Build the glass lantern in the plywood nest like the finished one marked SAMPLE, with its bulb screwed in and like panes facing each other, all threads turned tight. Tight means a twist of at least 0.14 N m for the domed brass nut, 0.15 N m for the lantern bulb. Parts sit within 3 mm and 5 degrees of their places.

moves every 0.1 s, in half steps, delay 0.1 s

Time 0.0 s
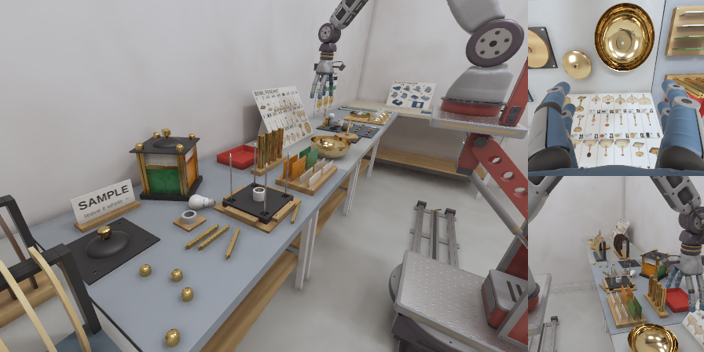C526 R566529553499600501446500416126t518426647i518574647m482574647r482426647e618401508

hold
B500502500
B500508500
B500516500
B500524500
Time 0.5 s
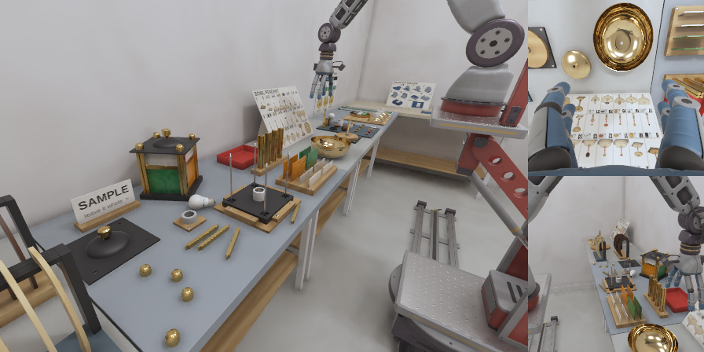C526 R565529551499600500446500416126t518426647i518574647m482574647r482426647e617401506

B500532500
B500539500
B500546500
B500552500
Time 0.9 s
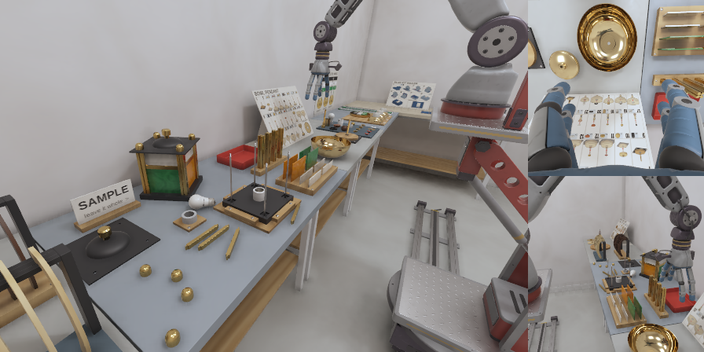C526 R556529538499600500446500416126t518426647i518574647m482574647r482426647e608401493

B500558500
B500563500
B500567500
B500570500
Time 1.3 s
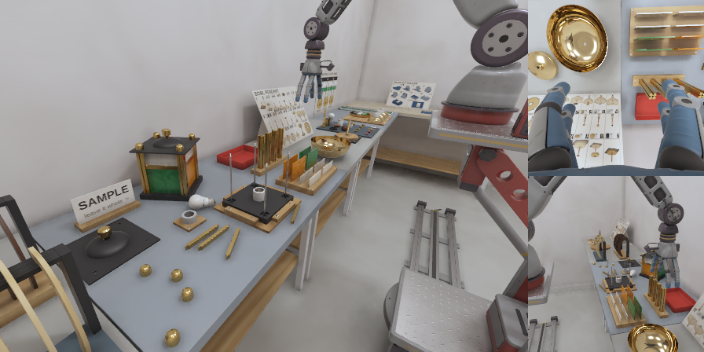C526 R542529516499600500446500416126t518426647i518574647m482574647r482426647e594401471

B500572500
B500574500
B500574500
B500574500
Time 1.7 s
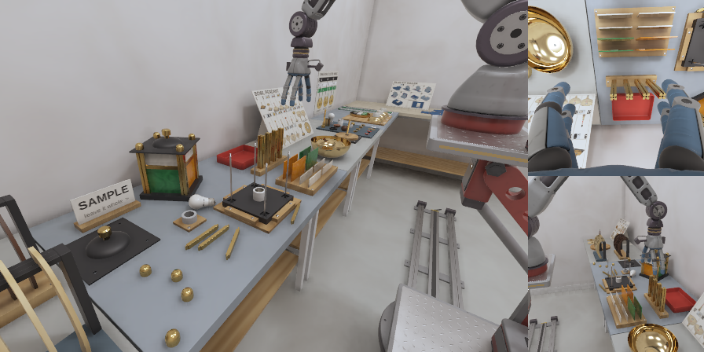C526 R527529494499600501446500416126t518426647i518574647m482574647r482426647e582401452

B499573500
B499571500
B500567500
B501563500
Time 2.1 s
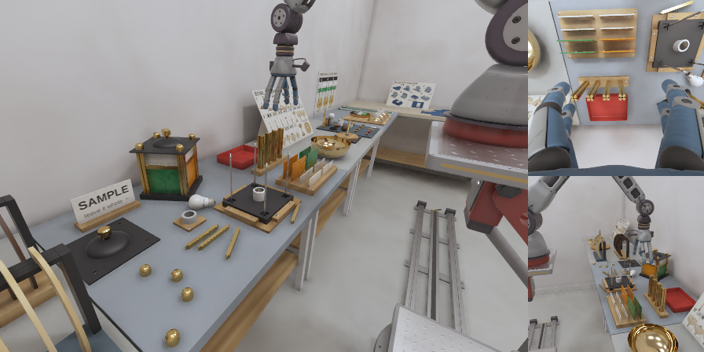C526 R509529465499600501446500416126t518426647i518574647m482574647r482426647e561401421

B500559500
B499554500
B500548500
B501541500
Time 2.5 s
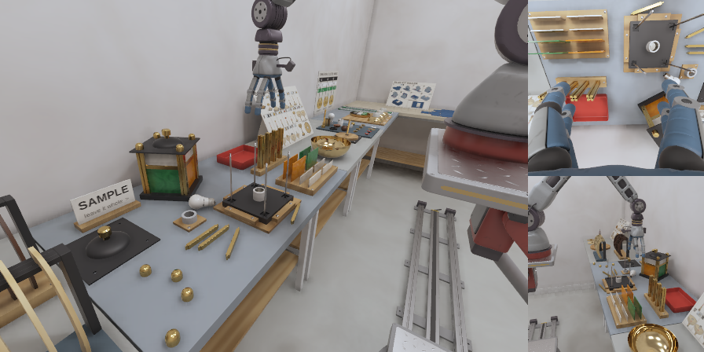C526 R497529446499600501446500416126t518426647i518574647m482574647r482426647e549401401

B500534500
B499526500
B500518500
B500510500
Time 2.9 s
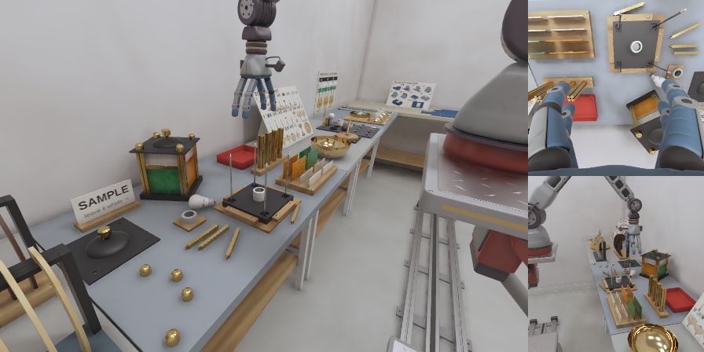C526 R490529436499600501446500416126t518426647i518574647m482574647r482426647e542401392

hold
hold
hold
hold
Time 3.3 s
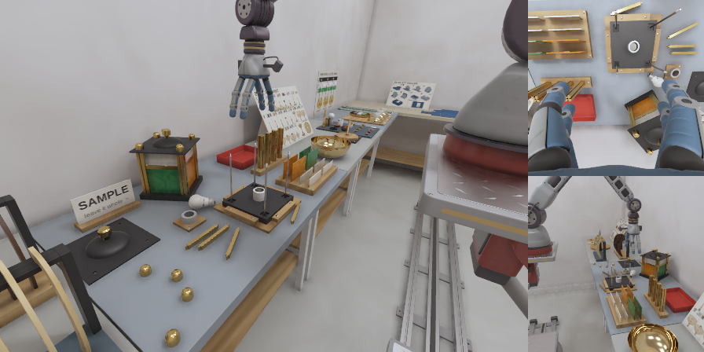C526 R490529436499600501446500416126t518426647i518574647m482574647r482426647e542401391

hold
R496484496500506500500t500501500i500499500m500499500r500501500
R488472492501516499500t500505500i500495500m500495500r500505500
R478486482503534497500t500508500i500492500m500492500r500508500
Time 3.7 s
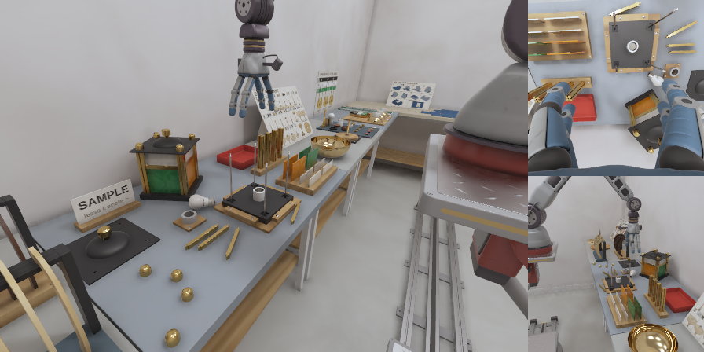C526 R489526435500600501441500419126t518428647i518572647m482572647r482428647e542400389

R468514475503548494500t500510500i500490500m500490500r500510500
R464528471503556494500t500510500i500490500m500490500r500510500
R462530470504558496500t500508500i500489500m500489500r500511500
R464528471506558497500t500506500i500489500m500489500r500511500
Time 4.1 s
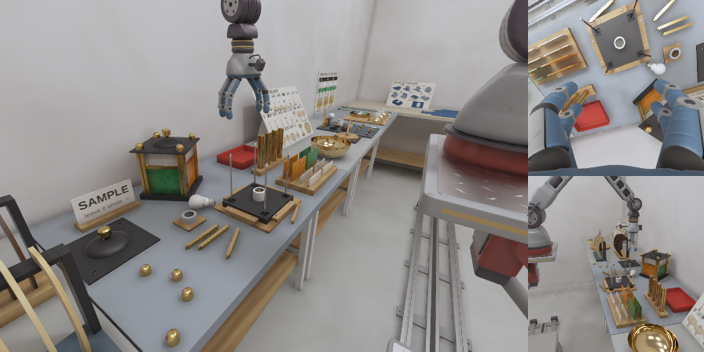C526 R482530429504600502416504447103t518440647i518559647m482559647r482441647e536403387

R464528471507556498500t500505500i500489500m500489500r500511500
R462528470507556498500t500506500i500489500m500489500r500511500
R464530468507558498500t500507500i500489500m500489500r500511500
R462528470508558500500t500508500i500489500m500489500r500511500
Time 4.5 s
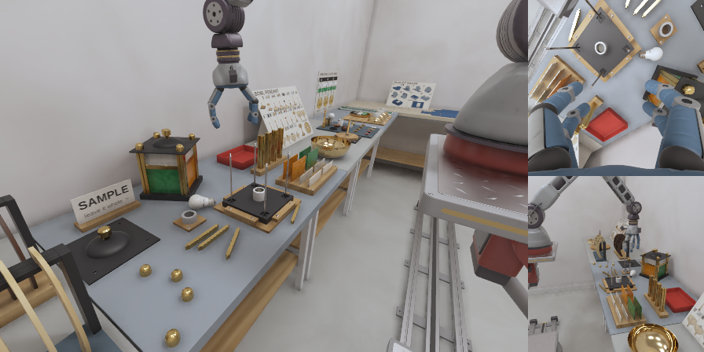C526 R474536423507600505401507485083t518447647i518546647m482546647r482454647e528408385

R464528471510558501500t500508500i500489500m500489500r500511500
R464528471511558503500t500508500i500495500m500495500r500505500
R464530471510558504500t500509500i500495500m500495500r500505500
R464528468510558504500t500509500i500496500m500496500r500504500
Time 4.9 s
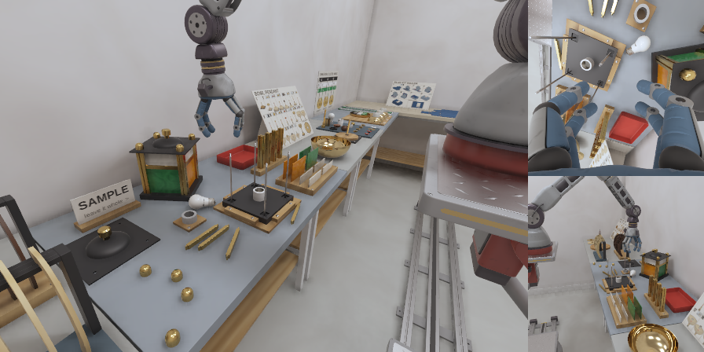C526 R467542417508599509404506527064t518457647i518538647m482538647r482462647e522413381

R464528471510558504500t500501500i500499500m500499500r500501500
R464528468511558505500t500509499i500484497m500484497r500516497
R464528471511558505500t500502500i500499500m500499500r500501500
R464528468512558508500t500503499i500497499m500497499r500503499
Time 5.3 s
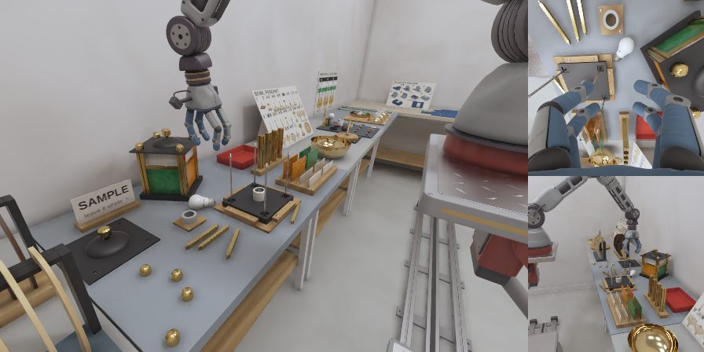C526 R460547411509599512420500560050t518464647i518530646m482530646r482470646e517418378

R464530471512558508500t500501500i500506501m500506501r500494501
R465536470513558510500t500501500
R467548474510554510500
R480578486509540508500
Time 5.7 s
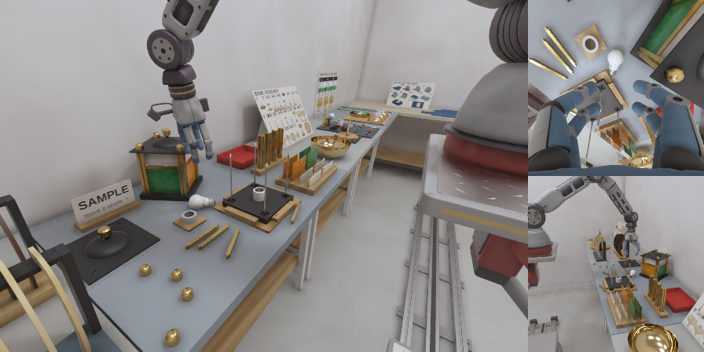C526 R453554405509598516452490587051t518466647i518533647m482533647r482467647e510424374

R492604503506524506500
R503600508
R505574513i500504500
R506542511499502501500i500506500
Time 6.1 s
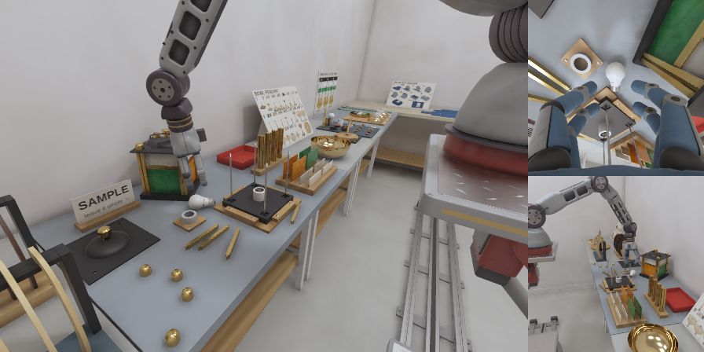C526 R451574405509598518466486593050t518466647i518532647m482534647r482466647e502440375

Ri500503500
Ri500501500
hold
R500504500
R501520501
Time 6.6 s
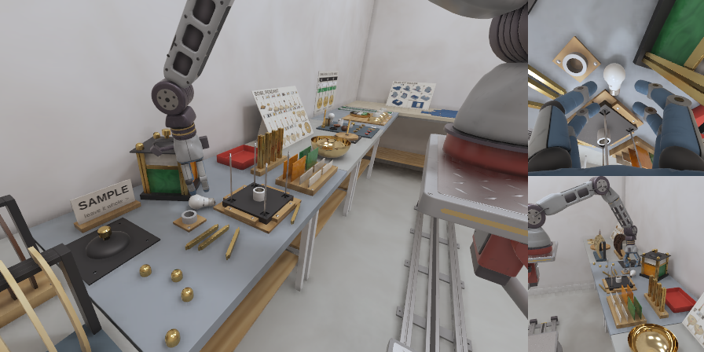C526 R451576406508598518467486593053t518466647i518535647m482534647r482466647e502441376

R504540504499500499500
R504554507
R504554507t500502500i500498500m500498500r500502500
R504548507t500505500i500495500m500495500r500505500
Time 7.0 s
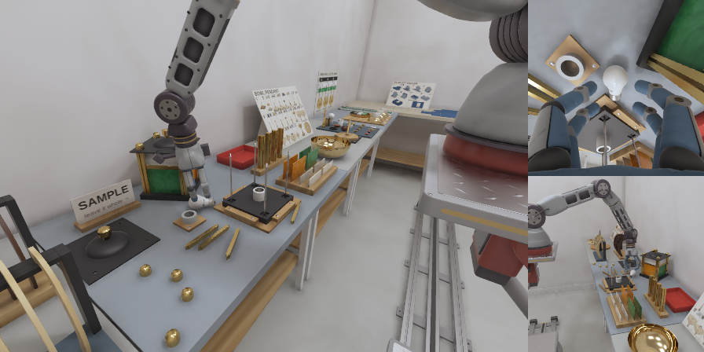C526 R452585407509598517467487593053t518466647i518535647m482534647r482466647e500449378

R503536506t500508500i500491500m500491500r500509500
R502520504t500511500i500489500m500489500r500511500
Rt500505500i500495500m500495500r500505500
Rt500499500i500500499m500495500r500505500
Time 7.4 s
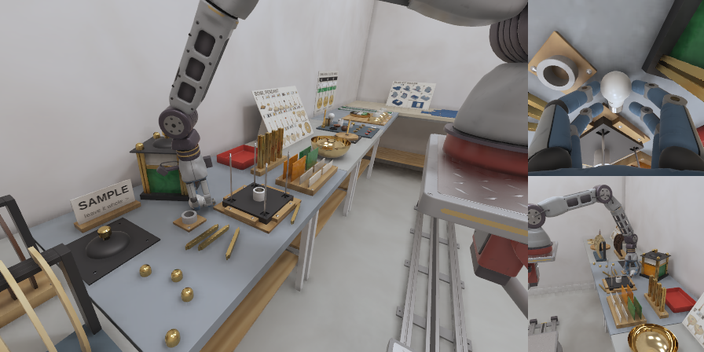C526 R453591408509598517467487593040t518473647i518529647m482525647r482475647e499453378

R500502500t500505498i500490497m500494498r500506498
Rt500511496i500483495m500487495r500513495
Rt500516495i500478494m500482493r500518493
R500484500i500479494m500486495r500514495
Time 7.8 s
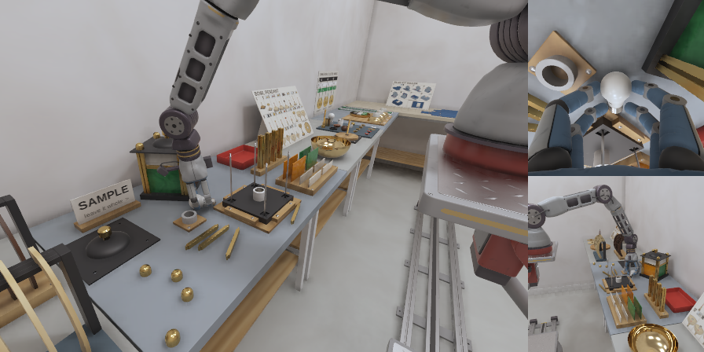C526 R453591408509598517467487593038t518473646i518527646m482516644r482484644e499453379

R500454500t500516496i500478494
R500428497497506509500t500514496i500481495m500494498r500505498
R501414493492516520500t500515496i500480494m500501501r500498501
R502428486490530534500i500479494r500496502
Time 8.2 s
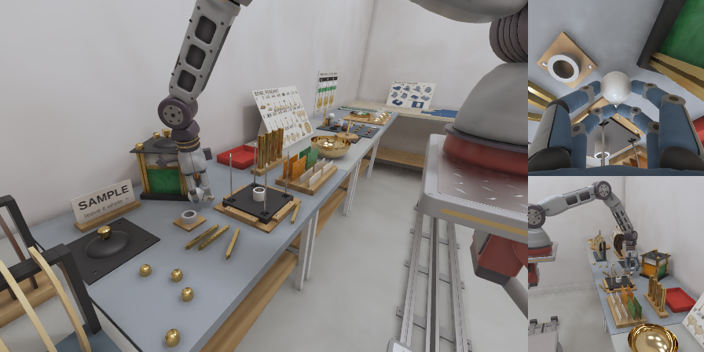C526 R453581407505599516470487594037t519474647i518527646m482508642r482493641e503440378

R502466480488538541500m500502501r500501500
R504496476488542544500t500516495i500478493m500499500r500504498
R502506477493542543500m500498499r500505498
R502506474497542544500i500477493
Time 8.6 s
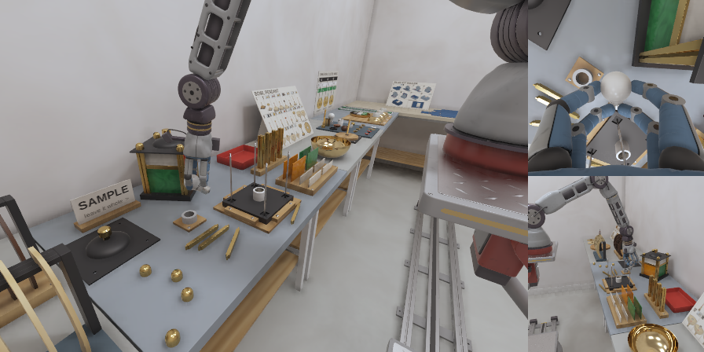C526 R452574403479597510500490599037t519474647i518527647m482509642r482492642e509430379

R501508473500540541500r500501500
R502508472502540541500
R501508470507536539500
R501508470511534538500
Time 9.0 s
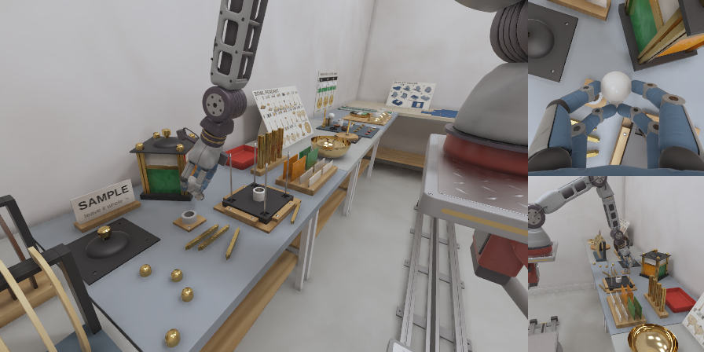C526 R452575398456588520531494595037t519474647i518527647m482508642r482493641e506431375

R499508472517530538500
R499510472519528538500
R499510472522524538500t499517494m500500501
R498510473526522539500
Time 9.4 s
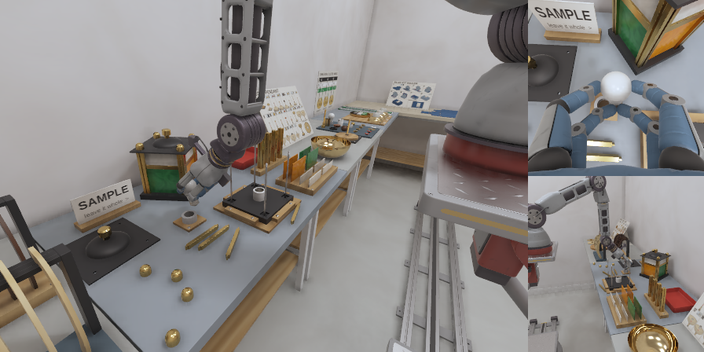C526 R451576392441570540552496585037t519474647i518527647m482508642r482493641e499441363

R498510473529518542500
R498510473529514539500t500516495r500502499
R498508479525510532500
R498506487518506522500
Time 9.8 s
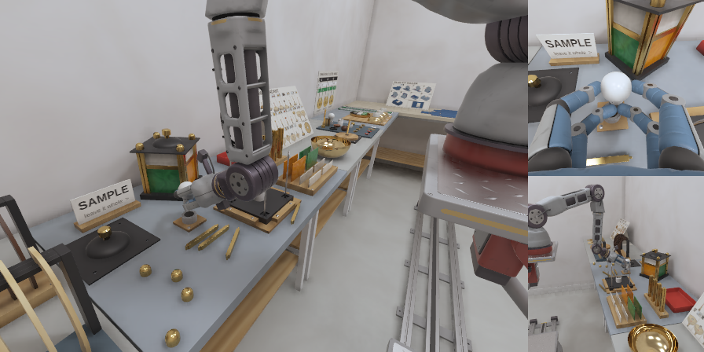C526 R451577387431543558563497577037t518474647i518527647m482509643r482494641e492458350

R500504494
hold
hold
hold
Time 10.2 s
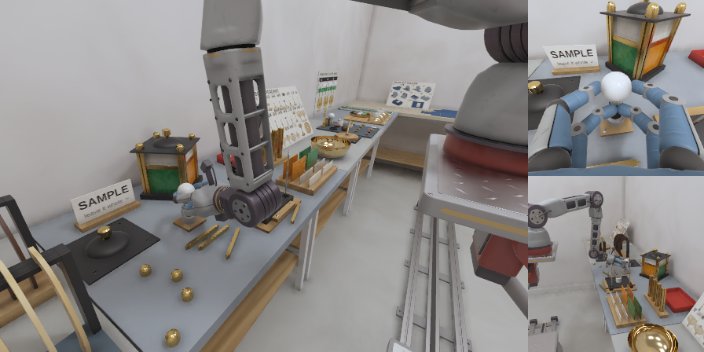C526 R451578386429535562565497576037t519474647i518527647m482509643r482494641e491462348

R499502499
R497504497499502501500
R497508494
R497510494497500500500
R499510499
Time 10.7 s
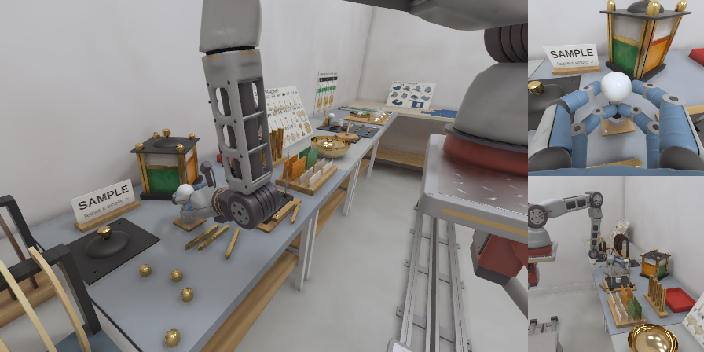C526 R450579385430535562565498576037t519474647i518527647m482509643r482494641e491463347

R499510501
R500510500
R500510500
R500512500
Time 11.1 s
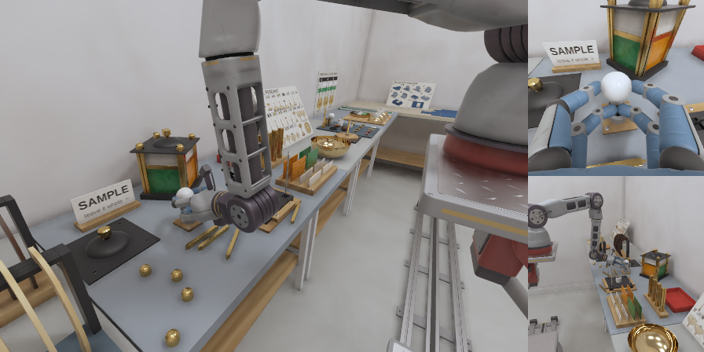C526 R450581385429535561565498576037t519474647i518527647m482509643r482494641e491465347

R500500500
Ri501477493m500495497
hold
hold
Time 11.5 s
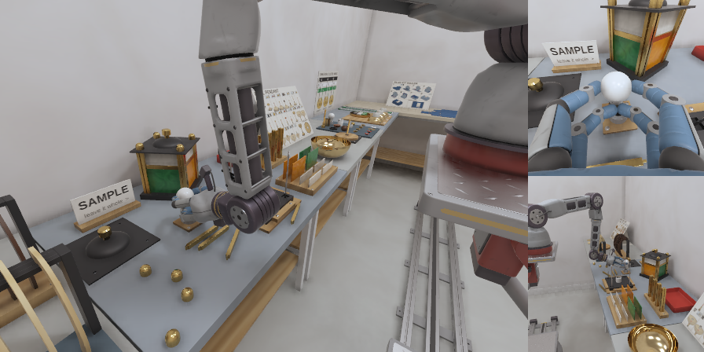C526 R450581385429535561565498576037t519474647i518527647m482508642r482494641e491465347

hold
Ri501478493m500497499
R501500501
R501496501
R501492501
R500492500
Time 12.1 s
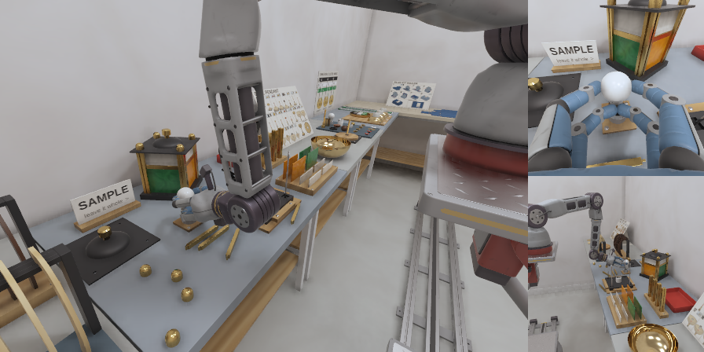C526 R450580386429536561565498576037t519474647i518527647m482508642r482494641e491464347

hold
hold
hold
R497500500501500501500
R496504502504500501500
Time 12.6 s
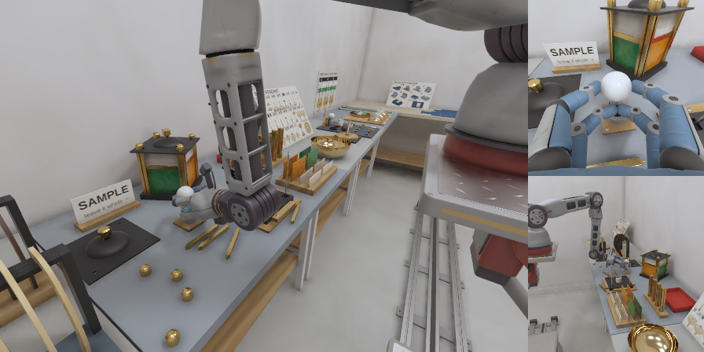C526 R450580386429535561565498576037t519474647i518527647m482508642r482494641e491463347

R496506502506500503500i501477493
R497508503506500503500i501477493
R497508503504500501500i501477493
R499508501i501478493
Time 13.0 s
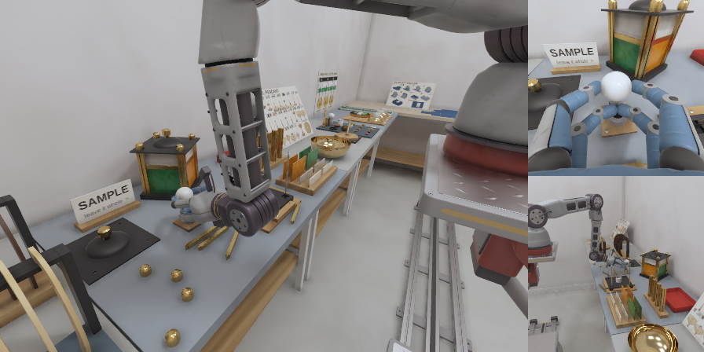C526 R449581386429532563565496576037t519474647i518527647m482508642r482494641e491466347

R500512500i501478493m501498499
R500500500i501478493m501498499
Ri501477493m501498499
Ri501477493m501498499
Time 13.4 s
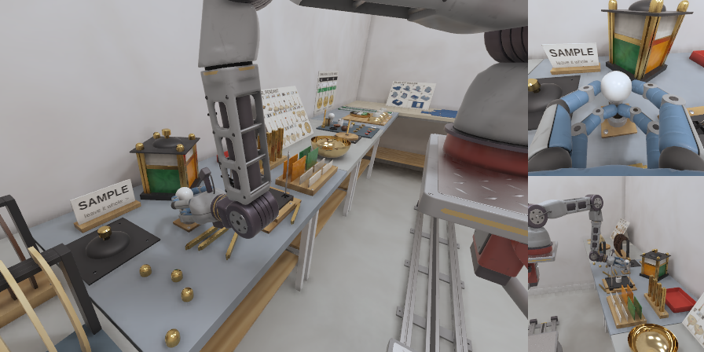C526 R449581386429532563565496576037t519474647i518527647m482508642r482494641e491467347

Ri501477493m501497499
Ri501477493m501498499
Ri502477493m501498499
Ri502477493m501498499
Ri502477493m501498499
Ri502477493m501498499
Ri502477493m501498499
Ri502477492m501498499
Ri502477493m501498500
Ri502477493m501498500
Ri502477493m501498499
R503504500500500497500i502477493m501498499
R504508498498500493500i502477493m501498499
R504512498498500493500i502478493m500496498
R499500501501500501500i502477493
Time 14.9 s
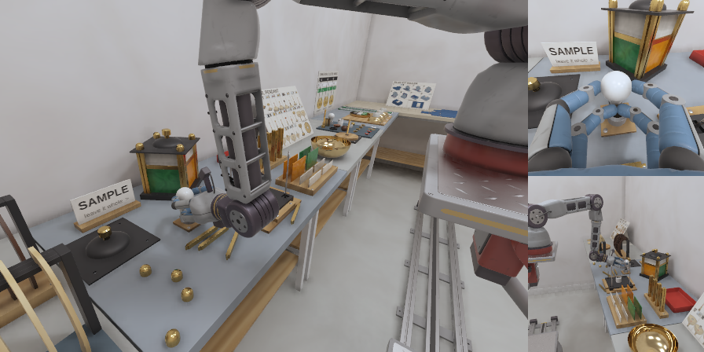C526 R450581386429533563565495576037t519474647i518527647m482508642r482494641e491466347

Ri502477493
Rt499516495i502477493
Ri502477493m500498499
Ri502477493
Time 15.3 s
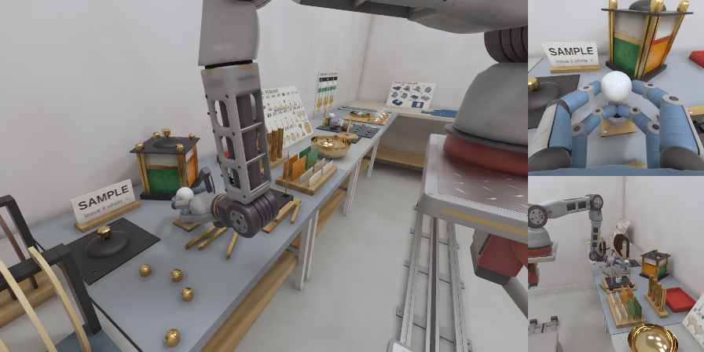C526 R450581386429532563565495576037t519474647i518527647m482507642r482494641e491467347

Ri503477493
R500500500i503477493
R500498500i503477493
Ri503477493
Ri503477493
Ri503477493
Ri503477493
Ri503477493
R500498500497500500500i503477493
R503496500494500497500i503477493
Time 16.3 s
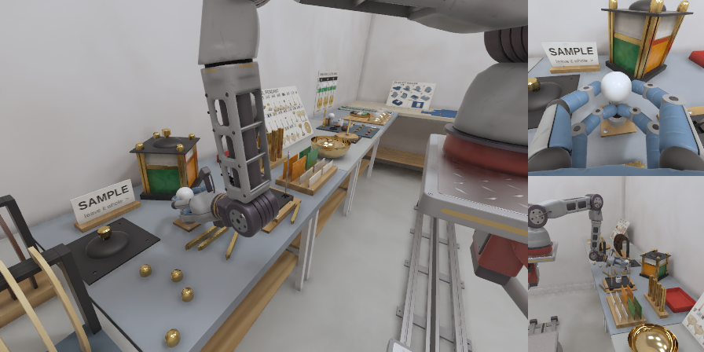C526 R450581386429532563565495576037t518474647i518527647m482507642r482494641e491466347

R507496498493500493500i503477493
R507498498491500492500i503477493
R506502497490500493500i503477493
R503506500i503477493m500497499
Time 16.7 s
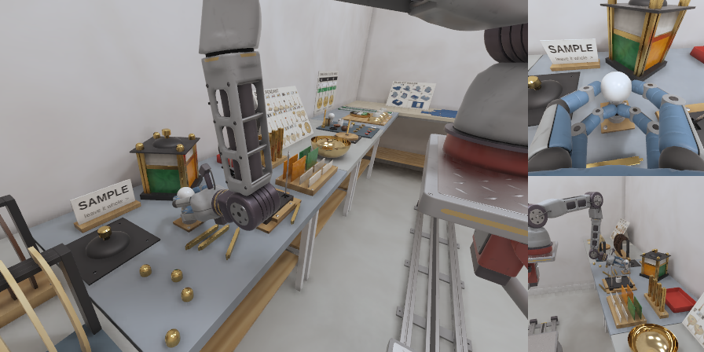C526 R451580386431539561565497576037t518474647i518527647m482507642r482494641e491461348

R501510499i503478493
R500512500i503478493
R500500500i503477493m500498499
Ri503477493
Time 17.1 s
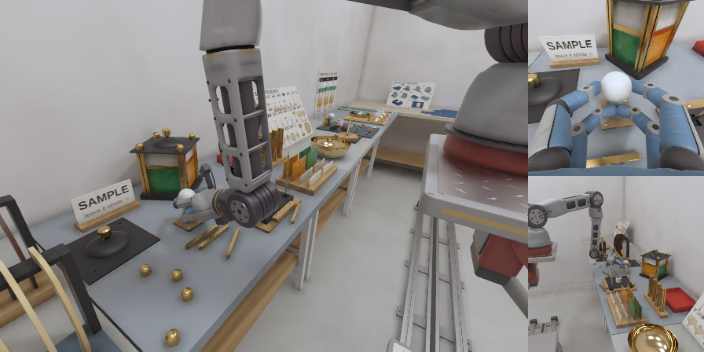C526 R451582385431540560565498576037t519474647i518527646m482507641r482494641e491462348

Ri503477493
Ri503477493
Ri503477493
Ri503477493
Ri503478493
R500496500i503478493
R500494500i503477493
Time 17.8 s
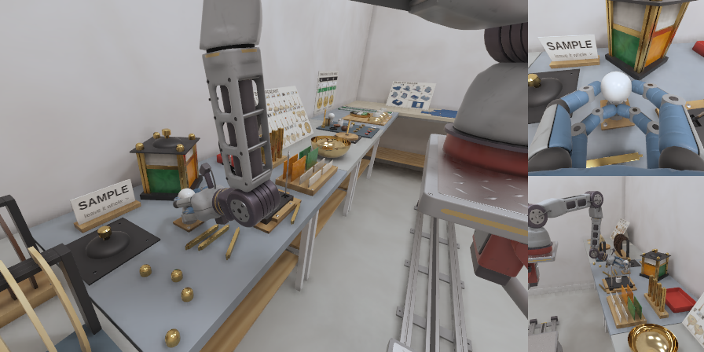C526 R451581386431541560565498576037t519474647i518527647m482507641r482494641e491461348

R500492500496500493500i503477493
R500496500488500486500i503477493
R500496500490500488500i503478493
R500502500494500494500i503478493
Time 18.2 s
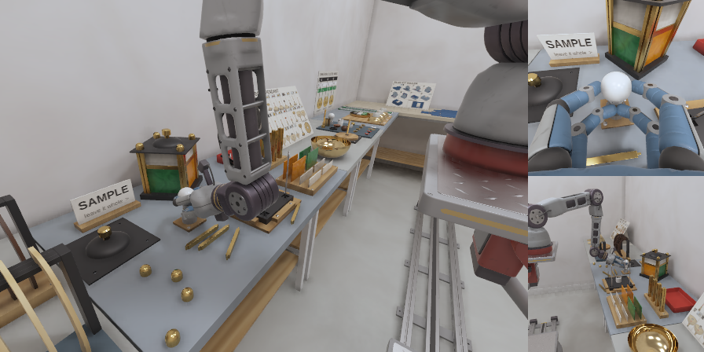C526 R451580386434547558565497576037t518474647i518527647m482507641r482494641e493456349

R500504500i503478493
R500508500i503477493
R500510500i503477493
R500510500i503478493
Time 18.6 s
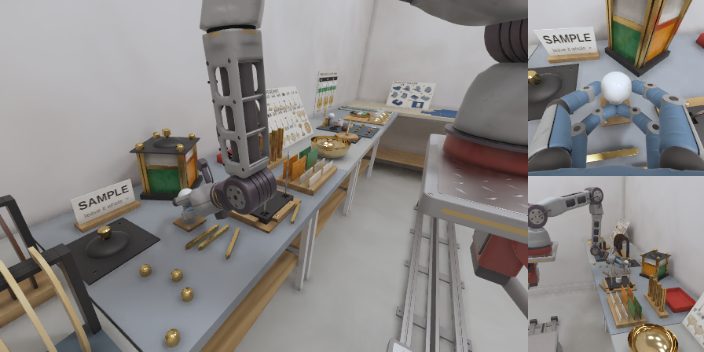C526 R451582385434549557565498576037t518474647i518527647m482507641r482494641e492457350

R500508500i503478493
R500510500i503478493
R500510500i503477493
R500510500i503477493
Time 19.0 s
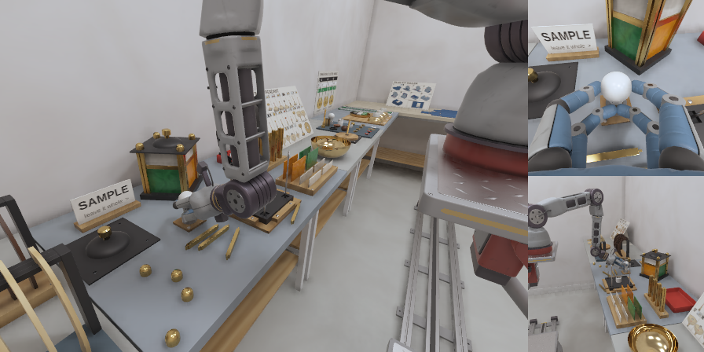C526 R451584385434549557565498576037t518474647i518527647m482507641r482494641e492459350

R500508500i503478493
R500510500i503478493
Ri503478493
Ri503478493
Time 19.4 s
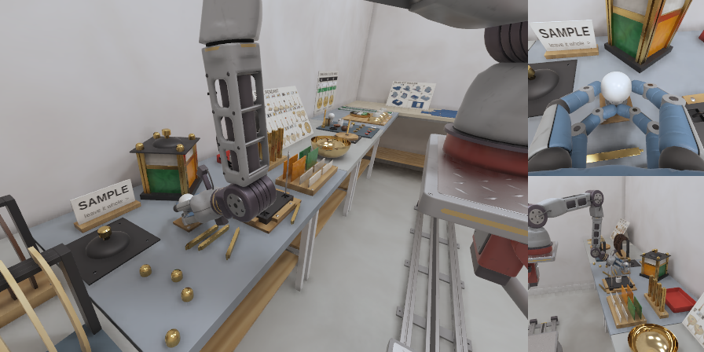C526 R451585385434549557565498576037t518474647i518527647m482507641r482494641e492461350

Ri503477493
Ri503477493
Rt499514495i502481494
Rt500506499i501492499m500499500r500501500
Rt500499500i500500501m500501500r500499500
Ri500501500
Rt500499500m500501500r500499500
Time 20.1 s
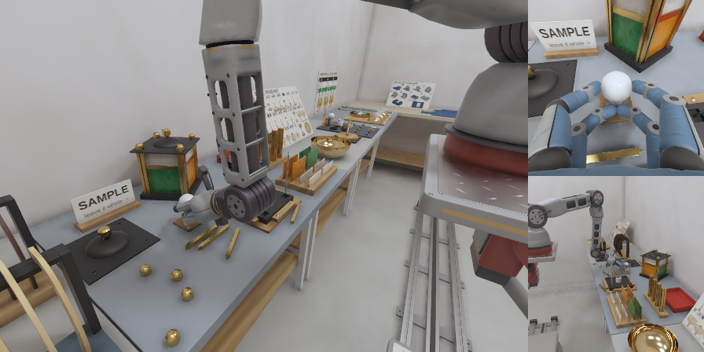C526 R451585385434549557565498576041t518473647i518529647m482508642r482493641e492461350

Rt500499500i500500499m500501500r500499500
Rt500498499i500501499m500503500r500497500
Rt500494500i500505500m500509502r500490502
Rt500491500i500510500m500520504r500480504
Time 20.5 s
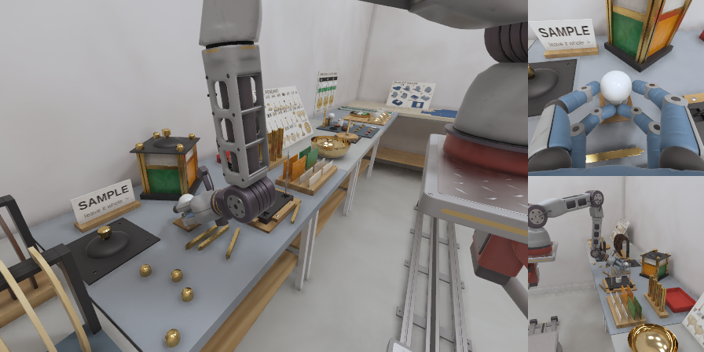C526 R451586385434549557565498576045t518470646i518531646m482511642r482490641e492461350

Ri500509500m500522504r500477505
Rt500496500i500505500m500518503r500482504
Rt500501500i500500499m500511502r500489502
Ri500498500
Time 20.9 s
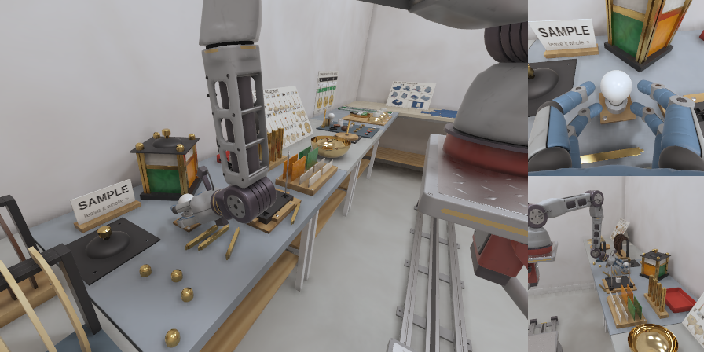C526 R451586385434549557565498576060t518463647i518539647m482531646r482469646e492461350

R500498500495496490500i500497500r500497500
R501494501491490478500
R503488503488482466500
R504486504485476458500
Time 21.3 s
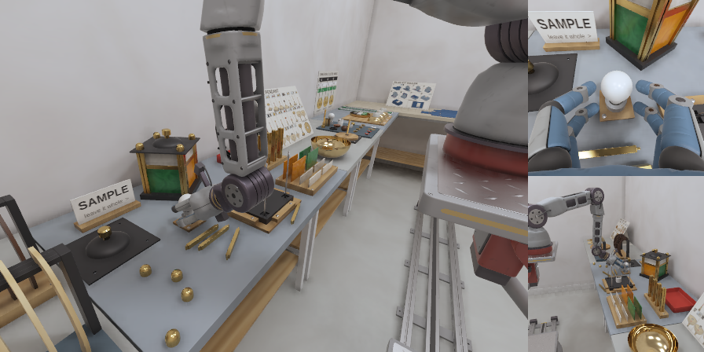C526 R452585385438560550559493581055t518465647i518536646m482535647r482465647e494453354

R504484507482472455500
R503484508482468455500
R502486507483462457500
R500486508483460459500
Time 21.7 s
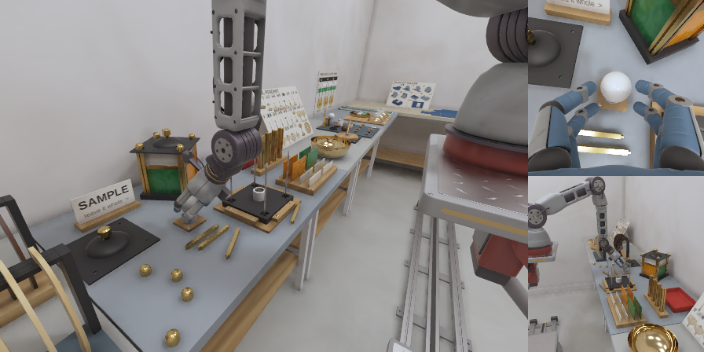C526 R453582386452582530535488593055t518465647i518535646m482535647r482465647e500438364

R500486511486458462500
R499486510489456462500
R499490510492460468500
R497492509495468476500
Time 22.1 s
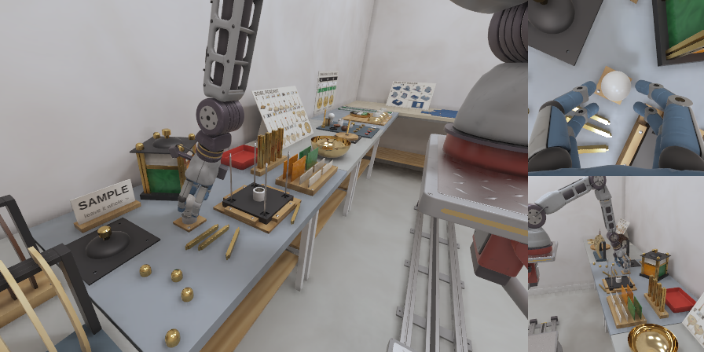C526 R453580388469594511503489599055t518465647i518535646m482535647r482465647e505433371

R499494507497474480500
R497494503495474482500
R494494506495466476500
R492492509495456470500
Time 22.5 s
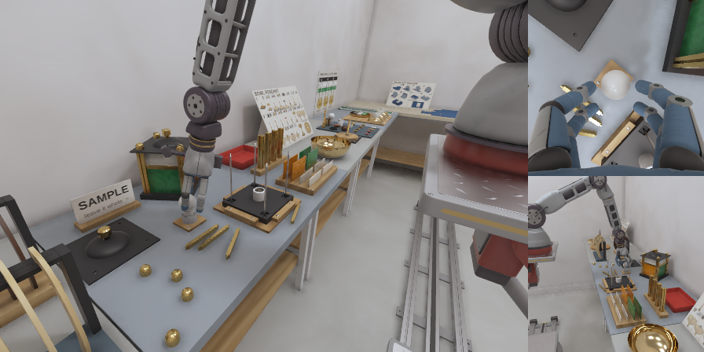C526 R453579389482598503480493598055t518465647i518535646m482535647r482465647e505433374

R493490510498456470500
R495492509499464475500
R497496503500478483500
hold
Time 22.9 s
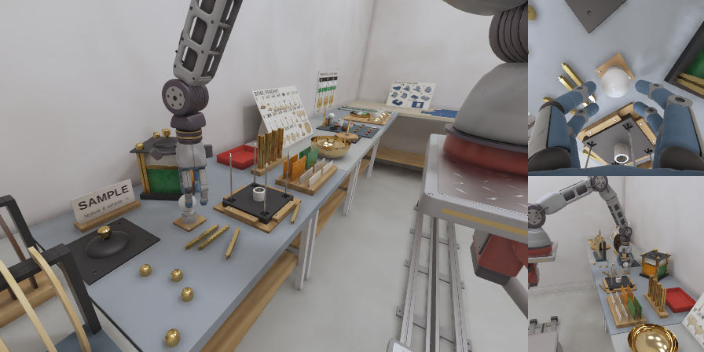C526 R452577390499600500456499590055t518465647i518535646m482535647r482465647e504436374

R500498500500498500500
hold
Rt500501500m500499500r500501500
R499510501t500504500i500496500m500495500r500504500
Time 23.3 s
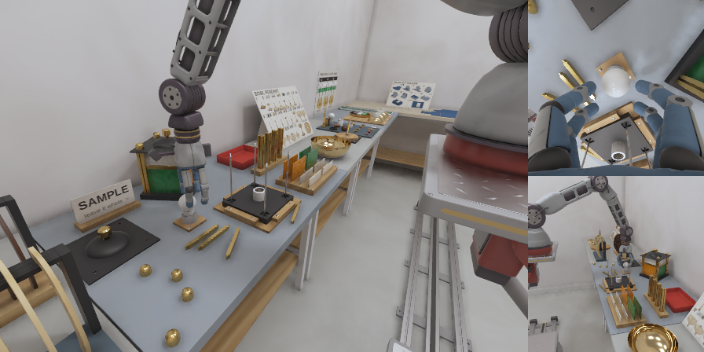C526 R453577390500600500454500589055t518465647i518535646m482535647r482465647e503437374

R499524501t500508500i500493500m500492500r500508500
R499524501t500510500i500489500m500489500r500510500
R500512500t500511500i500488500m500494500r500511500
Rt500502500i500499500m500494500r500505500
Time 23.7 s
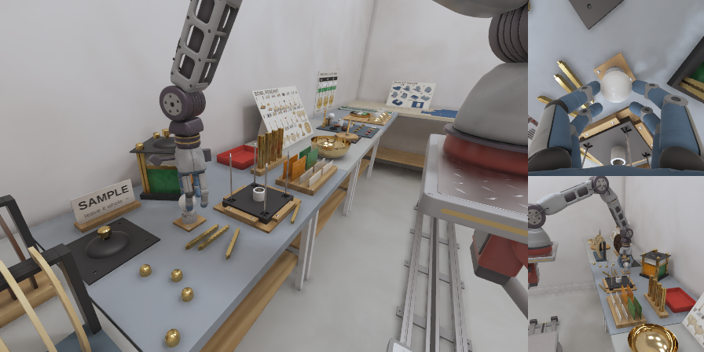C526 R452581390500600500455500589040t518473647i518529647m482525647r482474647e502440374

Rt500500499i500501500m500496500r500505500
Rt500506498i500492498m500493498r500505499
Rt500512497i500483496m500487496r500512496
Rt500517495i500476492m500481492r500518493
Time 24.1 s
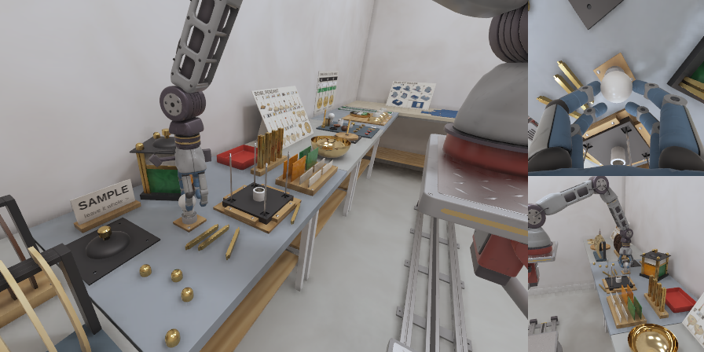C526 R452581390500600500455500589039t518474647i518529647m482518645r482481646e502440374

Rm500485494
Rt500516495i500476492m500490496
Ri500476493m500497499r500503499
R500482500
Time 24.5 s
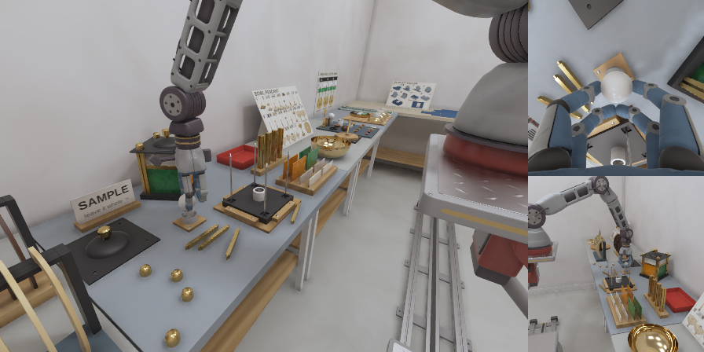C526 R452581390500600500455500589038t518475647i518528646m482506641r482493641e502440374

R500454500
R503420503500490500500
R509394505500476500500
R519394509500452500500
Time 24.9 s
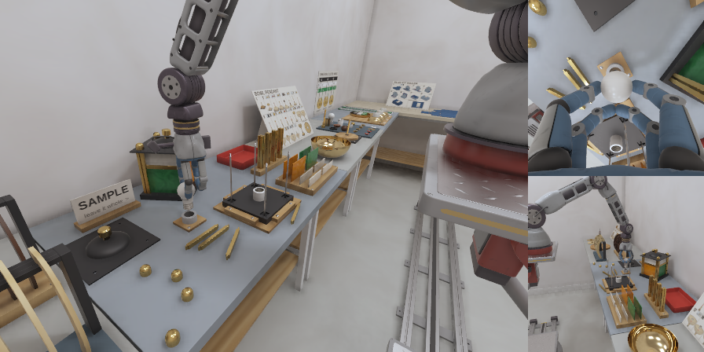C526 R453566391499600500448500585038t518475647i518528647m482506641r482493641e508428373

R529418513499428499500
R536446517499414499500
R537458519499408499500
R536464517500408500500
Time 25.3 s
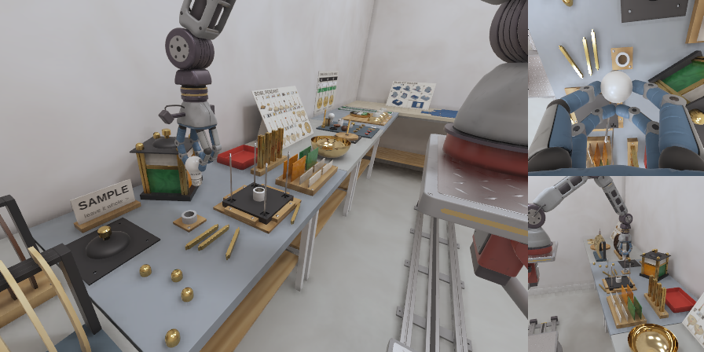C526 R460552394500600500410500543038t518475647i518528647m482506641r482493641e516416374

R536466517500408500500
R537466516500408500500
R537466519500408500500
R536466517500408500500
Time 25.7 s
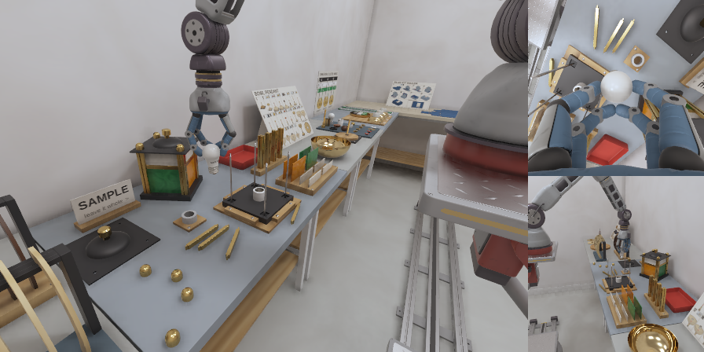C526 R468545398499600500402499478038t518475647i518528647m482506641r482493641e523409375

R536468517499408499500
R537468519499408499500
R537466519500408500500
R536466517500408500500
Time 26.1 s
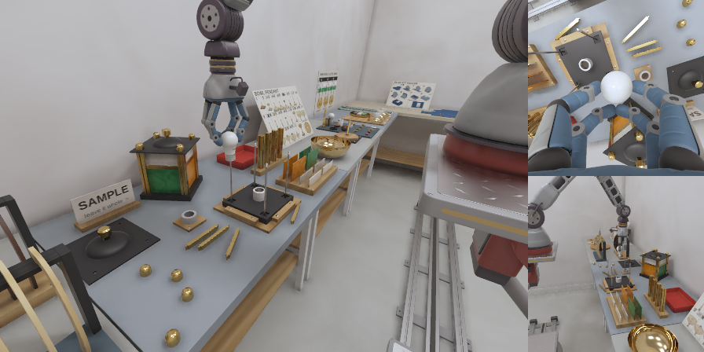C526 R476538402499600500437499423038t518475647i518528647m482506641r482493641e530403376

R536468517500406500500
R536472517500406500500
R539478517500408500500
R536496517500408500500
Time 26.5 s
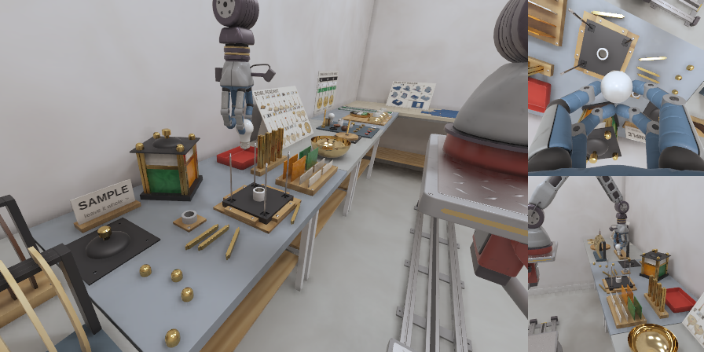C526 R483532405499600500498500400038t518475647i518528647m482506641r482493641e537398377

R537516519500408500500
R534548516500414500500
R531584513500424500500
R523612511500442500500
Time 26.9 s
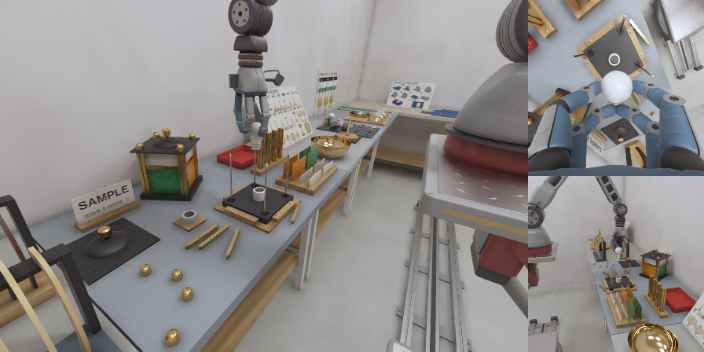C526 R490542409500600500556500417038t518475647i518528647m482506641r482493641e535401382

R514620505500464500500
R507606501500482500500
R503584500
R503550500
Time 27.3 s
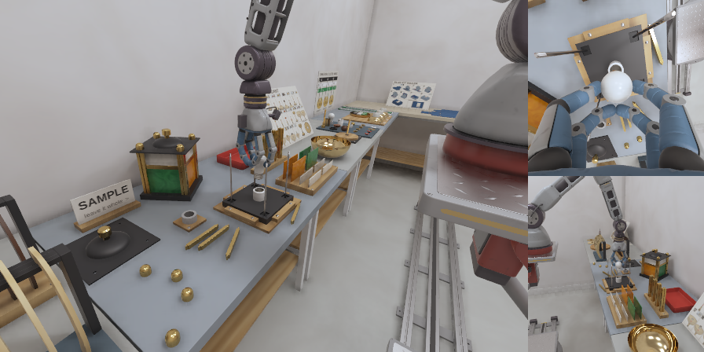C526 R492562410500600499570499429038t518475647i518528647m482506641r482493641e527412388

R500520500501500501500
hold
hold
hold
R500502500
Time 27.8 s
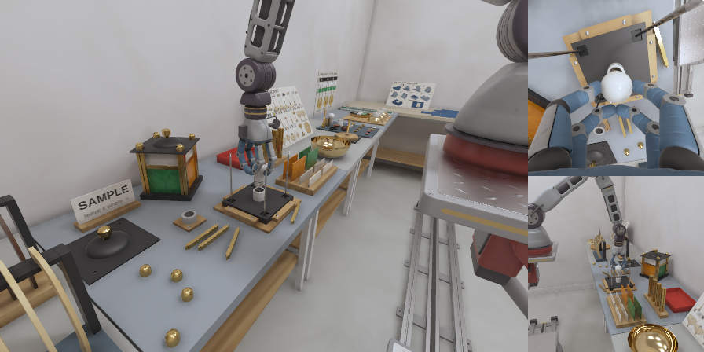C526 R492566410500600500570500429038t518475647i518528647m482506641r482493641e524417390

R500508500
R501512501
R501512501
R500512500
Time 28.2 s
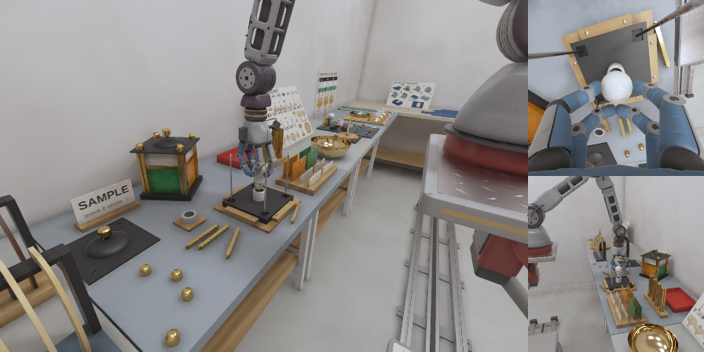C526 R493568410500600500570500429038t518475647i518528647m482506641r482493641e523419391

R500512500
R500510500
R500510500
R500510500
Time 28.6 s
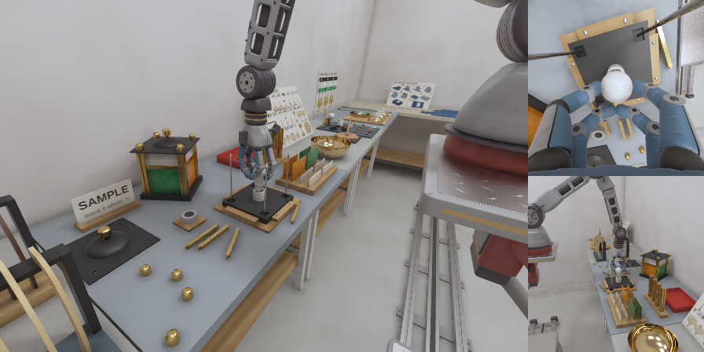C526 R493571410500600500570500429038t518475647i518528647m482506641r482493641e522420392

R500512500
R500512500
R500500500
hold
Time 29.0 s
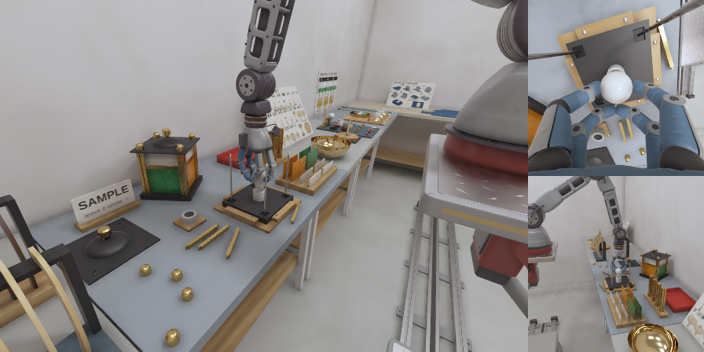C526 R492572410500600500570500429037t518474647i518528646m482506641r482493641e521421392

hold
hold
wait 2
R496500504500548500500
R492502512500596500500
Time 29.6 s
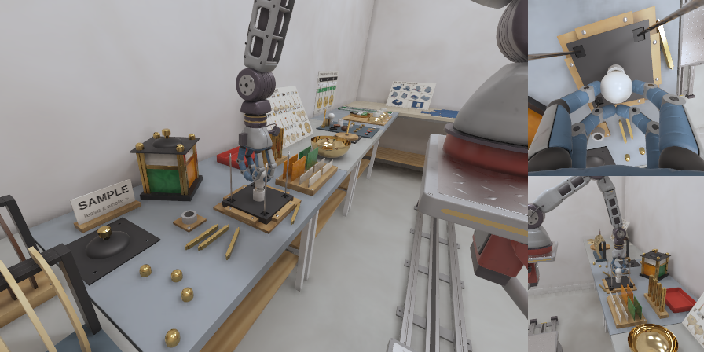C526 R492572410500600500568500427038t518474647i518528647m482506641r482493641e521421392

R493502519501620499500
R496500518501622499500
R500502517503622500500
R505502518503622500500
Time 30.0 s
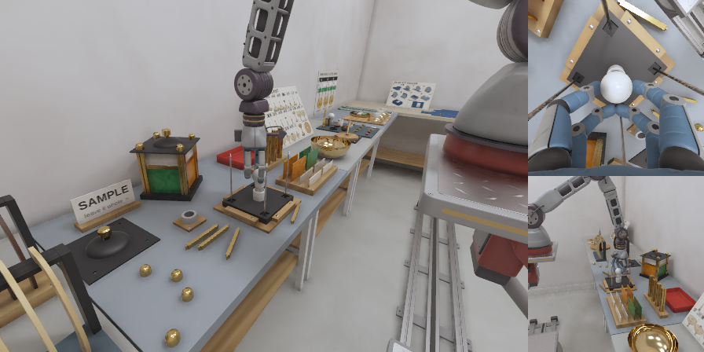C526 R491572414500600500490500401038t518474647i518528647m482506641r482493641e522422394

R509500517501622501500
R510500515501624501500
R514500511501624499500
R514502508501622499500
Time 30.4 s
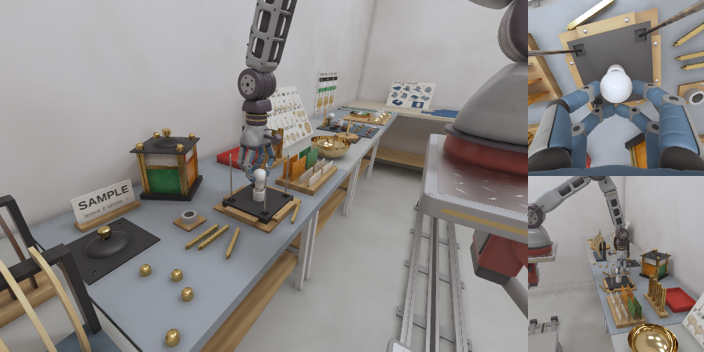C526 R493572417500600500417500445038t519474647i518527646m482506641r482493641e523422396

R517502505501622499500
R518500501501622499500
R517500497501622499500
R515500493501622499500
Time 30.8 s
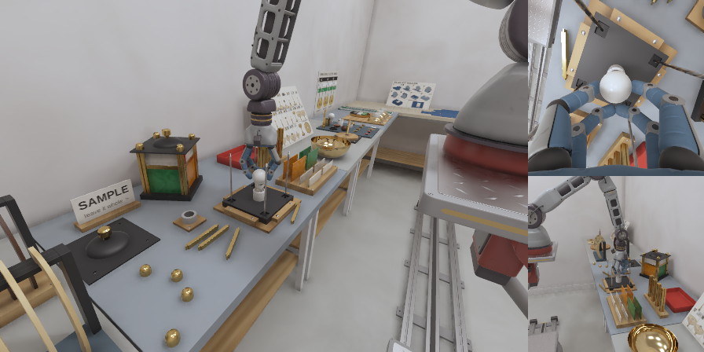C526 R497572417500600500404500529038t518473647i518527646m482506641r482493641e525421397

R514502488500622500500
R511502486500624500500
R508500483501624499500
R504500482501622499500
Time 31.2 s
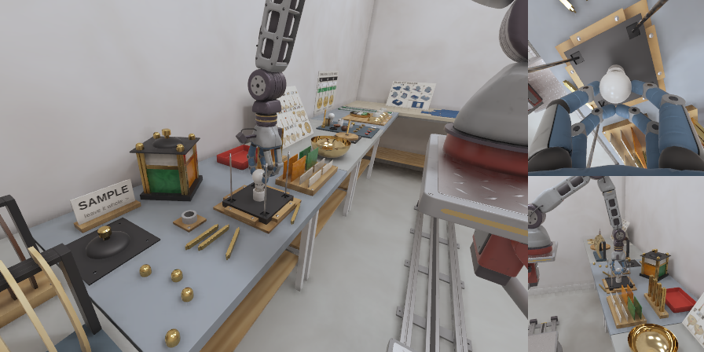C526 R500572415500600500462500592038t518473647i518527646m482506641r482493641e525420396

R500502483501622499500
R497502483500622500500
R491500483500622500500
R487500485500624500500
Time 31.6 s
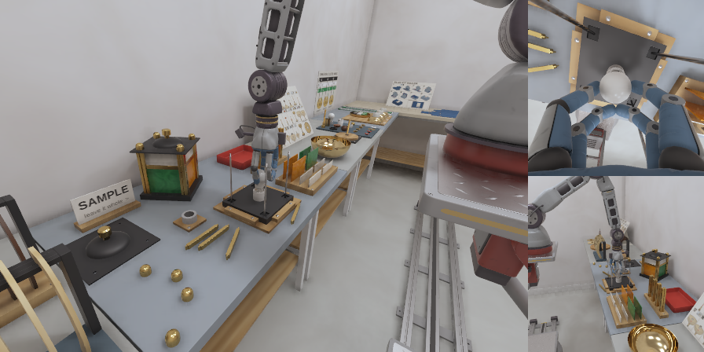C526 R500572411500600500546500589038t518473647i518527646m482506641r482493641e524420394

R484502488501624499500
R483502492500622500500
R482502496500622500500
R482502499500616500500t500513496i500483495
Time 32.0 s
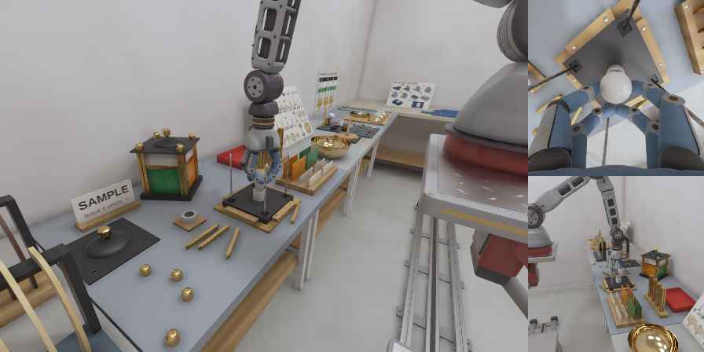C526 R497572409500600500598500521038t518473647i518527646m482506641r482493641e522421392

R486502500500586500500t500505499i500494499m500499500r500501500
R493500502500550500500t500499500i500500501m500501500r500499500
R497500500500522500500i500501500
Rt500499500m500501500r500499500
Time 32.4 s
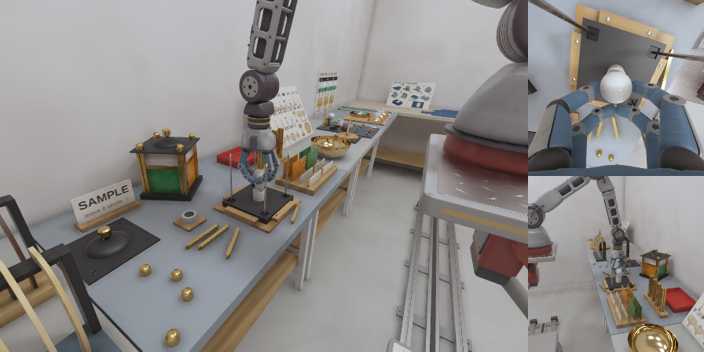C526 R494572409500600500595500468041t518472647i518529647m482507641r482492641e521421392

R500502500t500499500i500500499m500501500r500499500
Rt500497499i500502499m500503500r500497500
Rt500493500i500506500m500512503r500488503
R503500500500474500500i500508500m500520504r500481504
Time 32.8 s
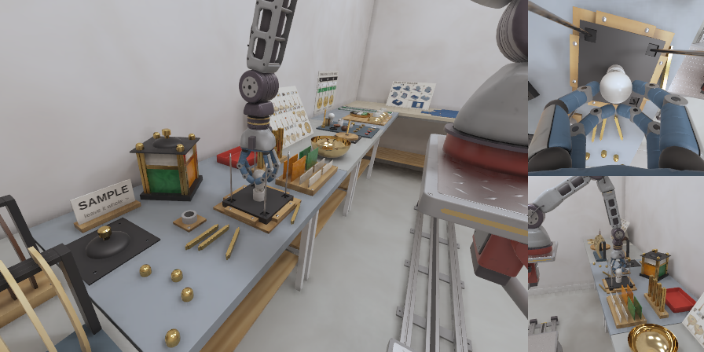C526 R494573409500600500594500467047t518469647i518531646m482510641r482488642e521421392

R511500500500426500500t500497500i500505500m500520504r500481504
R518498501500390500500t500501500i500502500m500515503r500486503
R520498502500378500500i500499500m500509502
R517500505497376500500i500498500r500496501
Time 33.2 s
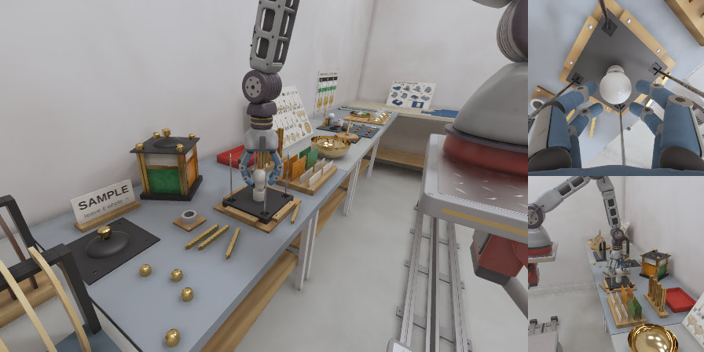C526 R497572409500600500595500533054t518466647i518536646m482530646r482469646e522420393

R516500509497376500500i500497500
R513500515499376501500
R510500518500376500500m500501500r500499500
R505500518500376500500
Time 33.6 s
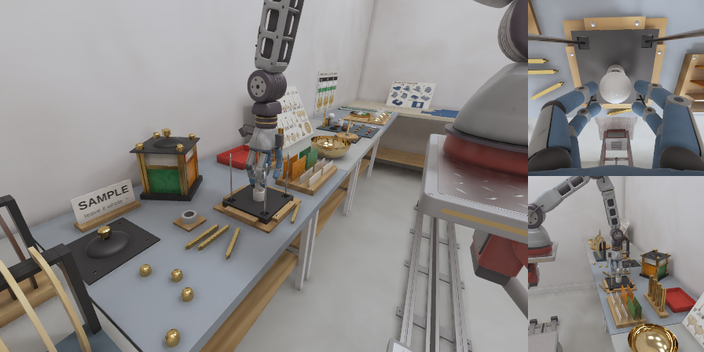C526 R500573412500600500534500594051t518467647i518533646m482532647r482468647e524420395

R500500517499376501500
R496500518499378501500
R493500519499378501500
R489500517499376501500
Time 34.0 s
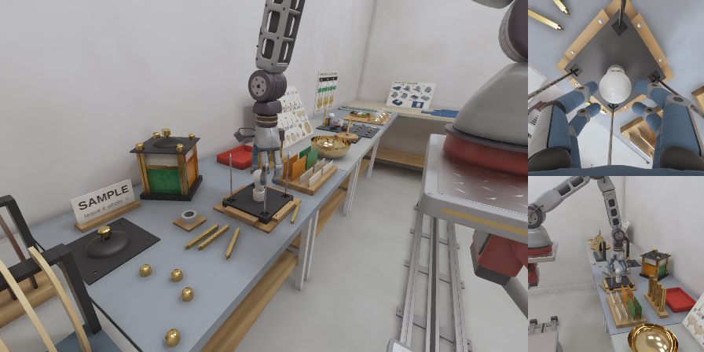C526 R500572415500600500458500591051t518467647i518533646m482533647r482467647e525421396

R488500513500376500500
R483500509500376500500
R480500506499376501500
R482500502499376501500
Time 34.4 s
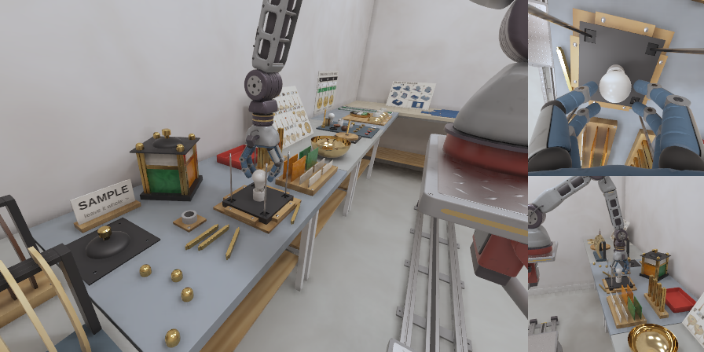C526 R497572417500600500403500524051t518467647i518533646m482533647r482467647e524422397

R482500496500376500500
R481500493500376500500
R484500491499378501500
R487500488499378501500
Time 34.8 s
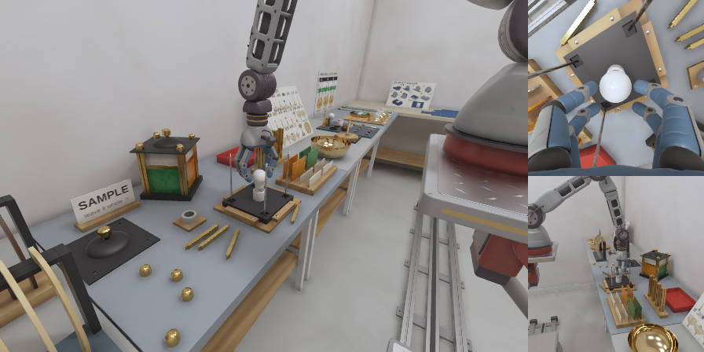C526 R493572416500600500427500431051t518467647i518533646m482533647r482467647e523423396

R488500483500376500500
R494500480500376500500
R499500480499376501500
R504500482499376501500t500504500i500497500m500497500r500504500
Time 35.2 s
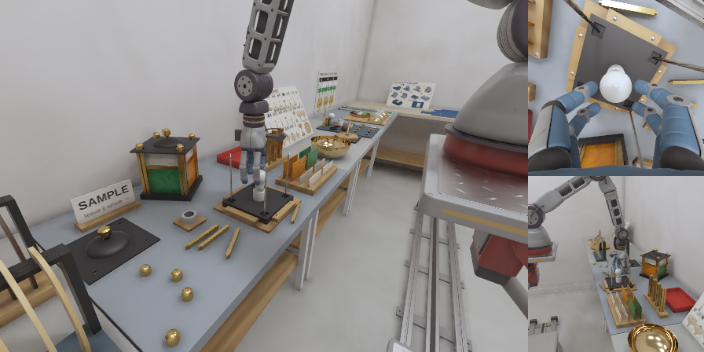C526 R491572413500600500508500400051t518467647i518533646m482533647r482467647e521423393

R507500481500376500500t500506500i500495500m500495500r500505500
R507498487500404500500r500505500
R503500494500452500500t500506500i500495500m500495500r500505500
R501500499500486500500t500501500i500499500m500495500r500504500
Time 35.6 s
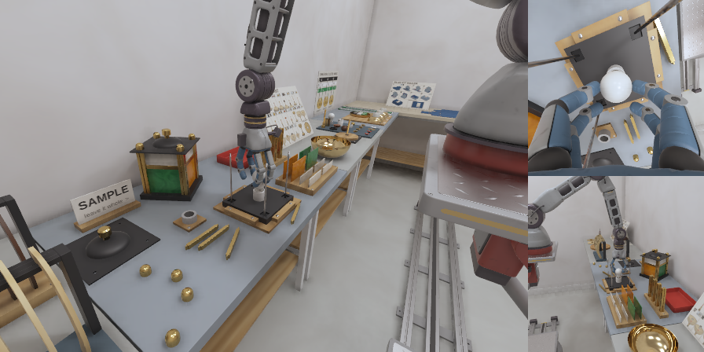C526 R492572410500600500566500425042t518472647i518530647m482529647r482472647e521422392

Rt500506498i500492498m500493498r500507498
Rt500511496i500484496m500487496r500513496
R499502504500528500500t500515495i500479494m500483494r500518494
R495500511500574500500r500514495
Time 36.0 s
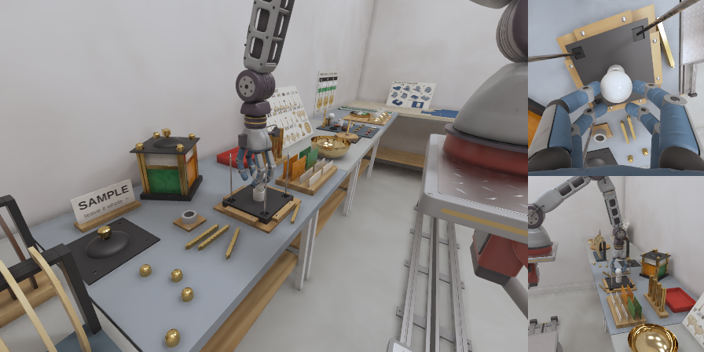C526 R492573410500600500563500422038t518474646i518528646m482516643r482484643e521422392

R493500516500608500500t500516495i500478493m500491497r500509497
R496500518500620500500t500513496i500482495m500499500r500500501
R499500518501622499500t500511498i500486497m500505503r500495503
R503500517501622499500t500508499i500489498m500509504r500491504
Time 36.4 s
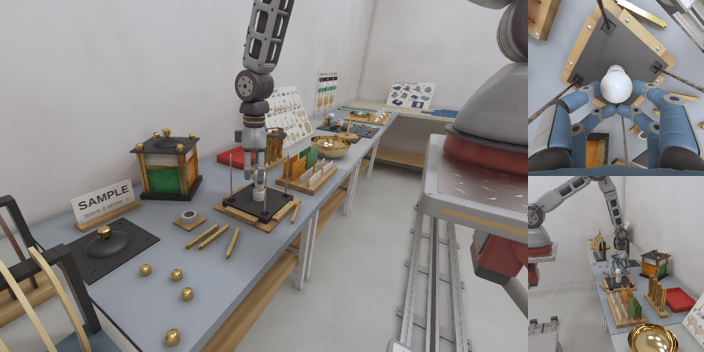C526 R491573414500600500486500401038t518474647i518528646m482510641r482490642e521423394

R507500515501622499500t501506499i500492499m500510504r500491503
R510500515500622500500i500494499m500509502r500492502
R513502512500622500500t500505498i500495499m500507501r500493501
R516502509501622499500t500505499m500505501r500495501
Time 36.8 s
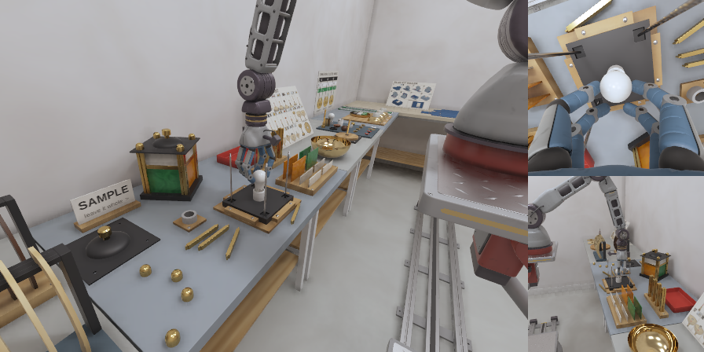C526 R494573417500600500415500448040t519473647i518528647m482520645r482481645e523423396

R517500505501620499500m500502501
R518500501501622499500t500509498i500490498m500496499r500503499
R517500497500622500500t500513496i500485496m500490497r500510497
R515500493501622499500t500514496i500483496m500489497r500511497
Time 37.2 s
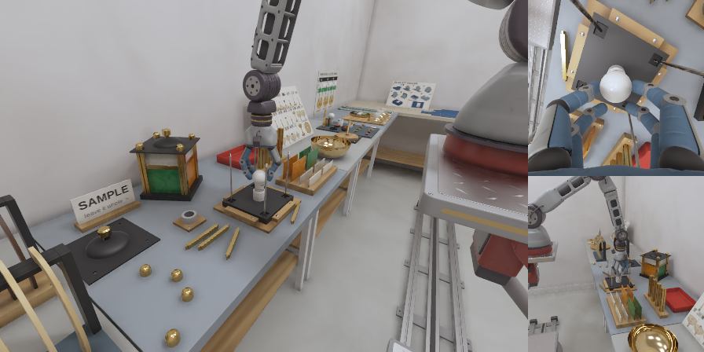C526 R497573417500600500405500532039t518473647i518527646m482519645r482481645e524422397

R514500488501622499500t500513496i500485496m500494498r500507498
R511500486503622500500t500510497i500488497m500501500r500499500
R508500486501622501500t500508498i500491498m500505502r500495502
R505500483500622500500t501507498i500494498m500507502r500493502
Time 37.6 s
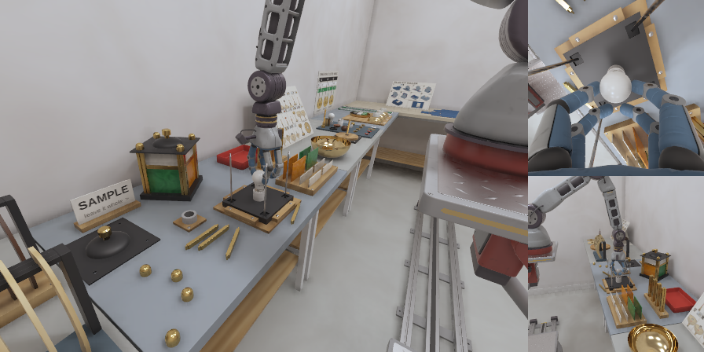C526 R500573415500600500463500593039t518473647i518527646m482515643r482486643e525421397

R501500482500622500500t501506499i500495499m500507502r500493502
R495500482501622499500i500496499
R493500485501622499500t500507498i500492498m500501500r500499500
R488502486500622500500t500509498i500489498m500497499r500503499
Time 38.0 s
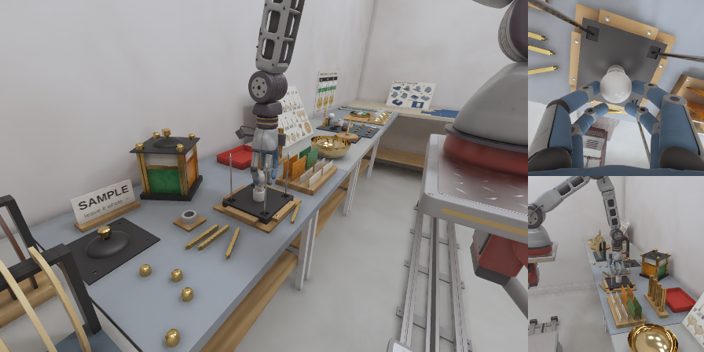C526 R500573411500600500548500588040t518473647i518528646m482521645r482480645e523421394

R487502488500622500500t500510497i500488497m500495498r500505498
R484500491501624499500t500511497i500487497m500494499r500506499
R483500495501622499500t500510497m500497499r500503499
R482502499500622500500i500489497r500501500
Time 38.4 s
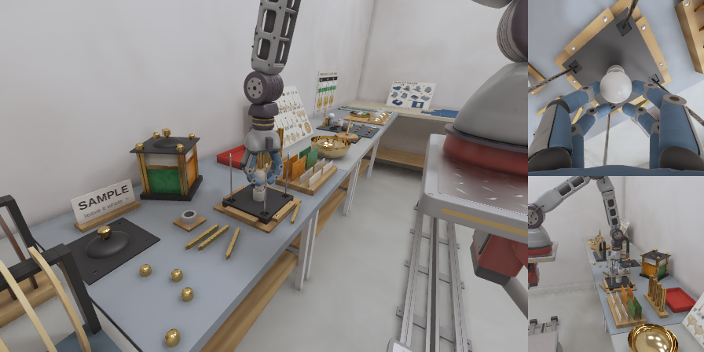C526 R497573409500600500598500519039t518473647i518528646m482515644r482485644e522421392

R484500502500602500500t500505499i500494499m500501500r500499500
R490500502501568499500t501500500i500499500
R496500502501534499500t500499500i500501500m500502500r500498500
Rt500499500m500502500r500498500
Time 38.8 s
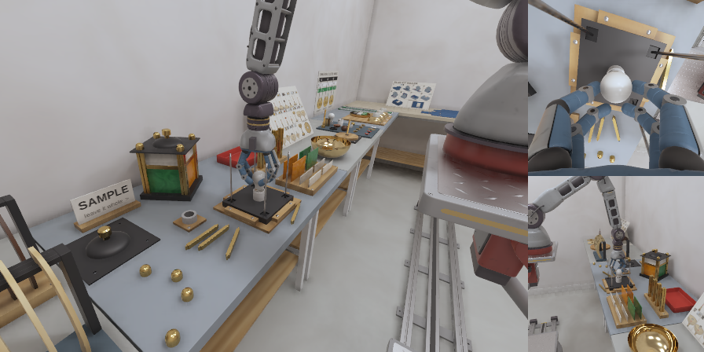C526 R494573409500600500595500468041t518472647i518529647m482516644r482485644e521422392

Rt500499500i500501500m500502500r500498500
Rt500499500i500501500m500502500r500498500
Rt500495500i500504500m500506501r500494501
R500500500500494500500t500494500i500506500m500512502r500488502
R507500498499454501500t500496499i500505500m500512502r500487502
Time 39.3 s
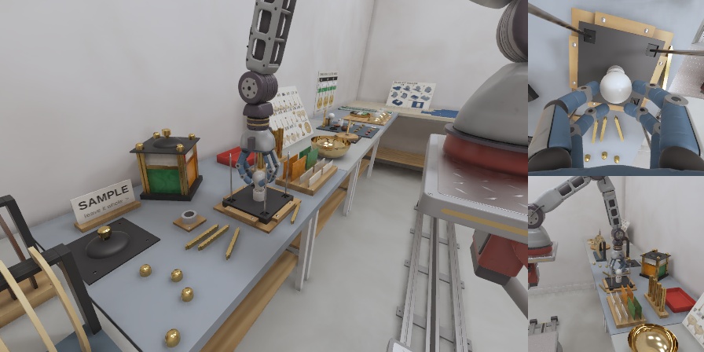C526 R494573409500600500594500467049t518467647i518532647m482522645r482478645e521422392

R513500498499412501500t500499500i500502500m500510502r500490502
R518500501499390501500i500499500r500494501
R517500502500384500500t500501500m500503501
R516500507500384500500
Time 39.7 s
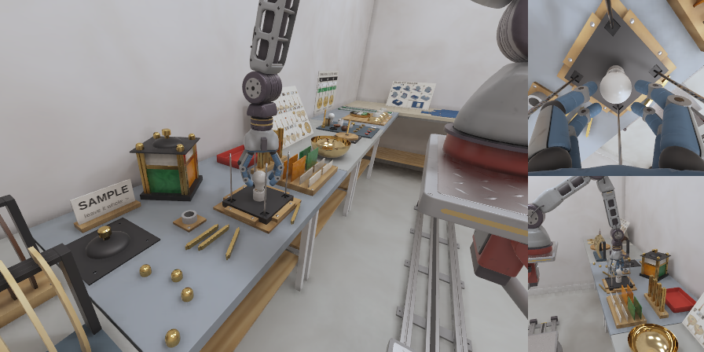C526 R498573409500600500593500537052t518466647i518534647m482532646r482468646e522421393

R513500510499384501500m500501500r500499500
R512500514499384501500
R510500515500384500500
R506500517500386500500
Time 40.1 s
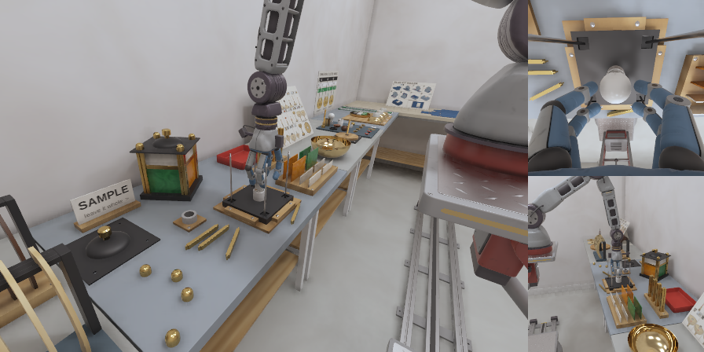C526 R500573411500600500544500590051t518467647i518534647m482533647r482468646e523421394

R500500517499386501500
R498500517499384501500
R495500517500384500500
R492500514500384500500
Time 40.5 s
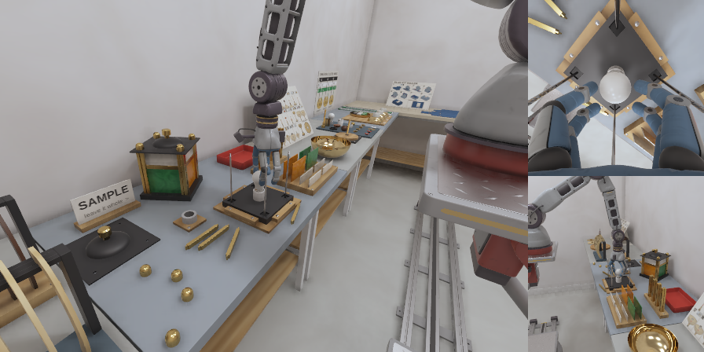C526 R500573415500600500464500593051t518467647i518534647m482533647r482468646e524421397

R488500513500384500500
R485500510500384500500
R485500507499384501500
R483500503497386500500
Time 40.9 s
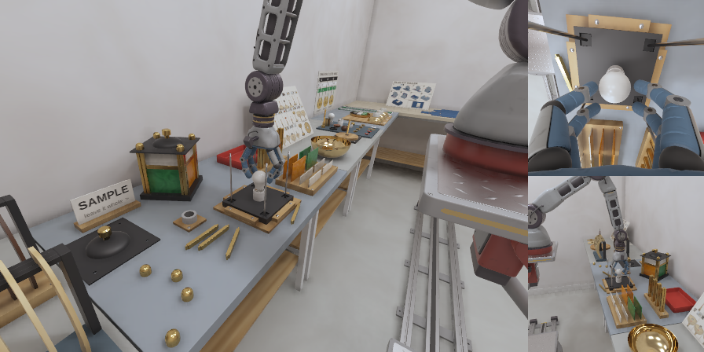C526 R497573417500600500407500536051t518467647i518534647m482533647r482468646e524422397

R483500500500386500500
R482500496500384500500
R484500493499384501500
R487502490499384501500
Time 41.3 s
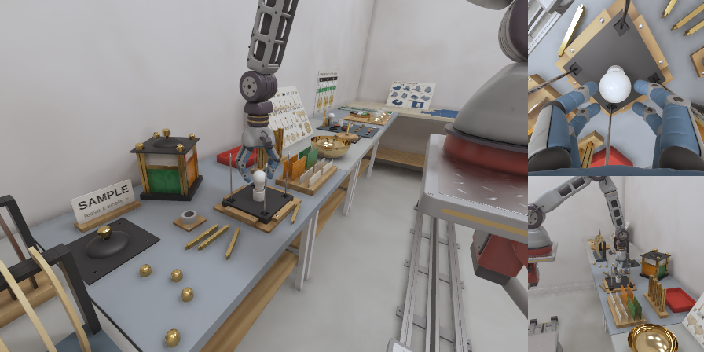C526 R494573417500600500411500455051t518467647i518534647m482533647r482468646e523423396

R488500486500384500500
R490500485500384500500
R493500485499386501500
R498500484499386501500
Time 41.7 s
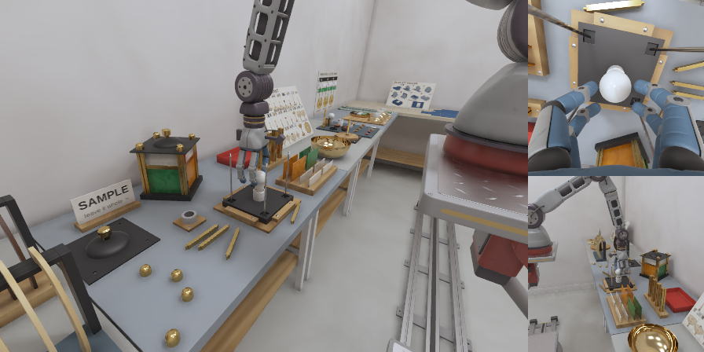C526 R491573414500600500474500404051t518467647i518534647m482533647r482468646e521423394

R502500483500384500500t500502500i500498500m500498500r500501500
R507500481500384500500t500505500i500495500m500495500r500505500
R508500486499392501500i500495500
R505500491499432501500t500505500i500495500m500495500
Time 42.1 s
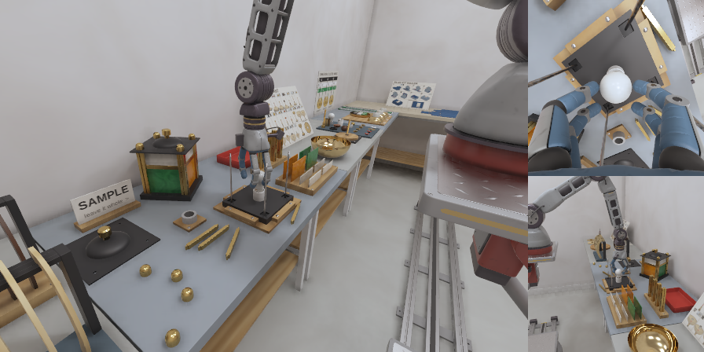C526 R492573410500600500561500420044t518471647i518530647m482529647r482471646e521423392

R503500497500474500500t500505500i500495500m500495500r500504500
Rt500503499i500495499m500496499r500504499
Rt500508497i500488496m500489497r500511497
R499500501500508500500t500513496i500480494m500483495r500517495
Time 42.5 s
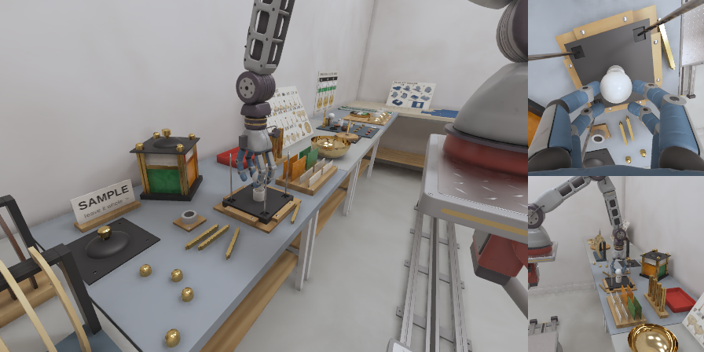C526 R493573410500600500569500428040t518473647i518528647m482524646r482476645e520422392

R496500507500548500500t500514496i500480494m500484495r500516495
R493500513500594500500t500516495i500478493m500488496r500512496
R492500517501618499500t500515496i500479494m500495499r500505499
R496500518501622499500t500513497i500482495m500501501r500499501
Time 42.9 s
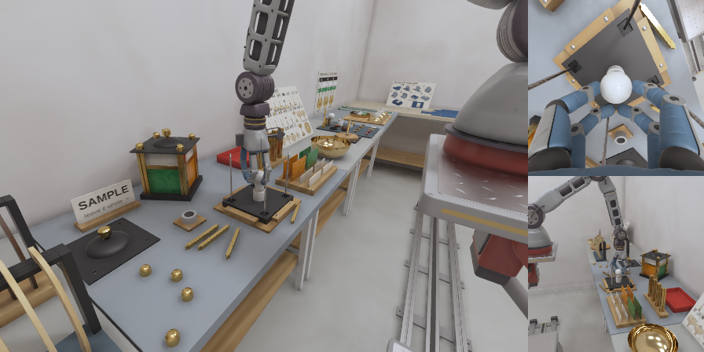C526 R492574412500600500532500405038t518474646i518527646m482508641r482491641e521423393

R502500518501622499500t500510498i500486497m500506503r500494503
R505500518500622500500t500508498i500489498m500509503r500491503
R507500515500622500500t501506498i500491498m500510503r500491503
R512500514501622499500t501505499i500493499m500508502r500492502
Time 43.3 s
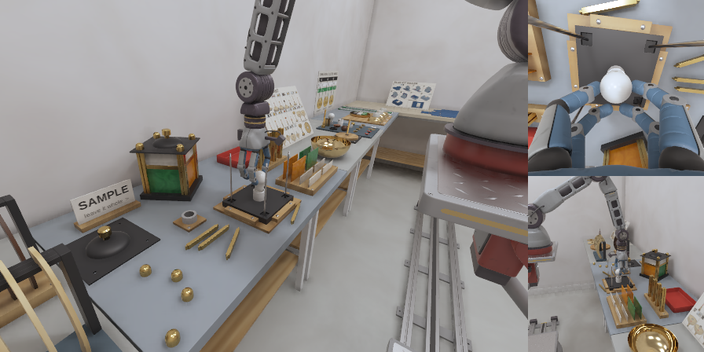C526 R492574416500600500438500421039t518473647i518528647m482515644r482484644e522424396

R514500511501622499500i500494499m500506502r500494502
R516500507501622499500t500507498i500491498m500501500r500499500
R517500502500622500500t500510498i500487497m500496499r500504499
R518500498500624500500t500511497i500486497m500493498r500507498
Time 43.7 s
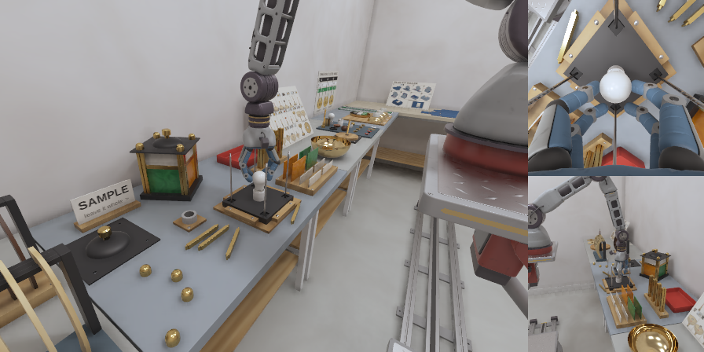C526 R495574417500600500401500486039t519472647i518527647m482520645r482480645e523423397

R518500495501624499500t500512497
R515500493501622499500t500511497i500487497m500497499r500503499
R514500488501622499500t500509498i500490498m500502501r500498501
R511500486500622500500t500507498i500492498m500505501r500495501
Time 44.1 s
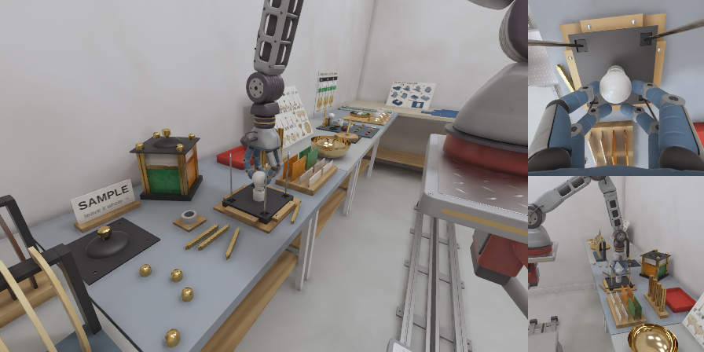C526 R499574416500600500435500576039t518473647i518527647m482514644r482486644e524422397

R507500484500622500500t500506499i500494499m500507502r500493502
R504500482501622499500t500505499i500495499m500506501r500494502
R498500482501622499500t500506499i500494499m500503501r500497501
R495500482501624499500t500508498i500491498m500498500r500502500
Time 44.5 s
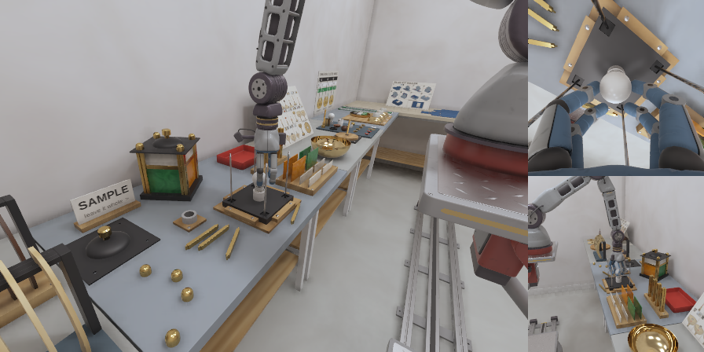C526 R500574412500600500516500599040t518472647i518528647m482521645r482479646e524421396

R493500485500624500500t500509498i500489498m500496499r500504499
R488500486500622500500t500510497i500489497r500504498
R486500489501622499500t500508498i500490498m500498499r500502499
R483500492501622499500t500507498i500492498m500502500r500498500
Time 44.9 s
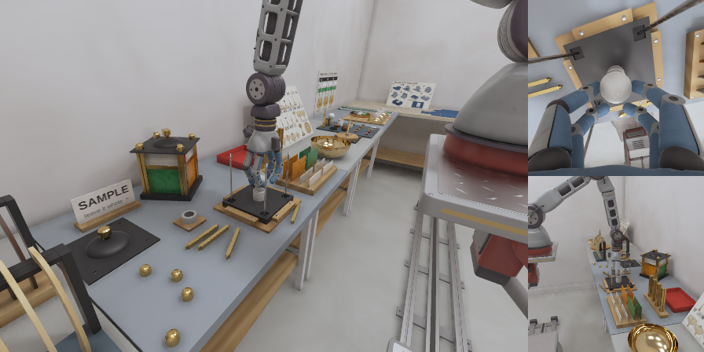C526 R498574409500600500580500559039t518473647i518528647m482517645r482483644e522421394

R482500496501622499500t500506498i500493498
R482500499500616500500t500504499i500495499
R487500502501586501500t500501500i500498500m500499500r500501500
R493500502501550501500t500499500i500499500
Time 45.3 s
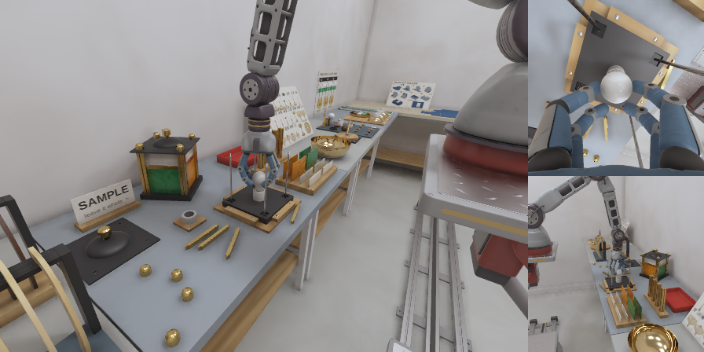C526 R495574409500600500597500475040t518473647i518529647m482519645r482481645e521422392

R497500500500522500500t500499500i500500499m500499500
Rt500499500i500501500m500501500r500499500
Rt500499500
Rt500497500i500503500m500504500r500496500
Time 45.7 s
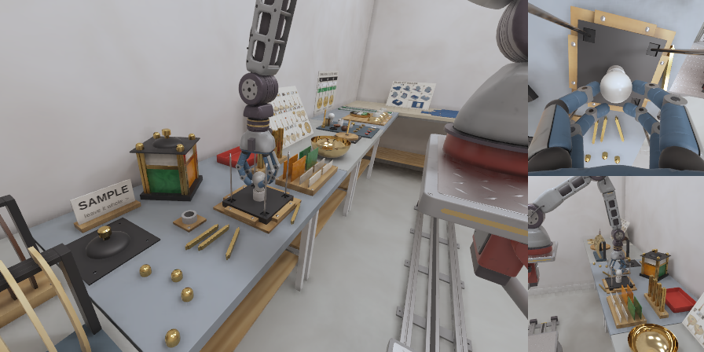C526 R494574409500600500594500465043t518471647i518530647m482519645r482481645e521422392

Rt500494500i500506500m500510501r500490501
R504498501500474500500i500504499m500512501r500488501
R511496500500428500500t501498500i500502500m500510502r500490502
R517496500500392500500i500499500m500507501r500493501
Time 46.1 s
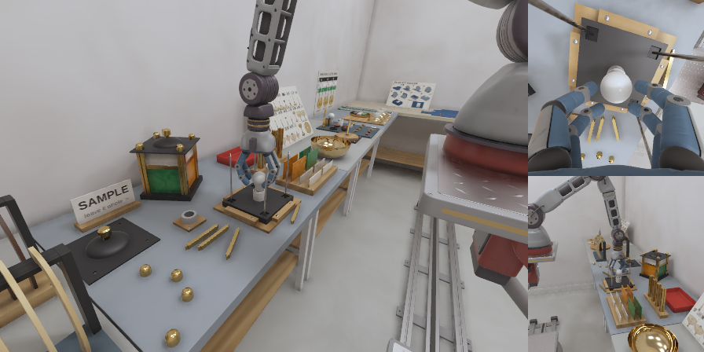C526 R495574409500600500599500488053t518466647i518534647m482529646r482471646e521422392

R518498501500380500500
R517500505499378501500
R516500509499378501500
R513500512500378500500
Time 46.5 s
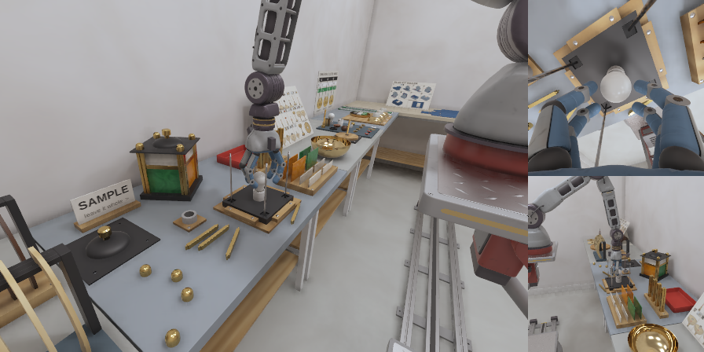C526 R499573410500600500573500568051t519467647i518533647m482533646r482467646e523421394

R510500515500378500500
R506500517500378500500
R502502518499380501500
R498502517497380500500
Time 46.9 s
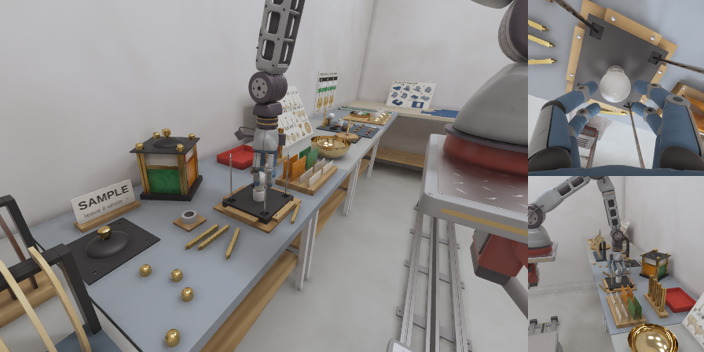C526 R500573413500600500495500600051t519467647i518533647m482533646r482467646e524421396

R495500517499378499500
R491500516500378500500t500504499i500496499m500497500r500503500
R488504513499378501500t500508499i500493499m500493500r500507500
R488504510499404501500t500511500i500490500m500490500r500510500
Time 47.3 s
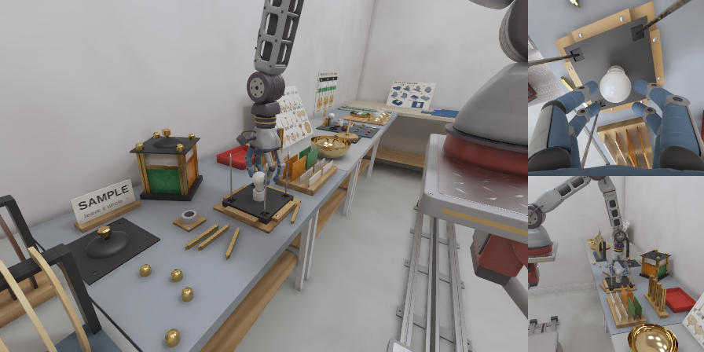C526 R498574416500600500420500560045t519470646i518530646m482531646r482469646e524423398

R493502504500452500500t500511500i500489500m500488500r500511500
R499500501500486500500t500505499i500494499m500495499r500505499
Rt500511496i500485495m500489496r500511496
Rt500516494i500477492m500484493r500516493
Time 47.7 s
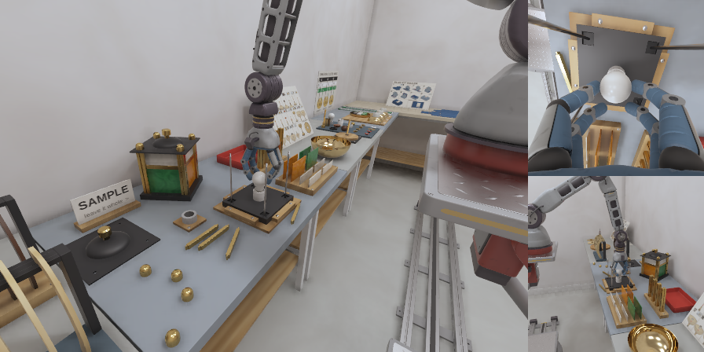C526 R498574417500600499409501541040t519472647i518528647m482520645r482480645e524423398

hold
R503500500501522501500t499520494i500474492m500487496r500513496
R507500496501560501500m500494499r500506499
R510500493501590499500
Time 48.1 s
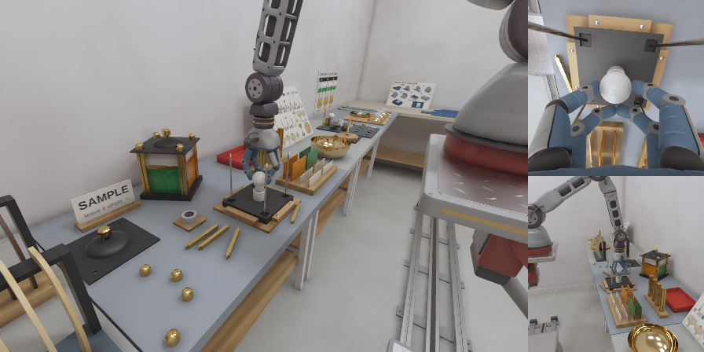C526 R498574416500600500418500557039t518473647i518527647m482506641r482493641e524423398

R510500490501600499500
R507500490500592500500
R505500491500576500500
R504500493500564500500
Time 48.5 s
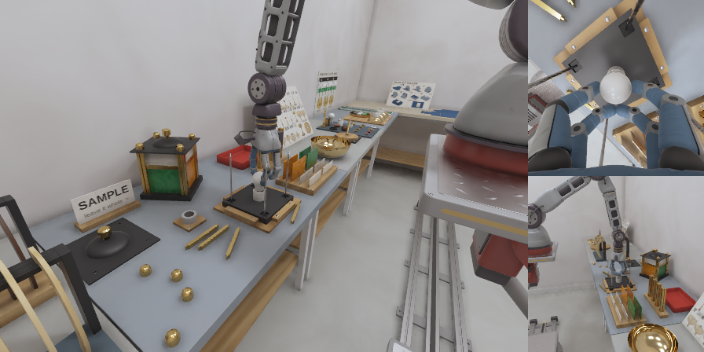C526 R500574415500600500462500593039t518473647i518527647m482506641r482493641e524422397

R503500491501560499500
R503500491501560499500
R501500493500558500500
R501500493500546500500t500518494i500476492m500499499r500501499
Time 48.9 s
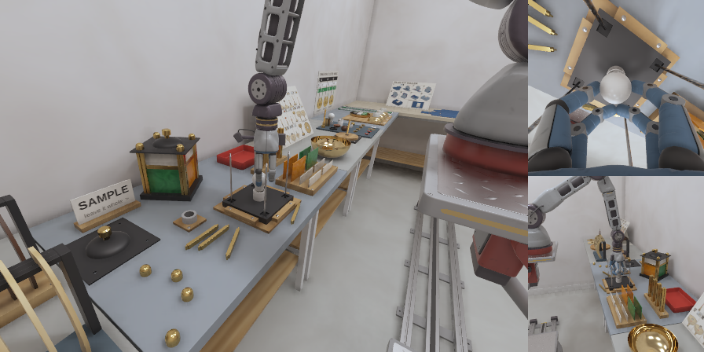C526 R500574413500600500510500600039t518473647i518527647m482506641r482493641e524422396

R501500496500524500500t500519494i500474491m500497498r500503498
hold
hold
R500502494501542499500
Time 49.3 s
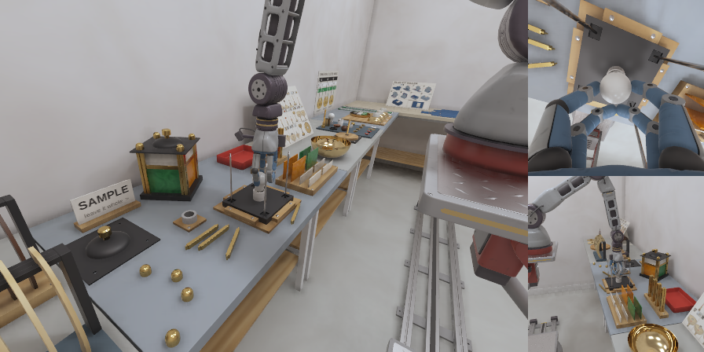C526 R500574412500600500520500598039t518473647i518527647m482506641r482493641e523422396

R497502489501578499500
R497500492500564500500
hold
R501500499
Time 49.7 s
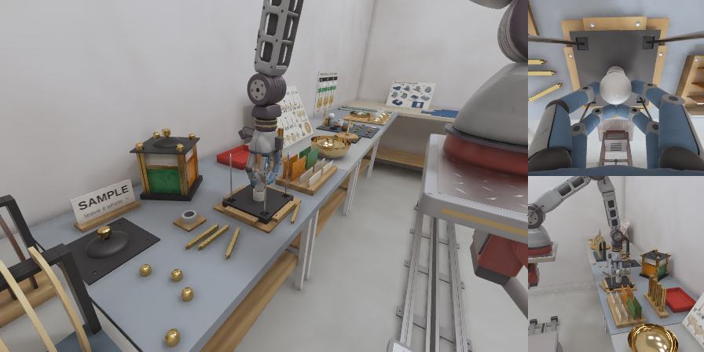C526 R499574411500600500555500584039t517473647i518527647m482506641r482493641e523422395

hold
R501500499500504500500
R498500496500524500500
R497500494501542499500i499474491
R498500496501534499500t501519494i498474491
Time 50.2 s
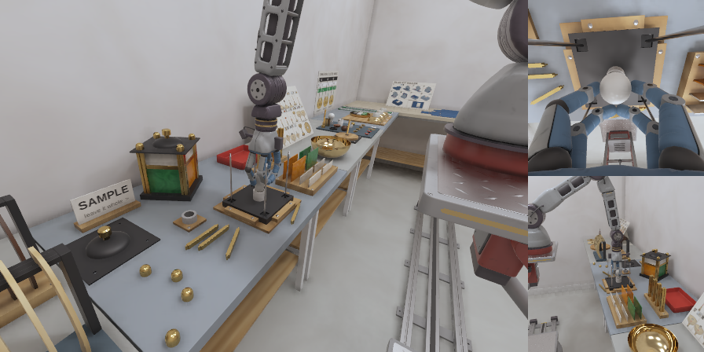C526 R499574410499600500563500577038t517473647i518527647m482506641r482493641e522422394

R500500497i498474491
Ri498474491
Ri498474491
R500500500500504500500i498474491
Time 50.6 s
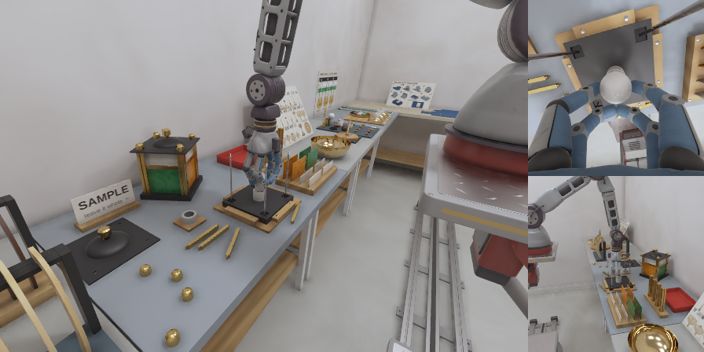C526 R499574410500600500571500571038t517473647i518527647m482506641r482493641e522422394

R499500499500520500500i498474491
R497500497500534500500i498474491
R497500497500526500500i498475491
R499500499500512500500i497475491
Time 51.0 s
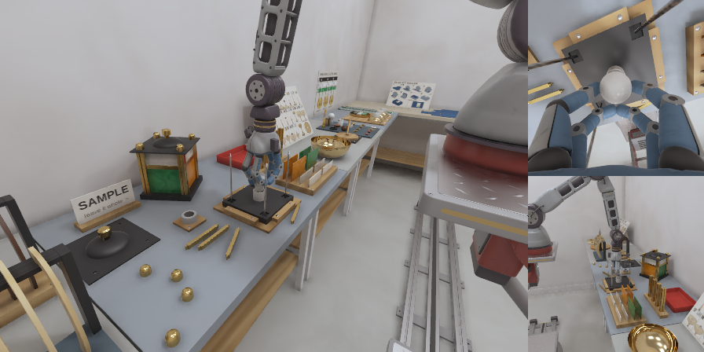C526 R499575409500600500580500560038t517473647i518527647m482506641r482493641e522422394

Ri497474491
Ri497474491
Rt501514496i498480494m500498499r500502499
Rt500505499i499493499m500499500r500501500
Rt500499500i500501500m500501500r500499500
hold
Rt500499500m500501500r500499500
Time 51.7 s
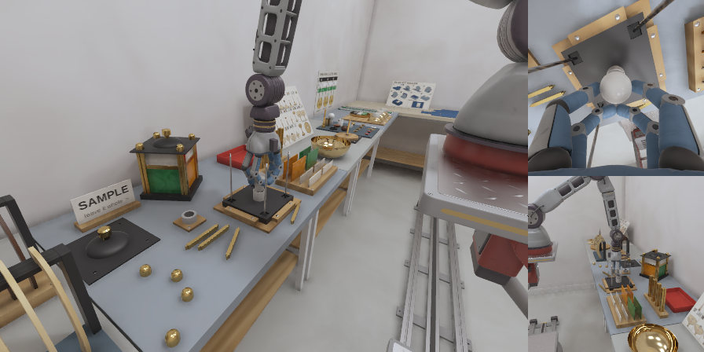C526 R498574409500600500581500559041t517472647i518528647m482507641r482493641e522422394

Ri500500499m500501500r500499500
Rt500497500i500502500m500503500r500497500
Rt501493500i500507500m500512503r500488503
Rt501492499i500508499m500520504r500480504
Rt501496500i500505500m500520505r500480505
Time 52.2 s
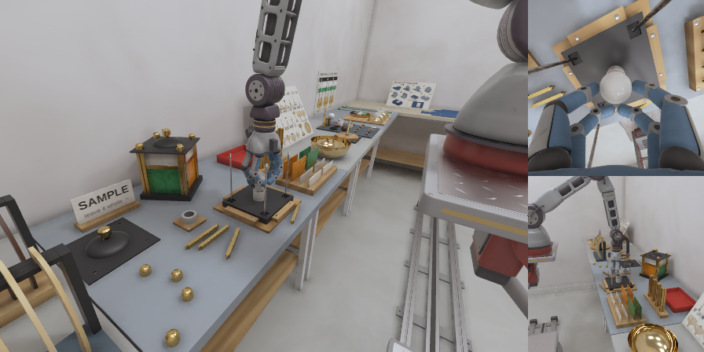C526 R498575409500600500581500558050t517467647i518532647m482513642r482486642e522422394

Rt501500500i500501500m500515503r500486503
Rt501503500i500498500r500492502
R500494500i500497500m500504501
R500472500499500499500t500502500
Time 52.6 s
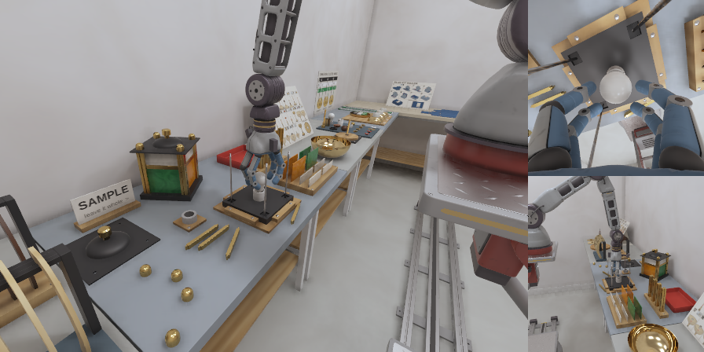C526 R498575409500600500581500558054t518465647i518535647m482531646r482470646e522422394

R500442500
R500410500m500501500r500499500
R499388501
R500378500500496497500
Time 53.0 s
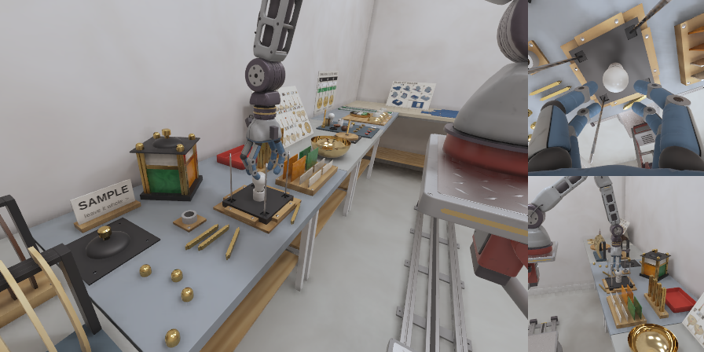C526 R498560409500600500581500558050t518467647i518533647m482533647r482468647e530408388

R503380497503490494500
R510400487511468488500
R518428478518444481500t500502500i500498500m500498500r500502500
R522472471519428474500t500506500i500495500m500494500r500505500
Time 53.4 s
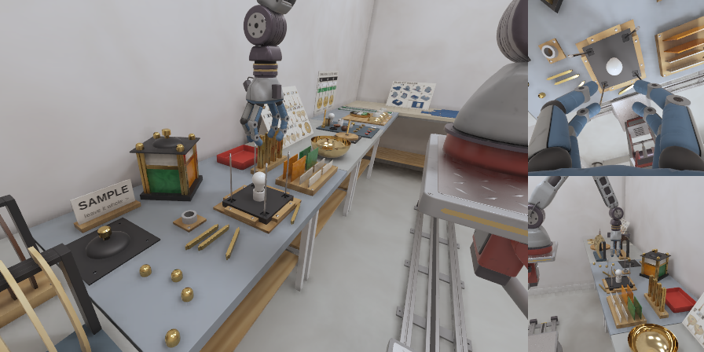C526 R500537408505600506571492570050t518467647i518533647m482533647r482467647e541395376

R525510471519424474500t500509500i500492500m500491500r500509500
R526536470518420473500t500511500i500489500m500489500r500511500
R527540468515420473500t500506500i500489500m500490500r500511500
R526542470511420474500t500506500i500495500m500495500r500505500
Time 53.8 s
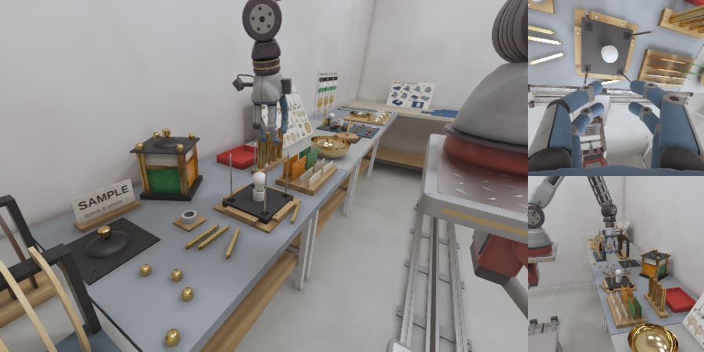C526 R506540402515596525520472594031t518477647i518524647m482524647r482476647e534396369

R529542470508420474500i500495500m500496500r500504500
R529542470505422474500t500506498i500494498m500494498r500506498
R529542470502424477500t500501500i500499500m500498500r500501500
R529542472498426479500i500499500
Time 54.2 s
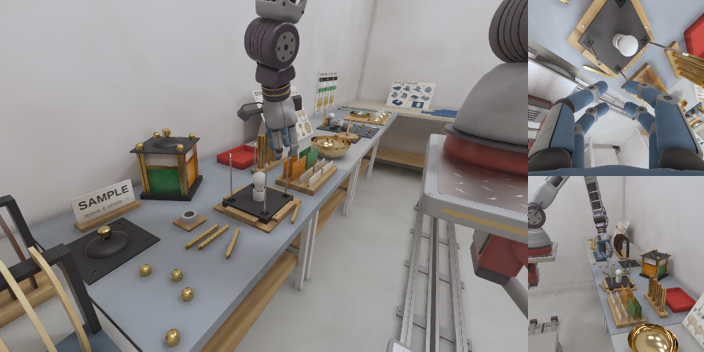C526 R511548396514591539461469587019t518483646i518517646m482517646r482483646e527401364

R530542474495428479500i500501501r500498501
R530540474491430480500
R530542474488434481500
R528550479487440482500
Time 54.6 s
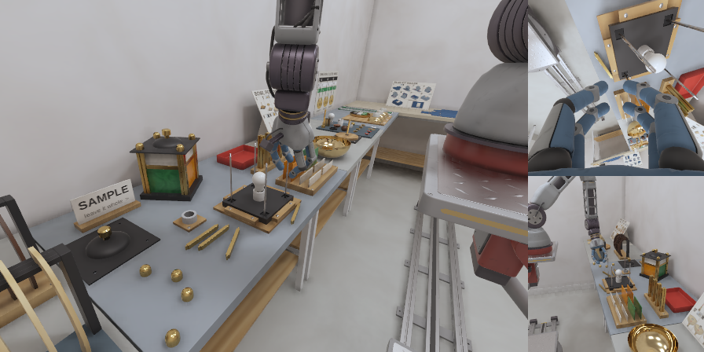C526 R518557391507591541419481556021t518482647i518518647m482518647r482482647e521407363

R522560488487450485500
R517580505490466490500
R510596518496482496500
R505590524497494500500
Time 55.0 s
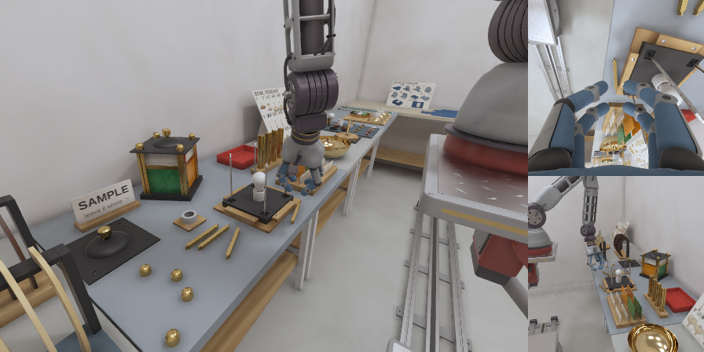C526 R522572389504593536405492529021t518482647i518518647m482518647r482482647e510422371

R503566517
R500534511
hold
hold
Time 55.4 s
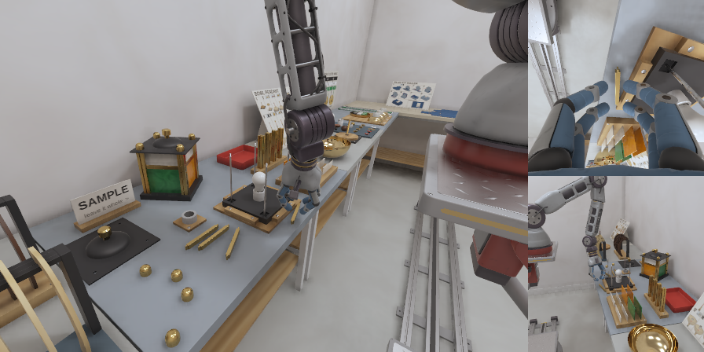C526 R522584393503594535404492528021t518482647i518518647m482518647r482482647e507432376

R500500500
R500502500
R500516506499500501500
R499530510500500503500
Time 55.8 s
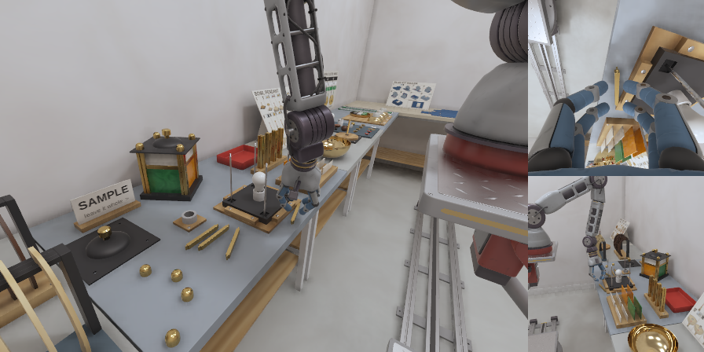C526 R522584393503594535404492528021t518482647i518518647m482518647r482482647e506432376

R500538508
R500536506t500502500i500498500m500498500r500502500
R503528503t500505500i500495500m500495500r500505500
R506520500t500505500i500495500m500495500
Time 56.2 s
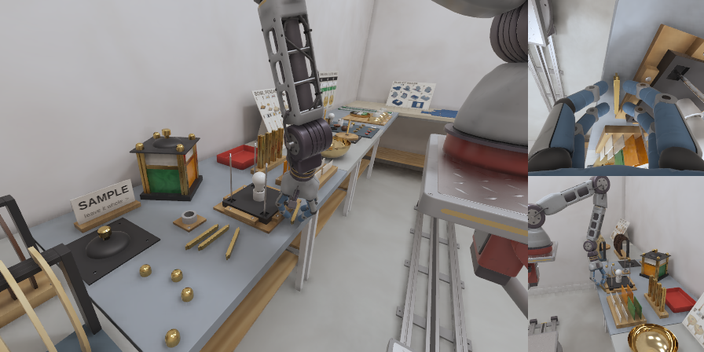C526 R522592395502594535404491528017t518484647i518517647m482516647r482483647e504441379

Rt500505500i500495500m500495500r500505500
R501504499t500505500i500495500m500494500r500505500
Rt500505500i500495500m500495500r500505500
Rt500505500i500494500m500494500r500505500
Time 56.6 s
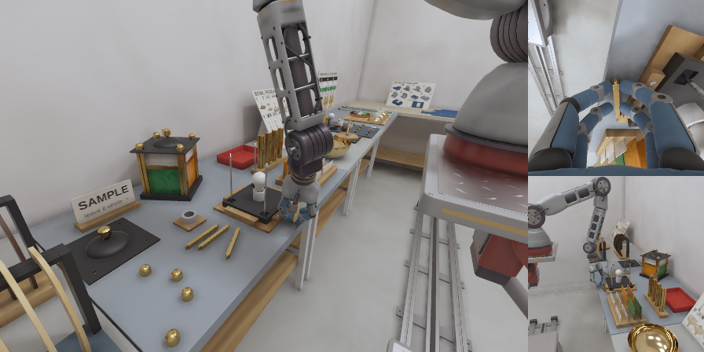C526 R523593394502594535404491528007t518489647i518512647m482510647r482489647e503443379

R499500499t500500499i500500499m500494500r500505500
R494500492500502500500t500500499i500500499r500505500
R491498483t500507497i500490496m500493497r500507497
R485498475500504500500t500516493i500478490m500482489r500518490
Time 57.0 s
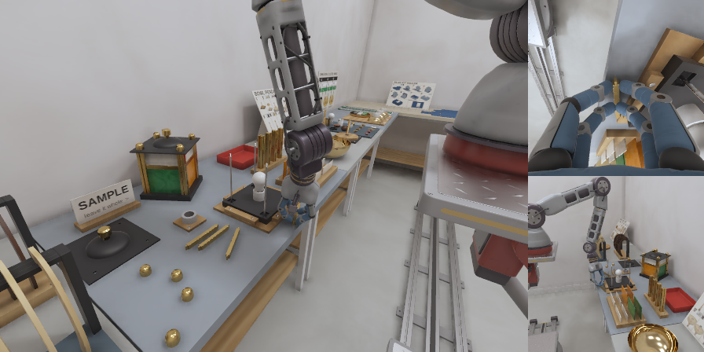C526 R522593392502594535405491529006t518489647i518512647m482506647r482493647e502442377

R479498469500506500500t500523488i500468482m500472481r500528481
R471500456500510500500t500524487i500467480m500471480r500529481
R466500446500514500500m500472481
R460500437500514500500
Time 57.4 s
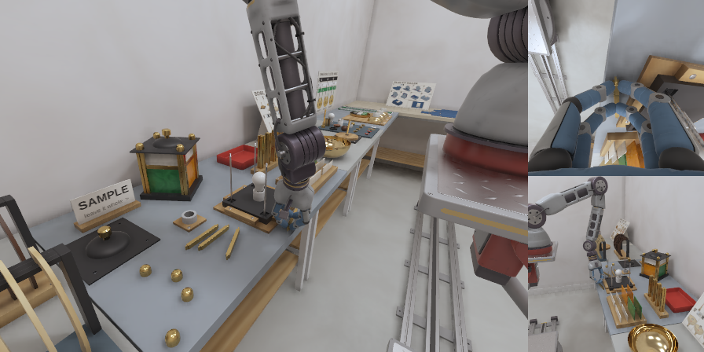C526 R516593384504594535407491536003t518492646i518510647m482504645r482495645e499441365

R457500437500514500500t500522488m500472482
R454500435500512500500i500467480
R453500436500510500500
R453500436500508500500
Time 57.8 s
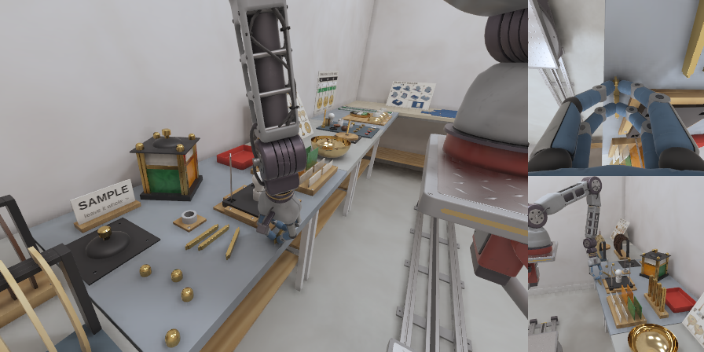C526 R508593372507594535410491543003t518492646i518510647m482504645r482495645e498440352

R453500439500506500500
R456500442499504501500
R459500447499504501500t500517491i500474486m500478487r500522487
R469500460t500506498i500491497m500492497r500508497
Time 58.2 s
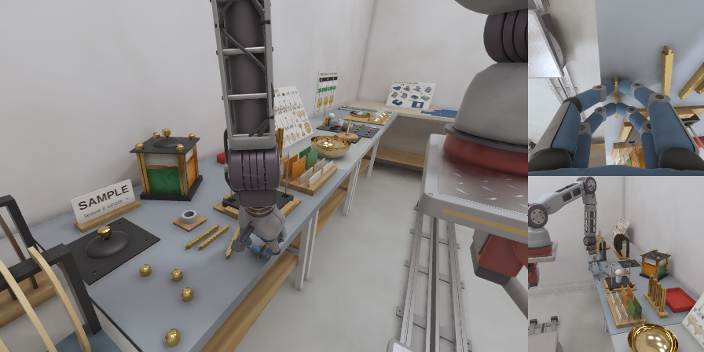C526 R498593358508594534412490547003t518492646i518510647m482504645r482495645e498440337

R479500472500502500500t500499500i500500501m500500501r500500501
R490500488i500501500m500501500r500499500
Rt500500499
Rt500500499i500501499m500500499r500500499
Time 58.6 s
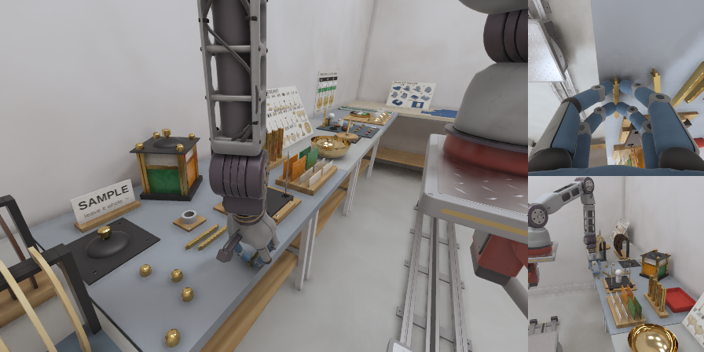C526 R495593354508594534413490548007t518489647i518513647m482507646r482492646e498440333

Rt500498499i500502499m500502499r500498499
Rt500493500i500506499m500508500r500493500
Rt500492500i500507499m500510500r500491500
Rt500495501i500505500m500509501r500492501
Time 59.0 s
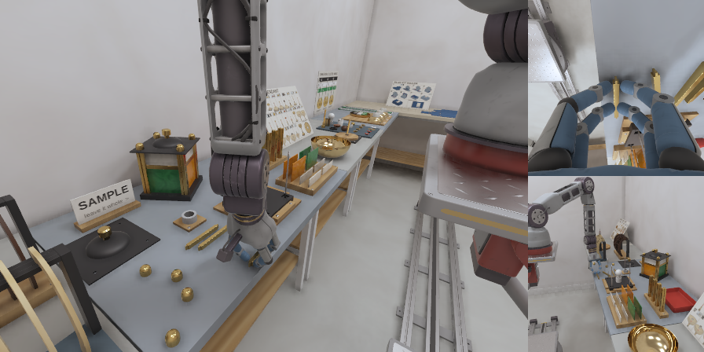C526 R495593354508594534413490548017t518484646i518517646m482512646r482487646e498440334

Rt500498500i500501500
R500482500501500499500
R500452500503498497500r500498500
R500416506506496497500m500501500r500499500
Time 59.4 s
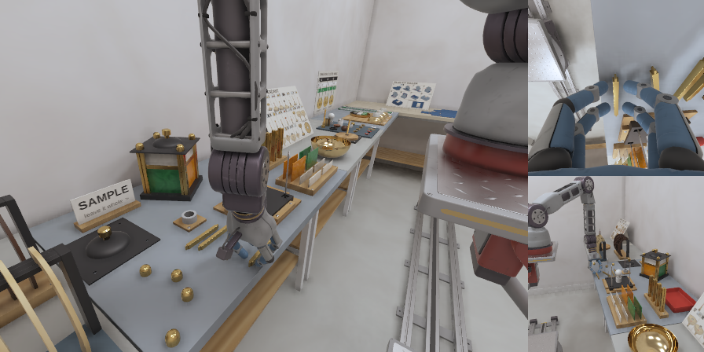C526 R495590354509593535412491547020t518482646i518518646m482517647r482483646e498439333

R502390513507498496500
R503378525506500494500
R505380538503504491500
R506390555498508490500
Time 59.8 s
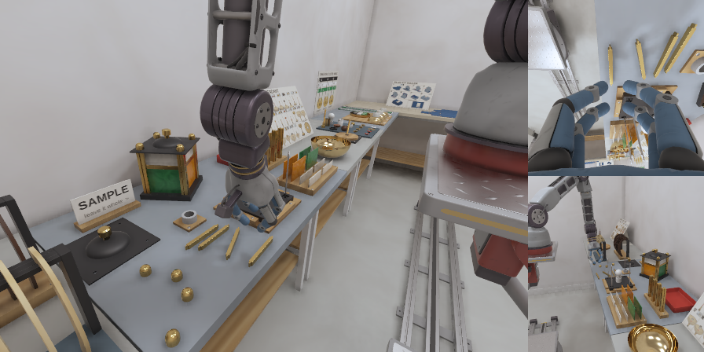C526 R496564359512592538412492546020t518482646i518518646m482518647r482482646e511415337

R508402571494512489500
R511418590491514489500
R513434606488516489500
R516452620486518489500
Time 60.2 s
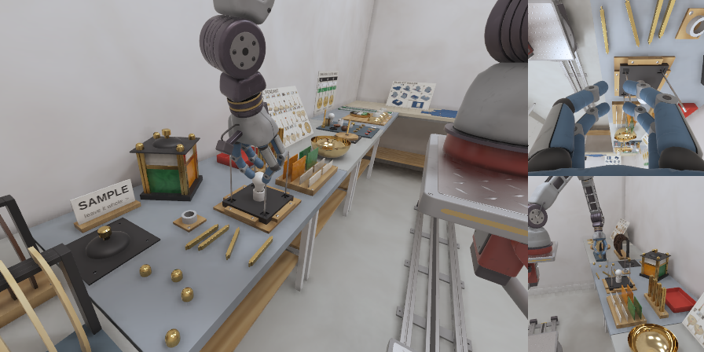C526 R498548374521593532416500554020t518482646i518518646m482518647r482482646e521404348

R516468628486518489500t500499500i500501500m500501500r500499500
R518484633486518492500t500496500i500504500m500505500r500495500
R518498633486516495500t500494500i500506500m500506500r500494500
R519506634486512498500
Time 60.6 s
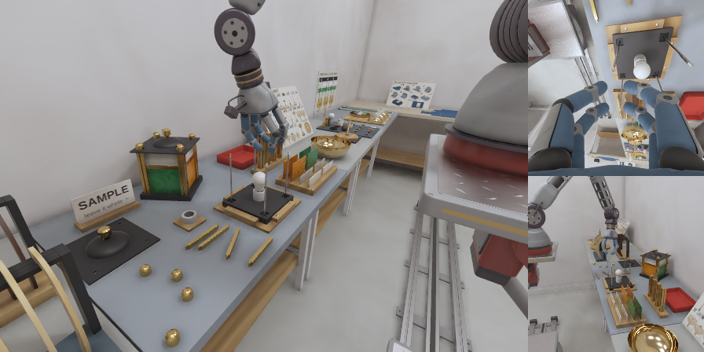C526 R502542404530594516425513564026t518479646i518521646m482521647r482479646e528403374

R519512631486510500500
R519512631487508502500
R519514631489508503500
R519514634489506506500
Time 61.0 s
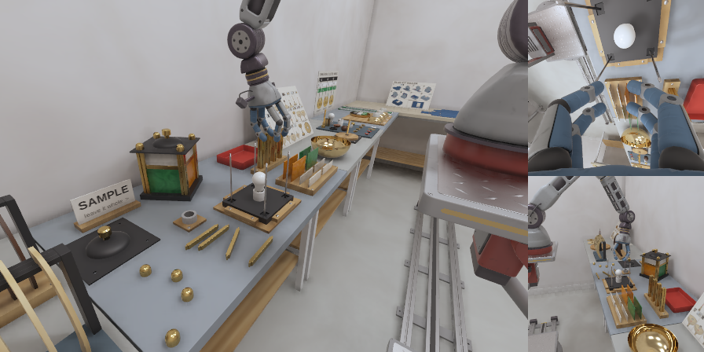C526 R506545431530595504429519568032t518476646i518524646m482524647r482476647e533410393

R520514632489502509500
R520512632492500512500
R522512631493498513500
R522512631495496514500
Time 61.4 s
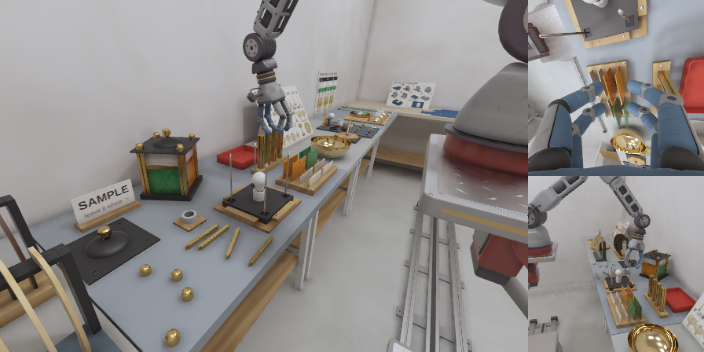C526 R510547459523597497428519567032t518476646i518524646m482524647r482476647e539419410

R520514630496494516500
R520514630498492517500
R522514631500490517500
R523514630503490517500
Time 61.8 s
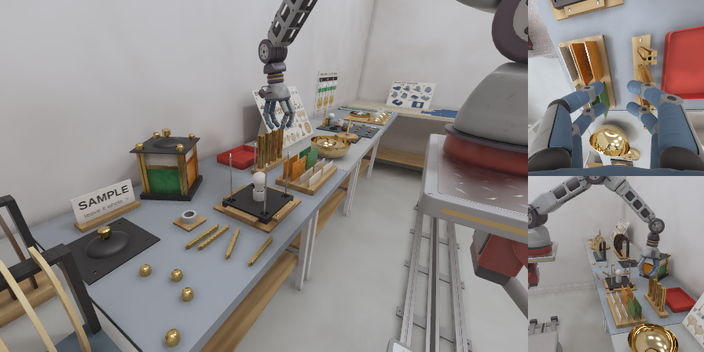C526 R515550486512599495423512562032t518476646i518524646m482524647r482476647e547431425

R522514628505488518500
R518512611506488517500
R514508587506488514500
R508504552
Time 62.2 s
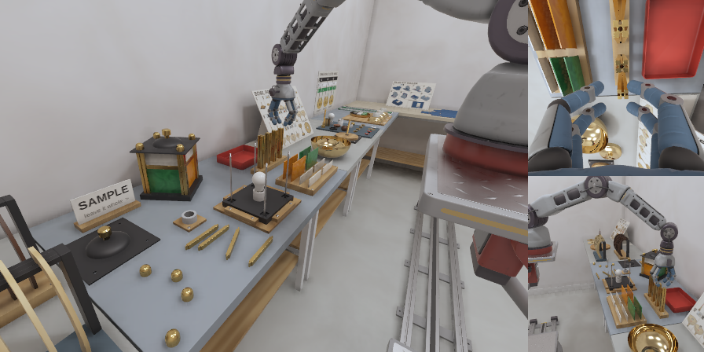C526 R518552509501600498417502555032t518476646i518524646m482524647r482476647e553445435

R503504523
hold
R499500499501500501500
hold
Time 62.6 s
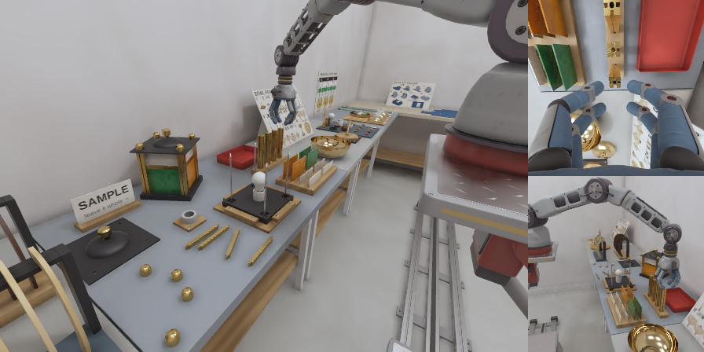C526 R519553512500600499416500555032t518476646i518524646m482524647r482476647e554448436

hold
R500516500
R504538501501498499500
R504554501
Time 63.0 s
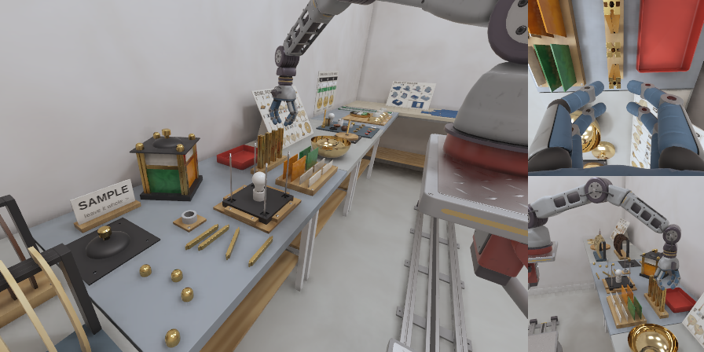C526 R519556512500600500416500554032t518476646i518524646m482524647r482476647e554449437

R503556500
R500554500
R500552500
R500550500t500503500i500497500m500496500r500504500
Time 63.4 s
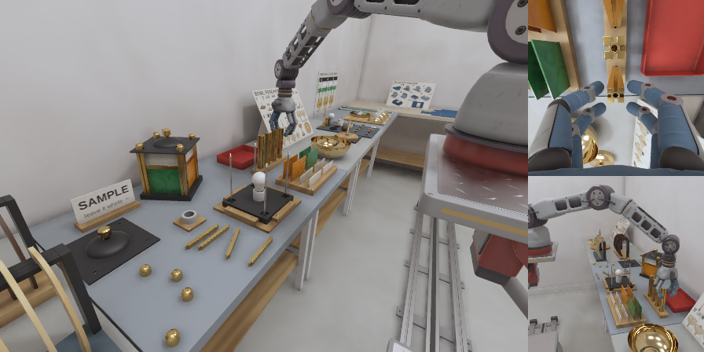C526 R519567512500600500416500554032t518476646i518524646m482524647r482476647e553457438

R500548500t500507500i500493500m500492500r500507500
R500538500t500510500i500490500m500489500r500510500
Rt500505500i500495500m500499500r500504500
Rt500510496i500486495m500485494r500515494
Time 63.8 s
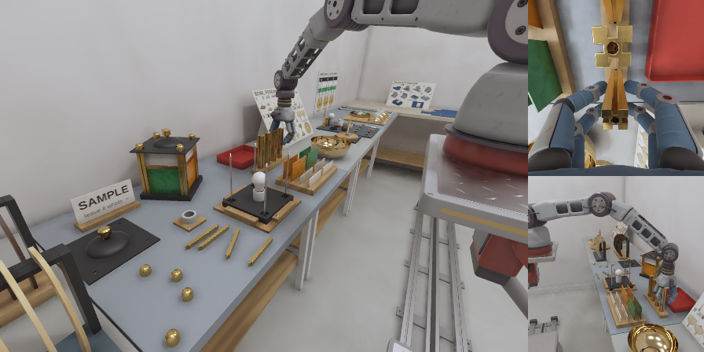C526 R519575512500600500416500554018t518483646i518517646m482516647r482483647e553462439

Rt500521489i500469484m500469483r500531483
Rt500532480i500456469m500456469r500543469
R500484500t500532480i500455468m500465473r500534474
R500462500t500532480i500455468m500465474r500534475
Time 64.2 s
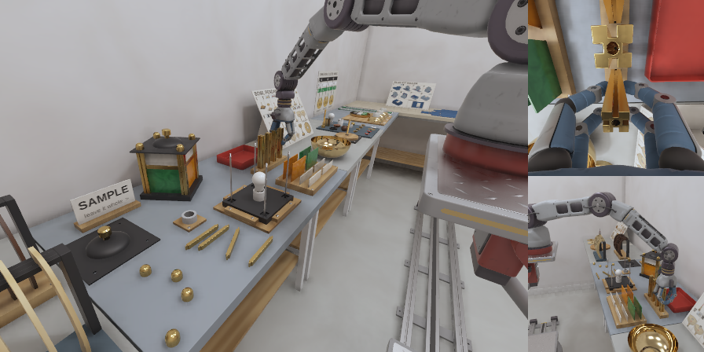C526 R519575512500600500416500554013t518486645i518515645m482505642r482495641e553463439

R500432500t500532481
R500408500
R499386499
R499374499
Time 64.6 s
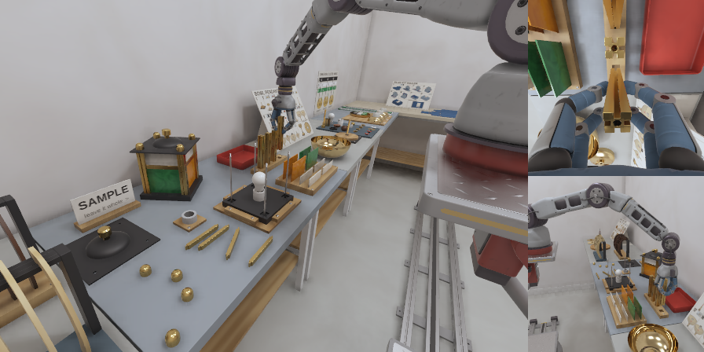C526 R519556512500600501416500554013t518487645i518515645m482505642r482495641e554449436

R497372483
R495378462
R490402430
R486434401
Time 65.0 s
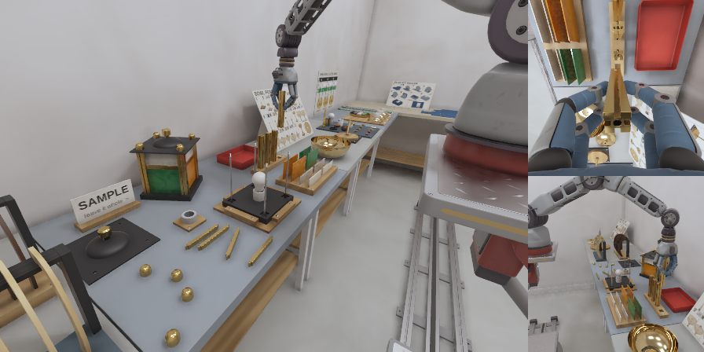C526 R518532505500600501416499554013t518487645i518515645m482505642r482495641e555428428

R483466379
R482486370
R481498369
R482502370
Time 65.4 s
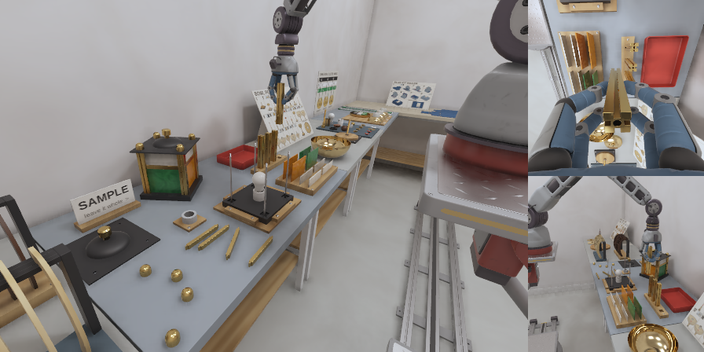C526 R514528478500600501416499554013t518487645i518515645m482505642r482495641e554410413

R482502370
R482500370
R481500369
R482502370
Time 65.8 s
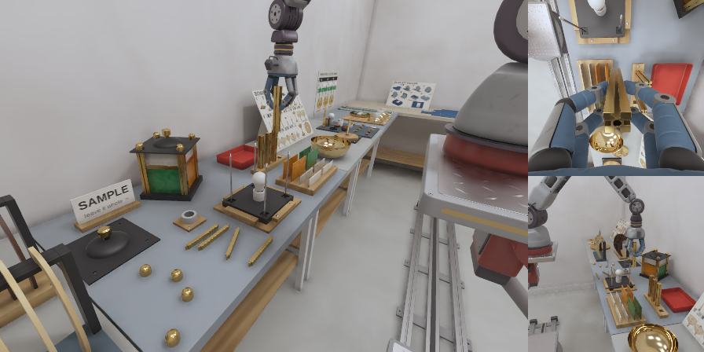C526 R511528451500600501416499554013t518487645i518515645m482505642r482495641e553399398

R482502370
R482502370
R482502370
R482502370
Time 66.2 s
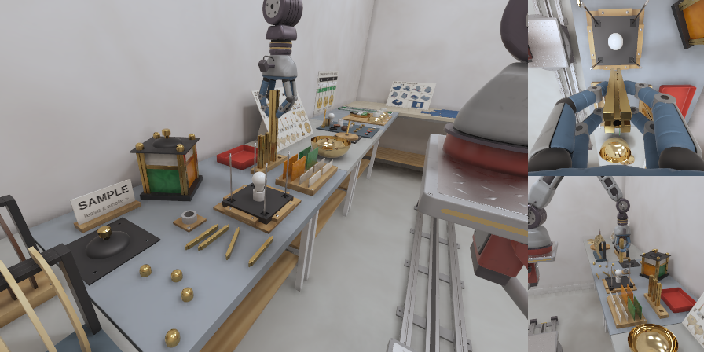C526 R507529424500600501416499554013t518487645i518515645m482505642r482495641e551392384

R483500379
R484500389
R488502411
R491500437
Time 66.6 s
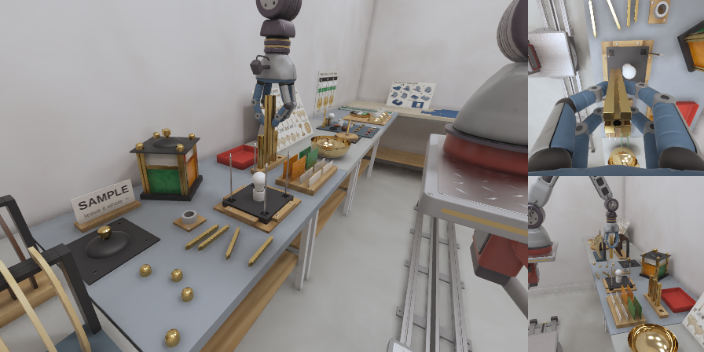C526 R504529400500600501416500554013t518487645i518515645m482505642r482495641e549389373

R495500465
R498500484
hold
hold
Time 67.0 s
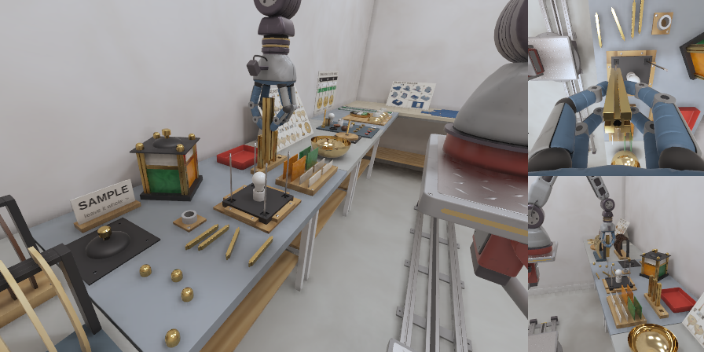C526 R503530396500600500416500554013t518487645i518515645m482505642r482495641e548388370

hold
R499502499500502500500
R500506497501502501500
R500508497503500503500
R501510499
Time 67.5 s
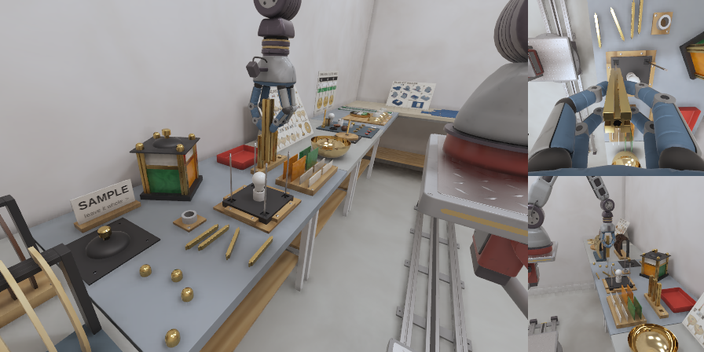C526 R503531395499600501416498554013t518487645i518515645m482505642r482495641e548388370

R500512500
R500512500
R500510500
R500510500
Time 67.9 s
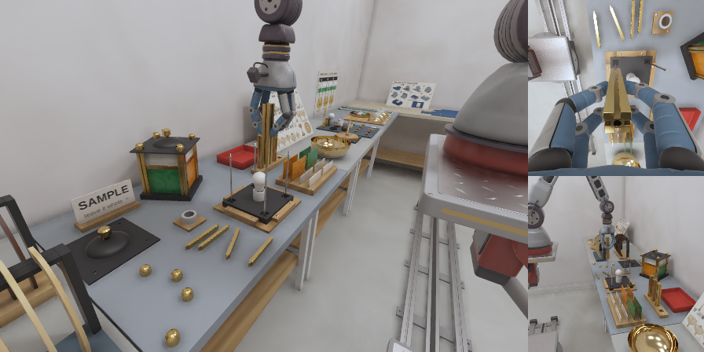C526 R503533395499600501416498554013t518487645i518515645m482505642r482495641e546390371

R500508500
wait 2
Rt500531482i500455467
hold
R500512500
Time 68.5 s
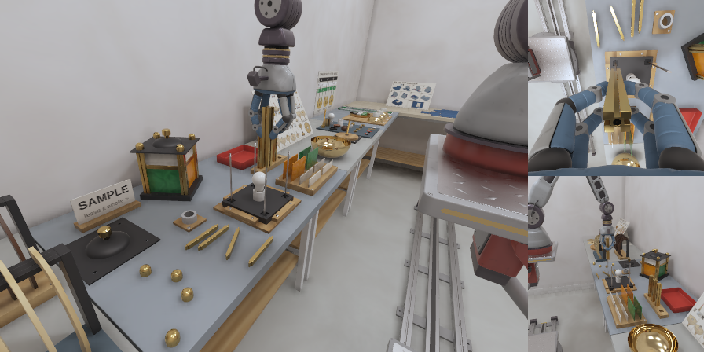C526 R503534395499600501416498554013t518486645i518515645m482505642r482495641e545390372

R500534500
R500560500
R500578500
R500590500
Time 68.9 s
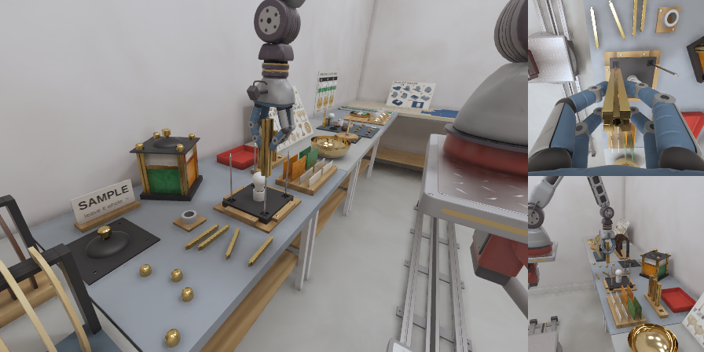C526 R503546395499600501416498554013t518486645i518515645m482505642r482495641e537397376

R500594500
R501594499
R501588499
R500572497
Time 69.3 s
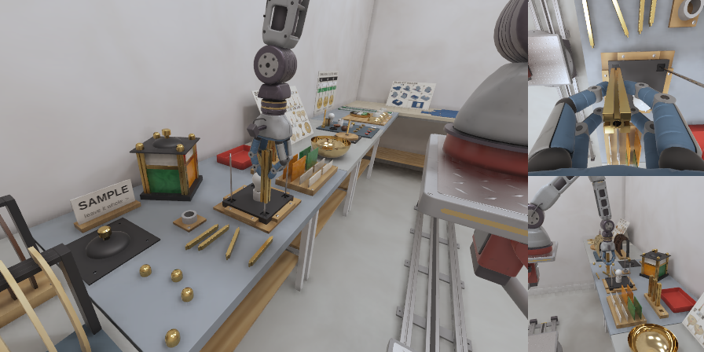C526 R503565396499600501416498554012t518487645i518515645m482505642r482495641e525411383

R500548497
R500526497
hold
hold
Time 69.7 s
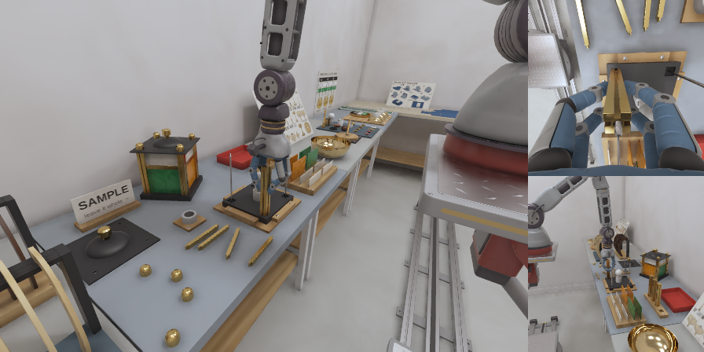C526 R503572396499600501416498555012t518487645i518515645m482505642r482495641e521417385

hold
R500500500
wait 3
R500500500
hold
Rm500466474r500533475
Rm500467474r500532475
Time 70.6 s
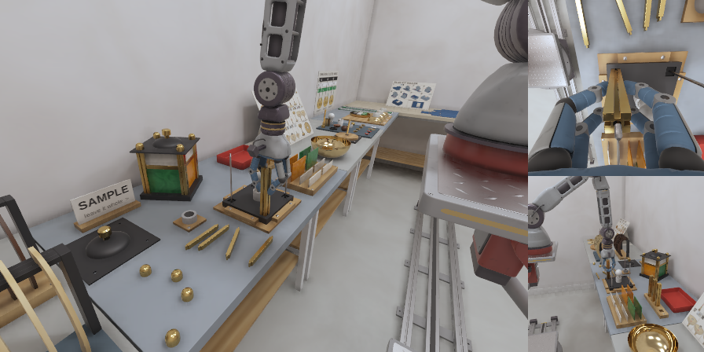C526 R503572396499600501416498554012t518487645i518515645m482505642r482495641e521417386

Rt500530482m500468474
Rt500516493i500473487m500483489r500516490
Rt500501500i500499500m500503500r500497500
Rt500499500i500500501m500504500r500496500
Ri500500499m500505500r500495500
Rt500500499i500500499
Rt500500499i500500499
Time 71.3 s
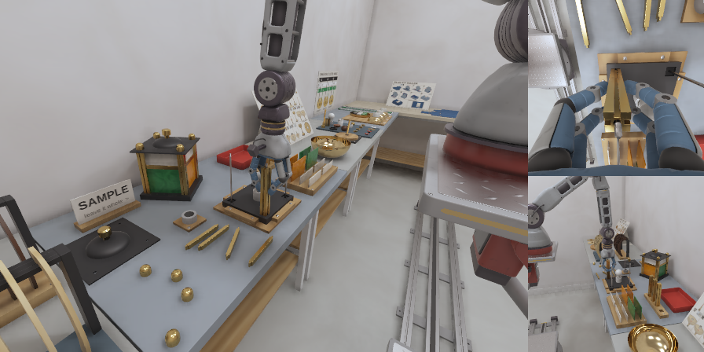C526 R503572396499600501416498554017t518484645i518517646m482509642r482491641e521417386

Rt500496500i500504500m500505501r500495501
Rt500491501i500507500m500511503r500489503
Rt500491502i500508501m500512504r500488504
Rt500495501i500504500m500510503r500490503
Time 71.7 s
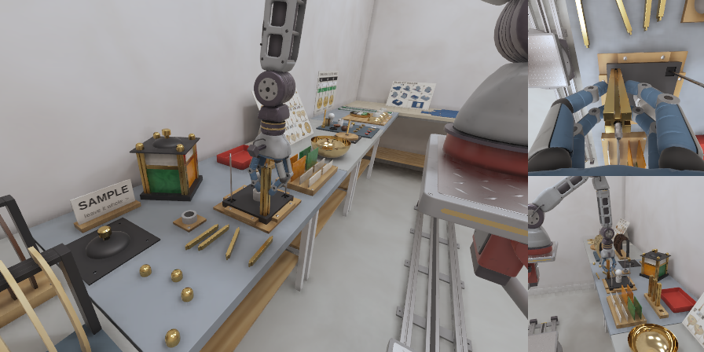C526 R503572396499600501416498554024t518481645i518520646m482514643r482486642e521417386

R500484500i500501500m500506502r500494502
R499456499t500501500i500499500
R499424499m500502501r500498501
R499398501
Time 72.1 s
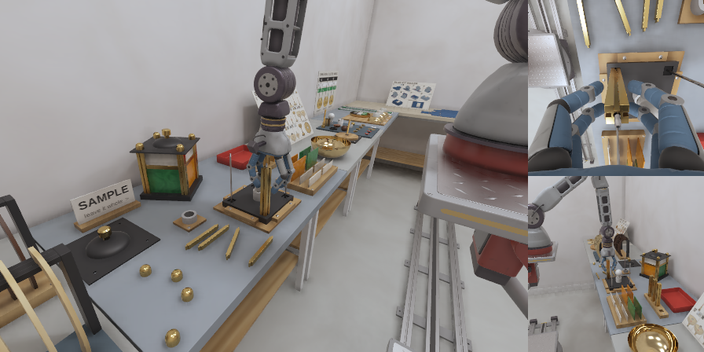C526 R503568396498600501416498554033t518476646i518524646m482523646r482476646e523414384

R502392521r500500501
R506404555
R508438588
R509474610
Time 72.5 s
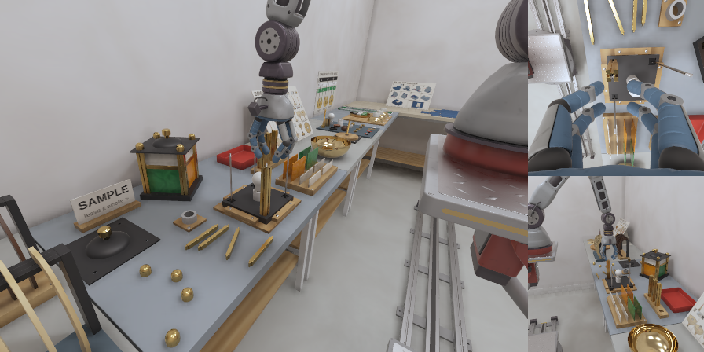C526 R504546403498600501416498554032t518476646i518524646m482524647r482476647e540397382

R509502621
R512512624500502497500
R512512624
R512512624500500500500
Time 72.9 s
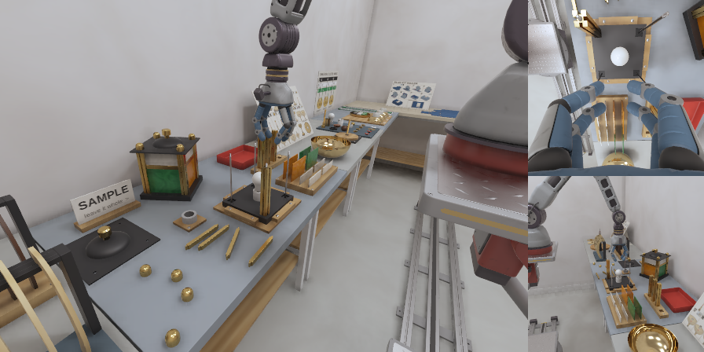C526 R506545428499600501416499555032t518476646i518524646m482524647r482476647e543403396

R512512624
R510512623
R510512623501500499500
R512512624
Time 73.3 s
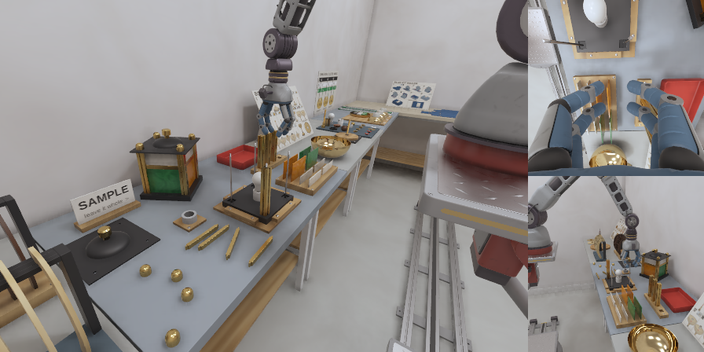C526 R508548454499600500416499555032t518476646i518524646m482524647r482476647e546413409

R510512626
R510512626500500500500
R510512623
R512512621
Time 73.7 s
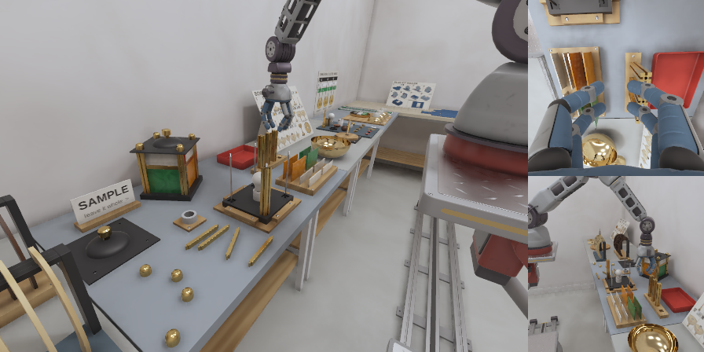C526 R510550477500600500416500555032t518476646i518524646m482524647r482476647e548422419

R511510607
R508508585
R503504552
R501502523
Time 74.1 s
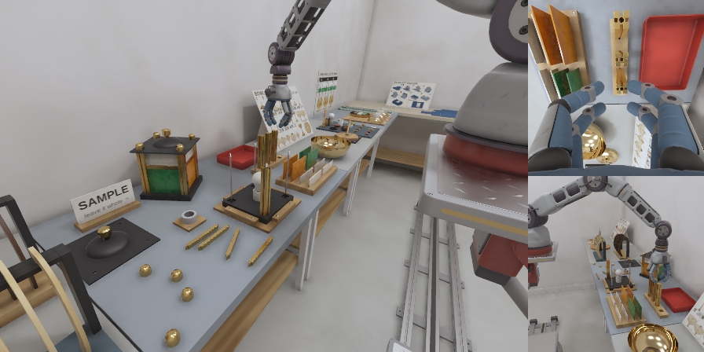C526 R512551499500600499416500555032t518476646i518524646m482524647r482476647e550437430

hold
R500500500
hold
R500514500
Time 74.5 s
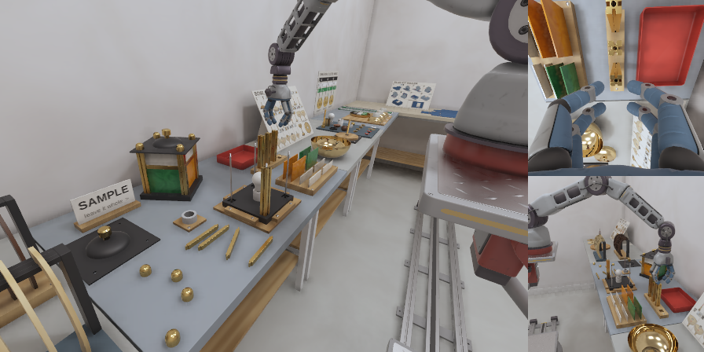C526 R513552502500600500416500555032t518476646i518524646m482524647r482476647e550440431

R497538500
R497556500
R499558499
R500554500
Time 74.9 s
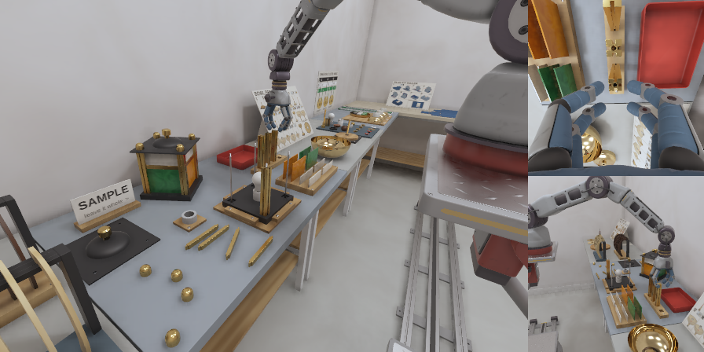C526 R512560502500600500416500555032t518476646i518524646m482524647r482476647e549446433

R500554500
R500552500t500503500i500497500m500496500r500504500
R501550499t500507500i500494500m500493500r500508500
R501538499t500510500i500491500m500490500r500511500
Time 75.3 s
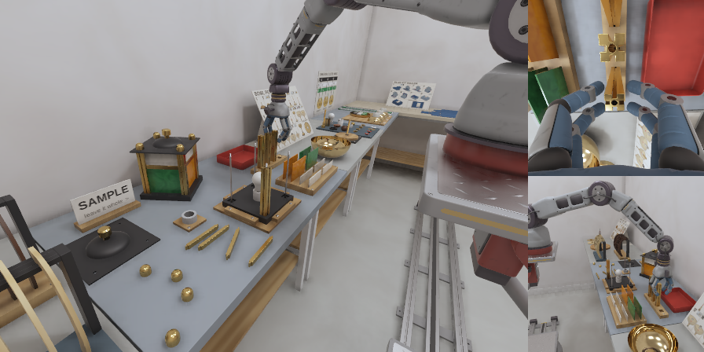C526 R512571502500600500416500555029t518478646i518523646m482523647r482477647e548454435

R500520500t500507500i500490500m500490500r500506500
Rt500505500i500496500m500495500r500506499
Rt500501499i500499499m500499499r500502499
R500500500t500514494i500482492m500483492r500519491
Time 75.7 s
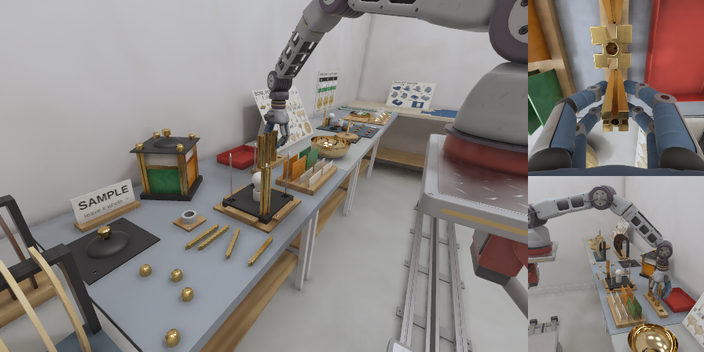C526 R512575502500600500416500555017t518484647i518517647m482514647r482485647e548455435

R500490500t500524487i500467481m500469481r500532481
R500468500t500529483i500459475m500464476r500537475
R499438501t500528484i500461475m500471480r500530480
R499414501i500461476m500471481
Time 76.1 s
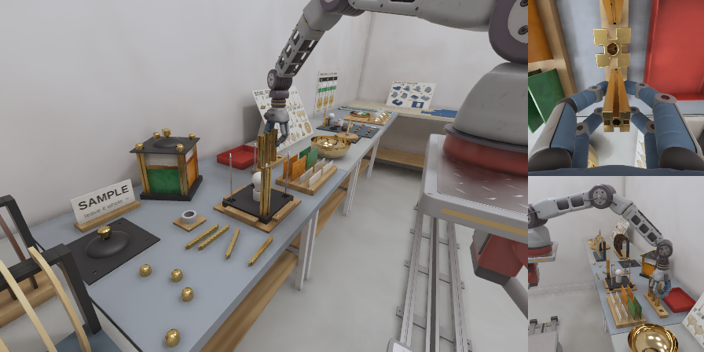C526 R512572502500600500416500555013t518487646i518516646m482506642r482496642e548453435

R499396501t500527485
R500382500499500499500
R495378490
R488380475r500528481
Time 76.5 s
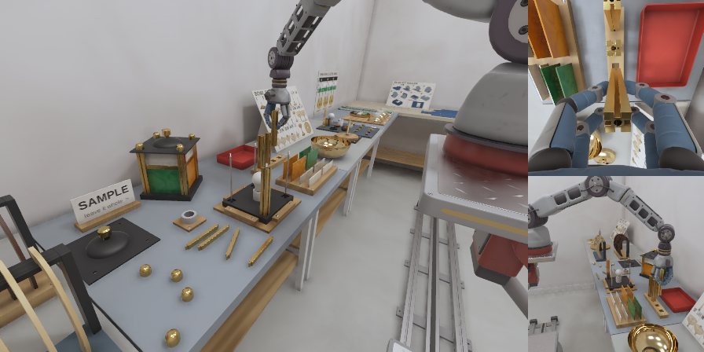C526 R512548502500600500416500555013t518487645i518516646m482506642r482496642e550436429

R479396450
R470422422
R461452399
R457478388
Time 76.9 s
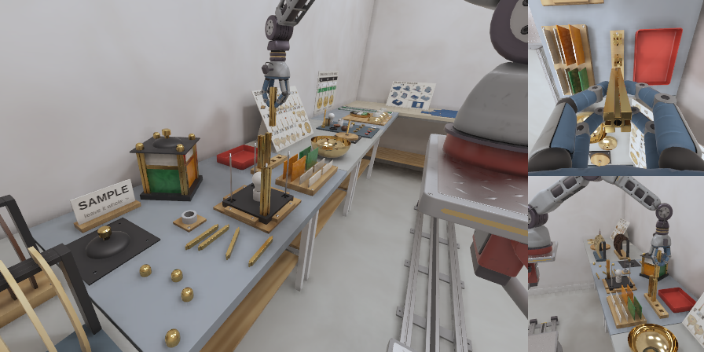C526 R507529489500600500416500555013t518487645i518516646m482506642r482496642e549418417

R456494384t500526486i500462477m500472482r500527482
R454500382
R453502384
R456502384
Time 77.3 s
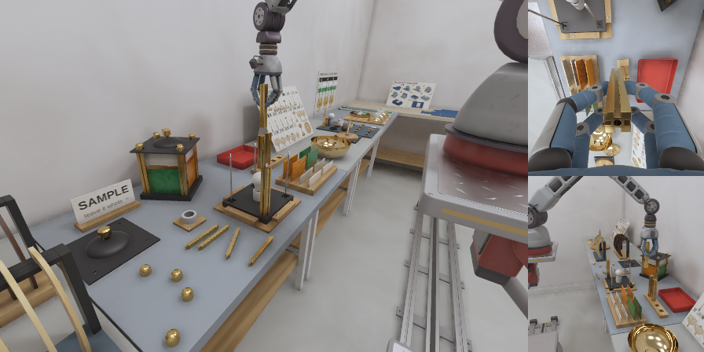C526 R498528465500600500416500555013t518487645i518516646m482506642r482496642e545409404

R456502384
R454502382
R453502384
R456502384
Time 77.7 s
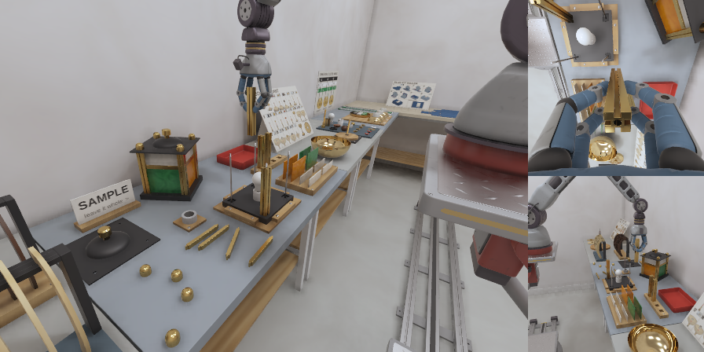C526 R488529440500600500416500555013t518487645i518516646m482506642r482496642e540403392

R458502391
R462500401
R470500422500500500500
R477500443
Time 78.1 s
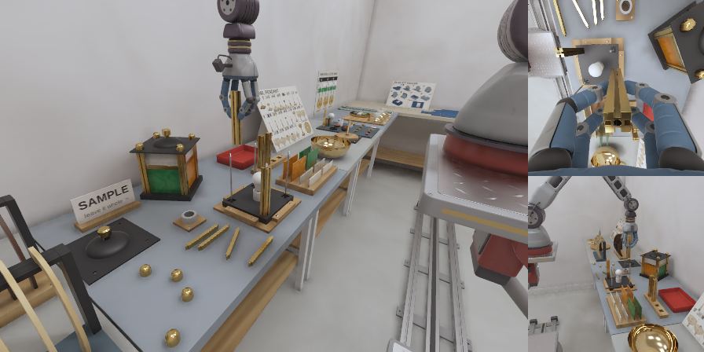C526 R481529420500600500416500555013t518487645i518516646m482506642r482496642e537401383

R486502465
R495500485
hold
hold
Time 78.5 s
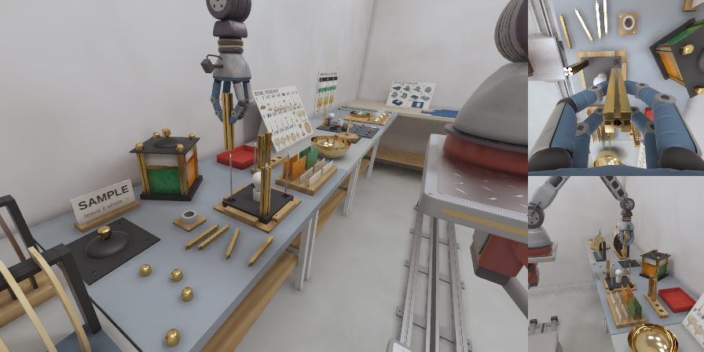C526 R477529412501600500416500555013t518487645i518516646m482506642r482496642e535400379

hold
R500502500500498503500
R503508500
R504510498500498503500
R501510499
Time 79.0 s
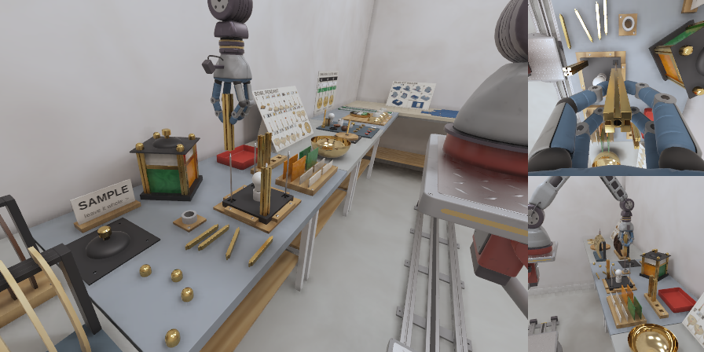C526 R478531412499600500416499554013t518487645i518516646m482506642r482496642e535400379

R501510499
R500512500
R500510500
R500510500
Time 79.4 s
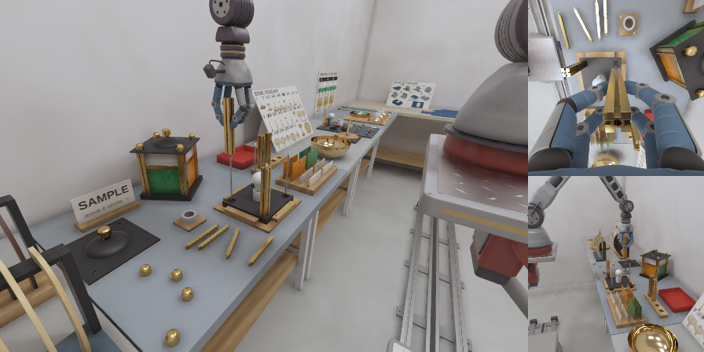C526 R478533412499600500416499553013t518487645i518516646m482506642r482496642e534401380

hold
hold
R500500500
R500500500
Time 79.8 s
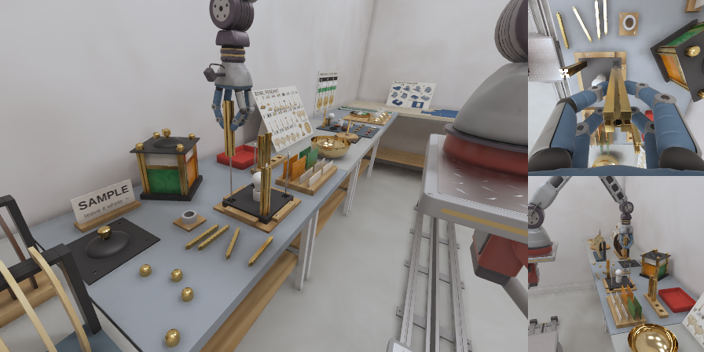C526 R478534412499600500416499553013t518487645i518516646m482506642r482496642e533402380

R500500500
R500516500
R500542500
R500568500
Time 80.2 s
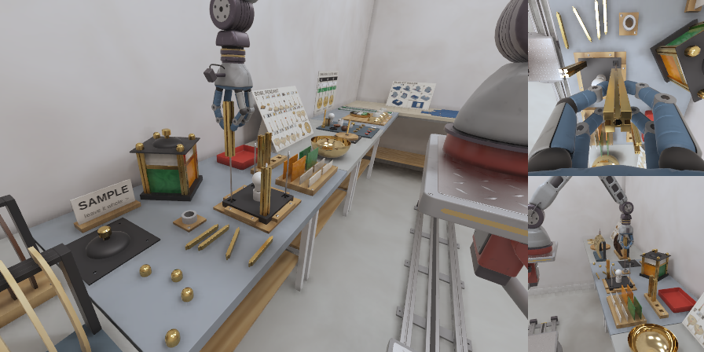C526 R478535412499600500416499553013t518487645i518516646m482506642r482496642e533402380

R500584500
R500594500
R500596500
R500590500
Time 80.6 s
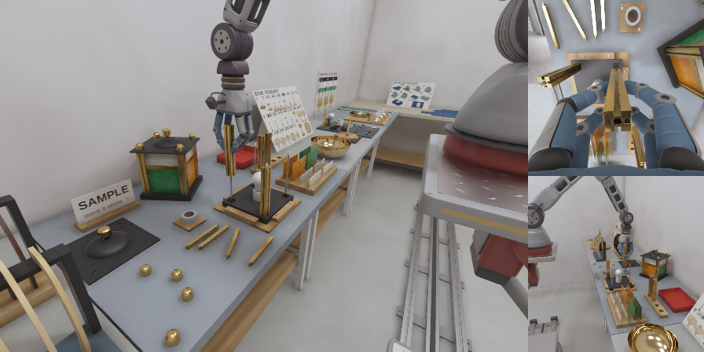C526 R478555412499600500416499554013t518487645i518516646m482506642r482496642e523415386

R500584500
R500564500
R500540500
R501518499
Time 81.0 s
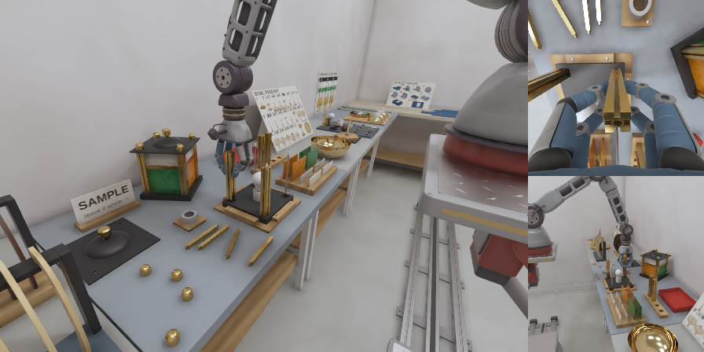C526 R478569412499600500416499554013t518487645i518516646m482506642r482496642e518424389

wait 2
R500498500
Rt500522489i500466481m500475485r500524485
Rt500510496i500485494m500489495r500511495
Rt500499500i500500501m500499500r500501500
R500500500i500501500m500501500r500499500
hold
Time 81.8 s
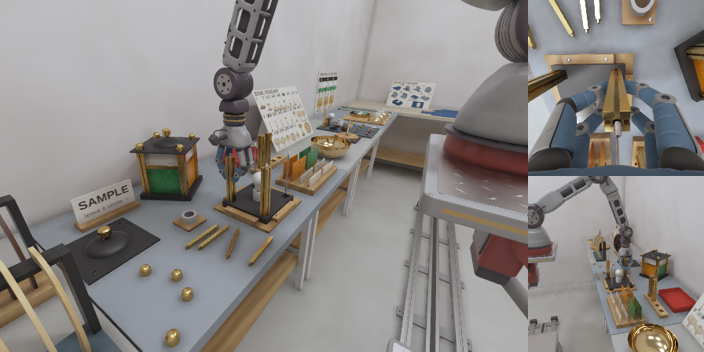C526 R478572412499600500416499553016t518485646i518517647m482507644r482495643e517426390

Rt500500499i500500499m500500499r500500499
Rt500499499i500501499m500501499r500499499
Rt500494500i500506500m500508501r500492501
Rt500490500i500509500m500512502r500486502
Rt500493501i500507500m500512503r500486503
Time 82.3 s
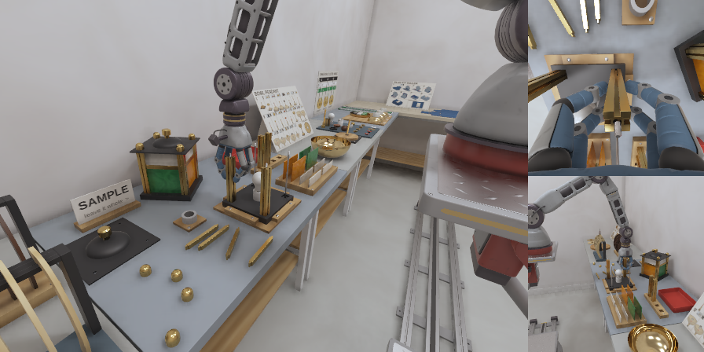C526 R478572412499600500416499553027t518479646i518522646m482514644r482488644e517426390

Ri500503501m500509503r500489503
Ri500499501
R500498500m500503500r500496501
R500476500i500498500m500502500
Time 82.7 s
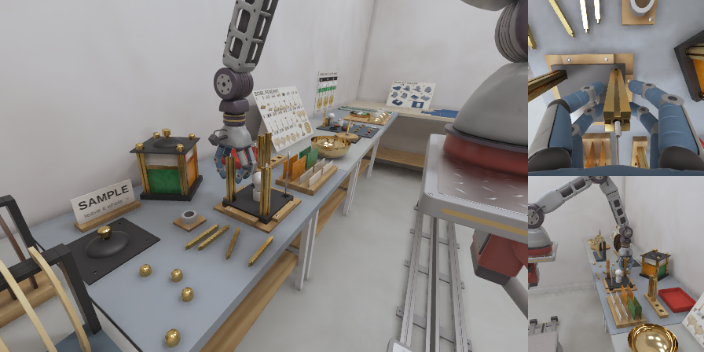C526 R478572412499600500416499553033t518476646i518525647m482522647r482477646e517426390

R500446500
R500412503
R500390508
R511394535
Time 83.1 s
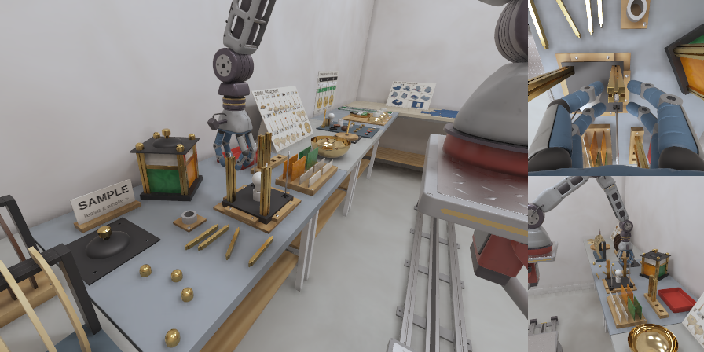C526 R478555413498600500415498553032t518476646i518524647m482524646r482476646e524414386

R524418567
R534458598
R537490612
R540512621
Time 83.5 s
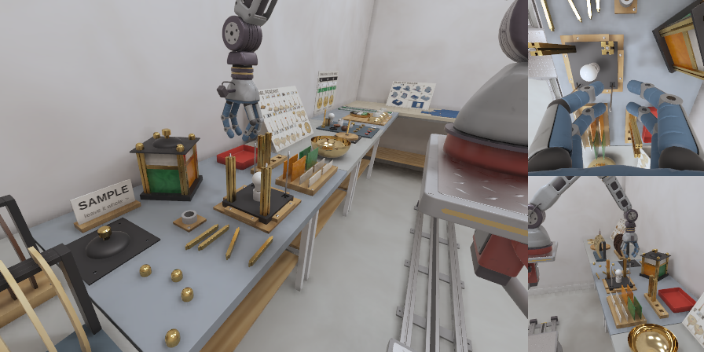C526 R484544431499600500415499553032t518476646i518524647m482524646r482476646e533410393

R541516622
R543516621
R541516619
R540516621500502500500
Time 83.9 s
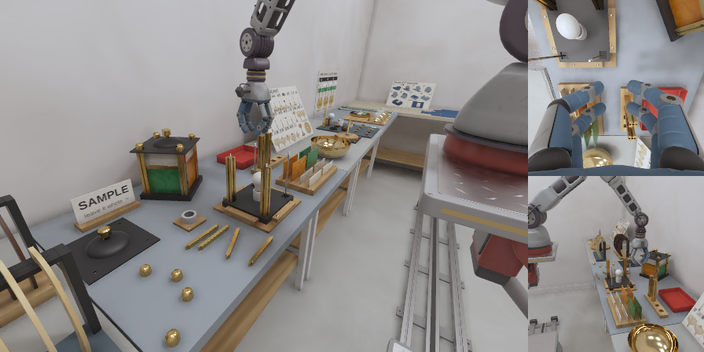C526 R493547456499600500415499553032t518476646i518524647m482524646r482476646e538417408

R541516622
R543516621501500499500
R541514616501500499500
R534512598
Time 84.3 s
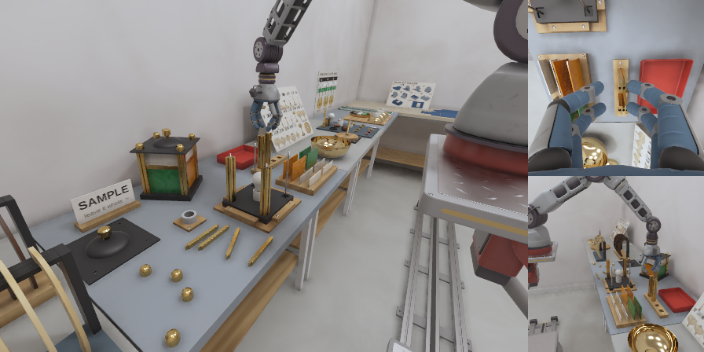C526 R501551481499600499416500554032t518476646i518524647m482524646r482476646e543429421

R525510573
R514506541
hold
R500498503
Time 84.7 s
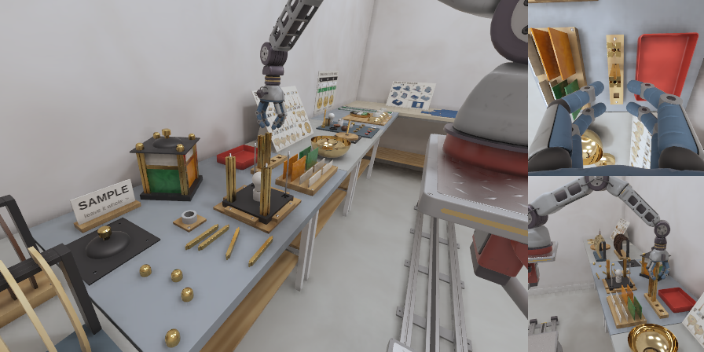C526 R505552492499600500416500554032t518476646i518524647m482524646r482476646e546435426

hold
R499502499
R500522497
R501546499500502497500
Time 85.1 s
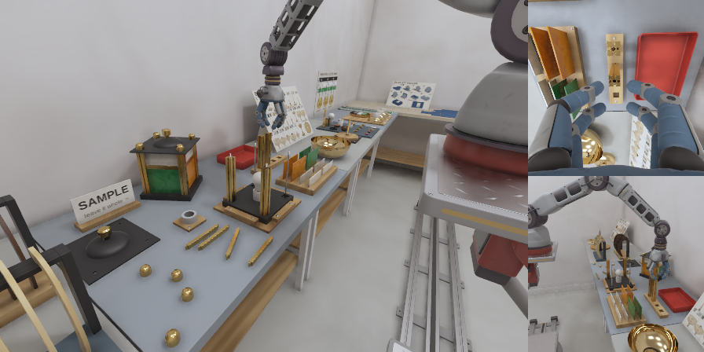C526 R505553491499600500416500554032t518476646i518524647m482524646r482476646e545436426

R503558500
R500556500
R500554500
R500556500i500499500m500499500r500501500
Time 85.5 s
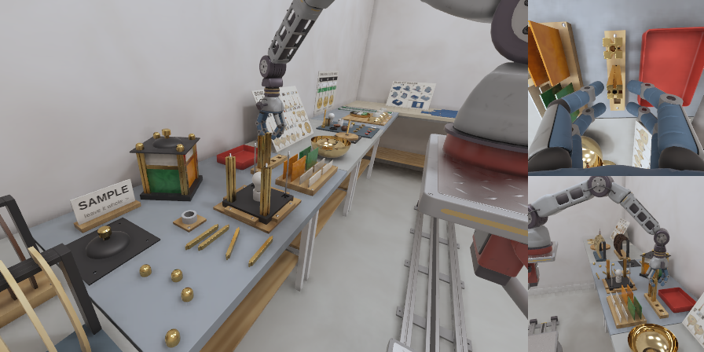C526 R505565491501600500416501555032t518476646i518524647m482524646r482476646e544444429

R500552500t500504500i500495500m500496500r500504500
R501548499t500507500i500492500m500492500r500508500
R500532500t500510500i500489500m500490500r500510500
R500514500t500509500i500494500m500495500r500505500
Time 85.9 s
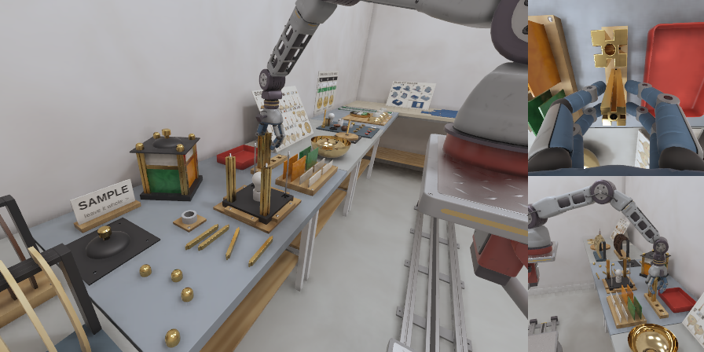C526 R505575491501600500416501555020t518482646i518517647m482517647r482482647e542451431

Rt500504500i500494500m500495500r500505500
Rt500504498i500492497m500495498r500505498
R500500500t500516492i500473487m500477489r500523489
R500484500t500527485i500461475m500465478r500535478
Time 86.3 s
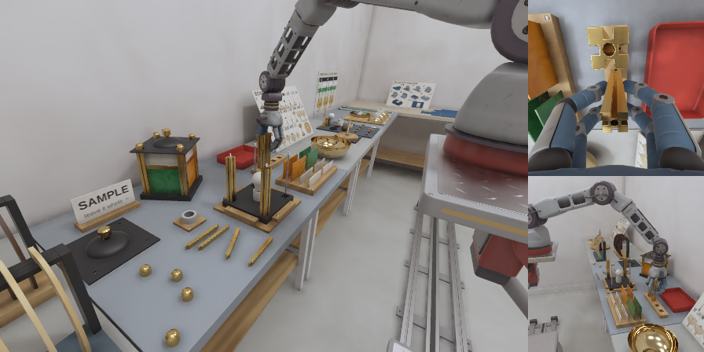C526 R505575491501600500416501555015t518484646i518515647m482508644r482491644e542451431

R500460500t500528484i500460474m500469479r500532479
R500428500t500528485m500472482r500528482
R499406501i500461475
R499386501i500460475m500472482
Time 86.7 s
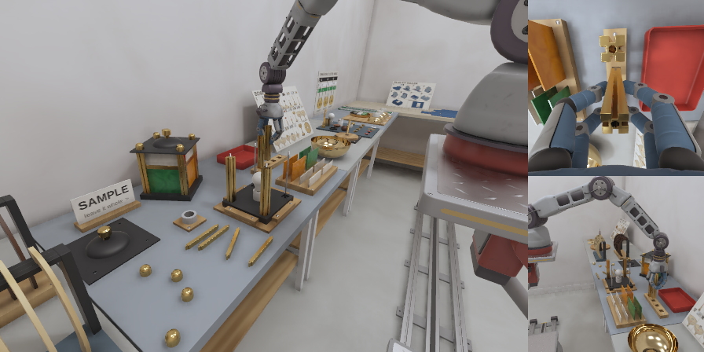C526 R505565491501600500416500555013t518486646i518514646m482505642r482495642e543445429

R499378499
R502376483
R506382464
R512406435t500527486i500461476m500473483r500527483
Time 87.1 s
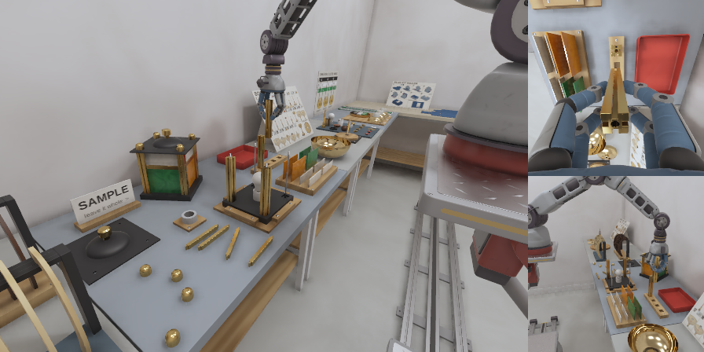C526 R506537488500600500416500555013t518485646i518514646m482505642r482495642e548424420

R517434406
R521464385
R524484376
R525500375t500526486i500462477m500474483r500526483
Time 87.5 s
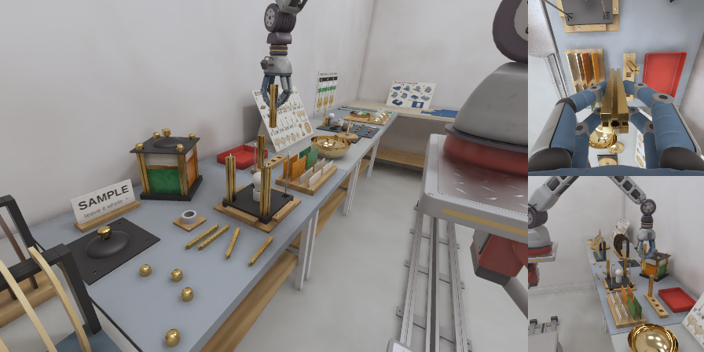C526 R510528466500600500416500555013t518486646i518514646m482505643r482495642e552405406

R525502375
R524502376
R524500376
R522502383
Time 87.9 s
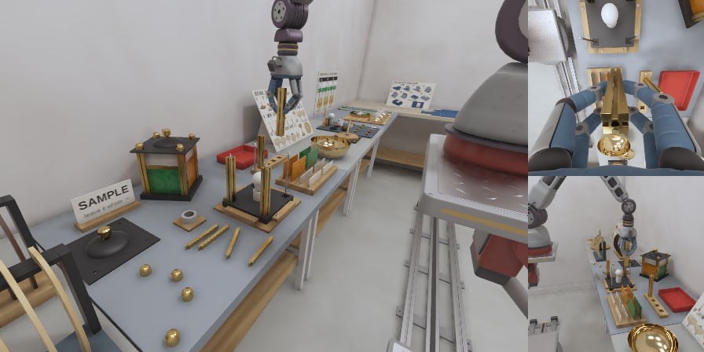C526 R514529443500600500416500555013t518486646i518514646m482505643r482495642e554397396

R520502398
R516500422
R511500445
R506500470
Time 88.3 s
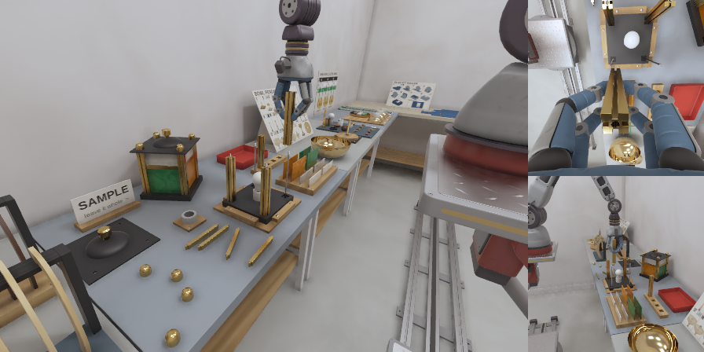C526 R519529422501600500416500555013t518486646i518514646m482505643r482495642e556389384

R503500489
R500498500500498500500
R500500500
hold
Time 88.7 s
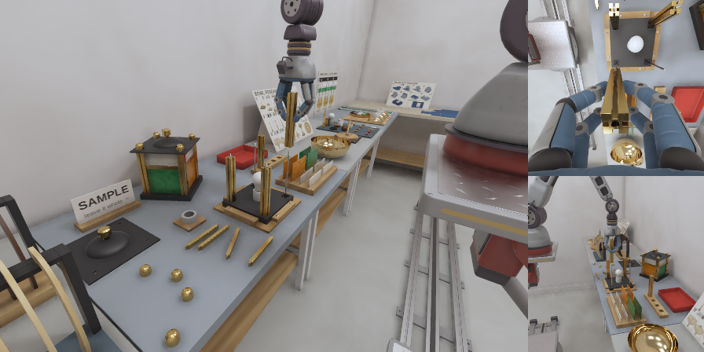C526 R519529421501600500416500554013t518486646i518514646m482505643r482495642e557389383

hold
R500502500499502501500
R503506500500502503500
R503510500
R501510501
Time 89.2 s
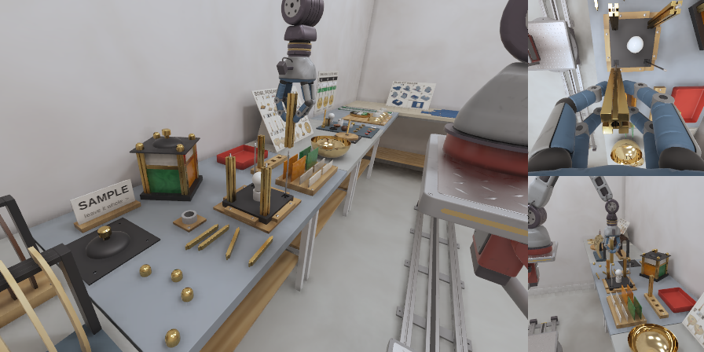C526 R519530421500600500416499555013t518486646i518514646m482505643r482495642e556389384

R500510500
R500508500
R500508500
R500510500
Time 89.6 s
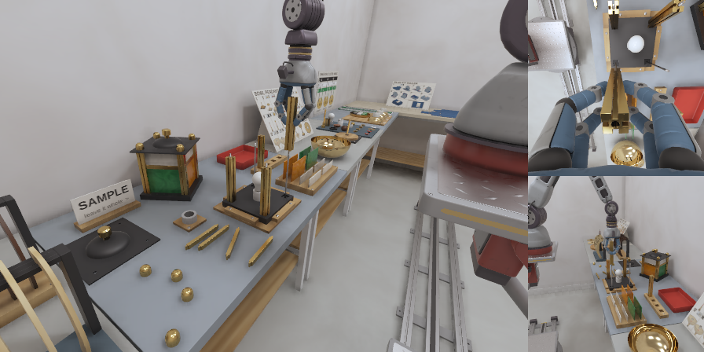C526 R519532421499600500416499555013t518486646i518514646m482505643r482495642e555390385

R500510500
R500510500
hold
hold
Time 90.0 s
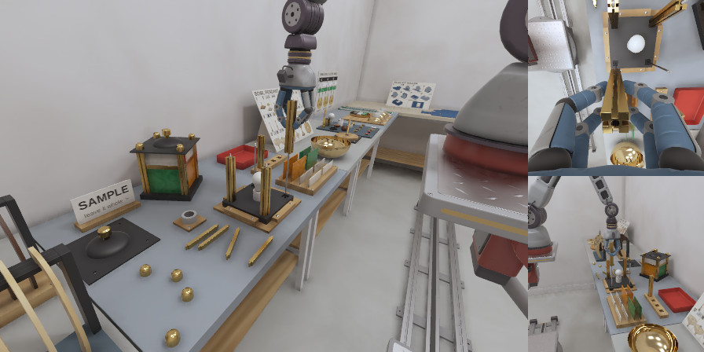C526 R519534421499600500416499555013t518486646i518514646m482505643r482495642e554391386

hold
R500522500
R500548500
R500574500
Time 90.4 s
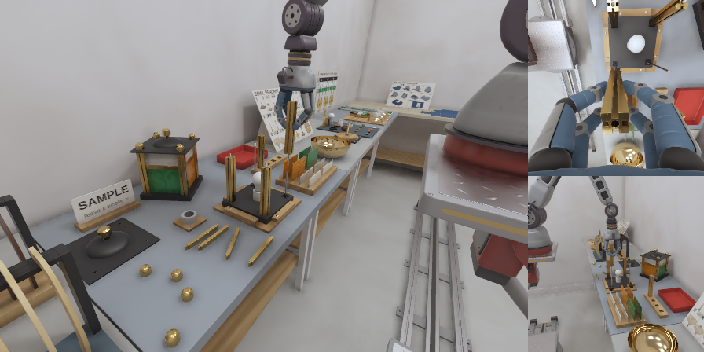C526 R519537421499600500416499555013t518486646i518514646m482505643r482495642e551394389

R501586499
R500594500
R500594500
R500590500
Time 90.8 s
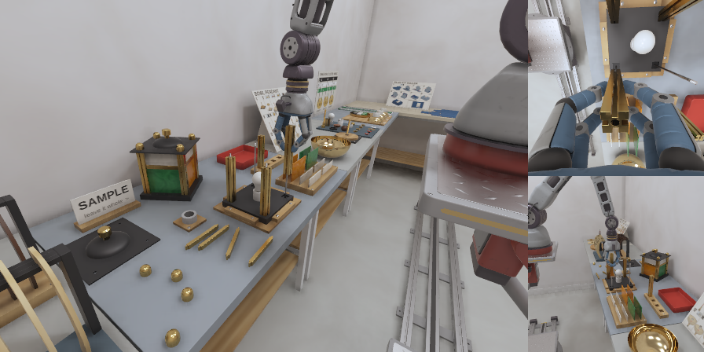C526 R519556421500600500416500555013t518486646i518514646m482505643r482495642e541407399

R500582500
R500558500
R500536500
R500514500
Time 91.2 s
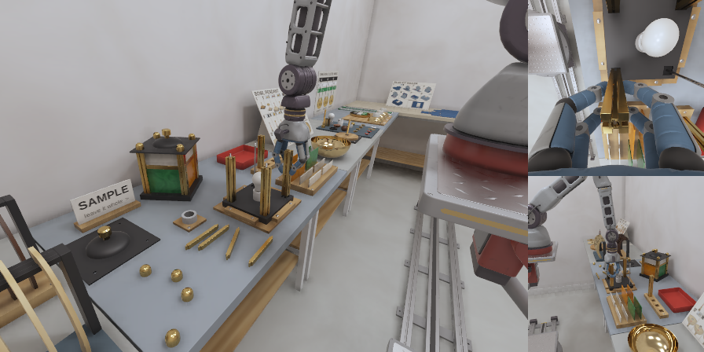C526 R519571421500600500416500555013t518486646i518514646m482505643r482495642e535417405

R500504500
hold
hold
R500500500t500520490i499470484m500480488r500520488
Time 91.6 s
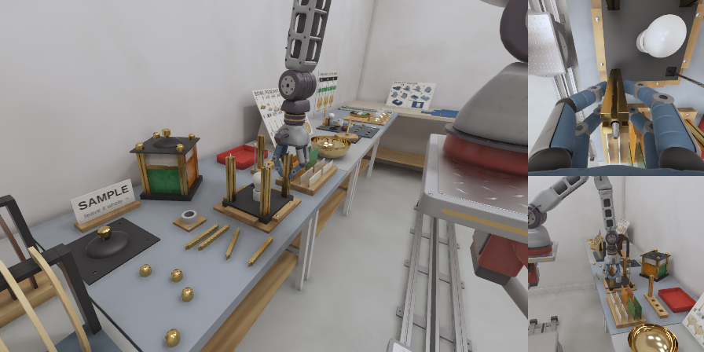C526 R519572421499600500416499555014t518485646i518515647m482505643r482494643e535418405

Rt500507498i500489496m500493497r500507497
Rt500499500i500500501m500500501r500500501
Ri500501500m500501500r500499500
Rt500500499
Rt500500499i500500499m500500499r500500499
Rt500498499i500502499m500502499r500498499
Rt500493500i500507499m500510501r500490501
Rt500491500i500509499m500514502r500487502
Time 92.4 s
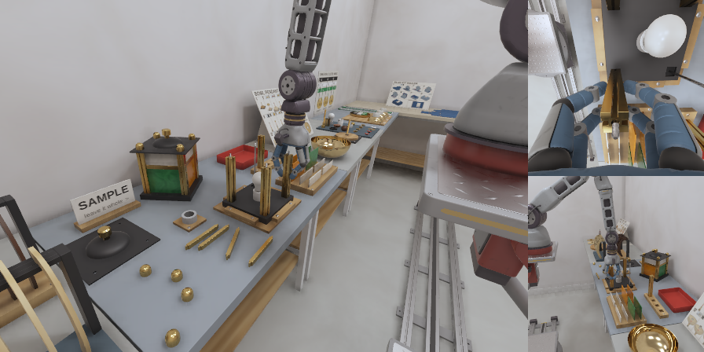C526 R519572421499600500416499555022t518481645i518518646m482509643r482490643e535418405

Rt500494501i500506500m500513503r500487503
Rt500499501m500509503
Rr500495502
R500496500m500503501
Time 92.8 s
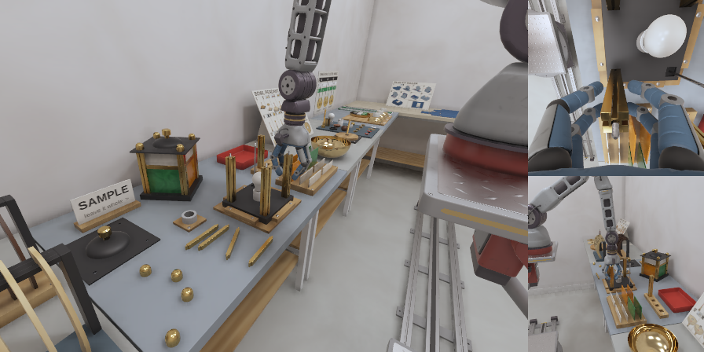C526 R519572421499600500416499555033t518476647i518525646m482522647r482478646e535418405

R500474500
R500446500r500499500
R500414503
R499398507
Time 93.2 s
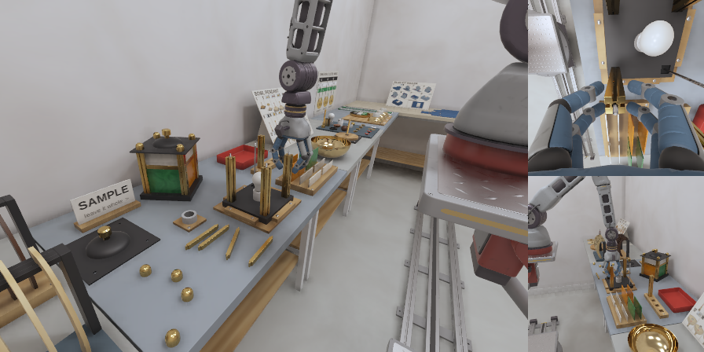C526 R519562421499600500416499555033t518476647i518524646m482524647r482477647e540409401

R490400531
R479418560
R468456589
R463492603
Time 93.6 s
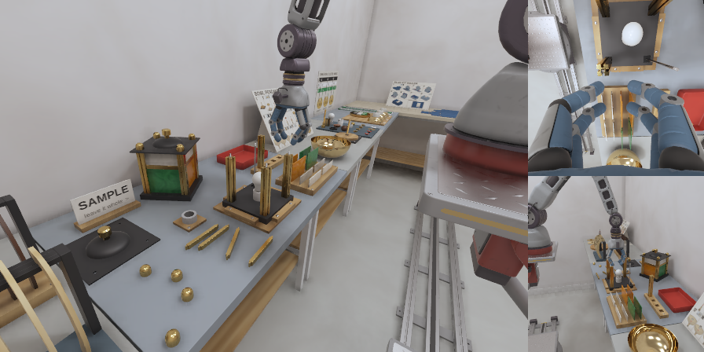C526 R516545430499600501416499555033t518476647i518524646m482524647r482476647e547400396

R460516611
R462518613
R462520613500500500500
R462520613
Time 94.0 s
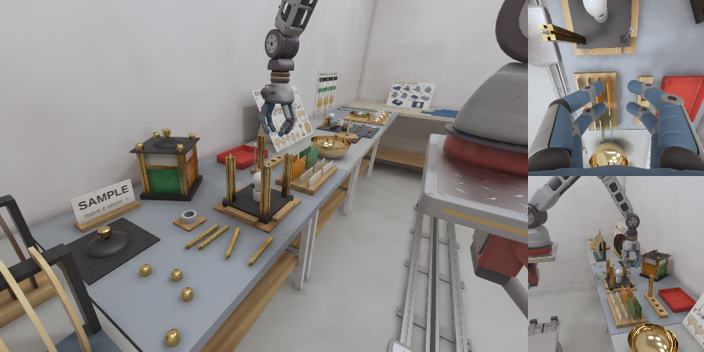C526 R507548456500600500416500555032t518476647i518524646m482524647r482476647e545413409

R460520611500500500500
R463518606
R470514584
R479510560
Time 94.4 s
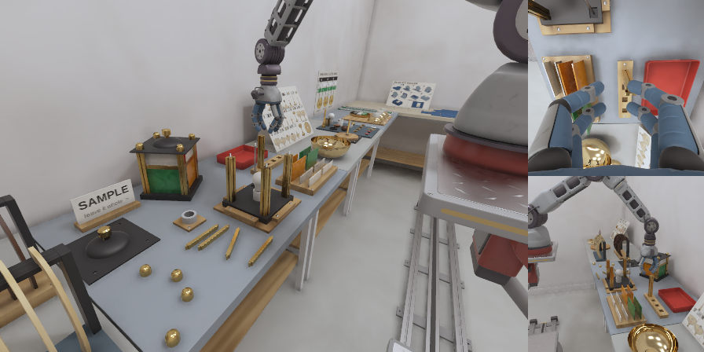C526 R500552477500600499416501555032t518476647i518524646m482524647r482476647e542428419

R490506531
R497504511
hold
hold
R499524501500498500500
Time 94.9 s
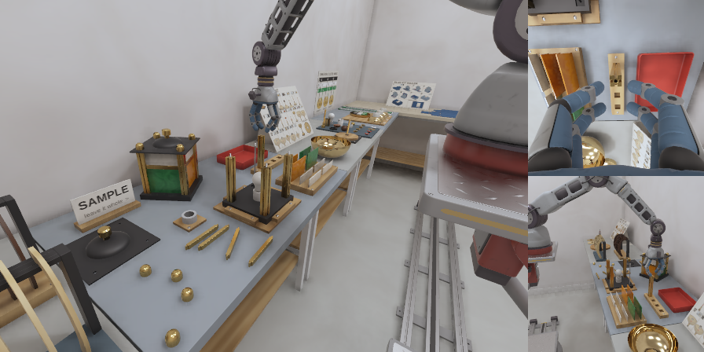C526 R499553481500600499416500555032t518476647i518524646m482524647r482476647e541431421

R499550501
R500562500501498499500
R500556500
R500554500
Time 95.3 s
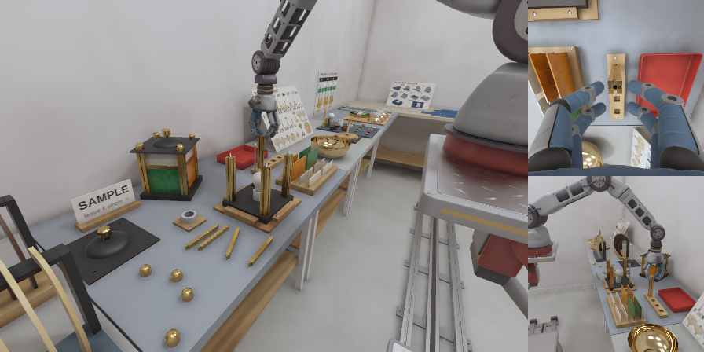C526 R499560481500600500416501554032t518476647i518524646m482524647r482476647e540436423

R500554500t500502500i500499500m500498500r500502500
R501550499t500506500i500495500m500494500r500505500
R500548500t500509500i500492500m500491500r500508500
R500528500i500490500m500489500r500511500
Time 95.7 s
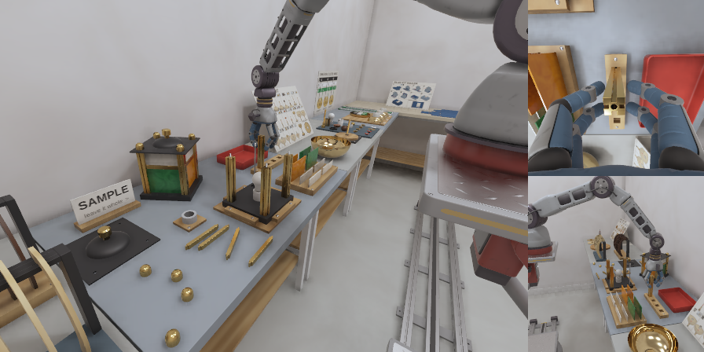C526 R499573481501600500416501554027t518480647i518522646m482521647r482479647e538446426

Rt500505500i500491500m500494500r500505500
Rt500501500i500501500m500495500r500505500
R500500500t500508497i500492497m500491496r500508497
R500496500t500520491i500476488m500476487r500523488
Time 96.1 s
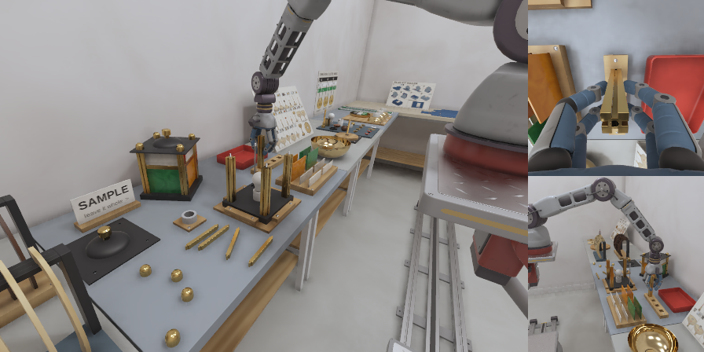C526 R499575481500600500416500554018t518484647i518517647m482512647r482487647e537447426

R500480500t500527485i500463478m500466478r500533479
R500456500t500524487i500465480m500475484r500526484
R498426493t500523488i500465481m500477486r500524486
R498406484i500466482
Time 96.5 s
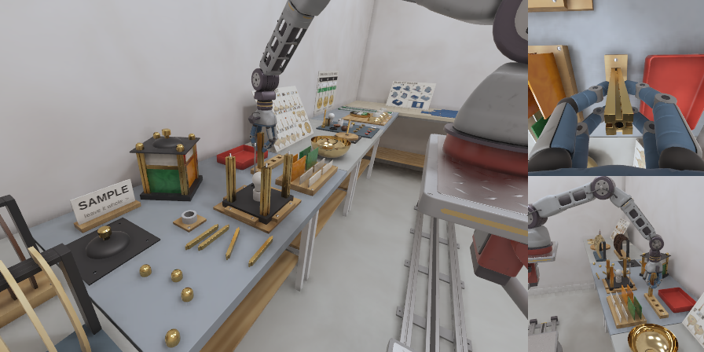C526 R499571481500600500416500554013t518487646i518516646m482504642r482494643e538444425

R496396463t501522489
R493398444i500467483m500478487r500523487
R491408420
R490420405
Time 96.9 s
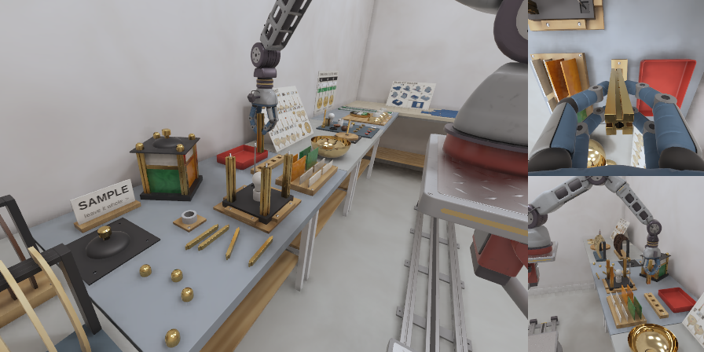C526 R498551474500600501416500554013t519487646i518516646m482504643r482494643e541426417

R489434396
R487444391t499521489i500468483m500479487r500522487
R489452398
R492458412
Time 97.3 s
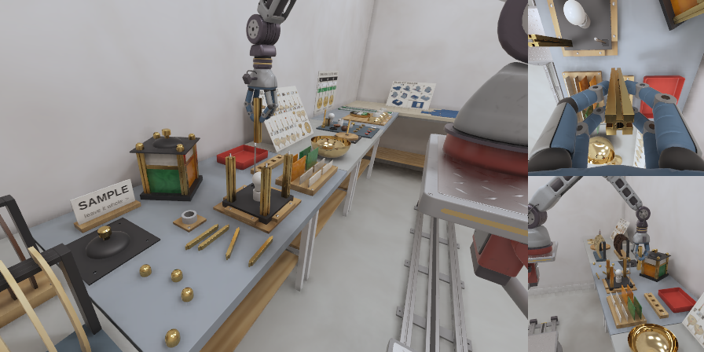C526 R495535450500600501416500554013t518487646i518516646m482504643r482494643e542406399

R494468434
R495476453
R497488477
hold
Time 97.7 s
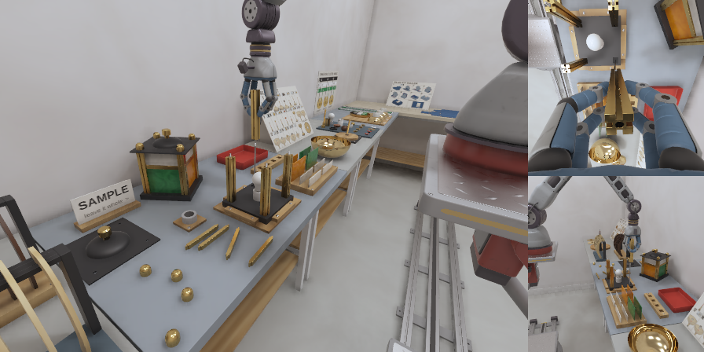C526 R494529437500600501416500554013t518487646i518516646m482504643r482494643e544400392

R500500500
hold
R501500499499502501500
R503504497500502503500
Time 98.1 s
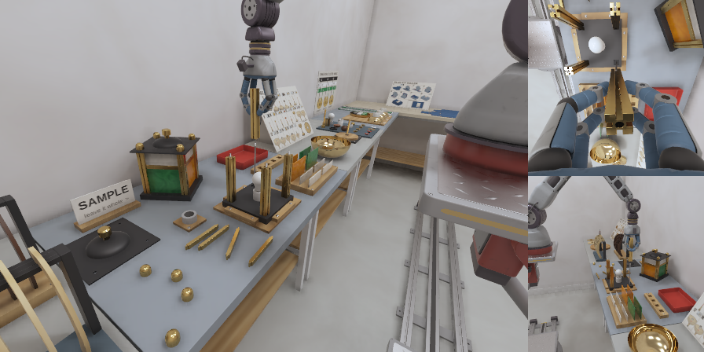C526 R494529437500600500416500554013t518487646i518516646m482504643r482494643e544400392

R506506497503504506500
R506508497503504506500
R501510499
R500510500
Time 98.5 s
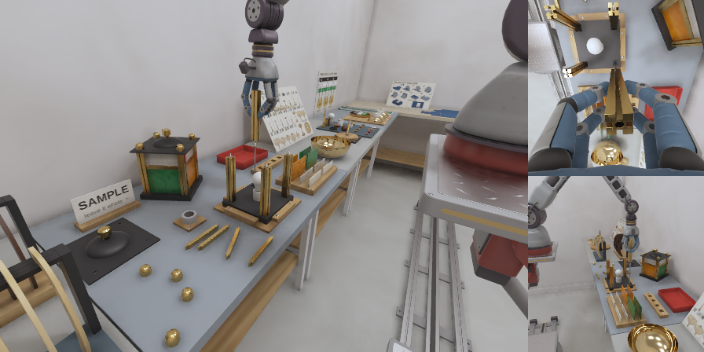C526 R495531437497600501417497556013t518487646i518516646m482504643r482494643e544400392

R500510500
R500510500
R500510500
R500510500
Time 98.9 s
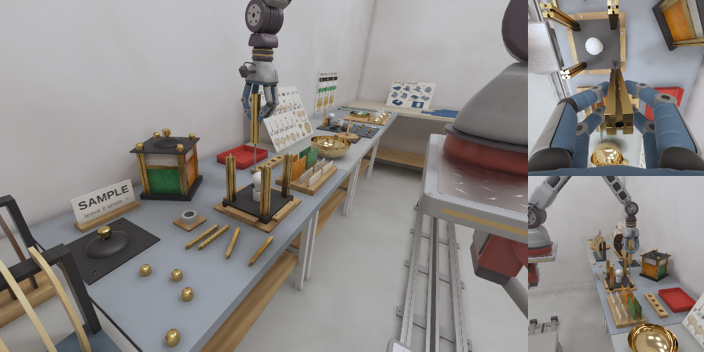C526 R495533437497600501417497556013t518487646i518516646m482504643r482494643e543401393

R500510500
R500508500t501521490
hold
hold
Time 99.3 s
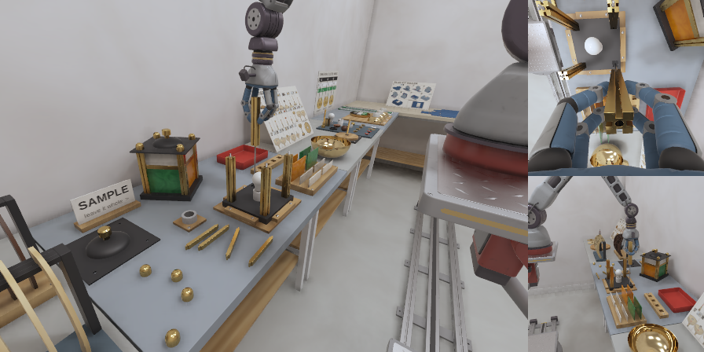C526 R495535437497600501417497556013t518487646i518516646m482504643r482494643e543402393

R500502500
R500522500
R500546500t500520490i500469484m500480488r500521488
R500572500
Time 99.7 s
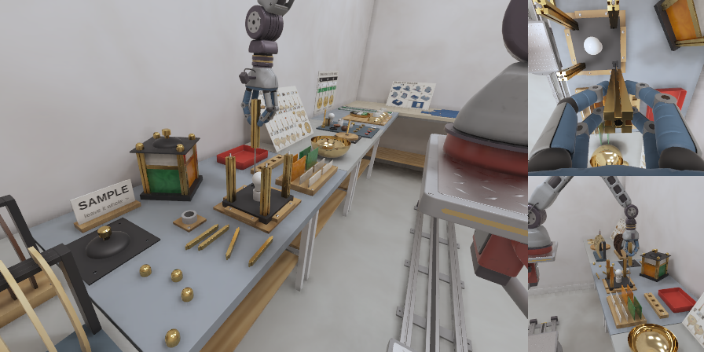C526 R495540437497600501417497556013t519487646i518516646m482504643r482494643e541404395

R500586500t500520491m500480489
R500594500r500520489
R500594500
R500592500
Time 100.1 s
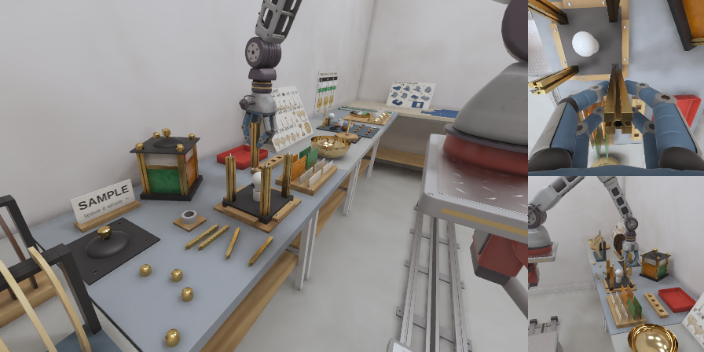C526 R495558437497600501417497556013t518487646i518516646m482504643r482494643e533416402

R501584499t500518491i500471485m500482489r500519489
R501560499i500472486m500483490r500518490
R500536500t500517492i500472487m500483491r500517491
R500516500
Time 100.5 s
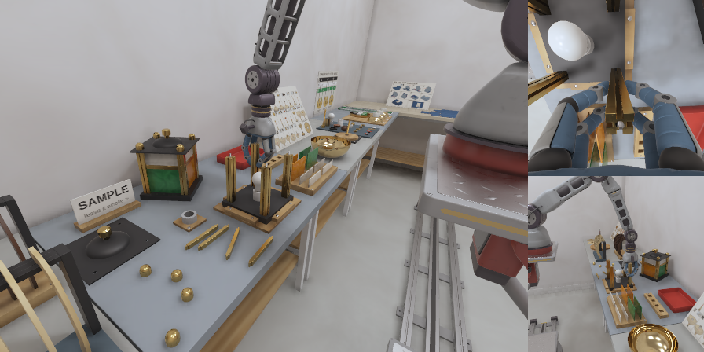C526 R495572437497600501417497556014t518487646i518517646m482504643r482494643e529426406

hold
hold
Rt500513495i500479491m500488494r500513494
Rt500504498i500492497m500496498r500505498
Rt500499500i500501500m500501500r500499500
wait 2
Rt500499500i500500499m500501500r500499500
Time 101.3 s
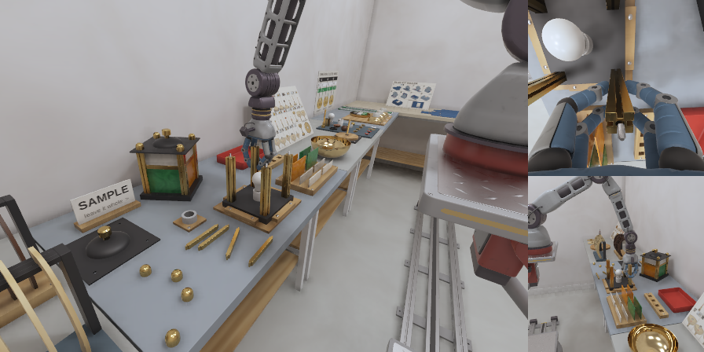C526 R495572437497600501417497556018t518485647i518519647m482506644r482492644e529426407

Rt500497500i500502500m500502500r500498500
Rt500493500i500506500m500510501r500491501
Rt500491500i500509500m500514502r500487502
Rt500494500i500506500m500514502r500488502
Rm500510502r500492502
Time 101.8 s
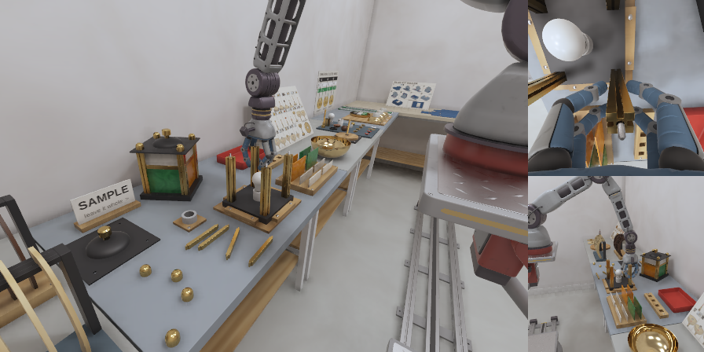C526 R495572437497600501417497556032t518477647i518525647m482516645r482483645e529426407

Ri500499500r500495501
R500496500i500498500
R500472500
R500440500i500498500
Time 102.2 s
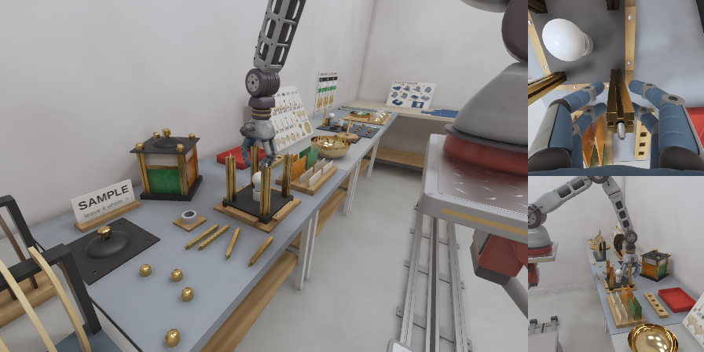C526 R495572437497600501417497556033t518476647i518525646m482523646r482477647e529425406

R501404501i500499500m500501500
R509390508
R539416532
R568462556497500497500t500502500i500499500m500499500r500502500
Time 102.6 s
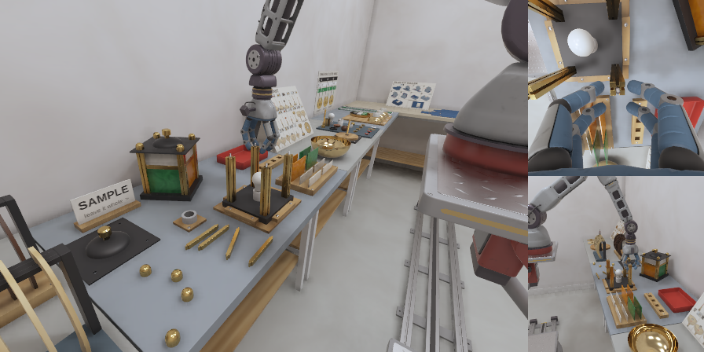C526 R496552438497600502417496556032t518476647i518524646m482524646r482476647e538411401

R585512570497498497500t500506500i500495500m500495500r500505500
R588542573t500509500i500492500m500491500r500509500
R590558571498500496500t500505500i500489500m500490500r500507500
R582558567t500505500i500495500m500495500r500505500
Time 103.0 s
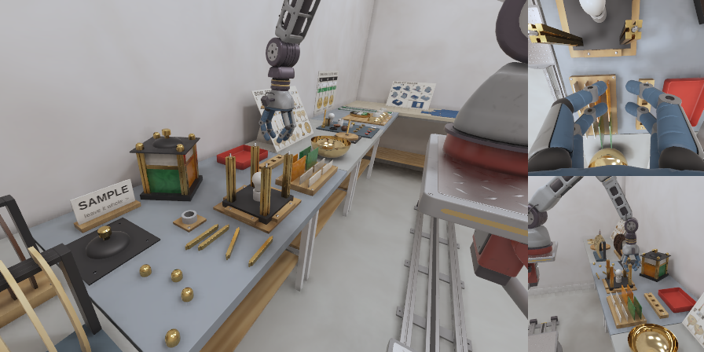C526 R514555453498600500417498555020t518483647i518519647m482519647r482482647e547415413

R558558547t500504500i500495500m500496500r500505500
R532554525t500507498i500492497m500492497r500510497
R509534508t500501500i500499500m500499500r500501500
R503512503i500500501m500499500r500500501
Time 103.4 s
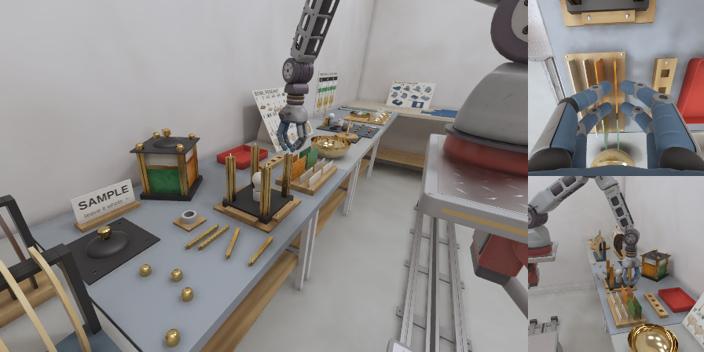C526 R524567461499600499417500555006t518489646i518511645m482511645r482489646e549423421

R500500500t500498501
R500500500500498500500i500501501m500501501r500499501
hold
R500500500500500500500
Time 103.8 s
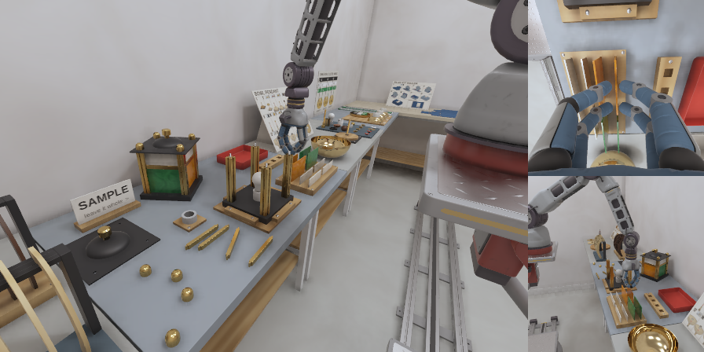C526 R524567461499600500416500555010t518487647i518513647m482512646r482487647e549423421

R500504500
R500518503
R502532507501500499500t500502500i500497500m500498500r500503500
R503538506t500505500i500494500m500495500r500506500
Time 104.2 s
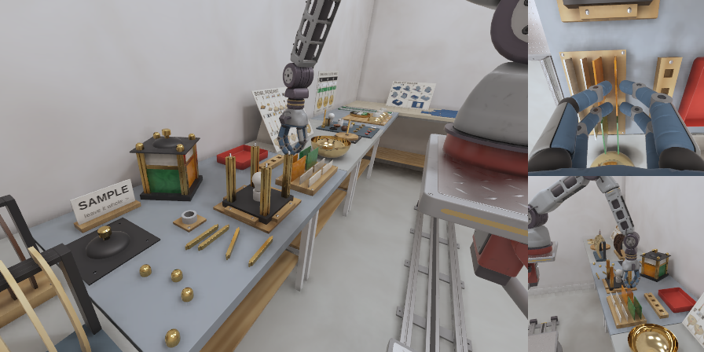C526 R524570462500600500416500555010t518487647i518513647m482513647r482487647e549426423

R501534501t500505500m500495500
R500520500t500505500i500494500m500495500r500507500
Ri500497499r500503499
Rt500506497i500490495m500491496r500510495
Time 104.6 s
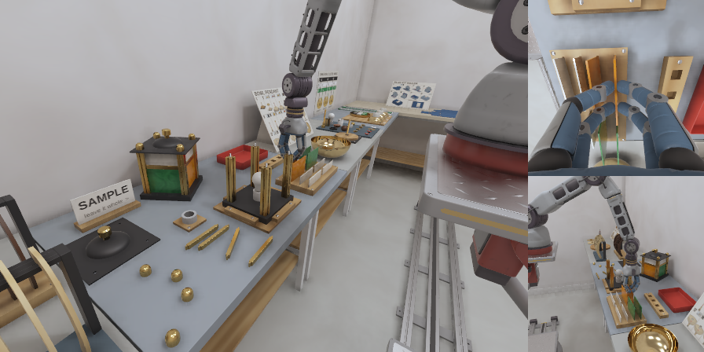C526 R525575462500600500416500555000t518492647i518508648m482509647r482492648e548429424

Rt500511494i500481490m500482491r500518490
R500498500t500515491i500476486m500477486r500524486
R500472500i500477487m500478487r500522487
R499440499
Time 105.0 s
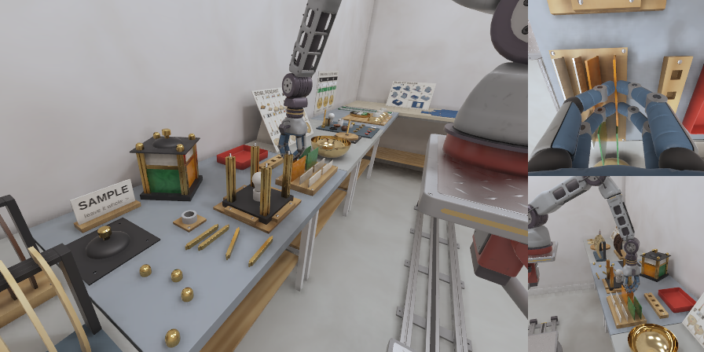C526 R525575462500600500416500555000t518493646i518507646m482507646r482494646e548428424

R493408493t500514493i500478488m500479489r500522488
R483390483
R470384471
R456392459
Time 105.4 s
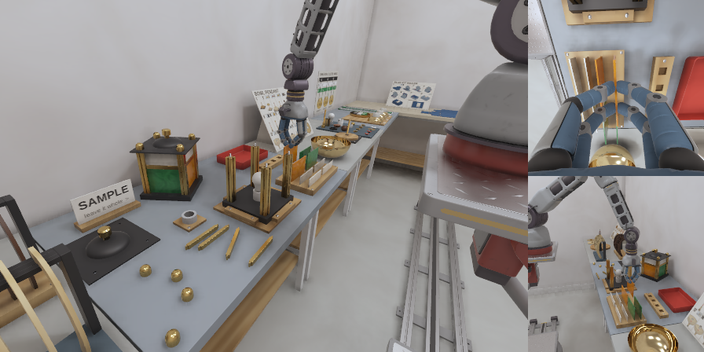C526 R522555460500600501416499555000t518493646i518507646m482507646r482494646e551412413

R442406445
R432420432
R423436424
R419448420
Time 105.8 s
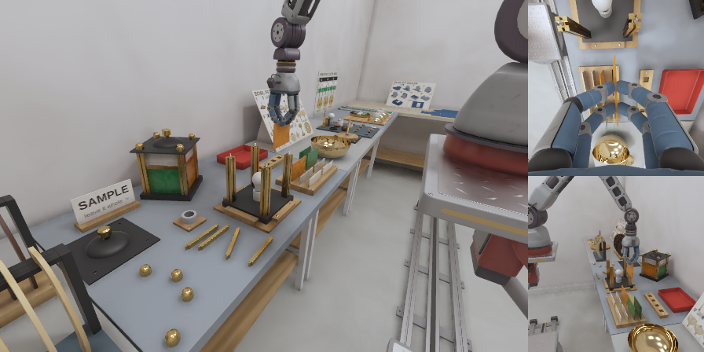C526 R512538450500600501416500555000t518493646i518507646m482507646r482494646e550403402

R416454417
R416458417
R417472419
R424494426
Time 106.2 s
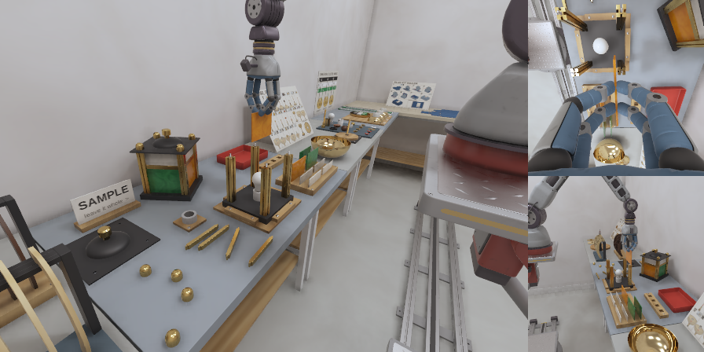C526 R492527430500600501416500555000t518493646i518507646m482507646r482494646e543398386

R451522450
R477542478
R494534494
R499514499
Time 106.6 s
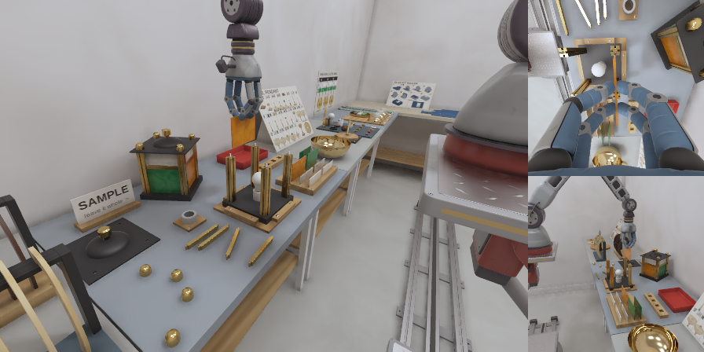C526 R483532421500600500416500555000t518493646i518507646m482507646r482494646e537401385

hold
R501500501
R501500501
R501504501501500501500
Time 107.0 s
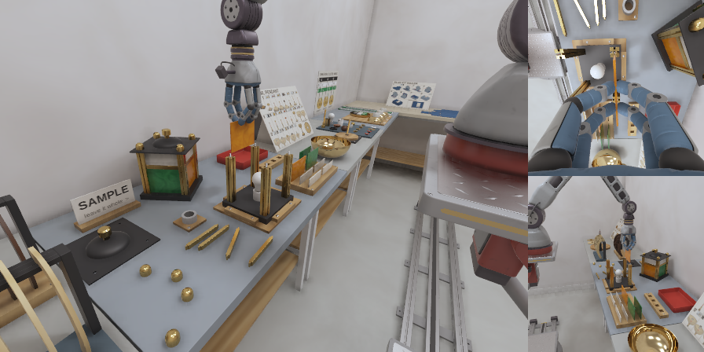C526 R483533421500600500416500555000t518493646i518507646m482507646r482494646e537401385

R503508500500502503500
R501510499
R501510499
R500510500
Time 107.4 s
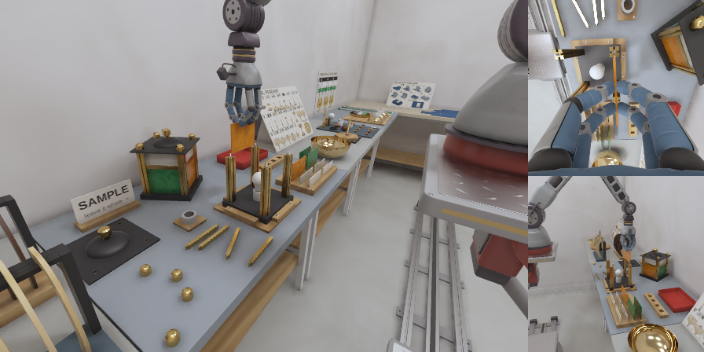C526 R484534421499600500417499556000t518493646i518507646m482507646r482494646e537402385

R500508500
R500508500
R500508500
R500506500
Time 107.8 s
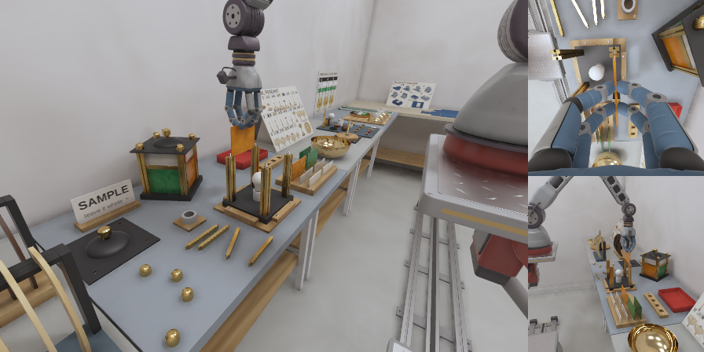C526 R484536421499600500417499556000t518493646i518507646m482507646r482494646e535403386

hold
hold
R500520500
R500544500
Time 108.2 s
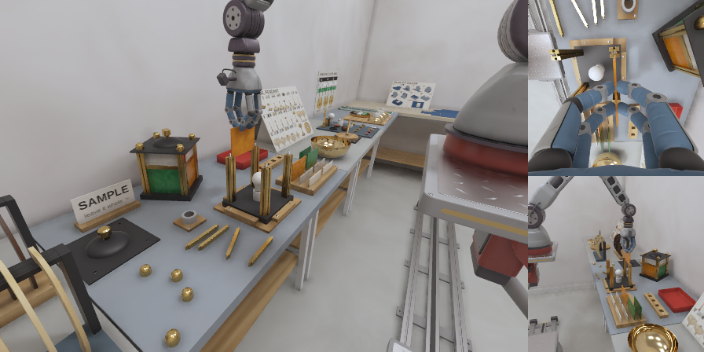C526 R484537421499600500417499556000t518493646i518507646m482507646r482494646e535404386

R500568500
R500578500
R500586500
R500586500
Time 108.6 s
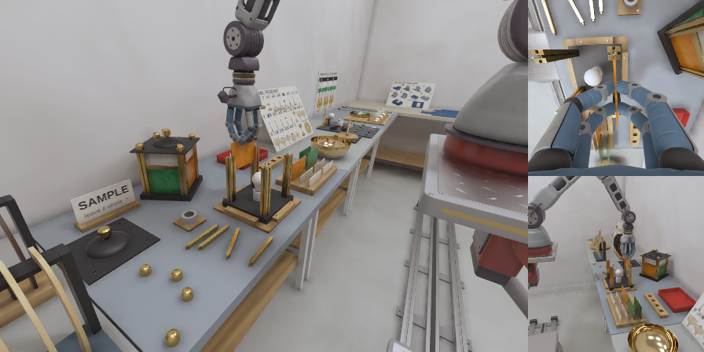C526 R483552421499600500417499556000t518493646i518507646m482507646r482494646e528413391

R500582500m500478488r500521489
R500572500t500511495i500483492m500483492r500516492
R500552500t500504499i500494498m500494498r500506498
R500532500t500499500i500501500m500501500r500500499
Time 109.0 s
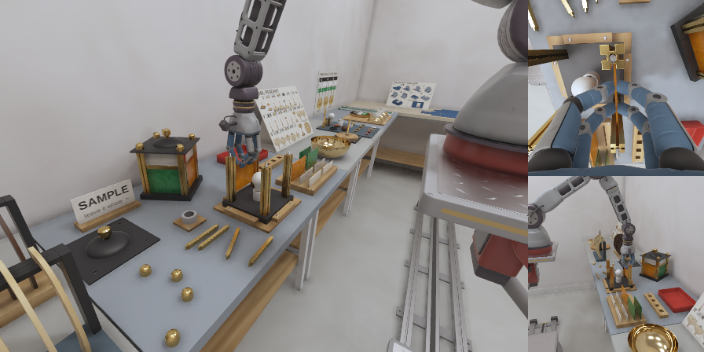C526 R483568421499600500417499556000t518493646i518507646m482507646r482494646e522424395

Rr500499500
R500504500t500499499i500501499m500501499
Rr500499500
Rt500497500i500502500m500502500r500498500
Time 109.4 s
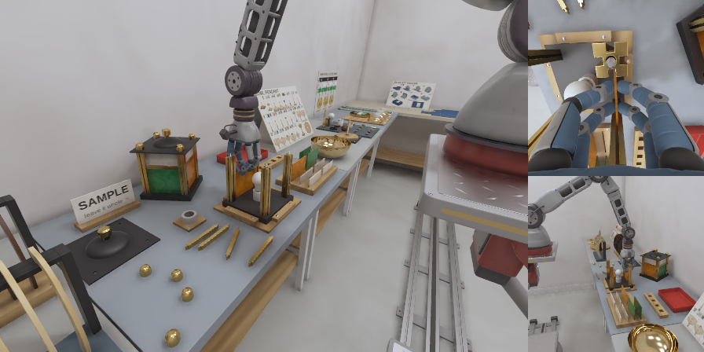C526 R483571421499600500417499556002t518491646i518509646m482509646r482492647e521425396

Rt500494500i500506500m500505500r500493499
hold
Rt500497500i500504500r500495500
R500484500
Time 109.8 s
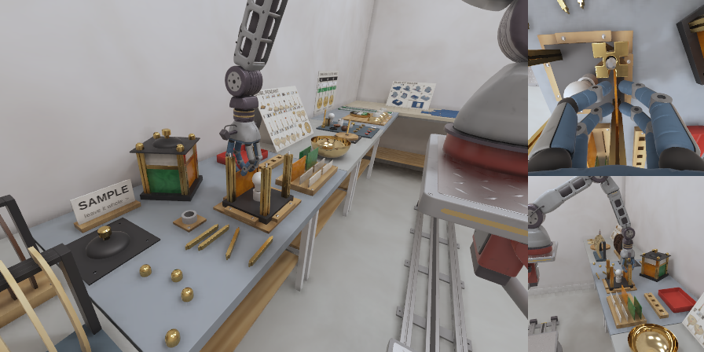C526 R483571421499600500417499556012t518486646i518513646m482513646r482486646e521425396

R500460500r500500501
R506428503
R513404510
R530398523
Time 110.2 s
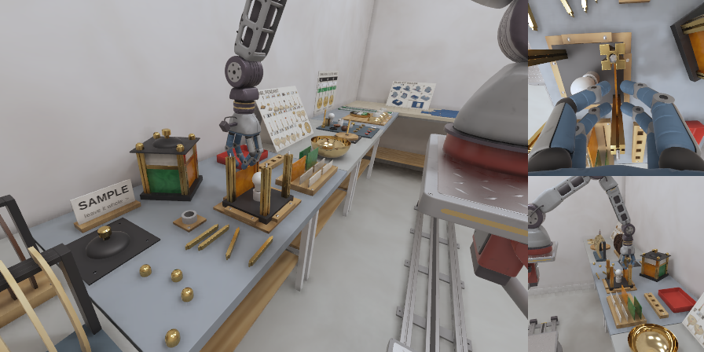C526 R484560422499600500417499556013t518485646i518514646m482514646r482485647e527415393

R552412538
R572442555
R585480564
R591516570500498497500t500502501i500498501m500498501r500502500
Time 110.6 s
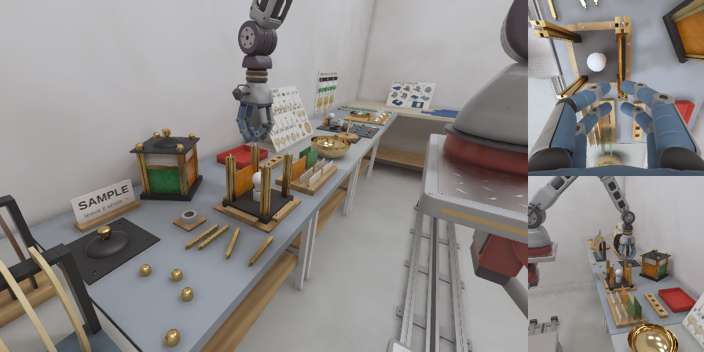C526 R496544431498600500417498556013t518485646i518514646m482514646r482486647e540405395

R591538570t500503499i500494498m500495498r500507497
R588548567t500500501i500499500m500499500r500502500
R587550566t500501500
R585552564i500502501m500501501
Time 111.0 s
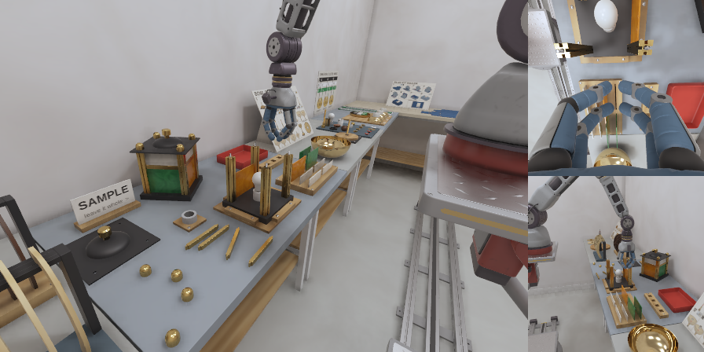C526 R513551443499600500416499555007t518488646i518511646m482511645r482490645e545409405

R585554564500498500500t500501500
R568554553r500499500
R542552531
R516540512
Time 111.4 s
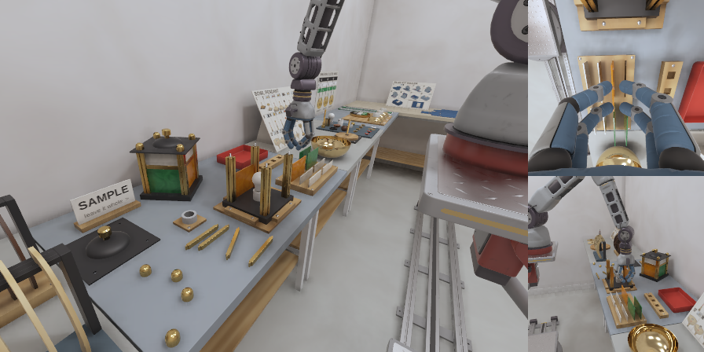C526 R530562456499600500416500554009t518488647i518513647m482512646r482488647e553417418

R506520503
hold
R500500500
hold
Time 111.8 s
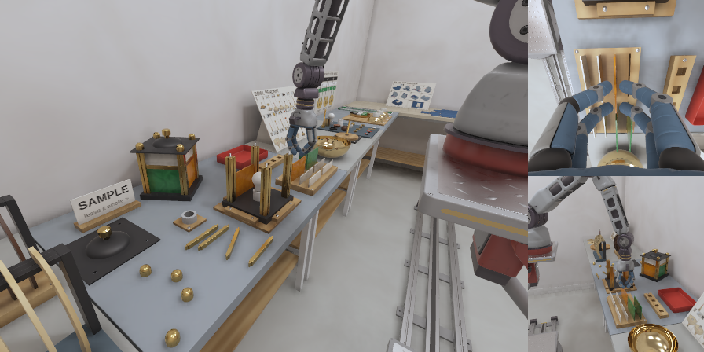C526 R532567458499600500416500554009t518488647i518513647m482512646r482487647e553421421

hold
R500518500
R501536499501502499500t500502500i500498500m500499500r500502500
R501542499t500505500i500495500m500496500r500505500
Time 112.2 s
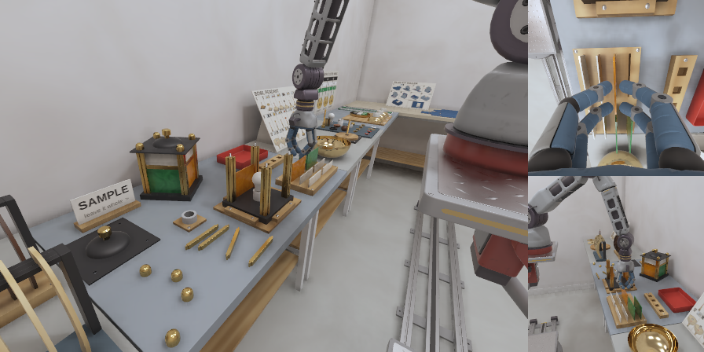C526 R532571458500600500416500554009t518488647i518513647m482512646r482488647e552423423

R501532499t500505500i500495500
R500520500t500505500i500495500m500495500r500505500
Rt500502500i500495500m500495500r500505500
Rt500503498i500496498m500497498r500504498
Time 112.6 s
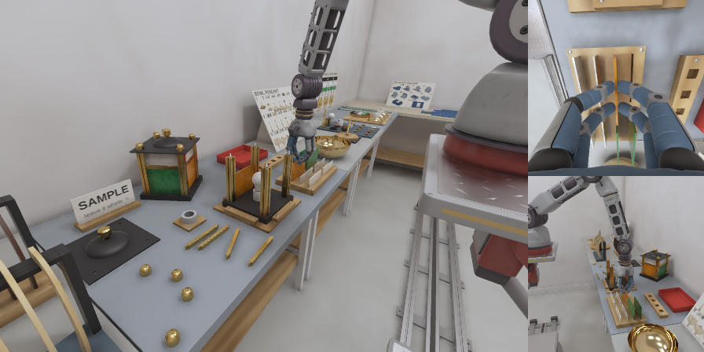C526 R532575458500600501416500555000t518492647i518508647m482509647r482492647e551427424

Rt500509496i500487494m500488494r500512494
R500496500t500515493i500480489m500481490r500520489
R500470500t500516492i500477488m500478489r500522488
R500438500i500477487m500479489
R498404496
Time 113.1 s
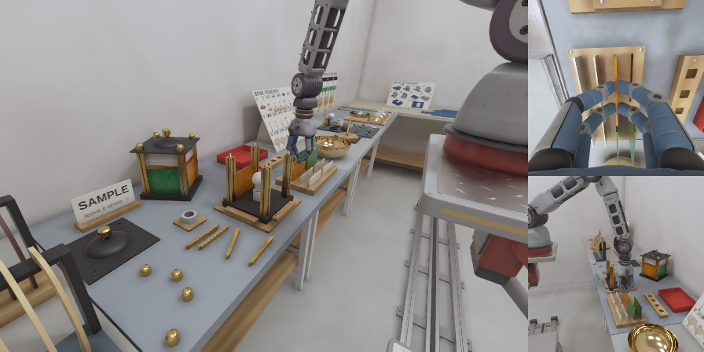C526 R532573458500600501416500555000t518494646i518507647m482507646r482494646e551425423

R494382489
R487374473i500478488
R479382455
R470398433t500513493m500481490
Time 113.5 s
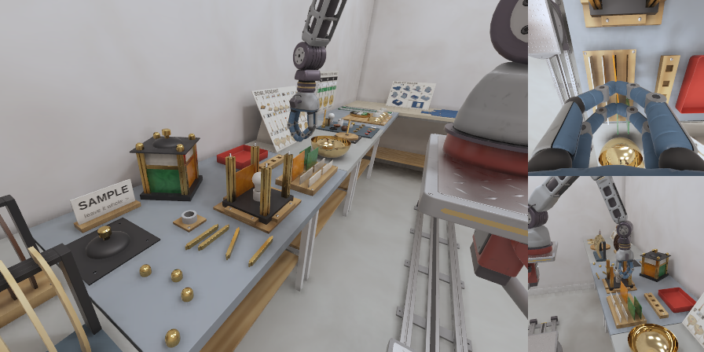C526 R530548454500600501416499555000t518496645i518504645m482505645r482496645e557404407

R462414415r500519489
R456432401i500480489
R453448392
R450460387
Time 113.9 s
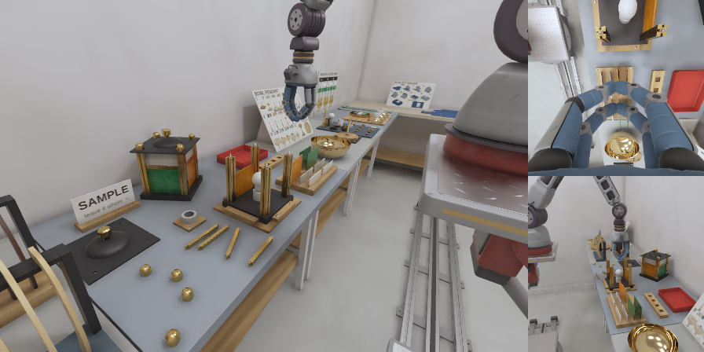C526 R522531436500600501416499555000t518495646i518505645m482506645r482495645e557391389

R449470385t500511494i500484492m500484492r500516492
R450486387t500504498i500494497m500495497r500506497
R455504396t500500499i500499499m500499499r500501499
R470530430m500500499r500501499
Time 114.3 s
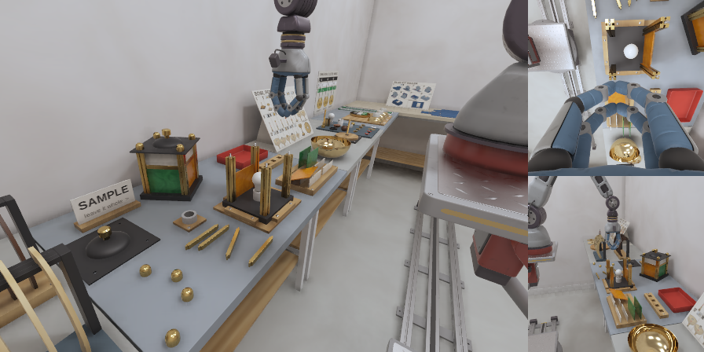C526 R513526414500600501416499555000t518494646i518505645m482506645r482495646e556387378

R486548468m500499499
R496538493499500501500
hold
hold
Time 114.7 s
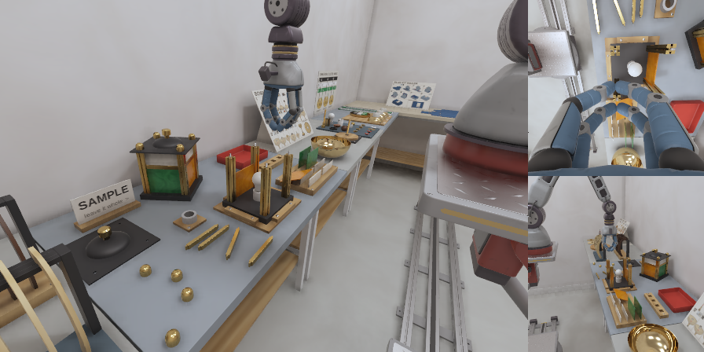C526 R509533405500600501416499555000t518493646i518506645m482508645r482494646e549390376

R512512525t500494501i500507501m500505501r500493501
R527524553t500493501i500508501m500507501r500492501
R542536581m500506501
R549542596m500503501
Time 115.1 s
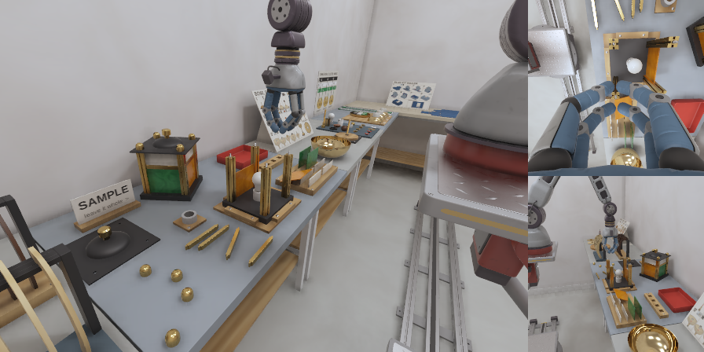C526 R512536412500600500416499555008t518488647i518512646m482512646r482489646e550393384

R554546606i500501500r500499500
R555548607500498500500
R555548607t500501500i500499500m500499500
R554548609
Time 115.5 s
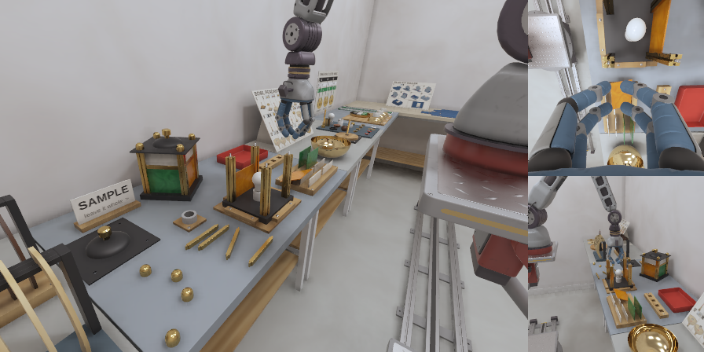C526 R524546434499600500416500554012t518486647i518514646m482514647r482486646e553401401

R555546607r500501500
R555548607t500501500i500499500m500499500
R555548607
R554548609500500500500
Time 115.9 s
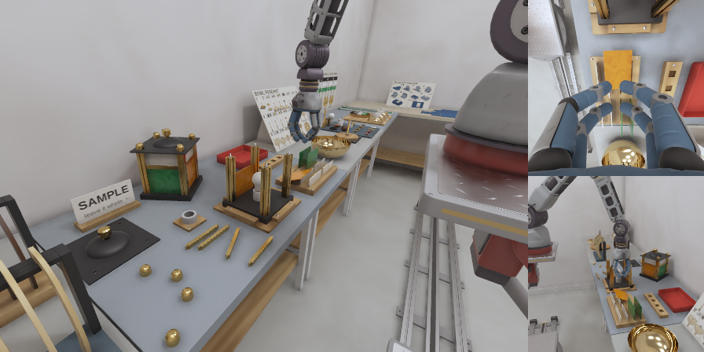C526 R534554454499600500416500554010t518487647i518513646m482513647r482487646e557410414

R555546607
R552546602
R542538584
R530528561
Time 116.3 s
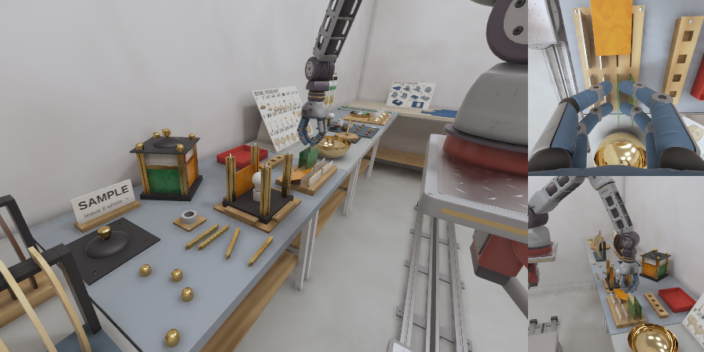C526 R545564476499600499416500554009t518488647i518513646m482513647r482487646e564423428

R516512532
R506504511
hold
hold
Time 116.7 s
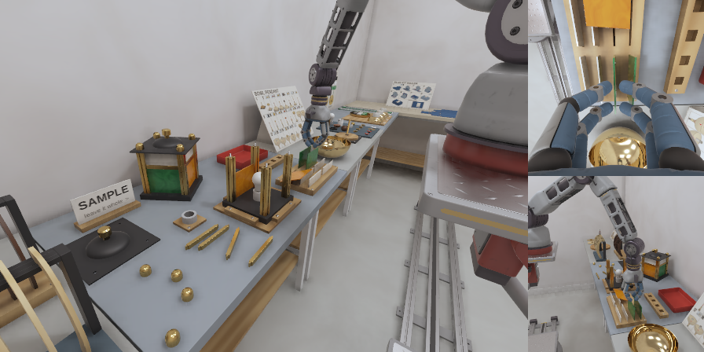C526 R549568485499600500416500554009t518488647i518513646m482513647r482487646e567429433

R500518497501502499500
R503534497t500502500i500499500m500498500r500501500
R503540497t500505500i500496500m500495500r500505500
R501532499t500505500m500495500
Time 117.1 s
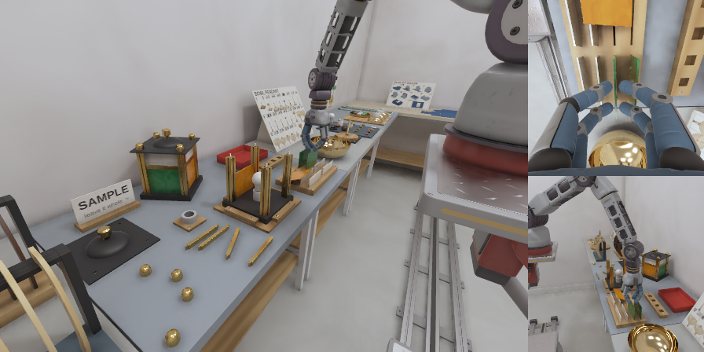C526 R550573485500600500416500555006t518490647i518512646m482511647r482488646e566432434

R500520500t500505500i500496500m500495500r500505500
Rt500501500i500496500m500499500r500505500
R500500500i500495500
Rt500506497i500492497m500490496r500508497
R500496500t500512494i500485492m500482491r500515492
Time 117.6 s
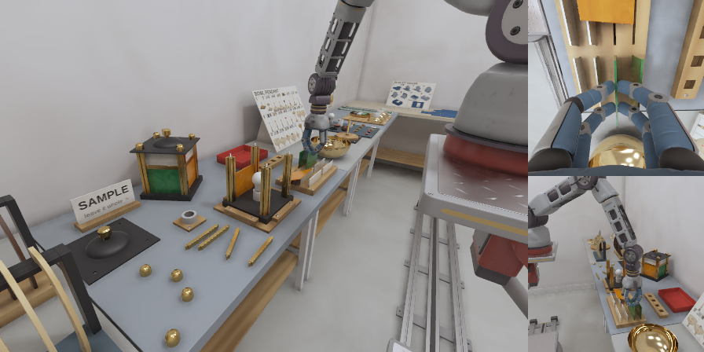C526 R549575485500600500416500555000t518492647i518508647m482509647r482493647e566434435

R500474500t500517491i500478487m500475487r500522487
R496446496500504500500i500479488m500477487
R484420479500516500500
R468410461500530500500
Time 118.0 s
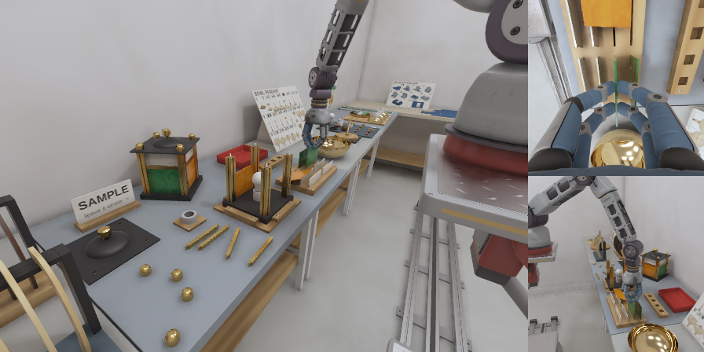C526 R548566483500600500419500559000t518494646i518507646m482507646r482494646e566426431

R453416439500546500500m500478488
R441432425499558499500
R436440417499564499500
R434442415500566500500
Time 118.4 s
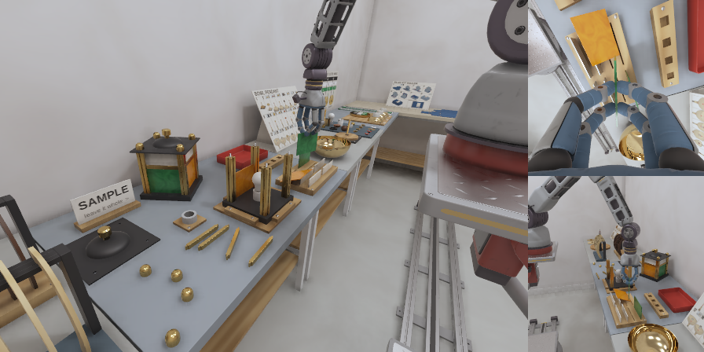C526 R537550468500600500447500585000t518494646i518507646m482507646r482494646e561412418

R435442414500566500500
R434444415500566500500
R434444415500564500500
R434442415500564500500
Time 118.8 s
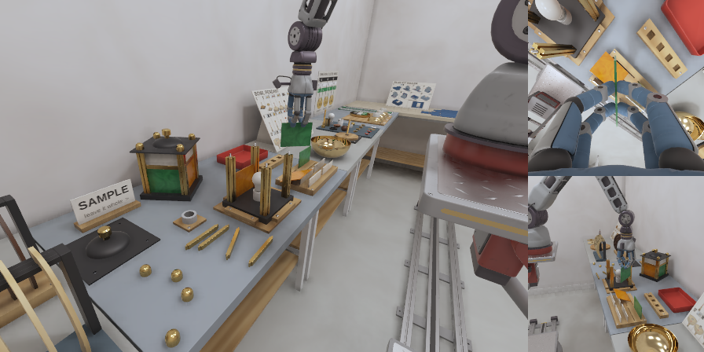C526 R523538450500600501491499600000t518494646i518507646m482507646r482494646e555401403

R434442415500566500500
R434446415500566500500
R436462417500566500500
R440484424500560500500
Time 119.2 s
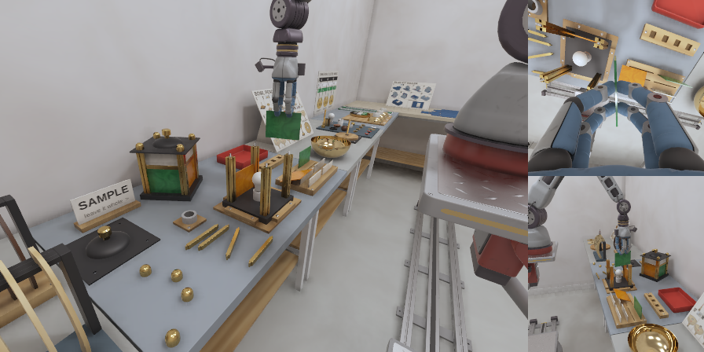C526 R509528432501600502538498593000t518494646i518507646m482507646r482494646e552393388

R460516449497540500500
R482538475497518500500
R497532494500506500500
hold
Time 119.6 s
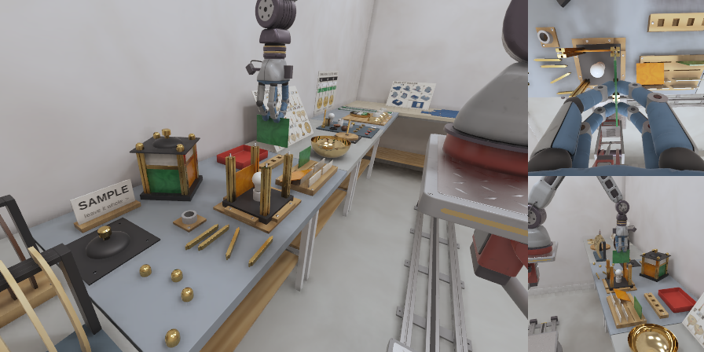C526 R504533425501600501554499584000t518494646i518507646m482507646r482494646e547396387

R501500501
R499500501499500501500
hold
hold
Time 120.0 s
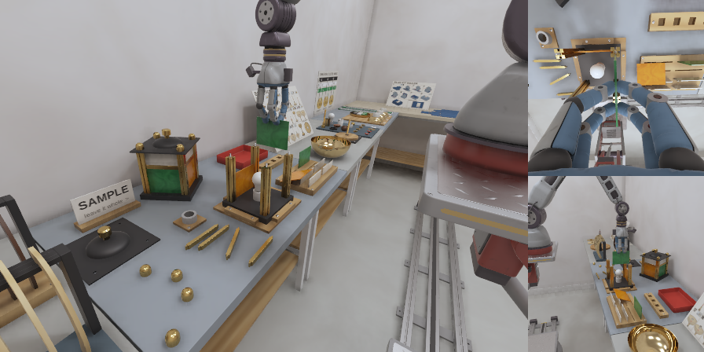C526 R504533425501600501555499584000t518494646i518507646m482507646r482494646e547396387

hold
R501504501
R501510501
R501512501
R500510500
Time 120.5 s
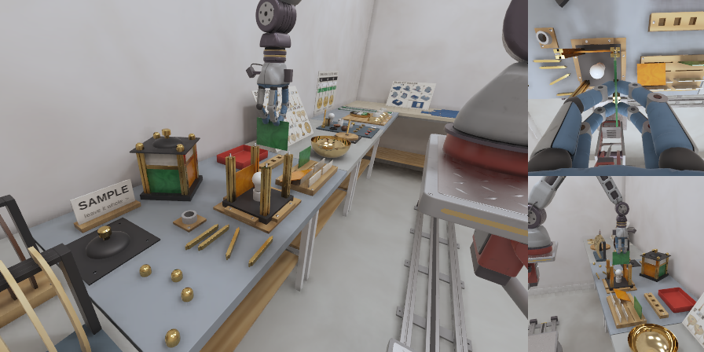C526 R504534425501600501554499584000t518494646i518507646m482507646r482494646e546396388

R500508500t500515493i500479488r500522487
R500508500
R500508500
R500508500
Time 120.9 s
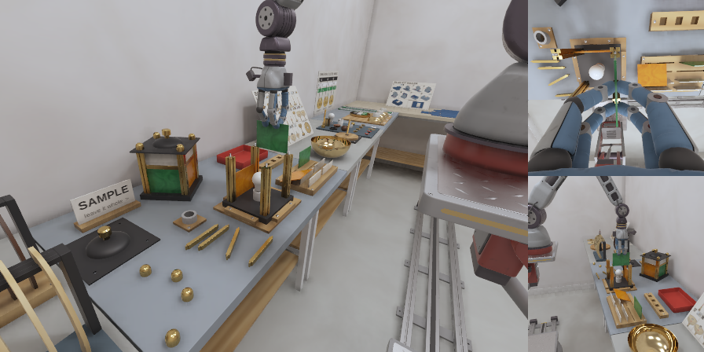C526 R504536425501600501554499584000t518494646i518507646m482507646r482494646e545397389

R500506500
hold
hold
hold
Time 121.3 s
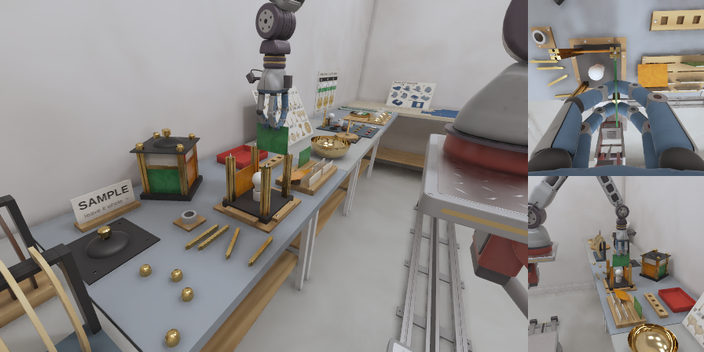C526 R504537425501600501554499584000t518494646i518507646m482507646r482494646e545398389

R500518500
R500542500
R500566500
R501580499
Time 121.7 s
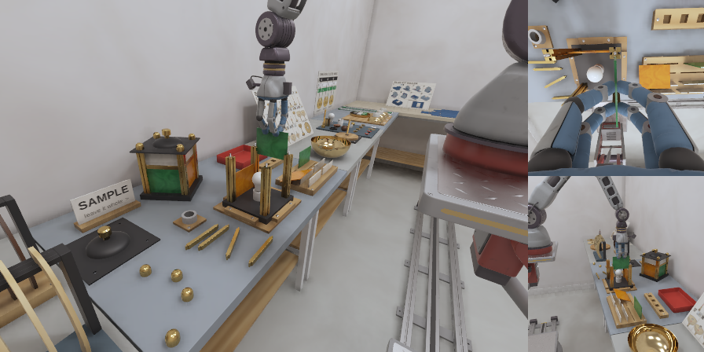C526 R504545425501600500554499584000t518494646i518507646m482507646r482494646e541402392

R501588499
R501586499
R500580500
R500572500t500511495i500484491m500483492r500517491
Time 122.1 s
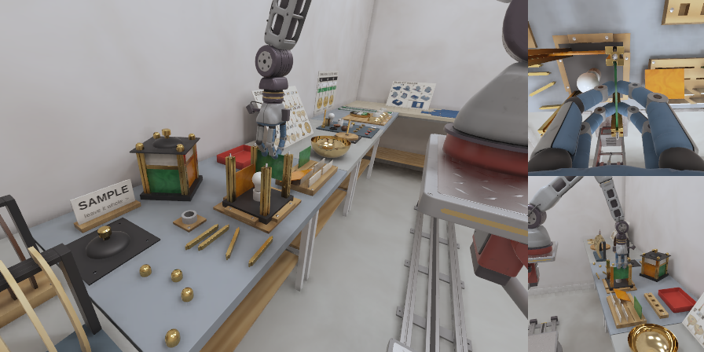C526 R504563425501600500554499584000t518494646i518507646m482507646r482494646e533414399

R501552499t500504499i500494498m500494498r500506498
R501532499t500499500i500501500m500501500r500499500
R500514500
Rt500499499
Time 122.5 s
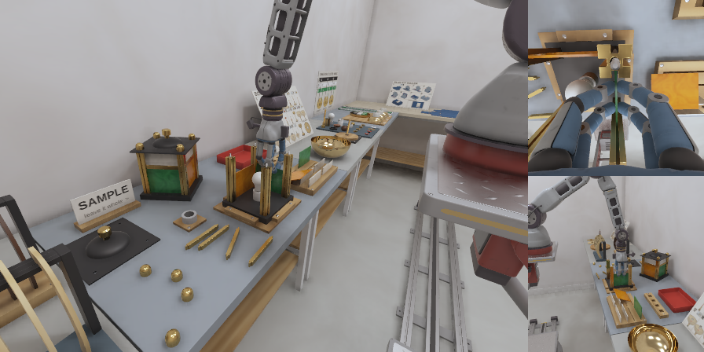C526 R504571425501600501554499584001t518492647i518509647m482509647r482492647e530420402

Ri500500499m500500499r500500499
Rt500497499i500502499m500502499r500498499
Rt500494500i500506500m500506500r500494500
Rt500494500i500506500m500506500r500494500
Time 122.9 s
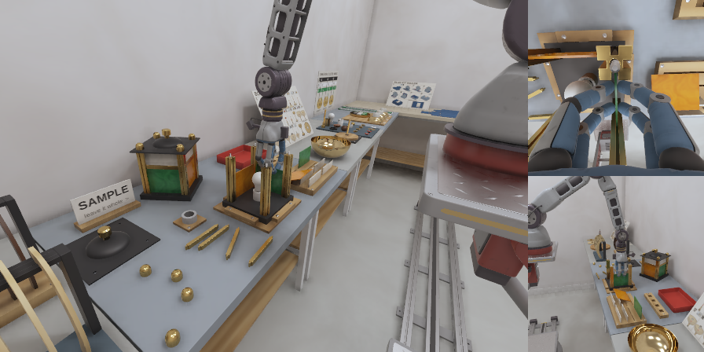C526 R504571425501600501554499584006t518489646i518511646m482511646r482490646e530420402

Ri500504501
R500484500m500501500
R500454500
R513440521500484500500t500502500i500498500m500498500r500502500
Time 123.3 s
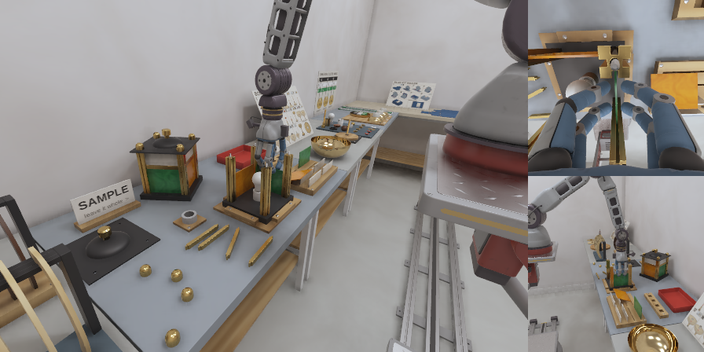C526 R504567425501600501554499584014t518485646i518515647m482515646r482485646e531417401

R537454560500458500500t500503499i500494498m500494498r500506498
R555480593497436500500t500500501i500499500m500499500r500501500
R564500607497424500500t500501500i500498499m500498499r500501499
R568512611500420500500t500506498i500491497m500492497r500508497
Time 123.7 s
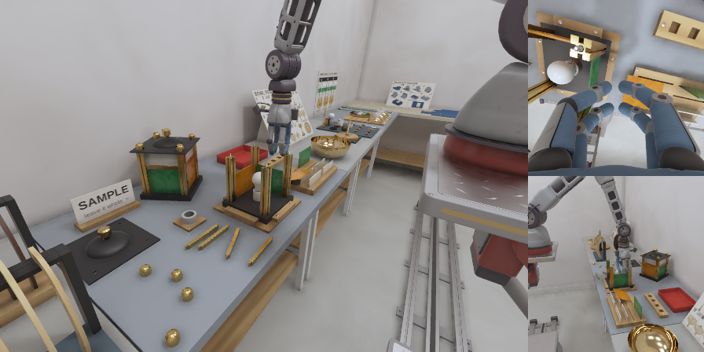C526 R512560439500600500524500597009t518487646i518512646m482511646r482489646e539414405

R569516613500418500500t500501500i500500501m500501501r500499501
R568516614500418500500t500503499i500497499m500497499r500503499
R568516614500418500500t500497501i500505502m500505502r500495502
R567516613500418500500t500498501
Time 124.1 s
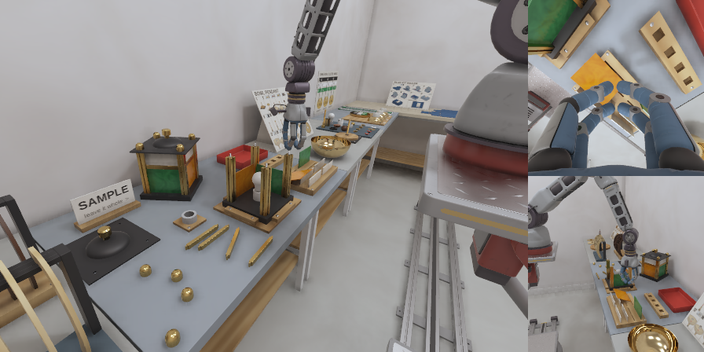C526 R528564466500600500460500592003t518490645i518509645m482509645r482491645e553422422

R567516613500418500500
R559514600500428500500r500499501
R547510578501444501500
R528506549501464501500
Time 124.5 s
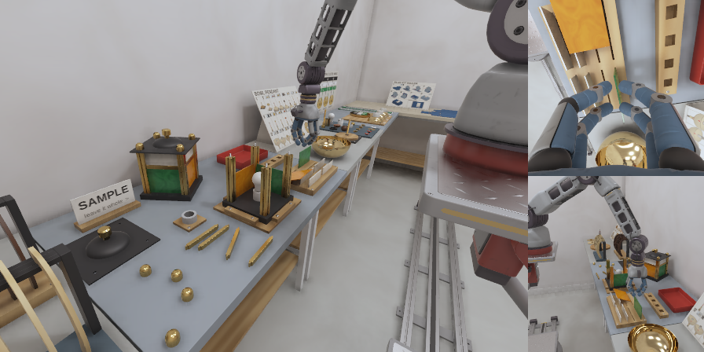C526 R541567486500600500420500560009t518487647i518512646m482512646r482487646e562430432

R515502522501484499500
R503500506501496499500
hold
hold
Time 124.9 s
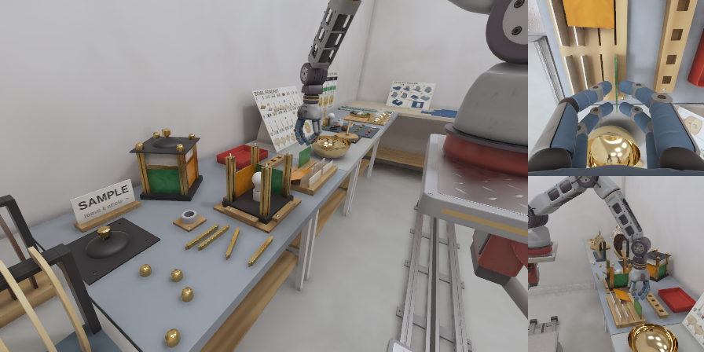C526 R543567489500600500416500554009t518487647i518512646m482512646r482488647e563432433

R497520500
R497536500t500502500i500499500m500499500r500502500
R499544499t500505500i500495500m500496500r500505500
R499534499
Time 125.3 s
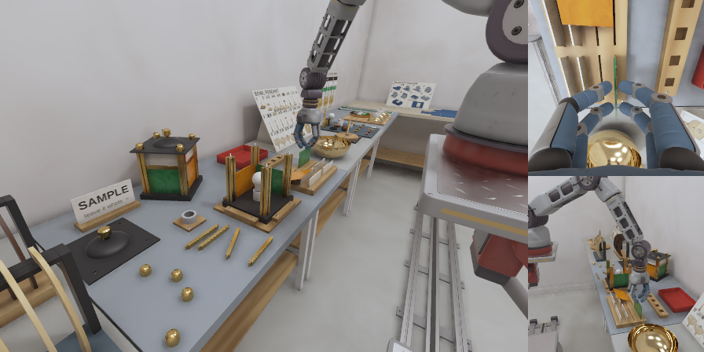C526 R542573489500600500416500555006t518489647i518511647m482512646r482489647e562436435

R499522499t500505500i500495500m500496500r500505500
Rt500505500i500495500m500496500r500505500
Rt500501500i500499500m500500501r500501500
Rt500506497i500490495m500491496r500509495
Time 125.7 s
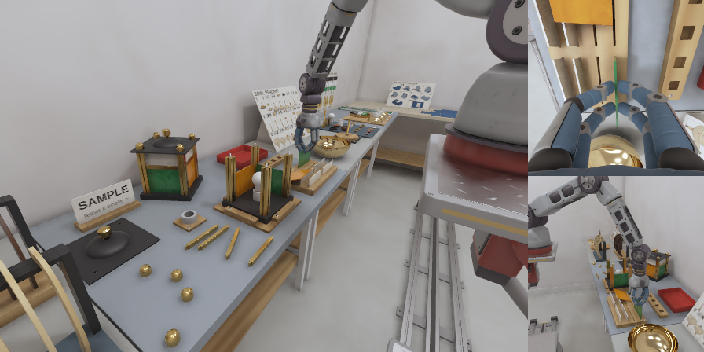C526 R542575489500600500416500555000t518493647i518508648m482509647r482493647e562438436

R500498500t500511494i500481490m500483491r500517491
R500472500t500516491i500476486m500477487r500523487
R499438499i500477487r500521488
R493404490500506500500m500479489
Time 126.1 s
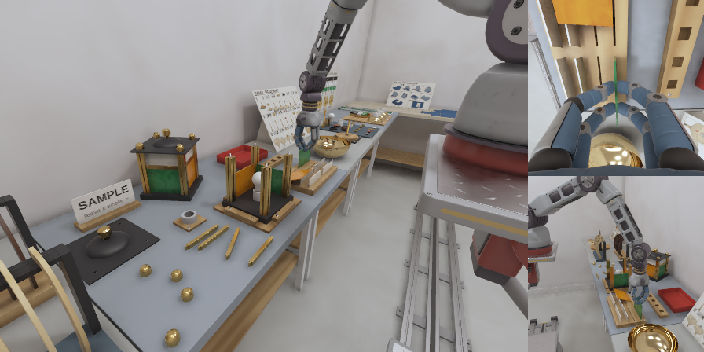C526 R542569489500600500416500555000t518494646i518507646m482507646r482494646e563433434

R487388476500512500500i500478488
R473386458500522500500
R462398439500532500500
R450418419499542499500
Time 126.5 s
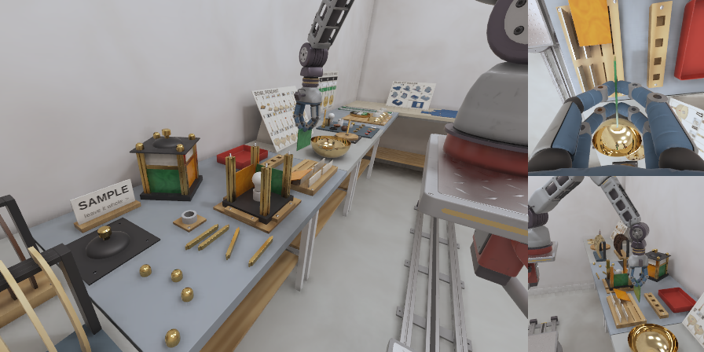C526 R537547481500600501425499567000t518494646i518507646m482507646r482494646e562415422

R444436405499548499500
R437456398499552501500
R435466394499554501500
R434472393500554500500
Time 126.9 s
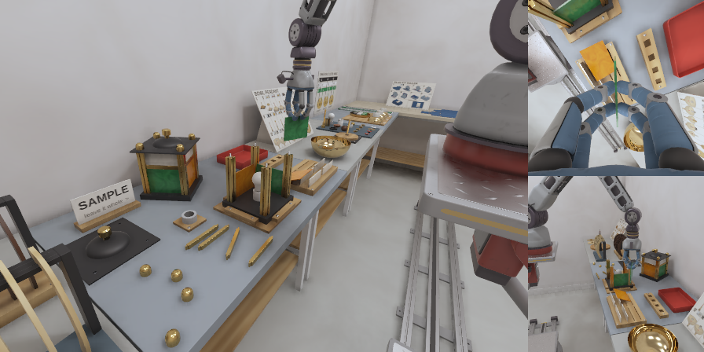C526 R524536460500600501454499589000t518494646i518507646m482507646r482494646e557403407

R432474391500556500500
R432472391500556500500
R434472393500556500500
R434472393500556500500
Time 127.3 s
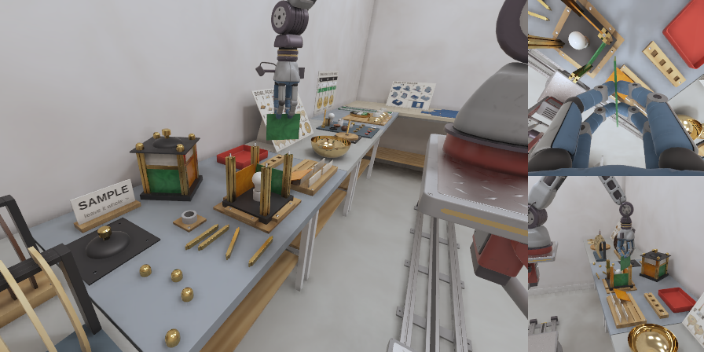C526 R510531437500600502492499600000t518494646i518507646m482507646r482494646e551396392

R434474393499556501500
R434474393499556501500
R434476393499554499500
R436490396499554499500
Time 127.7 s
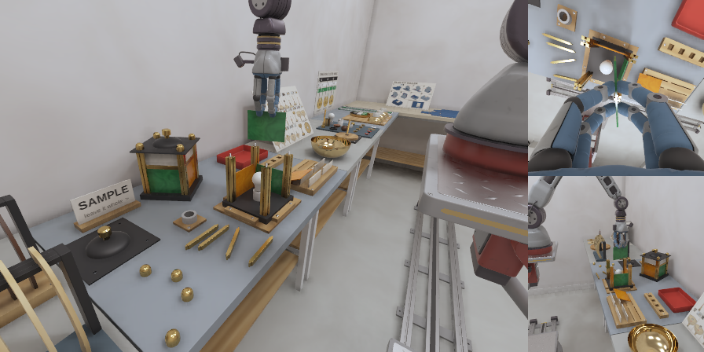C526 R496525414501600501532499595000t518494646i518507646m482507646r482494646e547392378

R441508405500550500500
R462534439499534501500
R481548471499516501500
R496538493
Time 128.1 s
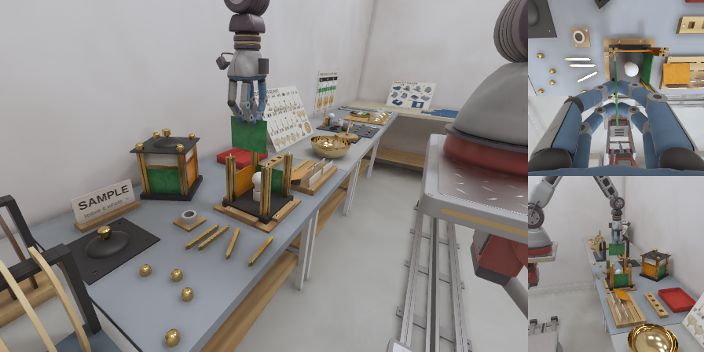C526 R488530401501600501554499584000t518494646i518507646m482507646r482494646e541393373

hold
hold
hold
hold
R500504500501500499500
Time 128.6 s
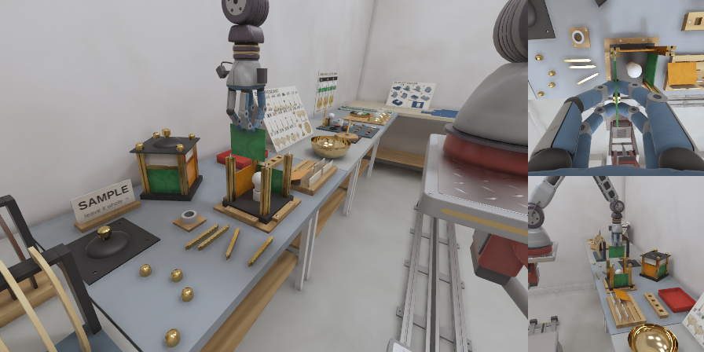C526 R487533400500600500555499584000t518494646i518507646m482507646r482494646e538395374

R500508500
R500510500503500500500
R500510500
R500510500
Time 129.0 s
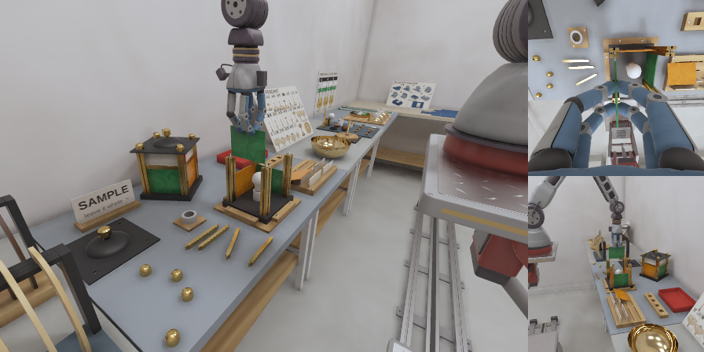C526 R487535400501600502555498584000t518494646i518507646m482507646r482494646e537396374

R500508500m500479488r500520489
R501508499
R501508499
hold
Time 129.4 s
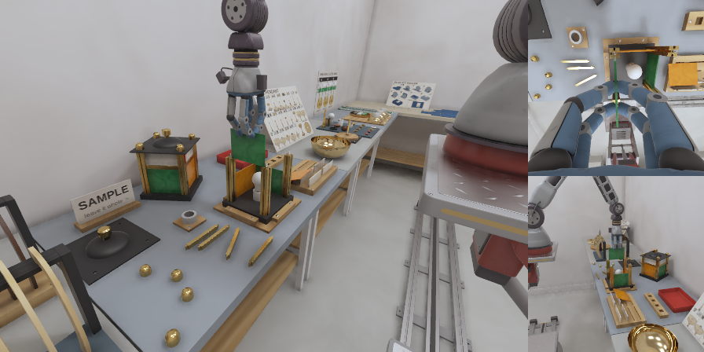C526 R488537400501600502555498584000t518494646i518507646m482507646r482494646e536397374

hold
hold
R500520500
R500542500
R500566500
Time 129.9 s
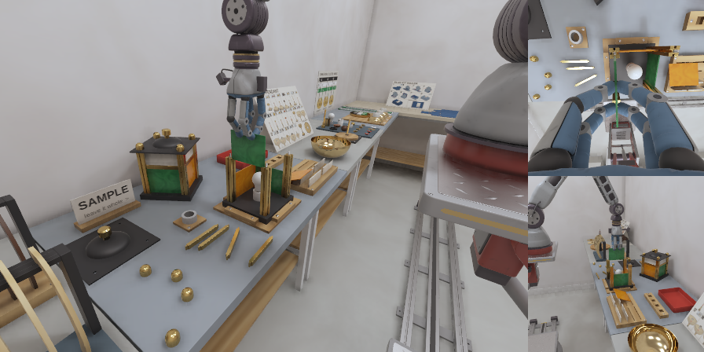C526 R488539400501600502555498584000t518494646i518507646m482507646r482494646e533400376

R500578500
R500588500
R500588500500500500500
R500582500
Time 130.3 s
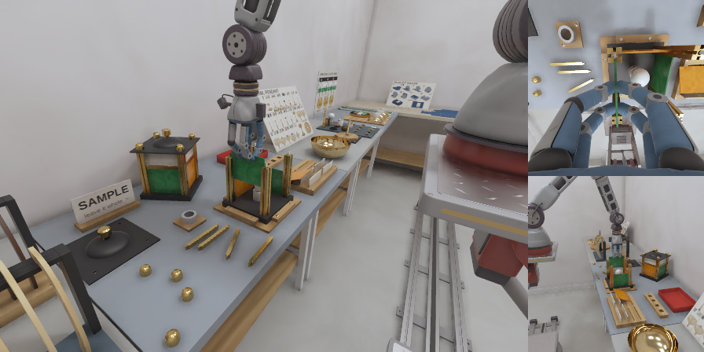C526 R487556400501600502555498584000t518494646i518507646m482507646r482494646e523411380

R500572500t500511495i500483491m500484492r500515493
R503552500t500504499i500494498m500494498r500505498
R501532501t500499500i500501500m500501500r500499500
R500512500
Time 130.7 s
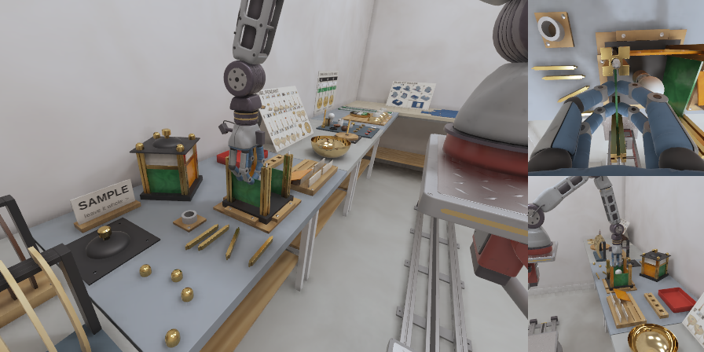C526 R488570400501600502555498584000t518493647i518508647m482508646r482493646e518420384

Rt500499499
Ri500500499m500500499r500500499
R500500500t500497499i500502499m500502499r500498499
Rt500494500i500506500m500506500r500494500
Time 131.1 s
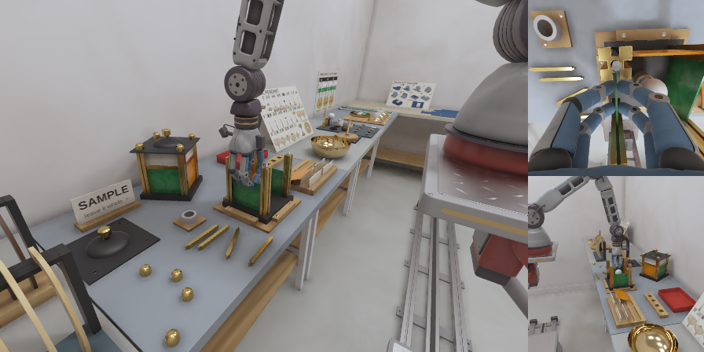C526 R487570400501600502555498584002t518491646i518509646m482510646r482492646e517420384

Rm500506500r500493500
Rm500504501r500495501
Rm500501501
hold
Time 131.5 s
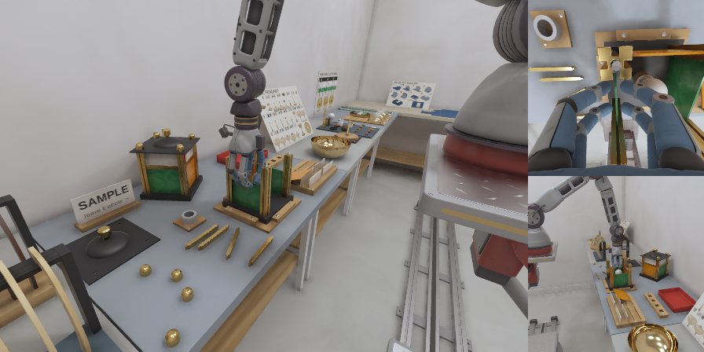C526 R488570400501600502555498584013t518485646i518515647m482515646r482486646e517420384

R501482501
R503454506499500499500t500499500i500501500m500501500r500499500
R519432526497500494500t500496500i500504500m500504500r500496500
R542428554495500490500t500492500i500508500m500508500r500492500
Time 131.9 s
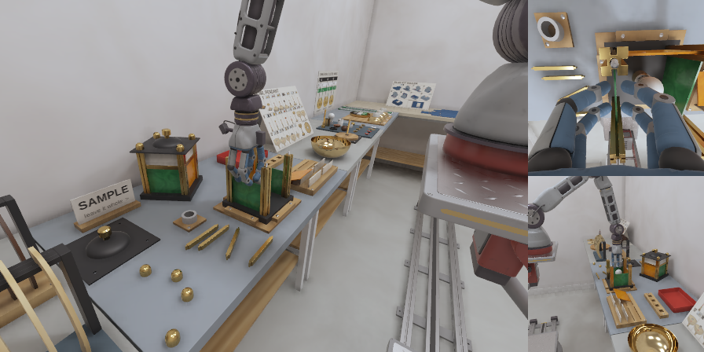C526 R488564401502600501555498584015t518485646i518515647m482515647r482485647e522414383

R563440576494500486500t500490500i500510500m500510500r500490500
R573454589491500483500t500489500i500512500m500512500r500488500
R576466597491500483500t500489500i500512500m500512500r500488500
R579468600490498485500t500489500i500512500m500512500r500488500
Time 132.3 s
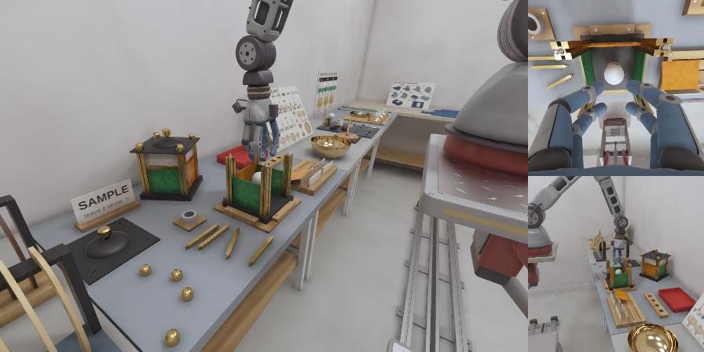C526 R502553417511599496554497584037t518473646i518526647m482526647r482474647e534409393

R580478598490498485500t500488500i500512500m500512500r500488500
R582492597488500486500t500488500i500512500m500512500r500488500
R582518588490500488500t500488500i500512500m500512500r500488500
R580548579490500490500t500489500i500512500m500512500r500488500
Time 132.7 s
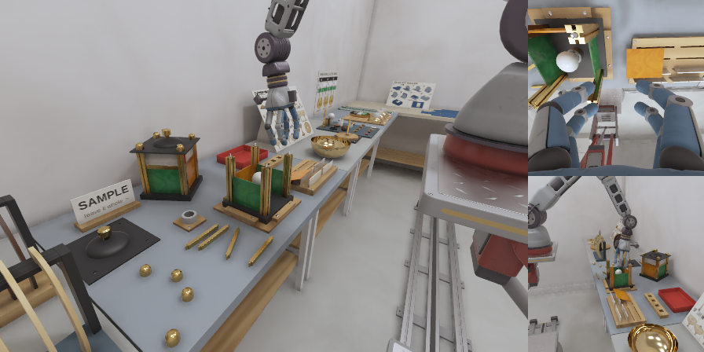C526 R517549435520597490554498584062t518461646i518538647m482538647r482462647e541410403

R567580558491500492500t500489500i500512500m500512500r500488500
R552604535t500489500i500512500m500512500r500488500
R534604513t500489500i500512500m500512500r500488500
R520584502t500489500i500512500m500512500r500488500
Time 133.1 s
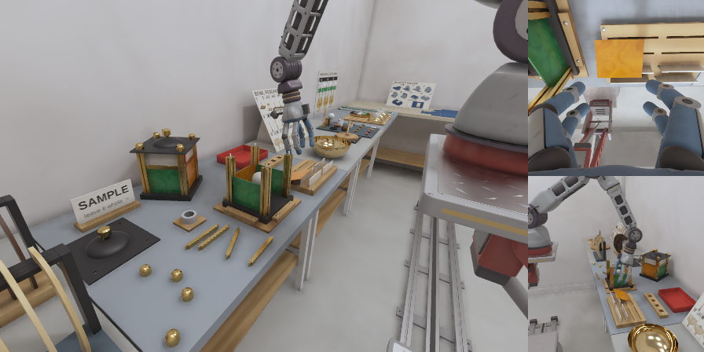C526 R532567448525595483554501584093t518445647i518554647m482554647r482446647e544427420

R508550497t500490500i500511499m500511499r500489499
R503522497t500493500
Ri500504500r500496500
R499500499500500500500m500502500
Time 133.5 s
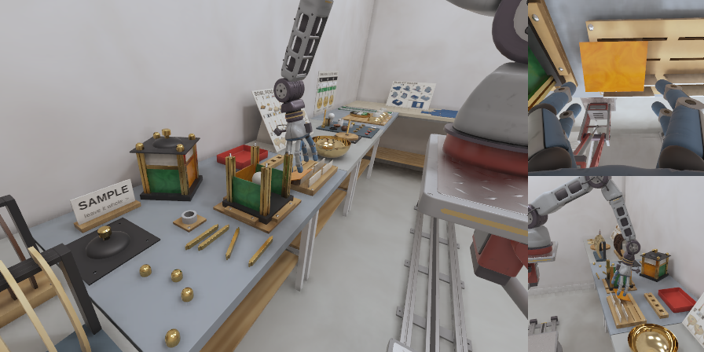C526 R534576448525595484554500584116t518434647i518565647m482565647r482435647e542432423

hold
R500500500
R501506499
R503510497499500499500
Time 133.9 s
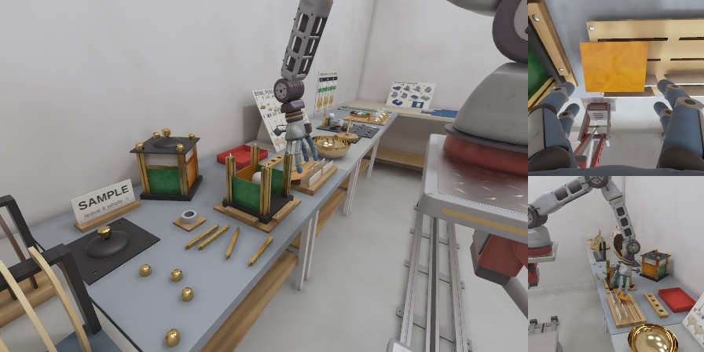C526 R534576448525595484554500584119t518433647i518567647m482567646r482433647e542432422

R504510496
R503510497
R503510497500502500500
R503512497499502499500
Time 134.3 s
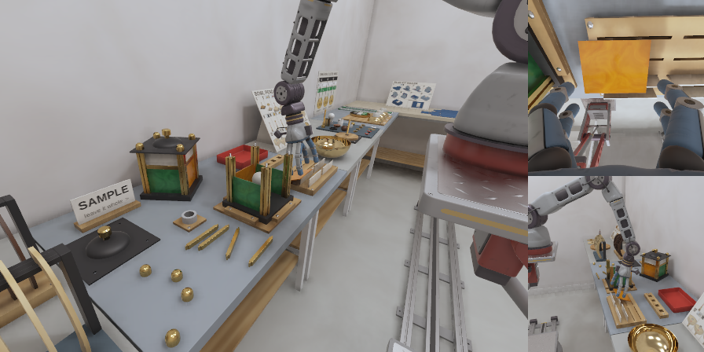C526 R534578447526595483554500584119t518433647i518567647m482567647r482433647e542434423

R504510496
R503512497500500497500
R503510497
R503512497
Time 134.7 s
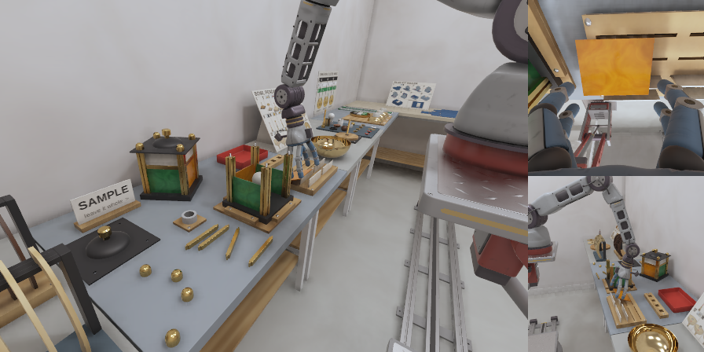C526 R535580446527595482554500584119t518433647i518567647m482567647r482433647e541436424

R504510496
R503512497
R503510497
R503510500
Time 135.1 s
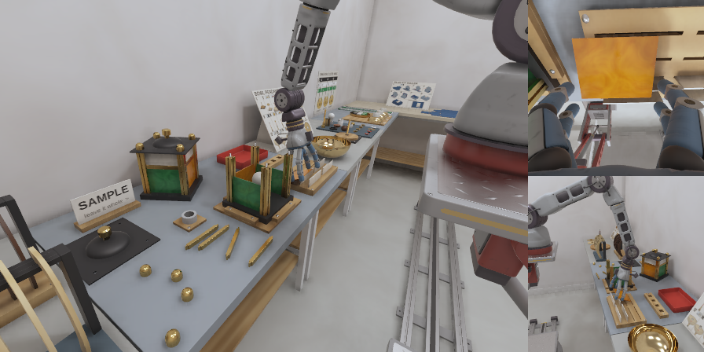C526 R536583446527595482554500584119t518433647i518567647m482567647r482433647e541438425

hold
R500502500
hold
hold
Rt500504500i500498500m500497500r500502500
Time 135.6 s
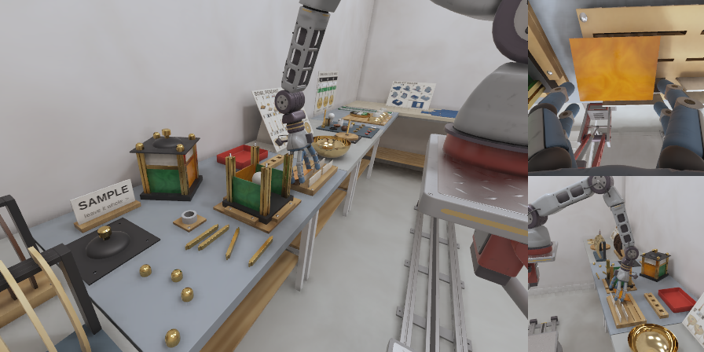C526 R536584446527595483554500584118t518434647i518567647m482567647r482433647e541438425

Rt500508500i500495500m500494500r500505500
Rt500510500i500491500m500490500r500509500
Rt500510500i500490500m500489500r500510500
Rt500504501i500498500m500489500r500511500
Rt500494500i500502500m500489500r500511500
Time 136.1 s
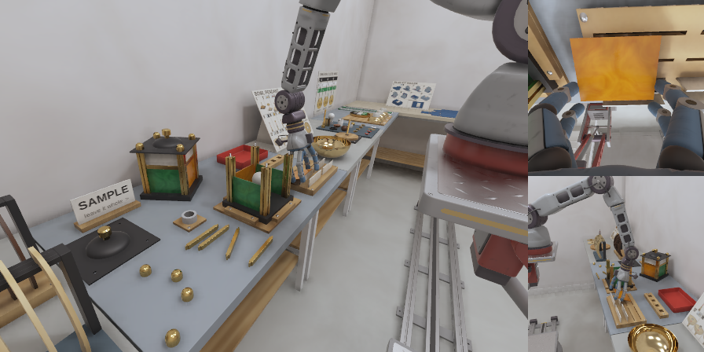C526 R536584446527595483554500584105t518441646i518562646m482556647r482443647e541438425

Rt500494500m500489500r500511499
Rt500499500i500497501m500499500r500500499
Rt500509500i500487501m500493500r500506500
Rt500504500i500499500m500499500r500501500
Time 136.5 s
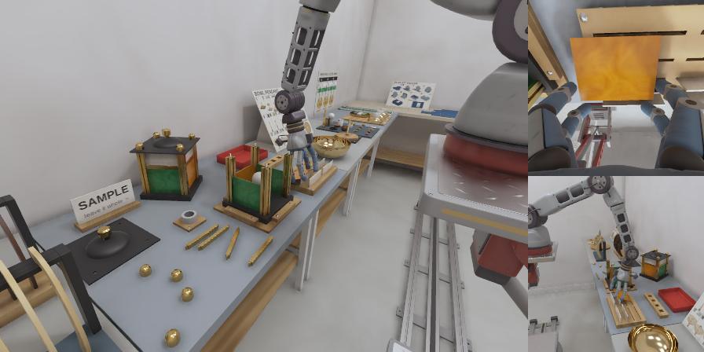C526 R536584446527595483554500584107t518439647i518561647m482547647r482451646e541438425

Rt500503500m500495500r500506500
Rt500507501i500494501m500496500r500505500
Rt500512501i500484502m500489500r500512500
Rt500515501i500477502m500484499r500516499
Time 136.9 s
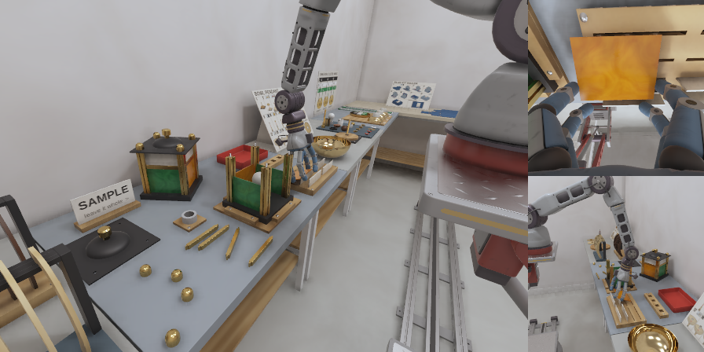C526 R536584446527595483554500584105t518441647i518562647m482541647r482458646e541438425

hold
Rt500519500i500473500m500487497r500513498
Rm500492498
Ri500475500r500505499
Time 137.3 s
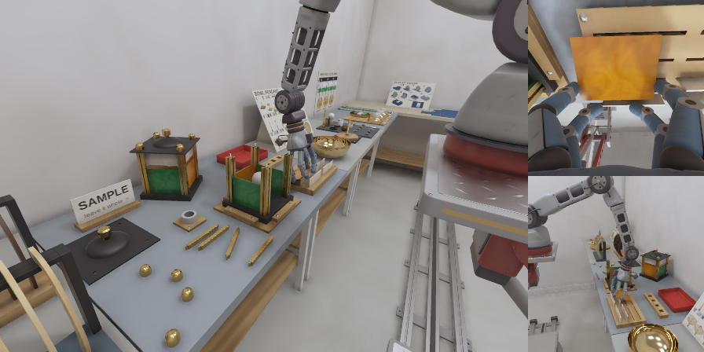C526 R536584446527595483554500584103t518442646i518561646m482525644r482474645e541438425

hold
R500498500
R500494500t500516500m500501500r500499500
R500488500t500515500i500475501m500502500r500498500
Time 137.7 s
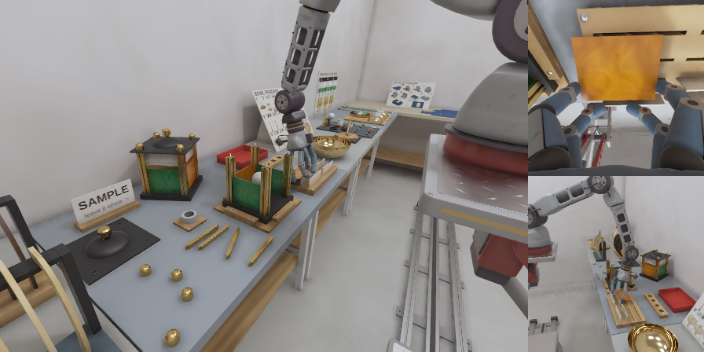C526 R536583446527595483554500584103t518443646i518562646m482523644r482476644e541438425

R500480500m500502501
R500474500t500515501i500476502m500502501r500498501
R500470500
R500468500
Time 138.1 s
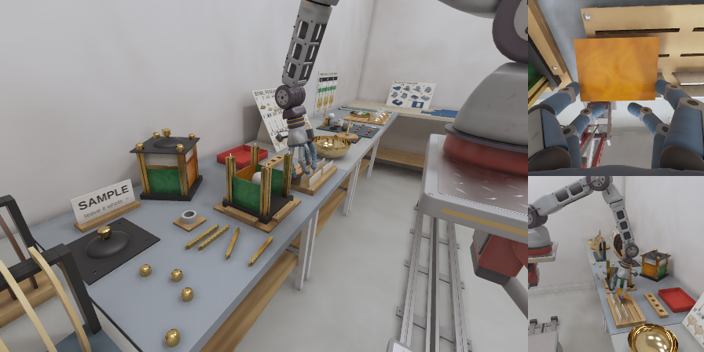C526 R536578446527595483554500584103t518443646i518562646m482526645r482474645e542434423

R499466501
R499468501
R500472500
R500476500
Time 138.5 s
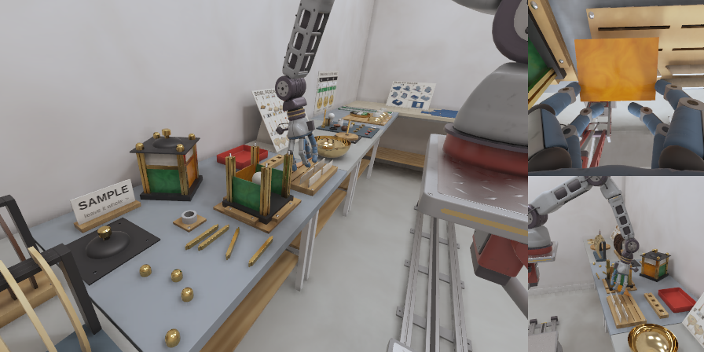C526 R536572446527595483554500584103t518443646i518562646m482526645r482473645e543429421

R500482500
R500488500
hold
hold
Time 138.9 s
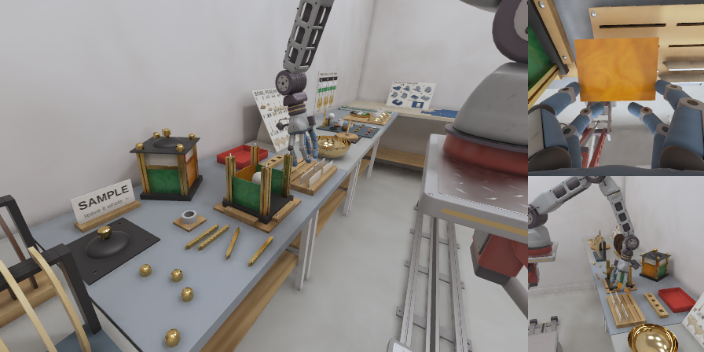C526 R536569446527595483554500584103t518443646i518562646m482526645r482473645e544427420

hold
R495502509499502499500
R486504517496502496500
R478510526494500492500
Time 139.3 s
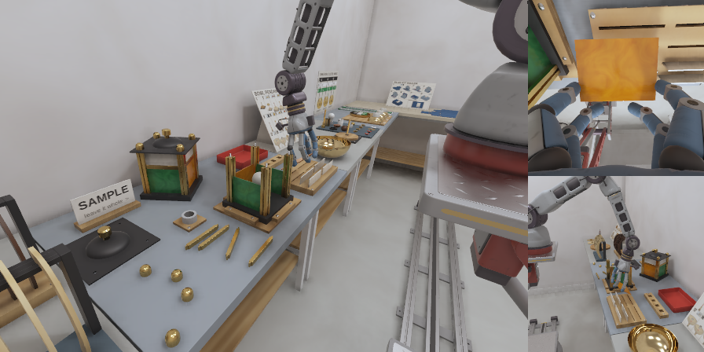C526 R535570447528594481555500584103t518443646i518562646m482526645r482473645e543429421

R470512535494500489500
R462516543491500486500
R456518549490500485500
R453520552490500485500
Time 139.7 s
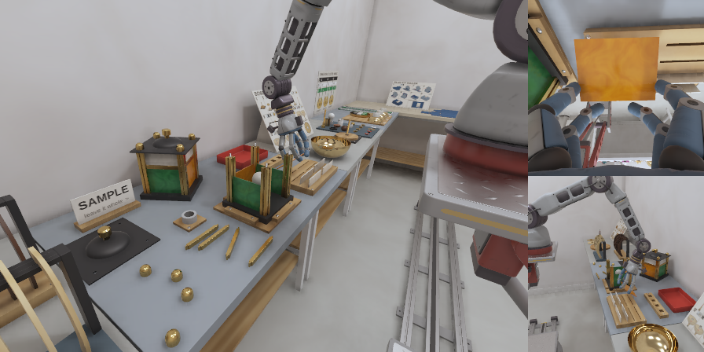C526 R528572456537589475555500584103t518443646i518562646m482526645r482473645e538442425

R455520554490500485500
R459522549491500486500
R461524541494500489500
R468524528497500494500
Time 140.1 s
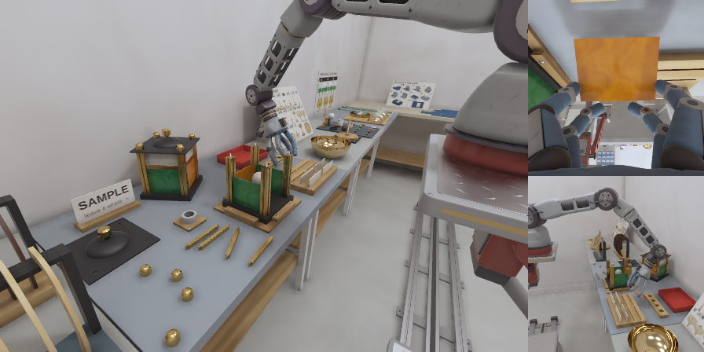C526 R519577465546584469555500583103t518443646i518562646m482526645r482473645e533462428

R476524519
R482516513
R482506513503500503500
R483494512504500507500
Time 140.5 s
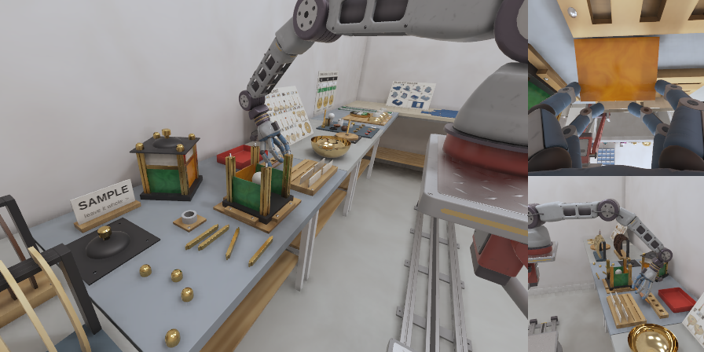C526 R515580468546583469555500583103t518443646i518562646m482526645r482473645e532471428

R486490509507500510500
R486490509509500511500
R485490510509500514500
R485492510509500514500
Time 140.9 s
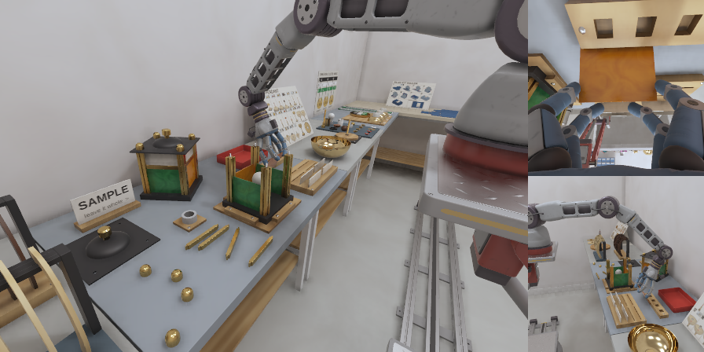C526 R511578471539588474555500583103t518443646i518562646m482526645r482473645e532466428

R485492510509500514500
R485496510509500514500
R486496512507500513500
R489496509507500510500
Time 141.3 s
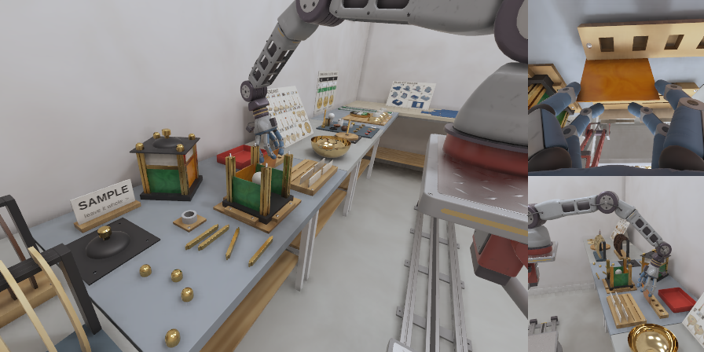C526 R508577473531593479555500584103t518443646i518562646m482526645r482473645e533460427

R492494506506500508500
R501484499
R511476491
R521476484
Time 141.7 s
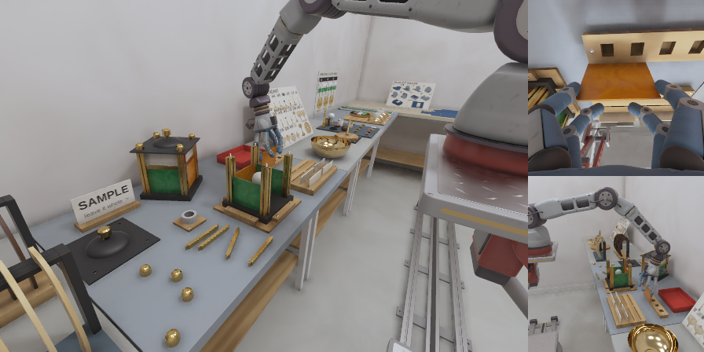C526 R508574473527594482555500584103t518443646i518562646m482526645r482473645e534455427

R529482481
R538490475
R543496472
R547498468
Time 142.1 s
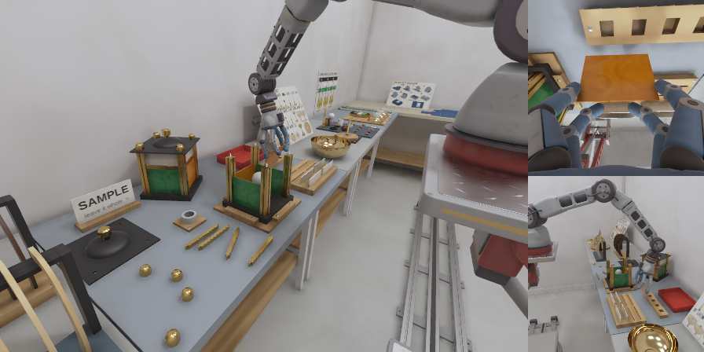C526 R515572468527594482555500584103t518443646i518562646m482526645r482473645e537446426

R550500468
R547500468
R540500472
R532500478
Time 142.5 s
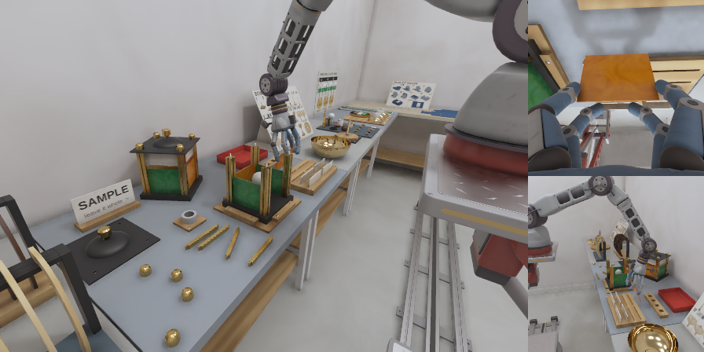C526 R525572462527594482555500584103t518443646i518562646m482526645r482473645e541439425

R524500484
hold
hold
hold
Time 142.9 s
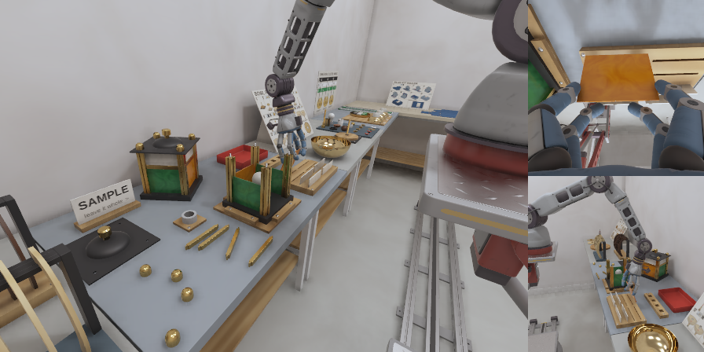C526 R528572460527594482555500584103t518443646i518562646m482526645r482473645e542437425

hold
R500500500496500493500
R499498501490500488500
R496500504485498481500
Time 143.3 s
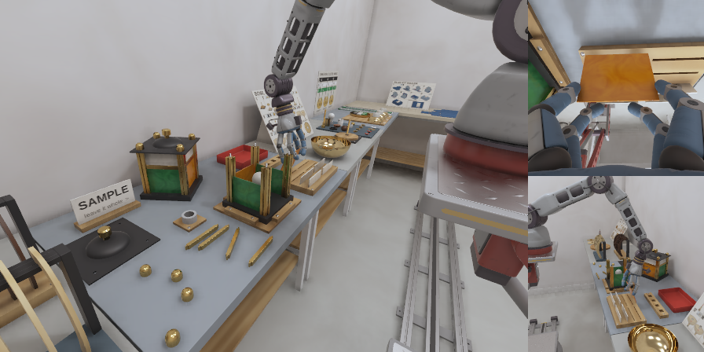C526 R528572460531592479555501584103t518443646i518562646m482526645r482473645e541440425

R494498503484498476500
R493500502484500474500
R494498503484500474500
R496500504487500479500
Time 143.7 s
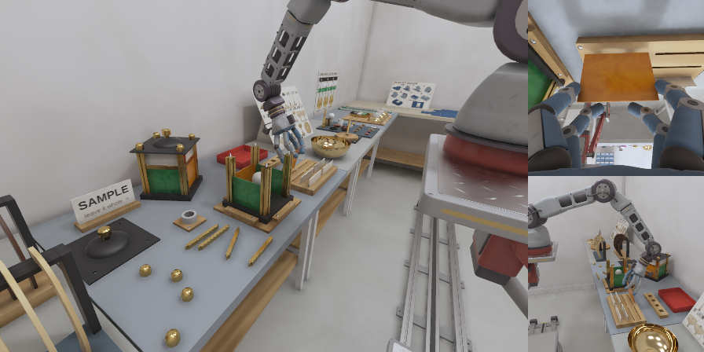C526 R527572460547582469555501584103t518443646i518562646m482526645r482473645e536452427

R497500500493500485500
R499498499497500492500
hold
R501500501499500499500
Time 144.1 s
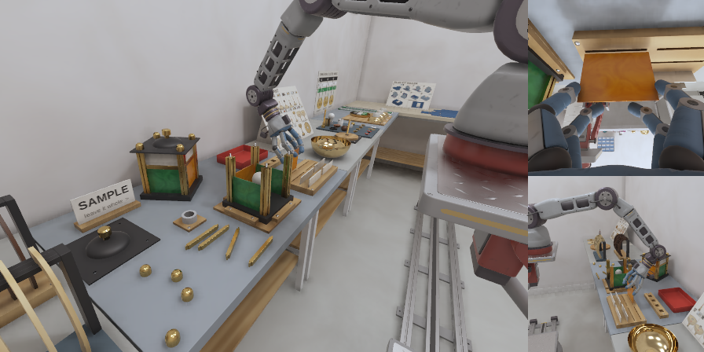C526 R527571460553578466555500584103t518443646i518562646m482526645r482473645e534457427

hold
hold
R497500500498500496500
R494502500496500493500
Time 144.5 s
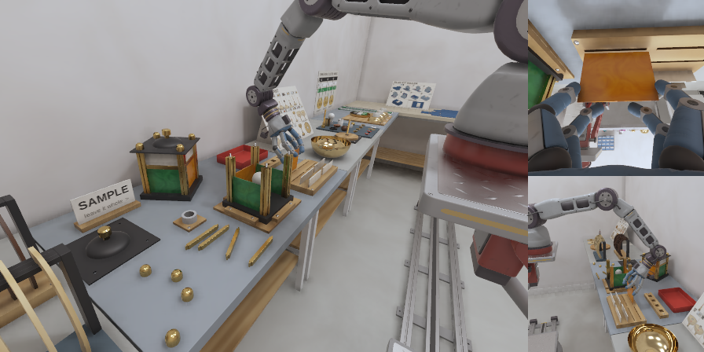C526 R527571460553577465555500584103t518443646i518562646m482526645r482473645e534458428

R494502500496500493500
hold
hold
hold
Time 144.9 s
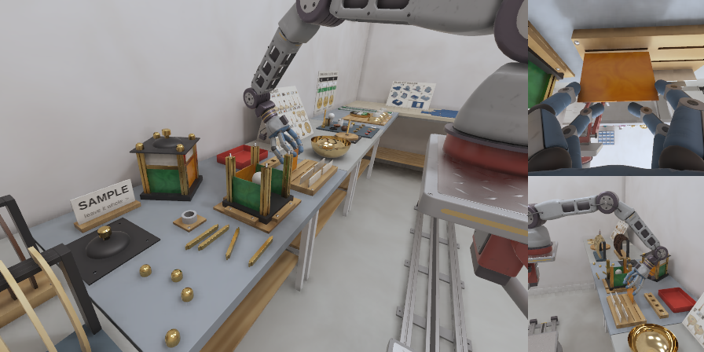C526 R526571460556574463555500584103t518443646i518562646m482526645r482473645e533462428

R500502500
R499504499
R499508499
R500508500
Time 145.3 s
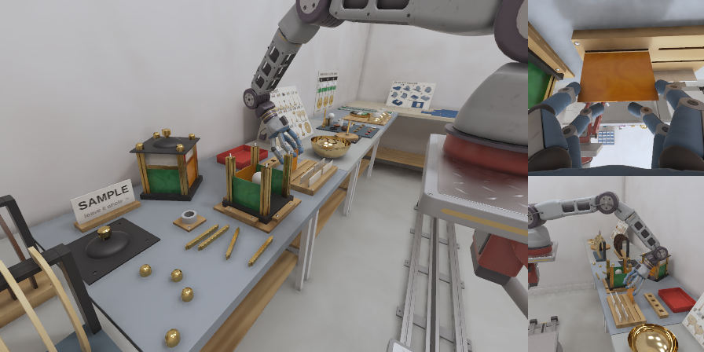C526 R526572460556574463555500584103t518443646i518562646m482526645r482473645e533462428

R501508501
R500508500
R500510500
R500500500
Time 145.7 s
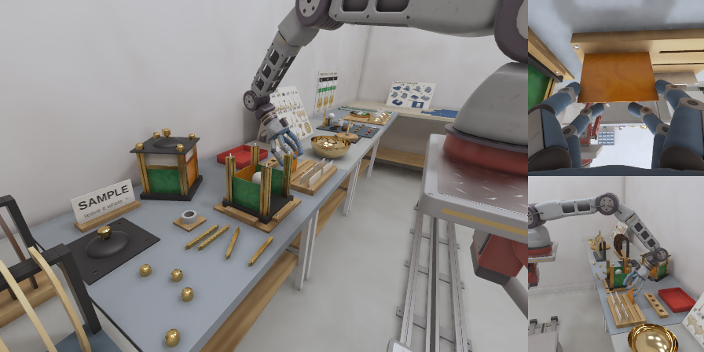C526 R526574460556574463555500584103t518443646i518562646m482526645r482473645e533463428

hold
hold
hold
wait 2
R499492499
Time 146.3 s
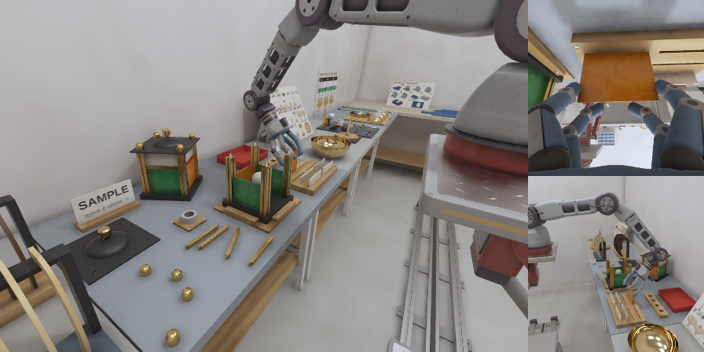C526 R526574460556574463555500584103t518443646i518562646m482526645r482473645e533463428

R499484499
R500486500i500475502
hold
hold
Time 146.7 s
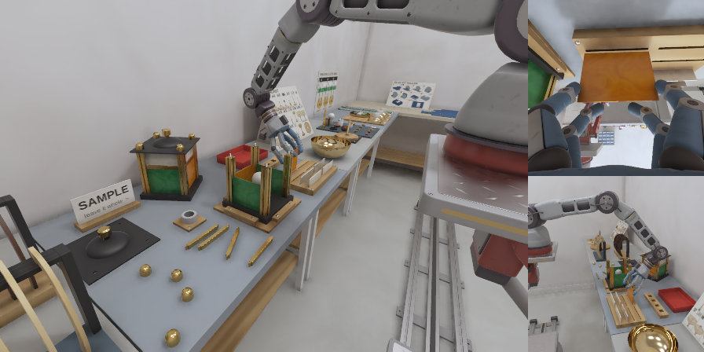C526 R526571460556574463555500584103t518443646i518562646m482526645r482473645e533461427

hold
hold
R500504500500498500500
R500508500
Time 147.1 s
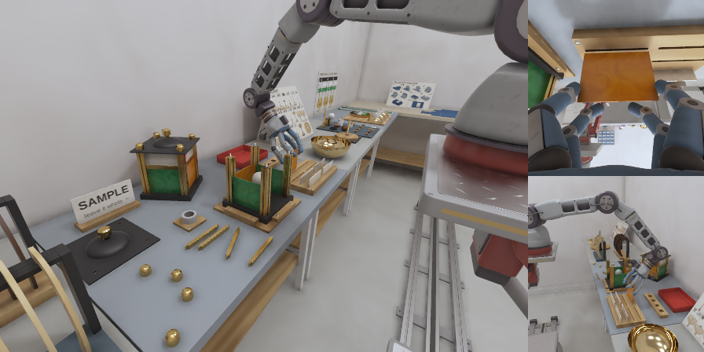C526 R526572460556574464554500584103t518443646i518562646m482526645r482473645e533462427

R500510500
R501508501
R499508501
R499508501
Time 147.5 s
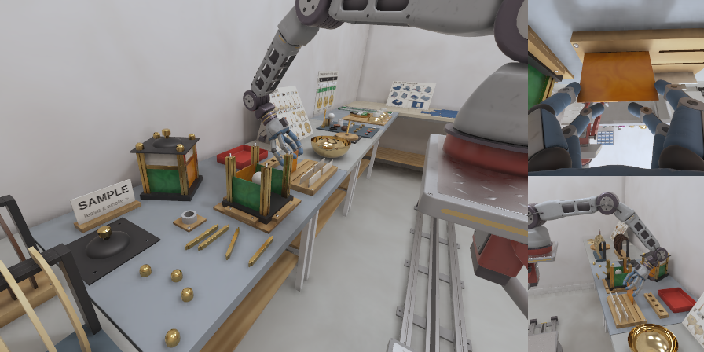C526 R526574460557574464554500584103t518443646i518562646m482526645r482473645e533463428

R500510500
R501498499
hold
hold
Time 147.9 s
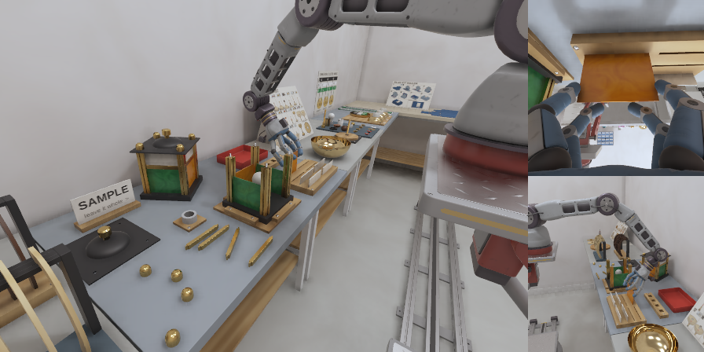C526 R526574460556574464554500584103t518443646i518562646m482526645r482473645e533463428

hold
hold
hold
R500492500
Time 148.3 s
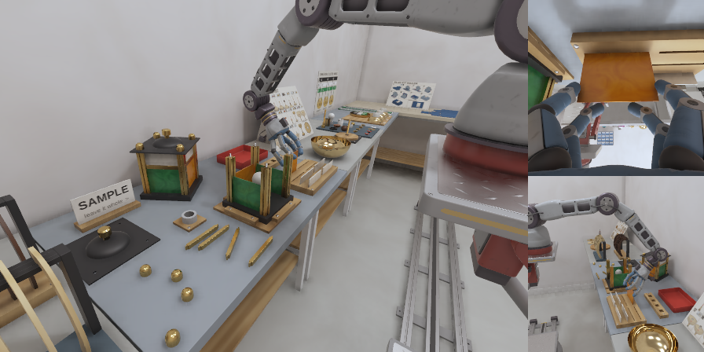C526 R526574460556574464554500584103t518443646i518562646m482526645r482473645e533463428

R500484500
R500486500
hold
hold
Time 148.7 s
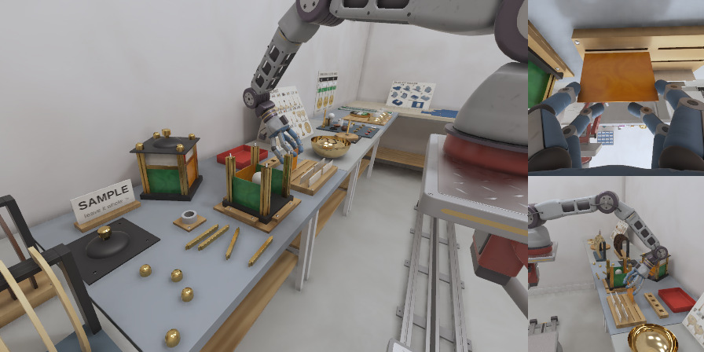C526 R526571460556574464554500584103t518443646i518562646m482526645r482473645e533461427

hold
R499504501499502499500
R499508501
R500510500
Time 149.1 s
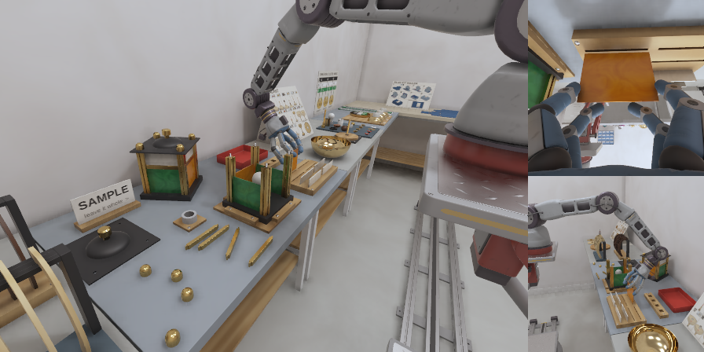C526 R526572460557574463555500584103t518443646i518562646m482526645r482473645e533463428

R500508500
R500508500
R500508500
R500508500
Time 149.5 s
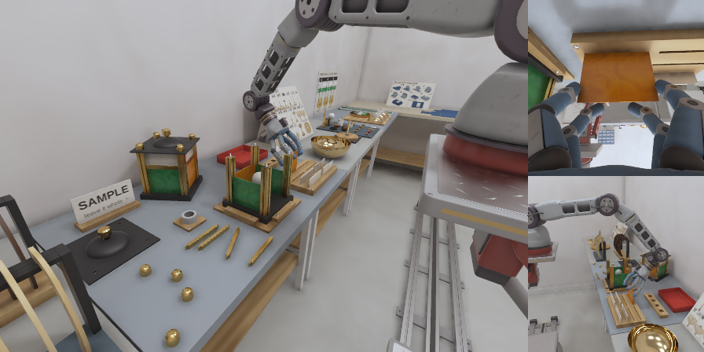C526 R526574460557574463555500584103t518443646i518562646m482526645r482473645e533464428

R500500500
hold
hold
R500500500
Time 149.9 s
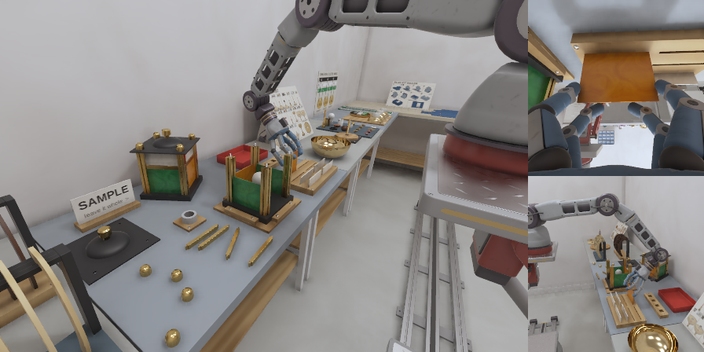C526 R526574460557574463555500584103t518443646i518562646m482526645r482473645e533464428

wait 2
R500492500
R500486500
R500486500
hold
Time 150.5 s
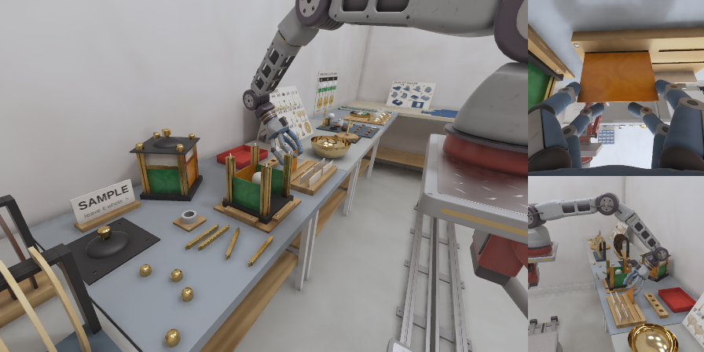C526 R526572460557574463555500584103t518443646i518562646m482526645r482473645e533463428

hold
hold
R500502500
R501506499499498501500
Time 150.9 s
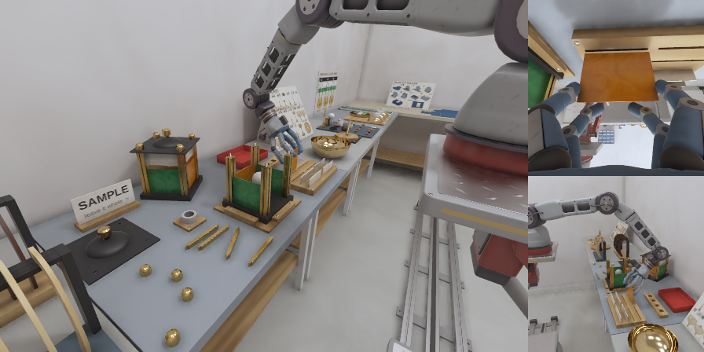C526 R526572460557574463555500584103t518443646i518562646m482526645r482473645e533463428

R504508498
R503508500
R500508500
R499508499
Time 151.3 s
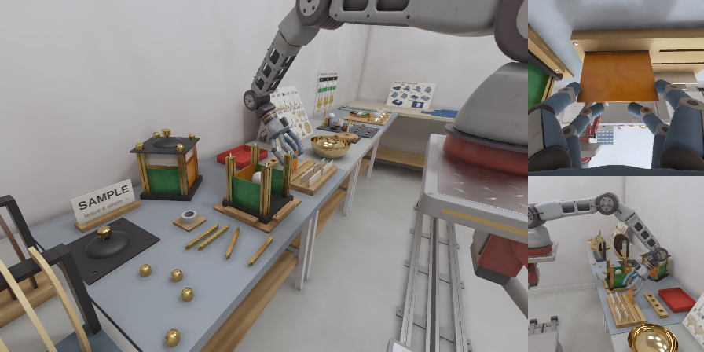C526 R526573460556574463554501584103t518443646i518562646m482526645r482473645e533464428

R500508500
R500500500
hold
hold
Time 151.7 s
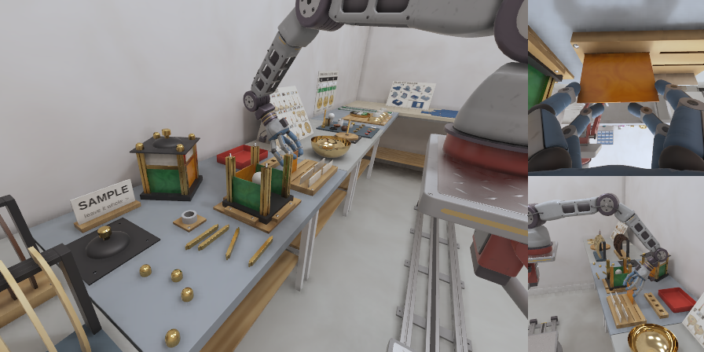C526 R526574460556574463554501584103t518443646i518562646m482526645r482473645e533464428

hold
hold
hold
R500490500
R500482500
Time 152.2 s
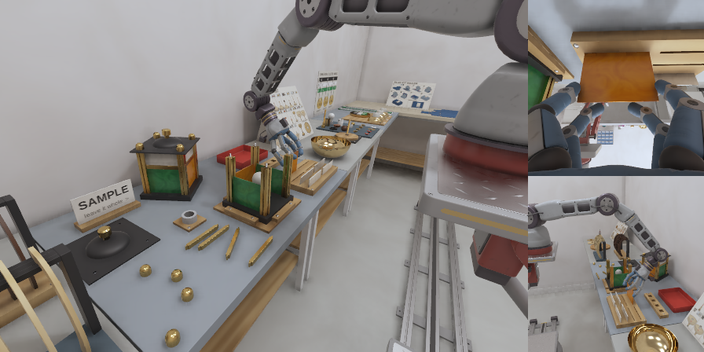C526 R526573460556574463554501584103t518443646i518562646m482526645r482473645e533463428

hold
hold
R500500500
hold
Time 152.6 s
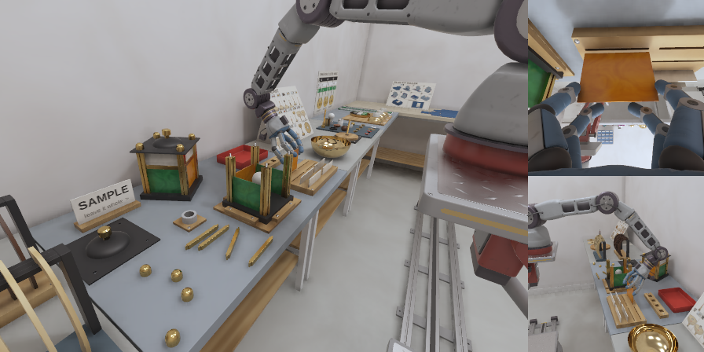C526 R526572460556574463554501584103t518443646i518562646m482526645r482473645e533462428

hold
R499502501501502501500
R499504501
R499508501
R499510501
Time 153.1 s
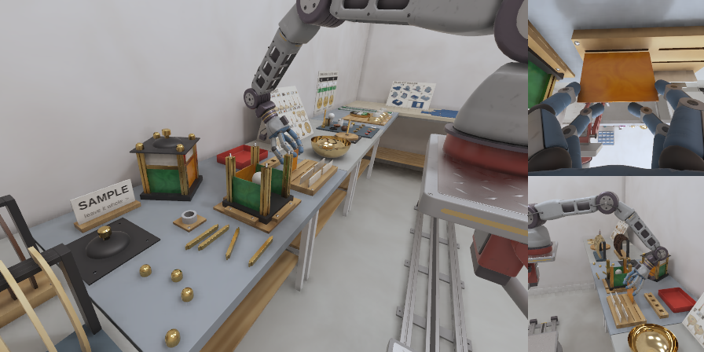C526 R526572460556574463555501584103t518443646i518562646m482526645r482473645e533462428

R500510500
R500508500
R500508500
R500500500
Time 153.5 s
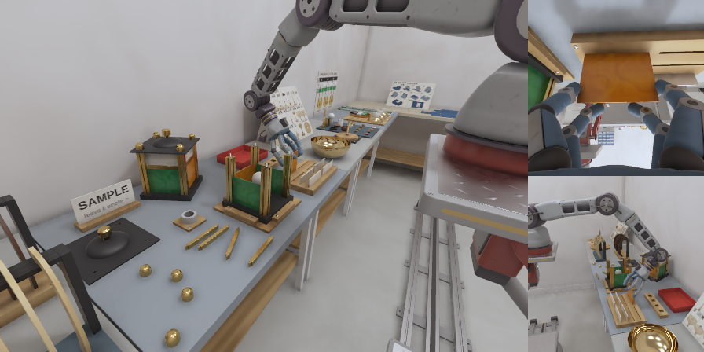C526 R526574460556574463555501584103t518443646i518562646m482526645r482473645e533464428

hold
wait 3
R500500500
hold
R500492500
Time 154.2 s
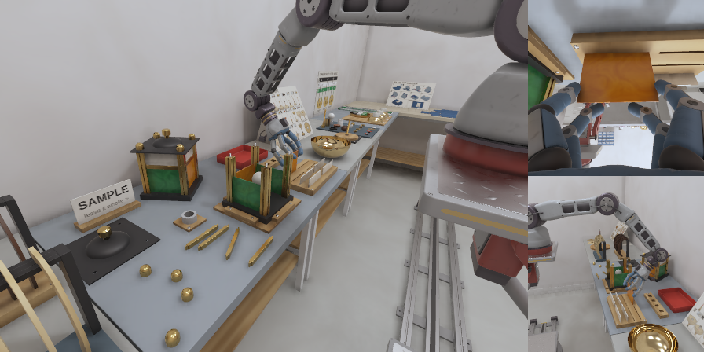C526 R526574460556574463555501584103t518443646i518562646m482526645r482473645e533463428

R500486500
R500486500
hold
hold
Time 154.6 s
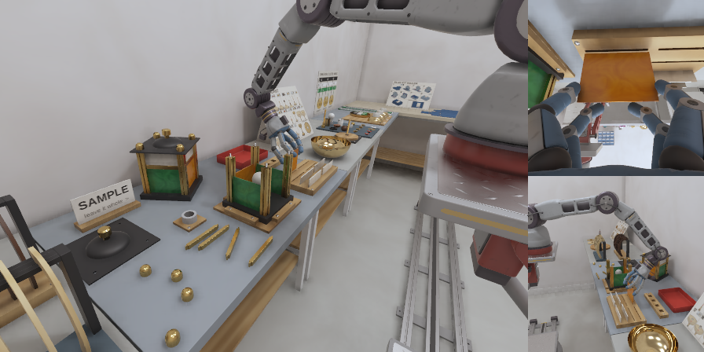C526 R526572460556574463555501584103t518443646i518562646m482526645r482473645e533462428

hold
R503492497500500497500i499474502
R508482494498500496500
R515470490496500493500
R522466485494500489500
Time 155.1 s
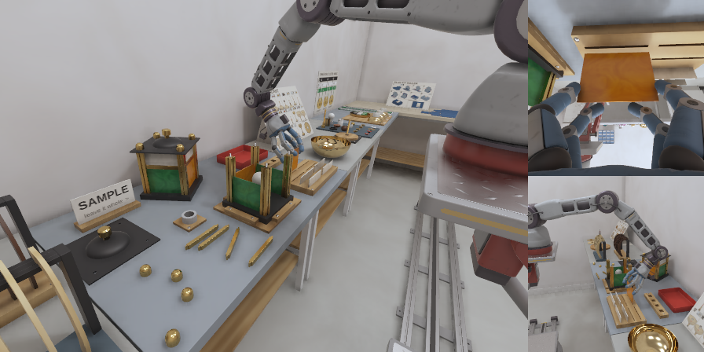C526 R527569459557573462555500584103t518443646i518562646m482526645r482473645e534459427

R531470479493500487500m500499500r500501500
R539480474491500486500
R543490472491500486500
R540500472493500487500
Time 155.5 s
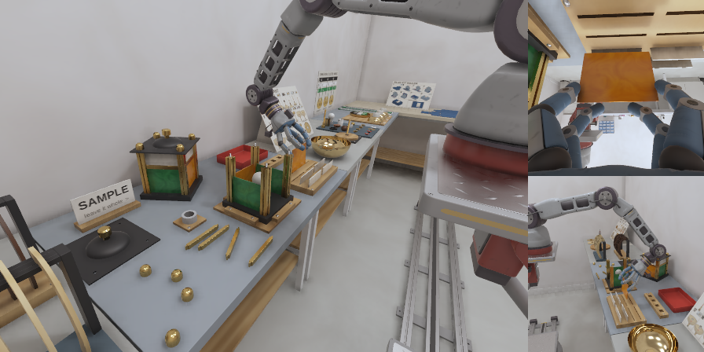C526 R535564455563565459555500584103t518443646i518562646m482525645r482474645e535456427

R529516481494500492500
R514530491t500514501i499475502m500501500r500499500
R503534500499500499500
R499532501
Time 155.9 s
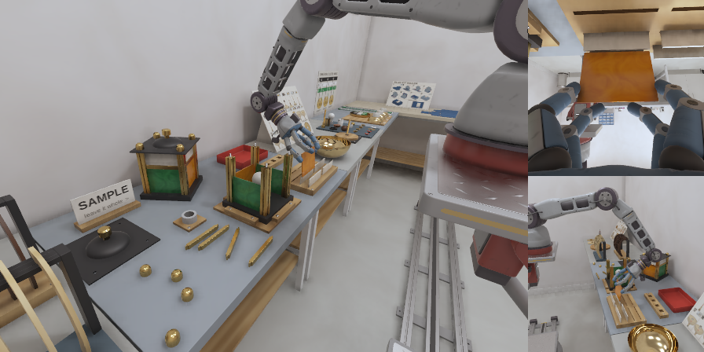C526 R540568451567561457555500584103t518443646i518562646m482525645r482474645e535460428

R496526504i499476502m500502500r500499500
R496522502t500515501i499475502m500500499r500500499
R496514502i499474502m500499500r500501500
R499510501t500516500i499473501m500498499r500502499
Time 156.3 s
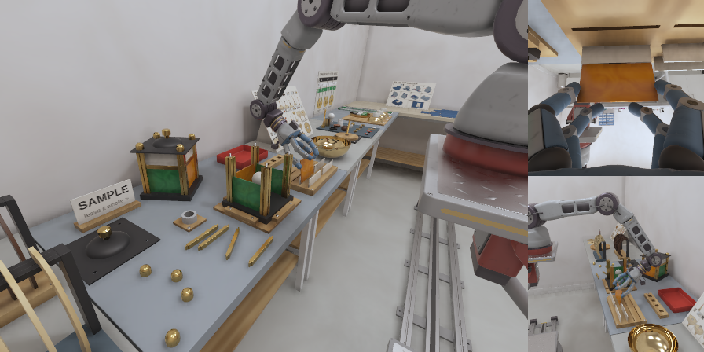C526 R539573452567561457555500584103t518443646i518562646m482526645r482473645e534465429

R500506500t500516501m500498500
hold
hold
Rt500512501i500479502
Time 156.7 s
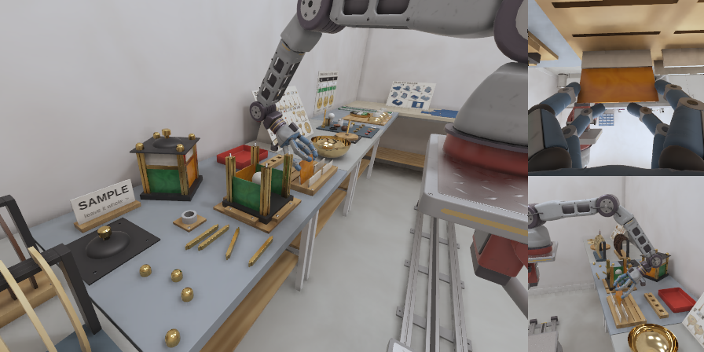C526 R539574452567561457555500584105t518442645i518562646m482524645r482475644e534465429

Rt500504500i500493501
Rt500499500i500501500m500501500
Rr500499500
Rt500499500i500501500m500502500r500498500
Rt500499500m500502500
Rt500497500i500502500m500504500r500496500
Rt500496500i500506501m500510501r500490501
Ri500508501m500518502r500483502
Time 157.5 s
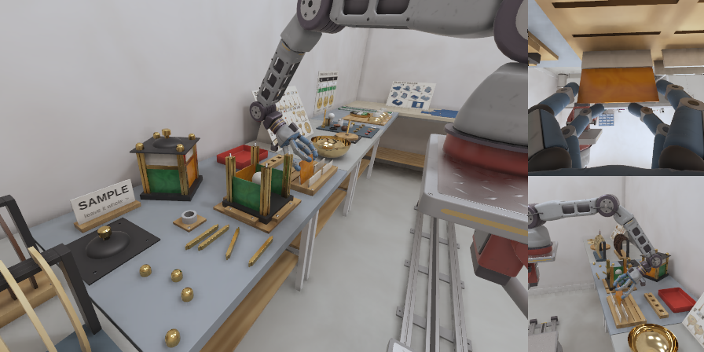C526 R539574452567561457555500584110t518439645i518565646m482527645r482472644e534465429

Rt500496501i500508501m500523502r500477502
Rt500493501m500525501r500475501
Rt500493501m500525500r500476500
Rt500493500r500483499
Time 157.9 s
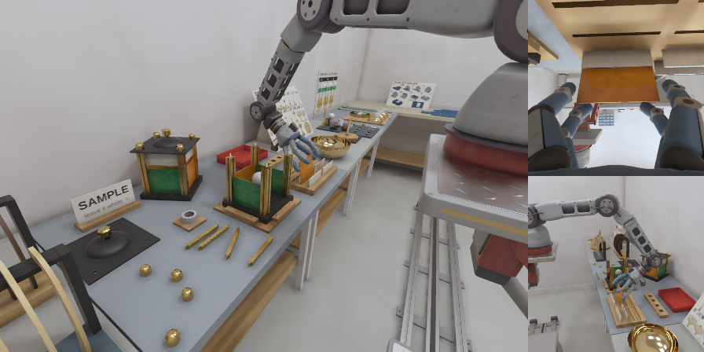C526 R539574452567561457555500584126t518432646i518575646m482553647r482447647e534465429

Rt500497500i500499500
Rt500501500r500496500
Rt500504500
R500494500m500501500
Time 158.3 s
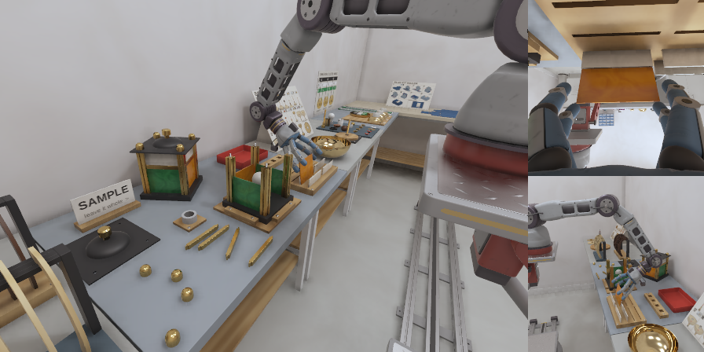C526 R539574452567561457555500584126t518430646i518574647m482566647r482433646e534465429

R500470500t500503500
R500446500499498501500
R499450501493490513500
R499468501487480526500t500501500i500498500m500499500r500501500
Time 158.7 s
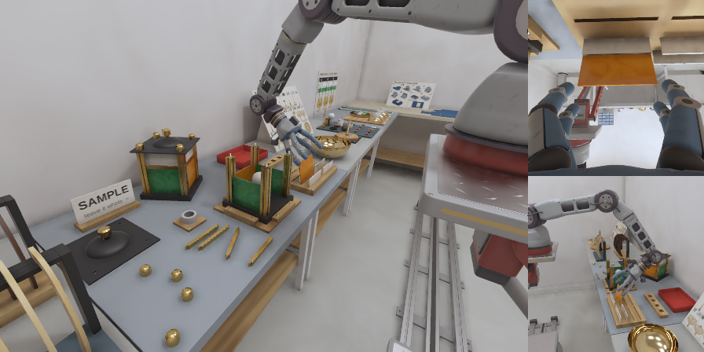C526 R539566452566562458552503585125t518433646i518574647m482567647r482433647e535457428

R499484501484474534500t500504500i500495500m500495500r500505500
R499492501483472536500t500507500i500491500m500492500r500508500
R499496504484470534500t500510500i500490500m500489500r500510500
R499496504487470534500t500509500i500489500m500489500r500511500
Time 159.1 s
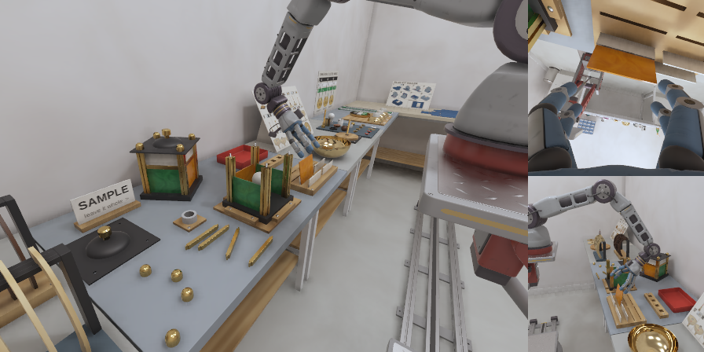C526 R538564453557572462530524592109t518440647i518565647m482559647r482440647e538447427

R499496501488470533500i500489500m500489500r500511500
R499498501488468533500t500505500i500489500m500489500r500512500
R497498503490466531500t500505500i500489500m500489500r500511500
R499496501492466531500t500506500i500489500m500488500r500512500
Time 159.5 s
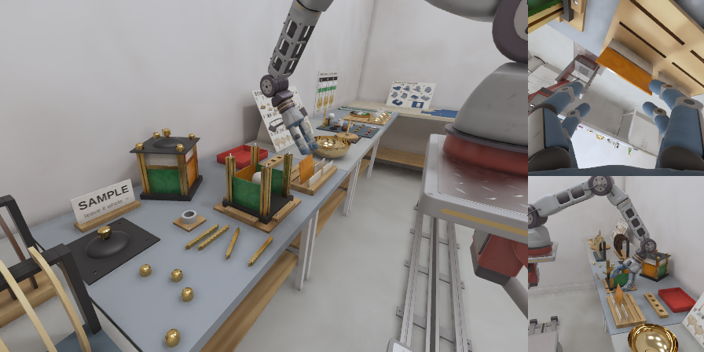C526 R538564453548582468501536593089t518447647i518552647m482546647r482454647e541439425

R499496501492466531500t500507500i500489500m500488500r500512500
R500496503494466530500t500508500i500488500m500488500r500512500
R499498501494464527500t500509500i500488500m500488500r500512500
R499496501496464527500t500509500i500488500m500488500r500512500
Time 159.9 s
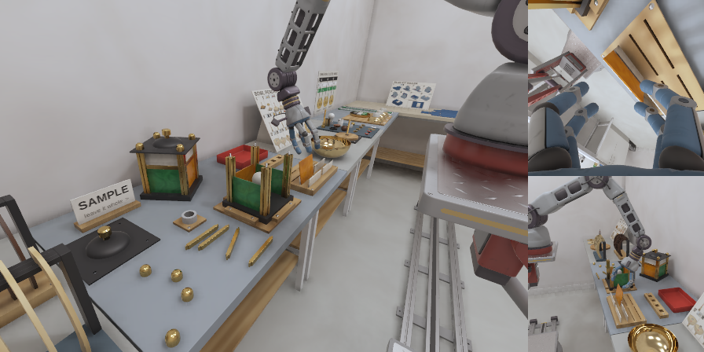C526 R537563454538589474474538589069t518455647i518540647m482534647r482466647e544433424

R499498501498462526500t500509500i500488500m500488500r500512500
R499496501498462526500t500509500i500488500m500488500r500512500
R497498503499462524500t500510500i500488500m500489500r500511500
R500498503501462523500t500511500i500488500m500494500r500506500
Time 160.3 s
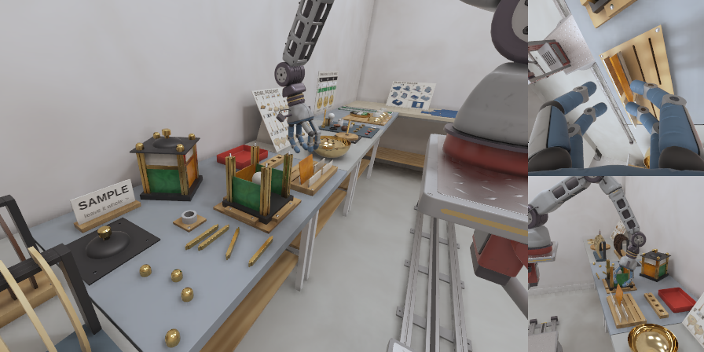C526 R536563454527594481444532577044t518466647i518527647m482521647r482479647e547426422

R499498501502462521500t500512500i500494500m500496500r500504500
R500498500503464520500t500512500i500494500
R499506501503470514500t500501500i500497499m500497499r500503499
R499512501503480508500t500503498i500490497m500492497r500508497
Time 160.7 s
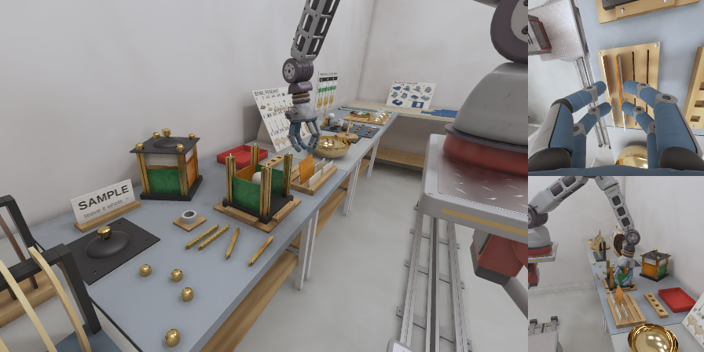C526 R536563455517598489420520557020t518481647i518517647m482515647r482485647e550421420

R500512500502490504500t500502500i500498500m500500499r500500499
R501504499t500504500m500502500r500498500
Rt500503501
Rt500501499i500498499m500499500r500501500
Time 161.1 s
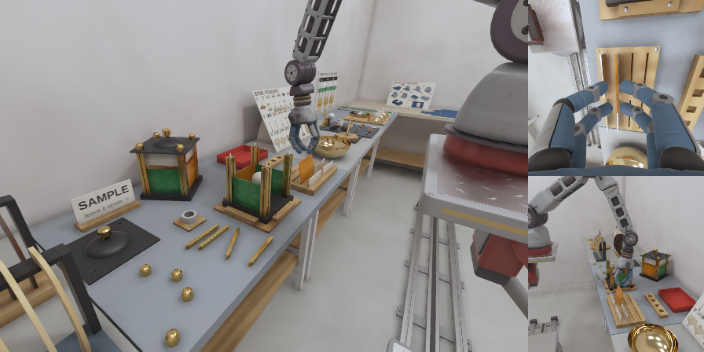C526 R536564455516598491418518554015t518483646i518514647m482515646r482485646e550421420

R500502500t500501500i500501500m500501501r500499501
R500518500497502500500t500502500i500497499m500498500r500502500
R503534500t500506498i500491497m500493497r500507497
R506540500t500501500i500498500m500498500r500502500
R506532497t500503501i500497501m500497501r500503501
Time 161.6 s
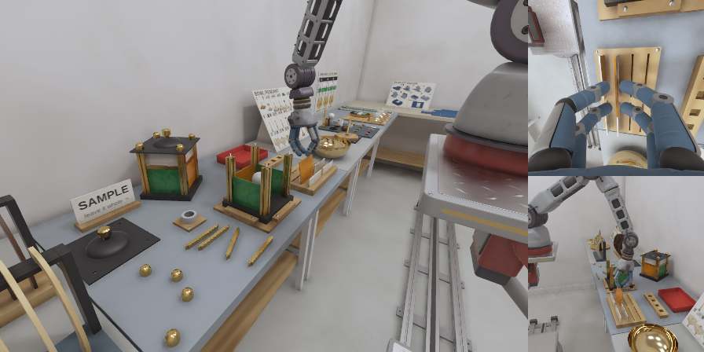C526 R536569455516598489418519554007t518487645i518509645m482511645r482489645e550426423

R503520497i500499502
Rt500503501m500497501r500503501
Rt500505500i500496500m500495500r500505500
Rt500506500i500496500m500495500r500505500
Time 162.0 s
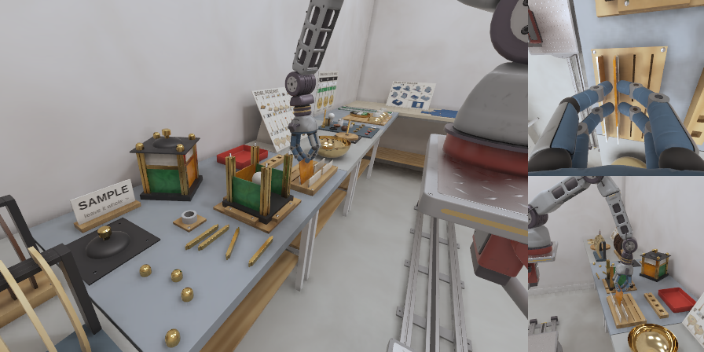C526 R537572454516598489418519554004t518489647i518508647m482509647r482491647e549427424

Rt500506500i500499500m500495500r500501500
Rt500503498i500495497m500494497r500506497
Rt500509495i500485493m500485493r500514493
Rt500513492i500476487m500478487r500523487
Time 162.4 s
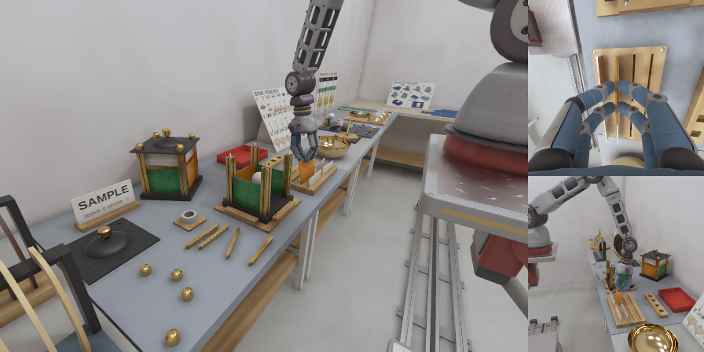C526 R537572455516598489418519554000t518492647i518508647m482507647r482492647e549427424

Rt500515492i500477487m500477487r500524487
Rm500478487
Ri500478488r500523488
R500496500
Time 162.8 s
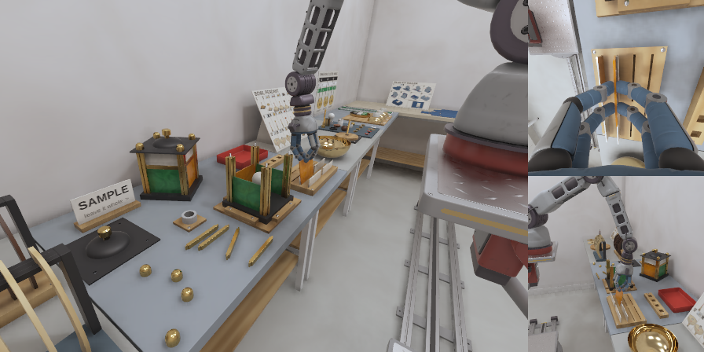C526 R537572455515598489418519554000t518493646i518506646m482506646r482493646e549427424

R499472501
R499440501
R500402500499500499500
R498380496
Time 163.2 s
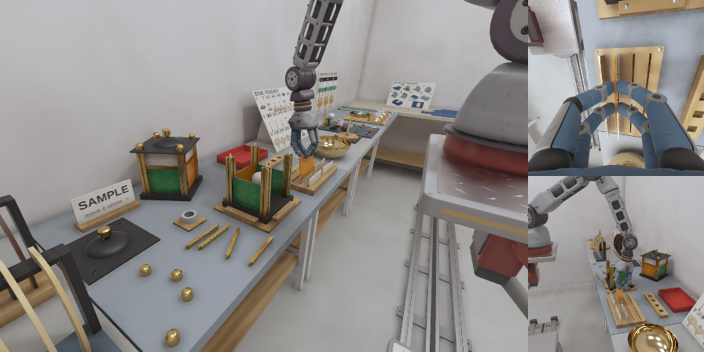C526 R537567455515598490418519554000t518493646i518506646m482506646r482493646e550423421

R490370485500500500500
R481374468501500501500
R467390444503502503500
R457408423503502506500
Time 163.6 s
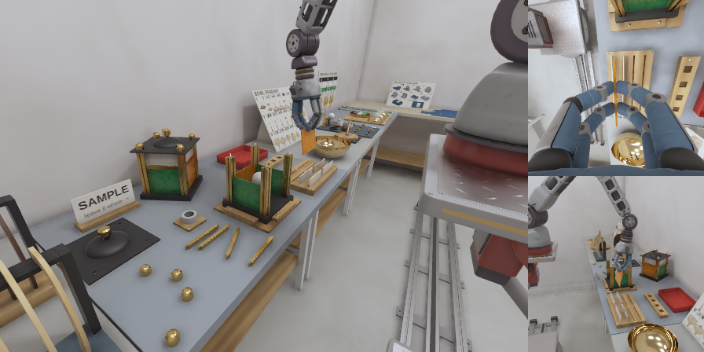C526 R534538450515598491418517554000t518493646i518506646m482506646r482493646e557401404

R447432405504502507500
R441452394506502508500
R436472387507500510500
R438482386507498513500
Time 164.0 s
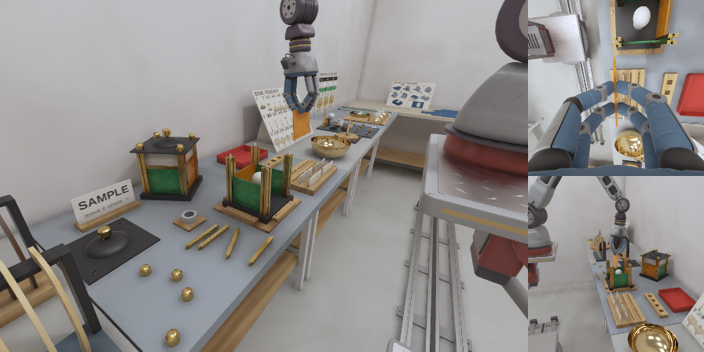C526 R522525430509599495418511556000t518493646i518506646m482506646r482493646e557390385

R438498388506498514500
R442516395505498513500
R460538429503498508500
R481552465
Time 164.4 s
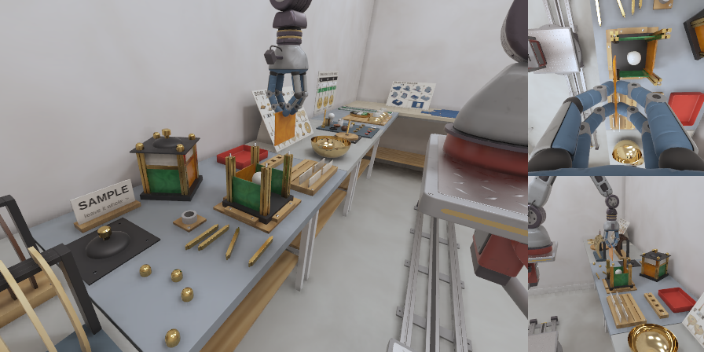C526 R510526407501600500416501555000t518493646i518506646m482506646r482493646e553387375

R494542492
hold
hold
hold
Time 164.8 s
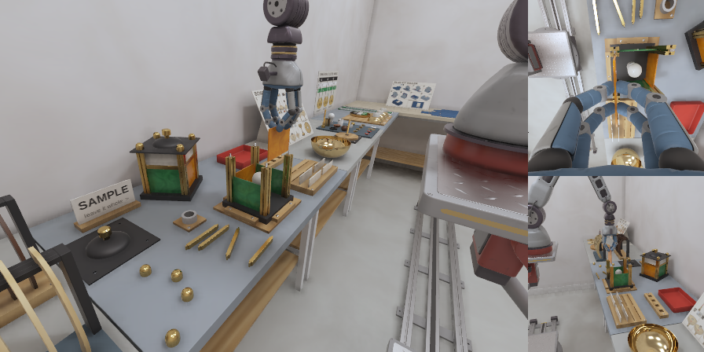C526 R509532405500600500416500555000t518493646i518506646m482506646r482493646e549390376

hold
R500504500
R500510500
R500512500
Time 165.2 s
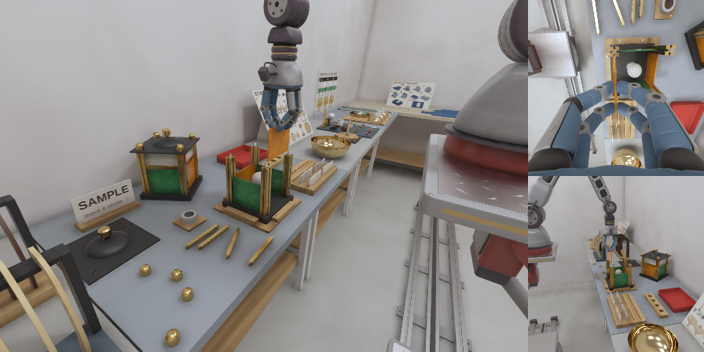C526 R508533405500600500416500555000t518493646i518506646m482506646r482493646e549390377

R500510500
R501510499
R501510499
R499510499
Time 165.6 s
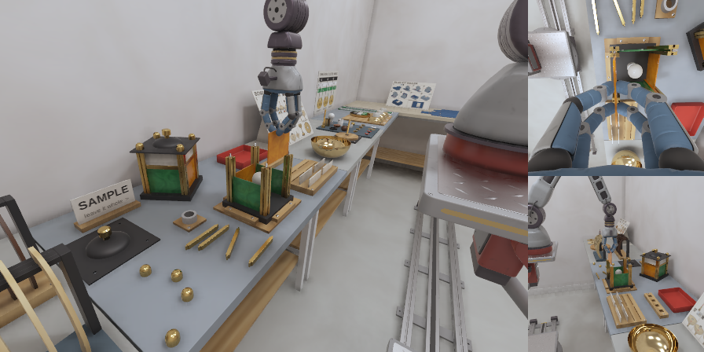C526 R509535405500600500416500555000t518493646i518506646m482506646r482493646e547391378

R499510499
R500506500
hold
hold
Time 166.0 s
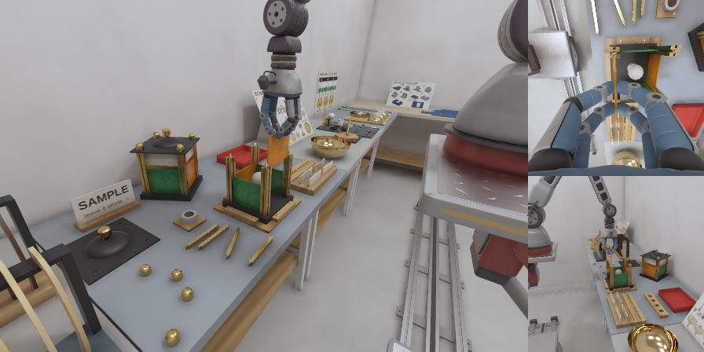C526 R508537405500600500416500555000t518493646i518506646m482506646r482493646e546392378

R500500500
R500502500
R500518500
R500540500
R500564500
R500578500
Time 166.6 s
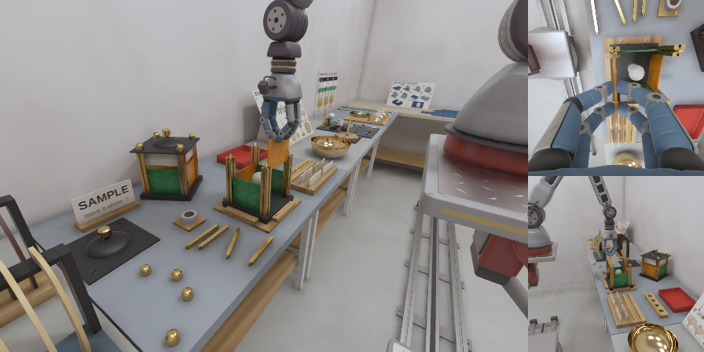C526 R508541405500600500416500555000t518493646i518506646m482506646r482493646e544394380

R499586499
R499586499
R500580500
R500574500t500512494i500483491m500482491r500518491
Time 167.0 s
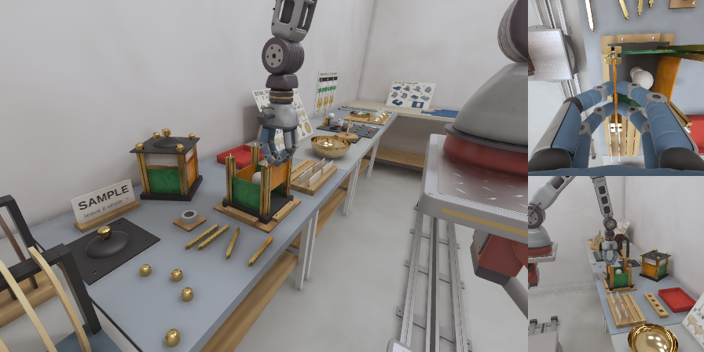C526 R508558405500600500416500555000t518493646i518506646m482506646r482493646e533406388

R500554500t500505498i500493497m500493497r500507497
R500534500t500499500i500501500m500501500r500500501
R500514500r500499500
Rt500499500
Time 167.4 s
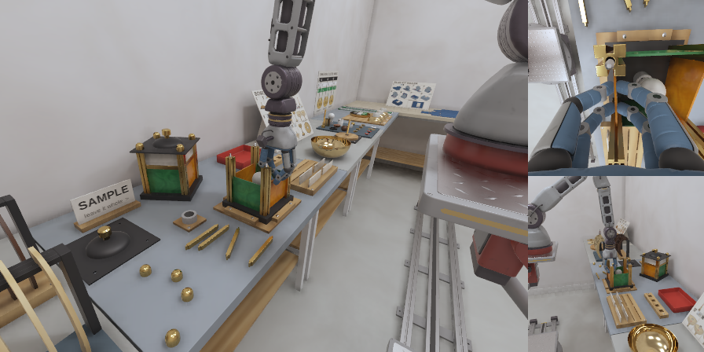C526 R508571405500600500416500555000t518491647i518508647m482508647r482492647e526416393

Ri500500499m500500499r500499499
Rt500498499i500502499m500502499r500498499
Rt500494499i500506499m500506499r500495499
Rt500494500i500506501m500506501r500495500
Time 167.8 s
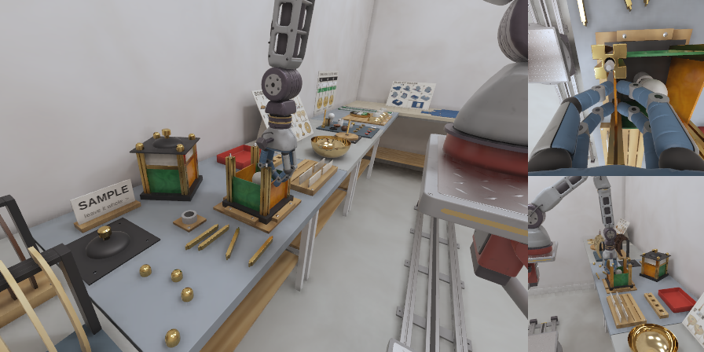C526 R508571405500600500416500555003t518490647i518508646m482509646r482490647e526416393

Rt500497501i500505501m500505501
hold
R500494500
R500468500
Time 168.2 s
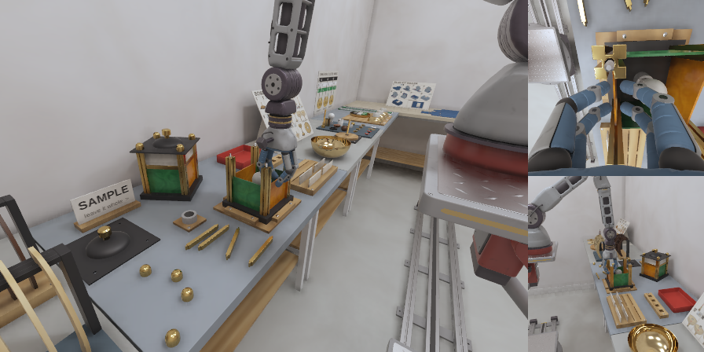C526 R508571405500600500416500555013t518485647i518514646m482514647r482486646e526416393

R500436500
R498404496
R495388485
R490396455500498500500
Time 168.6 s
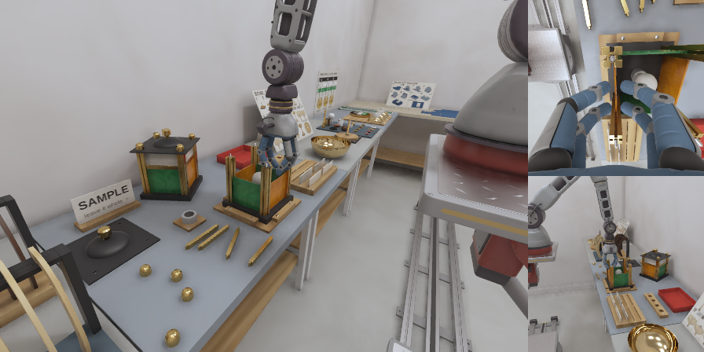C526 R508555404500600500416500555013t518486647i518514647m482515647r482485646e536402385

R484426424t500498500i500502500m500502500r500498500
R478478399499496499500
R476524389499494499500
R474558390
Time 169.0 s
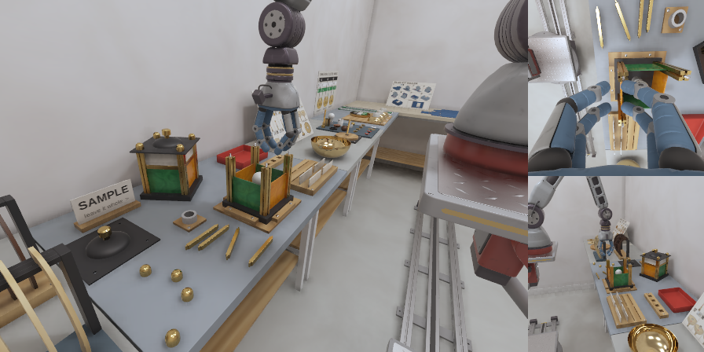C526 R505543390499600500415499553015t518484647i518515647m482516647r482484646e539394373

R478574399499496501500
R479590414499496501500
R484602430
R487614449500498500500
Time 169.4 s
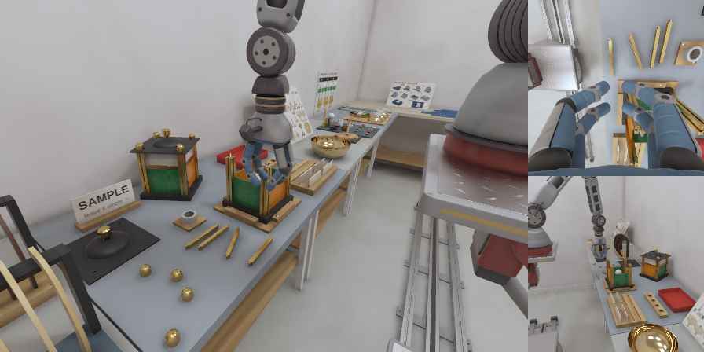C526 R500558369500600500414500550017t518484647i518516647m482516647r482484646e524404363

R492616468
R494596483
R498568493
R499534499
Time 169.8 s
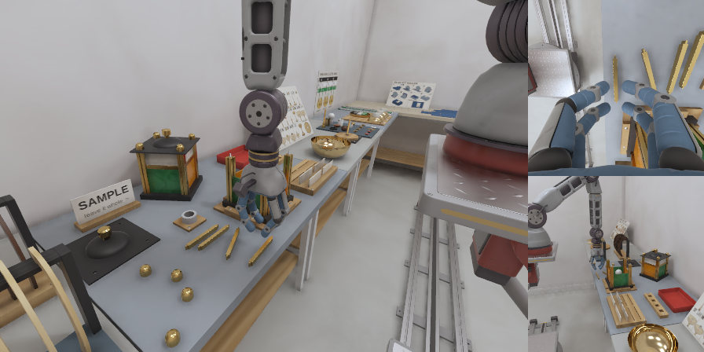C526 R498581361500600500413500550017t518484647i518516647m482516647r482483646e507424360

hold
hold
hold
R503522500
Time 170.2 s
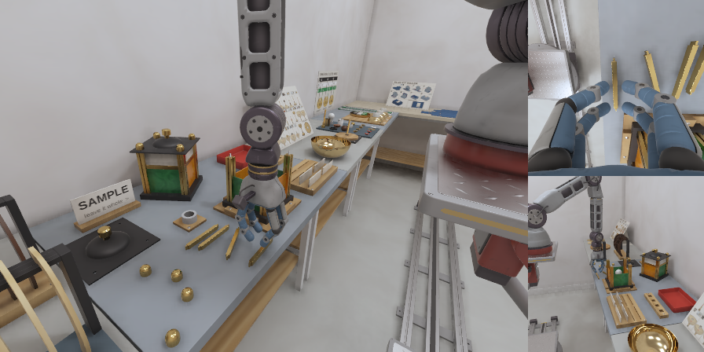C526 R498585361500600500413500550017t518484647i518516647m482516647r482483646e504428360

R503544500t500503500i500498500m500498500r500501500
R503554500499502501500t500506500i500495500m500495500r500505500
R501546499m500495500
R500528500t500506500i500495500m500495500r500505500
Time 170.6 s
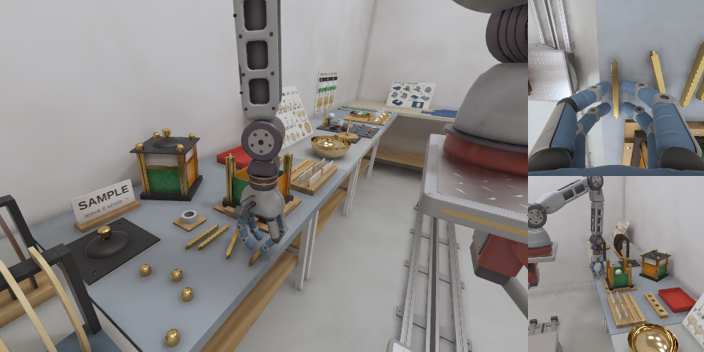C526 R499593361499600499414500550011t518487647i518514647m482514647r482486647e500438361

R500510500t500506500i500495500m500494500r500505500
Rt500501500i500499500r500505500
Rt500503499i500497499m500498499r500502499
R500500500t500511494i500485493m500487493r500513493
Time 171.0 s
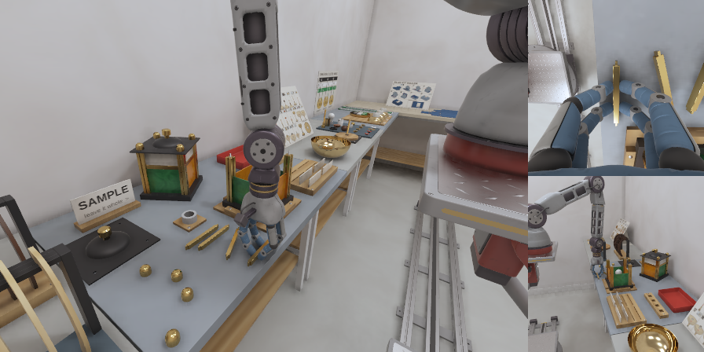C526 R498595361499600499414499550007t518490648i518512647m482511647r482489647e500438361

R500476500t500519490i500474486m500476486r500524486
R500448500t500523486i500467480m500469481r500531481
R501440501t500522488i500468481r500530483
R500452500r500529483
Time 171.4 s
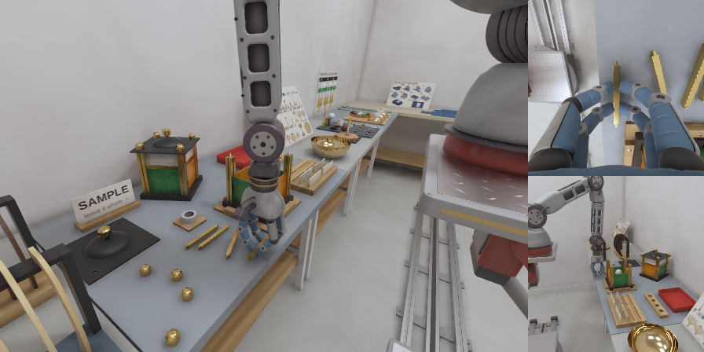C526 R498590361499600499414499550003t518492646i518511646m482510646r482491645e502433361

R501460501
R499460501
R499460501501500499500
R500462500
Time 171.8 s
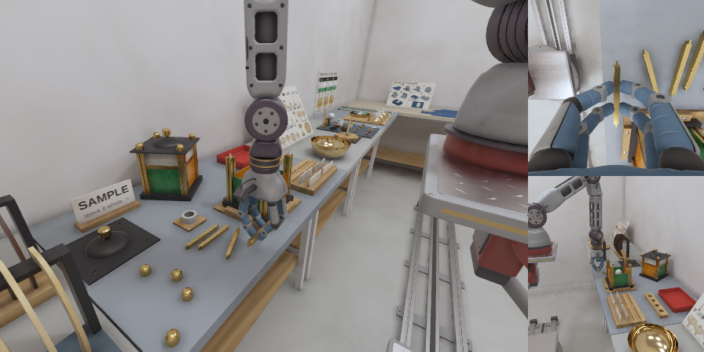C526 R498581361499600500414499551003t518492646i518511646m482510646r482491645e507424360

R499448504
R496416518
R492390534
R486386556
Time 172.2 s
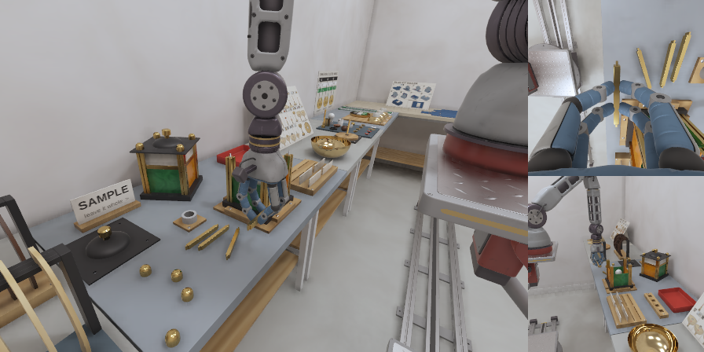C526 R498565364499600500414499550003t518492646i518511646m482510646r482491645e519408360

R479400574
R476418595
R473436607500502500500
R471452618
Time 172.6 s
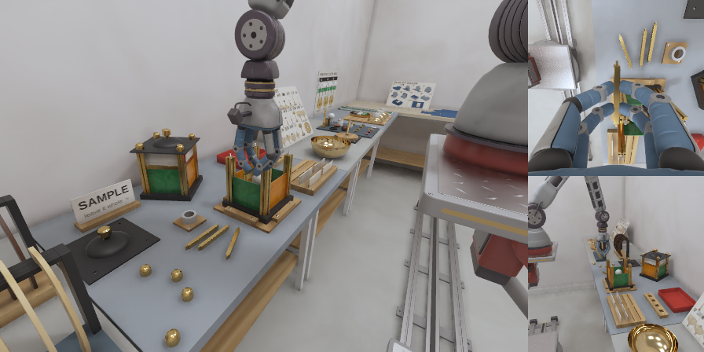C526 R494546380499600500414499551003t518492646i518511646m482510646r482491645e533397368

R468464621
R468472624
R469488620
R472522611
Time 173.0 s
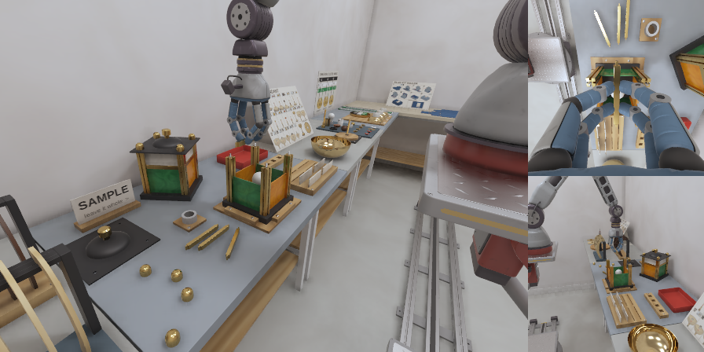C526 R488539403499600500414499551003t518492646i518511646m482510646r482491645e536398377

R478552587501502501500
R487564548
R495554517
R497530503
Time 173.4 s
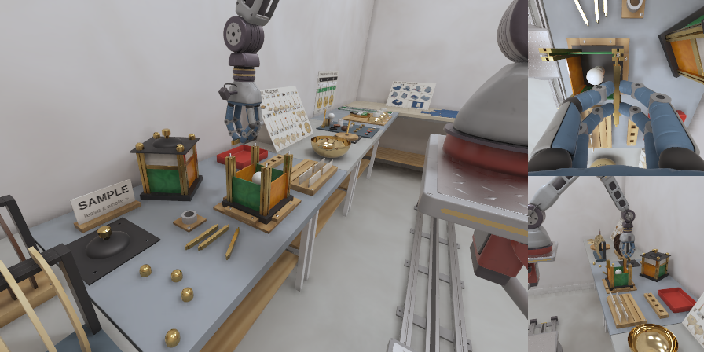C526 R483548421499600500415499552003t518492646i518511646m482510646r482491645e530410390

R500510500
hold
hold
R501500499
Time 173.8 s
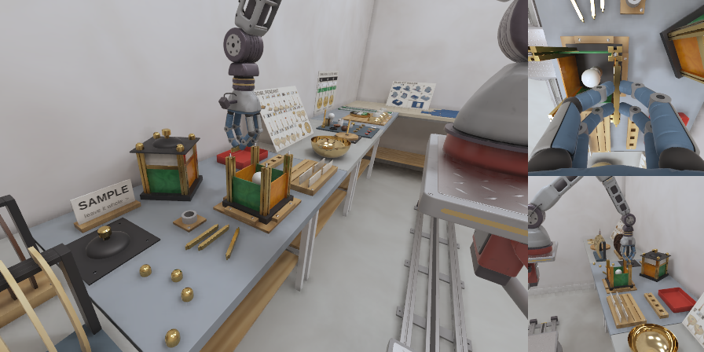C526 R483551421499600500415499552003t518492646i518511646m482510646r482491645e529411390

R503504497
R503508497500498497500i500468480r500528484
R501512499
R500510500
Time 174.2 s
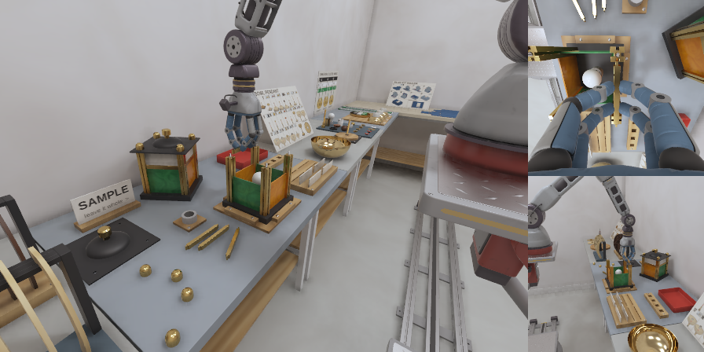C526 R484552421500600500414500551003t518492646i518511646m482510646r482491645e528412390

R500510500
R500510500
R500510500
R500508500
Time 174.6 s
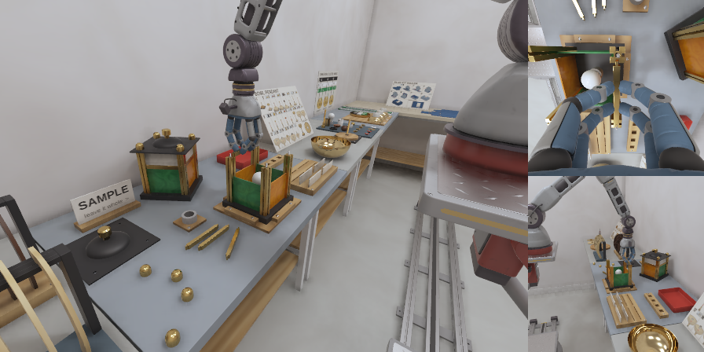C526 R484554421500600500414500551003t518492646i518511646m482510646r482491645e527413391

R500506500
hold
hold
R500502500
R500516500
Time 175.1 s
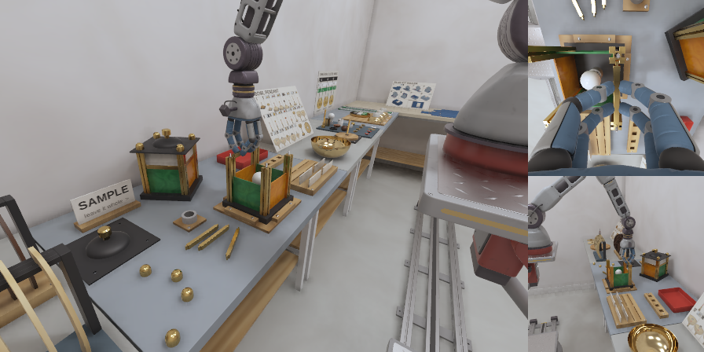C526 R484555421500600500414500551003t518492646i518511646m482510646r482491645e527414391

R500534500
R500550500
R501554499t500516492i500475487m500477488r500522489
R501542499t500506498i500491497m500492497r500508497
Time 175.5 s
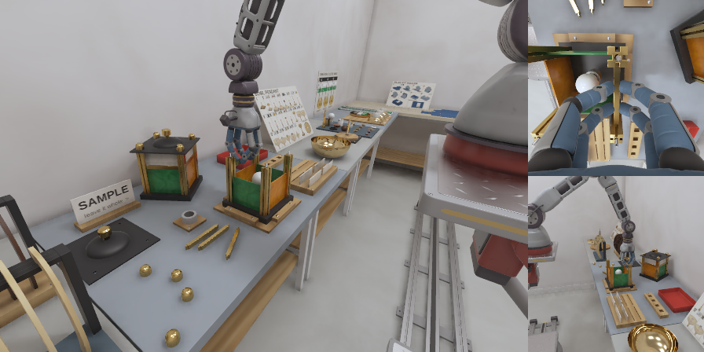C526 R484563421500600500414500551003t518492646i518511646m482510646r482491645e524418393

R500526500t500499500i500500501m500500501r500500501
R500512500i500501500m500501500r500499500
Rt500499499
Ri500500499m500501499r500500499
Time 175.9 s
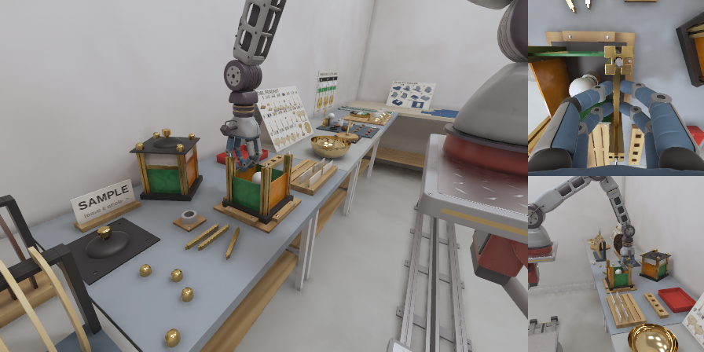C526 R484567421500600500414500551007t518490646i518513647m482512646r482489646e522423395

Rt500497499i500502499m500502499r500498499
Rt500492500i500506499m500507499r500493499
Ri500507499m500507500r500492500
Ri500504500m500505501r500495501
R500482500i500501501m500501501
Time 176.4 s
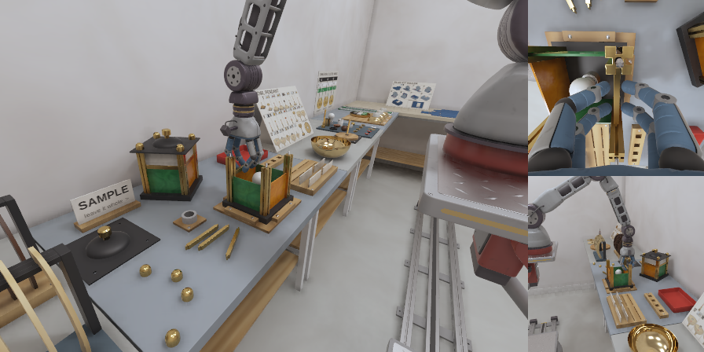C526 R484568421500600500414500551020t518483646i518518646m482518646r482483645e522423395

R500456500m500500501
R500424492500498500500
R498400479500496500500
R497408451500490500500
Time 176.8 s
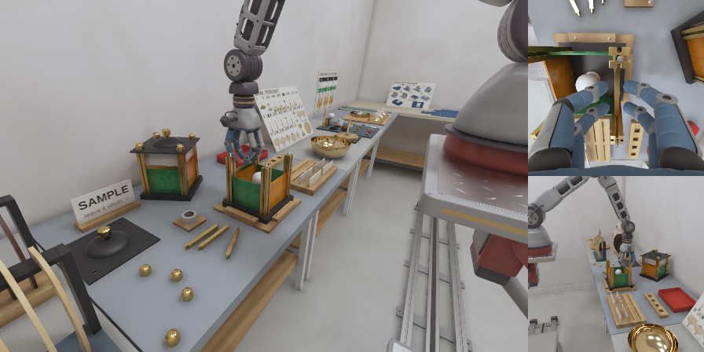C526 R484556419500600500414499550021t518482646i518518647m482518647r482482646e528412389

R495440418500484500500
R494492395499478499500
R494532393499478499500t500499500i500499500m500499500
R496564397499478499500
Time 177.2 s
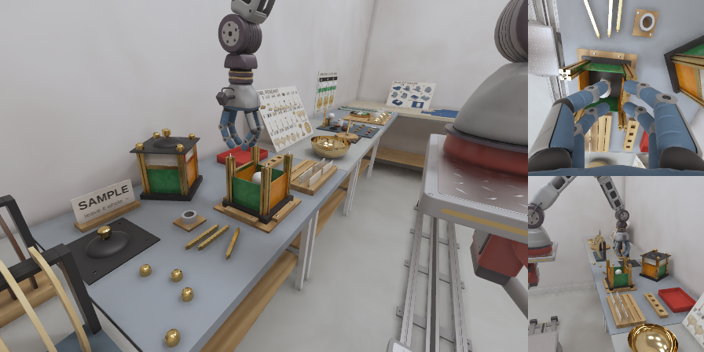C526 R483547402499600500408499539021t518482646i518518647m482518647r482482646e527406378

R497574401499480499500t500505499i500491497m500491497r500508498
R497578404500480500500t500501500i500499500m500499500r500501500
R496580405500480500500t500501500i500496499m500496499r500503499
R496584411499482501500t500507497i500490496m500490496r500510496
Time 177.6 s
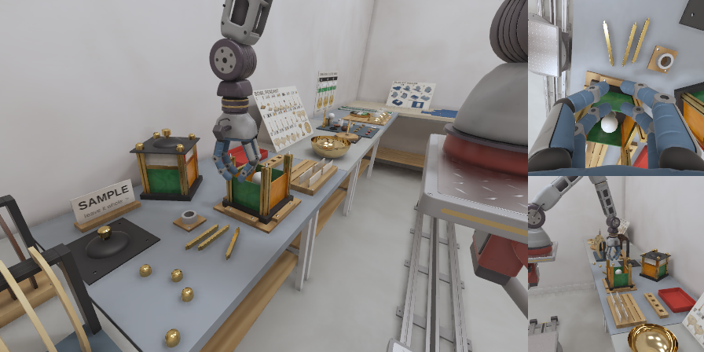C526 R482563381500600501403500525014t518484646i518514646m482514646r482485646e515415368

R497590422497484500500t500500501i500502501m500502501r500499501
R500586445499488501500
R501572470500494500500
R501546490i500504501m500504501
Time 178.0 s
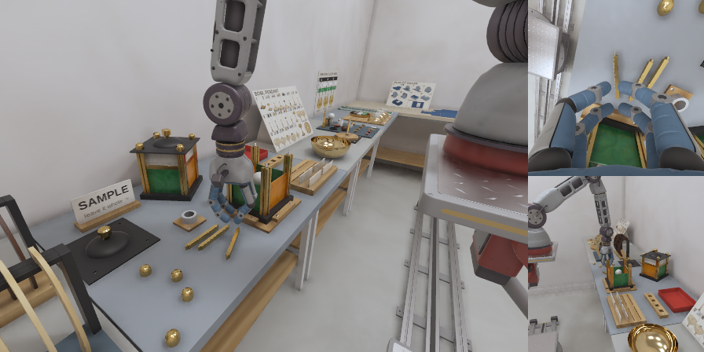C526 R481579368500600500401500516012t518485646i518513646m482513646r482487646e506426363

R499520499
Rr500499500
hold
R500500500
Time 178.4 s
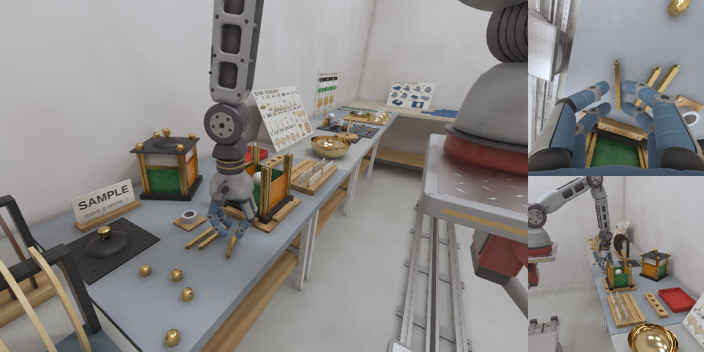C526 R481585367501600500401501515017t518483647i518516647m482516647r482484647e503431362

R499514501
R497534503499500501500t500501500i500499500m500499500
R496546504t500504500i500496500m500496500r500504500
R497548503t500506500i500495500m500495500r500505500
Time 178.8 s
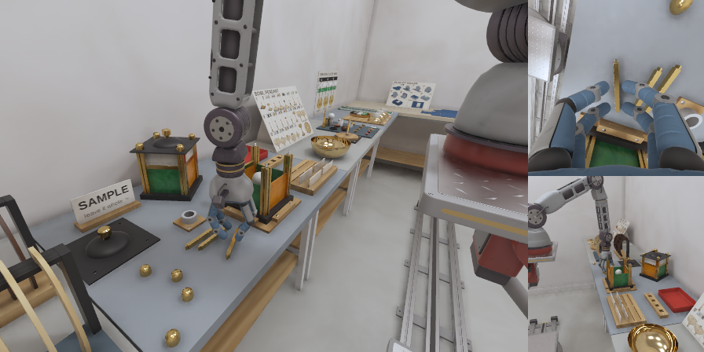C526 R481588367500600500401500515017t518483647i518516647m482516647r482484647e502434363

R499536501i500495500m500495500r500505500
Rt500506500i500495500m500495500r500505500
Rt500501500i500495500m500495500r500505500
Rt500502499i500498499m500499499r500501499
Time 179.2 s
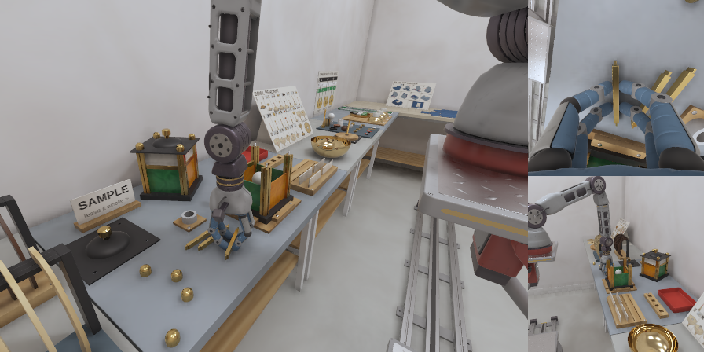C526 R481595367500600499401500515007t518489647i518512647m482511647r482488647e499440364

Rt500510495i500486493m500486493r500514493
R501486499t500519490i500475486m500476486r500525486
R501458499t500523487i500469481m500469481r500531481
R500424500m500470483r500530483
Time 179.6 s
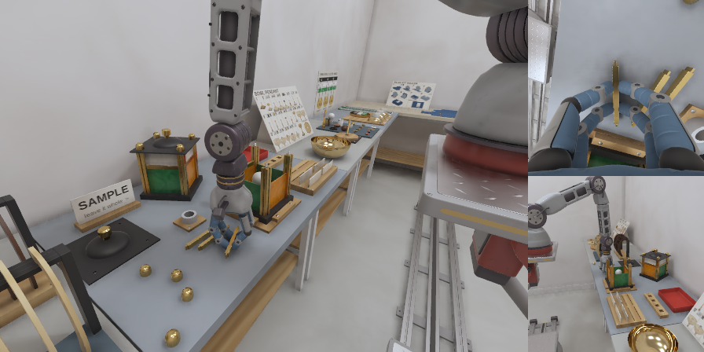C526 R481591367500600499401500515003t518491646i518510646m482510645r482491645e501437364

R499398501t500521488i500470482r500529483
R503382503
R504378504
R513382518500504500500
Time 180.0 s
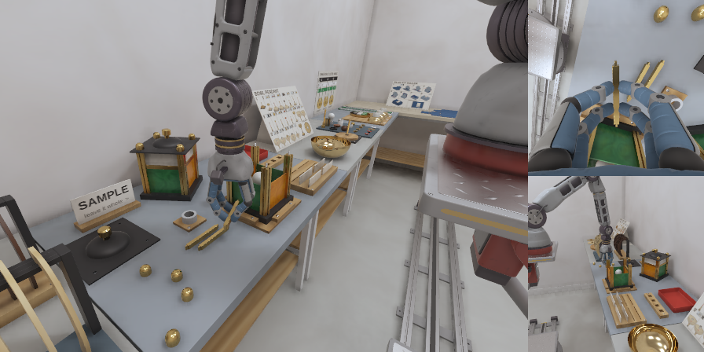C526 R481572368499600499401499515003t518491646i518510646m482509645r482491645e508422362

R525390535500510500500
R543408557500518500500
R556432575501524499500
R565458589500530497500
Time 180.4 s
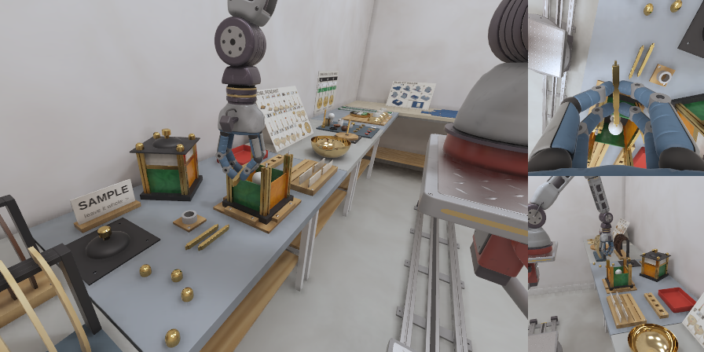C526 R489549379499600500404499526003t518491646i518510646m482509645r482491645e528401366

R570476594499532499500
R572488596500530500500
R572494596501530499500
R554510576501524499500
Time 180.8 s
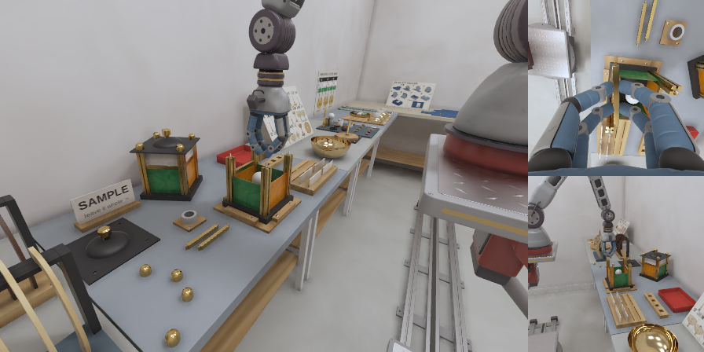C526 R504545399499600499412499547003t518491646i518510646m482509645r482491645e539397379

R534532543501514499500
R513536515503506500500
hold
hold
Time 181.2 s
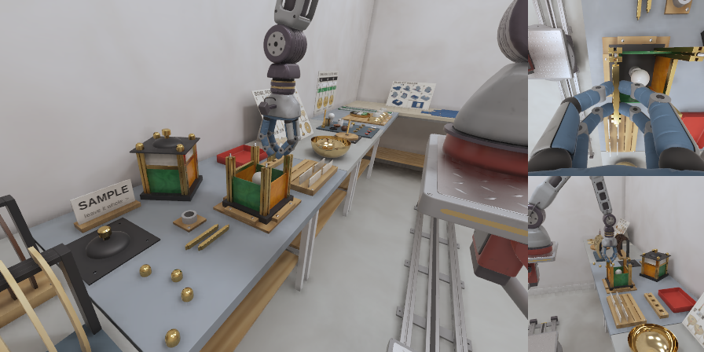C526 R509551405499600500415499553003t518491646i518510646m482509645r482491645e538400385

R500500500500500500500
hold
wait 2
R499502499
R499508499
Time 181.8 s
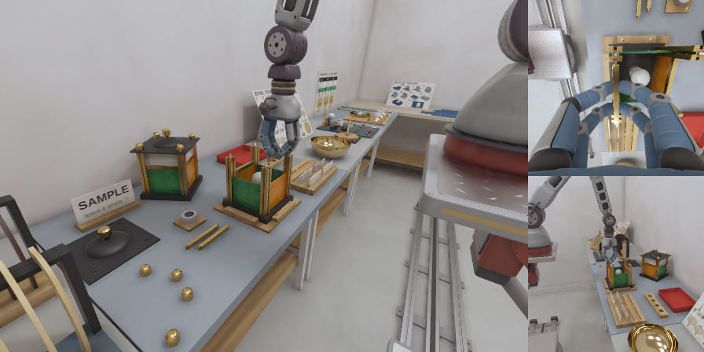C526 R509551405499600500415499553003t518491646i518510646m482509645r482491645e538400385

R500510500
R500510500
R500510500
R500510500
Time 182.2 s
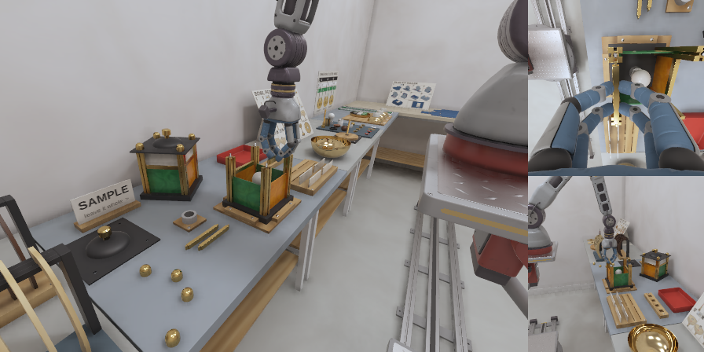C526 R508553404499600500415499553003t518491646i518510646m482509645r482491645e536402386

R500508500
R500508500
R500508500
hold
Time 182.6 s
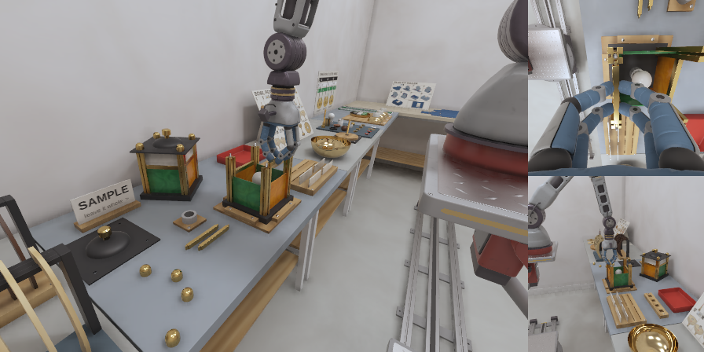C526 R508555404499600500415499553003t518491646i518510646m482509645r482491645e535403386

hold
R500502500
R500516500
R500534500
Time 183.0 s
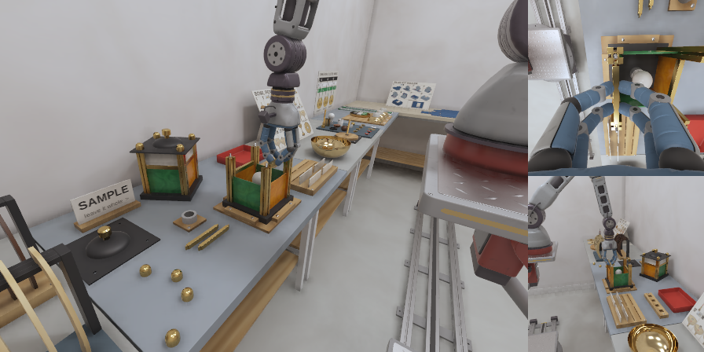C526 R509556405499600500415499553003t518491646i518510646m482509645r482491645e534404387

R500548500
R500554500t500516492i500476487m500477488r500522488
R500542500t500506498i500491497m500492497r500508497
R500526500t500499500i500500501m500500501r500500501
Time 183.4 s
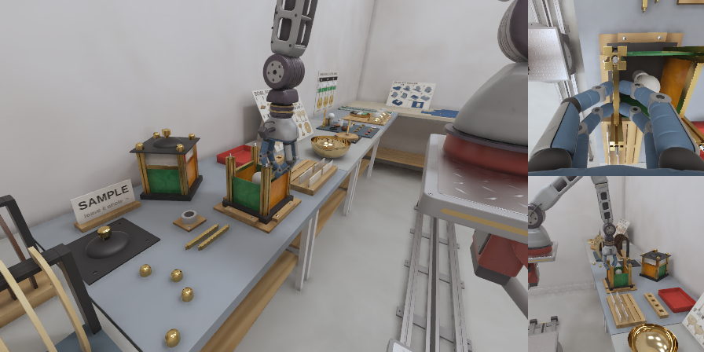C526 R508565405499600500415499553003t518491646i518510646m482510646r482491645e530410390

R500510500500500500500i500501500m500501500r500499500
Rt500500499
Rt500500499i500501499m500500499r500500499
Rt500498499i500502499m500502499r500498499
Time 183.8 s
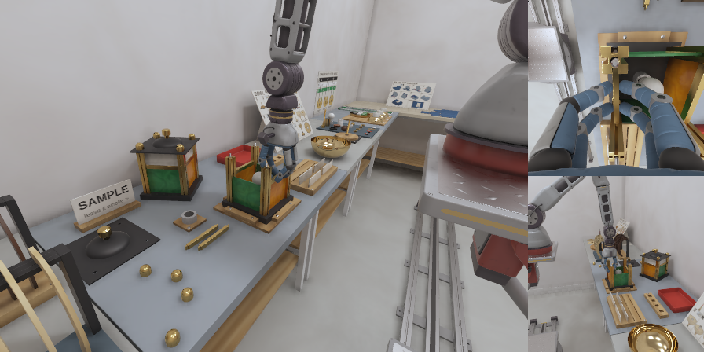C526 R508567405499600500415499553008t518489646i518512646m482512646r482488646e528413391

Rt500494500i500506500m500506500r500494500
Rt500494500m500507500r500493500
Rt500495501m500505501r500495501
hold
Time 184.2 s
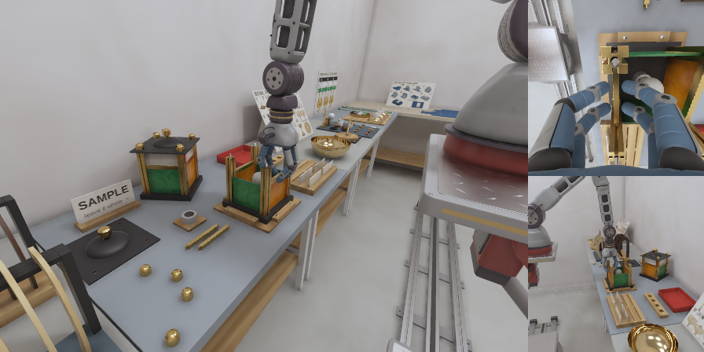C526 R508567405499600500415499553019t518483646i518517646m482518646r482482646e528413391

R500482500
R499454499
R490420490
R474396481
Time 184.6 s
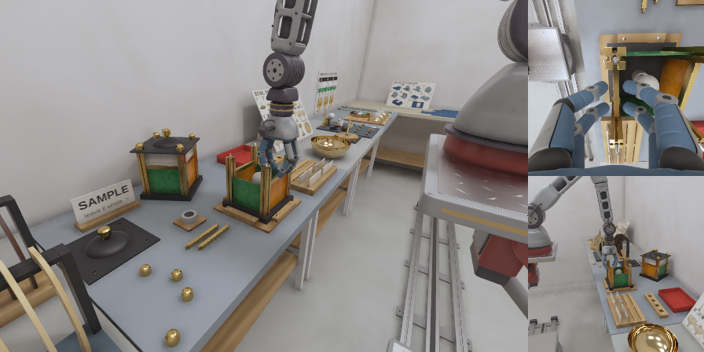C526 R508561404499600500415499553020t518482646i518518646m482518647r482482647e530410390

R452404463
R426432444
R406472427t500504500i500497500m500496500r500504500
R402504421t500505500i500495500m500495500r500505500
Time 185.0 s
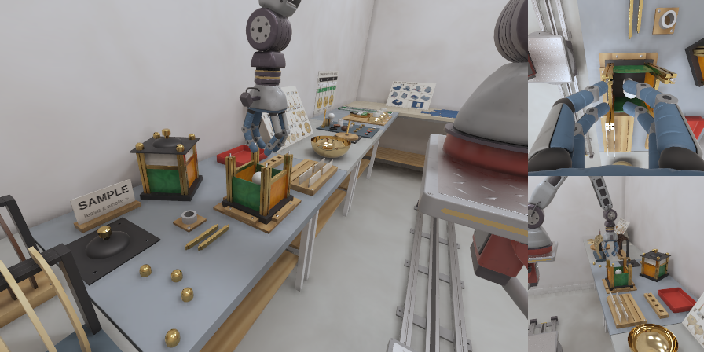C526 R494544393499600500415499553020t518482647i518518646m482518647r482482647e535398373

R405536423499502499500m500495500r500505500
R409556427t500505500i500495500m500495500r500505500
R422580437t500501500i500499500m500499500r500501500
R438598449t500506497i500491496m500490496r500510496
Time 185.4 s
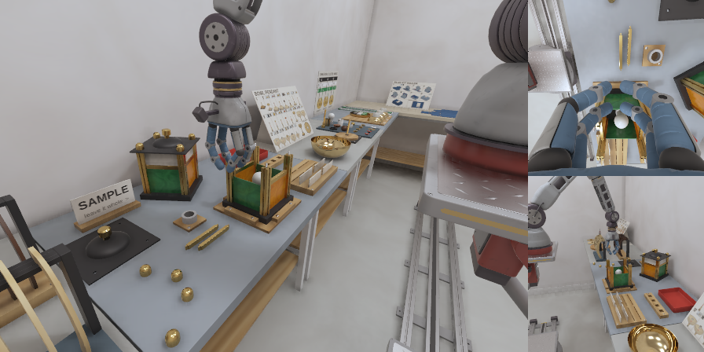C526 R477552379500600500416500554009t518488647i518513647m482513647r482487647e523405367

R460614467t500501500i500499500m500498500r500502500
R477624481t500504499i500495498m500494498r500506498
R491612492t500509496i500487494m500487494r500513494
R497588497t500499501i500501501m500501501r500498501
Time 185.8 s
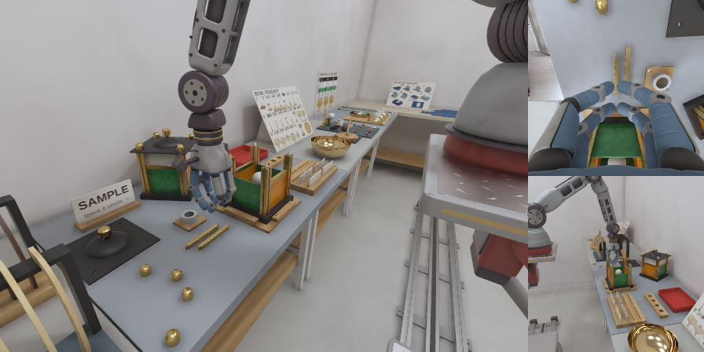C526 R469578372500600500416501554000t518493645i518507644m482506645r482494645e505429365

R500552500t500501500i500498500m500497499r500503499
R501524501500500500500t500499501i500501501m500499500r500501500
Rt500499501i500502501m500501501r500499501
Rt500498501i500503502m500503502r500497502
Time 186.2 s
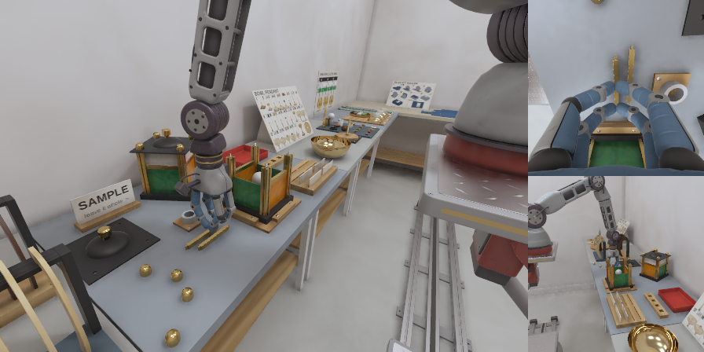C526 R469585372500600500416500554000t518491646i518508645m482508646r482492646e502435365

Rm500503501
R500510500
R500524500r500499500
R500534500
R503532500
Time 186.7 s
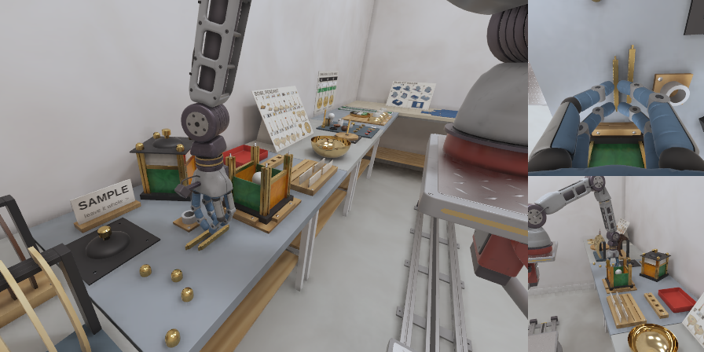C526 R469588372500600500416500554004t518490646i518510647m482510646r482490647e501438366

R503522500
R500510500
R499502499501500501500
R500500500
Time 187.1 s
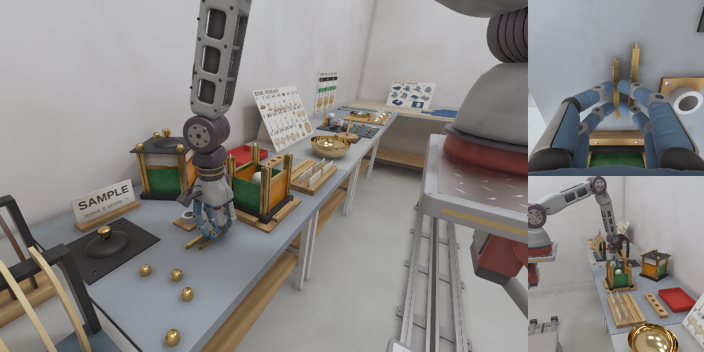C526 R469592372500600500416500554004t518490646i518510647m482510646r482490647e499441366

hold
hold
hold
R500502500
hold
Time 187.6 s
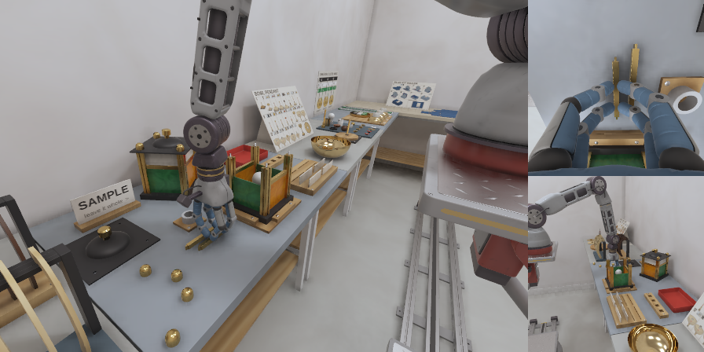C526 R469592372500600500416500554004t518490646i518510647m482510646r482490647e500441366

hold
R500502500
hold
hold
hold
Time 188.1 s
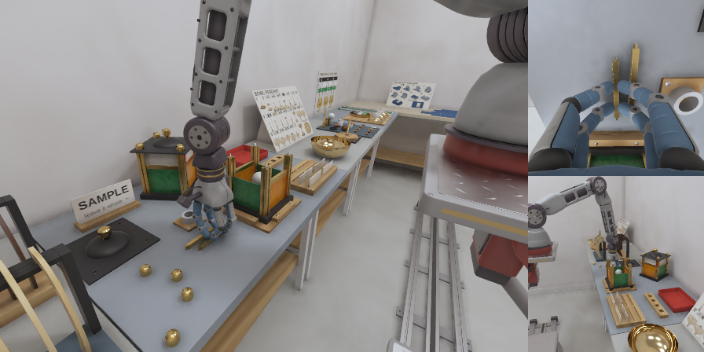C526 R469593372500600500416500554004t518490646i518510647m482510646r482490647e499441366

R503500497
R507500496
R513500493
R515500490
R515500490
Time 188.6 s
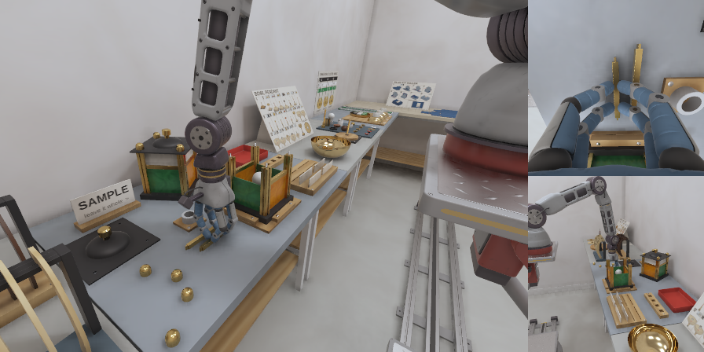C526 R471593371500600500416500554004t518490646i518510647m482510646r482490647e499440365

R514500491
R513500493
R510500493
hold
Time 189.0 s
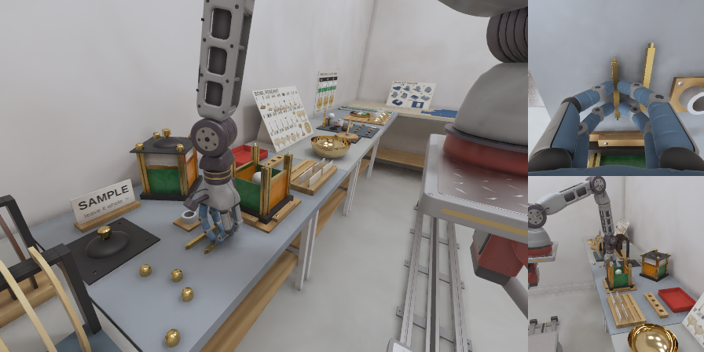C526 R474593370500600500416500554004t518490646i518510647m482510646r482490647e500440364

hold
hold
R501484499
R500468500t500498500i500502500m500502500r500498500
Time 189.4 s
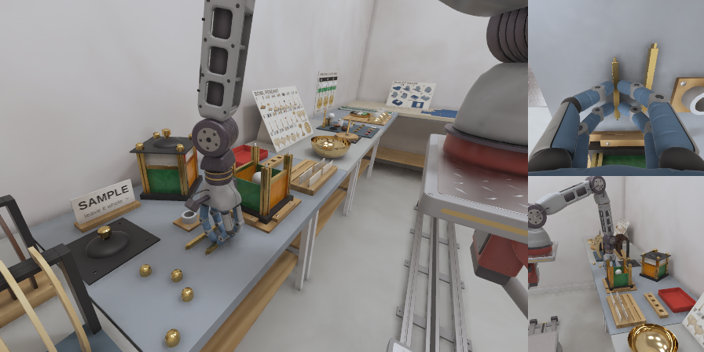C526 R474593369500600500416500554004t518490646i518510647m482510646r482490647e500440364

R500462500t500494500i500505500m500505500r500495500
R500468500499502499500t500493500i500507500m500506500r500494500
R501480499i500505500r500495500
hold
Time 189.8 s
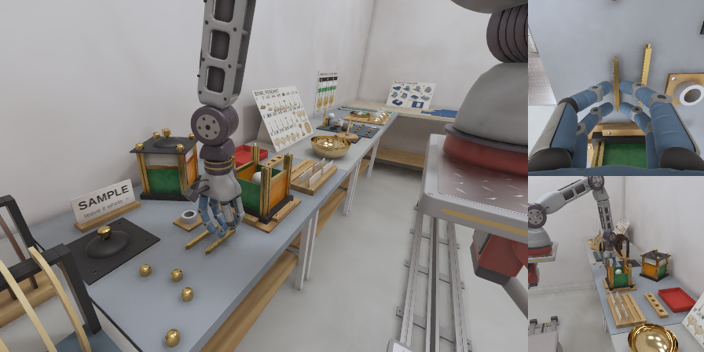C526 R474586369500600500416500555014t518484646i518515647m482514646r482486647e503433363

R500500500
hold
R500502500
R497520500
R496540499t500501500i500498500m500499500r500502500
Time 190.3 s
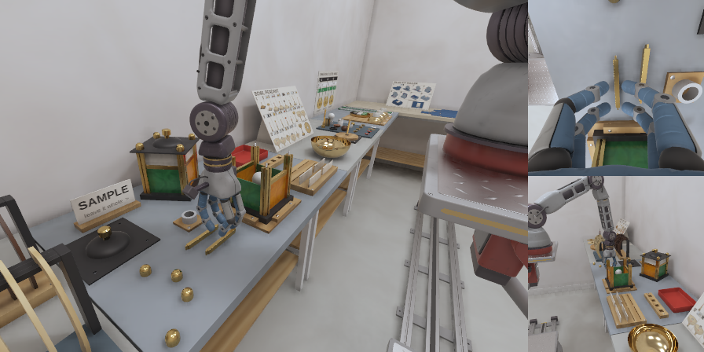C526 R474587369500600500416500555017t518483646i518516647m482516646r482484647e502434364

R496550499501498501500t500505500i500495500m500495500r500505500
R497544500i500495500
R500528500t500505500i500495500m500495500r500505500
Rt500505500i500495500m500495500r500505500
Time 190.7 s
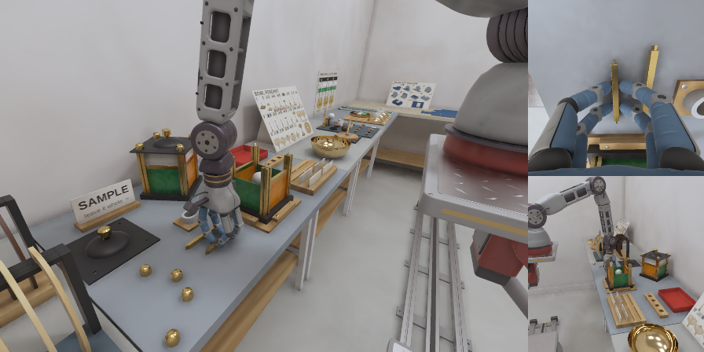C526 R473595369500600500416500554009t518487646i518512647m482512647r482488647e499441364

Rt500502500i500498500m500495500r500501500
Rt500504498i500492497m500493497r500507497
R500498500t500512493i500481490m500481490r500519490
R501472501t500520489i500470483m500471483r500530483
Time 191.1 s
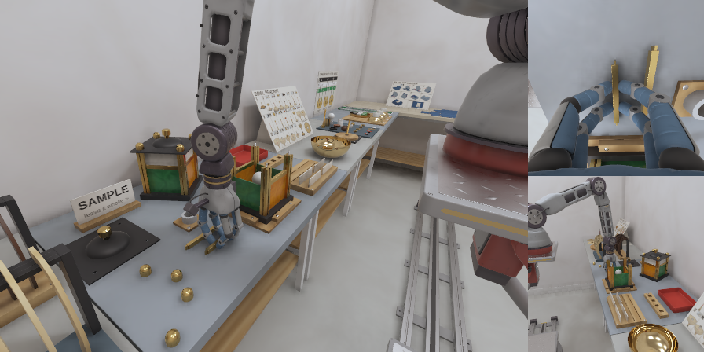C526 R473595369500600500416500554005t518489646i518510646m482510646r482489646e499442364

R502440504500494500500t500521488i500470481m500470481r500531481
R508408518500476500500i500470482m500471482r500530482
R515392534499454499500
R523388549499430499500i500471483m500471483
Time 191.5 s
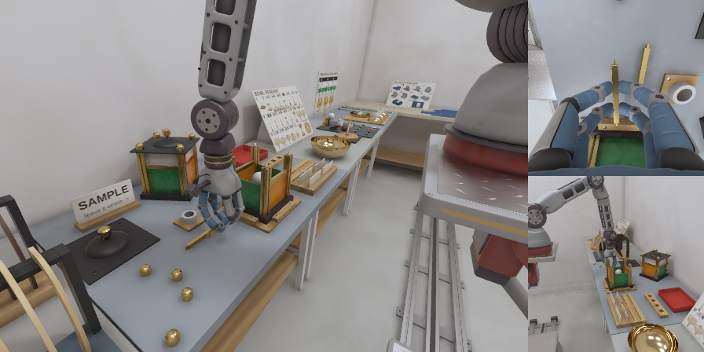C526 R475578373499600500408499539003t518490645i518509646m482509646r482490646e506427365

R527398559500414500500t500520490
R529402563500408500500
R529404566500406500500
R529404566499406499500
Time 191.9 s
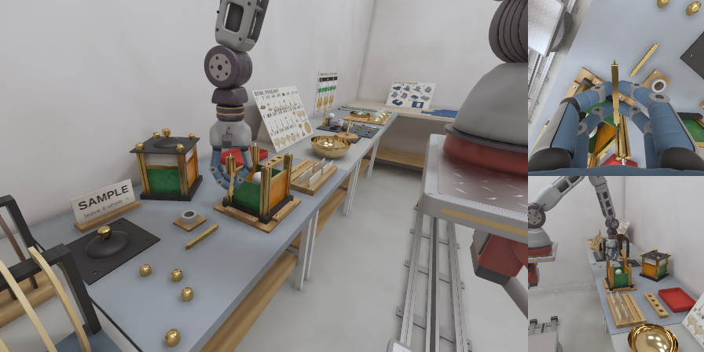C526 R481557385499600500403499476003t518490646i518509646m482509646r482490646e521410371

R529410566499406499500
R529440563500408500500
R527478556500416500500
R516520535500446500500
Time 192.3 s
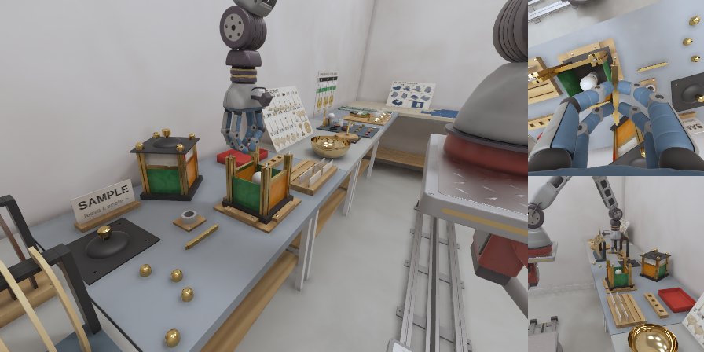C526 R487544398499600499437499422003t518490646i518509646m482509646r482490646e532401377

R507544515500476500500
R502538504
hold
hold
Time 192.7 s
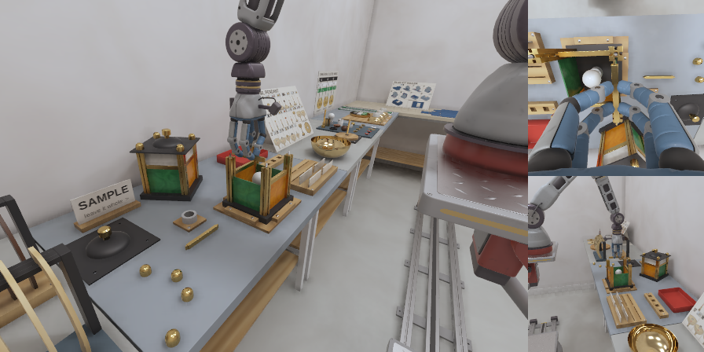C526 R488550401499600499446499416003t518490646i518509646m482509646r482490646e529405380

R499500499
hold
hold
R500502500
R499506499501498499500
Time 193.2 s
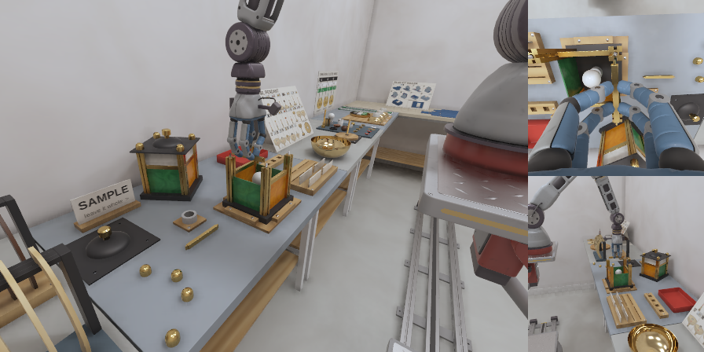C526 R488550400499600499445499416003t518490646i518509646m482509646r482490646e529405380

R497510497
R497510497
R500510500
R500510500
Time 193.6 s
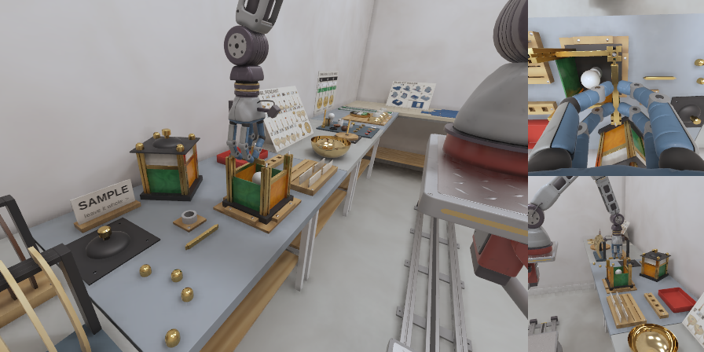C526 R487552400500600500446500416003t518490646i518509646m482509646r482490646e527407380

R500510500
R500510500
R500508500
R500506500
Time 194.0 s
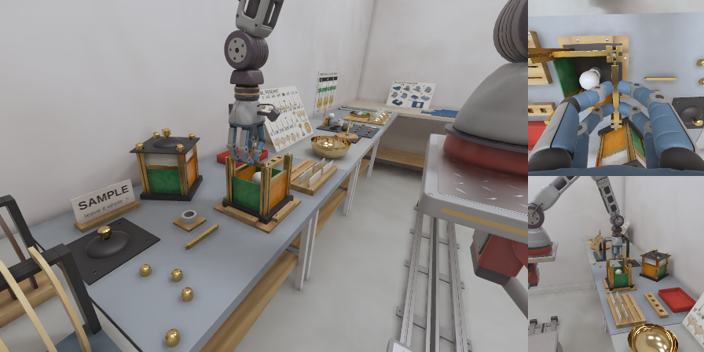C526 R487554400500600500446500416003t518490646i518509646m482509646r482490646e526408380

hold
R500500500
hold
R500506500
R500522500
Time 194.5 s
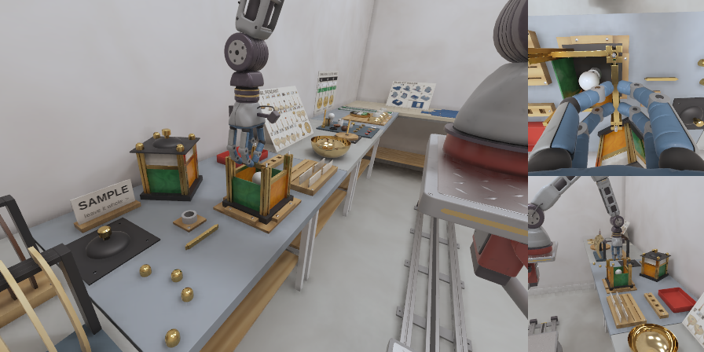C526 R487555400500600500446500416003t518490646i518509646m482509646r482490646e526409381

R500538500
R500550500
R501552499t500512494i500481491m500482491r500519491
R500540500t500502499i500497499m500497499r500504499
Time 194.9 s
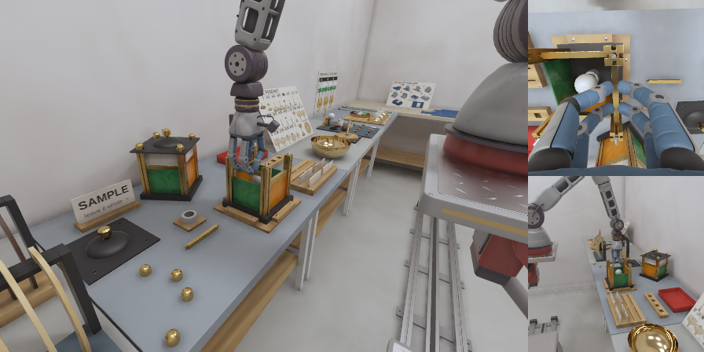C526 R487563400500600500446500416003t518490646i518509646m482509646r482490646e521416383

R500522500t500499500i500501500m500501500r500499500
R500508500
Rt500499500
Ri500501500m500501500r500500499
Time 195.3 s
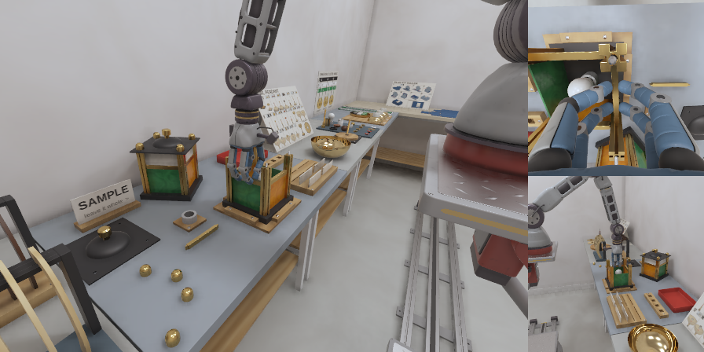C526 R487567400500600500446500416007t518488646i518511646m482511646r482488646e519418384

Rt500496500i500504500m500504500r500497500
Rt500494500i500507500m500507500r500494500
Rr500493500
Rr500496500
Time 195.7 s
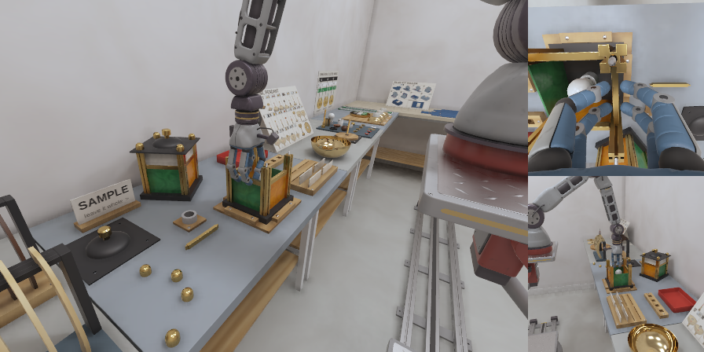C526 R487568400500600500446500416018t518483646i518516646m482516646r482484646e519418384

R500496500
R500476500
R499450499500498500500
R490424490500484500500
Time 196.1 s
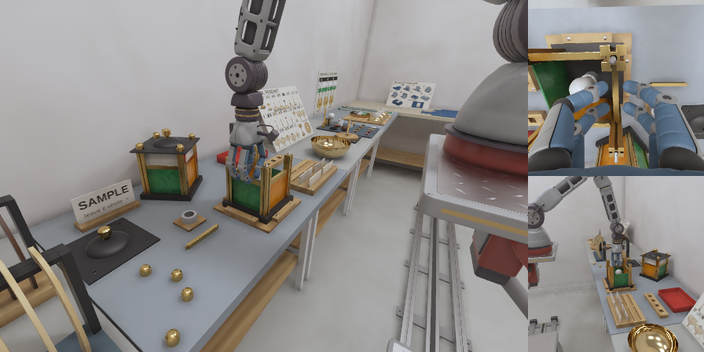C526 R487563400500600500446500416021t518482646i518518646m482518646r482482646e522414382

R478414479499464499500
R465448464499442499500
R455500454500424500500i500499500
R451548448500414500500t500501500i500498500m500498500r500502500
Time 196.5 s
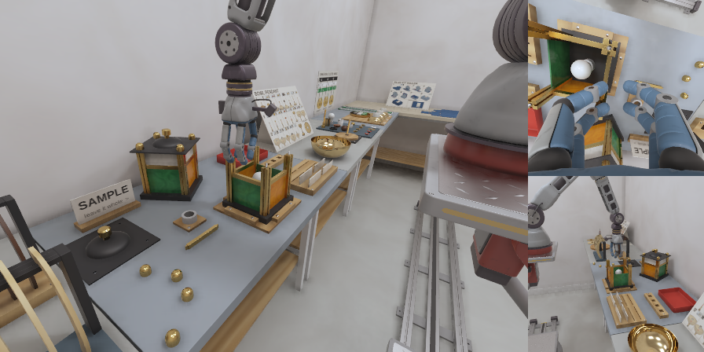C526 R482552394500600500474500403021t518482646i518518646m482518646r482482646e526407377

R451572448500414500500t500508497i500488496m500488496r500511496
R451586448499414499500t500502500i500499500m500498500r500501500
R452590449499414501500t500505499i500492498m500492498r500507498
R452588449499414501500t500497502i500505502m500505502r500495502
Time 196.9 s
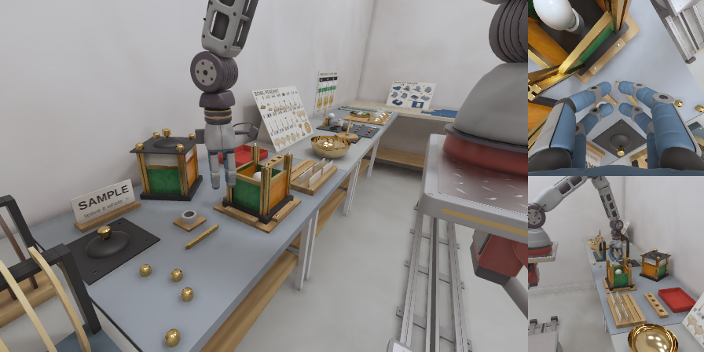C526 R472567383501600500536499407010t518486645i518512645m482512645r482487645e514418371

R453586450499418501500
R462570459499432501500
R472552471500450503500r500498501
R485528483500472503500
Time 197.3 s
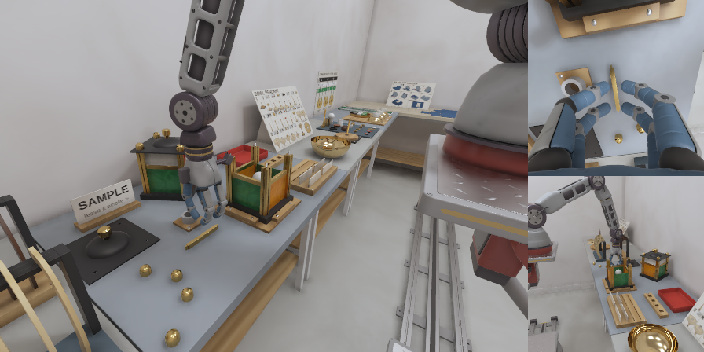C526 R462584374501600500581500441016t518484647i518516646m482516646r482484646e501436365

hold
hold
hold
R497520500500502500500
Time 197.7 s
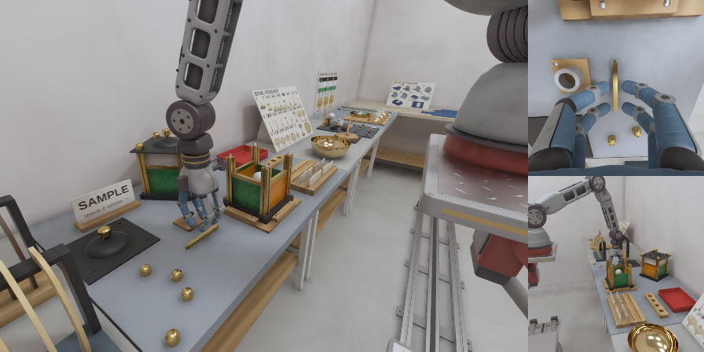C526 R462585373500600500584500445016t518484647i518516646m482516646r482483646e501437364

R494540497500504500500t500502500i500499500m500499500r500501500
R496550496t500505500i500496500m500496500r500505500
R499542499
R500526500t500505500i500496500m500496500r500505500
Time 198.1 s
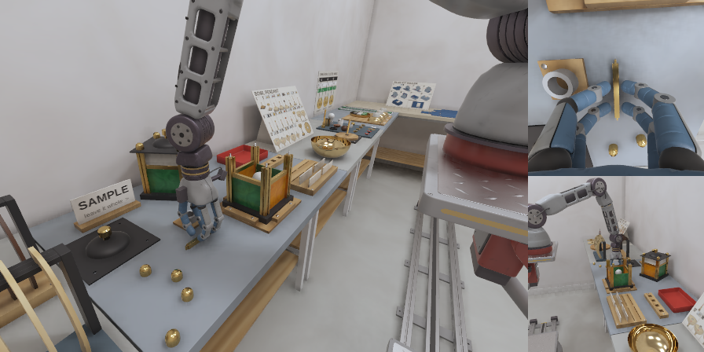C526 R461594372500600500583500444010t518488647i518514646m482514646r482487647e498445365

Rt500505500i500496500m500496500r500505500
Rt500505500i500496500m500496500r500504500
Rt501500500i500501500m500501500r500505500
R501498499t500508496i500488495m500489495r500511495
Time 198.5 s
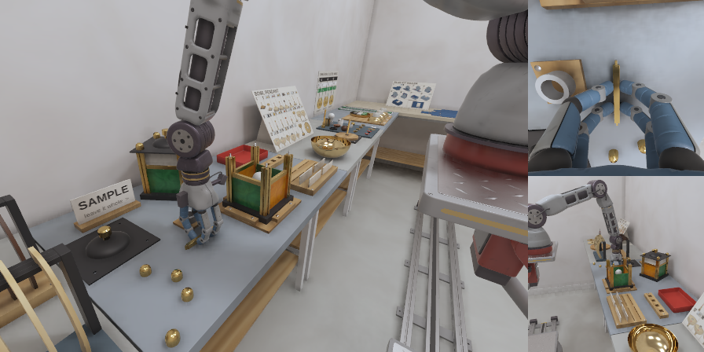C526 R461595372500600500583500444006t518490647i518512647m482512647r482489647e497446365

R500474500t500516492i500476488m500477488r500522488
R501444501500502500500t500523487i500467481m500467481r500529481
R506410508500508500500i500469482
R510390515499512499500t500521488m500469482r500528483
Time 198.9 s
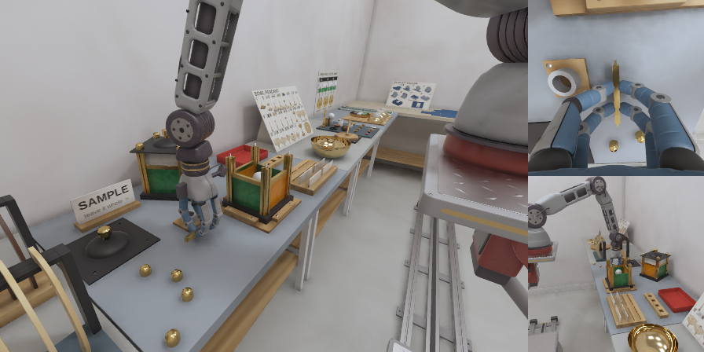C526 R462585373500600500581500442003t518492646i518511646m482511646r482492646e501437364

R521380528499522499500
R531386540500534500500
R544400555500546500500
R554414568500556497500
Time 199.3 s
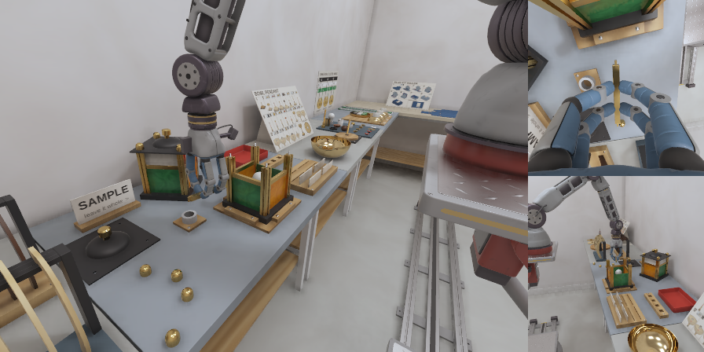C526 R468561381499600500566500425003t518492646i518511646m482511646r482492646e514417368

R564430578500564497500
R569442584500572497500
R575456590500576500500
R576464594501578499500
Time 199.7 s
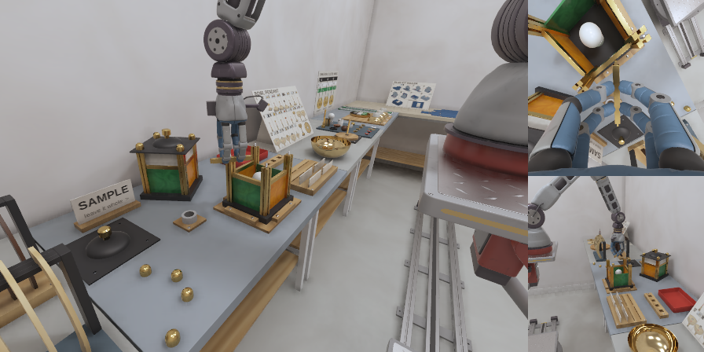C526 R480549396500600499528499404003t518492646i518511646m482511646r482492646e524408375

R577468593501578499500
R575472593500578497500
R575488590499576499500
R567508583500570500500
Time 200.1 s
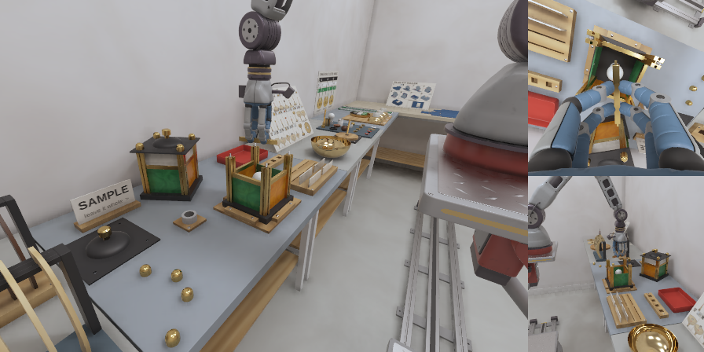C526 R498543418500600499465498406003t518492646i518511646m482511646r482492646e539401388

R545534554501546499500
R519546524501520499500
R503536506
hold
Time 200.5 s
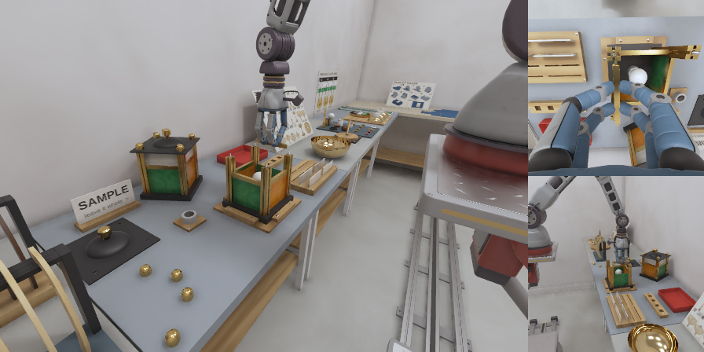C526 R504550425500600499446499416003t518492646i518511646m482511646r482492646e539406395

hold
hold
R500502500
R501506501500502500500
R503510503
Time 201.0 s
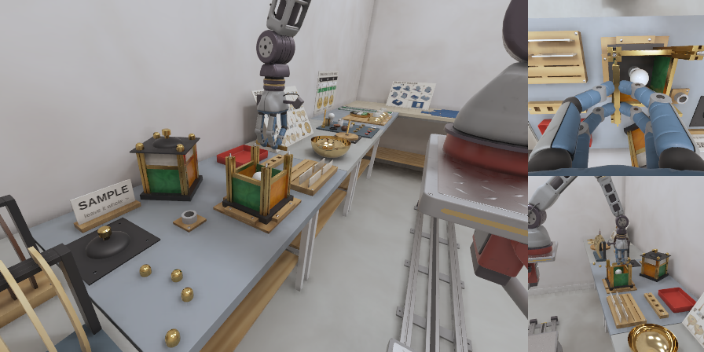C526 R504551425500600499446499416003t518492646i518511646m482511646r482492646e539406395

R501510501
R500508500
R500508500
R500510500
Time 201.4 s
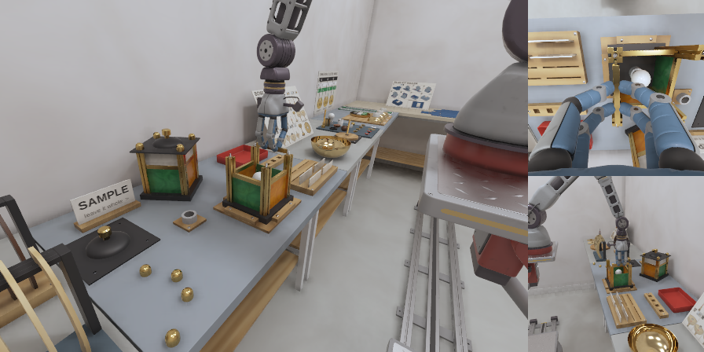C526 R504553426500600499446499416003t518492646i518511646m482511646r482492646e538407396

R500510500
R500508500
hold
hold
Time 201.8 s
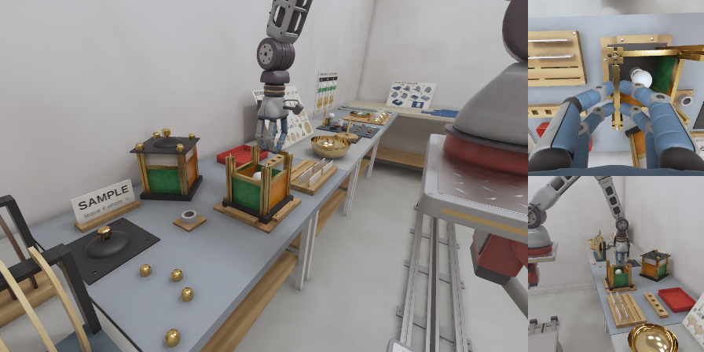C526 R504555426500600499446499416003t518492646i518511646m482511646r482492646e537409397

hold
R500516500
R500536500
R500552500
R500554500t500516492i500476487m500476488r500521489
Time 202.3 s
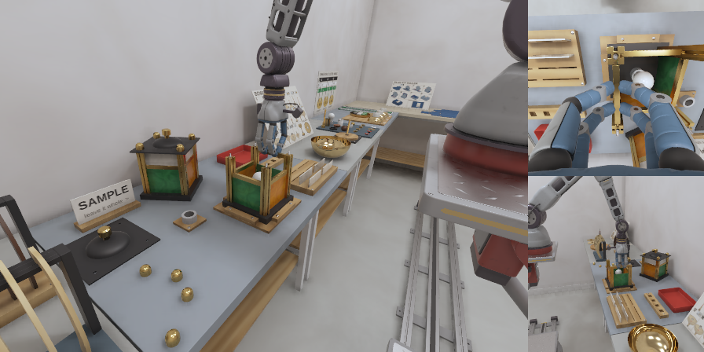C526 R504560426500600499446499416003t518492646i518511646m482511646r482492646e534413400

R500542500t500505498i500491497m500491497r500508497
R500526500t500499500i500500501m500500501r500500501
Ri500501500m500501500r500499500
R500504500t500500499
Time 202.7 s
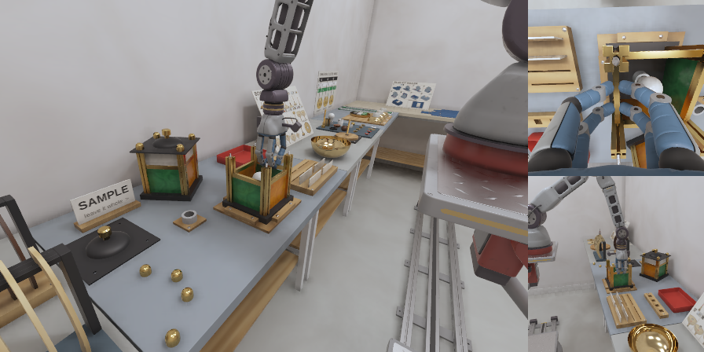C526 R504567426500600499446499416006t518490647i518512647m482512647r482490647e532418402

Rt500500499i500501499m500500499r500500499
Rt500498499i500502499m500502499r500498499
Rt500493500i500507500m500507500r500493500
Rt500492500m500508500r500491500
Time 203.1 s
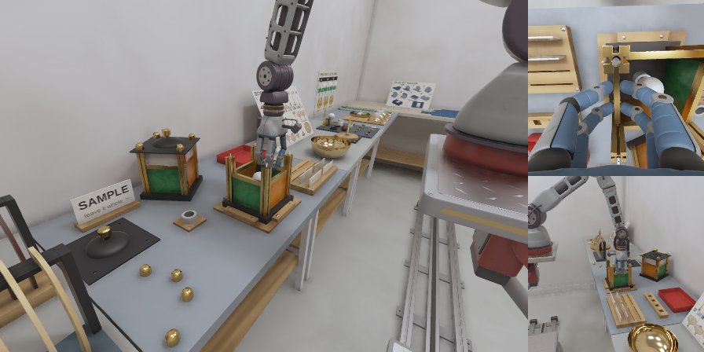C526 R504567426500600499446499416009t518488646i518514646m482514646r482489646e532418402

Rt500495500i500504500m500505500r500494500
R500482500500502500500t500498500m500501500r500497500
R501454501500504500500i500499500m500498500
R517440514500524500500
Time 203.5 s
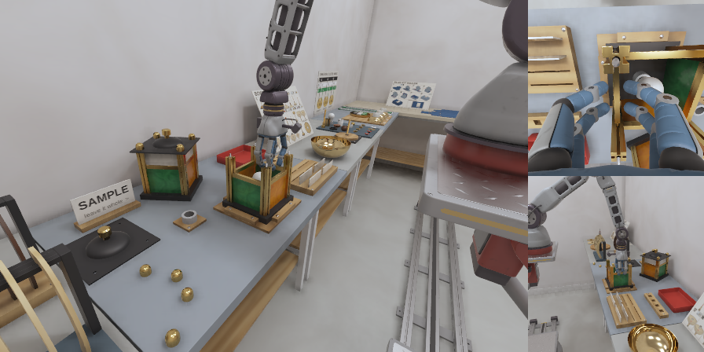C526 R504565426500600499445499417021t518482646i518519646m482519646r482482646e534415400

R543452533501556499500
R564484549501580499500t500502500i500497500m500498500r500502500
R571522556501592499500t500504500i500495500m500496500r500504500
R572550558499596499500
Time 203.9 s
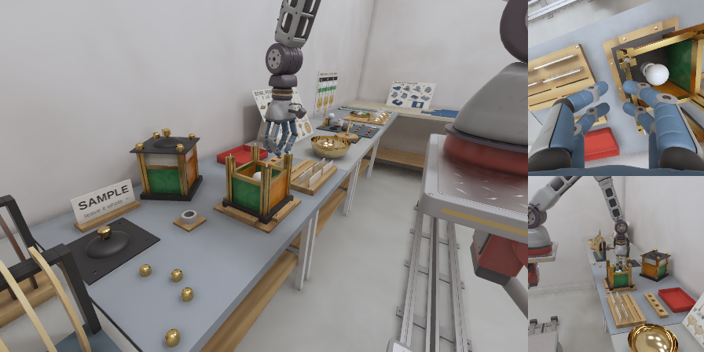C526 R514558433499600500415499447018t518483646i518517646m482517646r482483646e542411405

R575558557500596500500t500504500i500496500m500496500r500504500
R575558557501596499500t500502500i500496499m500496499r500503499
R574556556501596499500t500509497i500486494m500486495r500513495
R565550551501586499500t500501500i500500501m500499500r500501500
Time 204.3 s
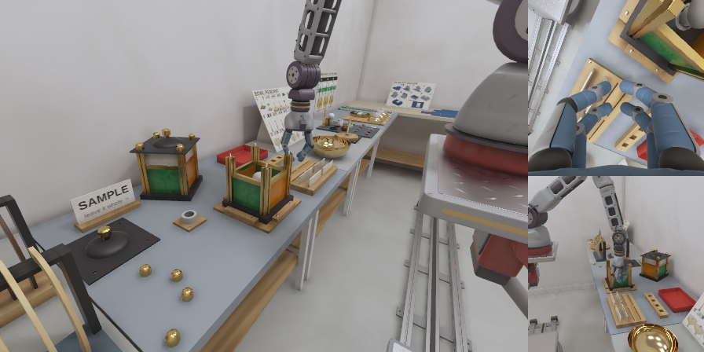C526 R529570445500600500401500514009t518487646i518512646m482513646r482487646e549421419

R552540541501568499500t500505498i500492497m500493497r500507497
R532526525501544499500t500496502i500507503m500506503r500495503
hold
R503500503500504500500i500506502
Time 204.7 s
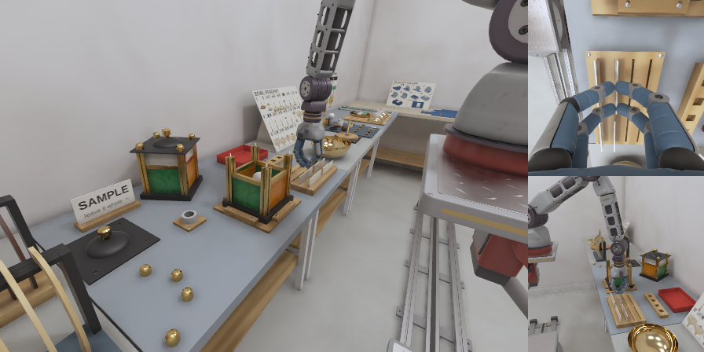C526 R539577453500600500416500554002t518490645i518508645m482509645r482491645e554426425

R499500501500500500500
hold
R497510500
R497526503
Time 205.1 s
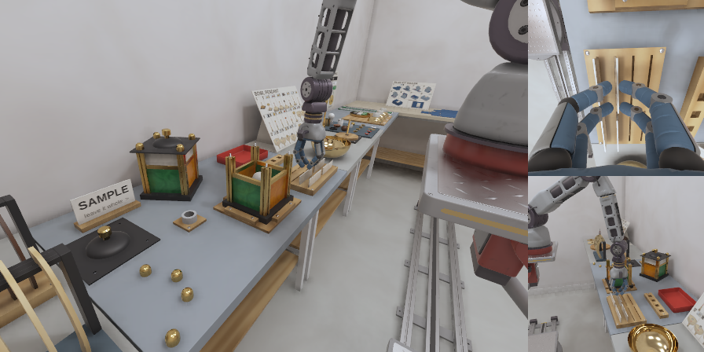C526 R539577453500600500416500555009t518487646i518512646m482512647r482488647e553426425

R496538504t500503500i500497500m500496500r500503500
R497538503t500505500i500495500m500495500r500505500
R499528501m500494500
R500514500t500505500i500495500m500494500r500505500
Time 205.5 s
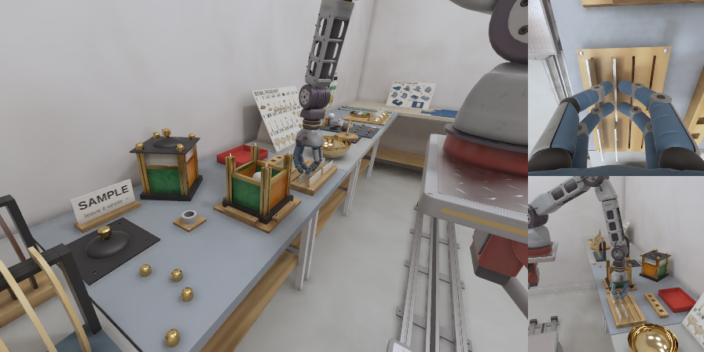C526 R538584454500600500416500555003t518491647i518509647m482509647r482490647e552433428

Rt500501499i500499499m500498499r500502499
Rt500506497i500491496m500491495r500510495
Rt500512494i500483491m500482490r500518491
R499486499t500516492i500478488m500478487r500523487
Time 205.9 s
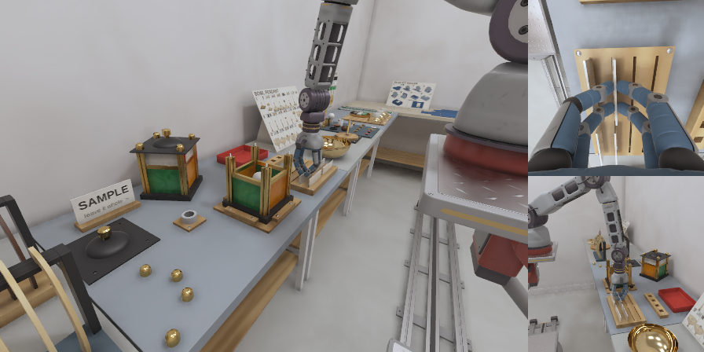C526 R538585454500600500416500554000t518492646i518507646m482507646r482492646e552433429

R499458499r500522488
R487428493
R467408482m500479489r500521489
R443406468
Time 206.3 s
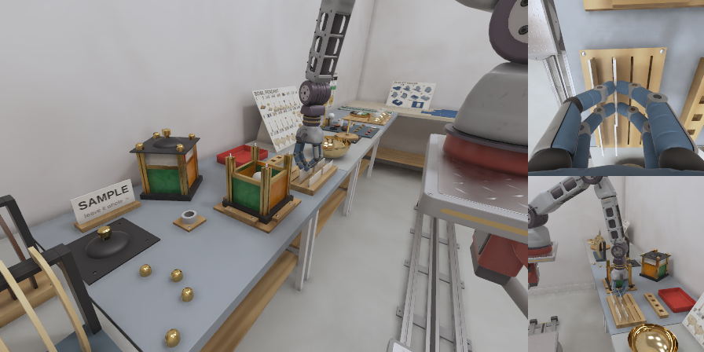C526 R536575453500600500416500555000t518493646i518506646m482506646r482493646e552422422

R424418455
R414430449
R409434447500500500500
R408434449
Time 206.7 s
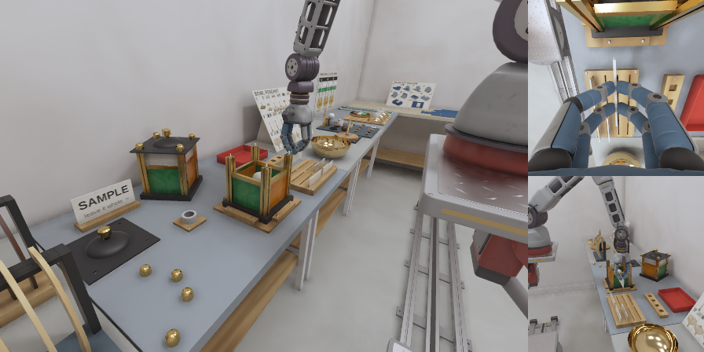C526 R523560444500600500416500554000t518493646i518506646m482506646r482493646e547413411

R407434447
R408434446
R408436446
R407444447
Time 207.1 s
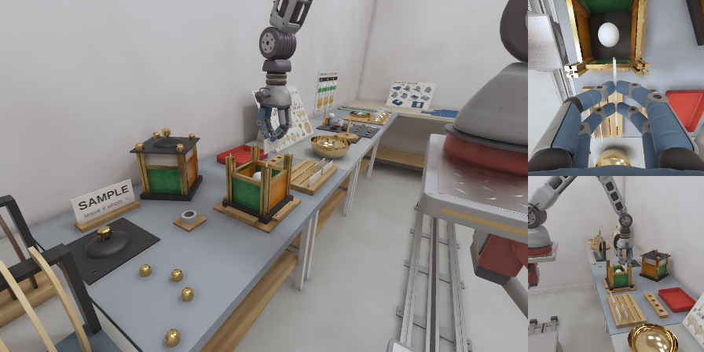C526 R504546433500600501416500555000t518493646i518506646m482506646r482493646e541405396

R407458447
R428490457
R460526476
R486538492
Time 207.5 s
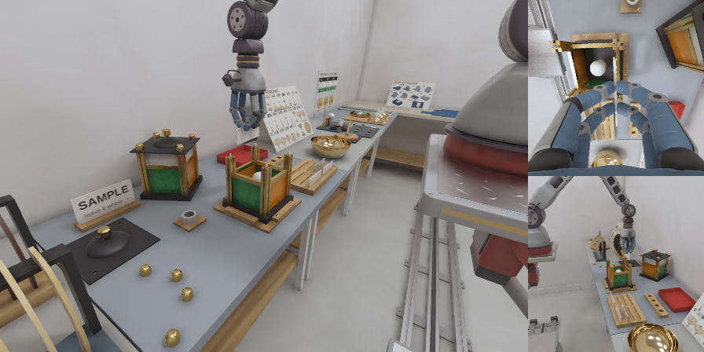C526 R484538421500600500416500554000t518493646i518506646m482506646r482493646e534405387

R497524497501500501500
hold
R501500501
hold
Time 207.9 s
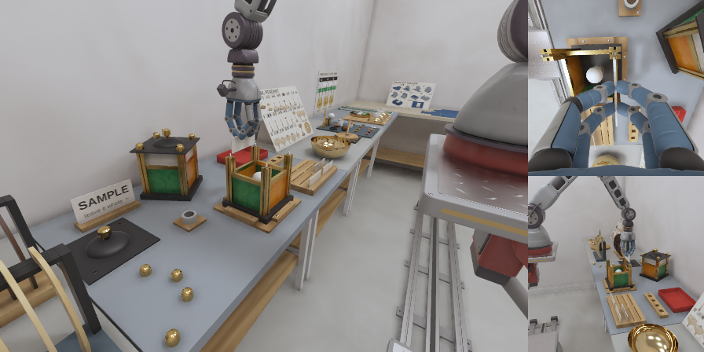C526 R483543421500600501416499554000t518493646i518506646m482506646r482493646e532406387

hold
hold
R500504500499500501500
R500508500500500503500
R500512500
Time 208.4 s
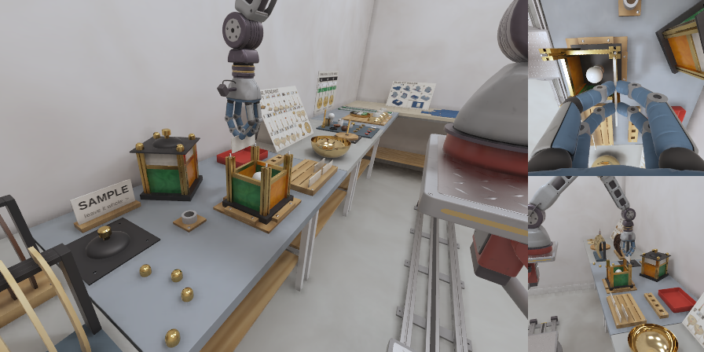C526 R484543421499600501416499554000t518493646i518506646m482506646r482493646e532406388

R500510500
R499510501
R500508500
R500508500
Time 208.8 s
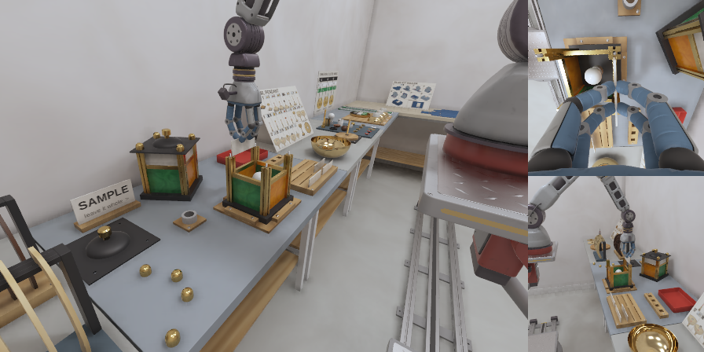C526 R483545421498600501416498554000t518493646i518506646m482506646r482493646e531408388

R500508500
hold
R500502500
hold
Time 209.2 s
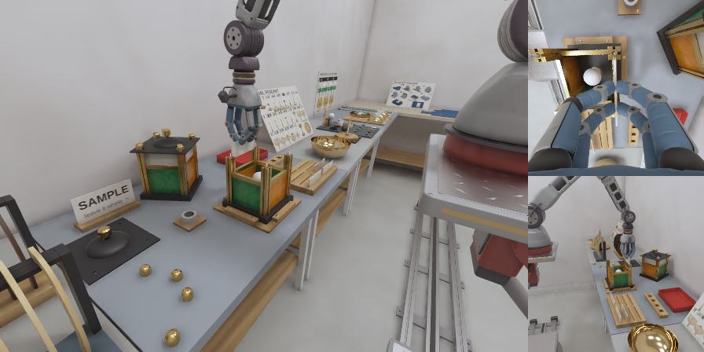C526 R483547421498600501416498554000t518493646i518506646m482506646r482493646e531409389

hold
R500524500
R500548500t500511494i500484492m500484492r500516492
R500552500t500504499i500494498m500494498r500506498
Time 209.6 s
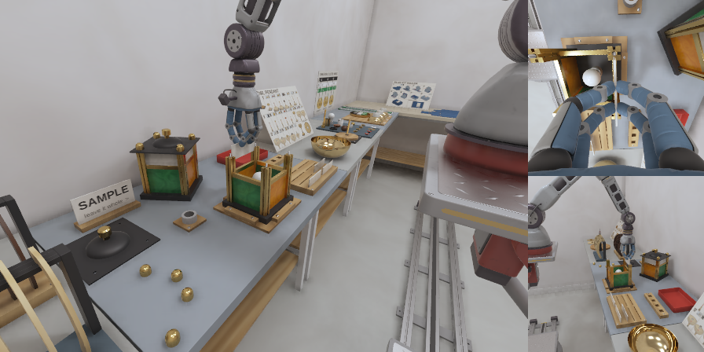C526 R483550421498600501416498554000t518493646i518506646m482506646r482493646e530409389

R501536499t500499500i500501500m500501500r500499500
R501518499
R500506500t500499499
Ri500501500m500501500r500500499
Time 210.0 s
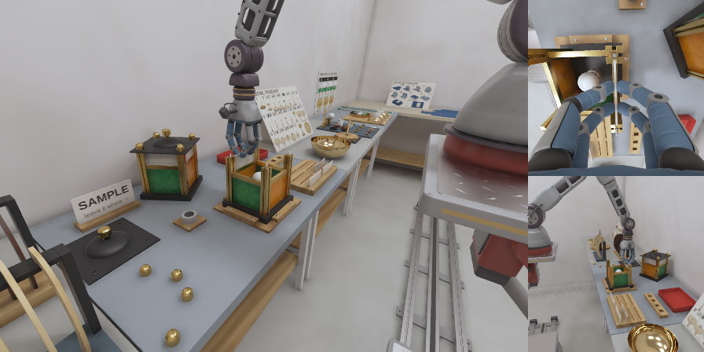C526 R484556421498600501416498554002t518491646i518508646m482508646r482491646e527415392

Rt500497500i500503500m500503500r500498500
Rt500495500i500506500m500506500r500495500
Rr500495500
Rr500496500
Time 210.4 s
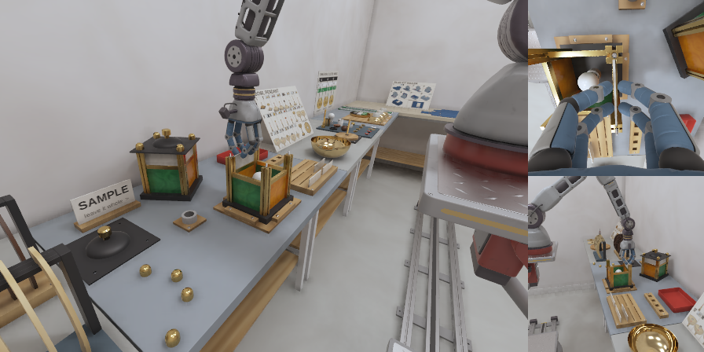C526 R484557421498600501416498555010t518487646i518513646m482513646r482488646e527415392

R500484500
R501458501
R523442511
R554446524t500499500
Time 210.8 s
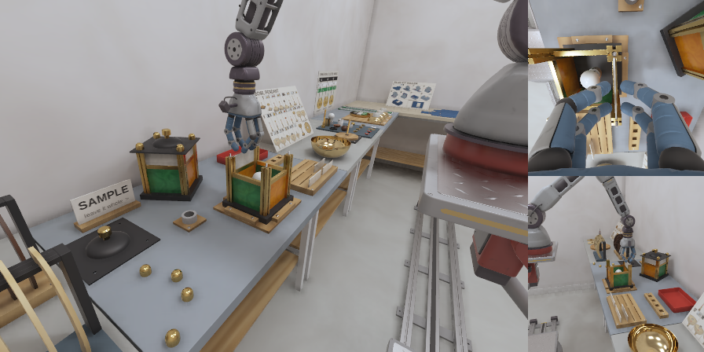C526 R485549422498600501416498554013t518486646i518514646m482514646r482486646e531410390

R582474536t500502500i500498500m500498500r500502500
R594514540499500499500t500503499i500495498m500494498r500505498
R600544543t500500501i500500501m500499500r500501500
R600552543t500500501i500499500m500499500r500501500
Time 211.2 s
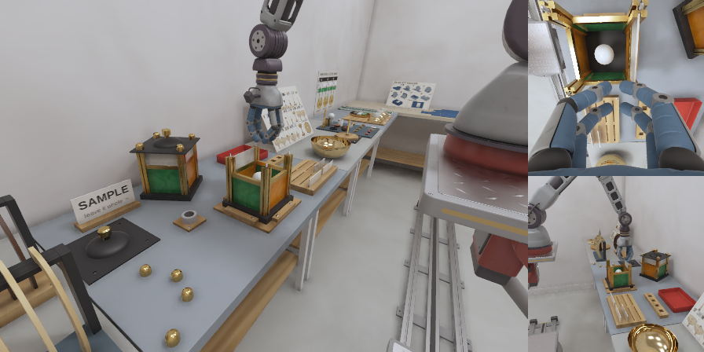C526 R501549429498600500416498554008t518488646i518512645m482511646r482488645e538406394

R600550543t500505498i500492497m500492497r500508497
R600552543499500499500t500501500i500500501m500501501r500499501
R600552543t500504498i500495498m500495498r500505498
R600552543t500498501i500504502m500505502r500496502
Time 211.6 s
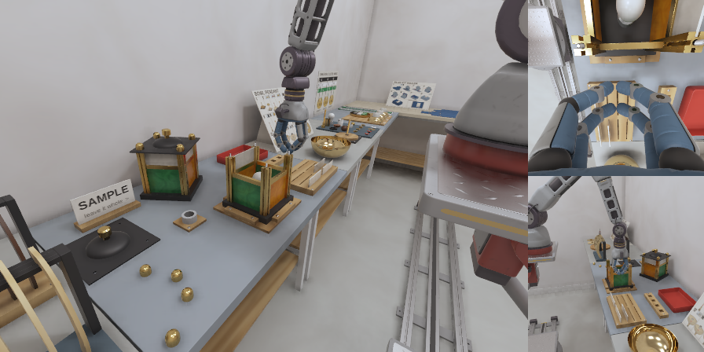C526 R522560438499600500416499554004t518489645i518509645m482509645r482491645e545410406

R599552541t500498501i500503501
R596554541500500497500r500496502
R574552532
R543552519
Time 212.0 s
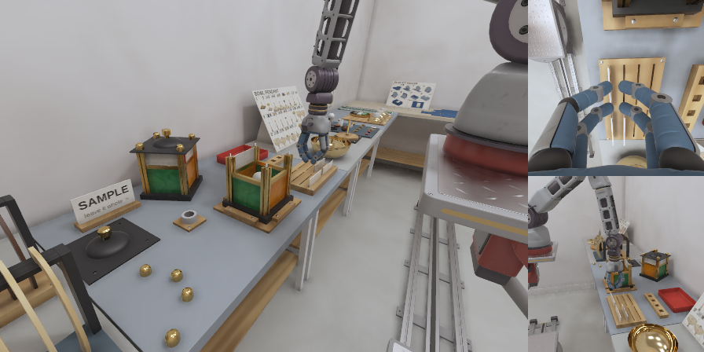C526 R544572448500600499416500554008t518488646i518512646m482512646r482488646e557420423

R519538507
R506518503
hold
hold
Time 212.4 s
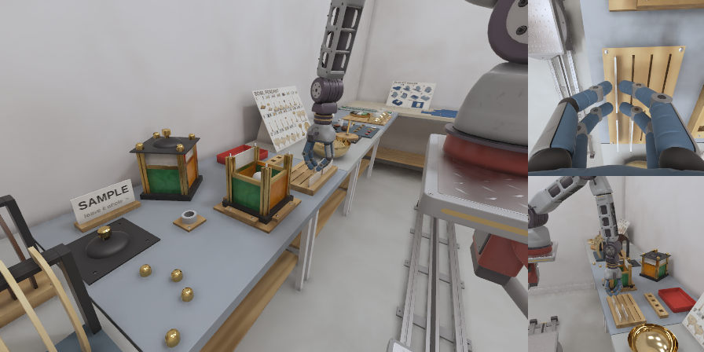C526 R546577449500600499416500554009t518488646i518512646m482512646r482488647e557424426

R499502499
R499518499
R499534499t500501500i500499500m500499500r500502500
R499538499t500504500i500495500m500495500r500505500
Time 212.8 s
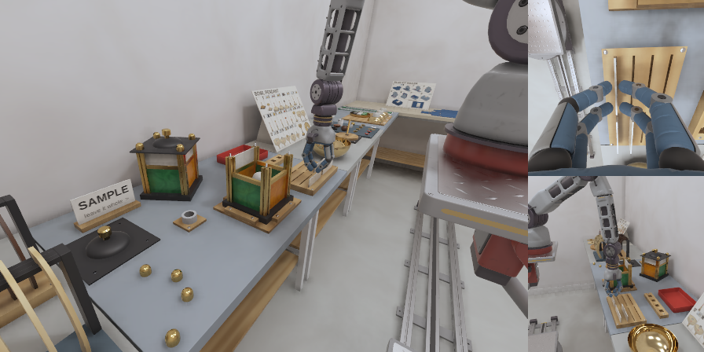C526 R546581449500600499416500554009t518488646i518512646m482512646r482488647e556427427

R500532500
R500520500t500504500i500495500m500495500r500505500
Rt500504500i500495500m500495500r500505500
Rt500502499i500496498m500497498r500504498
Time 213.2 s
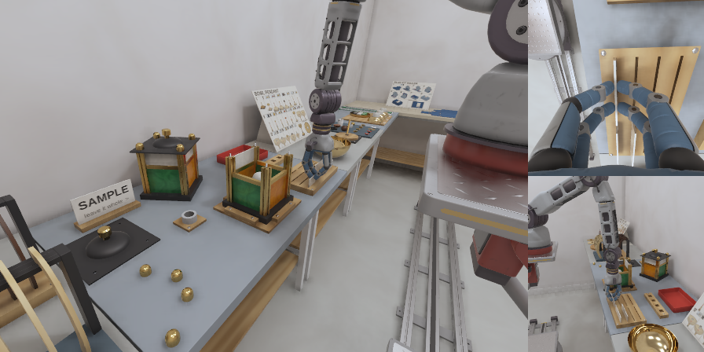C526 R546585448500600500416500554001t518492647i518508647m482508647r482492647e555431429

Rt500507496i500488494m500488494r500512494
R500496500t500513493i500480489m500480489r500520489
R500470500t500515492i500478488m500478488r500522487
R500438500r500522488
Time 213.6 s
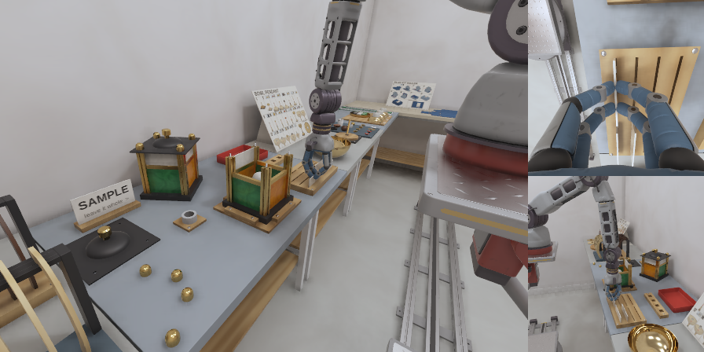C526 R546584448500600499416500554000t518493646i518506646m482507646r482493646e555431429

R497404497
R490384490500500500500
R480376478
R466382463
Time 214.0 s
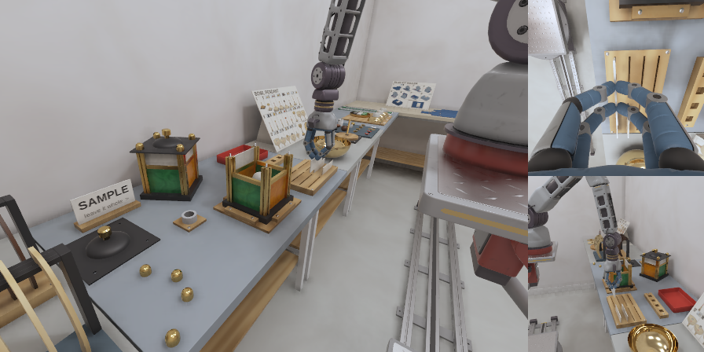C526 R545564447500600500416500554000t518495645i518503645m482504645r482496645e559415420

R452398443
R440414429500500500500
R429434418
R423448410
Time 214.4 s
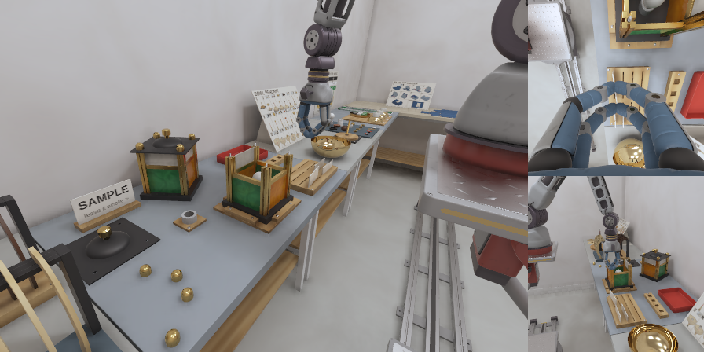C526 R534543434500600501416499554000t518494645i518504645m482505645r482495645e559398401

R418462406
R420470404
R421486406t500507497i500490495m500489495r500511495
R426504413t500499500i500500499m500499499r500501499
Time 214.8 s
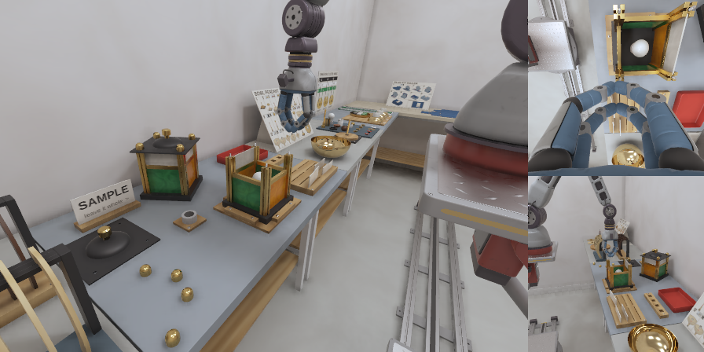C526 R515535412500600501416499554000t518494645i518504645m482505645r482495645e551391382

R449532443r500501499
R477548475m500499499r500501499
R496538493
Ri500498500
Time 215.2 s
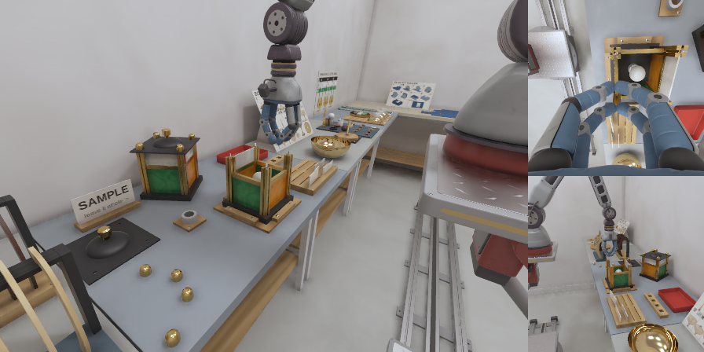C526 R509542404500600500416500554000t518492645i518506645m482507645r482493646e544394380

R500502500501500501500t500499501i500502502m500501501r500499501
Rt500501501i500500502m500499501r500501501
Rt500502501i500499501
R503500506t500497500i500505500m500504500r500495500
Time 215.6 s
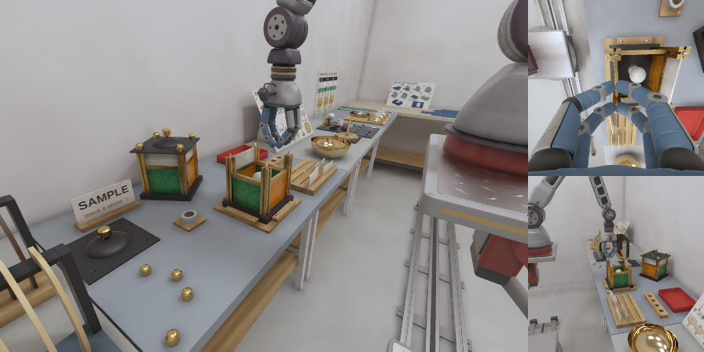C526 R508543404499600501416499554000t518492646i518507647m482508646r482493647e543395380

R520506525500498500500t500493500i500508500m500508500r500492500
R541512550t500492500i500508500r500492500
R563518576499496499500t500495500
R577520593499494499500
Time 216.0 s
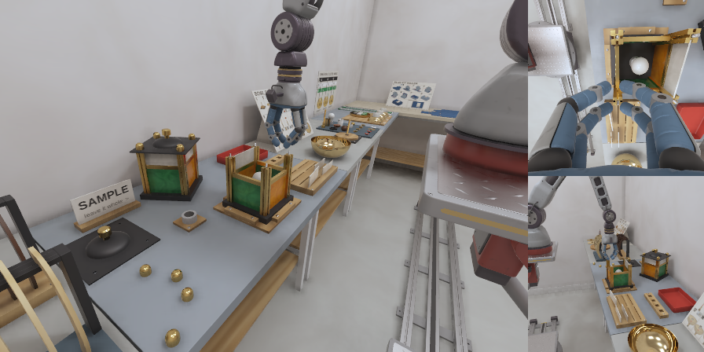C526 R516545413500600500415499553014t518485647i518514647m482515647r482485647e546396388

R585522602500492500500
R586524604500492500500
R583536601500494500500
R579552594500494500500
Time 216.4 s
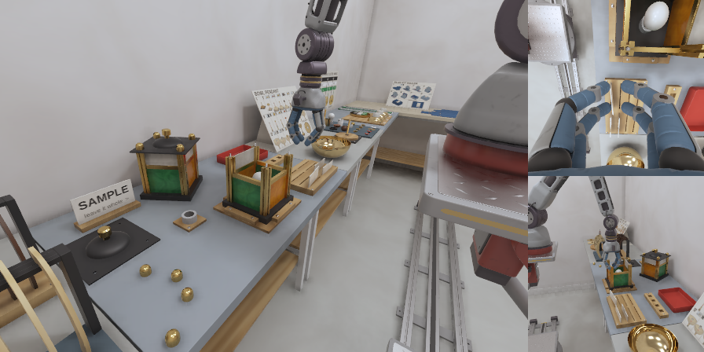C526 R534550435499600499413500549015t518485646i518515647m482515647r482485647e556402404

R564578578
R548598557501496499500
R526596530
R510576512
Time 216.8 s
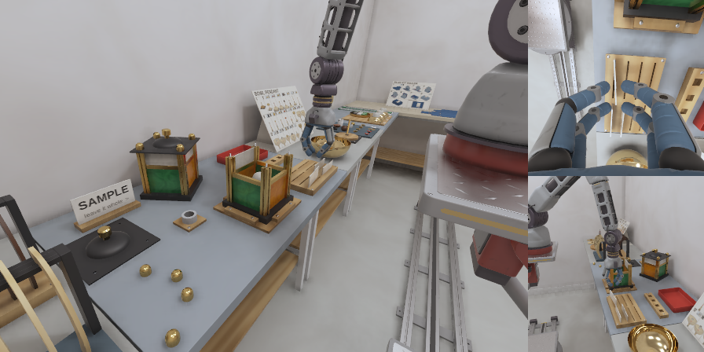C526 R545568448500600499411500546015t518485646i518515647m482515647r482485647e558417421

R501542501
R500514500
hold
hold
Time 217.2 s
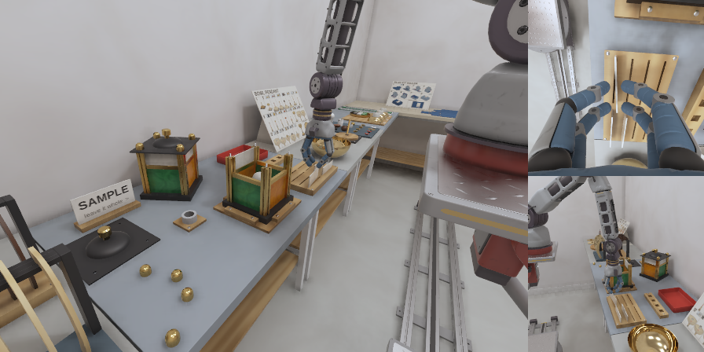C526 R545574448500600500411500546015t518484646i518515647m482515647r482485647e557421424

R499518499
R497536497t500501500i500497500m500498500r500502500
R497544497t500505500i500494500m500495500r500506500
R499534499
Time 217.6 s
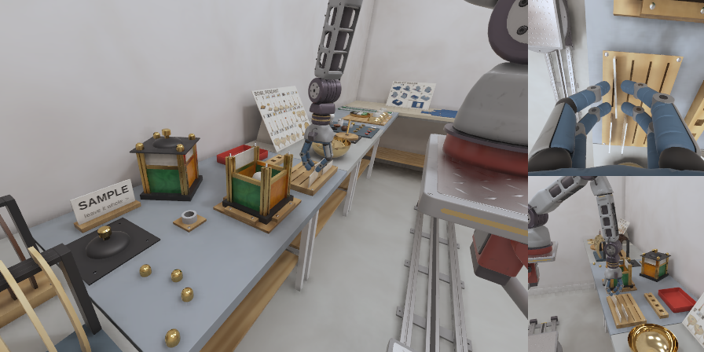C526 R544578448500600500411500546013t518485646i518514647m482515647r482485647e556424425

R500520500t500505500i500494500m500495500r500506500
Rt500505500i500494499m500495500r500506499
Rt500505500i500494499m500495500r500506499
Rt500505500i500498499m500495500r500505500
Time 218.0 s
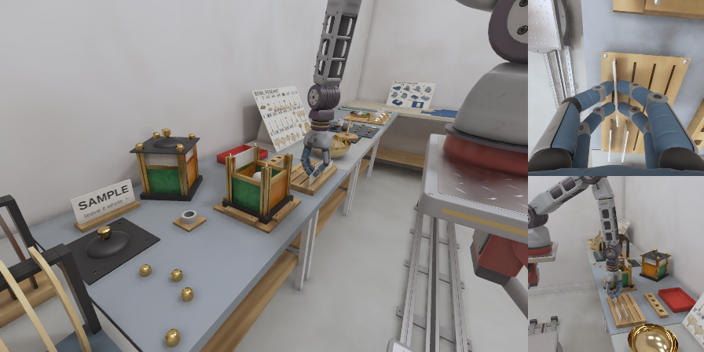C526 R544582448500600500411500546000t518491647i518508647m482509647r482492647e555428427

Rt500504498i500493497m500494497r500506497
Rt500509495i500484492m500485492r500514493
Rt500514492i500475487m500477487r500522487
Rt500514492i500476487
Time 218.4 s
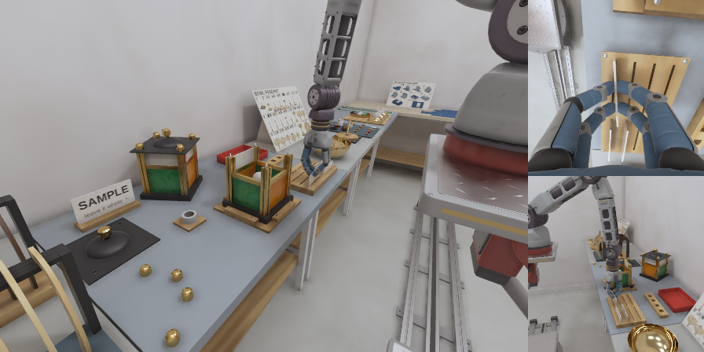C526 R544582448500600500411500546000t518493646i518507647m482508646r482493646e555428427

hold
R500498500
R500476500
R500448500
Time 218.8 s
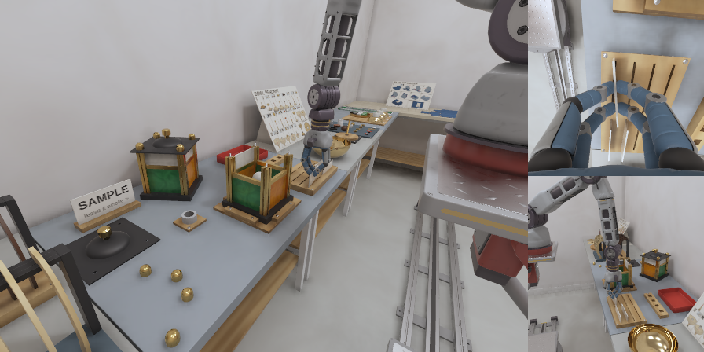C526 R544580448500600500411500546000t518493646i518506646m482507646r482494646e555427426

R499414499
R496392496
R485382483
R474388470500502500500
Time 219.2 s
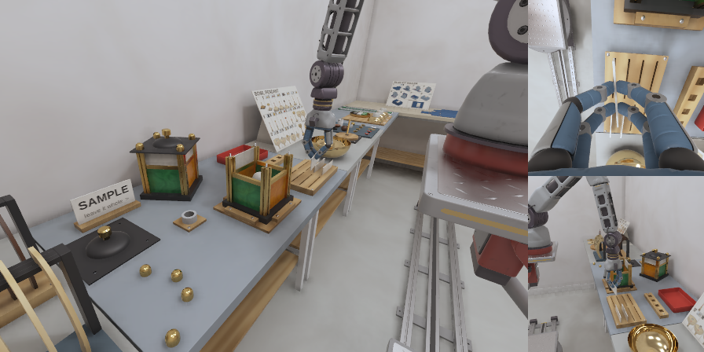C526 R543560446500600500411500546000t518493646i518506646m482507646r482494646e559409415

R459402450500504500500
R446418435499504499500
R433442420499504499500
R427462411500506500500
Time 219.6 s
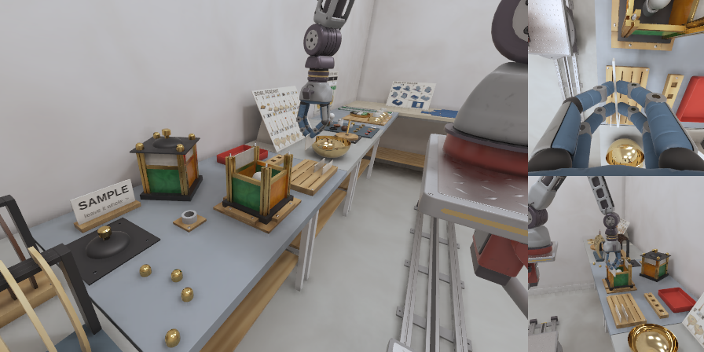C526 R534543436500600500412500548000t518493646i518506646m482507646r482494646e559398402

R424476409499506501500
R423482407499506501500
R421488409499506501500
R427494411500506500500
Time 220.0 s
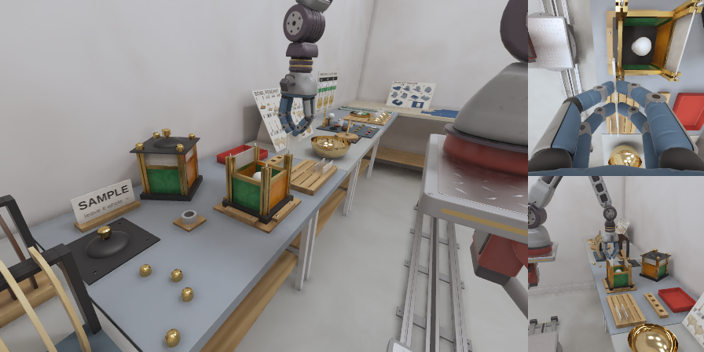C526 R516538414500600501415499552000t518493646i518506646m482507646r482494646e550392384

R447514436
R471534464499502501500
R488532489
hold
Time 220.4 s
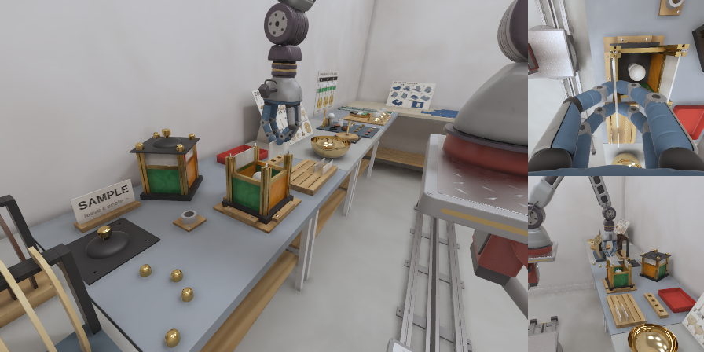C526 R509543404500600500416500554000t518493646i518506646m482507646r482494646e543395381

hold
hold
hold
R500504500500504500500
R500508500500506500500
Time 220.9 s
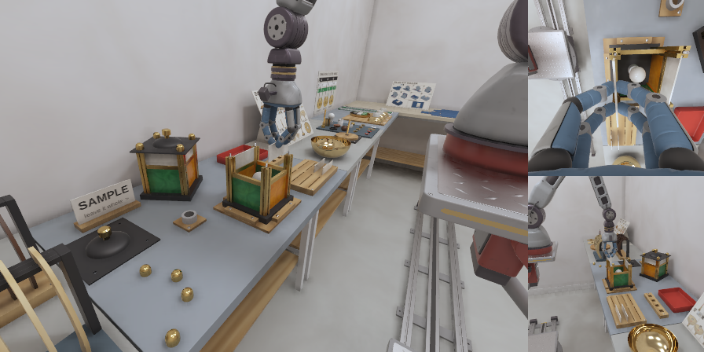C526 R508543404499600500416499554000t518493646i518506646m482507646r482494646e543395381

R500512500
R500510500
R500510500
R500508500
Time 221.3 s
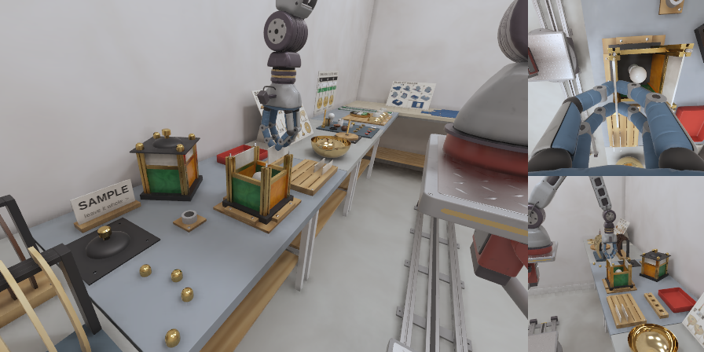C526 R508545404499600500417499556000t518493646i518506646m482507646r482494646e541397382

R500510500
R500508500
hold
R500502500
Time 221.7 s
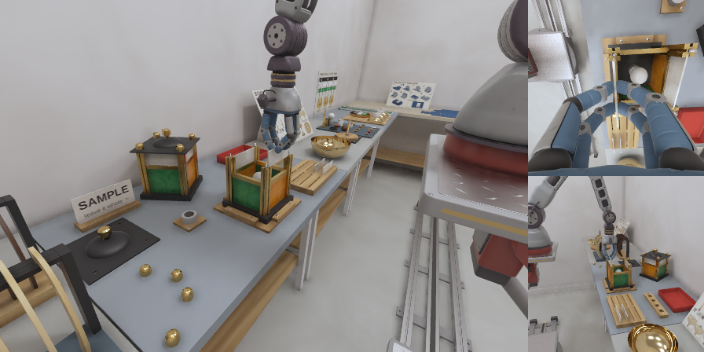C526 R508547404499600500417499556000t518493646i518506646m482507646r482494646e540398383

hold
hold
R500524500
R500546500t500511495i500483492m500483492r500516492
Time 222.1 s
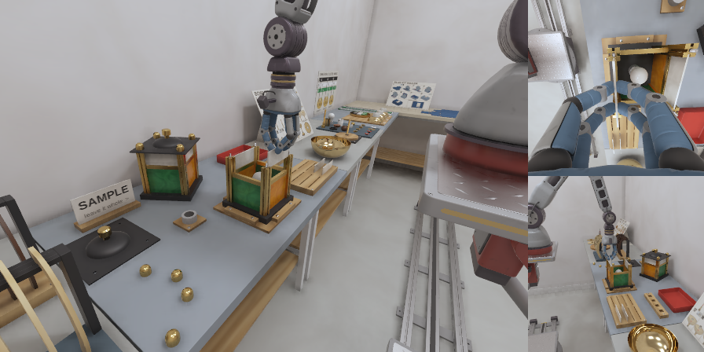C526 R508547404499600500417499556000t518493646i518506646m482507646r482494646e539399384

R500550500t500504499i500494498m500494498r500506498
R501536499t500499500i500501500m500501500r500499500
R500520500
Rt500499499
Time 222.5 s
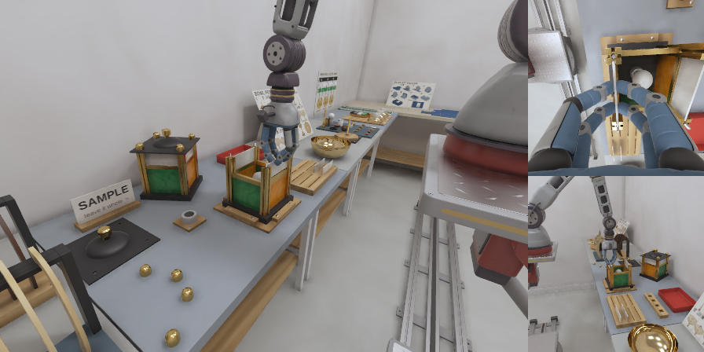C526 R509556404499600500417500556000t518491647i518508647m482509647r482492647e534405387

Ri500500499m500500499r500500499
Rt500497499i500503499m500503499r500497499
Rt500495500i500507500m500506500r500493500
Rt500495500i500507500
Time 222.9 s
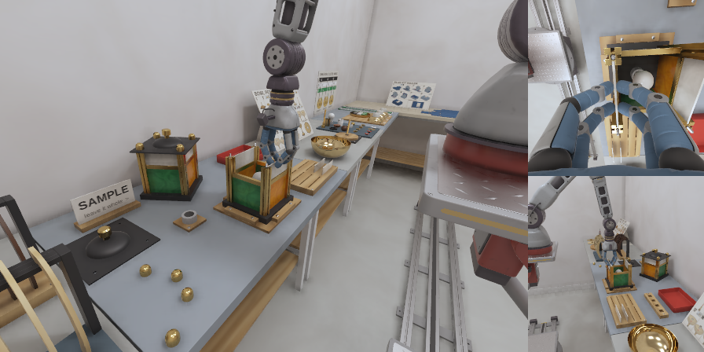C526 R508557404499600500417499556004t518489646i518509646m482510646r482491646e534405387

Rt500497501m500503501r500496501
Ri500502500
R501482501
R503452506
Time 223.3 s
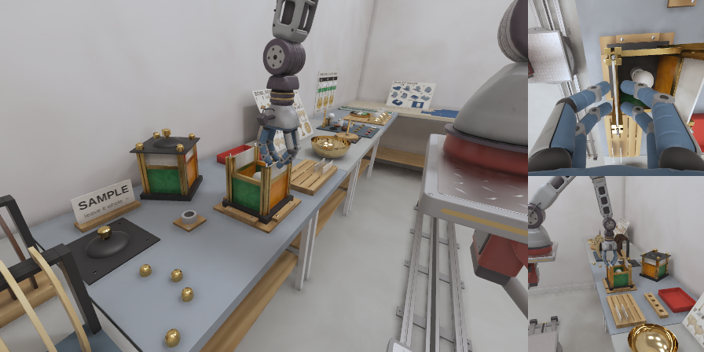C526 R508556404499600500417499556014t518485646i518515646m482515647r482485647e535404387

R516436526
R537440557m500499500r500501500
R555470585t500501500m500498500
R563506599t500505498i500493498m500492497r500508497
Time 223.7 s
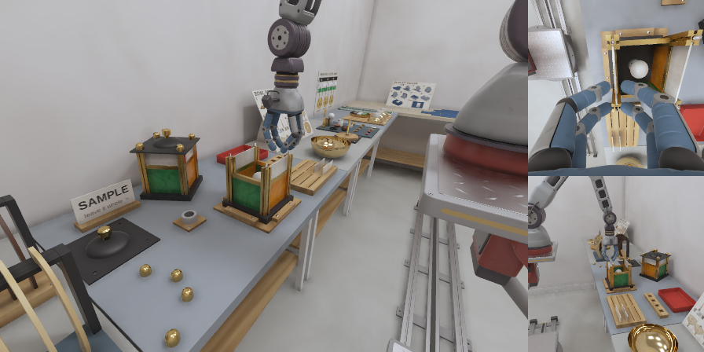C526 R512546410499600500417499556014t518485647i518515646m482514647r482486647e543397386

R566532604t500502500i500499500m500499500r500501500
R568538606t500503499i500496499m500495498r500505498
R568538606501498499500t500506498i500491496m500490496r500510496
R568540606t500499501i500501501m500502501r500498501
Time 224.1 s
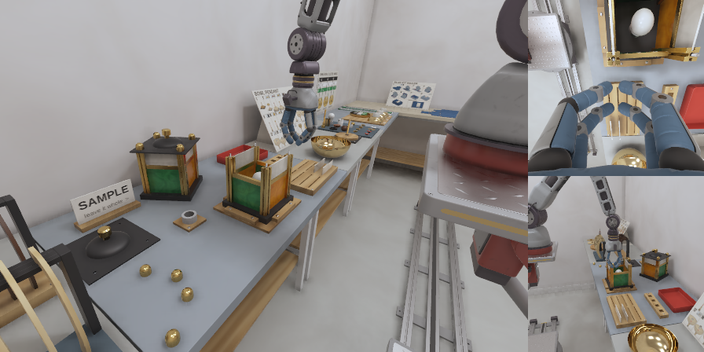C526 R528550434499600500417499556007t518488646i518512646m482510646r482490645e553404405

R569540604
R568540606
R568538606500498500500
R566538604
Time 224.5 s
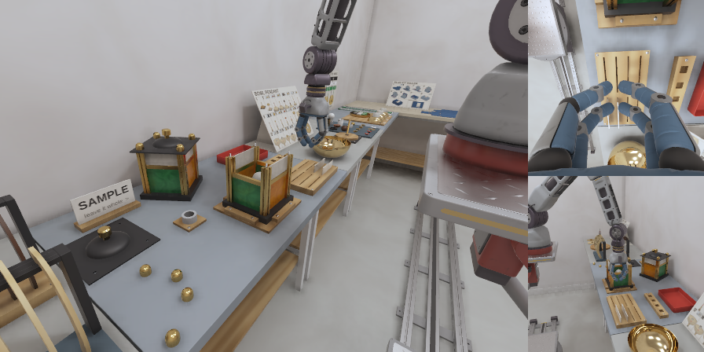C526 R542559457500600500417500556009t518488647i518512646m482512647r482488647e562413420

R565546600
R559558592
R544566570
R524564536
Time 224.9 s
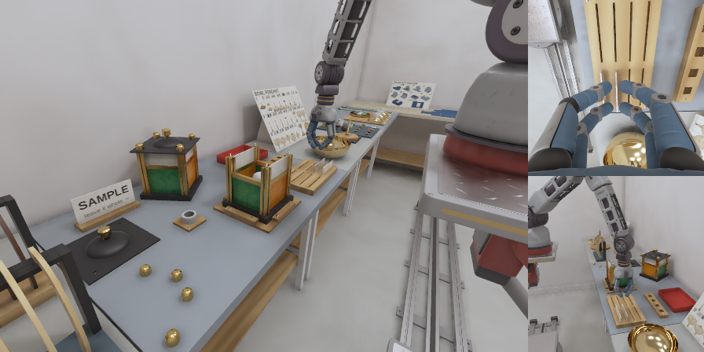C526 R555569477500600499416500555009t518487647i518513647m482512647r482488647e570427433

R507548513
hold
hold
R500500500
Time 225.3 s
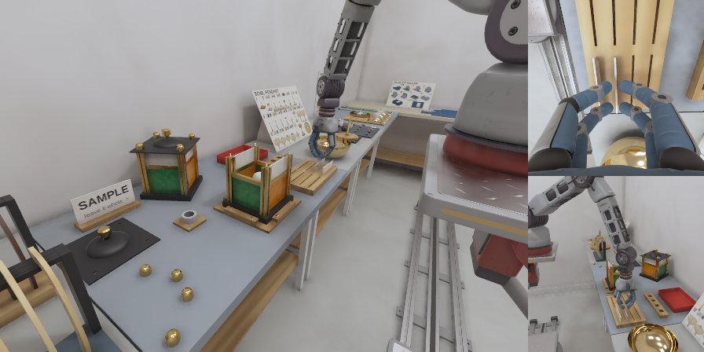C526 R557577480500600500416500555009t518487647i518513647m482512647r482488647e570432436

hold
R500512500
R499528499501498499500t500501500m500499500r500501500
R499540499t500504500i500496500m500496500r500504500
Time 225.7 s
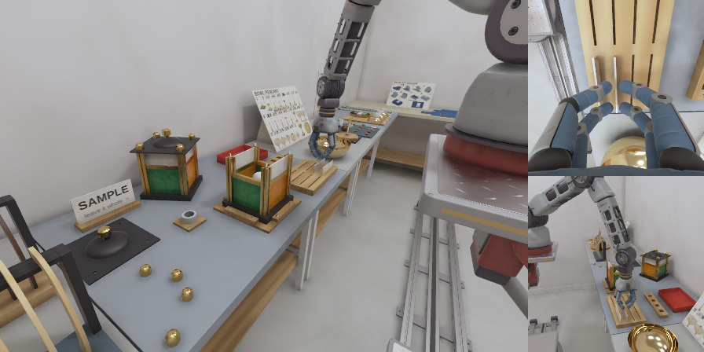C526 R557579480500600500416500555009t518487647i518513647m482512647r482488647e569435436

R500538500t500506500i500495500m500495500r500505500
R500526500i500495500m500495500r500505500
R500512500t500505500i500495500m500495500r500505500
Rt500502499i500498499m500497499r500502499
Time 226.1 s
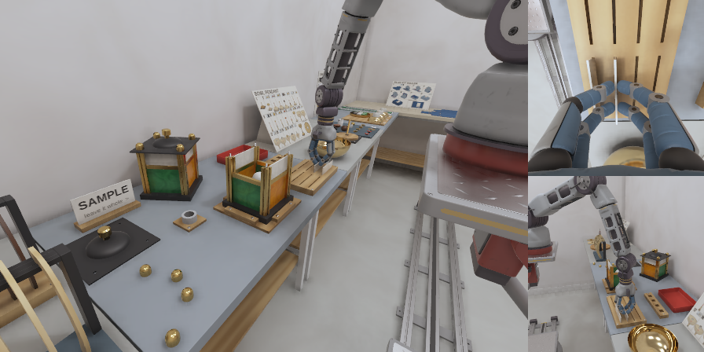C526 R557585480500600500416500554001t518492647i518509647m482509647r482491647e569439438

Rt500508496i500489495m500488494r500511495
Rt500513493i500481490m500480489r500519490
R500486500t500516491i500478487m500477486r500523487
R500458500i500478488m500478488r500522488
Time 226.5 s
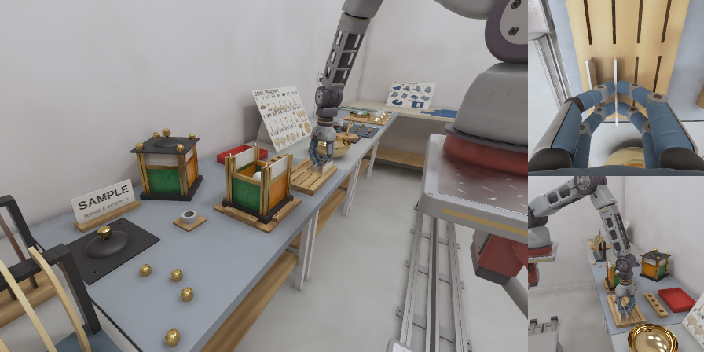C526 R557585480500600500416500554000t518494646i518507646m482507646r482493646e569438438

R490430490500508500500
R477414475500520500500
R455418454500538500500
R437434435500554500500
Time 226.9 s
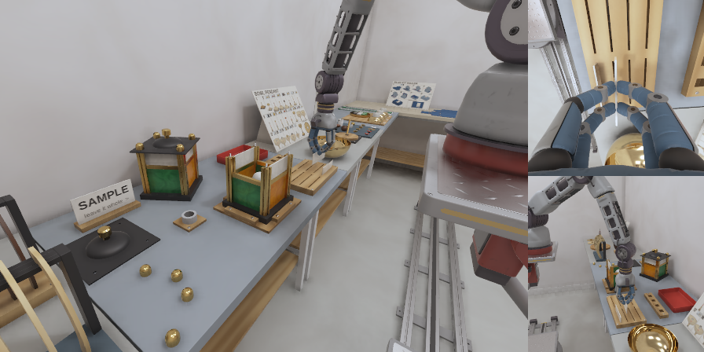C526 R552569475500600501425500566000t518494646i518507646m482507646r482493646e567424430

R426446424500562500500
R424450420500566500500
R424450420500566500500
R424450420500566500500
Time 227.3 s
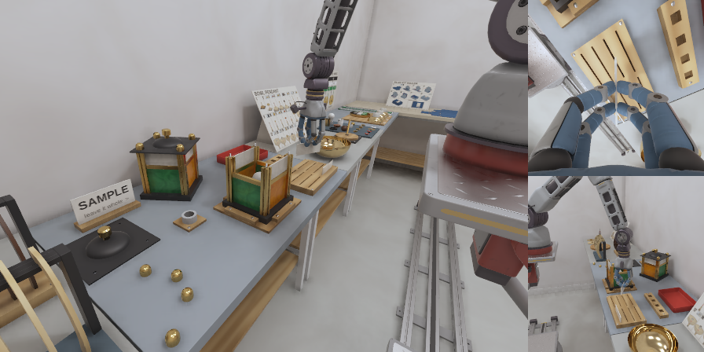C526 R536558459500600501462499592000t518494646i518507646m482507646r482493646e558413417

R424450420500566500500
R423450421499568501500
R423450421499568501500
R426450421500566500500
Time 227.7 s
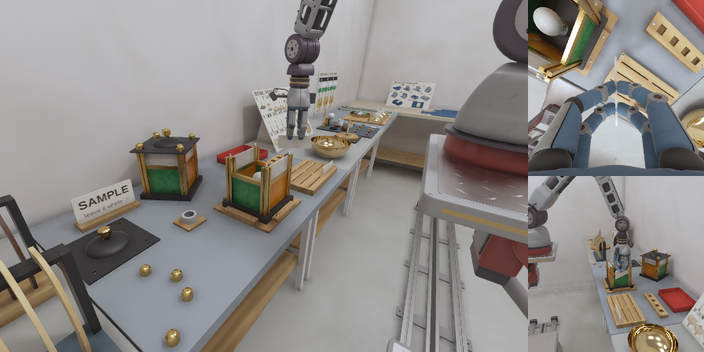C526 R522549444500600501503499600000t518494646i518507646m482507646r482493646e552406406

R426452421500566500500
R426454424500566500500
R442478439500550500500
R468516467500528500500
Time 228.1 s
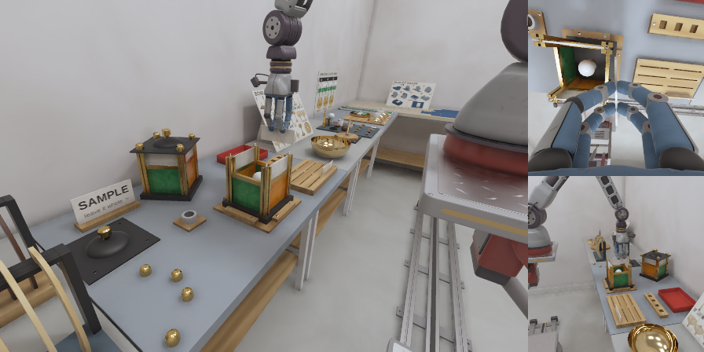C526 R507539428501600501547498588000t518494646i518507646m482507646r482493646e546399392

R491532489
R499518499
hold
hold
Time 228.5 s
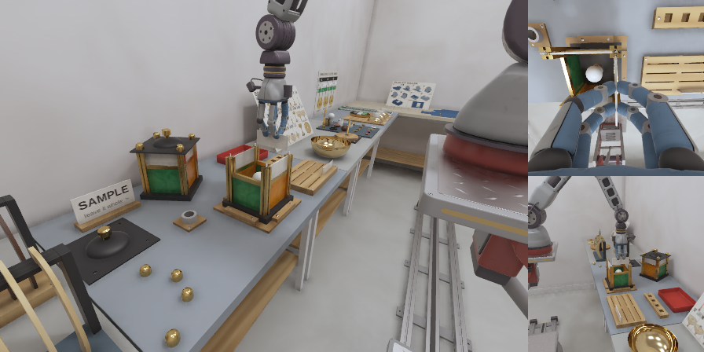C526 R504543425501600501554499584000t518494646i518507646m482507646r482493646e542401391

hold
R499500501499500501500
R497500503
R499504504
R500506503
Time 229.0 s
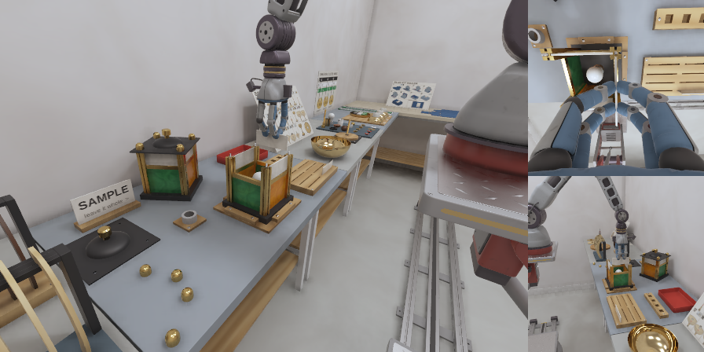C526 R504543425500600501554499584000t518494646i518507646m482507646r482493646e542401391

R500508500
R500508500
R500510500
R499510501
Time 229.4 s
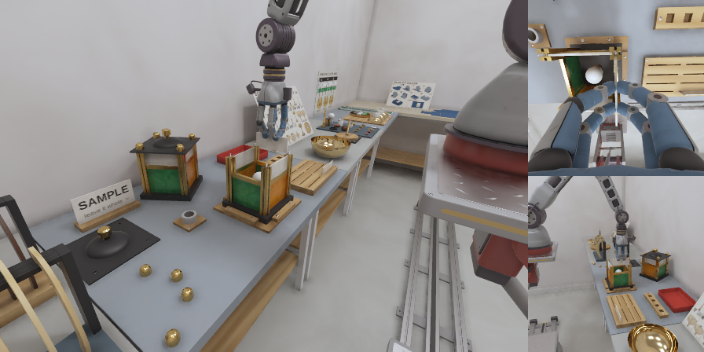C526 R504545425500600500554499584000t518494646i518507646m482507646r482493646e541402392

R500510500
R500510500
R500508500
hold
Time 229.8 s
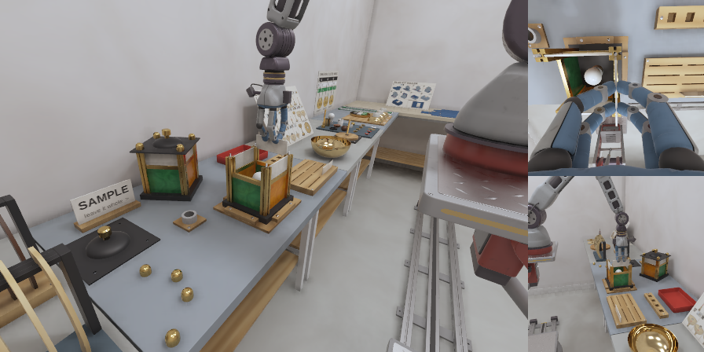C526 R504547425500600501554499584000t518494646i518507646m482507646r482493646e540404393

hold
R500502500
R500524500
R500546500t500511495i500484492m500483492r500517492
R500548500t500504499i500494498m500494498r500506498
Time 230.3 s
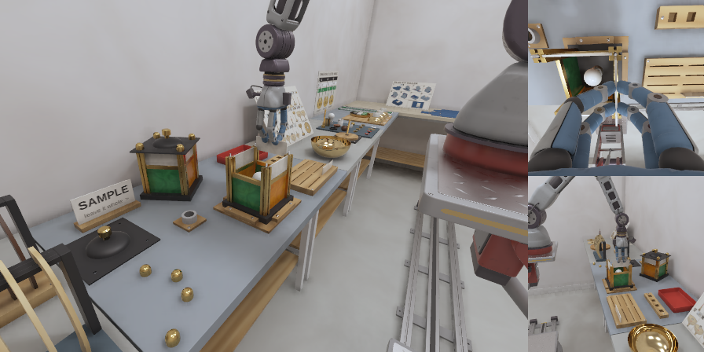C526 R504550425500600500554499584000t518494646i518507646m482507646r482493646e538407395

R501536499t500499500i500501500m500501500r500499500
R501520499
Rt500499499
R500500500i500501500m500500499r500499500
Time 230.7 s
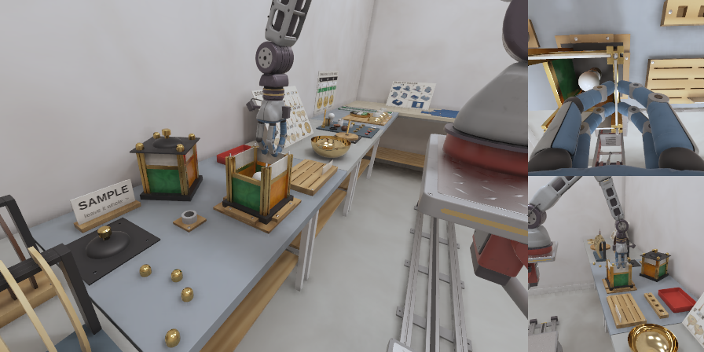C526 R504557425500600501554499584001t518492646i518509646m482509647r482492647e536410397

Rt500497500i500503500m500503500r500497500
Rt500494500i500506500m500506500r500494500
Rm500506500
Ri500503500m500504500
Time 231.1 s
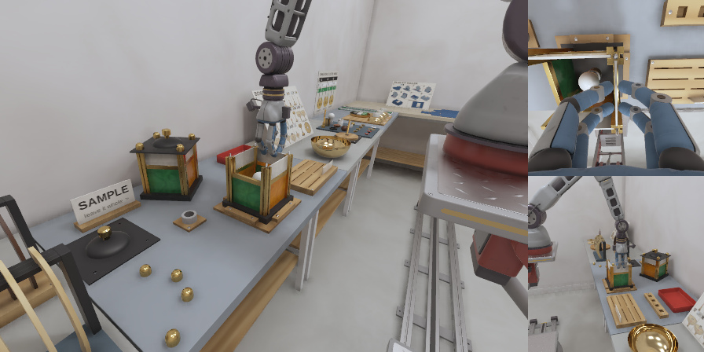C526 R504557425500600501554499584009t518488646i518512646m482512646r482488646e536410397

R501486501
R504460504500496500500
R523454519500482500500r500501500
R554474545499460501500t500504499i500494498m500494498r500507498
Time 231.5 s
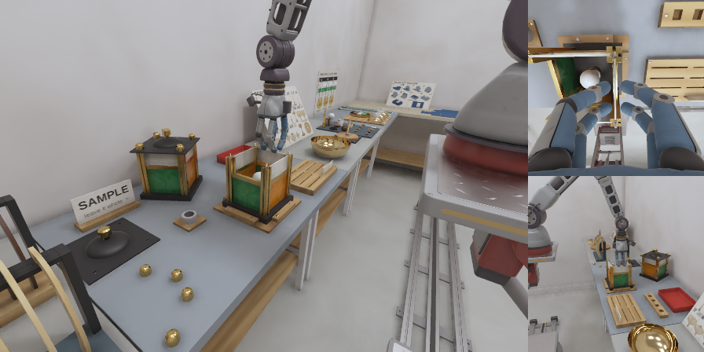C526 R506551427500600501549499587013t518486646i518514646m482515646r482485647e540406396

R577506564497442500500t500500501i500499500m500499500r500501500
R587530571499436499500t500502500i500497499m500497499r500504499
R587544571500434500500t500507497i500490496m500490496r500510496
R588548573500432500500t500501500i500499500m500499500r500501500
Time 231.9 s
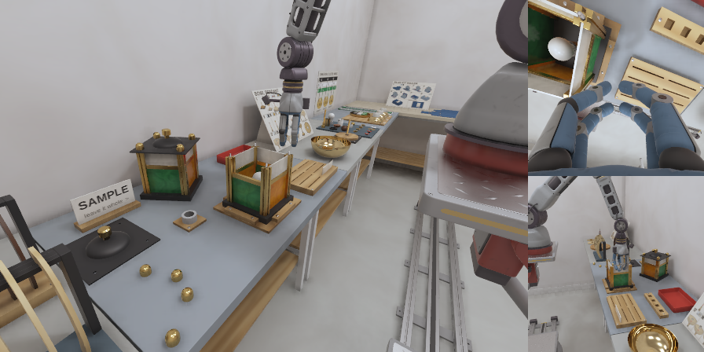C526 R523555441500600500508500600006t518489646i518510645m482510645r482491645e549408407

R590548571500432500500i500503502m500502502r500497502
R588548573501434501500i500506503
R588548573501434501500
R587548571500432500500r500498500
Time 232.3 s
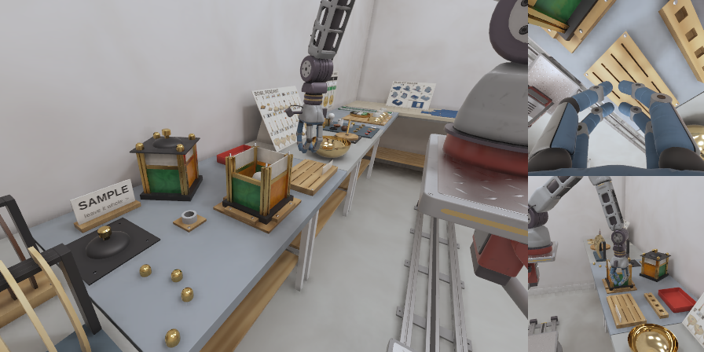C526 R539564455499600500467500594008t518488646i518512646m482512647r482489647e556415418

R587548571500432500500
R587546571500434500500
R577542562500442500500
R558532547500456500500
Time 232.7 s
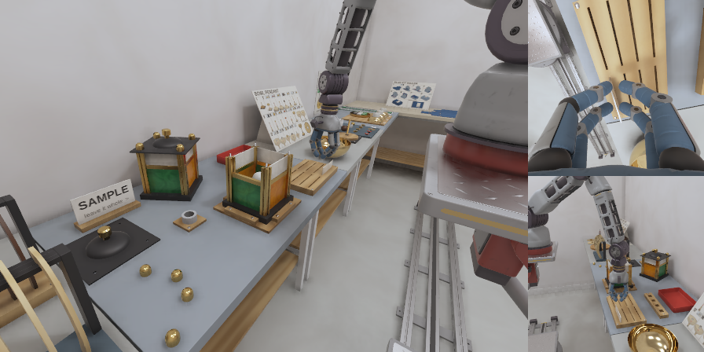C526 R559575471499600499424500565008t518488646i518512647m482512647r482487647e571427433

R536520529501472499500
R515508514
R503502503
hold
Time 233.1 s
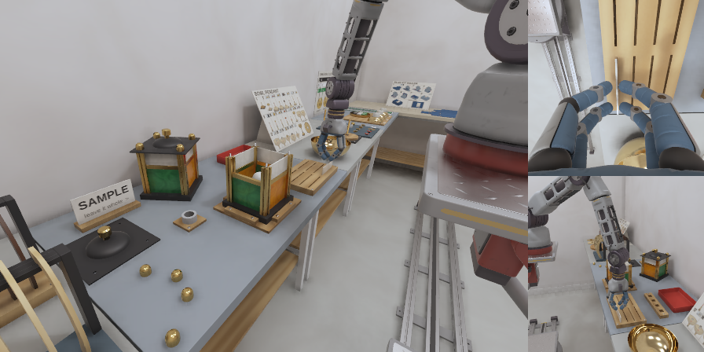C526 R564577475500600499416500555008t518488646i518512647m482512647r482487647e574430435

hold
R499516501501498501500
R499534504t500501500i500498500m500498500r500502500
R500540503t500505500i500495500m500494500r500505500
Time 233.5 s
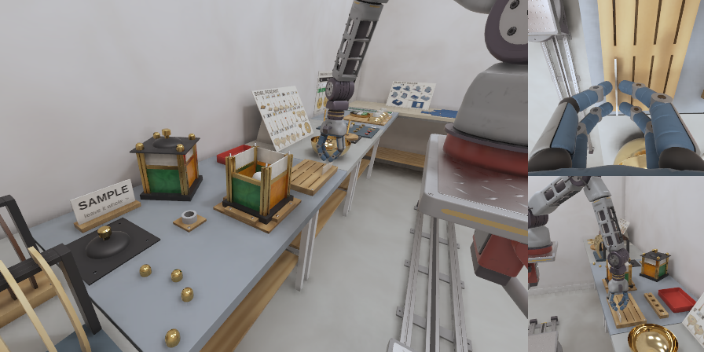C526 R564581475500600500416500554008t518488646i518512647m482512647r482487647e574433437

R500532500
R500518500t500505500i500495500m500494500r500505500
Rt501500500i500495500m500499500r500505500
Rt500505498i500492497m500491496r500508497
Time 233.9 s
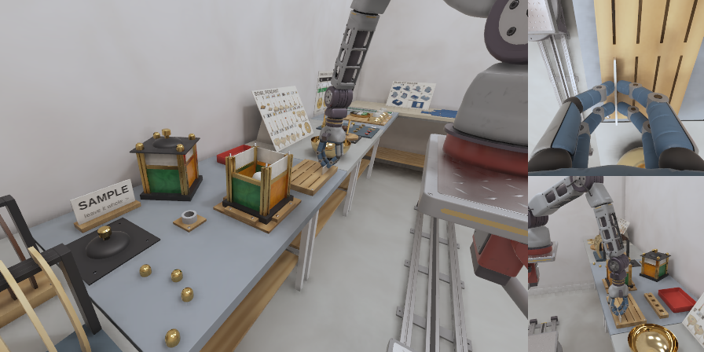C526 R564585475500600500416500554000t518492647i518508647m482508648r482492647e573436438

Rt500511494i500484491m500482490r500516491
R499498499t500517491i500478487m500476486r500523487
R499472499t500516492i500479488m500477487
R497440497500502500500r500521488
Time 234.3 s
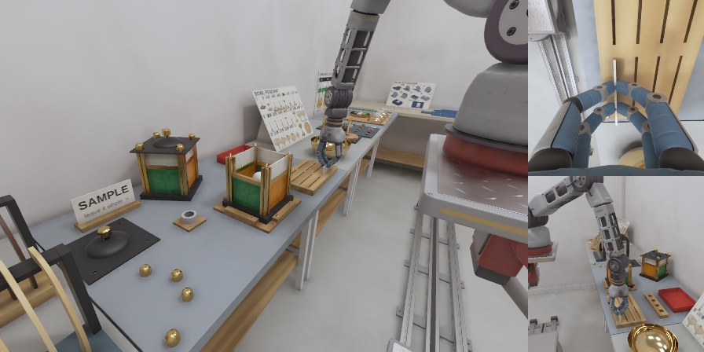C526 R564583475500600500416500554000t518493646i518506646m482506646r482493646e573435438

R488408489500508500500m500478488
R475392477500516500500
R456394456500526500500
R439412439499536499500
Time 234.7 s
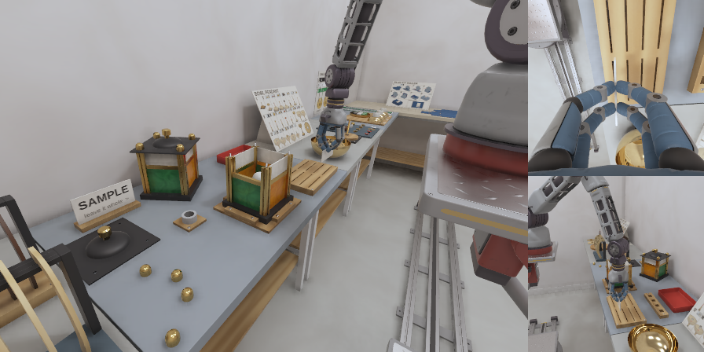C526 R559563470499600501423499563000t518493646i518506646m482506646r482493646e572417427

R423436424499544499500
R417452416500550500500
R413464412500552500500
R411466413499554501500
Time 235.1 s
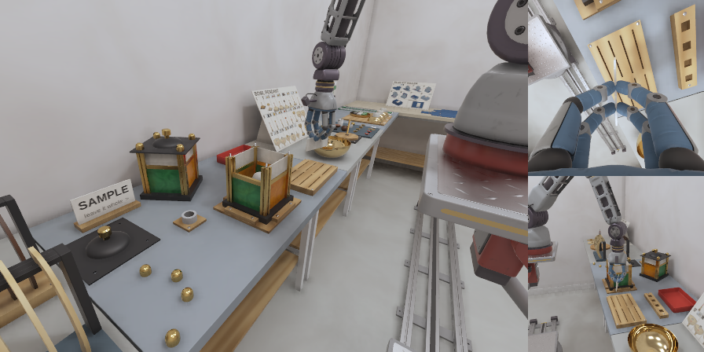C526 R542551453500600501448499586000t518493646i518506646m482506646r482493646e562406412

R411468413499554501500
R411466413500554500500
R410466412500554500500
R411466413500554500500
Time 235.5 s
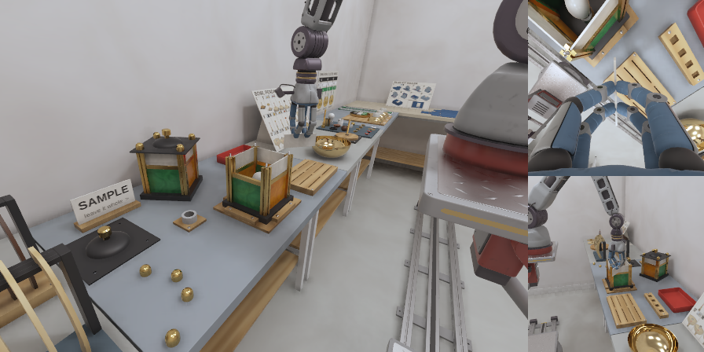C526 R523544435500600501485499599000t518493646i518506646m482506646r482493646e552399398

R413468412499554501500
R413468412499554501500
R411466413500554500500
R411470413500552500500
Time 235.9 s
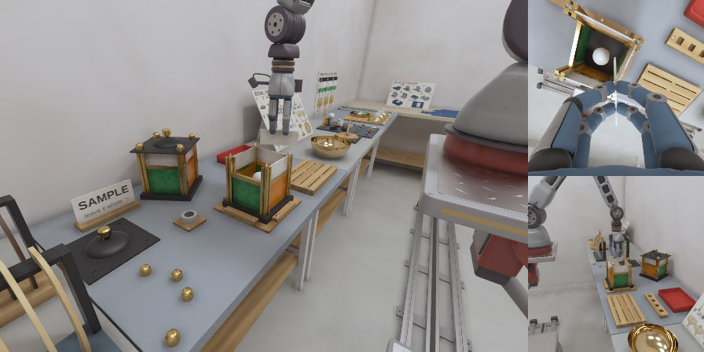C526 R505537416500600501523499597000t518493646i518506646m482506646r482493646e545395384

R413484415499552501500
R420504421499548501500
R446530449500532500500
R475546477500514500500
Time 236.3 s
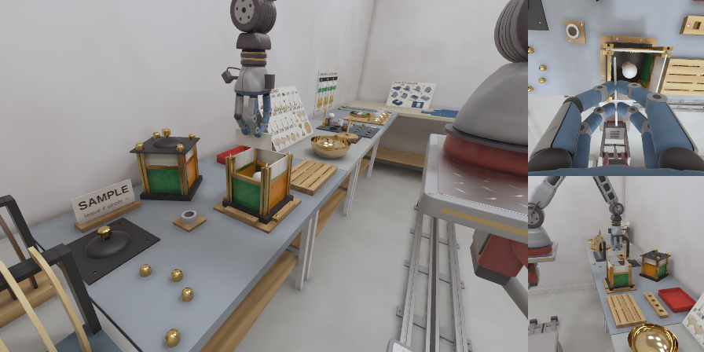C526 R490537401500600501551499586000t518493646i518506646m482506646r482493646e538396376

R494536494
R500514500499502501500
hold
R501500501
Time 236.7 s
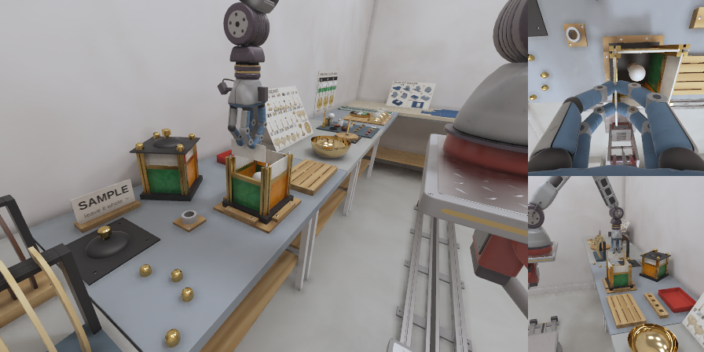C526 R488542400500600501554499584000t518493646i518506646m482506646r482493646e533400376

hold
R499504501
R497508503
R499512501
R500512500
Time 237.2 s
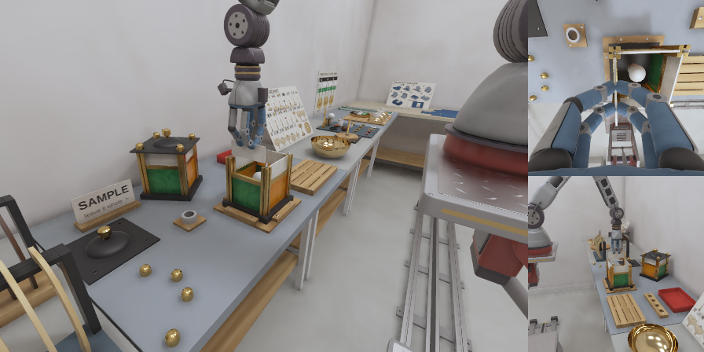C526 R488543400500600501554499584000t518493646i518506646m482506646r482493646e533401377

R500510500
R500510500
R500510500
R500510500
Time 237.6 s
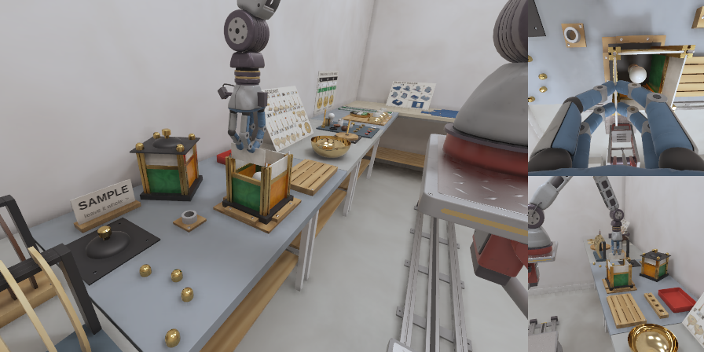C526 R488546400500600501554499584000t518493646i518506646m482506646r482493646e531403378

hold
hold
hold
R500526500
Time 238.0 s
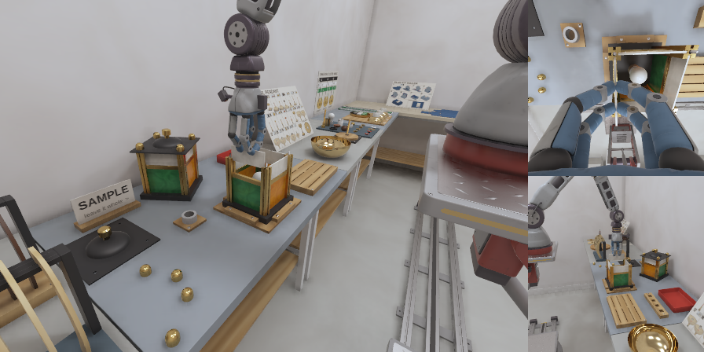C526 R488547400500600501554499584000t518493646i518506646m482506646r482493646e530403378

R500548500t500511495i500484492m500484492r500516492
R500552500t500504499i500494498m500494498r500506498
R501534499t500499500i500501500m500501500r500499500
R500518500
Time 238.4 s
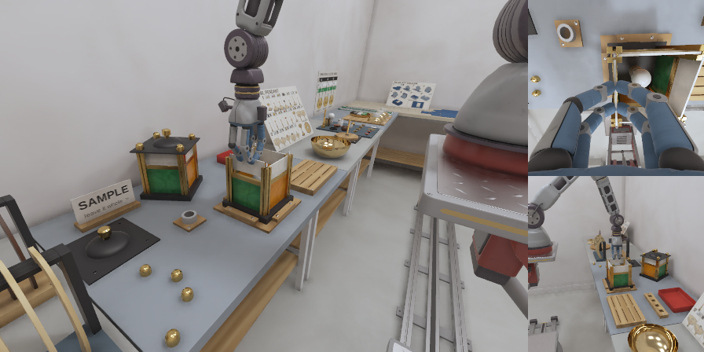C526 R488555400500600501554499584000t518492647i518507647m482507647r482492647e525409380

Rt500499499
Ri500501500m500501500r500500499
R500502500t500497500i500503500m500503500r500497500
Rt500494500i500506500m500507500r500494500
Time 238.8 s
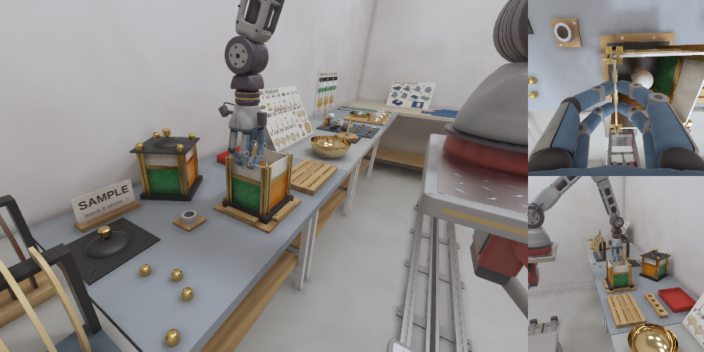C526 R488557400500600501554499584003t518490646i518509647m482509647r482491646e525409381

Ri500506500
Rt500497500i500504500m500504500r500497500
hold
hold
R499490499
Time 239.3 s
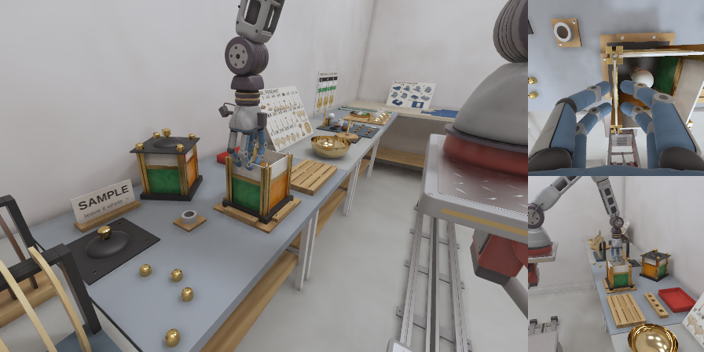C526 R488557400500600501554499584013t518485646i518514647m482515647r482486646e525410381

R494464497
R479448491t500497500i500503500m500503500r500497500
R443464470t500493500i500507500m500507500r500493500
R407494453t500490500i500510500m500510500r500490500
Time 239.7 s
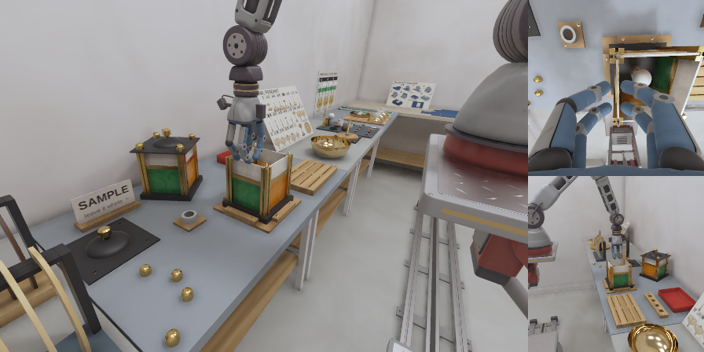C526 R485549399500600501554499584016t518484646i518516647m482516647r482485646e527406376

R391522443t500489500i500511500m500511500r500488500
R390534442500498500500
R388540441r500495500
R388540441
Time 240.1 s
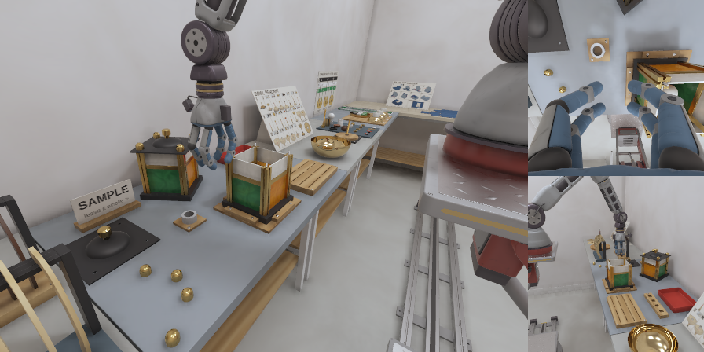C526 R462554387501600501554499584038t518472646i518527647m482527647r482473646e514417368

R387542442499498501500
R388540444
R390540442
R390540442
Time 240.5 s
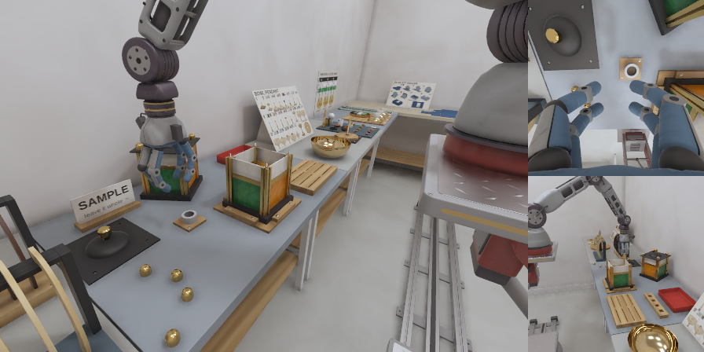C526 R439562375501600500553499585040t518472646i518528647m482528647r482472646e501434361

R390542442
R397538446499498501500
R417530457
R441520472
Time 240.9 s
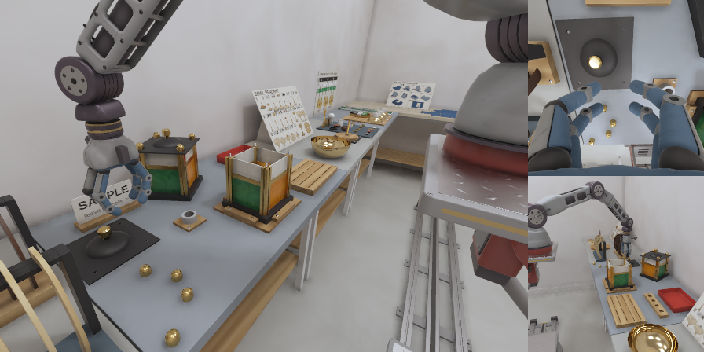C526 R417570363501600500552500585040t518472646i518528647m482528647r482472646e493456354

R470510485
hold
hold
hold
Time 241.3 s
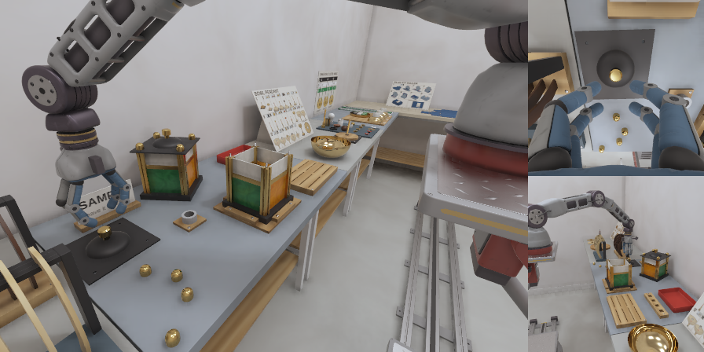C526 R412572360501600500552500585040t518472646i518528647m482528647r482472646e492461353

R499520501
R497540500501500501500
R499556501
R499554499t500501500i500498500m500498500r500501500
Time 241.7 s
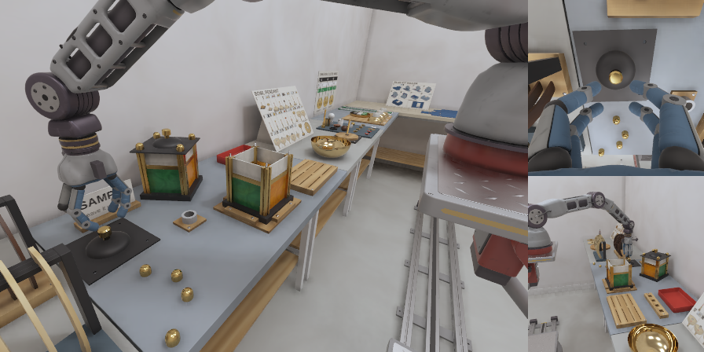C526 R411577360500600500552500585040t518472646i518528647m482528647r482472646e491466353

R500550500t500504500i500495500m500495500r500505500
R500538500t500508500i500491500m500491500r500508500
R500520500t500510500i500489500m500489500r500511500
R500508500t500511500i500489500m500489500r500511500
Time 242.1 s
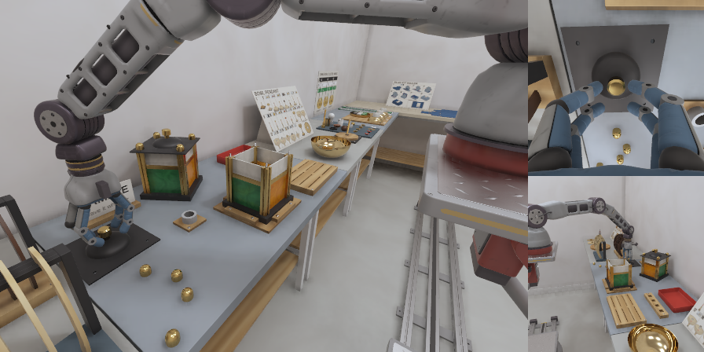C526 R411586360500600500552500585029t518477646i518522647m482522647r482477646e490473353

Rt500504500i500498500m500495500r500505500
Rt500498500i500500499m500496500r500505500
Rt500513495i500479491m500483492r500516493
Rt500525488i500462480m500467481r500532482
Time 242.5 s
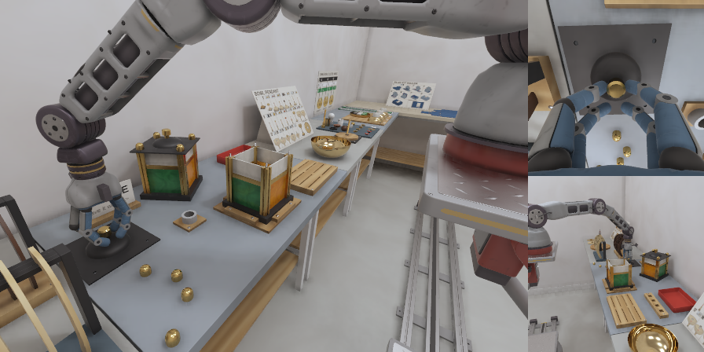C526 R411587360500600500552500585024t518480647i518520647m482514647r482485646e490473353

Rt500535480i500452468m500459469r500540470
Rt500532481i500455470m500468476r500532476
Rt500532483i500456472m500470479r500531479
R500496500t500531484r500530480
R500480500t500530484m500471480
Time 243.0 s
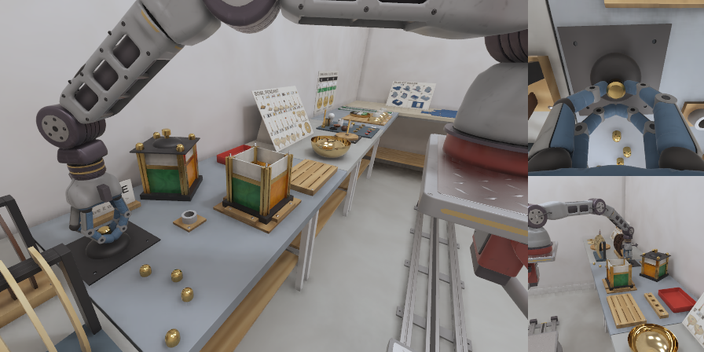C526 R411587360500600500552500585018t518483646i518517646m482504642r482495642e490473353

R500458500i500457473
R501430501m500471481r500529481
R507412504i500458474m500472481
R517392511t500529484
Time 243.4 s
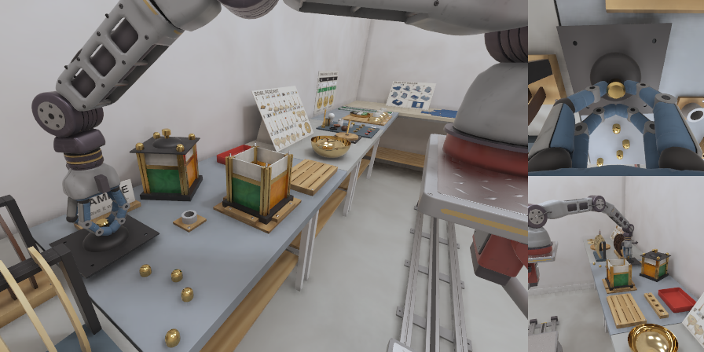C526 R411580360500600500552500585018t518483646i518517646m482504642r482495642e491466353

R529382516
R546382527
R562390537
R580406546
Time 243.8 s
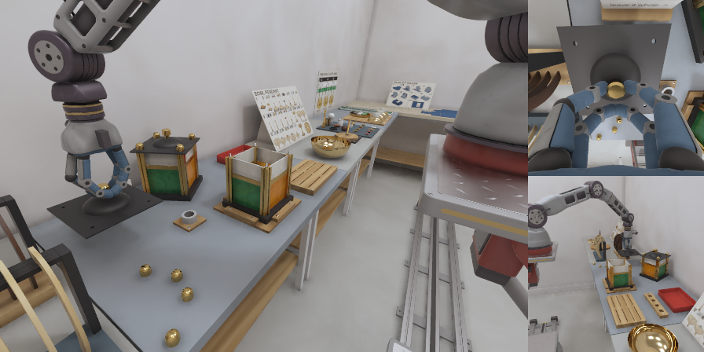C526 R419554364499600500552500585018t518483646i518517646m482504642r482495642e499437356

R595422551
R605442558500502500500
R609458562
R613474564
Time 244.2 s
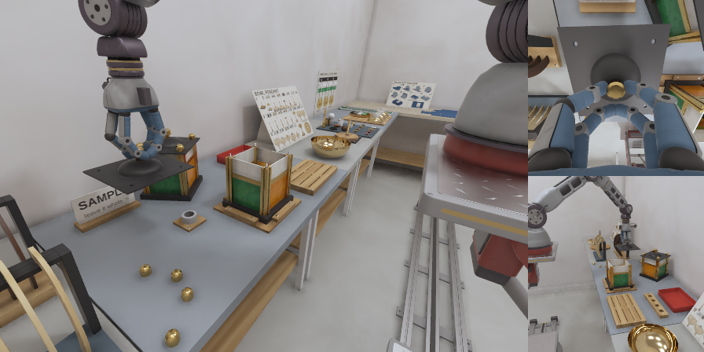C526 R439540376499600500553501585018t518483646i518517646m482504642r482495642e513416362

R615482565
R615488565
R615488565500502497500
R616488563
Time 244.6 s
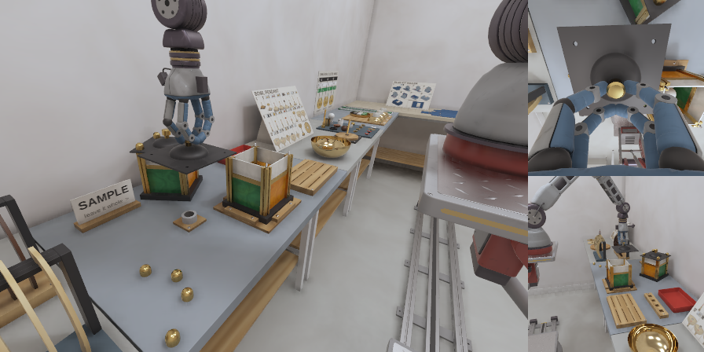C526 R463537389499600500553501585018t518483646i518517646m482504642r482495642e526404369

R616488563
R613488564
R606490559
R592498551500502500500
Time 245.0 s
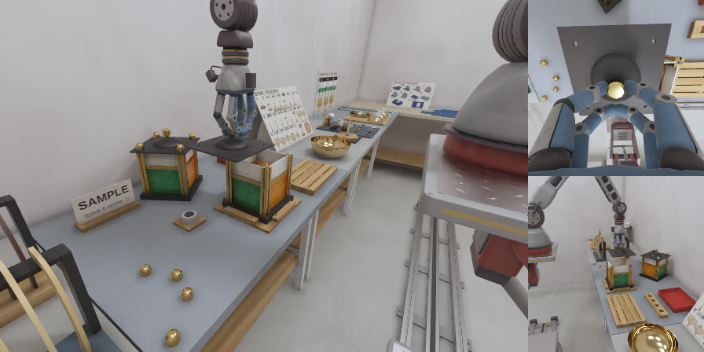C526 R487535403500600500554500584018t518483646i518517646m482504642r482495642e538396377

R572510541
R542522526
R519530509
R504522501
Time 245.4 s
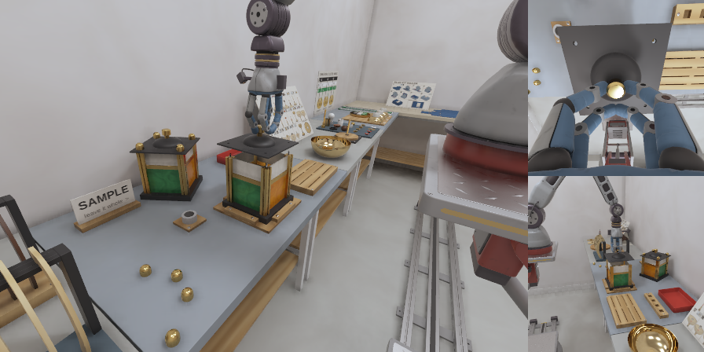C526 R499538410499600500554501584018t518483646i518517646m482504642r482495642e541397382

R503508500
R500498500
hold
hold
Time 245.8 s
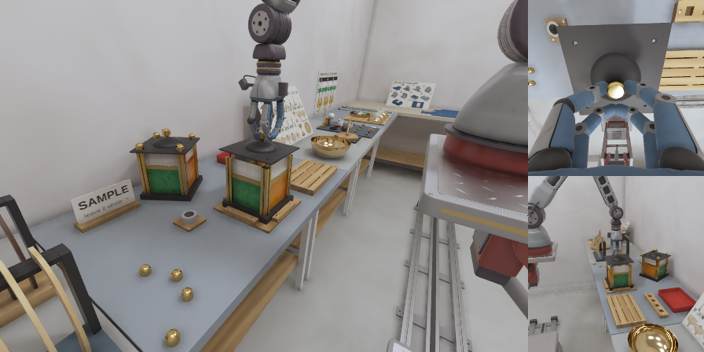C526 R500540410500600500554500584018t518483646i518517646m482504642r482495642e541397382

R499500501
R496502502501500499500
R496506502
R499506501
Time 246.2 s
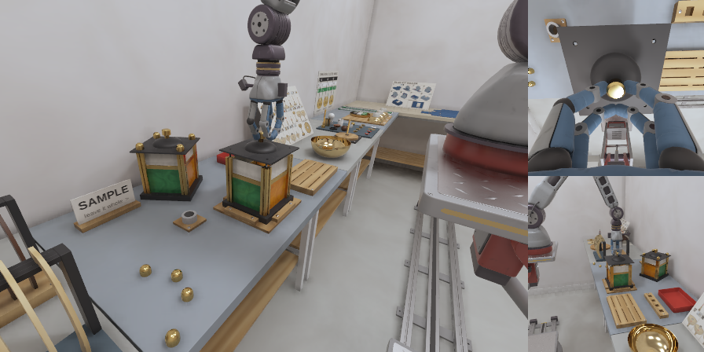C526 R499541411501600500554499584018t518483646i518517646m482504642r482495642e539398383

R501508501
R500508500
R500508500
R500506500
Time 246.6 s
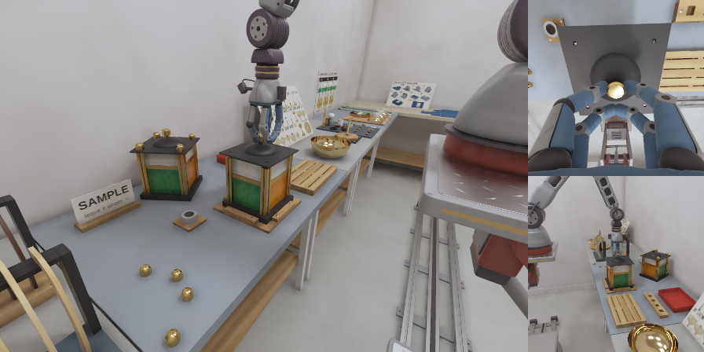C526 R499543411501600500554499584018t518483646i518517646m482504642r482495642e538400384

R500508500
R500508500
R500504500
hold
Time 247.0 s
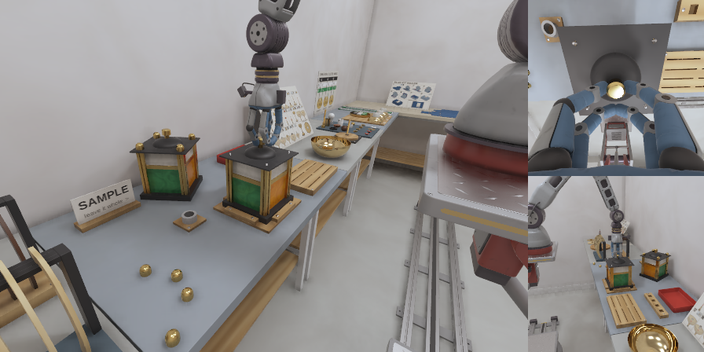C526 R499545411501600500554499584018t518483646i518517646m482504642r482495642e537401384

hold
R500500500499500499500t500524489i500465482m500477486r500523486
Rt500509497i500485495m500491496r500510496
Rt500499500i500500501m500500501r500501500
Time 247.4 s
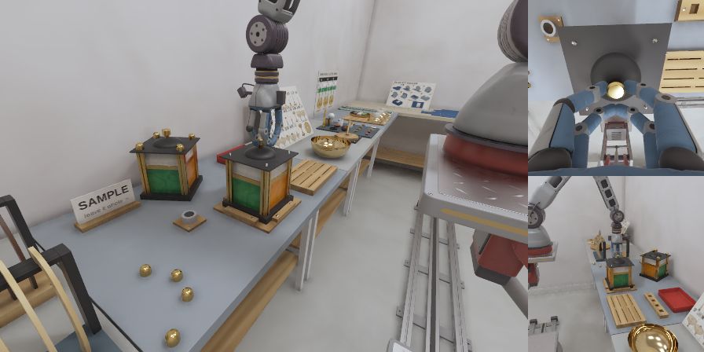C526 R499545411501600500554499584019t518483646i518518646m482504642r482494642e537401384

Ri500501500m500501500r500499500
R500502500t500500499
Rt500500499i500500499m500500499r500500499
Rt500498499i500502499m500502499r500498499
Rt500493500i500506499m500509501r500491501
Rt500490501i500509500m500516503r500485503
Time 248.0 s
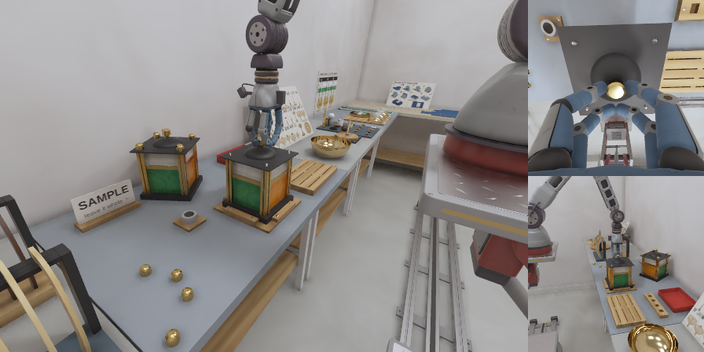C526 R499545411501600500554500584024t518480646i518520647m482507643r482492643e537401384

Rt500493501i500506500m500517503r500485503
Rt500498501m500513503r500489503
Rr500493501
R500496500r500496501
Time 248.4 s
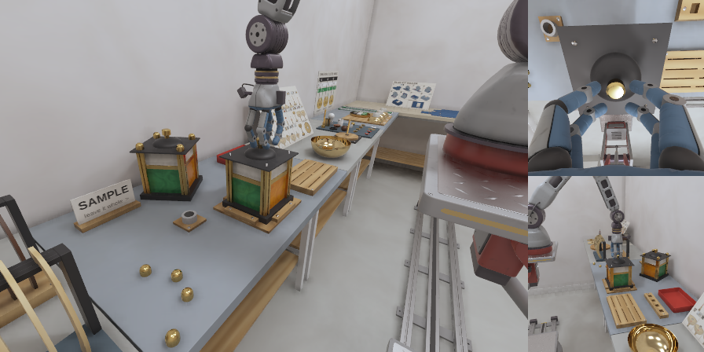C526 R499545411501600500554500584040t518472647i518527646m482524646r482476646e537401384

R499474499500498500500m500502500
R496450493500494500500
R478446465500472500500m500501500
R457464435499448499500t500502500i500499500m500499500r500501500
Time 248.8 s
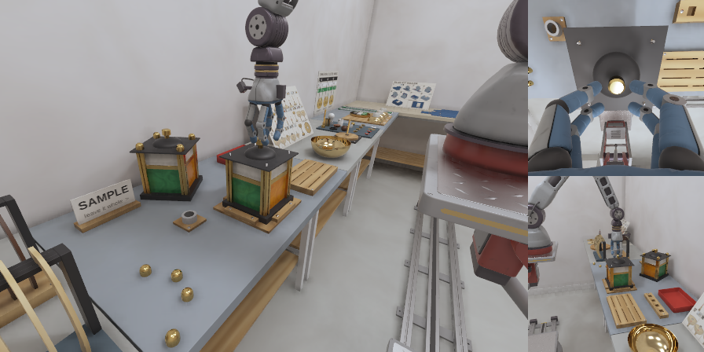C526 R499539409501600500551500586039t518473647i518527646m482527646r482473647e541396380

R443504415499432499500t500504500i500496500m500496500r500504500
R441542411499428499500t500507498i500491498m500490498r500510498
R441562408499426499500t500501500i500500501m500499500r500501500
R442564407499426499500t500501500i500499500m500500501r500500501
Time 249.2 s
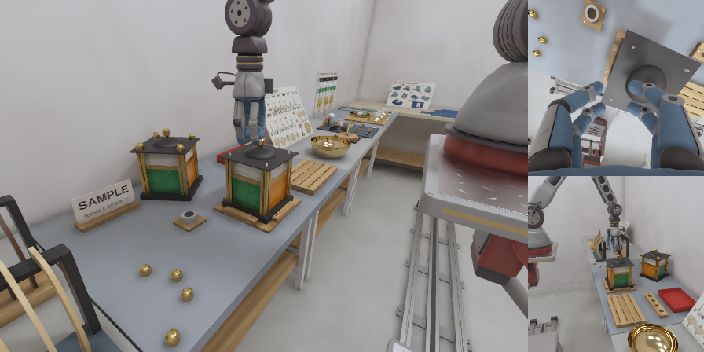C526 R487542392502600500505499600029t518478646i518522646m482521646r482479646e530400371

R441564408499426499500t500499501i500501501m500502501r500498501
R441566408499426499500
R438564408500428500500
R440564407500428500500
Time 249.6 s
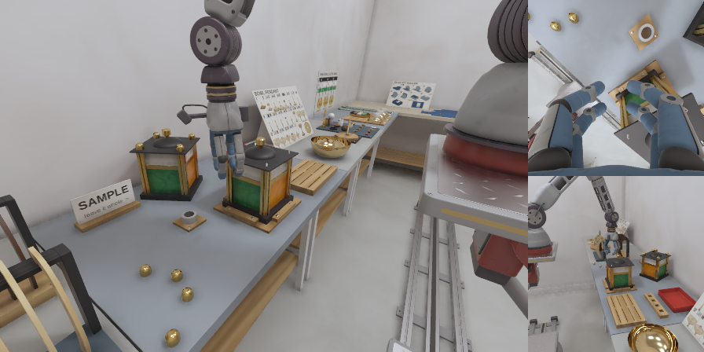C526 R475555373504600502453500588030t518477647i518523646m482523647r482477647e516412360

R441564408500426500500
R442564410500426500500
R446572418500434500500
R453582428500442500500
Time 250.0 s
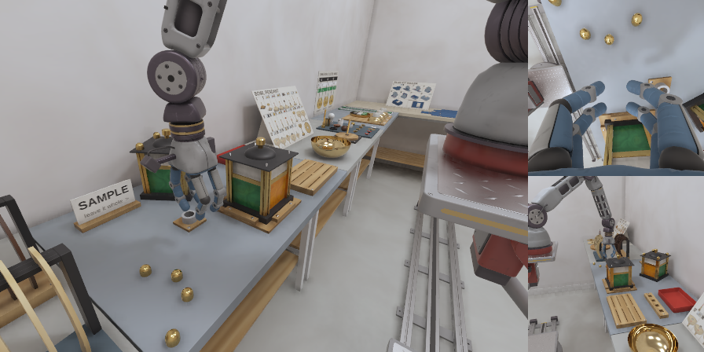C526 R462569353503600505415500552030t518477647i518523646m482523647r482477647e505425347

R470578453500462500500
R487564476499482501500
R496538496
R499516499
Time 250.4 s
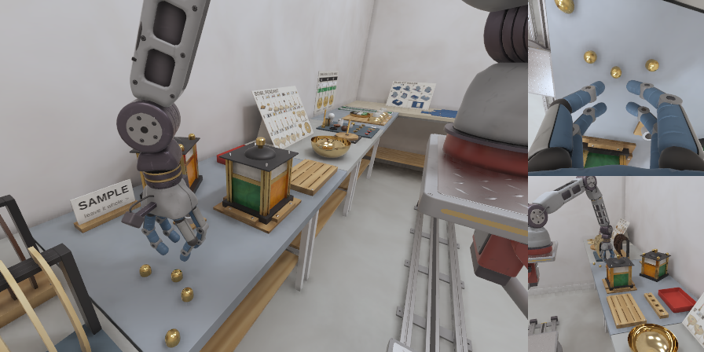C526 R457582345502600505405500531030t518477647i518523646m482523647r482477647e499436342

hold
hold
R500522500
R500544497t500502500i500499500m500498500r500502500
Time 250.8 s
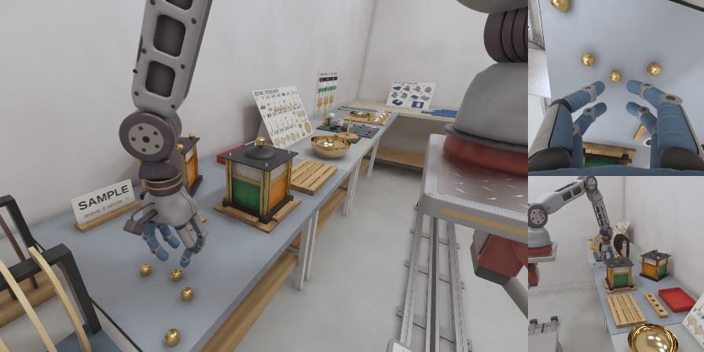C526 R457584345502600505405500531030t518477647i518523646m482523647r482477647e498438342

R501552499t500505500i500495500m500495500r500505500
R501540501t500505500r500505500
R500524503t500505500m500495500r500505500
Rt500505500i500495500m500495500r500505500
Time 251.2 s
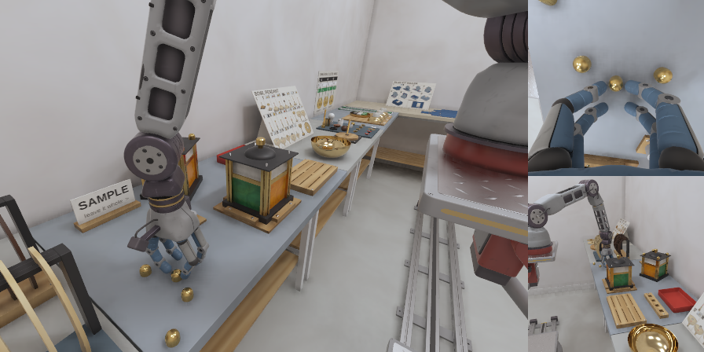C526 R457594345502600505405500531022t518482647i518519646m482519647r482481647e495446342

Rt500502500m500495500r500505500
Rt500502499i500498499m500498499r500502499
Rt500505497i500493497m500494497r500506497
Rt500509496i500488495m500491495r500510495
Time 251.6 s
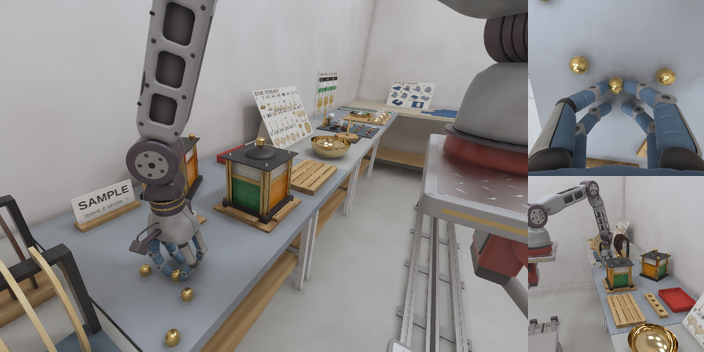C526 R457594345502600505405500531019t518483647i518518647m482514646r482486646e495446342

Rt500510497i500487495m500490496r500510496
Rt500509497i500487495
hold
R500496500i500486495
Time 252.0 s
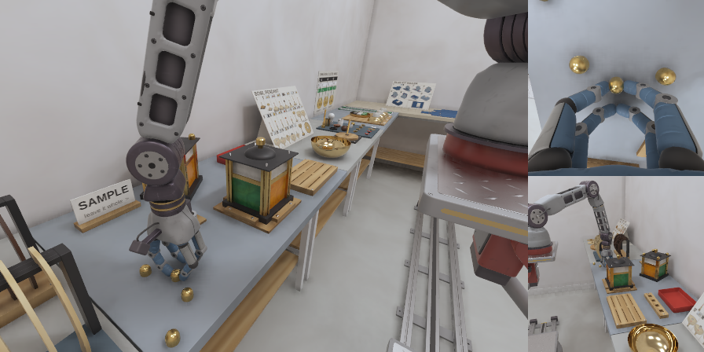C526 R457594345502600505405500531017t518485646i518517646m482507643r482494643e495446342

R500474500
R503444503500496500500
R515414519500480500500
R529400542500462500500
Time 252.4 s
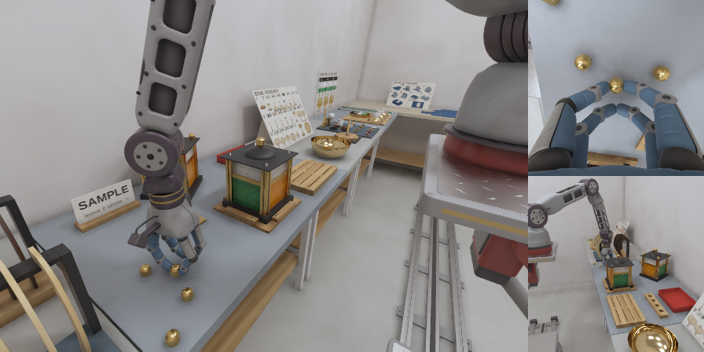C526 R457587345501600505404500529017t518485646i518517646m482507643r482494643e499437343

R547404564500440500500
R561420578500424500500
R569430587499416499500
R570432589499414499500
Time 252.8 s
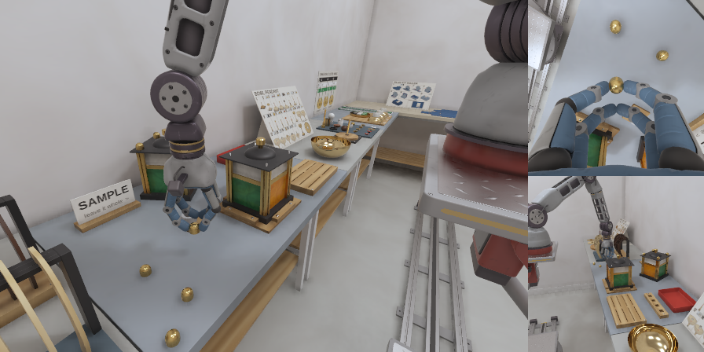C526 R468568359498600505401499483017t518485646i518517646m482507643r482494643e510418354

R567432589501416499500
R566434585501416499500
R564436583500418497500
R563438582499420499500
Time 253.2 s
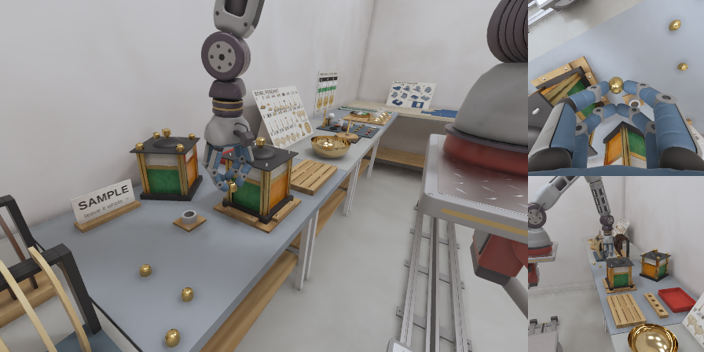C526 R482554377496600504429500430017t518485646i518517646m482507643r482494643e524404366

R563438582500420500500
R563436582500418500500
R563436585501416499500
R566440587501416499500
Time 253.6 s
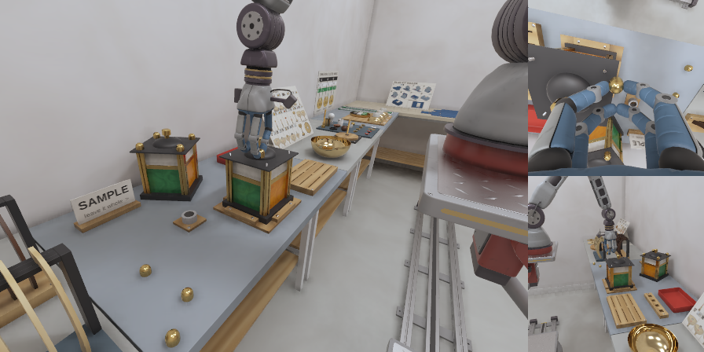C526 R495541395494600501479499402017t518485646i518517646m482507643r482494643e541394375

R566468585500418500500
R559516578500424500500
R544554561501440499500
R525566532501466499500
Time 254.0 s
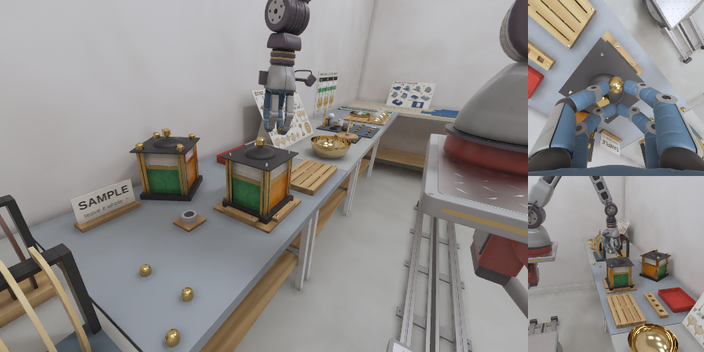C526 R508538412494600498533500406017t518485646i518517646m482507643r482494643e547395385

R509552508
R500528500
hold
R500500500
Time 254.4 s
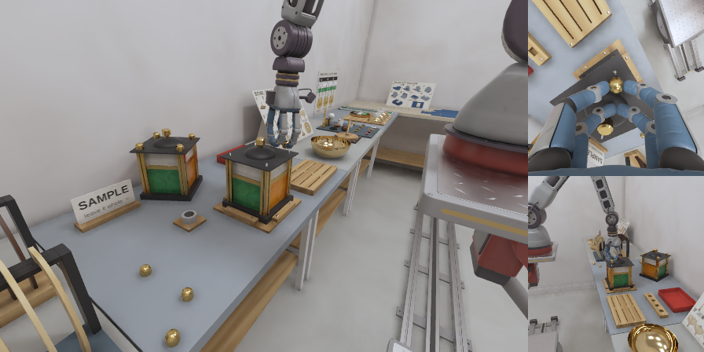C526 R510547414495600498542500409017t518485646i518517646m482507643r482494643e544399389

hold
R501500501
R503502503
R507504504
R509504505
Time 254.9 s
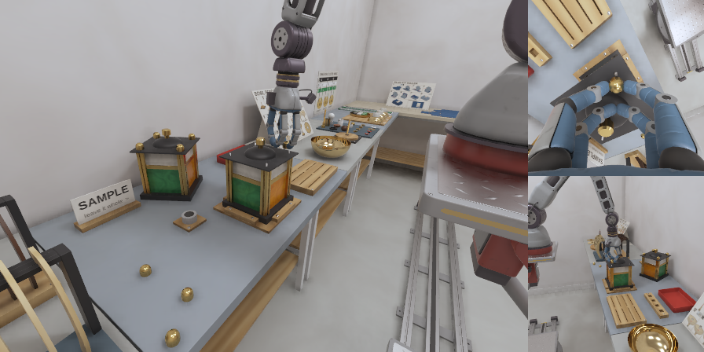C526 R510547415495600498542500409017t518485646i518517646m482507643r482494643e544399390

R509504505
R507504504
R507504504
R504506501
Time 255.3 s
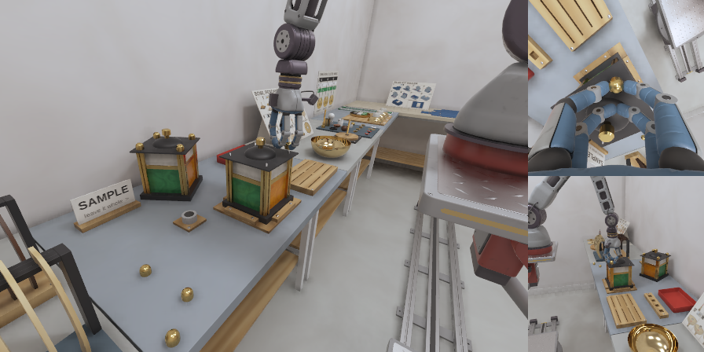C526 R512548416495600498542500409017t518485646i518517646m482507643r482494643e544400391

R500510500
R500512500
R500512500
R500510500
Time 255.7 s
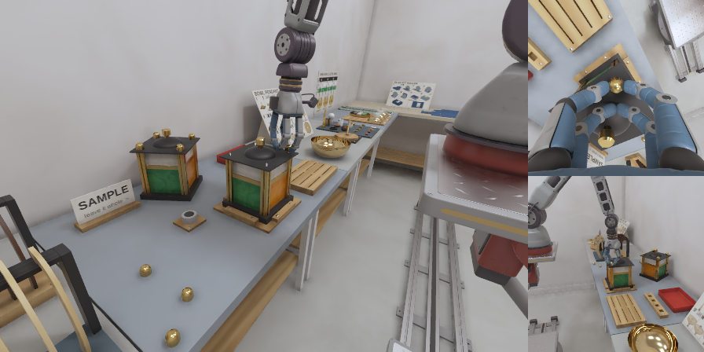C526 R513551416495600498542500409017t518485646i518517646m482507643r482494643e543401392

R500508500
R500498500
R500498500
hold
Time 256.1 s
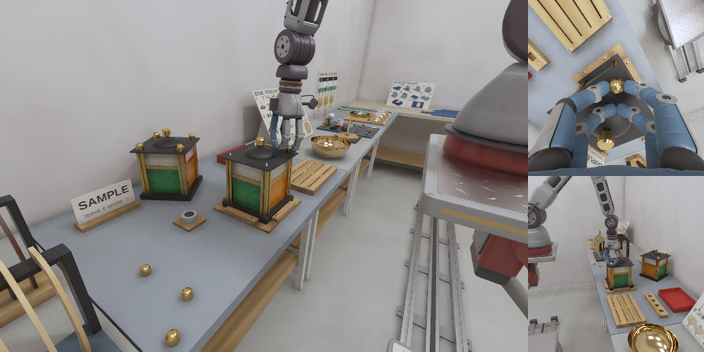C526 R512551416495600498542500409017t518485646i518517646m482507643r482494643e543401392

hold
hold
hold
R499500507500544500500
R498500514500588500500
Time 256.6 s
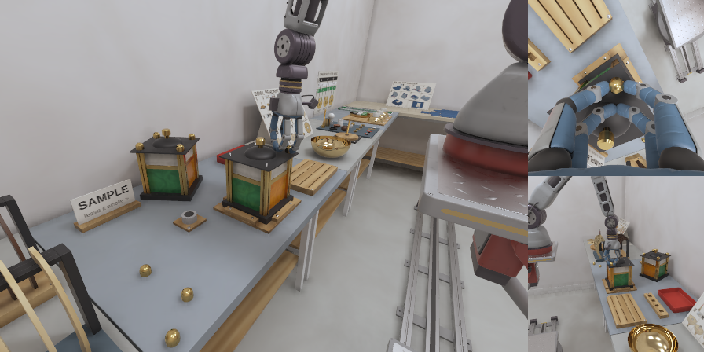C526 R512551416495600499532500405017t518485646i518517646m482507643r482494643e543401393

R500500517501608499500
R503500517501608499500
R506500517501606499500
R509500514500606500500
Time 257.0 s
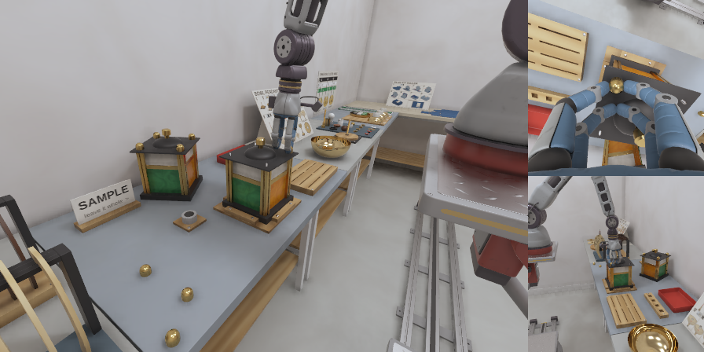C526 R513551420496600503457500410017t518485646i518518646m482507643r482494643e543402393

R510500512500606500500
R514500511501606499500
R514500508501606499500
R516500504501608499500
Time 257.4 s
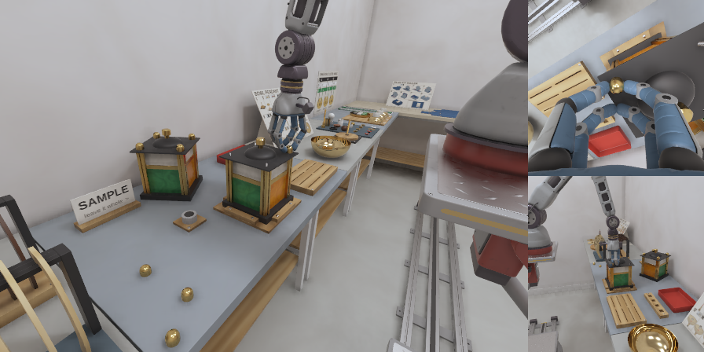C526 R515551422499600505407500464017t518485646i518517646m482507643r482494643e543402393

R517500502501610499500
R518500498501616499500
R517500494501620499500
R515500490501622499500
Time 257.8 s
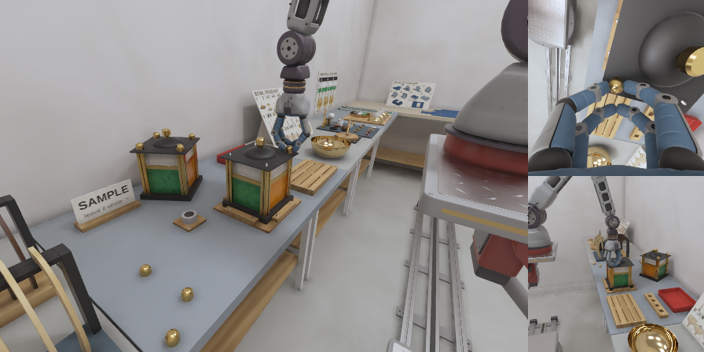C526 R519551422503600504410501544017t518485646i518517646m482507643r482494643e544401394

R512500487501622499500
R509500484500622500500
R507502481500622500500
R502502483501622499500
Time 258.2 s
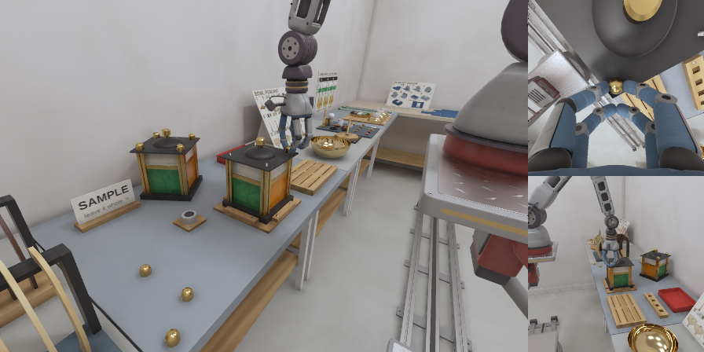C526 R521551418505600500477501597017t518484646i518517646m482507643r482494643e544401393

R498500482501622499500
R494500483501622499500
R490500485501622499500
R487502488500622500500
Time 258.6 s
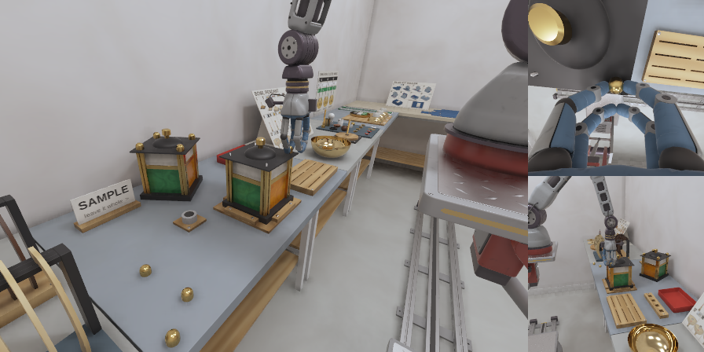C526 R520551415504600496560500580017t518484646i518517646m482507643r482494643e544401393

R484500491500622500500
R483500495501622499500
R480500498501622499500
R482502502501622499500
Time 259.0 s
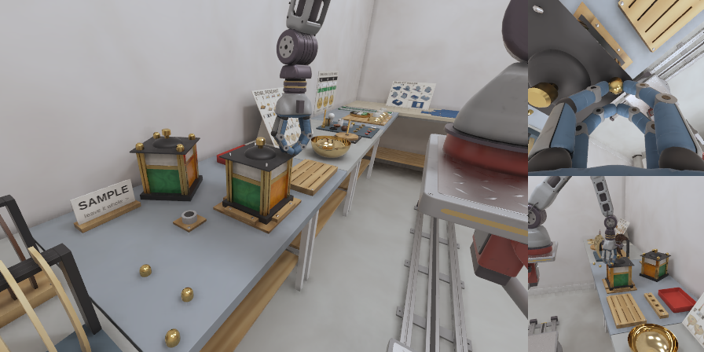C526 R517551413500600494600500504017t518484646i518517646m482507643r482494643e543401392

R482502505500622500500t501508497i500488496
R486500506500596500500t500504499i500495499m500499500r500501500
R492500506500560500500t500499500i500499500m500501500r500499500
R496502504500528500500i500501500
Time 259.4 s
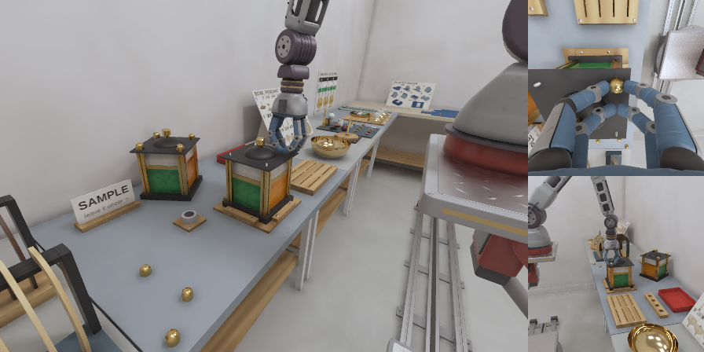C526 R514551414497600495580500440018t518484647i518518647m482507643r482493643e543401392

R499502501t500499500m500501500r500499500
Rt500499500m500501500r500499500
Rt500498500i500501499m500502500r500498500
Rt500496500i500503499m500504500r500496500
Rt500497500
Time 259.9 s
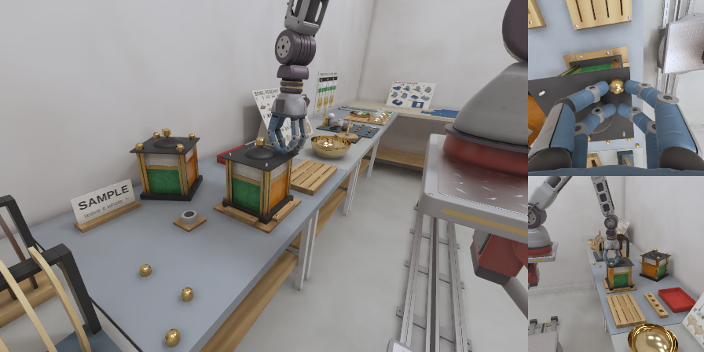C526 R514551414496600495578500437022t518482647i518520646m482509643r482491643e543402393

R504494498500474500500i500502500
R510486493500430500500m500506502r500494502
R515484493500396500500i500499501m500507503r500493503
R517492494500384500500m500507503r500492503
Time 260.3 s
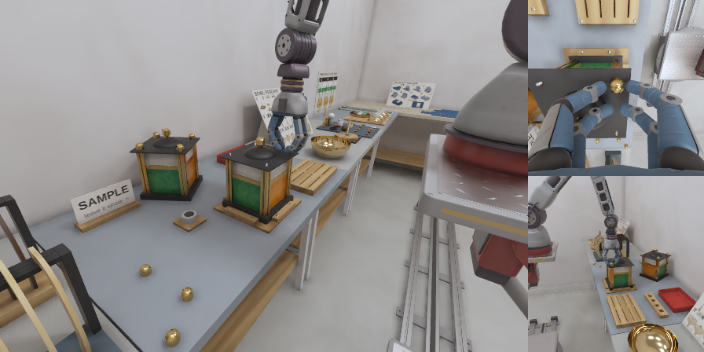C526 R515549413498600495594500465027t518479647i518522646m482514644r482486644e544400391

R517498500499384501500m500505502
R517500502499384501500m500503501
R517500505499384501500r500498500
R514500508500384500500m500502500
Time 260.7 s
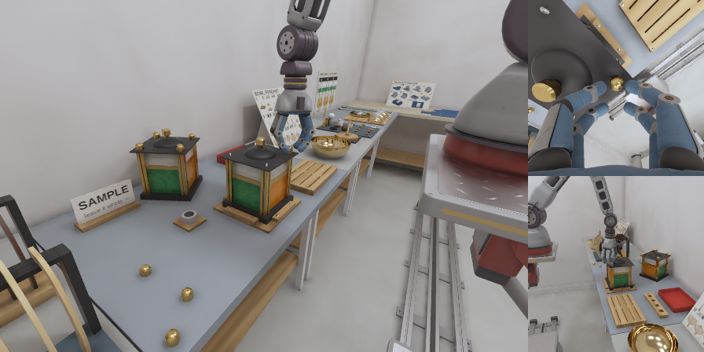C526 R519549413502600495589500546026t518479647i518521647m482520646r482480646e545399391

R513500512500382500500m500501500r500499500
R510500515499382501500
R507500515499384501500
R503500517500384500500
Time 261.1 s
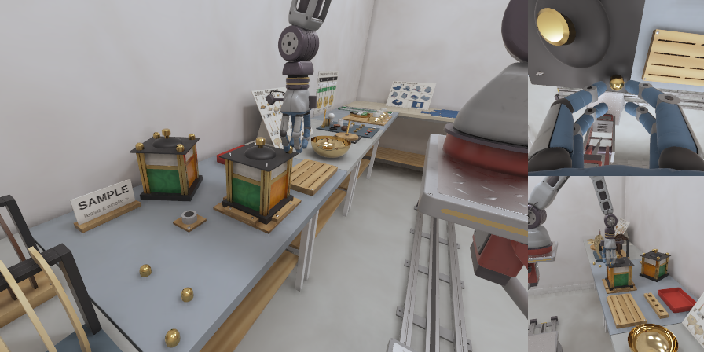C526 R521549416505600498524501597026t518479647i518521647m482521646r482479646e545399392

R499500518500384500500
R496500518499384501500
R493500516499384501500
R488502513500382500500
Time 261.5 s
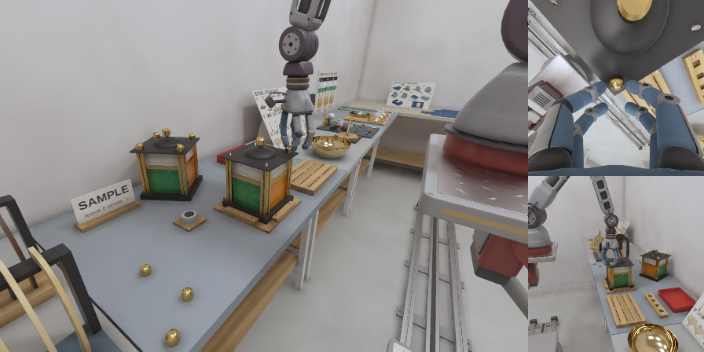C526 R521549420504600502444501583026t518479647i518521647m482521646r482479646e545400392

R485502510500382500500
R485500507499384501500
R485500505499386501500
R482500502499386501500
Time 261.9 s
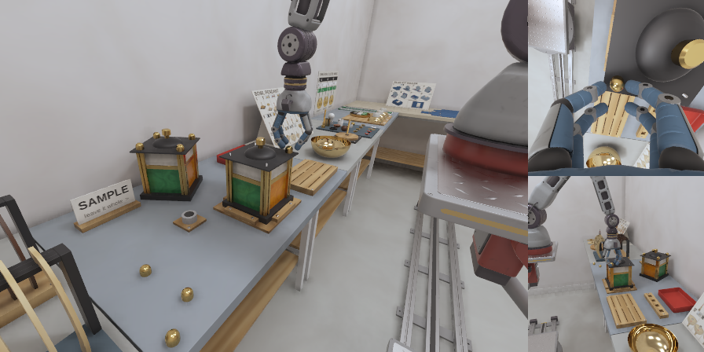C526 R518549422501600505401500513026t518479647i518521647m482521646r482479646e545400393

R483504498499388501500t501503500i500497500m500497500r500502500
R484510493499392501500t501505500i500495500m500496500r500504500
R487516493500406500500i500495500m500496500
R493510496500444500500t500505500i500495500m500495500r500504500
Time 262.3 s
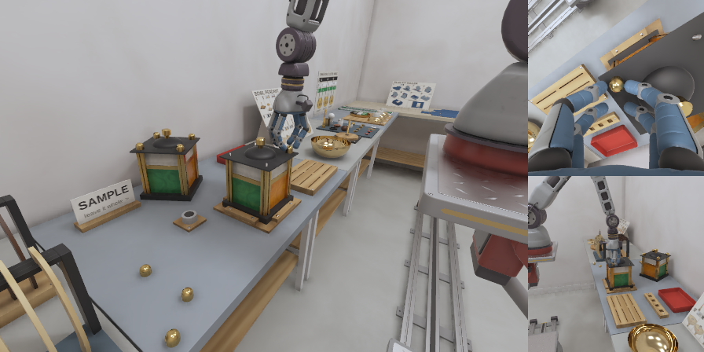C526 R514550421497600504421500439020t519483647i518518647m482518646r482481646e543402393

Rt499500500i500500499r500504500
R500500500t500503499i500494498m500496499r500504499
R500502500500500500500t500507497i500487495m500492497r500508497
R501500501500512500500t500511495i500482493m500488494r500512494
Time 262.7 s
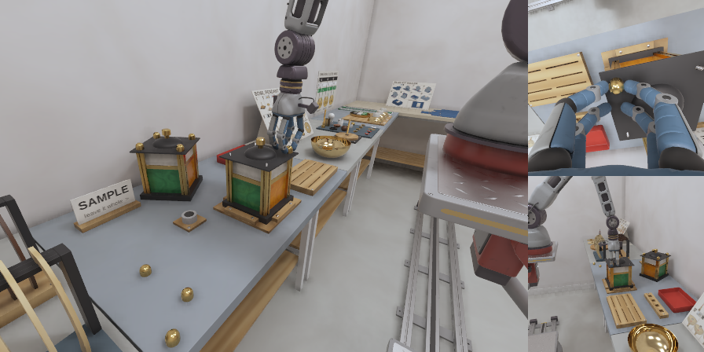C526 R514551421497600503431500427019t519483647i518518647m482514646r482486646e543402393

R506500503500550500500i500483494
R510500507501586499500t500511496i500483494m500493497r500507497
R514500505501604499500
R516500504501610499500r500504499
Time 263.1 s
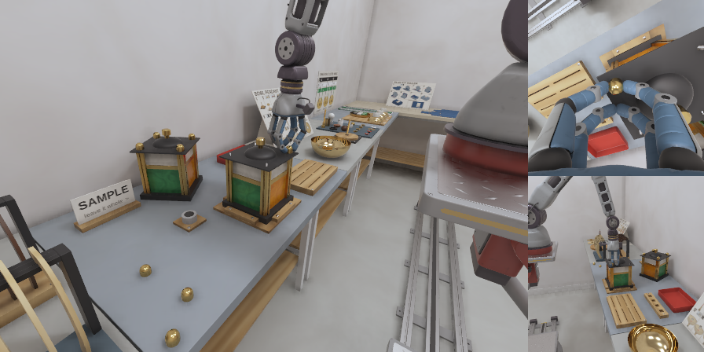C526 R515551421498600504412500453017t518484646i518517646m482506642r482493642e543402394

R516498501501614499500
R516500498501614499500
R517500494501618499500
R515500490501620499500
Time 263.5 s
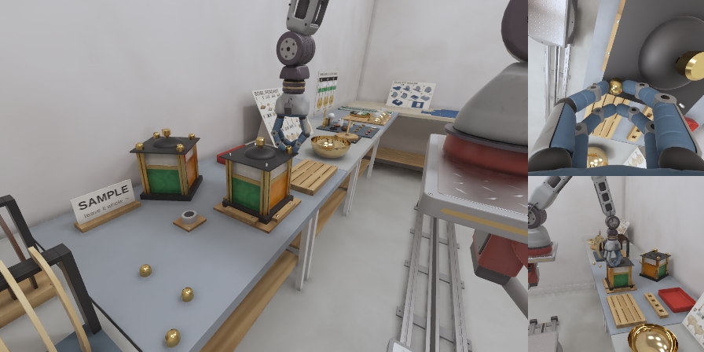C526 R519551421503600504408501540017t518484647i518516646m482506643r482493643e543402394

R512500487503622500500
R508500486503622500500
R507500484500622500500
R502500483500622500500
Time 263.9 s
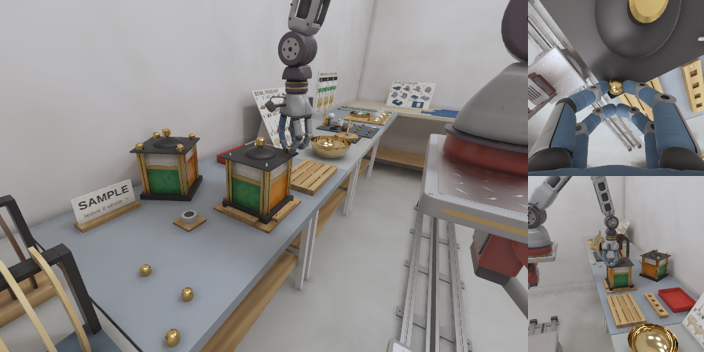C526 R521551419505600502472500596017t519484647i518516647m482506643r482493643e544401393

R498500484501622499500
R495500485501622499500
R491500486501622499500
R488500489500622500500
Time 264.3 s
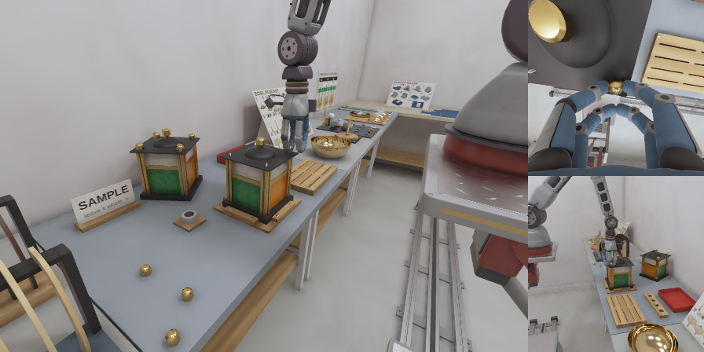C526 R521551415505600497556500583016t519484647i518516646m482506643r482493643e543401393

R486500492500622500500
R483500495501622499500
R482500499501622499500i499486494
R482500502501622499500i499486495
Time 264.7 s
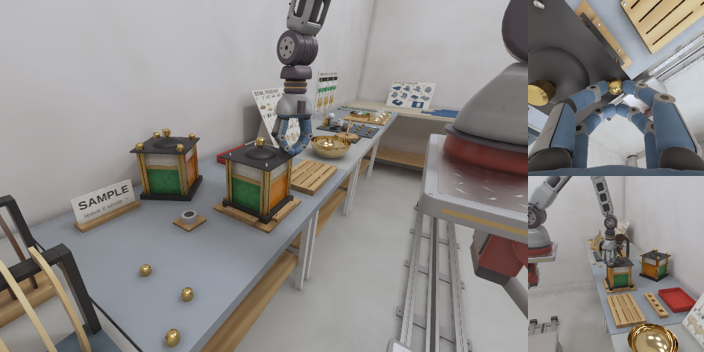C526 R517551413501600494600500509017t518483647i518516647m482506643r482493643e543401393

R486500503501598499500t500506498i500493498m500498499r500502499
R492500503500562500500t500499500i500499500m500501500r500499500
R497500503500530500500i500500499
R500500503500512500500t500499500i500500499m500501500r500499500
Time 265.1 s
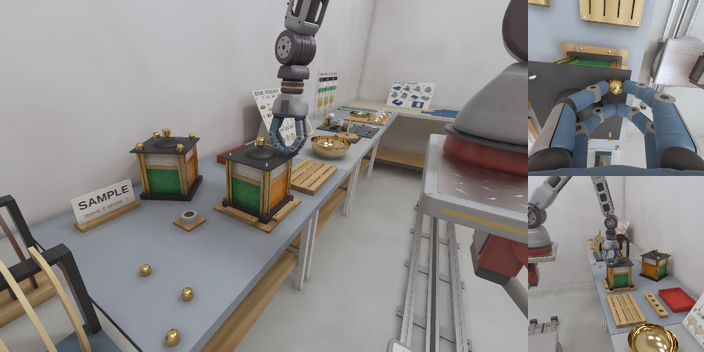C526 R515551414498600495587500451019t518482647i518517647m482507643r482493643e543401393

Rt500499500i500501500m500501500r500499500
R500500500i500501500m500502500r500498500
Rt500496500i500504500m500504500r500496500
hold
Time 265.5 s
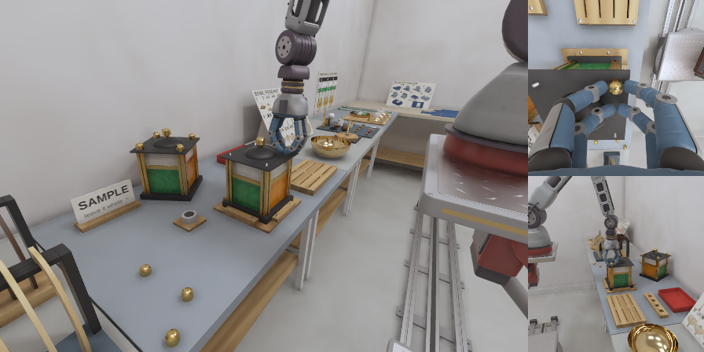C526 R515551414497600495586500449023t518480647i518519647m482509643r482491643e543401393

R501498499500490500500t500498500i500502500m500505501r500495501
R506490497500450500500m500507502r500494502
R513484495500410500500m500508503r500493503
R516488498499390501500m500507503r500494503
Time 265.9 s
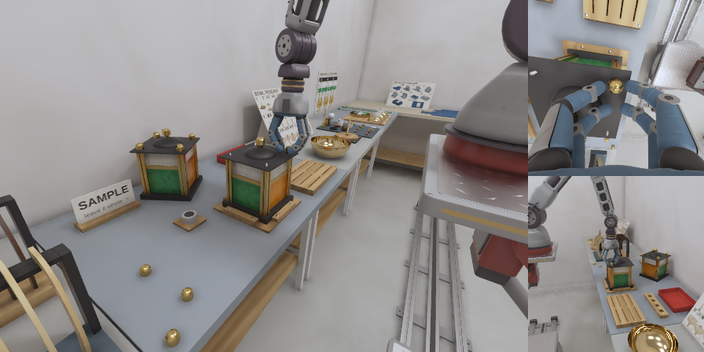C526 R516549413499600495598500480027t518478647i518521647m482516645r482484645e544400392

R516496501499386501500r500495502
R516500504499386501500t500501499
R516500507500388500500m500502500
R513500510500388500500m500501500
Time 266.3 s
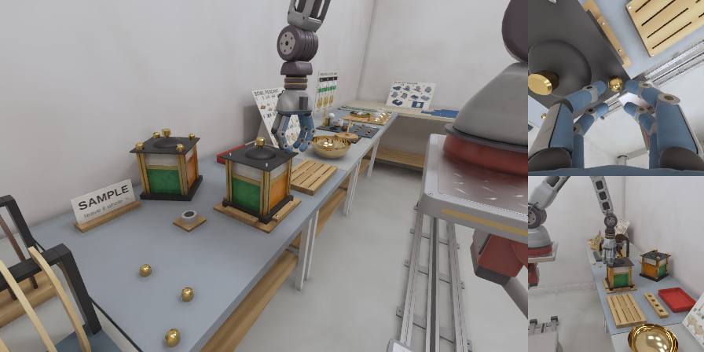C526 R520549414503600495582500557026t518479647i518521647m482520647r482480646e545400392

R510500512499388501500
R507500515499386501500
R505500515499386501500
R502500516499388501500
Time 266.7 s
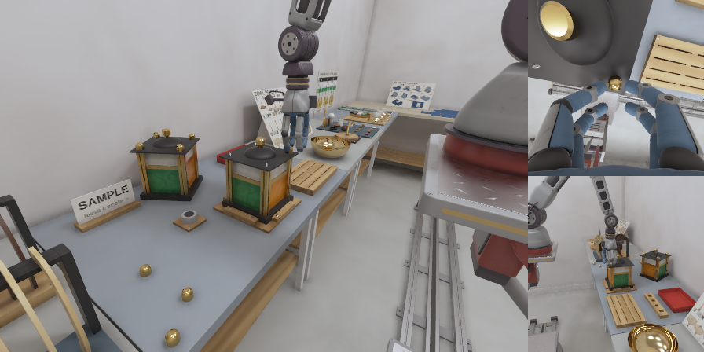C526 R521549416505600498524500597026t518479646i518521647m482521646r482480646e545400392

R499500516500388500500
R493502516500386500500
R492500514499386501500
R490500513499388501500
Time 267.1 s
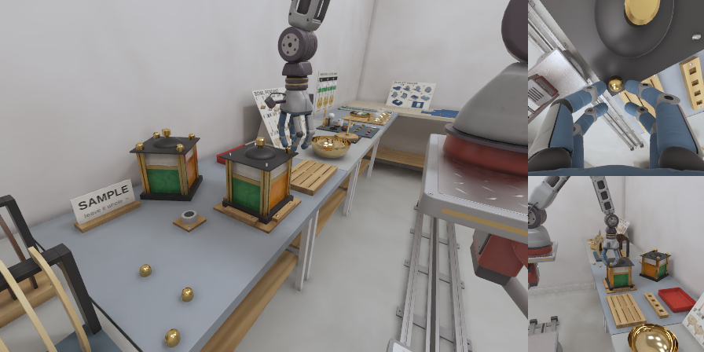C526 R520549420505600503445500584026t518479646i518521647m482521646r482479646e545400392

R489500509499388501500
R483502506500386500500
R485500505500388500500
R484500502499390501500
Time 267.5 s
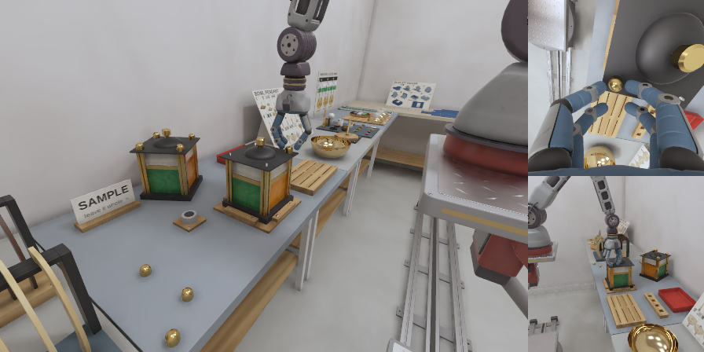C526 R517549422501600505400500508026t518479646i518521647m482521646r482479646e544400393

R486502498499390501500t500501500i500498500m500499500r500501500
R486508495499392501500t500504500i500495500m500495500r500505500
R487514490500396500500i500495500
R491512495500430500500t500504500i500495500m500495500r500505500
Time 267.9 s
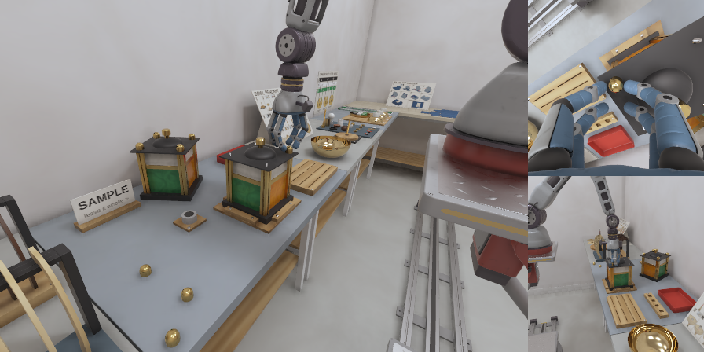C526 R514551421497600504423500436020t518482646i518518647m482517646r482483647e543401393

R497506497t500504500i500499500m500496500r500504500
Rt500503499i500495498m500496499r500504499
Rt500506498i500488496m500492497r500508497
R500500500500504500500t500509496i500483493m500487494r500513494
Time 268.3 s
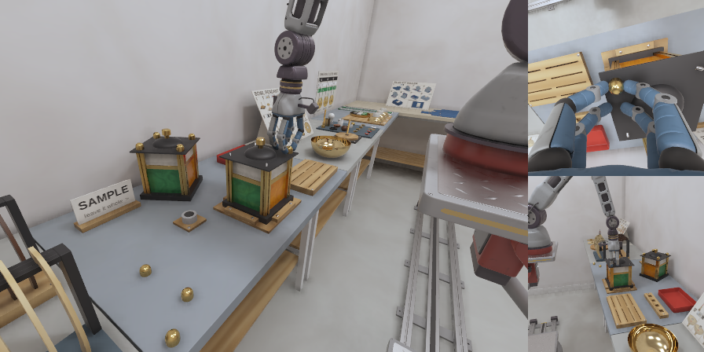C526 R514551421497600503431500427018t518484646i518518647m482512646r482488646e543402393

R504500504500538500500m500489495r500511495
R510500507500578500500t500510496i500482493m500492497r500508497
R513500507500602500500i500483494
R516500504501608499500
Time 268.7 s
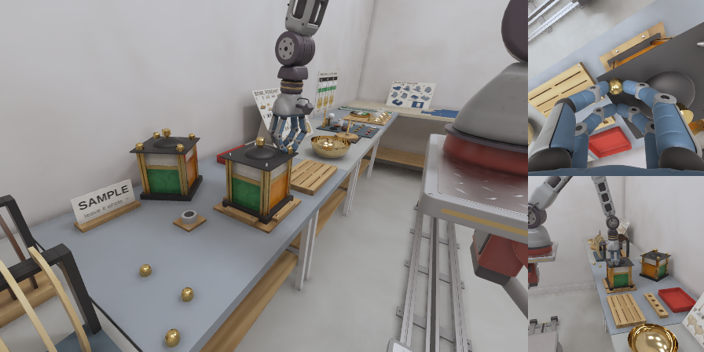C526 R515551421498600504406500465016t518484646i518516647m482506643r482494643e543402394

R517500502501610499500
R517500500501614499500
R517500497501616499500
R515500493501620499500
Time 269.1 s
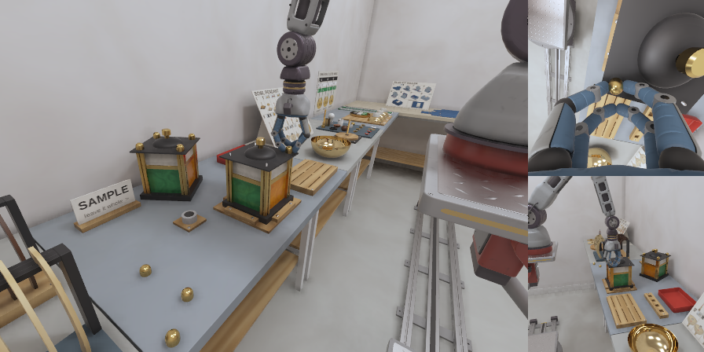C526 R519551421503600504410500544016t518484646i518516647m482506643r482494643e543402394

R514500488501622499500
R511500486501622499500
R507500484500622500500
R504500484500622500500
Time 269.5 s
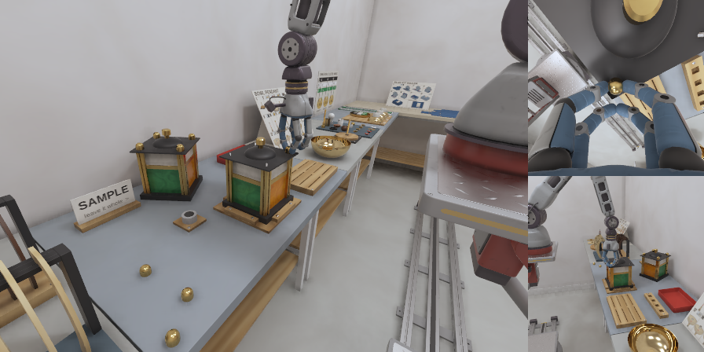C526 R521551418505600501477500597016t518484646i518516647m482506643r482494643e544401394

R500500483501622499500
R497500483501622499500
R493500485501622499500
R490500488500622500500
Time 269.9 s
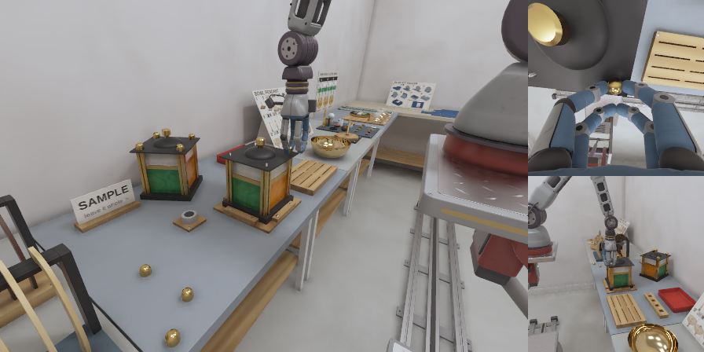C526 R520551415504600497560500580016t518483646i518515647m482506643r482494643e543401393

R486500489500622500500
R484500493501622499500
R482500496501620499500
R483500500501620499500
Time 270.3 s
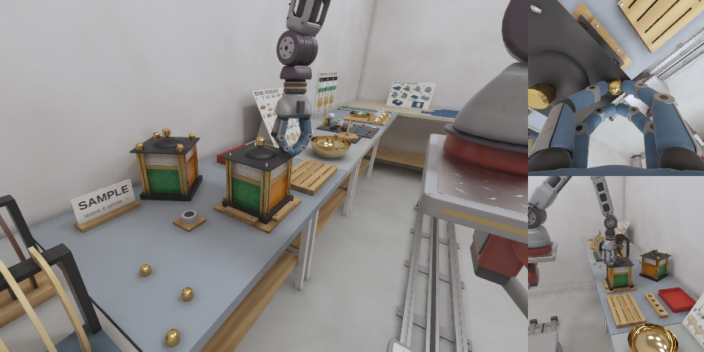C526 R518551413501600495599500516016t518483646i518515647m482506643r482494643e543401393

R484500502500608500500t500507498i500491497m500497499r500504499
R489500503500574500500t500501500i500498500m500499500r500501500
R494500503500540500500t500499500i500500499m500501500r500499500
Rt500499500i500500499
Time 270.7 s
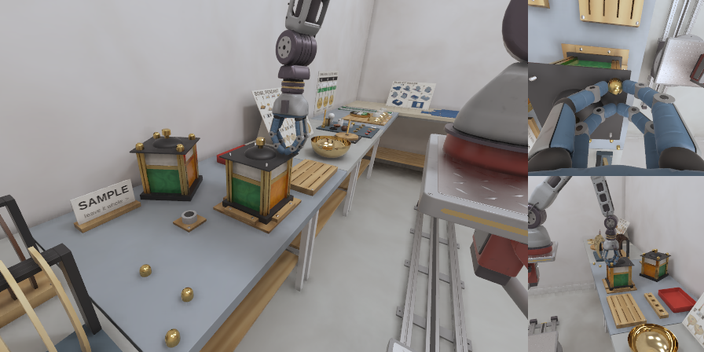C526 R515551414498600495587500451019t518482647i518517647m482507644r482493644e543401393

R500500500500504500500t500499499i500500499m500501499r500499499
Rt500499500i500501500m500501500r500499500
R500500500t500496500i500503500m500504500r500496500
Ri500504500
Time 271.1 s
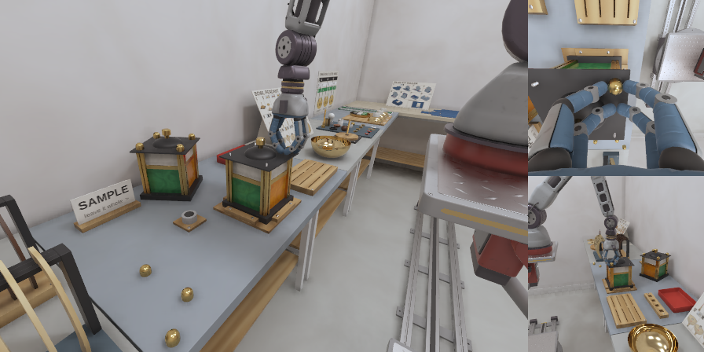C526 R515551414497600495586500449022t518480646i518518647m482509643r482492644e543402393

R501498499500486500500m500504501r500496501
R508490497500446500500t501500500m500507502r500492502
R514484497500408500500m500508502r500492502
R516488498499390501500t500501500m500508502r500492502
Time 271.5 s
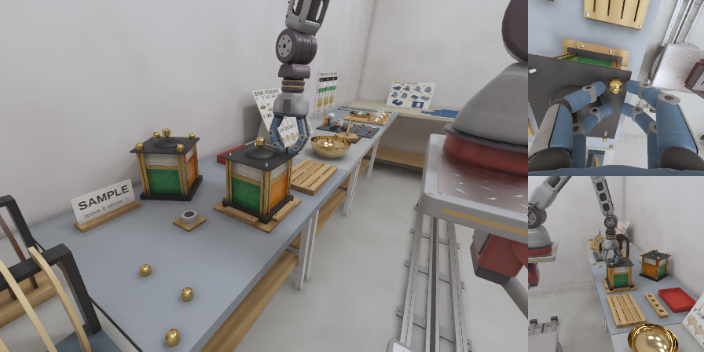C526 R516550413499600495596500472028t518478647i518521647m482514645r482486645e543401392

R516496501499386501500t500501500
R516500504499386501500
R514500508500388500500
R512500511500388500500
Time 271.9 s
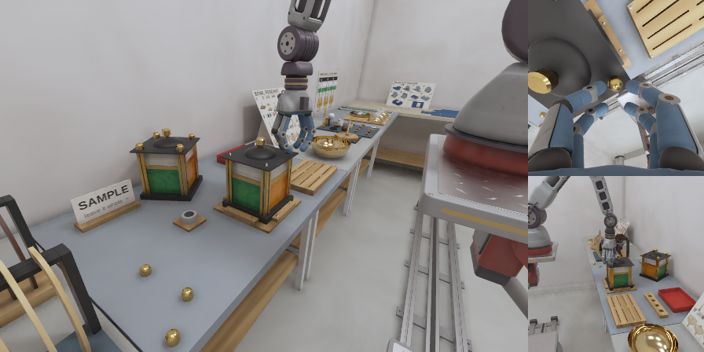C526 R519549414503600495586500551027t518479647i518521647m482520646r482480646e545400392

R510500512499386501500r500499500
R507500515499386501500
R505500515500388500500
R500500517500388500500
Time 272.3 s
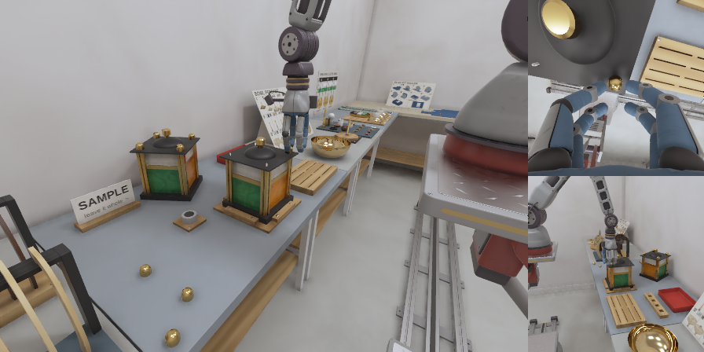C526 R521549417505600499512500599027t518479647i518521647m482520646r482479646e545400392

R498500517499388501500
R495502514499388501500
R492502512499386501500
R489500512500386500500
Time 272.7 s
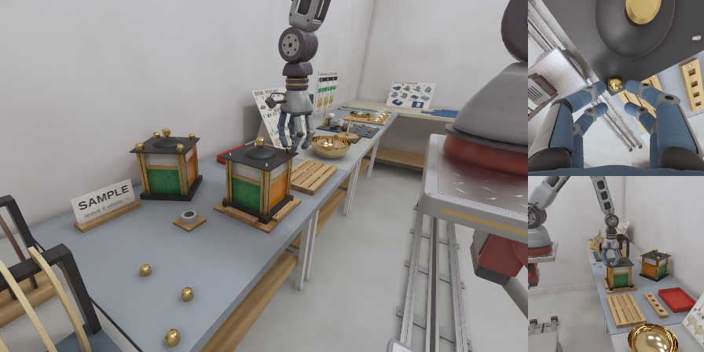C526 R520549420504600503436500576027t518479647i518521647m482520646r482479646e545400393

R488500510500388500500
R486500506499388501500
R485500505499388501500
R483500500499390501500
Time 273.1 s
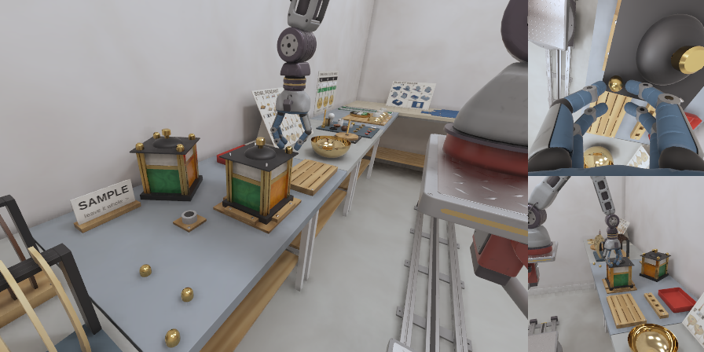C526 R517549422500600505400500506027t518479647i518521647m482520646r482479646e545400393

R484502496500390500500t500502500i500497500m500499500r500501500
R487510493500392500500t500505500i500494500m500496500r500504500
R488516492499400501500
R491512495499436501500t500505500i500494499m500496500r500504500
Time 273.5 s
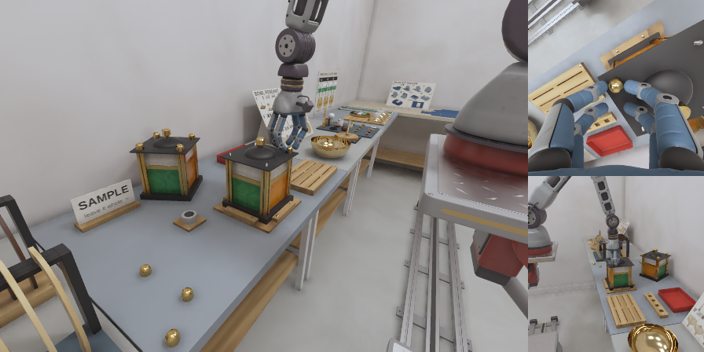C526 R514551421497600504424500435020t518483647i518518647m482518646r482482646e543402393

R499504499500474500500t499500500i500499499m500496500r500504500
R500500500t500502499i500496498m500498499r500502499
Rt500506498i500490497m500494498r500507498
R500500500500508500500t500510496i500484494m500489495r500511495
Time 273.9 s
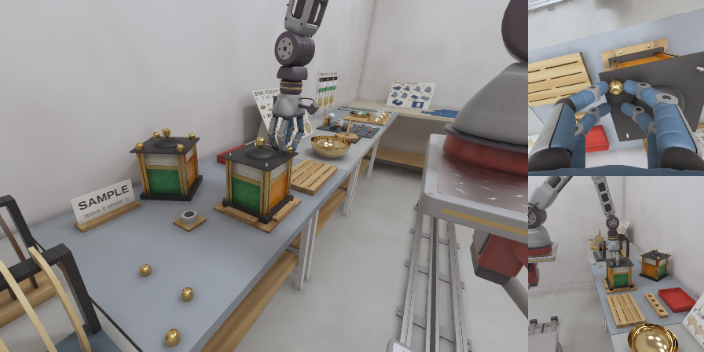C526 R514551420497600503432500427019t518483647i518518647m482514645r482486646e543402393

R504500504500542500500t500511496i500483494m500489496r500512496
R510500507500580500500t500511496i500483494m500491497
R514500508501602499500
R516500507501610499500
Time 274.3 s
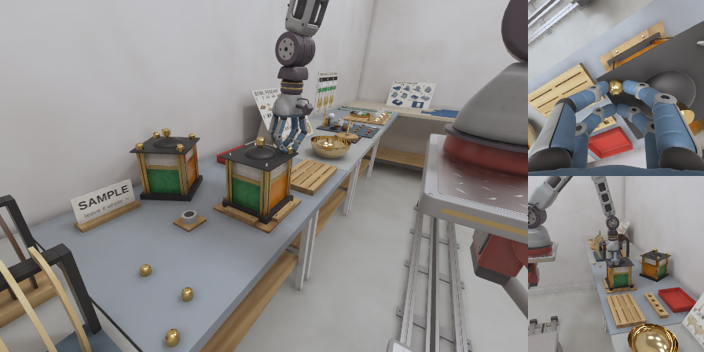C526 R516552421499600504406500467017t518484646i518517647m482506643r482493643e543402394

R516500501501612499500r500504498
R516500498501614499500
R515500495501616499500
R515500493501620499500
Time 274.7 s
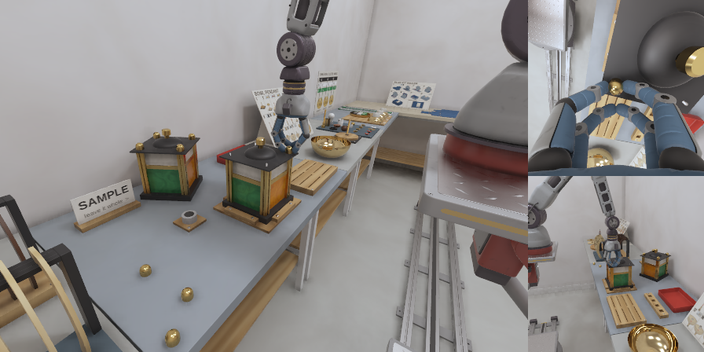C526 R519552421503600504411500546017t518484647i518516647m482506643r482493643e543402394

R514500488501622499500
R511500486501622499500
R507500484501622499500
R502500483501622499500
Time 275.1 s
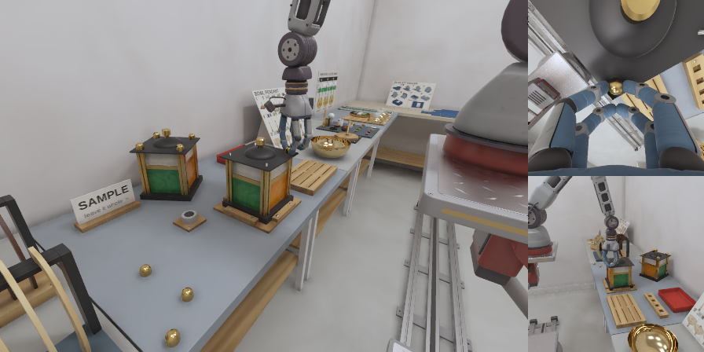C526 R521552418506600501479500598016t518484647i518516647m482506643r482493643e543402394

R500500483501622499500
R495500485500622500500
R493500485500622500500
R490500488501622499500
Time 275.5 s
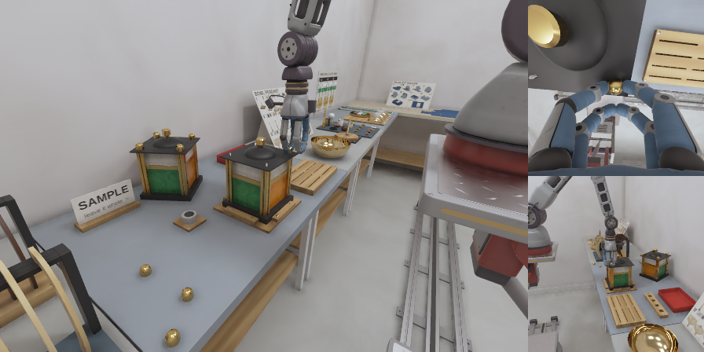C526 R520552415504600496562501579016t518484647i518516647m482506643r482493643e543401393

R487500490501622499500
R484500493501622499500
R483500498501622499500
R482500502501622499500
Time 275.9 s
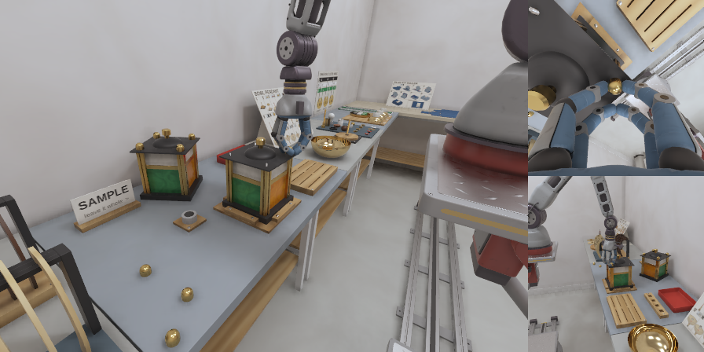C526 R518552413501600494599500513016t518483647i518515647m482506643r482493643e543401393

R486500503501604499500t500507498i500492497m500498499r500502499
R490500505500570500500t500501500i500499500m500499500r500501500
R494500503500536500500t500499500i500501500m500501500r500499500
R499500501500514500500
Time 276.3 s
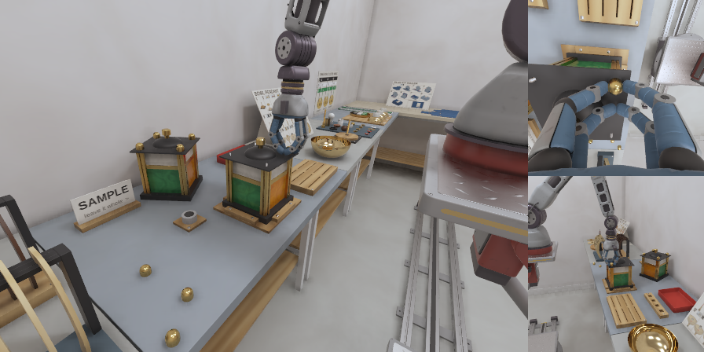C526 R515552414498600495587499450019t518482647i518517647m482507643r482493643e543402393

Rt500499500m500501500r500499500
Rt500499500i500500499m500502500r500499500
Rt500495499i500504499m500504500r500496500
Ri500505499m500504500
R501496499500486500500t500498500i500504500m500504500r500496500
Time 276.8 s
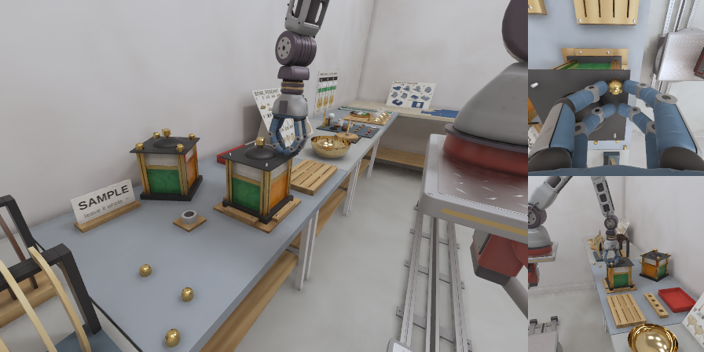C526 R515552414498600495586499449024t518479647i518519646m482509643r482490643e543402393

R508490497500446500500i500501500m500507502r500493502
R513484495500408500500m500508502r500493502
R516490498499390501500m500507503r500493503
R516496501499386501500m500505502r500495502
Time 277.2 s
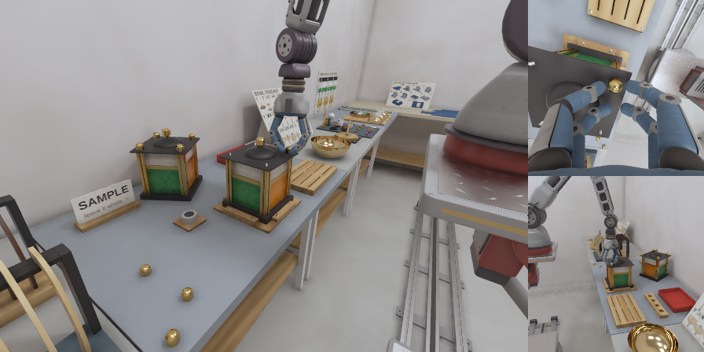C526 R517549413500600495600500491027t518478647i518521646m482517645r482483645e544400392

R516500507499386501500
R514500508499388501500
R512500511499388501500m500501500r500499500
R510500512500386500500
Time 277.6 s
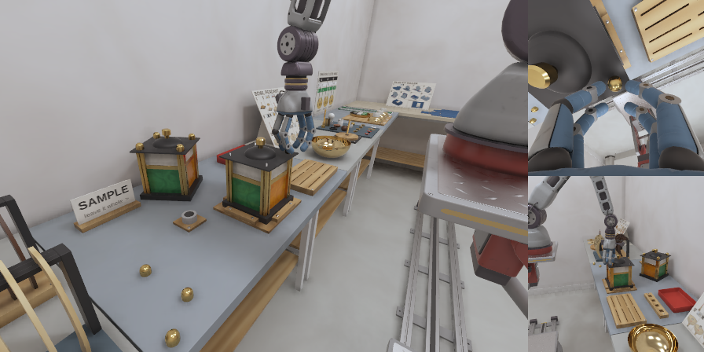C526 R520549414503600495581500559027t518478647i518521646m482520646r482480647e544400392

R507500515500386500500m500501500
R503500517499388501500
R500500517499388501500
R498500514499386501500
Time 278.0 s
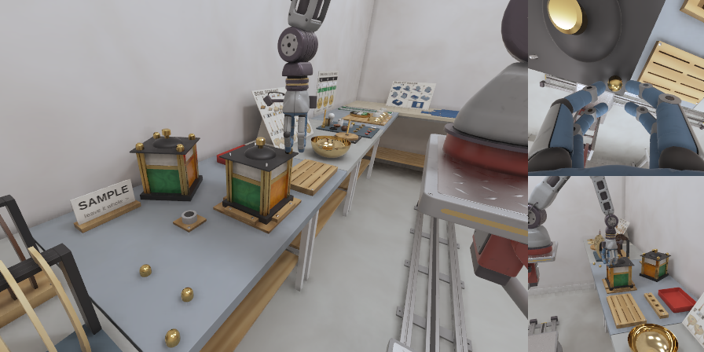C526 R521549418505600499502501600027t518478647i518521646m482521646r482479646e545400393

R495500514499386501500
R492500514499388501500
R489500512500388500500
R486500509500386500500
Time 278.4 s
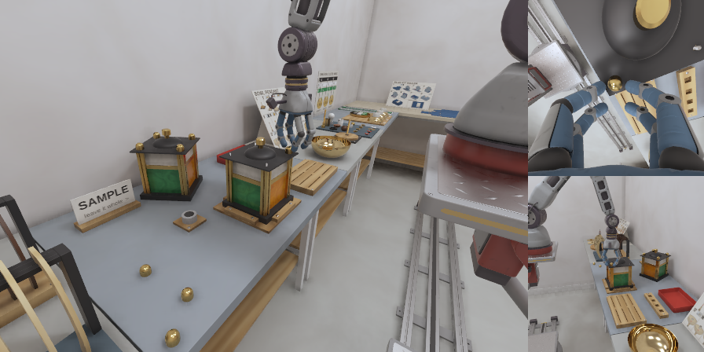C526 R520549421504600503436501577027t518478647i518521646m482521646r482479646e545400393

R486500506499386501500
R486502503499388501500
R484500499499390501500
R484502496499390501500t501503499i500499500m500498500r500502500
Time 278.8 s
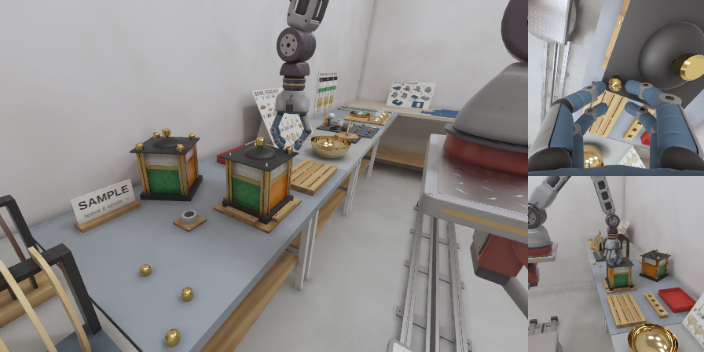C526 R517549422500600505400500496027t518478647i518521646m482521646r482479646e544400393

R486508495499392501500t501506499i500496500m500495500r500505500
R487516493500400500500t500506500
R493512496500436500500i500496500m500495500r500505500
R497504497500474500500t500499500i500496500m500496500r500504500
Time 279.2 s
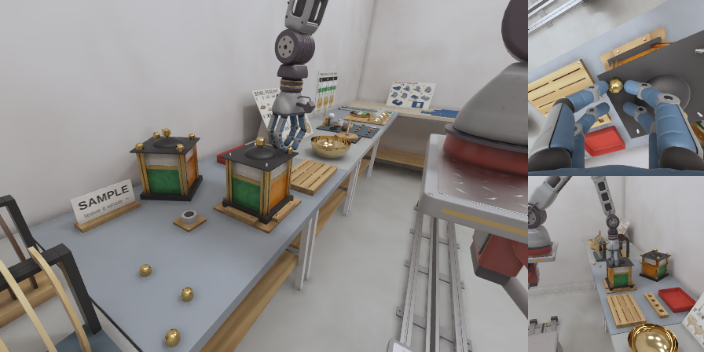C526 R514551421497600503428500430020t519483647i518519646m482517647r482483647e543402393

Rt500504498i500496498m500496498r500504498
Rt500508496i500490496m500491496r500509496
R501500501500508500500t500512495i500487494m500488494r500512494
R504500504500542500500t500511496i500487495m500490496r500510496
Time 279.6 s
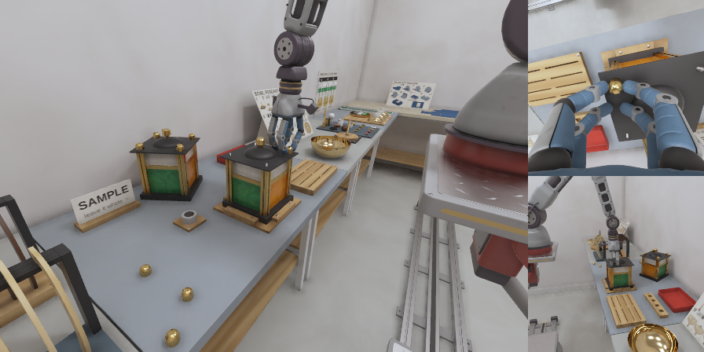C526 R514552420497600503431500427018t518483646i518517646m482510644r482490644e543402394

R510500507500580500500
R513500507500604500500i500487496
R516500504501610499500
R516500501501612499500
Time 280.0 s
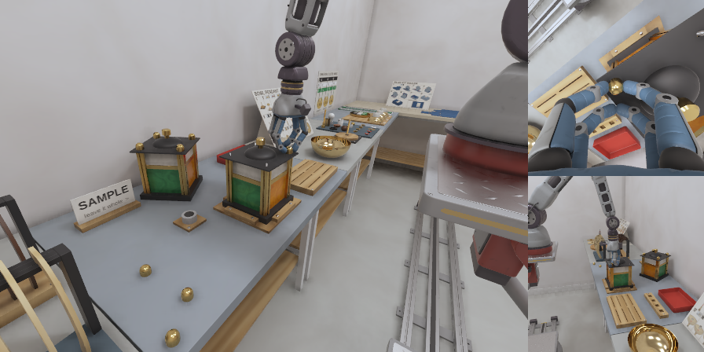C526 R515552422498600504406500467017t518484646i518517645m482506643r482494643e543402394

R516500498501614499500
R515500495501616499500
R514500491501620499500
R512500490501622499500
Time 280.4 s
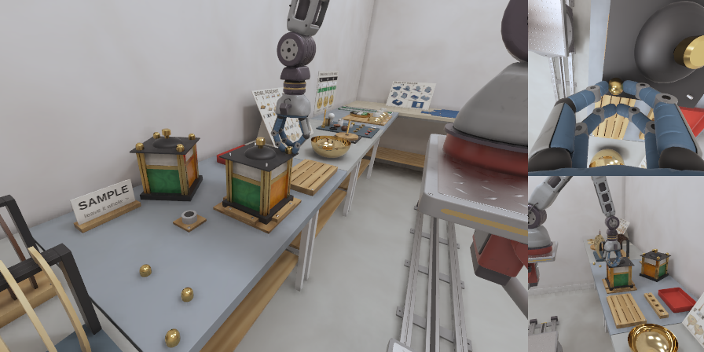C526 R519552421503600504417501555017t518484646i518517646m482506643r482494643e543402394

R510500487501622499500
R507500484501622499500
R502500483501622499500
R500500483501622499500
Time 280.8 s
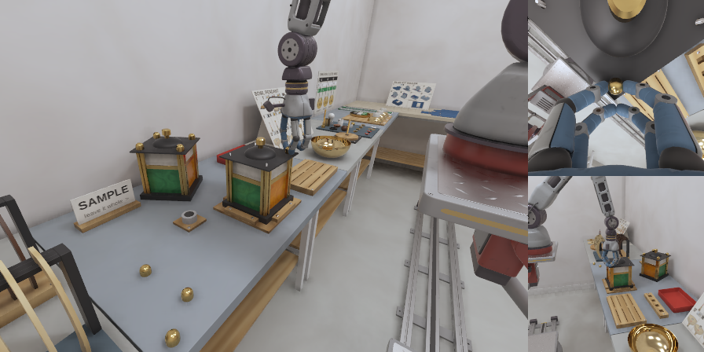C526 R521552418505600501479500598017t518484646i518517646m482506643r482494643e543402394

R495500485501622499500
R493500485501622499500
R490500488500622500500
R487500490500622500500
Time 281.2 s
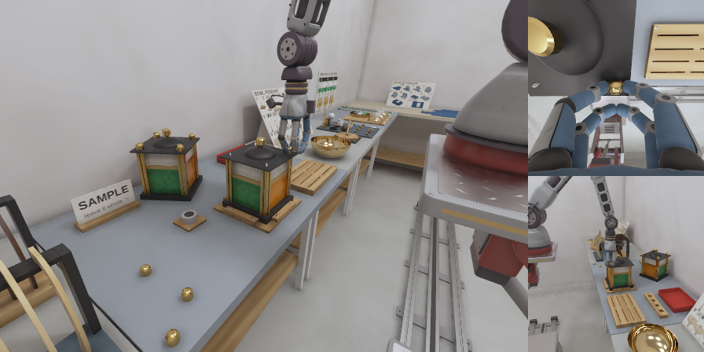C526 R520552414504600496570500572017t518484646i518517646m482506643r482494643e543402393

R484500493501622499500
R483500498501622499500
R483500500501622499500
R486500503501604499500t500506498i500493498m500497499r500502499
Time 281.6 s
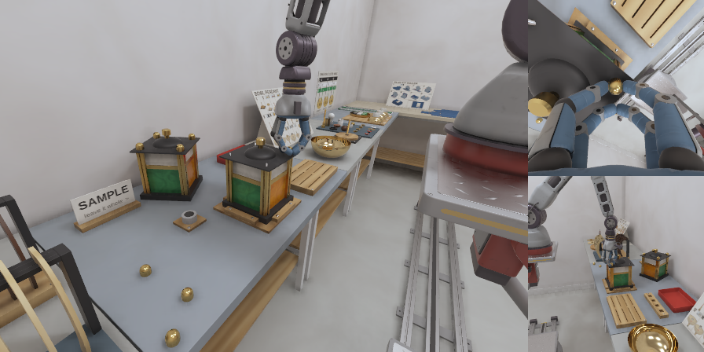C526 R516552413500600494600500492017t518484646i518516646m482506643r482494643e543402393

R492500503501570499500t500501500i500499500m500499500r500501500
R496500502500536500500t500499500i500501500m500501500r500499500
R497500500500514500500
Rt500499500i500501500m500501500r500499500
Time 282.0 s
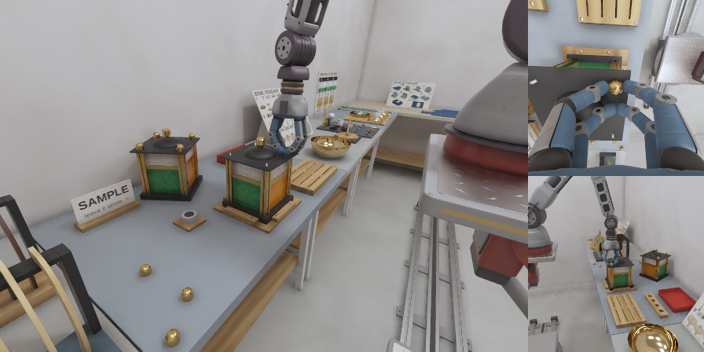C526 R515552414498600495587499451019t518482647i518517646m482507643r482493643e542402393

Rt500499500m500502500r500499500
Rt500496500i500503500m500503500r500497500
Rt500497500i500503499
R503498500500484500500t500499499m500503500r500497500
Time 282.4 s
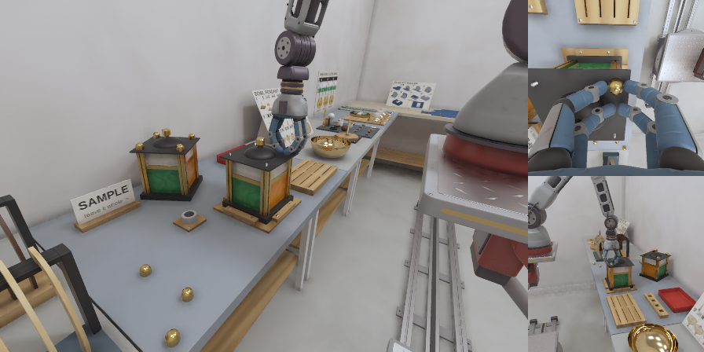C526 R515552414498600495586499449024t518480647i518520646m482510643r482491643e542402393

R508490497499448501500i500501500m500507502r500493502
R513484495499418501500t500501500i500500501m500508503r500491503
R514488497499404501500t500500501m500508503r500492503
R513500501500402500500t500501500m500501502r500499502
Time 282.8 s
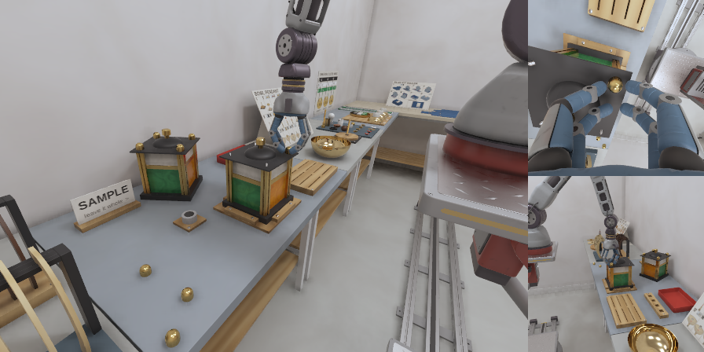C526 R516549413499600494599500488026t518480646i518521646m482516645r482484645e544400392

R513512504500402500500t500505500i500496500m500497501r500502501
R511516503500416500500i500495500r500504501
R506510503499452501500t500504500i500495500m500496500r500504500
Rt500499500i500495500
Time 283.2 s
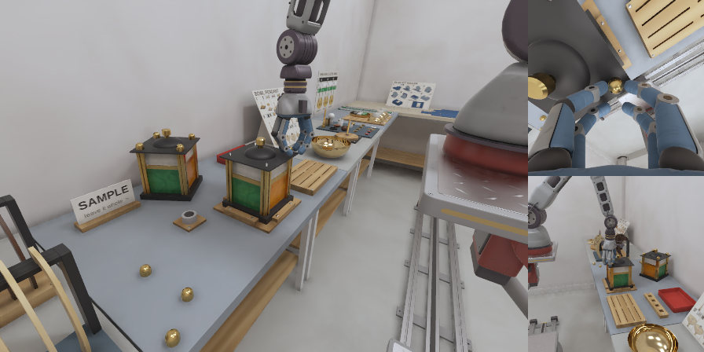C526 R519552414503600495587500549020t518483647i518518647m482515647r482485647e543401393

R501500501500498500500t500504498i500494498m500495498r500505498
Rt500508497i500489496m500490496r500509496
Rt500512496i500485494m500487494r500513494
R499500499500516500500i500486494
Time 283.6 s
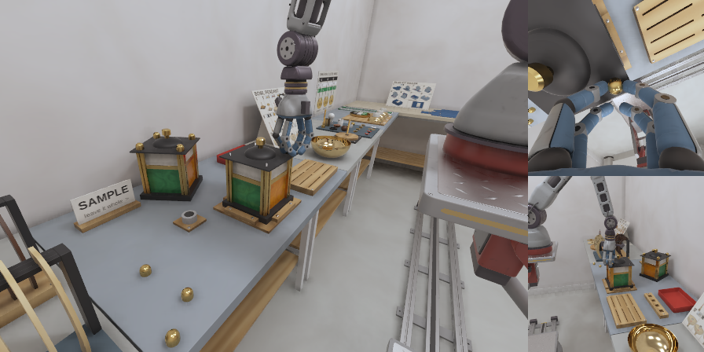C526 R519552414503600495586500552018t518483646i518516647m482508644r482491644e543401393

R494500497500550500500t500512496i500486494m500493497
R489500497501580499500
R486500498501592499500
R486500500501594499500
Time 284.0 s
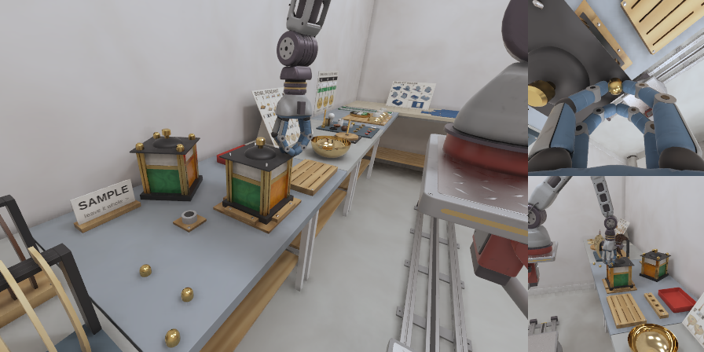C526 R517552413501600495599500514017t518484646i518516646m482506643r482494643e543402393

R487500502500594500500
R489500503500586500500t500506498i500491497m500496499r500504499
R493500504500562500500t500501500i500498500m500499500r500501500
R496500502501534499500t500499500i500501500m500501500r500499500
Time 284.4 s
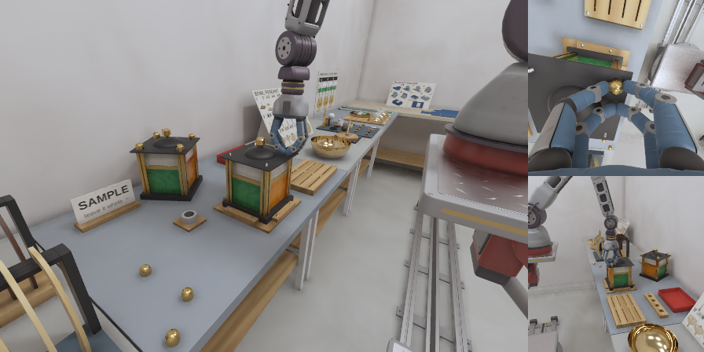C526 R515552414498600495588500453017t518484647i518517646m482506643r482493644e543402393

R499500501500514500500
R500500500500504500500t500499499i500501499m500501499r500499499
Ri500501500m500501500r500499500
Rt500496500i500504500m500504500r500496500
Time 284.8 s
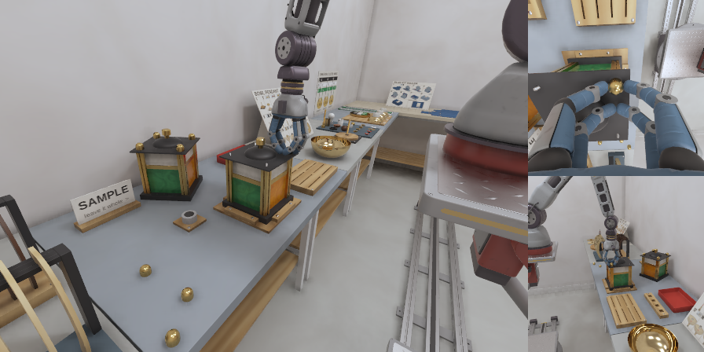C526 R514552414497600495583500444020t518482647i518518647m482507643r482492643e543402393

Rt500496500
R501498499500488500500t500497500i500502500m500505501r500495501
R506490497500450500500t501500500m500508502r500493502
R513484495499410501500t500501500m500508502r500492502
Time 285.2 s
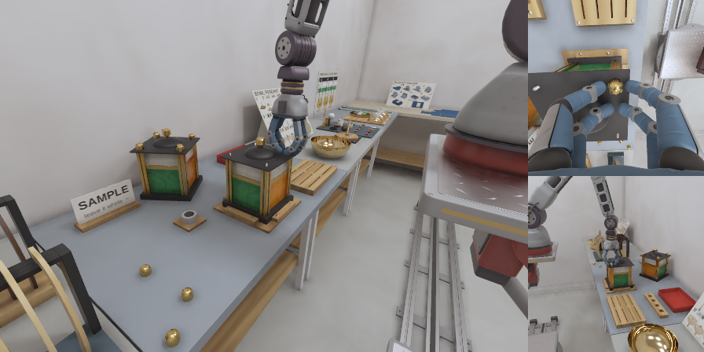C526 R515551414498600495587500450028t518478646i518522647m482512644r482488644e543401392

R515488495499390501500m500507502r500493502
R517498500499386501500m500505501
R516500504500384500500m500503501r500497501
R516500507500384500500
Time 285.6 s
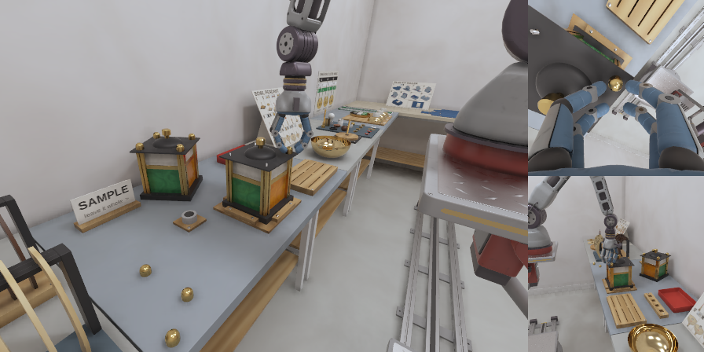C526 R518549413501600494597500526027t518479646i518522647m482519646r482480646e544400392

R513500510499386501500
R510500512499386501500
R509500514500386500500
R505500515500386500500
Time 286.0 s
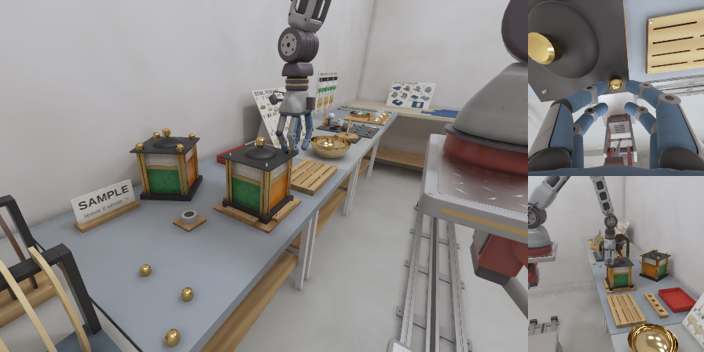C526 R521549415505600497546500589027t518479646i518522647m482520646r482479646e545400392

R503500517499386501500
R500500517499386501500
R496500516500386500500
R491500516500386500500
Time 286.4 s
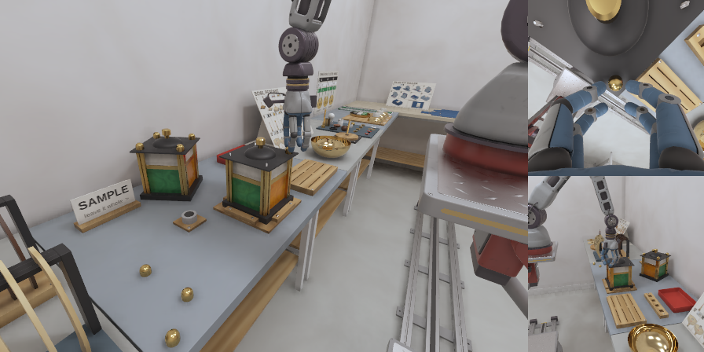C526 R521549419505600501466500594027t518479646i518522647m482520646r482479646e545400393

R488500513499386501500
R488500510499386501500
R486502506499384501500
R485500505500386500500
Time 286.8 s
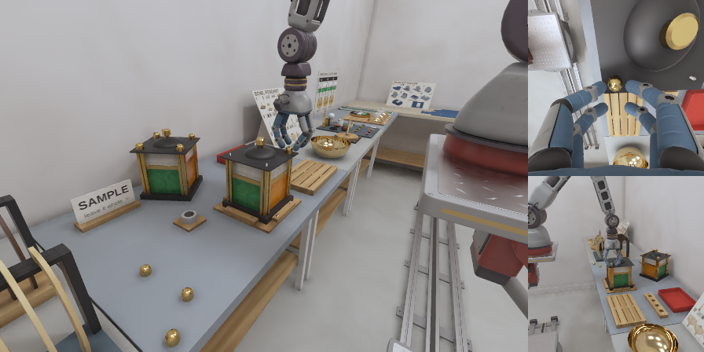C526 R519549421503600504412500548027t518479646i518522647m482520646r482479646e545400393

R483500500500388500500
R484502496499390501500t500501500i500498500m500499500r500501500
R486510495499390501500t500505500i500495500m500496500r500504500
R487514493499396501500
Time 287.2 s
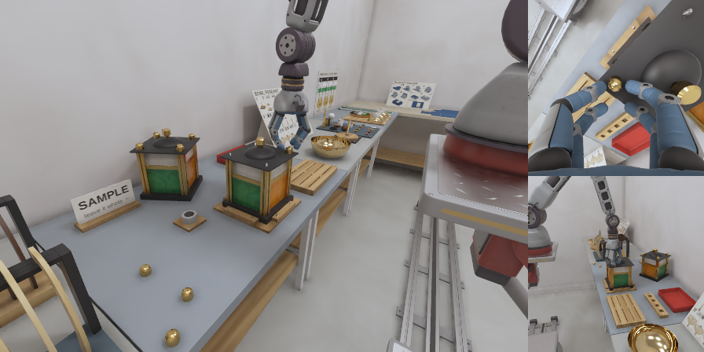C526 R515550421499600505405500470026t518479646i518521647m482520646r482479646e544401393

R491512495500430500500t500505500i500495500m500496500r500504500
R497504497500470500500t501500500i500499500m500496500r500504500
Rt500499500m500496500r500504500
Rm500496500r500504500
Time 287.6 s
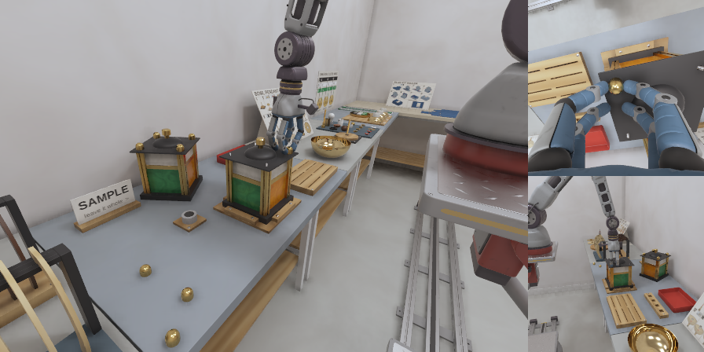C526 R514552420497600503432500427020t518482647i518518647m482515646r482484646e543402394

R501500501500506500500m500496500r500504500
R504500504500538500500m500496500r500504500
R510500507501578499500m500496500r500504500
R513500507501602499500m500496500r500505500
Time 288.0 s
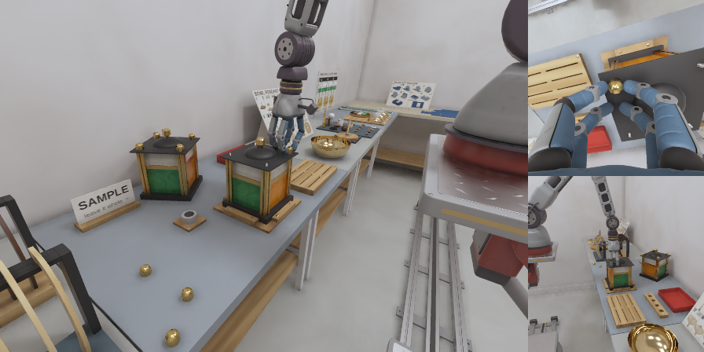C526 R514552421497600504420500440021t518482647i518518647m482511646r482489646e543402394

R514500505501608499500m500496500r500505500
R516500501500608500500m500496500r500505500
R516500498501610499500t500503499i500495499m500497499r500503499
R515500495501610499500t500516493i500478490m500481489r500519489
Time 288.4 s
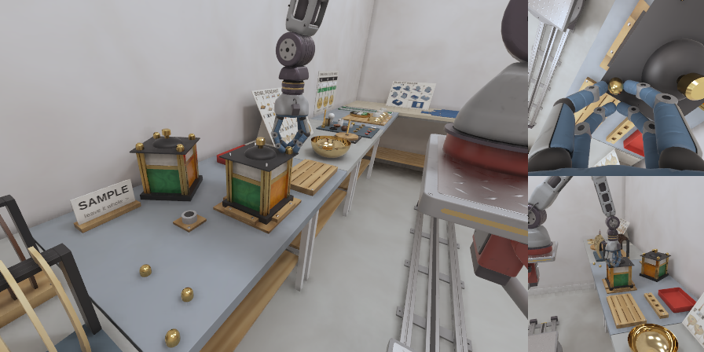C526 R517552422500600505400500503021t518482647i518518647m482508647r482493647e543402394

R514500494501610499500t500526487i500463479m500467477r500533477
R514500491501610499500t501530483i500459473m500462471r500538470
R511500488501610499500r500537472
R508500486500610500500i500460474
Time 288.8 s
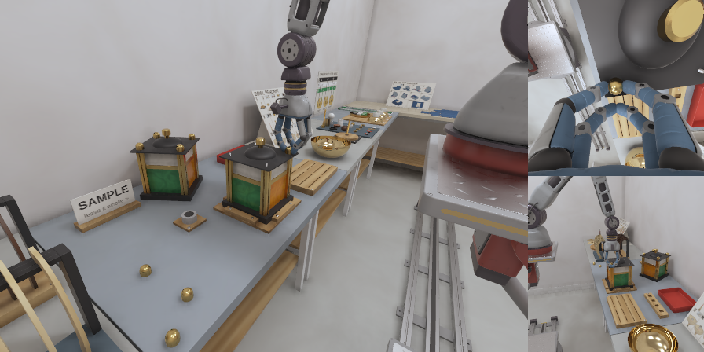C526 R520552420505600503440501580015t518485645i518516646m482505645r482496645e543402394

R504498484500610500500m500464473
R501498484501610499500t499528485
R498500484501608499500
R495500487501594499500
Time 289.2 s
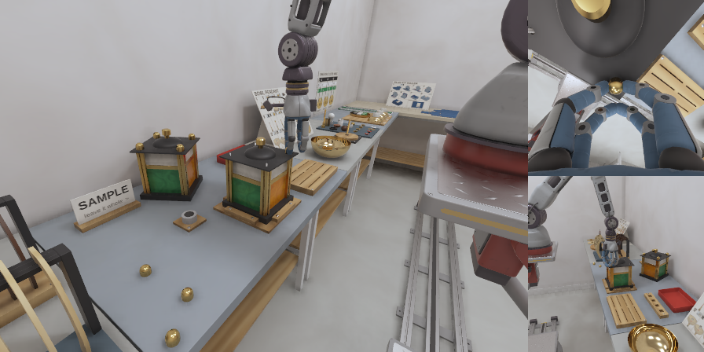C526 R521552417506600499505501600015t519485645i518516646m482505645r482496645e543402394

R495498490500574500500
R496498493500562500500
R497500494500558500500
R494500494501556499500
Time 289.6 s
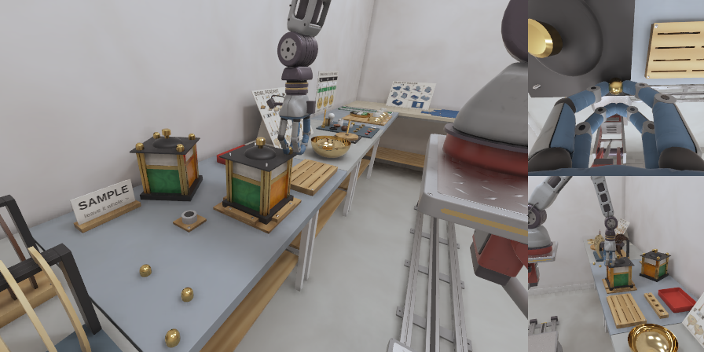C526 R520552415504600496563500578015t518485645i518516646m482505645r482496645e543402393

R494498494501556499500
R497498497500540500500
hold
R500500500
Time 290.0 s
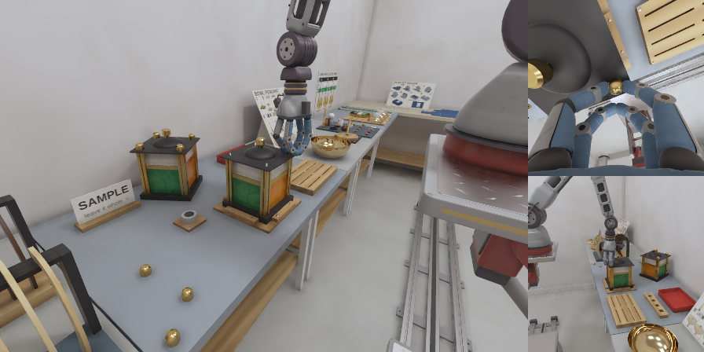C526 R519552414503600495585500553015t517485645i518515646m482505645r482496645e543402393

hold
R500498500500502500500
R497498500501526499500
R494500497501558499500
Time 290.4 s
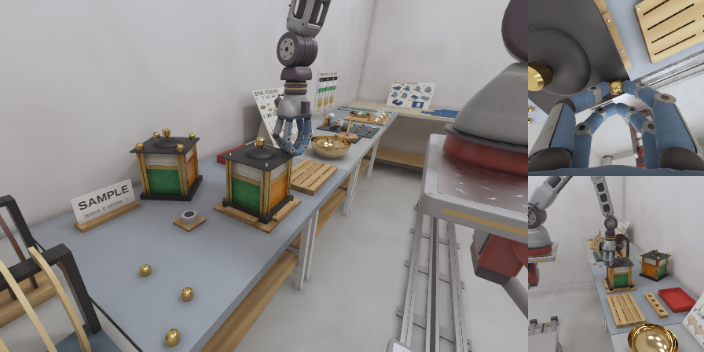C526 R519552414503600495588500547015t517485645i518515646m482505645r482496645e543402393

R490500496503578500500
R489498497501580501500
R493498499500556500500
R497498500
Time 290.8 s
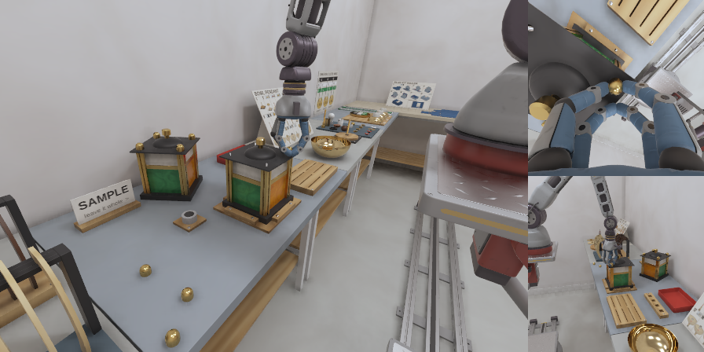C526 R517552413500600494600500499015t517485645i518515646m482505645r482496645e543402393

R500498500500506500500
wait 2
Rt501525487i499465480m500468478r500532478
Rt501511496i500484494m500485493r500515493
Rt500499500i500499500m500499500r500501500
Ri500501500m500501500r500499500
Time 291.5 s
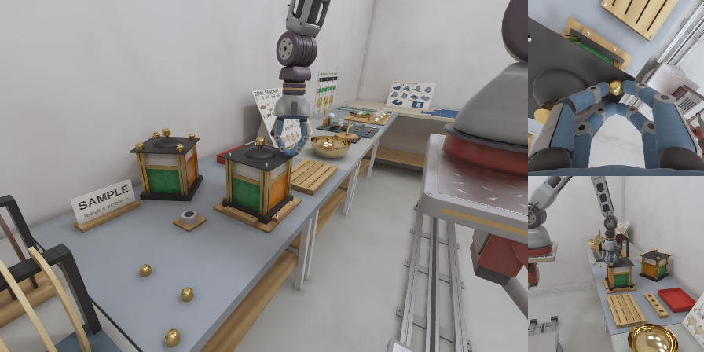C526 R517552413500600494600500497016t517484646i518516646m482505645r482495645e543402393

R500500500
Rt500500499i500500499m500500499r500500499
Rt500499499i500501499m500501499r500499499
Rt500495500i500505500m500506500r500494500
Rt501494501i500506500m500511501r500490501
Ri500504500m500512501r500488501
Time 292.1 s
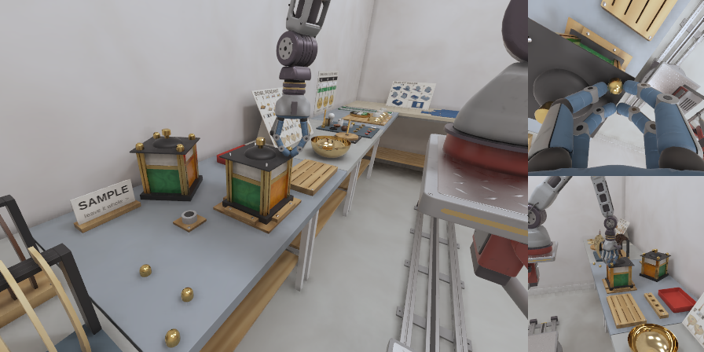C526 R517552413500600494600500497025t517479646i518520646m482510645r482491645e543402393

R500498500t501499501i500501501m500509501r500491501
R499476499t501501500i500499500
R497446497500496500500t500502500r500497500
R484424476500476500500t500502500i500498500
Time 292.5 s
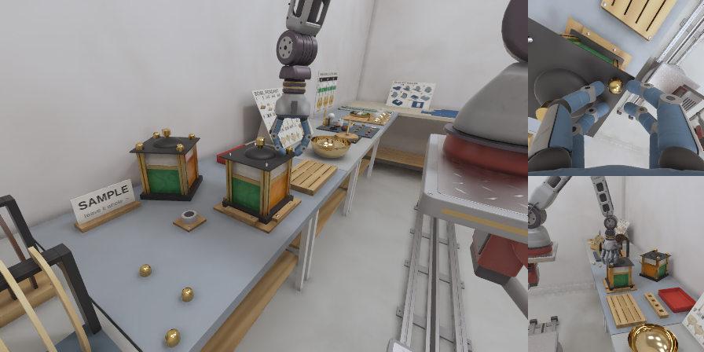C526 R517548413500600494600500497030t518477647i518522646m482520646r482480646e546398390

R468422450500454500500t500500501i500501500m500503500r500497500
R453456425500430500500t500499500
R442502410499414499500
R435540403499406499500
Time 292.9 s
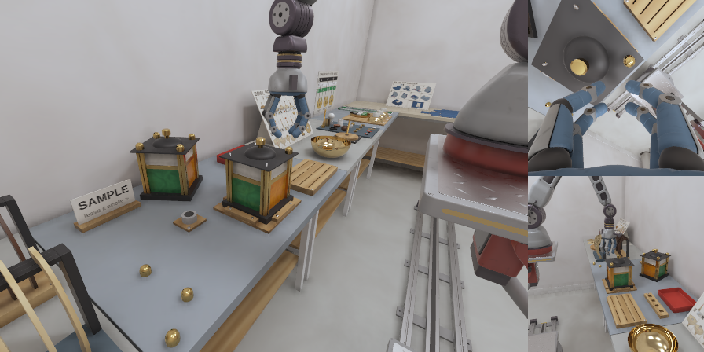C526 R511536404501600495596500527029t518477647i518522646m482522646r482478646e548392379

R435552400499406501500
R437556401499406501500
R438558400499408501500
R438558400497408500500
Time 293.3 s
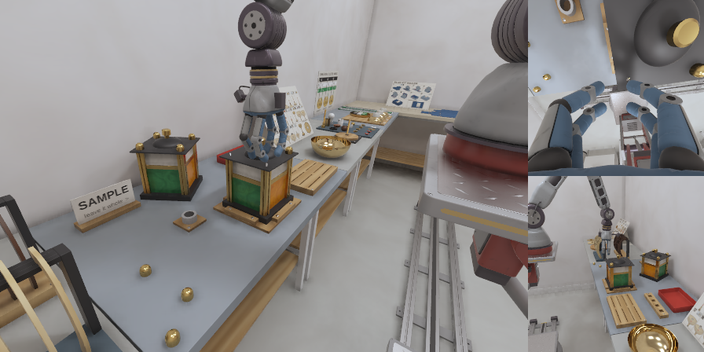C526 R496547380505600498550499586030t518477647i518523646m482523646r482477646e528401366

R437558401499406501500
R437558401499406501500
R438556400499406501500
R438556400497406500500
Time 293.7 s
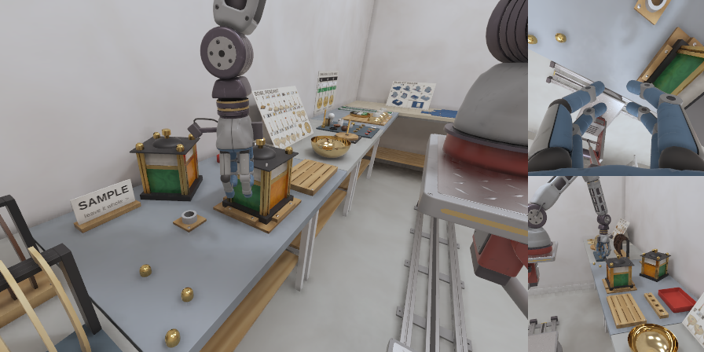C526 R483559359506600501485500599030t518477647i518523646m482523646r482477646e515412352

R438558400497408500500
R441566408497414503500
R447576417497422503500
R465576444499446501500
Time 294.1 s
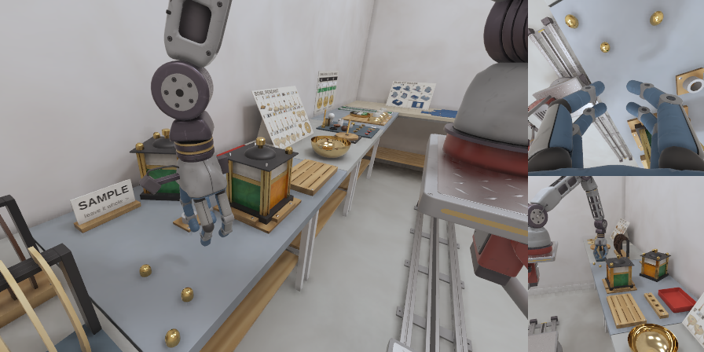C526 R470572339504600504428500570030t518477647i518523646m482523646r482477646e504426337

R482568472499472501500
R496542493
R499518499
R500502500500500500500
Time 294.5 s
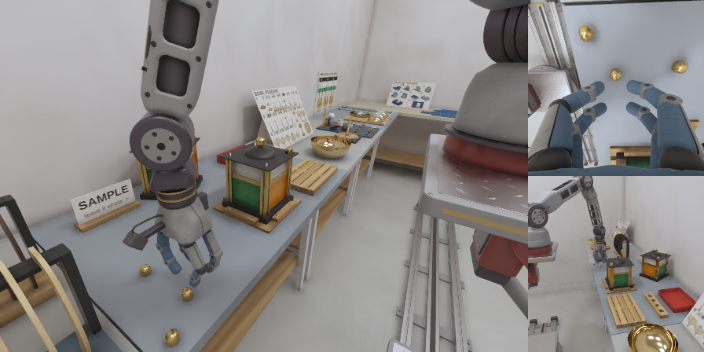C526 R466584333503600504416500554030t518477647i518523646m482523646r482477646e500434334

hold
hold
R499522499
R498544496t500502500i500499500m500499500r500501500
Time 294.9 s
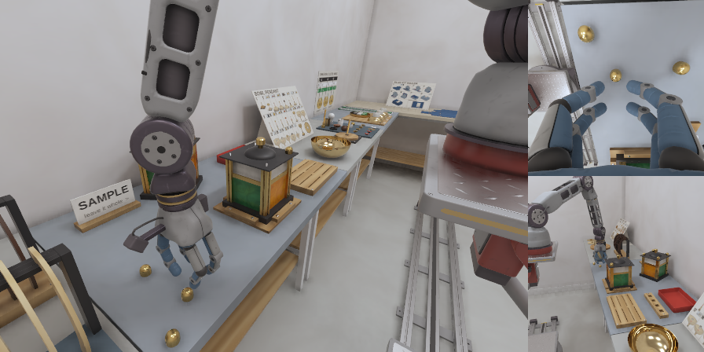C526 R466584333503600504416500554030t518477647i518523646m482523646r482477646e500436334

R500552497t500505500i500495500m500496500r500505500
R500540500500500503500i500492500m500492500
R501524501t500505500i500496500m500496500
Rt500505500i500495500m500496500r500505500
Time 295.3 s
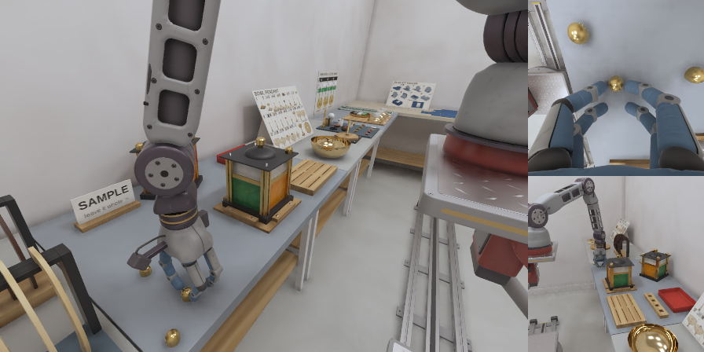C526 R466593333503600504416500554023t518481647i518519646m482520646r482480646e497442334

R500500500t500505500i500501500m500496500
Rt500501500i500498500m500499500r500501500
Rt500504498i500492497m500494498r500505498
Rt500507497i500486495m500491496r500509496
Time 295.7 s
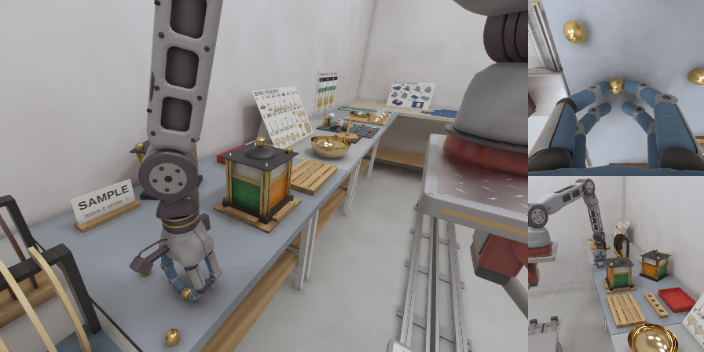C526 R466594333502600504416500554019t518483647i518519647m482516646r482484646e497443334

Rt500508496i500485494m500489495r500511495
Rt500510496i500485495m500491497r500509497
Ri500486495
R500496500
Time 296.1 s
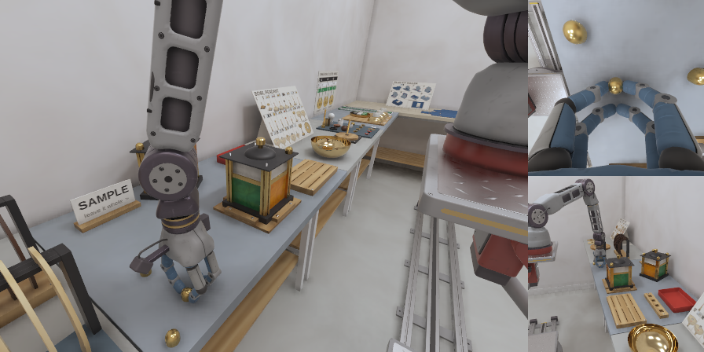C526 R466594333502600504416500554017t518484646i518516646m482507643r482493643e497443334

R500472500
R502444504500494500500
R513430524499466499500
R524430545499434499500
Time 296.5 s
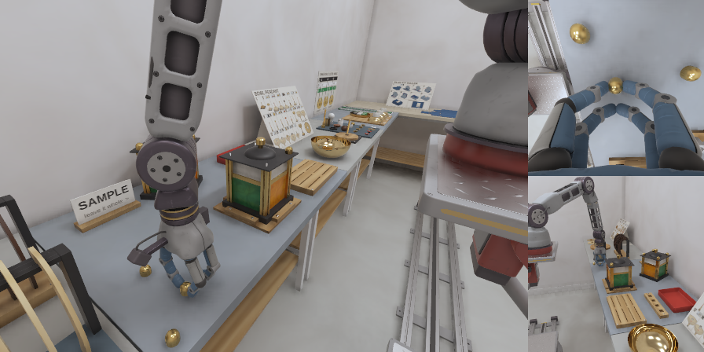C526 R467587334502600504414499551017t518484646i518516646m482506643r482493643e500434335

R531438557500414500500
R533446561500406500500
R534452563500404500500
R534452563500404500500
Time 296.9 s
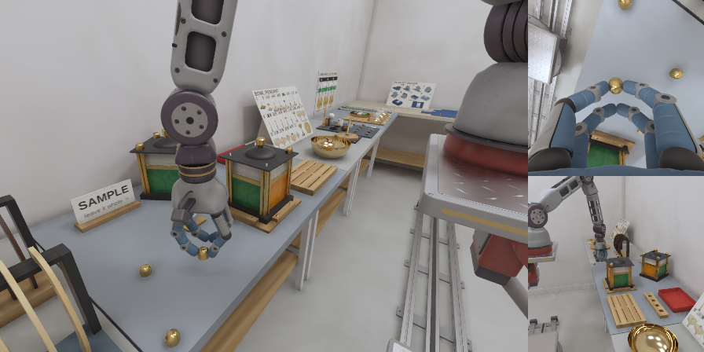C526 R473574346499600505400499491017t518484646i518516646m482506643r482493643e507422344

R533452561500406500500
R531454560501408499500
R531454557501412499500
R530456556500414500500
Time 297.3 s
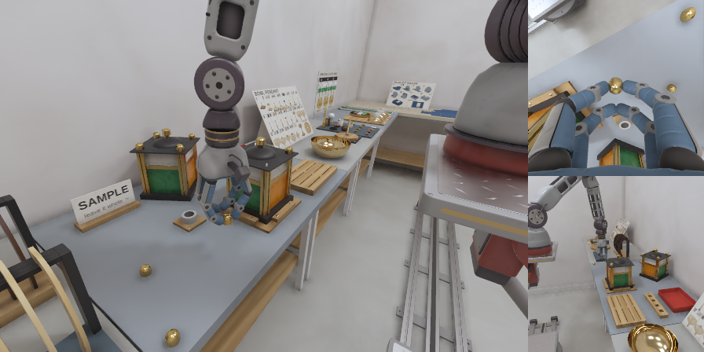C526 R480565358496600504427499431017t518484646i518516646m482506643r482493643e515412354

R528458554500416500500
R528458554500416500500
R528458554500416500500
R530456556500414500500
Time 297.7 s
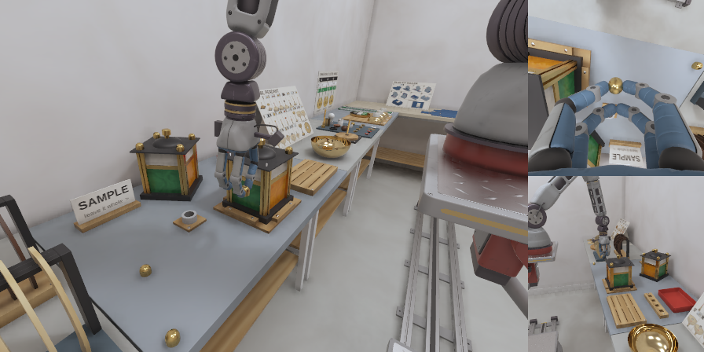C526 R486555370494600501479499402017t518484646i518516646m482506643r482493643e524404363

R530456556500412500500
R530454559501410499500
R530460559501412499500
R524484545500430500500
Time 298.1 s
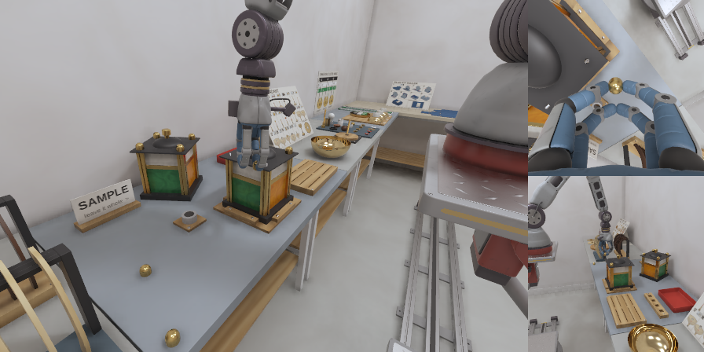C526 R491547380494600498533500406017t518484646i518516646m482506643r482493643e531399368

R515512528500454500500
R505518513500478500500
R502508504
hold
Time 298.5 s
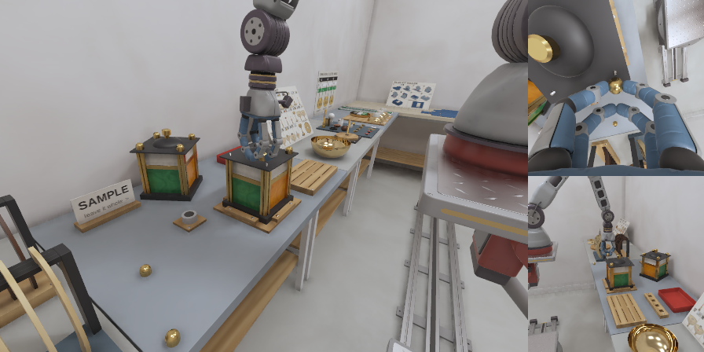C526 R495547387495600496565500424017t518484646i518516646m482506643r482493643e533399373

R501500499501500499500
hold
R500500500
hold
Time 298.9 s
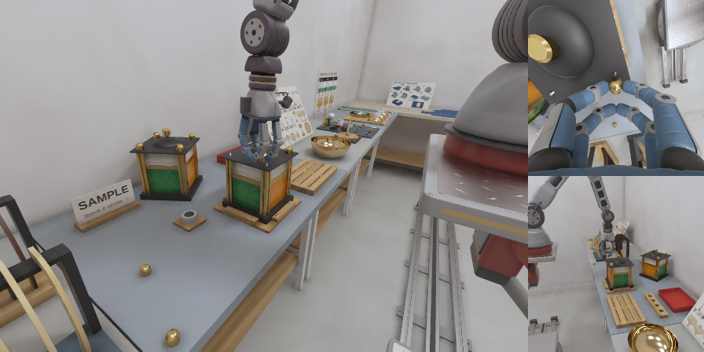C526 R495547387496600497565500424017t518484646i518516646m482506643r482493643e533399373

R503502503
R506502506
R507504507
R506504506
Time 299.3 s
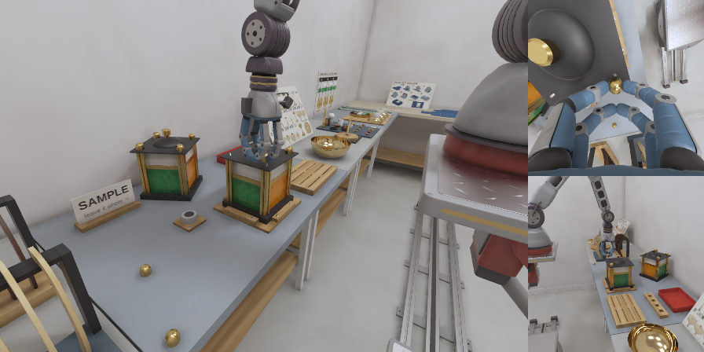C526 R496548388496600497565500424017t518484646i518516646m482506643r482493643e533399374

R506504506
R506502506
R504506504
R501508501
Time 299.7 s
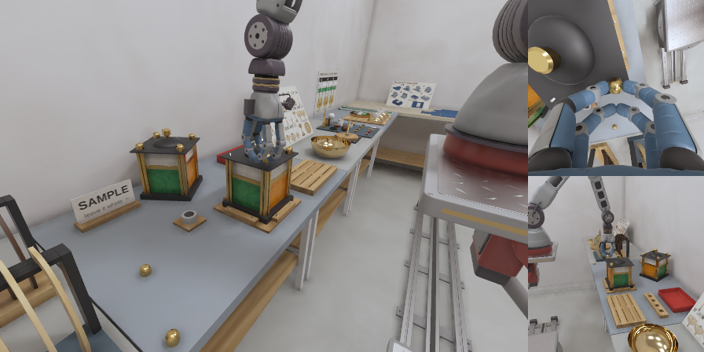C526 R497549389496600497565500424017t518484646i518516646m482506643r482493643e533400375

R500510500
R500510500
R500512500
R500510500
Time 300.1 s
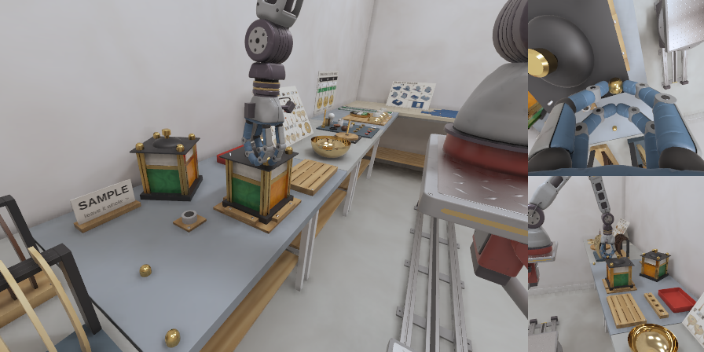C526 R497551389496600497565500424017t518484646i518516646m482506643r482493643e532401376

R500498500
hold
hold
hold
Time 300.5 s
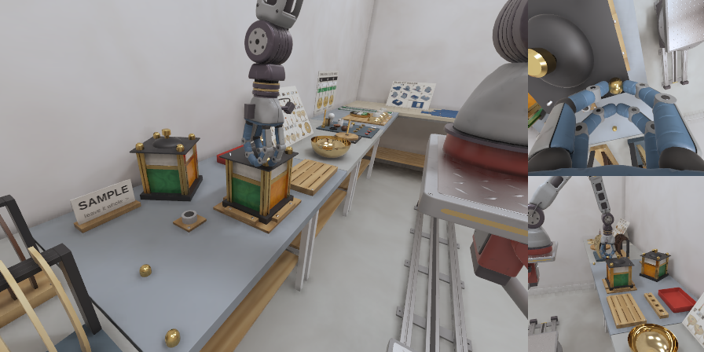C526 R497551389496600497565500424017t518484646i518516646m482506643r482493643e532401376

hold
hold
R497500506500544500500
R495500511500588500500
R496500516500608500500
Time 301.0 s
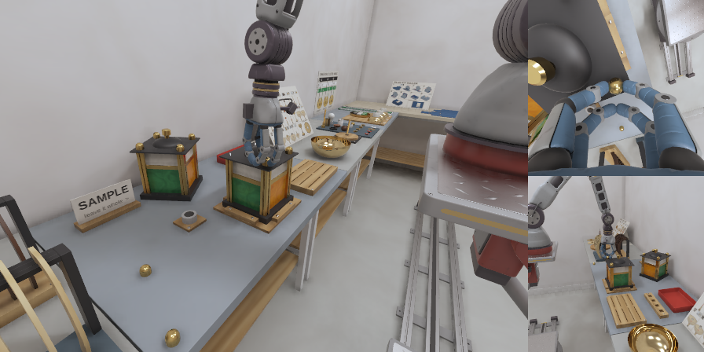C526 R496551390495600498540500408017t518484646i518516646m482506643r482493643e532401376

R499500516501608499500
R502500516501608499500
R503500514501606499500
R506500514500606500500
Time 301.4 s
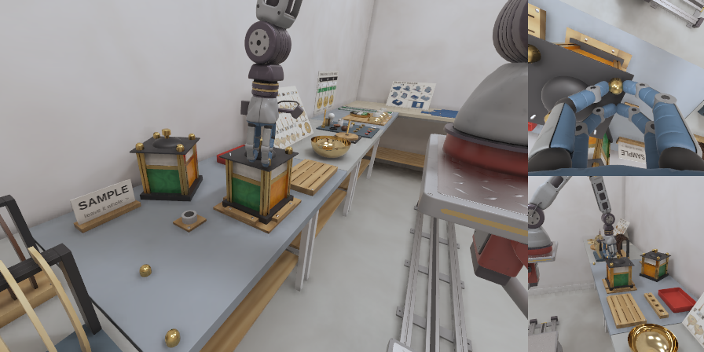C526 R496551393495600501473500404017t518484646i518516646m482506643r482493643e532401376

R510500512500606500500
R512500511501608499500
R513500507501608499500
R514500505501610499500
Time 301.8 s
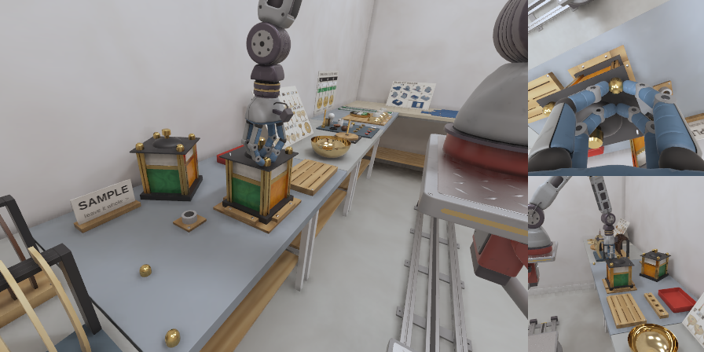C526 R499551396498600505410500457017t518484646i518516646m482506643r482493643e532401377

R517500502500614500500
R517500500500620500500
R515500495501622499500
R515500493501622499500
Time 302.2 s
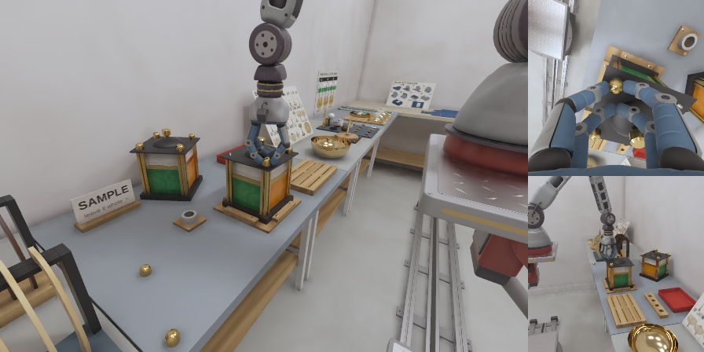C526 R502551396501600505404500529017t518484646i518516646m482506643r482493643e532401377

R512500490501622499500
R510500487500622500500
R507500484500622500500
R504500484500622500500
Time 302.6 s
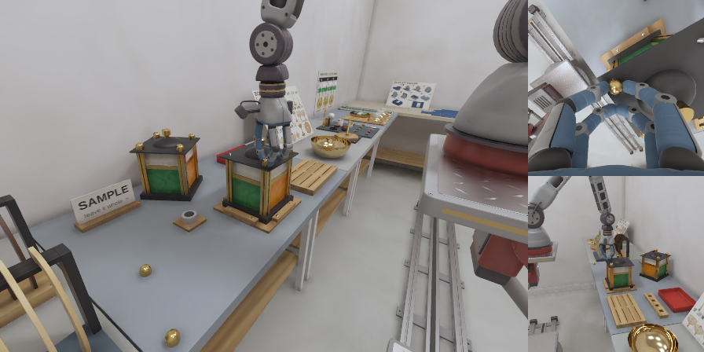C526 R505551393505600501472500596017t518484646i518516646m482506643r482493643e533401377

R500500483501622499500
R497500483501624499500
R493500485500624500500
R488500486500622500500
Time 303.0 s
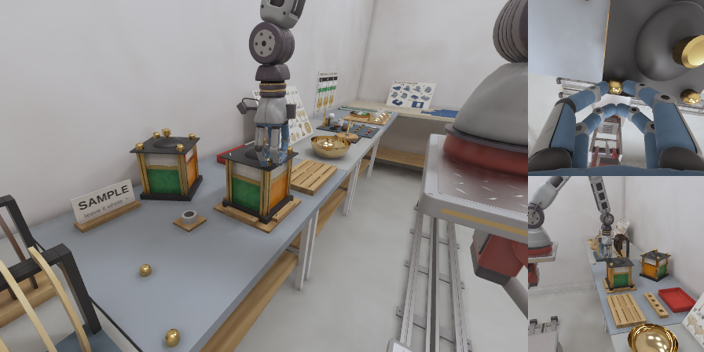C526 R504551390504600497557501582016t518484646i518516646m482506643r482493643e532401376

R486500489501622499500
R484500493501622499500
R483500498500622500500
R483502500500620500500t501509497i499487496m500497499r500503499
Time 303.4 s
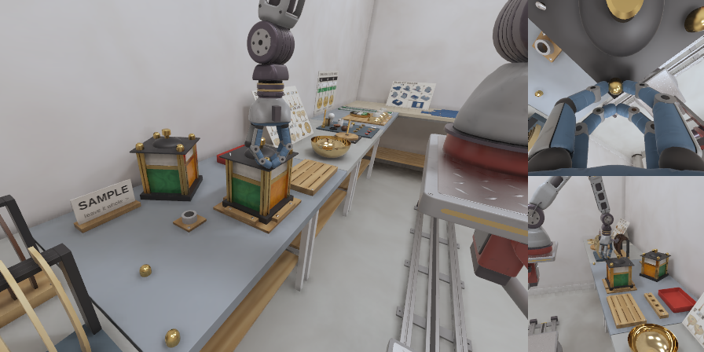C526 R501551388501600495598500520016t518484646i518516646m482506643r482493643e532401376

R487502502500596500500t500504499i500494499m500499500r500501500
R492500503500560500500t500499500i500500501m500501500r500499500
R496500502500528500500i500501500
Rt500499500m500501500r500499500
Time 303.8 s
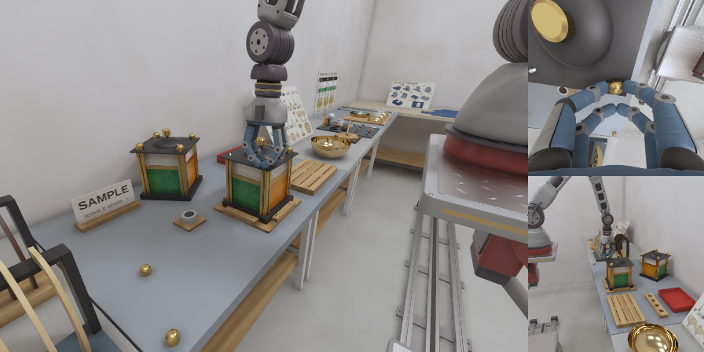C526 R499551388497600495592500461019t518482647i518518647m482507643r482492644e532401376

Rt500499500i500501499m500501500r500499500
Rt500498500i500502499m500502500r500498500
Rt500496499i500504499m500504500r500496500
Rt500498500i500503500
R504496498500474500500i500501501m500507502r500493502
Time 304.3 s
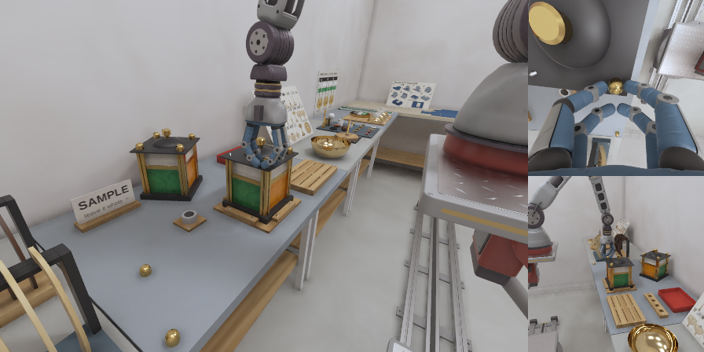C526 R499551388497600495592500460025t518480646i518520646m482510643r482490643e532401376

R510488498500426500500m500508502r500492502
R516484501500390500500m500508502r500492502
R517490502499378501500m500506502r500494502
R517498505499376501500t501500500
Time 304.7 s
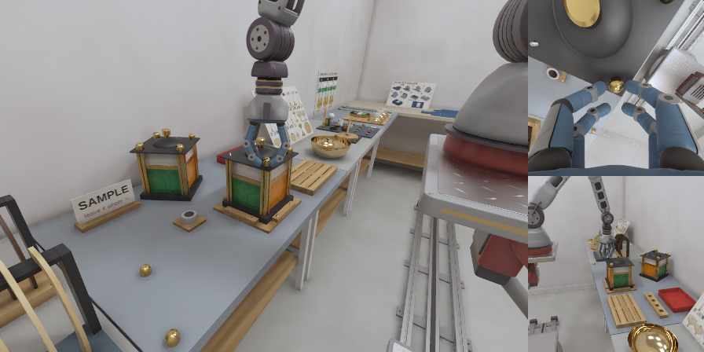C526 R501549388500600495599500515026t518479647i518521647m482518645r482482645e534399375

R516500509500374500500
R513500512500376500500
R509500514499376501500
R505502515499376501500
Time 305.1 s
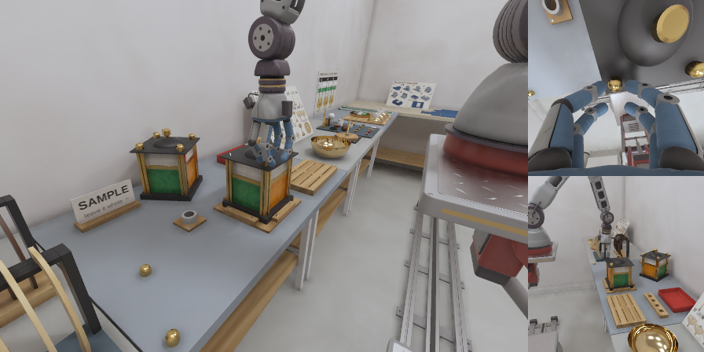C526 R504549390504600497550501587026t519479647i518521647m482520647r482479647e534399376

R500500517500376500500
R498500517500376500500
R495500517499376501500
R491500516499376501500
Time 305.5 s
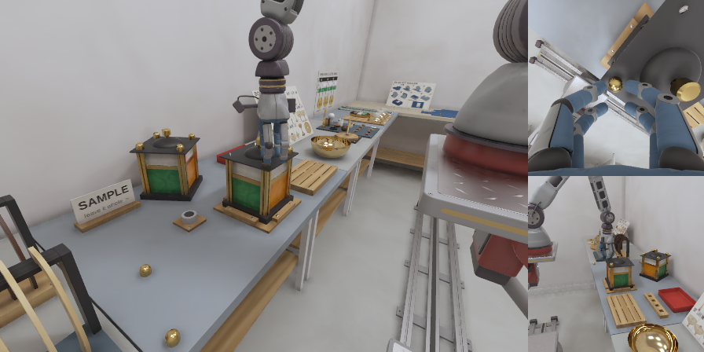C526 R504549394505600501463501593026t519479647i518521647m482520647r482479647e534400376

R488500513499376501500
R485500507500378500500
R483500506501380501500
R483500500499382501500
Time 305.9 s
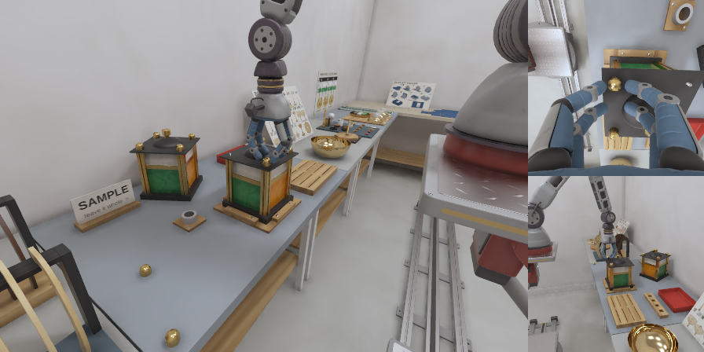C526 R501549396502600505405501530026t519479647i518521647m482520647r482479647e533400376

R484500499499384501500
R484500496499386501500
R487500493499390501500
R490500490500392500500
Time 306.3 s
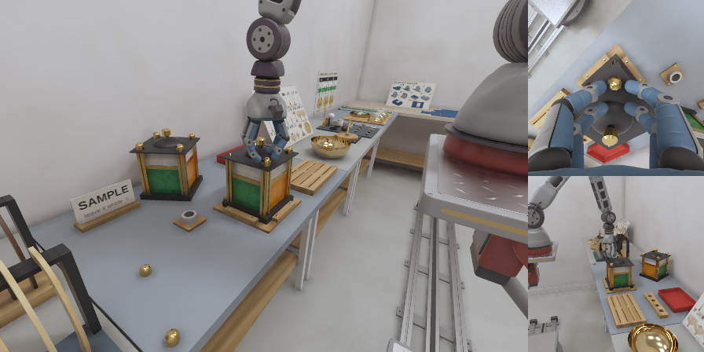C526 R498549396497600504414500450026t519479647i518521647m482520647r482479647e533400376

R491500489500392500500
R493500487499392501500
R494500486499392501500
R498500484499390501500
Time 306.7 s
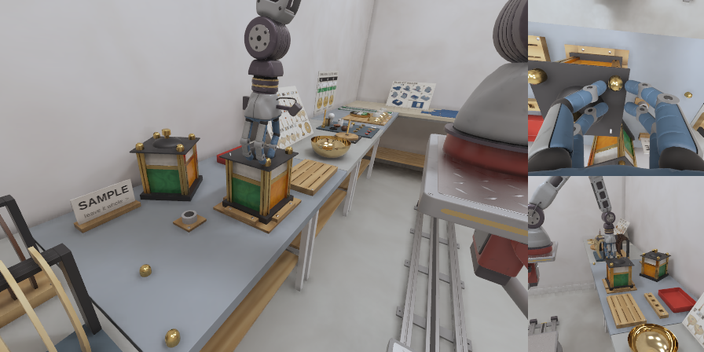C526 R496549394495600501464500407026t519479647i518521647m482520647r482479647e533400376

R501504484499390501500t500503500i500496500m500497500r500503500
R505510486499390501500t500505500i500494500m500495500r500505500
R507514487500398500500t500505500i500494500r500505500
R505510491500436500500t500505500i500498500m500495500r500505500
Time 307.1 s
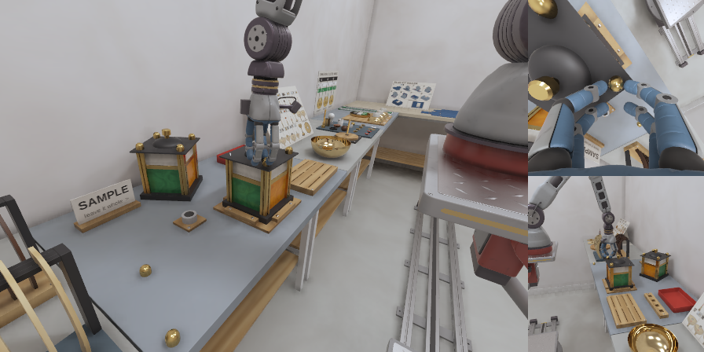C526 R496550390495600497541499409021t519482647i518518647m482518647r482481647e532400376

R501506496500476500500t500503498i500493497m500496498r500504498
Rt500507497i500487495m500491496r500509496
R500502500t500510495i500483492m500488494r500512494
R499500501500510500500i500484494
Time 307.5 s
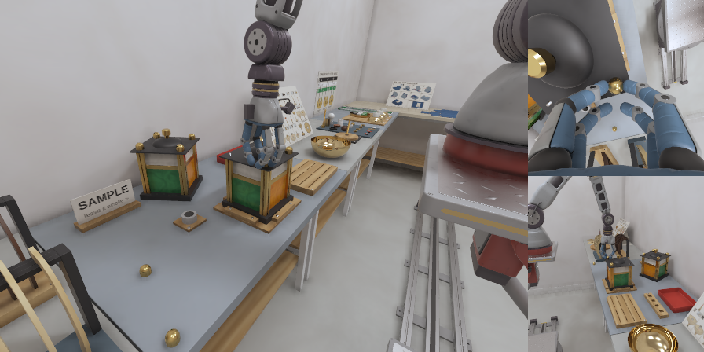C526 R497551389496600496565500424018t519483646i518517647m482511644r482489644e531401376

R496500507500548500500i500483494r500507498
R493500513500588500500t499505499i500491498m500502502r500498502
R495502514500606500500m500503502r500497502
R496502516501608499500t500506498i500489496m500501501r500499500
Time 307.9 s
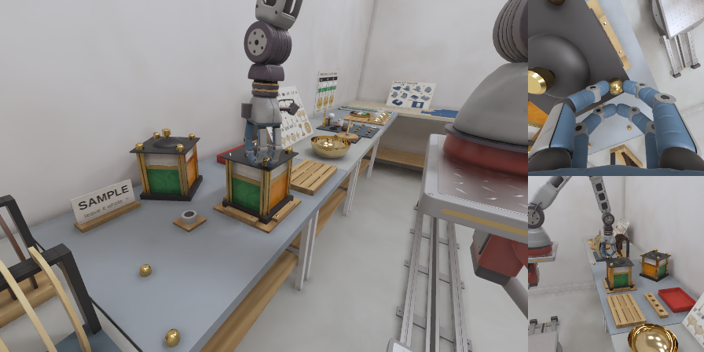C526 R496551391495600498528499404017t518484646i518517647m482507643r482493644e532401376

R499502516501606499500t500508497i500488495m500498499r500502499
R503502514501606499500t500509497i500486495m500496498r500504498
R506500514501606501500t500510496i500484494m500495498r500505498
R510500512501606501500t500511496m500495498r500505498
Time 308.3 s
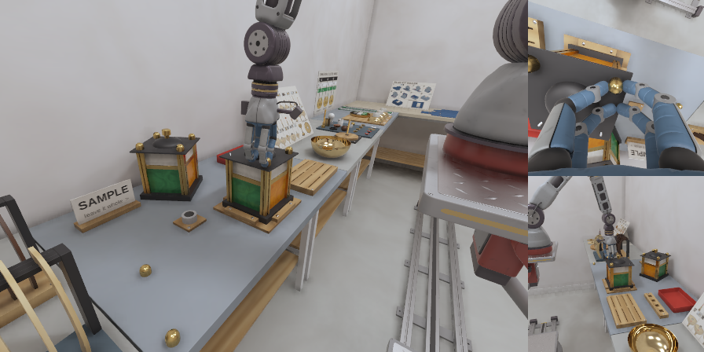C526 R496551394496600502454500411017t518484646i518516647m482507643r482493643e532401377

R512500511501608499500
R513502510500610497500
R514502505501610499500
R516500501501612499500
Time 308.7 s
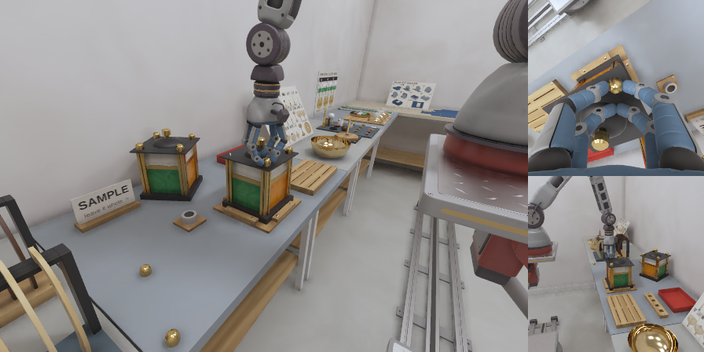C526 R499551396499600504405500469017t518484646i518516647m482507643r482494643e532401377

R517500500500616500500
R517502497500618500500
R515500493501620499500
R512500487501622499500
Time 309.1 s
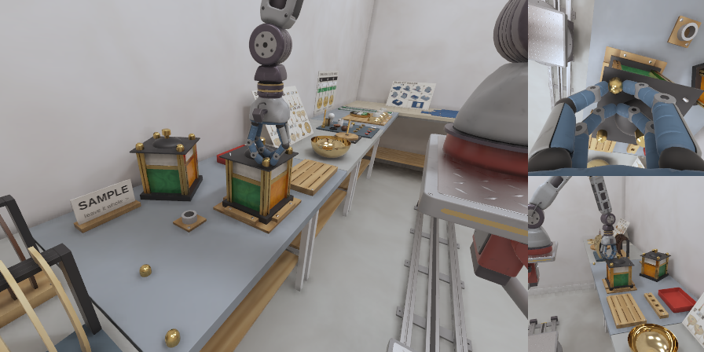C526 R502551396502600504413500549017t518484646i518516647m482507643r482494643e532401377

R511500486501624499500
R507502484501622499500
R502502483501622499500
R500500483501622499500t501511496i499484494
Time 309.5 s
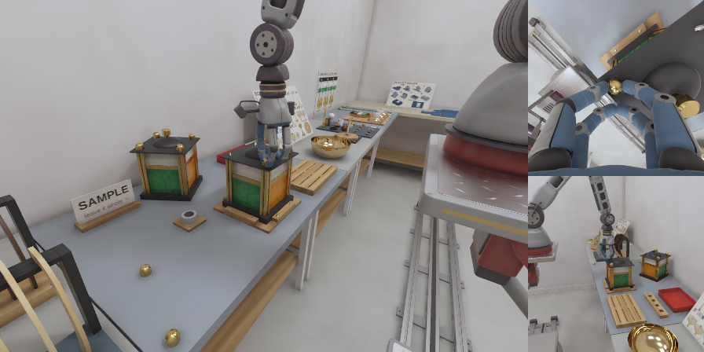C526 R504551393505600501472500596017t518484646i518516647m482507643r482494643e532401377

R497500483500622500500i499484494
R493502485500622500500i498484494
R488502486501622499500i498484494
R486500489501622499500i498484494
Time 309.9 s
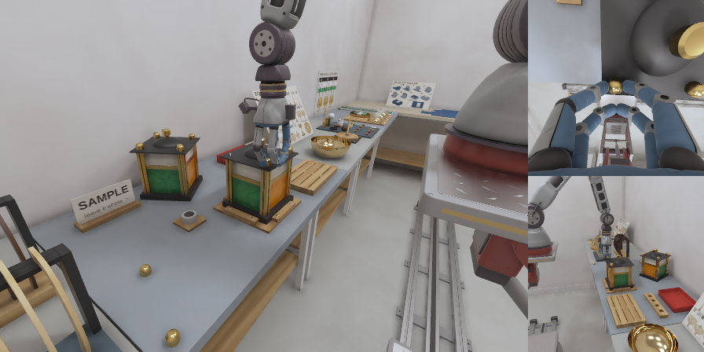C526 R504551389504600496565500576016t518484646i518516647m482507643r482494643e532401376

R483500492500622500500i498484494
R482502496500622500500i498484494
R482502502501622499500t500510496i498486494
R486500503501596499500t500504498i499493498m500498499r500502499
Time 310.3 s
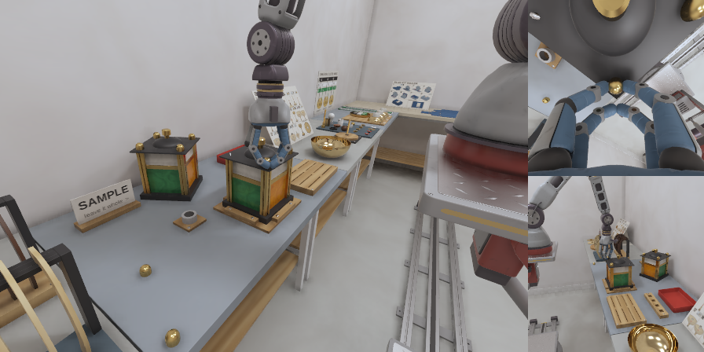C526 R501551388500600494600500509016t518484646i518516647m482507643r482494643e532401376

R492500503500558500500t500499500i500499500m500501500r500499500
R496500502500528500500i500501500
Rt500499500m500501500r500499500
Ri500501500m500501500r500499500
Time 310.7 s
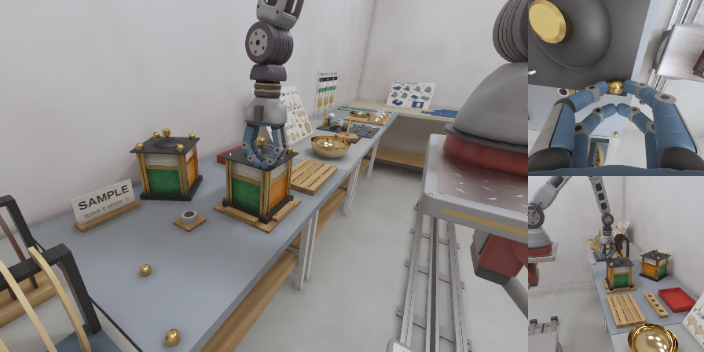C526 R499551388498600495592500460019t518482647i518518647m482508643r482493643e532401376

Rt500498500i500501500m500502500r500498500
Rt500496500i500504500m500504500r500496500
hold
R504496498499468501500t500499500i500502500m500506501r500494501
R511488497499420501500m500507502r500493502
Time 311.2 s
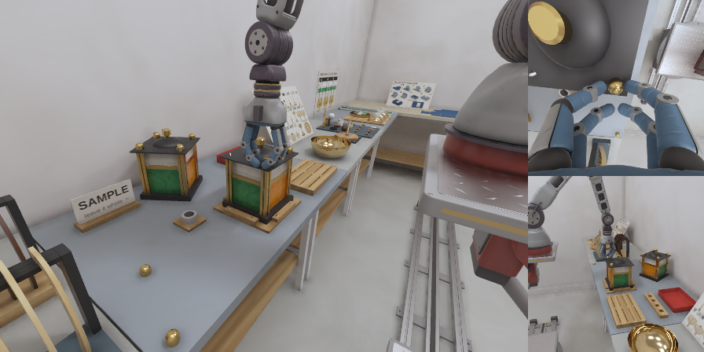C526 R499551388498600495592500462027t518478647i518521647m482511643r482489643e532401376

R517486500500388500500m500507503r500492503
R517492502500378500500m500506502
R516498507499376501500r500496502
R516500509499376501500m500503501
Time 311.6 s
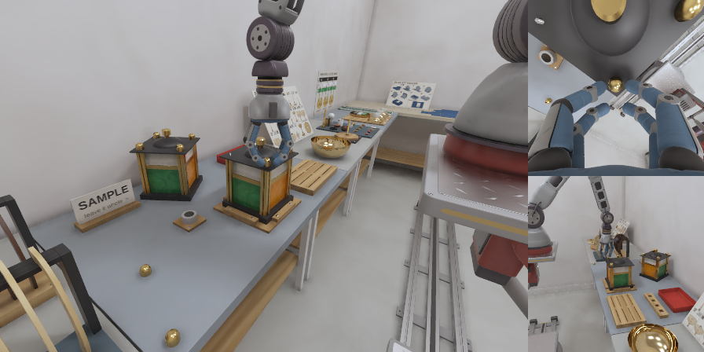C526 R501549388502600495596500528027t518479647i518522647m482518646r482482646e533400375

R513500512500376500500
R510500515500374500500r500499500
R506500517499374501500
R503500517499376501500
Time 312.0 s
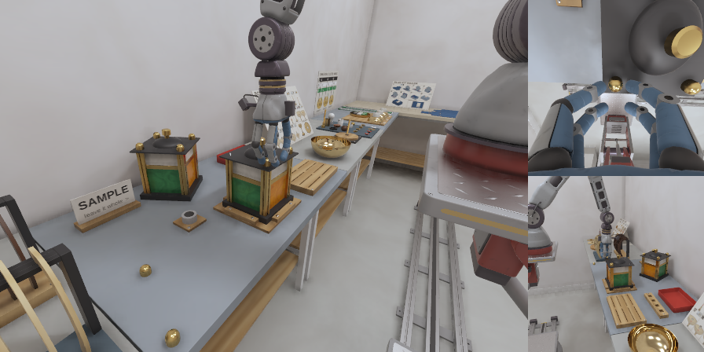C526 R504549391505600498527500596027t518479647i518521647m482521647r482480647e534399376

R498500517500378500500
R493500516500376500500
R489500514499376501500
R488500513499376501500
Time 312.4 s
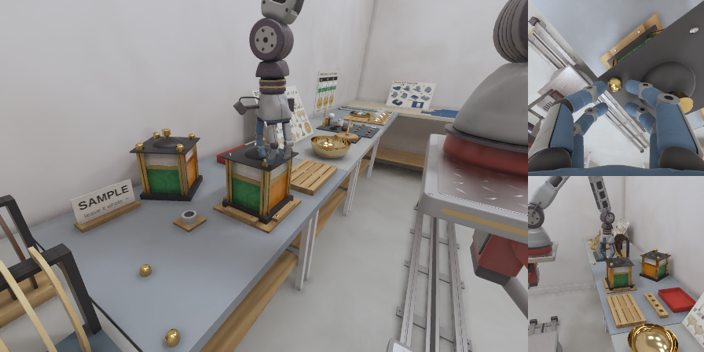C526 R504549394504600503441500581027t518479647i518521647m482521647r482479647e534400376

R485500510499378501500
R483500506500380500500
R483500503500382500500
R483500498499384501500
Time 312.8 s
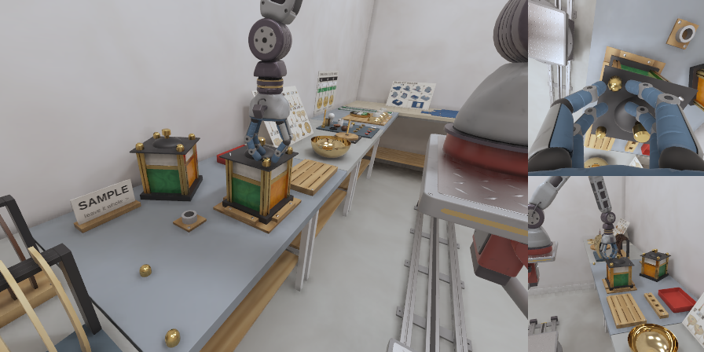C526 R500549396501600505400500507027t518479647i518521647m482521647r482479647e533400376

R486500495499388501500
R487500493499390501500
R487500490499390501500
R490500488499392501500
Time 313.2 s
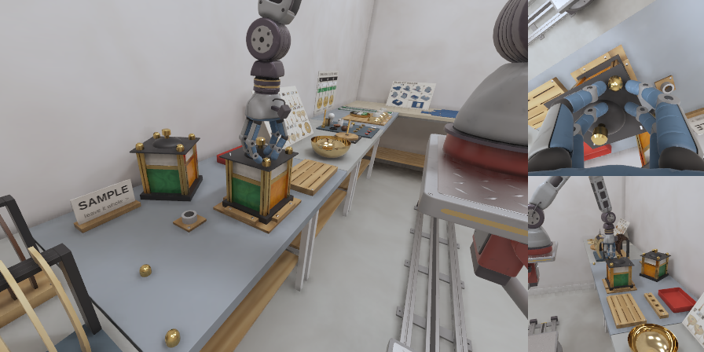C526 R497549395497600503426499433027t518479647i518521647m482521647r482479647e533400376

R494500486500392500500
R497500486501392501500
R498500484499392501500
R501504484499390501500t500503500i500496499m500497500r500503500
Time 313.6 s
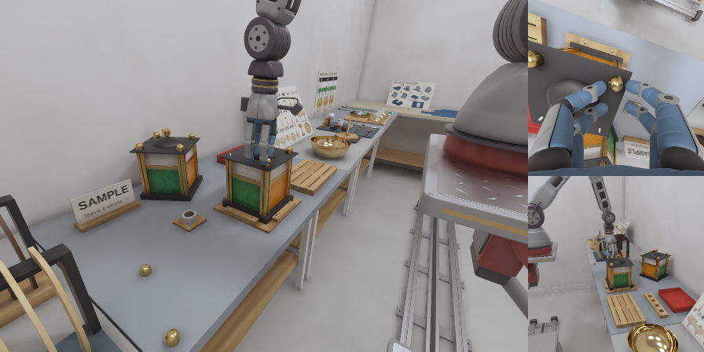C526 R496549392495600500494500400027t518479647i518521647m482521647r482479647e533400375

R504512484499388501500t500505500i500494499m500495500r500505500
R507514487500400500500t500505500i500494500m500495500r500505500
R504510493500440500500t500505500i500495500m500495500r500505500
Rt500503499i500496499m500497499r500503499
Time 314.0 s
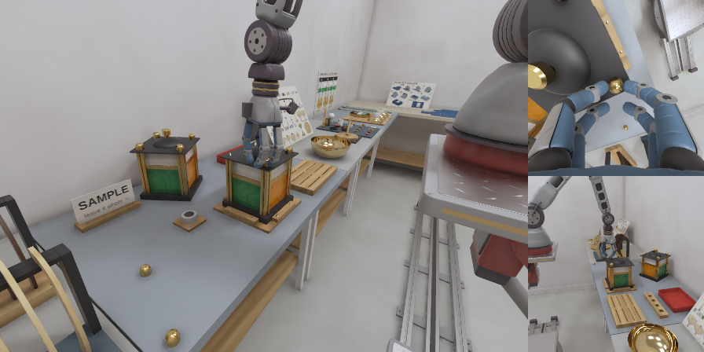C526 R497551389496600497562500422019t518483647i518518647m482517647r482484647e531401376

Rt500506497i500490496m500492497r500508497
Rt500510495i500485493m500488494r500512494
R499500501500514500500m500489495r500511495
R496500507500554500500t500511496i500484494m500492497r500508497
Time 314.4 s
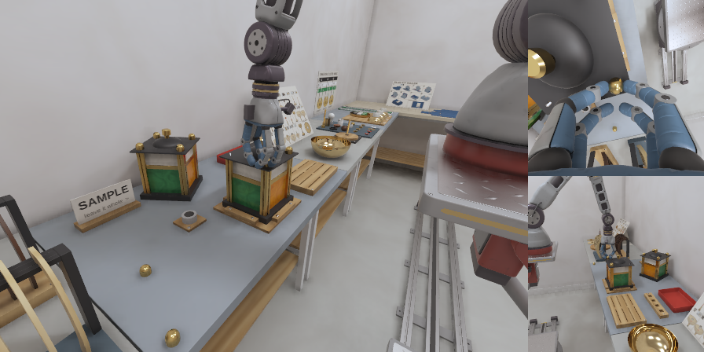C526 R497551389496600496564500423017t518484646i518517646m482507643r482493643e531401376

R493500513500590500500
R496500516500606500500
R499500516501606499500
R500500514501606499500
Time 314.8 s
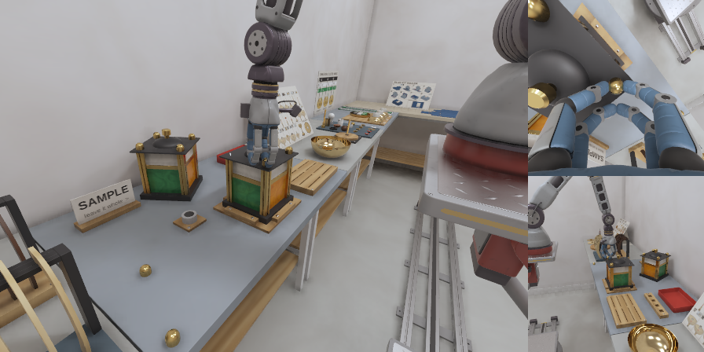C526 R496551391495600498517499401017t518484646i518517646m482506643r482494643e531402376

R503500514501606499500
R506500514500608500500
R510500512500608500500
R512500511501608499500
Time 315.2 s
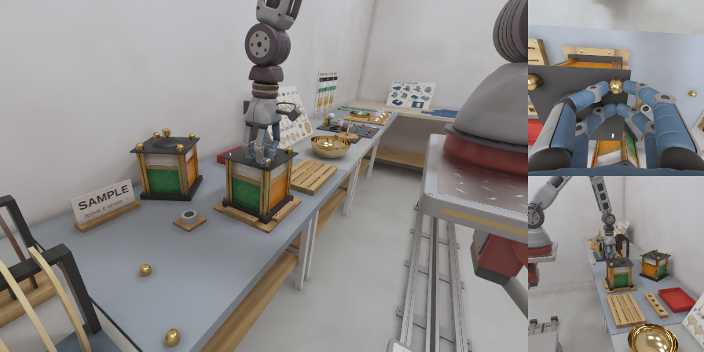C526 R497551395496600503436499423016t518484646i518516646m482506643r482494643e532402377

R513500507501608499500
R514500505501610499500
R516500501500614500500
R516500498500616500500
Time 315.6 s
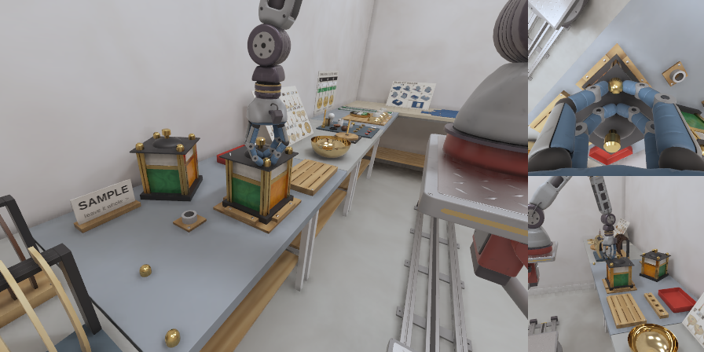C526 R500551396500600505400500490016t518484646i518516646m482506643r482494643e532401377

R515500495501618499500
R514500491501620499500
R511500488501622499500
R510500487500624500500
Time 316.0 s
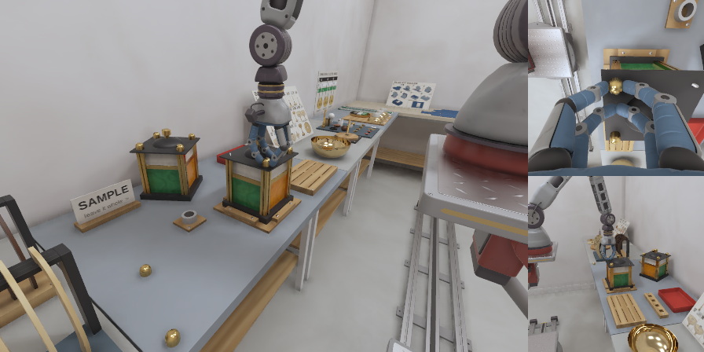C526 R503551395504600504427500569016t518484646i518516646m482506643r482494643e532401377

R507500484500624500500
R502500483501622499500
R498500482501622499500
R494500483500622500500
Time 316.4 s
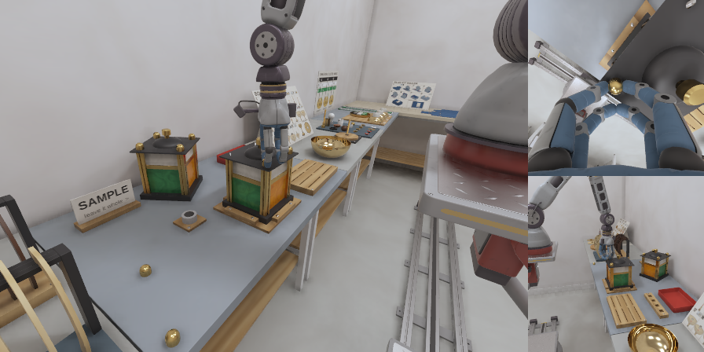C526 R505551392505600500507500600016t518484646i518516646m482506643r482494643e532401376

R491500486500624500500
R488500486501622499500
R486500489501622499500
R484500493500622500500
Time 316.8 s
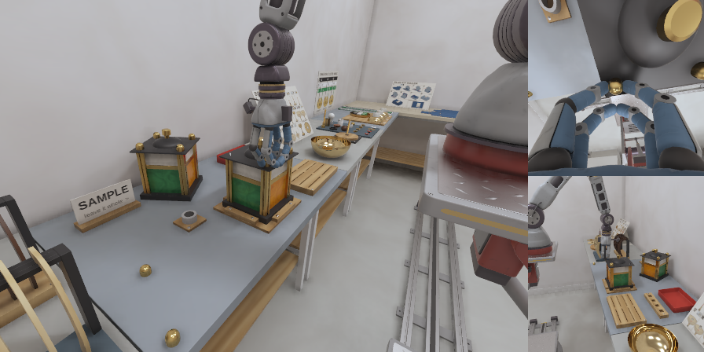C526 R503551389504600496575500567016t518484646i518516646m482506643r482494643e532401376

R483500498500622500500
R483500500501620499500t501509497i500487495m500496498r500504498
R486500500501592499500t500504499i500494498m500498499r500502499
R492500503500556500500t500499500i500501500m500501500r500499500
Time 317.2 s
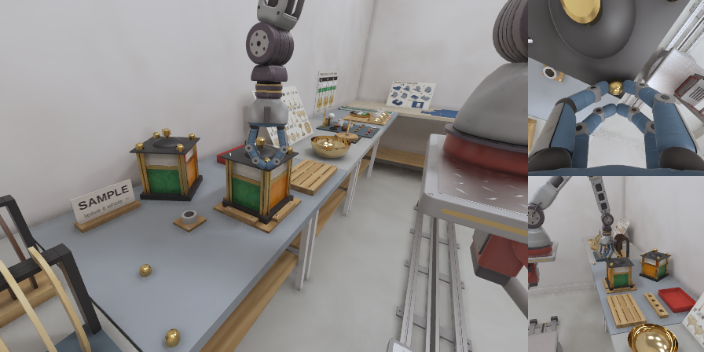C526 R500551388499600494599500485017t518484647i518516647m482506643r482494643e531401376

R496500502500526500500
Rt500499500m500501500r500499500
Rt500499500i500501500m500501500r500499500
Rt500498500i500502500m500502500r500498500
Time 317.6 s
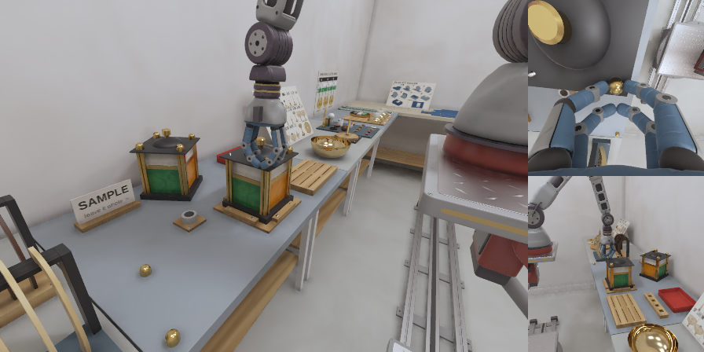C526 R498551388498600495592500460020t518482647i518518647m482508643r482493643e531401376

Rt500496499i500504499m500504500r500496500
hold
R506494500500470500500t500499500i500501500m500507502r500492502
R513486498499420501500m500508502r500492502
R517486500499386501500m500508503r500492503
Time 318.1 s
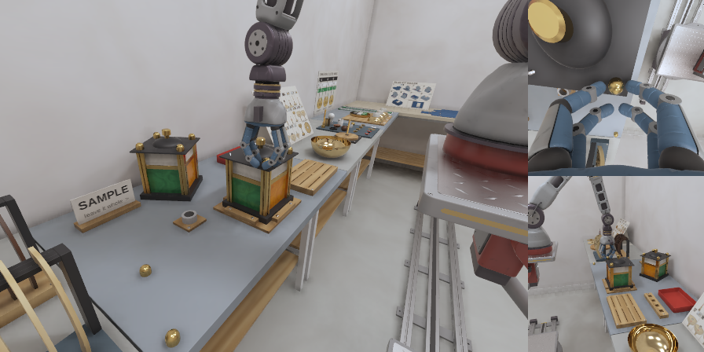C526 R499551388499600495597500474027t518479646i518522646m482513644r482487644e532400375

R517492502499378501500
R516498507500376500500m500503501r500497501
R516500509500376500500
R513500512499376501500m500501500r500499500
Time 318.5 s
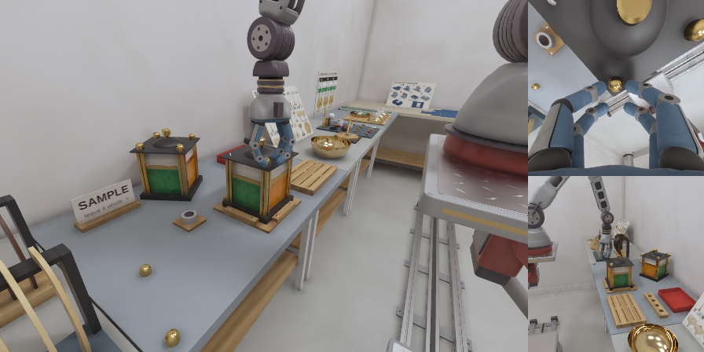C526 R503549389503600496581500559026t518479647i518521647m482520646r482480646e533400375

R510500515499376501500m500501500r500499500
R506500517499376501500
R502500516500376500500
R498500517500376500500
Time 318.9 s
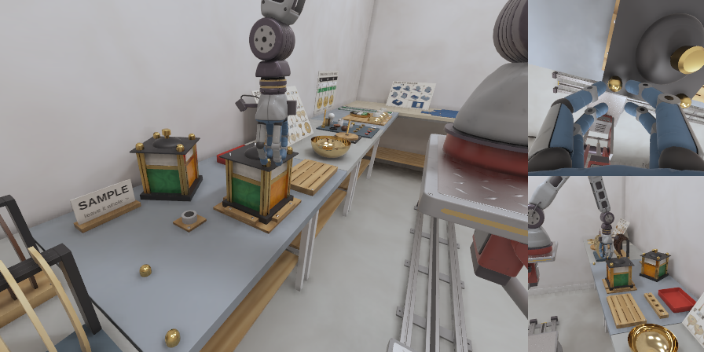C526 R505549392505600499505501600026t518479647i518521647m482521646r482479646e534400376

R493500516499376501500
R491500516499376501500
R488500513499376501500
R485500510500378500500
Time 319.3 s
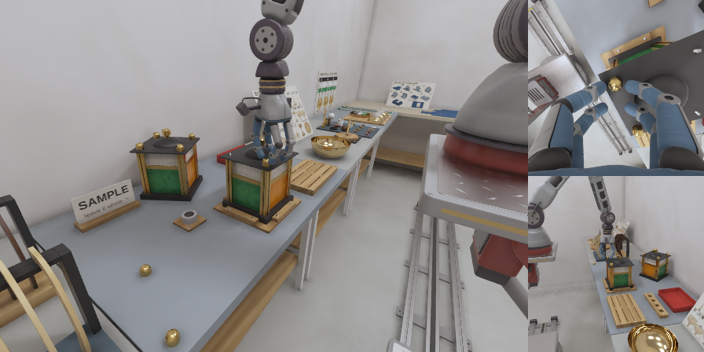C526 R503549395503600503425500566026t518479647i518521647m482521646r482479646e534400376

R483500506500380500500
R483500500499382501500
R483502498499384501500
R484500496499386501500
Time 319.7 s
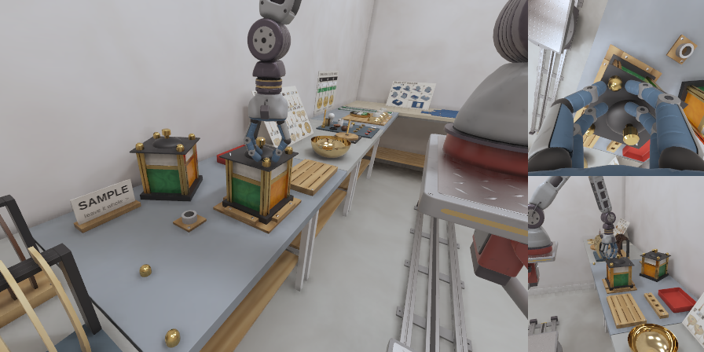C526 R500549396499600504401500486026t518479647i518521647m482521646r482479646e533400376

R487500493499390501500
R488500492499392501500
R490500488500392500500
R491500486500392500500
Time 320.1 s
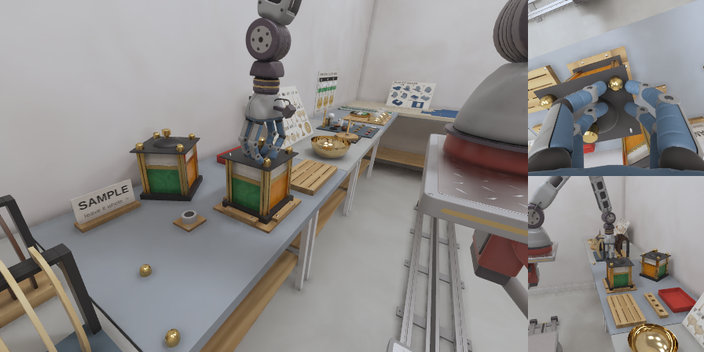C526 R497549395496600502440499420026t518479647i518521647m482521646r482479646e533400376

R495500485499392501500
R500500486499392501500
R504504484499390501500t500503500i500497500m500498500r500503500
R504512484499388501500t500505500i500495500m500496500r500504500
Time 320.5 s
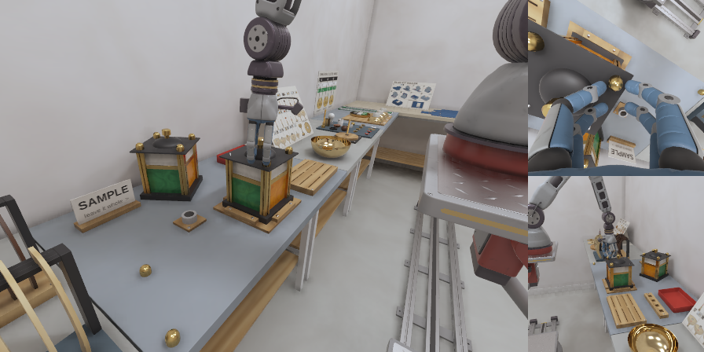C526 R496549392495600499514500401026t518479647i518521647m482521646r482479646e533400376

R505516486499400501500t500505500i500495500m500496500r500504500
R504510493500440500500t500505500i500495500m500496500r500504500
Rt500500499i500500499m500496500r500504500
R500500500t500504499i500494498m500496499r500504499
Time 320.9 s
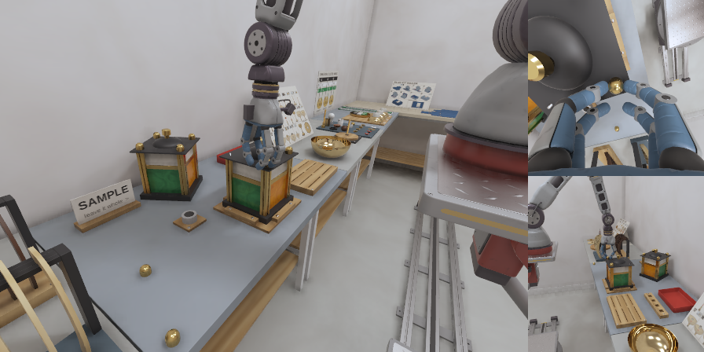C526 R497551389496600496565500424019t518484647i518518647m482517646r482484646e531402376

Rt500508496i500488495m500491496r500509496
R499500501500514500500t500511496i500483494m500488495r500512495
R496500507500552500500
R495500511500590500500t501511496i500484494
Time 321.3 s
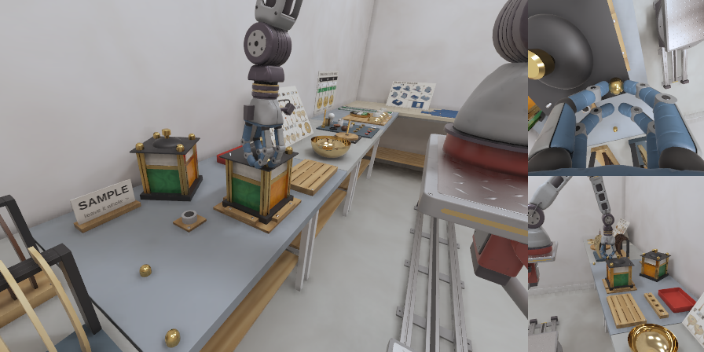C526 R497552390496600496559499419017t518484646i518517646m482507643r482493643e531402376

R496500516500606500500
R499500516501608499500
R502500516501608499500t500511496
R503500514501606499500
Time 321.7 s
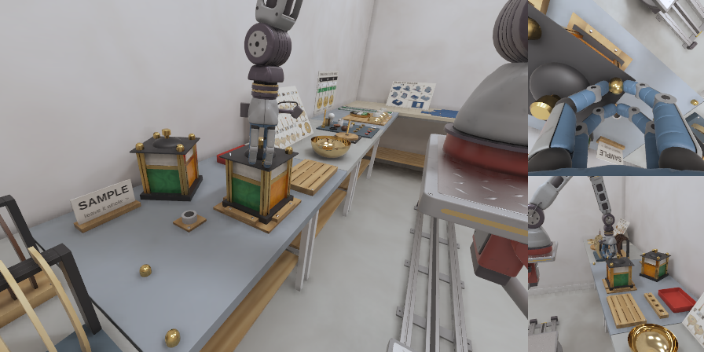C526 R496552393495600500488499401016t519484646i518517646m482507643r482494643e531402377

R507500513501606499500
R509500511501606499500
R512500511500608500500
R513500507500610500500
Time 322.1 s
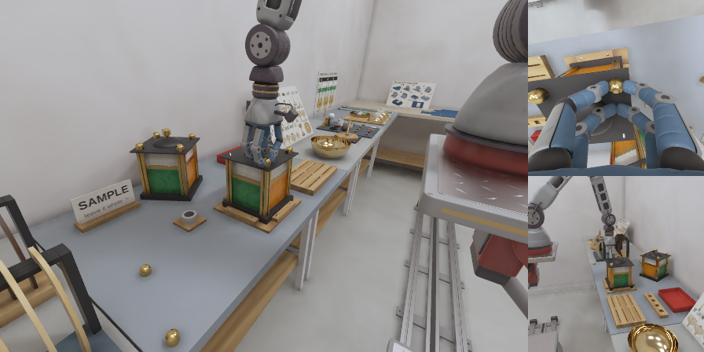C526 R497552396497600504423500436016t518484647i518516646m482507643r482494643e532402377

R514498505501612499500
R516500501501612499500
R516500498501616499500
R515500495500618500500
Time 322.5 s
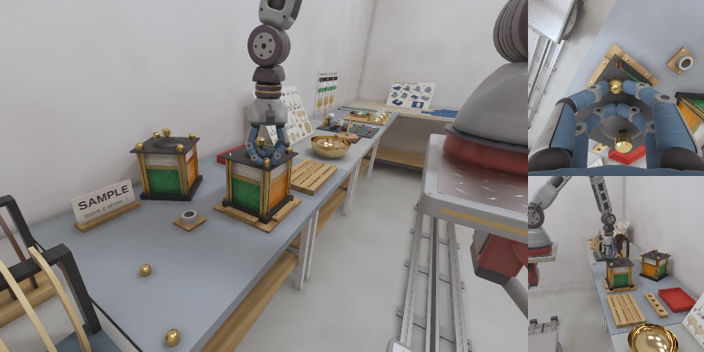C526 R501552396501600505401500511016t518484647i518516646m482507643r482494643e532402377

R514500491500620500500
R511498488501622499500
R508500486501624499500
R507500484501624499500
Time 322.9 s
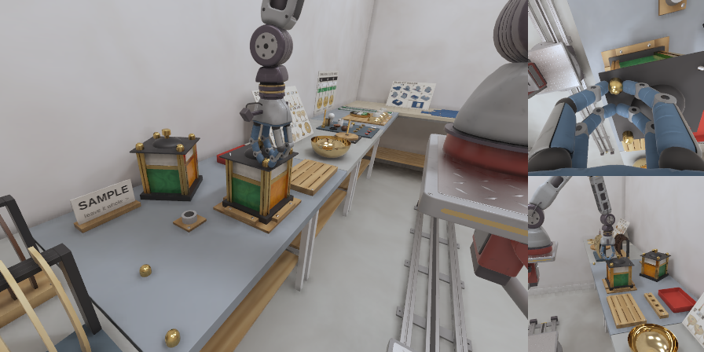C526 R504552394505600502444500583016t518484647i518516646m482507643r482494643e532401377

R502500483500622500500
R497500483500622500500
R494500483501622499500
R490500485501622499500
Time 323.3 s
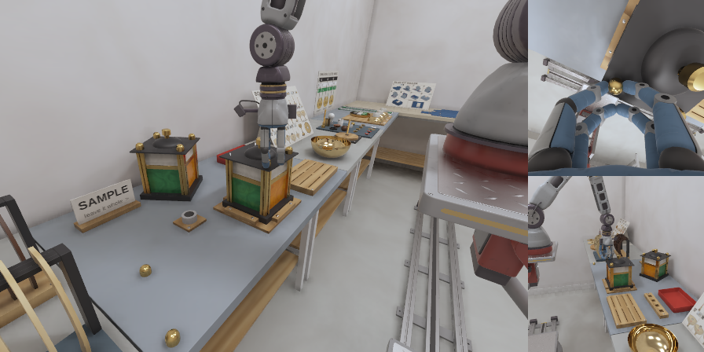C526 R505552391505600498518501598016t518484647i518516646m482507643r482494643e532401377

R487500488501622499500
R484500491500622500500
R484500493500622500500
R483500498501624499500
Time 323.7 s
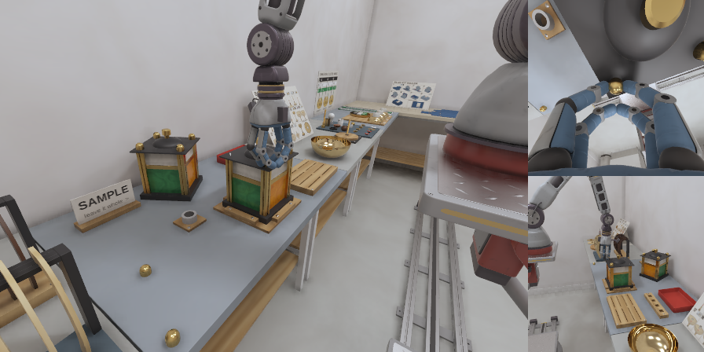C526 R502552388502600494592500539016t518484647i518516646m482507643r482494643e532401376

R483500500501620499500t500510496i501487495
R486500503501592499500t500504498i500495498m500499499r500501499
R492500503500556500500t500499500i500501500m500501500r500499500
R496500502500526500500
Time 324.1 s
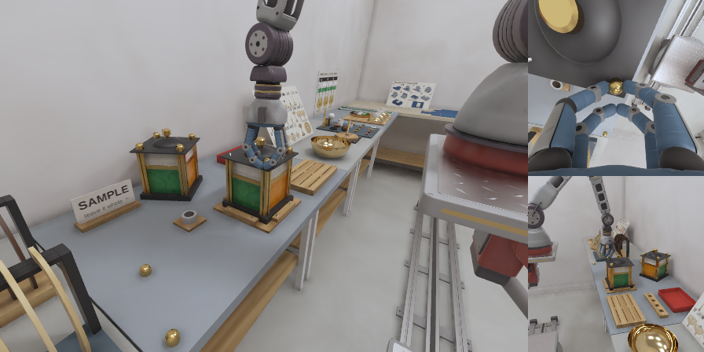C526 R499552388499600494594499466018t518484647i518517647m482507643r482493643e531402376

Rt500499500m500501500r500499500
Rt500499500i500501500m500501500r500499500
Rt500498500i500502500m500502500r500498500
Rt500496500i500504500m500504501r500496501
Rt500497500
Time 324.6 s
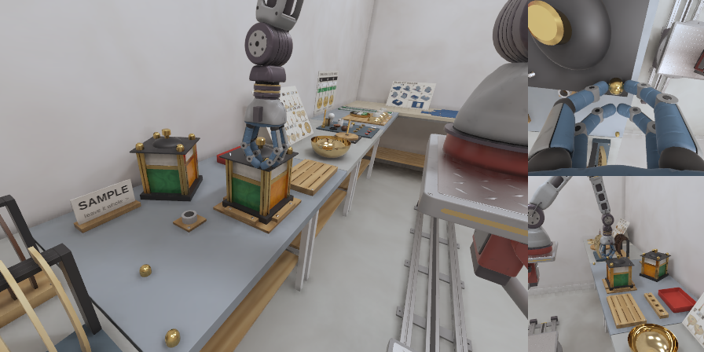C526 R498552388498600494592500460023t518481647i518520647m482509643r482491643e531402376

R504494498500468500500i500501500m500507502r500493502
R511486497500420500500m500508502r500492502
R516486498499388501500m500508502r500492502
R518492501499378501500r500494502
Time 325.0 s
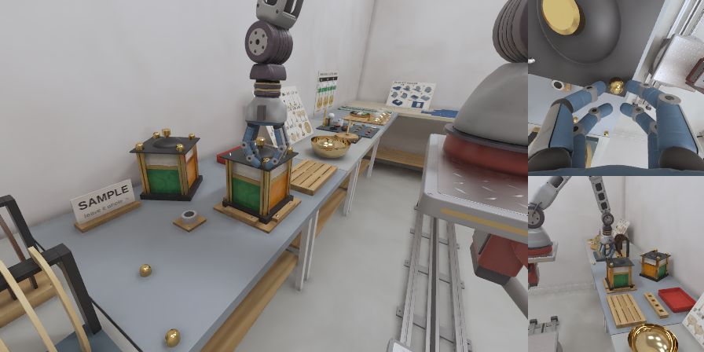C526 R499550388499600494599500485027t518479647i518522647m482515645r482486645e532401375

R519498507499376501500m500503501
R516500509499376501500m500502501
R513500512499376501500
R510500515500376500500r500499500
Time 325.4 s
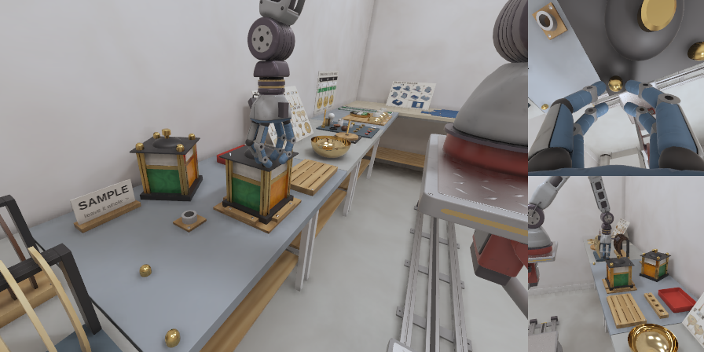C526 R503549389504600496566501575027t518479647i518521647m482520646r482480646e533400376

R506500517500376500500
R502500518499376501500
R498500517499376501500
R495500517499376501500
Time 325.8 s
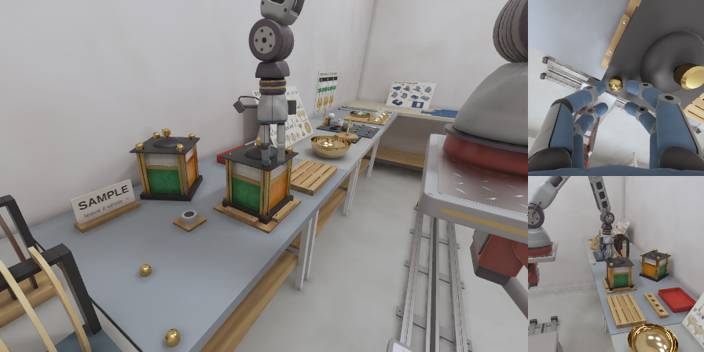C526 R505549393505600500483501599027t518479647i518521647m482521646r482479647e534400376

R489500514499376501500
R488500513499376501500
R485500510501378501500
R485500507501380501500
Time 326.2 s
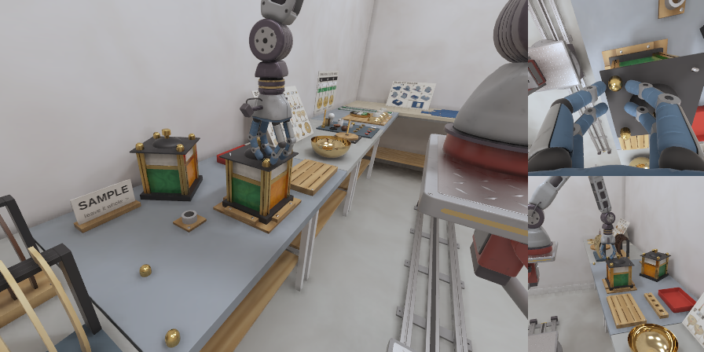C526 R502549396503600504412500548027t518479647i518521647m482521646r482479647e533400376

R483500500499382501500
R483502498499384501500
R484500496500386500500
R487500493500390500500
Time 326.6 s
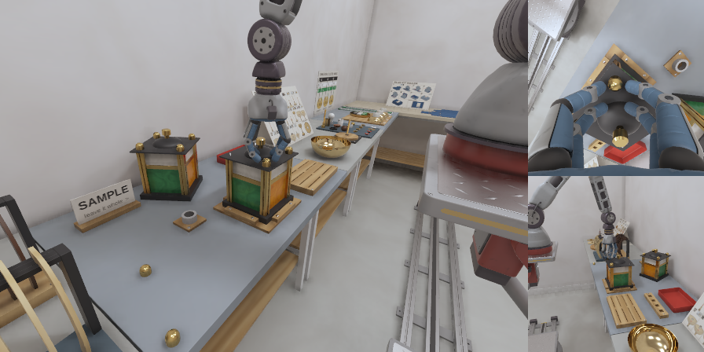C526 R499549396498600504406500466027t518479647i518521647m482521646r482479647e533400376

R487500490499392501500
R490500488499392501500
R493500487500392500500
R497500486500392500500
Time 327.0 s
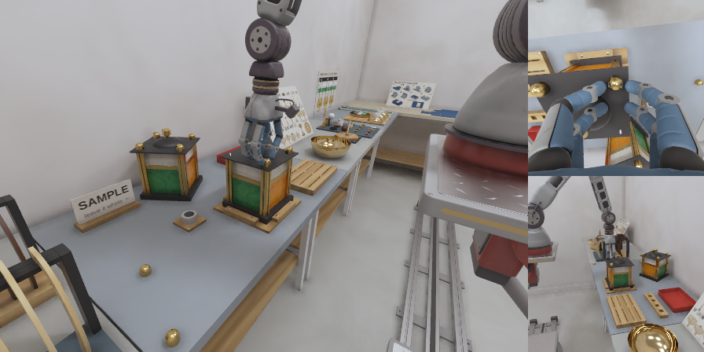C526 R496549394495600502457500410027t518479647i518521647m482521646r482479647e533400376

R498500484499392501500
R502504483499390501500t500504500i500497500m500497500r500503500
R504512484499388501500t500506500i500495500m500495500r500505500
R507514487500400500500i500495500
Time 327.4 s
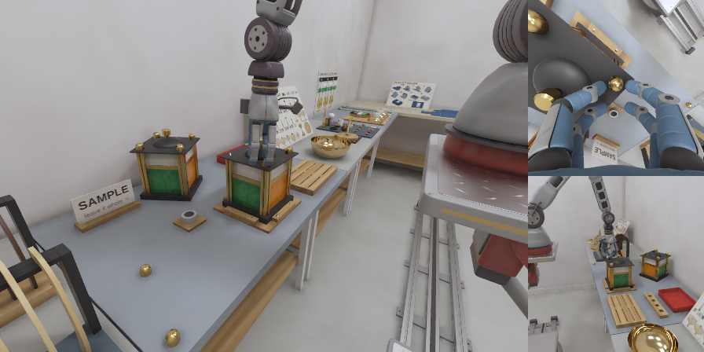C526 R496550391495600498523500403026t518479647i518521647m482520646r482479646e533400376

R504510493500440500500t500506500i500495500m500495500r500505500
Rt501500500i500499500m500495500r500505500
Rm500495500r500505500
Rm500495500r500505500
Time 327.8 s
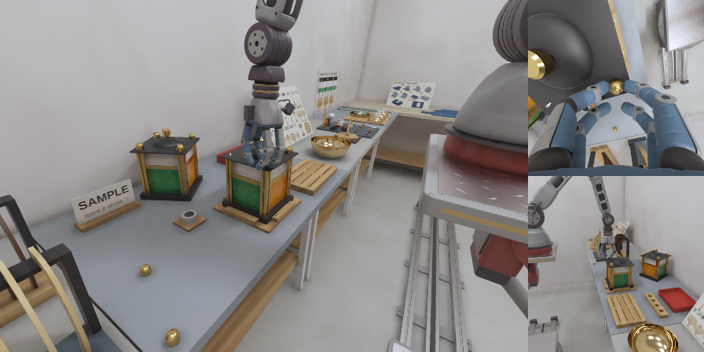C526 R497552389496600496565500424019t518484648i518518647m482515647r482485647e531402376

R499500501500514500500m500495500r500505500
R496500507500554500500m500495500r500505500
R493500513500590500500m500495500r500505500
R495500514500606500500m500495500r500505500
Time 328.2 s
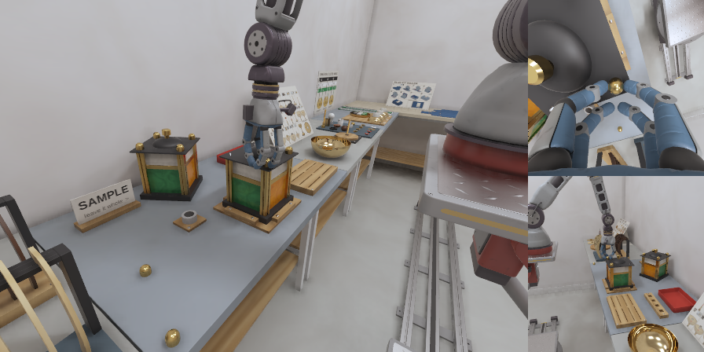C526 R496552390495600497544500410020t519482647i518518647m482508647r482491647e531402376

R498500514501606499500t500509496i500487495m500490495r500510495
R502500516501606499500t500521491i500471486m500475485r500525485
R505500515501606499500t500531483i500459474m500463471r500537471
R507500513500606500500t500531482i500458473m500463470r500537470
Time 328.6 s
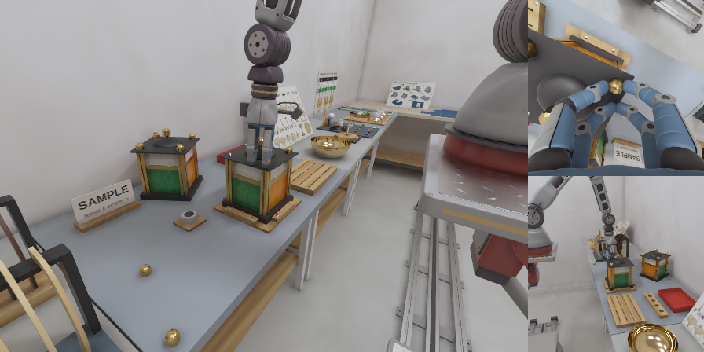C526 R496552393495600501470500405016t519485646i518516646m482505646r482495646e531402377

R509500511500606500500m500463471r500537471
R512498511501608499500m500463472r500537472
R513498507501610499500
R514498505501612499500
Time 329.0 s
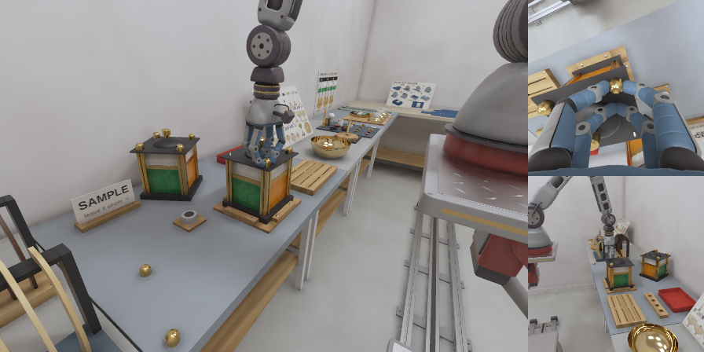C526 R498552396498600504412500453015t519485646i518516646m482504645r482495645e531402377

R516498501500616500500
R516498498500618500500
R515498495500618500500
R513498493501616499500
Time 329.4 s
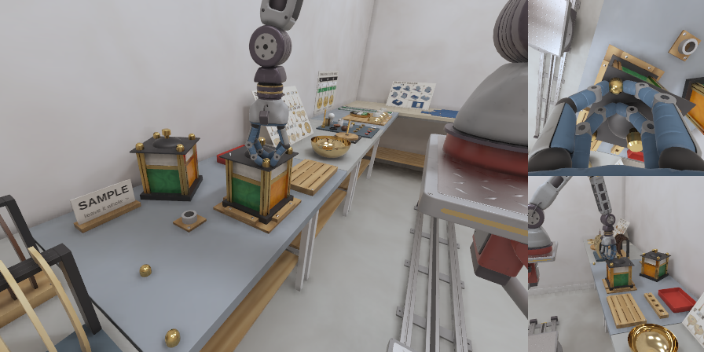C526 R502552396501600505405500533015t519485646i518516646m482504645r482495645e532402377

R511498488501616499500
R508498486500618500500
R505498486500618500500
R501498484500618500500
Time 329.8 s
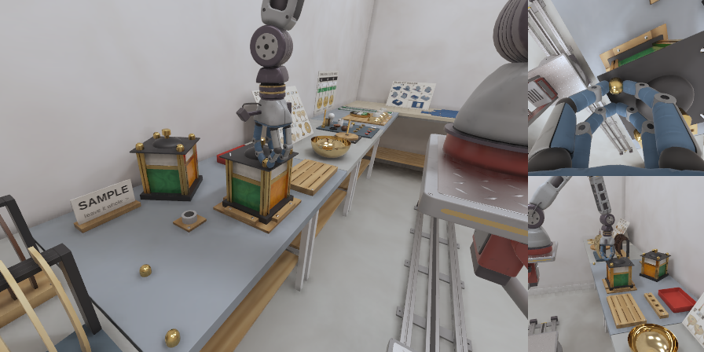C526 R504552394505600502461500592015t519485646i518516646m482504645r482495645e532401377

R498498484500618500500
R497498486500608500500
R494498489500584500500
R494498492500566500500
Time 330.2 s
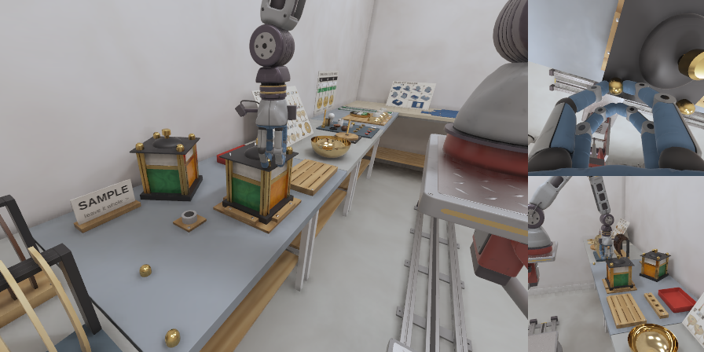C526 R505552391505600498531500595015t519485646i518516646m482504645r482495645e532401376

R494498494500560500500
R494498494500560500500
R493498496500558500500
R494498497500548500500
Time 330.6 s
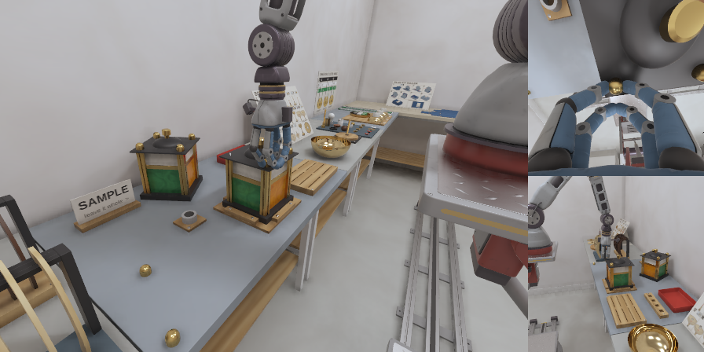C526 R503552389504600496573500568015t518485646i518516646m482504645r482495645e531401376

R496498499500526500500
hold
hold
Rt500525487i500465480m500469479r500531479
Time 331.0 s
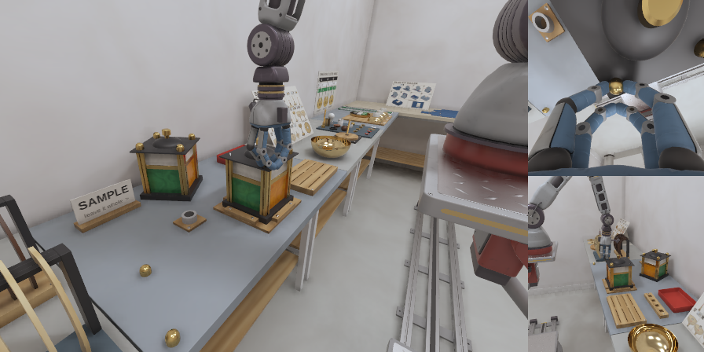C526 R503552388503600495583500556015t518485646i518516646m482505645r482495645e531401376

Rt500510496i500485495m500487494r500513494
Rt500499500i500500501m500499500r500501500
Ri500501500m500501500r500499500
R500500500
Rt500500499i500500499m500500499r500500499
Rt500498499i500501499m500501499r500499499
Rt500493500i500506500m500507500r500493500
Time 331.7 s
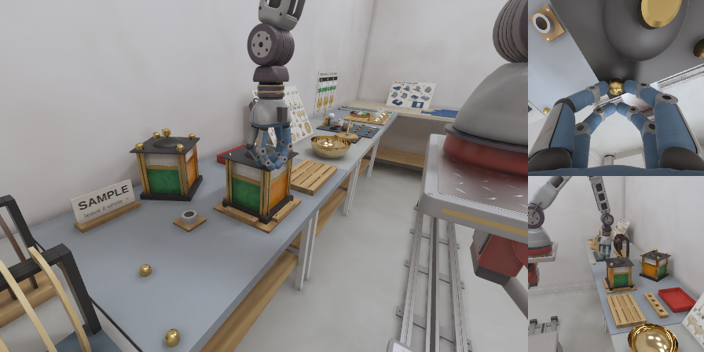C526 R503552388503600495583500555020t518482646i518519647m482507646r482492645e532401376

Rt501493501i500507500m500512501r500488501
Rt501496501i500505500m500512501r500488501
R500498500t501500500i500501500
R500476500t500502500i500498500
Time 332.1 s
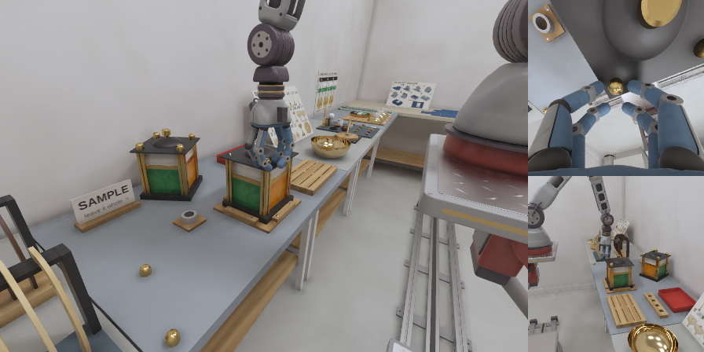C526 R503552388503600495583500555032t519476647i518524646m482518646r482482646e532401376

R494452497500496500500t500502500i500497500m500502500
R471444481500474500500i500497500
R441456463500448500500t500499500i500500501m500503500r500497500
R421490450500428500500i500501500
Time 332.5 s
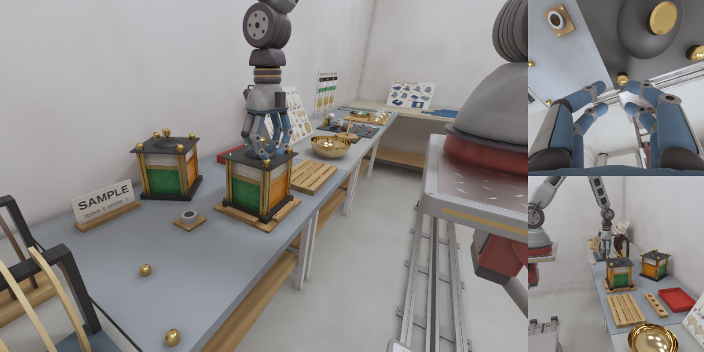C526 R497542385503600496572500570027t519478647i518522647m482521646r482479646e535396370

R414528443500420500500
R411554440500418500500
R411558440499420501500
R409558442499420501500
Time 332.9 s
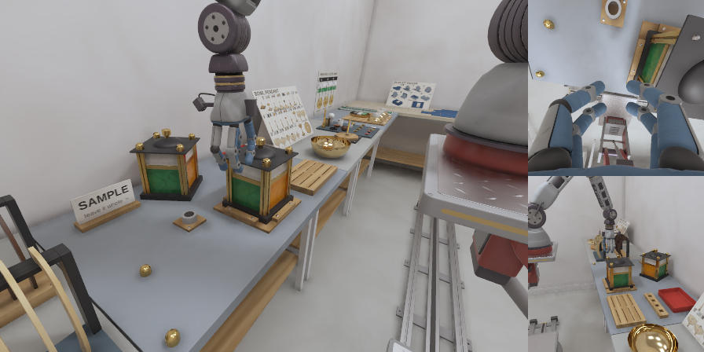C526 R478550372506600499522500598030t519477647i518523646m482523646r482477646e521406362

R409556442499418501500
R411556440499418501500
R411556440499420501500
R411558440499420501500
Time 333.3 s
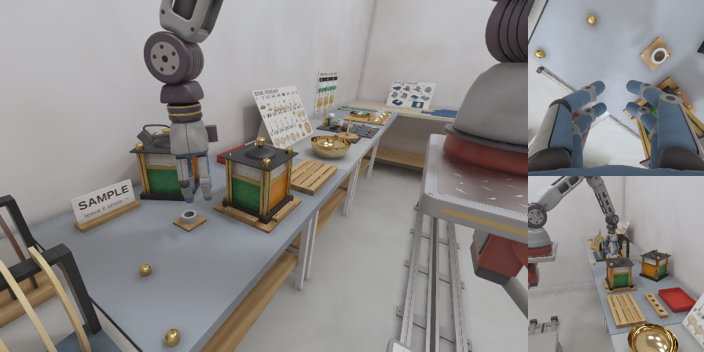C526 R459562360506600502463500593030t519477647i518523646m482523646r482477646e508421353

R412558441499420501500
R421566447499426501500
R432576455497438503500
R457574473499460501500
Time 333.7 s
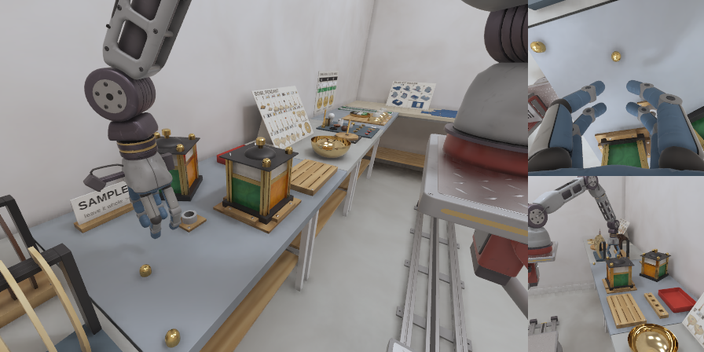C526 R443576349504600504421501562030t519477647i518523646m482523646r482477646e498439345

R480560486500480503500
R496534496
R500514500
hold
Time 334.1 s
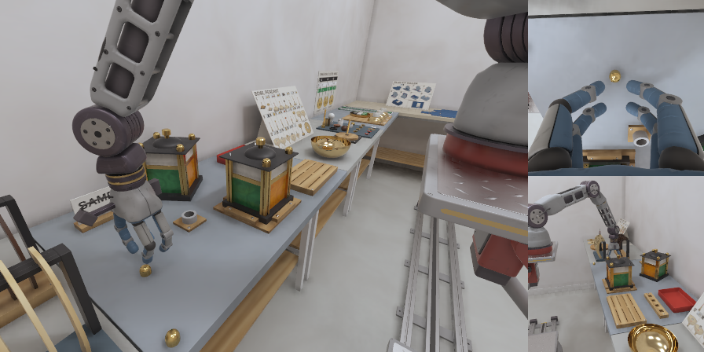C526 R440584347503600504416500554030t519477647i518523646m482523646r482477646e495446344

hold
R501522499
R503544497t500502500i500499500m500499500r500501500
R503554500t500505500i500495500m500495500r500505500
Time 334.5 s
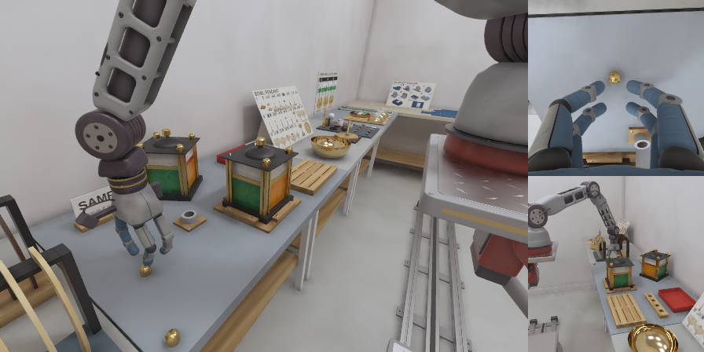C526 R440589346503600504416500555030t519477647i518523646m482523646r482477646e494450344

R501542501500500500500m500492500r500508500
R500526500t500505500i500495500m500496500r500504500
Rt500505500i500495500m500495500r500505500
Rt500502500i500495500m500496500r500504500
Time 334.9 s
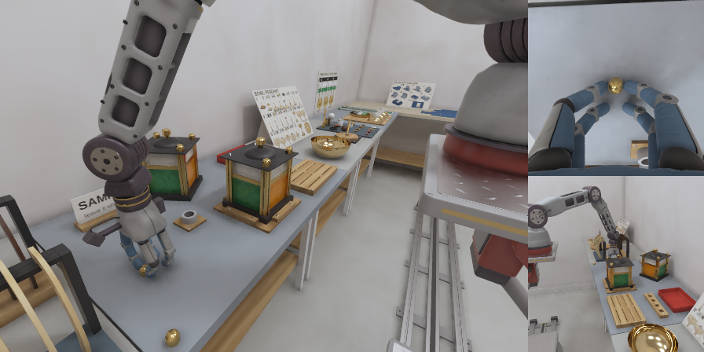C526 R441594347503600504416500555020t519483647i518518647m482517646r482483646e493455344

Rt500502499i500496499m500497499r500503499
Rt500505497i500491496m500493497r500507497
Rt500509496i500487494m500490495r500510495
Rt500510496m500490496r500509496
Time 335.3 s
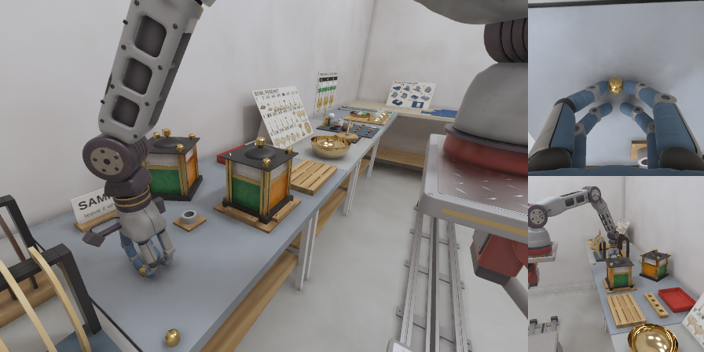C526 R441594347503600504416500555017t519483646i518516646m482510644r482490644e493455344

Rr500507498
Ri500488496r500503499
R500496500
R500476500
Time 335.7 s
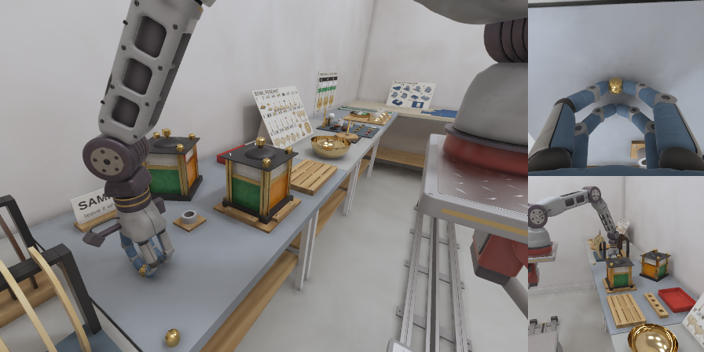C526 R441594347503600504416500555017t519484646i518516646m482506643r482493643e493454344

R502450504500498500500
R509434520500474500500
R519434538500444500500
R527442550499424499500
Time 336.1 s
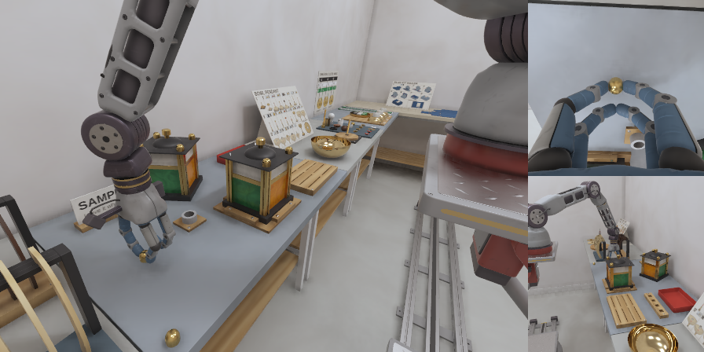C526 R442584349502600505410500544017t519484646i518516646m482506643r482493643e495447345

R531448557499414499500
R531454560500412500500
R531454560500410500500
R531456560500410500500
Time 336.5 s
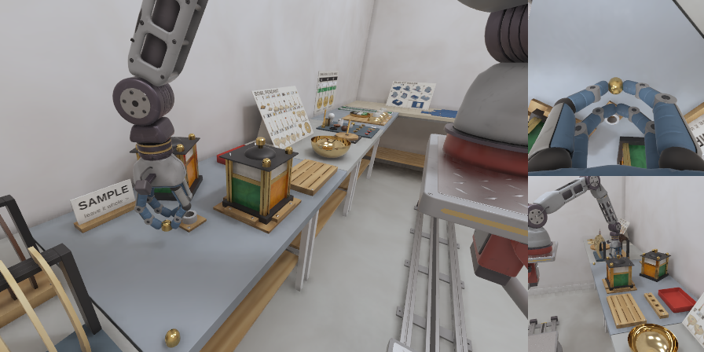C526 R449572363498600505403500476017t519484646i518516646m482506643r482493643e502431354

R533456561499410499500
R531456560499412499500
R531454560500412500500
R531454560500410500500
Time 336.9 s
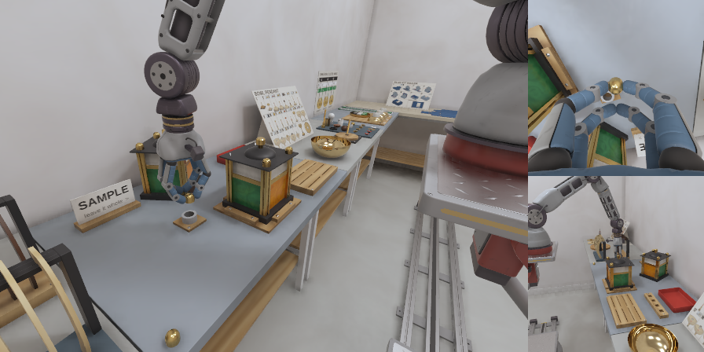C526 R455563375496600503436499423017t519484646i518516646m482506643r482493643e509422363

R531454560500410500500
R531456560500410500500
R531456560500410500500
R530456561499410499500
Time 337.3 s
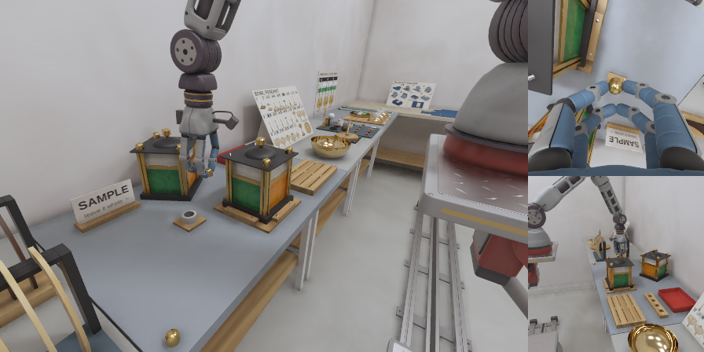C526 R462554388494600500496500400017t519484646i518516646m482506643r482493643e517414371

R531456560499410499500
R530456559500410500500
R528460557500414500500
R521486542500438500500
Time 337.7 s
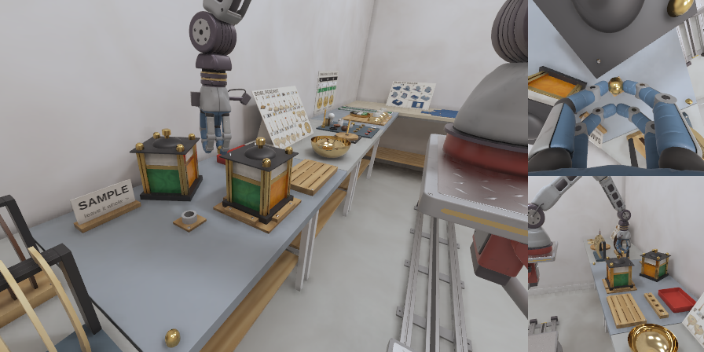C526 R468546399495600497550500413017t519484646i518516646m482506643r482493643e523410376

R512516522500466500500
R504522507500486500500
hold
R500500500
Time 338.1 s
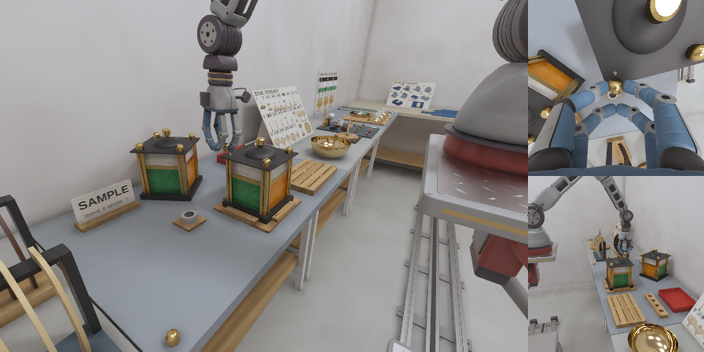C526 R470547403496600496568500427017t519484646i518516646m482506643r482493643e524410380

R500502500
hold
hold
R501500501
R504502504
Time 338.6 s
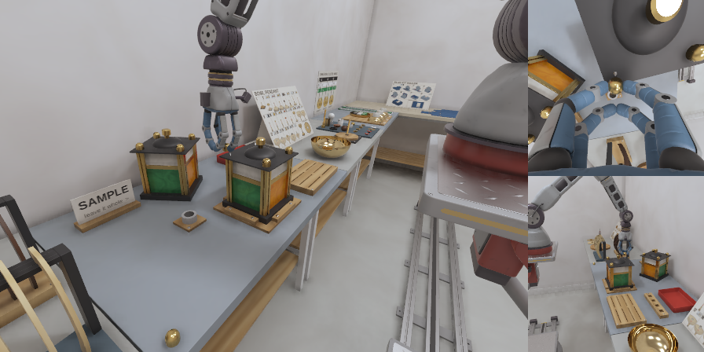C526 R470547404496600496568500427017t519484646i518516646m482506643r482493643e524410380

R506502506
R507504507
R507504507
R507504507
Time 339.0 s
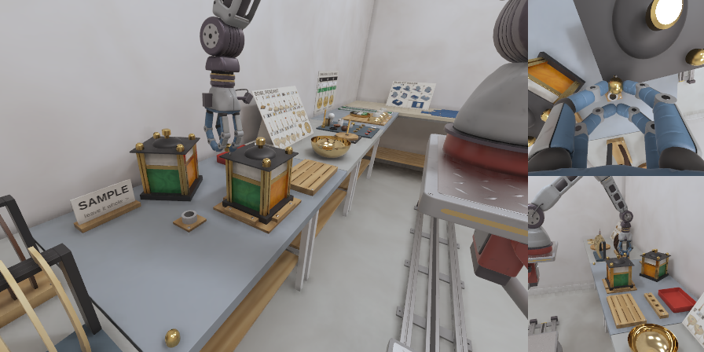C526 R471548405496600496568500427017t519484646i518516646m482506643r482493643e524410381

R504504504
R503508503
R501510501
R500510500
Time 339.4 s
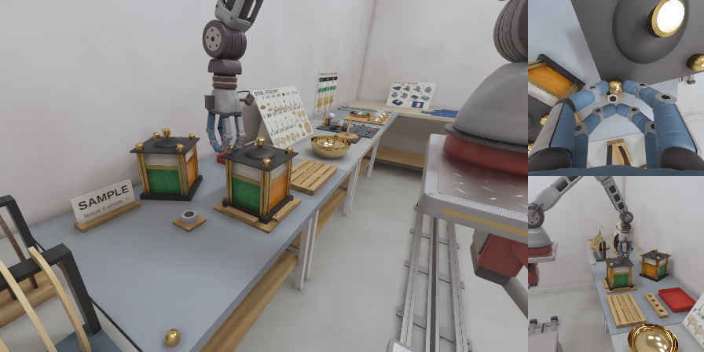C526 R472550406496600496568500427017t519484646i518516646m482506643r482493643e524411382

R499510499
R500510500
R500508500
R500500500
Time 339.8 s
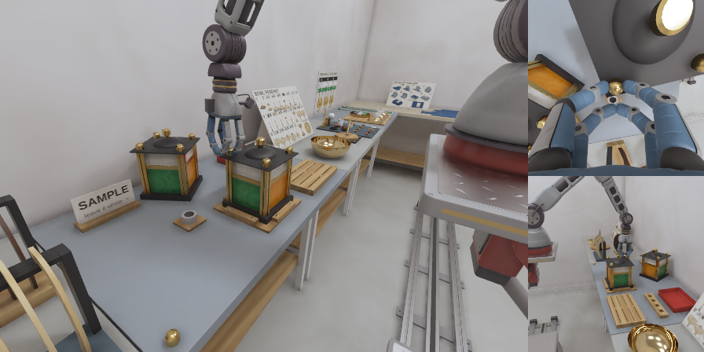C526 R472551405496600496568500427017t519484646i518517646m482506643r482493643e523412382

R500498500
hold
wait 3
R499500507501548499500
R495500514501596499500
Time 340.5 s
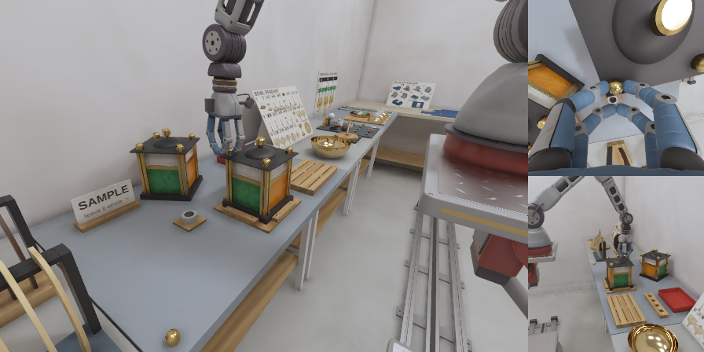C526 R472551406496600496566500425017t519484646i518517646m482506643r482493643e523412382

R496500516500618500500
R498500517501618501500
R502500516501618499500
R505500515501616499500
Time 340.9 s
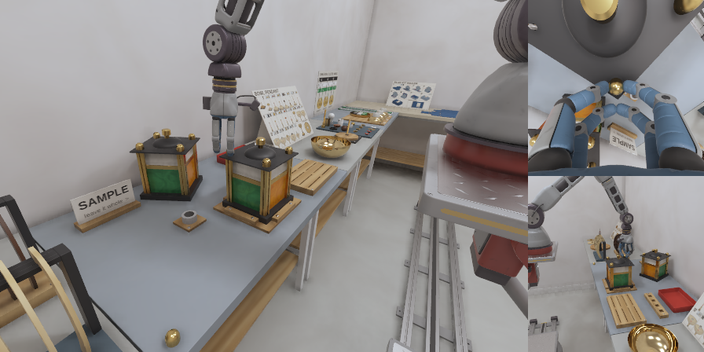C526 R471551409494600501490500401017t518484646i518517646m482506643r482493643e523412383

R509502514501616499500i500486494
R510500512503616500500
R513500510503618500500
R514500508500618500500
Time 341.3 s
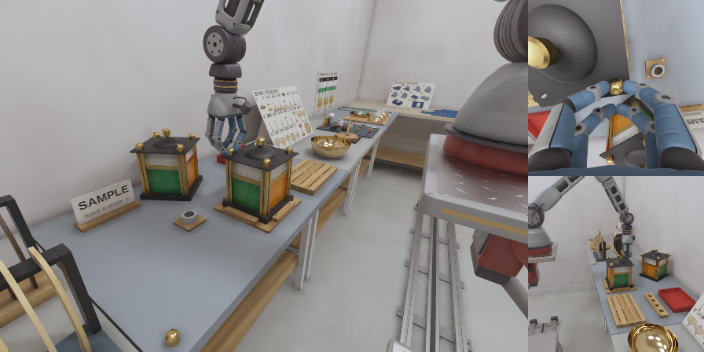C526 R472551412497600504426500433017t519484646i518517646m482506643r482493643e524412383

R516500504500618500500
R516500501501620499500
R517500497503622500500
R515500495503622500500
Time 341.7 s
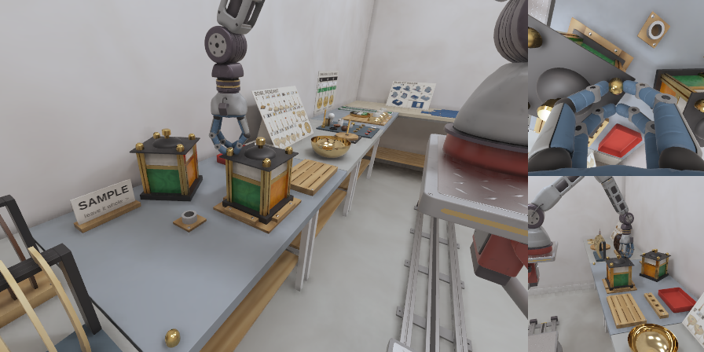C526 R476551413501600505401501512017t519484646i518517646m482506643r482493643e524412383

R514500491501622501500
R511500488500622500500
R508500486500622500500
R504500484501622499500
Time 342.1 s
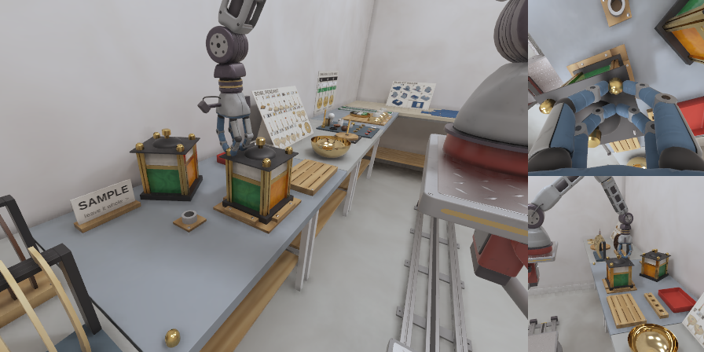C526 R479551410505600502455500589017t519484646i518516646m482506643r482493643e524412383

R500500483503624500500
R497500483503624500500
R494500486501622499500
R490500488500622500500
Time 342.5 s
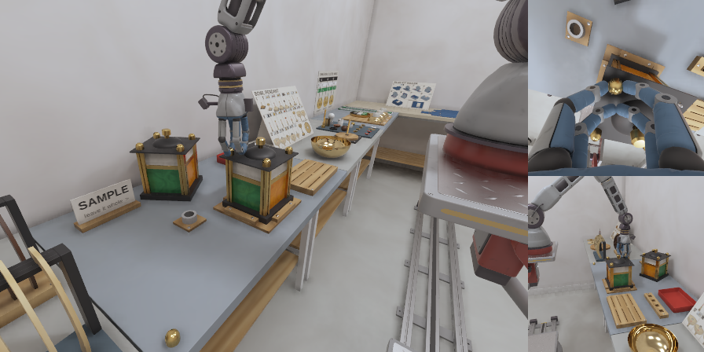C526 R479551407506600498541499591017t519484646i518516646m482506643r482493643e524412382

R487500490501622501500
R486500492503622500500
R483502495501622499500
R483500498501622499500t500508497i500488496
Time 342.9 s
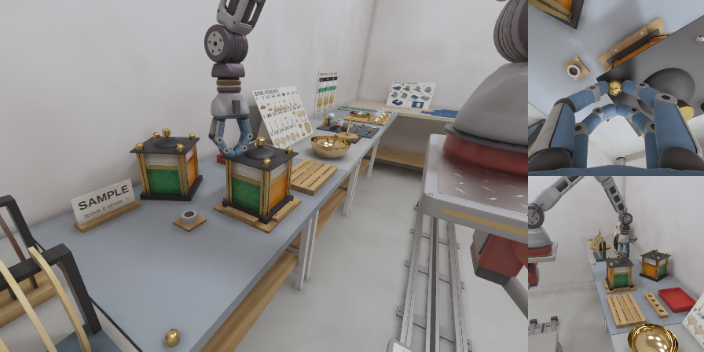C526 R476551404502600495596499527017t519483646i518516646m482506643r482493643e523412382

R487500502500600500500t500504499i500494498m500499500r500501500
R492500503501564501500t500499500i500499500m500501500r500499500
R496502502500532500500i500501500
Rt500499500m500501500r500499500
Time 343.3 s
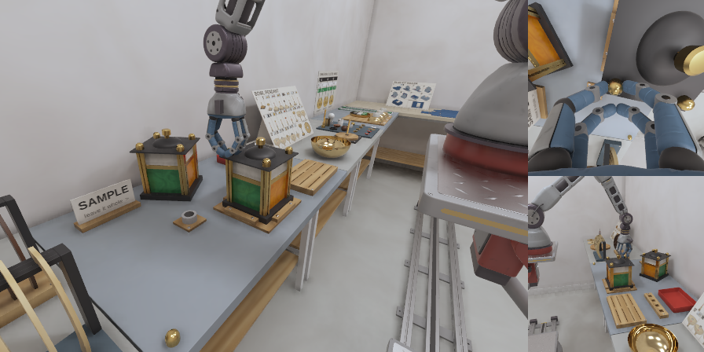C526 R474551405498600495594500467019t518482646i518517646m482507643r482492643e523412382

Rt500499500i500501500m500501500r500499500
R500500500t500498500i500501500m500502500r500498500
Rt500497500i500503500m500503500r500497500
Rt500498500
R503494500500474500500t500500499i500501500m500504501r500496501
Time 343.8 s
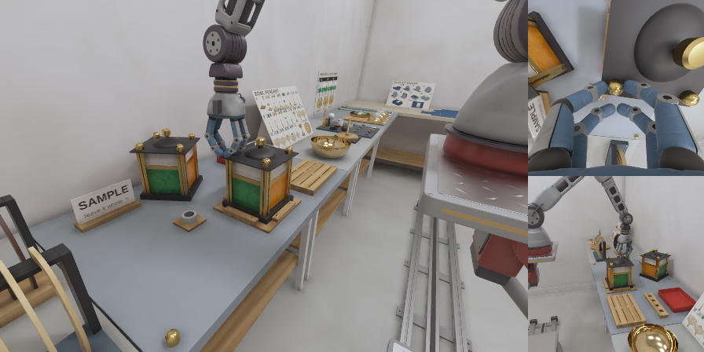C526 R474551404499600494594499465024t518479646i518519646m482509643r482490643e523412382

R510486498500430500500t500501500m500508502r500493502
R514484500500398500500m500508503r500492503
R516492501499386501500t500499500i500501500m500508502r500493502
R514500505499384501500t500499501m500505502r500495502
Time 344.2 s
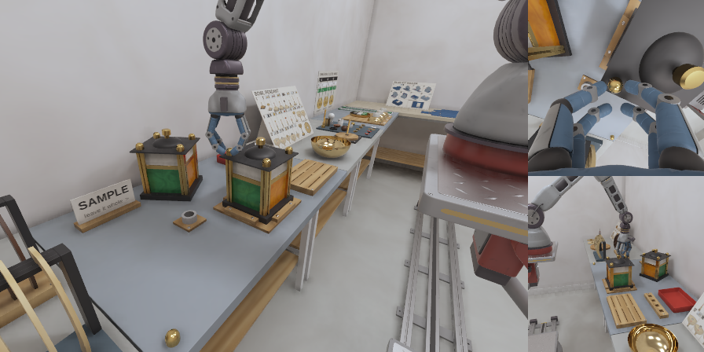C526 R476549404501600495599499516024t518480646i518520646m482517645r482483645e525410382

R513500507499384501500t500499500
R510500510500384500500
R510500512500384500500
R506502514499386499500
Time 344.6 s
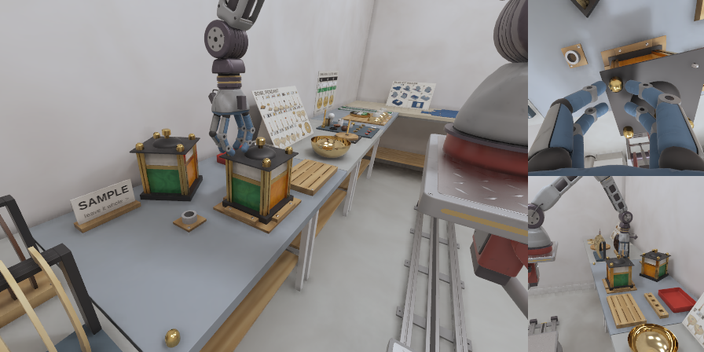C526 R478549406505600497554500584026t518479646i518521646m482520647r482480647e525410382

R503500514499386499500
R500500514499384501500
R498500514499384501500
R493500516500384500500
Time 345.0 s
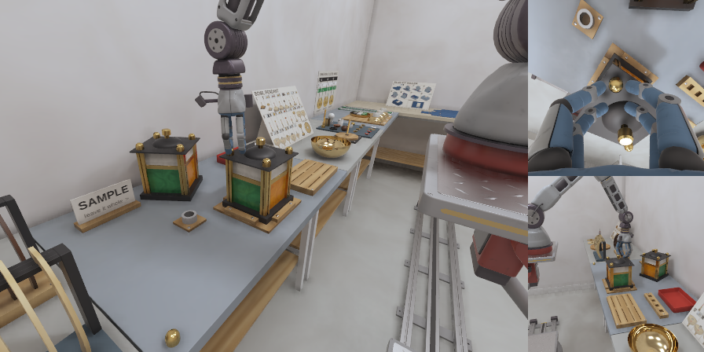C526 R479549409505600501474500597027t518479646i518521646m482521647r482480647e525410382

R490500513500384500500
R489500509497384500500
R486500509497384500500
R486500506500384500500
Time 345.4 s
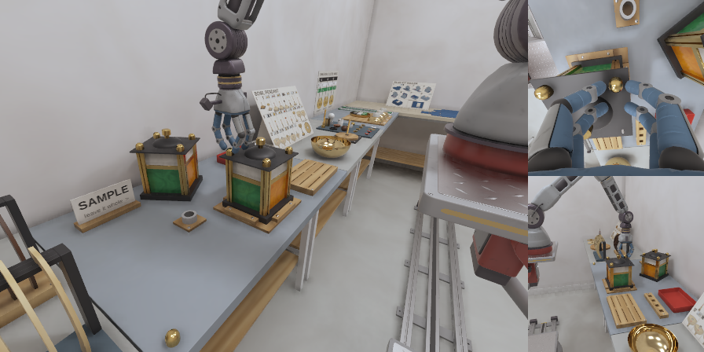C526 R477549412503600504411500545027t518479646i518521646m482521647r482480647e525411382

R484500502500386500500
R483500498499384501500
R484500496499384501500
R488500492500384500500
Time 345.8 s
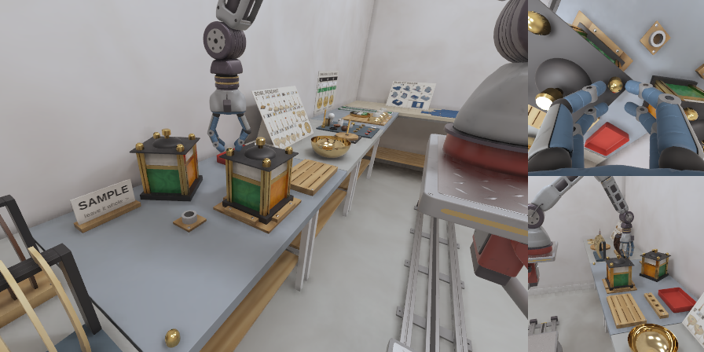C526 R473549412498600505407500464027t518479646i518521646m482521647r482480647e525411382

R488500489499384499500
R490500488497384500500
R494500486499384501500
R498500484499384501500
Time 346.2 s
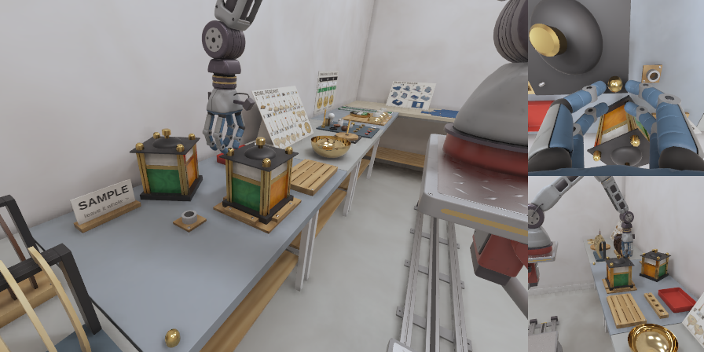C526 R471549410495600502464500407027t518479646i518521646m482521647r482480647e524411382

R498500484500384500500
R502506486500384500500t500503500i500497500m500497500r500503500
R507514484499384499500t500504500i500496500m500495500r500505500
R507514490497410500500t500504500i500496500m500495500
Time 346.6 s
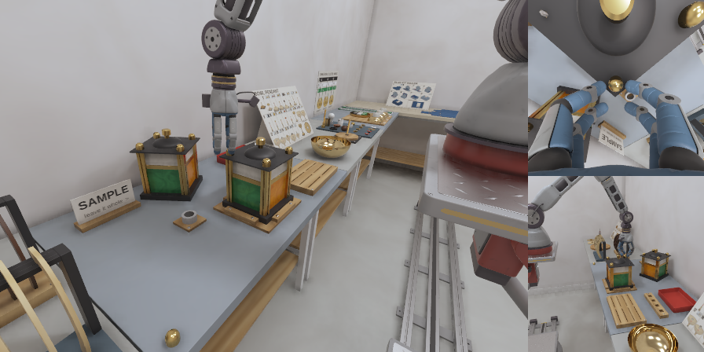C526 R471549407495600499535500406026t518479646i518521646m482520647r482480647e524411382

R503508494499454501500t500504500i500496500m500495500r500505500
R501502499t500499500i500496500
R500500500500498500500t500502500i500496499m500496499r500504499
R500500500t500506497i500491496m500492496r500508496
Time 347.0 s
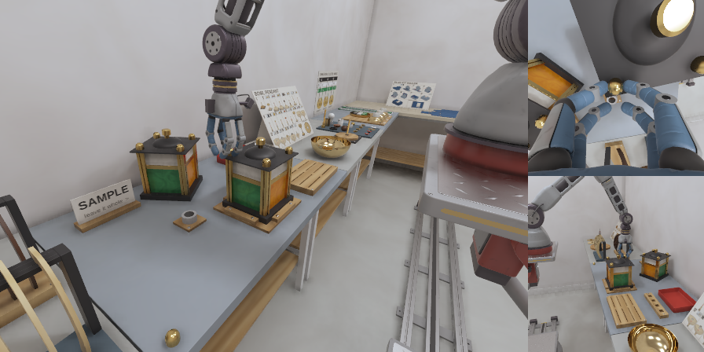C526 R472551405496600496570500428020t518482647i518517647m482514647r482486647e523412382

Rt500511496i500486494m500487494r500513494
R497500503500526500500
R493500510501574499500t500511496i500486495
R492500514501608499500m500494498r500506498
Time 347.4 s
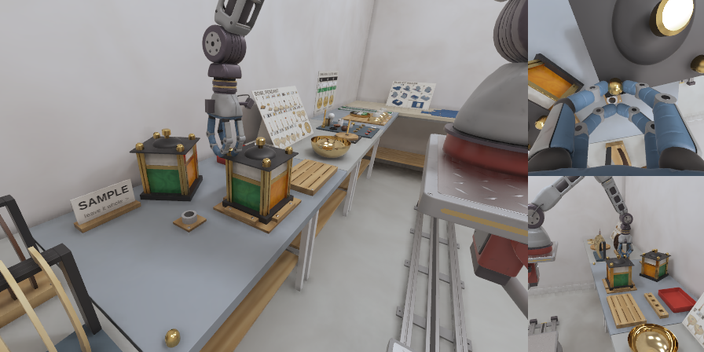C526 R472551406496600496560500420017t518484646i518516646m482506643r482494643e523412382

R496500516503618500500
R500500517503616500500t500510497
R502500516501616499500
R505500515500616500500
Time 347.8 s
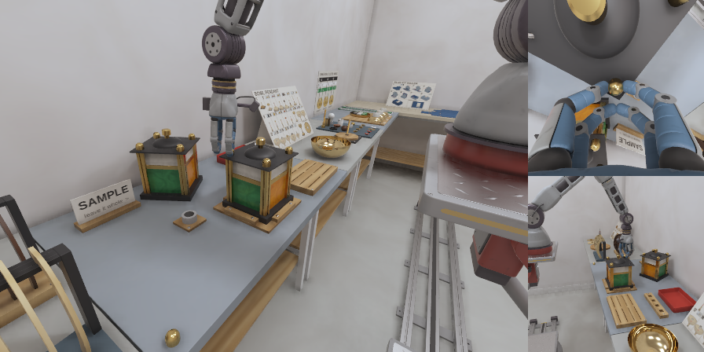C526 R471551409495600501481500402016t518484646i518516646m482506643r482494643e523413383

R509500514501616501500
R513500512503618500500
R513500510501618499500
R516500507500618500500
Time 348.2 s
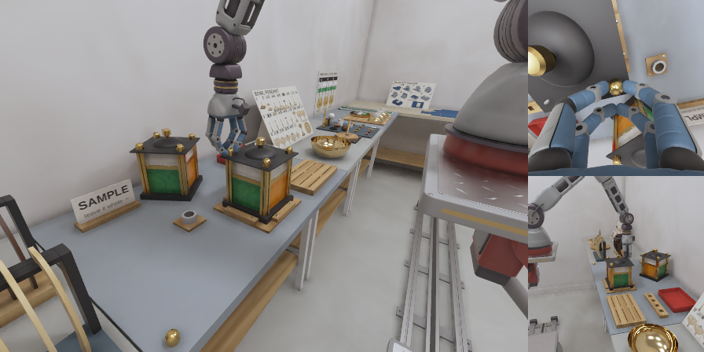C526 R473551412498600505414500449016t518484646i518516646m482506643r482494643e523412383

R517500502500618500500
R517500500501620499500
R515500495501622499500
R515500493501624499500
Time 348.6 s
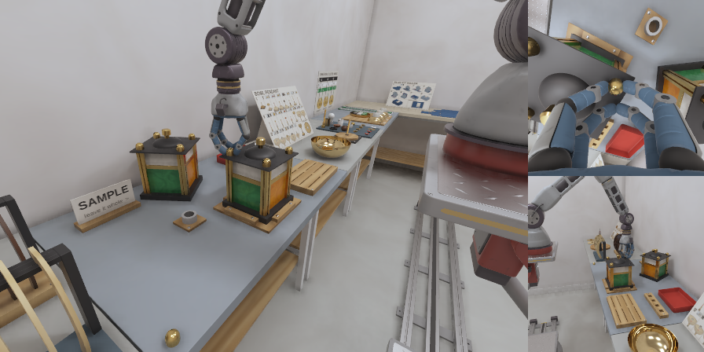C526 R477551412502600505405500531016t518484647i518516646m482506643r482494643e524412383

R514500488503624500500
R511500486503622500500
R507500484500622500500
R502500483500622500500
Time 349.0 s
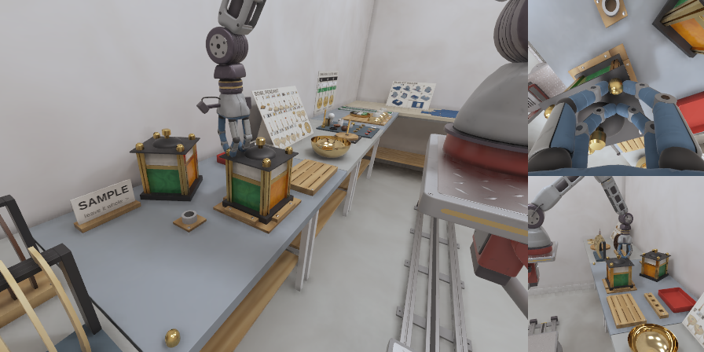C526 R479551410505600502464500593016t518484647i518516646m482506643r482494643e524412383

R500500483501622499500
R497500483501622499500
R493500485501622501500
R488500486503622500500
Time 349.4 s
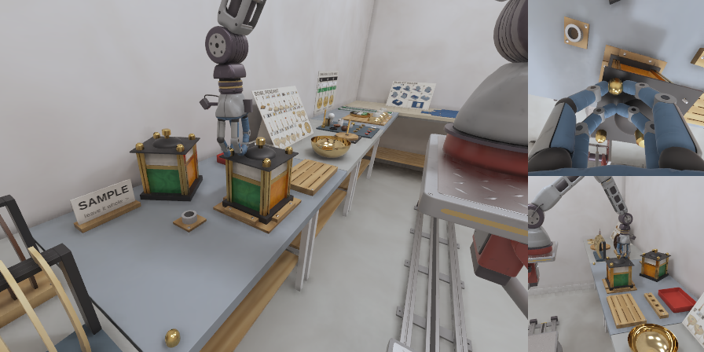C526 R479551406505600497549500587016t518484647i518516646m482506643r482494643e524412382

R486500489501622499500
R484500493500622500500
R484500496501622501500
R484500499500614500500t500507497i500490496m500496498r500504498
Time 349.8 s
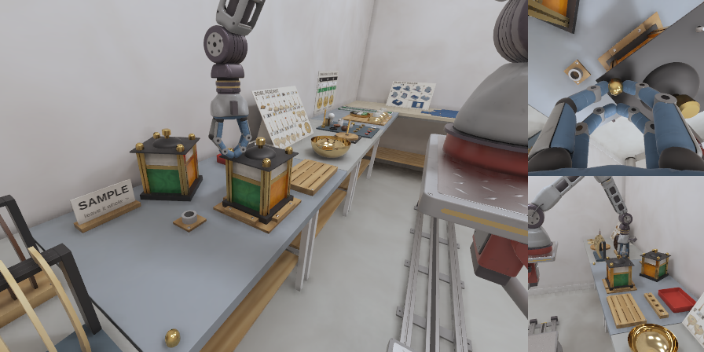C526 R476551404501600495598500518016t518484647i518516646m482506643r482494643e523412382

R489500500500582500500t500502499i500497499m500499499r500501499
R493500502500546500500t500499500i500501500m500501500r500499500
R497500500501520499500
Rt500499500i500501500m500501500r500499500
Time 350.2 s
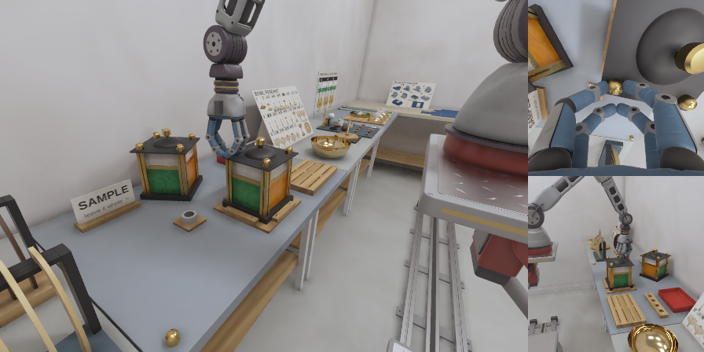C526 R474551404498600495594500467019t518483647i518518646m482507643r482493643e523412382

R500500500500500500500i500501500m500501500r500499500
Rt500497500i500503500m500503500r500497500
Rt500496500i500504500m500504500r500496500
Rt500497500i500503500m500506501r500494501
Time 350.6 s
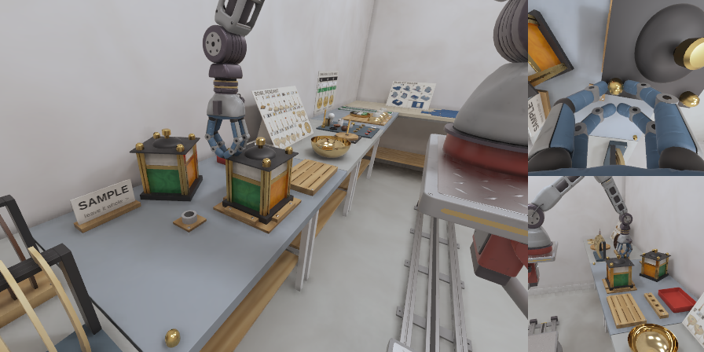C526 R474551404499600495594500466023t518481647i518519647m482509643r482491643e523412382

R500498500500494500500t500499500i500501500m500508502r500492502
R507492498500456500500m500508502r500492502
R513484498500408500500m500507502r500493502
R517486500499382501500
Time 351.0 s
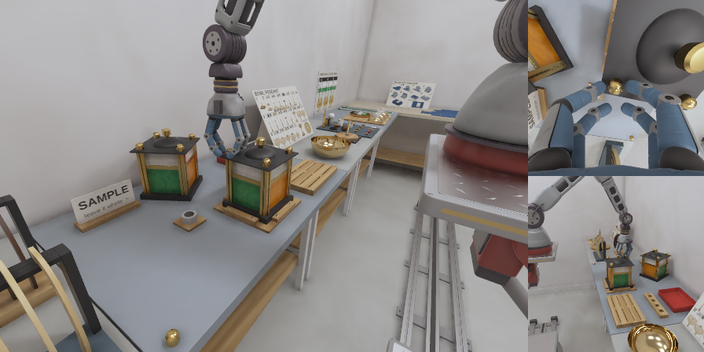C526 R474551404499600495598500478027t518478647i518521647m482516645r482484645e524412382

R517494505497376500500r500497501
R517500508499376499500
R514502511500376500500
R510500512499376501500
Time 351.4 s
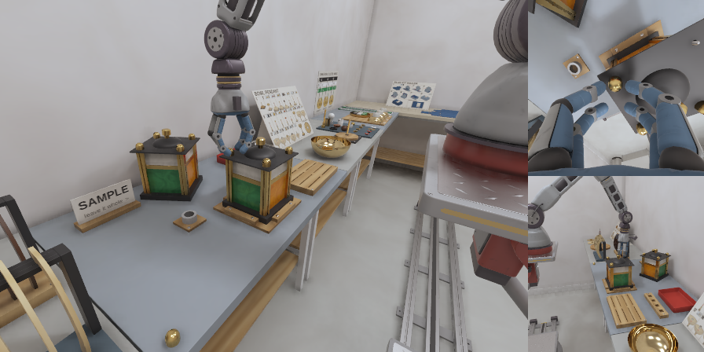C526 R478549405504600496573500569027t518479647i518521647m482520646r482480646e525410382

R506500517497376500500
R502500518499376499500
R501502520500376500500
R496500516499376501500
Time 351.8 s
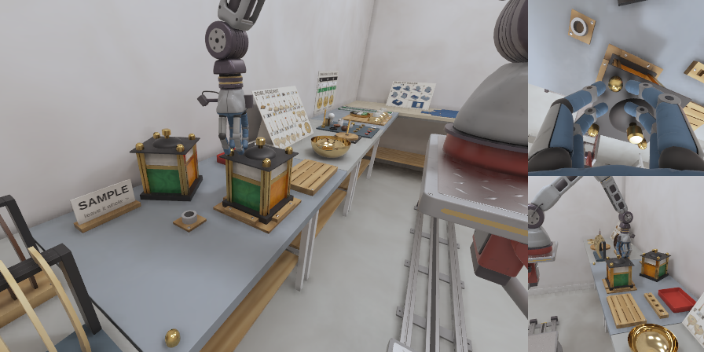C526 R479549409506600501492500600027t518479647i518521647m482520646r482479646e525410382

R493500516499376501500
R489500514499374501500
R486500512500376500500
R483500506500376500500
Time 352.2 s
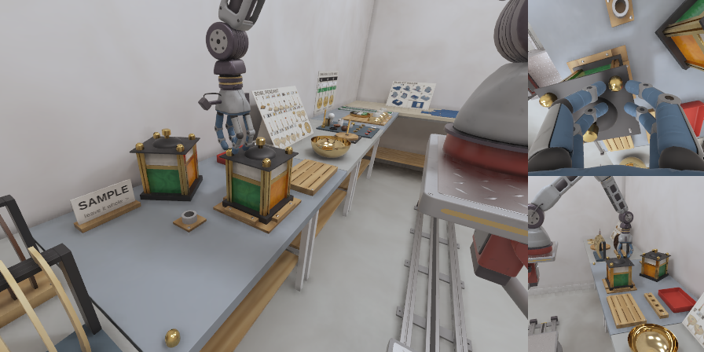C526 R478549412503600504424500564027t518479647i518521647m482520646r482479646e525411383

R482500502499376499500
R483500500497378500500
R483500498499380501500
R484500493499380501500
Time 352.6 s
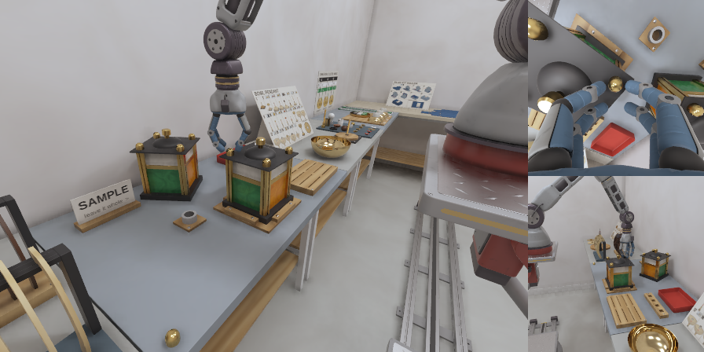C526 R474549412499600505404500471027t518479647i518521647m482520646r482479646e524411383

R486500489500382500500
R491500486500382500500
R494500483499382501500
R495500485497380500500
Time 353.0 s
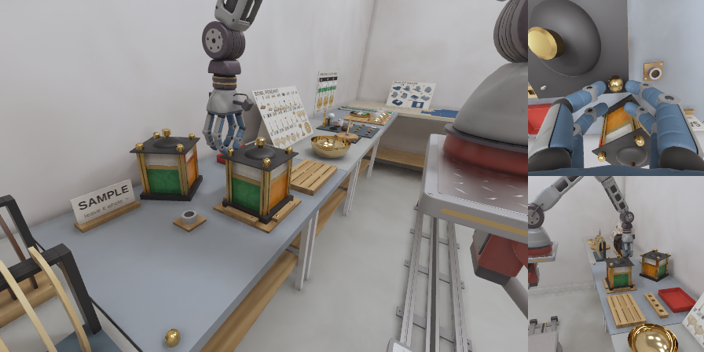C526 R471549410496600502459500409027t518479647i518521647m482520646r482479646e524411382

R498500484499380499500
R502504483500382500500t500504500i500497500m500498500r500503500
R507512484499382501500t500506499i500495500m500496500r500505500
R507514487499402501500t500506500
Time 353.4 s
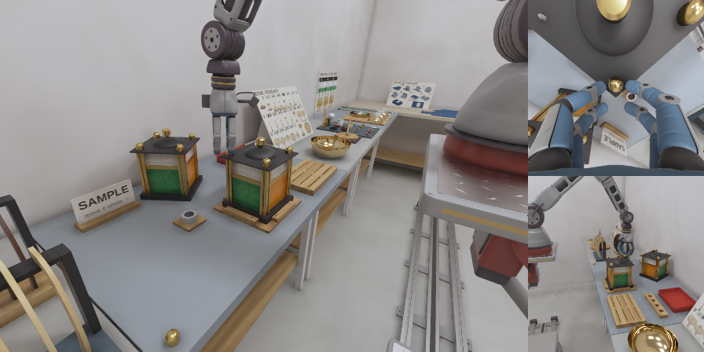C526 R471550406496600498542500409024t518480647i518520647m482520646r482480646e524412382

R504510493500448500500t500505500i500495500m500496500r500505500
R503502497500484500500t501500500i500499500m500499500r500501500
R500502500t500504498i500494498m500496498r500505498
Rt500508496i500489495m500491496r500509496
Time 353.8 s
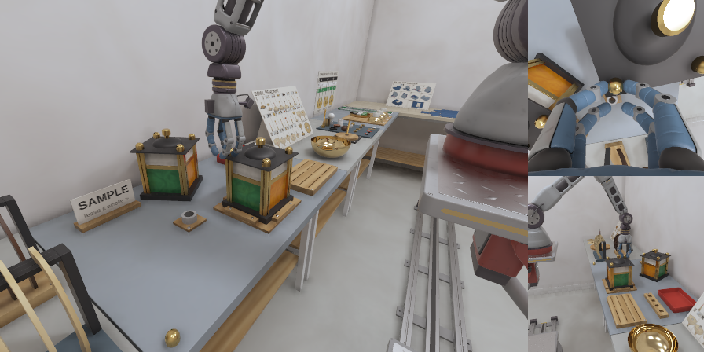C526 R472551405497600497570500429019t518483647i518518647m482516646r482485646e523412382

R497500503500524500500t500512495i500485494m500487495r500513494
R495500509500568500500t500511496r500510496
R495500514500604500500t500511496
R495500517501616499500
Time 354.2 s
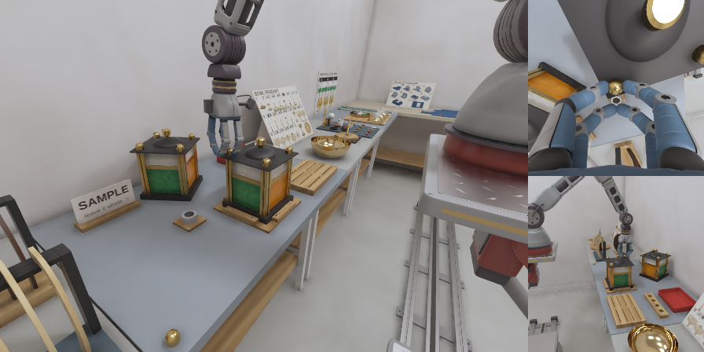C526 R471551406496600498545500411016t518484646i518516646m482507643r482494642e523413382

R498498517501618499500
R502500516501618499500
R507498515503616500500
R509500514503616500500
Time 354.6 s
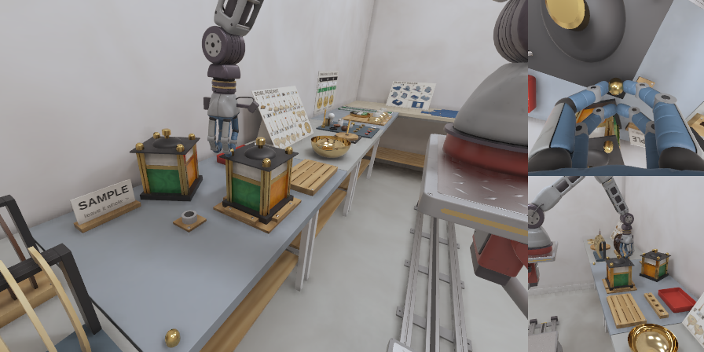C526 R471552410496600502463500407016t518484646i518516646m482507643r482494643e523413383

R512498511500618500500
R513500510500618500500
R516498507501616499500
R517498502501618499500
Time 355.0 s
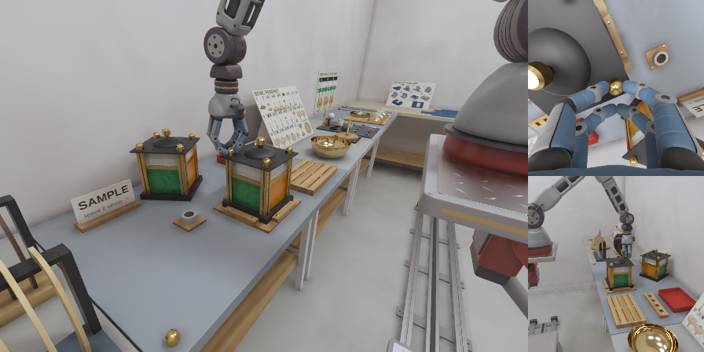C526 R474552412498600505406500466016t518484646i518516646m482507643r482494643e523413383

R517498500501622499500
R515500495501624499500
R515500493503622500500
R514498488501622501500
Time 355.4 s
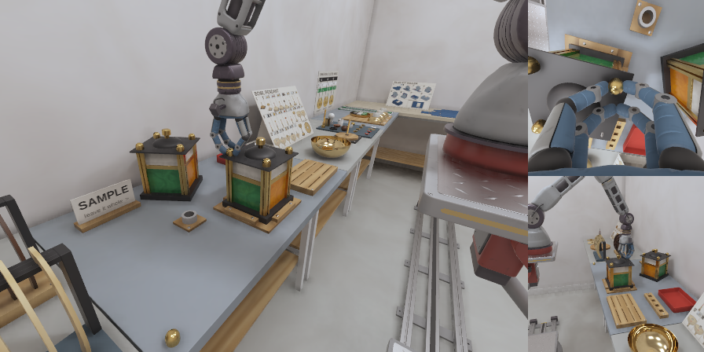C526 R477552412503600505413501550016t518484646i518516646m482507643r482494643e524412383

R511498486500622500500
R507500484500622500500
R502500483501622499500
R500498483501622499500
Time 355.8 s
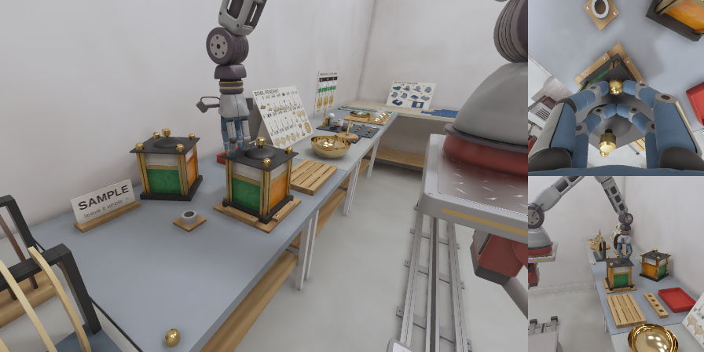C526 R480552409505600501483500599016t518484646i518516646m482507643r482494643e524412383

R497500483501624499500
R493498485501624501500
R488500486501622501500
R486500489501622499500
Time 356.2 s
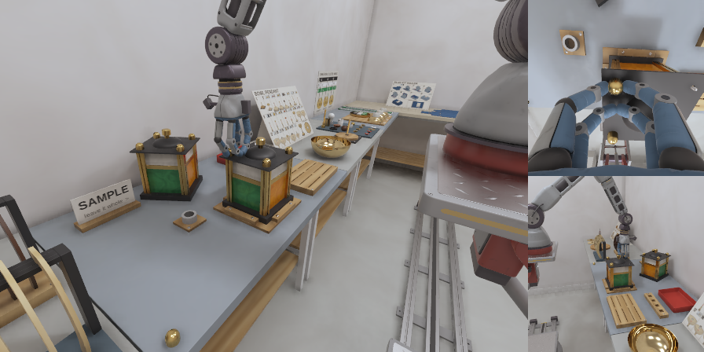C526 R478551405504600497566500575016t518484646i518516646m482507643r482494643e524412382

R484500493501622499500
R484498496503622500500
R484498499501616501500t500508497i500489497m500497499r500503499
R487500502500584500500t500503499i500496499m500499500r500501500
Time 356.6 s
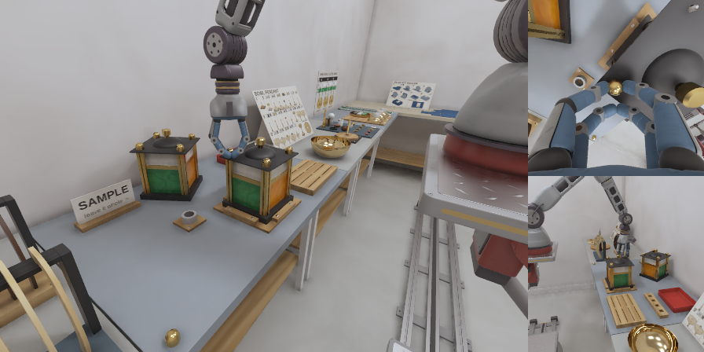C526 R476552404501600495600499509016t518484646i518516646m482507643r482494643e523412382

R493500502500550500500t500499500i500501500m500501500r500499500
R497500500500522500500
Rt500499500m500501500r500499500
Rt500499500i500501500m500501500r500499500
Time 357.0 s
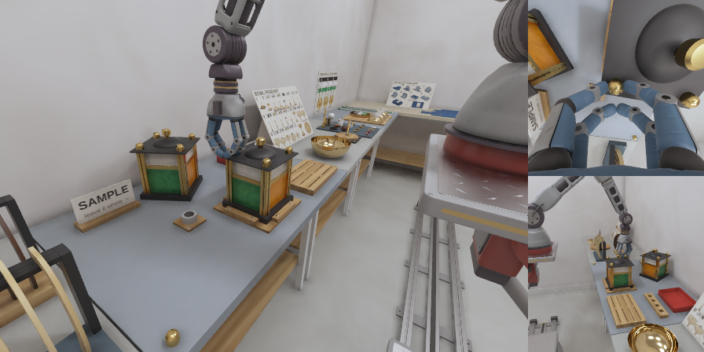C526 R474551404498600495594500466020t518482647i518518647m482508643r482493643e523412382

Rt500497500i500503500m500503500r500497500
Rt500496500i500504500m500504500r500496500
R500498500500496500500t500498500i500503500m500506501r500494501
R506492500500460500500i500501500m500507503r500492503
R513484498500412500500m500508503r500492503
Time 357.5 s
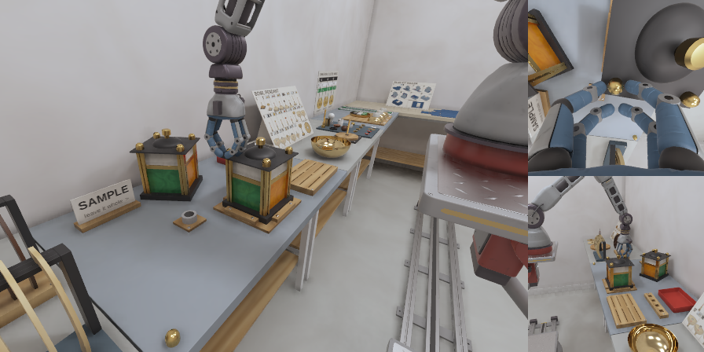C526 R474551404499600495595500470027t518479647i518521647m482513643r482488643e523412382

R517486500500384500500r500493502
R516494504499376501500m500504501
R517500508497376500500m500503501r500497501
R516500512499376499500
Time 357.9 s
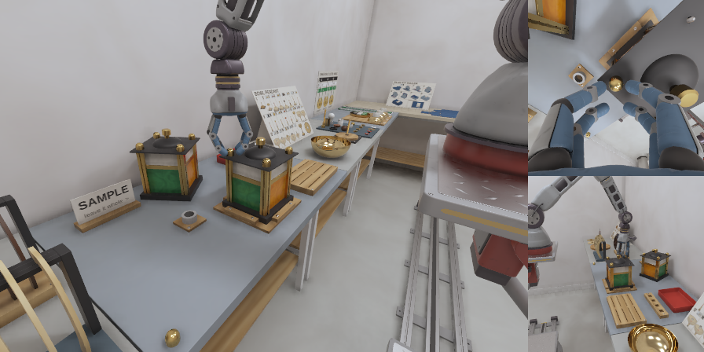C526 R477549405502600495587500549026t518479647i518521647m482519646r482480646e525410382

R512500514500376500500
R507502515499376501500
R503500517497376500500
R500500517499376499500
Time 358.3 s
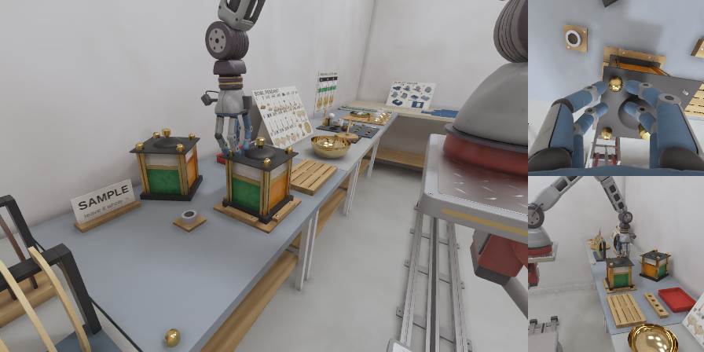C526 R479549407505600499527500596026t518479647i518521647m482521647r482479647e525410382

R495500517500376500500
R492500517499376501500
R489500514499376501500
R488500510499376501500
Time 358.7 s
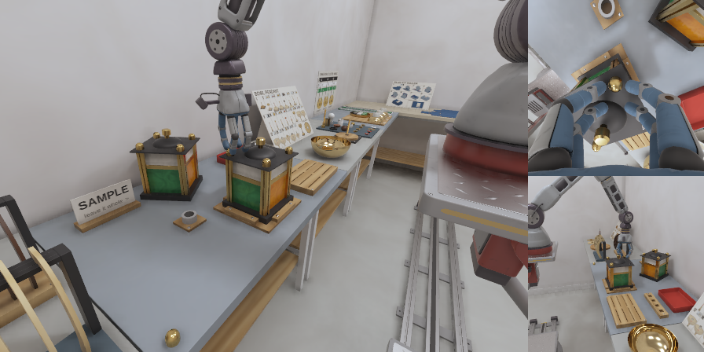C526 R478549411504600503433500574026t518479647i518521647m482521647r482479647e525411383

R485500507500374500500
R482500505500376500500
R482500499499378499500
R483500498497380500500
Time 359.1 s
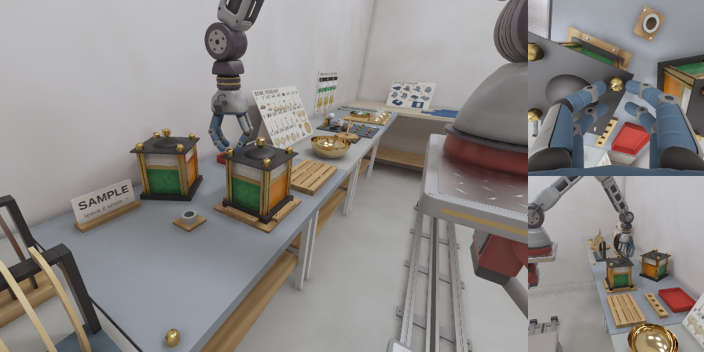C526 R475549413500600505400500494026t518479647i518521647m482521647r482479647e524411383

R484500493499380501500
R487500490499382501500
R490500485500382500500
R493500485500382500500
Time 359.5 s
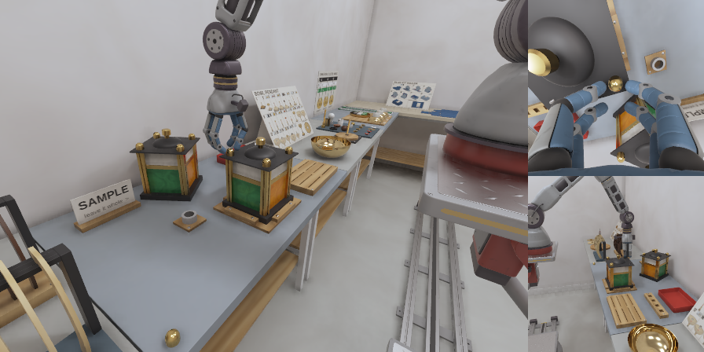C526 R472549411496600503439500421026t518479647i518521647m482521647r482479647e524411382

R495500485499380501500
R498500484497380500500
R502504483499382499500t501504500i500497500m500497500r500503500
R505512483500382500500t501506500i500495500m500495500r500505500
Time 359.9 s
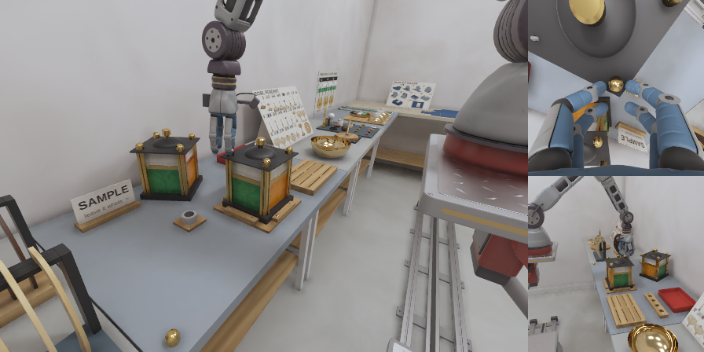C526 R471549408495600499520500402026t518479647i518521647m482521647r482479647e524411382

R507516487499398501500i500495500m500495500r500505500
R506510494499442501500t500501500i500495500m500495500r500505500
Rt500503499i500497499m500497499r500503499
Rt500507497i500491497m500493497r500507497
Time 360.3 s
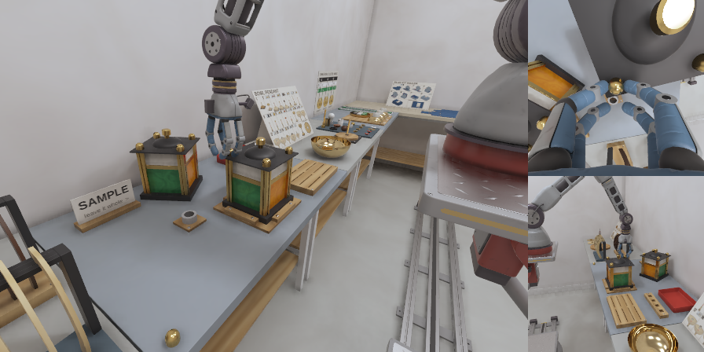C526 R472551405496600496570500428020t519483647i518518647m482515647r482485647e523412382

Rt500511496i500487495m500489495r500511495
R499500501500518500500t500506498i500494498m500497499r500503499
R496500507501562499500
R493500513501602499500
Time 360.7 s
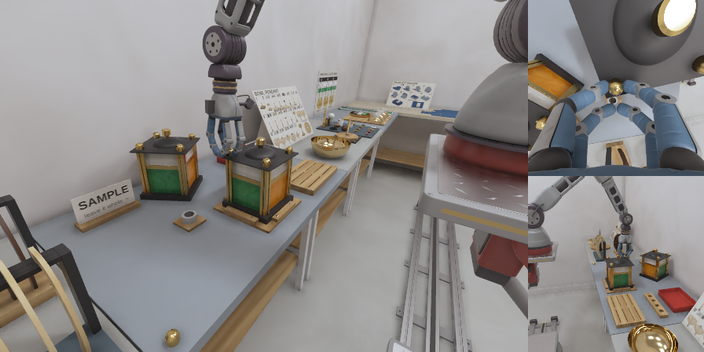C526 R472551406496600497562500422018t519484647i518517647m482508644r482492644e523412382

R493500516500618500500
R498500517500618500500t500507498i500492497m500499499r500501499
R502500516501616499500t500508497i500490496m500497498r500503498
R505500515501616499500t500509497i500488496m500495498r500505498
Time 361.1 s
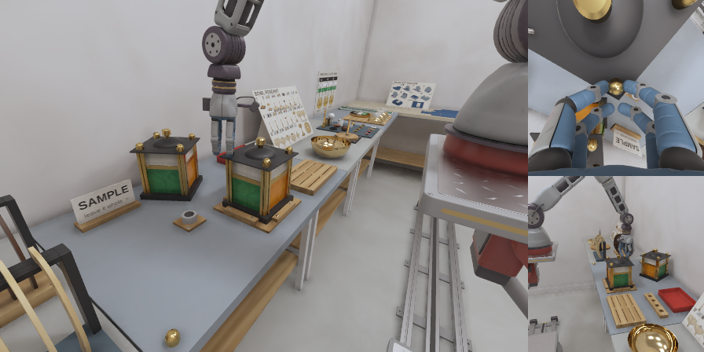C526 R471552409495600500485500401018t519484647i518517647m482510644r482490644e523413383

R509500514503616500500t500510496i500487495m500495498r500505498
R510500512503618500500t500511495i500486494m500495498r500505498
R513500510500618500500
R516500507500618500500
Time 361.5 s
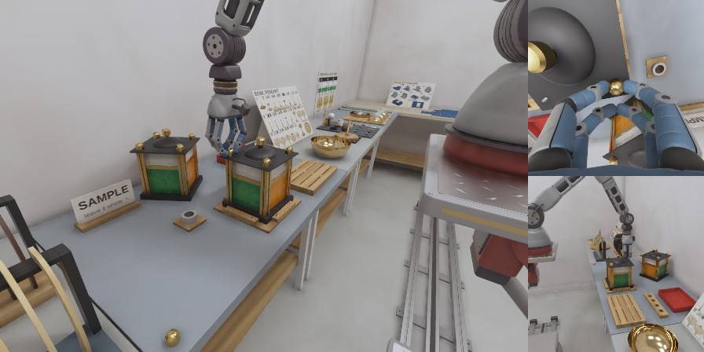C526 R473552412498600505416501445017t519484647i518516646m482507643r482493643e523413383

R517498502501618499500
R517498500501620499500
R515498495503622500500
R515498493503624500500
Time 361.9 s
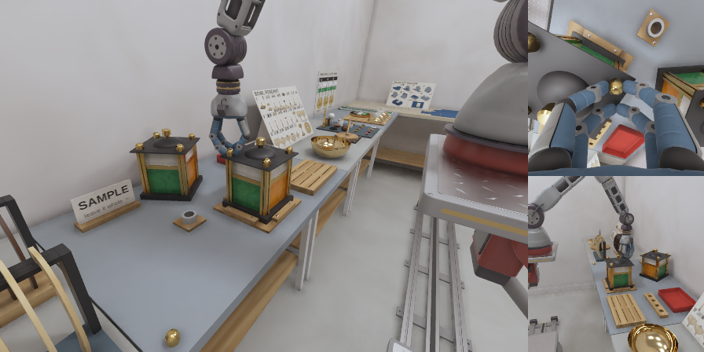C526 R477552413502600505404501527017t518484646i518517646m482507643r482494643e524412383

R512498490500622500500
R510500487500622500500
R507500484501622499500
R504498482503624500500
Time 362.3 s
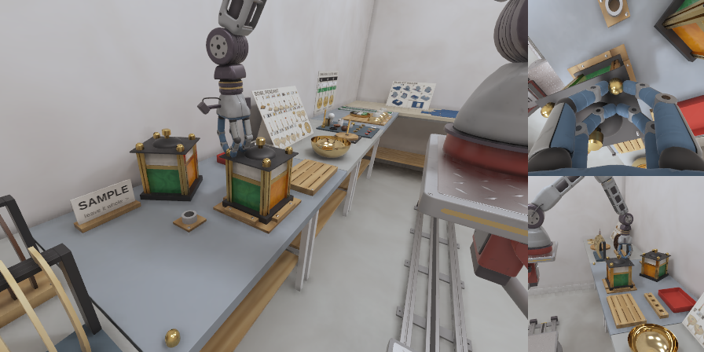C526 R479552411505600502450500587017t518484646i518516646m482507643r482494643e524412383

R500498483501622501500
R497500483500622500500
R493500485500622500500
R488498486501622499500
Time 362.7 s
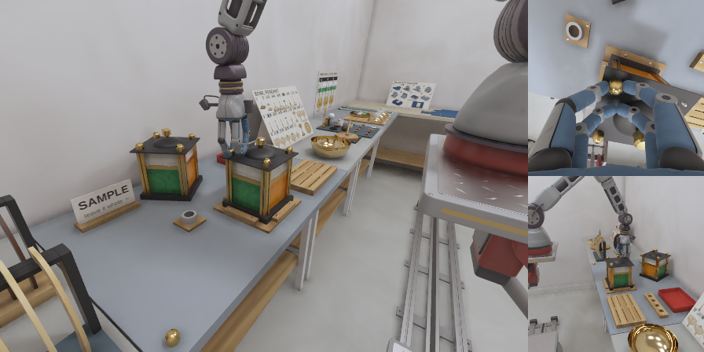C526 R479552406505600497545500589017t518484646i518517646m482506643r482494643e524412382

R487498490501622499500
R486500492503622500500
R484500496503622500500
R483500498501618501500t500508497i500489496m500497499r500503499
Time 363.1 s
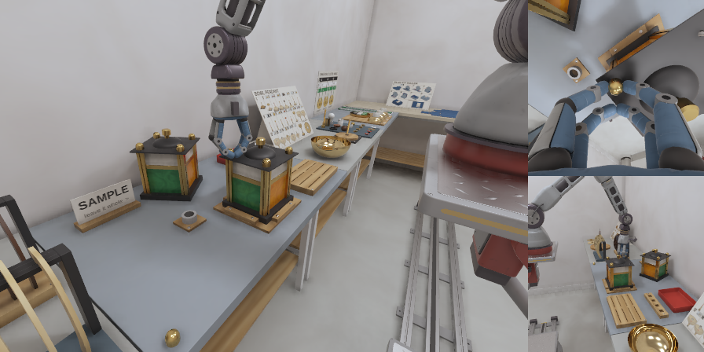C526 R476552404502600495597499522017t518484646i518517646m482507643r482494643e523412382

R487500502500590500500t500503499i500496499m500499500r500501500
R493498502500554500500t500499500i500501500m500501500r500499500
R497500500500524500500
R500500500t500499500m500501500r500499500
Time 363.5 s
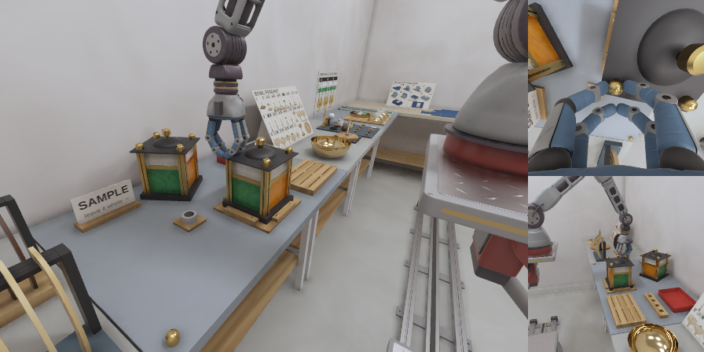C526 R474552404498600495594500467020t518483647i518518646m482507643r482493643e523412382

Rt500499500i500501500m500501500r500499500
Rt500497500i500502500m500503500r500497500
Rt500497500i500503500m500503500r500497500
R500500500500498500500
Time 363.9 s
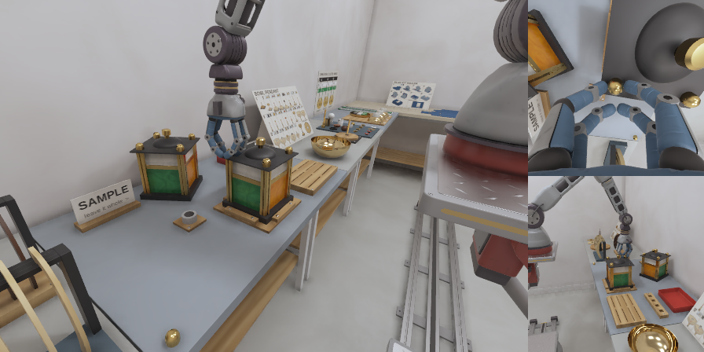C526 R474552404498600495594500466023t518481647i518519646m482509643r482491643e523412382

R504494498500464500500i500501500m500503501r500497501
R513486498500416500500i500499500m500507502r500493502
R517484500500386500500i500499500m500508503r500492503
R517492505499378499500m500508502r500493502
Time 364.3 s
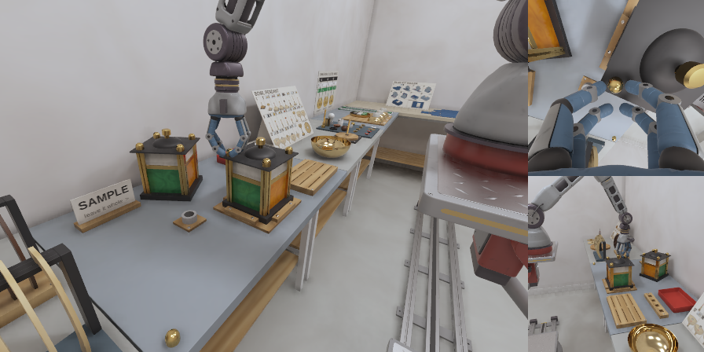C526 R476549404501600495599500515026t518479647i518520646m482515645r482485645e524411381

R516500507499376499500i500501501m500505502r500495502
R514502511497376500500m500503501
R512500514499374501500r500498501
R509500517499374501500
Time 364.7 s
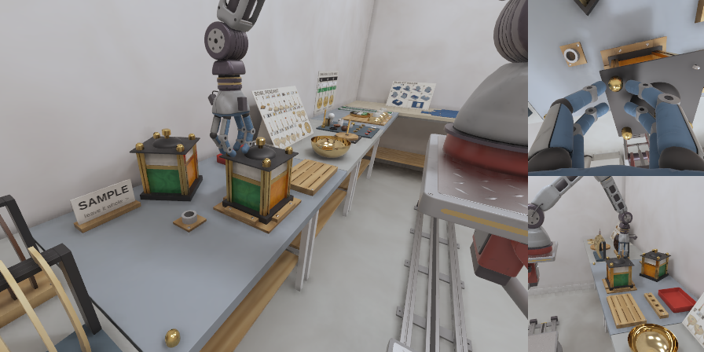C526 R479549406505600497550500587027t518479647i518521647m482520647r482480647e525411382

R505500515499376501500
R500500517499376499500
R496500518500376500500
R492500517500376500500
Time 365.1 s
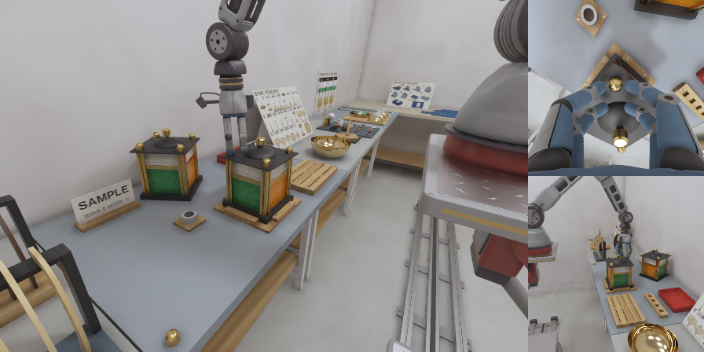C526 R479549410505600502463500593027t518479647i518521647m482520647r482480647e525411382

R489500514499376501500
R485500510497376500500
R485500507499376499500
R485500505500376500500
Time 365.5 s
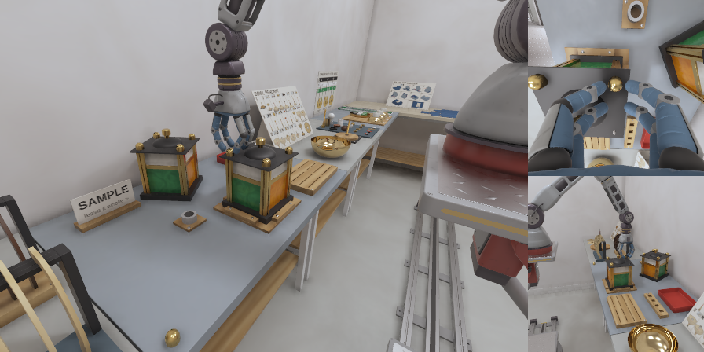C526 R476549412502600505404501530027t518479647i518521647m482520647r482480647e524411383

R483500500499378501500
R483500498499380501500
R484500493499380501500
R487500490500380500500
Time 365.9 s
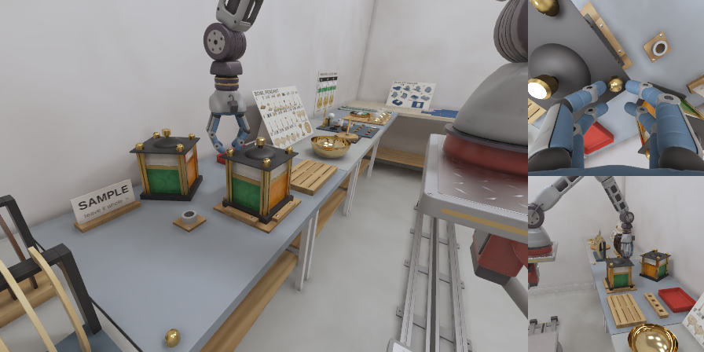C526 R473549412497600504416500446027t518479647i518521647m482520647r482480647e524411383

R488500486500382500500
R490500485499382499500
R495500485497382500500
R500500483499382501500
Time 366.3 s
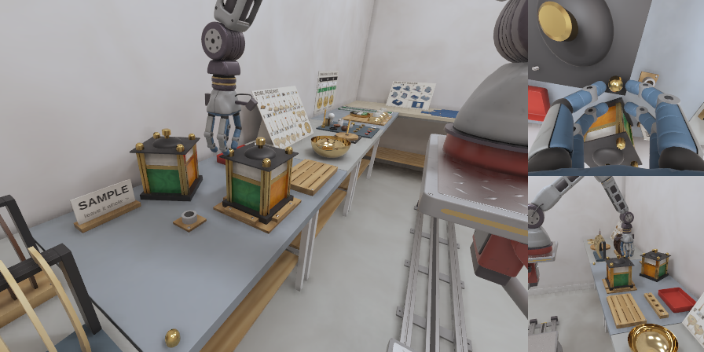C526 R471549409496600501475500403027t518479647i518521647m482520647r482480647e524412382

R502502483499382501500t500503500i500496500m500497500r500503500
R505510483500380500500t500505500i500494500m500495500r500505500
R507516487499394499500t500505500i500494499r500505500
R505510491500438500500t500505500i500494499m500495500r500505500
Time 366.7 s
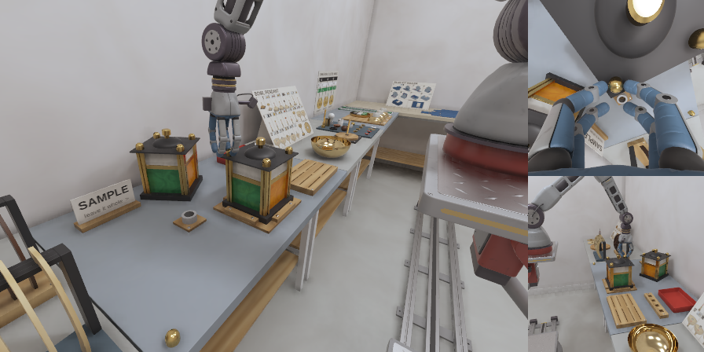C526 R472551406497600497563500422020t518482647i518518647m482517647r482483647e523412382

R501504499499478501500t500500499i500499500m500495500r500505500
Rm500495500r500505500
Rt500500499m500495500r500505500
Ri500499499m500495500r500505500
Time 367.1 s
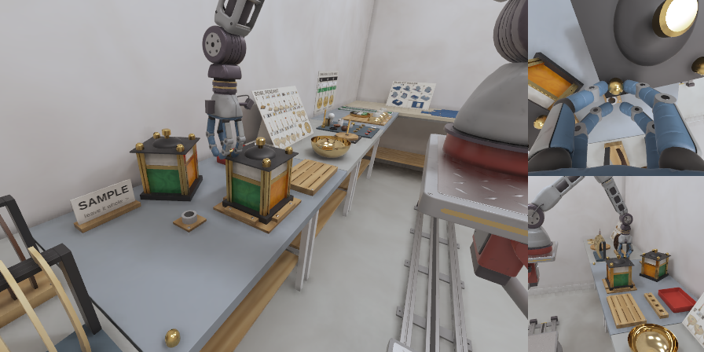C526 R472552405496600496570500429020t518482646i518518647m482511647r482489647e523412382

R499500501500514500500t500499500m500495500r500506500
R496500507501556499500m500495500r500506500
R493500513501596499500t500502500i500496499m500497499r500503499
R493500516500614500500t500515495i500478491m500481490r500519489
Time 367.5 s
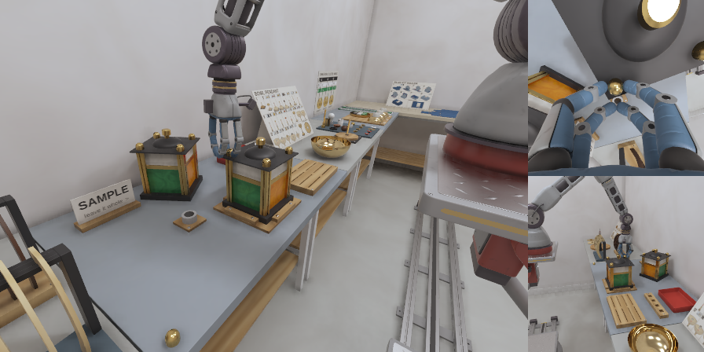C526 R471552407496600498540500408021t518481646i518518647m482507647r482493647e523413382

R498500517501618501500t500525488i500464480m500467477r500532477
R500500517503618500500t500529483i500458472m500462470r500538470
R505500515501618499500t500528484i500458473m500463471
R507500515501618499500t500528484i500458473m500462472
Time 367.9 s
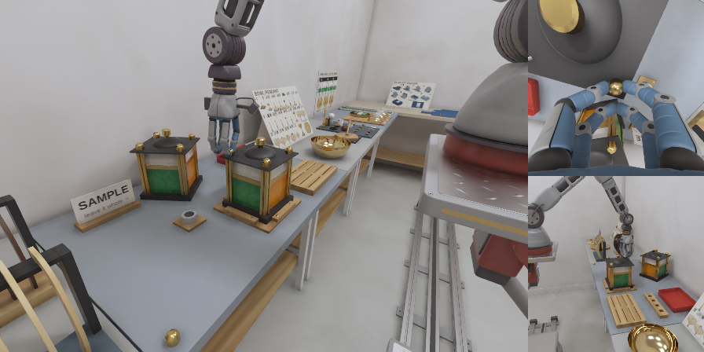C526 R471552410496600502458500409015t518485645i518515646m482505645r482496645e523413383

R510498512501618499500r500537472
R513498510500618500500
R514498508501618501500m500463472
R516498504503618500500
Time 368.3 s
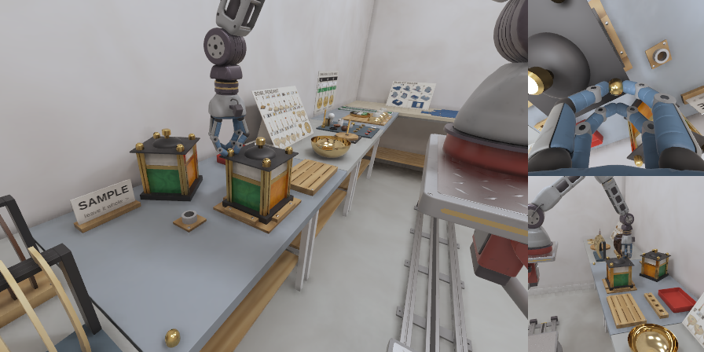C526 R474552412498600504408500461015t518485645i518515646m482505645r482496645e523413383

R516498501501618499500
R516498498500618500500
R514498494500618500500
R514498491501618499500
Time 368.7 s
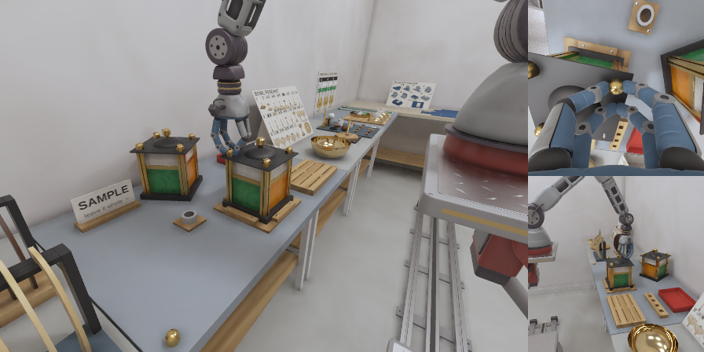C526 R477552412503600504415500553015t518485645i518515646m482505645r482496645e524412383

R511498488501618499500
R508498486500618500500
R507500484500618500500
R502500483501618499500
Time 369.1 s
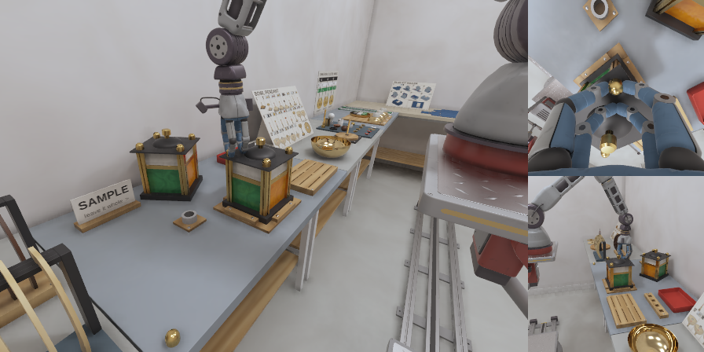C526 R479552409505600501483500599015t518485645i518515646m482505645r482496645e524412383

R498498484501610499500
R498498487500590500500
R498500490501570501500
R497500492501560499500
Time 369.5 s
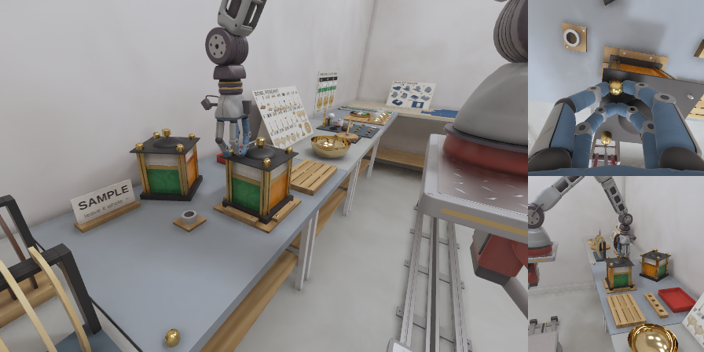C526 R479552407505600497543500590015t517485645i518515646m482505645r482496645e524412383

R496498493500554500500
R497498494500540500500
R500500497500526500500
R501500496500520500500
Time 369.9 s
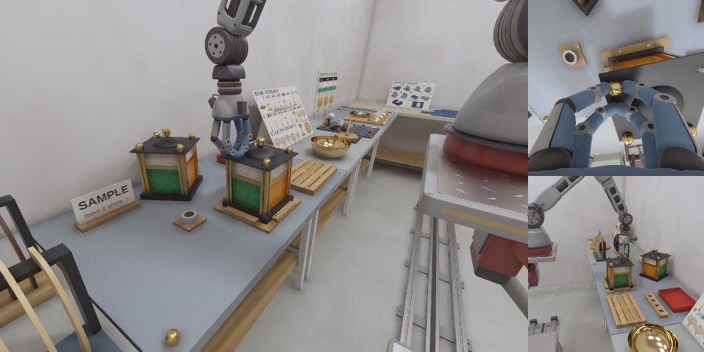C526 R478552405504600496571500570015t517485645i518515646m482505645r482496645e523412383

R501498496500520500500
R501500496500520500500
R501500496500518500500
R501500501500492500500
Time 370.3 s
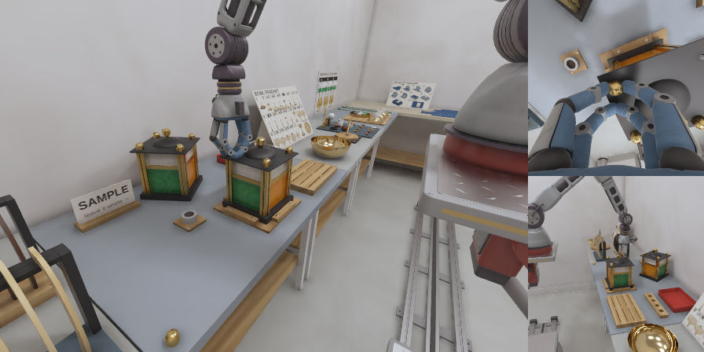C526 R478552405503600496580500560015t517485645i518515646m482505645r482496645e523412382

Rt502528485i499458473
Ri499458473
Ri499458473
Ri498458473
R499498499500508500500i499458473
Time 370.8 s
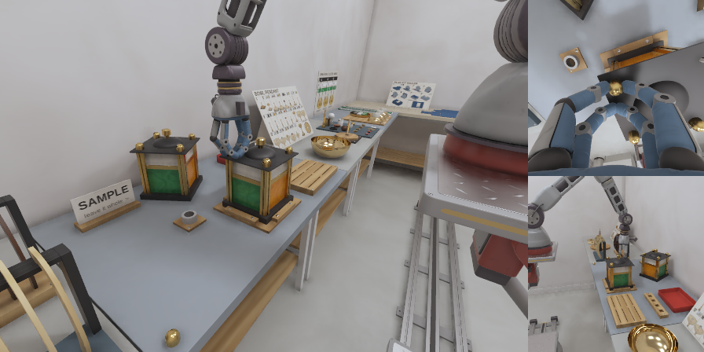C526 R478552405503600496576500565014t519485645i518515646m482505645r482496645e523412383

R499498499500518500500t500528485i499458473
R499500499500520500500i499458473
R499500499i499458473
Ri499458473
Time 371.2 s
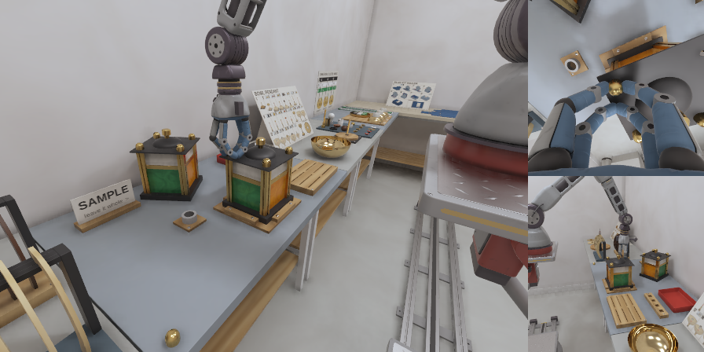C526 R477552405503600495581500558014t518485645i518515646m482505645r482496645e523412383

Ri499458473
Ri498458473
Rt501515493i499477489m500479488r500521488
Rt500499500i500499500m500499500r500501500
Ri500501500m500501500r500499500
hold
Rt500500499m500500499r500500499
Rt500499500i500500499
Rt500495500i500504500m500504500r500496500
Rt500493501i500505500m500509501r500491501
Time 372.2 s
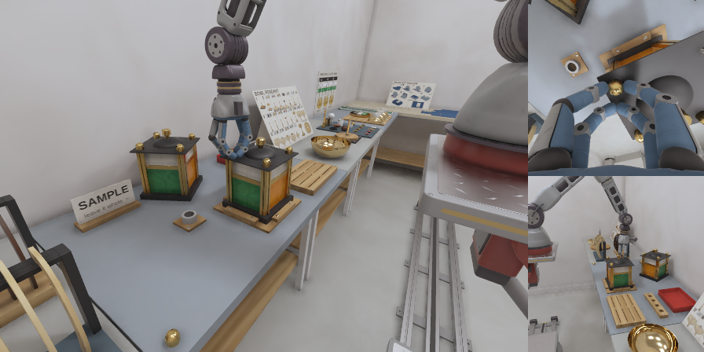C526 R477552405503600495582500557020t518482646i518518646m482508645r482493645e523412382

Rt501494501i500505500m500512501r500487501
Rt501498501m500510501
R500484500t501501500i500503500
R500458497500498500500t500502500i500501500r500497500
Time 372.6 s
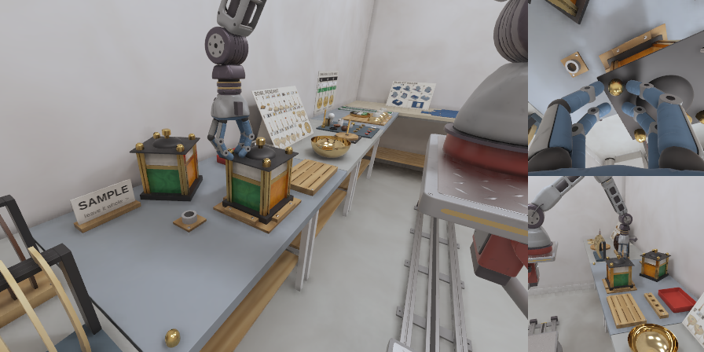C526 R477552405503600495582500557031t518476647i518523646m482519646r482481646e524411382

R497442477500480500500t500503500i500499500
R490448447500452500500i500497500m500501500r500499500
R485478417500428500500t500499500i500499500m500503500r500497500
R482516403500416500500
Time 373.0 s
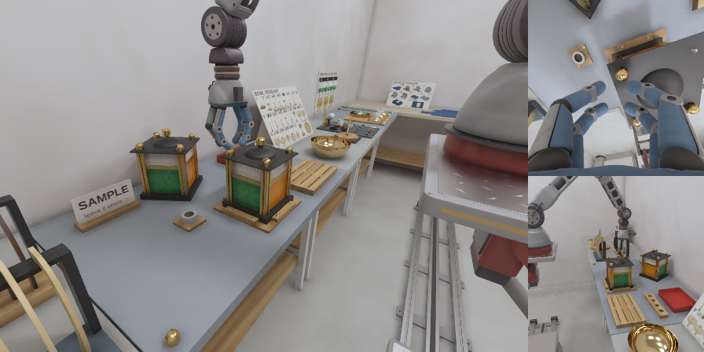C526 R476541398503600497567500574027t519479647i518522646m482521647r482479646e527405374

R483546396499412499500
R483556396499410499500
R483556396499410501500
R483558396499410501500
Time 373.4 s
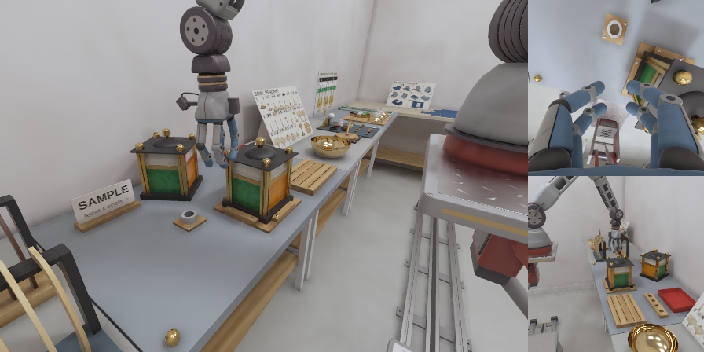C526 R473550376506600500510500600030t519477647i518523646m482523647r482477646e518410362

R483556396499410501500
R483556396500410500500
R485556397500410500500
R483556396497410500500
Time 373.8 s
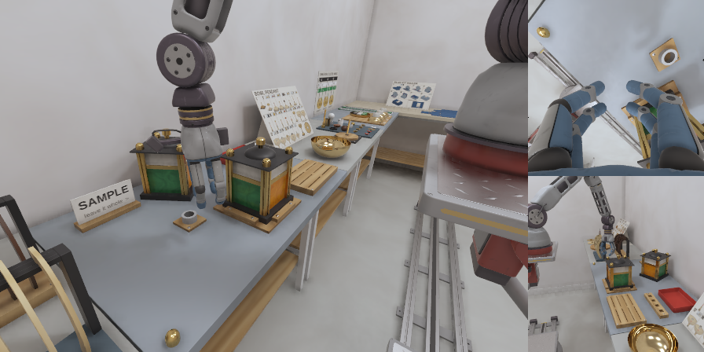C526 R470561357505600503454500589030t519477647i518523646m482523647r482477646e511416351

R483556396497410500500
R482556397499410501500
R483556399499410501500
R483556399499412499500
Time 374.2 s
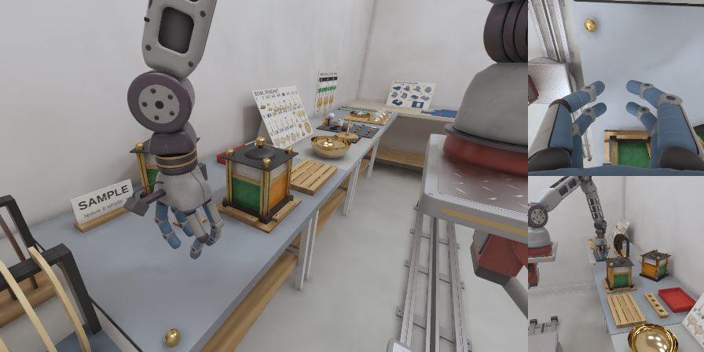C526 R465574332502600505406500534030t519477647i518523646m482523647r482477646e504428332

R486550410499422499500
R490538430499438501500
R493522458499462501500
R497510480499484501500
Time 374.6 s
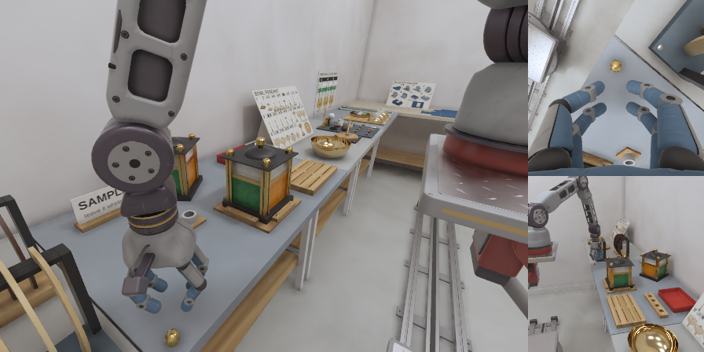C526 R463583315499600506401500483030t519477647i518523646m482523647r482477646e502436321

hold
hold
R499500501500500500500
R501512501
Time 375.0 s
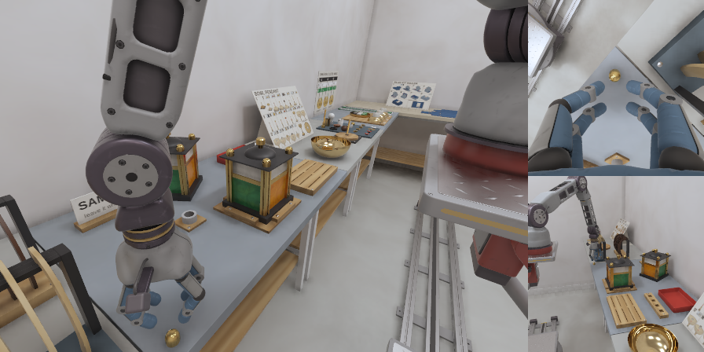C526 R463584314499600505402500480030t519477647i518523646m482523647r482477646e502436320

R504534498
R504548498499500499500t500503500i500498500m500497500r500503500
R500548500t500505500i500494500m500495500r500506500
R499534501i500491500r500506500
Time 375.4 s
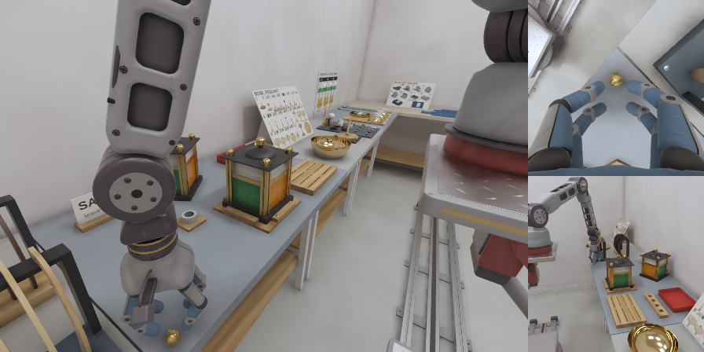C526 R463590314499600505402500480029t519477647i518522646m482523647r482477646e500441320

Rt500505500i500496500m500495500
R500502500t500505500i500496500m500495500r500505500
Rt500501500i500499500m500498500r500502500
Rt500503498i500494498m500496498r500504498
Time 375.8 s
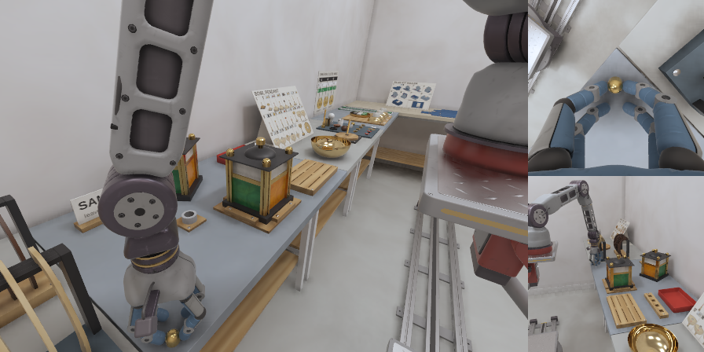C526 R463594314499600505402500480019t519482647i518517647m482517647r482483646e499445320

Rt500506497i500488495m500492496r500508496
Rt500509496i500485494m500489495r500511495
Ri500487495
Rt500509497i500487496r500505499
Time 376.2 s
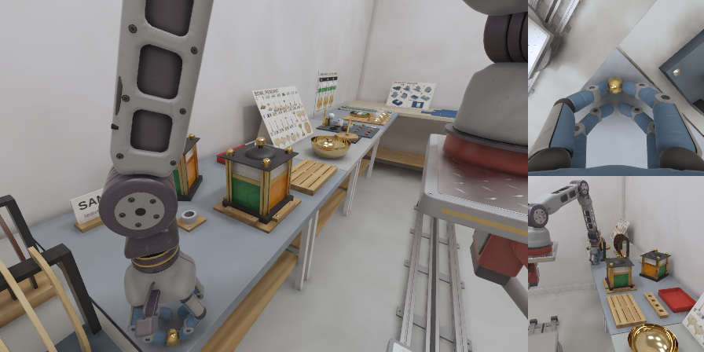C526 R463594314499600505402500480017t519483646i518516646m482510643r482491643e498445320

hold
R500486500
R500458503i500487495
R503434520500490500500
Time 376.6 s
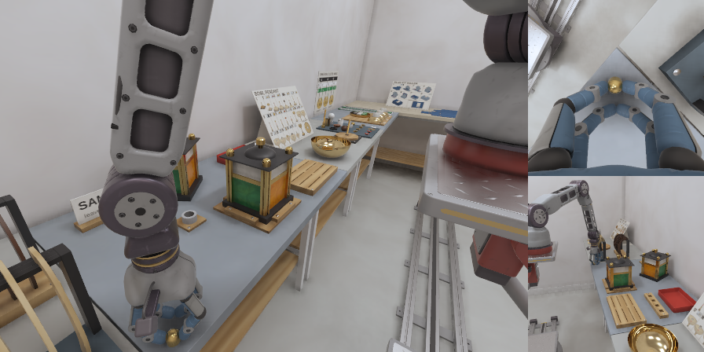C526 R463593314499600505402500480017t519483646i518515646m482507642r482494643e500442320

R511426558500472500500
R517430590500458500500
R521436608500450500500
R521440611500448500500
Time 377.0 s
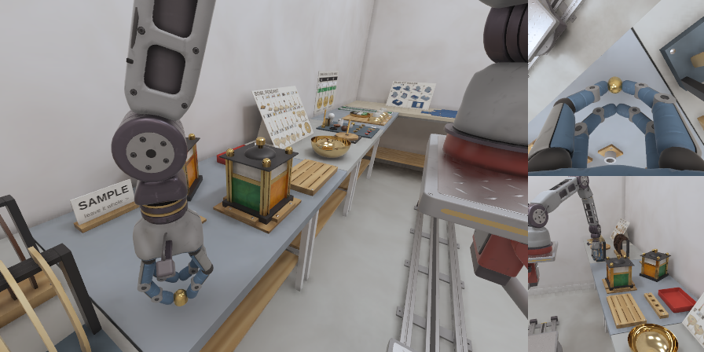C526 R465578327498600504409500459017t519483646i518515646m482507642r482494643e504427332

R521442614499446499500
R521442614499446499500
R523442615500444500500
R523442613500444500500
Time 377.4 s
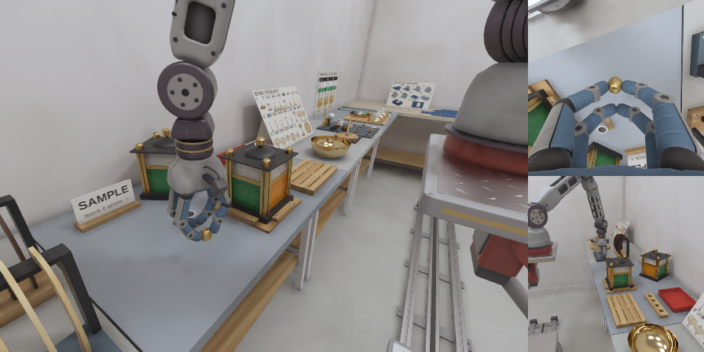C526 R470566351496600502431499428017t519483646i518515646m482507642r482494643e511415350

R521444614501446499500
R521444614501446499500
R521442614500446500500
R521442614500444500500
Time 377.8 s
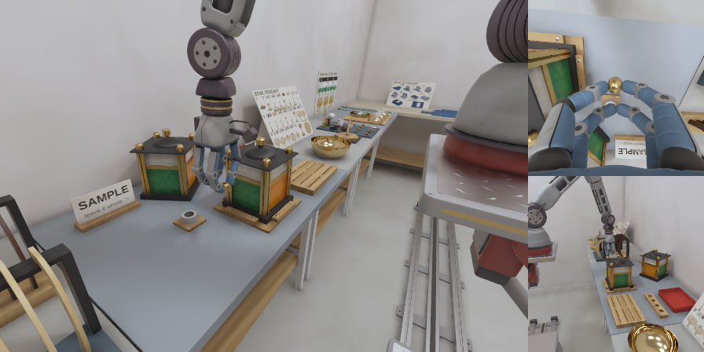C526 R475554375495600501464499407017t519483646i518515646m482507642r482494643e522407365

R521442614500444500500
R520444613500446500500
R521444614500446500500
R521446614500444500500
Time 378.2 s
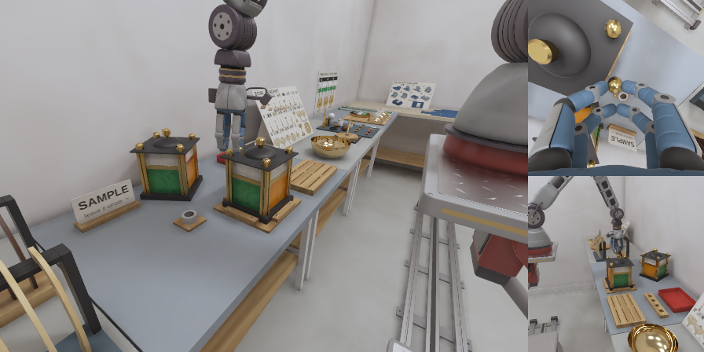C526 R479542399495600499503499400017t519483646i518515646m482507642r482494643e532401377

R521450617501444501500
R521478611501446501500
R520528599501452499500
R515564572501464499500
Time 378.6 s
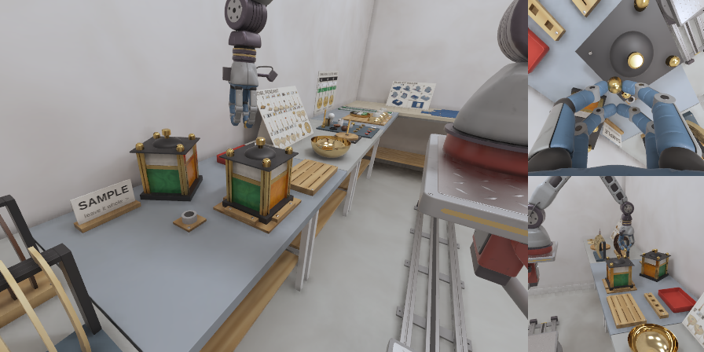C526 R484534423495600497541499409017t519483646i518515646m482507642r482494643e537403389

R507570537500482500500
R503552511
R499528501
R500508500503500500500
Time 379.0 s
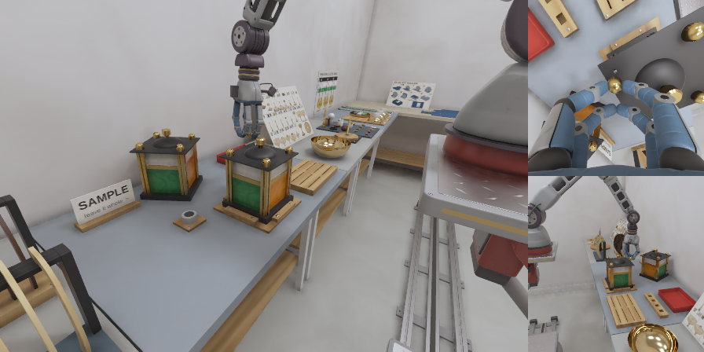C526 R485546430496600496551499414017t519483646i518515646m482507642r482494643e534410395

hold
hold
R501500501
R504500501
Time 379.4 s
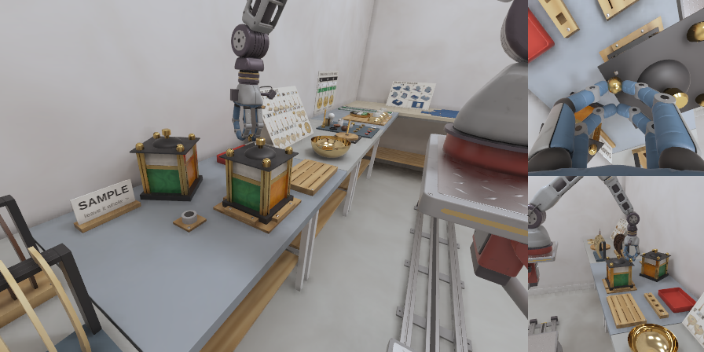C526 R485547430496600497551500414017t519483646i518515646m482507642r482494643e533411395

R509502503
R509504503
R510504504
R510504504
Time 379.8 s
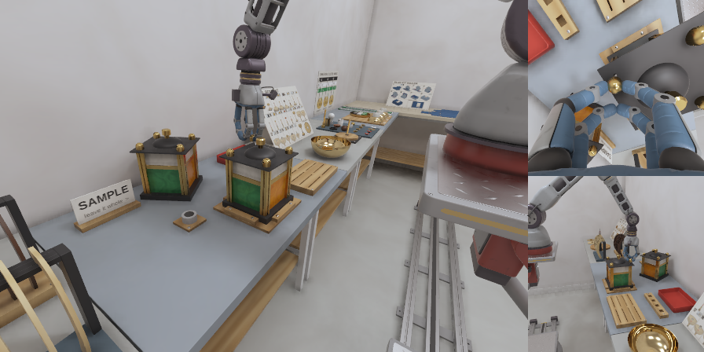C526 R486548431496600497551500414017t519483646i518515646m482507642r482494643e534411396

R507504504
R504508501
R500510500
R500510500
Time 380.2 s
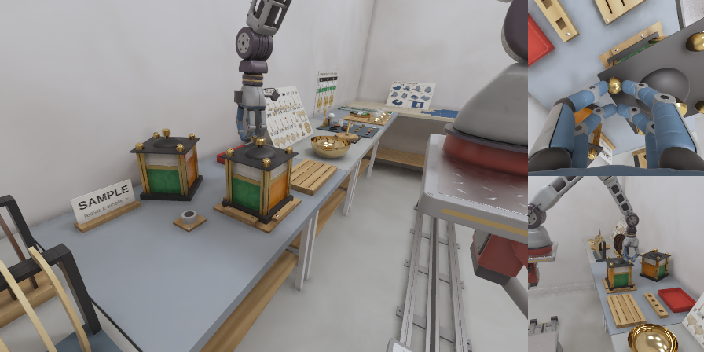C526 R488549431496600497551500414017t519483646i518515646m482507642r482494643e534412397

R500508500
R500508500
R500498500
hold
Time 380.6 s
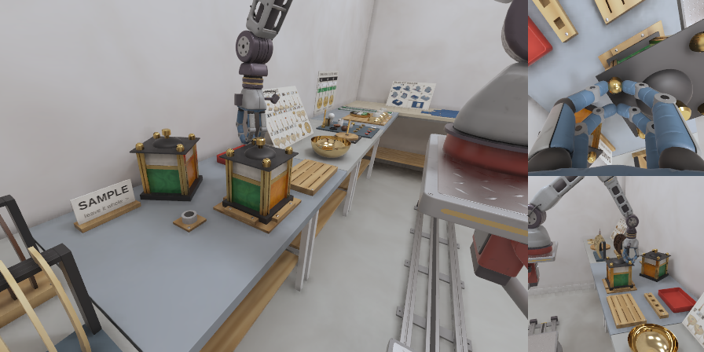C526 R488551431496600497551500414016t518483646i518516646m482507642r482494643e533412397

hold
hold
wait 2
R497500509500548500500
R496502516500596500500
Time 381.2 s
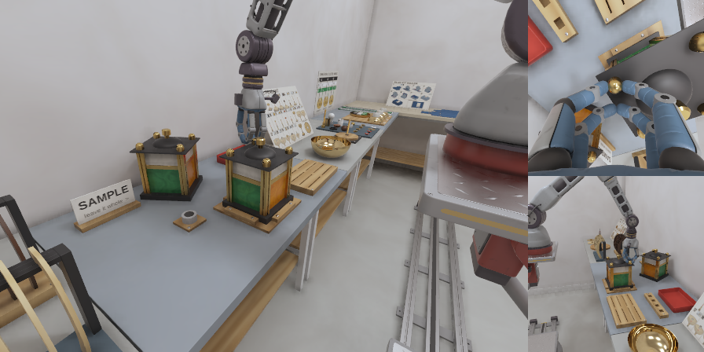C526 R488550431496600497549500413017t518483646i518516646m482507642r482494643e533412397

R498502520500618500500
R502500518501618499500
R505500518501616499500
R507500515500616500500
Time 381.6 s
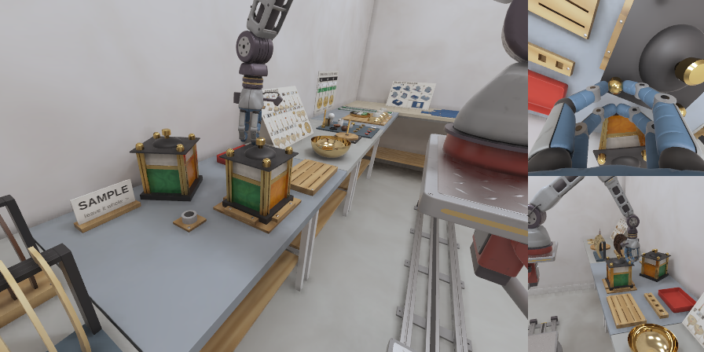C526 R487550435495600502468500405017t518484646i518516646m482507642r482494643e533413398

R512502514500616500500
R514500511501616499500
R516500509501616499500
R517500505500618500500
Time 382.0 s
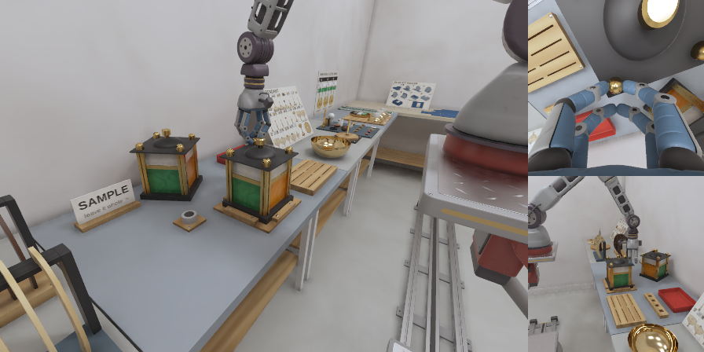C526 R490551438498600505409500460017t518484646i518516646m482507642r482494643e534412398

R518500501500618500500
R518500498501620499500
R517500494501622499500
R515500490500622500500
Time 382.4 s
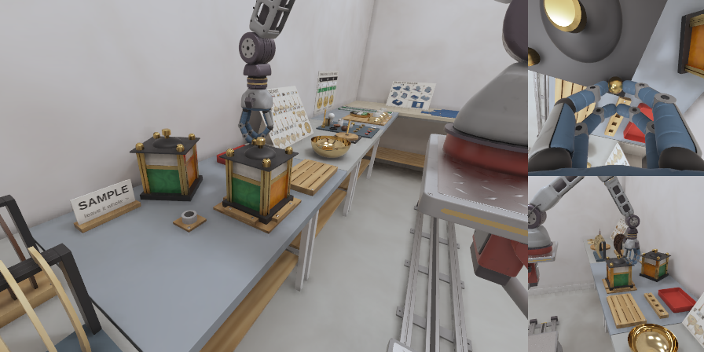C526 R494551438502600505410500543017t518483646i518516646m482507642r482494643e534412398

R512500487500622500500
R509500484501622499500
R505500483501622499500
R501500482500622500500
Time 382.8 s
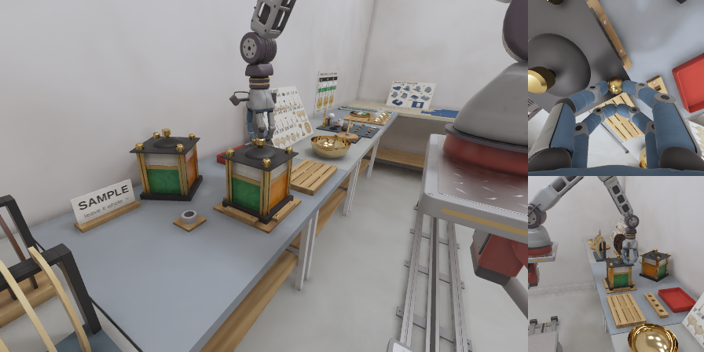C526 R496551435505600502465500594017t518483646i518516646m482507642r482494643e535412398

R498500482500622500500
R494500483500624500500
R490500485501624499500
R487500488501622499500
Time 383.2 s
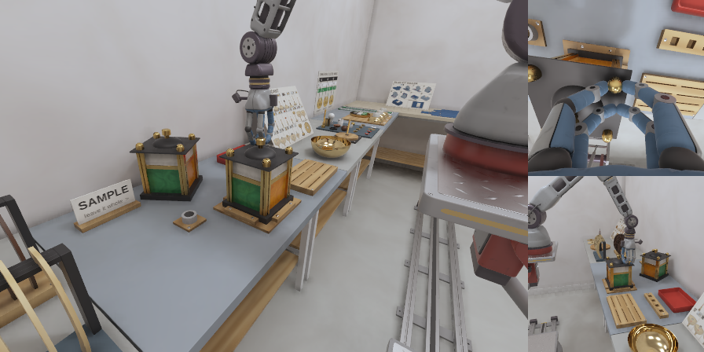C526 R495551431504600497559500581017t518483646i518515646m482507642r482494643e534411397

R484500491500622500500
R483500495500622500500
R482500499501622499500
R482500502501622499500
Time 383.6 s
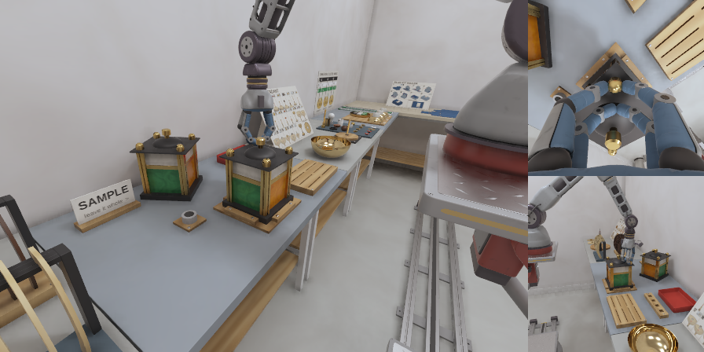C526 R492551429500600495600500506017t518483646i518515646m482507642r482494643e534412397

R485502505500600500500t500504499i500494498m500499500r500501500
R490502505500564500500t500499500i500499500m500501500r500499500
R496500502500530500500i500501500
R499500501500510500500t500499500m500501500r500499500
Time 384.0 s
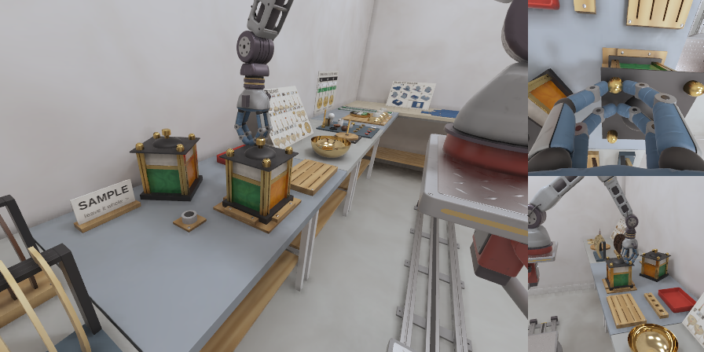C526 R489551430498600495586500450018t518483647i518516646m482507643r482493643e533412397

Rt500499500i500501500m500501500r500499500
Rt500498500i500501500m500502500r500498500
Rt500497500i500502500m500503500r500497500
Rt500498500i500502499
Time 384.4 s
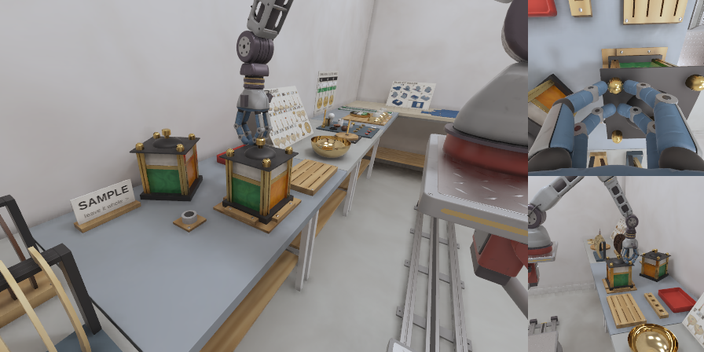C526 R489551430497600495584500446023t518480647i518518647m482510643r482491643e533412397

R503498497500482500500t500500499
R510490495500440500500t500501500i500501500m500506502r500493502
R514484497500404500500i500501501m500507503r500492503
R516488498499388501500t500500501m500508504r500491503
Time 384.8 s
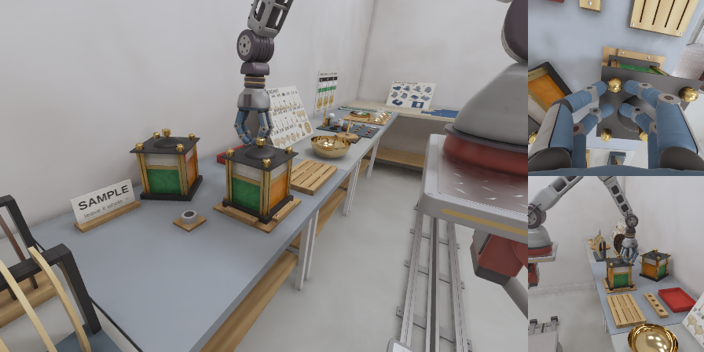C526 R491549429499600495596500471025t518480646i518520646m482513644r482487644e534411397

R516498501499384501500t500499500m500506502
R517502505499384501500
R516500509500384500500
R514500511500384500500r500499500
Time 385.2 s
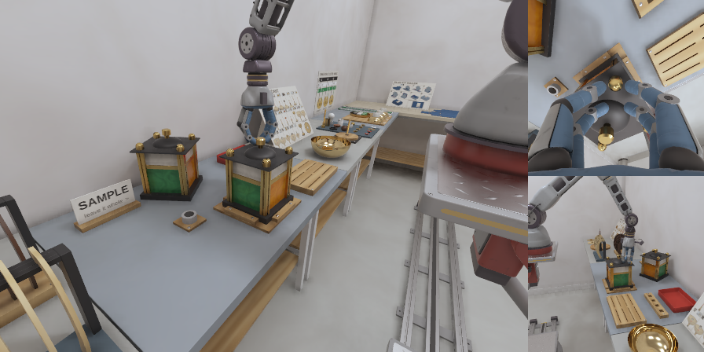C526 R494549430503600496580500560026t518479646i518521647m482520646r482480646e535410396

R510500512500384500500
R507500515499384501500
R503500517499384501500r500499500
R500500517500386500500
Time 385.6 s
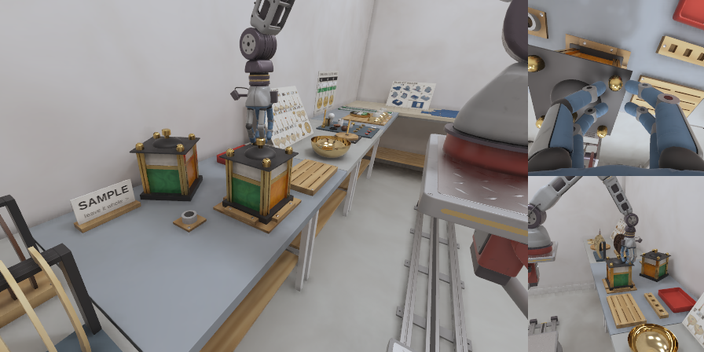C526 R496549433505600499520500598026t518479646i518521647m482520646r482480646e535410397

R498500517500386500500
R493500516500384500500
R491502516499384501500
R486500512499384501500
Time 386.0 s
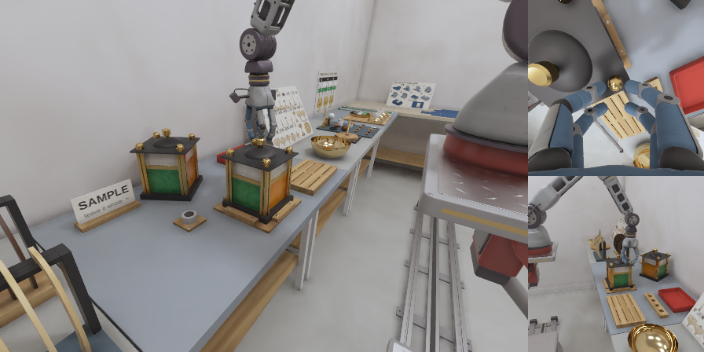C526 R495549437504600503433500574026t518479646i518521647m482521646r482479646e535411397

R486500509500386500500
R485500505500384500500
R483500503500384500500
R483500500499384501500
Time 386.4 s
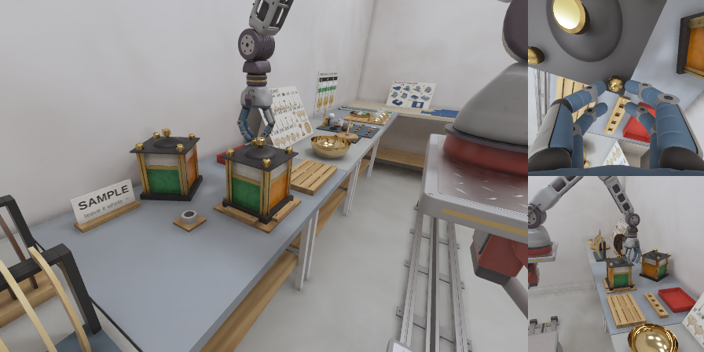C526 R492549438500600505400500500026t518479646i518521647m482521646r482479646e535411398

R483500495499384501500
R486500492500386500500
R487500488500384500500
R490500488499384501500
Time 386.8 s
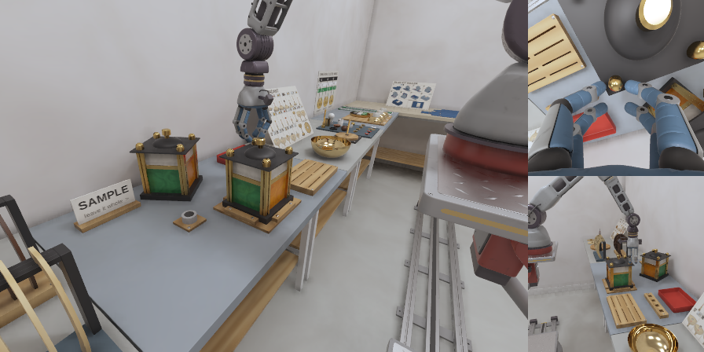C526 R488549437496600504433500426026t518479646i518521647m482521646r482479646e534411397

R493500485499384501500
R495500485499384501500
R500504483500384500500t500502500i500497499m500498500r500502500
R502512483500384500500t500505500i500494499m500496500r500504500
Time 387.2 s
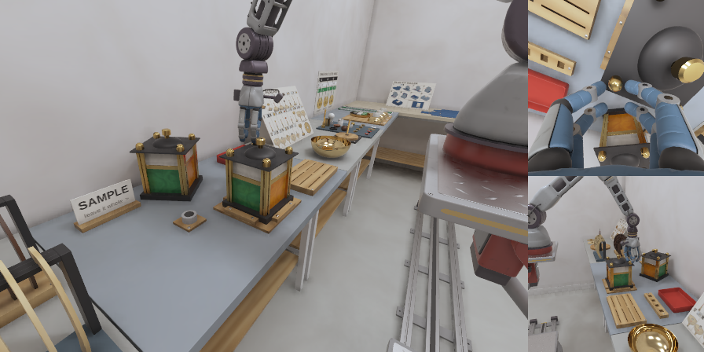C526 R487549433495600499510500400025t518479646i518520647m482520646r482479646e534411397

R504514484499402501500i500495500r500504500
R503510491499444501500t500505500i500496500m500496500r500504500
Rt500499500i500501500m500496500r500504500
Rt500503499i500495498m500497499r500503499
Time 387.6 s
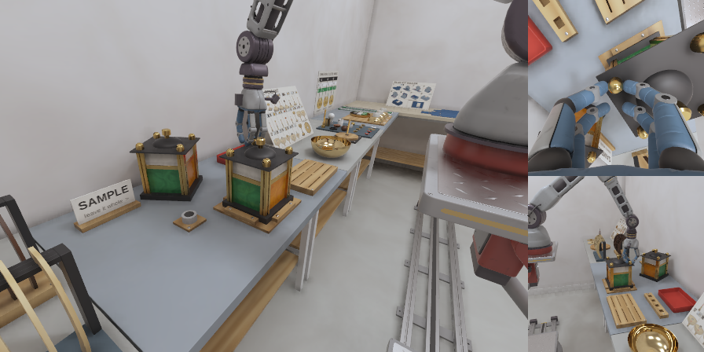C526 R488551431495600497553500415019t518482647i518518647m482516646r482484646e533412397

Rt500507497i500490496m500493497r500508497
R500500503500518500500t500511496i500484494m500488495r500512495
R499500510501564499500t500511496
R496500516501602499500t500511496r500507497
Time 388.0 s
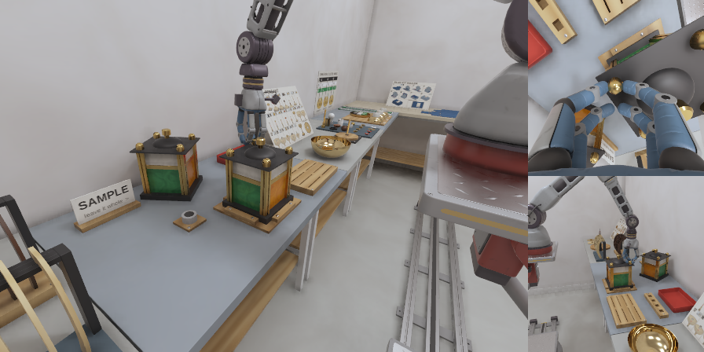C526 R488551432495600498535500406017t518483646i518516646m482507643r482493643e533412397

R498500517500616500500
R503500517500618500500
R506500517501616499500i500485494
R509500514501616499500
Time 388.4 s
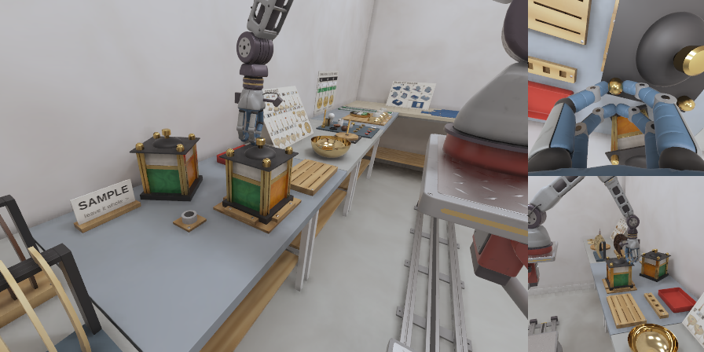C526 R488551436495600502454500411017t518484646i518516646m482506643r482493643e533413398

R512500511501616499500
R513500510500618500500
R516500507500618500500
R517500502501618499500
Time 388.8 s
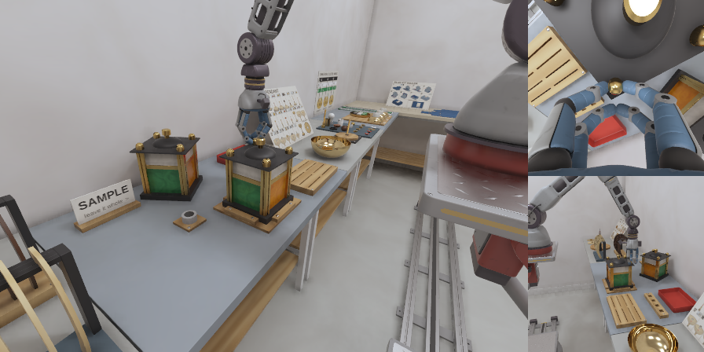C526 R490551438498600505406500465017t518484646i518516646m482506643r482493643e534413398

R517500500501618499500
R517500497501620499500
R515500493500622500500
R514500488500622500500
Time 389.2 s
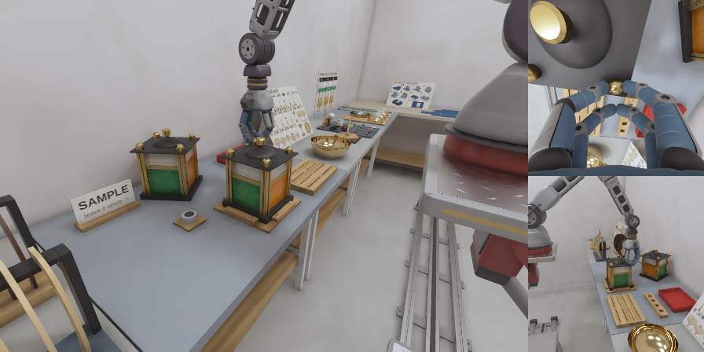C526 R494551437503600504418500557017t518484646i518516646m482506643r482493643e534412398

R511500486500622500500
R508500483501622499500
R504500482501624499500
R500500483500624500500
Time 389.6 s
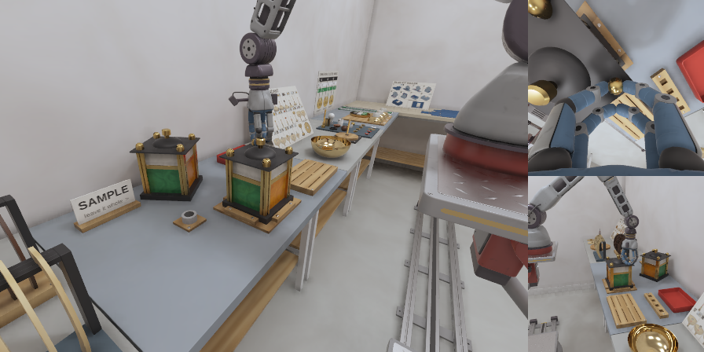C526 R496551434505600501481500598017t518484646i518516646m482506643r482493643e534412398

R497500483500622500500
R493500485500622500500
R488500486500622500500
R486500489500622500500
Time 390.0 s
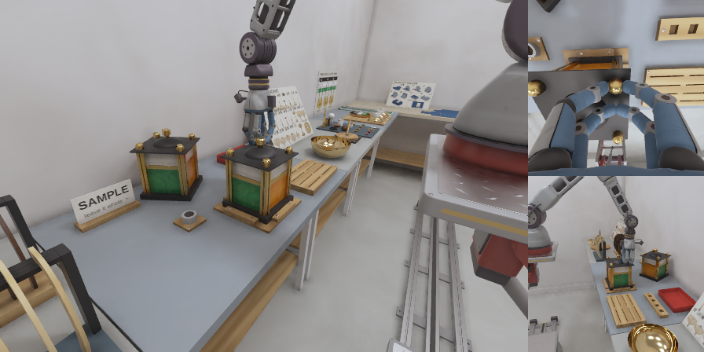C526 R495551431504600497564500577017t518484646i518516646m482506643r482493643e534412397

R483500492501622499500
R483500495500622497500
R483500500500622500500
R483500503500618500500t501509497i499488496m500497499r500503499
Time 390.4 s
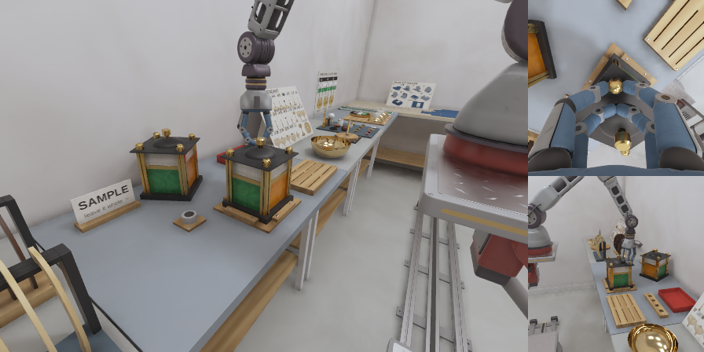C526 R492551429500600495600500500017t518484646i518516646m482506643r482493643e533412397

R487500505500588500500t500503499i500495499m500499500r500501500
R492500503500552500500t500500499i500501500m500501500r500499500
R499500501500524500500t500499500
Rt500499500i500501500m500501500r500499500
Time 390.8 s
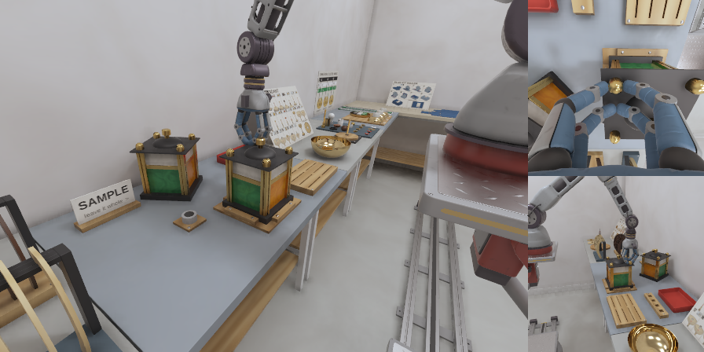C526 R489551430497600495585500447019t518483646i518518647m482507643r482492643e533412397

Rt500499500m500501500r500499500
Rt500498500i500502500m500503500r500497500
Rt500497500i500503500m500503500r500497500
R500500500500498500500
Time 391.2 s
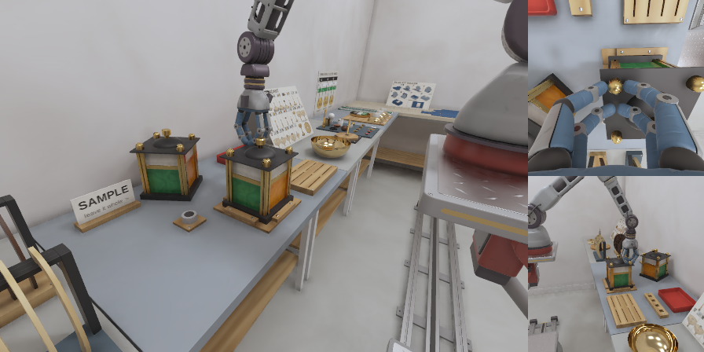C526 R489551430497600495584500446022t518481646i518519646m482509643r482491643e533412397

R504494498500464500500t500499500i500501500m500506502r500494502
R511486497500416500500m500508503r500492503
R517486497500386500500m500508503r500492503
R517492500499376501500m500506502r500494502
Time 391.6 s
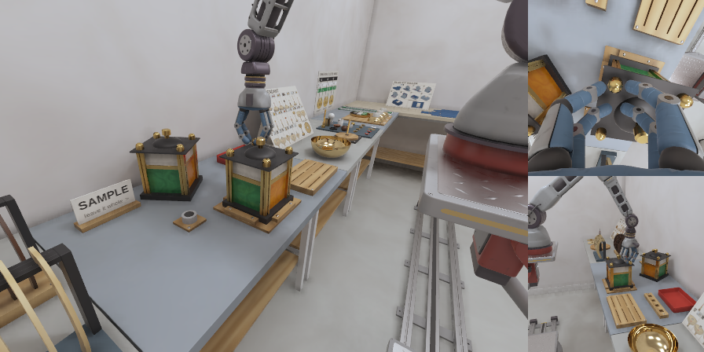C526 R491549429500600495600500493026t518479647i518521646m482516645r482483645e534411396

R516498504499376501500m500504501
R514500508499376501500
R514502511500376500500
R512502514500376500500r500499500
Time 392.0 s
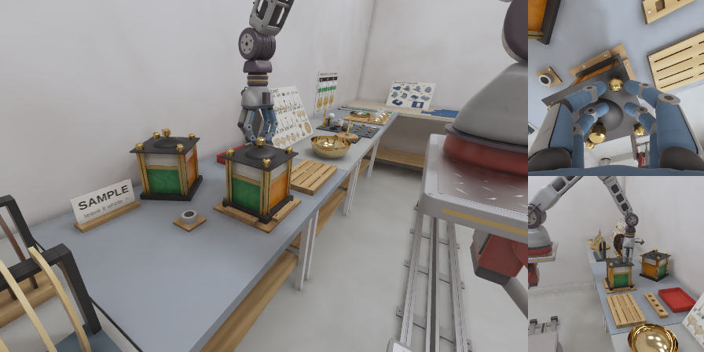C526 R495549431504600496568500574026t518479647i518521646m482520646r482480646e535411397

R507500515499376501500
R505500518499374501500m500501500
R501500520499376501500
R496500518500376500500
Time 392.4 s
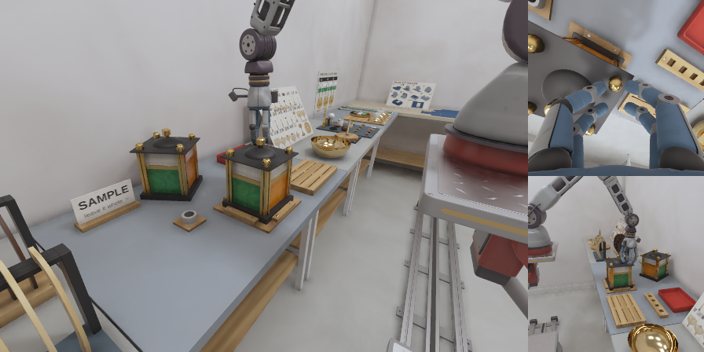C526 R496549435505600500485500599026t518479647i518521646m482521646r482479646e535411397

R491500516500376500500
R488500513499376501500
R486500512499376501500
R485500507499376501500
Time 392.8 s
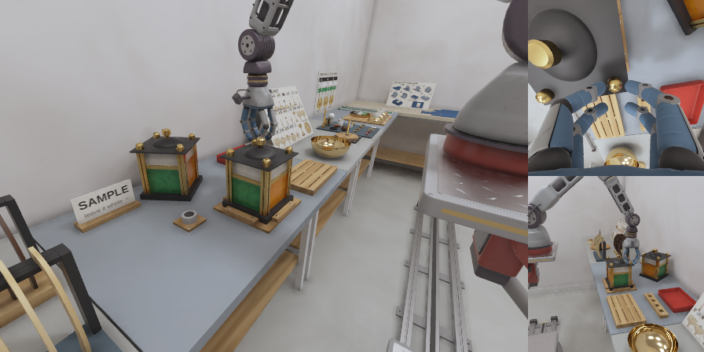C526 R494549438503600504413500550026t518479647i518521646m482521646r482479646e535411398

R483500503500376500500
R483500500500380500500
R484500496499382501500
R484500493499382501500
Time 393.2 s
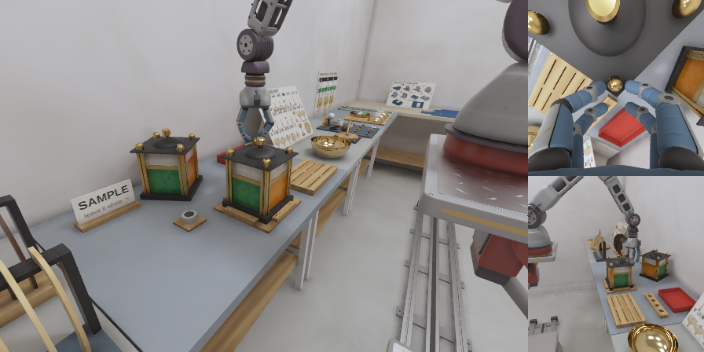C526 R490549438499600505406500466026t518479647i518521646m482521646r482479646e534412397

R486500489499380501500
R487500488499380501500
R491500486499382501500
R495500485500382503500
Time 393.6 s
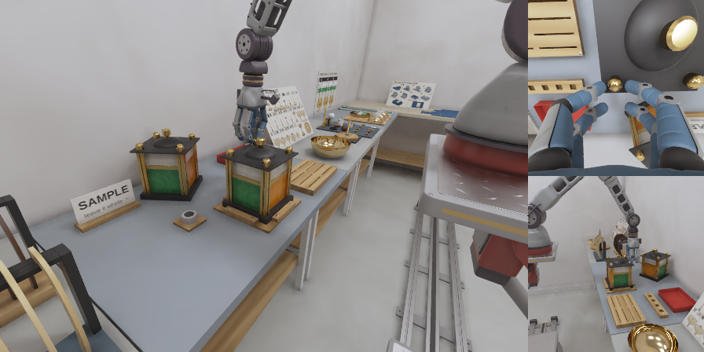C526 R487549435495600501464500407026t518479647i518521646m482521646r482479646e534412397

R500502483500382503500t500503500i500497500m500498500r500502500
R502510483500380500500t500505500i500495500m500496500r500504500
R504516484500394500500r500504500
R503510491500438500500t500505500i500495500m500496500r500504500
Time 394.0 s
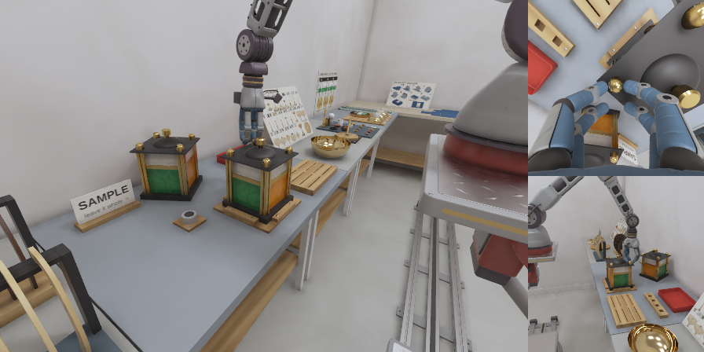C526 R487551432495600498544500410020t518483647i518518647m482518646r482482646e533412397

R503504497t501500500i500500499m500496500r500504500
Rt501502499i500496498m500498499r500502499
R500502500500500500500t500506497i500490496m500493497r500507497
R500500503500514500500t500511496i500485495m500488495r500512495
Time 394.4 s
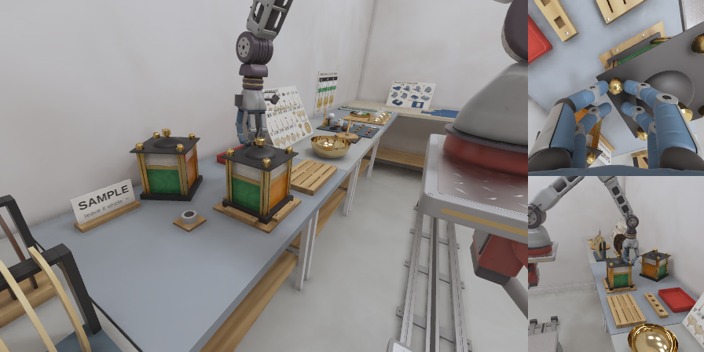C526 R488551431496600497552500415018t519483646i518518646m482514645r482486645e533413397

R497500509500558500500i500484494
R498500514500600500500t500511496m500492497r500508497
R498500517500616500500
R502500516501618499500
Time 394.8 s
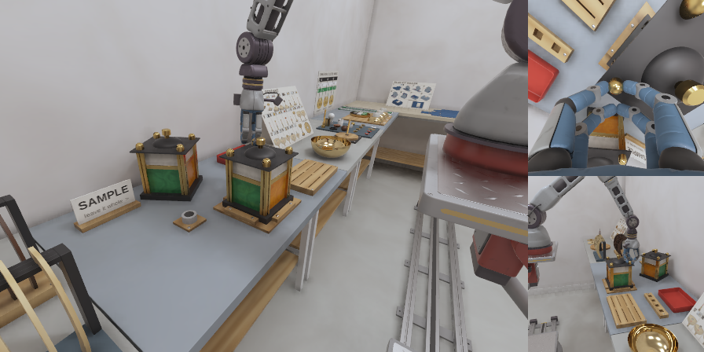C526 R487551434494600500496500400017t518484646i518517646m482507643r482494643e533413398

R505500515501616499500
R509500514500616500500
R510500512500616500500
R513500510501618499500
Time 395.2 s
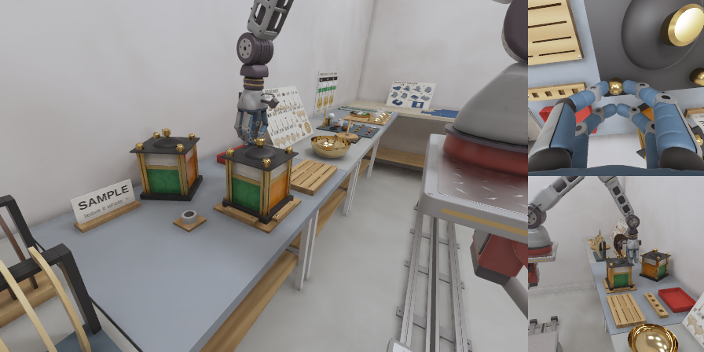C526 R489551437496600504423500436017t518484646i518516646m482507643r482494643e533413398

R516500507501618499500
R516500504500618500500
R517500500500618500500
R515500495500620500500
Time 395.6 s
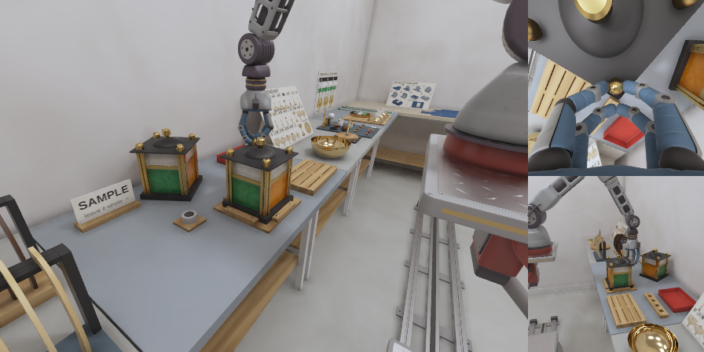C526 R492551438501600505401500515017t518484646i518516646m482507643r482494643e534413398

R515500493501622499500
R514500488501624499500
R510500487500624500500
R507500484500622500500
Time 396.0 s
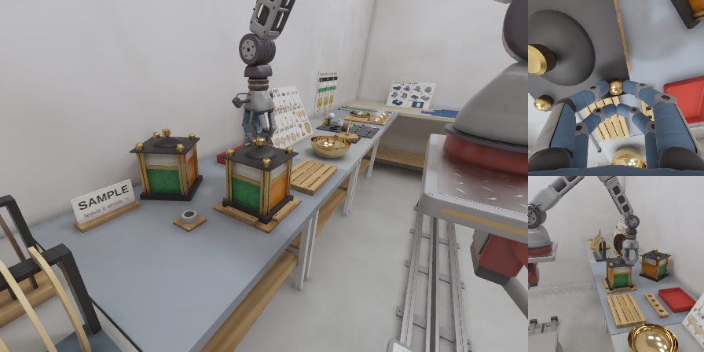C526 R495551436504600503448500586017t518484646i518516646m482507643r482494643e534412398

R502500483500622500500
R500498483501622499500
R495498485501624499500
R491500483500624500500
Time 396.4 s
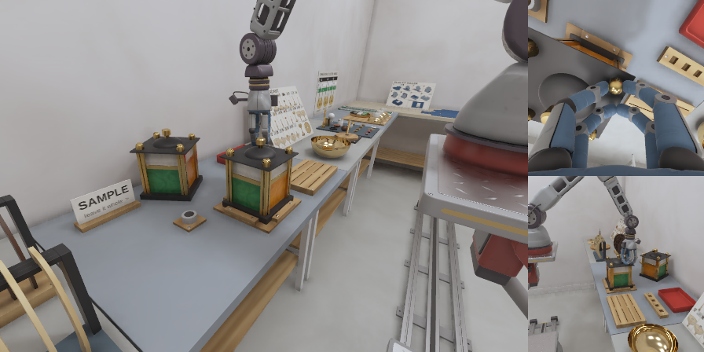C526 R496551432505600498533500594017t518484646i518516646m482507643r482494643e534412398

R488500486500622500500
R486500489500622500500
R483500492501622499500
R482500496501622499500
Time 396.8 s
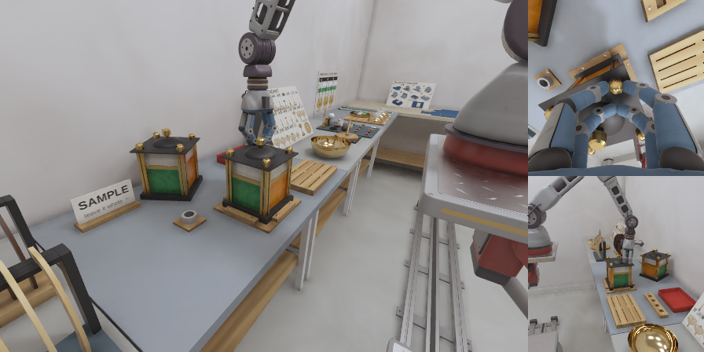C526 R493551429502600495594500534017t518484646i518516646m482507643r482494643e534412397

R482500499501622499500
R483500503500620500500t500509497i501487496m500497499r500503499
R487500505500592500500t500504499i500495499m500499500r500501500
R493500504500556500500t500499500i500500499m500501500r500499500
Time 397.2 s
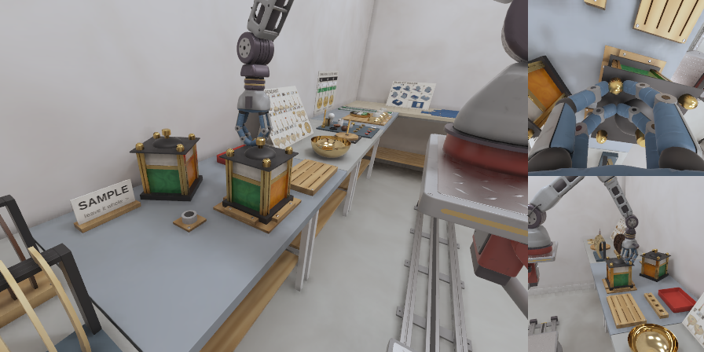C526 R490551430498600495590500456017t518484647i518517646m482507643r482494643e533412397

R496500502500526500500i500500499
Rt500499500i500500499m500501500r500499500
Rt500499500i500501500m500501500r500499500
Rt500498500i500502500m500502500r500498500
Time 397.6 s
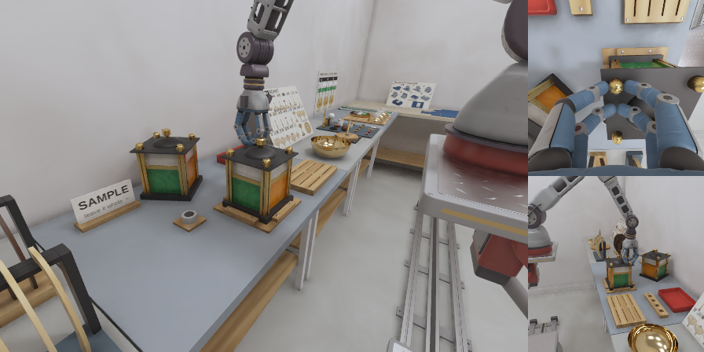C526 R489551430497600495584500446022t518482647i518520646m482508643r482492643e533412397

Rt500497500i500503500m500503500r500497500
R501500499500498500500m500503500r500497500
R507494498500464500500i500501500m500506502r500493502
R511486497500416500500i500499500m500508503r500492503
R516486498500386500500i500499500m500508503r500492503
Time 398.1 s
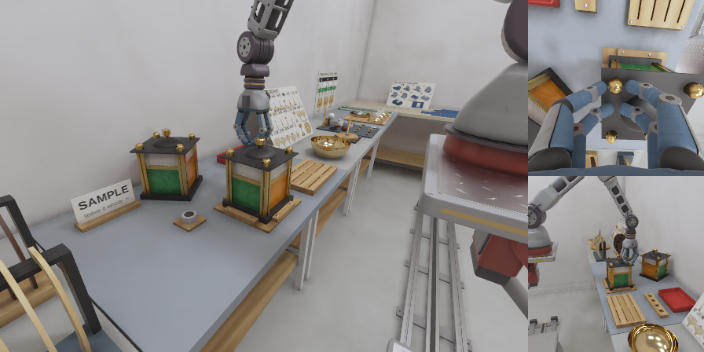C526 R490550430499600495596500472026t518479647i518521646m482514644r482486644e534412397

R517492500500378500500m500506502r500494502
R518498504499376501500m500504501r500496501
R516500507499376501500
R514500511499374501500
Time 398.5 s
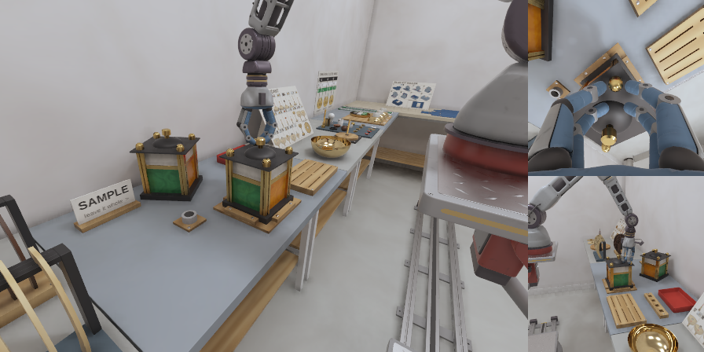C526 R494549430503600495583500556025t518479647i518521646m482520646r482480646e535411397

R512500514499374501500
R509500517500376500500
R503500517500376500500
R498500517499376501500
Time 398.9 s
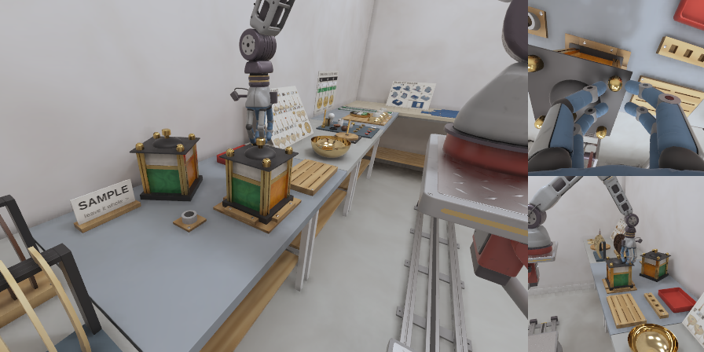C526 R496549433505600499518500598025t518479647i518521646m482520646r482480646e535411397

R496500518499376501500
R493500516500376500500
R489500514500376500500
R486500512499376501500
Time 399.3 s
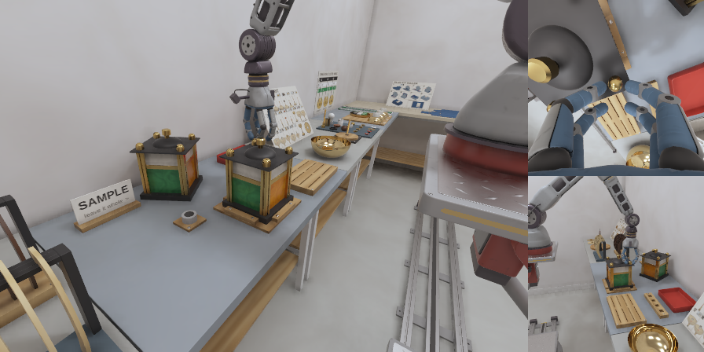C526 R494549437504600504426500568025t518479647i518521646m482520646r482480646e535411397

R485500507499376501500
R483500503499378501500
R483502500500380500500
R483500498500380500500
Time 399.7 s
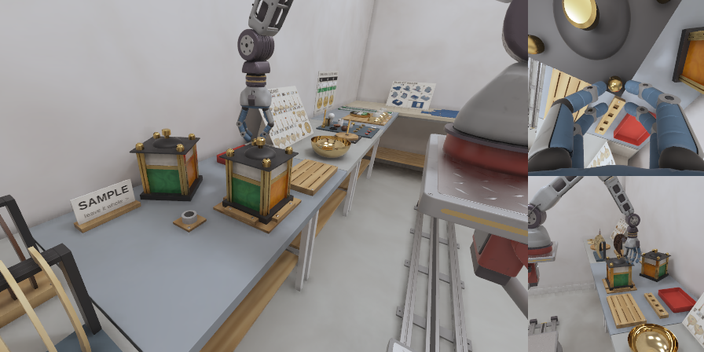C526 R491549438499600505401500486025t518479647i518521646m482520646r482480646e534412398

R484500493499380501500
R487500490499382501500
R490500488499382501500
R490500485499382501500
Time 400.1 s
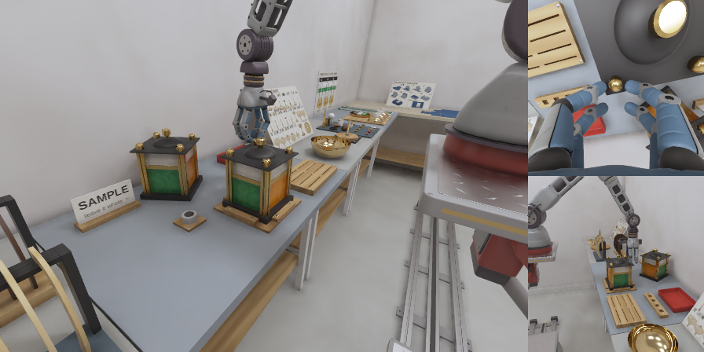C526 R488549436496600502445500416025t518479647i518521646m482520646r482480646e534412397

R494500483499382501500
R500502483500382500500t501503500i500498500m500498500r500502500
R502510483501380501500t501505500i500496500m500496500r500504500
R502516486499394501500t500505500
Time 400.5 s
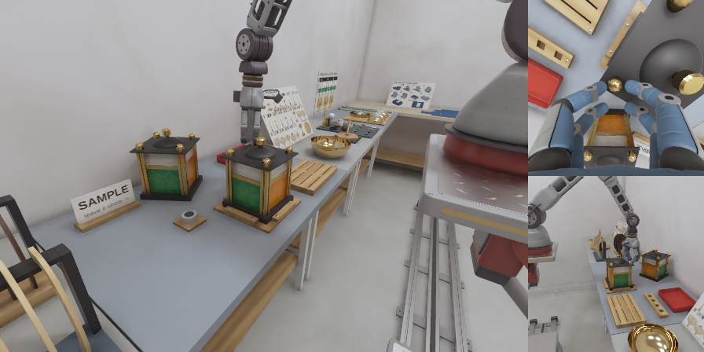C526 R487550433495600499527500404022t519482647i518519646m482519646r482481646e534412397

R503512491499438501500t500505500i500496500m500496500r500504500
R503504497500478500500t500501499i500500501m500498500r500501500
Rt500504498i500494498m500495498r500505498
Rt500508496i500488495m500490496r500510496
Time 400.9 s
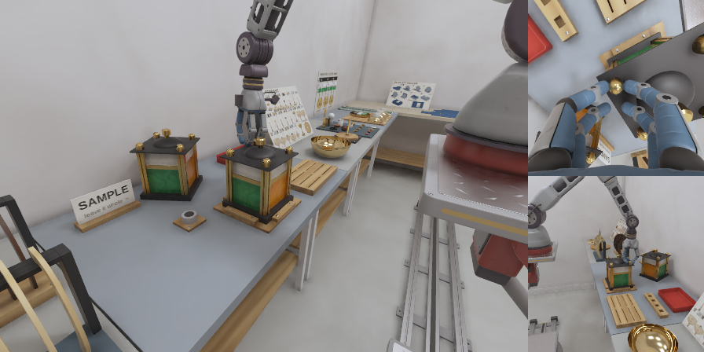C526 R488551431496600497553500415019t518483647i518518647m482515646r482484646e533413397

R499500501500516500500t500511496i500485494m500487495r500513495
R497500509500560500500
R498500514500600500500t500511496i500486495
R498500517500616500500
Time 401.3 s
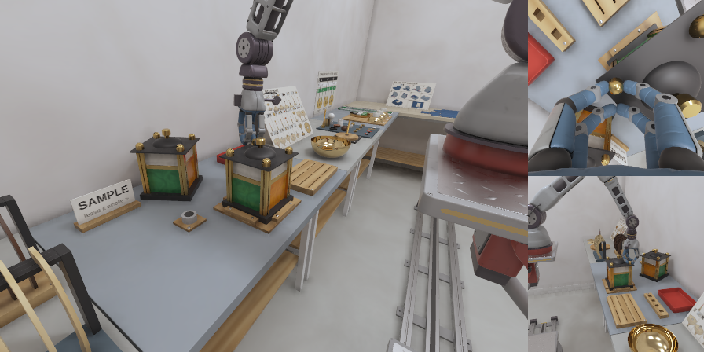C526 R487551433495600499517500402017t518484646i518517646m482506643r482494643e533413398

R502498516501616499500
R505498515501616499500
R507500515500618500500
R510500512500618500500
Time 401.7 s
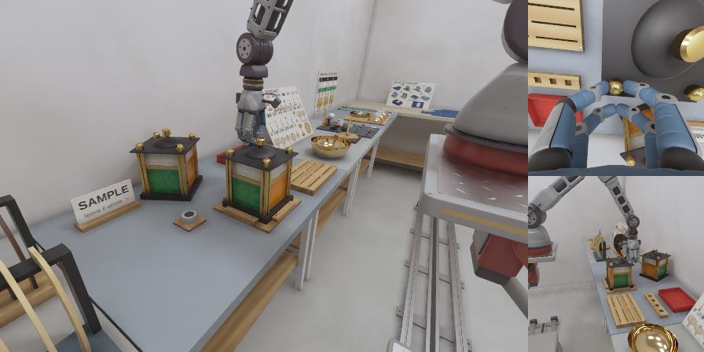C526 R488551436495600503447500415017t518484646i518517646m482506643r482493643e533413398

R513498510501616499500
R514498505501616499500
R516500504500618500500
R517500500500620500500
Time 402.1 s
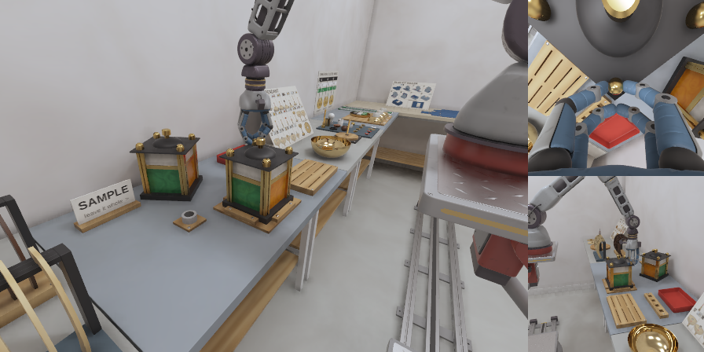C526 R491551438499600505400500493017t518484646i518516646m482506643r482493643e534413398

R515500495500622500500
R514498491501622499500
R512498490501622499500
R510500487500622500500
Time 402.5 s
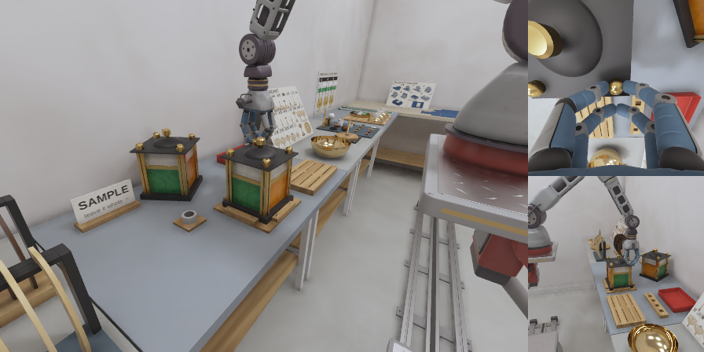C526 R494551437503600504423500564017t518484647i518516646m482506643r482493643e534413398

R507500484500624500500
R502498483500624500500
R500498483500622500500
R495500485500622500500
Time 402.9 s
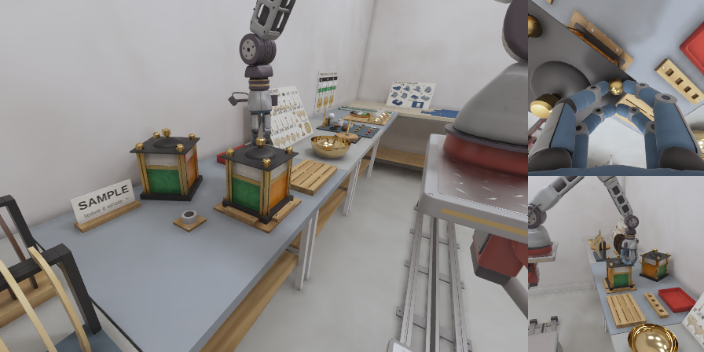C526 R496552433505600499511500599017t518484646i518516646m482506643r482493643e534412398

R493500485501624499500
R488498486501624499500
R486498489500622500500
R483500492500622500500
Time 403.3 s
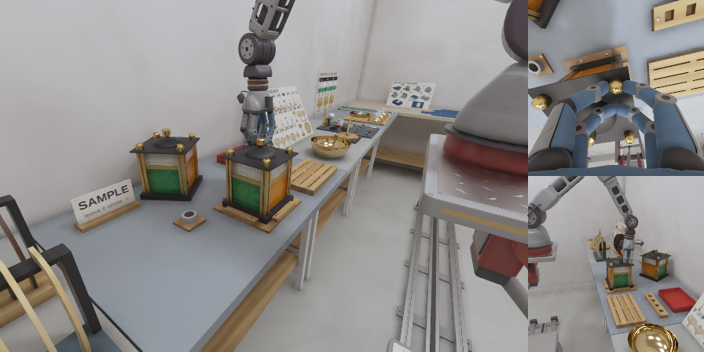C526 R494551430503600495584500554017t518484646i518517646m482506643r482493643e534412397

R482500496500622500500i499486495
R482500499501622499500i499486495
R483500503501620499500t500509497i499488496m500497499
R487500505500592500500t500504499i499495499m500499500r500501500
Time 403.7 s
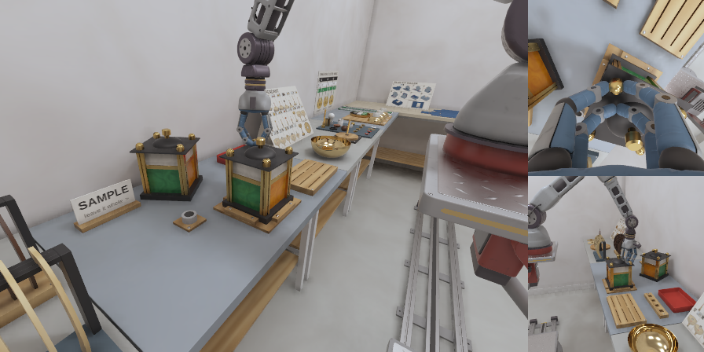C526 R490552429499600495595500470017t518485646i518517646m482506643r482494643e533413397

R493500504500556500500t500499500i500500499m500501500r500499500
R499500501500526500500i500500499
R500500500t500499500i500500499r500499500
Rt500499500i500501500m500501500r500499500
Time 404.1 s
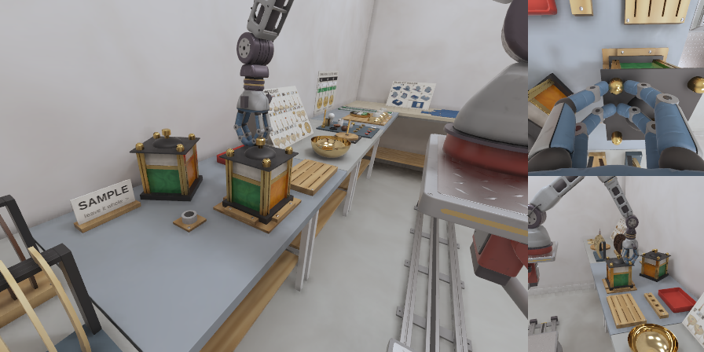C526 R489551430497600495584500446020t518483647i518518646m482507643r482492643e533413397

Rt500498499i500502500m500502500r500498500
Rt500496499i500504500m500504500r500496500
Rt500497500i500503500r500497500
R504494498500464500500i500501500m500508502r500493502
R511486494500416500500m500508503r500492503
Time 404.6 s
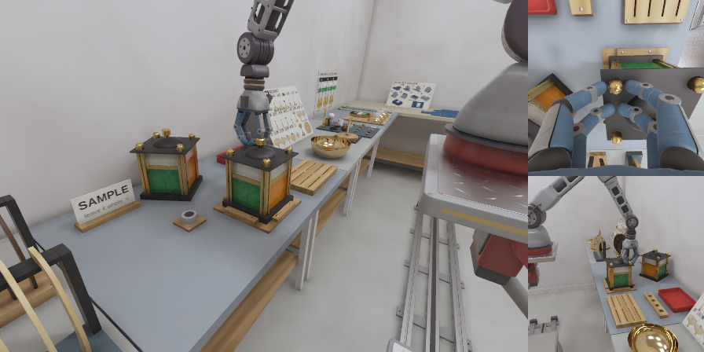C526 R489551430497600495586500448027t518479646i518522646m482511643r482489643e533412397

R515486495500386500500m500508503r500492503
R517492500499376501500m500505502r500494502
R517498505499376501500m500503501
R517500508499376501500
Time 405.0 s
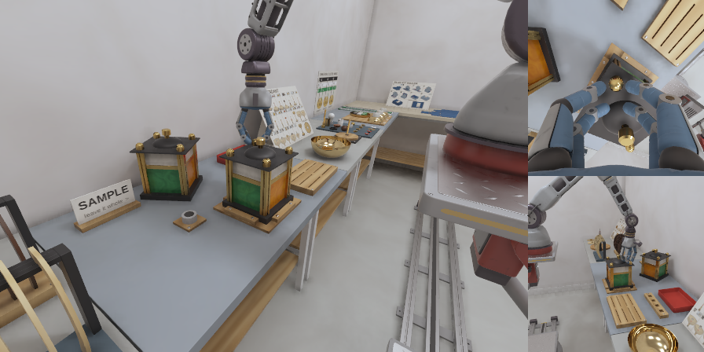C526 R493549430501600494596500527027t518479647i518521646m482519646r482481646e535411397

R514500511500376500500
R512500514500376500500m500501500
R507500515499376501500
R505500518499376501500
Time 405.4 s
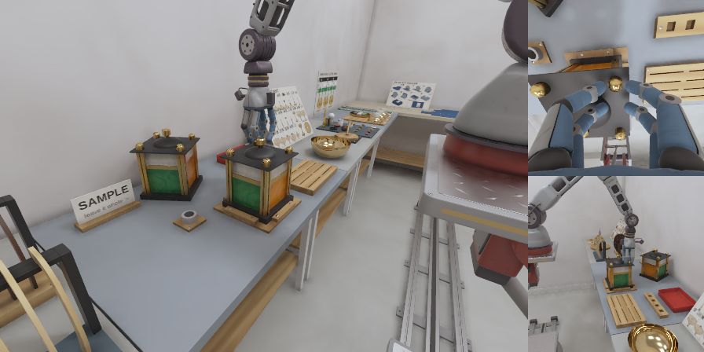C526 R496549432505600498540500592027t518479647i518521646m482520646r482480646e535411397

R499500518499376501500
R496500518500374500500
R493502516500376500500
R490500513499376501500
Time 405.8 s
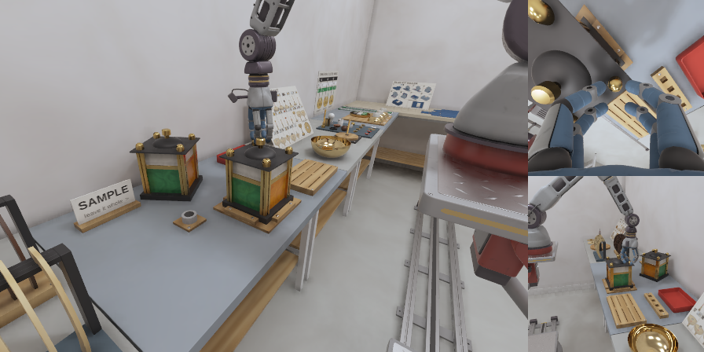C526 R495549436505600502453500588027t518479647i518521646m482521646r482480646e535411398

R486500512499376501500
R483500509499376501500
R483500503500378500500
R483500500500380500500
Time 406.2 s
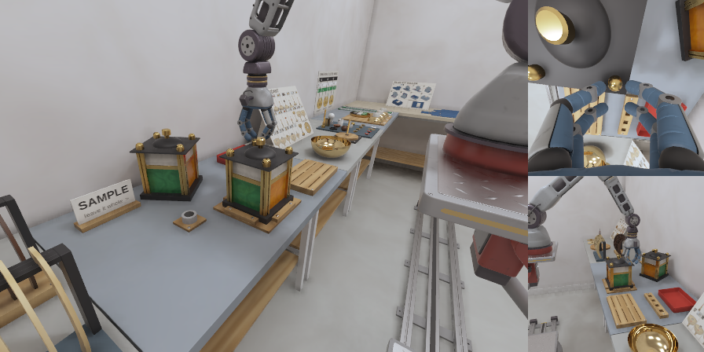C526 R492549438501600505402500519027t518479647i518521646m482521646r482480646e534412398

R483500498499380501500
R484500493499380501500
R486500489499382501500
R488500486499382501500
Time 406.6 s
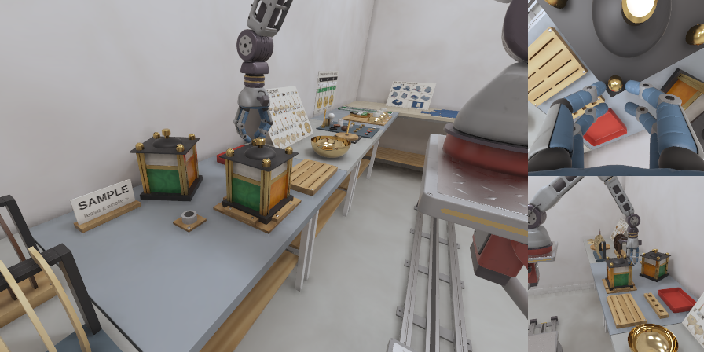C526 R489549437497600504422500438027t518479647i518521646m482521646r482480646e534412397

R491500486499382501500
R495498485500380503500
R498502484500380500500t500503500i500498500m500498500r500502500
R502510483500382500500t500505500i500496500m500496500r500504500
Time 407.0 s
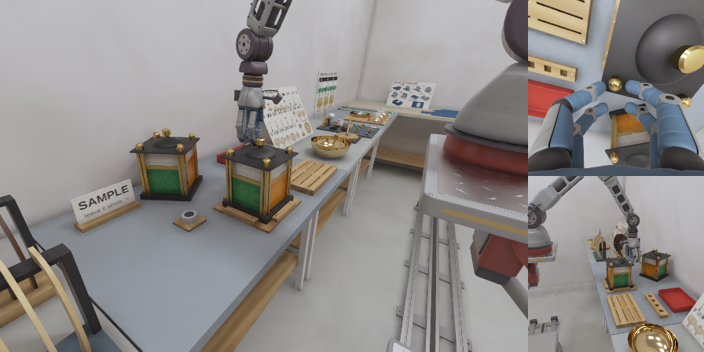C526 R487549434495600500485500401027t518479647i518521646m482521646r482480646e534412397

R504516484499396501500t500505500m500496500
R503512491499438501500t500505500i500496500m500496500r500504500
R501504496500478500500t500500499i500499500m500496500r500504500
Ri500501500m500496500r500504500
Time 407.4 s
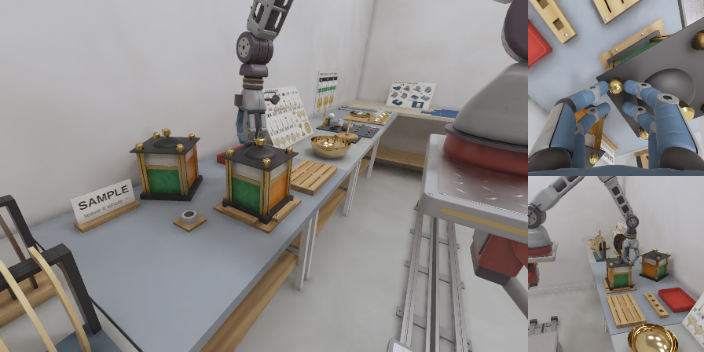C526 R488551432495600497552500415019t518484647i518519646m482516646r482484646e533413397

R500500500m500496500r500505500
R500502503500514500500m500496500r500505500
R497500509500554500500t500499500m500496500r500505500
R496500513500592500500m500496500r500505500
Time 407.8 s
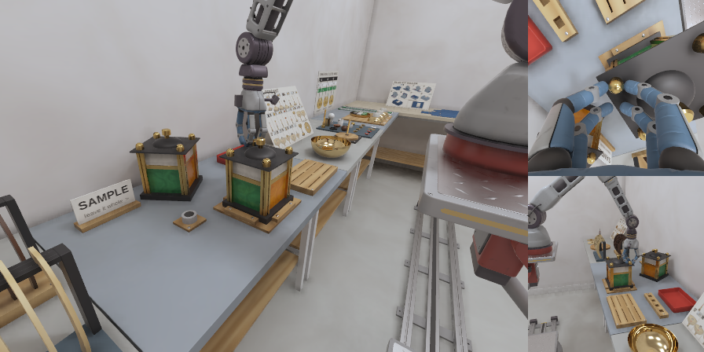C526 R488551432495600497546500411021t518482646i518519646m482512646r482489646e533413398

R498500517501612499500m500495500r500505500
R502500516501614499500m500495500r500505500
R505500515500614500500t500499500m500495500
R507500515500614500500t500507498i500489497m500490495r500511495
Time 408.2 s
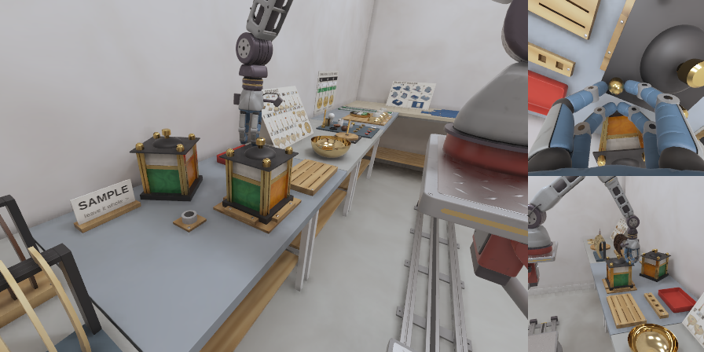C526 R487551435495600501469500405023t518481646i518520646m482508647r482494647e533413398

R509500514501614499500t500499500i500500501m500499499r500502499
R512500511501614499500t500502501i500501501m500497500
R513500507501614499500t500508497i500486495m500484493r500516492
R516502504500614500500t500521490i500469484m500468480r500531480
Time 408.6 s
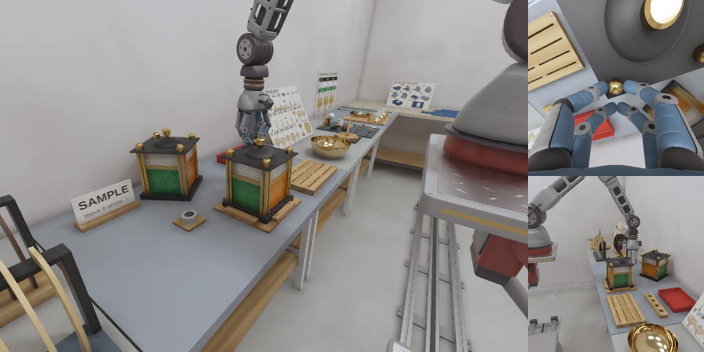C526 R490551438498600505409500458021t518482646i518519647m482507647r482494647e533413398

R516500501500614500500t501529484i500459474m500459468r500541468
R517500497501614499500i500462476
R515500493501614499500i500461476m500460469r500540469
R514498491500614500500t500528484i500462476
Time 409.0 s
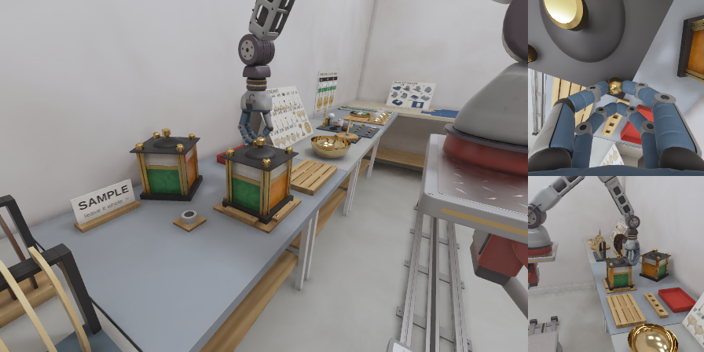C526 R493552438502600505407500537015t519484645i518515645m482505646r482496646e534413398

R511498488500614500500
R508498486500614500500
R504498484500614500500
R501498484500614500500
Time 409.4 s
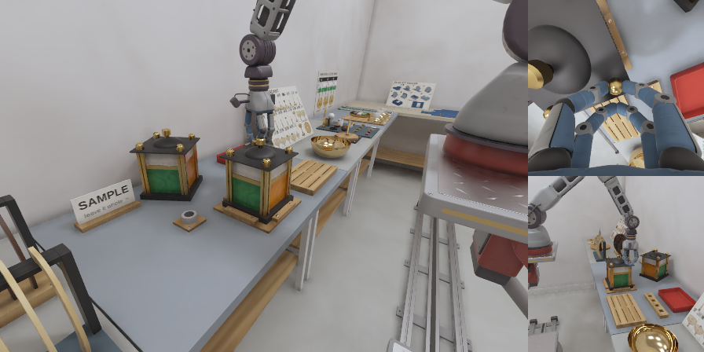C526 R496552435505600502463500593015t518484645i518515645m482505646r482496646e534412398

R498498484501614499500
R495498485501608499500
R493498487500588500500
R494498492500568500500
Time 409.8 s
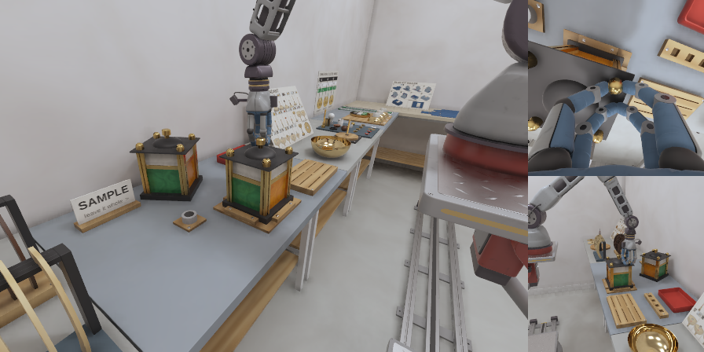C526 R496552432505600498540500592015t518484645i518515645m482505646r482496646e534412398

R493498493500560500500
R491498495501558501500
R491498495501558501500
R493498496500550500500
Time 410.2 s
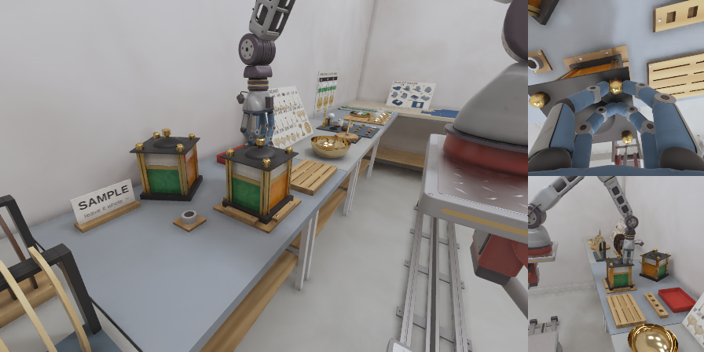C526 R495552430504600496575500566015t518485645i518515645m482505646r482496646e534412398

R496498499500530500500
hold
hold
R493498499500542500500
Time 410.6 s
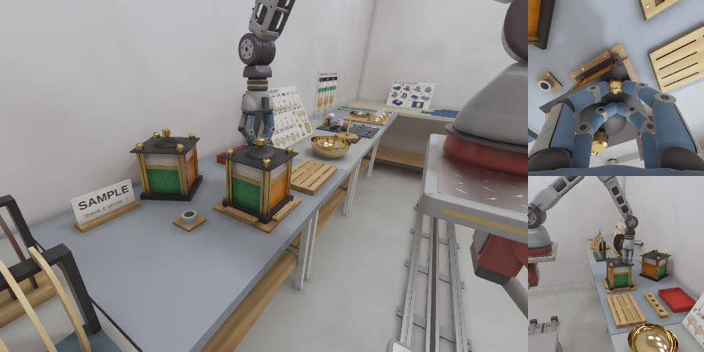C526 R494552430503600495586500551015t518485645i518515645m482505646r482496646e534412397

R486498498500584500500
R484498499501604499500
R483500500501600499500
R489498500501566501500
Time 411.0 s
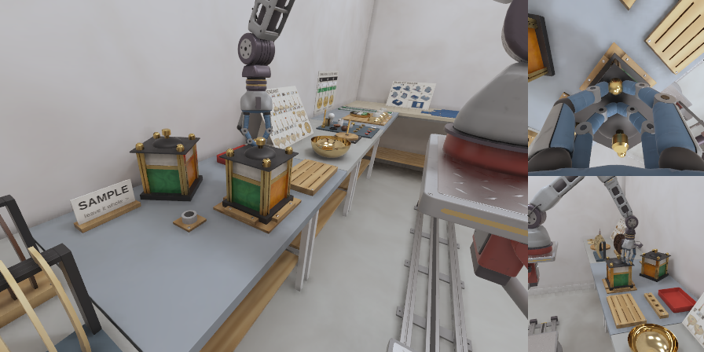C526 R492552429501600494600500506015t518484645i518515646m482505646r482496646e533413398

R496498502501526501500
hold
hold
Rt501521490i500469483m500467479r500532479
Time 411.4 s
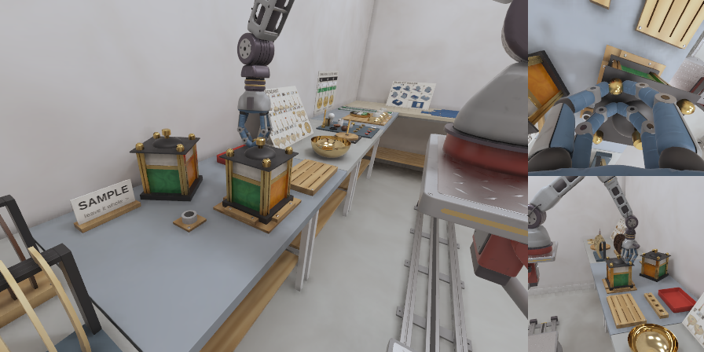C526 R491552429499600495597500477015t518485645i518516646m482505646r482496646e533413397

Rt500507497i500488496m500488494r500512494
Rt500499500i500500501m500500501r500500501
Ri500501500m500501500r500499500
Rt500499500
Ri500500499m500500499r500500499
Rt500497500i500501499m500502499r500498499
Rt500493500i500504499m500506499r500494499
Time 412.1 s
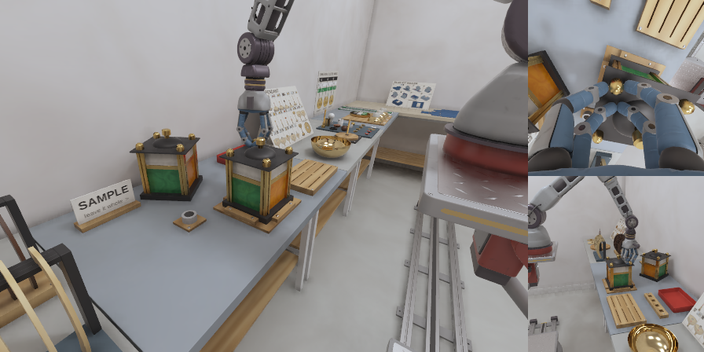C526 R490552430499600495597500477021t518482645i518519646m482508647r482493646e533412397

Rt501493501i500505500m500509500r500490500
Rt501496501m500511500r500487500
R501496499i500501501m500512501r500490501
R501474499t500501501i500499501m500511501
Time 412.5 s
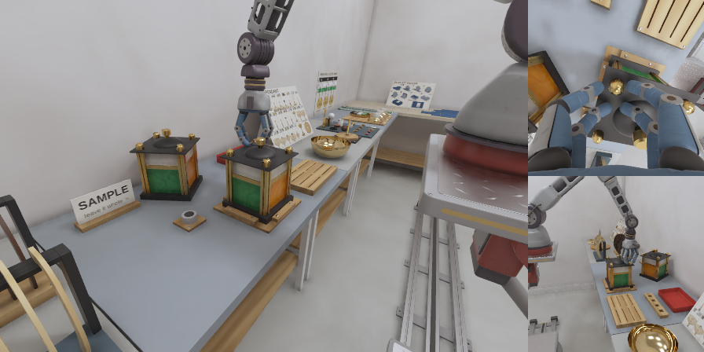C526 R490551430499600495597500477032t519476646i518523646m482515645r482482646e533412397

R503448497500496500500t500502500i500498500m500511501
R511418494500482500500t500502500i500498500m500504501
R527406489500462500500t500503500m500499500r500499500
R545432482500440500500t500502500m500497500
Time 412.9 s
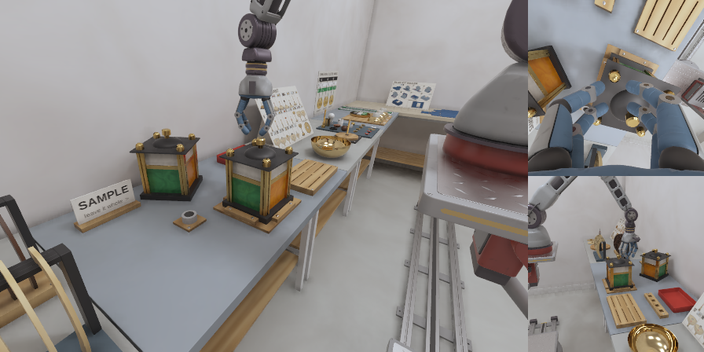C526 R493536428499600495600501490028t519478646i518522646m482524647r482480647e541402391

R556474476499422499500t500499500i500501500m500499500r500498500
R559508473499414499500t500499500
R562522473500412500500
R562530473500412500500
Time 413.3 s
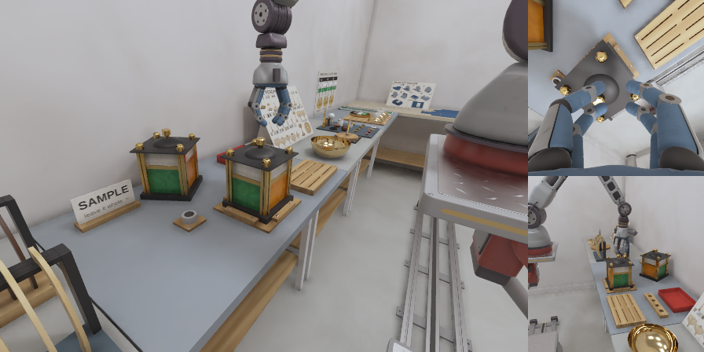C526 R505535423502600496588500548029t519478646i518522646m482523647r482478647e546397388

R563532471499414499500
R560532472499414499500
R556534473499418501500
R541540481499440501500
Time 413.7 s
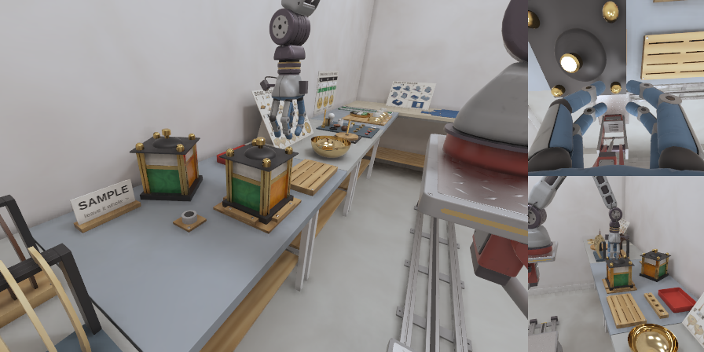C526 R518542417504600498544500590029t519478646i518522646m482523647r482478647e548396389

R524546489500468500500
R510532495500486500500
R504510498500496500500
R500500500
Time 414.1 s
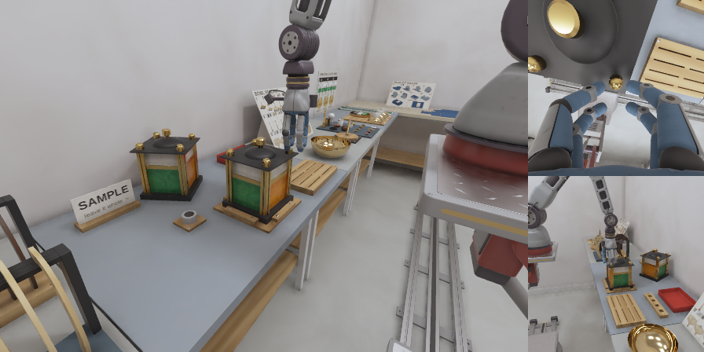C526 R521548416504600498530500595029t519478646i518522646m482523647r482478647e545399392

hold
hold
hold
R500514500
R501526501
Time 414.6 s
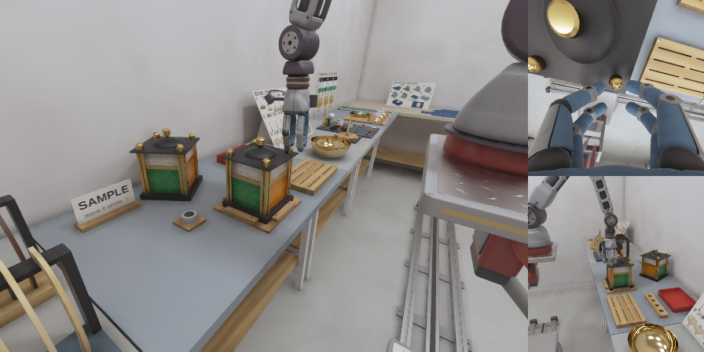C526 R521548416505600498530500595029t519478646i518522646m482523647r482478647e545399392

R501522501
hold
R500502500501500499500
hold
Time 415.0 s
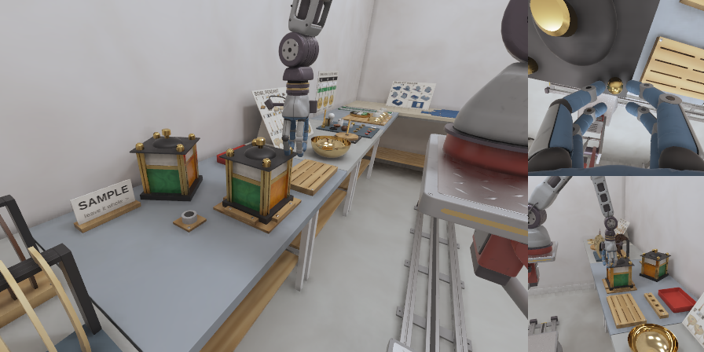C526 R521552416505600498530500595029t519478646i518522646m482523647r482478647e543402394

hold
R500500500t500501500i500499500m500498500r500501500
R499498499t500504499i500494499m500493498r500508498
R499500499500506500500t500515494i500479492m500478491r500523491
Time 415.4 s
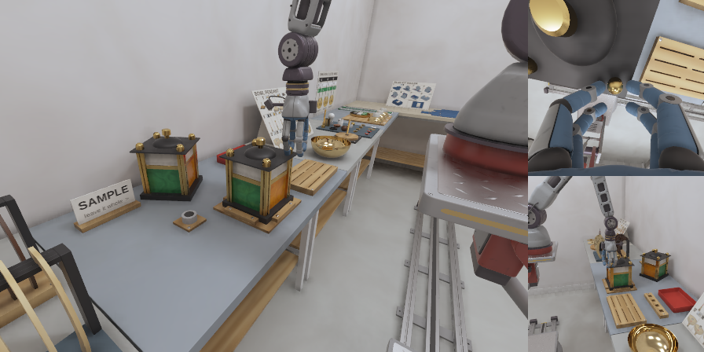C526 R521552416505600499530500595026t519479646i518521646m482521646r482479647e543402393

R499500499500510500500t500525489i500465483m500465482r500536482
R500500500500508500500t500528486i500462477m500463478r500537477
Rm500474484r500525484
Rt500527485i500462477m500473484r500526483
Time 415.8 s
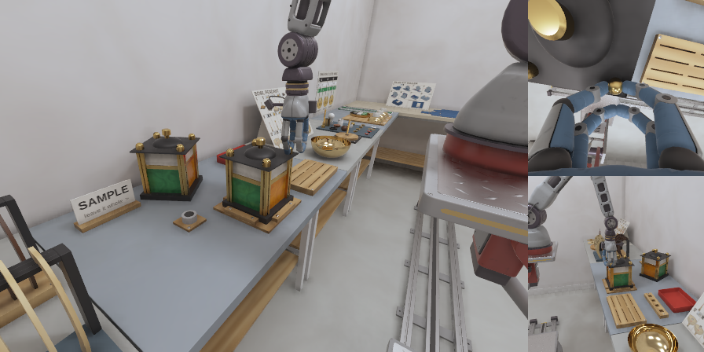C526 R521552416505600498535500594015t518485645i518515644m482505640r482495640e543402393

Rt500527486r500526484
R499500499500508500500
R496500496500544500500r500527483
R494500492500574500500
R496500493500560500500
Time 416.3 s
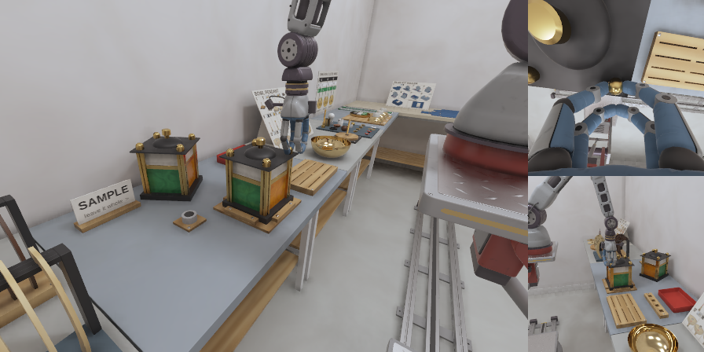C526 R521552415505600498546500589015t518485645i518515644m482505641r482495641e543402393

R497500497500526500500
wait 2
Rt501521490i500470485m500479488r500521488
Rt500507497i500489496m500492496r500508496
Rt500499500i500500501m500499500r500501500
Ri500501500m500501500r500499500
hold
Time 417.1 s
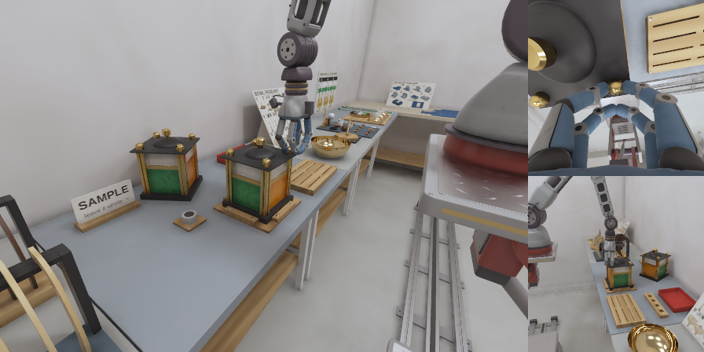C526 R520552415504600496568500574019t517482645i518517646m482507642r482493642e543402393

Rt500500499i500500499m500500499r500500499
R500496500t500499499i500500499m500500499r500500499
R500474500t500499500
R497450494500494500500i500501500m500501500r500499500
R482444475500470500500t501498501i500502501m500505502r500495502
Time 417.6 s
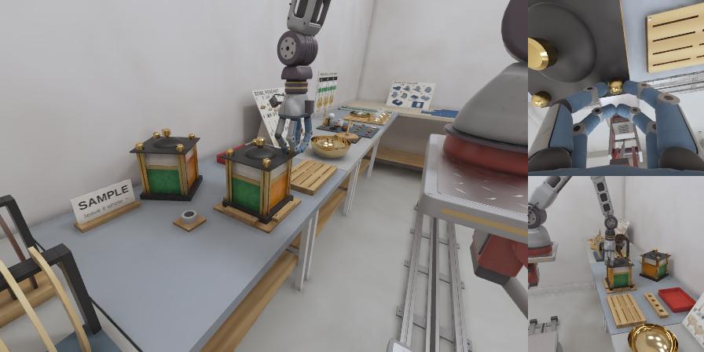C526 R520548414504600496567500574020t517481645i518518645m482507641r482492642e546398390

R468454456500442500500t501498501i500503501m500511503r500490503
R457476440500424500500t501498501i500503501m500512504r500488504
R454498435499418499500t501498501i500503501m500510503r500490503
R452514435499416499500m500506502
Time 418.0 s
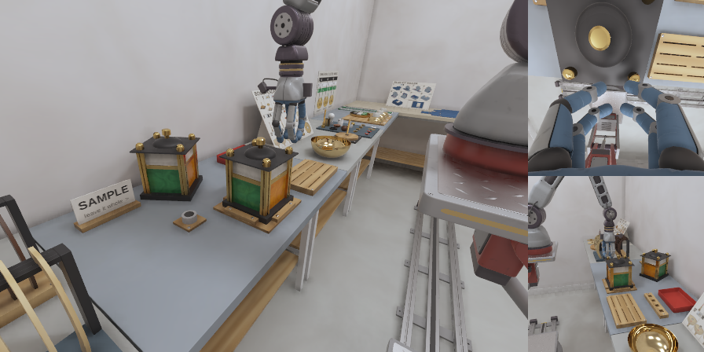C526 R514541406505600499538500593025t518480646i518520646m482516644r482485644e545394382

R456520439497420500500r500497501
R469530457499442501500m500502501r500498501
R482538475499468501500t500499500
R493528490499486501500r500499500
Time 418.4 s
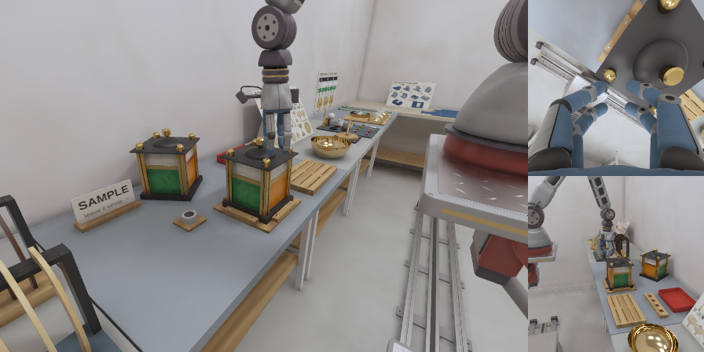C526 R506545394506600501485500599028t519478646i518522646m482521646r482479646e537397375

hold
hold
hold
R501514499500502500500
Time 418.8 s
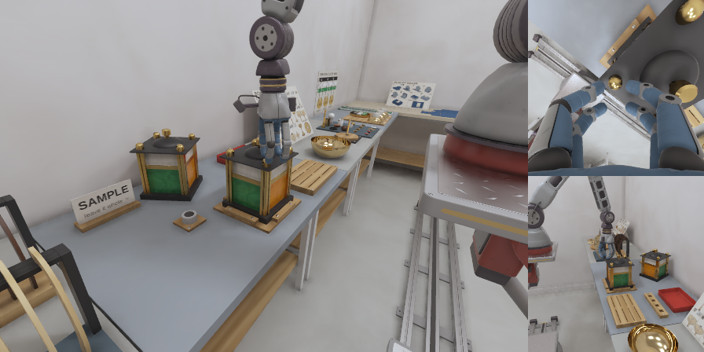C526 R505548393505600501478500598029t519477646i518522646m482522647r482478646e534399376

R501528499
R501524499
hold
Ri500501501
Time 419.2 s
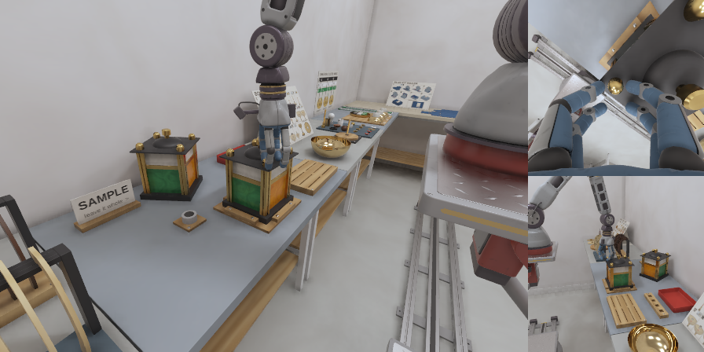C526 R505552393505600501479500598028t519477646i518522646m482522647r482478646e532402377

hold
Rt500501500i500500501m500499500r500501500
R500500500t500502500i500497500m500496499r500503499
R499498501500502500500t500507498i500489497m500488496r500511497
R500500500500506500500t500517494i500476490m500475490r500525490
R500500500500510500500t500526488i500464480m500464480r500536481
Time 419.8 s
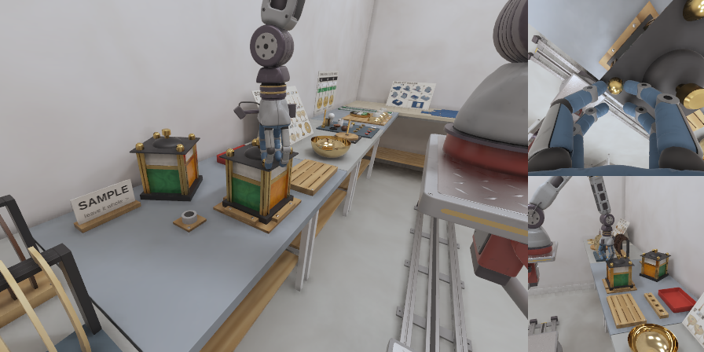C526 R505552393505600501481500598018t519483645i518516645m482511643r482488644e532401377

R500500497500508500500t500527486i500462477m500467479r500533479
Rt500528486i500461477m500473483r500527483
R500500500r500527483
Ri500461476
R500502500500508500500
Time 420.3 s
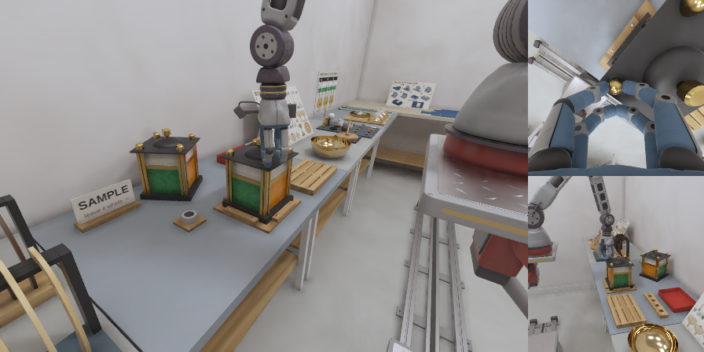C526 R505552393505600501484500599015t518485645i518515645m482504641r482495641e532401377

R500502494500542500500
R500502489501574499500
R500502492501560499500
R500502497500528500500
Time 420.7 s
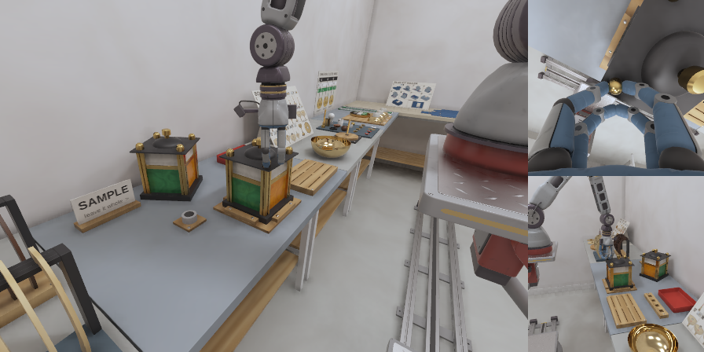C526 R505552391505600499517500599015t518485645i518515645m482504641r482495641e532401376

hold
hold
R498502496501532499500
R497502492501558499500
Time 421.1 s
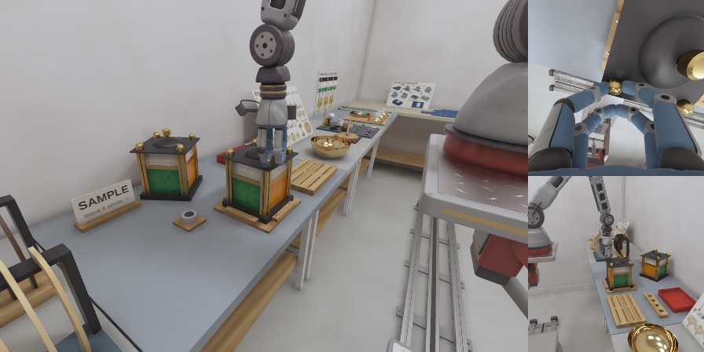C526 R505552391505600499524500597015t518484645i518515645m482504641r482495641e532401376

R498502493500546500500
hold
hold
R500502500499502499500t501521490i499470484m500479488r500521488
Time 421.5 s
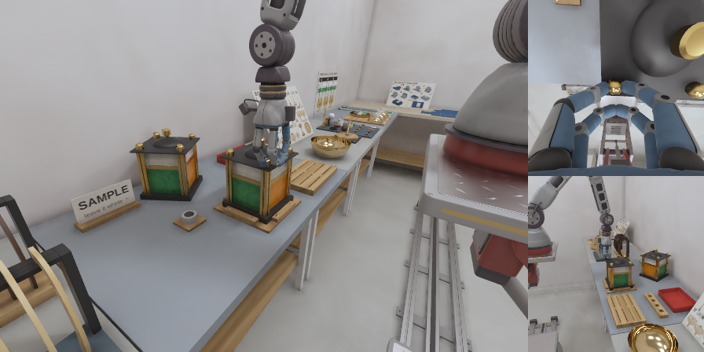C526 R504552390504600498548500588015t517484645i518515645m482504641r482495641e532401376

Rt500507497i500489496m500492496r500508496
Rt500499500i500500501m500499500r500501500
Ri500501500m500501500r500499500
Rt500499500
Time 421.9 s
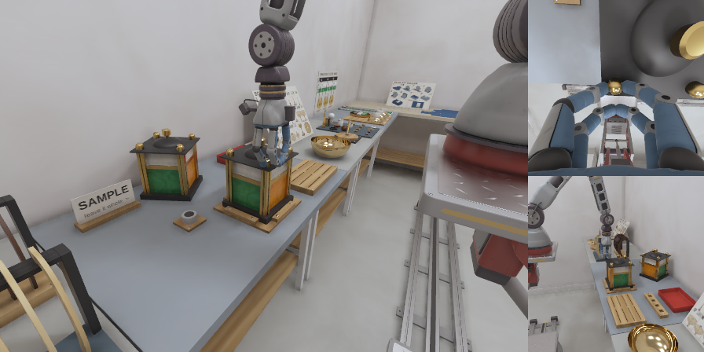C526 R504552390505600497548500588018t517483645i518516646m482506642r482493642e532401376

Ri500500499m500500499r500500499
Rt500499500i500500499m500501500r500499500
hold
R500496500
R500472500
R499444501500494500500
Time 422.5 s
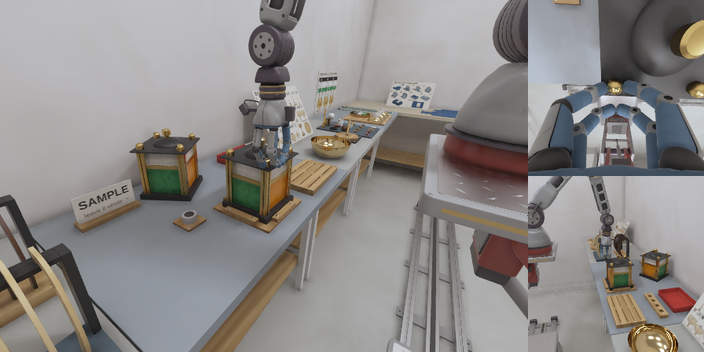C526 R504552390505600497548500587021t517481645i518518645m482507642r482492642e532401376

R489422506500470500500i500501501m500504501r500496501
R481420512500446500500t501498501i500503501m500510503r500491503
R474450516500426500500t501497501i500504502m500512504r500489504
R469484518500414500500m500511503r500490503
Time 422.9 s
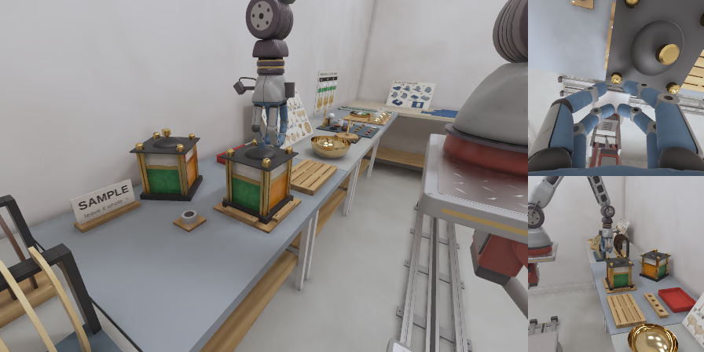C526 R502536392505600499524500597023t518480646i518519646m482513643r482487644e542392371

R467506518499408499500i500503501m500507502r500493502
R469508518499408499500
R468510519499408501500m500502501
R469510518499408501500
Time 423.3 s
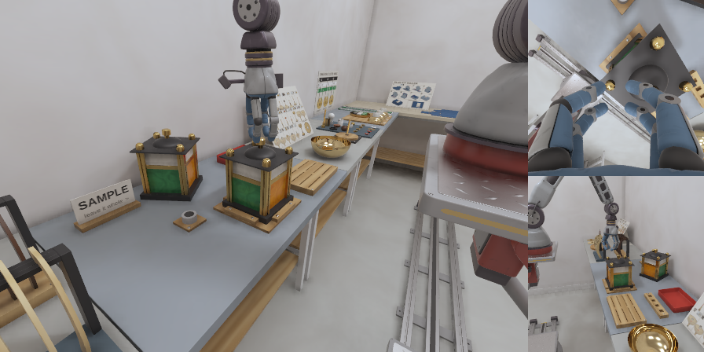C526 R495536395506600502459500591028t518478646i518522647m482521646r482479646e538395372

R469510518500408500500t500499500
R468510519500408500500
R469510521499408501500
R469508521499408501500
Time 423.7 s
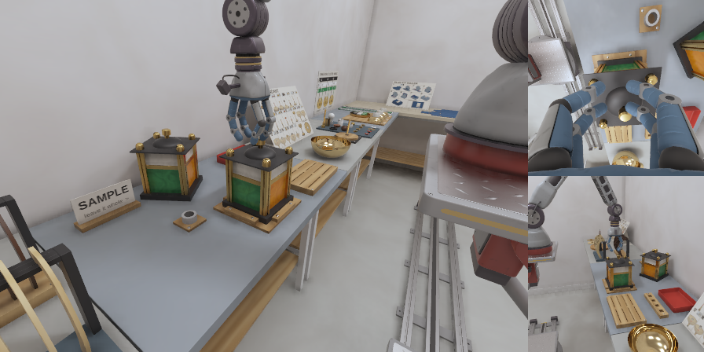C526 R488538399503600505412500547029t518477646i518522647m482522647r482478646e534398374

R469508518500408500500
R469508518500408500500
R471510519499408501500
R469510521499408501500
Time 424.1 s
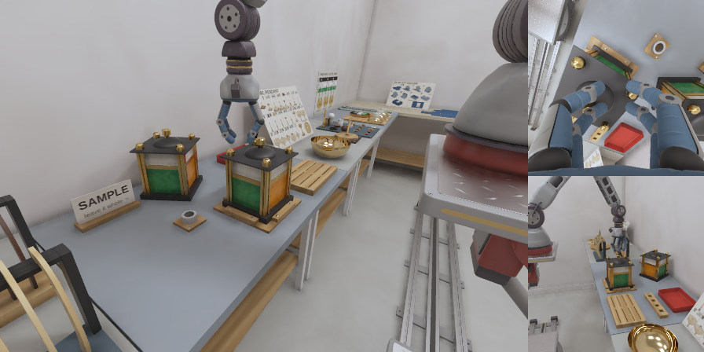C526 R483540403500600505400501490029t518477646i518522647m482522647r482478646e532401375

R468508519499408501500
R469508518500408500500
R471510519500410500500
R471512519500414500500
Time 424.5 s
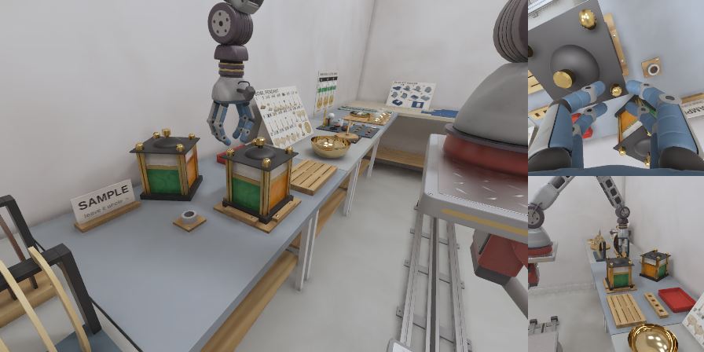C526 R475542407497600503433500425029t518477646i518522647m482522647r482478646e528405379

R479526513499436501500
R487538507499460501500
R494530503500482500500
hold
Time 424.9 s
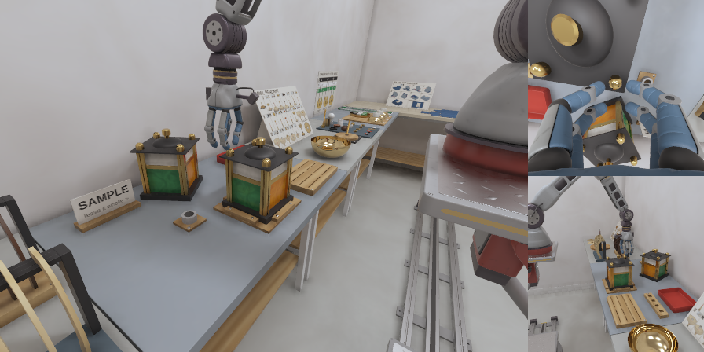C526 R471548410495600501468500405029t518477646i518522647m482522647r482478646e525411382

hold
hold
R499514499
R499528499500498503500
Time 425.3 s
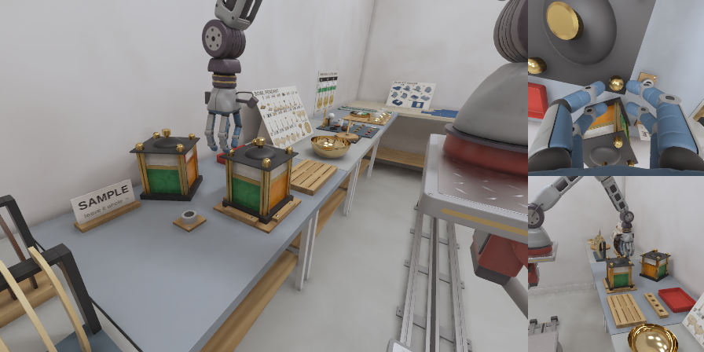C526 R471549410495600502469500405029t518477646i518522647m482522647r482478646e524411382

R499524499
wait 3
R500500500i500499500m500499500r500501500
R500498500500502500500t500507498i500489497m500489497r500511497
R500500500500506500500t500518494i500475490m500474490r500525490
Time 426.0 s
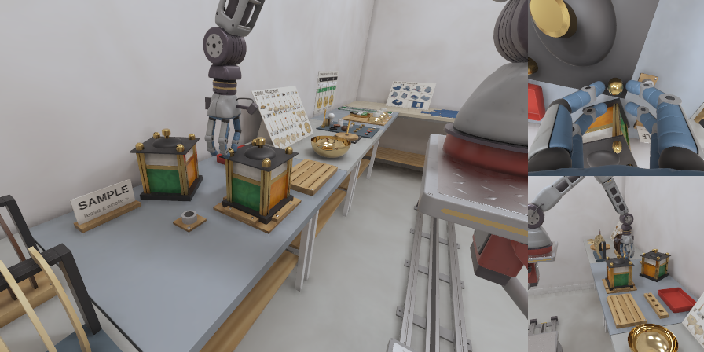C526 R471552410494600501470500405026t518478646i518520646m482520646r482480646e523413383

R500500503500510500500t500528487i500462479m500462479r500538479
R500500503500508500500t500527486i500463477m500466478r500534479
Rt501528485i500461476m500473482r500527483
Rt501527486m500473483
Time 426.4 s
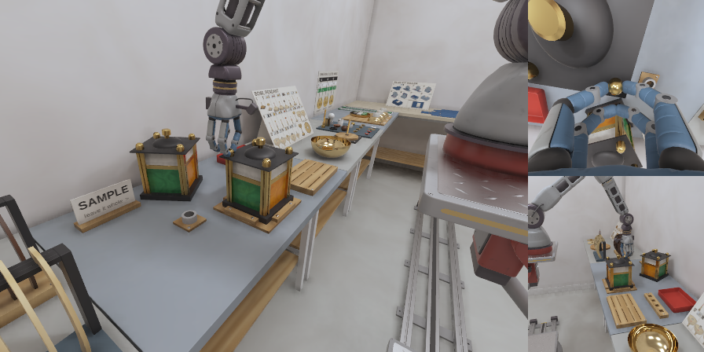C526 R471552410495600502465500406015t518484645i518515644m482505641r482495640e523413383

Rr500526484
R500500500500508500500
R503500506500544500500
R505500510501576499500
R503500508501560499500
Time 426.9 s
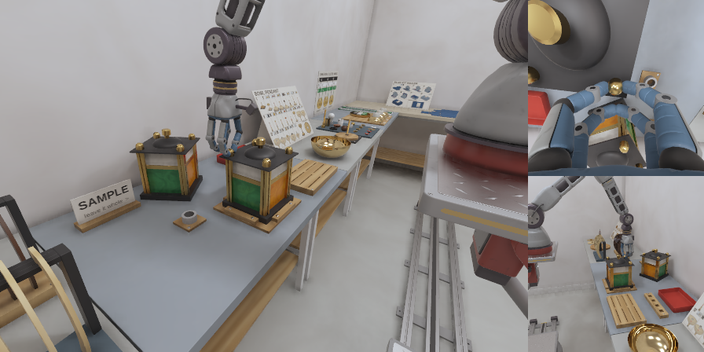C526 R472552411495600503447500415015t518485645i518515644m482505641r482495641e523413383

R503500503500526500500
hold
R500500500
R500500500500504500500
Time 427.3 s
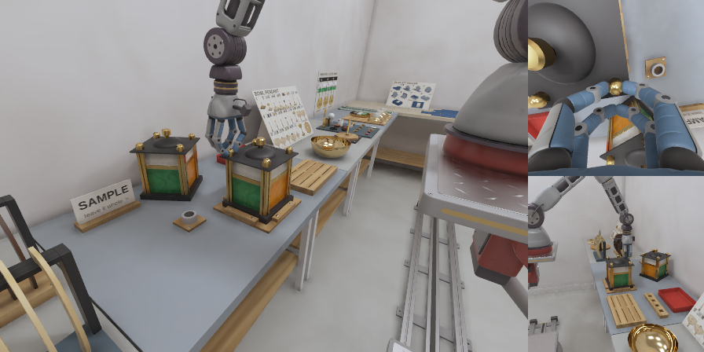C526 R472552411496600504432500426015t518485645i518515644m482505641r482495641e523413383

R503500503500524500500
R504500504500540500500
R503500503500532500500
R501500501500514500500
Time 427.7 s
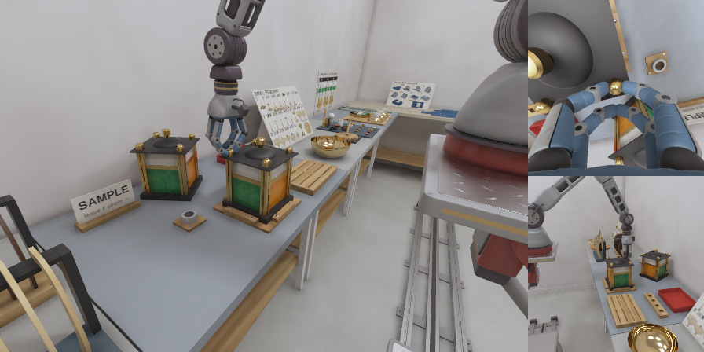C526 R472552412496600504421500439015t518484645i518515644m482505641r482495641e523413383

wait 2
Rt500514494i500479491m500485492r500515492
Rt500499500i500499500m500499500r500501500
Ri500500501m500501500r500499500
Ri500501500
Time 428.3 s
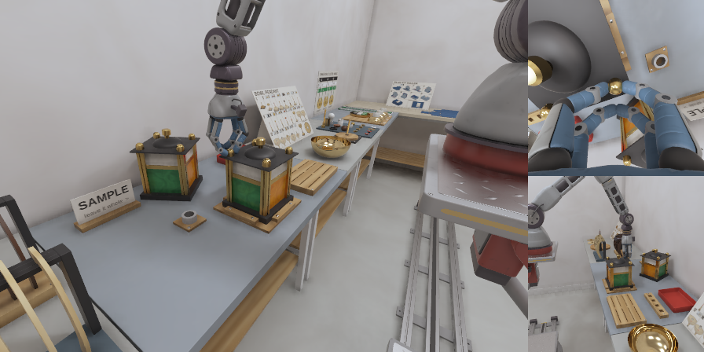C526 R472552412496600504419500441017t517483645i518516645m482506642r482494642e523413383

Rt500500499m500500499r500500499
Ri500500499m500500499r500500499
R500482500t500499500i500500499
R500452500
R513438521500492500500t500498501i500501500m500502501r500498501
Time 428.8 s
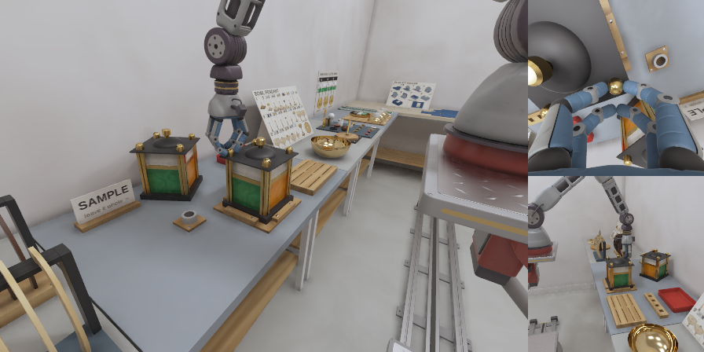C526 R473549412496600504419500442020t517482645i518517645m482508641r482493641e525410382

R535452558500476500500t501497501i500503501m500510503r500490503
R556478592500462500500i500504501m500512504r500488504
R566502604499456499500t501498501i500504502m500511504r500489504
R559524592500460500500i500503501m500507502r500493503
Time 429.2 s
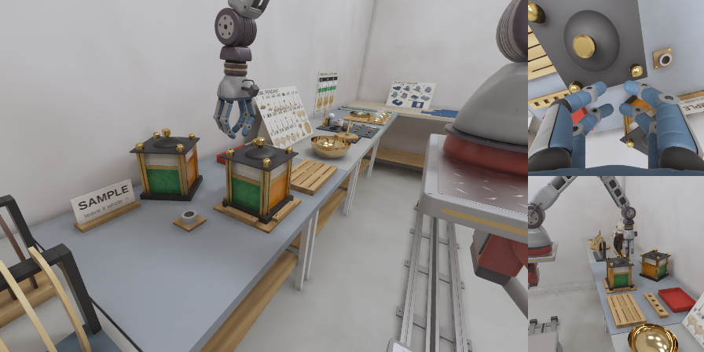C526 R481541425495600504432500427025t518479646i518520645m482516645r482484644e534407390

R538540558500474500500r500496502
R519538526500488500500m500503501r500497501
R505522510
hold
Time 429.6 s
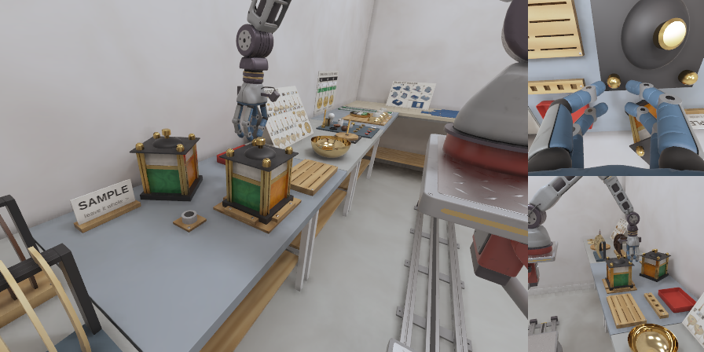C526 R488548436495600502444499417028t518478646i518522646m482522646r482479647e535411397

hold
Rt500499500
R500506500501500499500
R500520500501498499500
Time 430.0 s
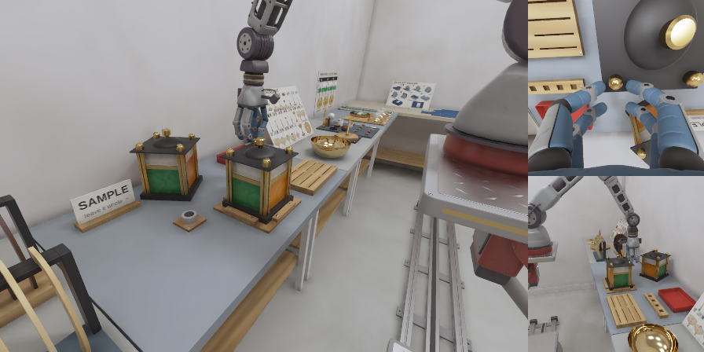C526 R488549436495600503444500417029t518477646i518522646m482522647r482478647e534411397

R500524500
R500514500
R500504500
hold
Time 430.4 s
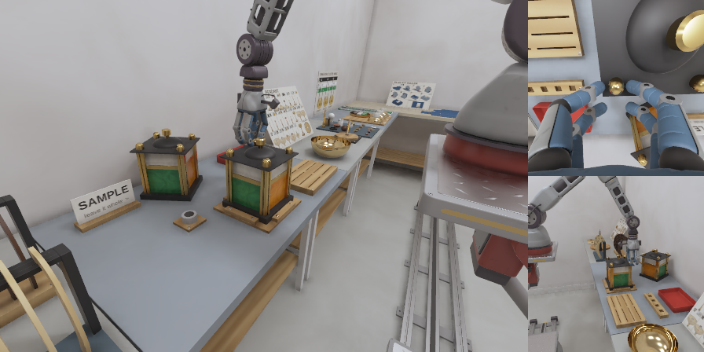C526 R488552436496600503445500417029t518477646i518522646m482522647r482478647e533413398

hold
R500500500m500499500r500501500
R501498499t500505498i500493498m500491497r500509497
R501498499500506500500t500515495i500479493m500478492r500522492
R500500500500510500500t500525489i500466483m500465482r500535482
R500502500500508500500t500526487i500463478m500465479r500535479
R501500501m500475484r500525484
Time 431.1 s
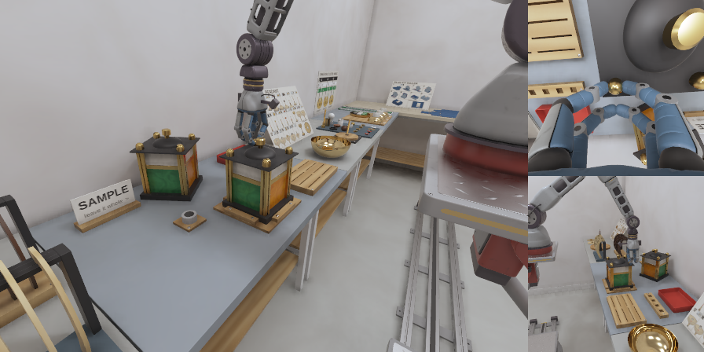C526 R488552436496600503441500419015t518484644i518515644m482505640r482495640e533413398

Rt500527487i500463478m500473484r500526484
hold
R500500500500508500500
R504500504501544499500i500462477m500474483r500527483
R507500507501574499500
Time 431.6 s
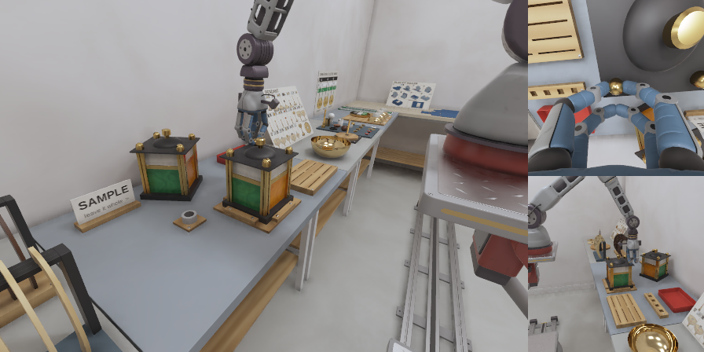C526 R488552436496600503437500423015t518485645i518516645m482504641r482495641e533413398

R506500506500560500500
hold
hold
hold
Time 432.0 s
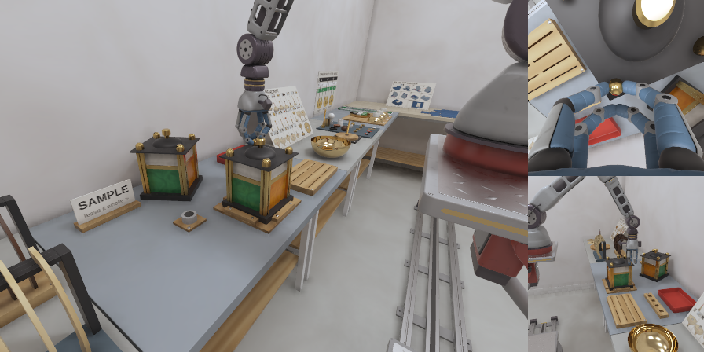C526 R490552437498600504415500447015t518485645i518516644m482505641r482495641e533413398

R503500503500534500500
R506500506501564501500
R504500507501552501500
hold
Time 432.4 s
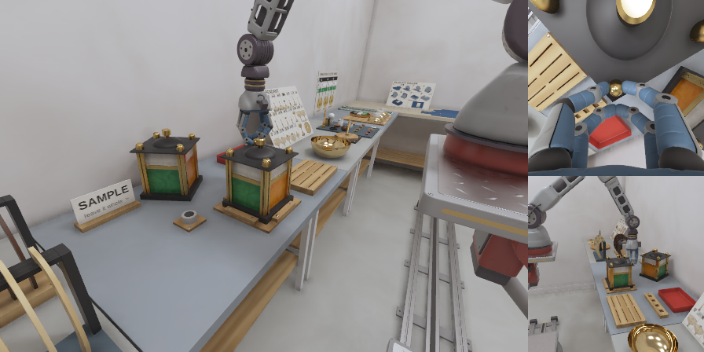C526 R490552437499600505406500467014t518485645i518515644m482505641r482495641e533413398

R499500504
hold
R500500500500500500500
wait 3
R500500500
hold
Rt501526486m500474482r500526482
Ri500463478m500475482
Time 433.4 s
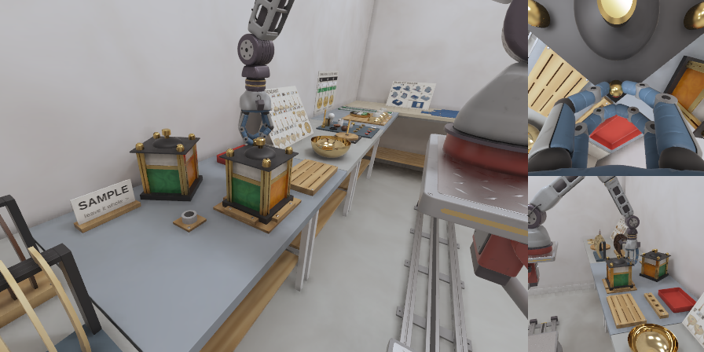C526 R491552437499600505403500475014t518485645i518515644m482505641r482495641e533413398

Rt501525486i500464479m500477483r500524483
Rt501512494i500481492m500490493r500511493
Rt499500500i500499500m500503500r500497500
Rt500499500i500501500m500504501r500495501
Rm500504501r500495501
Rt500500499
Rt500499500i500501500m500502500r500498500
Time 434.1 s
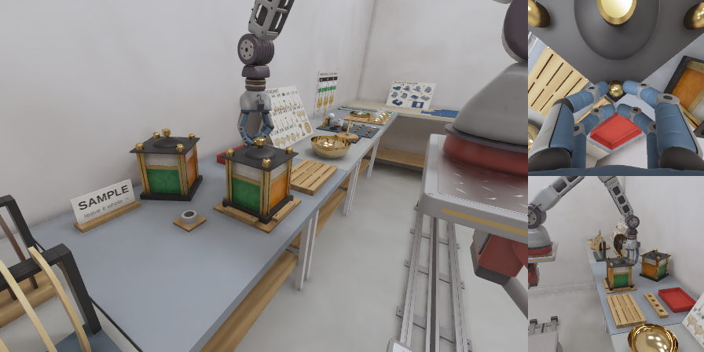C526 R491552437499600505403500475019t518483645i518518645m482509642r482490642e533413398

R499480501
R499450504t500499500
R502416510m500501501r500499501
R509392517t501498501i500502501m500508503r500493503
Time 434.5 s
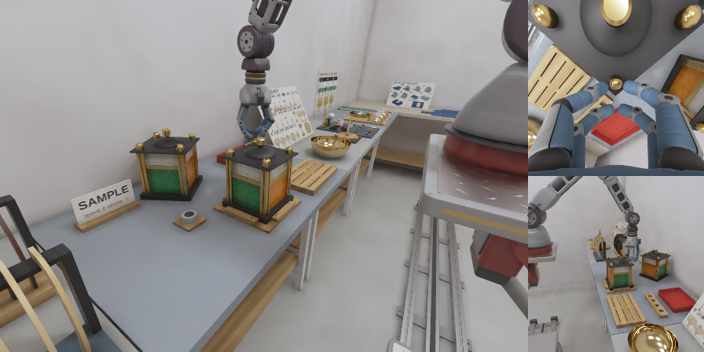C526 R491542438499600505403500476021t517482645i518518645m482510642r482489642e537407395

R534406540t501494501i500506501m500513504r500488504
R563448573t501490501i500510501m500516503r500484503
R582484597t500488501i500512501m500516502r500484502
R586496601t500491500i500510500m500512501r500487501
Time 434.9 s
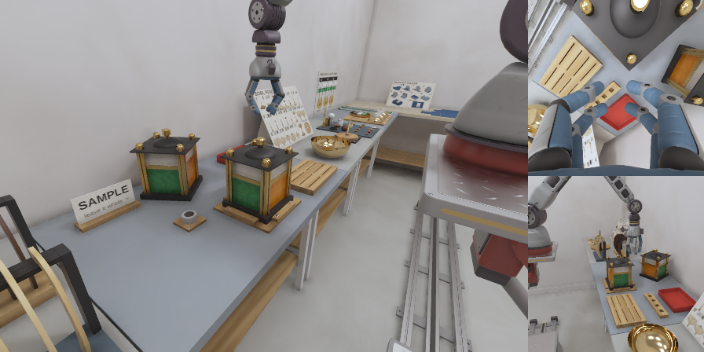C526 R500529449499600505403500476035t518474646i518525646m482523645r482477645e546401395

R577500587t500495500i500506500r500493501
R558502569i500503500
R535500542r500499500
R516500518
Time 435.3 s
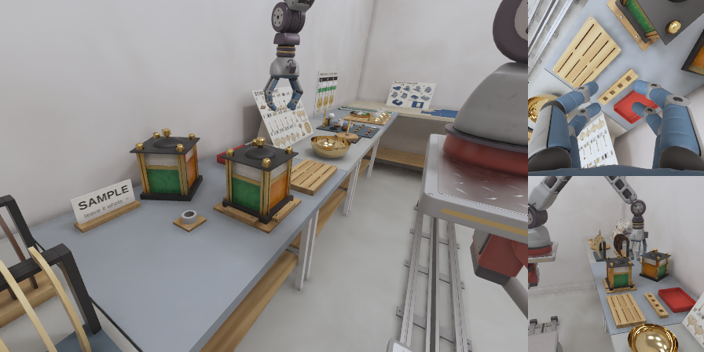C526 R515529466499600505403500476049t518468646i518532646m482532646r482468647e555403405

hold
R500500500
hold
hold
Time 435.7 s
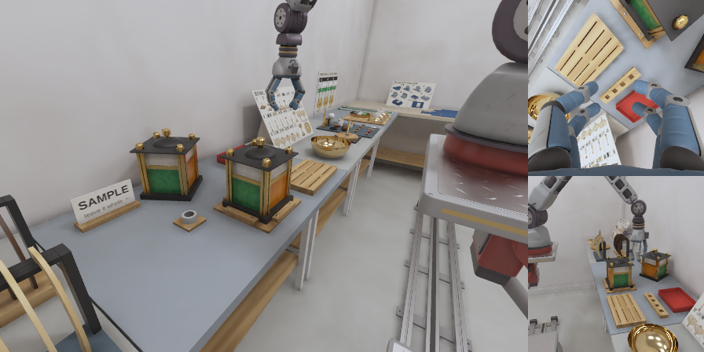C526 R515529467499600505403500476049t518468646i518532646m482532646r482467646e555403406

hold
hold
hold
hold
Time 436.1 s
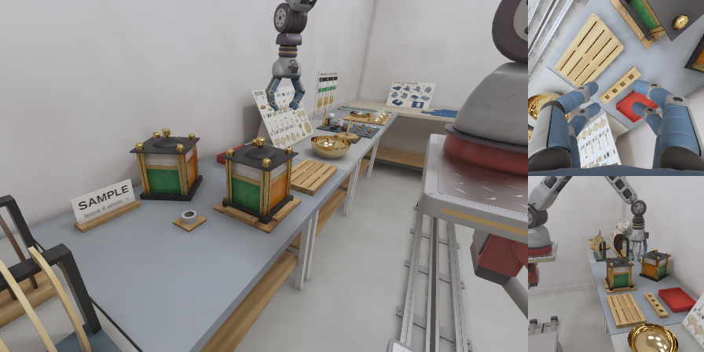C526 R515529467499600505403500476049t518468646i518532646m482532646r482467646e555403405

done
